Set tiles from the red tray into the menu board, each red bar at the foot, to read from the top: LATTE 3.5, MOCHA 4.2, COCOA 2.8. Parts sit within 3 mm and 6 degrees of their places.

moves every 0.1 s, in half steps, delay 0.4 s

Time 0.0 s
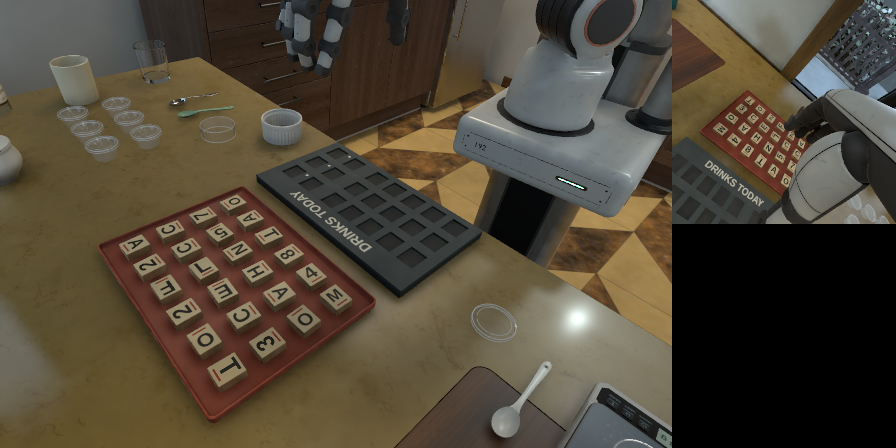C540 R511541393500600499434500425136t521485675i530648677m506649678r482650673l460647646e628451434

hold
B496498500
B487493500
B474486500
B462479500
B454475500
B450473500
B449472500
B450473500
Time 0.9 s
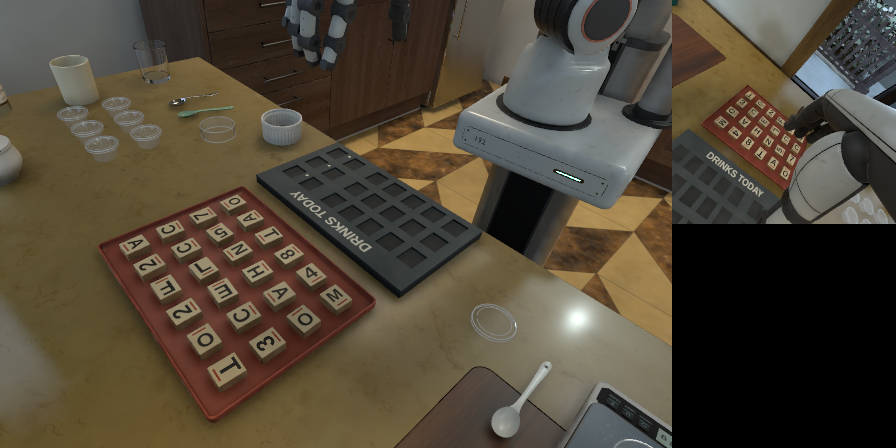C540 R513542400500600500434500425136t521485675i530648677m506649678r482650673l460647646e629451440

B455476500
B465482499
B477487499
B490494500
hold
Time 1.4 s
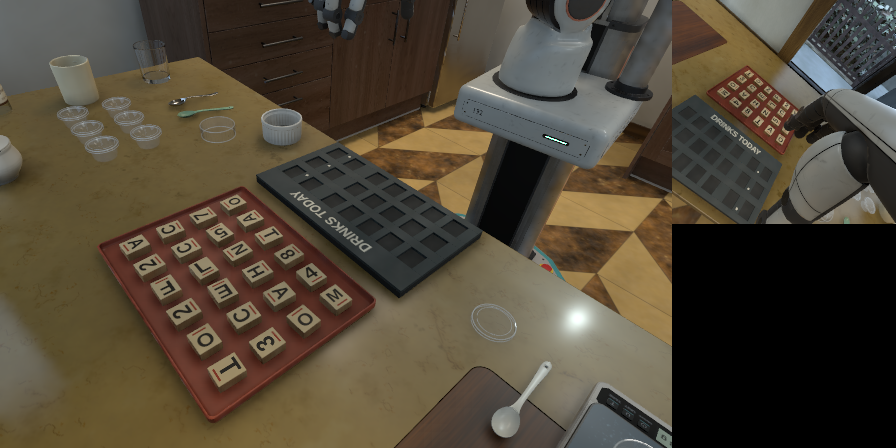C540 R520541431500600499434499425136t521484675i530648677m506649678r482650673l460647646e636451470

hold
hold
hold
hold
R500506500
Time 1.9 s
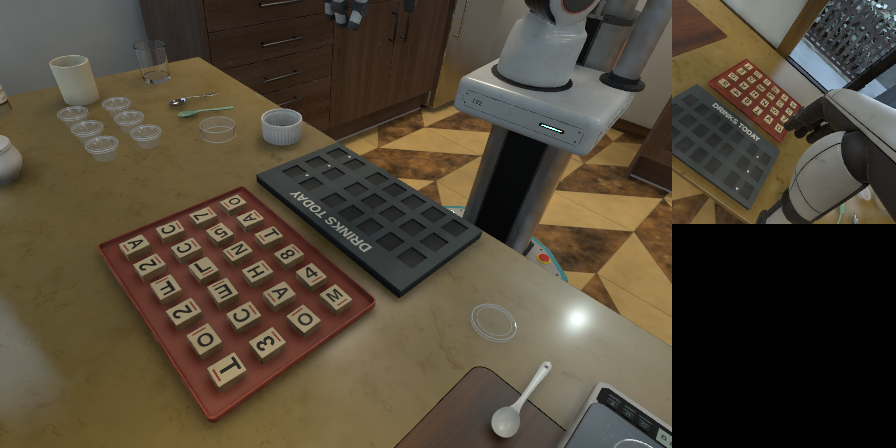C540 R522542440500600499434499425136t521484675i530648677m506649678r482650673l460647646e639451482

R500516500e500516500
R500528500e500530500
R500536500e502540501
R500544500e500540500
R500552500e496540499
R500548500e498540499
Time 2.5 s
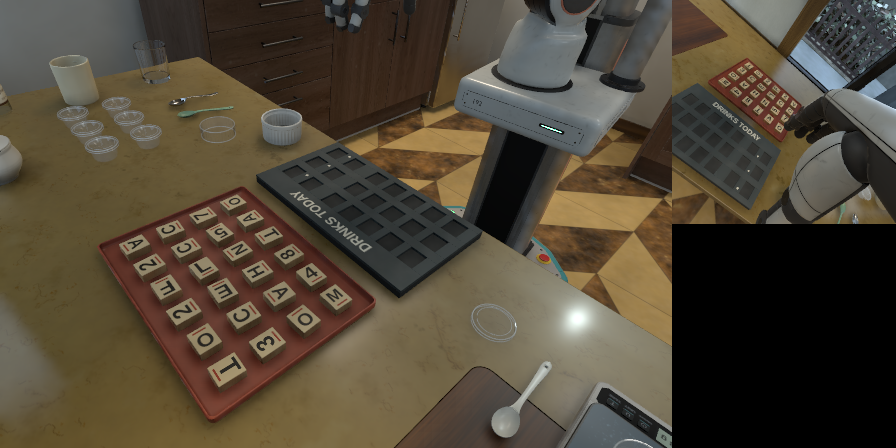C540 R522543440500600499434499425136t521484675i530648677m506649678r482650673l460647646e638452482

R500542500e500542500
R500538500e502542501
R500540500e502542501
R499540502e502542501
R501542502e500542500
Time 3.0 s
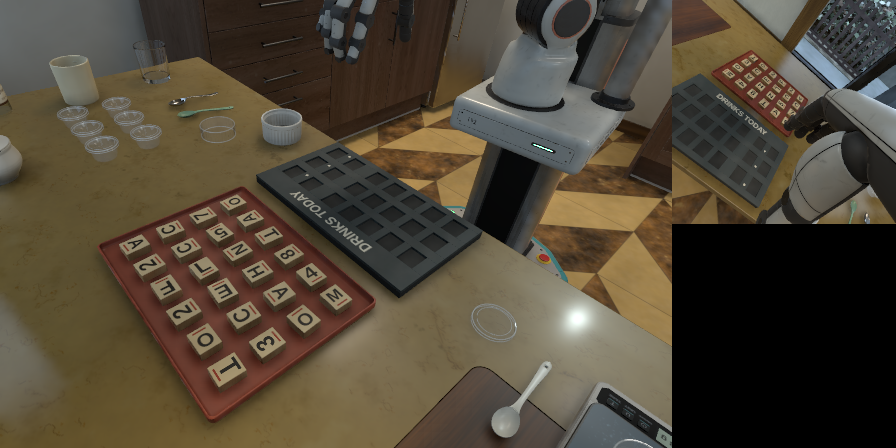C540 R522555440500600499434500425136t521484675i530648677m506649678r482650673l460647646e638463482

R500538500e502540501
R500538500e500540500
R500540500e500542500
R500542500e500542500
R500542500e500542500
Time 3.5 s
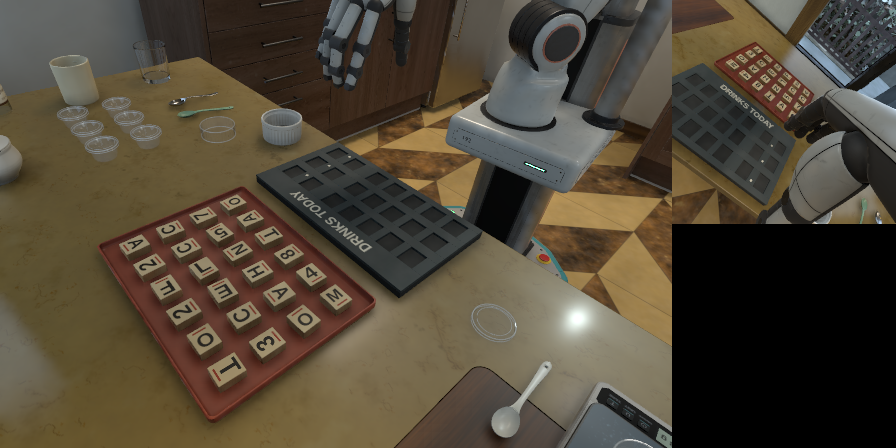C540 R522567440500600499434500425136t521484675i530648677m506649678r482650673l460647646e638474482

R500538500e502542501
R500540500e500542500
R500540500e500542500
R500532500e504542501
R500520500e504534499
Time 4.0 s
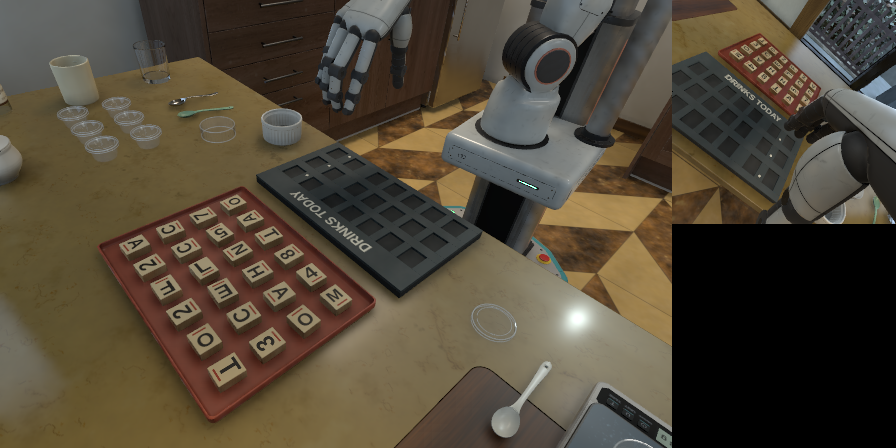C540 R522578440500600499434500425136t521484675i530648677m506649678r482650673l460647646e638485482

hold
hold
hold
hold
hold
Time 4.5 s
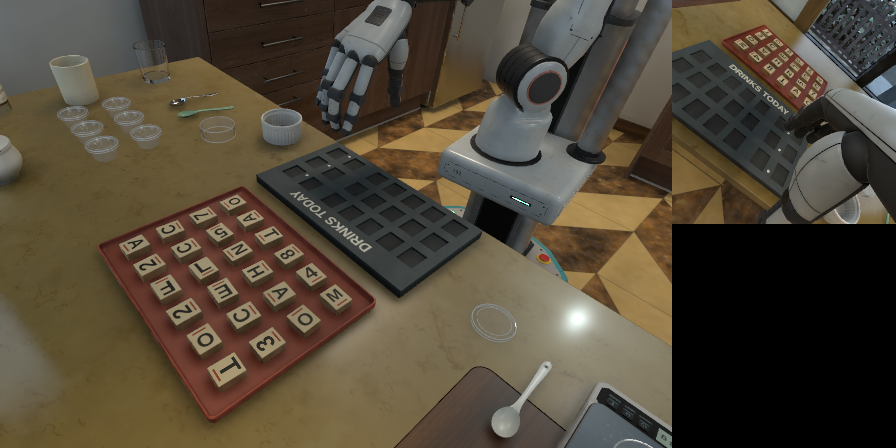C540 R522587440500600499434500425136t521484675i530648677m506649678r482650673l460647646e639496482

hold
Ri499500500m500491500r500498500
Ri496500500m500463493r500472500l501489505
Ri493500499m501428466r501427480l505450508
Ri493500499m503427436r503413438l510415480
Rm503456443r503442426l509424439
Rm502486468r503480450l508463438
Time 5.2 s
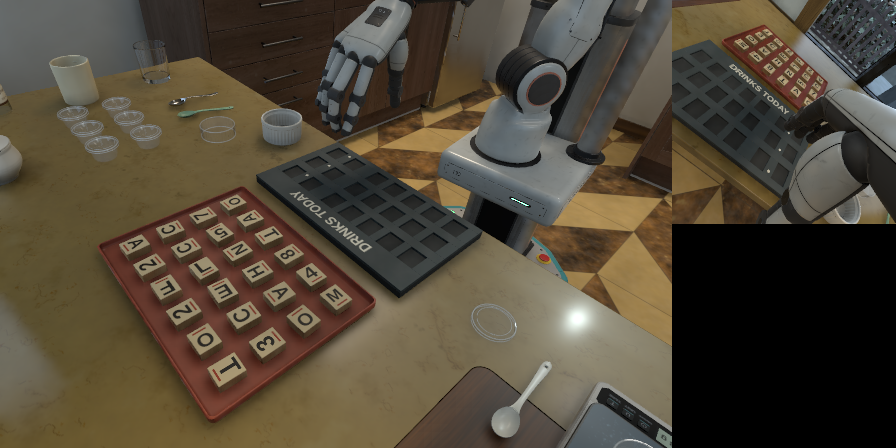C540 R522587440500600499434499425136t521484675i530649677m506647678r482649673l460647646e639496482

Rm500497490r501499484l501496463
Rm500499493r500500497l500501487
Rr500500497l500500494
Rr500500497l500500497
Rr500500497l500500498
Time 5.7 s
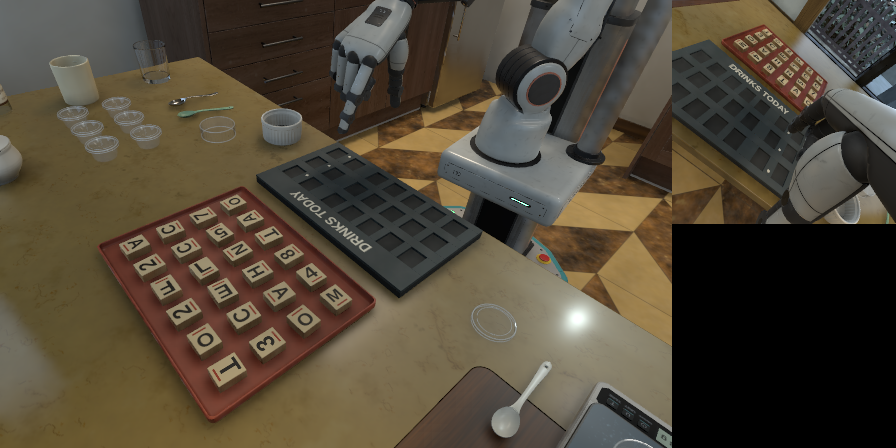C540 R522587440500600499433499425100t521484675i522648676m508563613r485556601l471554599e639496482

hold
Rr500501498
hold
Rr500501499
hold
hold
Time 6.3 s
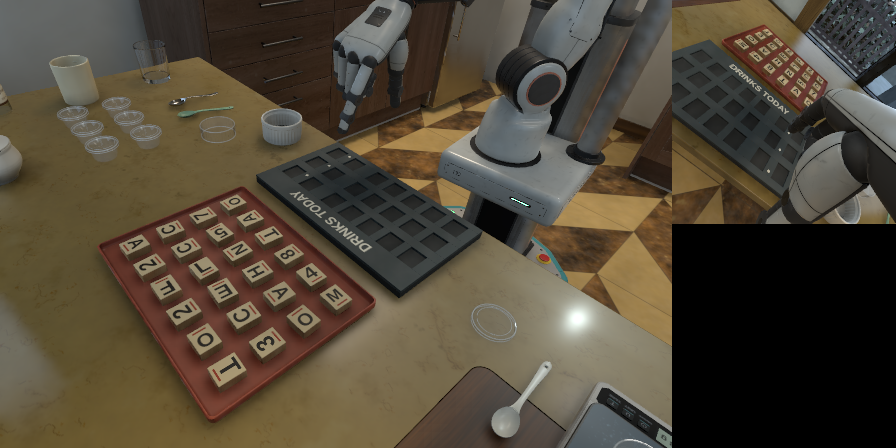C540 R522587440500600499434499425100t521484675i522648676m508562606r486556595l470555585e639496482

hold
R499500496t500503501i500490502
R497500489t500508501i500485502
R492500466t500511501i500483501
R486498443t500511500i500487500
R481498419500502500500t500512500i500488500
R476500401t500513500i500486500
R473500389499502502500t500513500i500487500
R474500387t500512500i500488500
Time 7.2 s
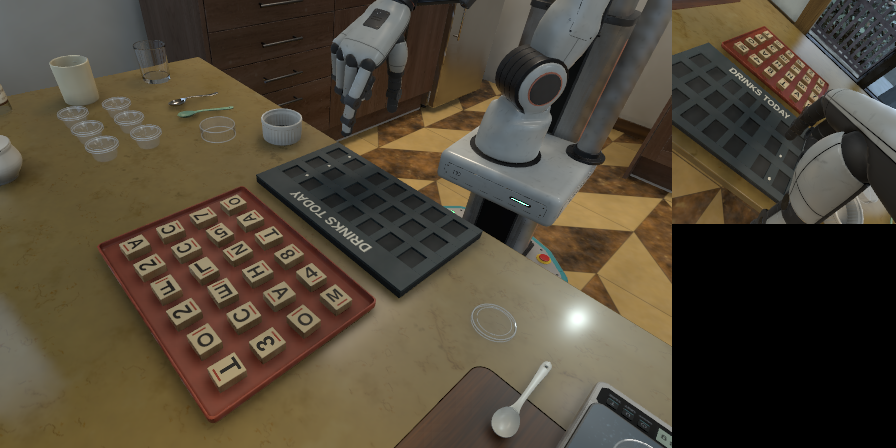C540 R521587435500600499433500425081t522494677i522631678m508562606r486557594l470555585e637496483

R474498387497502503500t500512500i500488500
R474498387t500511500i500488500
R474498387497502503500t500511500i500488500
R474500386t500510500i500490500
R474502387495502503500t500510500i500496500
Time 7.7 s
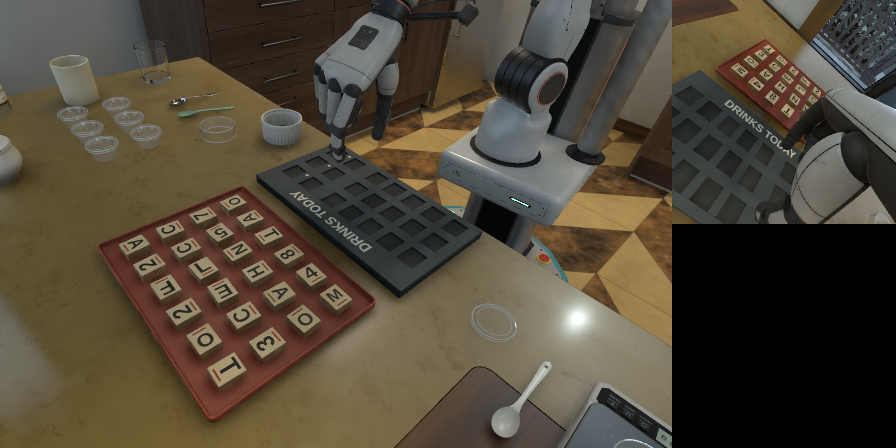C540 R514587408501600501432502427052t522513677i522611678m508562606r486557594l470555585e620493483

R474508386496504501500t500510500i500497500
R474516387t500501500i500497500r500500499
R474524387497502503500t501509498i501486497m500500497r500501497l500501498
R473528389t500503500i499499500m501500500r500500499l500501500
R475530390495502503500t500504500m500500501l500500501
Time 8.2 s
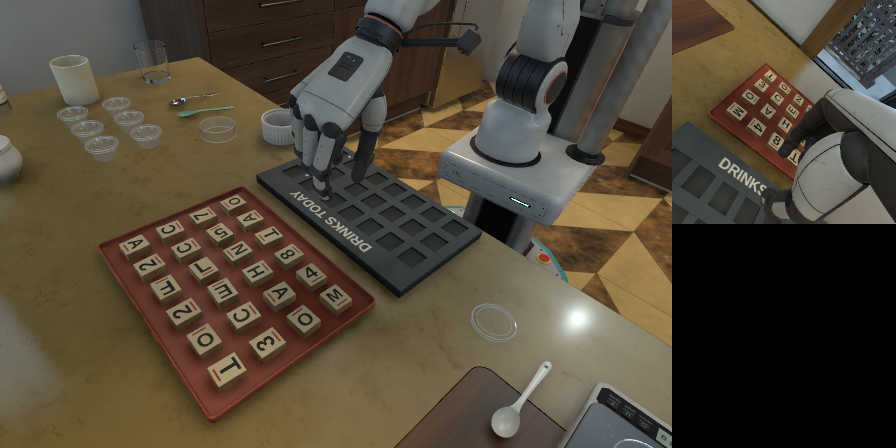C540 R506588377501600501431502428029t522529677i522597678m509562606r486557594l470555585e602493470

R476532399t499497501i499506501r500500501
R479532410497502503500t500508498i501492498m500500498r500500498l501500498
R484528435497502503500t500501500i500501500m500500499r500500501l501500500
R489524459m500500501r500500501
R493518481m500500502
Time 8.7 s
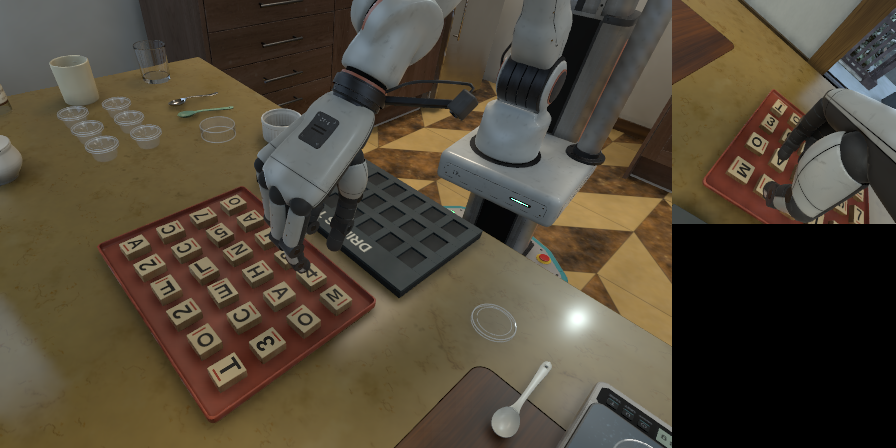C540 R499595347501600501429502429021t522536676i522594678m509562605r486557593l470556585e586501450

R497510495
R499504502
R499500502
hold
hold
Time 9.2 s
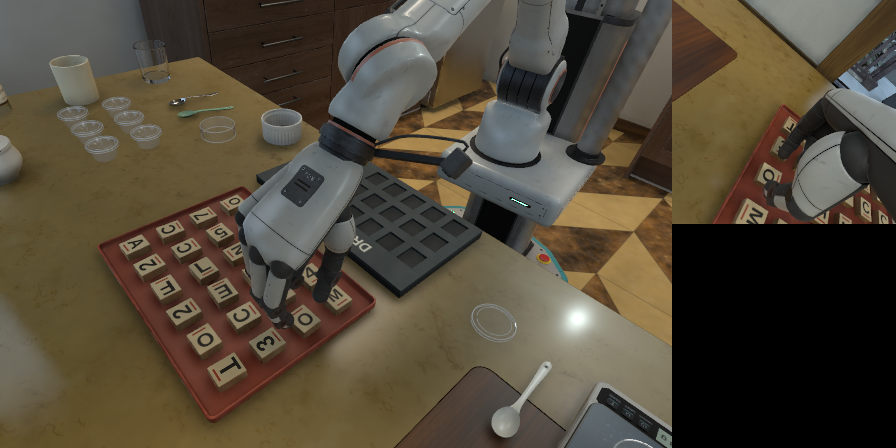C540 R496602334500600501429501430020t522537676i522595678m509562606r486557594l470556585e579509437

hold
hold
R501496502
hold
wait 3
R499502504
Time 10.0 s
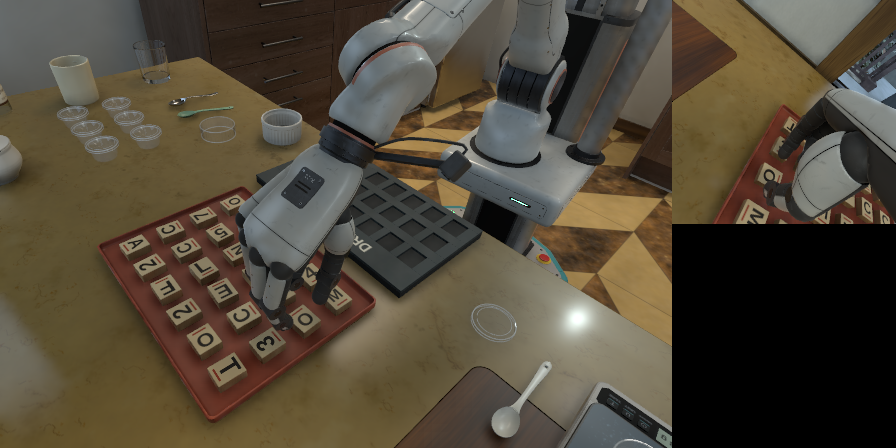C540 R496602334500600500429500430020t522537676i522595678m509562606r486557594l470556585e579509438

R498506506
R496508505
R496508505
R498510506
R501510504
R502508501
R502508501
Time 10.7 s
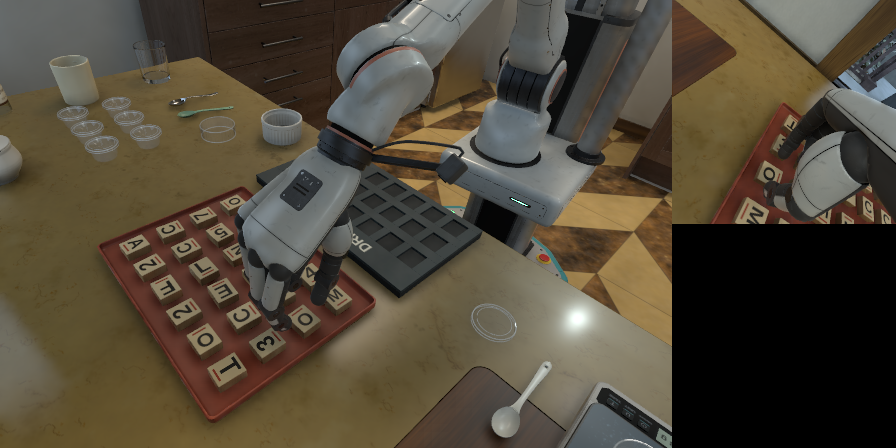C540 R495604334500600500429500430020t522537676i522595678m509562606r486557594l470556585e578509438

R501510502
R499510502
R499508502
R500504500
R502504501
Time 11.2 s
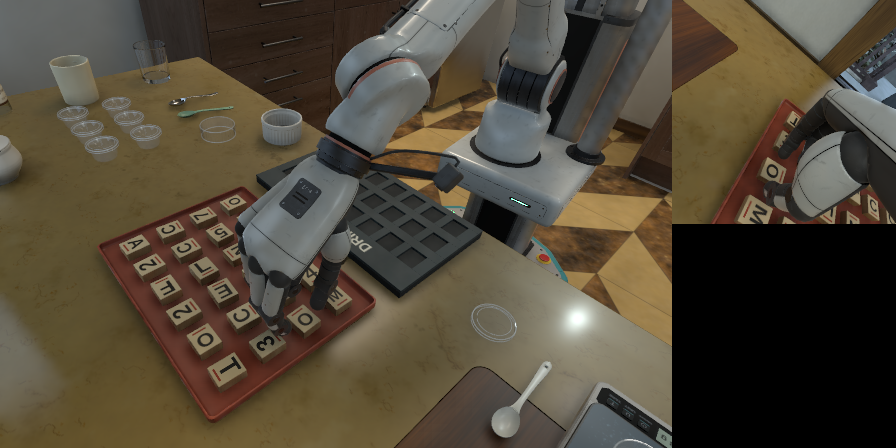C540 R495607335500600500429500430020t522537676i522595678m509562606r486557594l470556585e578510437

R502504501
R501506502
R501498502i499501500
hold
hold
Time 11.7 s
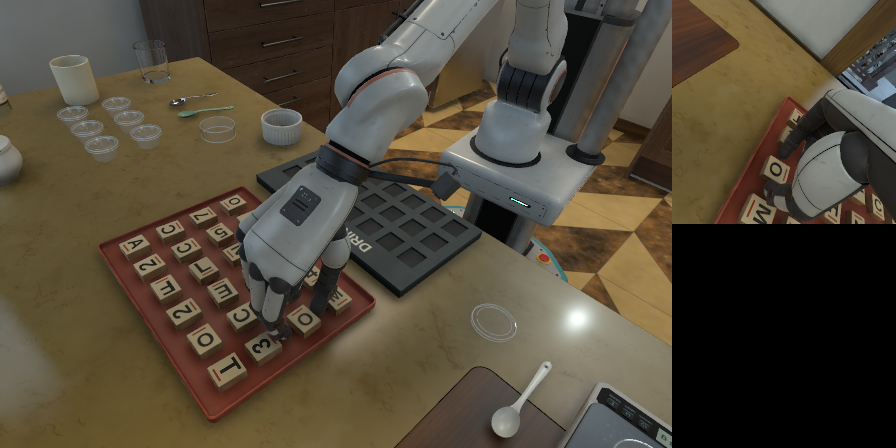C540 R495609335500600500429500430020t522537676i522595678m509562606r486557594l470556585e577510437

R499498502
hold
hold
R503496503
R503494503
R504494501
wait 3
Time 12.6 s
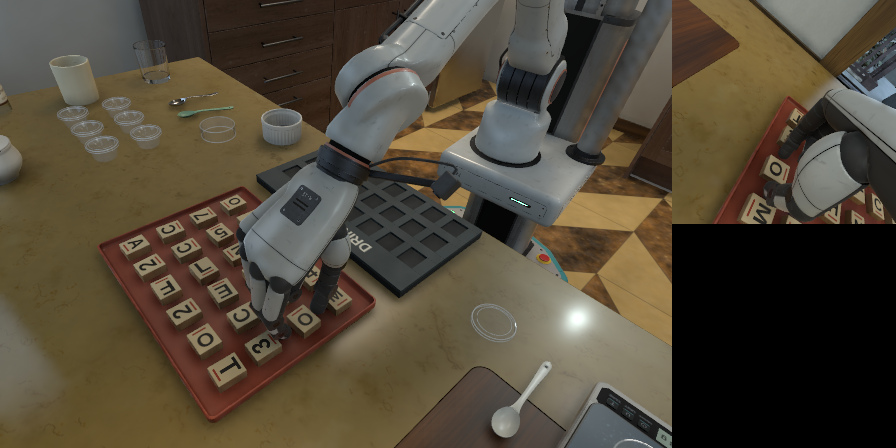C540 R495609335500600500429500430021t522537676i521595678m509562606r486557594l470556585e578510437

Rt500504500i500496500
hold
Rt500504500i500496500
Rt499503500i500496500
Rt499503500i500496500
Rt499503500i500495500
Rt500502499i500498499m500500499r500500499l500500499
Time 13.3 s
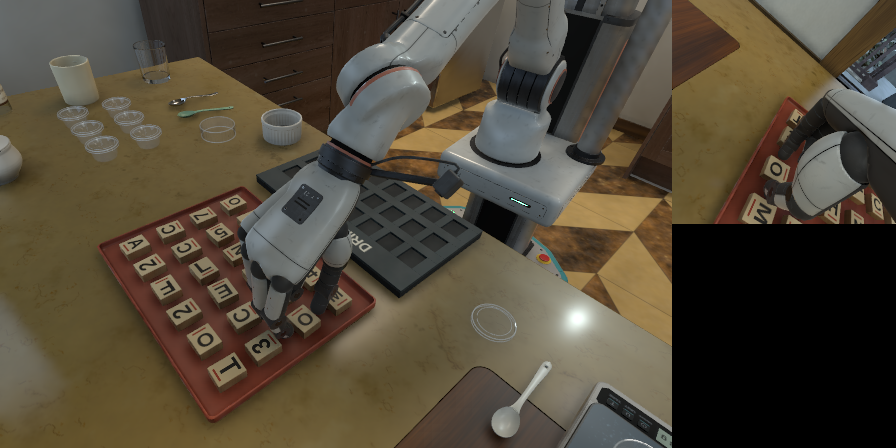C540 R496609335500600500429500430017t522539676i521593678m509562606r486557594l470556585e578510437

Rt501504499i501496499m500500496r500500496l500500497
R499496502m500499495l501500496
R499490502t501506499i501495499m500500495r500500496
R501482502m500500495r500500496l501501496
R501474502500502500500i500495499m500500495r500500496
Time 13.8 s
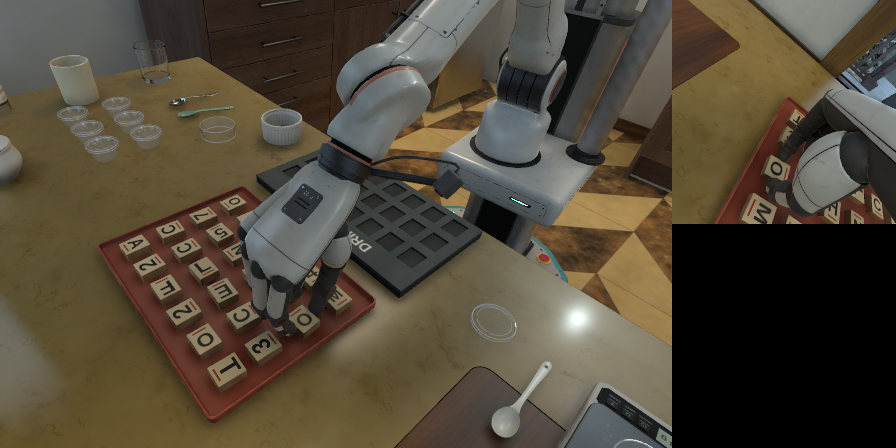C540 R496609335500600500429500430013t521541677i521590678m509562606r486557594l470556585e578510437

R507468511500508500500
R518466522500518500500m500501496r499501497l500501498
R529472534500530500500
R539480543500542500500
R546486549502548501500r500502499l500500499
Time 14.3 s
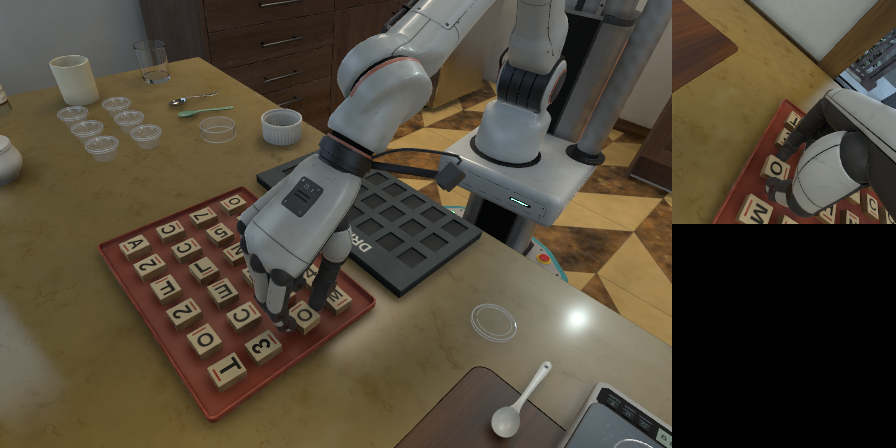C540 R496606335500600500428500430012t521542676i522589678m509562598r486557587l470556579e578509438

R553492558502554499500
R561496569502562499500
R567498577504570501500
R570498580504576501500
R573500583504580499500
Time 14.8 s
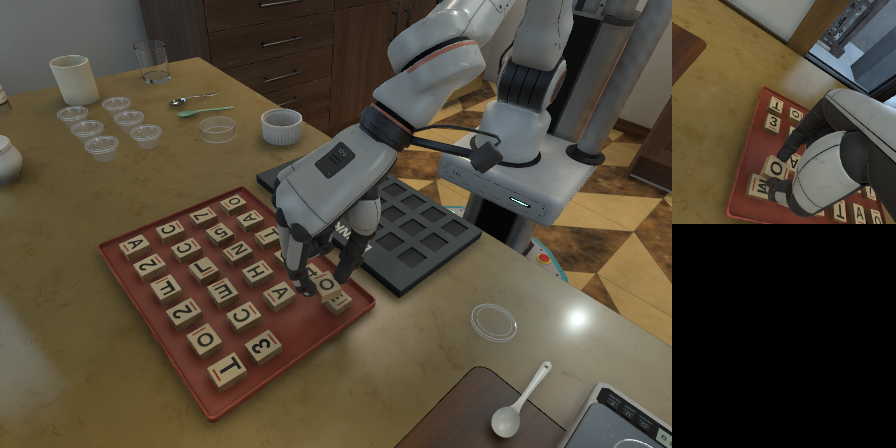C540 R504599344500600499410500456013t521542676i522589678m510563594r486558584l469558577e588502444

R576502586505582497500
R573504583505576497500
R568510577506572495500
R556510563506560495500
R539512545505542497500
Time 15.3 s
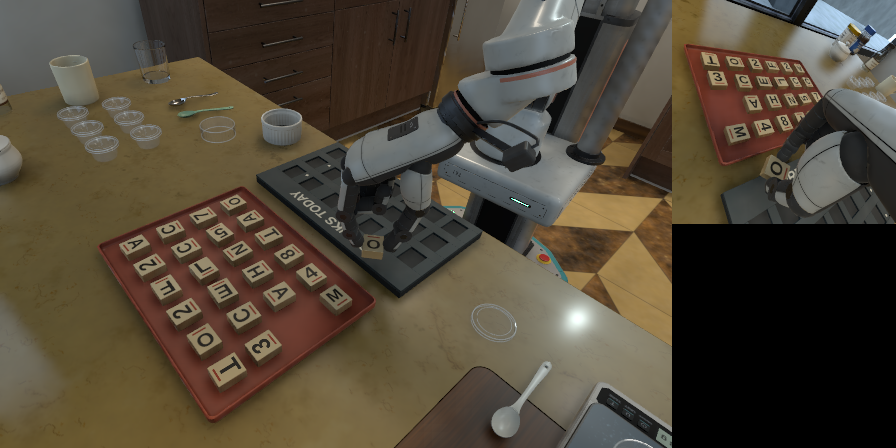C540 R522599364499600497402500521013t521542676i522589678m510563594r486559584l469557576e598498451

R523512528503526497500
R510510514
R503506505
R501502502503500497500
hold
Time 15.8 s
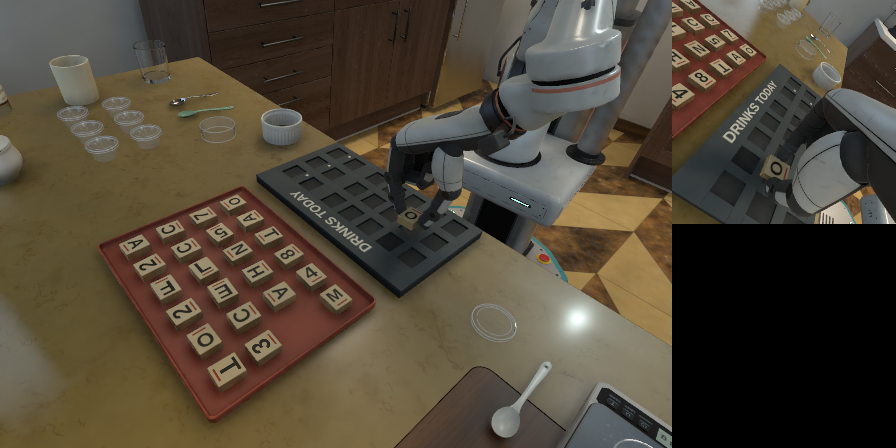C540 R538601382498600498431500572013t521542676i522589678m510563594r486559584l469557576e601497451

hold
hold
hold
R501506504500502500500
R500512506
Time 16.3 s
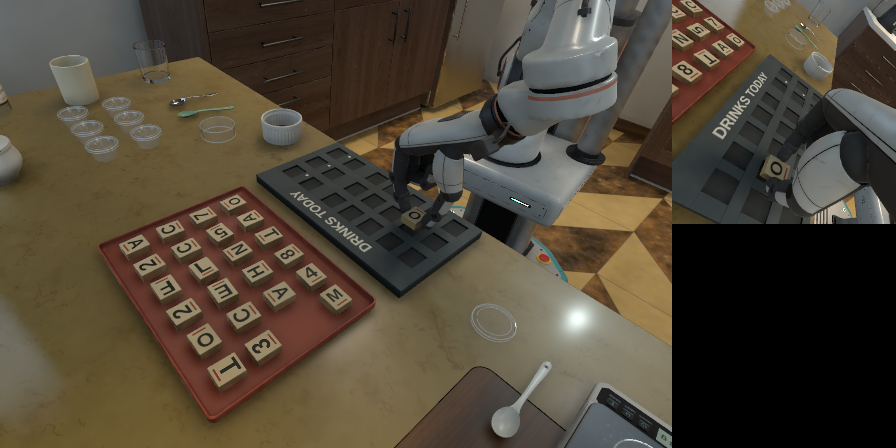C540 R539602383500600500434500575013t521542676i522589678m510563594r486559584l469557576e601497450

R501514504500502500500
R499512502
R499510502
R499506502
hold
hold
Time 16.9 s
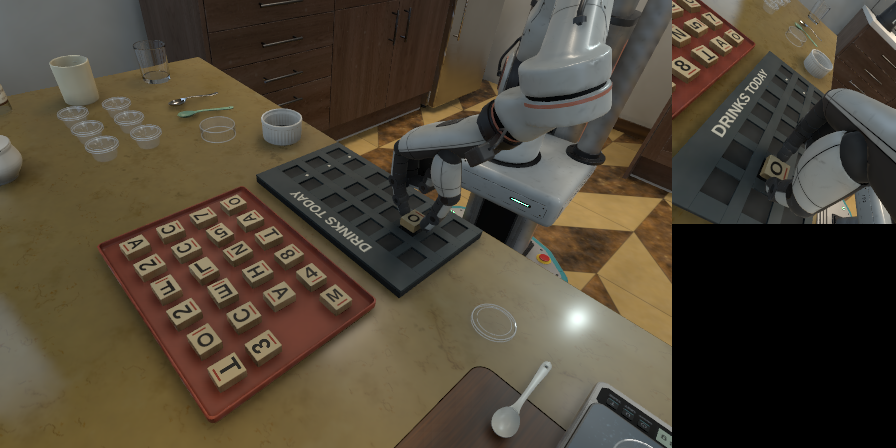C540 R539604384500600500435500576013t521542676i522589678m510563594r486559584l469557576e600498449

Rt501504499i501496499
R501500502t500501500i500499500
Rt500499500i500501500
Rt500499500
R499500502t500498500i500502500
Rt500498500i499503500
Rt500498500i499504500
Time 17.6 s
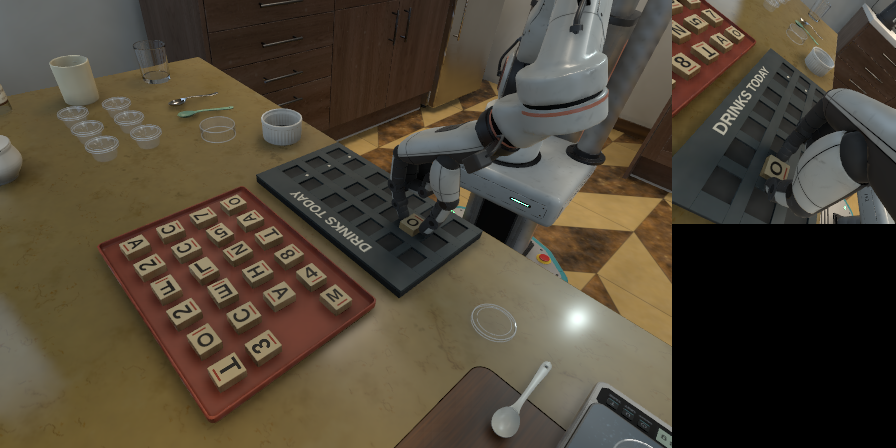C540 R539606384500600500435500576014t522541677i522590678m510563594r486559584l469557576e600498448

Rt500499500i499504500
Rt500501500
R499494502
R499488502
R498480501i500501500m500500503r500499503l500499502
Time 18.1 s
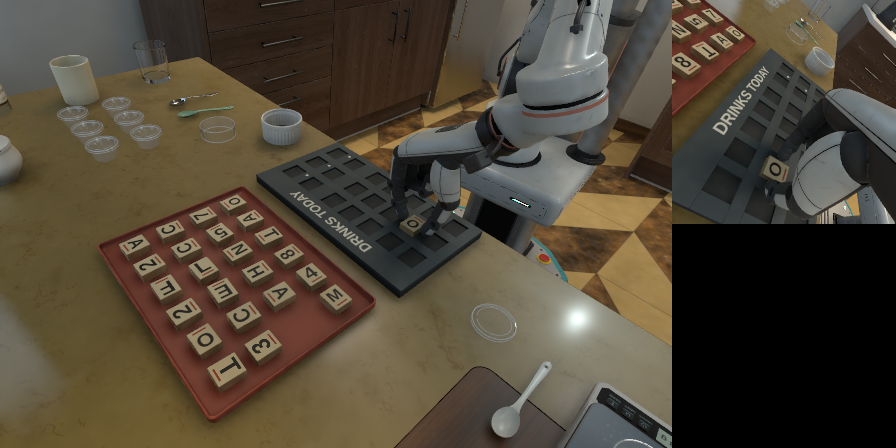C540 R539606384500600500435500576018t521538677i521592678m510563594r486559584l469557576e600498448

R494476500500496500500l501498504
R479474500500486500500t500499500i500499500l501497504
R461476498500476500500i500499500m499500503r500500503l501498504
R433482494500460500500m499500503r500500503l500500503
R411488492500446500500m499500503r500500503l501500502
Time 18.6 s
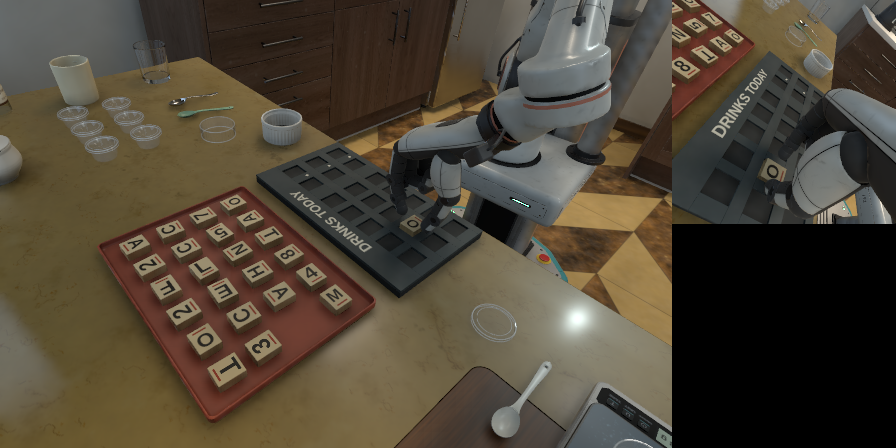C540 R539603384500600500435500576018t521540677i521595678m510563595r486558585l469557577e600498449

R398494492498438501500m500500503r500500503l501501502
R390498492498434501500m500500503r500500503l500501502
R388498491498432501500m500500503
R392498490497434503500m500500503r500499502l500500501
R396496491495438503500m500500503
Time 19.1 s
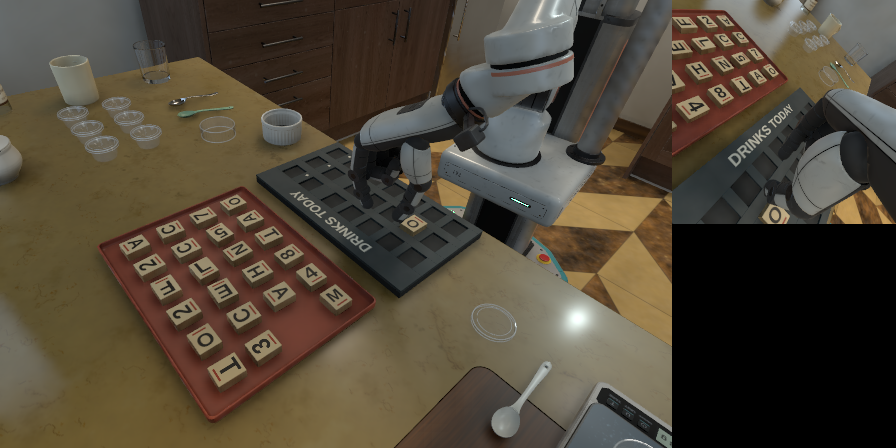C540 R522599382501600501413501549019t521539677i522595678m509562599r486558590l470555582e599497453

R402498493495442503500m500500503
R412498494494448505500
R426500494496456505500
R432500496497462503500
R435500495495464503500
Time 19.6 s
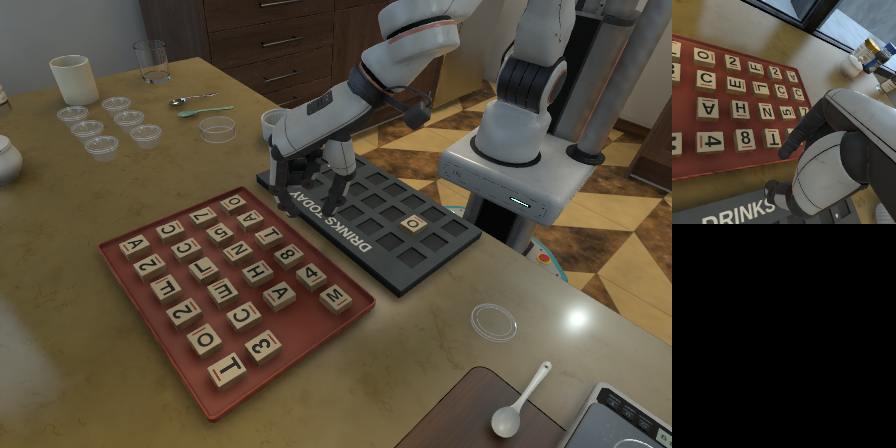C540 R493599379503600502401503489018t521539677i522595678m509562604r486557594l470555585e592497456

R437504495495464503500
R437506495495464503500
R439510496496464501500
R451512497498472501500
R467512498498480501500
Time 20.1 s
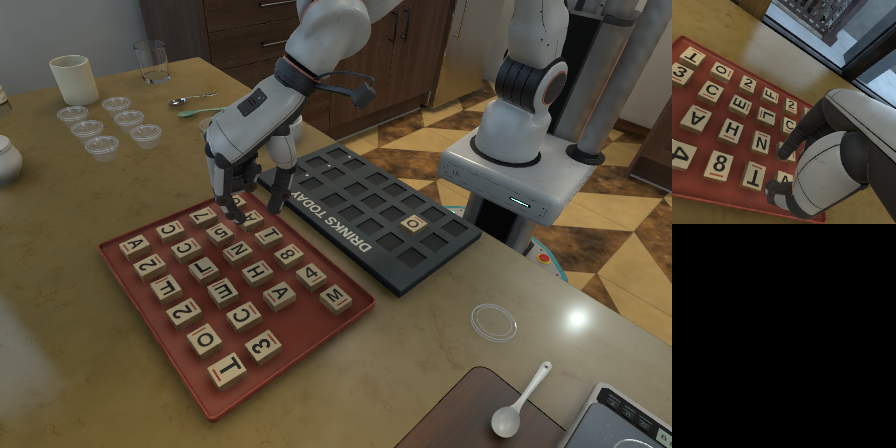C540 R473600377501600501413502451018t521539677i522595678m509562605r486557594l470555585e580501454

R485510500
R496506499
R501502498498500501500
hold
R501498502
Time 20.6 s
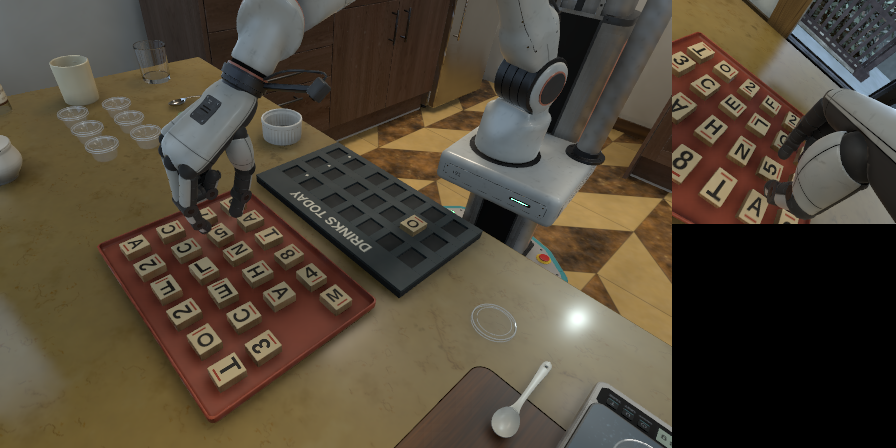C540 R460603376500600501429501430018t521539677i522595678m509562605r486557594l470555585e567509452

hold
hold
hold
hold
R504500499
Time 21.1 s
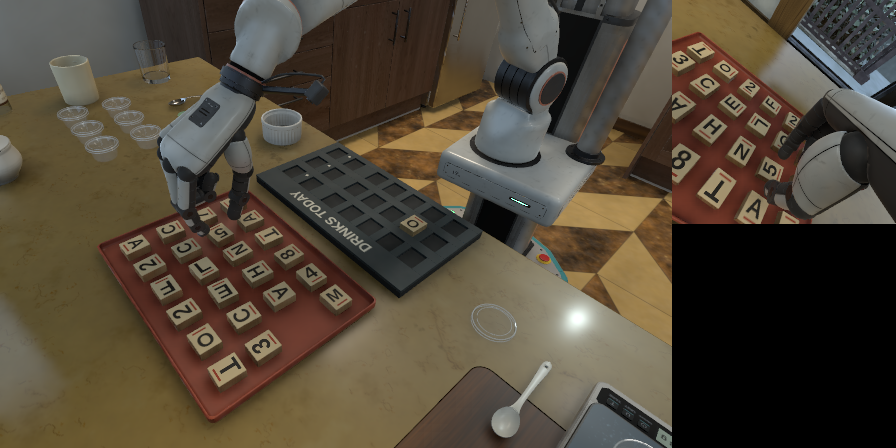C540 R460604376500600500429500430018t521539677i522595678m509562605r486557594l470555585e566509452

hold
R502498501
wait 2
R500504500
R499512498
R499516496
R499514498
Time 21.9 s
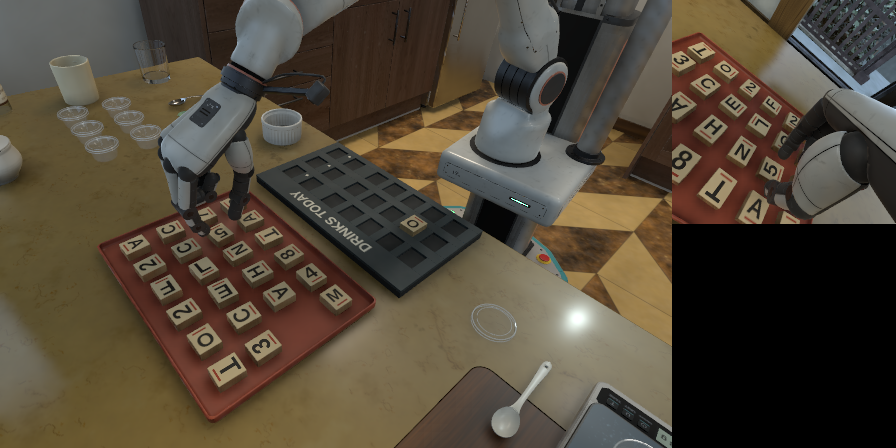C540 R460604376500600500429500430018t521539677i522595678m509562605r486557594l470555585e566509452

R500510500
R501508502
R502504501
R502502501
hold
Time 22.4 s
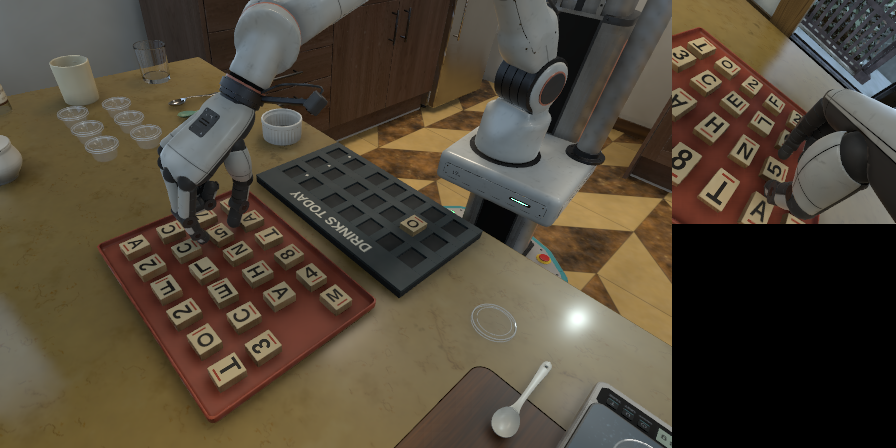C540 R460607375500600500429500430018t521539677i522595678m509562605r486557594l470555585e565510451

hold
Rt500501500i500498500
Rt500505500i500494500
hold
Rt500505500i500494500
Rt500501499i500497499
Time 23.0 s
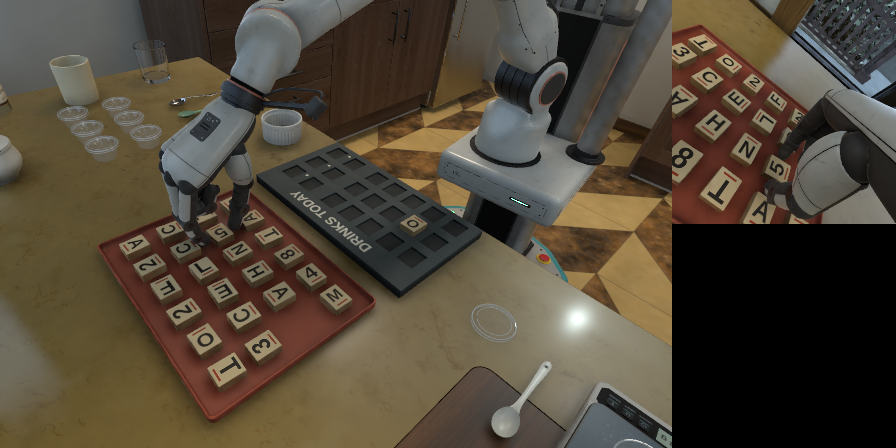C540 R460609375500600500429500430018t521539677i522595678m509562605r486557594l470555585e565511451

Rt500504499i501494498m500500497r500500498l500501498
Rm500499495r500500496l501501496
R501494502t500506499r500500496
R501488502m500500495r500500496l501501496
R501480502m500500495r500500496l500501497
R501472502500502500500t501506499r500500496l500501497
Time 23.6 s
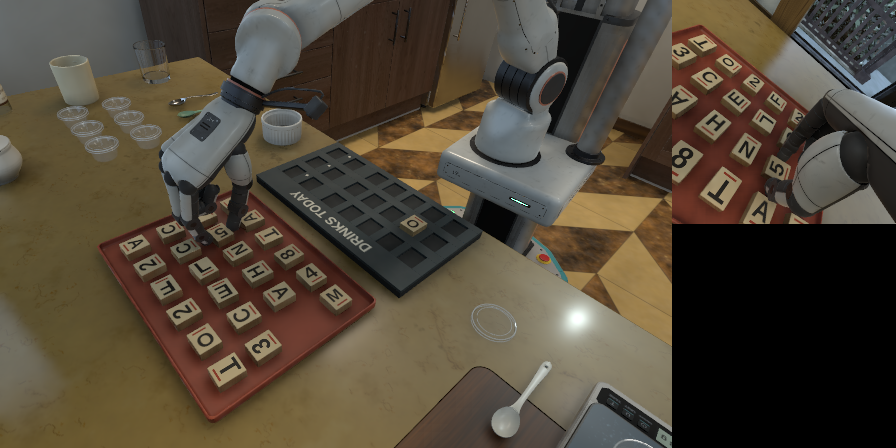C540 R460609375500600500429500430013t521541677i522589678m509562605r486557593l470555584e565511451

R507468511500510500500m500501496r499501497l500501497
R513466521500520500500
R521472534500532500500r499502498
R525482541500542500500
R530488547500546500500
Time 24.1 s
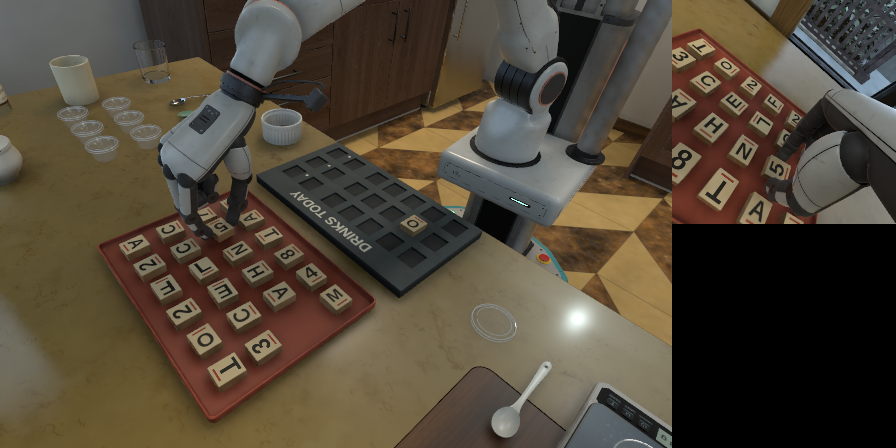C540 R460605375500600500428500430012t521542677i522589678m509562597r486557587l470557578e566510452

R529492549502548501500
R529494550504550499500
R529498549504548499500
R531498555502554501500
R537498564502564501500
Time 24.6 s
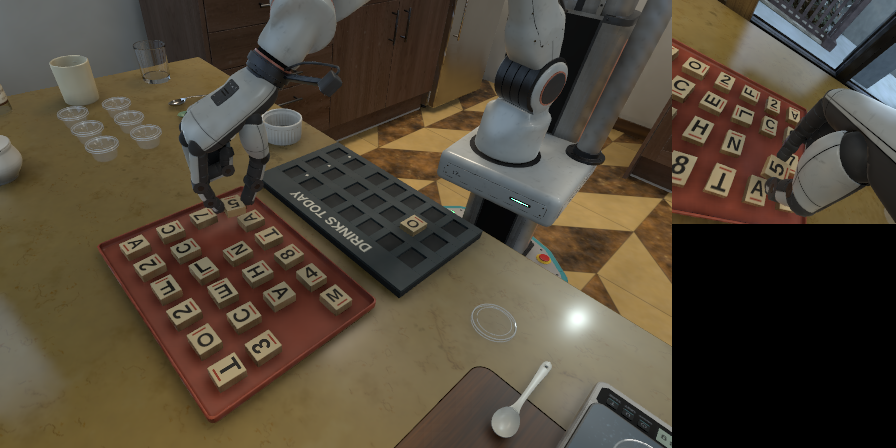C540 R465600384500600498410500456013t521542677i522589678m509563594r486559584l469558576e576503456

R542498574504572499500
R544500580504576499500
R544504580504578499500
R542508574505574497500
R536510561503562497500
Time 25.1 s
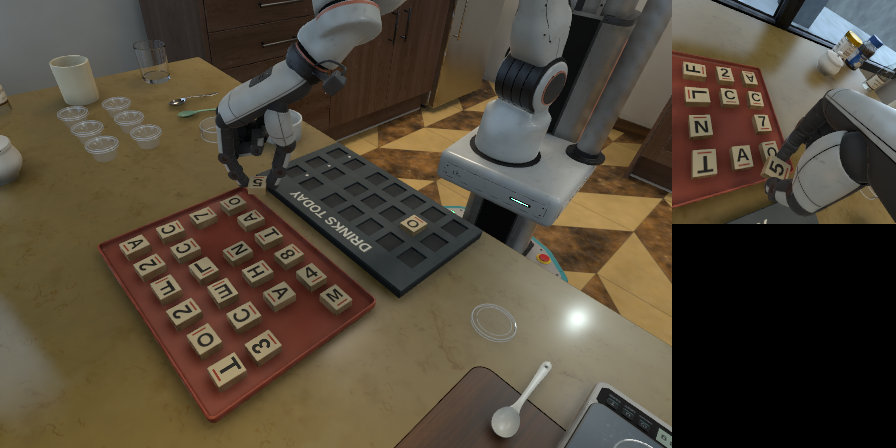C540 R474599399500600498400500506013t521542677i522589678m509563594r486559584l469558576e586498460

R526512546503544497500
R516512530505526497500
R509508513505512497500
R503506503
hold
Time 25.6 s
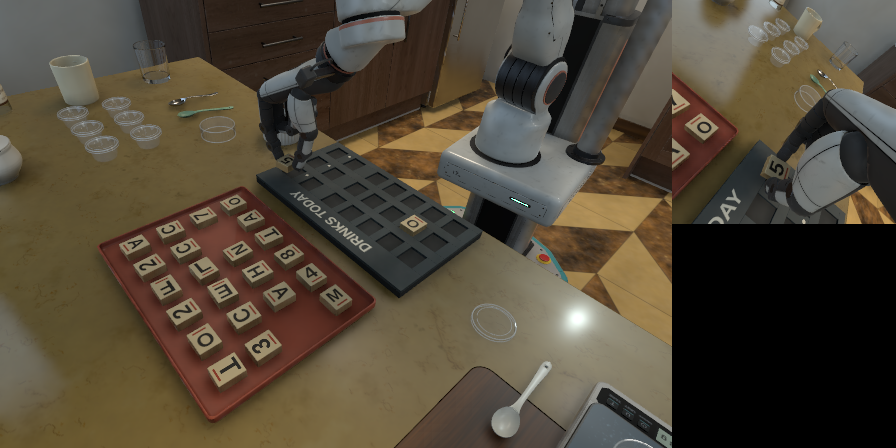C540 R485600418499600498425500566013t521542677i522589678m509563594r486559584l469558576e589497460

R501500502501500498500
hold
hold
hold
R498506499500502500500
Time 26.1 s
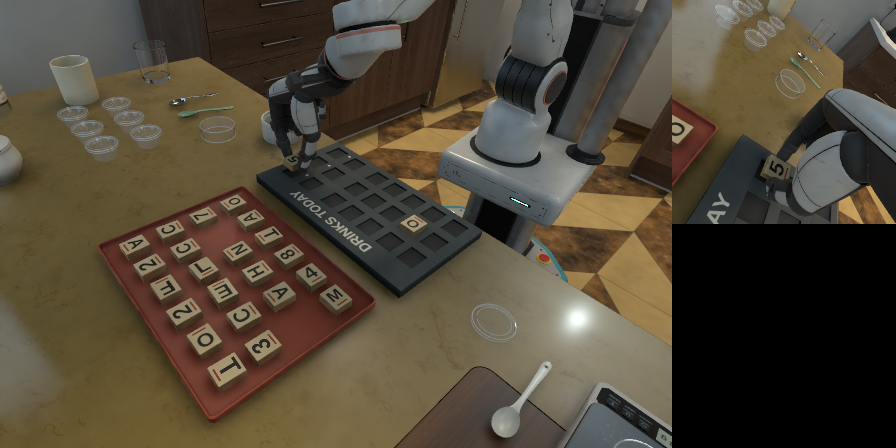C540 R487603422500600500434500575013t521542677i522589678m509563594r486559584l469558576e587498459

R497512497500504500500
R499514498
R500510500
R501508502
R501506502
hold
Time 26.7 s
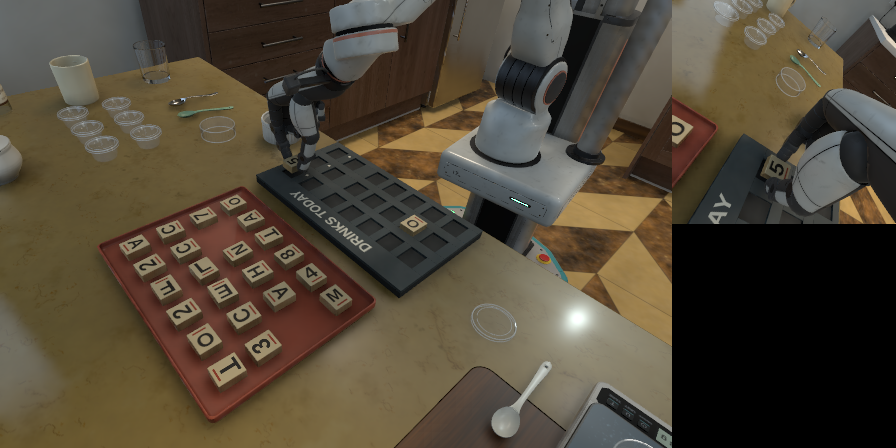C540 R486604422500600500435500576013t521542677i522589678m509563594r486559584l469558576e586498458

hold
Rt501504499i500497499
Rt500501500i500499500
Rt500499500i500501500
Rt500498500i500501500
Rt500498500i500502500
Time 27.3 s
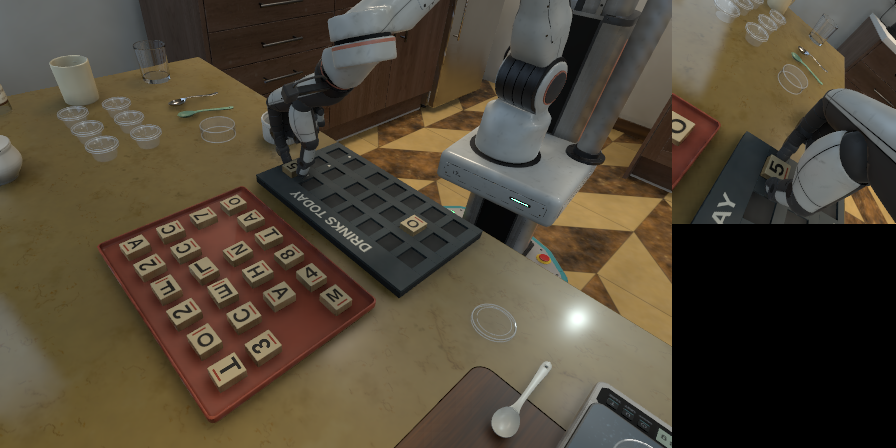C540 R486606422500600500435500576013t521542677i522590678m509563594r486559584l469558576e585499457

Rt500497500i500502500
Rt500494500i500506500m500500502r500500502l500499501
Rt500494500i499506500m500500503r500498504l500499502
Rt500495500i499504500m499502505r500499507
Rt500497500m499502505r500499507l500500502
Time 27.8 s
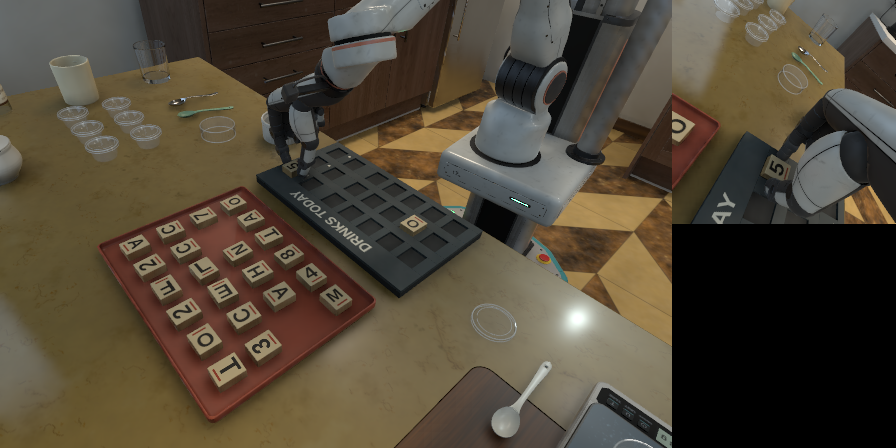C540 R486606422500600500435500576015t521541677i522591678m509563594r486559584l469558576e585499457

Rm500500503r500501504l501500502
R502494501t500501500m500500503r500500503l501500502
R500488500t500502500m500500503l501500502
R500480500m500500503l500500502
R497476497500496500500i500499500l500500502
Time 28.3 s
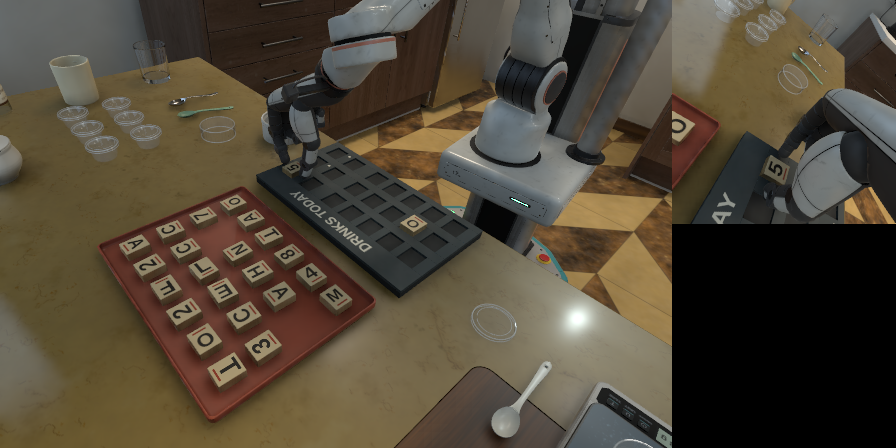C540 R486606422500600500435500576025t521534677i521598678m509564599r486557591l469557578e585499457

R489474482500484500500m500499502l500500502
R479476466500472500500
R464484445500454500500m500499502l501499502
R451490427498438499500
R443494412498428501500
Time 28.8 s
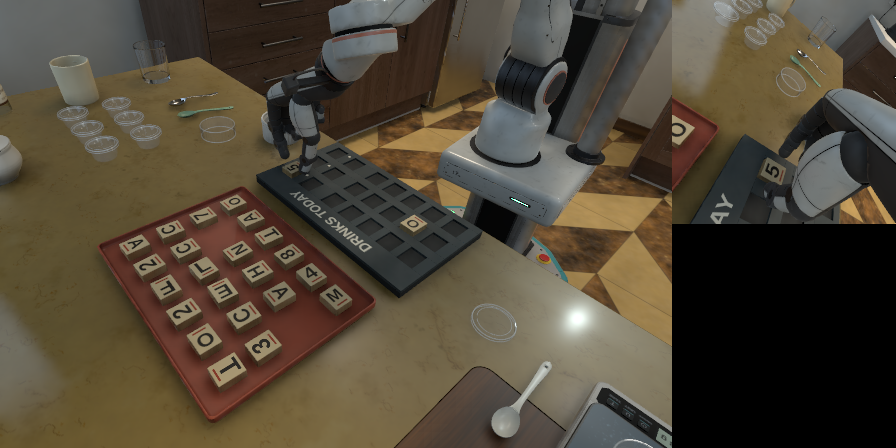C540 R486603421500600500434500575024t521536677i521598678m509563603r486557594l469557582e586498458

R440496409498426501500
R440498409498424501500
R441498411495426503500
R447498421495434503500
R452498431495442503500
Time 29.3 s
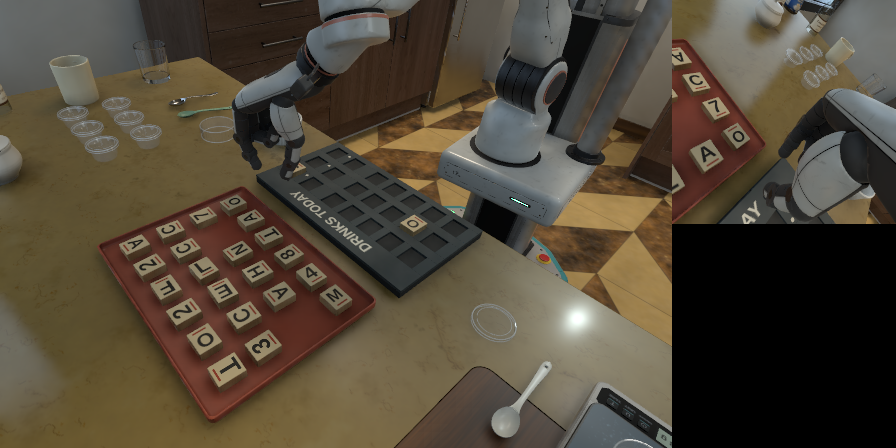C540 R475599405501600501408501538023t521536677i522597678m509562605r486557594l470556584e584499456

R457500437493446502500
R458504439493448502500
R458510439495450503500
R464512447495456503500
R474512463494468500500
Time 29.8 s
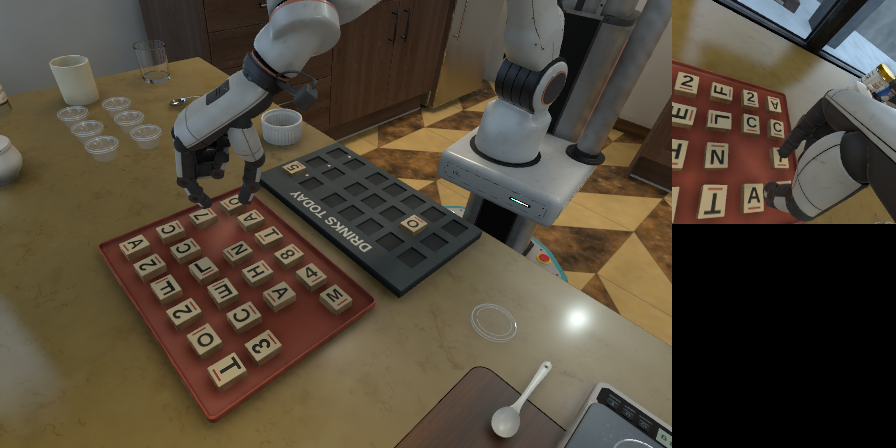C540 R460600382502600503403502474023t521536677i522597678m509562605r486557594l470556584e572506451

R484510478494482500500
R495508490496492501500
R501504498
hold
hold
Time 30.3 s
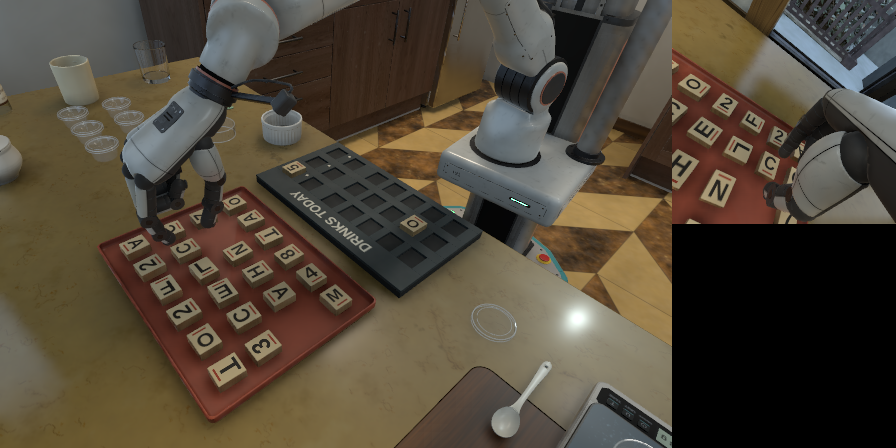C540 R450602367500600502423501437023t521536677i522597678m509562605r486557594l470556584e559518445

R502500501
R504506499500502500500
R504514499
R504518499
R502516501
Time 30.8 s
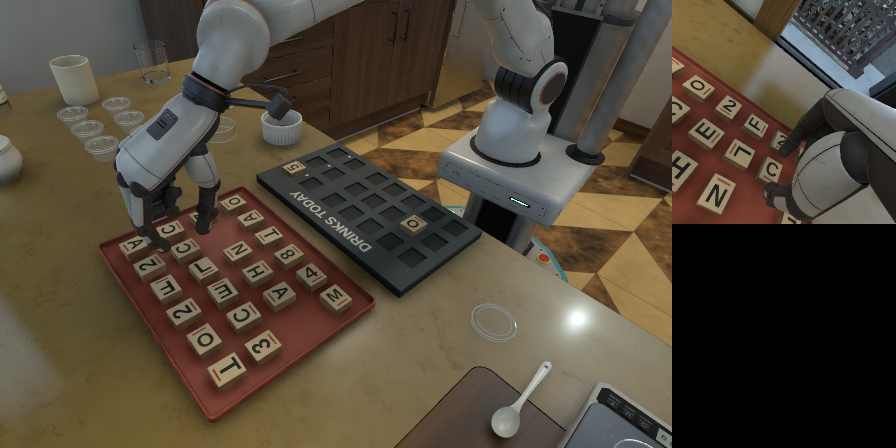C540 R449604366500600500425500434023t521536677i522597678m509562605r486557594l470556584e557519445

R502510501
R502506501
R502502501
hold
hold
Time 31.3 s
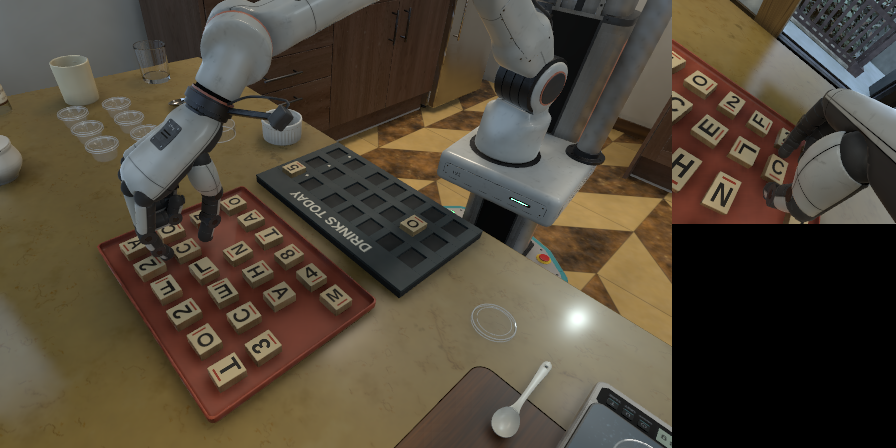C540 R450607366500600500424500434023t521536677i522597678m509562605r486557594l470556584e557520444

hold
Rt500505500i500495500
hold
Rt500505500i500494500
Rt500501500i500498500
Rt500504499i500495499m500500498r500500498l500500499
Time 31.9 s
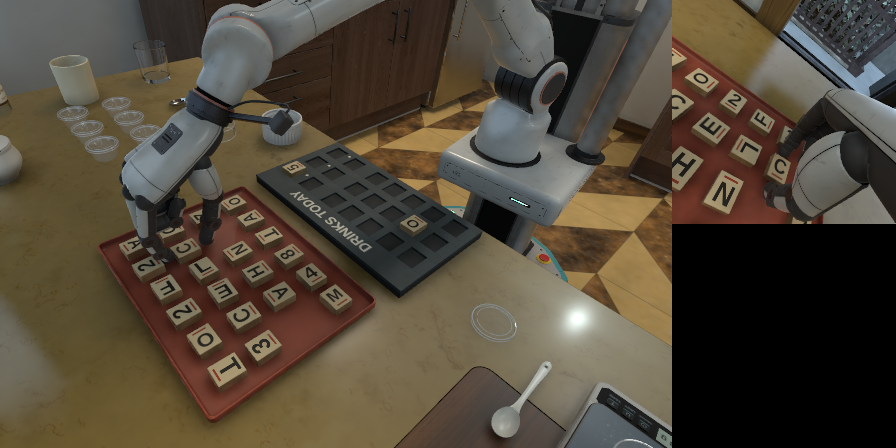C540 R450609366500600500424500434022t521536677i522597678m509562605r486557594l470556584e557520444

Rm500499495r500500496l501500496
R502496501t500507498i500493498r500500496
R502490501m500500495r500500496l501501496
R502482501m500500495r500500496l500501497
R501474502t501506499r500501496l500501497
R513470506m500501496r500501497l500501497
R528466511
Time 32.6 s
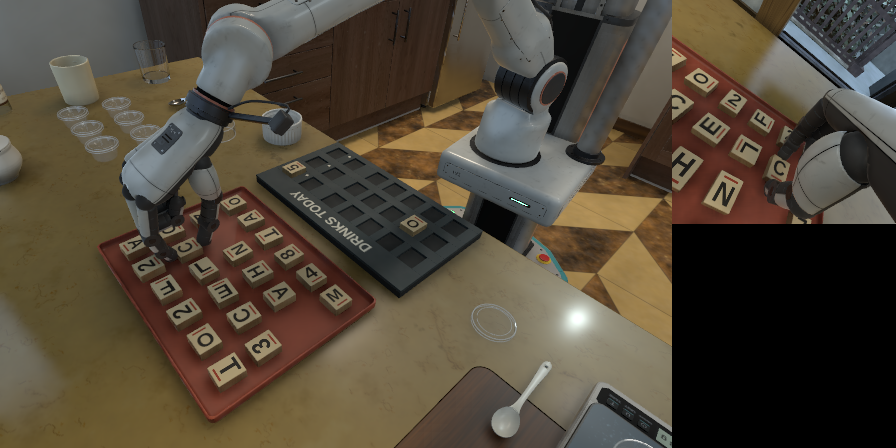C540 R450608366500600500424500434016t521539677i521593678m509561601r486557590l470556581e557520444

R554470516t500506499r500502498
R580476524
R601486533
R614492539
R617498540
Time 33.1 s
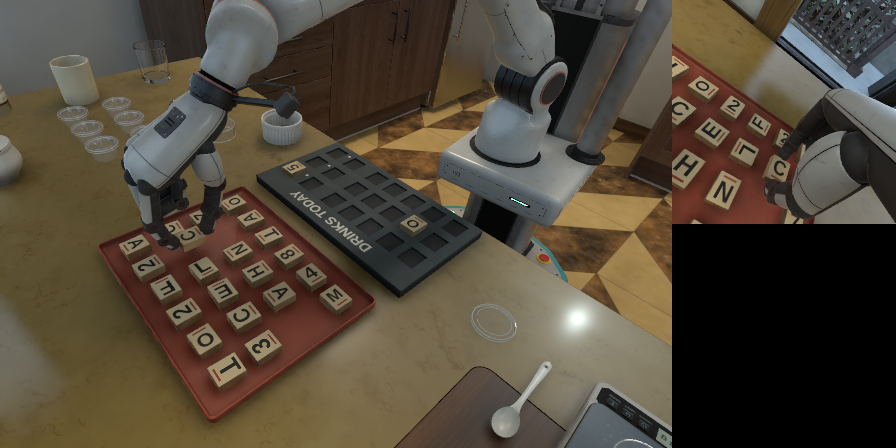C540 R453602367500600500424500435017t521539677i521592678m510563595r486558585l469558576e560516446

R622498539
R620498539
R618500538
R617500540
R621500541501498496500
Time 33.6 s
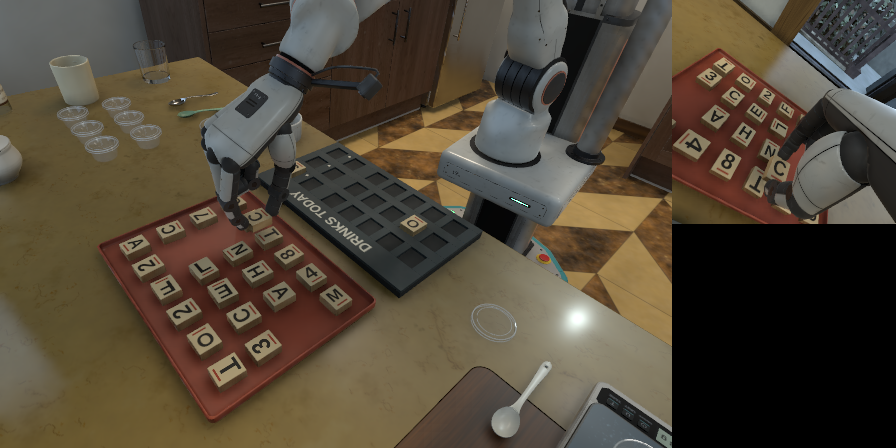C540 R479599375499600499424499435017t521539677i521592678m510563594r486559584l470558576e581500457

R616502537
R607508535
R586510528
R557510519
R533510510
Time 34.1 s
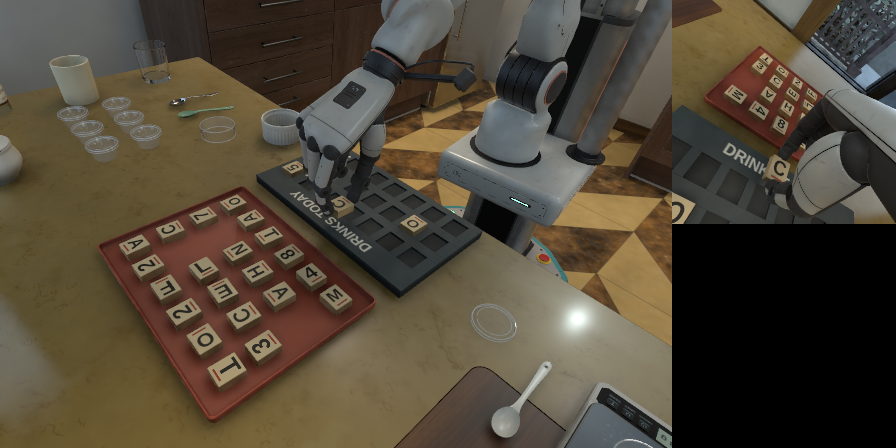C540 R511599385498600499424498435017t521539677i521592678m510563594r486559584l470558576e605492473

R513508504
hold
R500502500
hold
hold
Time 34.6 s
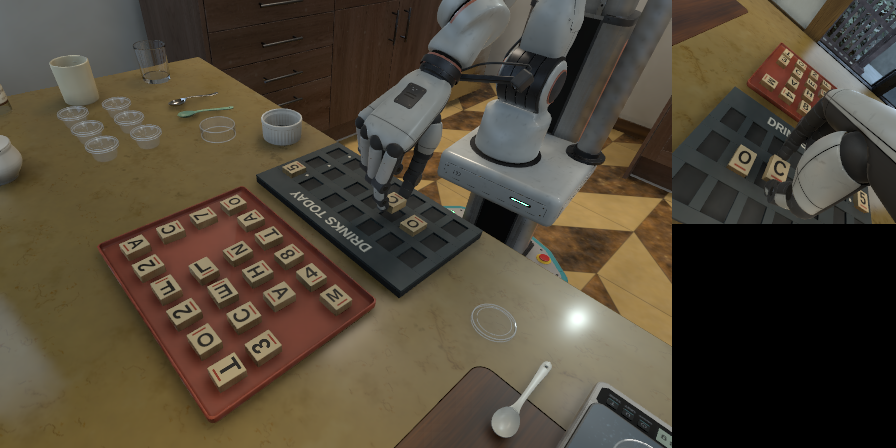C540 R531601392499600499425499434017t521539677i521592678m510563594r486559584l470558576e618492484

hold
hold
hold
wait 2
R498500501
hold
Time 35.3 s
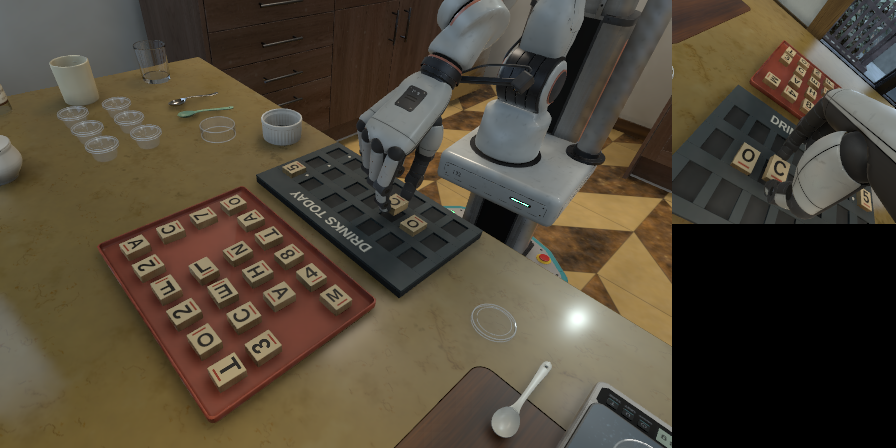C540 R531602392500600500425500434017t521539677i521592678m510563594r486559584l470558576e617492484

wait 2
R502504501
R502510501
R500514500
R500512500
R499508502
R499506502
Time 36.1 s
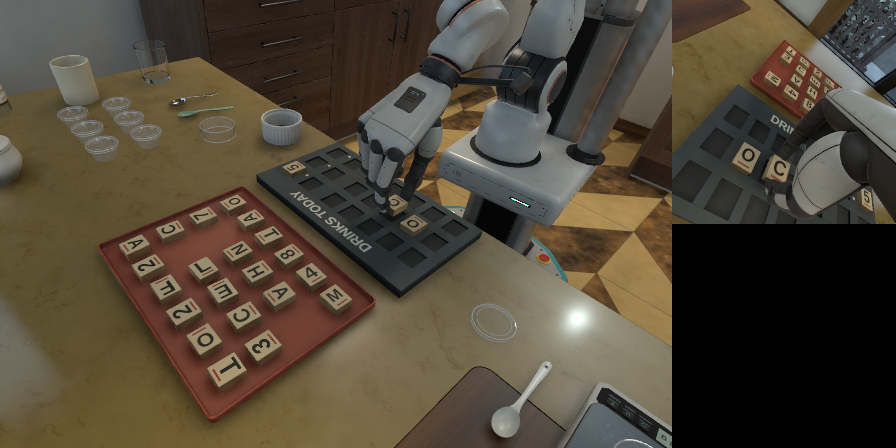C540 R531603392500600500425500434017t521539677i521592678m510563594r486559584l470558576e617492484

hold
hold
hold
Rt500503499i501497499
Rt500499500i500499500
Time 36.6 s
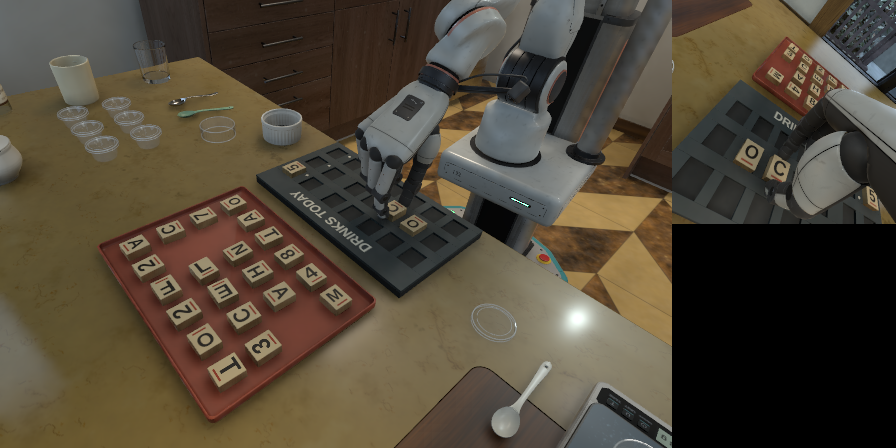C540 R531606392500600500425500434017t521539677i521592678m510563594r486559584l470558576e616492482

Ri500501500
Rt500499500i500502500
Rt500498500i500503500
Rt500497500i500503500
Rt500498500m500500502r500499502l500499501
Rm500500503r500499503l500499502
R500496500m499502505l500500504
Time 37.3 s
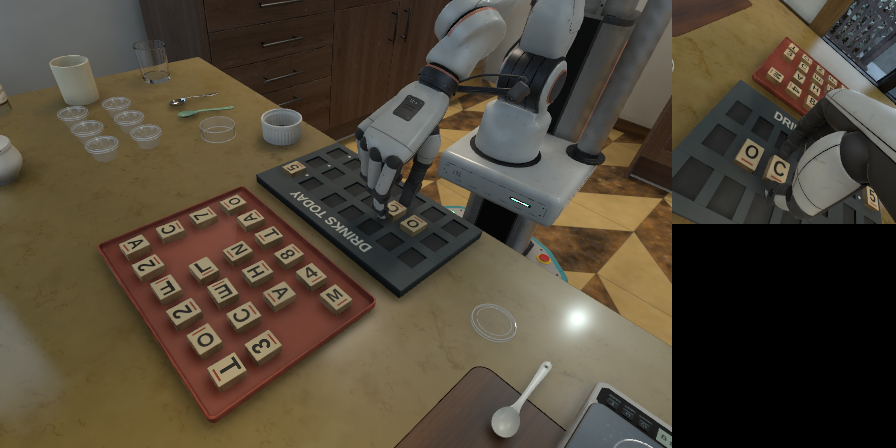C540 R531606392500600500425500434019t521538677i521594678m510563594r486559584l470558576e616492482

R500492500t501501500m499502505r500500503l500500504
R500484500m500500503r500500503l500500504
R498478499m500500503
R493476489m500500503r499500503l500500502
R482478476r499500503l501500502
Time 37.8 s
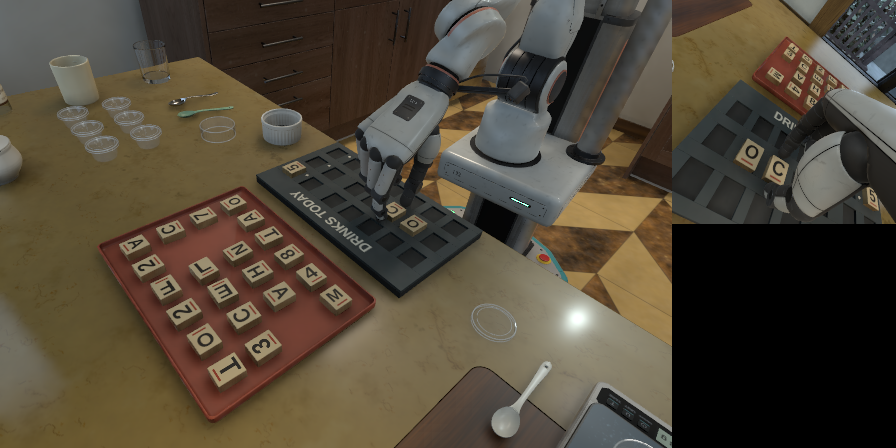C540 R531606392500600500425500434023t521535677i522597678m509563597r486558587l469557578e616492482

R468482455m500500502
R453488434m500499502r500499502l501499501
R443494418
R438498410m500499502r500499502l500499501
R436498407
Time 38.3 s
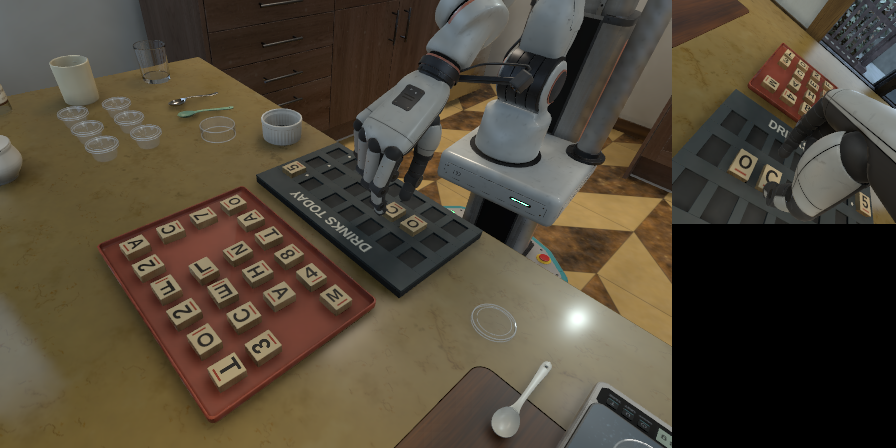C540 R529601389500600500425500434023t522536677i522597678m509564602r486558591l469557583e616492482

R434498407
R434498407l501500500
R433498404
R434500407
R434502407497502503500
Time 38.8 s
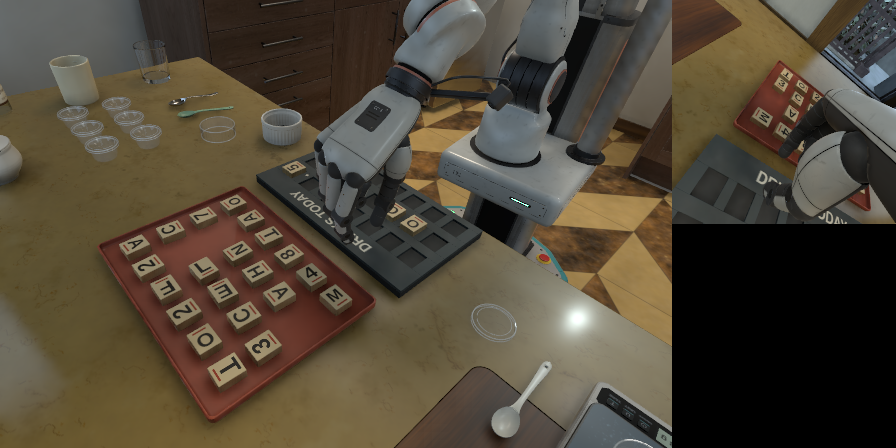C540 R514599367501600501425502434022t522536677i522597678m509562605r486557594l469556585e599494463

R437506412
R442508417
R455512436
R468512455
R480510475
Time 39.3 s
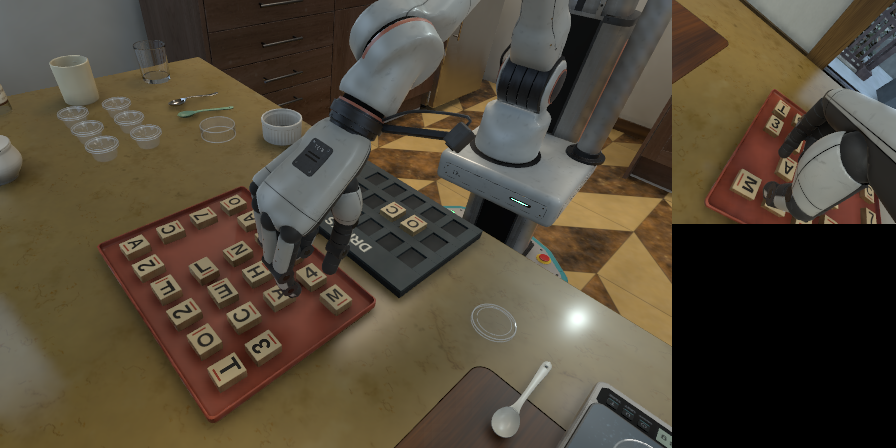C540 R496600342502600501425502434022t522536677i522597678m509562605r486557594l470556585e581506442

R493506489
R498502499
hold
R499498502
hold
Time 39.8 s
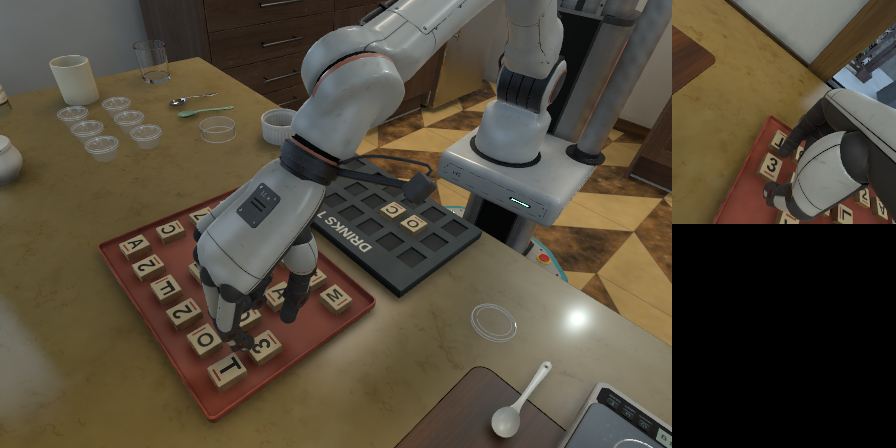C540 R485603326501600501424502435022t522536677i522597678m509562605r486557594l470556585e571519429

hold
R501506498500502500500
R497514495
R499518496500502500500
R500516500
R501512502
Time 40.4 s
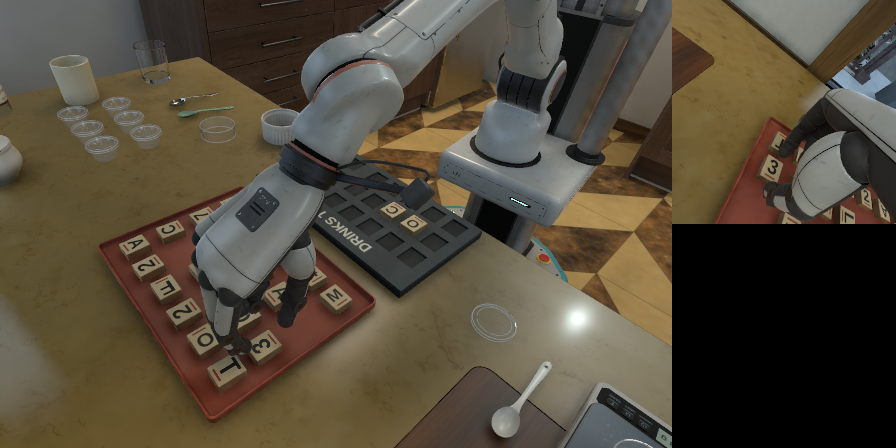C540 R485604326500600500424500435022t522536677i522597678m509562605r486557594l470556585e571519429

R499508502
hold
hold
hold
hold
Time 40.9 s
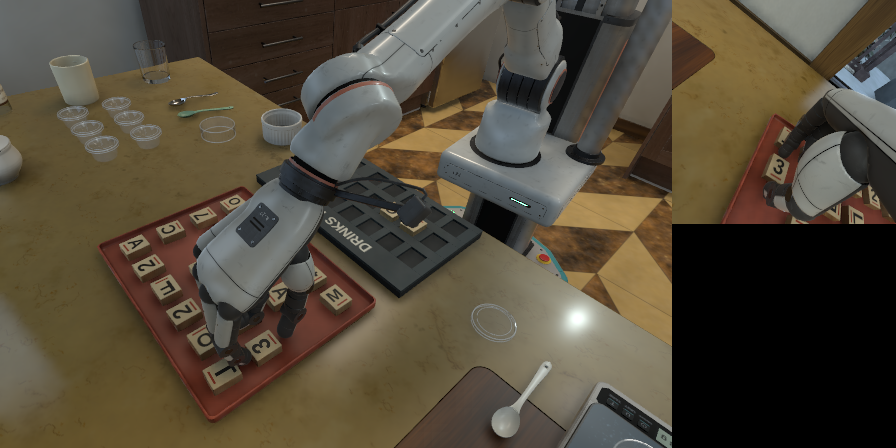C540 R485608325500600500423500436022t522536677i522597678m509562605r486557594l470556585e571520428

hold
hold
R501496502
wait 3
Rt500503500i500497500
Rt500505500i500495500
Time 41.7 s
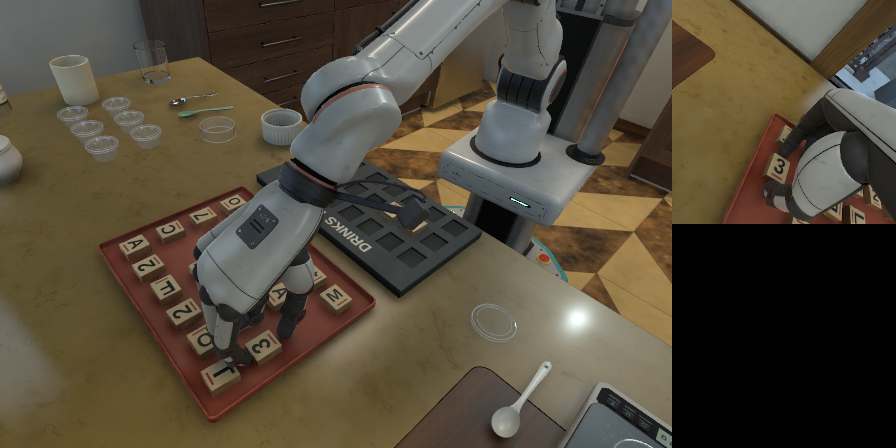C540 R485608325500600500423500436022t522536677i522597678m509562605r486557594l470556585e571520428

Ri500495500
Rt500505500i500495500
Rt500502499i500497499r500500499
Rt500505498i500495498m500500496r500500496l500500496
Rl501500496
R501492502t500507499i500494499m500500495r500500496
R501486502m500500495r500500496l501501496
R499476502r500500496
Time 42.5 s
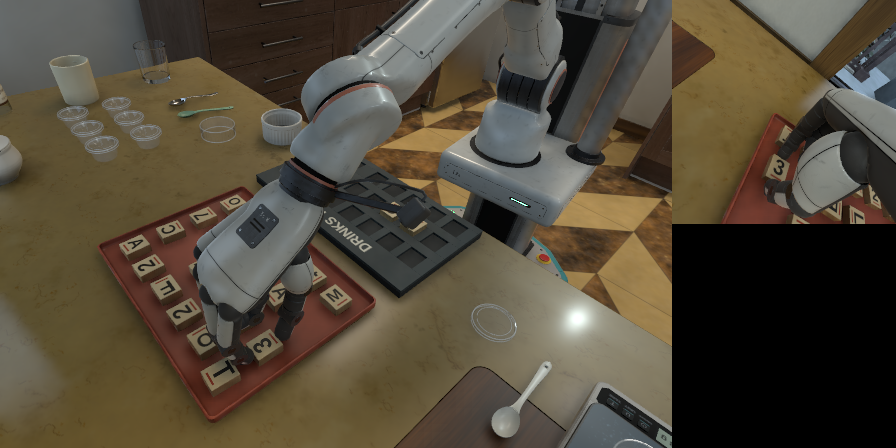C540 R485608325500600500423500436017t522539677i522594678m509562605r486557594l470556585e571520428

R500472506i501494499m500500496r500501496l500501497
R502468521
R506468544m500500497r500502498l500501498
R509472574
R512480598
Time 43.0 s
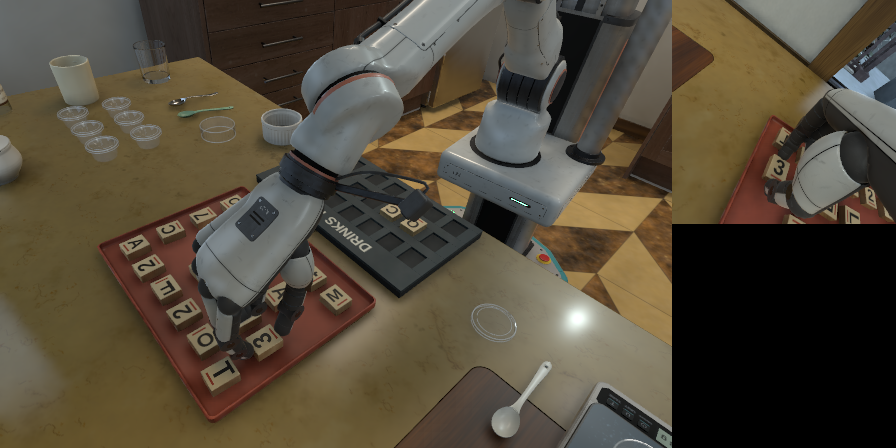C540 R485605325500600500423500436016t521540677i521593678m509562598r486557587l470557578e571520428

R512488619
R516496626501498498500
R515500630
R514500632
R515498628
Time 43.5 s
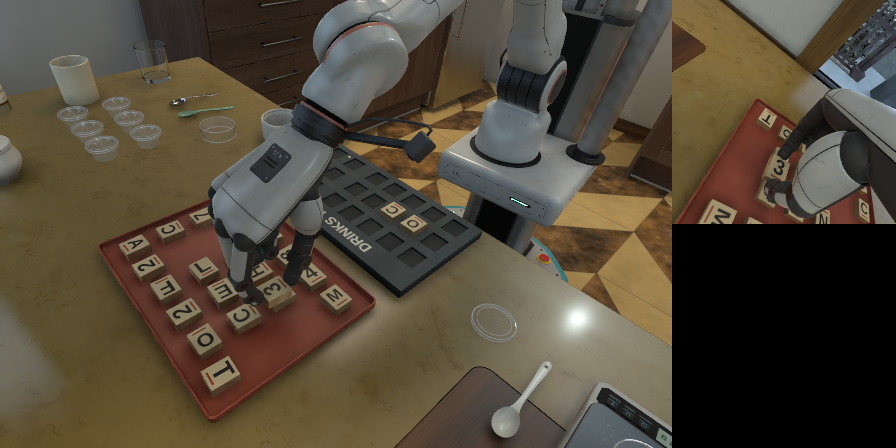C540 R487599342499600499423499436016t521540677i521593678m510562594r486559584l469558576e576509439

R515500628
R515500630502498499500
R514502626
R514506619
R512510604
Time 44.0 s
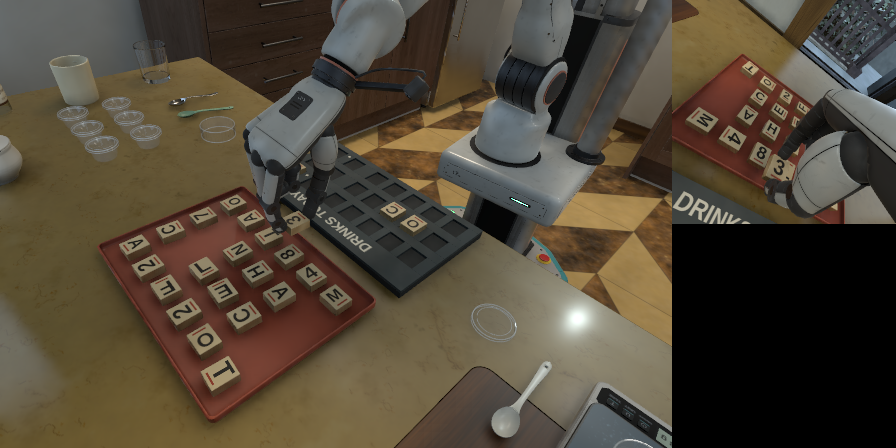C540 R491599377499600499424499435016t521540677i521593678m510562594r486559584l469558576e588497459

R509510580
R506510550
R503510524
R501508509
R499502502502498499500
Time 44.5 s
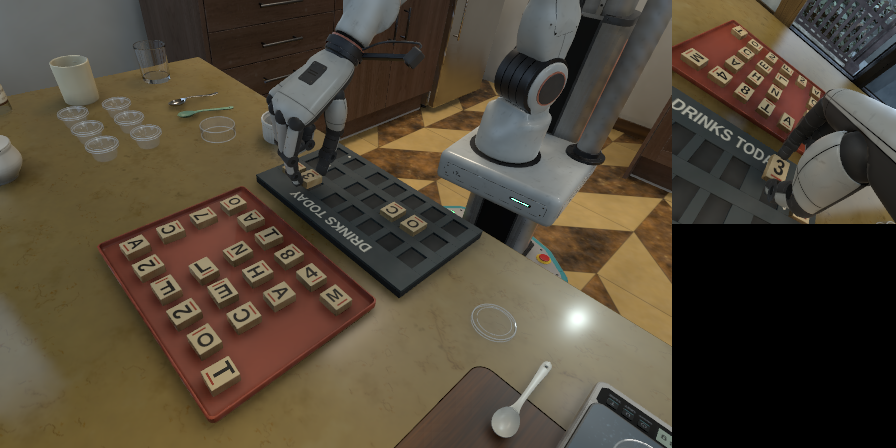C540 R494600408499600498424498435016t521540677i521593678m510562594r486559584l469558576e601493473

hold
hold
hold
hold
hold
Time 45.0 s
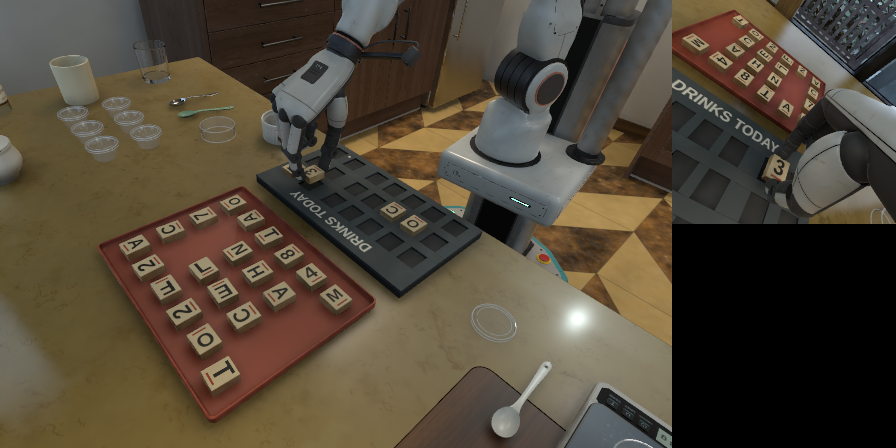C540 R495602412500600500425500434016t521540677i521593678m510562594r486559584l469558576e602493474

hold
R500500500
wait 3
R501506498
R501512496500502500500
R501514498
R502510501
R502508501
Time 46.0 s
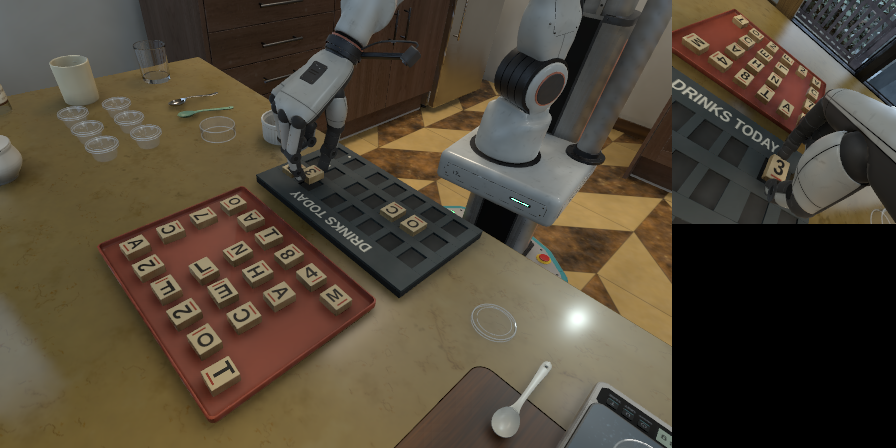C540 R495602412500600500425500434016t521540677i521593678m510562594r486559584l469558576e602493474

R500504500
R500502500
hold
hold
Rt500503499i500497499
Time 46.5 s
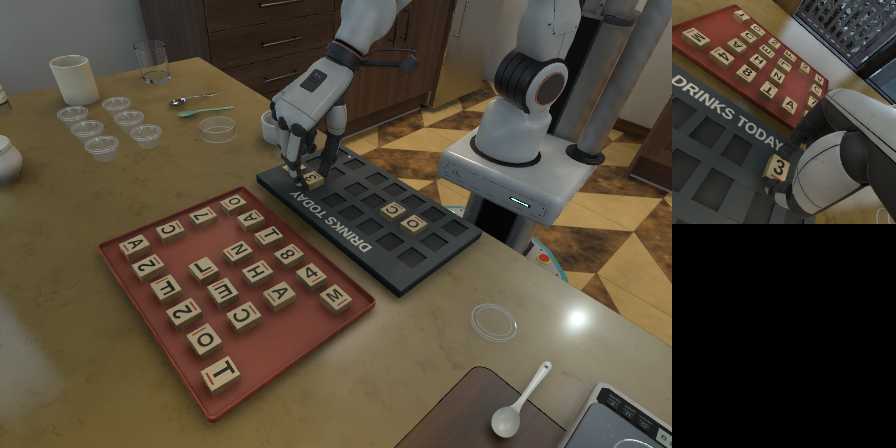C540 R495606412500600500424500435016t521540677i521593678m510562594r486559584l469558576e600493473

Rt500499500i500499500
Ri500501500
Rt500499500i500502500
Rt500498500i500503500
Rt500497500i500504500
Rt500497500i500505500
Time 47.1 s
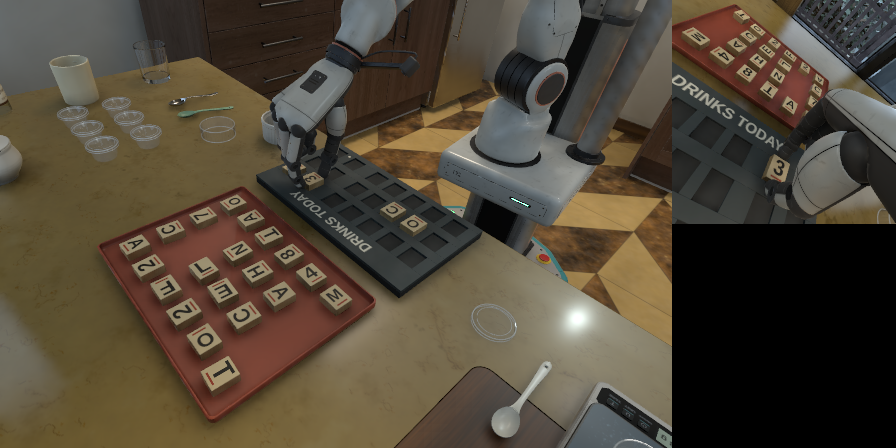C540 R495606412500600500424500435018t521538677i521593678m510562594r486559584l469558576e600493473

hold
R500498500t501498500i500504501
R500492500
R500484500
R498478499t500501500i500499500m500500503r500499503l500499502
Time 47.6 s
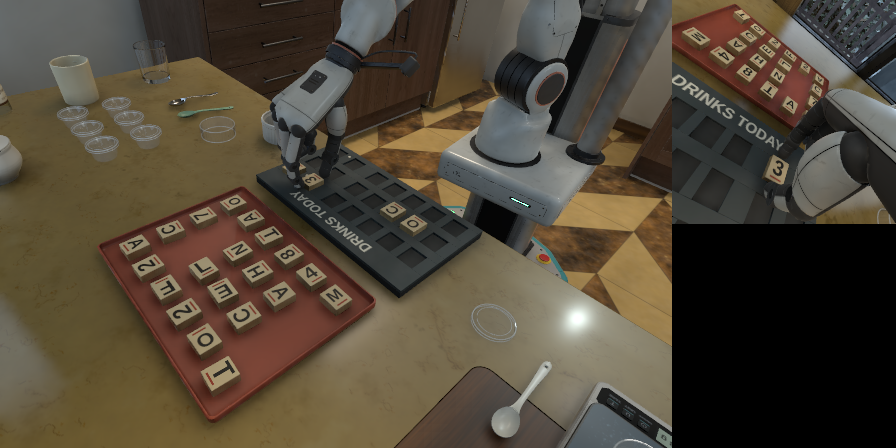C540 R495606412500600500424500435023t521536677i522597678m510562594r486559584l469558576e600493473

R490476493i500497499m500499507r500499506l501498504
R479476479m499500508r500499507l501498504
R462480461500498500500m499500507r500499506l501498504
R444488445m500500503r500500503l500500502
R431496433500498500500m500500503r500500502l500500503
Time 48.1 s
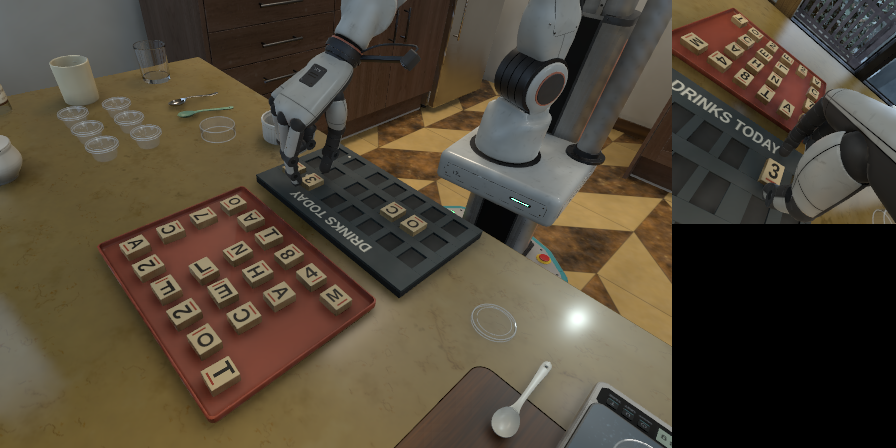C540 R494602411500600500424500435025t522535677i522600679m510562596r486558586l469557577e601493474

R425498425
R421498422l500500502
R420498419
R421498422497498503500
R421498422l501500501
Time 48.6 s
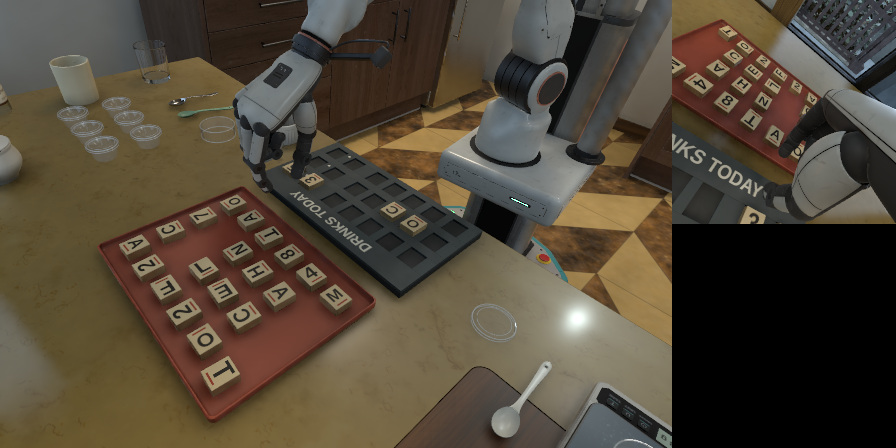C540 R480599398501600501426501433023t522535677i522598678m509561604r486557593l470555583e589496467

R421498422497498503500
R419500421
R424506427497498503500
R432510433
R444512445
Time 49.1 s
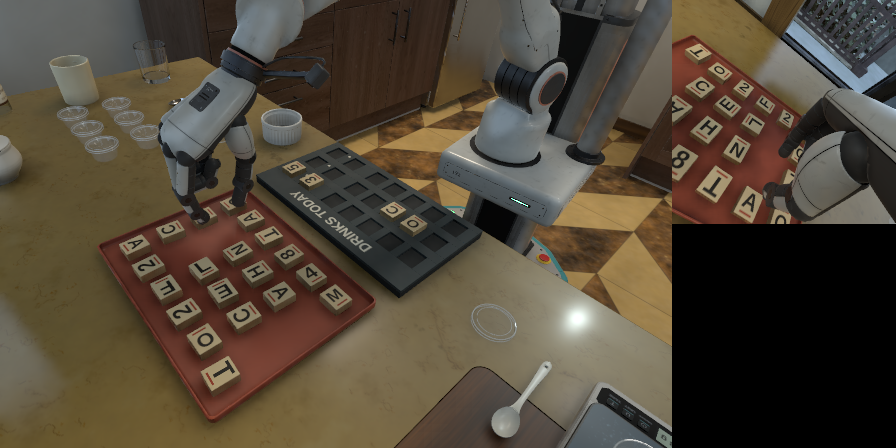C540 R459599376502600501426502432023t522535677i522598678m509562605r486557593l470555584e568508453

R460512461
R476510476
R488506490
R496504499
hold
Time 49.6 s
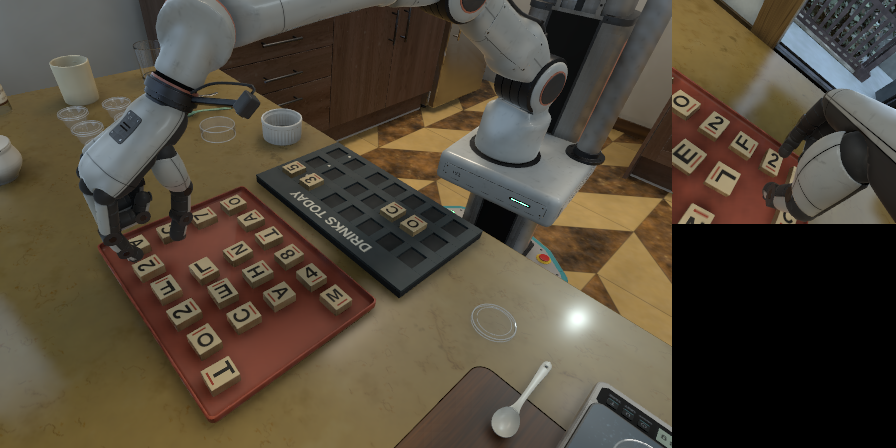C540 R441602359502600501427502431023t522535677i522598678m509562605r486557594l470555585e549531440

R502496501499500502500
R502496501
hold
R504504501
R506510500
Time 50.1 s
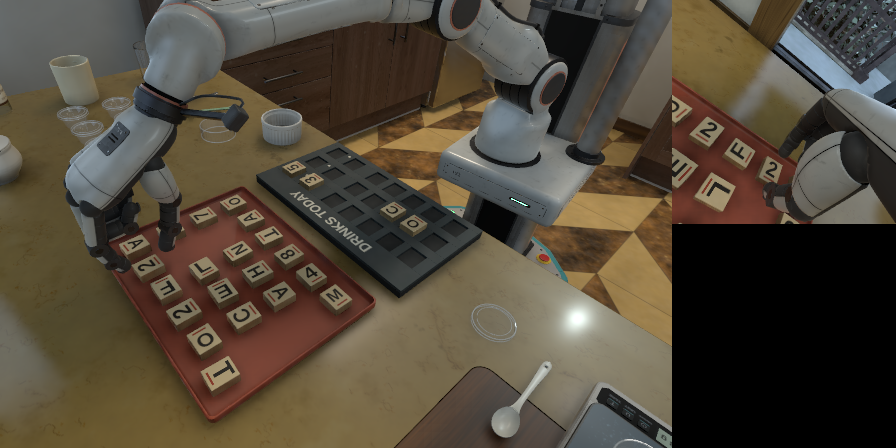C540 R438604356501600500427500431023t522535677i522598678m509562605r486557594l470555585e546537437

R506514500
R504516499
R502514501
R502510501
hold
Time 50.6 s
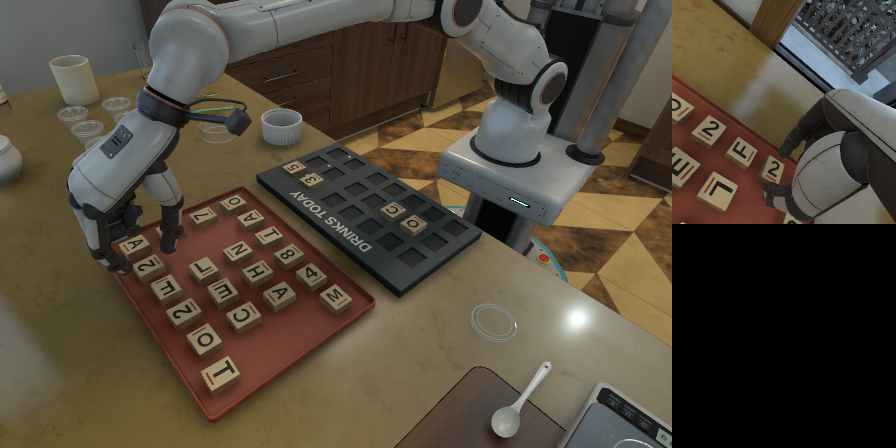C540 R439605356500600500427500431023t522535677i522598678m509562605r486557594l470555585e547536438

hold
R501498502
hold
hold
R502498501
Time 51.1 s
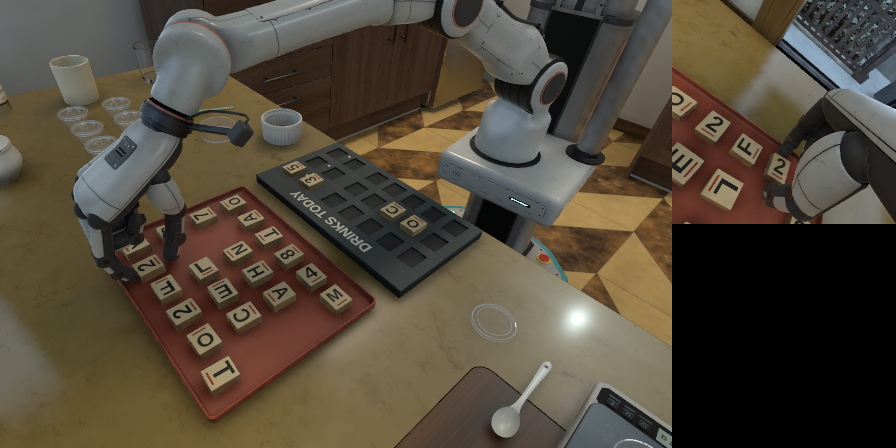C540 R439608356500600500427500431023t522535677i522598678m509562605r486557594l470555585e547536437

Rt499506500i499496500
hold
Ri500495500
Rt500501500i500495500
Rt501503499i501496499l500500499
Rt501506499i501495499m500500496r500500496l500500497
R502496501l501500496
R502490501t500507499i500495499m500500495r500500496
R502482501m500500495r500500496l501501496
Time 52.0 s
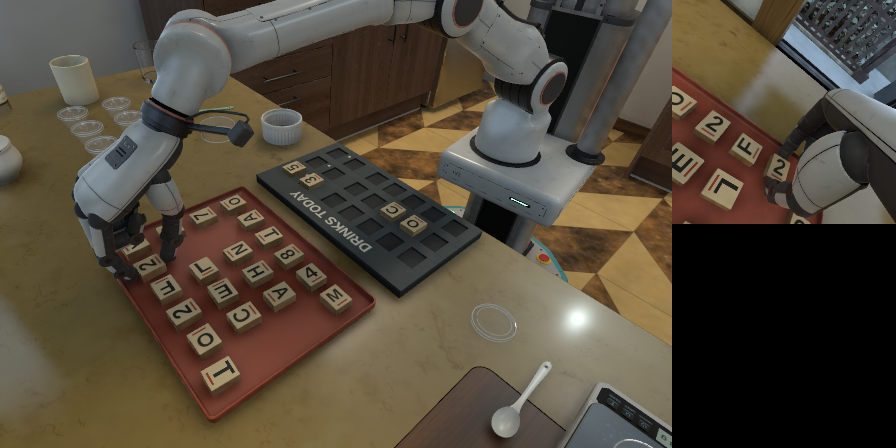C540 R439609356500600500427500431017t521540677i521594678m509562605r486557594l470555585e547536437

R503474503r500500496
R508470509m500500496r500501496l500501497
R519468518
R536470534m500501497r499502498l500501498
R555476554
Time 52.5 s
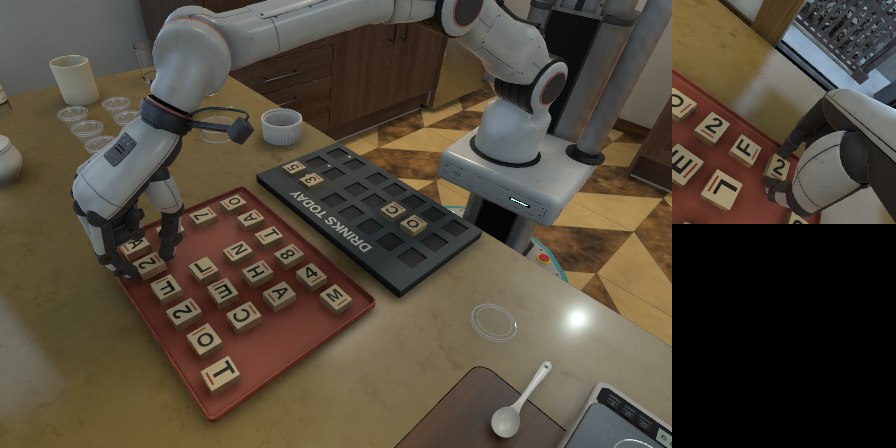C540 R439607356500600500427500431016t521541677i522594678m509562599r486557589l470556580e547536438

R569482567500502500500
R577490576
R584496582
R587500585
R588500583
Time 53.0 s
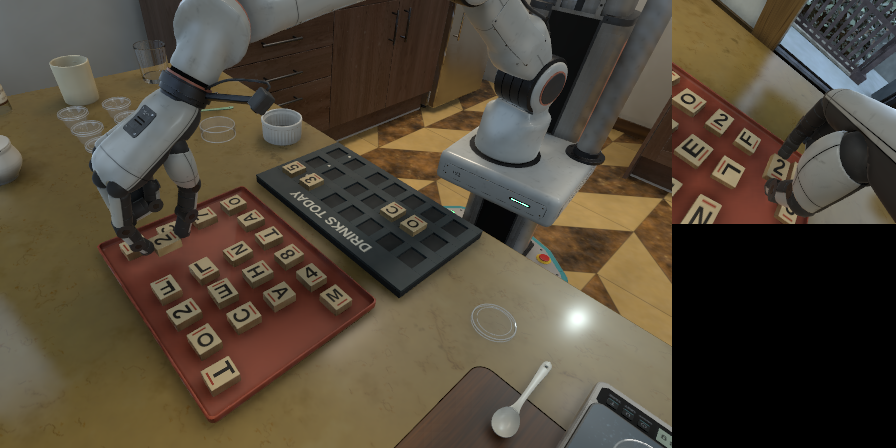C540 R446600363500600500427499431016t521541677i522594678m509563594r486559584l470557576e555522443

R586500583503502497500
R585498584
R585498584
R585498584
R588498583502500494500
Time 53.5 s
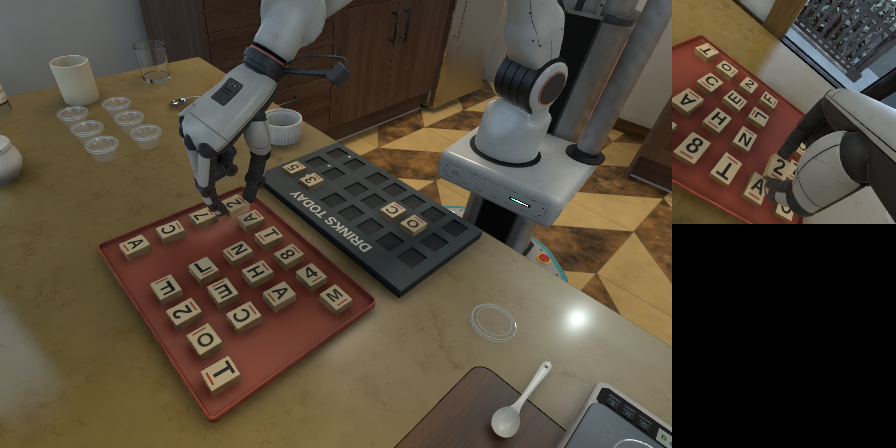C540 R468599384498600499426498432016t521541677i521594678m509563594r486559584l470558576e576502458

R585500584
R583500584
R582502581503500497500
R575506575
R564510563
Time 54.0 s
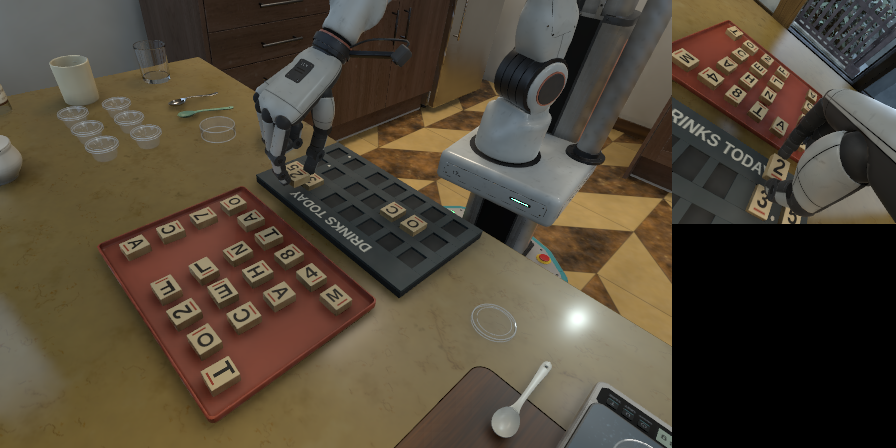C540 R491599407498600499425498433016t521541677i521594678m509563594r486559584l470558576e599493473

R545510545
R525510527503500497500
R509508511
R501504502
hold
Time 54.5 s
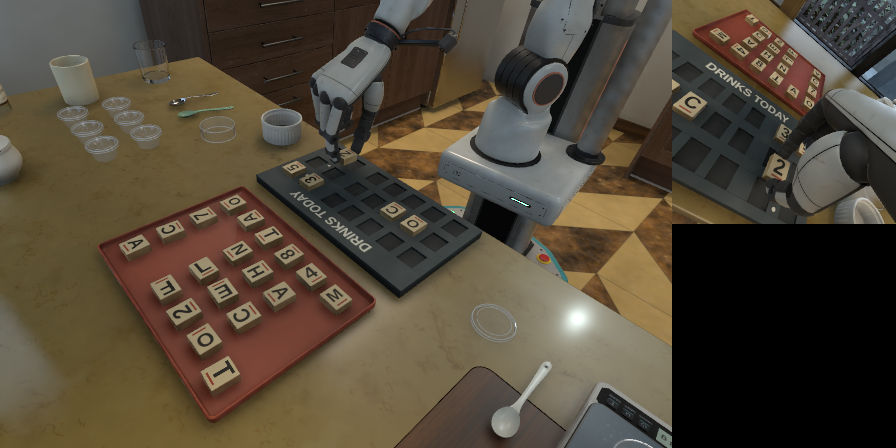C540 R512600427498600499425498434016t521541677i521594678m509563594r486559584l470558576e624493482

R500500500501500498500
hold
hold
hold
R498504499
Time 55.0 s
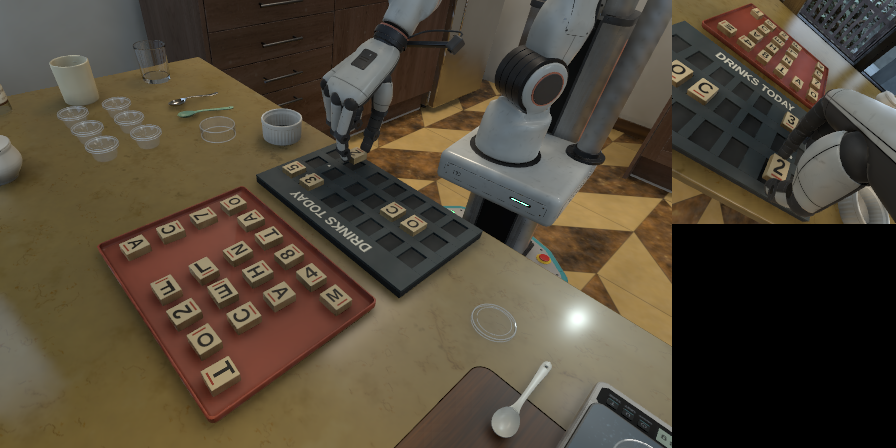C540 R516602430500600500425500434016t521541677i521594678m509563594r486559584l470558576e627493483

R498510499
R500514500
R500512500
R500508500
R500506500
Rt501506499r500501499
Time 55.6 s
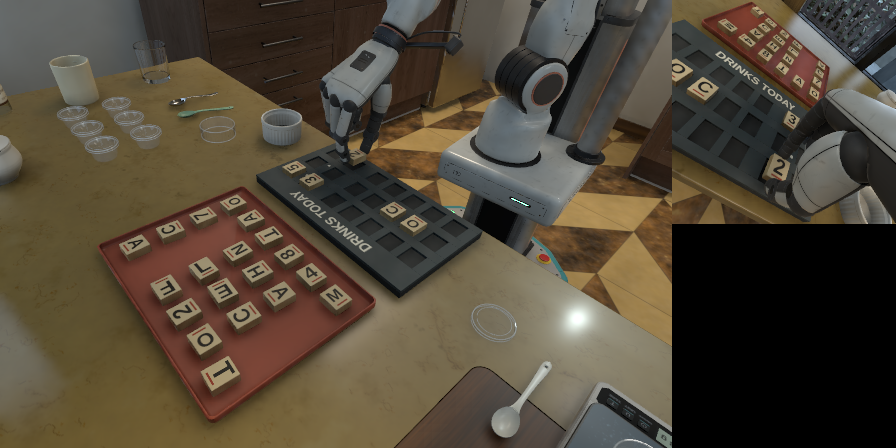C540 R516603430500600500425500434016t521541677i521594678m509563594r486559584l470558576e626493482

hold
hold
Rt500503499i500497499
Rt499500500i500499500r500499500
Rt500499500i500501500
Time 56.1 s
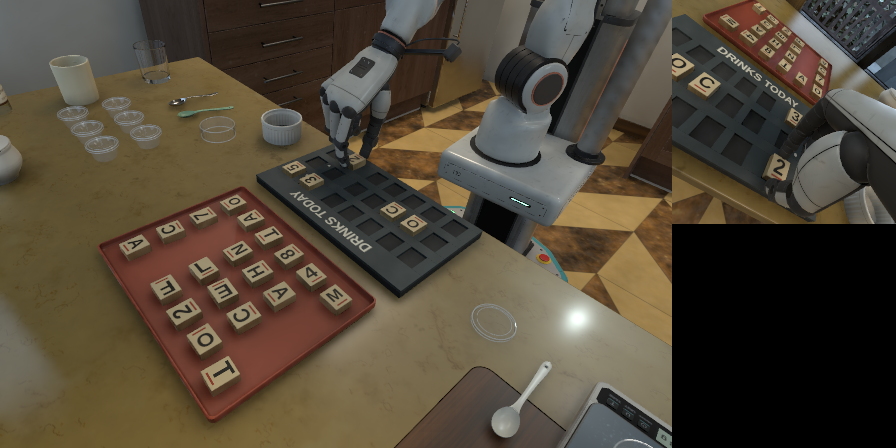C540 R516606430500600500425500434016t521541677i521594678m509563594r486559584l470558576e624493482

Rt500498500i500502500
Rt500498500i500502500
Rt500497500i500503500
Rt500496500i500502500m500500503r500499503l500499502
Rt501498500i500500499m500501505r500499506l501498504
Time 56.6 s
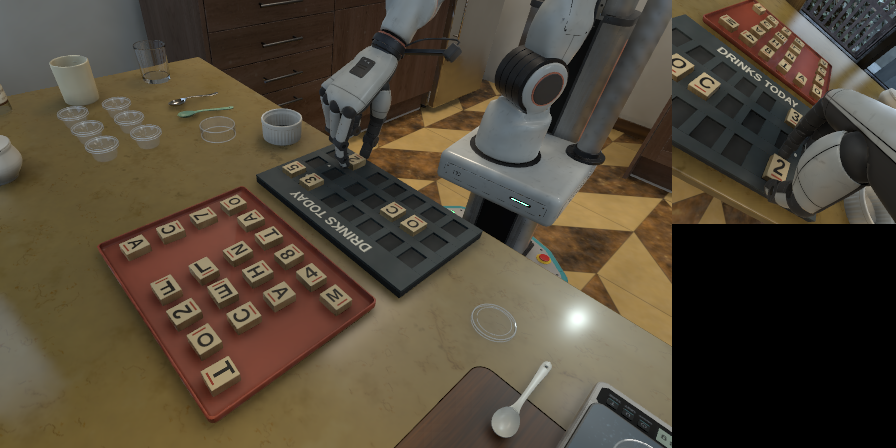C540 R516606430500600500425500434018t521540677i521595678m509563594r486559584l470557576e624493482

Ri500499500m500502505r500499506l501497504
Rm499501505r500500506l501498504
R500498500r500500503l500500502
R500492500m500500503r500500503l500500502
R500486500m500500503l500500502
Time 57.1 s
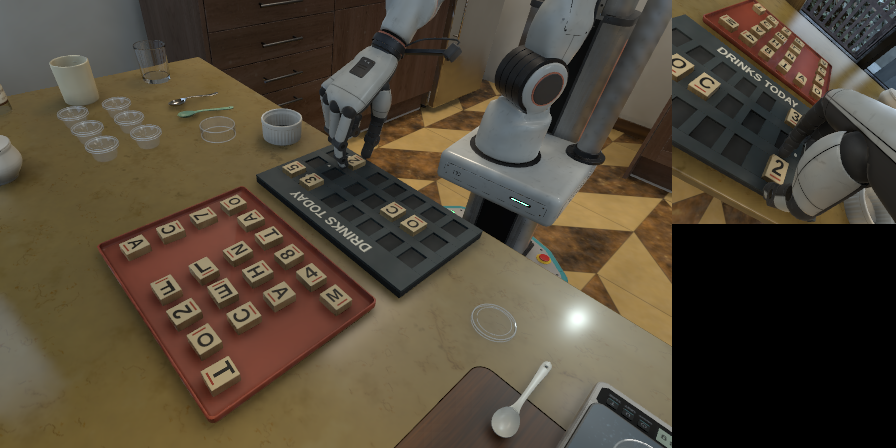C540 R516606430500600500425500434024t521536677i522598678m509563597r486557588l470556579e624493482

R500480500l501500502
R497476489m500499502
R492476470l500501501
R487482446m500499502l500501501
R482490421500502500500
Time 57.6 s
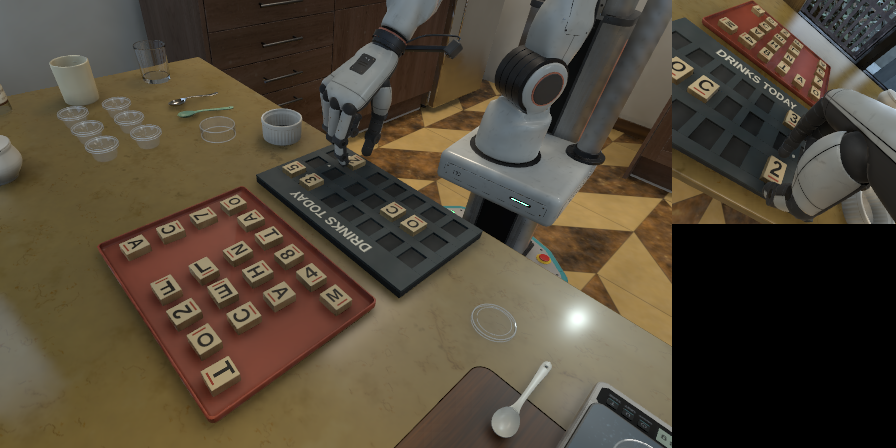C540 R516604430500600500425500434024t522536677i522598678m509564603r486557593l470554583e625493482

R477494405
R475496396
R475498390
R475500390
R475500390
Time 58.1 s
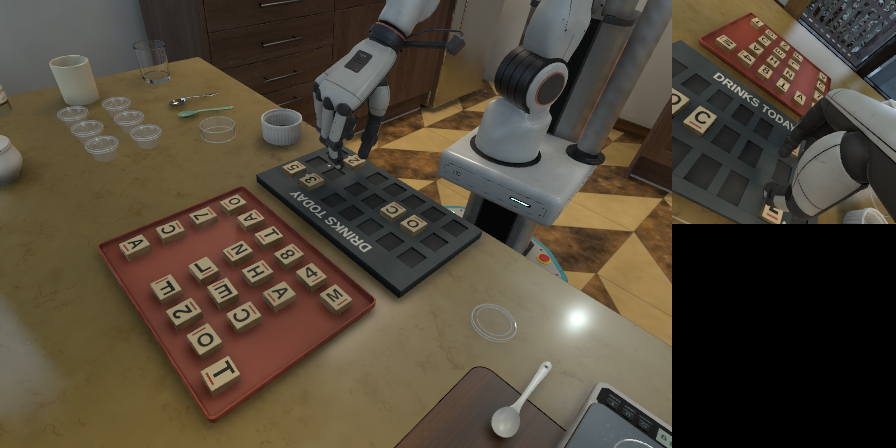C540 R512599417501600501424501435023t522536677i522598678m509562605r486557593l470555585e621493482

R477498391
R475500390
R475502390
R477506397
R479510406497502503500
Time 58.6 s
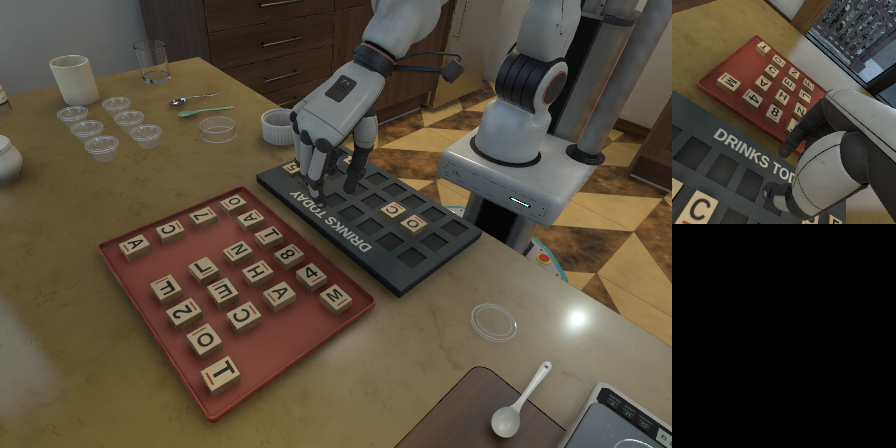C540 R505599388501600502424502435023t522536677i522598678m509562605r486557593l470555585e603493471

R481512425
R489514448
R494512473
R497508489
R498502499
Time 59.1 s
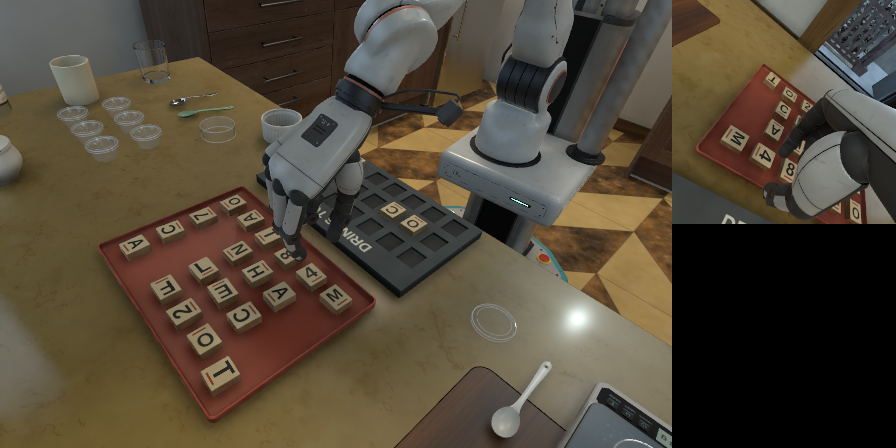C540 R499601359501600502424502435023t522536677i522598678m509562605r486557593l470555585e588499455

hold
hold
hold
hold
R503502503t500502500i500499500
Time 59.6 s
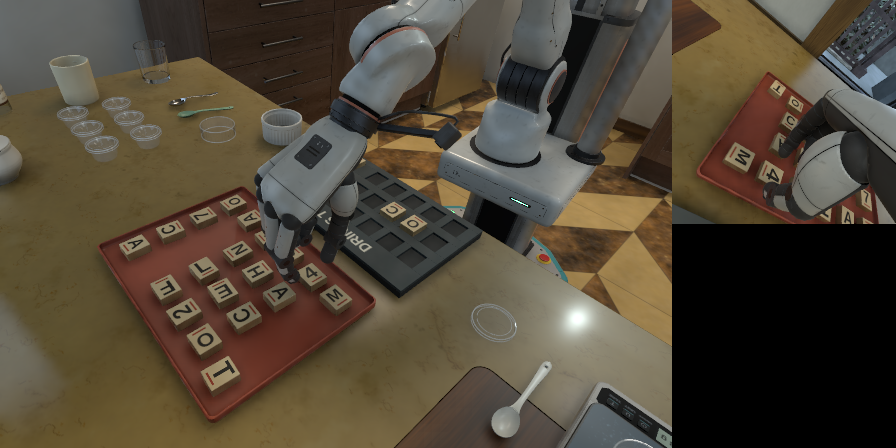C540 R497604354500600501424501435023t522536677i522598678m509562605r486557593l470555585e585501449

R503506505i500498500
R503510505
R503512505
R503514503
R502512501
R502510501
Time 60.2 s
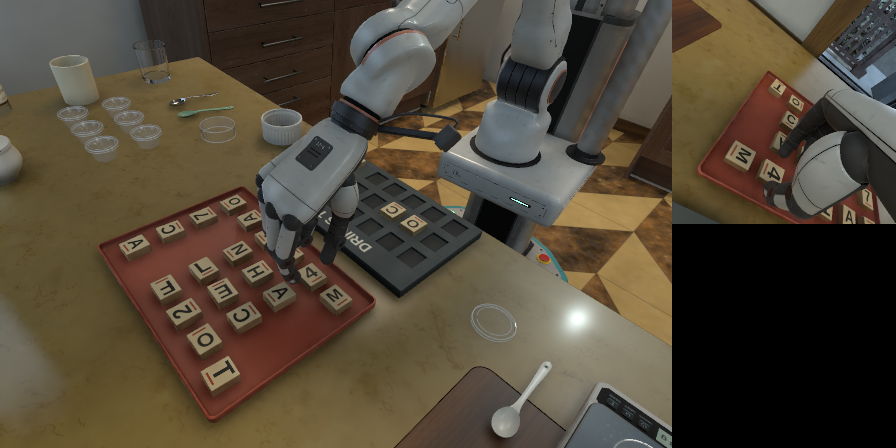C540 R497605354500600500424500435021t522537677i522597678m509562605r486557593l470555585e585501449

R501508502
hold
R499500502
hold
hold
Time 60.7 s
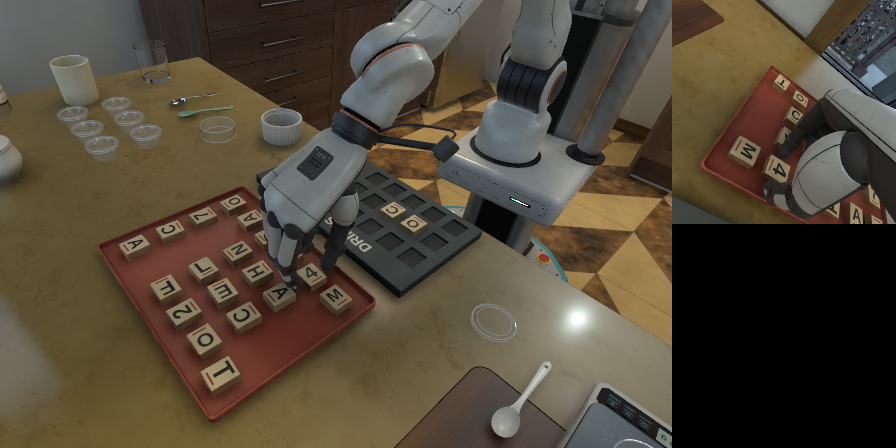C540 R498608354500600500424500435020t522538677i522596678m509562605r486557593l470555585e584502449

hold
Rt499504500i499496500
Rt500506500i500494500
Rt500506500i500494500
Rt500506500i500493500
Rt500502499i500496499
Rt500506498i501493498m500500497r500500497l500500498
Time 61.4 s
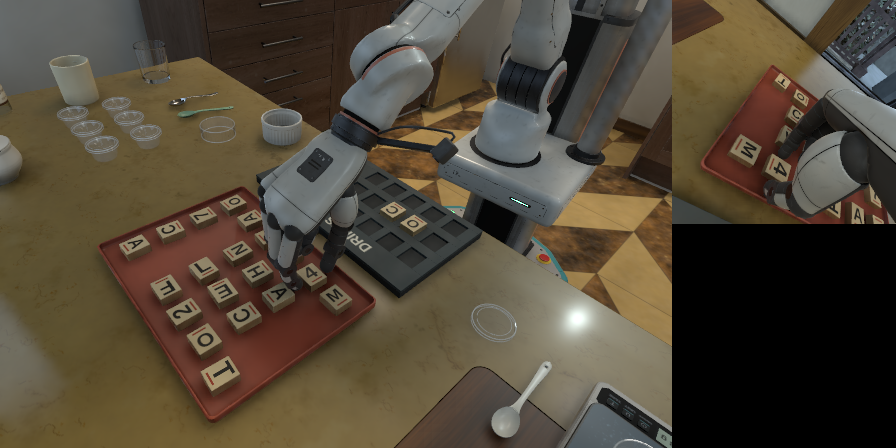C540 R498609355500600500424500435017t521540677i521594679m509562605r486557593l470555585e584502449

Ri501494498m500499495r500500496l501500496
R502492501t501508498i501493498m500500495r500500496
R501486502m500500495r500500496l501501496
R499476502m500500496r499500496l500501496
R500472506498496499500m500500496r499501496
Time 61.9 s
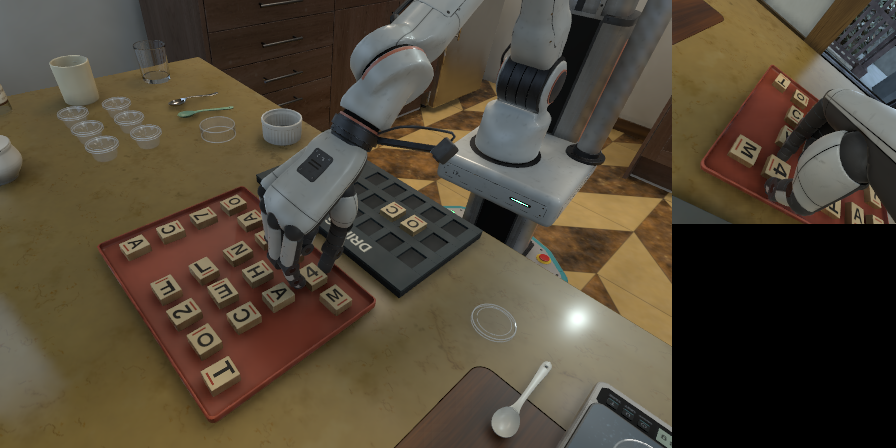C540 R498609355500600500424500435012t521542677i522590678m509562604r486557592l470556583e584502449

R502468520500488500500t500507499m500500496l500501498
R503468537500478500500
R504476547501470498500r500502498l500501499
R505488552501468498500
R505492552501466498500
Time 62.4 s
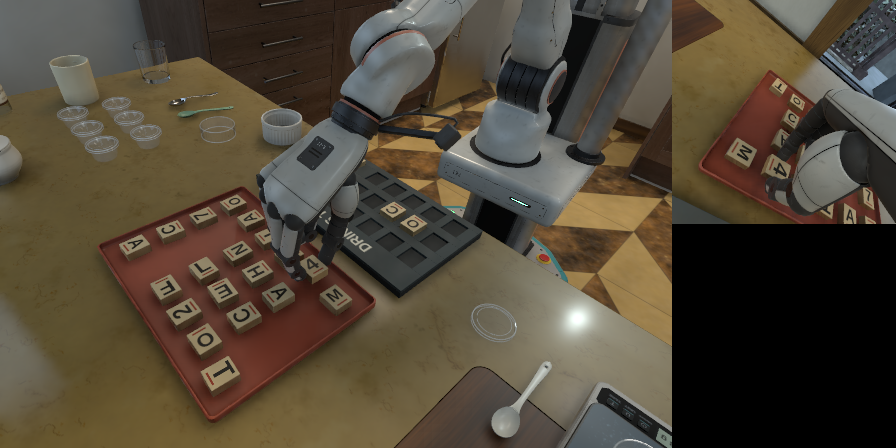C540 R498604355500600500425500434012t522543677i522590678m509562597r486557585l470557577e585501450

R506492554499464498500
R507494561499460498500
R507498565501458498500
R507500565501458496500
R508498569501454496500
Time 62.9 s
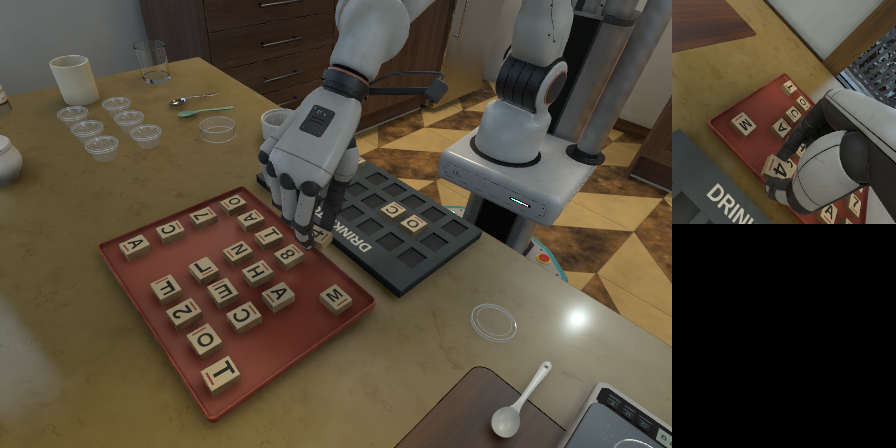C540 R499600368499600501447500415012t521543677i522590678m509562594r486559584l469558576e588498458

R509498580501446496500
R511500589501440496500
R511502602501434496500
R511502608504428495500
R512506606504430495500
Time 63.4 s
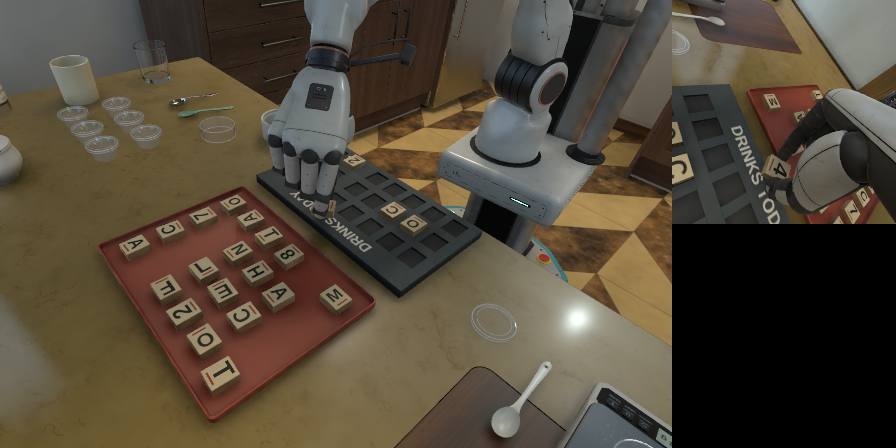C540 R501599385498600500486500401012t521543677i522590678m509562594r486559584l469558576e587497464

R510510599504434493500
R508510576506450494500
R505512552506466495500
R504510526506482495500
R500508513
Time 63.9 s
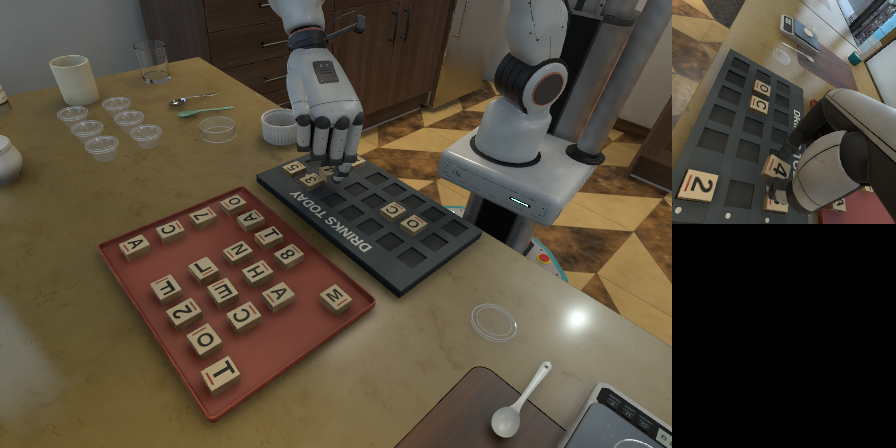C540 R504600412497600498547499412012t521543677i522590678m509562594r486559584l469558576e579499468

R501504504505498497500
hold
Rt501508498i500494499
hold
hold
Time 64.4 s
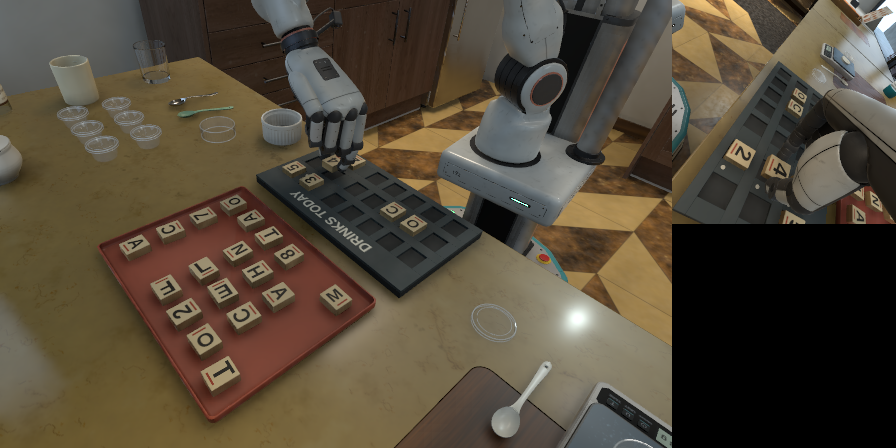C540 R505602421500600499566500425012t521543677i522590678m509562594r486559584l469558576e573502468

hold
R501504498
R501510498
R501514498
R500512500
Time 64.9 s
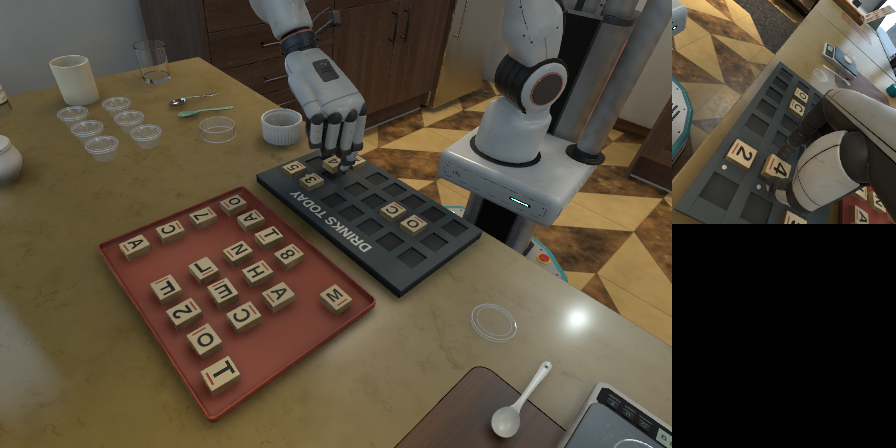C540 R505602421500600500566500425012t521544677i521591679m509562594r486559584l469558576e573502468

R502508501
R502504501
hold
hold
Rt501503499i501496499
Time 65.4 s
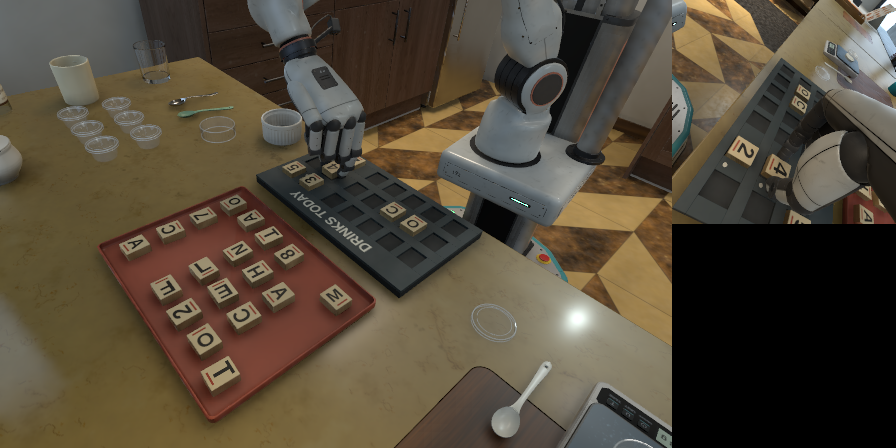C540 R505605421500600500566500425011t521544677i521591679m509562594r486559584l469558576e571503467

Rt499500500i500499500
Rt500499500i500501500
Rt500499500i500502500
Rt500498500i499503500
Rt500498500i499504500
R502500501t500496500i499506500m500500503r500499503l500499502
Rt500498500r500498507l501498504
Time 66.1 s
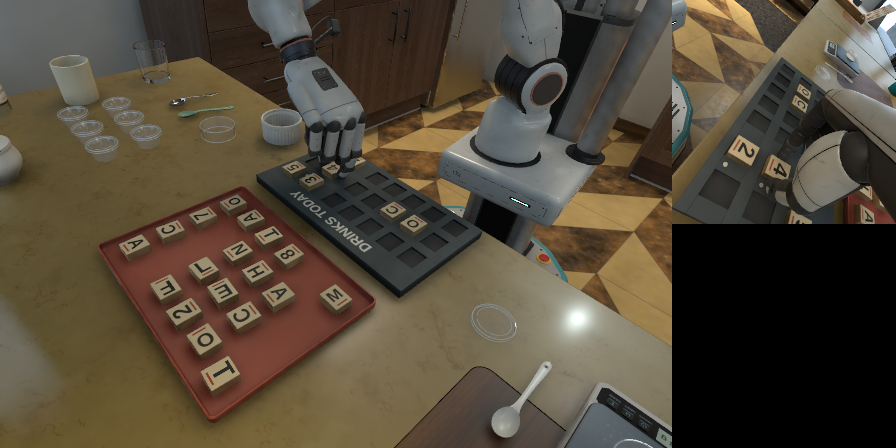C540 R505606421500600500566500425014t521542677i522591679m509562594r486559584l469558576e571503467

Ri500503499m500500503l501498504
Rm500500503r500499506l501498504
R502498501m499500503l500500502
R502492501t500501499i500499500m499500503r500500503l501500503
R500484500i500498500m500500503
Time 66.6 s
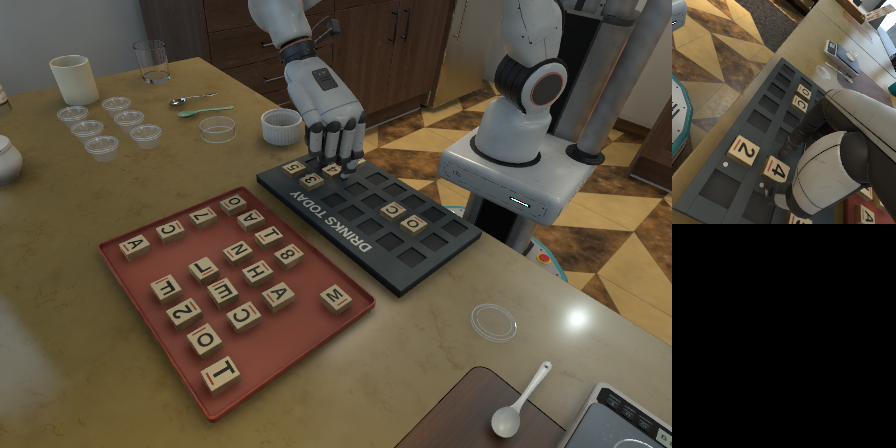C540 R505606421500600500566500425020t521538677i521595678m509562597r486558588l469556579e571503467

R498478499500502500500m500500503l501500502
R495476488500508500500i500498500m500500503
R488476471500518500500m500500503
R474480448500532500500m500500503
R462488426499548502500
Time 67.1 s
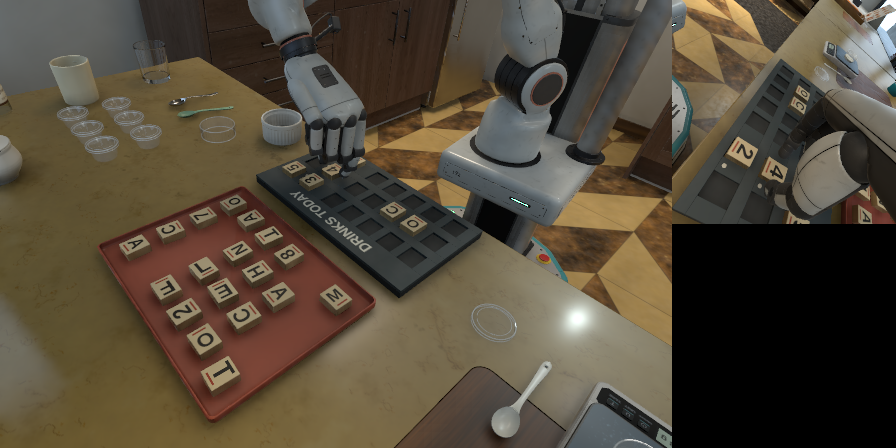C540 R505604421500600500566500425018t521539676i521596678m509562601r486557593l470555584e572502467

R455494407499558504500
R452496398497564503500
R447498392497568503500
R446498389496568505500
R450498395496564507500
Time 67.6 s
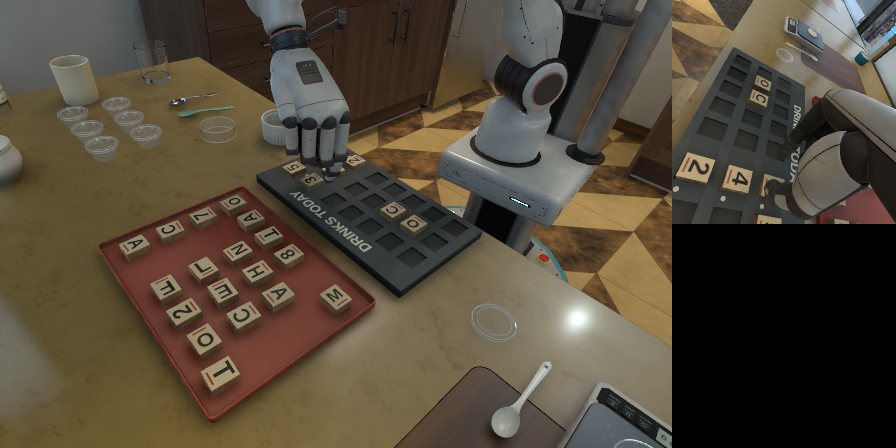C540 R498599408501600501541501409018t521539676i522595678m509562605r486557594l470555584e572503466

R454496404496560507500
R457496409496558507500
R460496417496552507500
R464498424498546508500
R465502429498544508500
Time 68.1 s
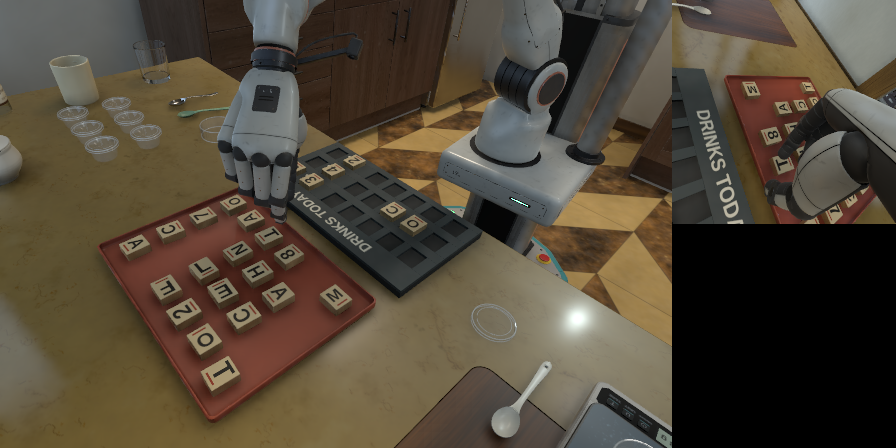C540 R484599379503600502482502402018t521539676i522595678m509562605r486557594l470555584e571505458

R466506427498544508500
R467508429498542506500
R472510439498536506500
R478512456498528506500
R487510473499518504500
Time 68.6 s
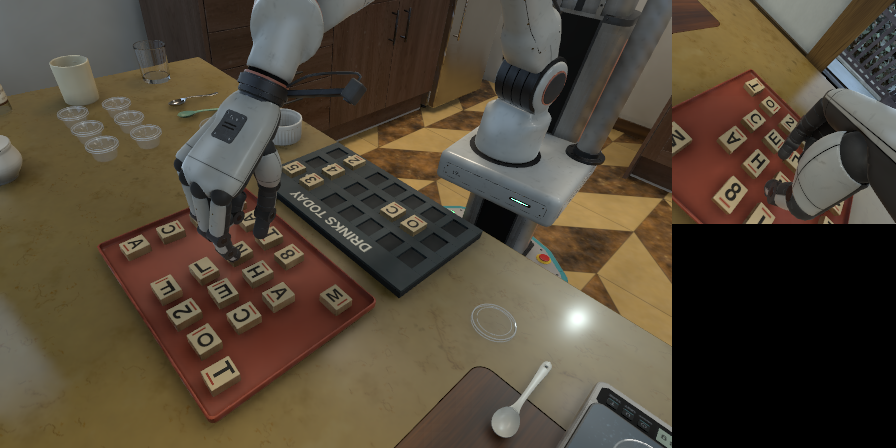C540 R473600358502600501439502420018t521539676i522595678m509562605r486557594l470555584e569509448

R495506488
R499504498
hold
hold
hold
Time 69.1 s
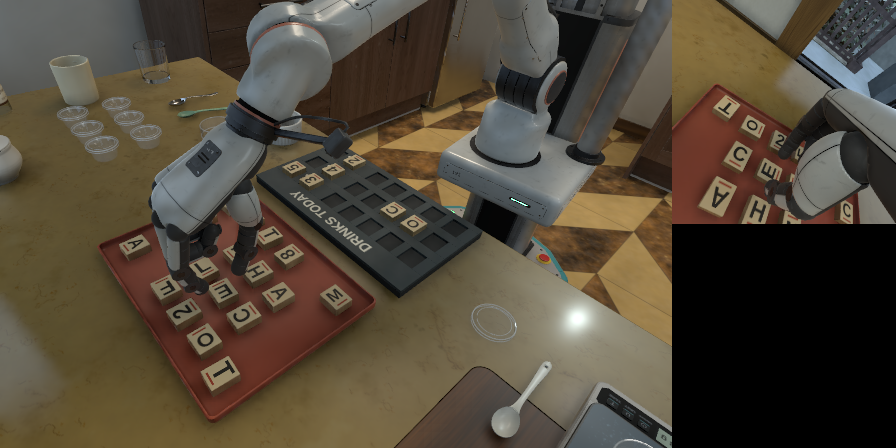C540 R467603346502600500421501439018t521539676i522595678m509562605r486557594l470555584e565517437

hold
R502500501
R504506501
R506514502
R504518501
R501516502
R499510502
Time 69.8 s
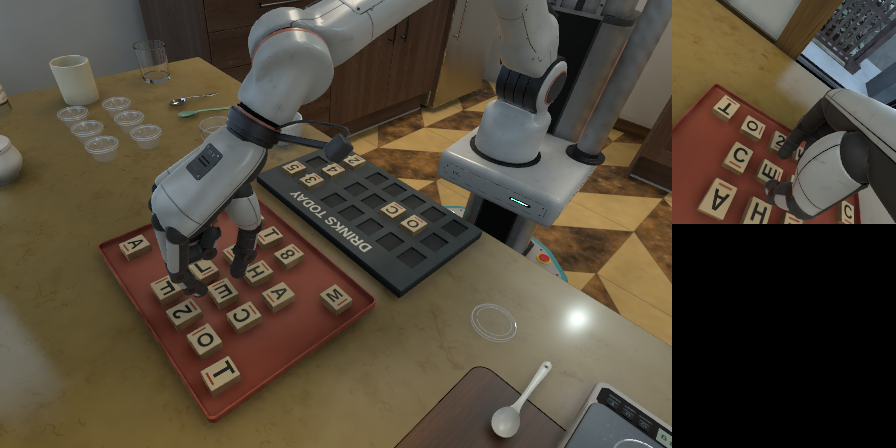C540 R467604345500600500421500439018t521539676i522595678m509562605r486557594l470555584e566517437

R499506502
hold
hold
hold
hold
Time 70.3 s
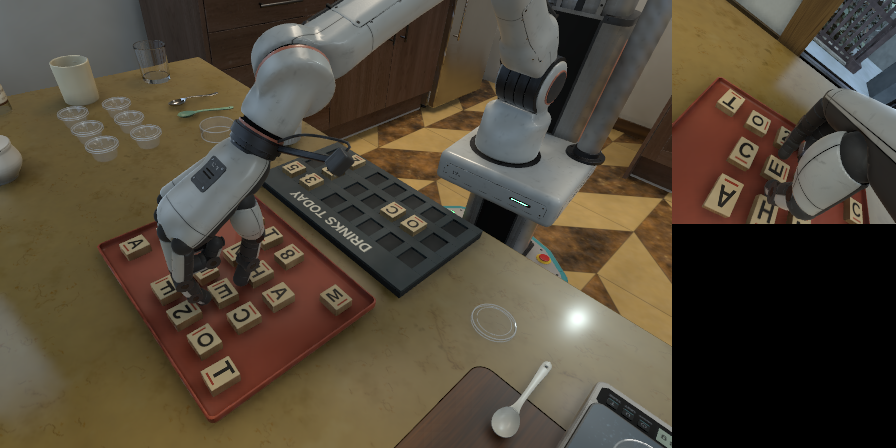C540 R467608345500600500421500439018t521539676i522595678m509562605r486557594l470555584e565518437

Rt500503500i500496500
hold
Rt500503500i500496500
Rt500503500i500496500
Ri500499500
Rt500501500i500498500
R502500501t500503499i500496499m500500496r500501496l500501497
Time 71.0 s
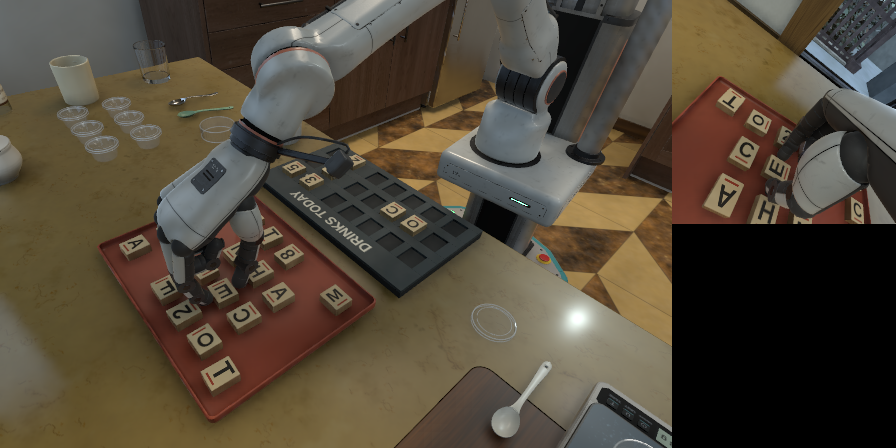C540 R467608345500600500421500439014t521542676i522591678m509562605r486557594l470555584e565518437

Rr500500496l501500496
R501496502t500505499i500494499m500500495r500500496l501501496
R501490502m500500495r500500496l501501497
R501482502r500500496l500501497
R501474502500502500500t501505499i501496499m500500496r500501496l500501497
R505468510500508500500m500500496
R516466522500518500500
R528470538499530502500r499501498l500500499
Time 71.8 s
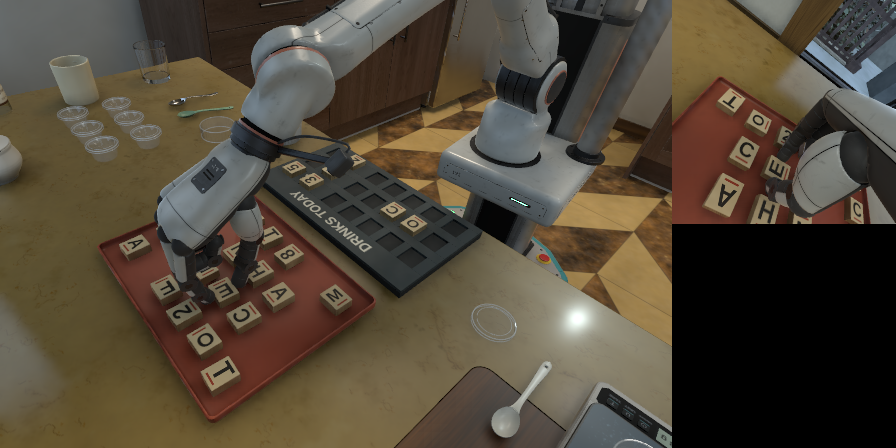C540 R468608346500600500421500439012t521542676i522589678m509562600r486557589l470557580e565518437

R539478556502542501500
R547486566502550501500
R553492575502558501500
R555496580502564499500
R560498585504568499500
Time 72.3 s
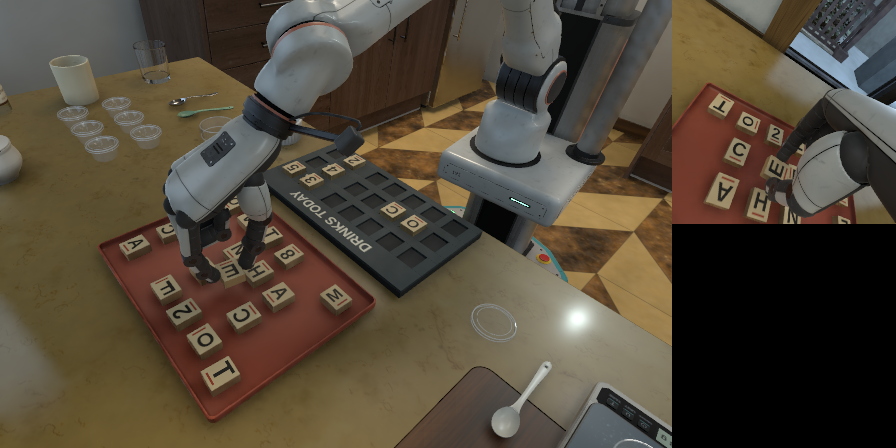C540 R471601350500600499413500450012t521542676i522589678m510562594r486558585l470558577e571512440

R564500591504572499500
R565500595504574499500
R565502595505574497500
R562506590505570497500
R555508580505562497500
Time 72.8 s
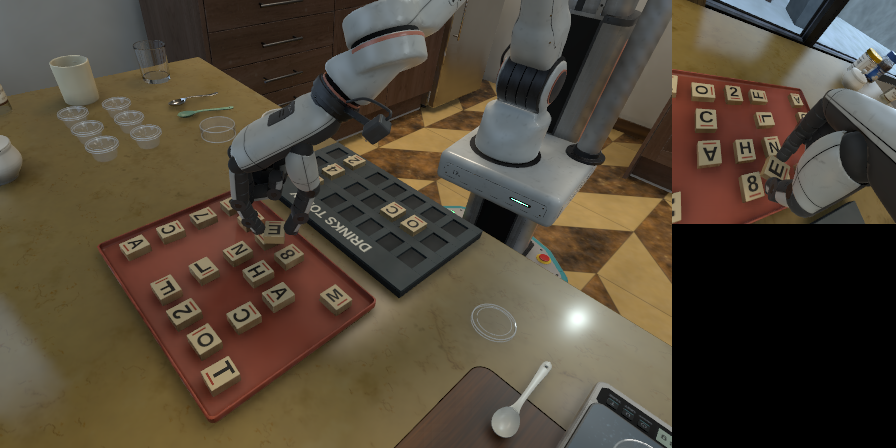C540 R485599370500600498400500503012t521542676i522589678m510562594r486559584l469558576e584502448

R543510563506550495500
R529512542504534495500
R516512524503518497500
R507508511
R503504505
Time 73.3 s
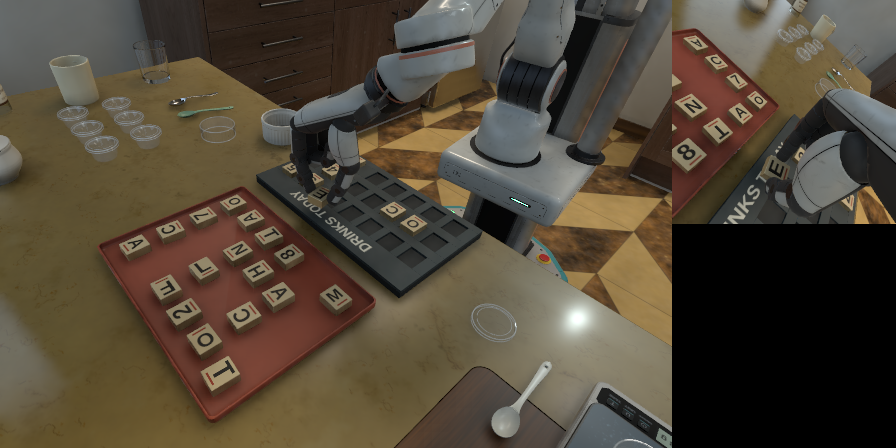C540 R501600394498600498423500563012t521542676i522589678m510562594r486559584l469558576e592498453

R499500502502500499500
R499500502
hold
hold
hold
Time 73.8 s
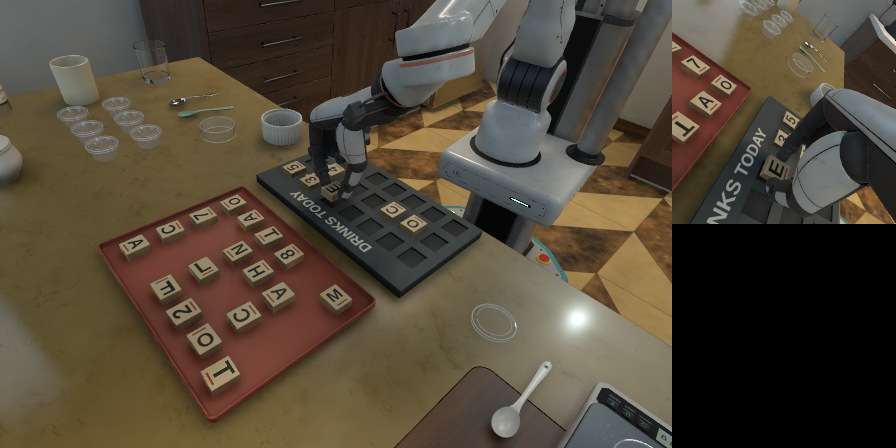C540 R506602400500600499434500575012t521542676i522589678m510562594r486559584l469558576e592498453

R501504502
R503510503500502500500
R501514502
R501512502
R501508502
R502504501
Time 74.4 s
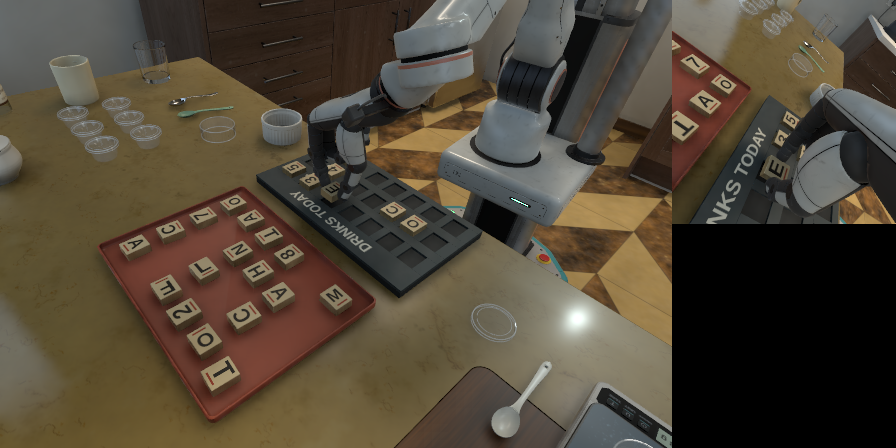C540 R505603400500600500434500575012t521542676i522589678m510562594r486559584l469558576e591498452

R500502500
hold
hold
Rt500504499i500497499
Rt500501500i500499500
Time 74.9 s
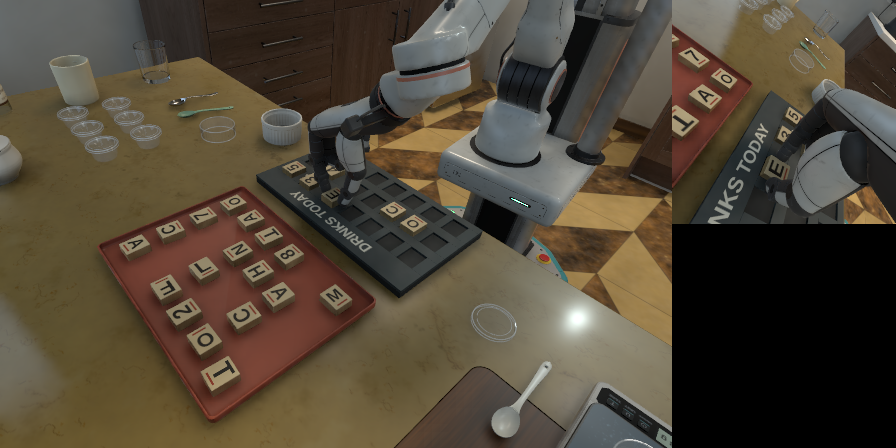C540 R506606400500600500435500576012t521542676i522589678m510562594r486559584l469558576e590499451

Rt500499500i500501500
Rt500498500i500501500
Rt500498500i500502500
Rt500498500i500503500
hold
Ri499503500
hold
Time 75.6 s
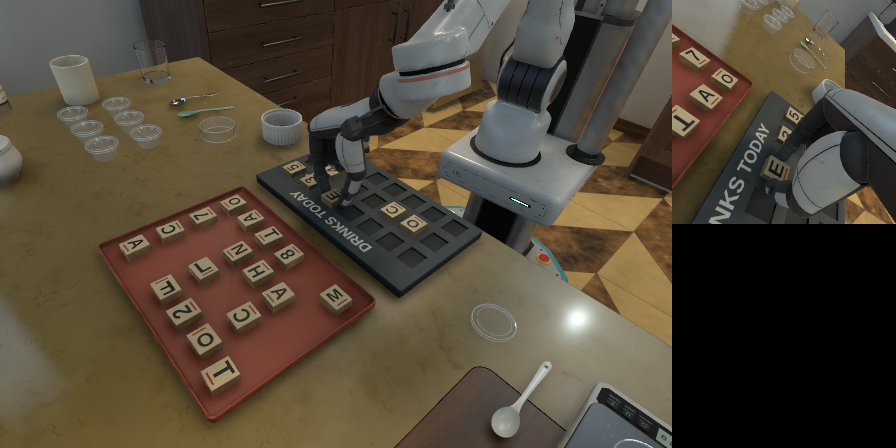C540 R506606400500600500435500576014t521540677i522590678m510562594r486559584l469558576e590499451

R501494502i499502500
R499488502
R498480499i500501500m500500503r500499503l500499502
R495476496m500498505r500499506l500500504
R482474484i500499500m500497506r500499506l500500504
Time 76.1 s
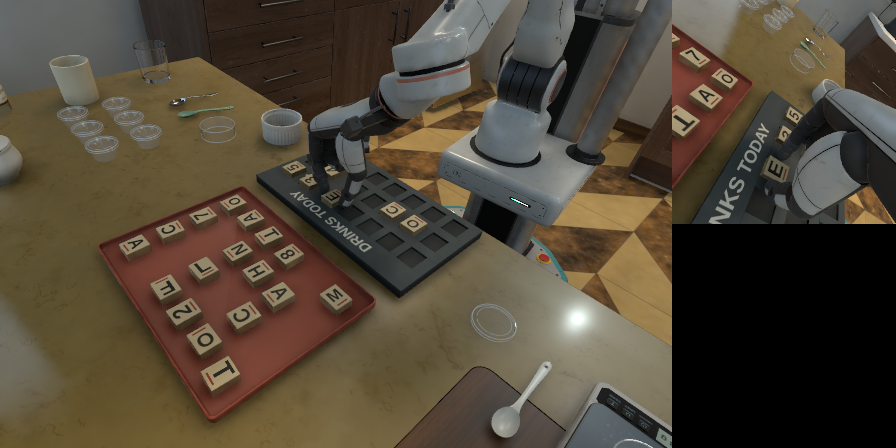C540 R506606400500600500435500576018t521539677i522594678m509562594r486559584l469558576e590499451

R464478466500502500500i500499500m499498505r500500506l500501504
R442486443500504500500m499500503r500500503l501500502
R426496427500506500500m500501503r500500503l501500502
R421506424500506500500
R424514427498504499500m500501502l500499501
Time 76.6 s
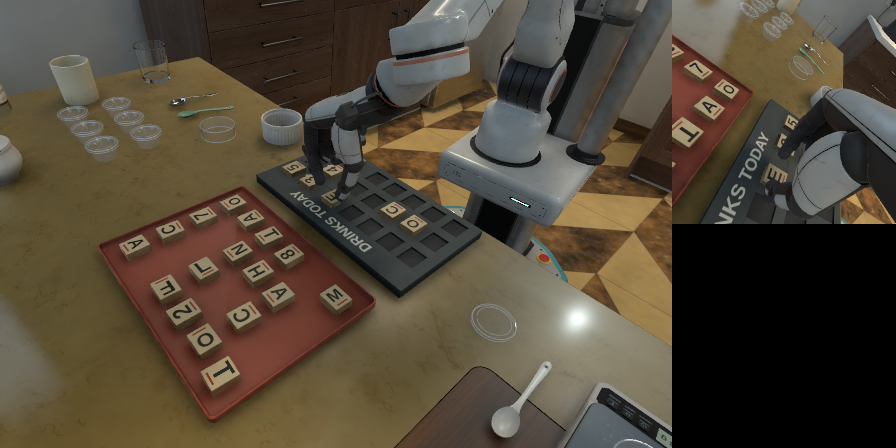C540 R503601397500600500435500576017t521539677i522595678m510559600r486557590l469557580e590499451

R442516443498502501500m499501502r500500501l500499501
R461516463m499501502
R481510482497500503500m500501502l501499501
R493506496m500502502l501499501
R500502500m500501501l501499501
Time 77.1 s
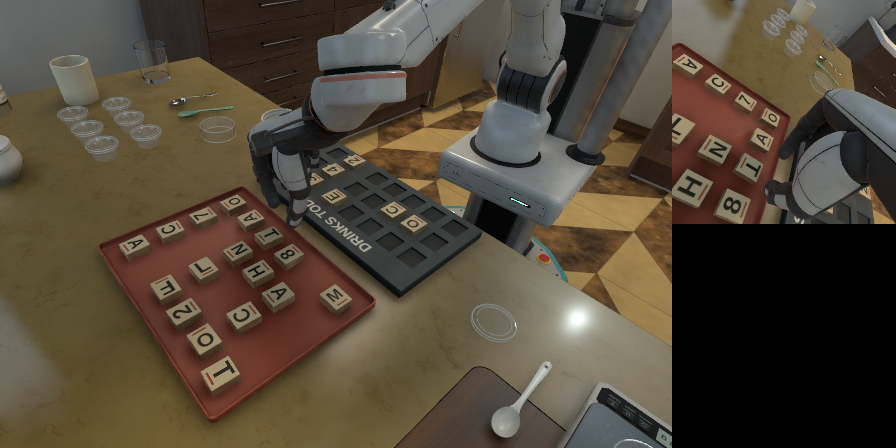C540 R484601378501600501439500579018t521539677i522595678m509560603r486557593l469557583e574514433

hold
hold
hold
R501506502
R502516501
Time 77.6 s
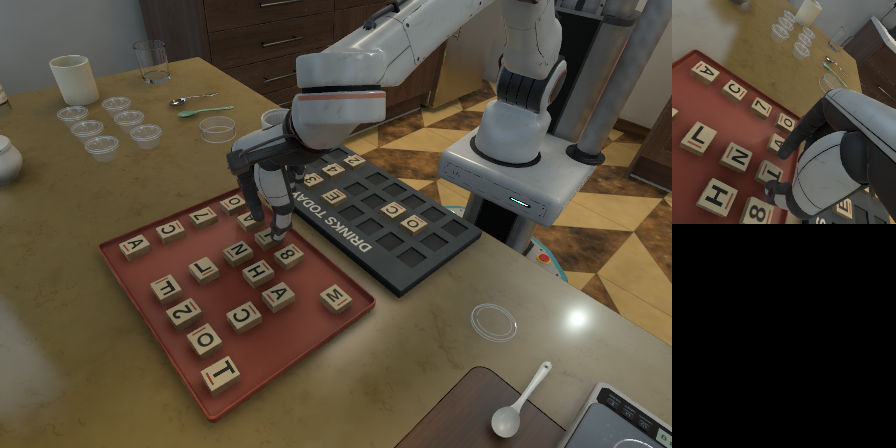C540 R480604375500600500439500579018t521539677i522595678m509562605r486557594l470555584e570520429

R502518501
R502516501
R501510502
R501508502
hold
hold
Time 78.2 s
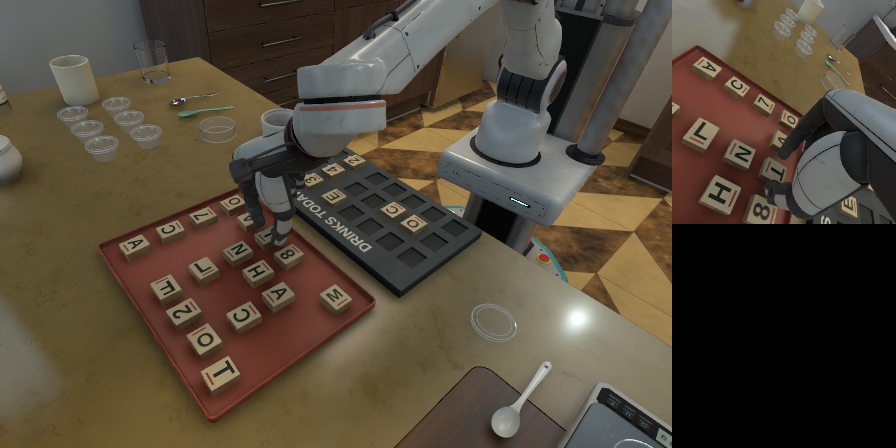C540 R480607374500600500439500579018t521539677i522595678m509561605r486557594l470555584e570520428

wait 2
Rt500503500i499496500
Rt500505500i500494500
Ri500494500
Rt500504500i501493500
Rt500502499i500496499r500500499
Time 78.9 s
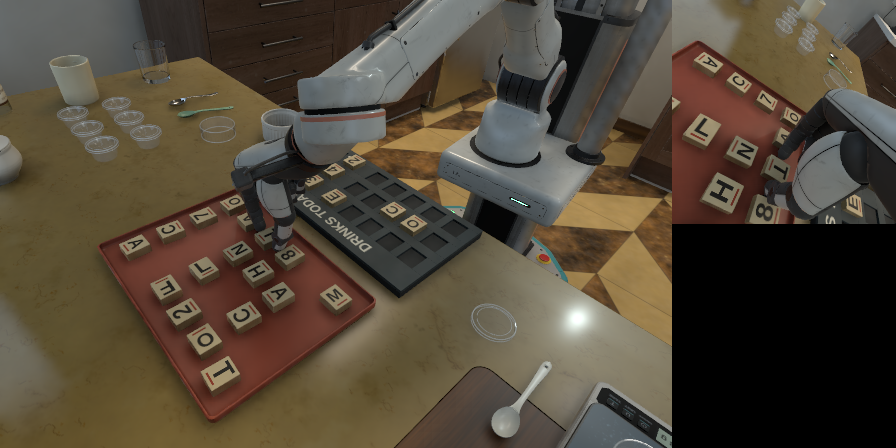C540 R480609375500600500439500579018t521539677i522595678m509561605r486557594l470555584e570521428

Rt501505499i501494498m500500496r500500496l500501497
Rm500499495l501501496
R501494502t501508499i501494499m500500495r500500496
R501486502m500500495r500500496l501501497
R499476502m500500495r500500496l500501497
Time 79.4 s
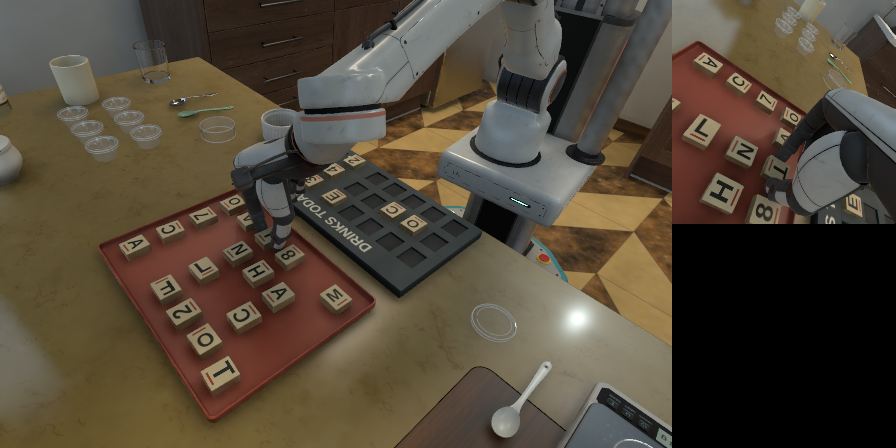C540 R480609375500600500439500579013t521542677i522589679m509561605r486557594l470555584e570521428

R502470501500498500500
R506470502500488500500i500493498m500501497r500501497l500501497
R511470503500476500500
R519472506500458500500
R527478506500444500500i501493498m500500499r499502499
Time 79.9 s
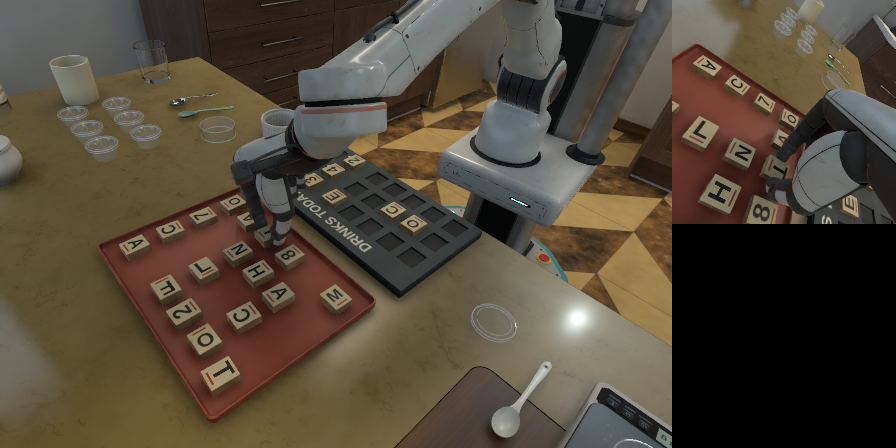C540 R480606375500600500439500579012t521542677i522589679m509562598r486557588l470557579e570520429

R531488507500432500500
R533494508498428499500
R535498509498426499500
R535498509498426499500
R534498510498426499500
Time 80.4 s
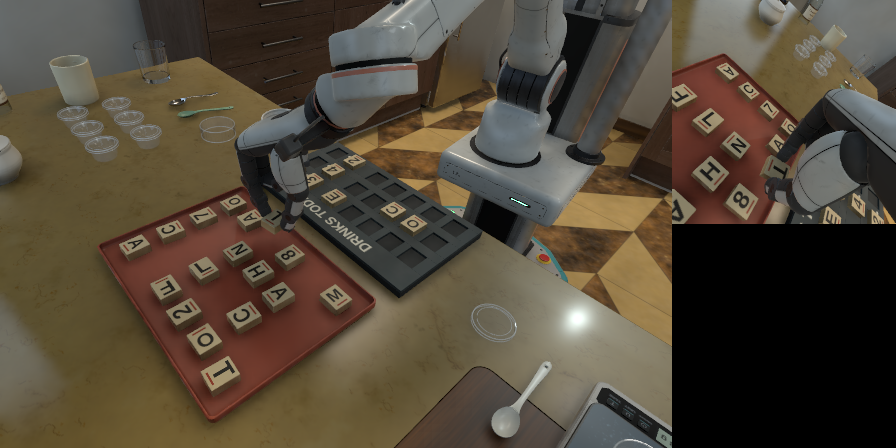C540 R484600375500600500418500558012t521542677i522589679m509563595r486558584l470558576e578510437

R533498510498428499500
R529498509498438499500
R523498507496450499500
R519498506496456499500
R519498508498458499500
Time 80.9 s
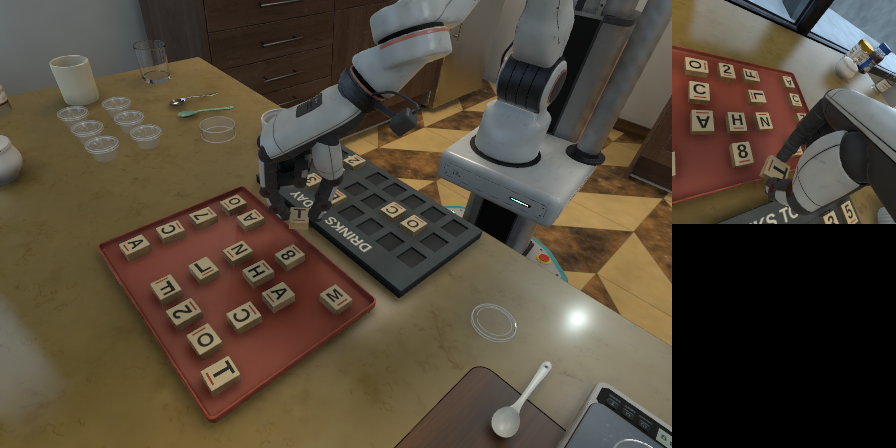C540 R492599377500600501400501492012t521542677i522589678m509563594r485559584l469558576e590498455

R517498507498460499500
R517498507499462498500
R517498505499462498500
R517498505499460498500
R517498505497460497500
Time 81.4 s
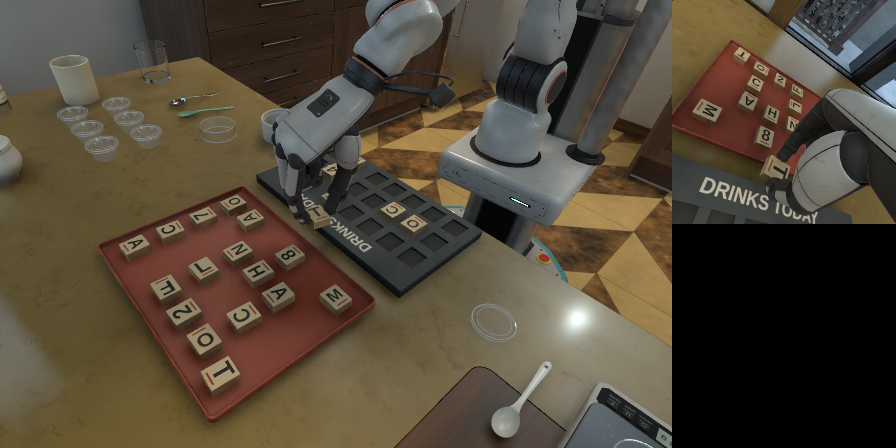C540 R499599378499600501416500446012t521542677i522589678m509563594r485559584l469558576e595495463

R517498505497460497500
R517498505499458498500
R522498504499452498500
R524500505499444498500
R527500506499438496500
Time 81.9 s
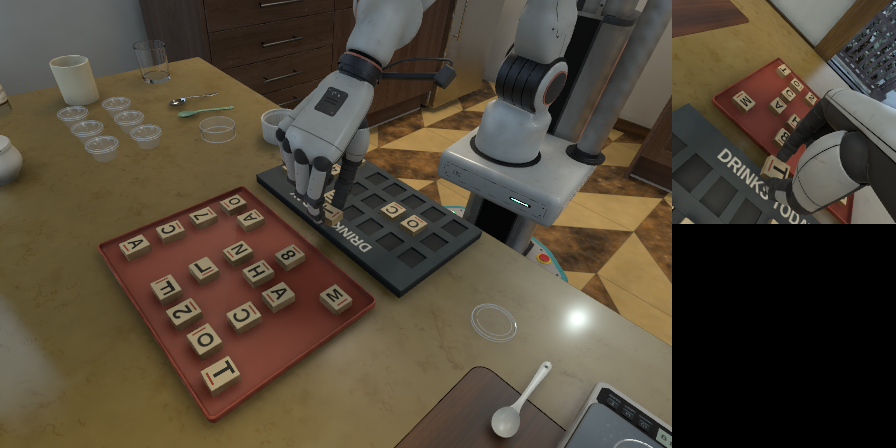C540 R503599379499600501442500419012t521542677i522589678m509563594r485559584l469558576e595495466

R529500507499432496500
R531500507499426496500
R531500507501426496500
R531502507501428496500
R529506507502434494500
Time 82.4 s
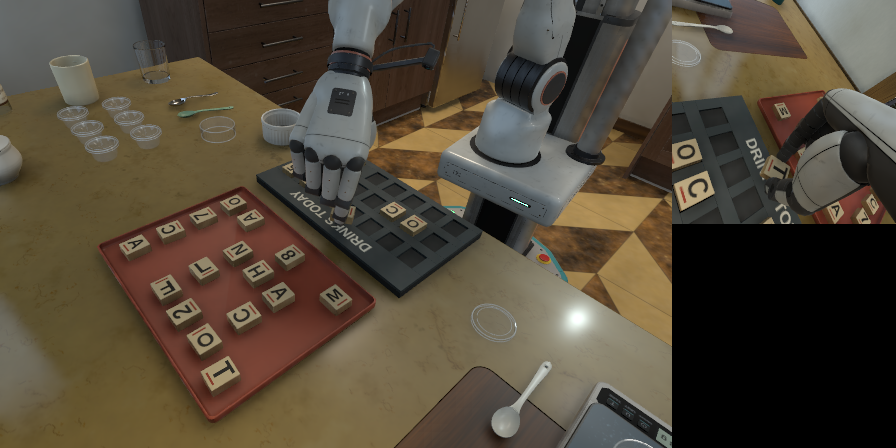C540 R509599380499600500486500401012t521542677i522589678m509563594r485559584l469558576e591496465

R524510505502446494500
R515512505501464496500
R510510503501480496500
R506506502501490496500
hold
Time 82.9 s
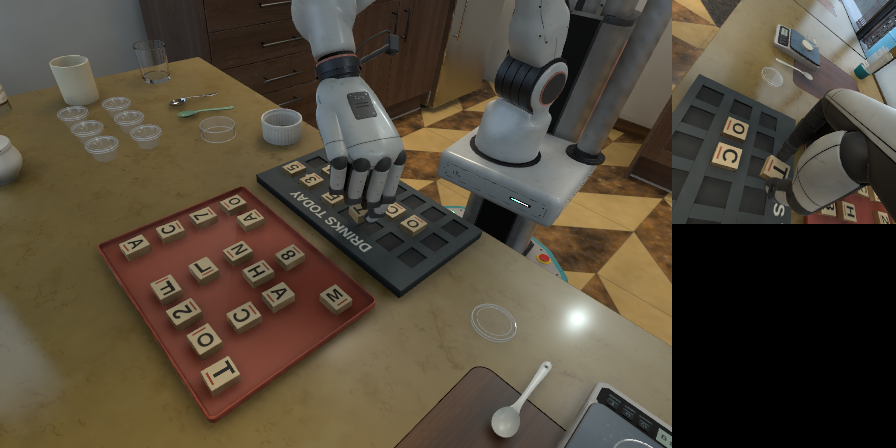C540 R518600382498600499551500414012t521542677i522589678m509563594r485559584l469558576e580500459

R501500502
hold
hold
hold
hold
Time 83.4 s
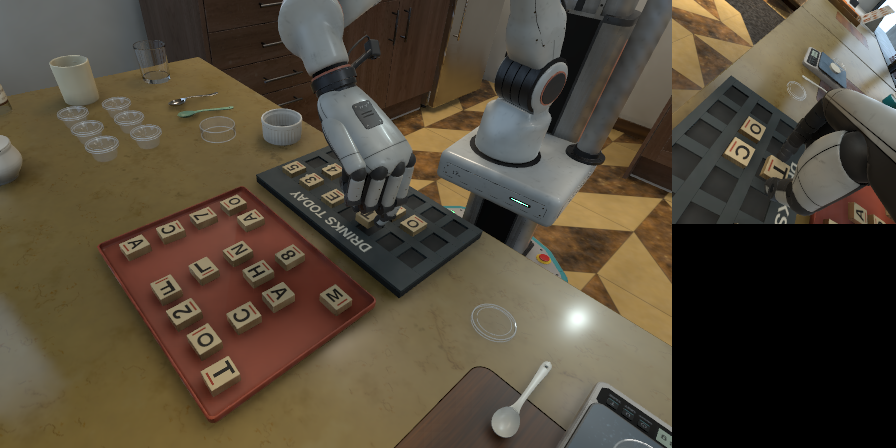C540 R520602382500600500566500425012t521542677i522589678m509563594r485559584l469558576e576503456

R504504499
R507510498
R505514497
R502512501
R501508502
R501504502
hold
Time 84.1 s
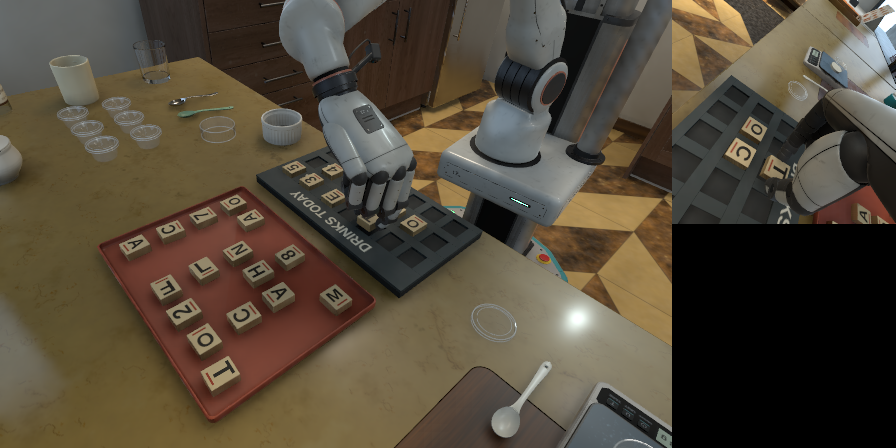C540 R521604382500600500566500425012t521542677i522589678m509563594r485559584l469558576e576503455

hold
Rt500506498i501496499
Rt500502500i500499500
Rt500499500i500501500
Rt500499500
Rt500498500i499502500
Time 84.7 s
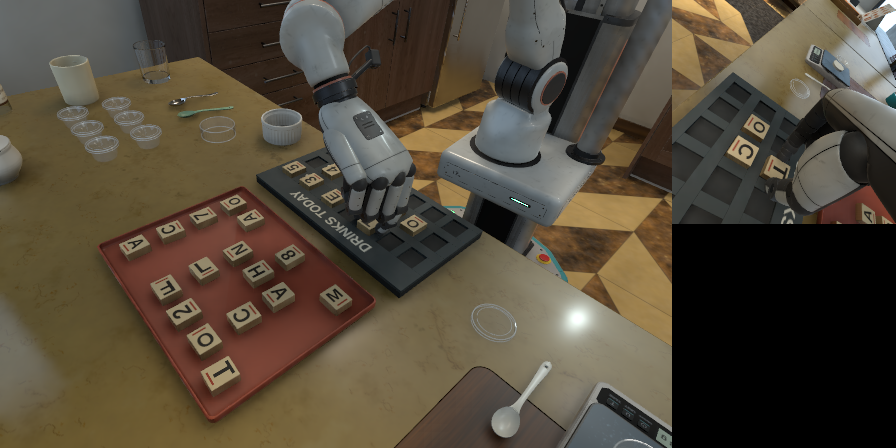C540 R521606382500600500566500425012t521542677i522589678m509563594r485559584l469558576e576503455

Rt500498500i499503500
Rt500495500i499507500m500500502r500499502l500499501
Ri499509499m500500503r500500503l501498504
Rt500497499i500508499m500502505r500501505l501498505
Ri500502499m499502505r500501505l501499506
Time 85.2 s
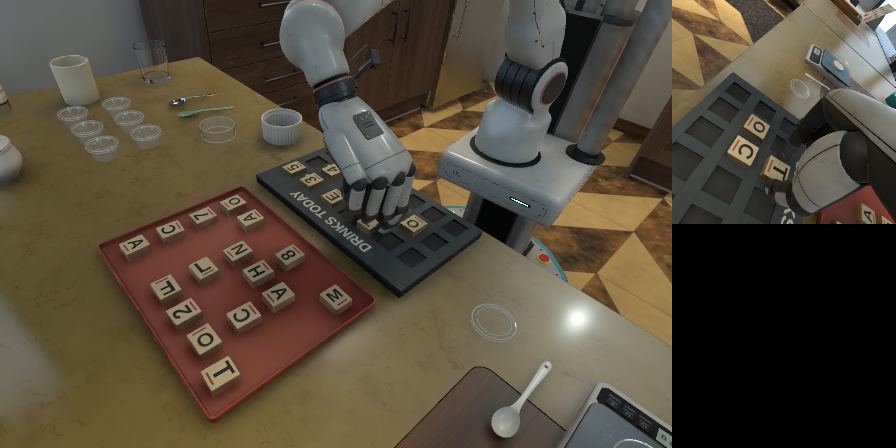C540 R521606382500600500566500425015t521540677i522590679m509563594r485559584l469558576e576503455

Rt500500499i500499500m499500503r500500503l501499503
R499494502m500500503r500499502l500500503
R500488500t500501500m500500503r500499502l500500502
R500482500i500498500m500500503
R501478496r500499502
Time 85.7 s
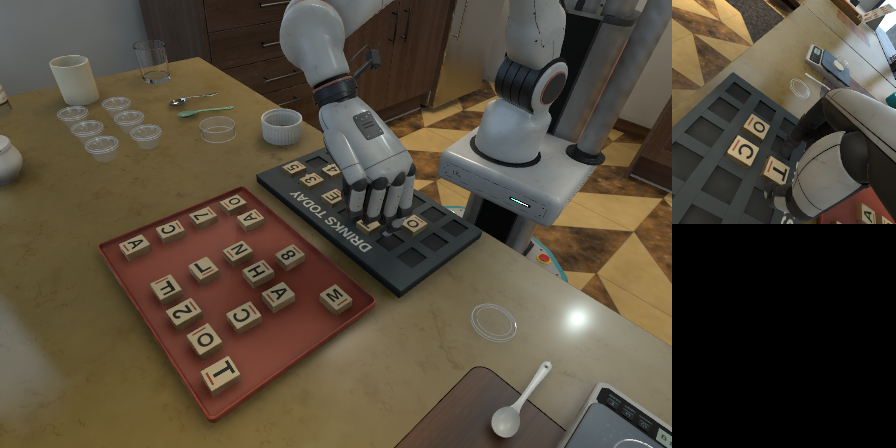C540 R521606382500600500566500425025t521535677i521600678m509564599r486560589l470556581e576503455

R495476484m500499502
R486478464r500499501
R476484441m500499502
R470492420
R466498406
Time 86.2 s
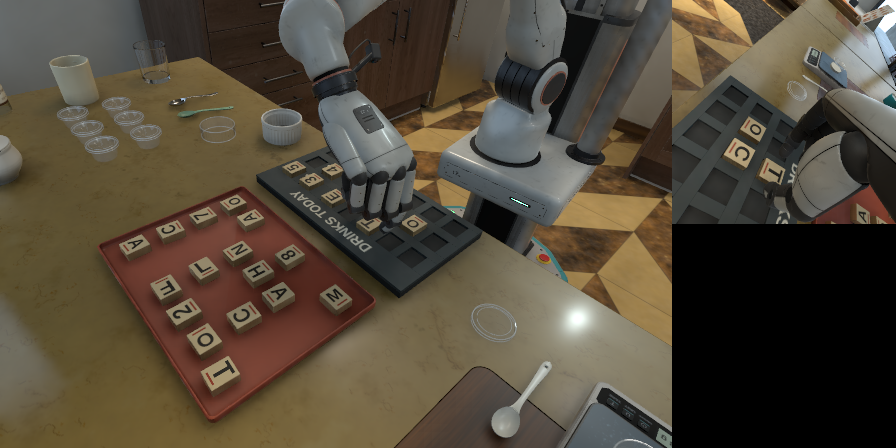C540 R521602381500600500566500425023t521536676i521598678m509563603r486558592l469556584e576503455

R463504403
R465508408
R470512420
R478514441497502503500
R486514462
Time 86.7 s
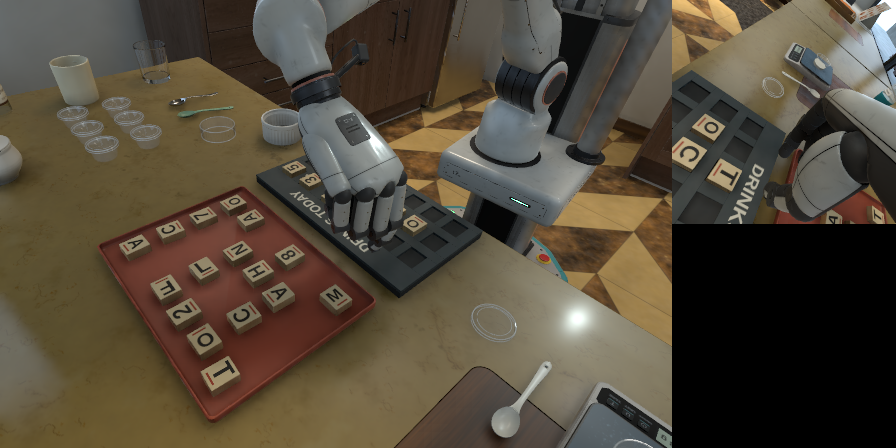C540 R514599364501600501566500425022t521536676i521598678m509562605r486557593l469556584e568511445

R491510481
R495506494
hold
hold
hold
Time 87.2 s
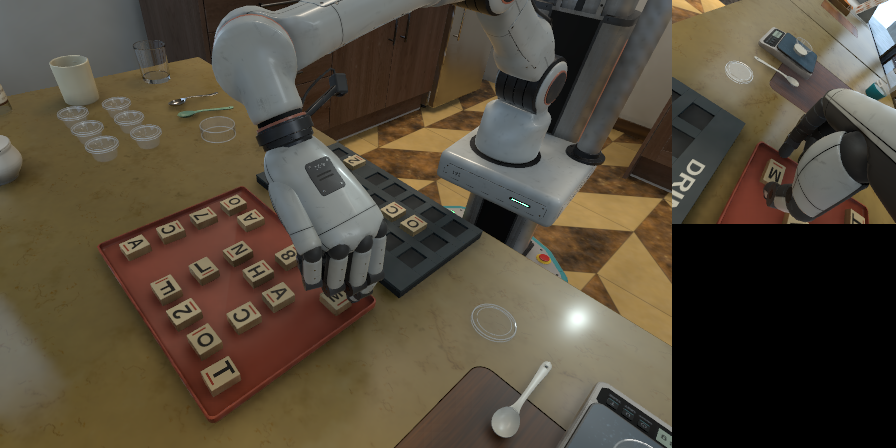C540 R507603345501600501566500425022t521536676i521598678m509562605r486557593l469556584e559526433

hold
R499508504
R498516506
R498518506500498500500
R501514502
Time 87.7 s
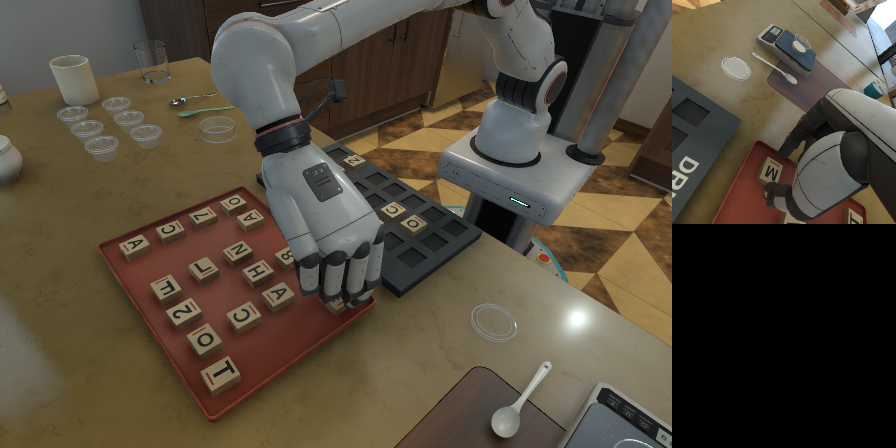C540 R506603344500600500566500425022t521536676i521598678m509562605r486557593l469556584e558527432

R501510502
R501506502
hold
hold
hold
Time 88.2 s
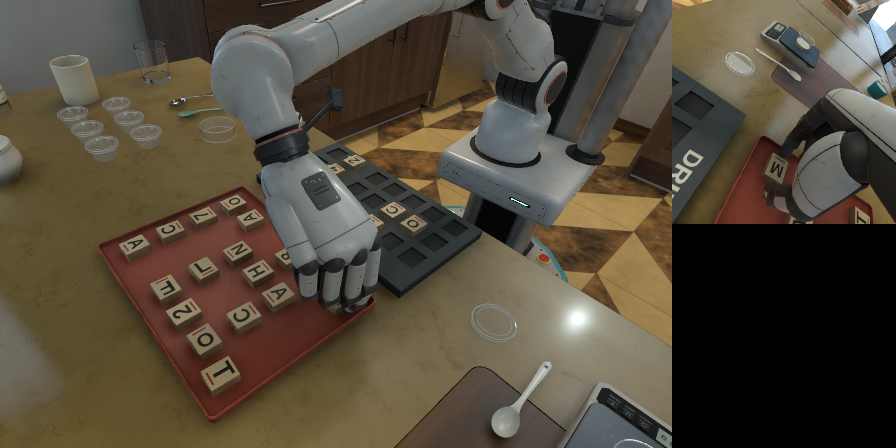C540 R506607345500600500566500425022t521536676i521598678m509562605r486557593l469556584e558527432

hold
Rt500502500i500498500
Rt500504500i500496500
Rt500504500i500496500
Rt500504500i500496500
Rt500499500i500499500
Rt500502499i500497499m500500499r500500499l501500499
Rt500504499i500495499m500500496r500500496l501500496
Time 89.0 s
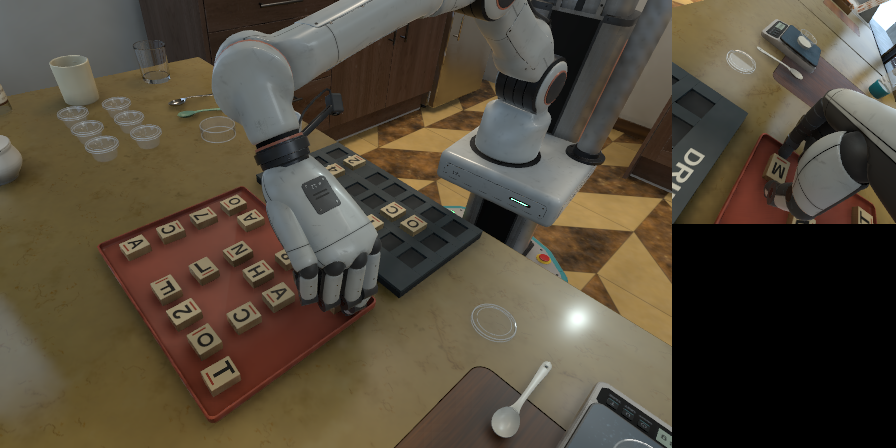C540 R506608345500600500566500425019t521539676i522596678m509562605r486557593l469556584e558527432

R500494500m500500495
R500486500m500500495r500500496l501501496
R501478502500502500500t501505499m500500495r500500496l501501496
R503472503500504500500m500500496r500501496
R505468504500512500500m500500496r500501497l500501497
R508470507500524500500
R513474512499542502500t500505499m500501498r499502498
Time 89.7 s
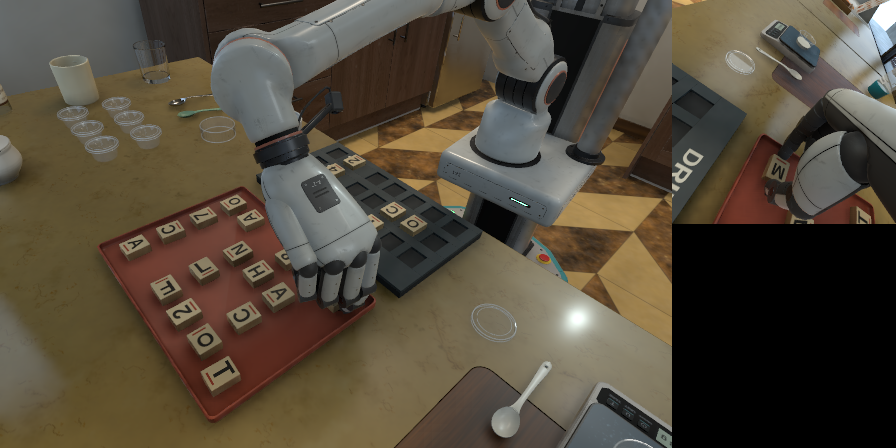C540 R506607345500600500566500425017t521540676i521593678m509562600r486557589l470556580e558528432

R518482516499558502500
R522488517498568501500
R524494518498572501500
R524496518499570502500
R523498515499568504500
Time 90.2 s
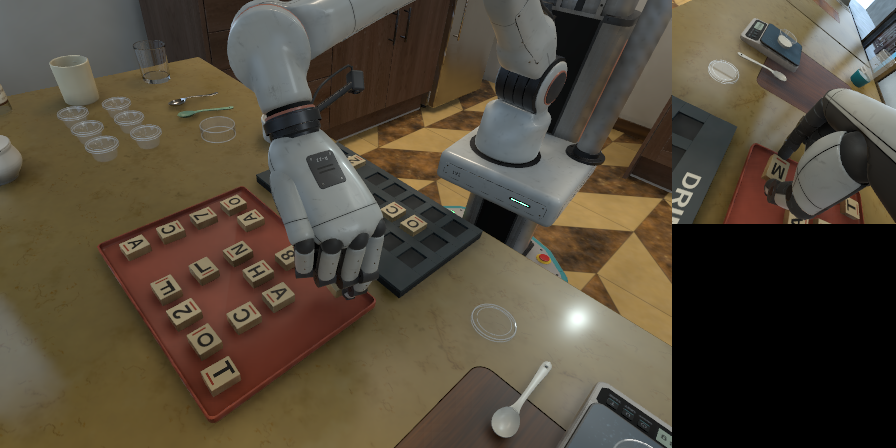C540 R507600346500600501551501414017t521540676i521593678m509562595r486558585l470558576e564518437

R521496515499560504500
R517496512499550504500
R514498510499544502500
R516498509501542502500
R514496510501540502500
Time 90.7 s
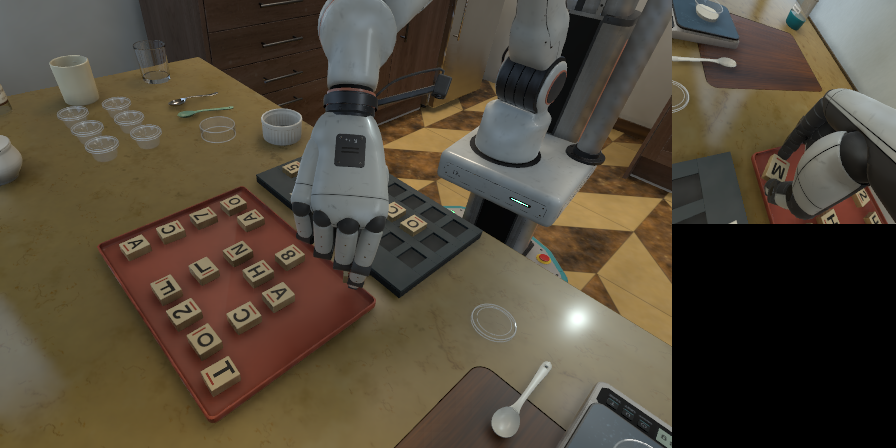C540 R513599350501600500488501401017t521540676i521594678m510563594r486559584l469558576e582502451

R514496508501538502500
R514498508501536502500
R514498508501536502500
R512498508501538502500
R512498508501538502500
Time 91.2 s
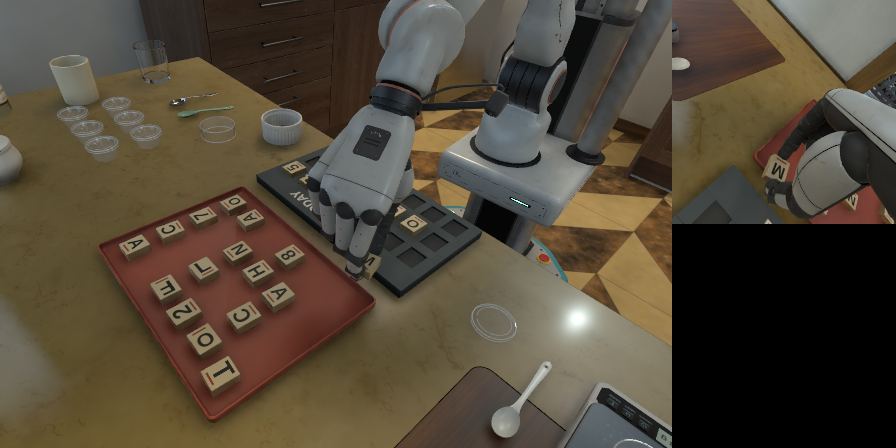C540 R517599353501600500447500415017t521540676i521594678m510563594r486559584l469558576e593497457

R512498510502538501500
R514500510502544501500
R517498513502556501500
R521498515501566502500
R523498515503572503500
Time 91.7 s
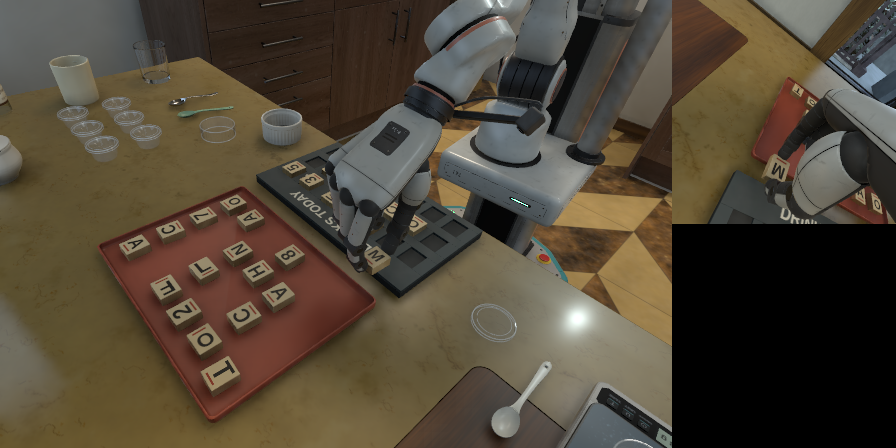C540 R520599355501600499421500439017t521540676i521594678m510563594r486559584l469558576e598495458

R522500517504576501500
R522500517504576499500
R524500518502576499500
R524500518502576499500
R524500518504578499500
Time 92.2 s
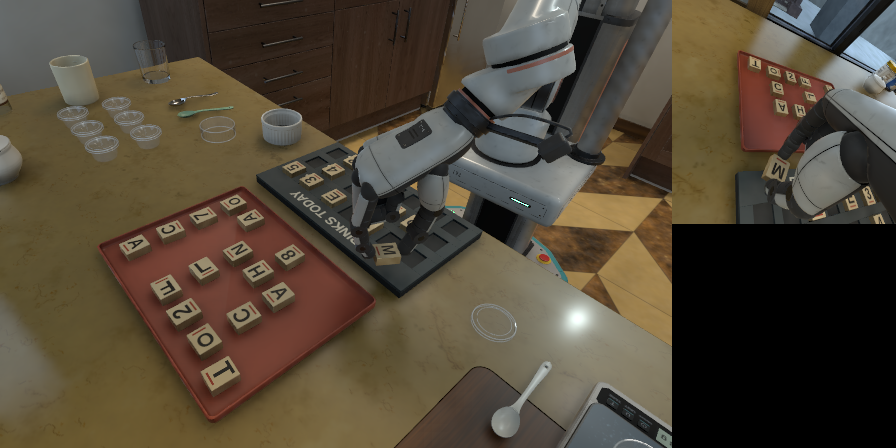C540 R525599359500600498401500490017t521540676i521594678m510563594r486559584l469558576e600496454

R524502518505578497500
R524502518503576497500
R523502520502576499500
R524502518502576499500
R524502518501578496500
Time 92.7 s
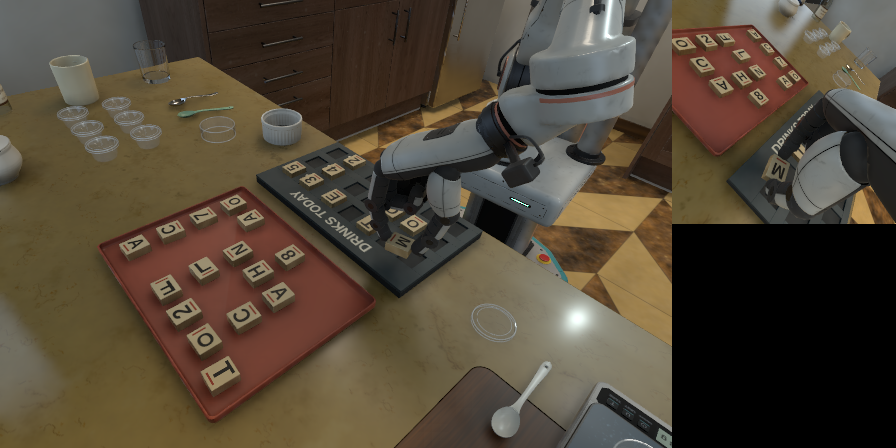C540 R531599363499600498419500558017t521540676i521594678m510563594r486559584l469558576e597502441

R523500520499578496500
R523500520501576496500
R523502520501576496500
R524504518499576496500
R523504520499576498500
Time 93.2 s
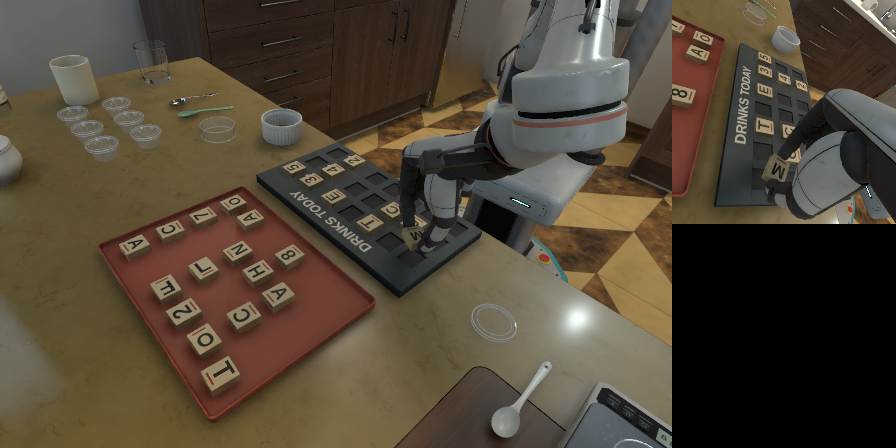C540 R537599368498600499477500597017t521540676i521594678m510563594r486559584l469558576e591510429

R522506517499570498500
R520508517499562498500
R515510513499544498500
R510508507499528498500
R505508504499514498500
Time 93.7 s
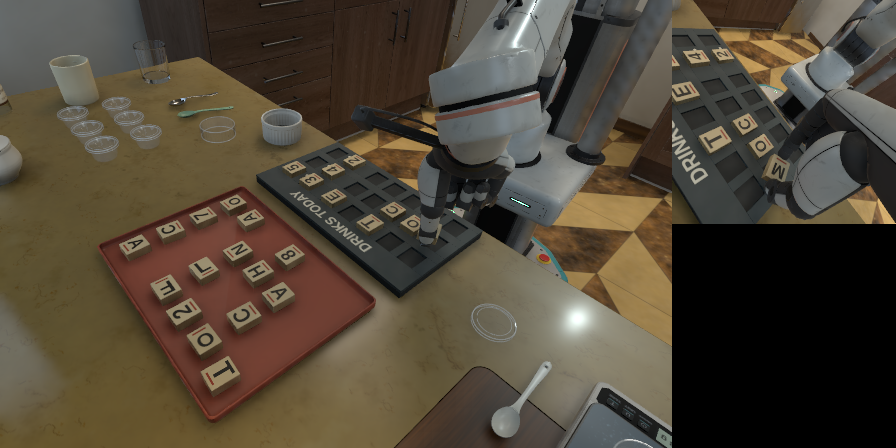C540 R543599372499600500546501589017t521540676i521594678m510563594r486559584l469558576e583513428

R501504502
hold
hold
hold
hold
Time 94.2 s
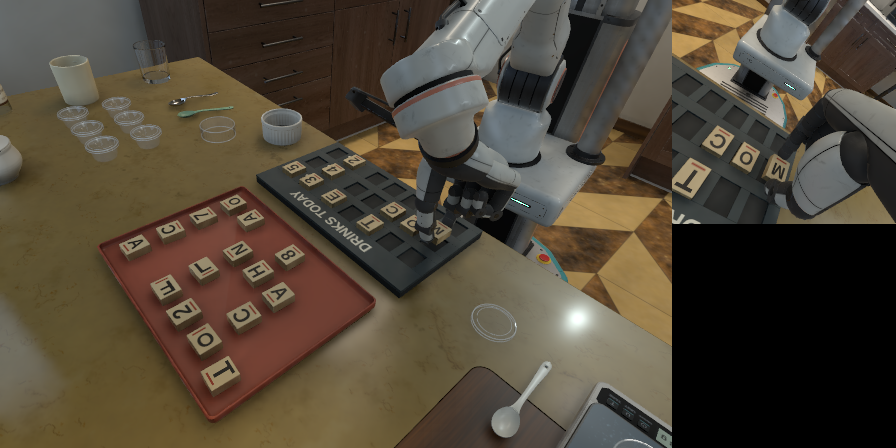C540 R547602374499600501575500566017t521540676i521594678m510563594r486559584l469558576e581512431

hold
R501504504t499504500i501495499
R501510504498498499500
R501514504
R501512502
R502508501
R502504501
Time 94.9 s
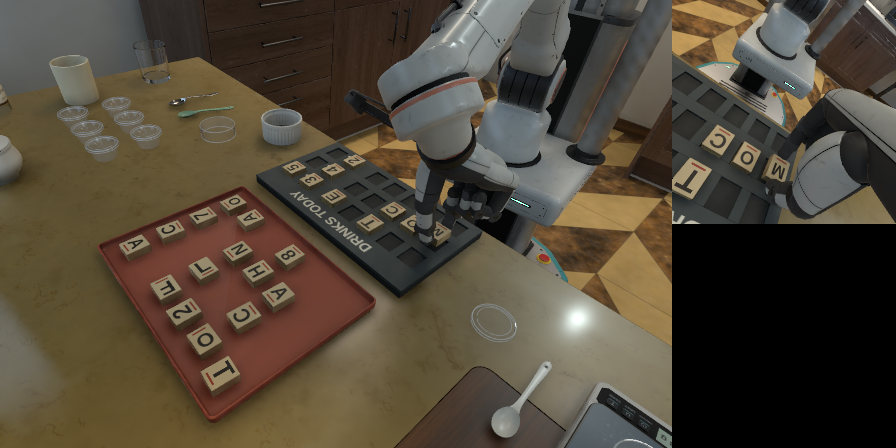C540 R547603375500600500575500566017t521540677i522593678m509563594r486559584l469558576e581512432

R499502502
hold
Rt501505499
hold
hold
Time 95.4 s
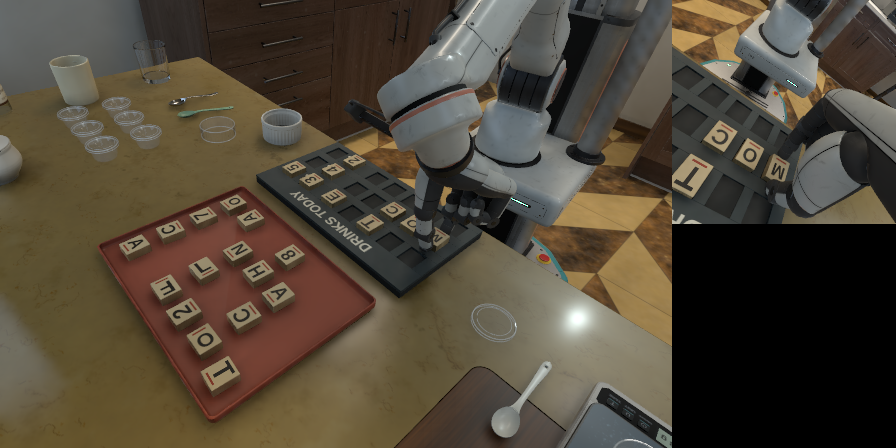C540 R547606375500600500575500566017t520540677i522593678m509563594r486559584l469558576e581512431

hold
hold
hold
R499500504
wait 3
Rt501502499i500498499
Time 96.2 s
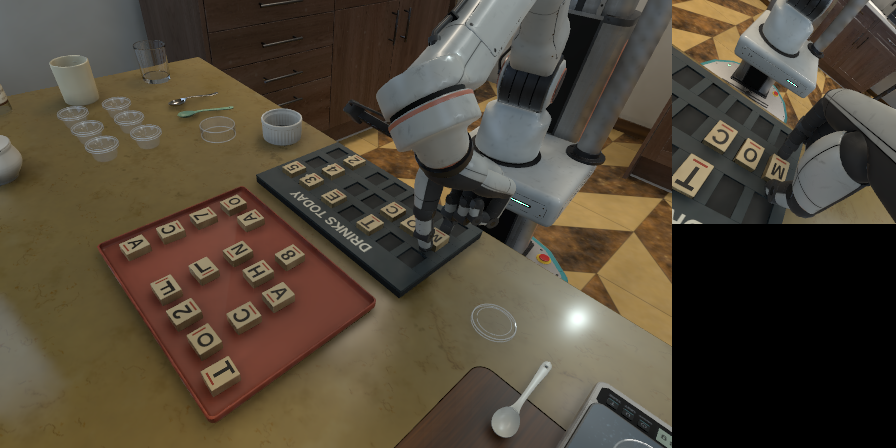C540 R547606375500600500575500567017t520540677i522593678m509563594r486559584l469558576e581512431

Rt501500500i500499500
Rt500499500i500501500
Rt500498500i500502500
Rt500498500i500503500
Rt500497500i500503500
Ri500504500
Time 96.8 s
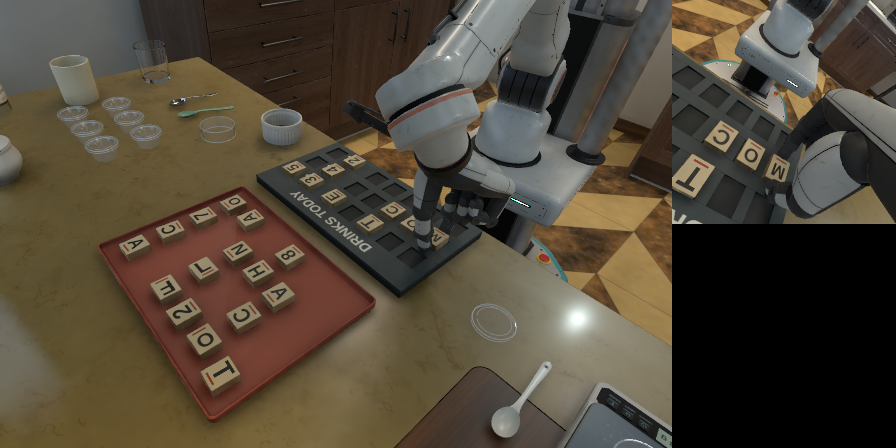C540 R547606375500600500575500567018t521539677i522593678m509563594r486559584l469558576e580512431

Rt500497500
R501496502
R501492502i500502501
R500484500i500499500m500499503r500499503l500499502
R498478499500498500500t501501500m500499507r500498506l500498505
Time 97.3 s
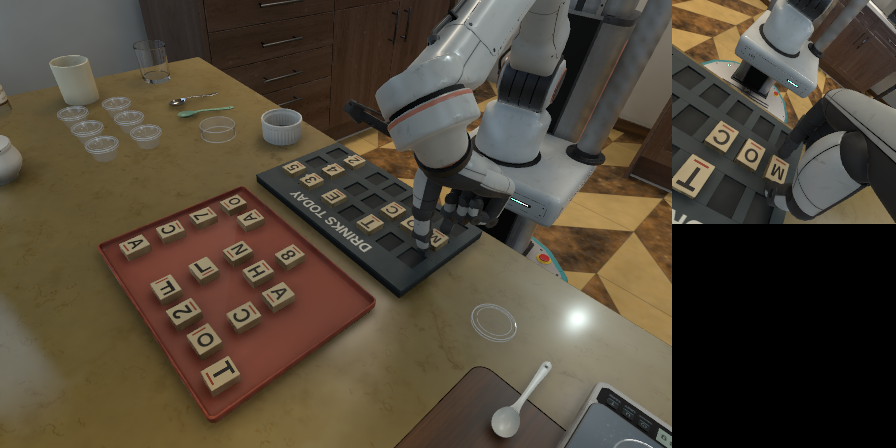C540 R547606375500600500575500567022t521537677i522596678m509563594r486559584l469558576e580512431

R489474495500492500500m499500508r500498507l501498506
R474476488500480500500m500500503r500499506l501499505
R451480477502464501500i499499500m500500503r500500503
R429488466502448501500m500500503r500500502l500500502
R415496457502438501500
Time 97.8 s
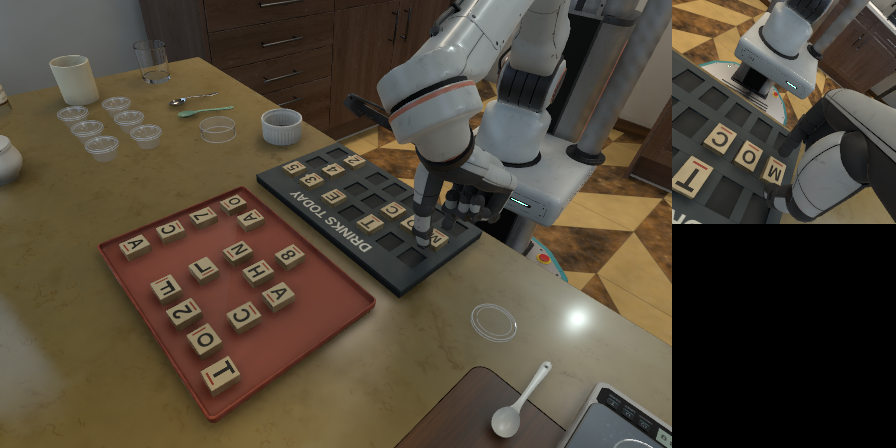C540 R547603375500600499574500567024t521535677i522598678m509562597r486558587l469556579e581512432

R409500456502434501500m499500503r500500501
R408500453501432502500
R403498449499428504500
R401498449499426504500l501500500
R397500448499424504500
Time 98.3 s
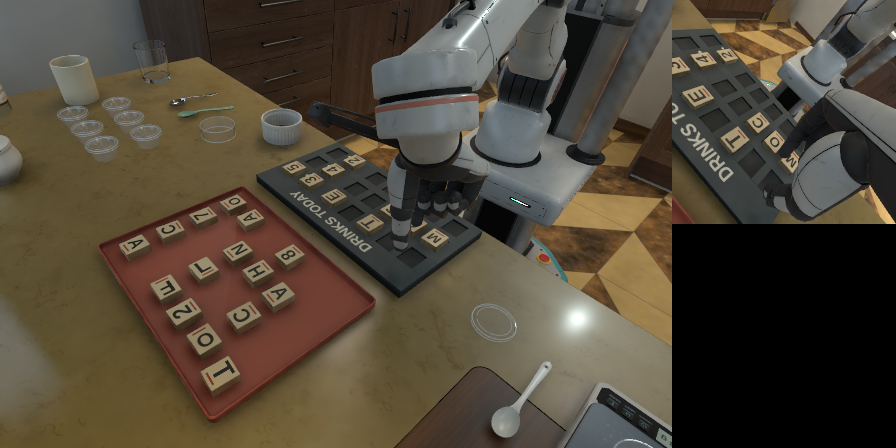C540 R531599367501600500544500590023t521536677i521597678m509562604r486557593l469555584e576522422

R401504449499428504500
R406508451496434505500
R419510457496444505500
R443510468496458505500
R465510479496474505500
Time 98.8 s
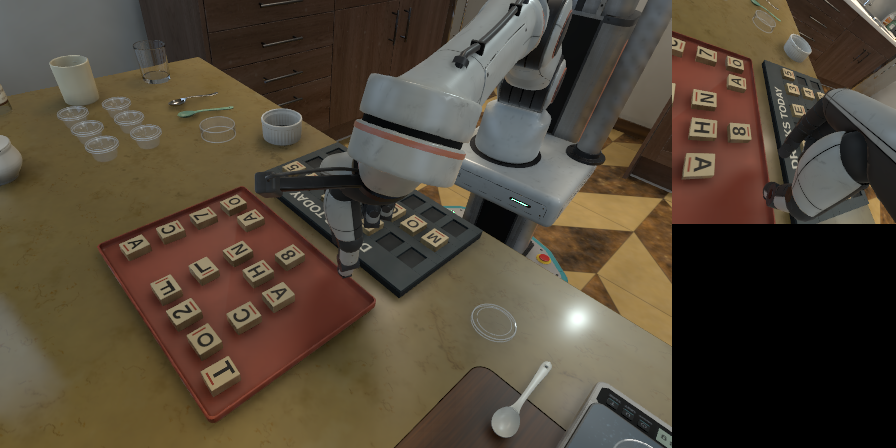C540 R506600355502600501479500598022t521536677i521597678m509561605r486557593l470555584e571540411

R483506487494488505500
R494504494i501499500
hold
hold
hold
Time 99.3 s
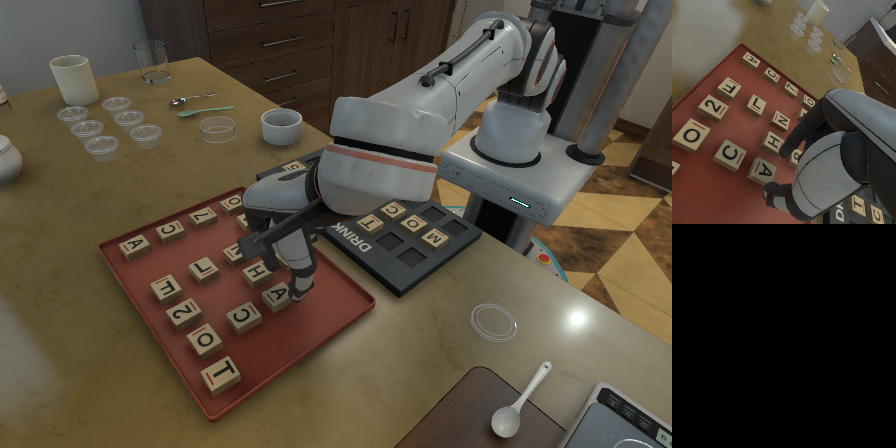C540 R488603346502600502438500579022t521536677i521597678m509561605r486557593l470555584e568547409

Ri499500500
Rt500501500i499501500
R500502500t500505499i499497499m500501498r500500499l500500499
R500506500t500501500i499500500m500501500r500500501l501500500
R500512500t500501500i500499500r500500501
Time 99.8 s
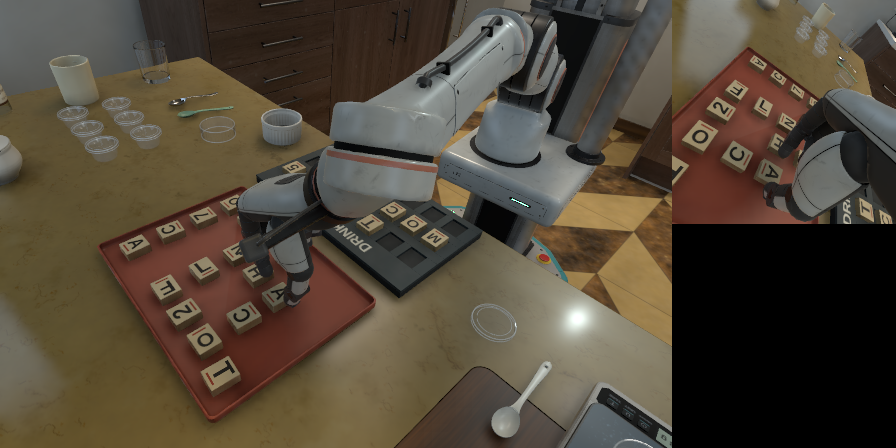C540 R487604345500600500437500578022t521536677i522597678m508561605r486557593l470555584e568546409

R500512500t500503500i500497500m500500498r500500498l500501498
R502514501t500504499m500500495r500500496l500500496
R501512502t500499500i500498500m500500501r500500501l500500501
R501508502r500500502
R499504502m500500503
Ri499500500m500500502
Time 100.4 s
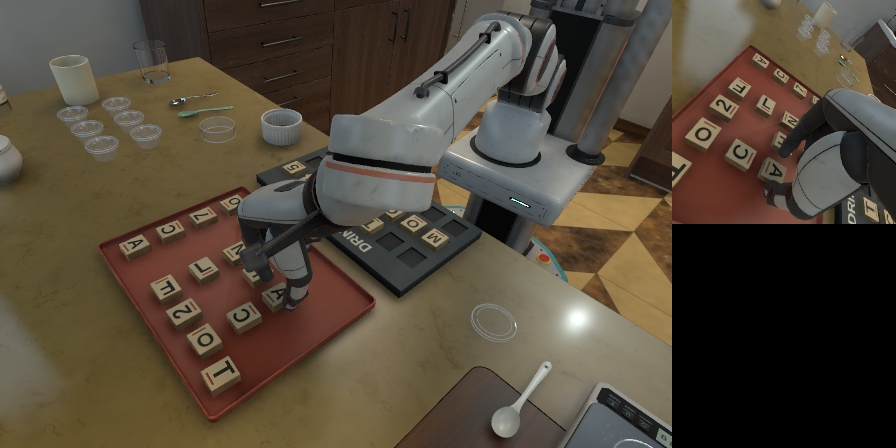C540 R487606345500600500437500578020t521538677i522597678m509562604r486557593l470555584e568547409

Rm500500501
hold
hold
hold
Rt500501500i500499500
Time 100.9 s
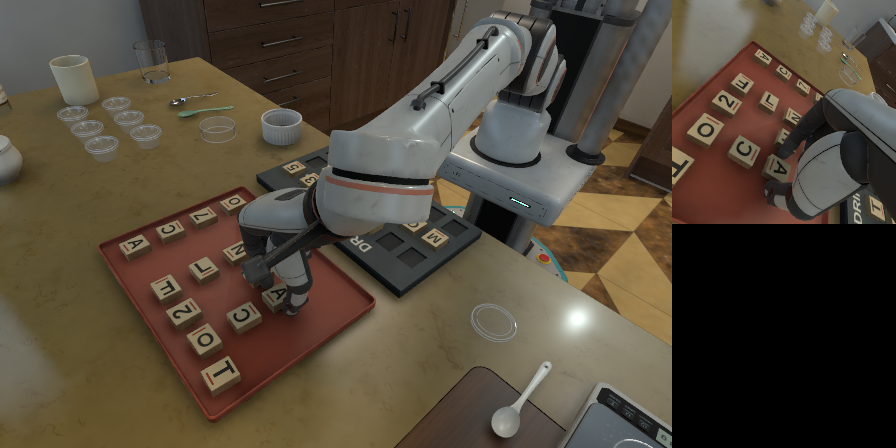C540 R487609344500600500437500578019t521538676i521595678m509561605r486557594l470555585e568547409

Rt500505500i500496500
hold
Rt500504500i500495500
Rt500504500i500495500
Ri500498500
Rt500502499i500497499m500500499l500500499
R501500502t500504498i500495498m500500496r500500496l501500496
Rm500499495
R501494502t500506499i500495499m500500495r500500496l501501496
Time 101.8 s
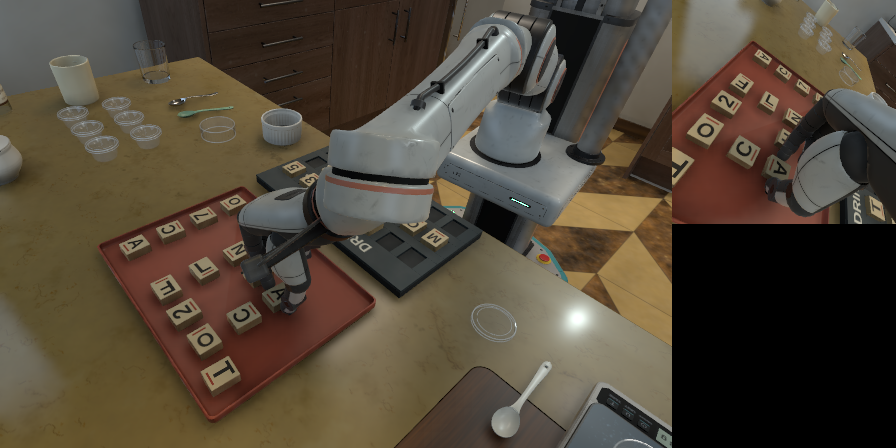C540 R487609344500600500437500578012t521542677i522591678m509561605r486557594l470555585e568546409

R501488502m500500495r500500496l501501496
R501478502m500500495r500500496
R501472504500498500500i501495499m500500496r500501496l500501497
R501468509500490500500
R505468516500480500500m500501498r499502498
R509472524500470500500
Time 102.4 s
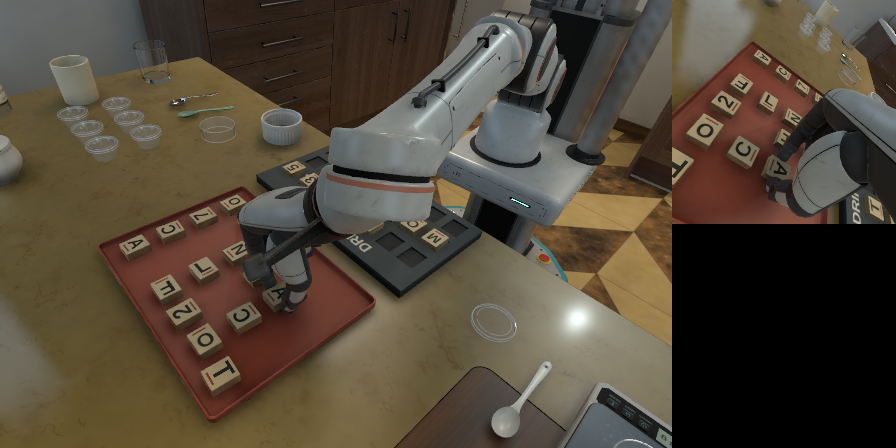C540 R487608344500600500437500578012t521543676i521590678m509562599r486557588l470556579e568546409

R512480529500464500500
R514486529500462500500
R515490532500458500500
R518494537500450500500
R518496543498444499500
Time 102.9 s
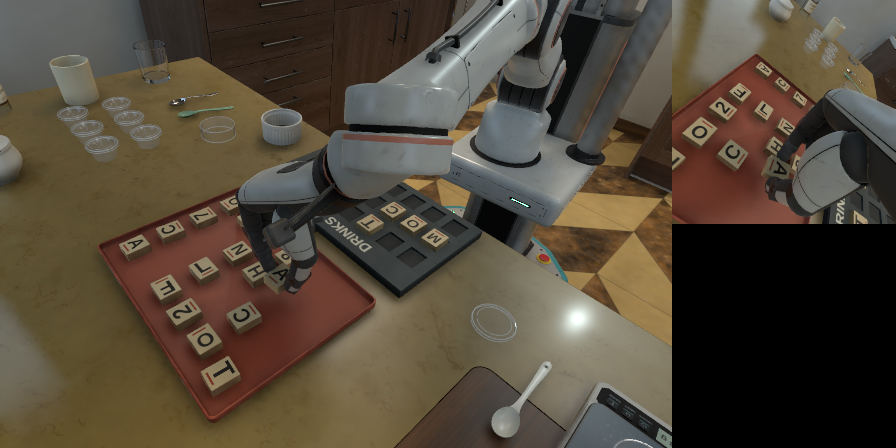C540 R488601347500600500427500568012t521543676i522590678m509562595r486559584l469557577e572533415

R521496548498438499500
R524496553498430499500
R525496556498426499500
R522498557498428499500
R519498548498440499500
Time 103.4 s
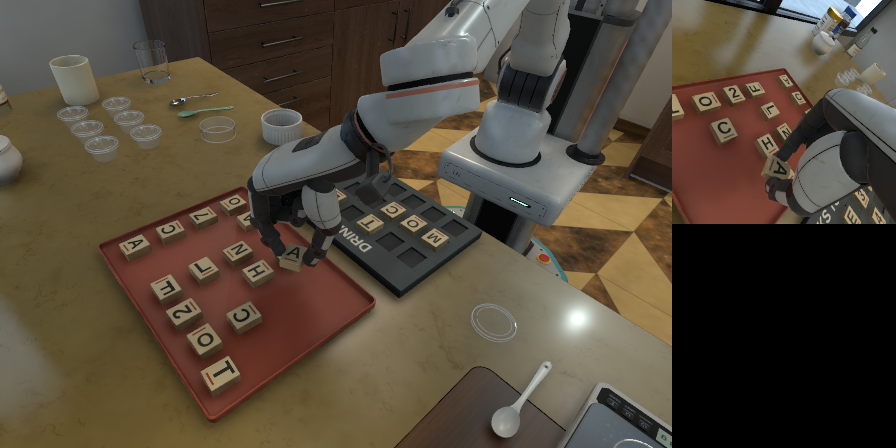C540 R492599356501600501405500531012t521543676i522590678m509563594r486559584l469557576e582510434

R516498538498450499500
R513496533498456499500
R511496533498460499500
R510496530498464499500
R510500528499466498500
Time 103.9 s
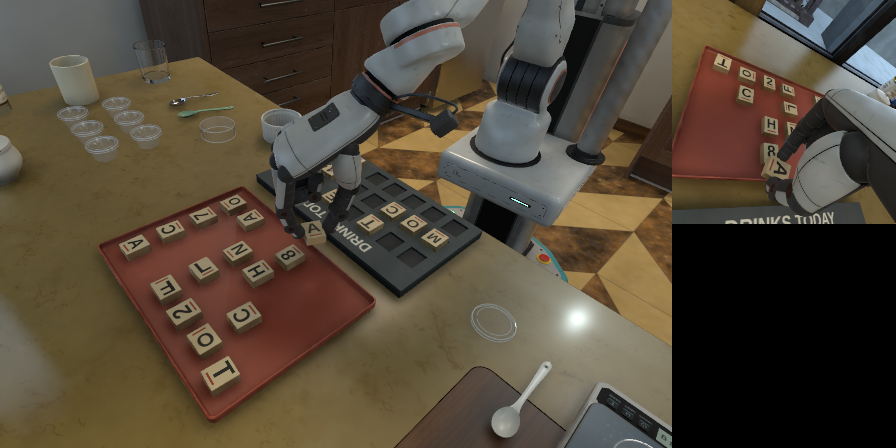C540 R498599369500600501405501467012t521543676i522590678m509563594r486559584l469557576e592497456

R510498528499466498500
R511498526501466498500
R511498526501464498500
R510500528499462498500
R510498528499462498500
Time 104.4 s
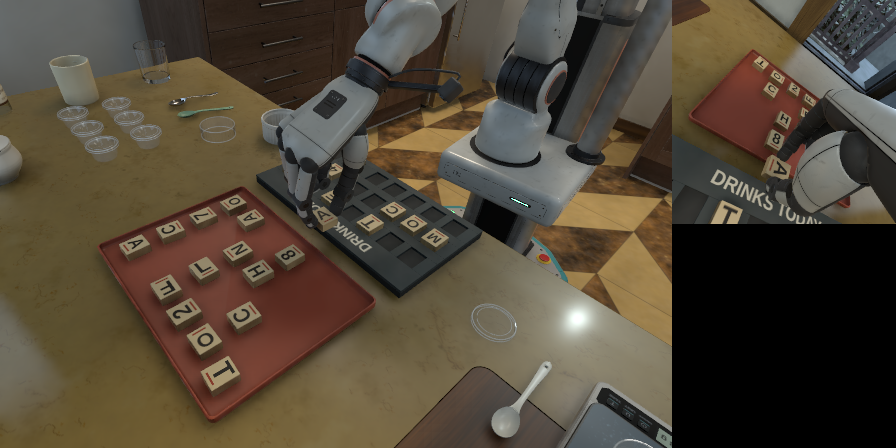C540 R502599377500600500424500435012t521543676i522590678m509563594r486559584l469557576e596495464

R512498531499460498500
R513498533499454498500
R516498538499448498500
R516500543501440496500
R519500548501432496500t501505499
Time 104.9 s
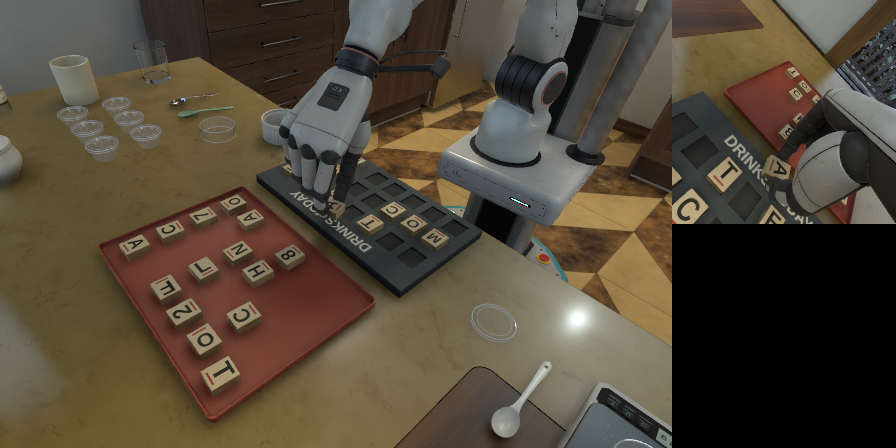C540 R505599384499600501450500413012t521543676i522590678m509563594r486559584l469557576e596494468

R522500553501426496500
R523500555501426496500
R520504552502430494500
R519506548504434495500
R516508538504448495500
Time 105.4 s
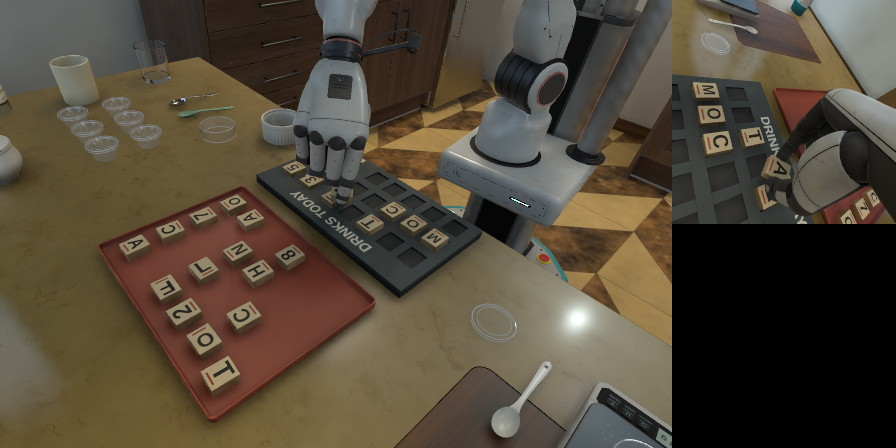C540 R509599395498600500501500400012t521543676i522590678m509563594r486559584l469557576e591495468

R511510526504464495500
R505510516504478495500
R502508507503490497500
hold
hold
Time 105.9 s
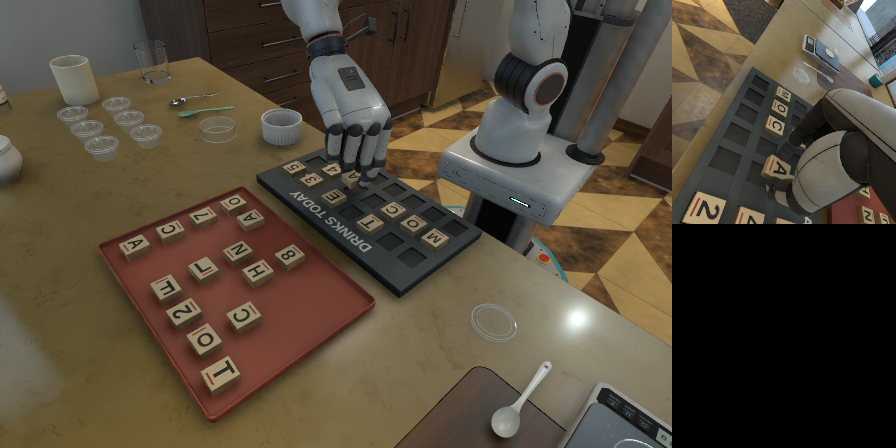C540 R515600407498600498558500418012t522543676i522590678m509563594r486559584l469557576e582498467

hold
hold
hold
hold
hold
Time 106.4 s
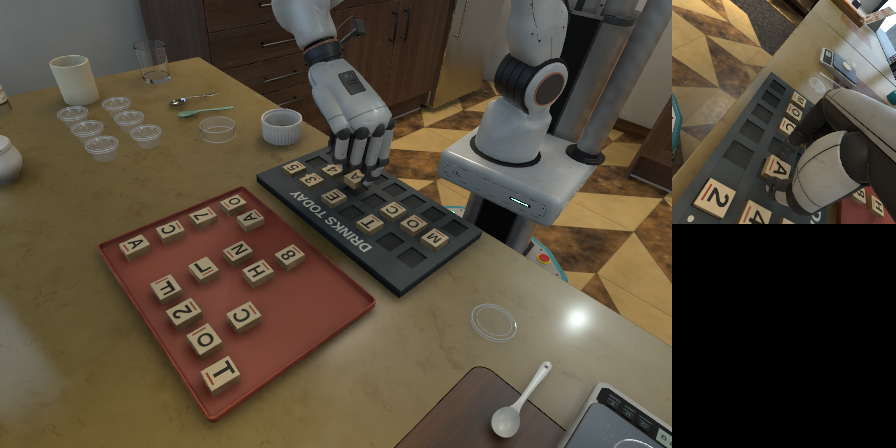C540 R515602409500600500566500425012t522543676i522590678m509563594r486559584l469557576e579499466

hold
R502498501
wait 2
R502498501
hold
R502500501
R502506499
R505510497
R504512499
R502512501
R499510502
R502506501
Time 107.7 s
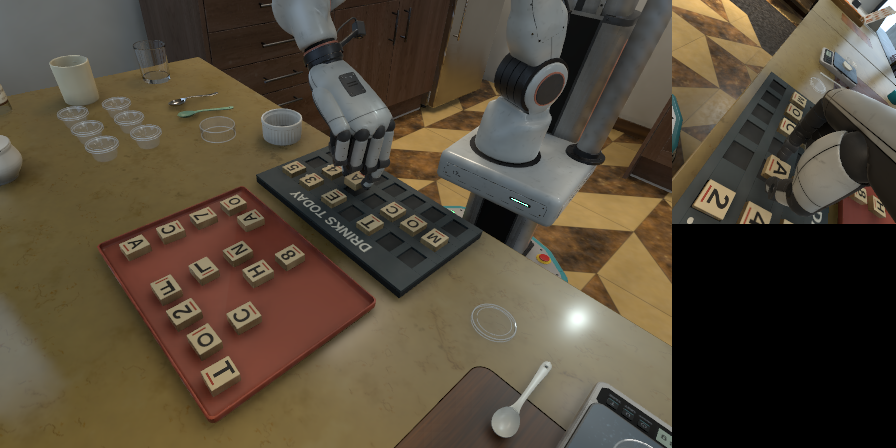C540 R516603409500600500566500425012t522543676i522590678m509563594r486559584l469557576e579499465

R502502501
hold
hold
Rt501503500i500498500
Rt500499500i500499500
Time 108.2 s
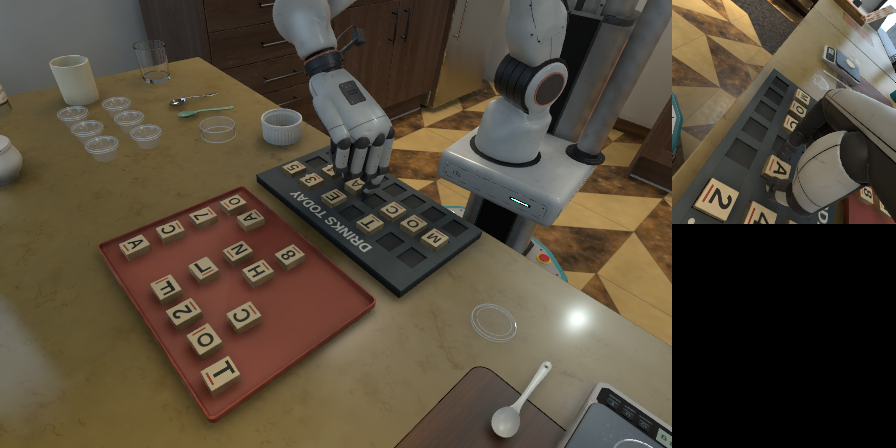C540 R516606409500600500566500425012t522543677i522590678m509563594r486559584l469557576e578500465

Ri500501500
Rt500499500i500502500
Rt500499500i500503500
Rt500498500i500503500
Ri500503500
Ri499503500
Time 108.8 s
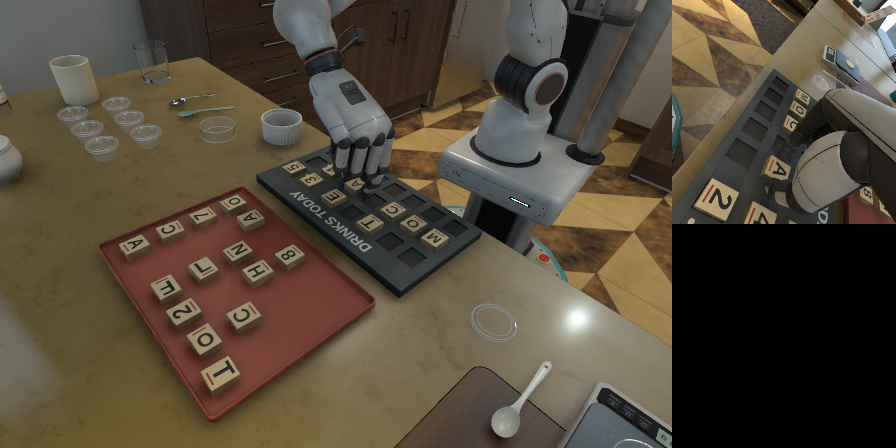C540 R516606409500600500566500425014t522541677i522590678m509562594r486559584l469557576e578500465

R502496501
R502492501i499502500
R500486500500502500500m500500503r500499502l500499502
R498478499i500499500r500500503l501498504
R492476493500508500500i500499500m500500503r500500503l501498504
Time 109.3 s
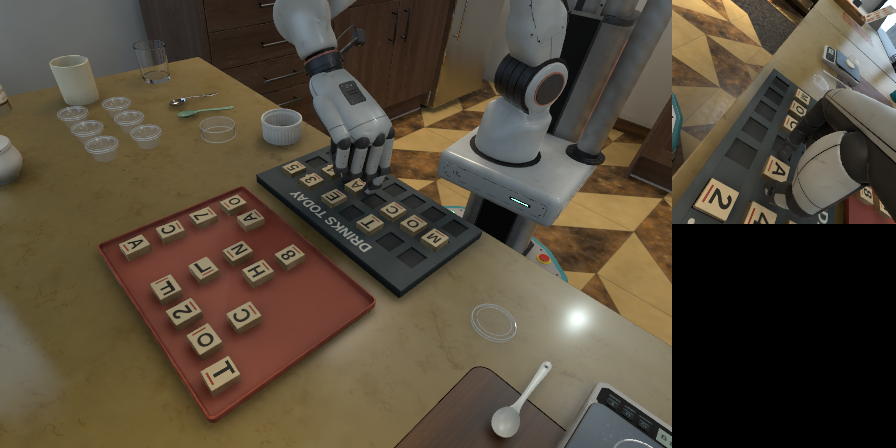C540 R516606409500600500566500425018t522539677i522594678m509562594r486559584l469557576e578500465

R479476481500518500500m500500503r500500503l501498504
R461480463500530500500r500500503l500500503
R443488447500544500500m499500503r500500503l501500503
R430494435499556502500m499500503r500500503
R422498428499562504500m500500503r500500503l501500502
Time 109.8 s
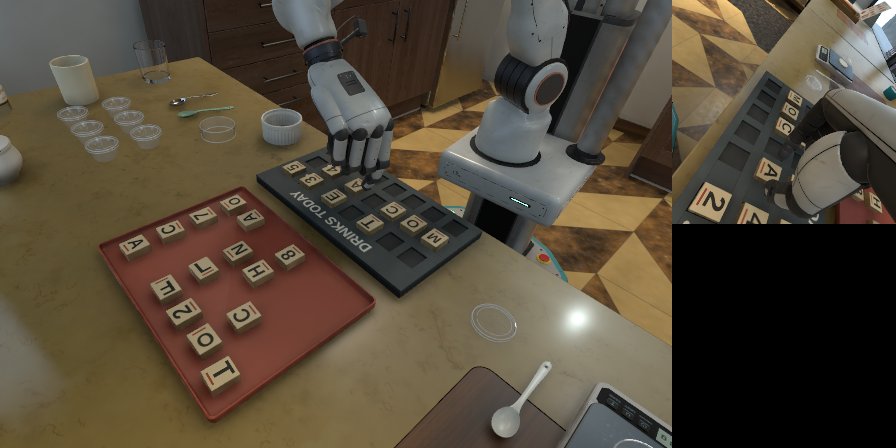C540 R515601407500600500562500422018t522539677i521595678m509562597r486558588l470555580e579499465

R420498426496564505500m500500503r500499502
R419498423496564505500m500500503r500499502
R420496426496564505500m500500503
R419496423498564508500m500500503
R422498428498562508500
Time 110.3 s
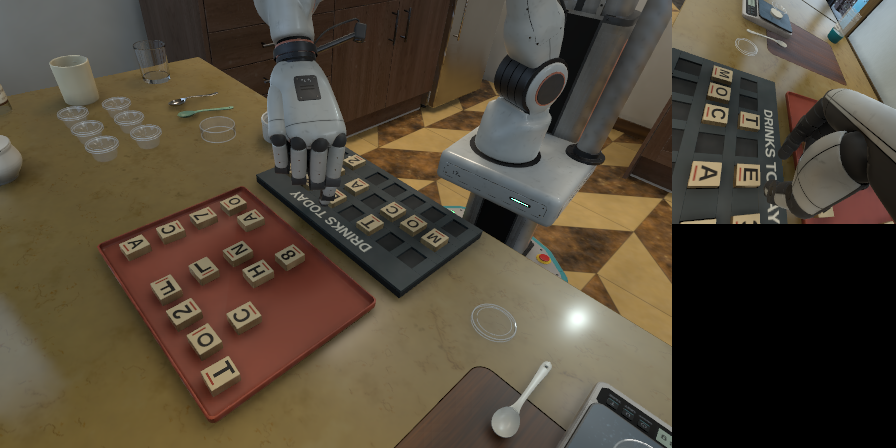C540 R497599391502600502520501402018t522539677i522595678m509562601r486558592l470555584e574502462

R427500432498558508500
R432502435498554508500
R436504437498550508500
R440508442498546508500
R453512454498538508500
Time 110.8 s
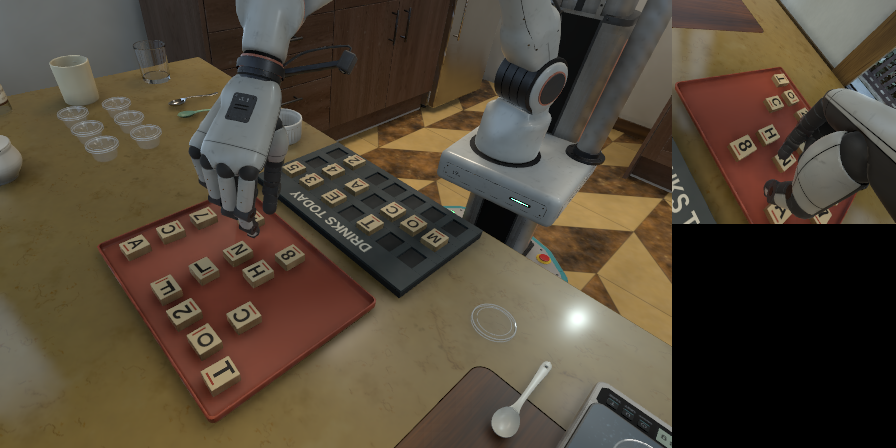C540 R475599371503600502462503407018t522539677i522595678m509561605r486557594l470555585e568507454

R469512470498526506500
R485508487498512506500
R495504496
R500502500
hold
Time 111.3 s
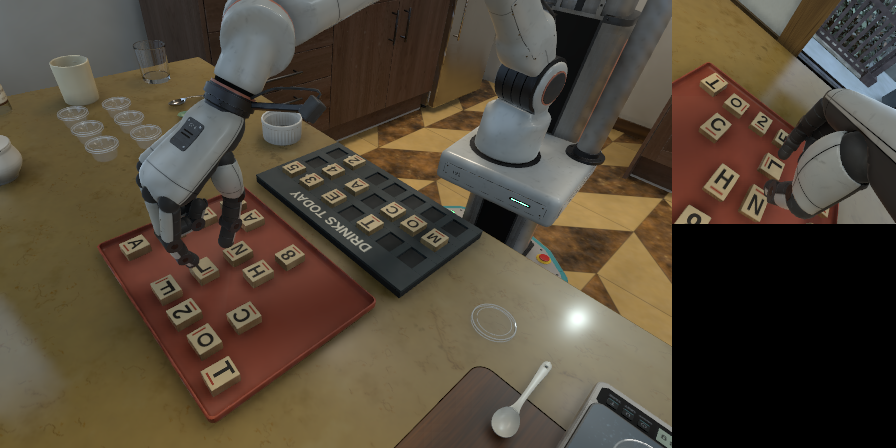C540 R460602357502600500428502430018t522539677i522594678m509561605r486557594l470555585e562516443

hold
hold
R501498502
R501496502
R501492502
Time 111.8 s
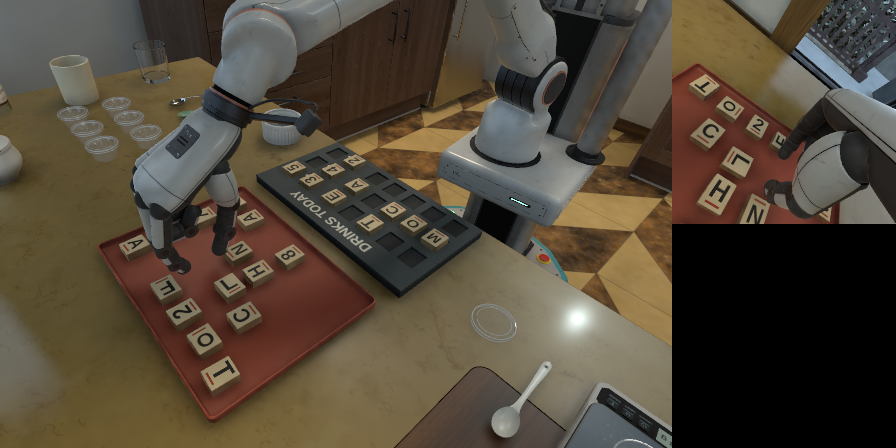C540 R458604356500600500426500433018t522539677i522594678m509561605r486557594l470555585e561518441

R502484501500502500500
R502478501500506500500
R506474500500514500500
R515476500500528500500
R521482498500540500500
R524488497502548501500
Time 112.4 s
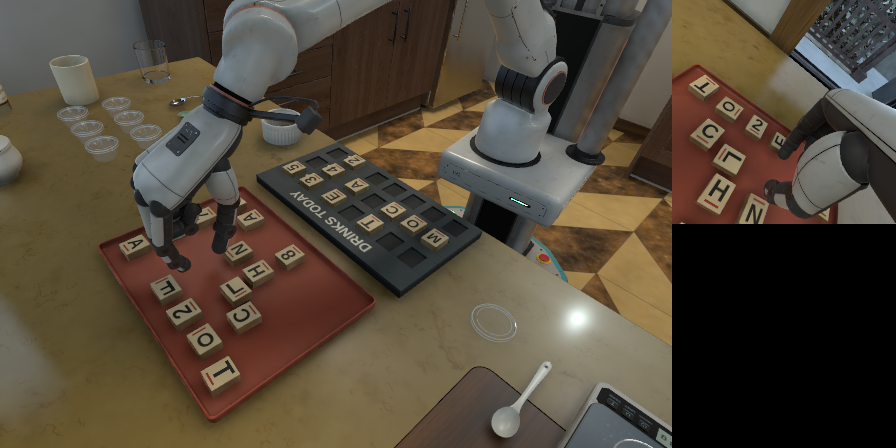C540 R459602356500600500426500433018t522539677i522594678m509561605r486557594l470555585e562517442

R524494497502554501500
R526498496502560501500
R530498497502568501500
R533496495504572501500
R533498495504572501500
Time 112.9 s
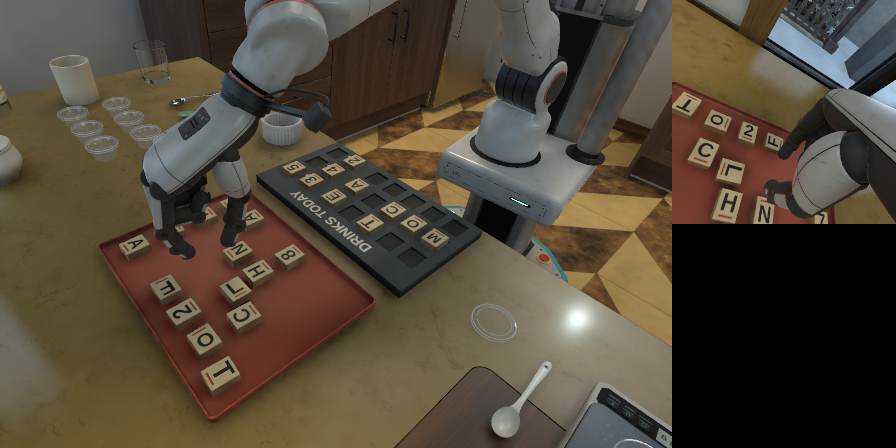C540 R462597355501600499410500457018t522539677i522594678m509561605r486557594l470555585e567514441

R533500495504574501500
R532502497504572499500
R532502497502568499500
R527502500502560499500
R523502501503546497500
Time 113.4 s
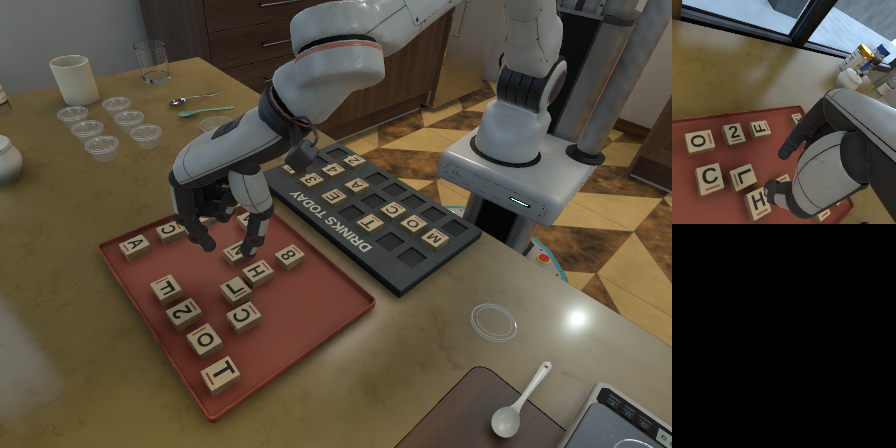C540 R470597354500600498402500519018t522539677i522594678m509561605r486557594l470555585e571517431

R515504500503528497500
R508502500503514497500
hold
hold
hold
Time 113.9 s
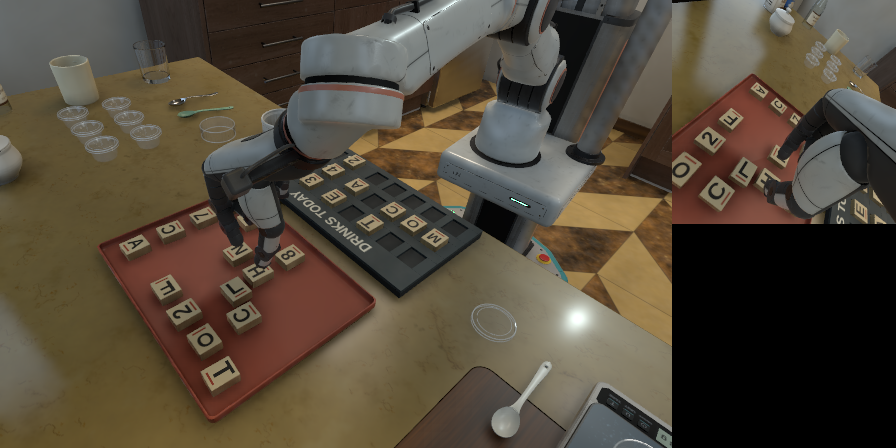C540 R477597353499600499428500570018t522539677i522594678m509561605r486557594l470555585e567534418

hold
hold
R501500504
hold
hold
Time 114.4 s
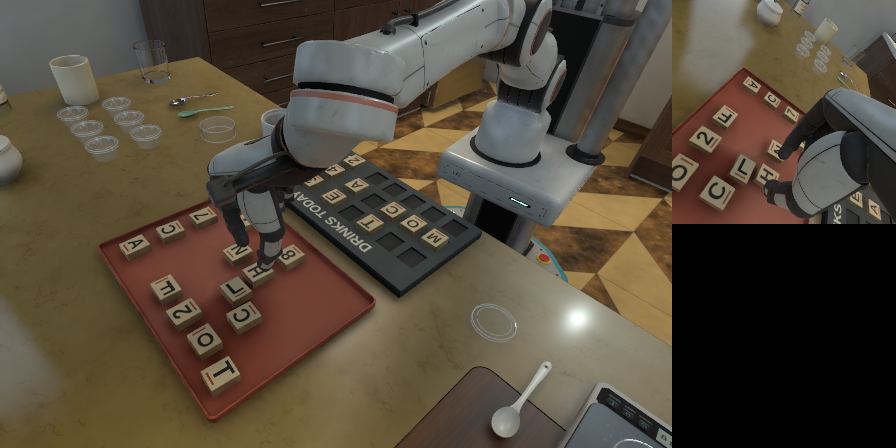C540 R478597353500600500433500574018t522539677i522594678m509561605r486557594l470555585e566539415

hold
B503500500
B513498500
B525496500
B528496500
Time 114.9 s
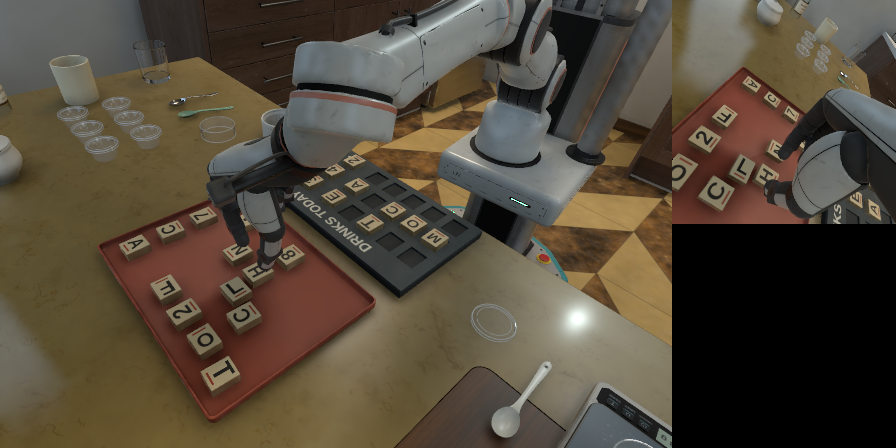C540 R478597353500600500433500574018t522539677i522594678m509561605r486557594l470555585e566538415

R499500502500502500500 B518498500
hold
hold
hold
hold
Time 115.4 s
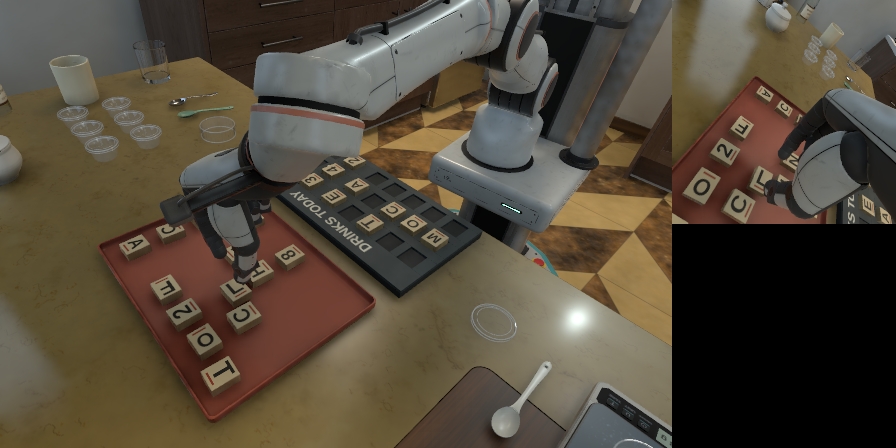C540 R470598347501600500433500574018t522539677i522594678m509561605r486557594l470555585e559539410

hold
hold
R501498502
R501502502
R502508501
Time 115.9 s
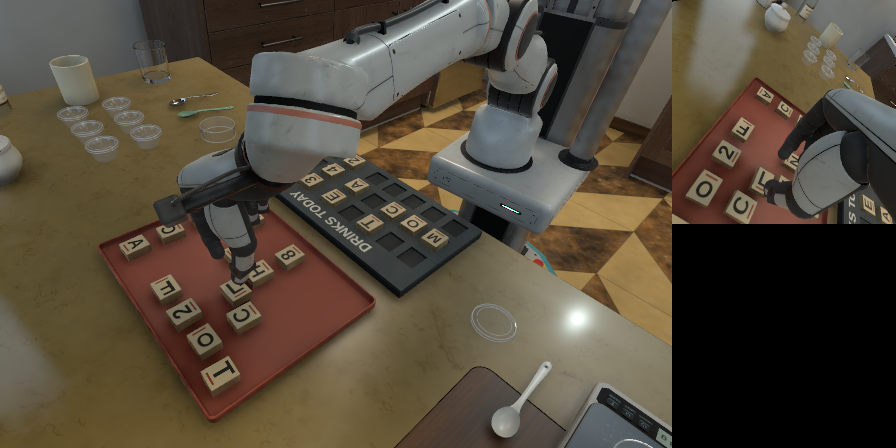C540 R471597347500600500433500575018t522539677i522594678m509561605r486557594l470555585e558539409

R504514501
R504518501
R504518501
R504518501
R502514501
R501508502
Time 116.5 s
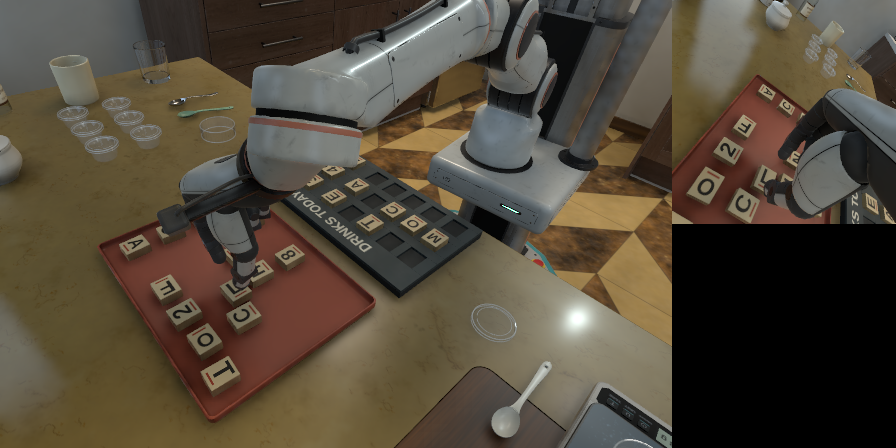C540 R471600347500600500434500575018t522539677i522594678m509561605r486557594l470555585e558538409

hold
hold
hold
hold
hold
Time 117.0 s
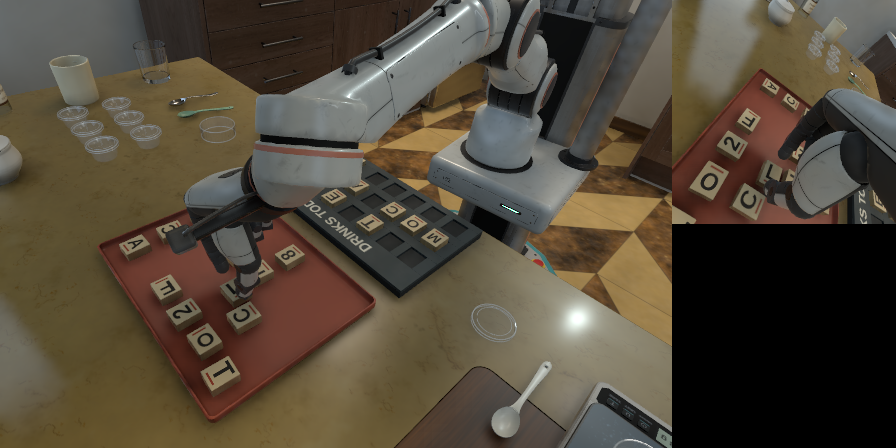C540 R471604347500600500434500575018t522539677i522594678m509561605r486557594l470555585e559538409

R500498500
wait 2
R501498502
hold
Rt500497500i500502500
R499502504
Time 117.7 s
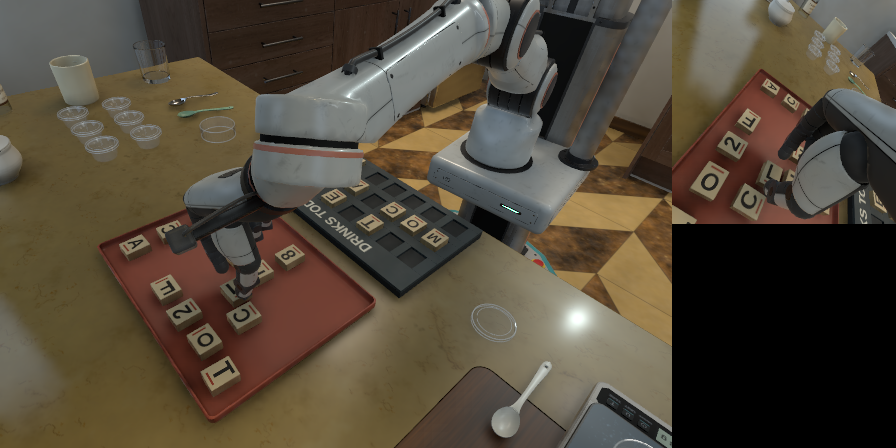C540 R471604347500600500433500575018t522539677i522594678m509561605r486557594l470555585e559538409

R498504506
R500510506500498500500
R501512504
R501514504
R501516502t500499500
R502518501
R502512501t500497500
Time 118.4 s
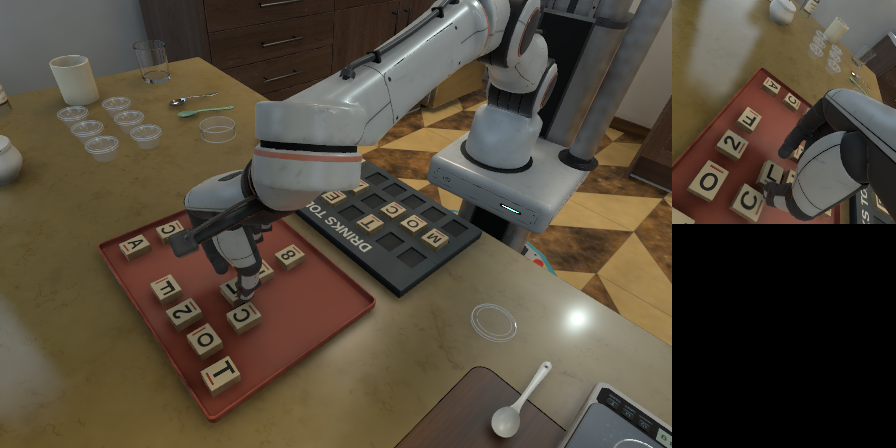C540 R471606347500600500433500574021t521536677i522596678m509562606r486557594l470555585e559537409

Rt500499500
hold
hold
R499498502
Rt500503500i499497500
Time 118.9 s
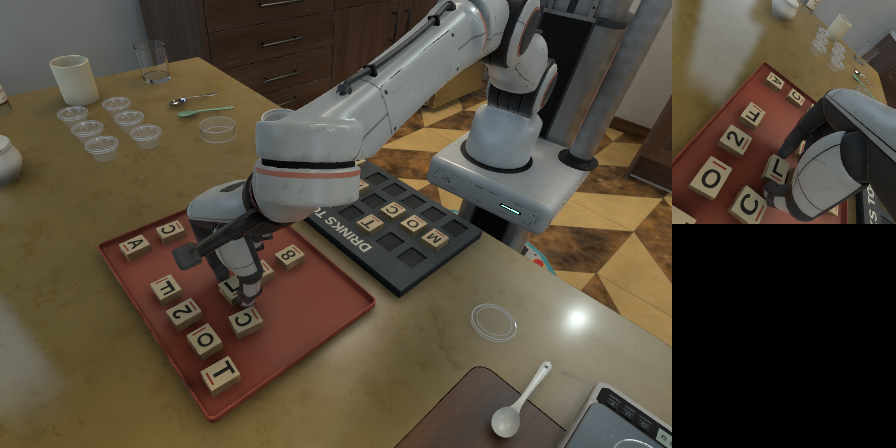C540 R471609347500600500433500574022t521536676i522596678m509562606r486557594l470555585e559537409

Rt500505500i499495500
Rt500505500i500495500
Rt500504500i500494500
Rt500502499i500496499m500500499r500500499l500501499
Rt501504499i501495498m500500496r500500496l500501497
Rm500499495l501500496
R501492502t501507499i501494499m500500495r500500496l501501496
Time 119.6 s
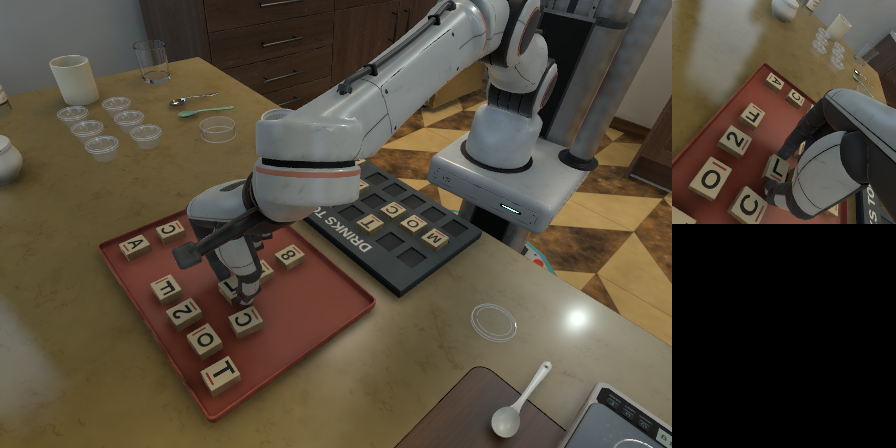C540 R471609347500600500433500574017t521539677i521593679m509561606r486557594l470555585e559537409

R501484502m500500495r500500496l501501496
R499472502t500507499m500500496r500500496
R498468501m500500496r500501496l500501497
R492470506
R484478510500502500500m500501497r500502498l500501498
R474492515
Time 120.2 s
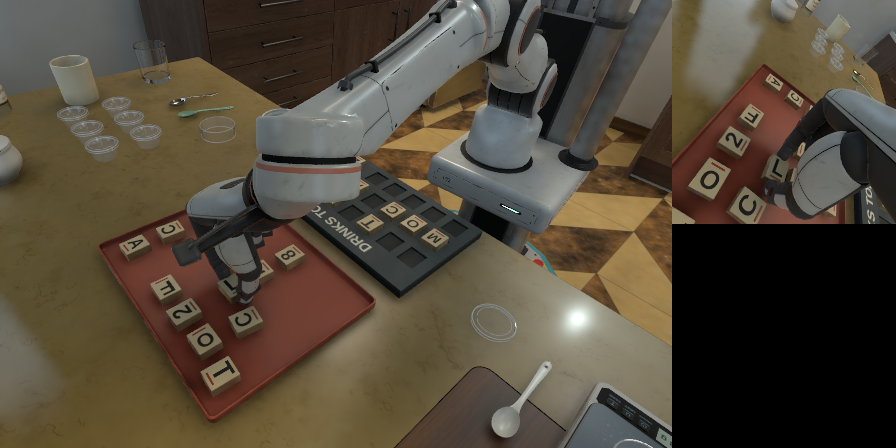C540 R471608347500600500433500574017t522539677i522592678m509562599r486557588l470557580e559537409

R470510516
R473520515500502500500
R480522511
R489518507
R497512503
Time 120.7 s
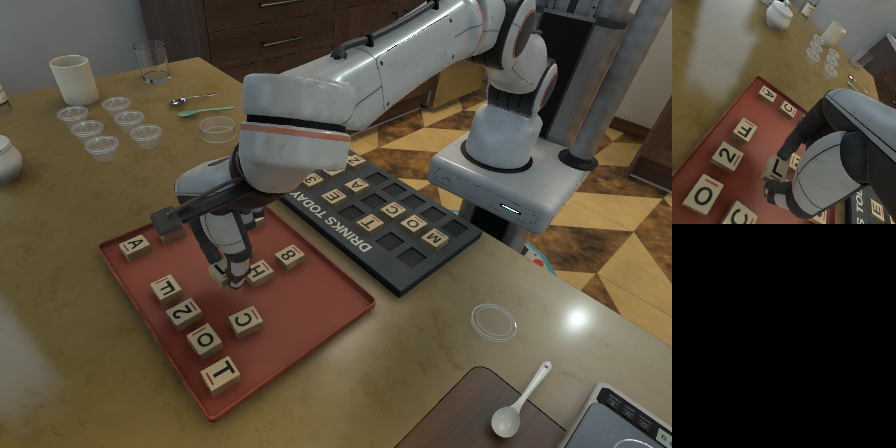C540 R468601349500600500433500575017t521539677i522592678m510562594r486559584l469558576e557539410

hold
R501500502
hold
hold
R499500502
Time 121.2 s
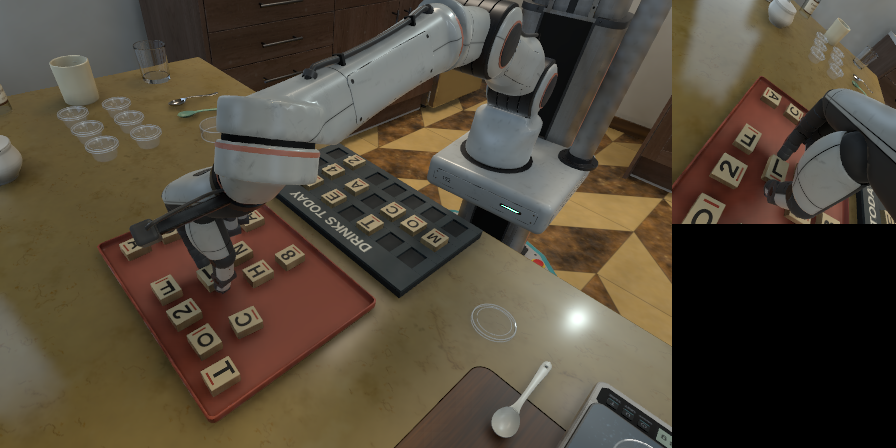C540 R463607351500600500434500575017t521539677i522592678m510562594r486559584l470558576e554542410

R500504500
R502508501
R501506502
hold
R501498502
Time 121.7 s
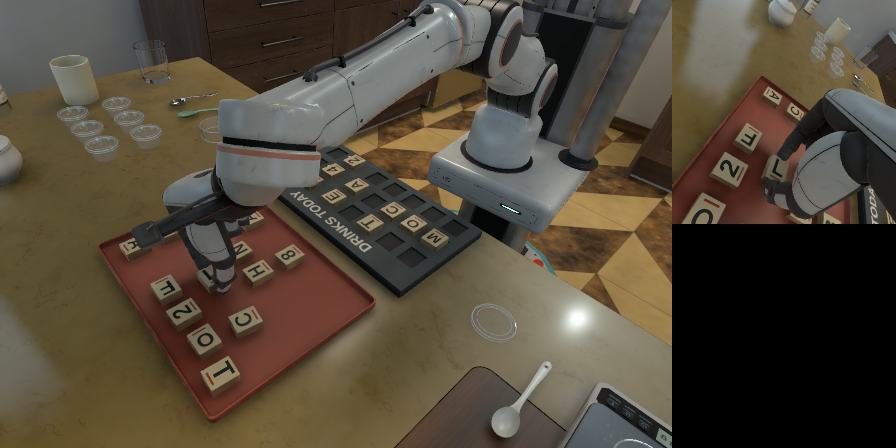C540 R463607351500600500434500575017t521539677i522592678m510562594r486559584l470558576e554541410

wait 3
Rt501505499i500496499
Rt500502500i500498500
Rt500499500i500501500
Rt500499500i500501500
Rt500498500i500502500
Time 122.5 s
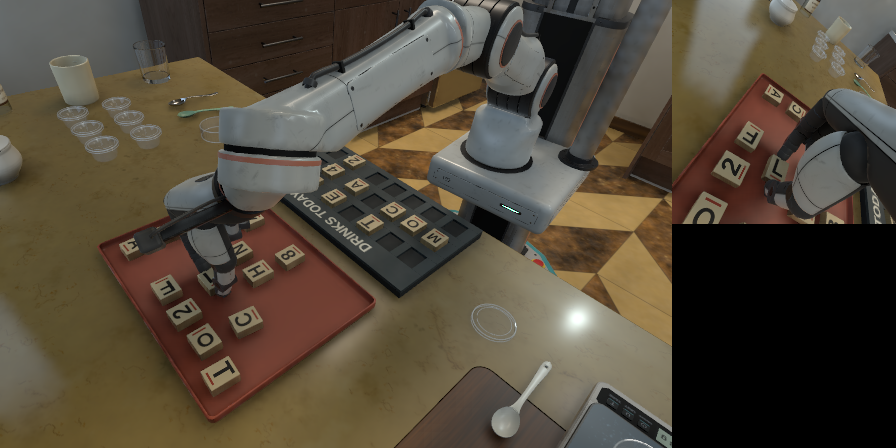C540 R463609351500600500434500575017t521539677i522592678m510562594r486559584l470558576e554541410

Rt500497500i500502500
Rt500497500i500503500
Rt500499500i500503500m500500503r500499503l500499502
Rm499501505r500498506l500500504
Rm499501506r500499507l499500504
Rm499501505r500499506l500500504
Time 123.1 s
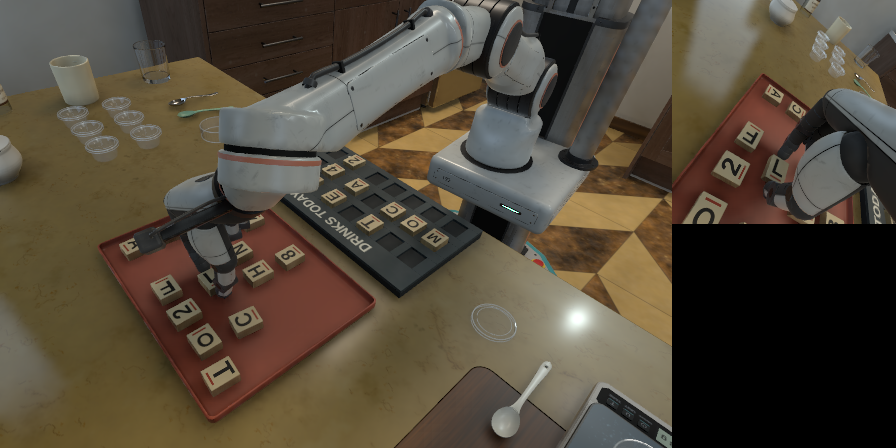C540 R463609351500600500434500575021t521536677i522595679m510562594r486559584l470558576e554541410

R501494502i500499499m500500503
R501488502m500500503
R499480502m500500503r499500501l501499502
R499476502m500500503
R501476502500498500500t500501500r500500501
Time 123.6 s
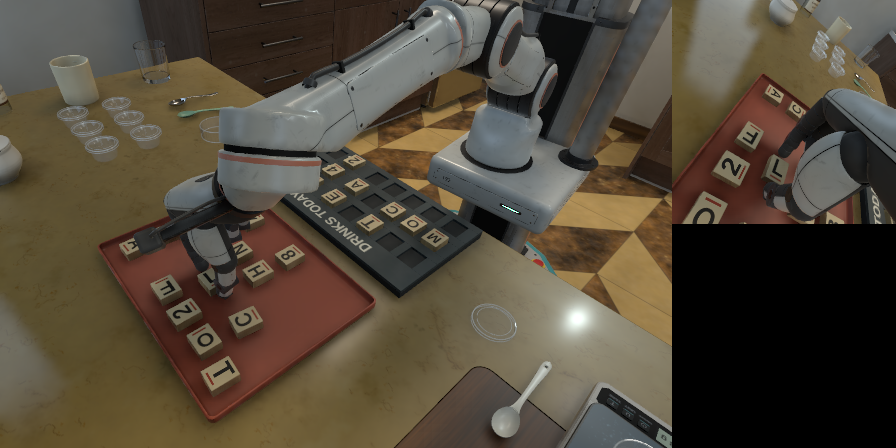C540 R463609351500600500434500575024t521535677i522598679m509563600r486557591l469558580e554541410

R501478502500492500500m500499502l500499501
R499484502500478500500
R499490502500464500500
R502492501500448500500l501500501
R502496501498436499500
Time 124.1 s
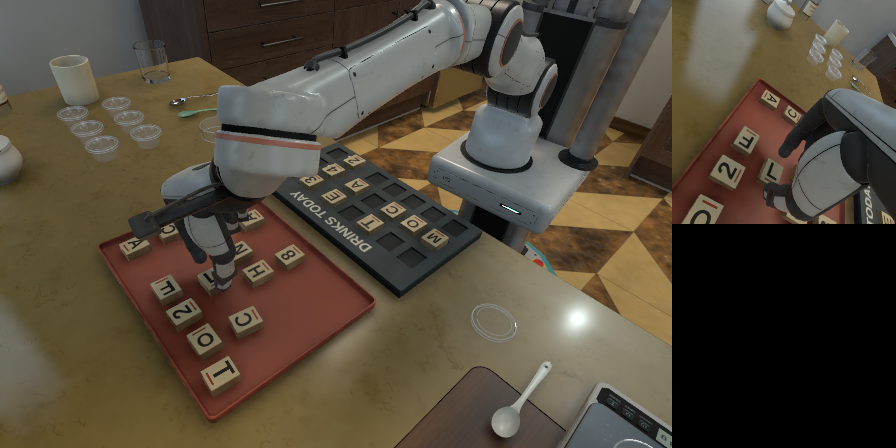C540 R463604351500600500434500575023t521535677i522597678m509563604r486557594l470556583e554541410

R502496501498428499500
R502496501498428501500
R504496501498428501500
R503498503496430501500
R501498502496432499500
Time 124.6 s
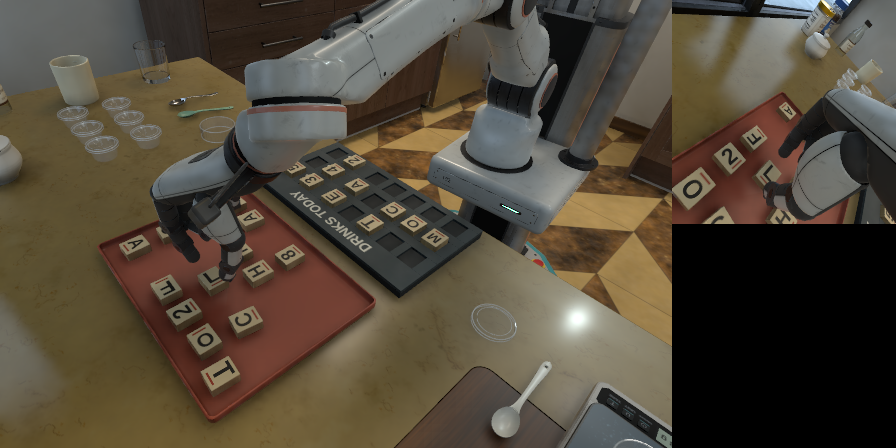C540 R463602351501600501410500544022t521536677i522597678m509562605r486557594l470556585e560524419

R499496502496436499500
R499498502496444499500
R499500504496450501500
R499502502496454501500
R499500502496464501500
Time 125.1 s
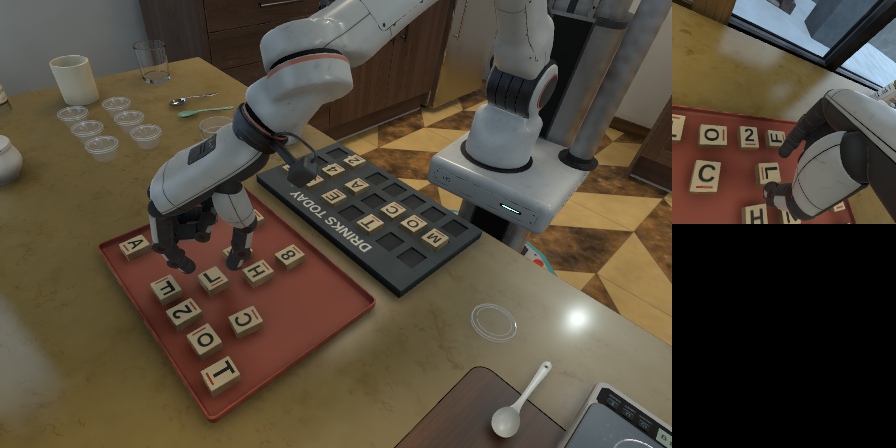C540 R463602351501600502402501479022t521536677i522597678m509562605r486557594l470556585e565511433

R499502502498476499500
R499502502498488499500
hold
R501500502
hold
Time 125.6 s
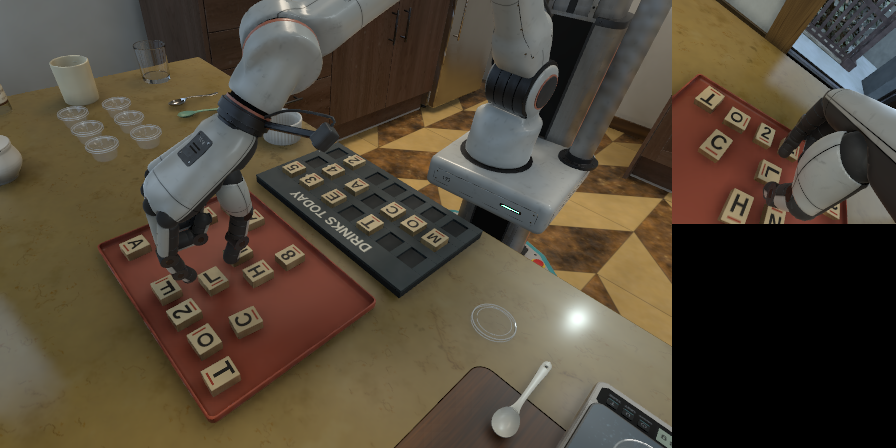C540 R463603351499600501421500438022t521536677i522597678m509562605r486557594l470556585e563510438

hold
hold
R502500501t500502500i499498500
R502504501t500504499i500498500m500500499r500500499l500500499
R502510501t500501500i500499500m500500501r499500500l500499500
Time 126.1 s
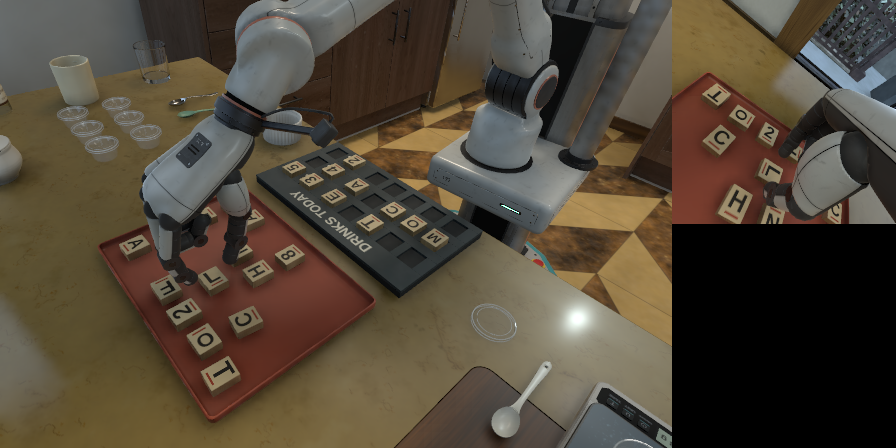C540 R463604351500600500425500434022t521536677i522597678m509562605r486557594l470556585e562510438

R502514501t500503500i500498500m500501500r500500499l500500499
R502514501t500504499i500496499m500500497r500501497l500501497
R500514500t500499500i499499500m500500501r500501500l501500500
R500510500m500500501r500500501l500500501
R502508501
Rl500500501
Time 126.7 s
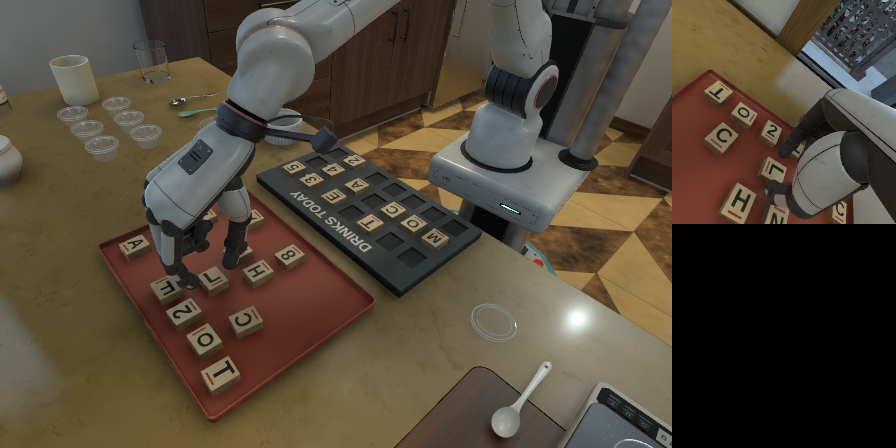C540 R463606351500600500425500434018t521539677i522596678m509562605r486557593l470555584e562510438

hold
hold
Rt500505500i500495500
hold
Rt500505500i500495500
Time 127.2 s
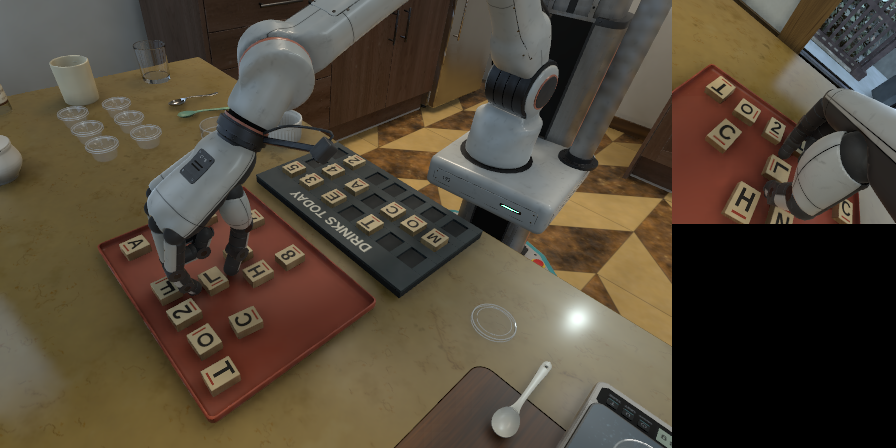C540 R463609351500600500425500434019t521538677i521596678m509562605r486557594l470555585e561511437

Rt500504500i500495500
Rt500501500i500498500
Rt500504498i501495498m500500498r500501497l500500498
R499496502m500499495r500500496l501500496
R499490502t501507499i501494499r500500496
R501482502m500500495r500500496l501501496
R504472501m500500496r500500496l501501496
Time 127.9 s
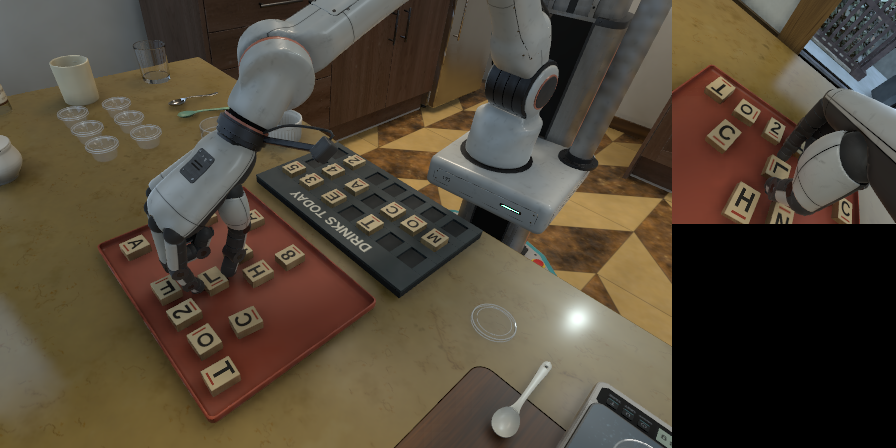C540 R463609351500600500425500434013t521542677i521591679m509562605r486557594l470555585e561511437

R513468504500492500500t500506499m500500496r500501496
R529468507500482500500i500494498m500501496l500501497
R551472511501470498500r499502498
R573478516501456498500
R584484519501448498500
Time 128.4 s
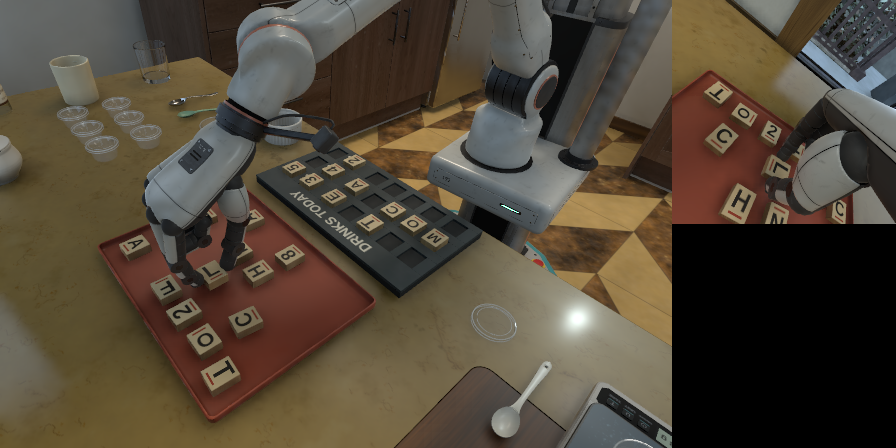C540 R463604351500600500425500434011t522543677i522590679m509561598r486557587l470556578e562510438

R590492521499444498500
R594498520499442496500
R602500523501436496500
R616500525501428496500
R624500525502424494500
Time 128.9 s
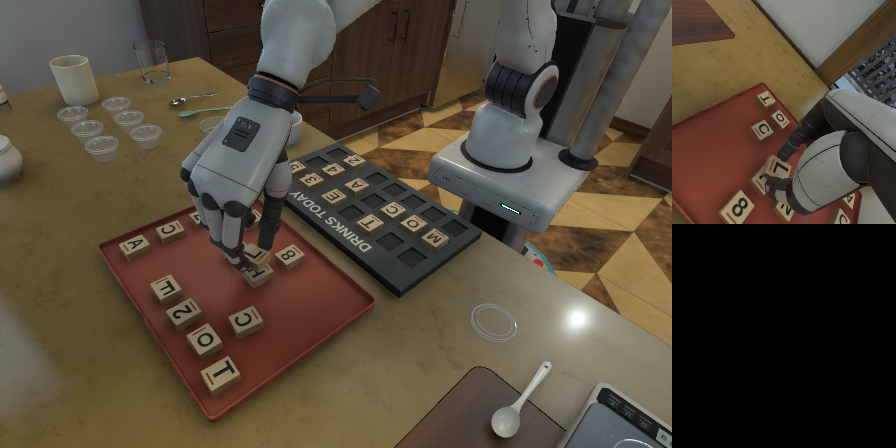C540 R480599354498600500454500411012t521543677i521590678m509563595r486559584l469557576e569504445

R628500526502422494500
R623502527502424492500
R614506524502430492500
R592510520502442494500
R567510514504458495500
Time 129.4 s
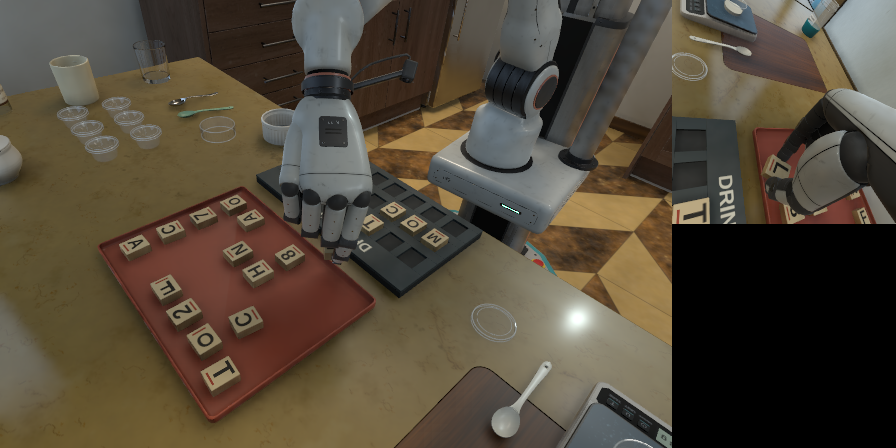C540 R510599360497600500516500401012t521543677i521590678m509563595r486559584l469557576e577499451

R539508510504476495500
R519508506
R505506504
R501502502501500496500
hold
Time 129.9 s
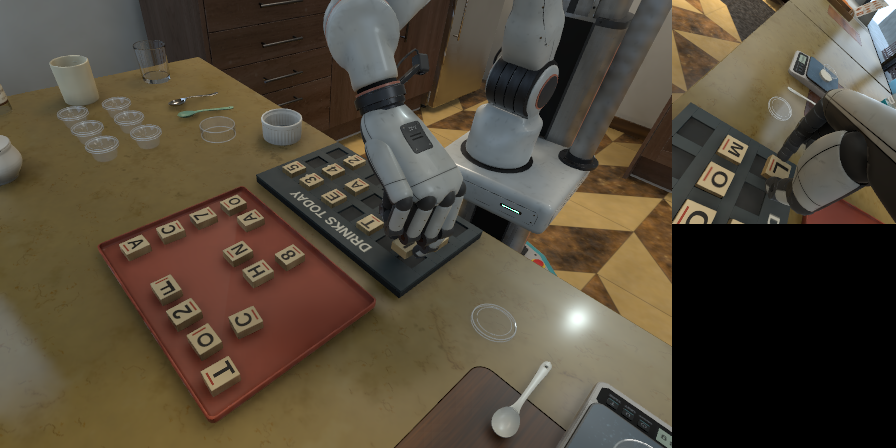C540 R534601365498600499564501423012t521543677i521590678m509563595r486559584l469557576e582497452

hold
hold
hold
R501504502
R504512501
R504514501
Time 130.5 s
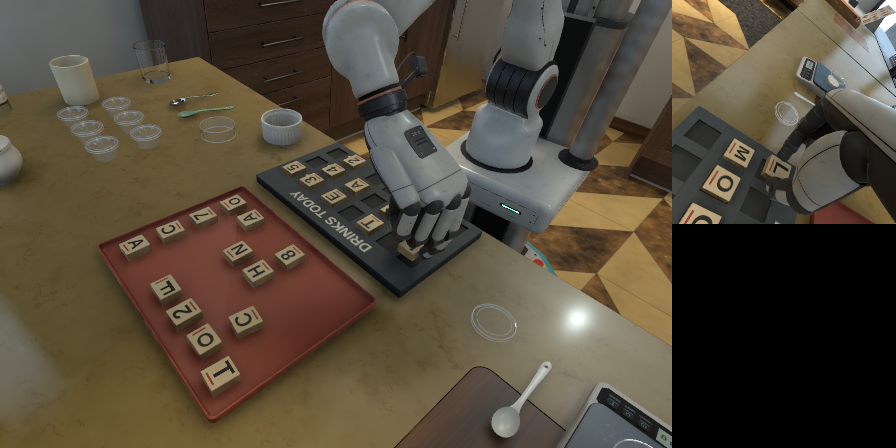C540 R536602365500600500566500425012t521543677i521590678m509563595r486559584l469557576e581498451

R503512503
R501510502
R501508502
hold
hold
Rt501505499i501496499
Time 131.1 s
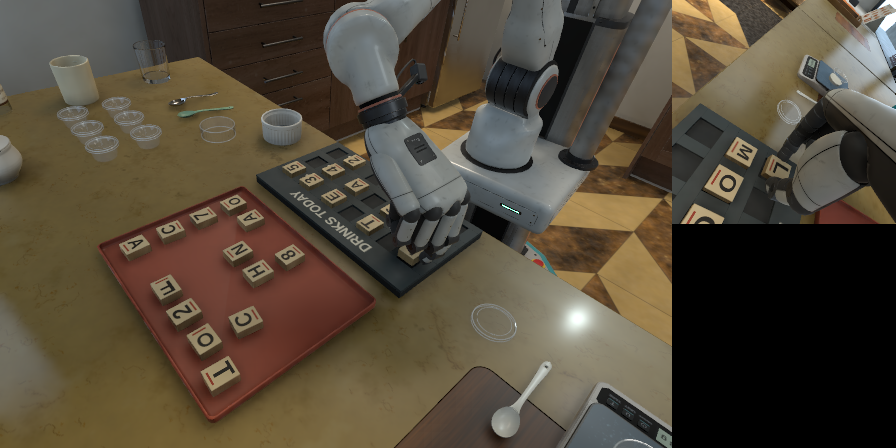C540 R536605365500600500566500425012t521543677i521590678m509563595r486559584l469557576e580498450

Rt500502500i500499500
Rt500499500i500501500
Rt500499500i500501500
Rt500498500i500502500
Rt500498500i500503500
Rt500494500i499507500m500500502r500500501l500500501
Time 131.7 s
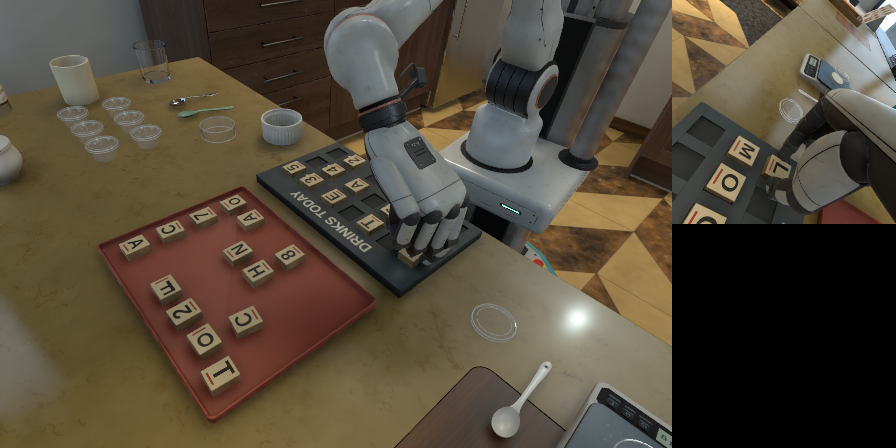C540 R536606365500600500566500424012t521543677i522590678m509563595r486559584l469557576e580498450

Ri499508500m500498505r500500503l501498503
Ri499507500m499499508l501497504
Rt500499499i500505500m499500507r500500503l501498504
Rm500500503r500500503
R500494500i500499500m500501503r500500503l501500503
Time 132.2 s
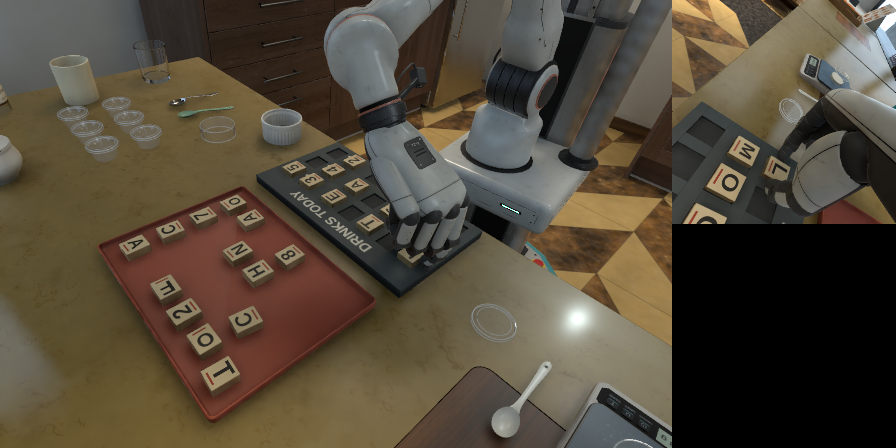C540 R536606365500600500566500425018t521539677i522594678m509562595r486559585l469557576e580498450

R500488500i500496500r500500503
R498480501i500495500r500500503l500500502
R494476500500502500500m500500501r500499502l500501502
R479474494500512500500m500500501r500499502
R460476486500524500500
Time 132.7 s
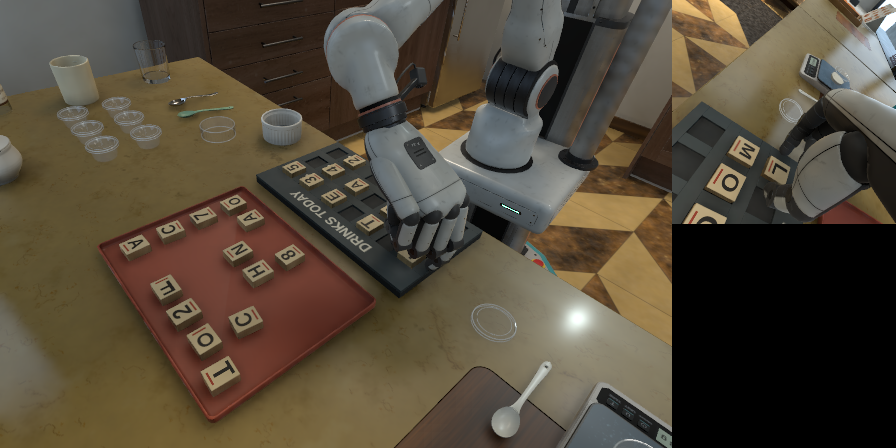C540 R536605365500600500566500425025t521535676i521602678m509561603r486558590l470555582e580498450

R432482475500538500500
R410490466499552502500
R396496464499560502500
R389498460497564503500
R389498460497564503500
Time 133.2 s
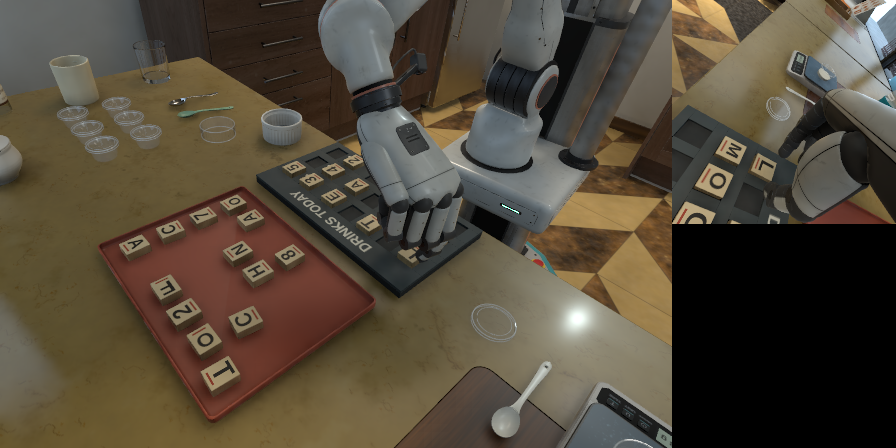C540 R531600364500600500559500419023t521536676i522597678m509562605r486558593l470555584e580498450

R387498459496564505500
R387498459498564506500
R389498460498564506500
R395498460498560508500
R399500461498558508500
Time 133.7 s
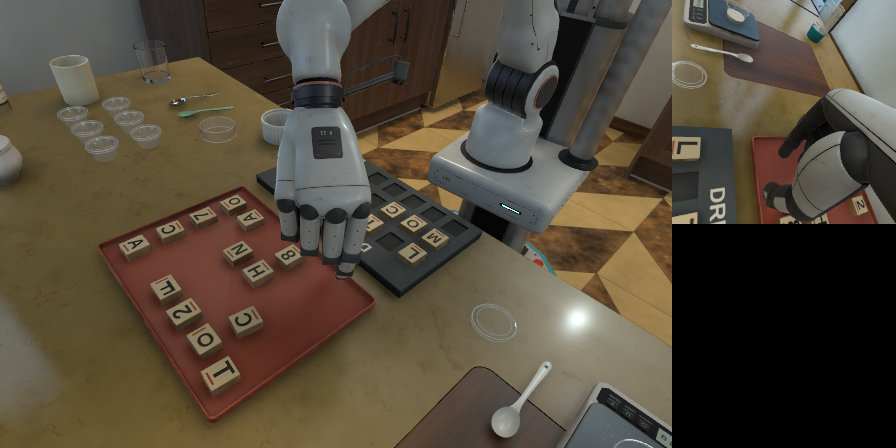C540 R504599353502600501508501400023t521535676i522597678m509562605r486558593l470556585e572502446

R403504462498556508500
R409510464498552506500
R425512471498542506500
R451512481500528506500
R474508490500516506500
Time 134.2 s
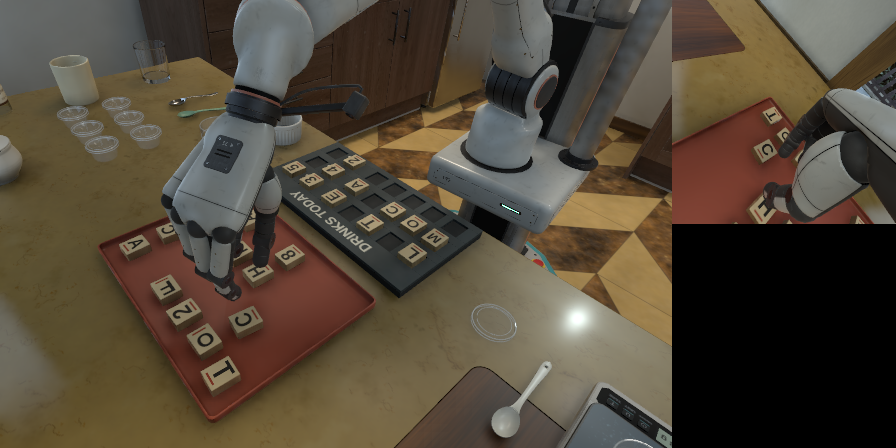C540 R474599343503600501452502412023t521535676i522597678m509562605r486557593l470556585e562511437

R490508497
R498504499499502504500
hold
hold
hold
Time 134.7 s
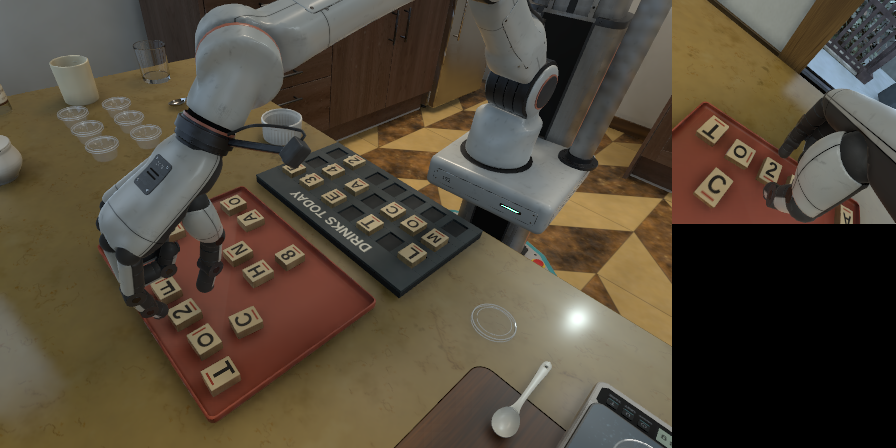C540 R457603336502600500426502433023t521535676i522597678m509562605r486558593l470556585e554521429

R504508501
R506516502
R504520501
R501516502
R501512502
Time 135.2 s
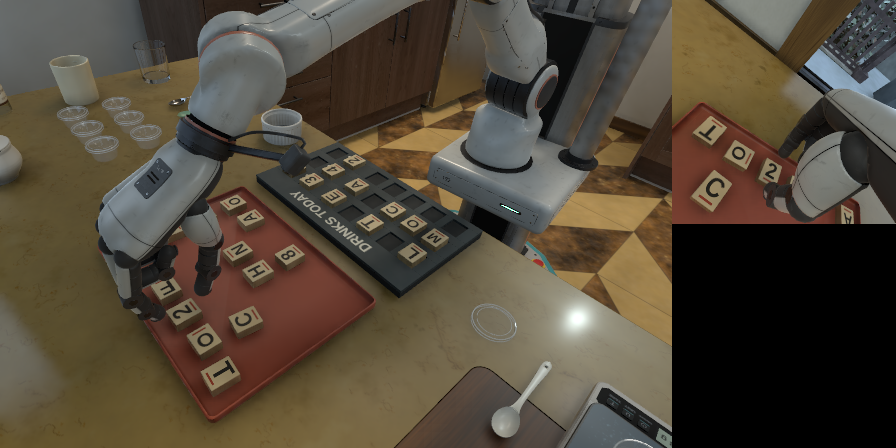C540 R456603336501600500425500434023t521535676i522597678m509562605r486558593l470556585e555521429

R501508502
hold
hold
hold
Rt500504500i500495500
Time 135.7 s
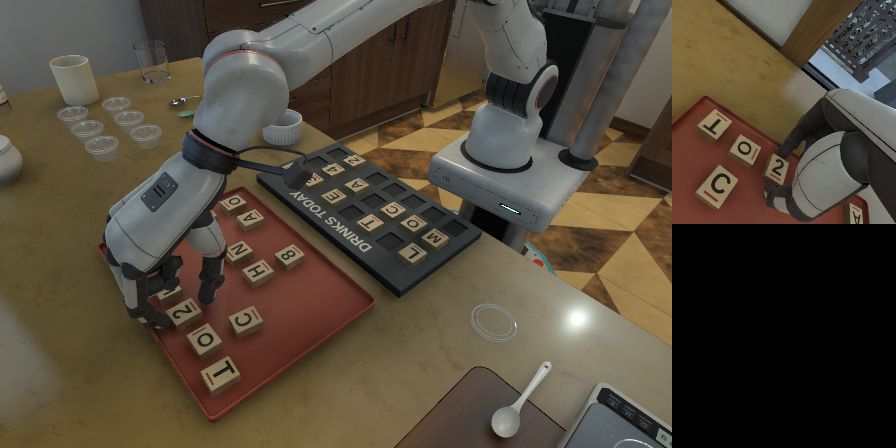C540 R457608336500600500425500434023t521535676i522597678m509562605r486558593l470556585e555521428

hold
Rt500504500i500495500
Rt500499500i500498500
Rt500502500i500496499m500500499r500500499l500500499
Rt500504499i500495498m500500496r500500496l501500496
R500496500t500506499i500495499m500499495
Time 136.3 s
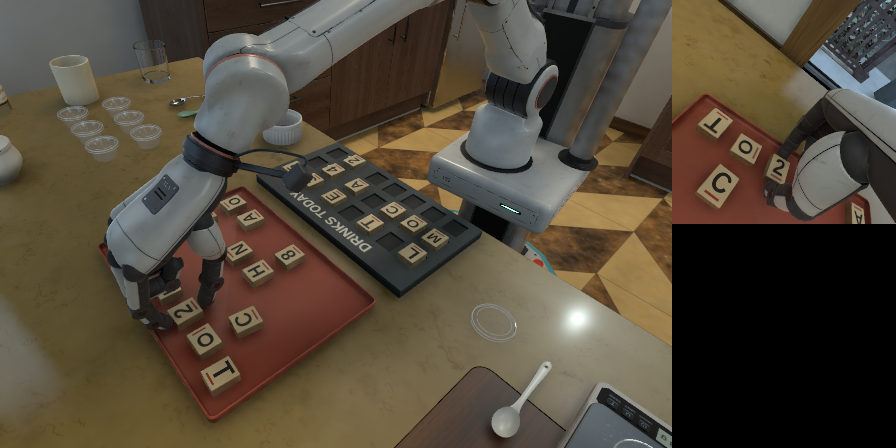C540 R457609336500600500425500434019t521538676i522594678m509562605r486558593l470556585e555521428

R500490500m500500495r500500496l501501496
R501482502m500500495r500500496l501501496
R503472503t501505499m500500496r500500496
R507468512m500500496r500501497l500501497
R512466529
R521470554m500501498r499502498
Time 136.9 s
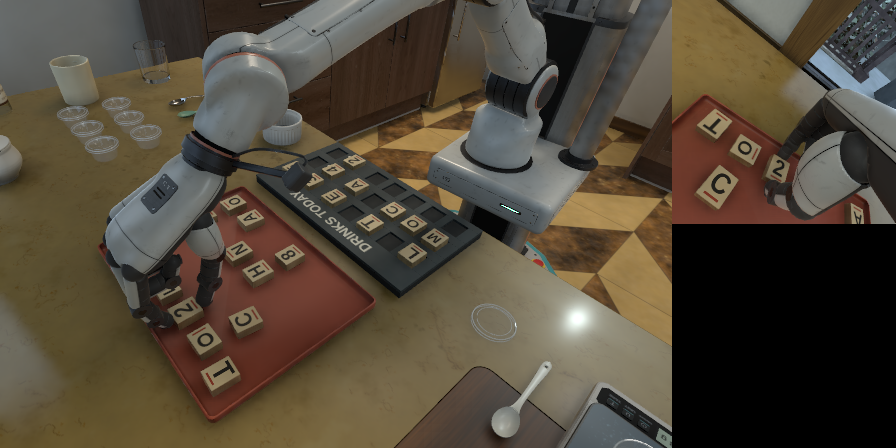C540 R457608336500600500425500434017t521539676i522592678m509561600r486557589l470556581e554522428

R532476581
R542484603
R547492613
R551498622
R551500622
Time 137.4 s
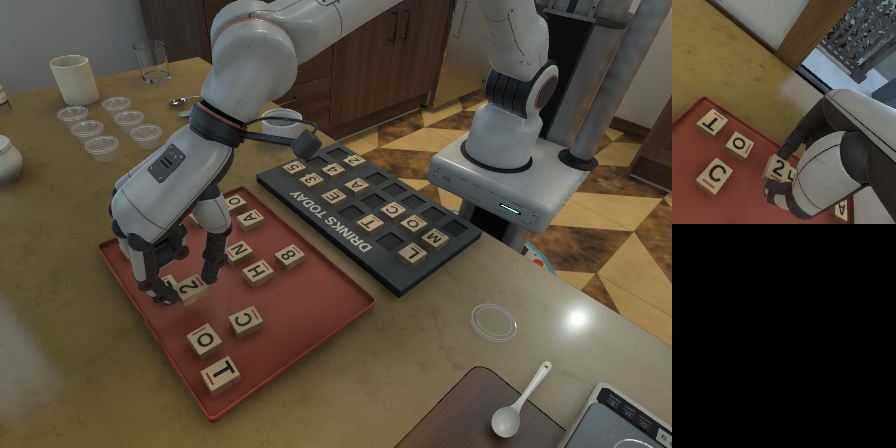C540 R460601342500600500425500434017t521539676i522592678m509562595r486558585l470557577e559515433

R549500620
R549500620
R551500622
R549498620
R549500621
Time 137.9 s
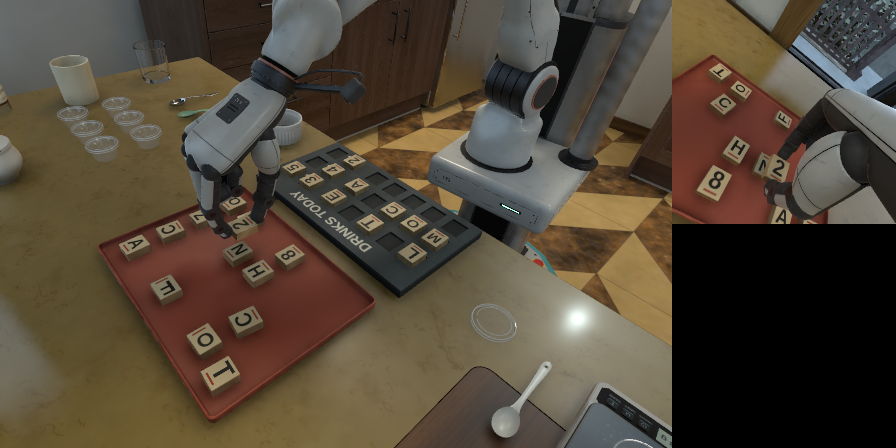C540 R472599372499600499425498434017t521539676i522592678m509563594r486559584l469557576e575499452

R551502622
R549504615
R543508605
R535510586
R524512559
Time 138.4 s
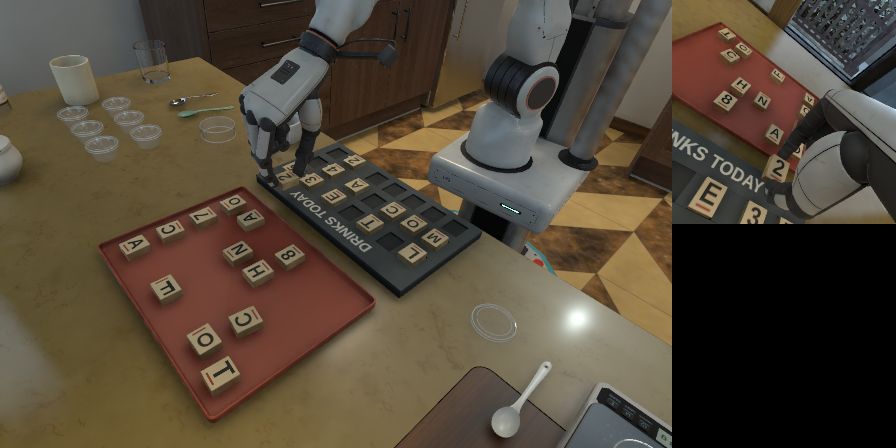C540 R485599404499600498425498434017t521539676i522592678m509563594r486559584l469557576e594493468

R512510535
R505508516
hold
hold
R500500500
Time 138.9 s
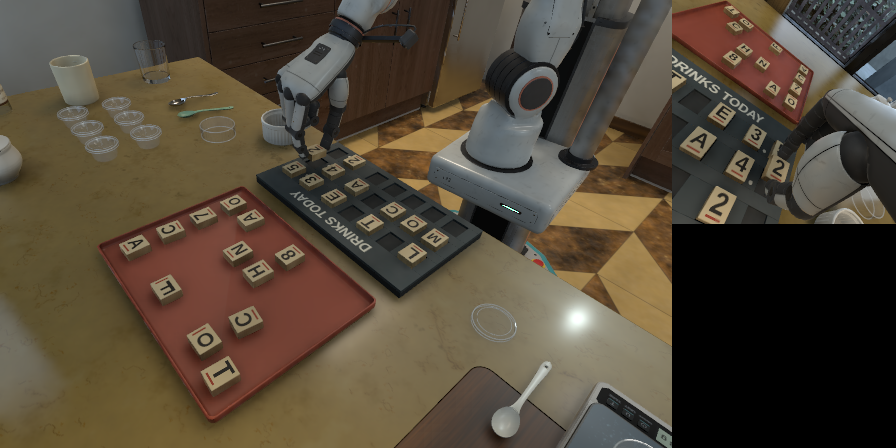C540 R496601429499600498425498434017t521539676i522592678m509563594r486559584l469557576e609492473

hold
hold
hold
Rt499504499
hold
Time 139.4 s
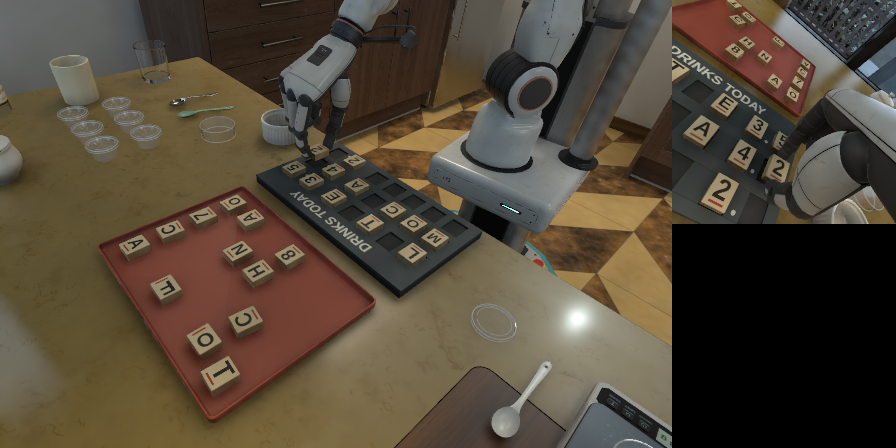C540 R496602431500600500425500434017t521539676i522592678m509563594r486559584l469557576e609492473

R500500500
hold
hold
R500500500
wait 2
R501506498500502500500
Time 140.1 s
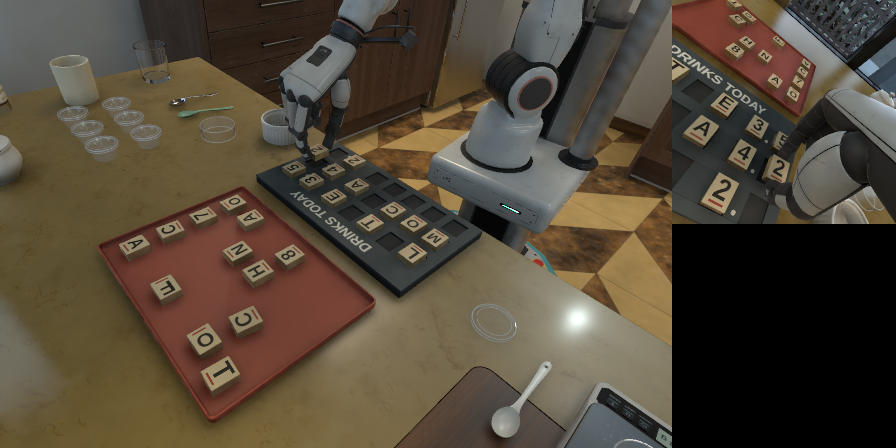C540 R496602431500600500425500434017t520539676i522592678m509563594r486559584l469557576e609492473

R499512496500504500500
R499514496500504500500
R501512498
R502510501
R502508501
hold
R500502500
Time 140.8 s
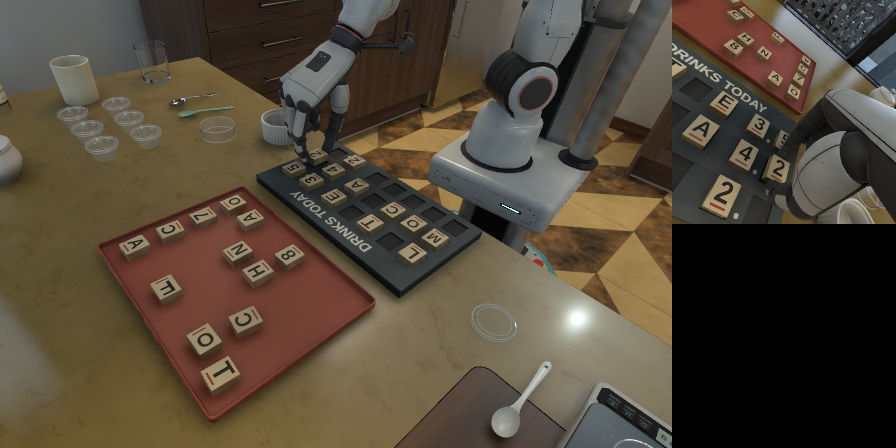C540 R496605430500600500423500436017t520539676i522592678m509563594r486559584l469557576e608492472

hold
Rt501505499
Rt501504499i500497499
Rt500501500i500499500
Rt500499500i500501500
Rt500499500i500502500
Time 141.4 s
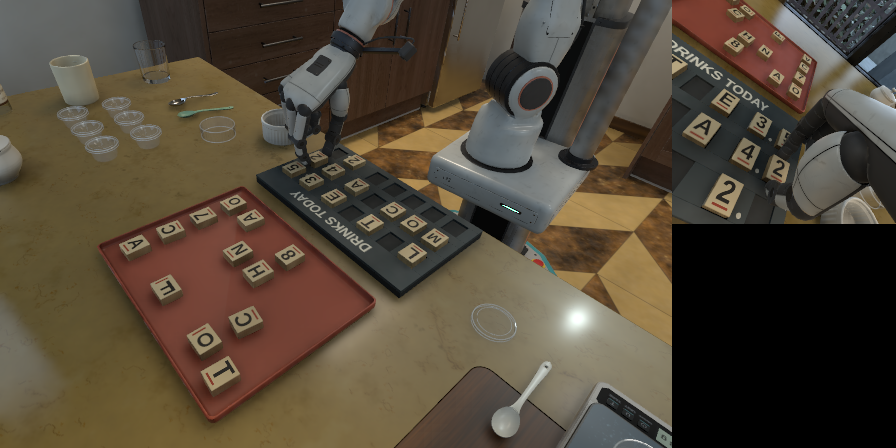C540 R496606430500600500423500436017t520539676i522592678m509563594r486559584l469557576e607492472

Rt500498500i500503500
Rt500498500i500503500
hold
Ri500503501
Ri499503501
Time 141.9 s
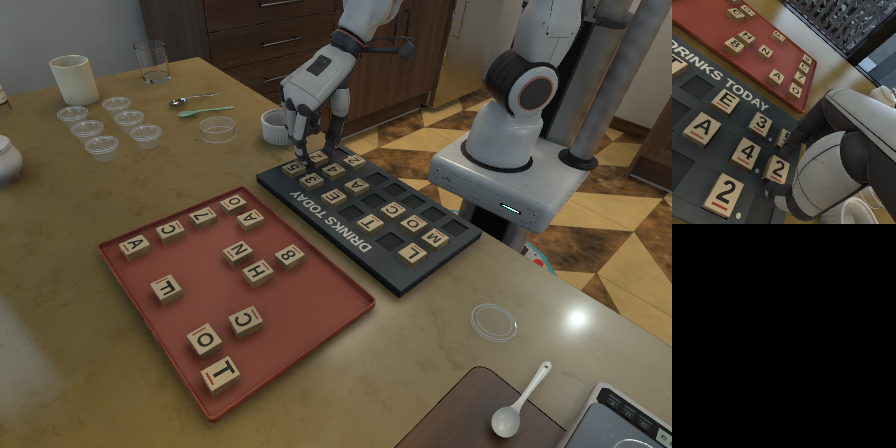C540 R496606430500600500423500436019t520537677i522592678m509563594r486559584l469557576e607492472

R502498501i499504501
R503496503t500501500
R503492503
R500486500
R500480500t500501500i500500499m500500501r500500501
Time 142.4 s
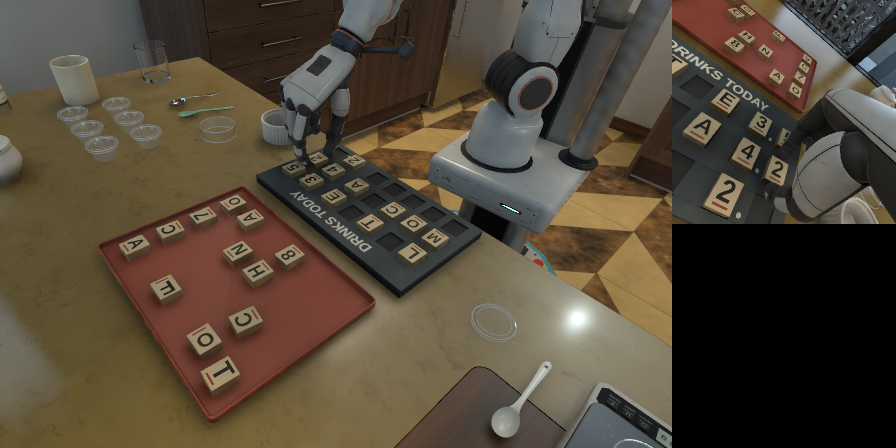C540 R496606430500600500423500436022t520535676i522594678m509563594r486559584l469557576e607492472

R500476500m500500503r500498504l500498503
R494478494t501500500m499501505r500497505l501497504
R484482485m499502505r500497505l501497504
R466488467m499501505r500500503l501499503
R448492451500498500500m500500503r500500503l501500502
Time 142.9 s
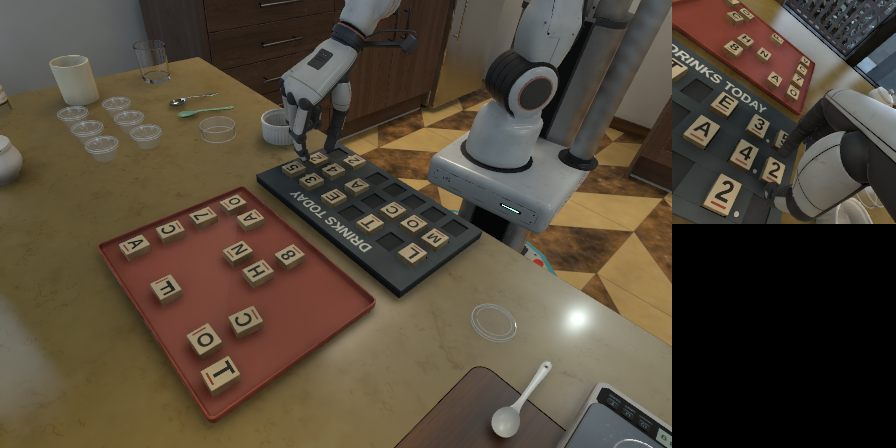C540 R497603431500600500423500436022t520536676i521597678m509562595r486559585l469557576e609492473

R431496433m500500503l501501502
R419498421m500500503r500500503l500501502
R413500415499498502500r500501502
R411498414m500499502l500501502
R412498412497498503500m500499502
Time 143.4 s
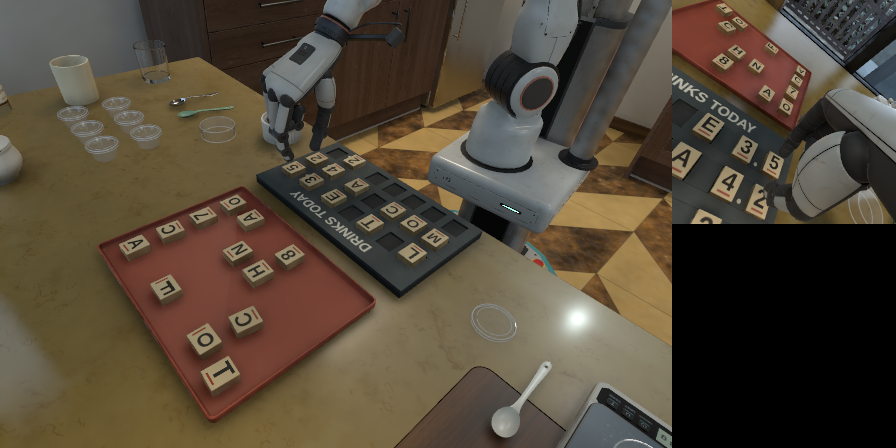C540 R488599422501600500424501435023t521536677i521598678m509563601r486556591l470554582e602492471

R414498413497498503500
R413498415
R413498415496498505500
R413500415
R414502417497498503500
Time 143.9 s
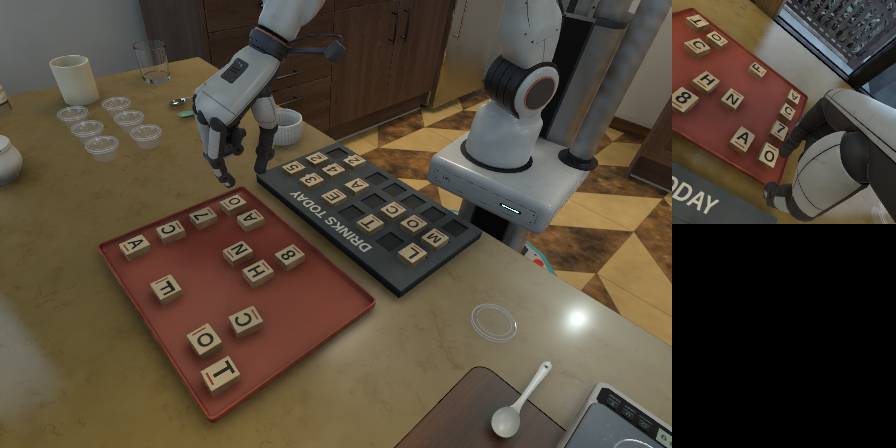C540 R464599399502600501425502434022t521536676i521598678m509562605r486557594l470556585e577497461

R419506423
R429512432
R447512448
R468512467496498505500
R484506485
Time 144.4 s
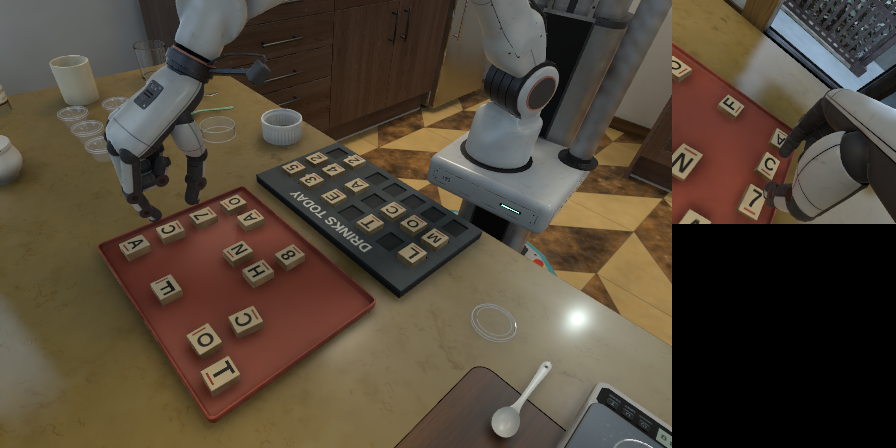C540 R441600377502600501427503432022t521536676i521598678m509562605r486557594l470556585e553512447

R494504494
R500502500
hold
hold
hold
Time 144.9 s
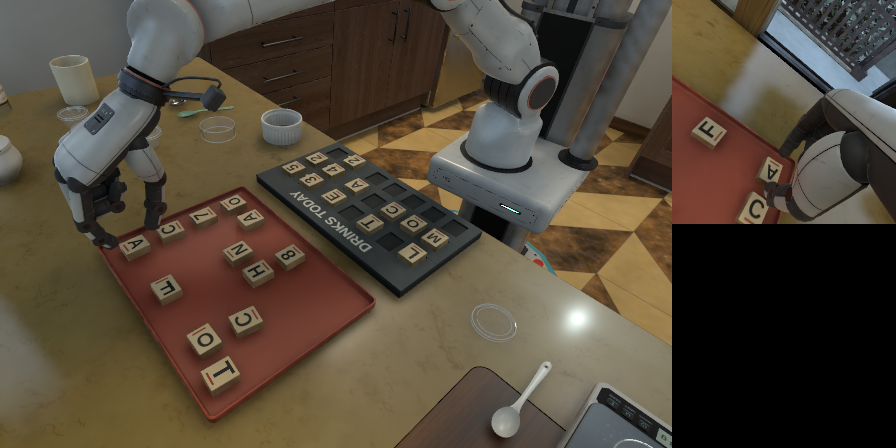C540 R430603366501600500427501431022t521536676i521598678m509562605r486557594l470556585e542527440

hold
hold
R502496501
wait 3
R500506500
R501516498
R502520499
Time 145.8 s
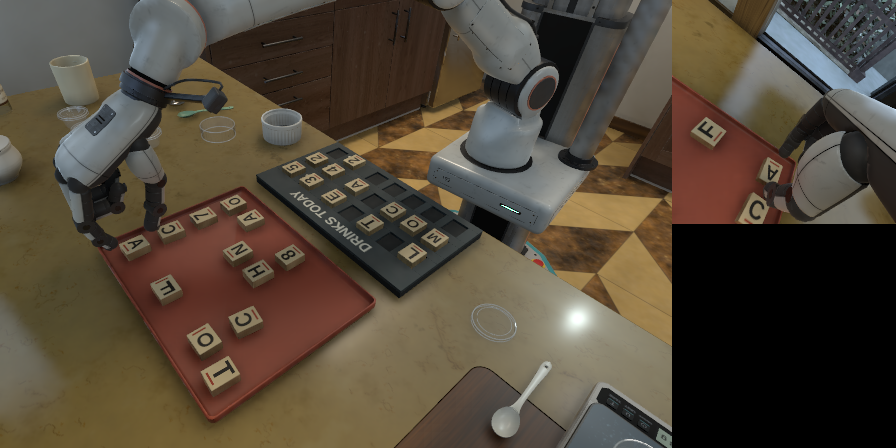C540 R430603366500600500427500432022t521536676i521598678m509562605r486557594l470556585e542526440

R502516501
R501510502
R501508502
R502502501
hold
hold
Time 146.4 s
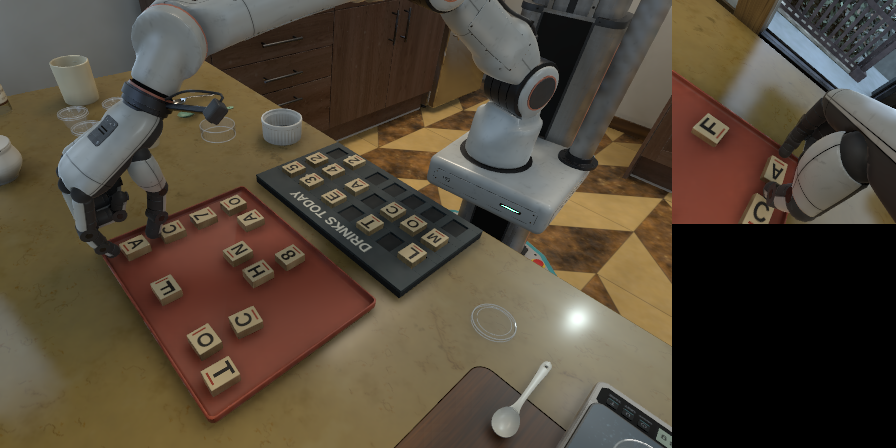C540 R430607366500600500427500432022t521536676i521598678m509562605r486557594l470556585e541527439

Rt500505500i500496500
hold
hold
Rt500499500i500496500
Rt500502499i500497499m500500499r500500499l500500499
Rt500504499i500496499m500500496r500500496l501500496
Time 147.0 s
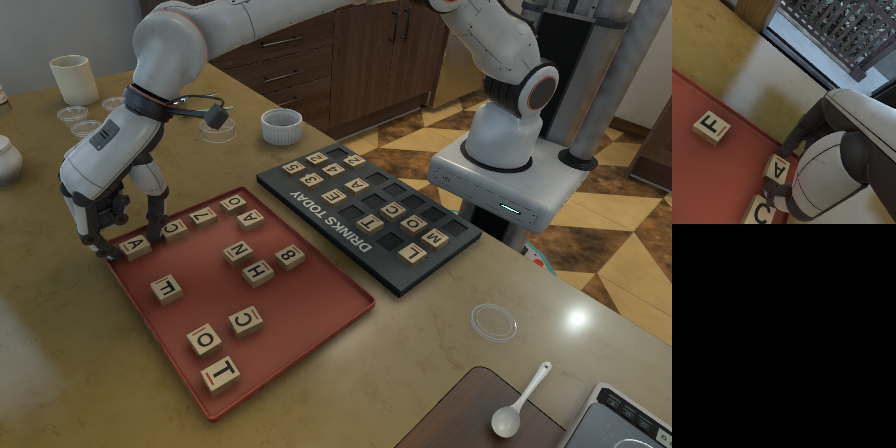C540 R430609366500600500427500432021t521537676i521597678m509562605r486557594l470556585e541527439

R502496501t501506499m500500495
R502490501m500500495r500500496l501501496
R502480501m500500495r500500496l501501496
R502472501t500504499i500496499m500500496r500500496
R510470503500506500500m500500496r500501497l500501497
R520468502500518500500
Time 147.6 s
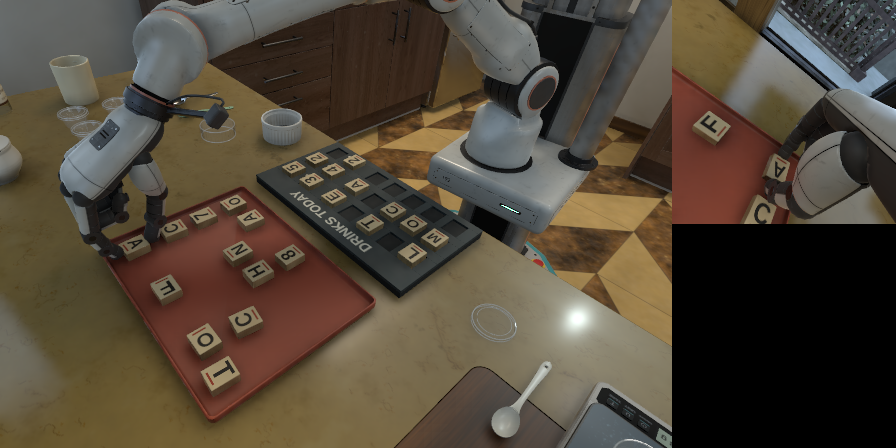C540 R430608366500600500427500432016t521540676i522594678m509562601r486557590l470556581e541527439

R533470502500528500500m500501498r499502498l500501498
R545476503502538501500
R551484505502544501500
R553490504502548501500
R555496504502550501500
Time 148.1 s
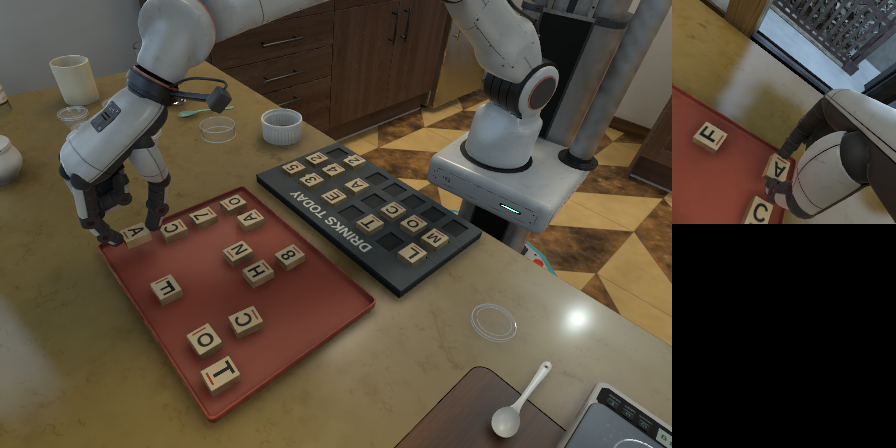C540 R432601366500600499421500438016t521540676i521594678m509562595r486558585l470558577e544524440

R558498503502550501500
R563498505504554499500
R570498504504562499500
R575498506504568499500
R577498507504572499500
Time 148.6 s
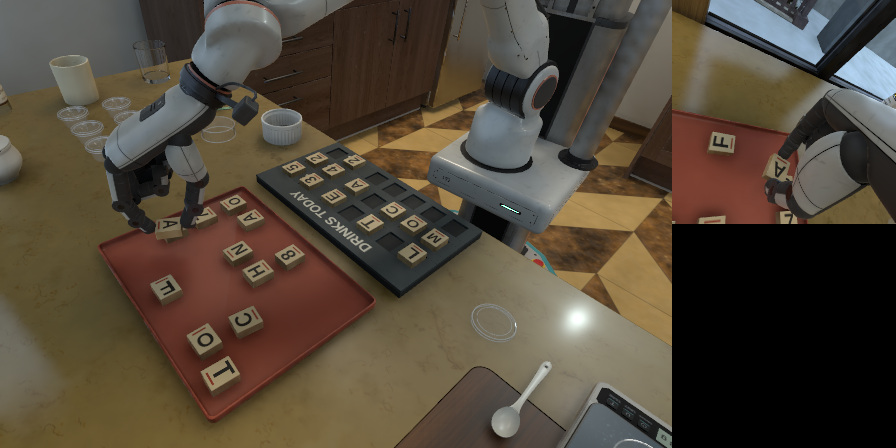C540 R446599367500600498403500477017t521540676i521594678m509563594r486559584l469558576e558512440

R579498507504574499500
R582500506502574499500
R582500506503574497500
R581502508504574495500
R581502508503574497500
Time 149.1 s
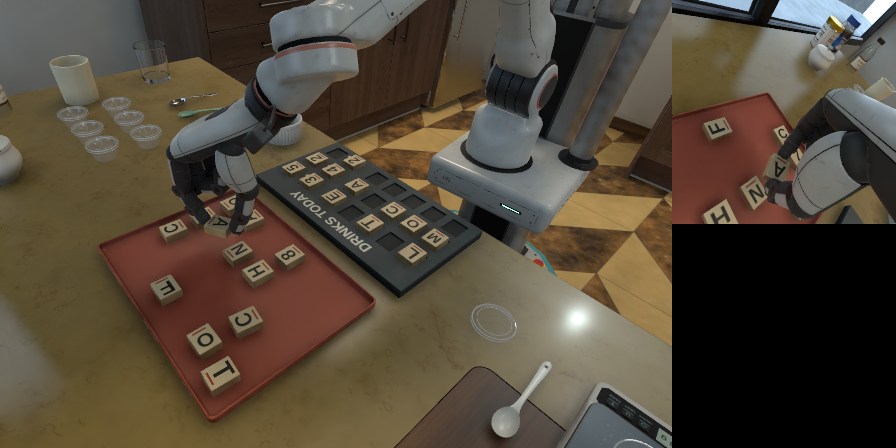C540 R465599369499600498408500538017t521540676i521594678m509563594r486559584l469558576e568509435

R581502508503574497500
R584502507502574494500
R583502509502576494500
R581502508501574496500
R581502508501574496500
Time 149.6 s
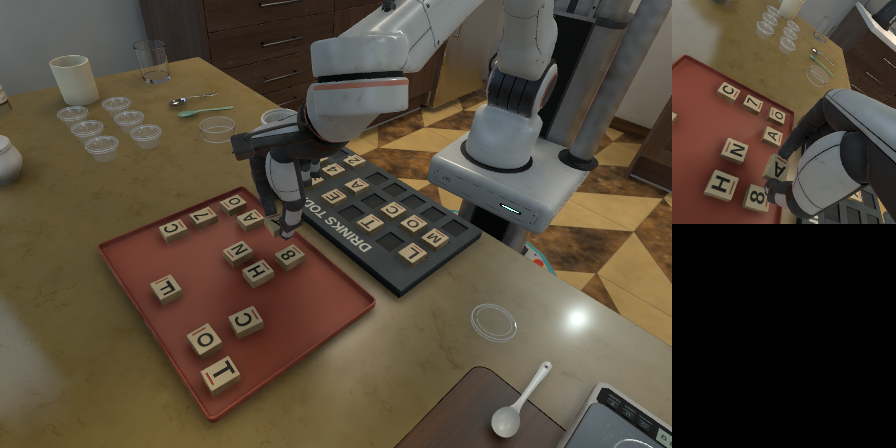C540 R487598371498600499453500588017t521540676i521594678m509563594r486559584l469558576e570513426

R581502508500574494500
R583504509500576494500
R579506509499572496500
R572508509499564496500
R558510509499552496500
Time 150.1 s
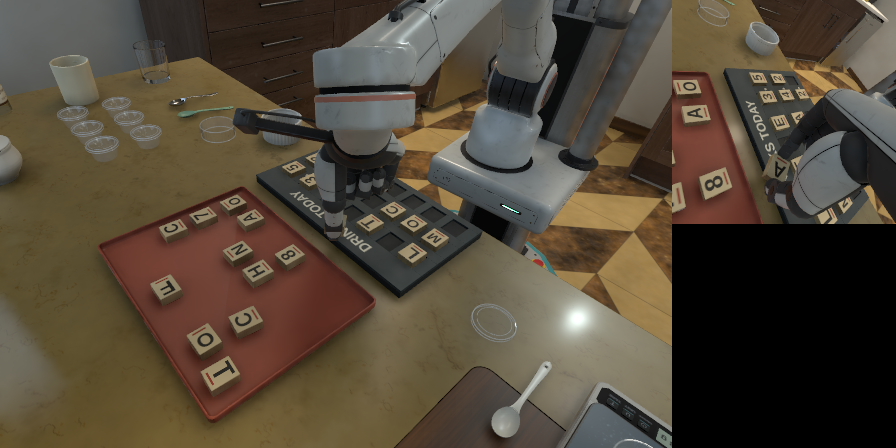C540 R509598372498600500521501598017t521540676i521594678m509563594r486559584l469558576e568517421

R538510505499536496500
R522508504499520496500
R510506503
R504502501
hold
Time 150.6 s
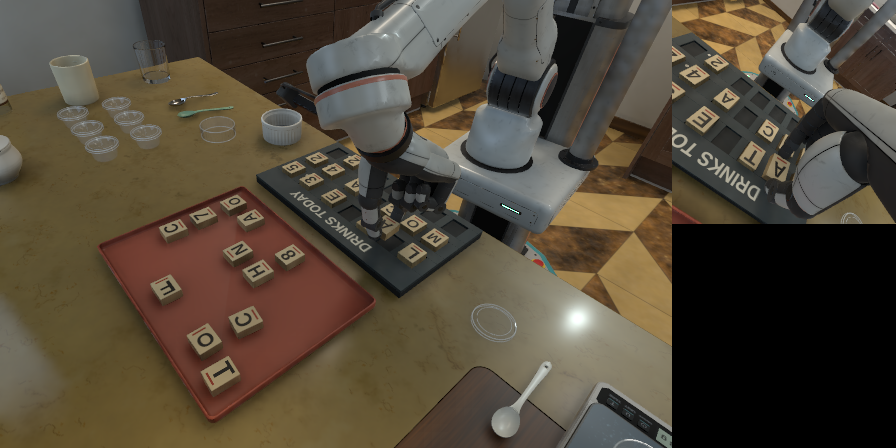C540 R527601374498600501571501570017t521540676i521594678m509563594r486559584l469558576e569514426

R501498502498500499500
hold
hold
hold
R500506500
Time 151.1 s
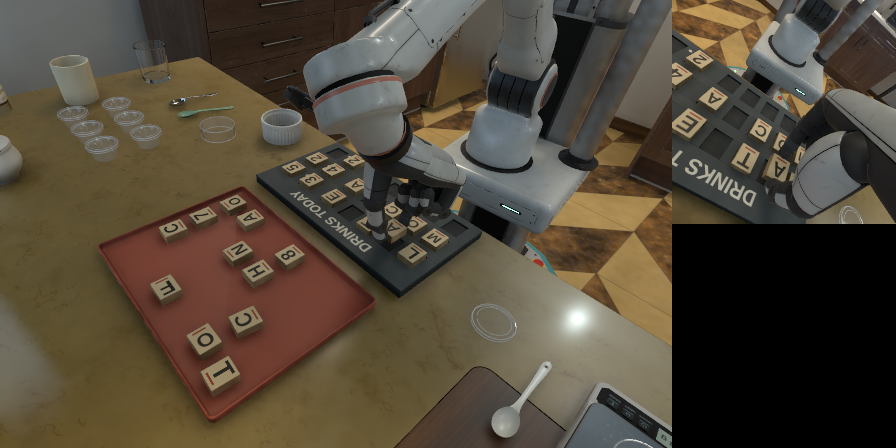C540 R529602374500600500575500566017t521540676i521594678m509563594r486559584l469558576e569513427

R501514498
R500516500
R501514502
R501508502
R499506502
hold
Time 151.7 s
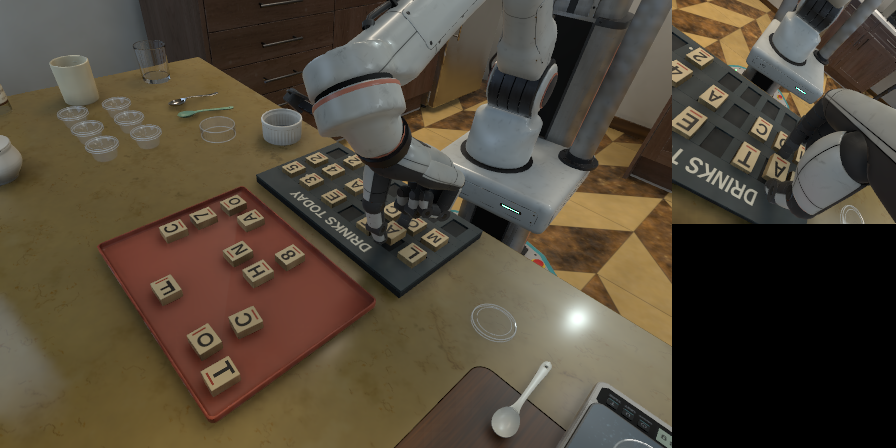C540 R529603374500600500575500566017t521540676i521594678m509563594r486559584l469558576e569513426

hold
Rt500503500i501497500
Rt500501500i500499500
Rt500499500i500501500
Rt500499500
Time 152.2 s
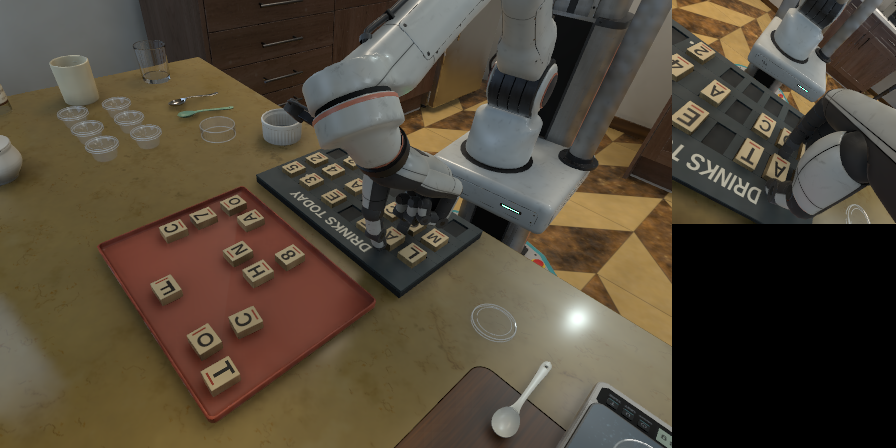C540 R529606374500600500575500566017t521540676i521594678m509563594r486559584l469558576e568514426

Rt500499500i500502500
hold
Rt500499500
R500498500
R498496499
R498490499
R500486500t500499500m500500501r500500501l500500501
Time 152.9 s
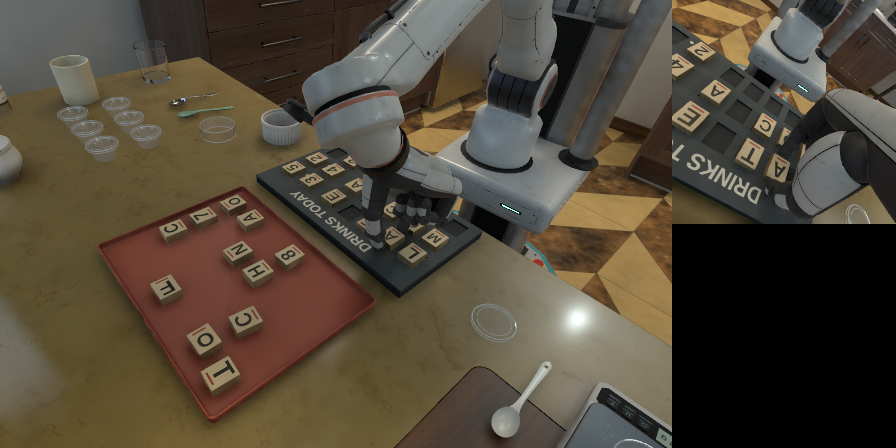C540 R529606374500600500575500566019t521539676i522596678m509563594r486559584l469558576e568514426

R501478502t500498500m500499504r500500503l500499502
R499472502m500498506r500497505
R491472503500494500500m500498506r500497505l500499502
R480476504500488500500m500499505r500498504l500500502
R457480510502474501500r500500503l500500502
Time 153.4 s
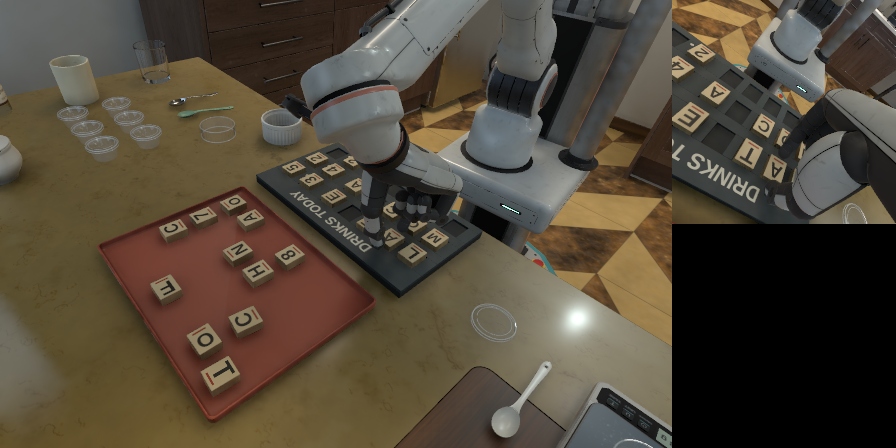C540 R528604373500600500575500566020t521538676i522596678m509563595r486559585l469558576e568514426

R433484515502458501500m499501503l501500502
R411492519500444500500r500501502l501500502
R395498522502436501500m500501502r500501502l501500502
R386500526502430501500m500501502r500501502l500500502
R384498523501430502500l500499502
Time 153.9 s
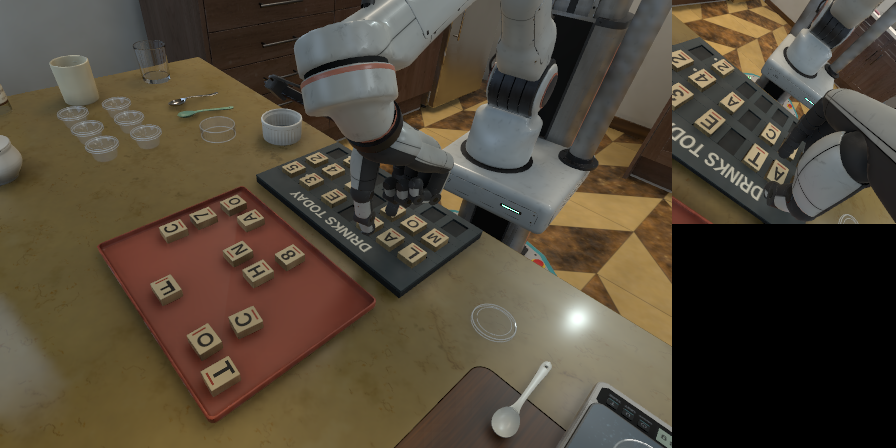C540 R521597375500600500564500577020t521537676i522597678m509560602r486556591l469557580e568514426

R386498524501430504500
R384498525501428504500l501499501
R384498523499428504500l501499501
R387496522499430504500l501499501
R396496520498434506500
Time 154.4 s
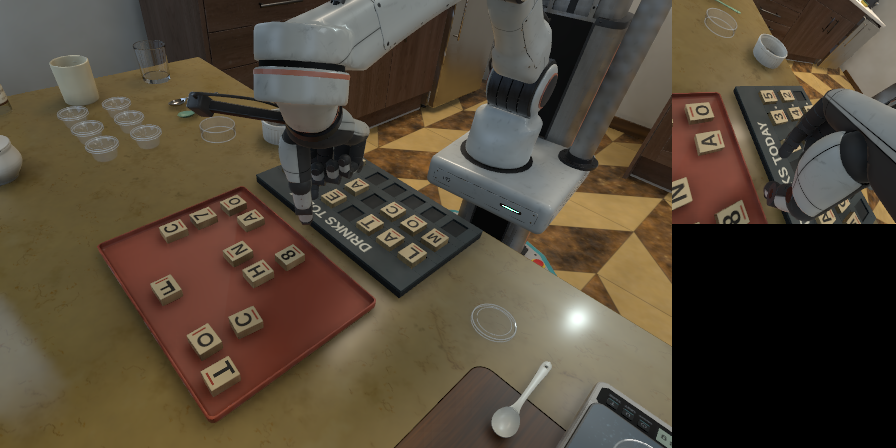C540 R493597380502600500508500600021t521537676i522597678m509561605r486557594l469556583e562519424

R406496520498442506500
R431496514498458506500t500499500
R455496509496472505500
R478498504496486505500
R493498502499494504500
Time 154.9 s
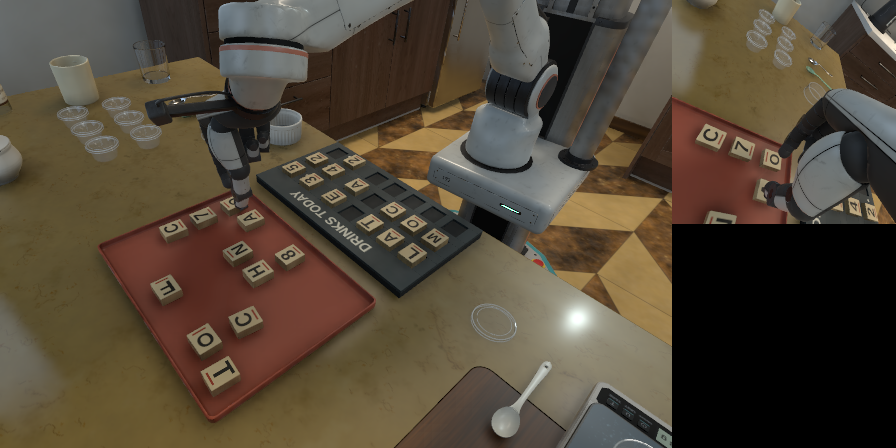C540 R463597387503600501447501585021t521537676i522597678m509562605r486557594l470555584e559518429

hold
hold
hold
B496501500
B485502500
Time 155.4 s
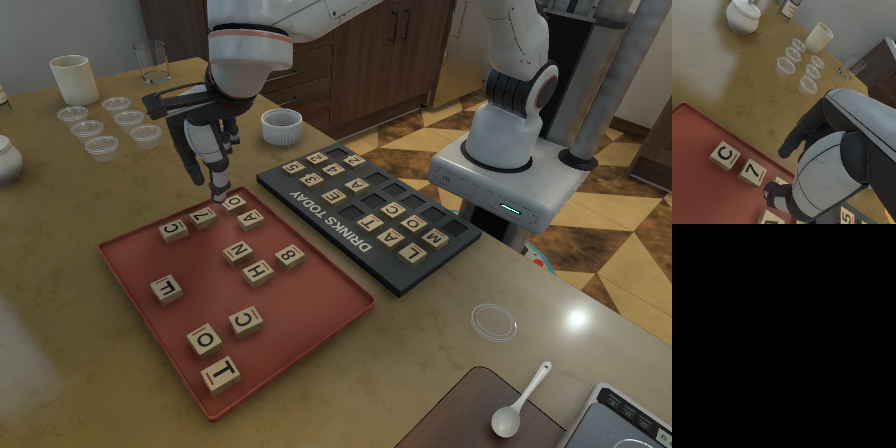C540 R454597388501600500432500574022t521536676i522597678m509562605r486557594l470555584e558516433

B475503500
B473503500
B483502500
hold
hold
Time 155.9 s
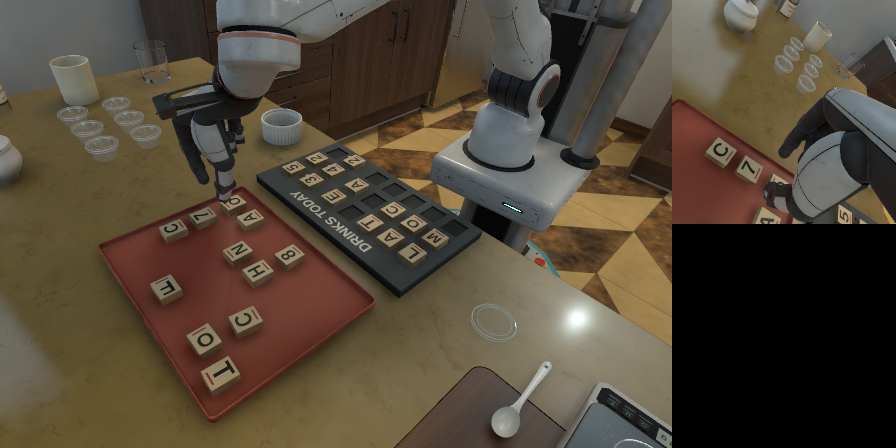C540 R457597391501600500432500574022t521536676i522597678m509562605r486557594l470555584e560516434

hold
hold
hold
hold
R502502501
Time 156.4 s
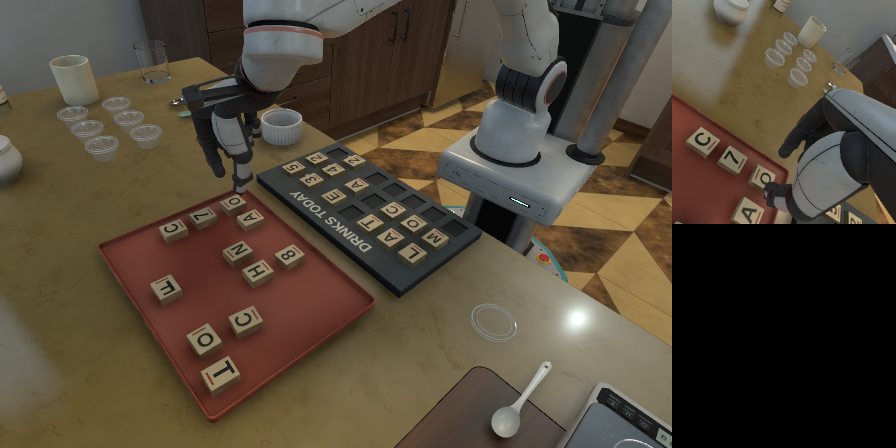C540 R461597395500600500432500574022t521536676i522597678m509562605r486557594l470555584e566516439

R502508501
R504514501
R504518501
R504520501
R504520501
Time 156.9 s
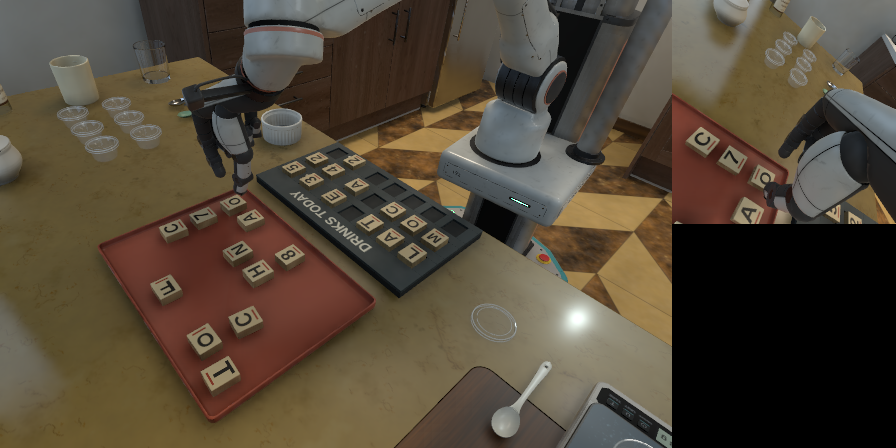C540 R462598395500600500432500574022t521536676i522597678m509562605r486557594l470555584e566516439

R504514501
R502508501
hold
hold
R501500502
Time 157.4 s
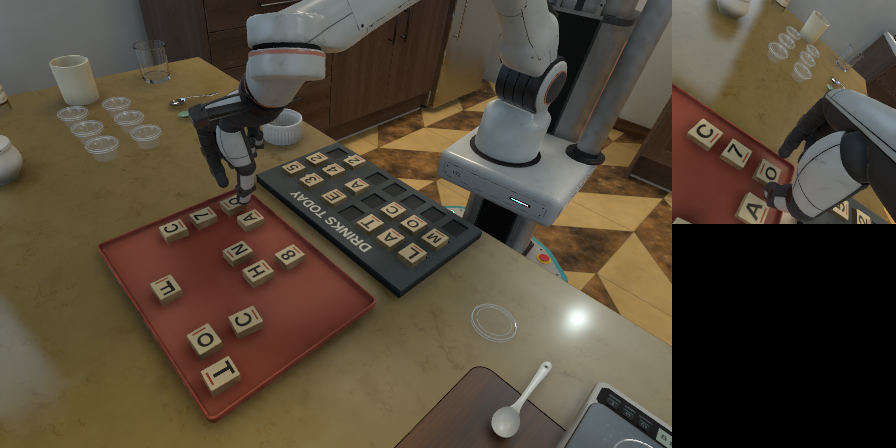C540 R462603395500600500432500574022t521536676i522597678m509562605r486557594l470555584e566516439

hold
Rt501502500i500498500
R500500500t501503500m500500499r500500499
R501504498t500502500i499499500m500500501r500500499
R501510498t500502500i500498500m500501500
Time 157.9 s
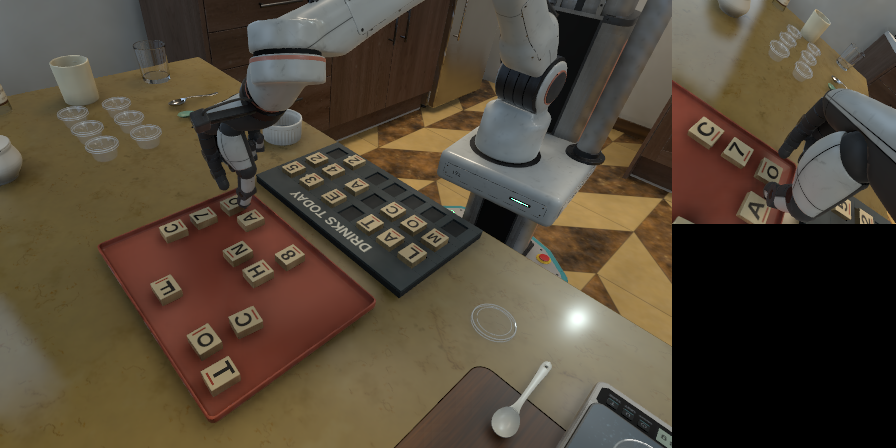C540 R462604395500600500432500574022t521536676i522597678m509562605r486557594l470555584e565516439

R501512498t500504499i500496499m500500496r500501496l500501497
R502514501t500501500i500499500m500501500r500500501l500501500
R502514501t500498500m500500502r500500501l500500501
R502510501
R502506501
hold
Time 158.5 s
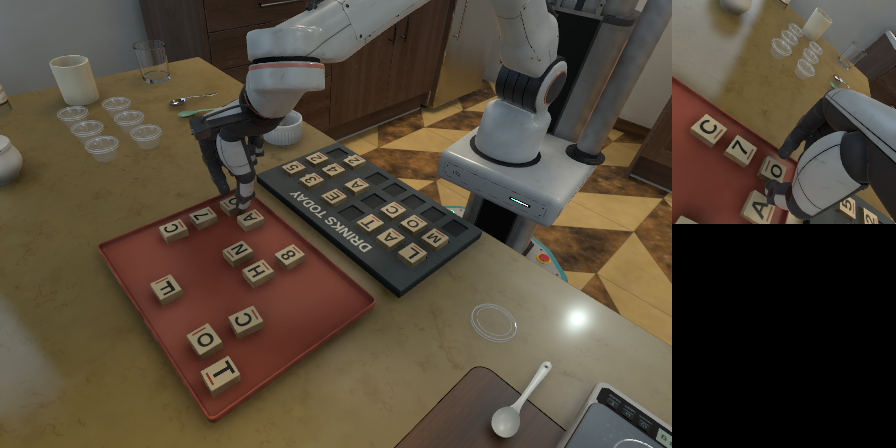C540 R462606394500600500432500574018t522539676i522595678m509562604r486557593l470555584e565517438

R499500502
hold
hold
Rt500502500i500498500
Rt500504500i500495500
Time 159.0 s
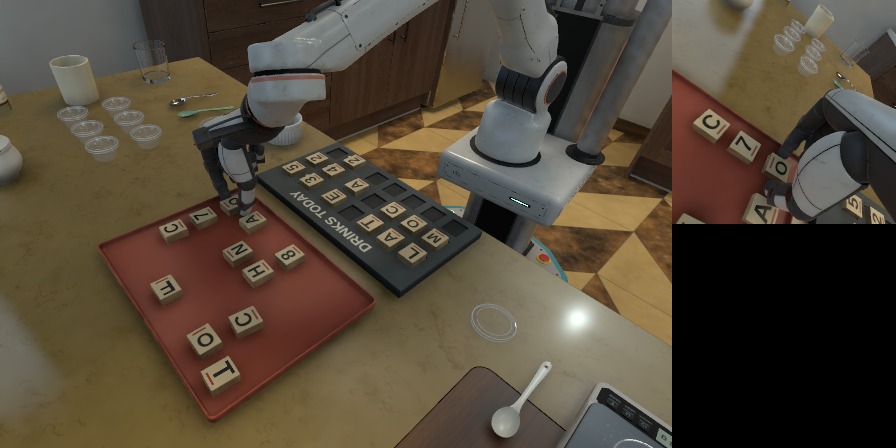C540 R462609394500600500432500574019t521538676i522595678m509562605r486557594l470555584e565518438

R502498501
Rt500503500i500495500
Rt500503500i500495500
Rt500499500i500499500
Rt500503499i500496498m500500498r500500498l501500499
Rt500504499m500499495r500500496l501501496
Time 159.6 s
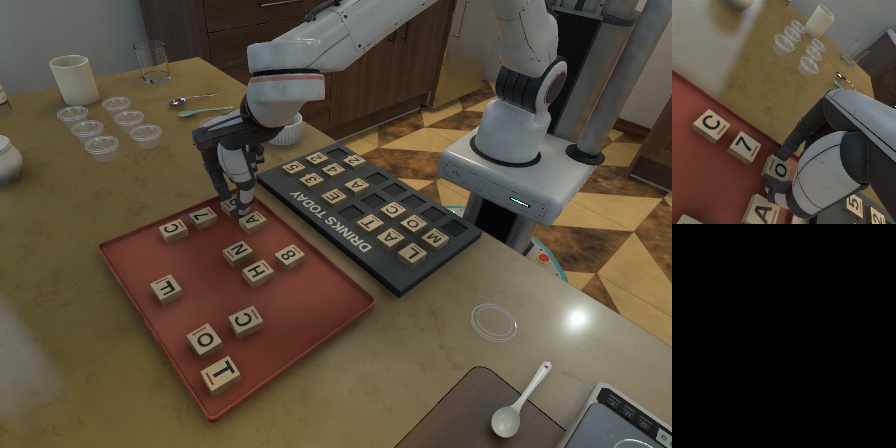C540 R462609394500600500432500574014t521541676i522591678m509562606r486557594l470555584e564518438

Rt500506499i500495499r500500496
R501494502m500500495r500500496l501501496
R501486502m500500495r500500496l500501497
R502476501r500500496l500501497
R504470501499498502500m500500496r500501497l500501497
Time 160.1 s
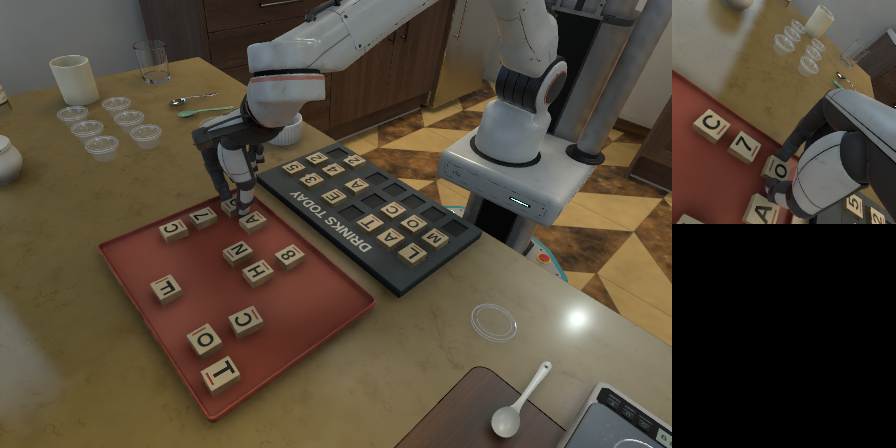C540 R462609394500600500432500574013t521541676i522589677m509562602r486557591l470556582e564518438

R515468500499488502500
R527468500500474500500m500501497r499502498
R544472501500456500500
R560478502500440500500
R573486499500428500500
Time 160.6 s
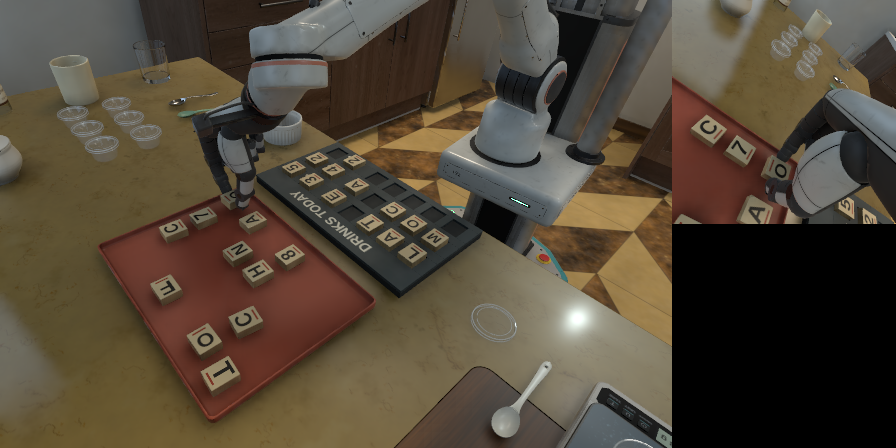C540 R463604394499600500431500573013t521542676i522589678m509562596r486558585l470558577e566516439

R578494499498424499500
R582498500499420498500
R579498501499422498500
R566498501498432499500
R556498502498444499500
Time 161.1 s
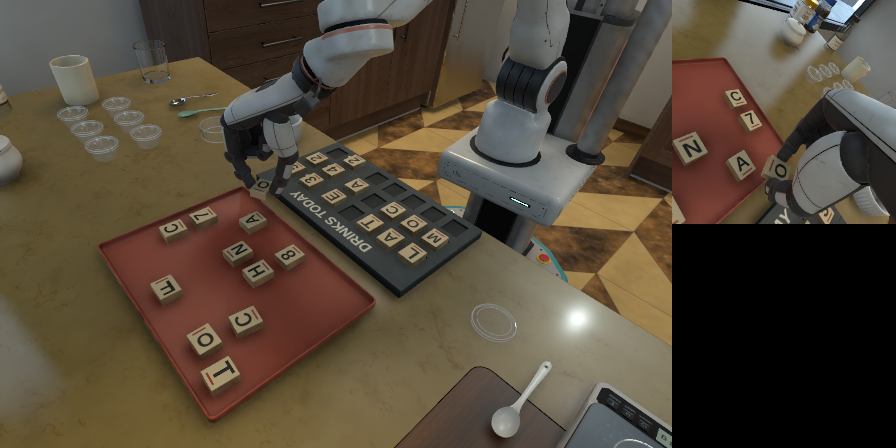C540 R477599394499600501404499529013t521542676i522589678m510563594r486559584l469558576e582502451

R549498503499450498500
R546498501497454497500
R539498502497458497500
R537500501499460498500
R537498501499462498500
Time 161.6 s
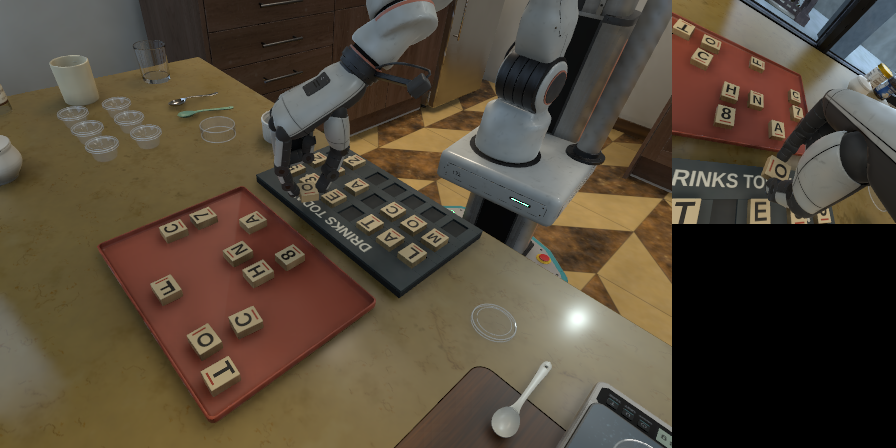C540 R495599394499600501406499466013t521542676i522589678m510563594r486559584l469558576e598494467

R539500502499462498500
R540498500499460498500
R540500500499458496500
R540498500499458496500
R546498499499452498500
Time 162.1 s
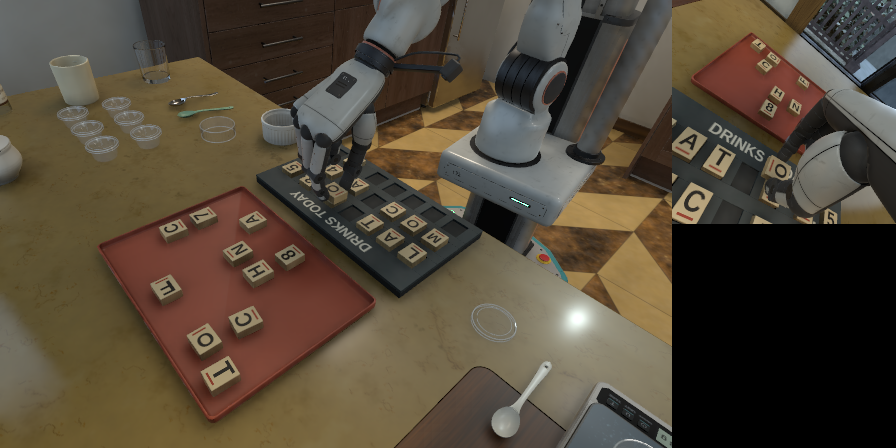C540 R506599393499600501426500433013t521542676i522589678m510563594r486559584l469558576e604493473

R554498500499444498500
R559500499499440496500
R567500500499430496500
R573500499499422496500
R576500498499420496500
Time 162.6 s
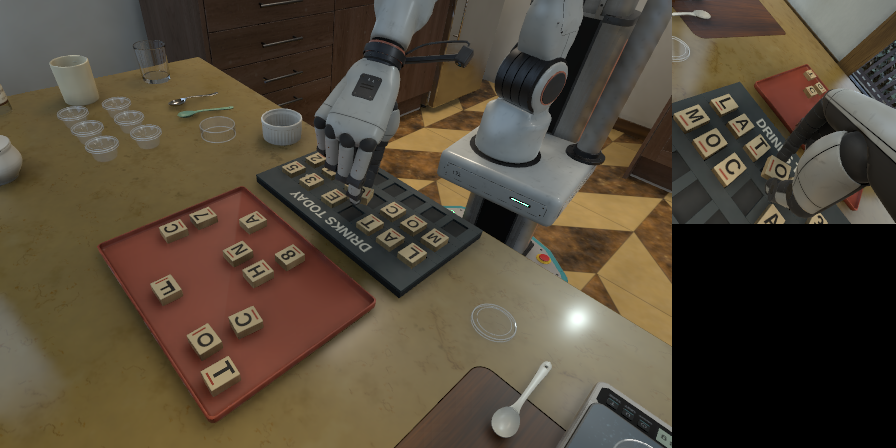C540 R518599393498600501460500408013t521542676i522589678m510563594r486559584l469558576e607492475

R574502497502422494500
R570506498502428494500
R561508500502438494500
R546510501502454494500
R527510500502472494500
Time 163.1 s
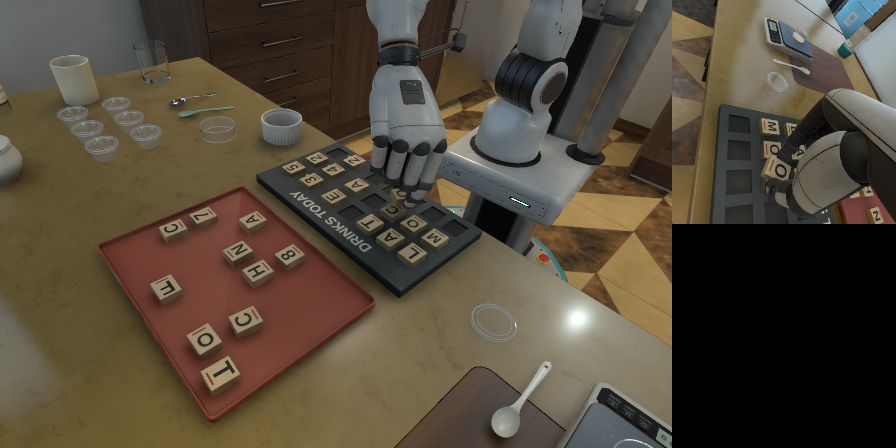C540 R537599393497600500527500404013t521542676i522589678m510563594r486559584l469558576e605492474

R511508499502488494500
R504506499501496496500
hold
hold
hold
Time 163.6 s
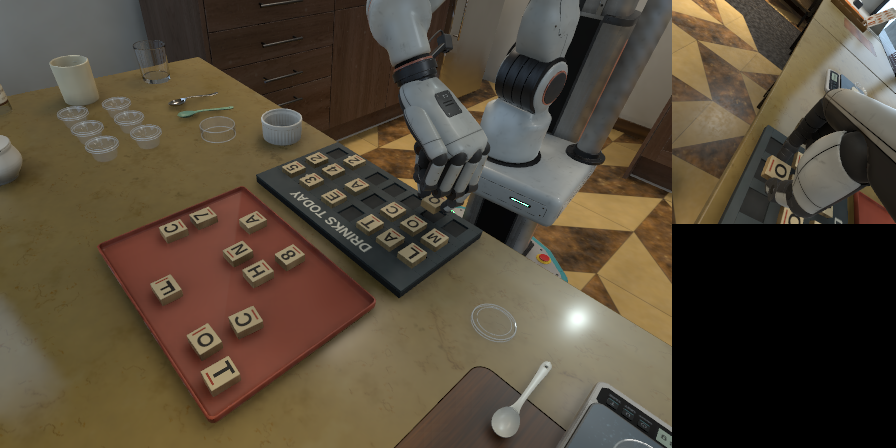C540 R549601392499600500565501424013t521542676i522589678m510563594r486559584l469558576e600493470

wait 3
R501504502
R501510502
R501514502
R499512502
R499510502
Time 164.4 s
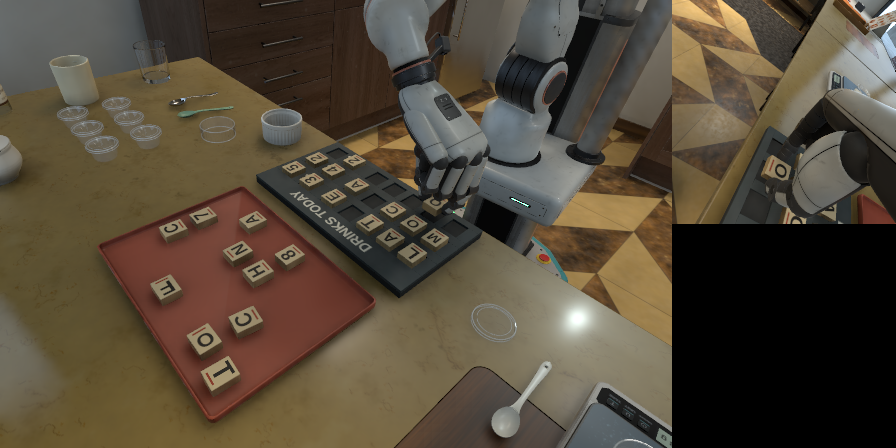C540 R549602392500600500566500425013t521542676i522589678m510563594r486559584l469558576e599494469

R500506500
R502502501
hold
hold
hold
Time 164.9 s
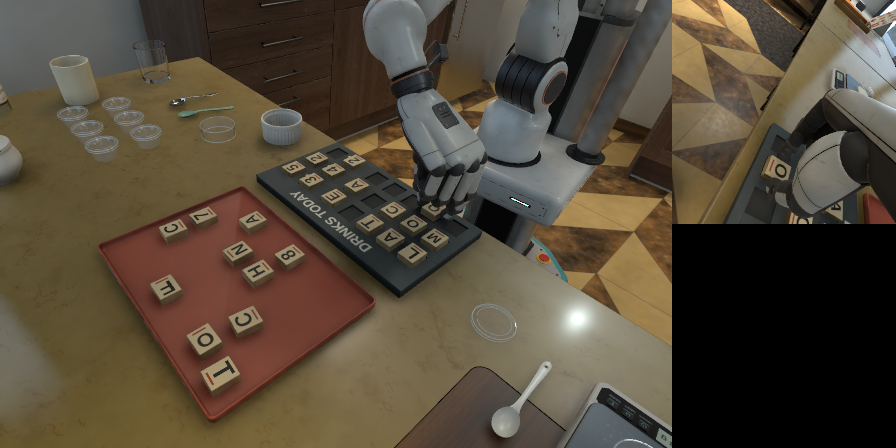C540 R549606392500600500566500425013t521542676i522589678m510563594r486559584l469558576e598494468

hold
hold
R499502502
hold
hold
R500498500
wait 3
Rt501504499i501496499
R501500502t500502500i500498500
Rt500499500i500501500
hold
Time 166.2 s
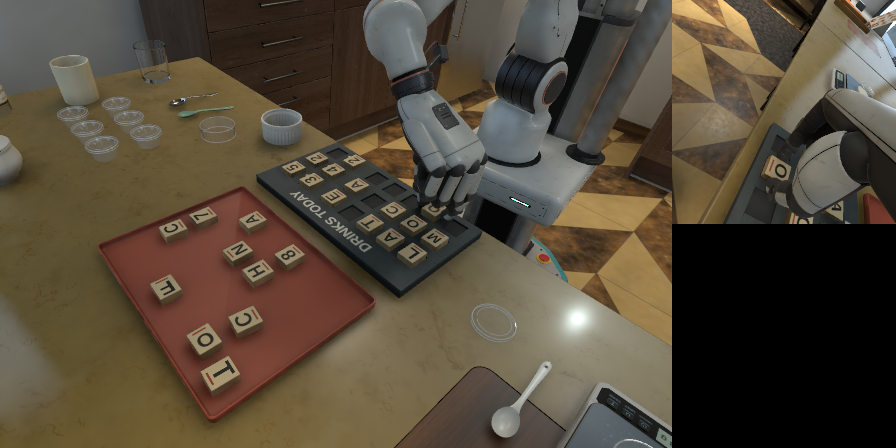C540 R550606392500600500566500425013t521542676i522589678m510563594r486559584l469558576e598494468

Rt500498500i500502500
Rt500498500i499503500
Rt500498500
Ri499503500
Rt500501500i500503500
R500496500
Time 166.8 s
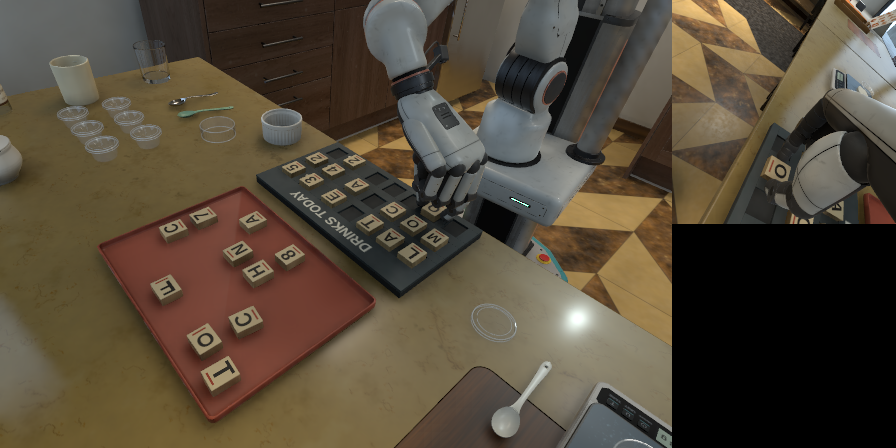C540 R550606392500600500566500425016t521539677i522590678m510563594r486559584l469558576e598494468

R500492500i500503500
R498486499m500500503r500499502l500499502
R496480499r500499506
R485476495i500499500r500499507l500499502
R468476488i500499500m499500503r500499506l500500502
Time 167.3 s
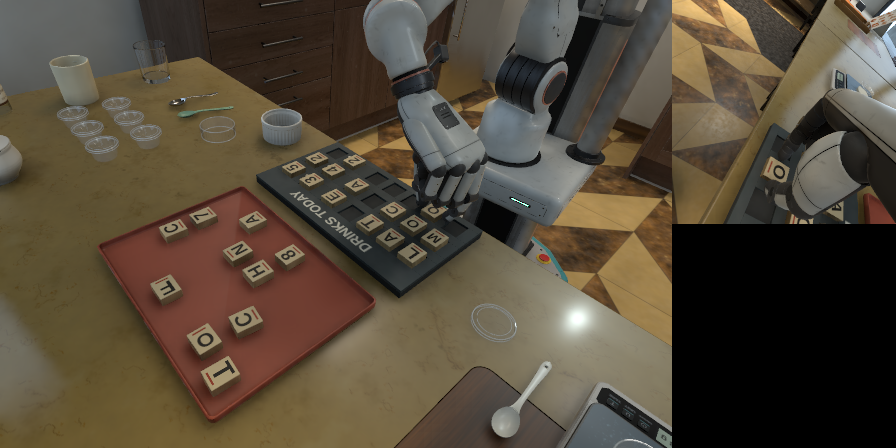C540 R550605392500600500566500425018t521539677i521594678m510563594r486559584l469558576e598494468

R445484475m499500503r500500503l501500502
R423490464r500500503l501500502
R408496459m500500503l501500502
R402500458m500500503l500500502
R399500455m500500503l500500502
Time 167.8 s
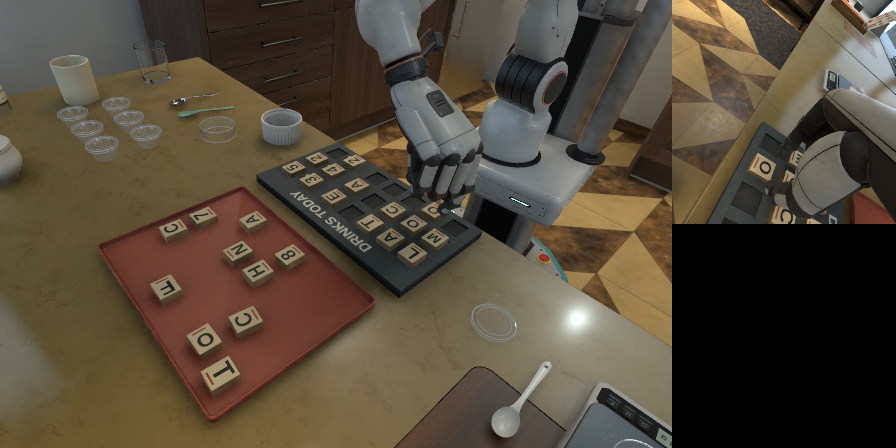C540 R545600390500600500566500425018t521539677i521595678m509562598r486557592l469557579e597494467

R398500452m500500503l500500502
R398500452m500500503
R399504455m500500503l501499501
R402506458m500500503l501499501
R414510461
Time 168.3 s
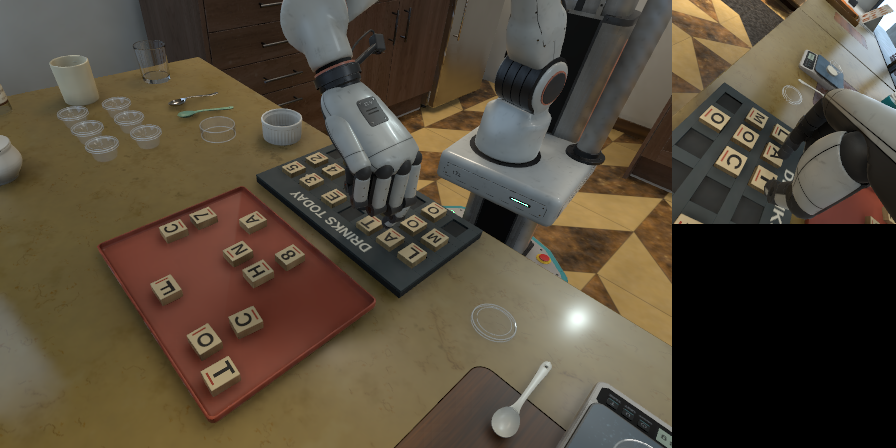C540 R519599378501600501566500425018t521539677i522595678m509562601r486557594l469557582e577503455

R434512469l500500501
R454514480
R476510491
R490508497
hold
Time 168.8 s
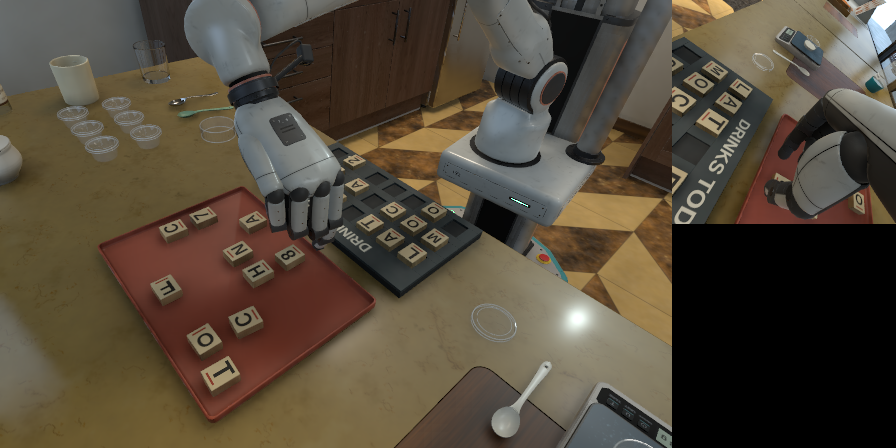C540 R493601367501600501566500425018t521539677i522595678m509561605r486557594l470556584e555522443

hold
hold
R502498501
hold
hold
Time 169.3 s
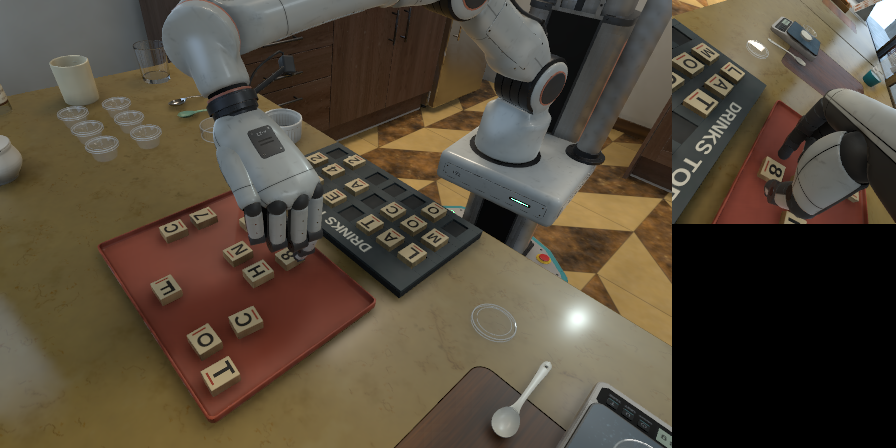C540 R488604365500600500566500425018t521539677i522595678m509561606r486557594l469556585e550530440

R502506499500498500500
R504516495500496500500
R503520497
R502516499
R502510501
R502506501
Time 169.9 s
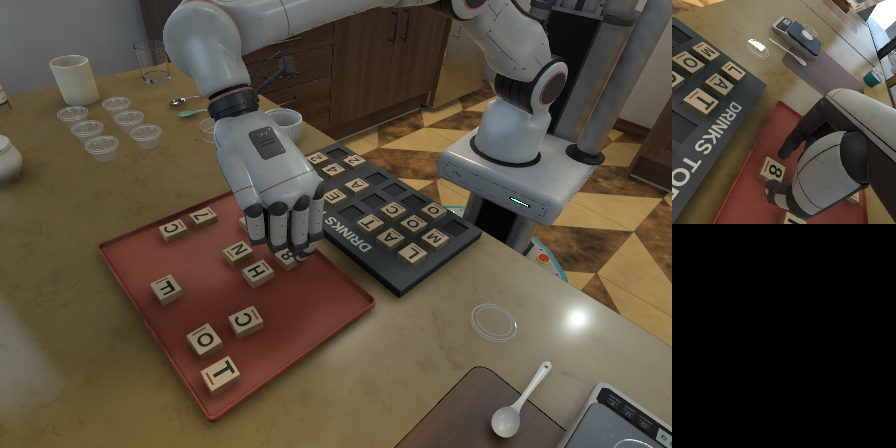C540 R489605364500600500566500425018t521539677i522595678m509561606r486557594l469556585e550530440

hold
hold
hold
hold
hold
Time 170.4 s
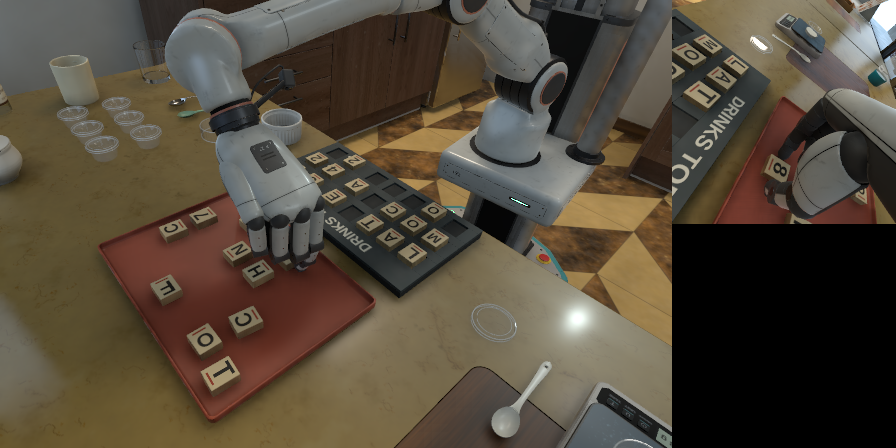C540 R489608364500600500567500426018t521539677i522595678m509561606r486557594l469556585e549531439

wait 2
Rt500505500i500495500
hold
Rt500505500i500495500
Rt500501500i500498500
Rt500504499i500495499m500500497r500500498l501500498
Rm500499495r500500496l501501496
R501496502t501506498i501493498r500500496
R501490502m500500495r500500496l501501496
R501482502m500500495r500500496l500501497
R501474502t500506499r500500496l500501497
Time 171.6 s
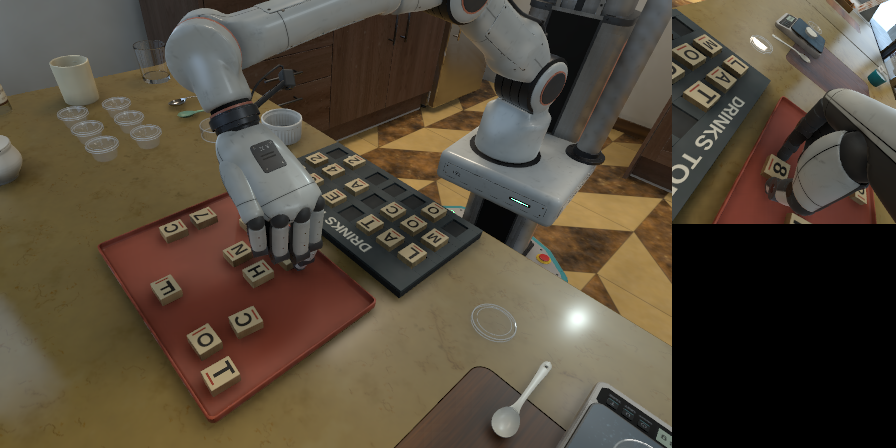C540 R489608364500600500567500426012t521543677i522591679m509562605r486557594l469556584e550531439

R505470512i500495499m500501496r500501496l500500497
R506468527
R512470550
R519478575r500502499
R523486595
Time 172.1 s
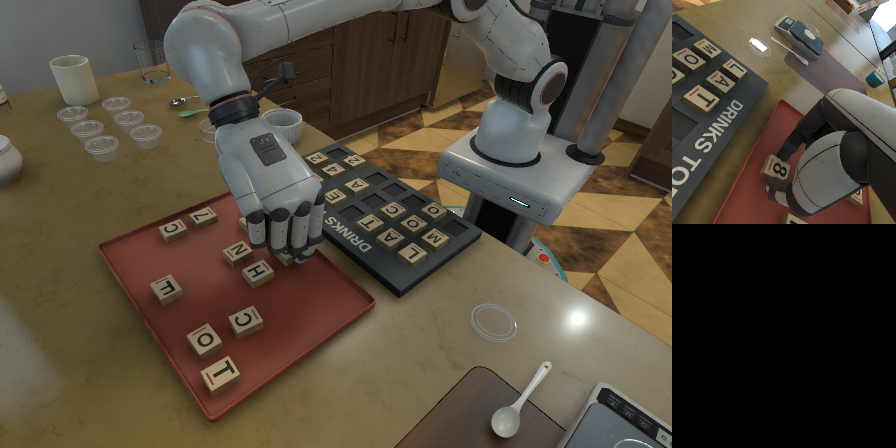C540 R489605364500600500567500426011t521543676i522590678m509561597r486557587l470558578e550530440

R526492608
R527496611
R528500613
R529498611503502497500
R527498611
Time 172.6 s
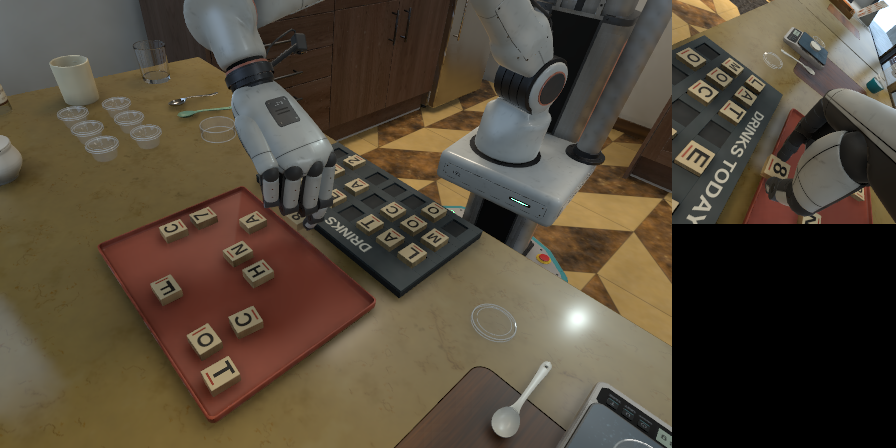C540 R492599380499600499567500426012t521543677i521590678m509562595r486559584l470557576e557518449

R526500613
R528502613
R526502606
R525506597
R519508581
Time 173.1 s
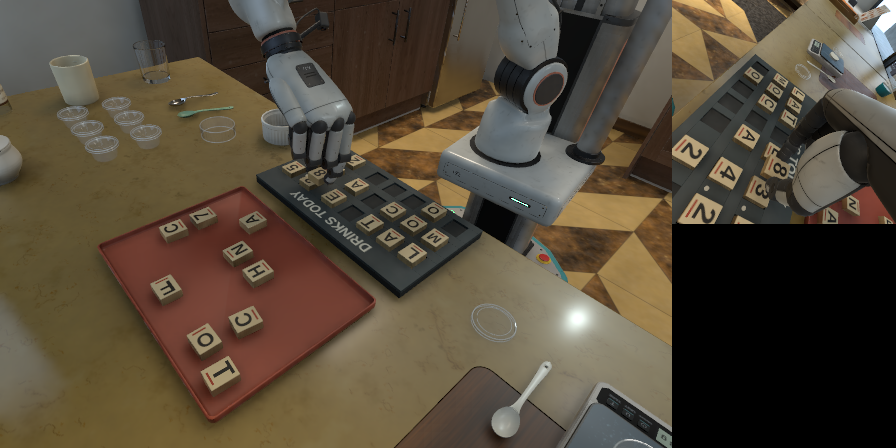C540 R500599409499600499566500425012t521543677i521590678m509562595r486560584l470557576e568505463

R513510554
R508508530
R504508514
hold
hold
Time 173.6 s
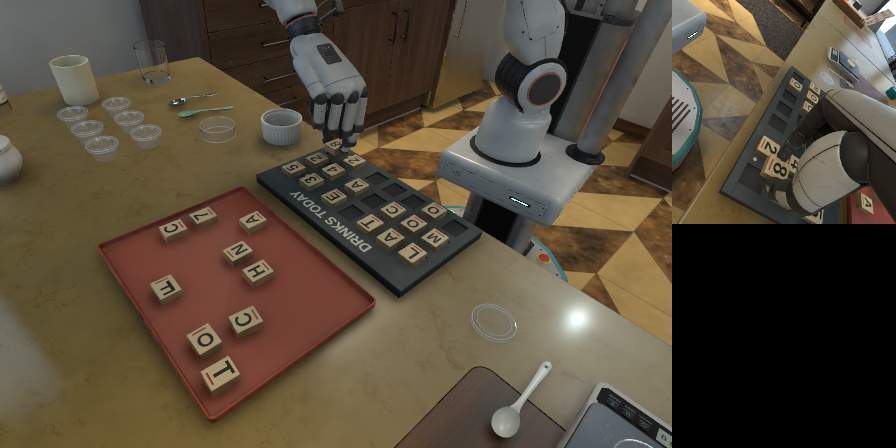C540 R506600436499600499566500425012t521543677i521590678m509562595r486560584l470557576e576500473

hold
hold
hold
hold
R500506500500502500500
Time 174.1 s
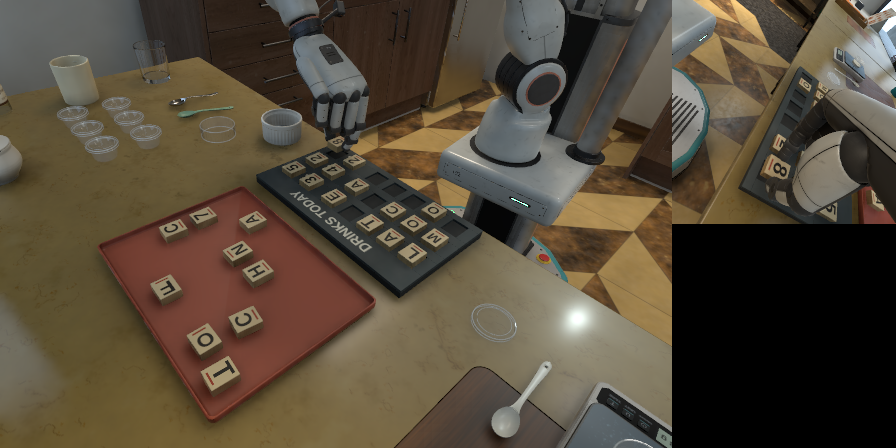C540 R507602440500600500566500425012t521543677i521590678m509562595r486560584l470557576e576500474

R499512498
R499514498
R500512500
R502510501
R502506501
R502502501
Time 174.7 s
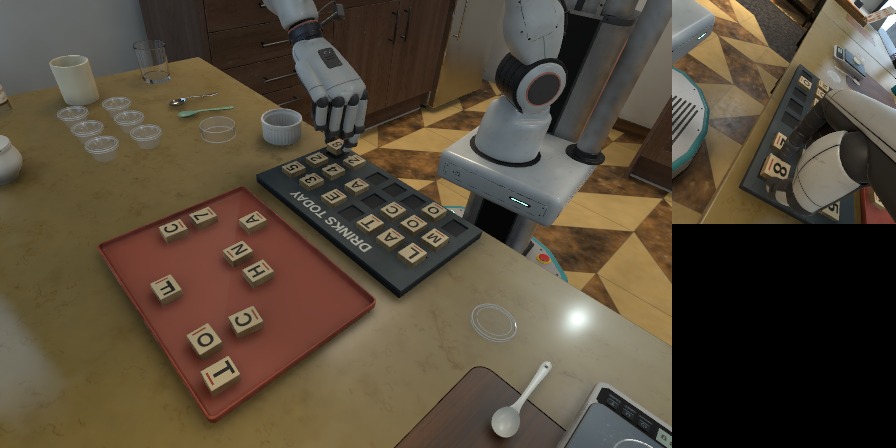C540 R507604440500600500566500424012t521543677i521590678m509562595r486560584l470557576e575500474

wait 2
Rt500503499i500497499
Rt500499500i500499500
Ri500501500
Rt500499500i500502500
Rt500498500i500503500
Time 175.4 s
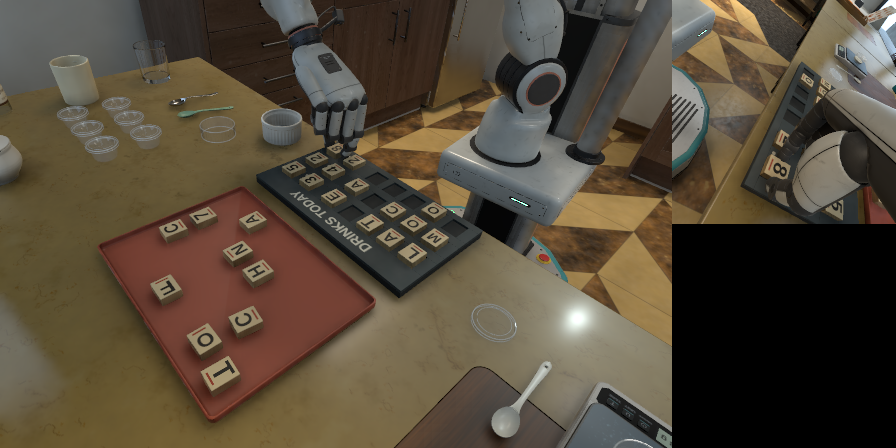C540 R507606440500600500565500424012t521543677i521590678m509562595r486560584l470557576e575500473

Rt500498500i499504500
Rt500498500i499504500
Ri499505501
R500500500
R499498502
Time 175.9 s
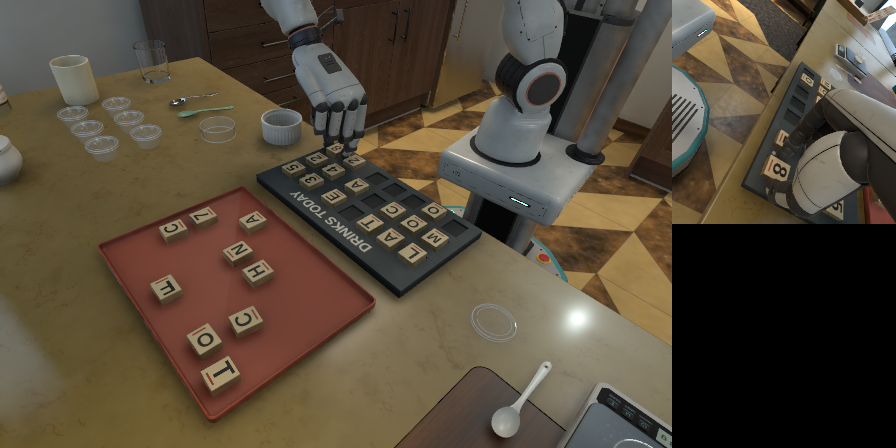C540 R507606440500600500565500424016t521540677i522591678m509562595r486560584l470557576e575500473

R499494504i500503500
R499490502
R500484500i500500499m500500502r500499502l500499502
R500478500t501500500i500498500m500500503r500498504l500500504
R499476496500504500500r500497505l500500504
R497478489500508500500m499500503r500498505l500501504
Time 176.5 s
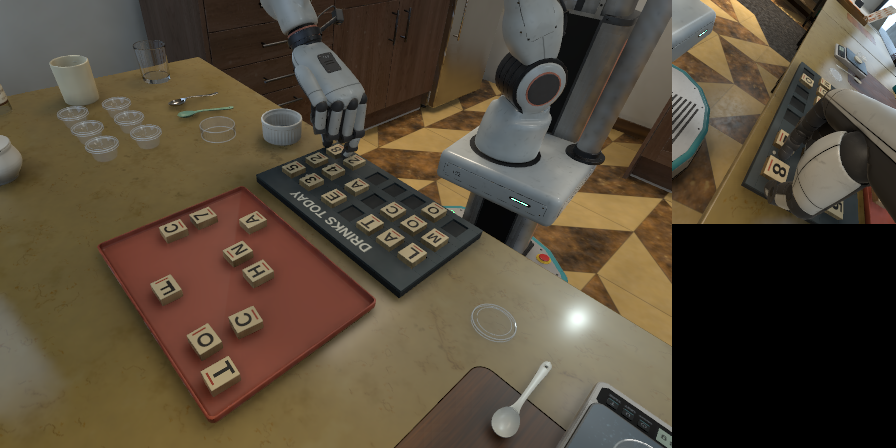C540 R506605440500600500566500424019t521539677i521596679m509562595r486560584l470557576e575500474

R492484470500516500500m499500503r500500503l500500502
R483490445500528500500m500500503r500500503l500500502
R476494422499542502500m500500503r500500503l500499502
R469496403499552504500m500500503
R466498391497558503500m500500503l501499501
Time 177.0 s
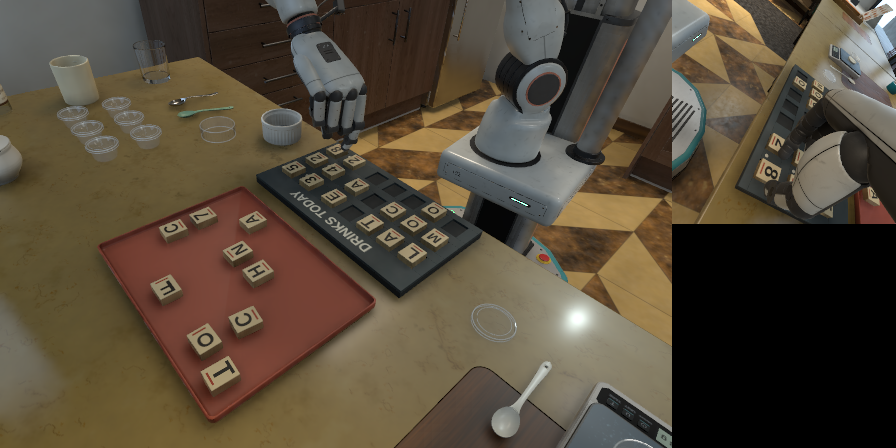C540 R506600439500600500563500423019t521539677i521595678m509562597r486557589l469557580e576500474

R465498389497560503500m500500503l501499501
R465498389496562505500m500500503
R465496387496562507500
R465496387496560507500
R467496396496556507500
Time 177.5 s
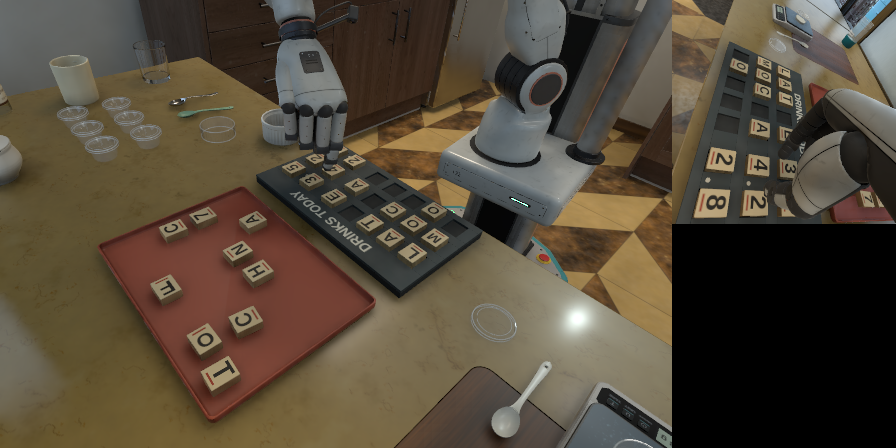C540 R499599417502600502528501404018t521539677i521595678m509561602r486557593l469556583e577500470

R471496403496552507500
R475496411496548507500
R476500420498544508500
R475502423498540506500
R477504426496538505500
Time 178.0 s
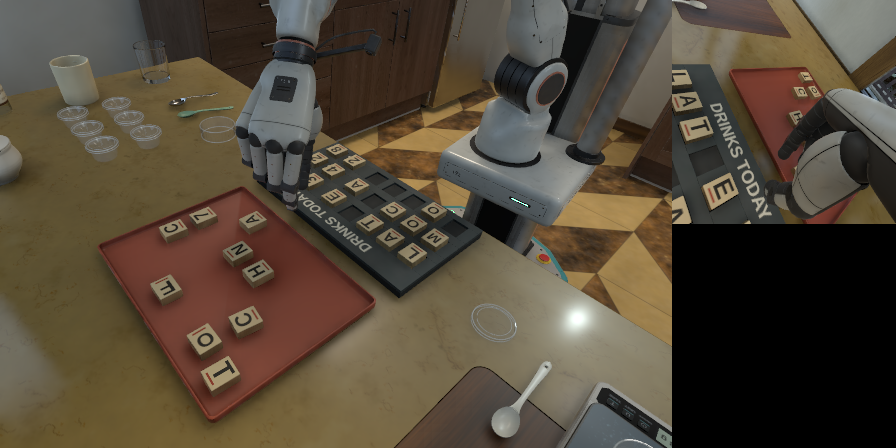C540 R489599388503600502473503404018t521539677i521595678m509561605r486557594l470555584e579500462

R478506427496538505500
R481508438498532506500
R485510452498524506500
R492512472499516504500
R497508489
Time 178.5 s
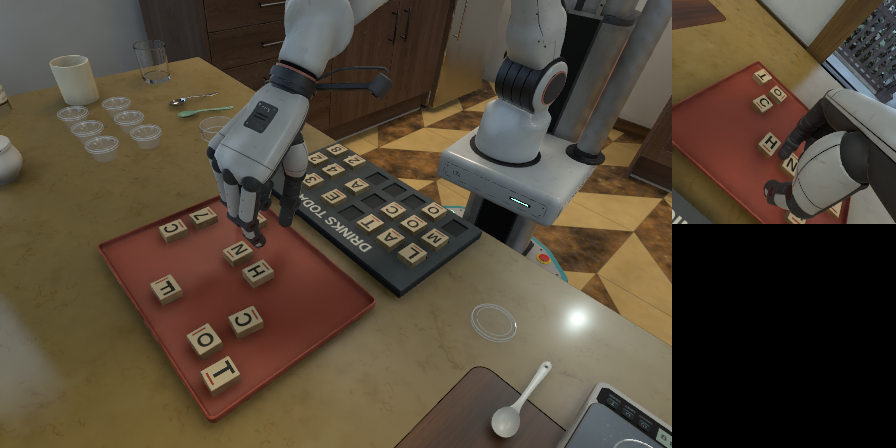C540 R482600366502600501437502423018t521539677i522595678m509561605r486557594l470555584e576504452

R501504498
hold
R499500502499500502500
R499498502
hold
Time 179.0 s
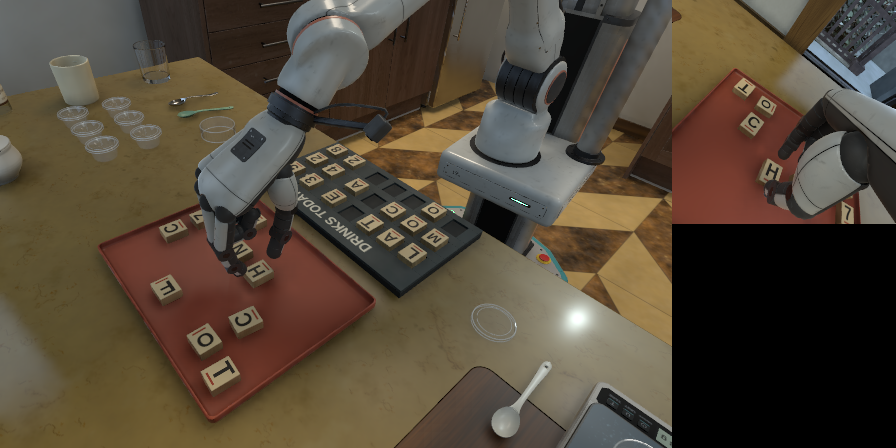C540 R478603355501600500423501437018t521539677i522595678m509561605r486557594l470555584e574508445

R501504502
R501512504
R501518504
R501516502
R501514502
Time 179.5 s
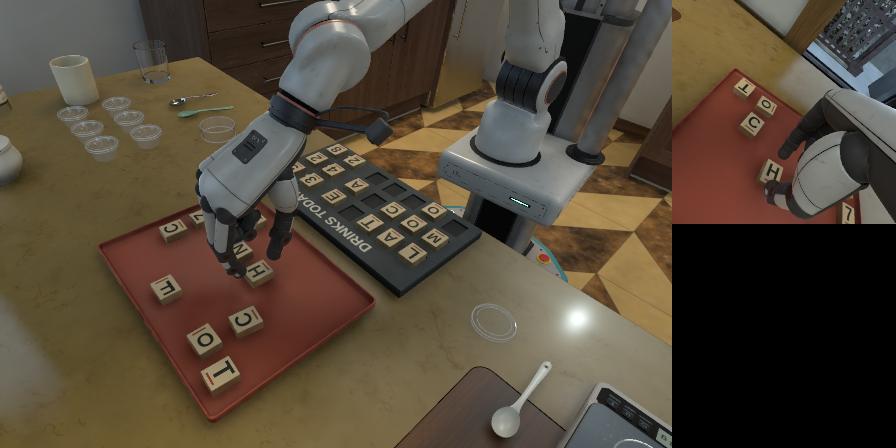C540 R478604355500600500423500437018t521539677i522595678m509561605r486557594l470555584e574508445

R501510502
hold
R500500500
R500498500i500499500
hold
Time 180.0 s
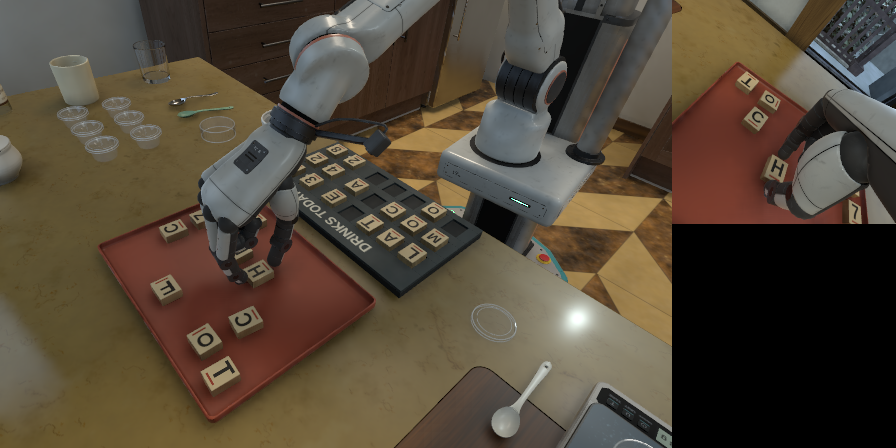C540 R478608355500600500423500437018t521539677i521595678m509561605r486557594l470555584e574508445

Rt500501500i500498500
Rt500506500i500494500
Ri500493500
Rt500503499i500496499
Rt501505498i501494498m500501497r499501497l500501497
R501496502m500500495r500500496l501501496
R501490502t500506499r500500496
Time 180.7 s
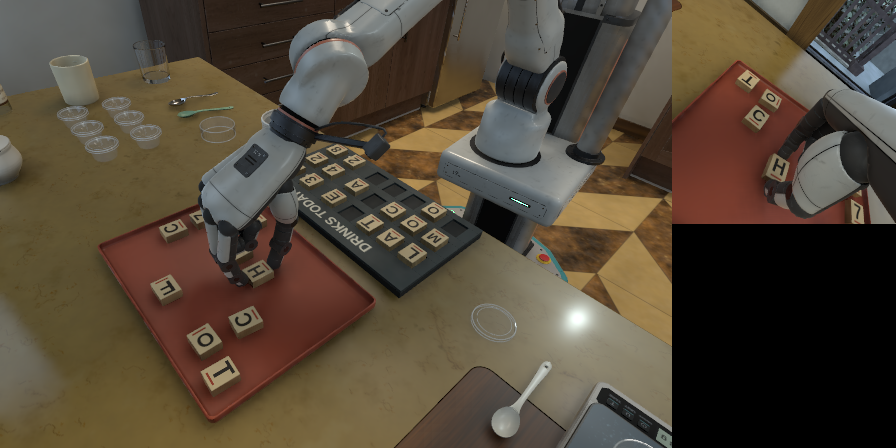C540 R478609355500600500423500437017t521540677i521593679m509561605r486557594l470555584e573508444

R501480502t500505499m500500495r500500496l501501497
R501472502m500500496r500500496l500501497
R510468509m500500496r500501496l500501497
R521470521i500496499m500501497l500500497
R537472536
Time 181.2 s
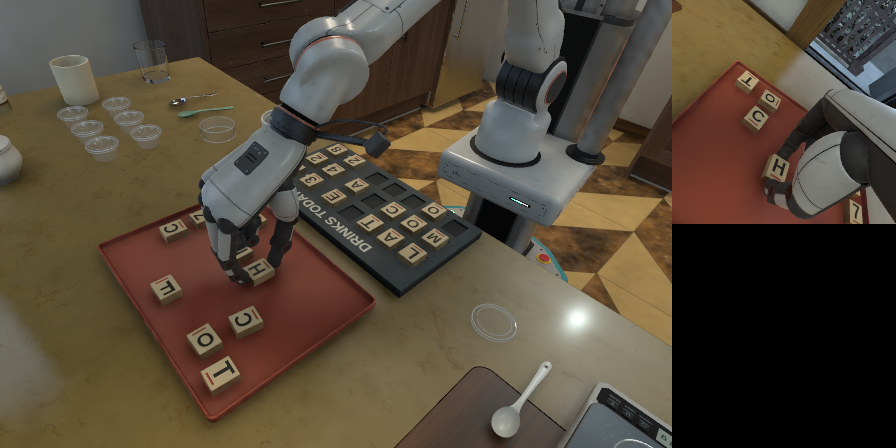C540 R478608355500600500423500437017t521539677i522592678m509562600r486557589l470556580e574508445

R553476554t500506499r499502498l500500499
R567484568500498500500
R577492578
R579498578
R579500578503498497500
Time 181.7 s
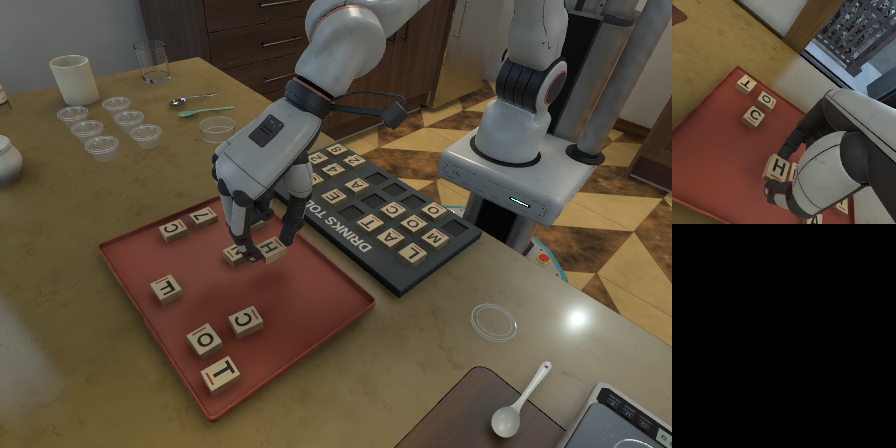C540 R484600361499600500423499437017t521539677i521593678m510563595r486558585l470557576e579504449

R578502580
R576502580503498497500
R573504575
R569506569501498496500
R556510557
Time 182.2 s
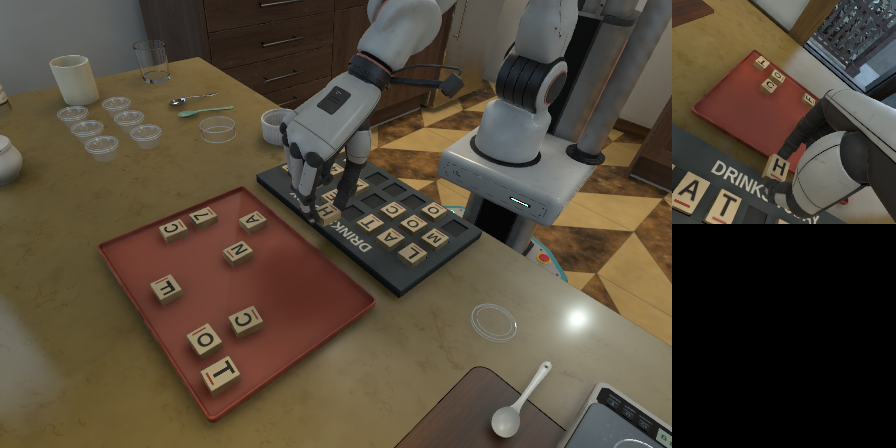C540 R504599381498600499424498435017t521540677i521593678m510563595r486559584l469558576e598494466

R538512539503498497500
R519510520
R506506508
R501504502
hold
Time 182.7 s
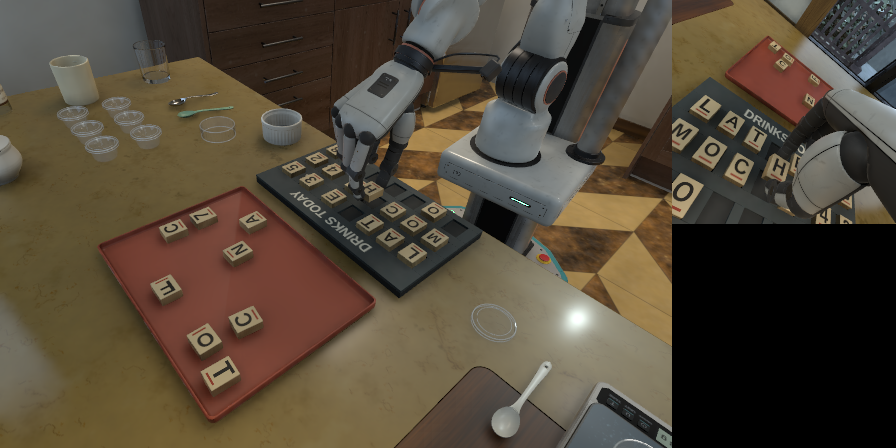C540 R522601399499600499424498435017t521540677i521593678m510563595r486559584l469558576e616492482

hold
hold
hold
hold
hold
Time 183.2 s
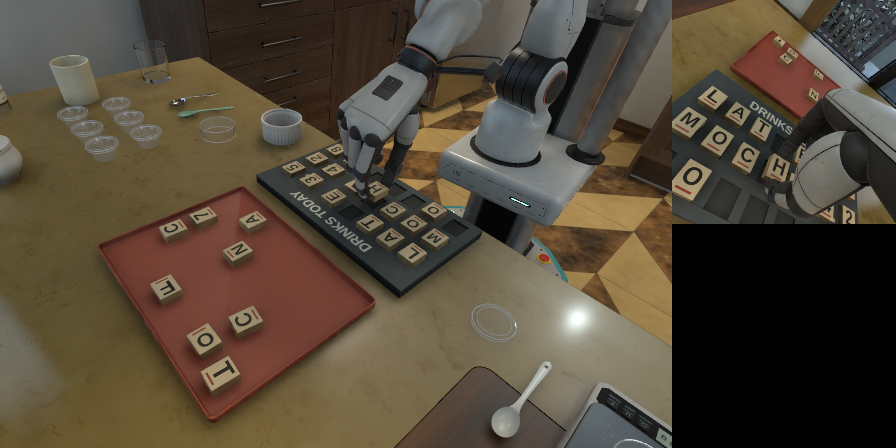C540 R523602400500600500425500434017t521540677i521593678m510563595r486559584l469558576e618492483

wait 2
R498506501
R498512501
R499516502
R499512502
R501510502
R502508501
R500504500
hold
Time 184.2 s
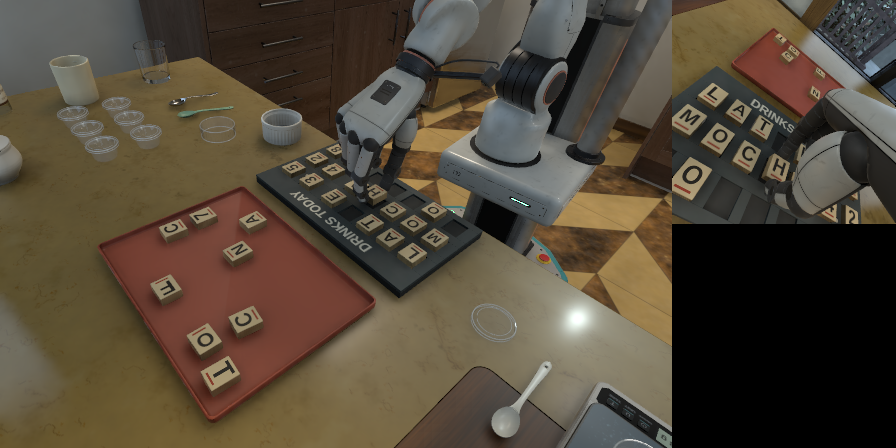C540 R523604400500600500425500434017t521540677i521593678m510563595r486559584l469558576e617492482

hold
Rt500503499i500498499
Rt500501500i500501500
Rt500499500
Rt500498500i500502500
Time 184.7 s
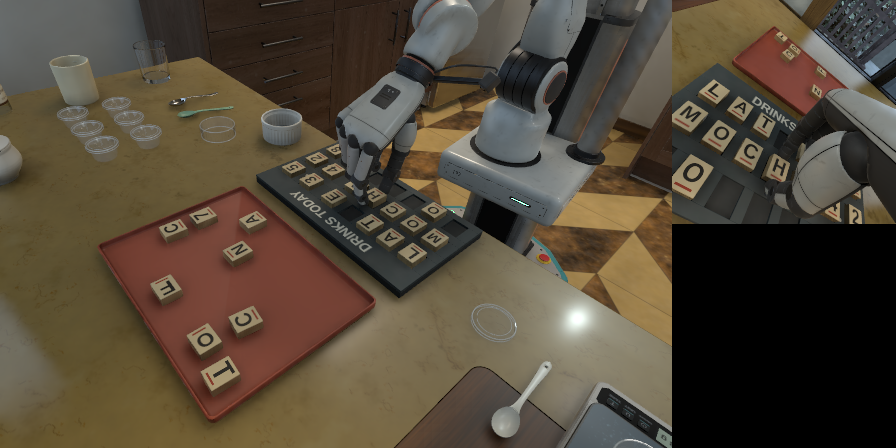C540 R523606401500600500425500434017t521539677i521592678m510563595r486559584l469558576e616492482

Rt500497500i500502500
Rt500497500i500504500
Rt500496500i500504500
Ri499504500
R500498500i499503501
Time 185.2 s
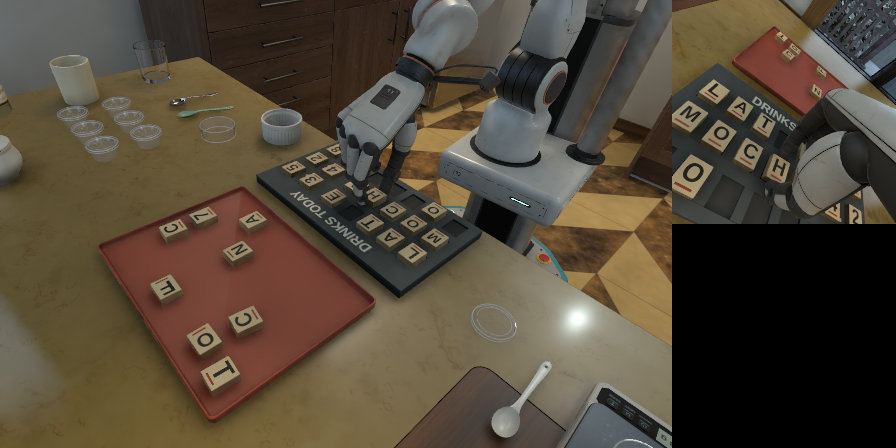C540 R523606401500600500425500434019t521538677i522594678m510563595r486559584l469558576e616492482

R500494500
R500486500i500502501
R498478499t500501500i500499500m500500503r500499503l500499502
R493474489t500502500m499501505r500501504
R482476476500502500500i500498499r500500505l500499502
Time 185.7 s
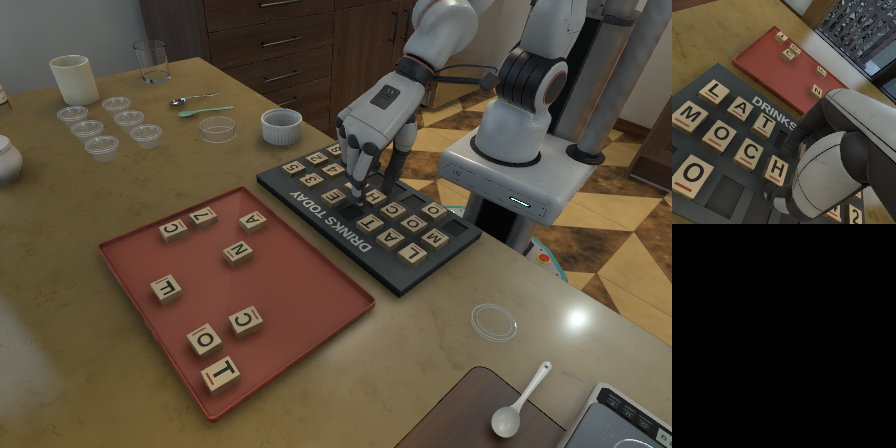C540 R523606401500600500425500434025t521534677i521598678m510563595r486559584l469558576e616492482

R468480455500504500500m500500503r500501504l500500502
R453488434500504500500m500500503r500500503l501500502
R442494415500504500500m500500503r500500503l501500502
R438498410500506500500m500500503l501500502
R437498405498506501500m500500503r500499502l500500502
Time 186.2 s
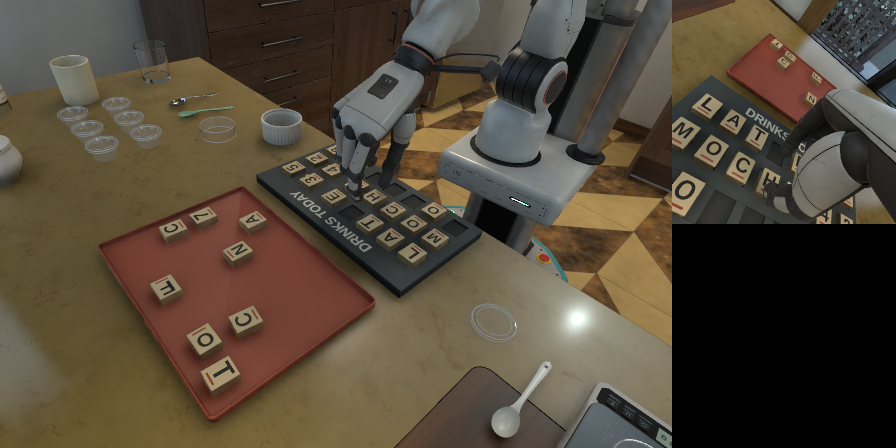C540 R520600397500600500424500435024t521535677i521598678m509564599r486559588l469556578e616492482

R437498405497506503500l500500502
R435498405497506503500m500499502r500499501l500500502
R434498407497506503500m500499502r500499501l501500502
R435498405497506503500r500499501
R435502405497506503500l501499501
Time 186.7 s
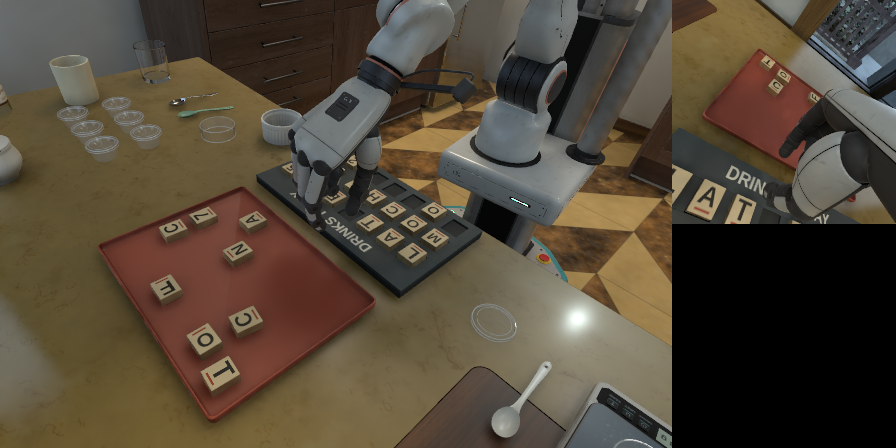C540 R504599373501600501421502439023t521536677i521598678m509563603r486559592l469556581e598494465

R438506410497504503500l500499501
R443510418497504503500
R453510434497504503500
R466512454497504503500
R480510475
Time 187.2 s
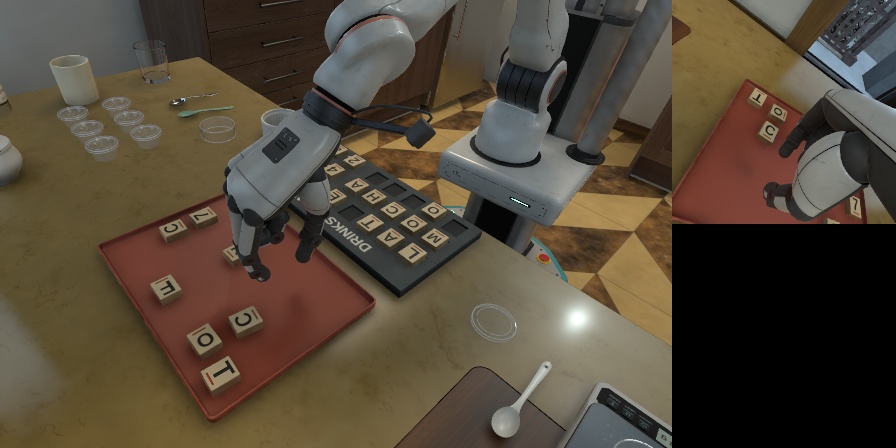C540 R487600347501600501418502443023t521536677i521598678m509562605r486557594l470556584e580505444

R492508491
hold
hold
hold
hold
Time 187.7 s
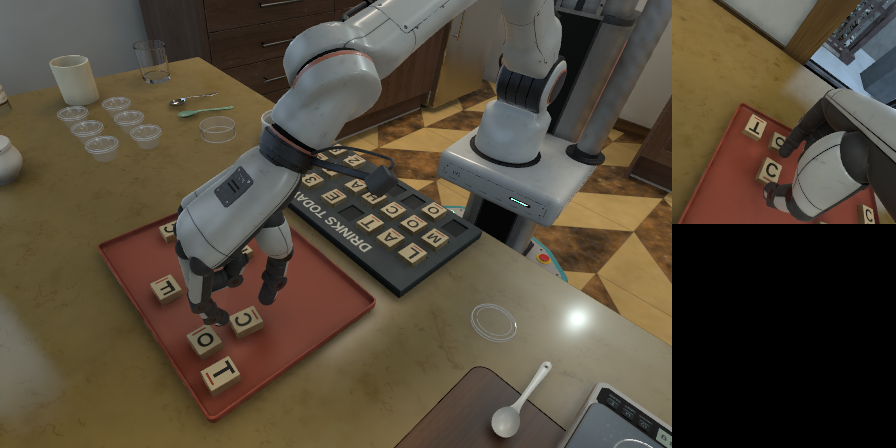C540 R477604334501600501416501445023t521536677i521598678m509562605r486557594l469555584e570518431

R502500501
R504504501
R507512504
R507516504
R504516501
R502512501
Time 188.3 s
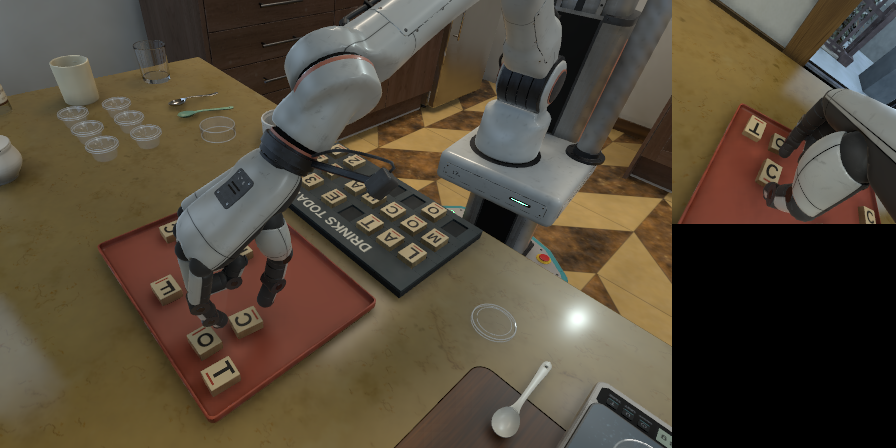C540 R477604334500600500416500445023t521536677i521598678m509562605r486557594l469555584e570518431

R501510502
R501506502
R499502502
hold
hold
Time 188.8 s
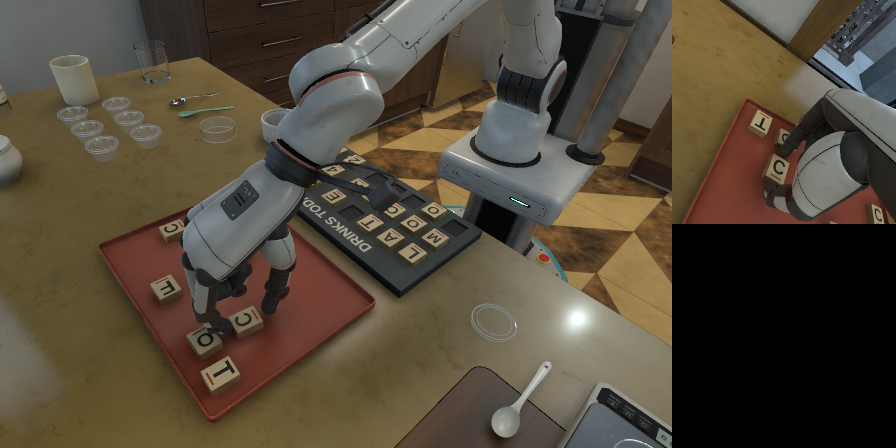C540 R478608334500600500416500445023t521536677i521598678m509562605r486557594l469555584e570518431

hold
hold
hold
R501496502
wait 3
Rt500503500i500498500
Rt500505500i500495500
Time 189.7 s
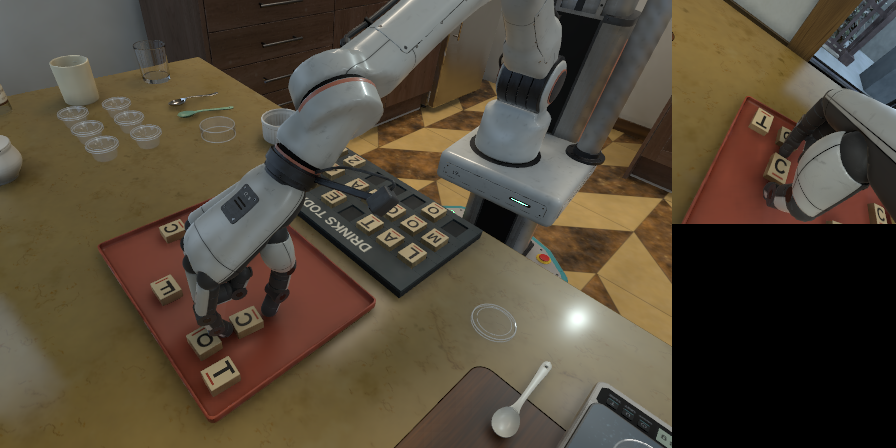C540 R478609334500600500416500445023t521536677i521598678m509562605r486557594l469555584e570518431

Rt500505500
Rt500505500i500495500
Rt500501500i500498500
Rt501504499i501495499m500500497r500500498l501501498
Rm500499495r500500496l501501496
R501492502t500506499i500493499r500500496
R501486502i500494499m500500495r500500496l501501496
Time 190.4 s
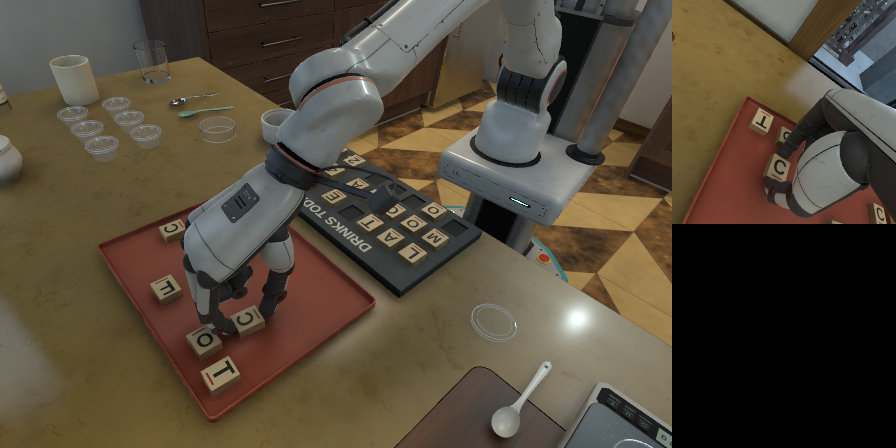C540 R478609334500600500416500445017t521540677i521594678m509562605r486557594l469555584e570518431

R501476502t500506499m500500496r500500496l500501497
R505472504m500500496r500501496l500501497
R517468512m500501497r500501497l500501497
R533468521500498500500
R556472536500496500500m500501498r500502498
R575480550500496500500
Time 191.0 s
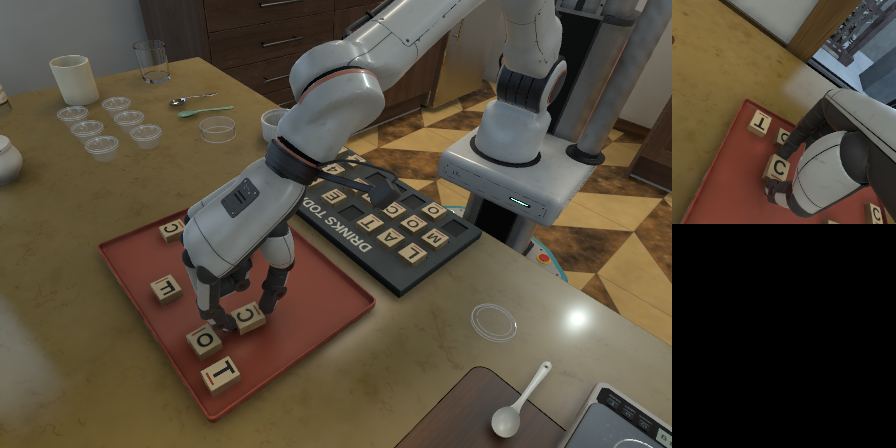C540 R478606334500600500416500445016t521540677i521593678m509561598r486557588l470557579e570518432

R589488558500496500500
R596494563501496498500
R601500566503494497500
R599500566503494497500
R599500566503494497500
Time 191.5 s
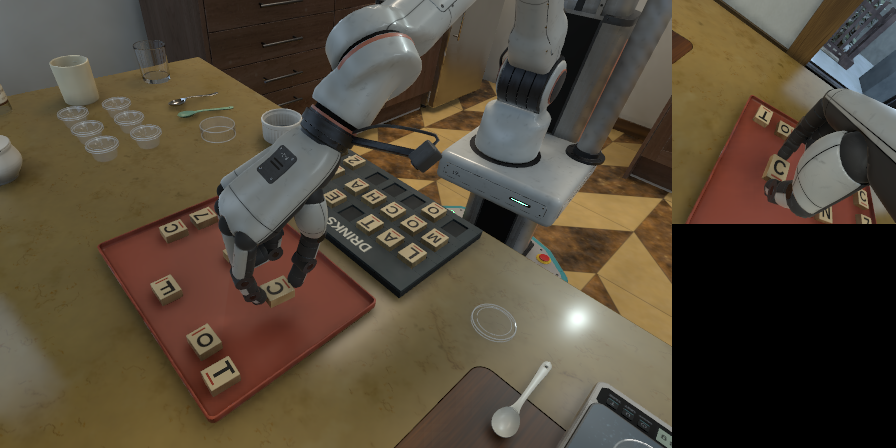C540 R490599341499600499418499443017t521540677i521593678m510562594r486559584l470558576e579507440

R600500564
R600500564502496499500
R600500564503494497500
R599500566503494497500
R598502563501494496500
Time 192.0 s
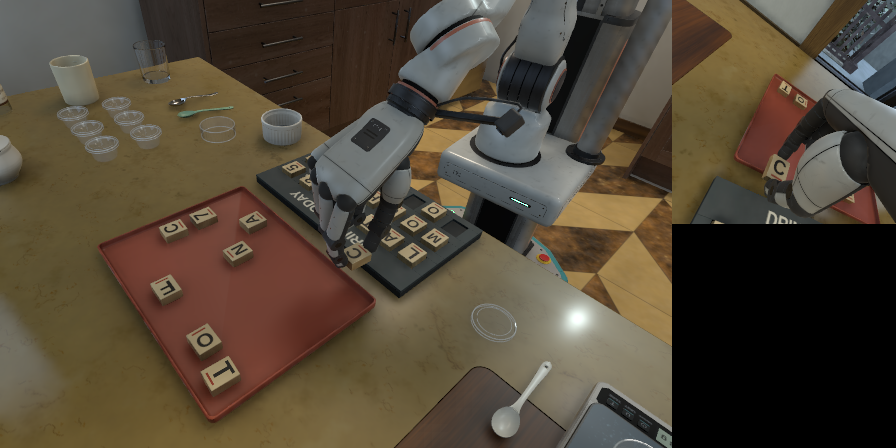C540 R516599358499600499420499440017t521540677i521593678m510562594r486560584l470558576e597495459

R591506559
R579510551503496497500
R559512539
R539512524503498497500
R520510510
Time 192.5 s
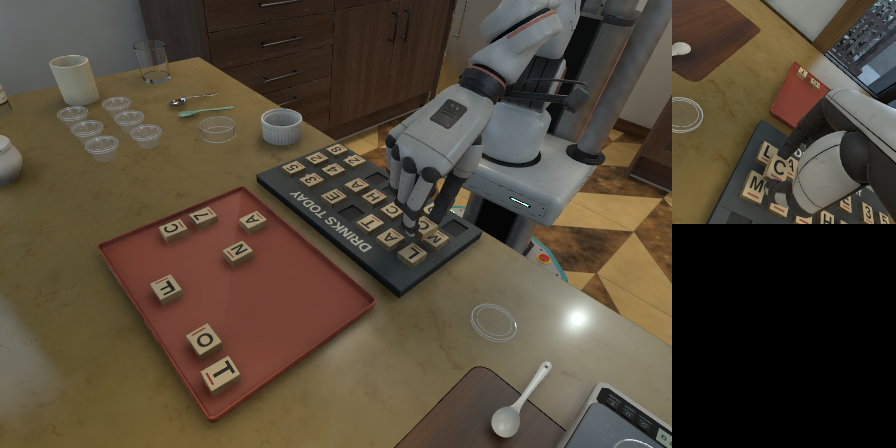C540 R543599375498600499423498436017t521540677i521593678m510562594r486560584l470558576e614492482

R505506504
hold
hold
R500500500501500498500
hold
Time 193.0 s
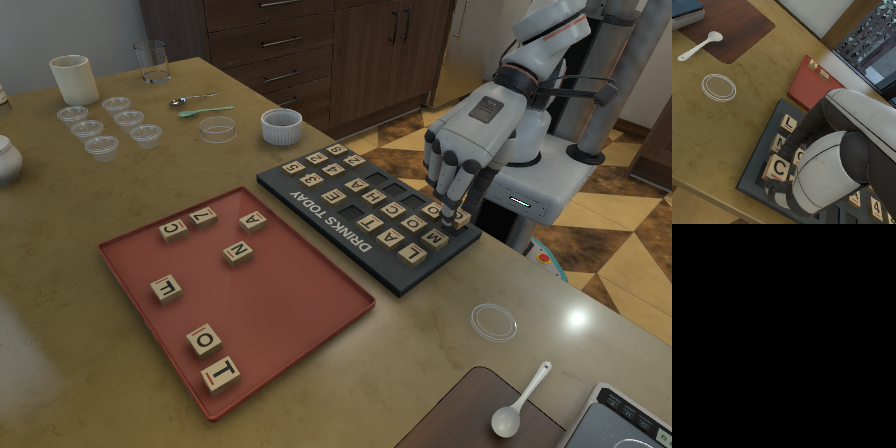C540 R557602384499600499425499434017t521540677i521593678m510562594r486560584l470558576e619494494

hold
hold
hold
hold
hold
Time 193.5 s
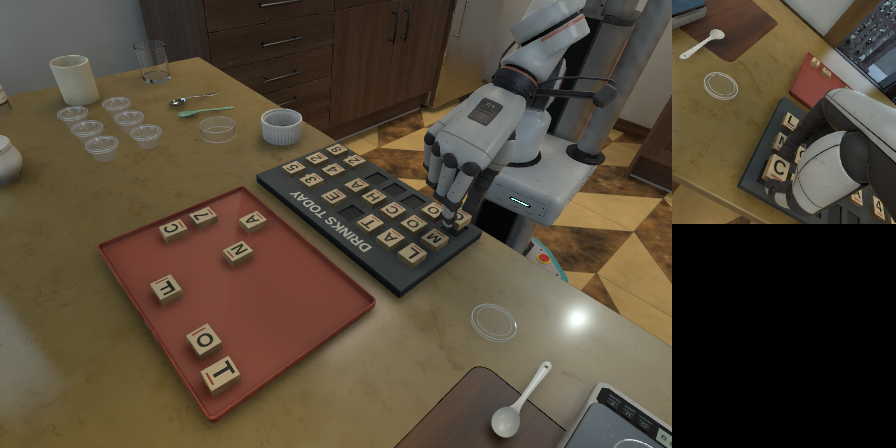C540 R557602384500600500425500434017t521540677i521593678m510562594r486560584l470558576e619494493

R498500499
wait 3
R501506502
R503512505
R503514503
R502510501
R499508502
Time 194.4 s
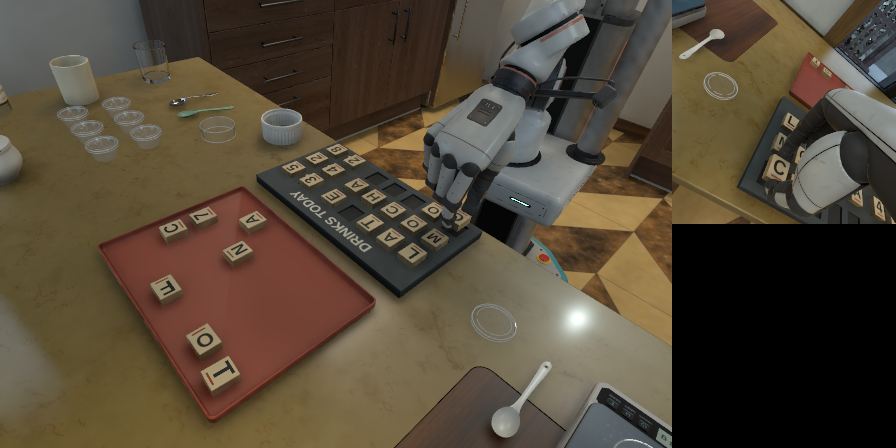C540 R557602384500600500425500434017t521540677i521593678m510562594r486560584l470558576e619494493

R499506502
hold
hold
R500498500
R500494500
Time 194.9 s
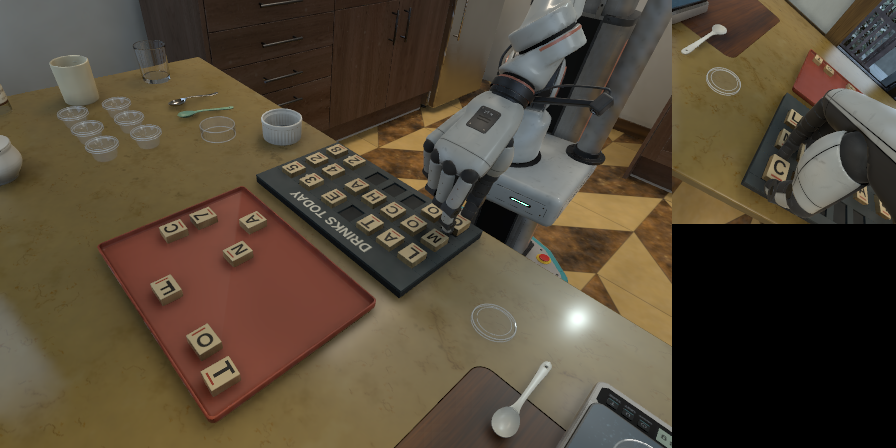C540 R557606384500600500425500434017t521540677i521593678m510562594r486560584l470558576e619493492

R498494499
hold
R498502501
R499504502
R499504502
R500504500
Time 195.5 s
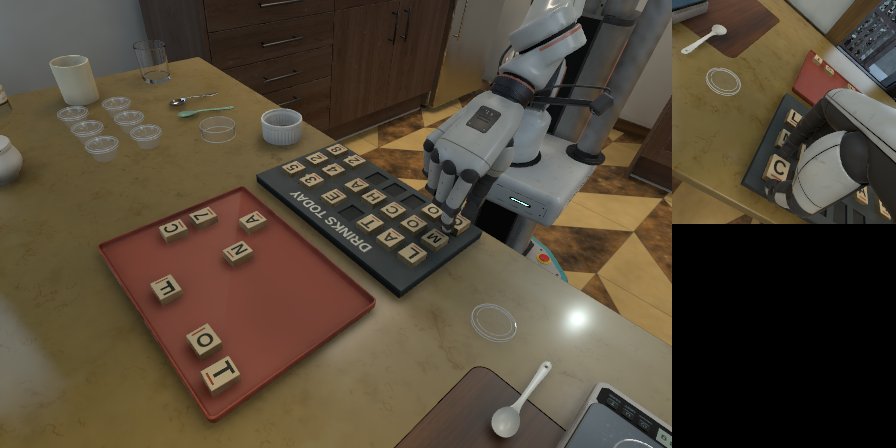C540 R557605384500600500425500434017t521540677i521593678m510562594r486560584l470558576e619493492

hold
hold
R500500500
hold
hold
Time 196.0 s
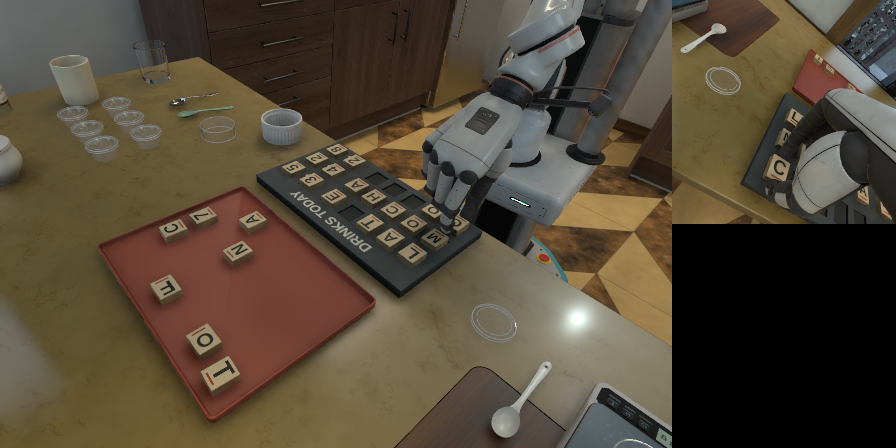C540 R557606384500600500425500434017t521540677i521593678m510562594r486560584l470558576e618493492

hold
Rt500505499i500496499
Rt500502500i500498500
Rt500499500i500501500
Rt500499500i500501500
Rt500498500i500502500
Rt500498500i500503500
Rt500497500i500504500
Ri500505500
hold
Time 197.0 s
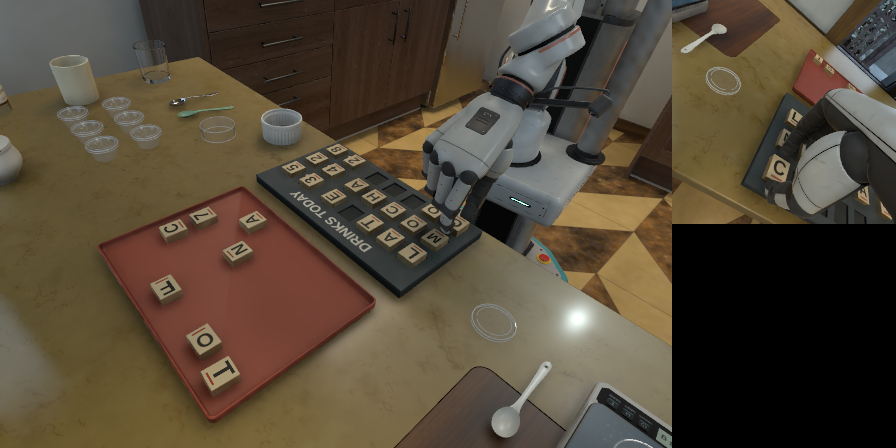C540 R557606384500600500425500434019t521538677i521594678m510562594r486560584l470558576e618493492

Ri500505501
hold
R499498502
R501498502i499505501
R501494502i499505500
R499490502
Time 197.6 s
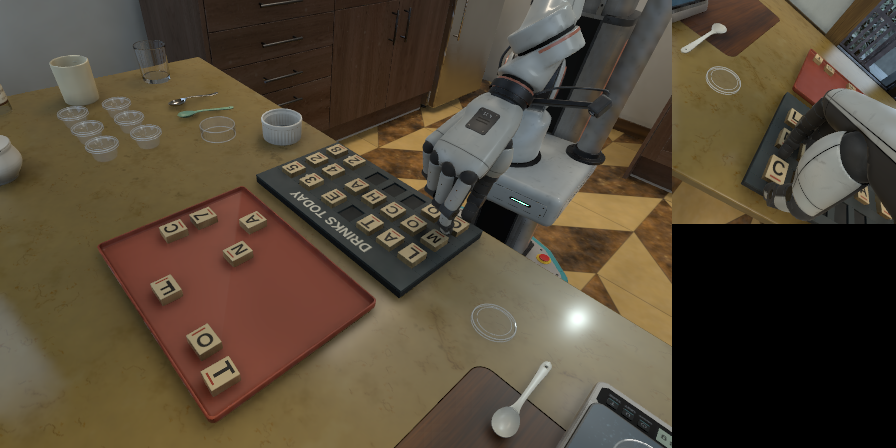C540 R557606384500600500425500434023t521535677i522596678m510562594r486560584l470558576e618493492

R500482500
R498478499
R492478498i500499500
R485482493i500497500m500499505r500498504l500499502
R465486479i500496500m499499508r500498507
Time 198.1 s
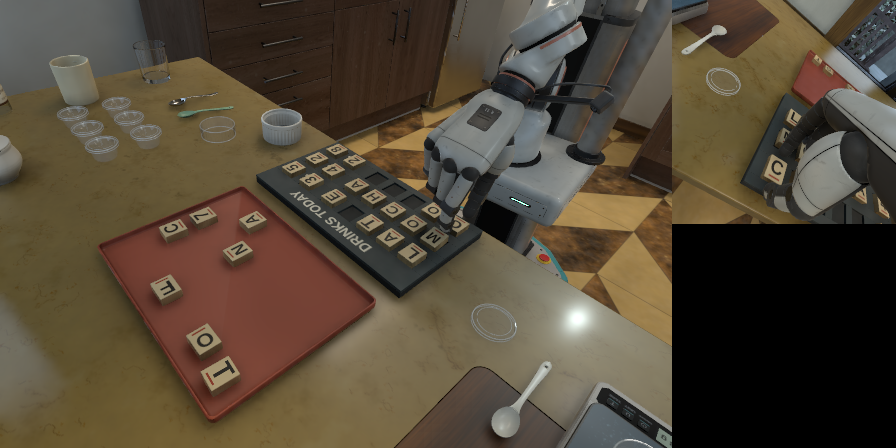C540 R557604385500600500425500434025t521535677i521600678m510562594r486560584l470558576e619494493

R440490463t500501500m499500504l500499502
R418496448m500500503r500499505l500499502
R404498439m500500503l500500502
R396498435t501500500m500500503r500500503l500500502
R391498433m500500503l501500502
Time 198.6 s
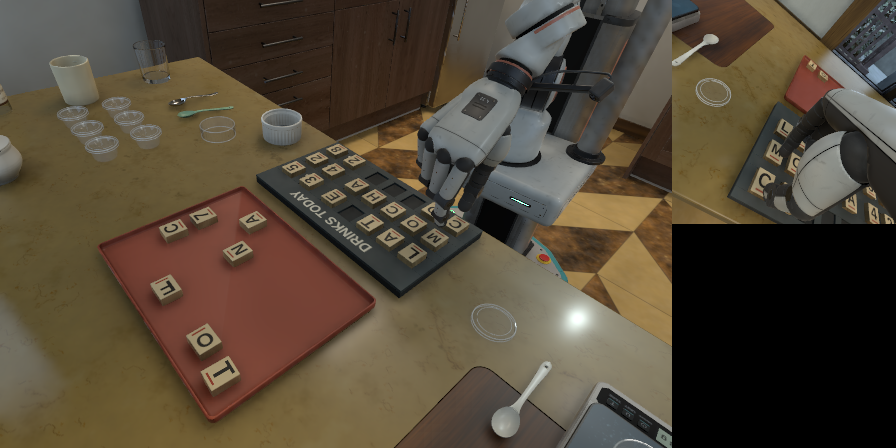C540 R552600381500600500425500434024t521535677i521598678m509561600r486558589l469557578e619493491

R391498433m500501503l500500502
R393498434l500500502
R393498434l500500502
R393498434l501500502
R391498433
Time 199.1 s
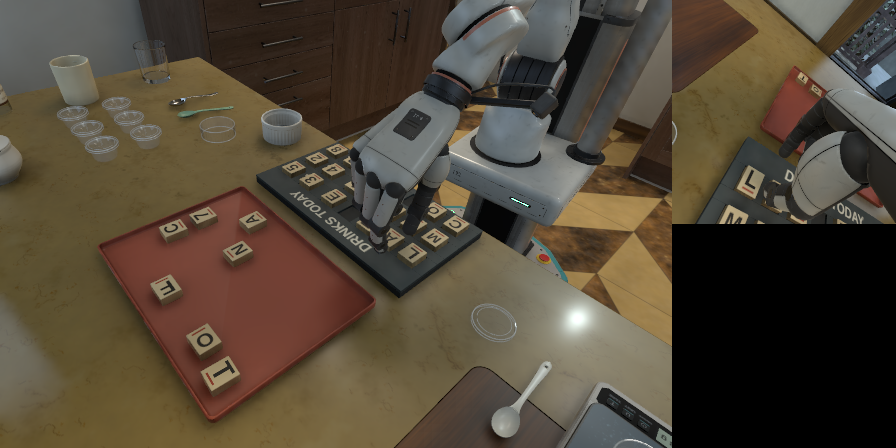C540 R525599364502600501425502434022t521536677i521598678m509561603r486557594l469556581e604493468

R391496431l501499501
R395500434l500499501
R396502435l500499501
R402506439
R412510446
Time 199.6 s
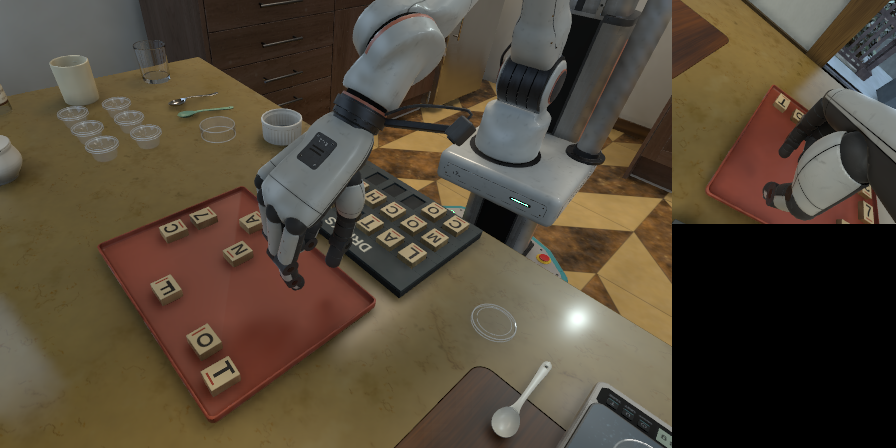C540 R496599346502600502425502434023t522536677i521598678m509562605r486557594l470556584e584503447

R431512458
R454512471
R476508484
R490506493
R498502499
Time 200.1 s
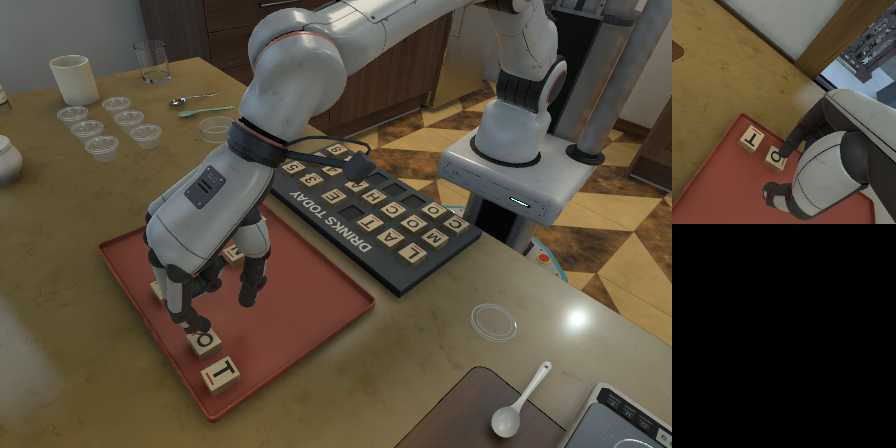C540 R470602329502600501425502434023t522536677i521598678m509562605r486557594l470555585e564524429

hold
hold
hold
hold
hold
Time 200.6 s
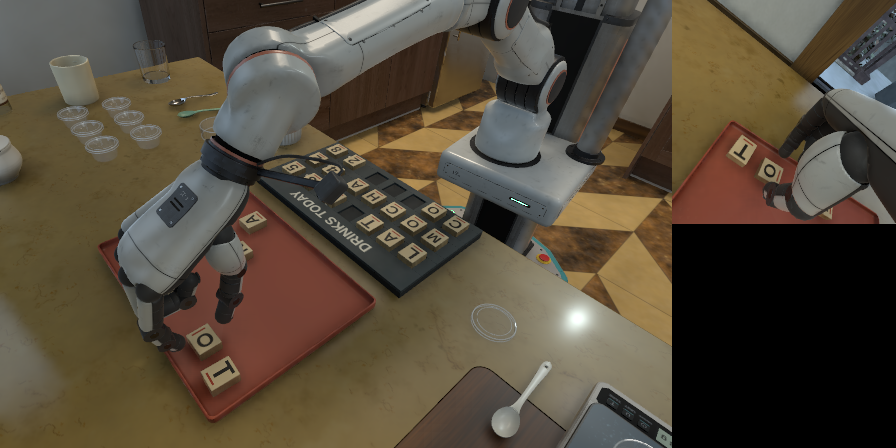C540 R466604326500600500425501434023t522536677i521598678m509562605r486557594l470555585e559533425

R501496502
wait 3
R502500501t500503499i500498499
R502504501t500502500i500497500
R502510501
R502512501
R502514501
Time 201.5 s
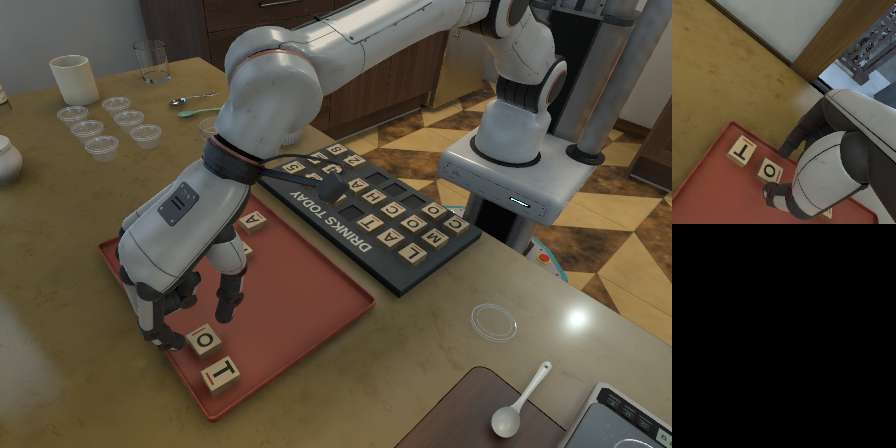C540 R466604326500600500425500434023t522536677i521598678m509562605r486557594l470555585e560532426

R502512501
R501510502
R501508502
hold
hold
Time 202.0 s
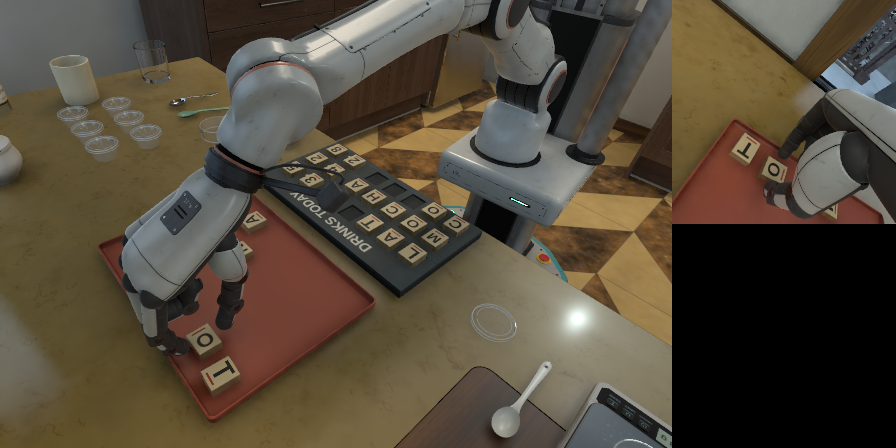C540 R466607326500600500425500434020t522538677i521595678m509562605r486557594l470555585e560532425

hold
Rt500506500i500494500
hold
Rt499506500i500493500
Rt500501499i500498499
Rt500505498i501494498m500500499r499500498l500500499
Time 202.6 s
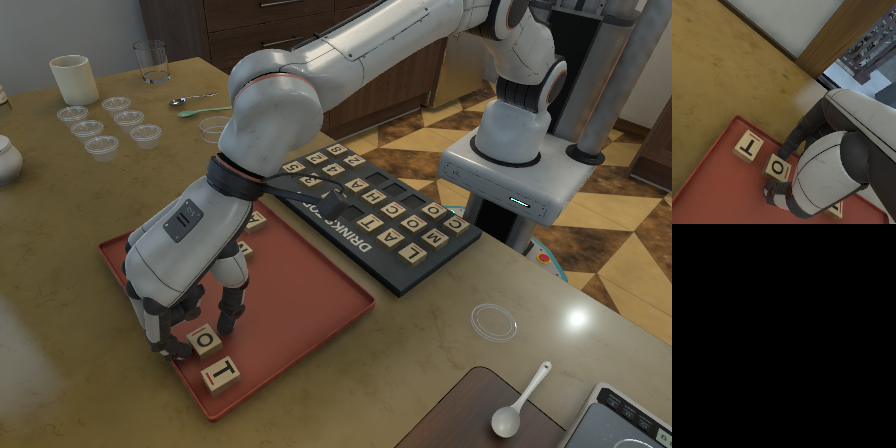C540 R466609326500600500425500434020t522538677i521595678m509562605r486557594l470555585e560533425

Rt501506498i501494498m500500495r500500496l501500496
R500494500r500500496
R500490500m500500495r500500496l501501496
R501482502m500500496r500500496l501501496
R503474505m500500496r500500496
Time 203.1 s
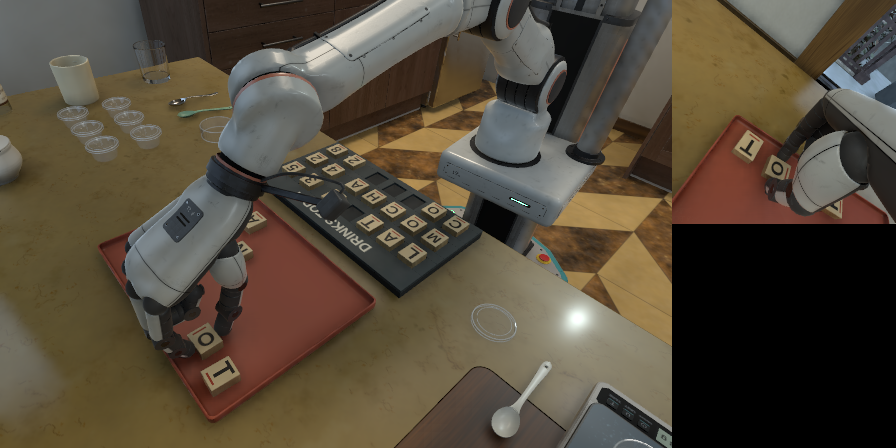C540 R466609326500600500425500434013t521542677i522590678m509562605r486557594l470555584e560533425

R509468511500506500500m500500496r500501497l500501497
R518468522500512500500
R533470542500520500500m500500498r499502498l500501499
R550474561500532500500
R563484576500540500500
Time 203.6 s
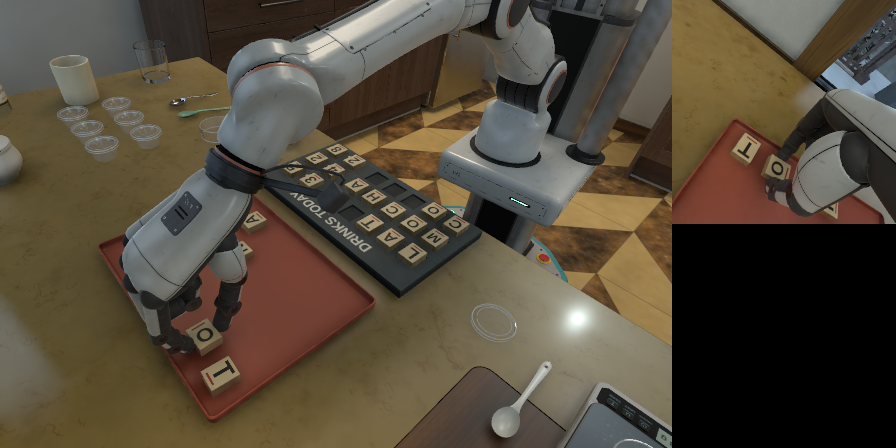C540 R466606326500600500425500434012t522542677i522590678m510562598r486557587l470556578e560532425

R574492587502546501500
R575496592504548499500
R576498592504548499500
R576500594504550499500
R576500592505550497500
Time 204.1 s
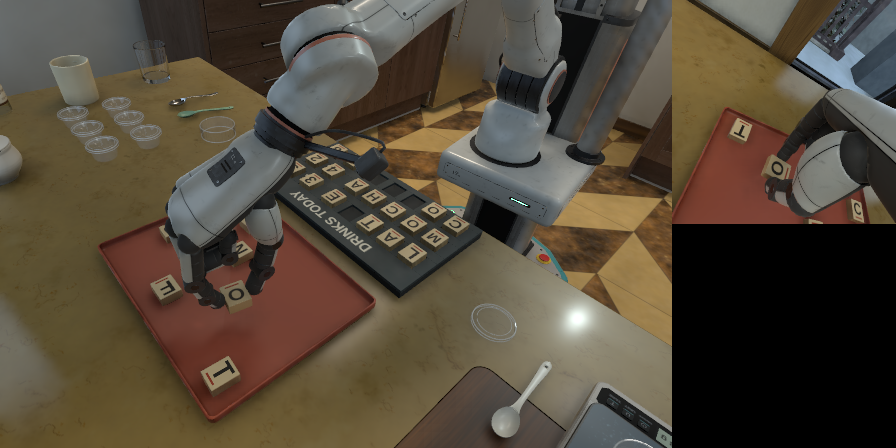C540 R476599339500600498411499454012t522542677i522590678m510562595r486559584l470558576e572515435

R576500594505550497500
R576500594505550497500
R578500595505550497500
R575500596503550497500
R575500596503550497500
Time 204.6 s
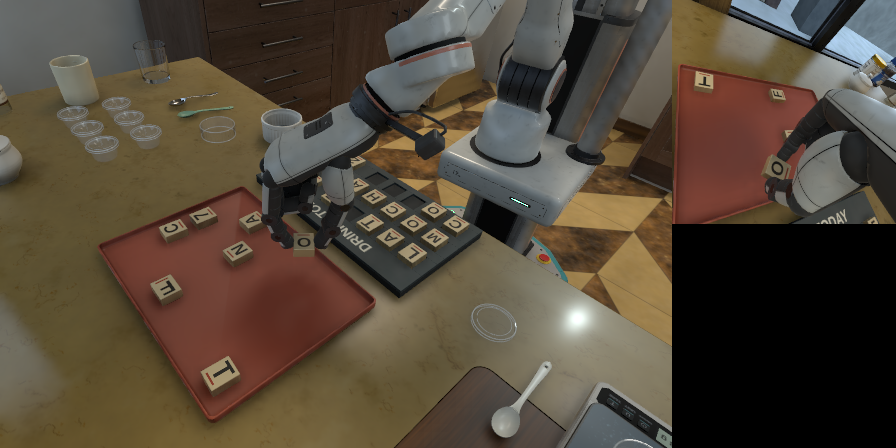C540 R497599363499600498400499498012t522542677i522590678m510562595r486559584l470558576e589500448

R576502594506550495500
R573504589506550495500
R567508583503546497500
R556510569503536497500
R539512550504526495500
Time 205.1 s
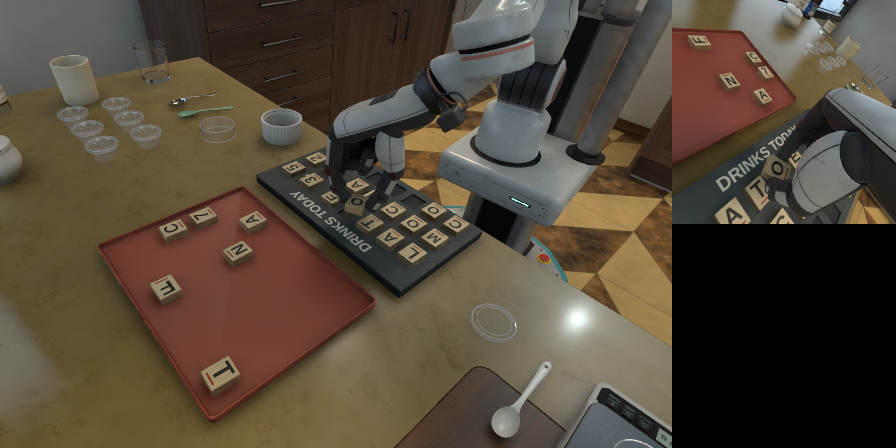C540 R517599389498600498410499543012t522542677i522590678m510562595r486559584l470558576e601494461

R523510528504516495500
R510510514503508497500
hold
hold
hold
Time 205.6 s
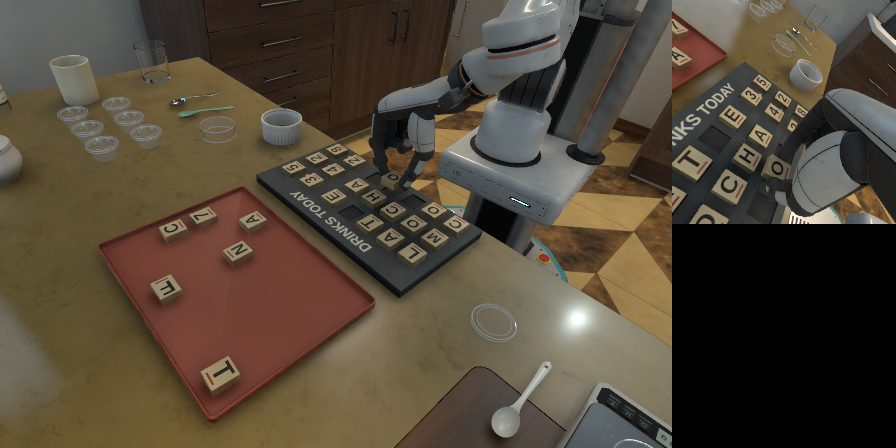C540 R533601408499600498431500573012t522542677i522590678m510562595r486559584l470558576e607493470

hold
R501500502
hold
hold
hold
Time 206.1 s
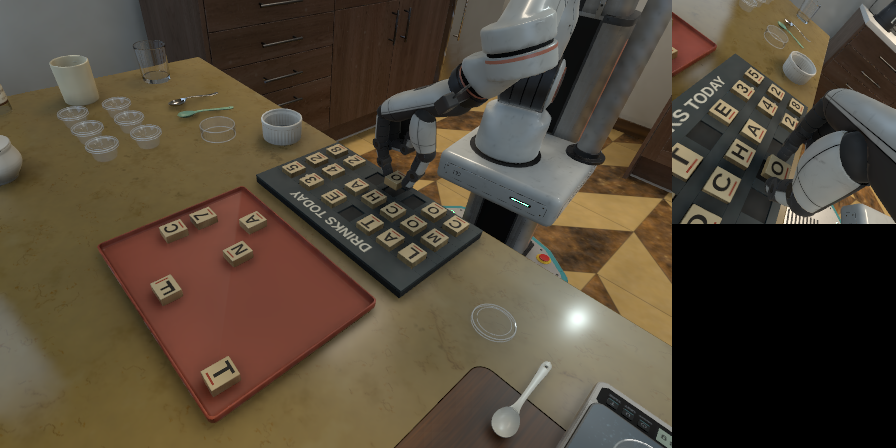C540 R534602410500600500434500575012t522542677i522590678m510562595r486559584l470558576e606493469

R499506502500502500500
R498512501500504500500
R498514501
R499512502
R499510502
R499506502
hold
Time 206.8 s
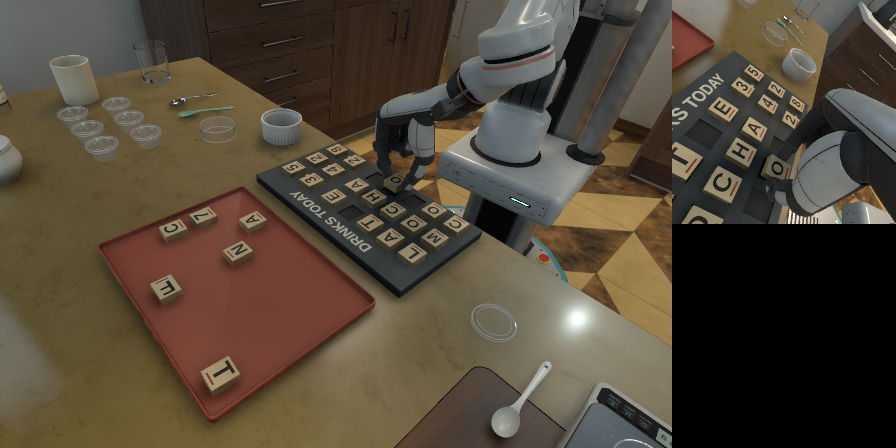C540 R534604410500600500435500576012t522542677i522590678m510562595r486559584l470558576e606493468

hold
R500500500
hold
Rt501503500i500498500
Rt500499500i500499500
Ri500501500
Rt500498500i500502500
Rt500498500i500503500
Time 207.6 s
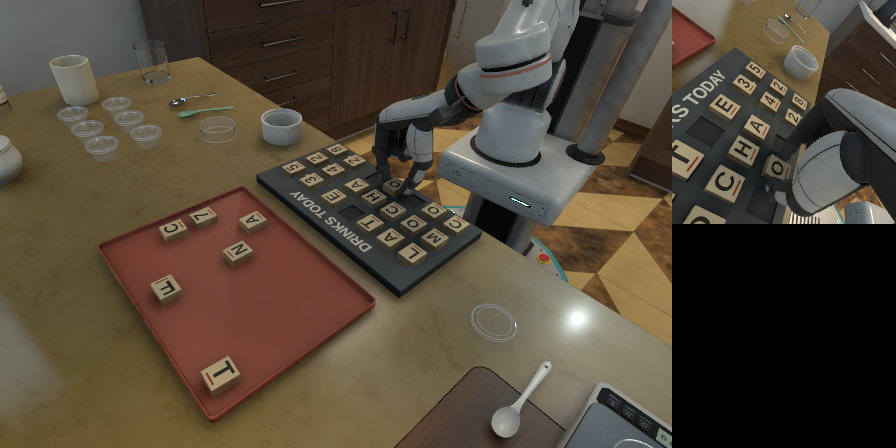C540 R534606410500600500435500576012t522542677i522590678m510562595r486559584l470558576e605493467

Rt500497500i500504500
Rt500496500i500507500m500500503r500500503l500499502
Ri499507500r500499506l501497504
Ri499506500r500499507l501498504
Ri499502500m499500503r500498504l501498504
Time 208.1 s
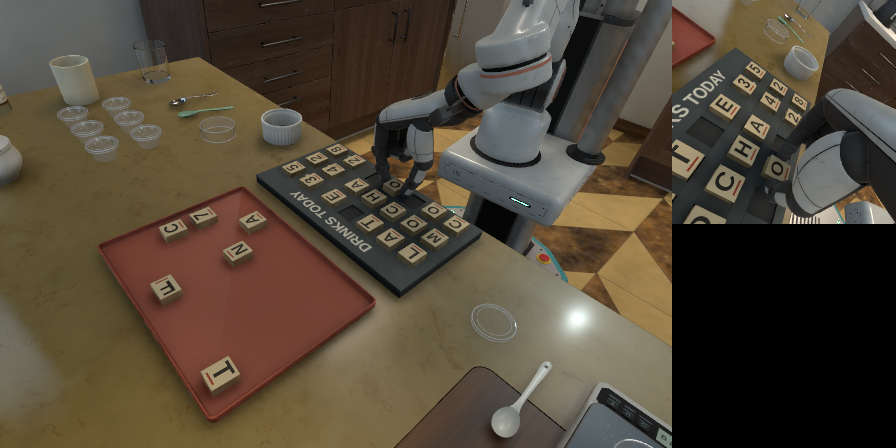C540 R534606410500600500435500576015t522540677i522591678m510562595r486559584l470558576e605493467

R499496502i500499500m499500503r500500503
R499492502i500498500m499500503r500500502l500500503
R499484502m500500503r500500502
R498478499500498500500m500500503
R489474497500492500500m500500503l501501501
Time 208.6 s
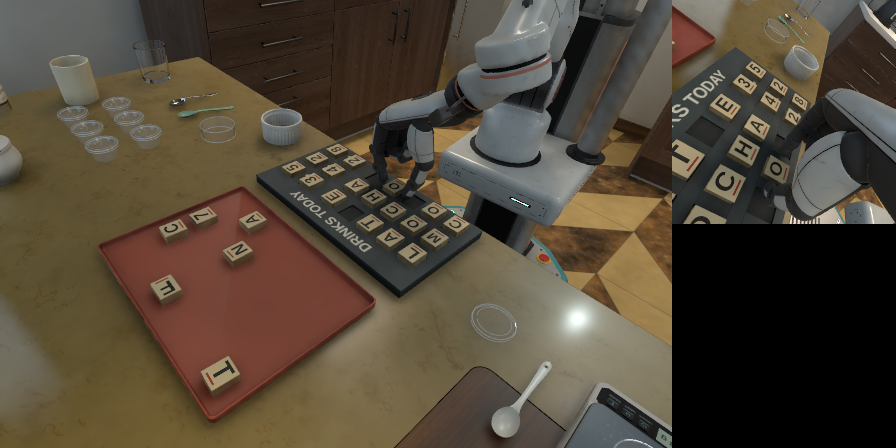C540 R534606410500600500435500576023t521536677i521599678m509562598r486557591l470555581e605493467

R472474489500480500500m500500503
R450480480500464500500m500500503
R425488471500448500500
R407494463500434500500
R400496459499428502500
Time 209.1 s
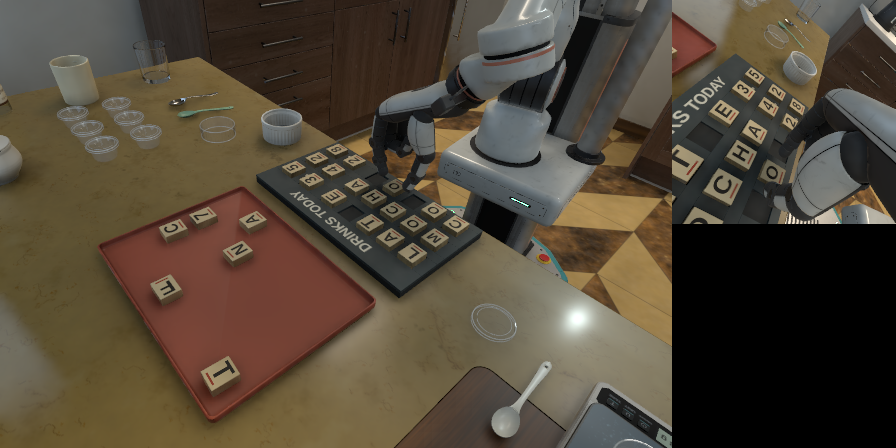C540 R533602410500600500433500574023t521536677i521598678m509562602r486557594l470555584e606493469

R396496458497426503500
R396498458497424503500
R405498463497432503500
R421498472497446503500
R436500476494456505500
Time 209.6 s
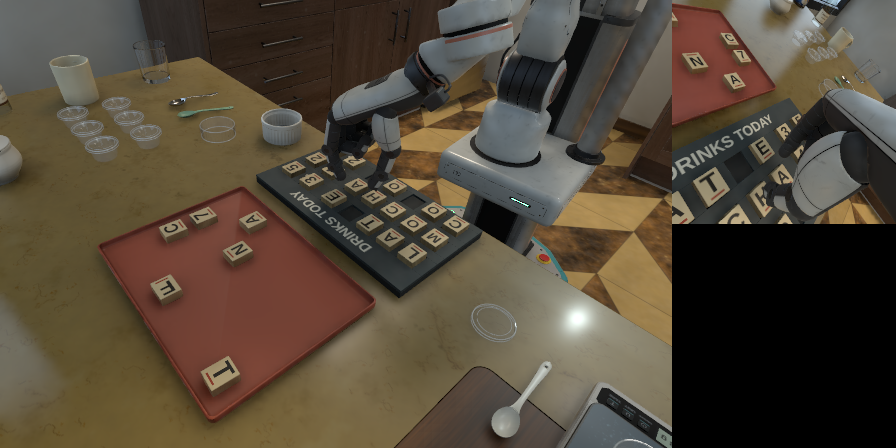C540 R512599401502600501406501533022t521536677i521598678m509561605r486557594l470556584e604493468

R440502478494458505500
R443502481495460503500
R445506481497462503500
R447508482497464503500
R453510484496468501500
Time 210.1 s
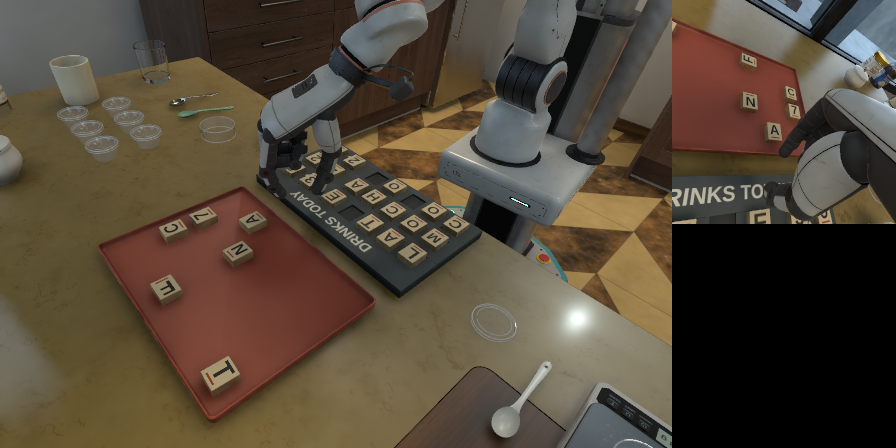C540 R489600392502600502403502475022t521536677i521598678m509561605r486557594l470556584e593495463

R460510486496474501500
R478510491496484501500
R493508496498494501500
R501504498
hold
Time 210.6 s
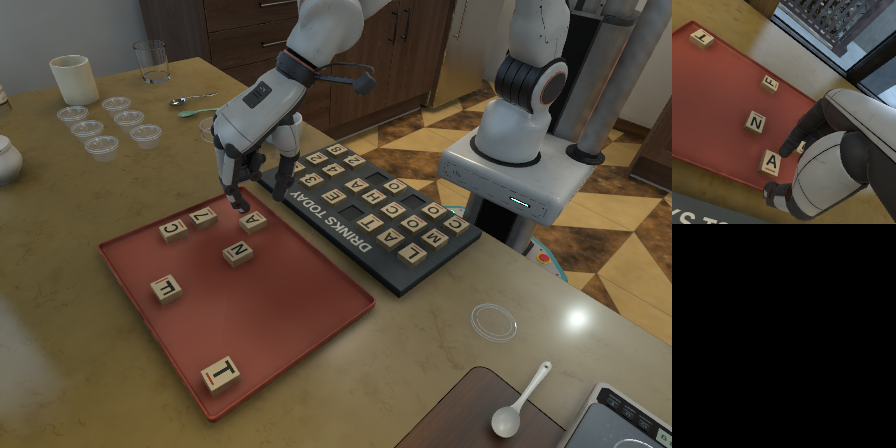C540 R474602386501600502418501443022t521536677i521598678m509561605r486557594l470556584e580500459

hold
hold
R501502498500496500500
R500506494500494500500
R500510492498494499500
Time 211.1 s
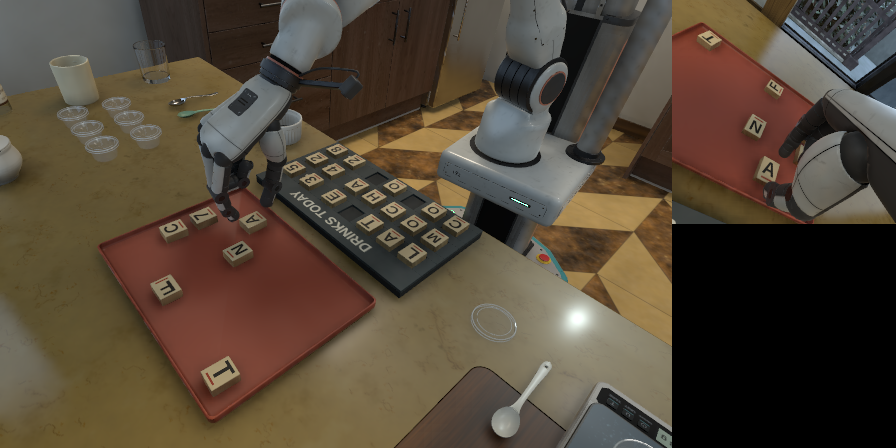C540 R471604385500600500422500437022t521536677i521598678m509561605r486557594l470556584e577502458

R502510492498494499500
R501512496
R502512501
R501512502
R501508502
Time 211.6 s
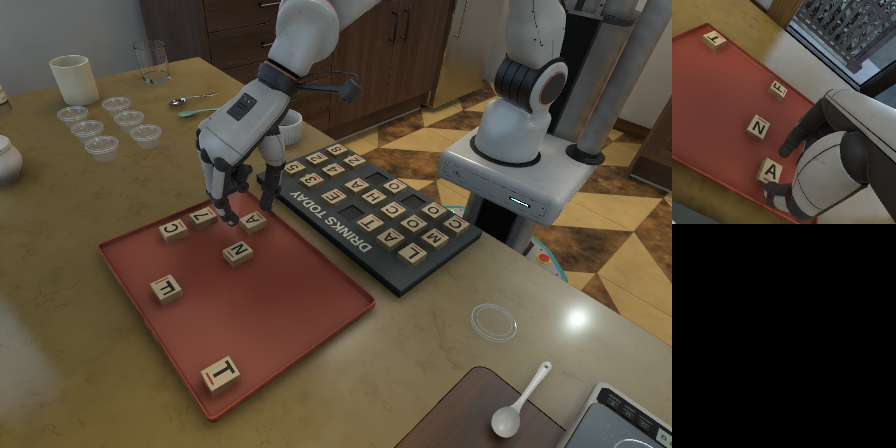C540 R471605383500600500424500435022t521536677i521598678m509561605r486557594l470556584e576503457

hold
hold
hold
Rt500505500i500495500
hold
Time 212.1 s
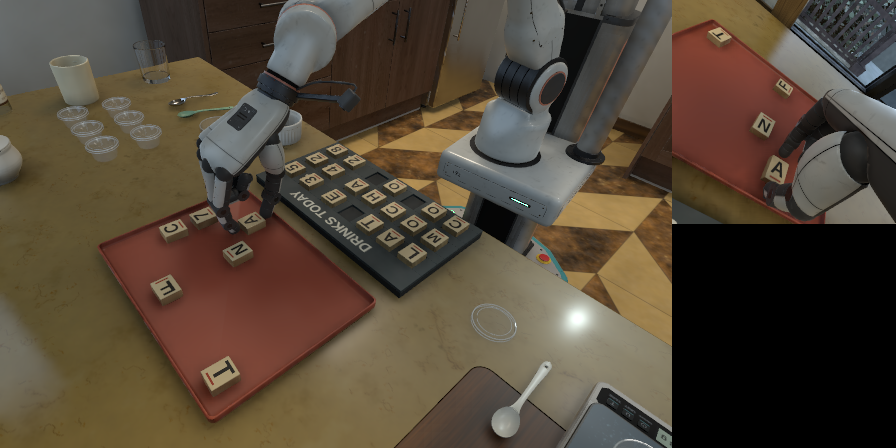C540 R471609383500600500425500434022t521536677i521598678m509561605r486557594l470556584e574503457

Rt500505500i500495500
Rt500501500i500499500
Rt500504499i500495499m500500498r500500498l500500499
Rt500505498i500494498m500500495r500500496l500500496
R502496501t500506499i500493499r500500496
R502490501m500500495r500500496l501501496
R502482501i501495499m500500496r500500496l501501497
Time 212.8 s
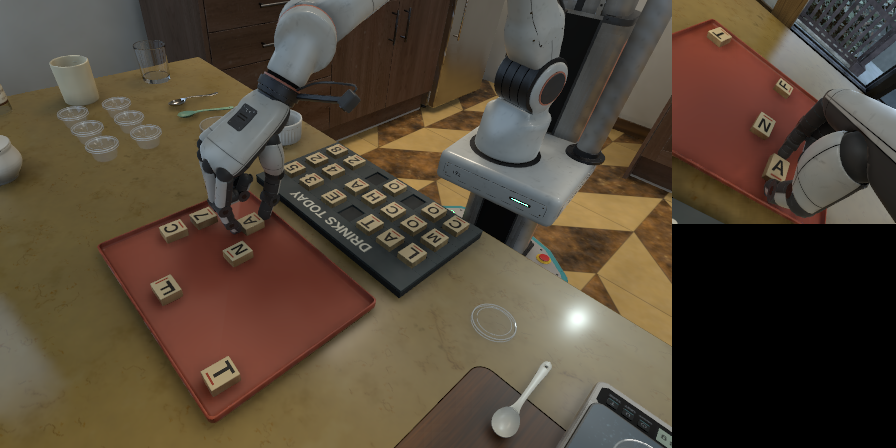C540 R471609383500600500425500434017t522540677i522595679m509561605r486557594l470556584e574503457

R501474502m500500496r500501496l501501497
R510470507m500501496l500501497
R523468515
R544470528r499502498
R564476543
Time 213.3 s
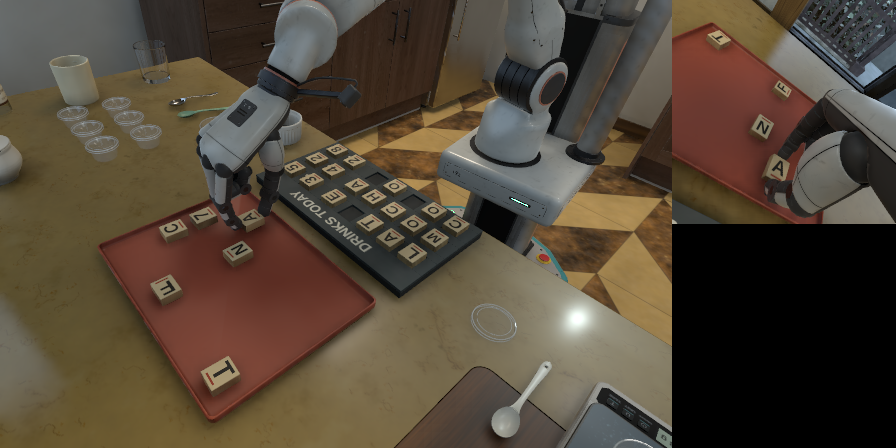C540 R471606383500600500425500434016t521540677i522593678m509562598r486557587l470557579e575503457

R580484552
R591494559
R598498563
R597500565502500499500
R597500565
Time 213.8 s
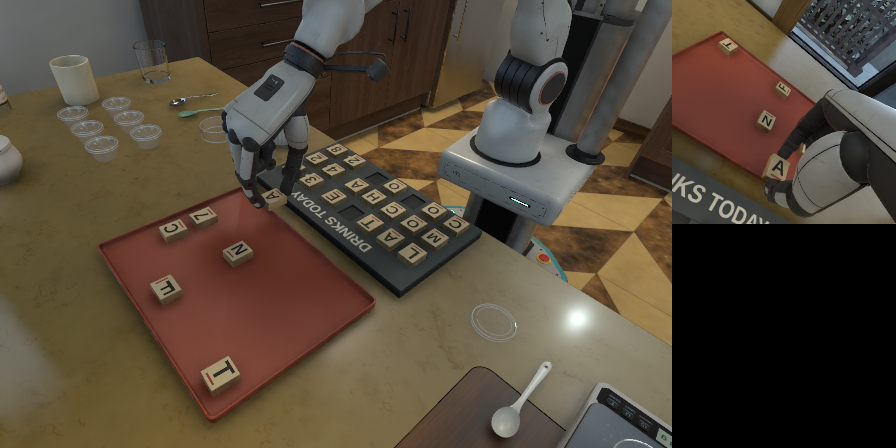C540 R482599390500600499425499434017t521540677i522593678m509563594r486559584l469558576e585498463

R596502563
R592504561
R584508555
R570510546
R547512531
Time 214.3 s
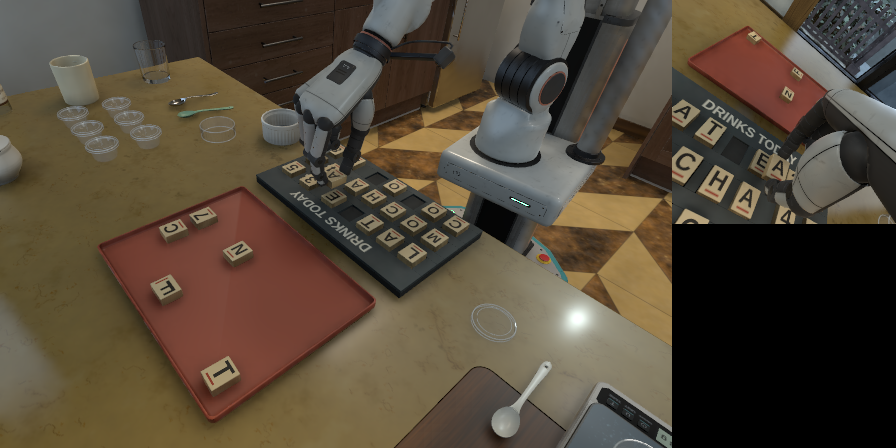C540 R508599406498600499425498434017t521540677i522593678m509563594r486559584l469558576e609492477

R526510518
R510508507
hold
hold
hold
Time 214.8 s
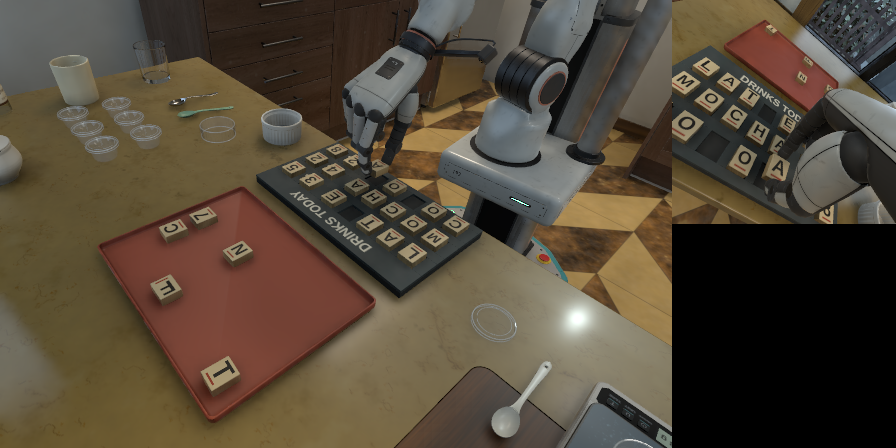C540 R526601418499600499425498434017t521540677i522593678m509563594r486559584l469558576e630495488

hold
hold
hold
hold
hold
R500502500
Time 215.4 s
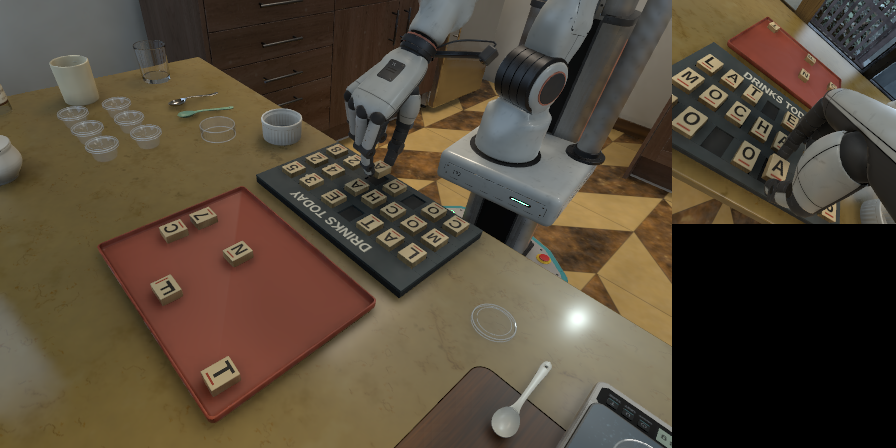C540 R527602419500600500425500434017t521540677i522593678m509563594r486559584l469558576e631495488

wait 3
R498506499500502500500
R496512501500504500500
R496514501
R498510499
R500508500
R500506500
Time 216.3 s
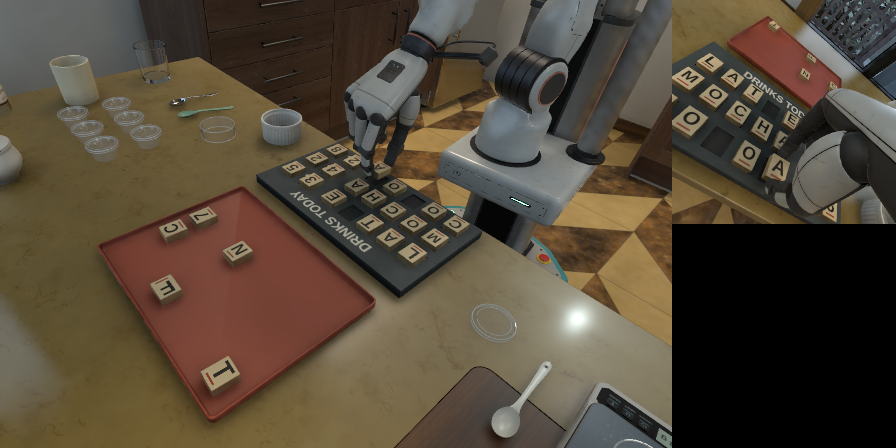C540 R527603419500600500425500434017t521540677i522593678m509563594r486559584l469558576e630495488

R500504500
hold
hold
Rt501503499i500498499
Rt501500500i500499500
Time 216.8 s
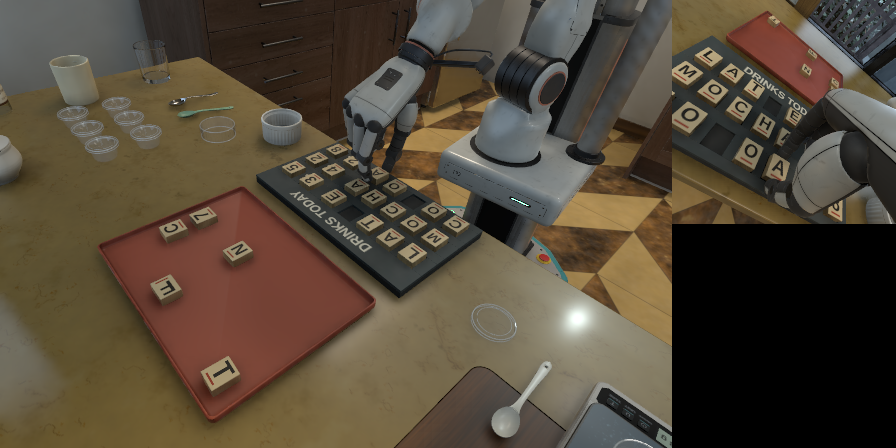C540 R526606419500600500424500435017t521540677i522593678m509563594r486559584l469558576e628494487

Rt500499500i500501500
Rt500498500i500502500
Rt500497500i500503500
Rt500497500i500503500
Rt500497500i500503500
Ri500504500
R502500501
R501496502i500504501
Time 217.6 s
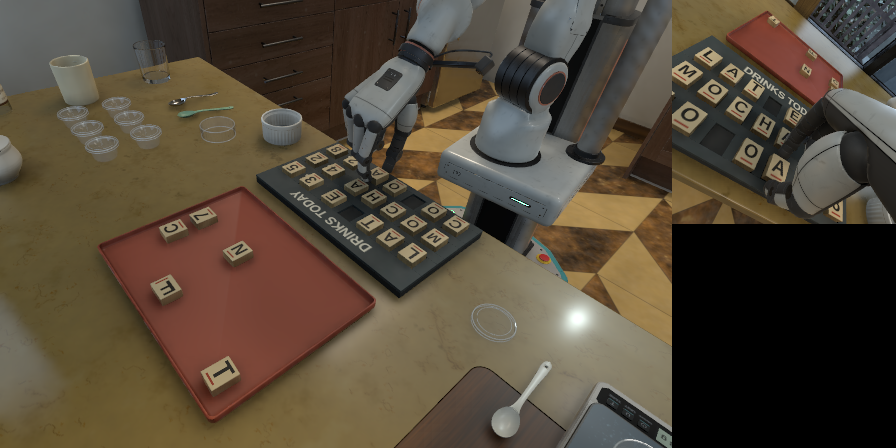C540 R526606418500600500424500435019t521538677i522595678m509563594r486559584l469558576e628494487

R501492502
R499490502
R500486500
R500480500i500499500
R496476499t500499500i500498500m500500502r500500501l500500501
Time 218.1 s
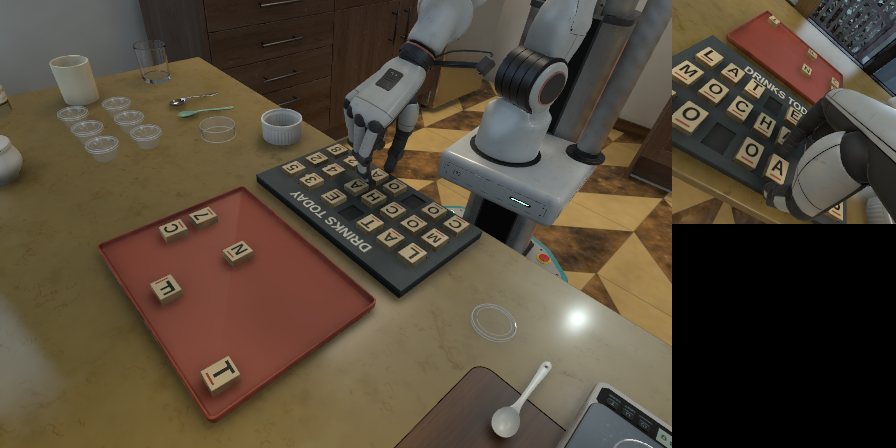C540 R526606419500600500424500435023t521536677i522597678m509563594r486559584l469558576e629494488

R487480494m500499506r500498504l500499502
R469486484t500501500i499498500m500499508r500497505l500500504
R444490472500502500500t500501500m500500503r500498505l500500504
R422494462m499500503r500500503l500500504
R404498452m499500503r500500503
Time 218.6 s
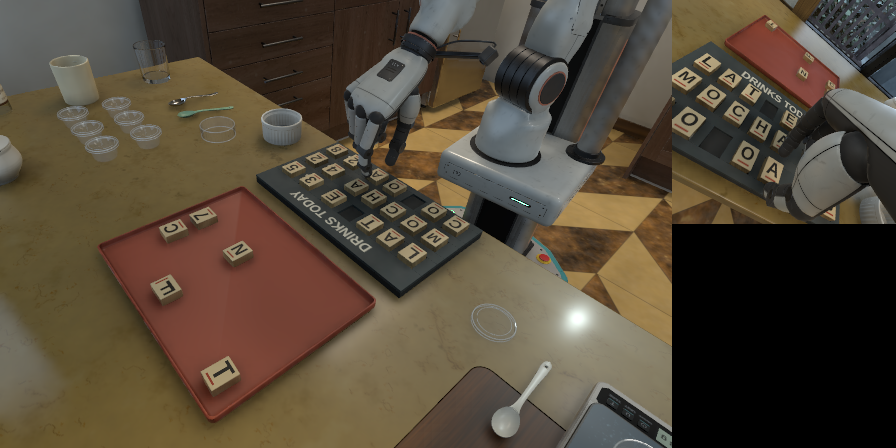C540 R526601419500600500424500435024t521536677i522598678m509563595r486559584l469558576e631495489

R391500446r500500503
R385500444498502501500m500501503r500500503l501499501
R387498445r500501502l501499501
R388498443l501499501
R388498443499502504500m500500501l501499501
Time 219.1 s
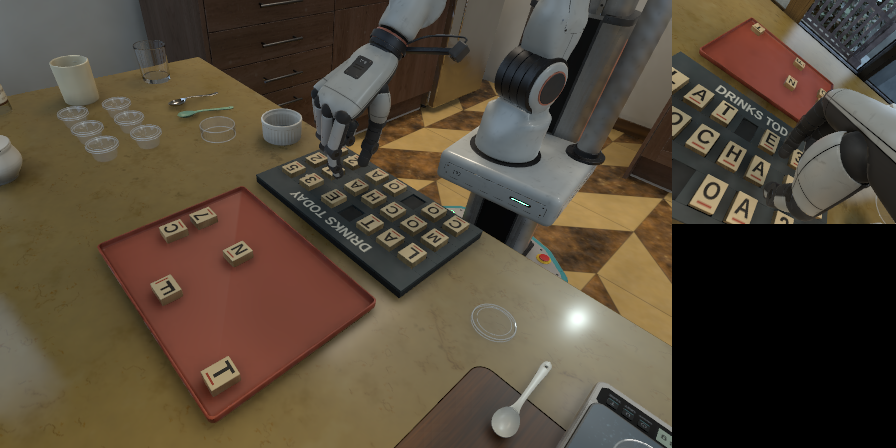C540 R510599411501600501424501436022t521536677i521597678m509561602r486556591l469557582e614492480

R385498444
R385498444
R387502445496502505500l500500501
R393506446
R402508451
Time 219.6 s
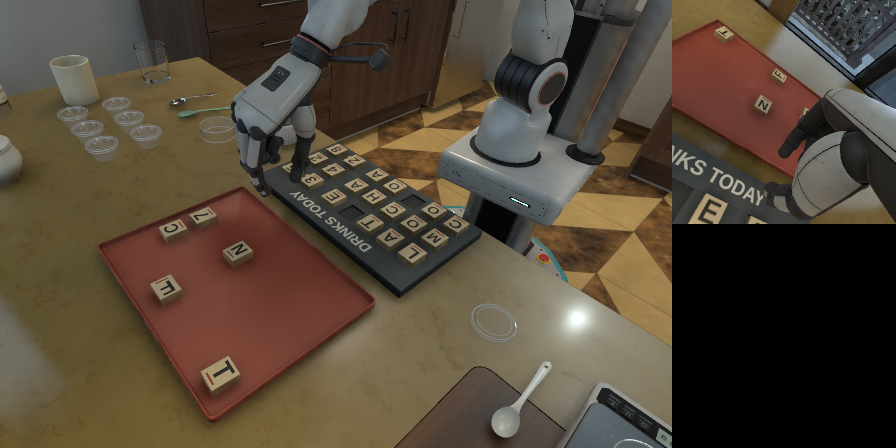C540 R479599395502600501423502436022t521536677i521597678m509562605r486557594l470556584e585497464

R418510460498502506500
R446512473
R469510484
R487506494497502503500
hold
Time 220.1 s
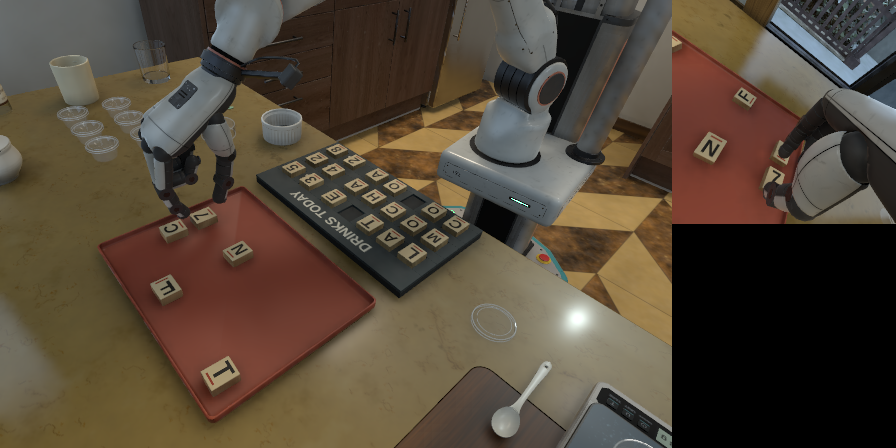C540 R450601381502600501423502437022t521536677i521597678m509562605r486557594l470555585e561513452

hold
R502498501
hold
hold
R500500500
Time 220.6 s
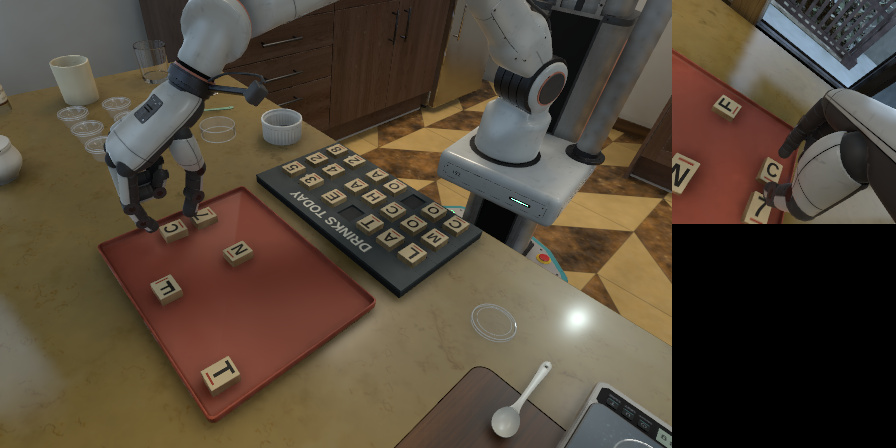C540 R441604377501600500422501438022t521536677i521597678m509562605r486557594l470555585e554521448

R497504497
R497510497
R497512497
R499512498
R502512499
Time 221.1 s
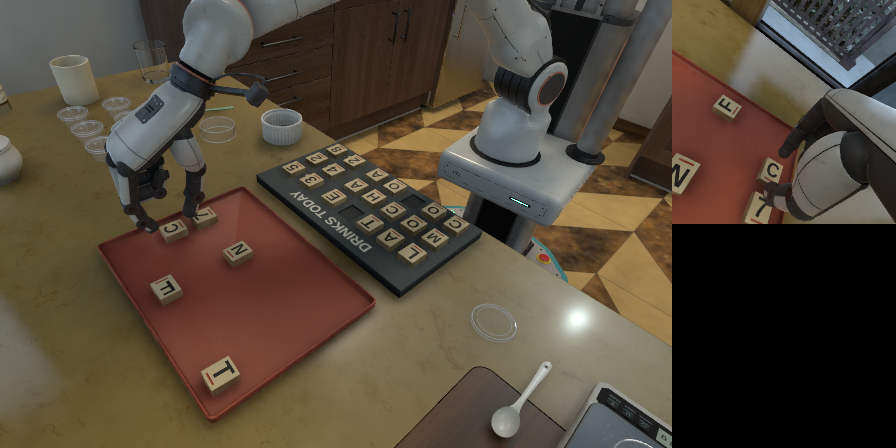C540 R441604376500600500422500438022t521536677i521597678m509562605r486557594l470555585e554520448

R502510501
R501506502
R501504502
R502500501
hold
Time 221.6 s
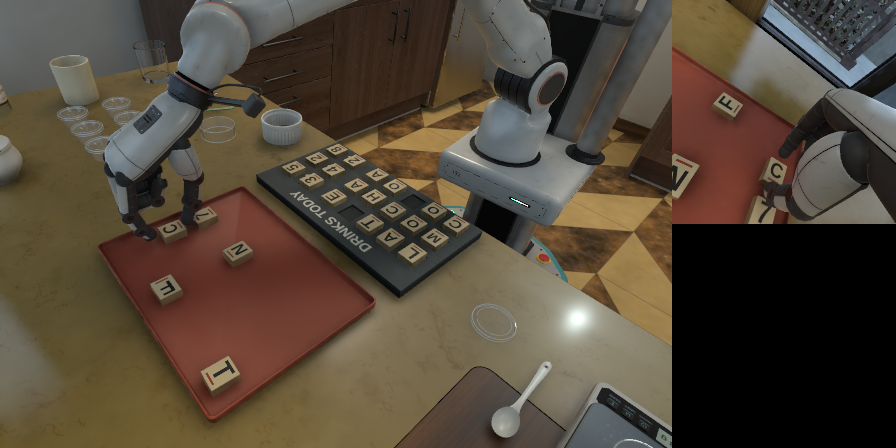C540 R440608375500600500422500438022t521536677i521597678m509562605r486557594l470555585e553522447

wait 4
R504496501
hold
hold
hold
Rt500503500i500496500
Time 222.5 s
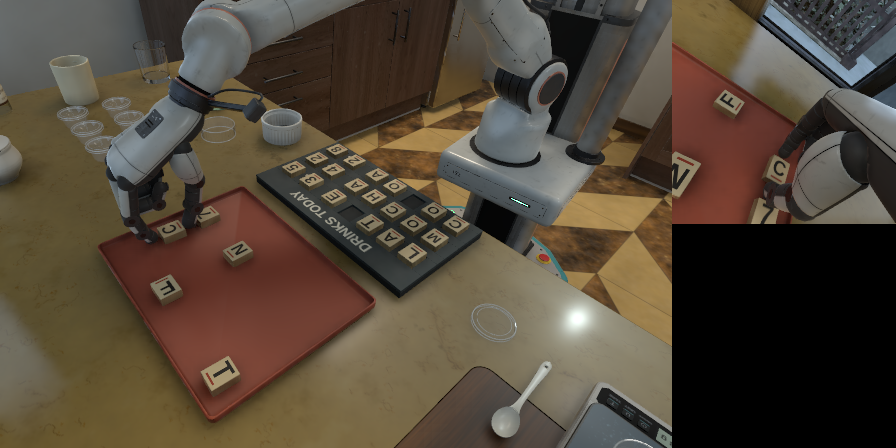C540 R440609375500600500422500438022t521536677i521597678m509562605r486557594l470555585e553522447

Rt500505500i500494500
Rt500505500i500493500
Rt500501500i500498500
Rt500504499i500495499m500500499r500500498l501500499
Rt501506498i501494498m500500496r500500496l501500496
Rt501507498i501492498m500499495r500500496
R501492502m500500495r500500496l501501496
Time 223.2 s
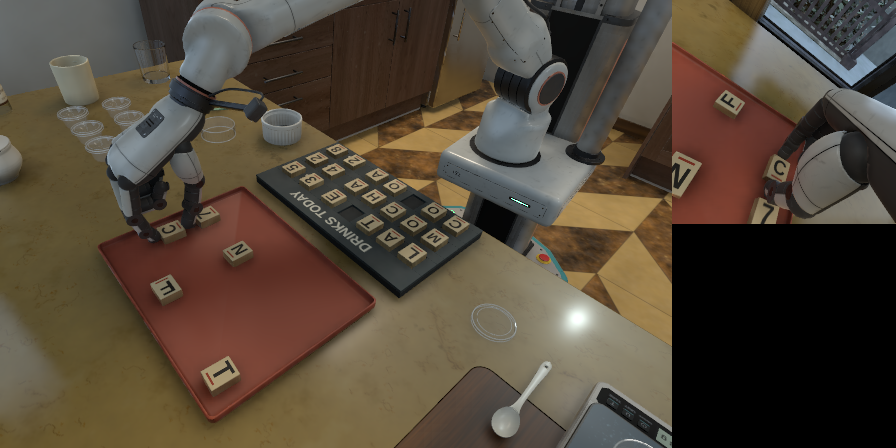C540 R441609375500600500422500438017t521539677i521593679m509562605r486557594l470555585e553522447

R501486502t500507499m500500495r500500496l501501496
R502476501m500500496r500500496
R506470502m500500496r500501496l500501497
R519468506
R537468509
R564472515500498500500m500501499r499502498
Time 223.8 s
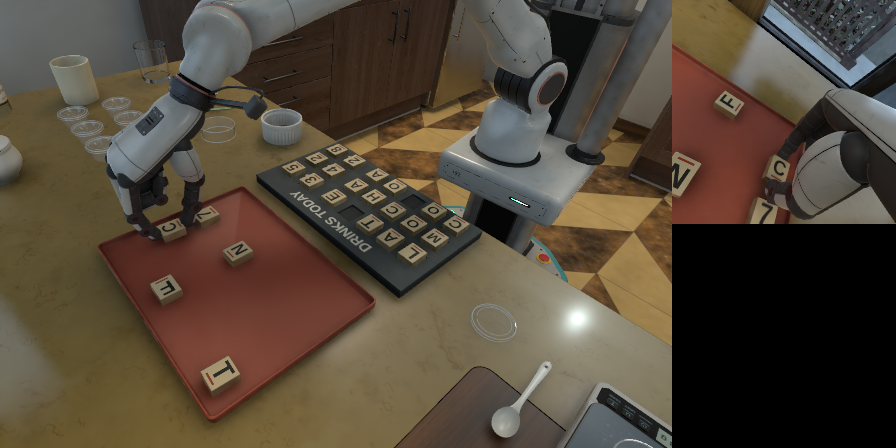C540 R441607376500600500422500438017t522539676i522592678m509562599r486557589l470556579e553522447

R587478522
R604488528
R611496527501498498500
R615500529
R612500530
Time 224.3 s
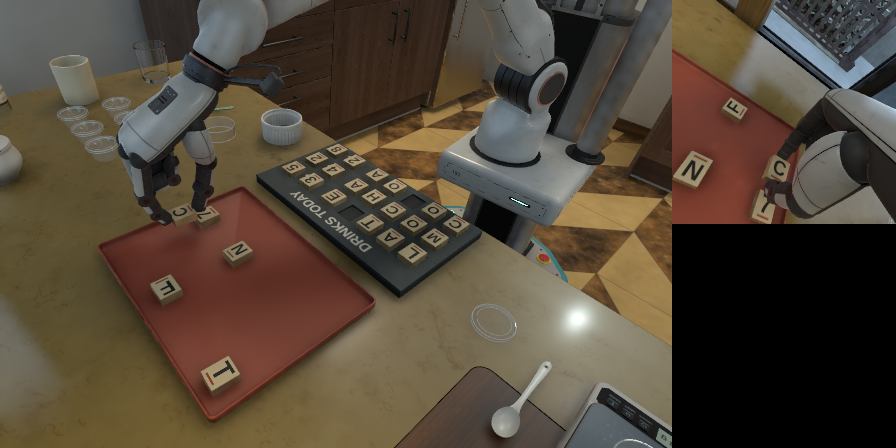C540 R448600378500600500422500438017t521539677i522592678m509562595r486558585l470557576e560514450

R612500530503498497500
R612498530503496497500
R615498529
R613498528501498496500
R613500528
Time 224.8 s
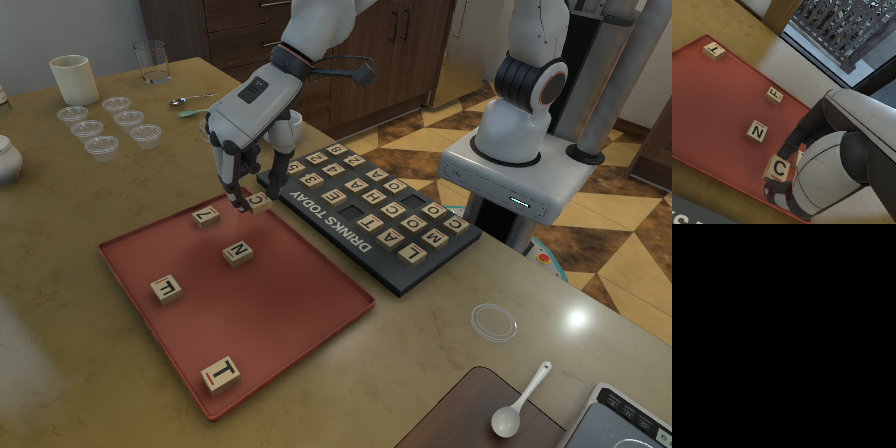C540 R477599385498600499422498437017t521539677i522592678m509563595r486559584l470557576e583499461

R612500530501498496500
R612500530
R612502530501498496500
R603506527
R593508524501498496500
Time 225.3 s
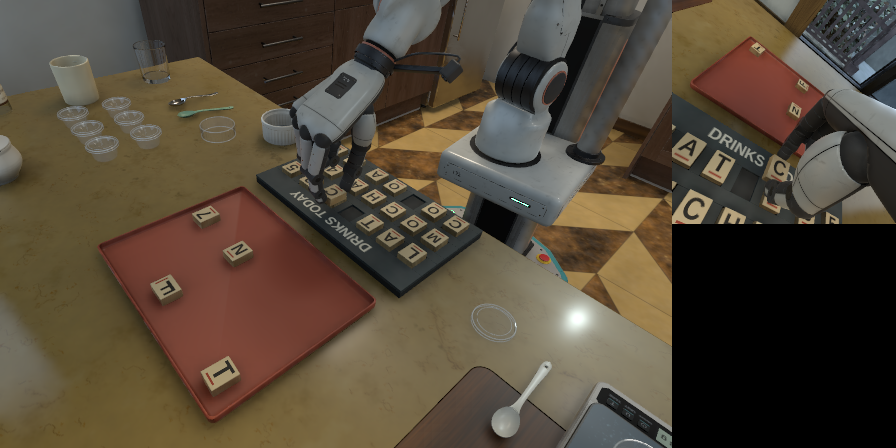C540 R508599393498600499423498436017t521539677i522592678m509563595r486559584l470557576e606492474

R568510517
R541510508
R522510503
R506506500
hold
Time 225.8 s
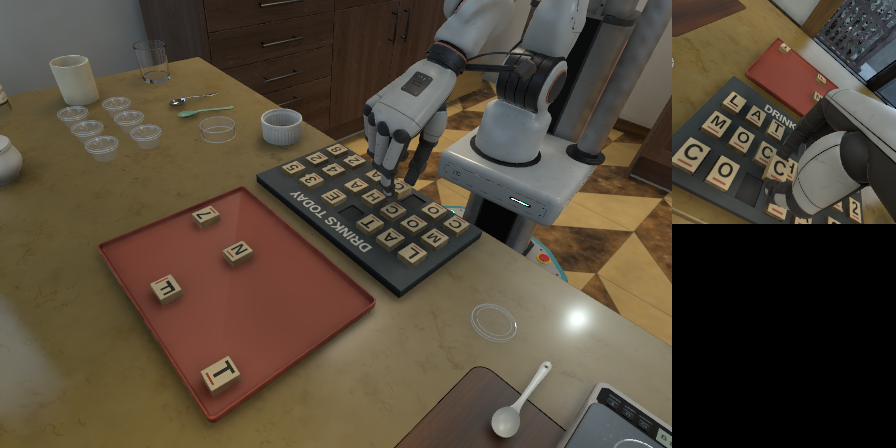C540 R536600400498600499424498435017t521539677i522592678m509563595r486559584l470557576e626494492

R500500500
R500498500501498498500
hold
R500500500
hold
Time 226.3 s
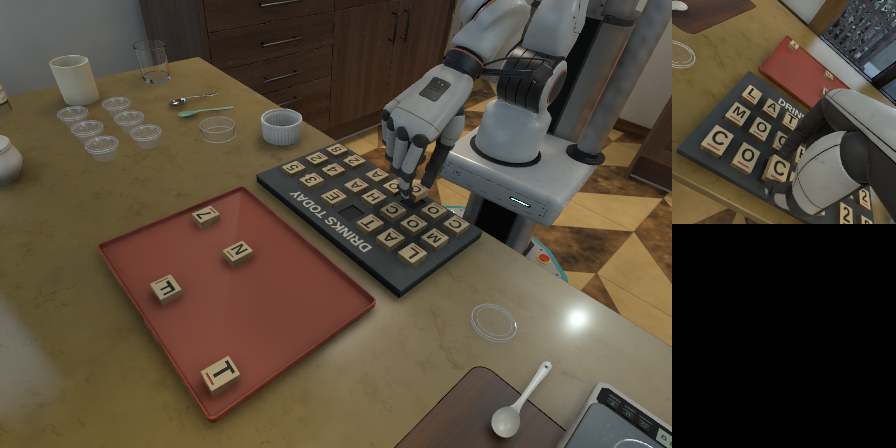C540 R542602401499600500424499435017t521539677i522592678m509563595r486559584l470557576e628495496

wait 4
R498500501
hold
hold
hold
R498506499499502502500
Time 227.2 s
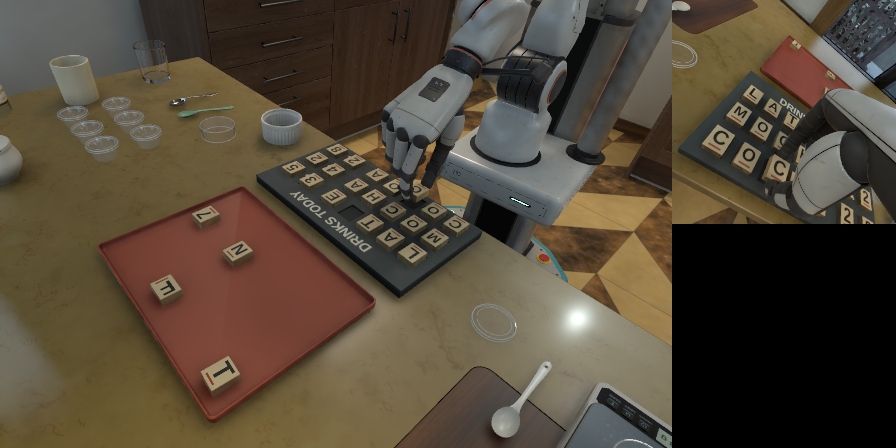C540 R542602401500600500425500434017t521539677i522592678m509563595r486559584l470557576e628495495

R499512498
R501514498500502500500
R500514500
R500510500
R500506500
R499502502
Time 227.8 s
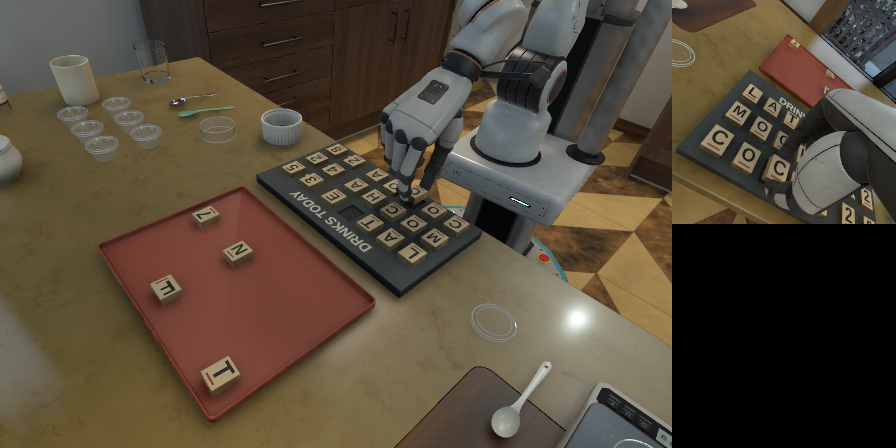C540 R541604401500600500424499435017t521539677i522592678m509563595r486559584l470557576e627495495

R499502502
hold
hold
R500500500
hold
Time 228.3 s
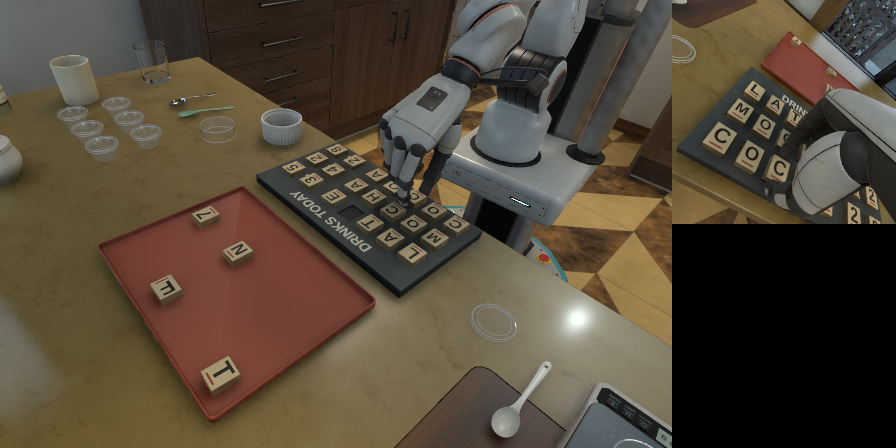C540 R541606401500600500424500435017t521539677i522592678m509563595r486559584l470557576e626495494

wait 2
Rt501504499i500496499
Rt500501500i500499500
Rt500499500i500501500
Rt500499500i500502500
Rt500498500i500503500
Rt500497500i500503500
Rt500496500i500504500
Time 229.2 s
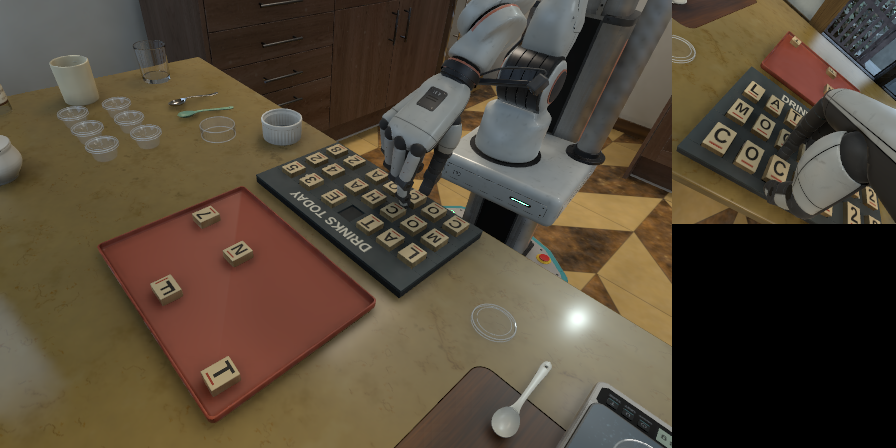C540 R541606401500600500424500435018t521538677i522592678m509563595r486559584l470557576e626495494

Rt500498500i500504500
Ri499505500
Rt500501500
R500498500i499505501
R501498502
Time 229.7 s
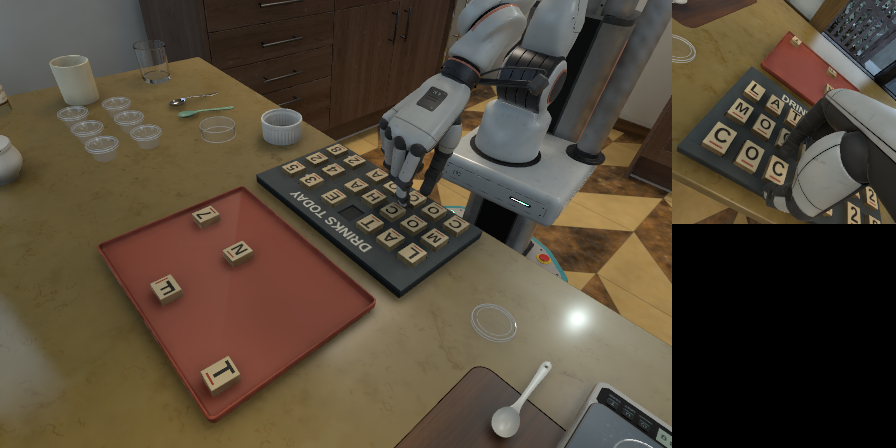C540 R542606401500600500424500435023t521534677i522594678m509563595r486559584l470557576e626495494

R501494502i500505501
R499490502i500505501
R500486500
R500482500
R497478497i499501500
R492478491i500498500m500500502r500499502l500499502
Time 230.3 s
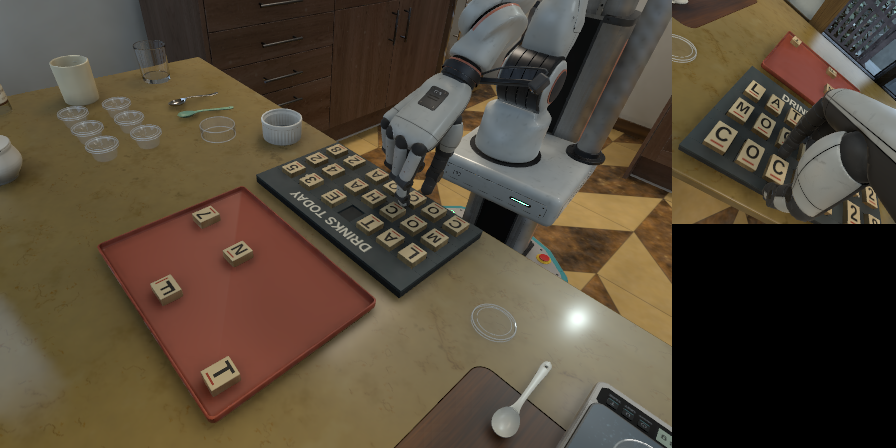C540 R542606401500600500424500435024t521535677i522597678m509563595r486559584l470557576e627495494

R482484478t500501500i500497499m500499506r500500504
R463490455i500497499m500499507r500500505l500500504
R447494434500502500500i500498499m499500507r500501505l500501504
R433496417m499500503r500500503l500500504
R426498406500502500500i500499500m500500503r500500503
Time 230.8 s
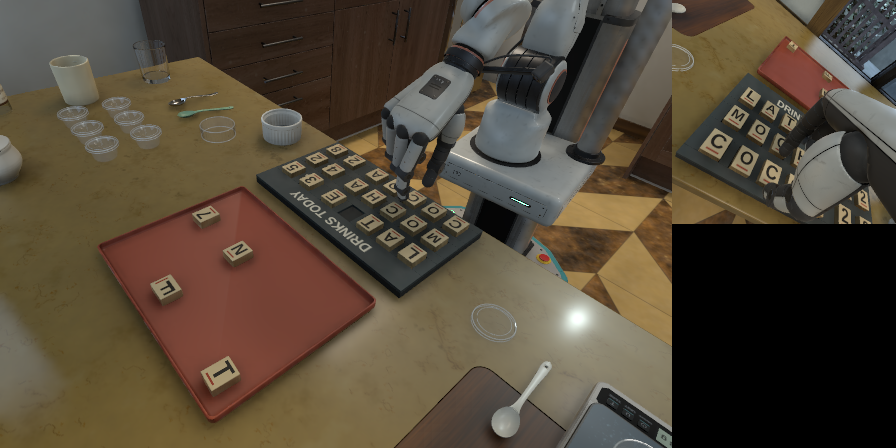C540 R541601400500600500424499435025t521535677i521600679m509563595r486559584l469557577e628495495

R420500400m500500503
R420500400498502501500r500499502l501499501
R421498401l501499501
R420498398497502503500r500499502l501499501
R420498400496504505500l501500501
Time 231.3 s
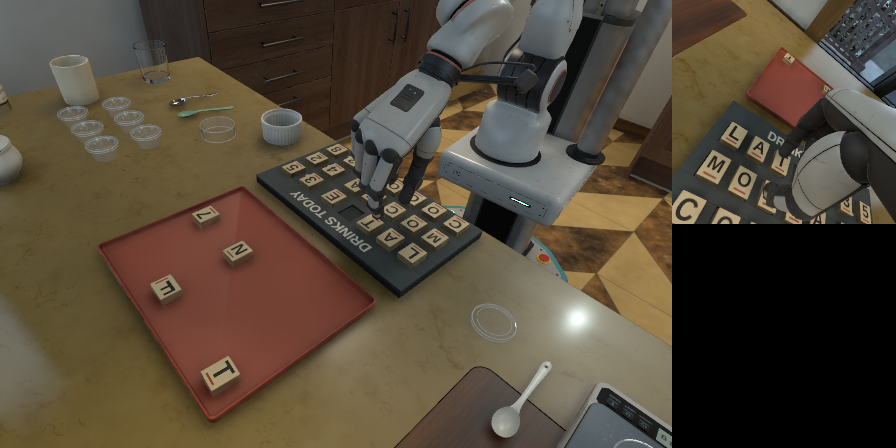C540 R527599382501600501423501436023t521536677i522598678m509561603r486559591l469557582e611492477

R418498400
R421496403
R422498405497502503500
R425500408
R431502412
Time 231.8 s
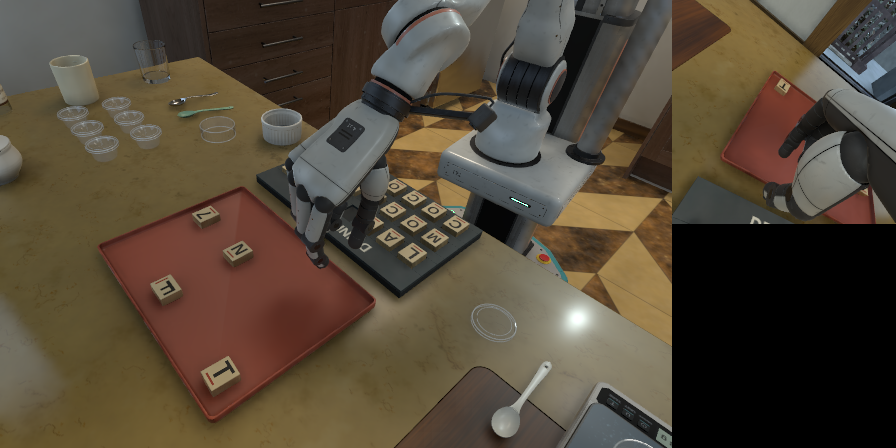C540 R505599354501600502422502437023t521536677i522598678m509561605r486558593l470556584e590499452

R438504423495502503500
R444508431
R454510444497502503500
R467512458
R479510473
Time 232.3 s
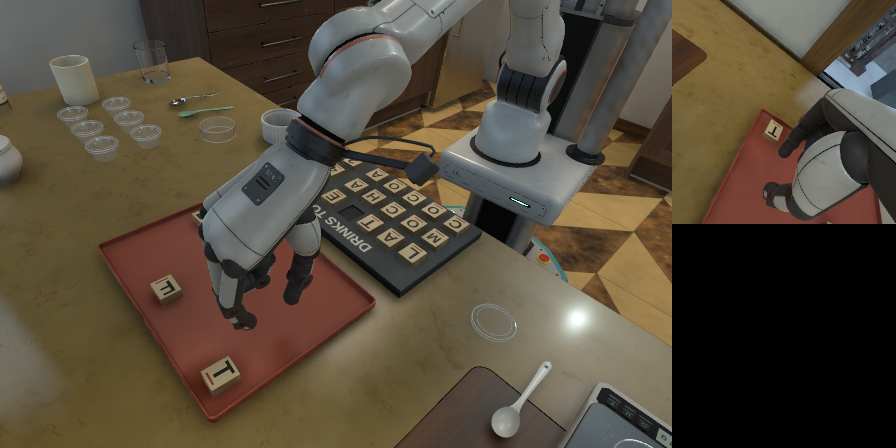C540 R484600329501600502422502438023t521536677i522598678m509561605r486558594l470556584e572517431

R491506489
R497502497
hold
hold
hold
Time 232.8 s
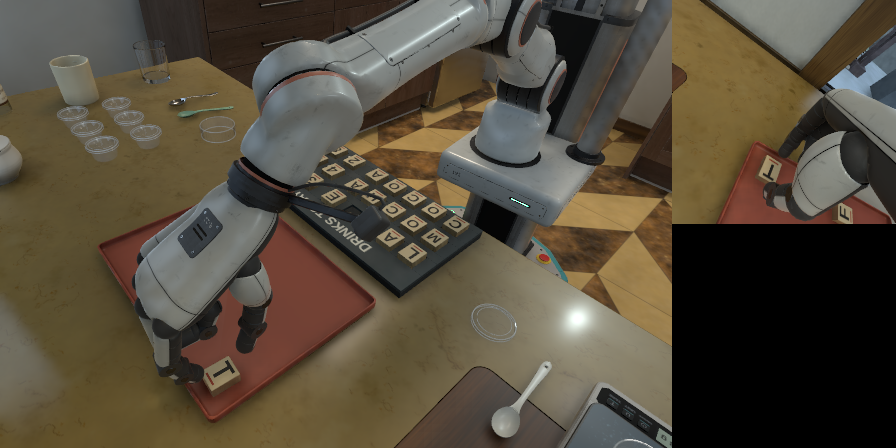C540 R473603315501600501421502439023t521536677i522598678m509561605r486558594l470556584e562538419

hold
R501498502
R503500503
R508502507
R510506507
R505506504
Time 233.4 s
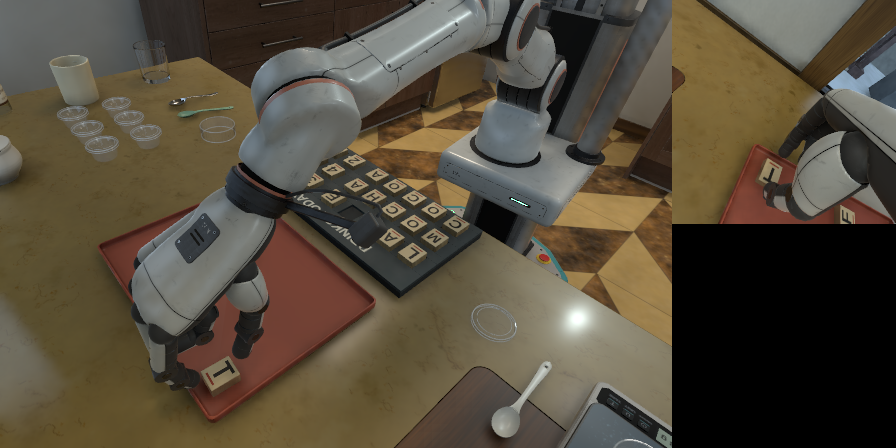C540 R473604315500600500421500439023t521536677i522598678m509561605r486558594l470556584e562538418

R503508503
R501508502
R503504503
R503504505
R505504506
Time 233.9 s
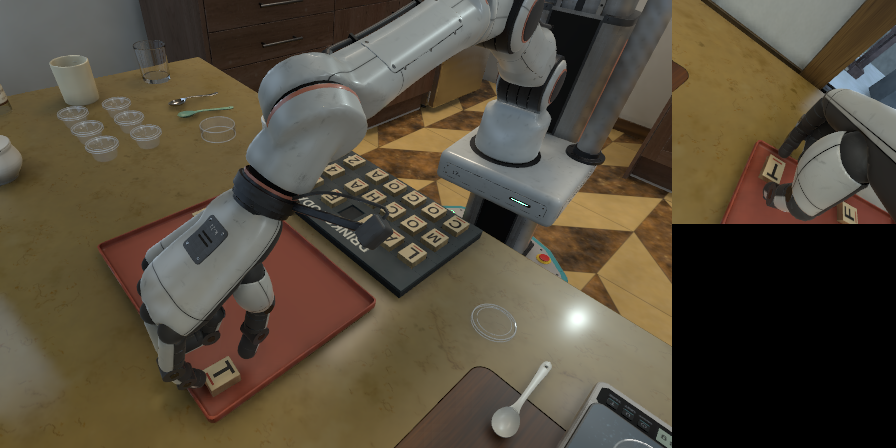C540 R474605315500600500421500439023t521536677i522598678m509561605r486558594l470556584e563535419

R505504506
R505504506
R505504506
hold
hold
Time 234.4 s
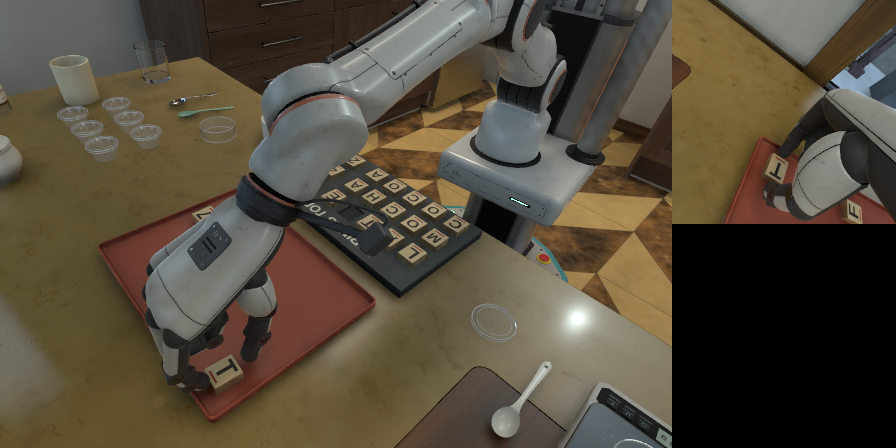C540 R475608316500600500421500439023t521536677i522598678m509561605r486558594l470556584e564535420

hold
R501500502
Rt500504500i500497500
Rt500506500i500495500
Rt500506500
Rt500506500i500495500
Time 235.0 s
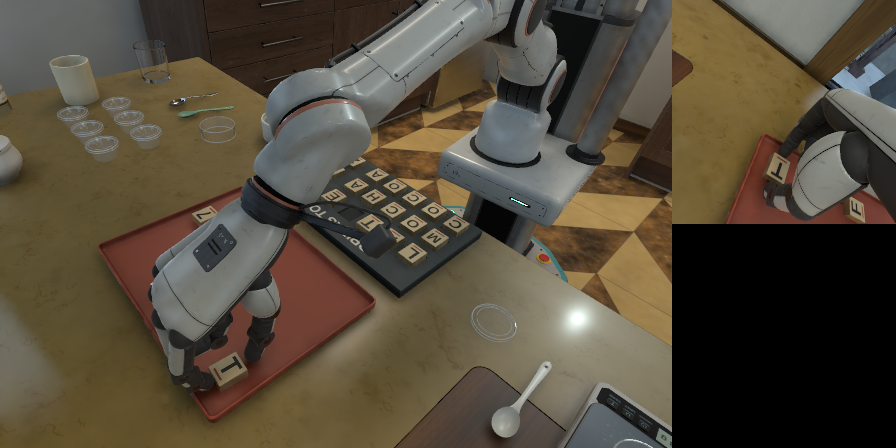C540 R476609316500600500421500439023t521536677i522598678m509561605r486558594l470556584e564533420

Rt500503499i500497499m500500499r500500499
Rt500505498i500494498m500500496r500500496l500500497
Rm500499495l501500496
R501492502t500507499i500493499m500500495r500500496
R501484502m500500495r500500496l501501496
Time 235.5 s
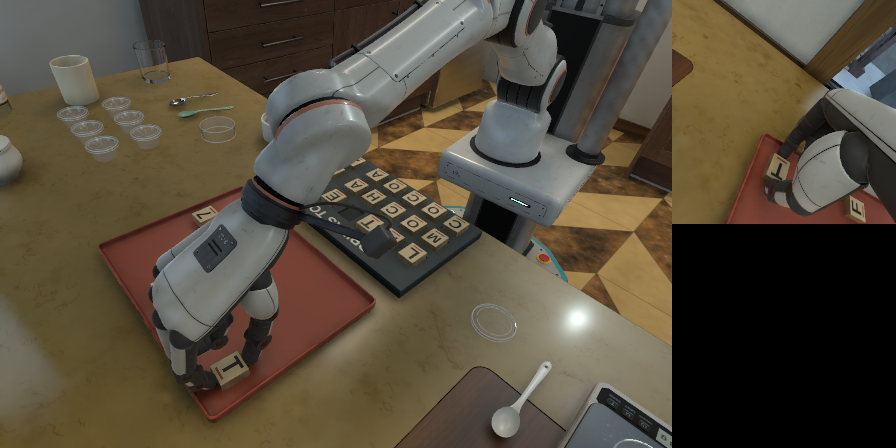C540 R476609316500600500421500439016t521541677i522595679m509561605r486558594l470556584e564533420

R501476502m500500496r500500496
R501472504500504500500m500500496r500501496l500501497
R505468512499514502500
R512466522499526502500t501507498m500501498r499502498l500501498
R520472537500544500500
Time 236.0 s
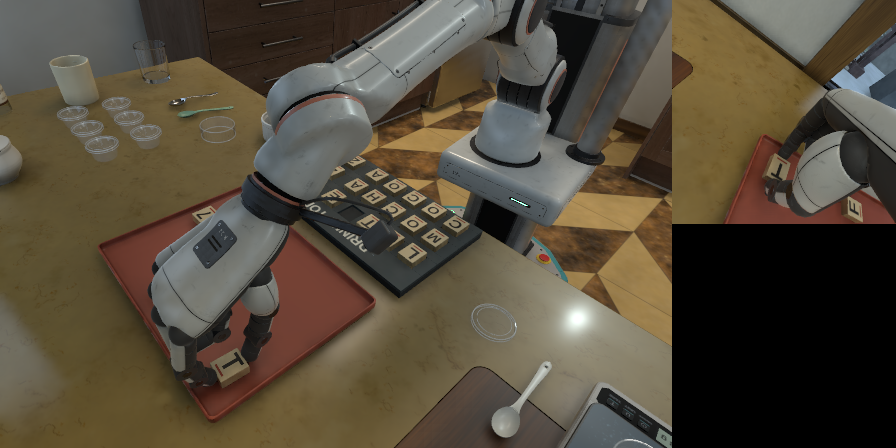C540 R476607317500600500421500439016t521540677i521593678m509562598r486557588l470557579e564533420

R526480552500558500500
R532490560502570501500
R534494567502576501500
R534498567504578499500
R533498569504580499500
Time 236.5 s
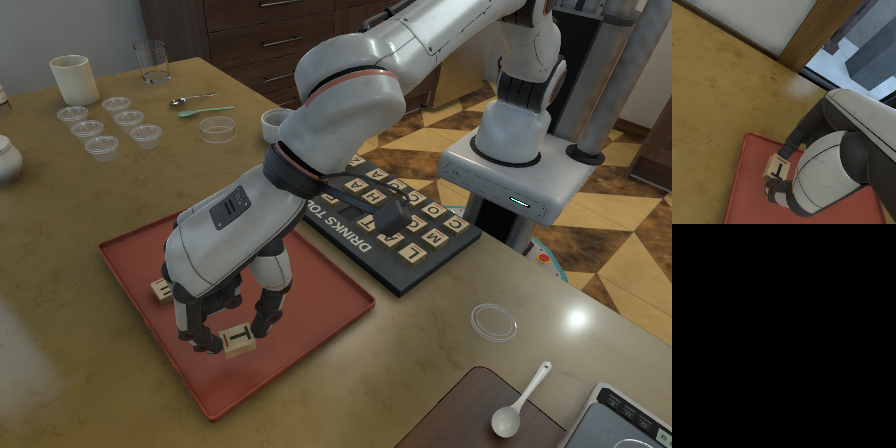C540 R479600323500600499408500461016t521541677i521594678m509562595r486559584l469558576e569527422

R533500569504580499500
R535500571504580499500
R535500569505580497500
R535500569505580497500
R535502571505580497500
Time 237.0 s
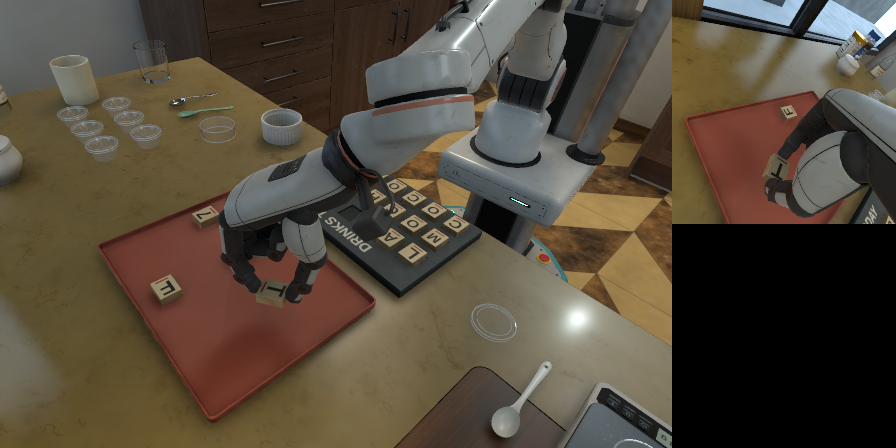C540 R487599340499600497405500531016t521541677i521594678m509562595r486559584l469558576e576521423

R535502571503578497500
R533502571504578495500
R535502571504580495500
R535504571503582497500
R535502571503580497500
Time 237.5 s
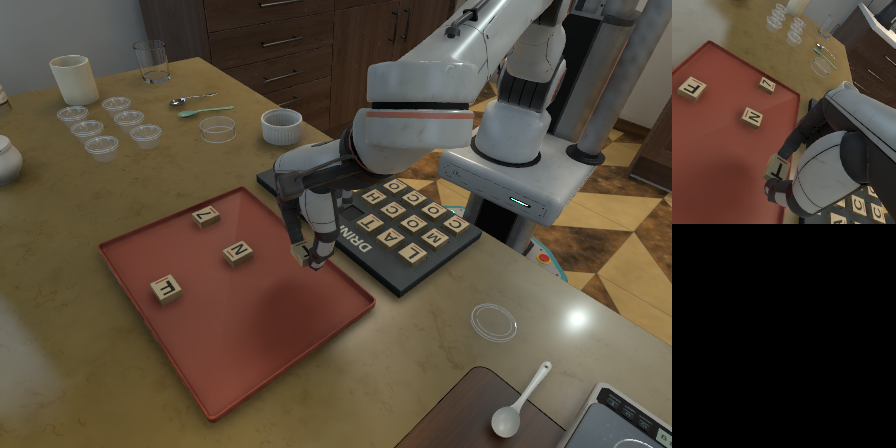C540 R497599358498600498452501587016t521541677i521594678m509562595r486559584l469558576e575525420

R535504571501578496500
R535506571501578496500
R534508567501574496500
R529510561501566496500t499506499r500500499
R523510547501548496500
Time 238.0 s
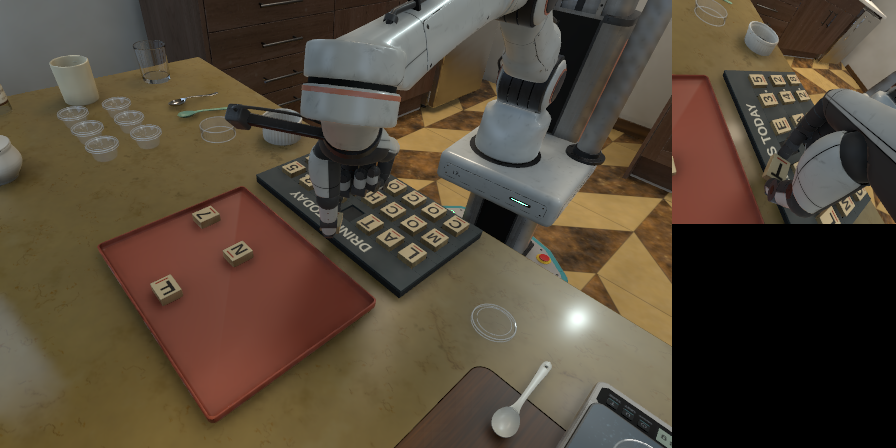C540 R506599376498600499523502597016t521541677i521594678m509562595r486559584l469558576e569527423

R516510530501532496500
R510510516501516496500
R504506507
hold
hold
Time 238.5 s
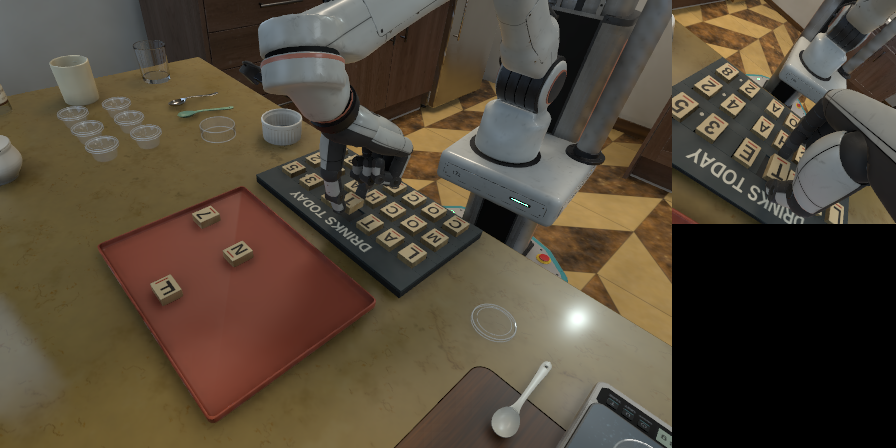C540 R513601390499600500572501569016t520541677i521594678m509562595r486559584l469558576e566519433

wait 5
R503498503
hold
hold
Rt501507499
hold
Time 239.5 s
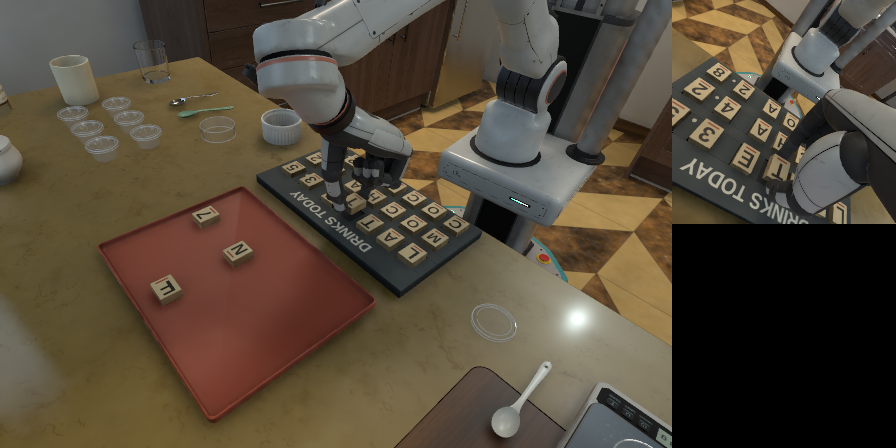C540 R513602391500600500575500566016t520541677i521594678m509562595r486559584l469558576e566519434

R499500502
R498504501498502499500
R496510501498504499500
R498512501
R500512500
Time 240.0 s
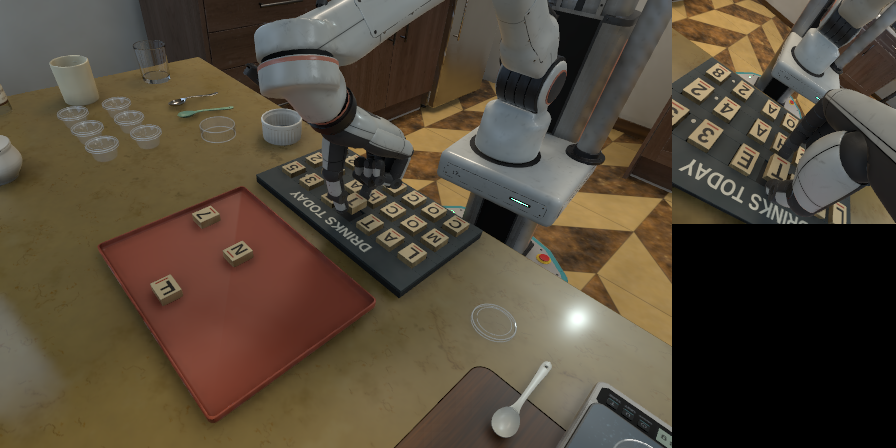C540 R514602391500600500575500566016t520541677i521594678m509562595r486559584l469558576e566519435

R502510501
R502506501
R499502502499500502500
hold
hold
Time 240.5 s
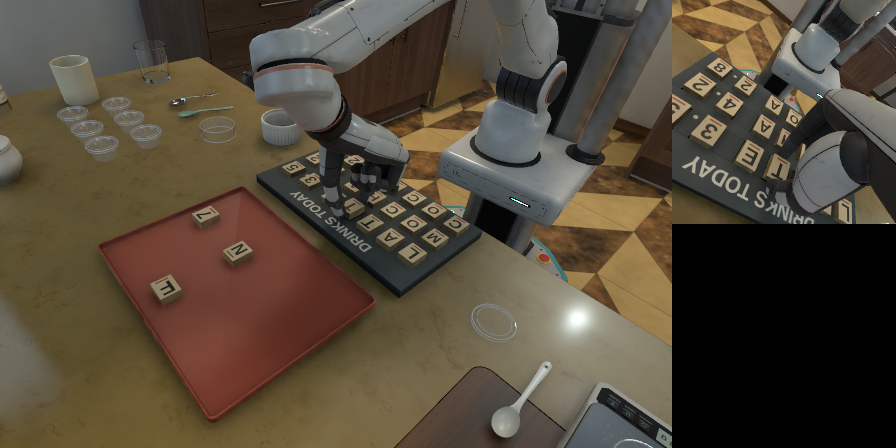C540 R513606391500600500576500565016t520541677i521594678m509562595r486559584l469558576e565520434

R499498502
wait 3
Rt501506499i501494499
Rt500502499i500498499
Rt500499500i500501500
R502500501t500499500
Rt500498500i500502500
Rt500498500i500503500
Rt500496500i500505500
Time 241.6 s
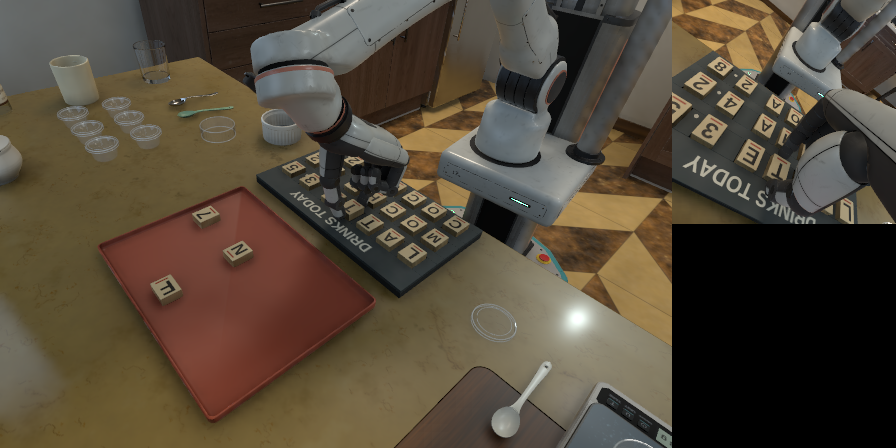C540 R513606391500600500576500565016t520541677i521594678m509562595r486559584l469558576e565519434

Ri499505500
Rt500497500i499505500
R501498502t500498500
Ri499505501
R500498500
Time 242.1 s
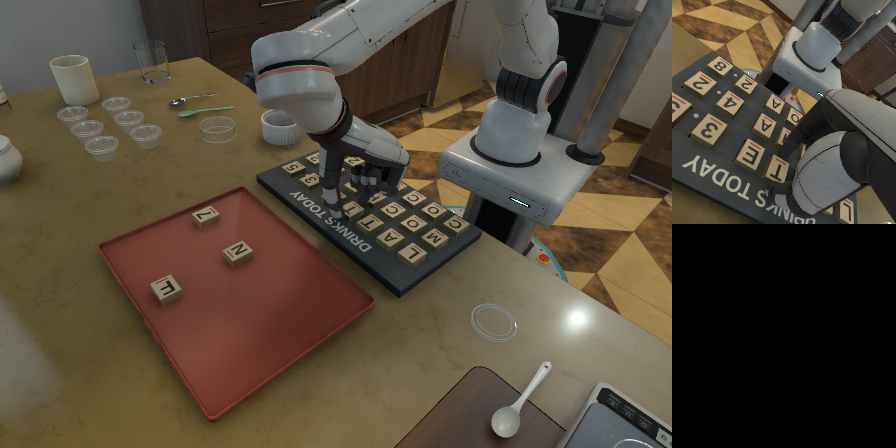C540 R513606391500600500576500565021t520537677i521597678m509562595r486559584l469558576e565519434

R498496499i499506501
R500494500t501500500
R501490502
R501486502i500504500
R501482502i500503500
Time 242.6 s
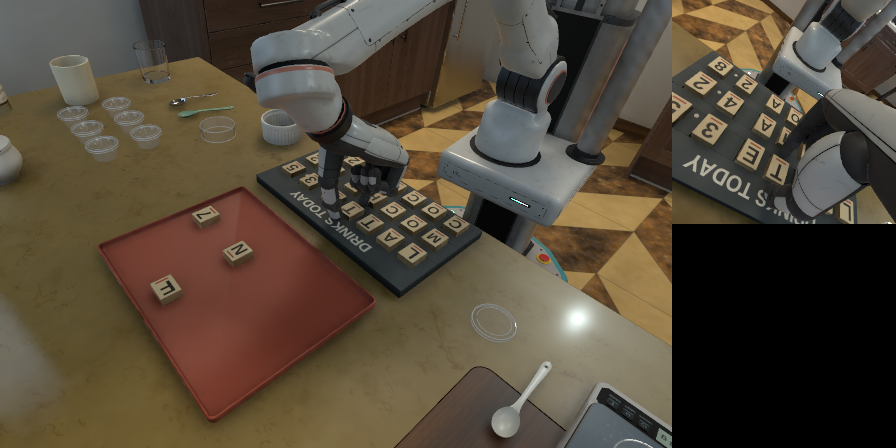C540 R513606391500600500576501565025t520534677i521598678m509562595r486559584l469558576e565520434

R502482501
R501486502i501498500m500500501r500500501l500500501
R501492502i500495500m500499506r500499503l500499502
Rt500501500i500494500m500499508r500500505l500500504
R500498500m500500507r500500505l500500504
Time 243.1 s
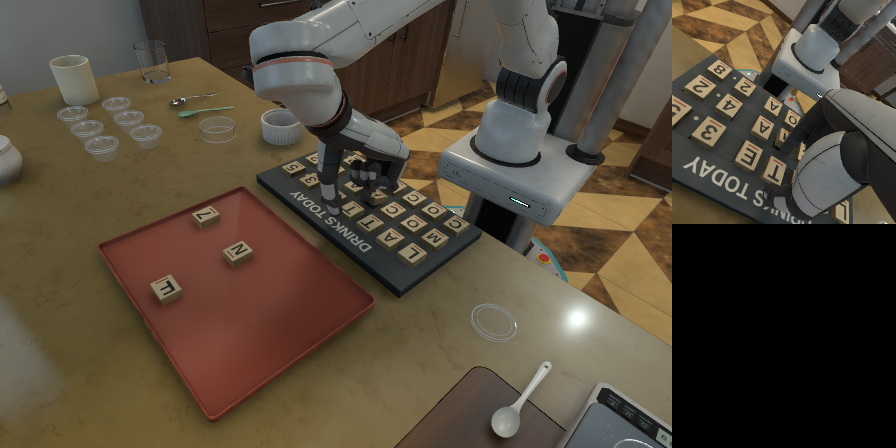C540 R513603391500600500576500565027t521534677i521603678m509562595r486559584l469558576e565519435

Rm500500503r500501505l500500504
Rt500500499i500500499m499501503r500500503
R499496502500498500500t500494499i500506499r500500503l501500502
R498494499500494500500t500488500i500511500r500499502l501499501
R492492493500482500500t501484500i500516500m500500501l501499501
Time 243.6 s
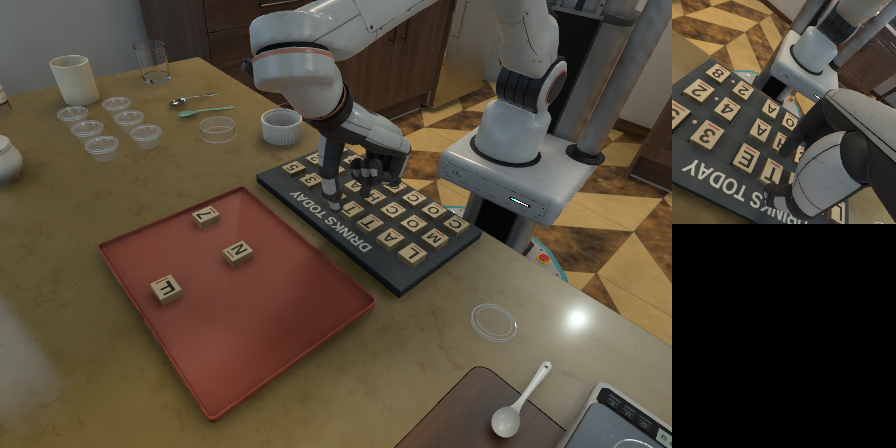C540 R513601391500600500576500565023t521535677i521598679m509561602r486559588l469558580e565519435

R483490488500466500500t501482500i500517500r500499501l501499501
R474492484500450500500t500486500i500513500r500499501l501499501
R467494477502438501500l501499501
R464496472502430501500i500503500
R463496472502428501500t500499500l500500501
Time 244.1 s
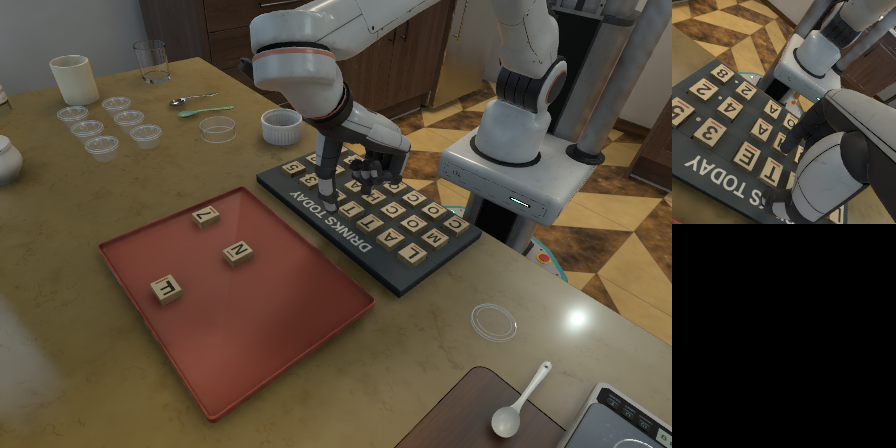C540 R512600390500600500572500569039t521525677i521609678m509562605r486558593l469557583e565520434

R462492474501428502500
R462484474499426504500
R462474474499426504500
R463464472499428502500
R464456474499434502500
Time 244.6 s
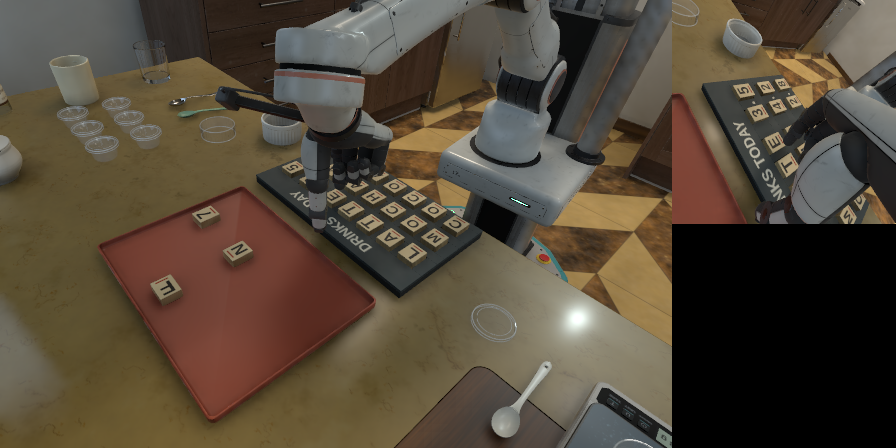C540 R503599384501600500522500597060t521511677i521622678m509562605r486557594l470555584e567523427

R468450476497438503500
R478452483497452503500
R485454489497468503500
R491464495498484501500
R496474499
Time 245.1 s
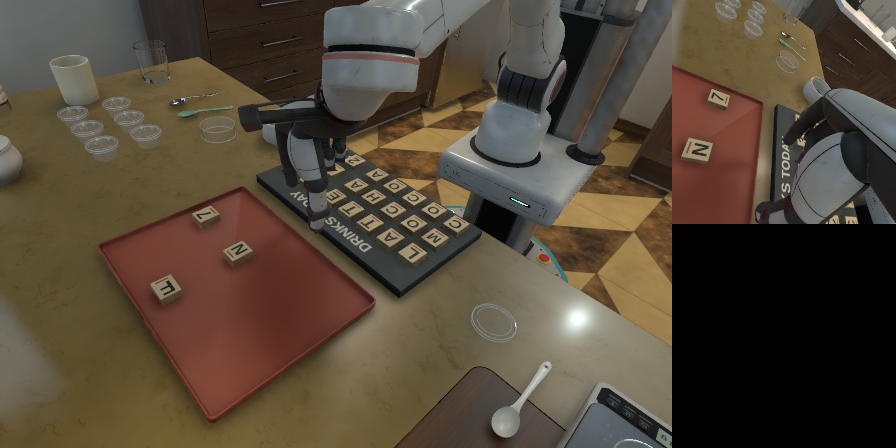C540 R492592377501600501456499590060t521511677i521622678m509562605r486557594l470556585e574517429

R499486502
R501496502499500502500
hold
hold
hold
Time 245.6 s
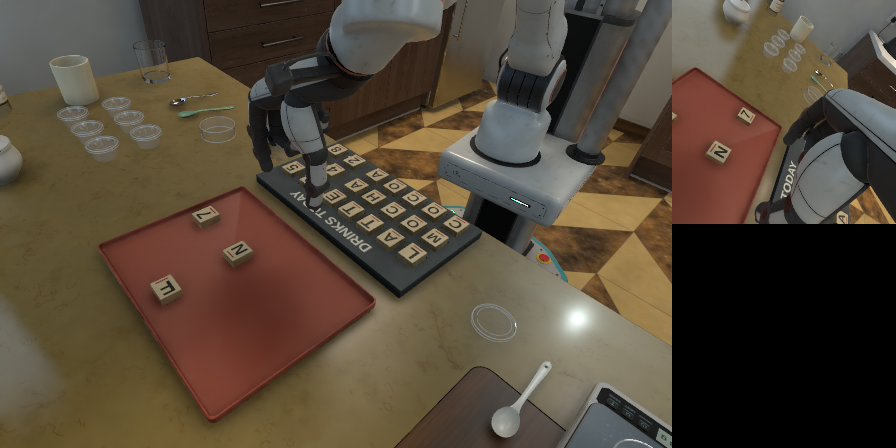C540 R488582374501600500434500575060t521511677i521622678m509562605r486557594l470556585e577512433

hold
hold
hold
hold
hold
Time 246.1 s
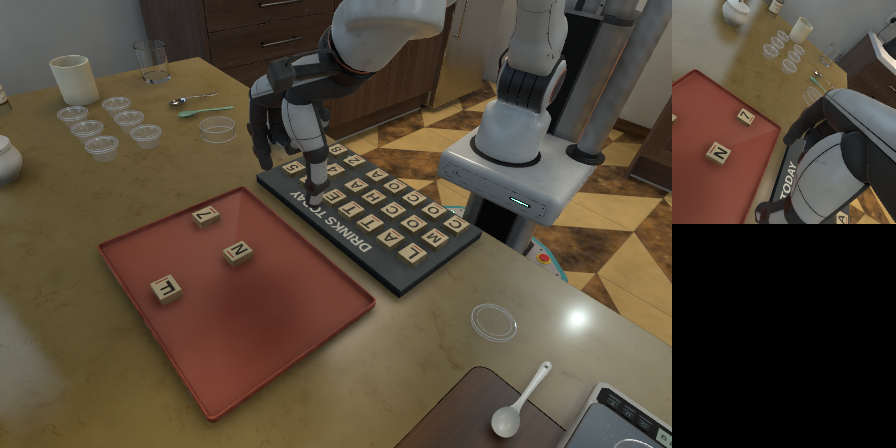C540 R488582374500600500434500575060t521511677i521622678m509562605r486557594l470556585e578512434

hold
hold
hold
hold
hold
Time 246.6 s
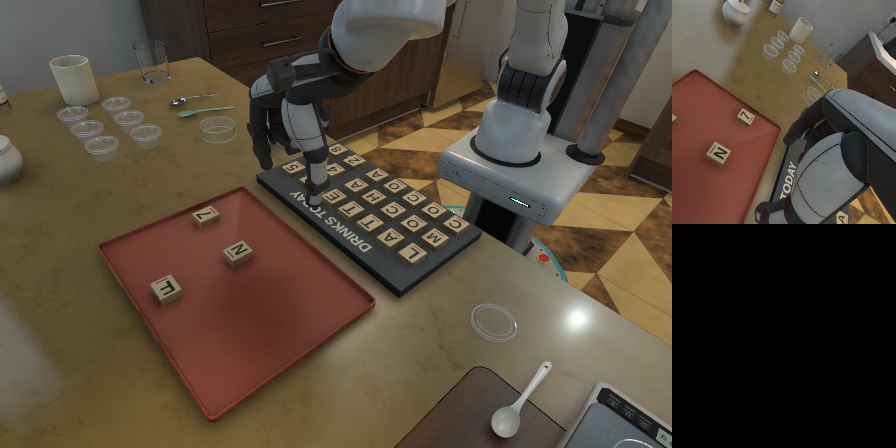C540 R488582374500600500434500575060t521511677i521622678m509562605r486557594l470556585e578512434

done
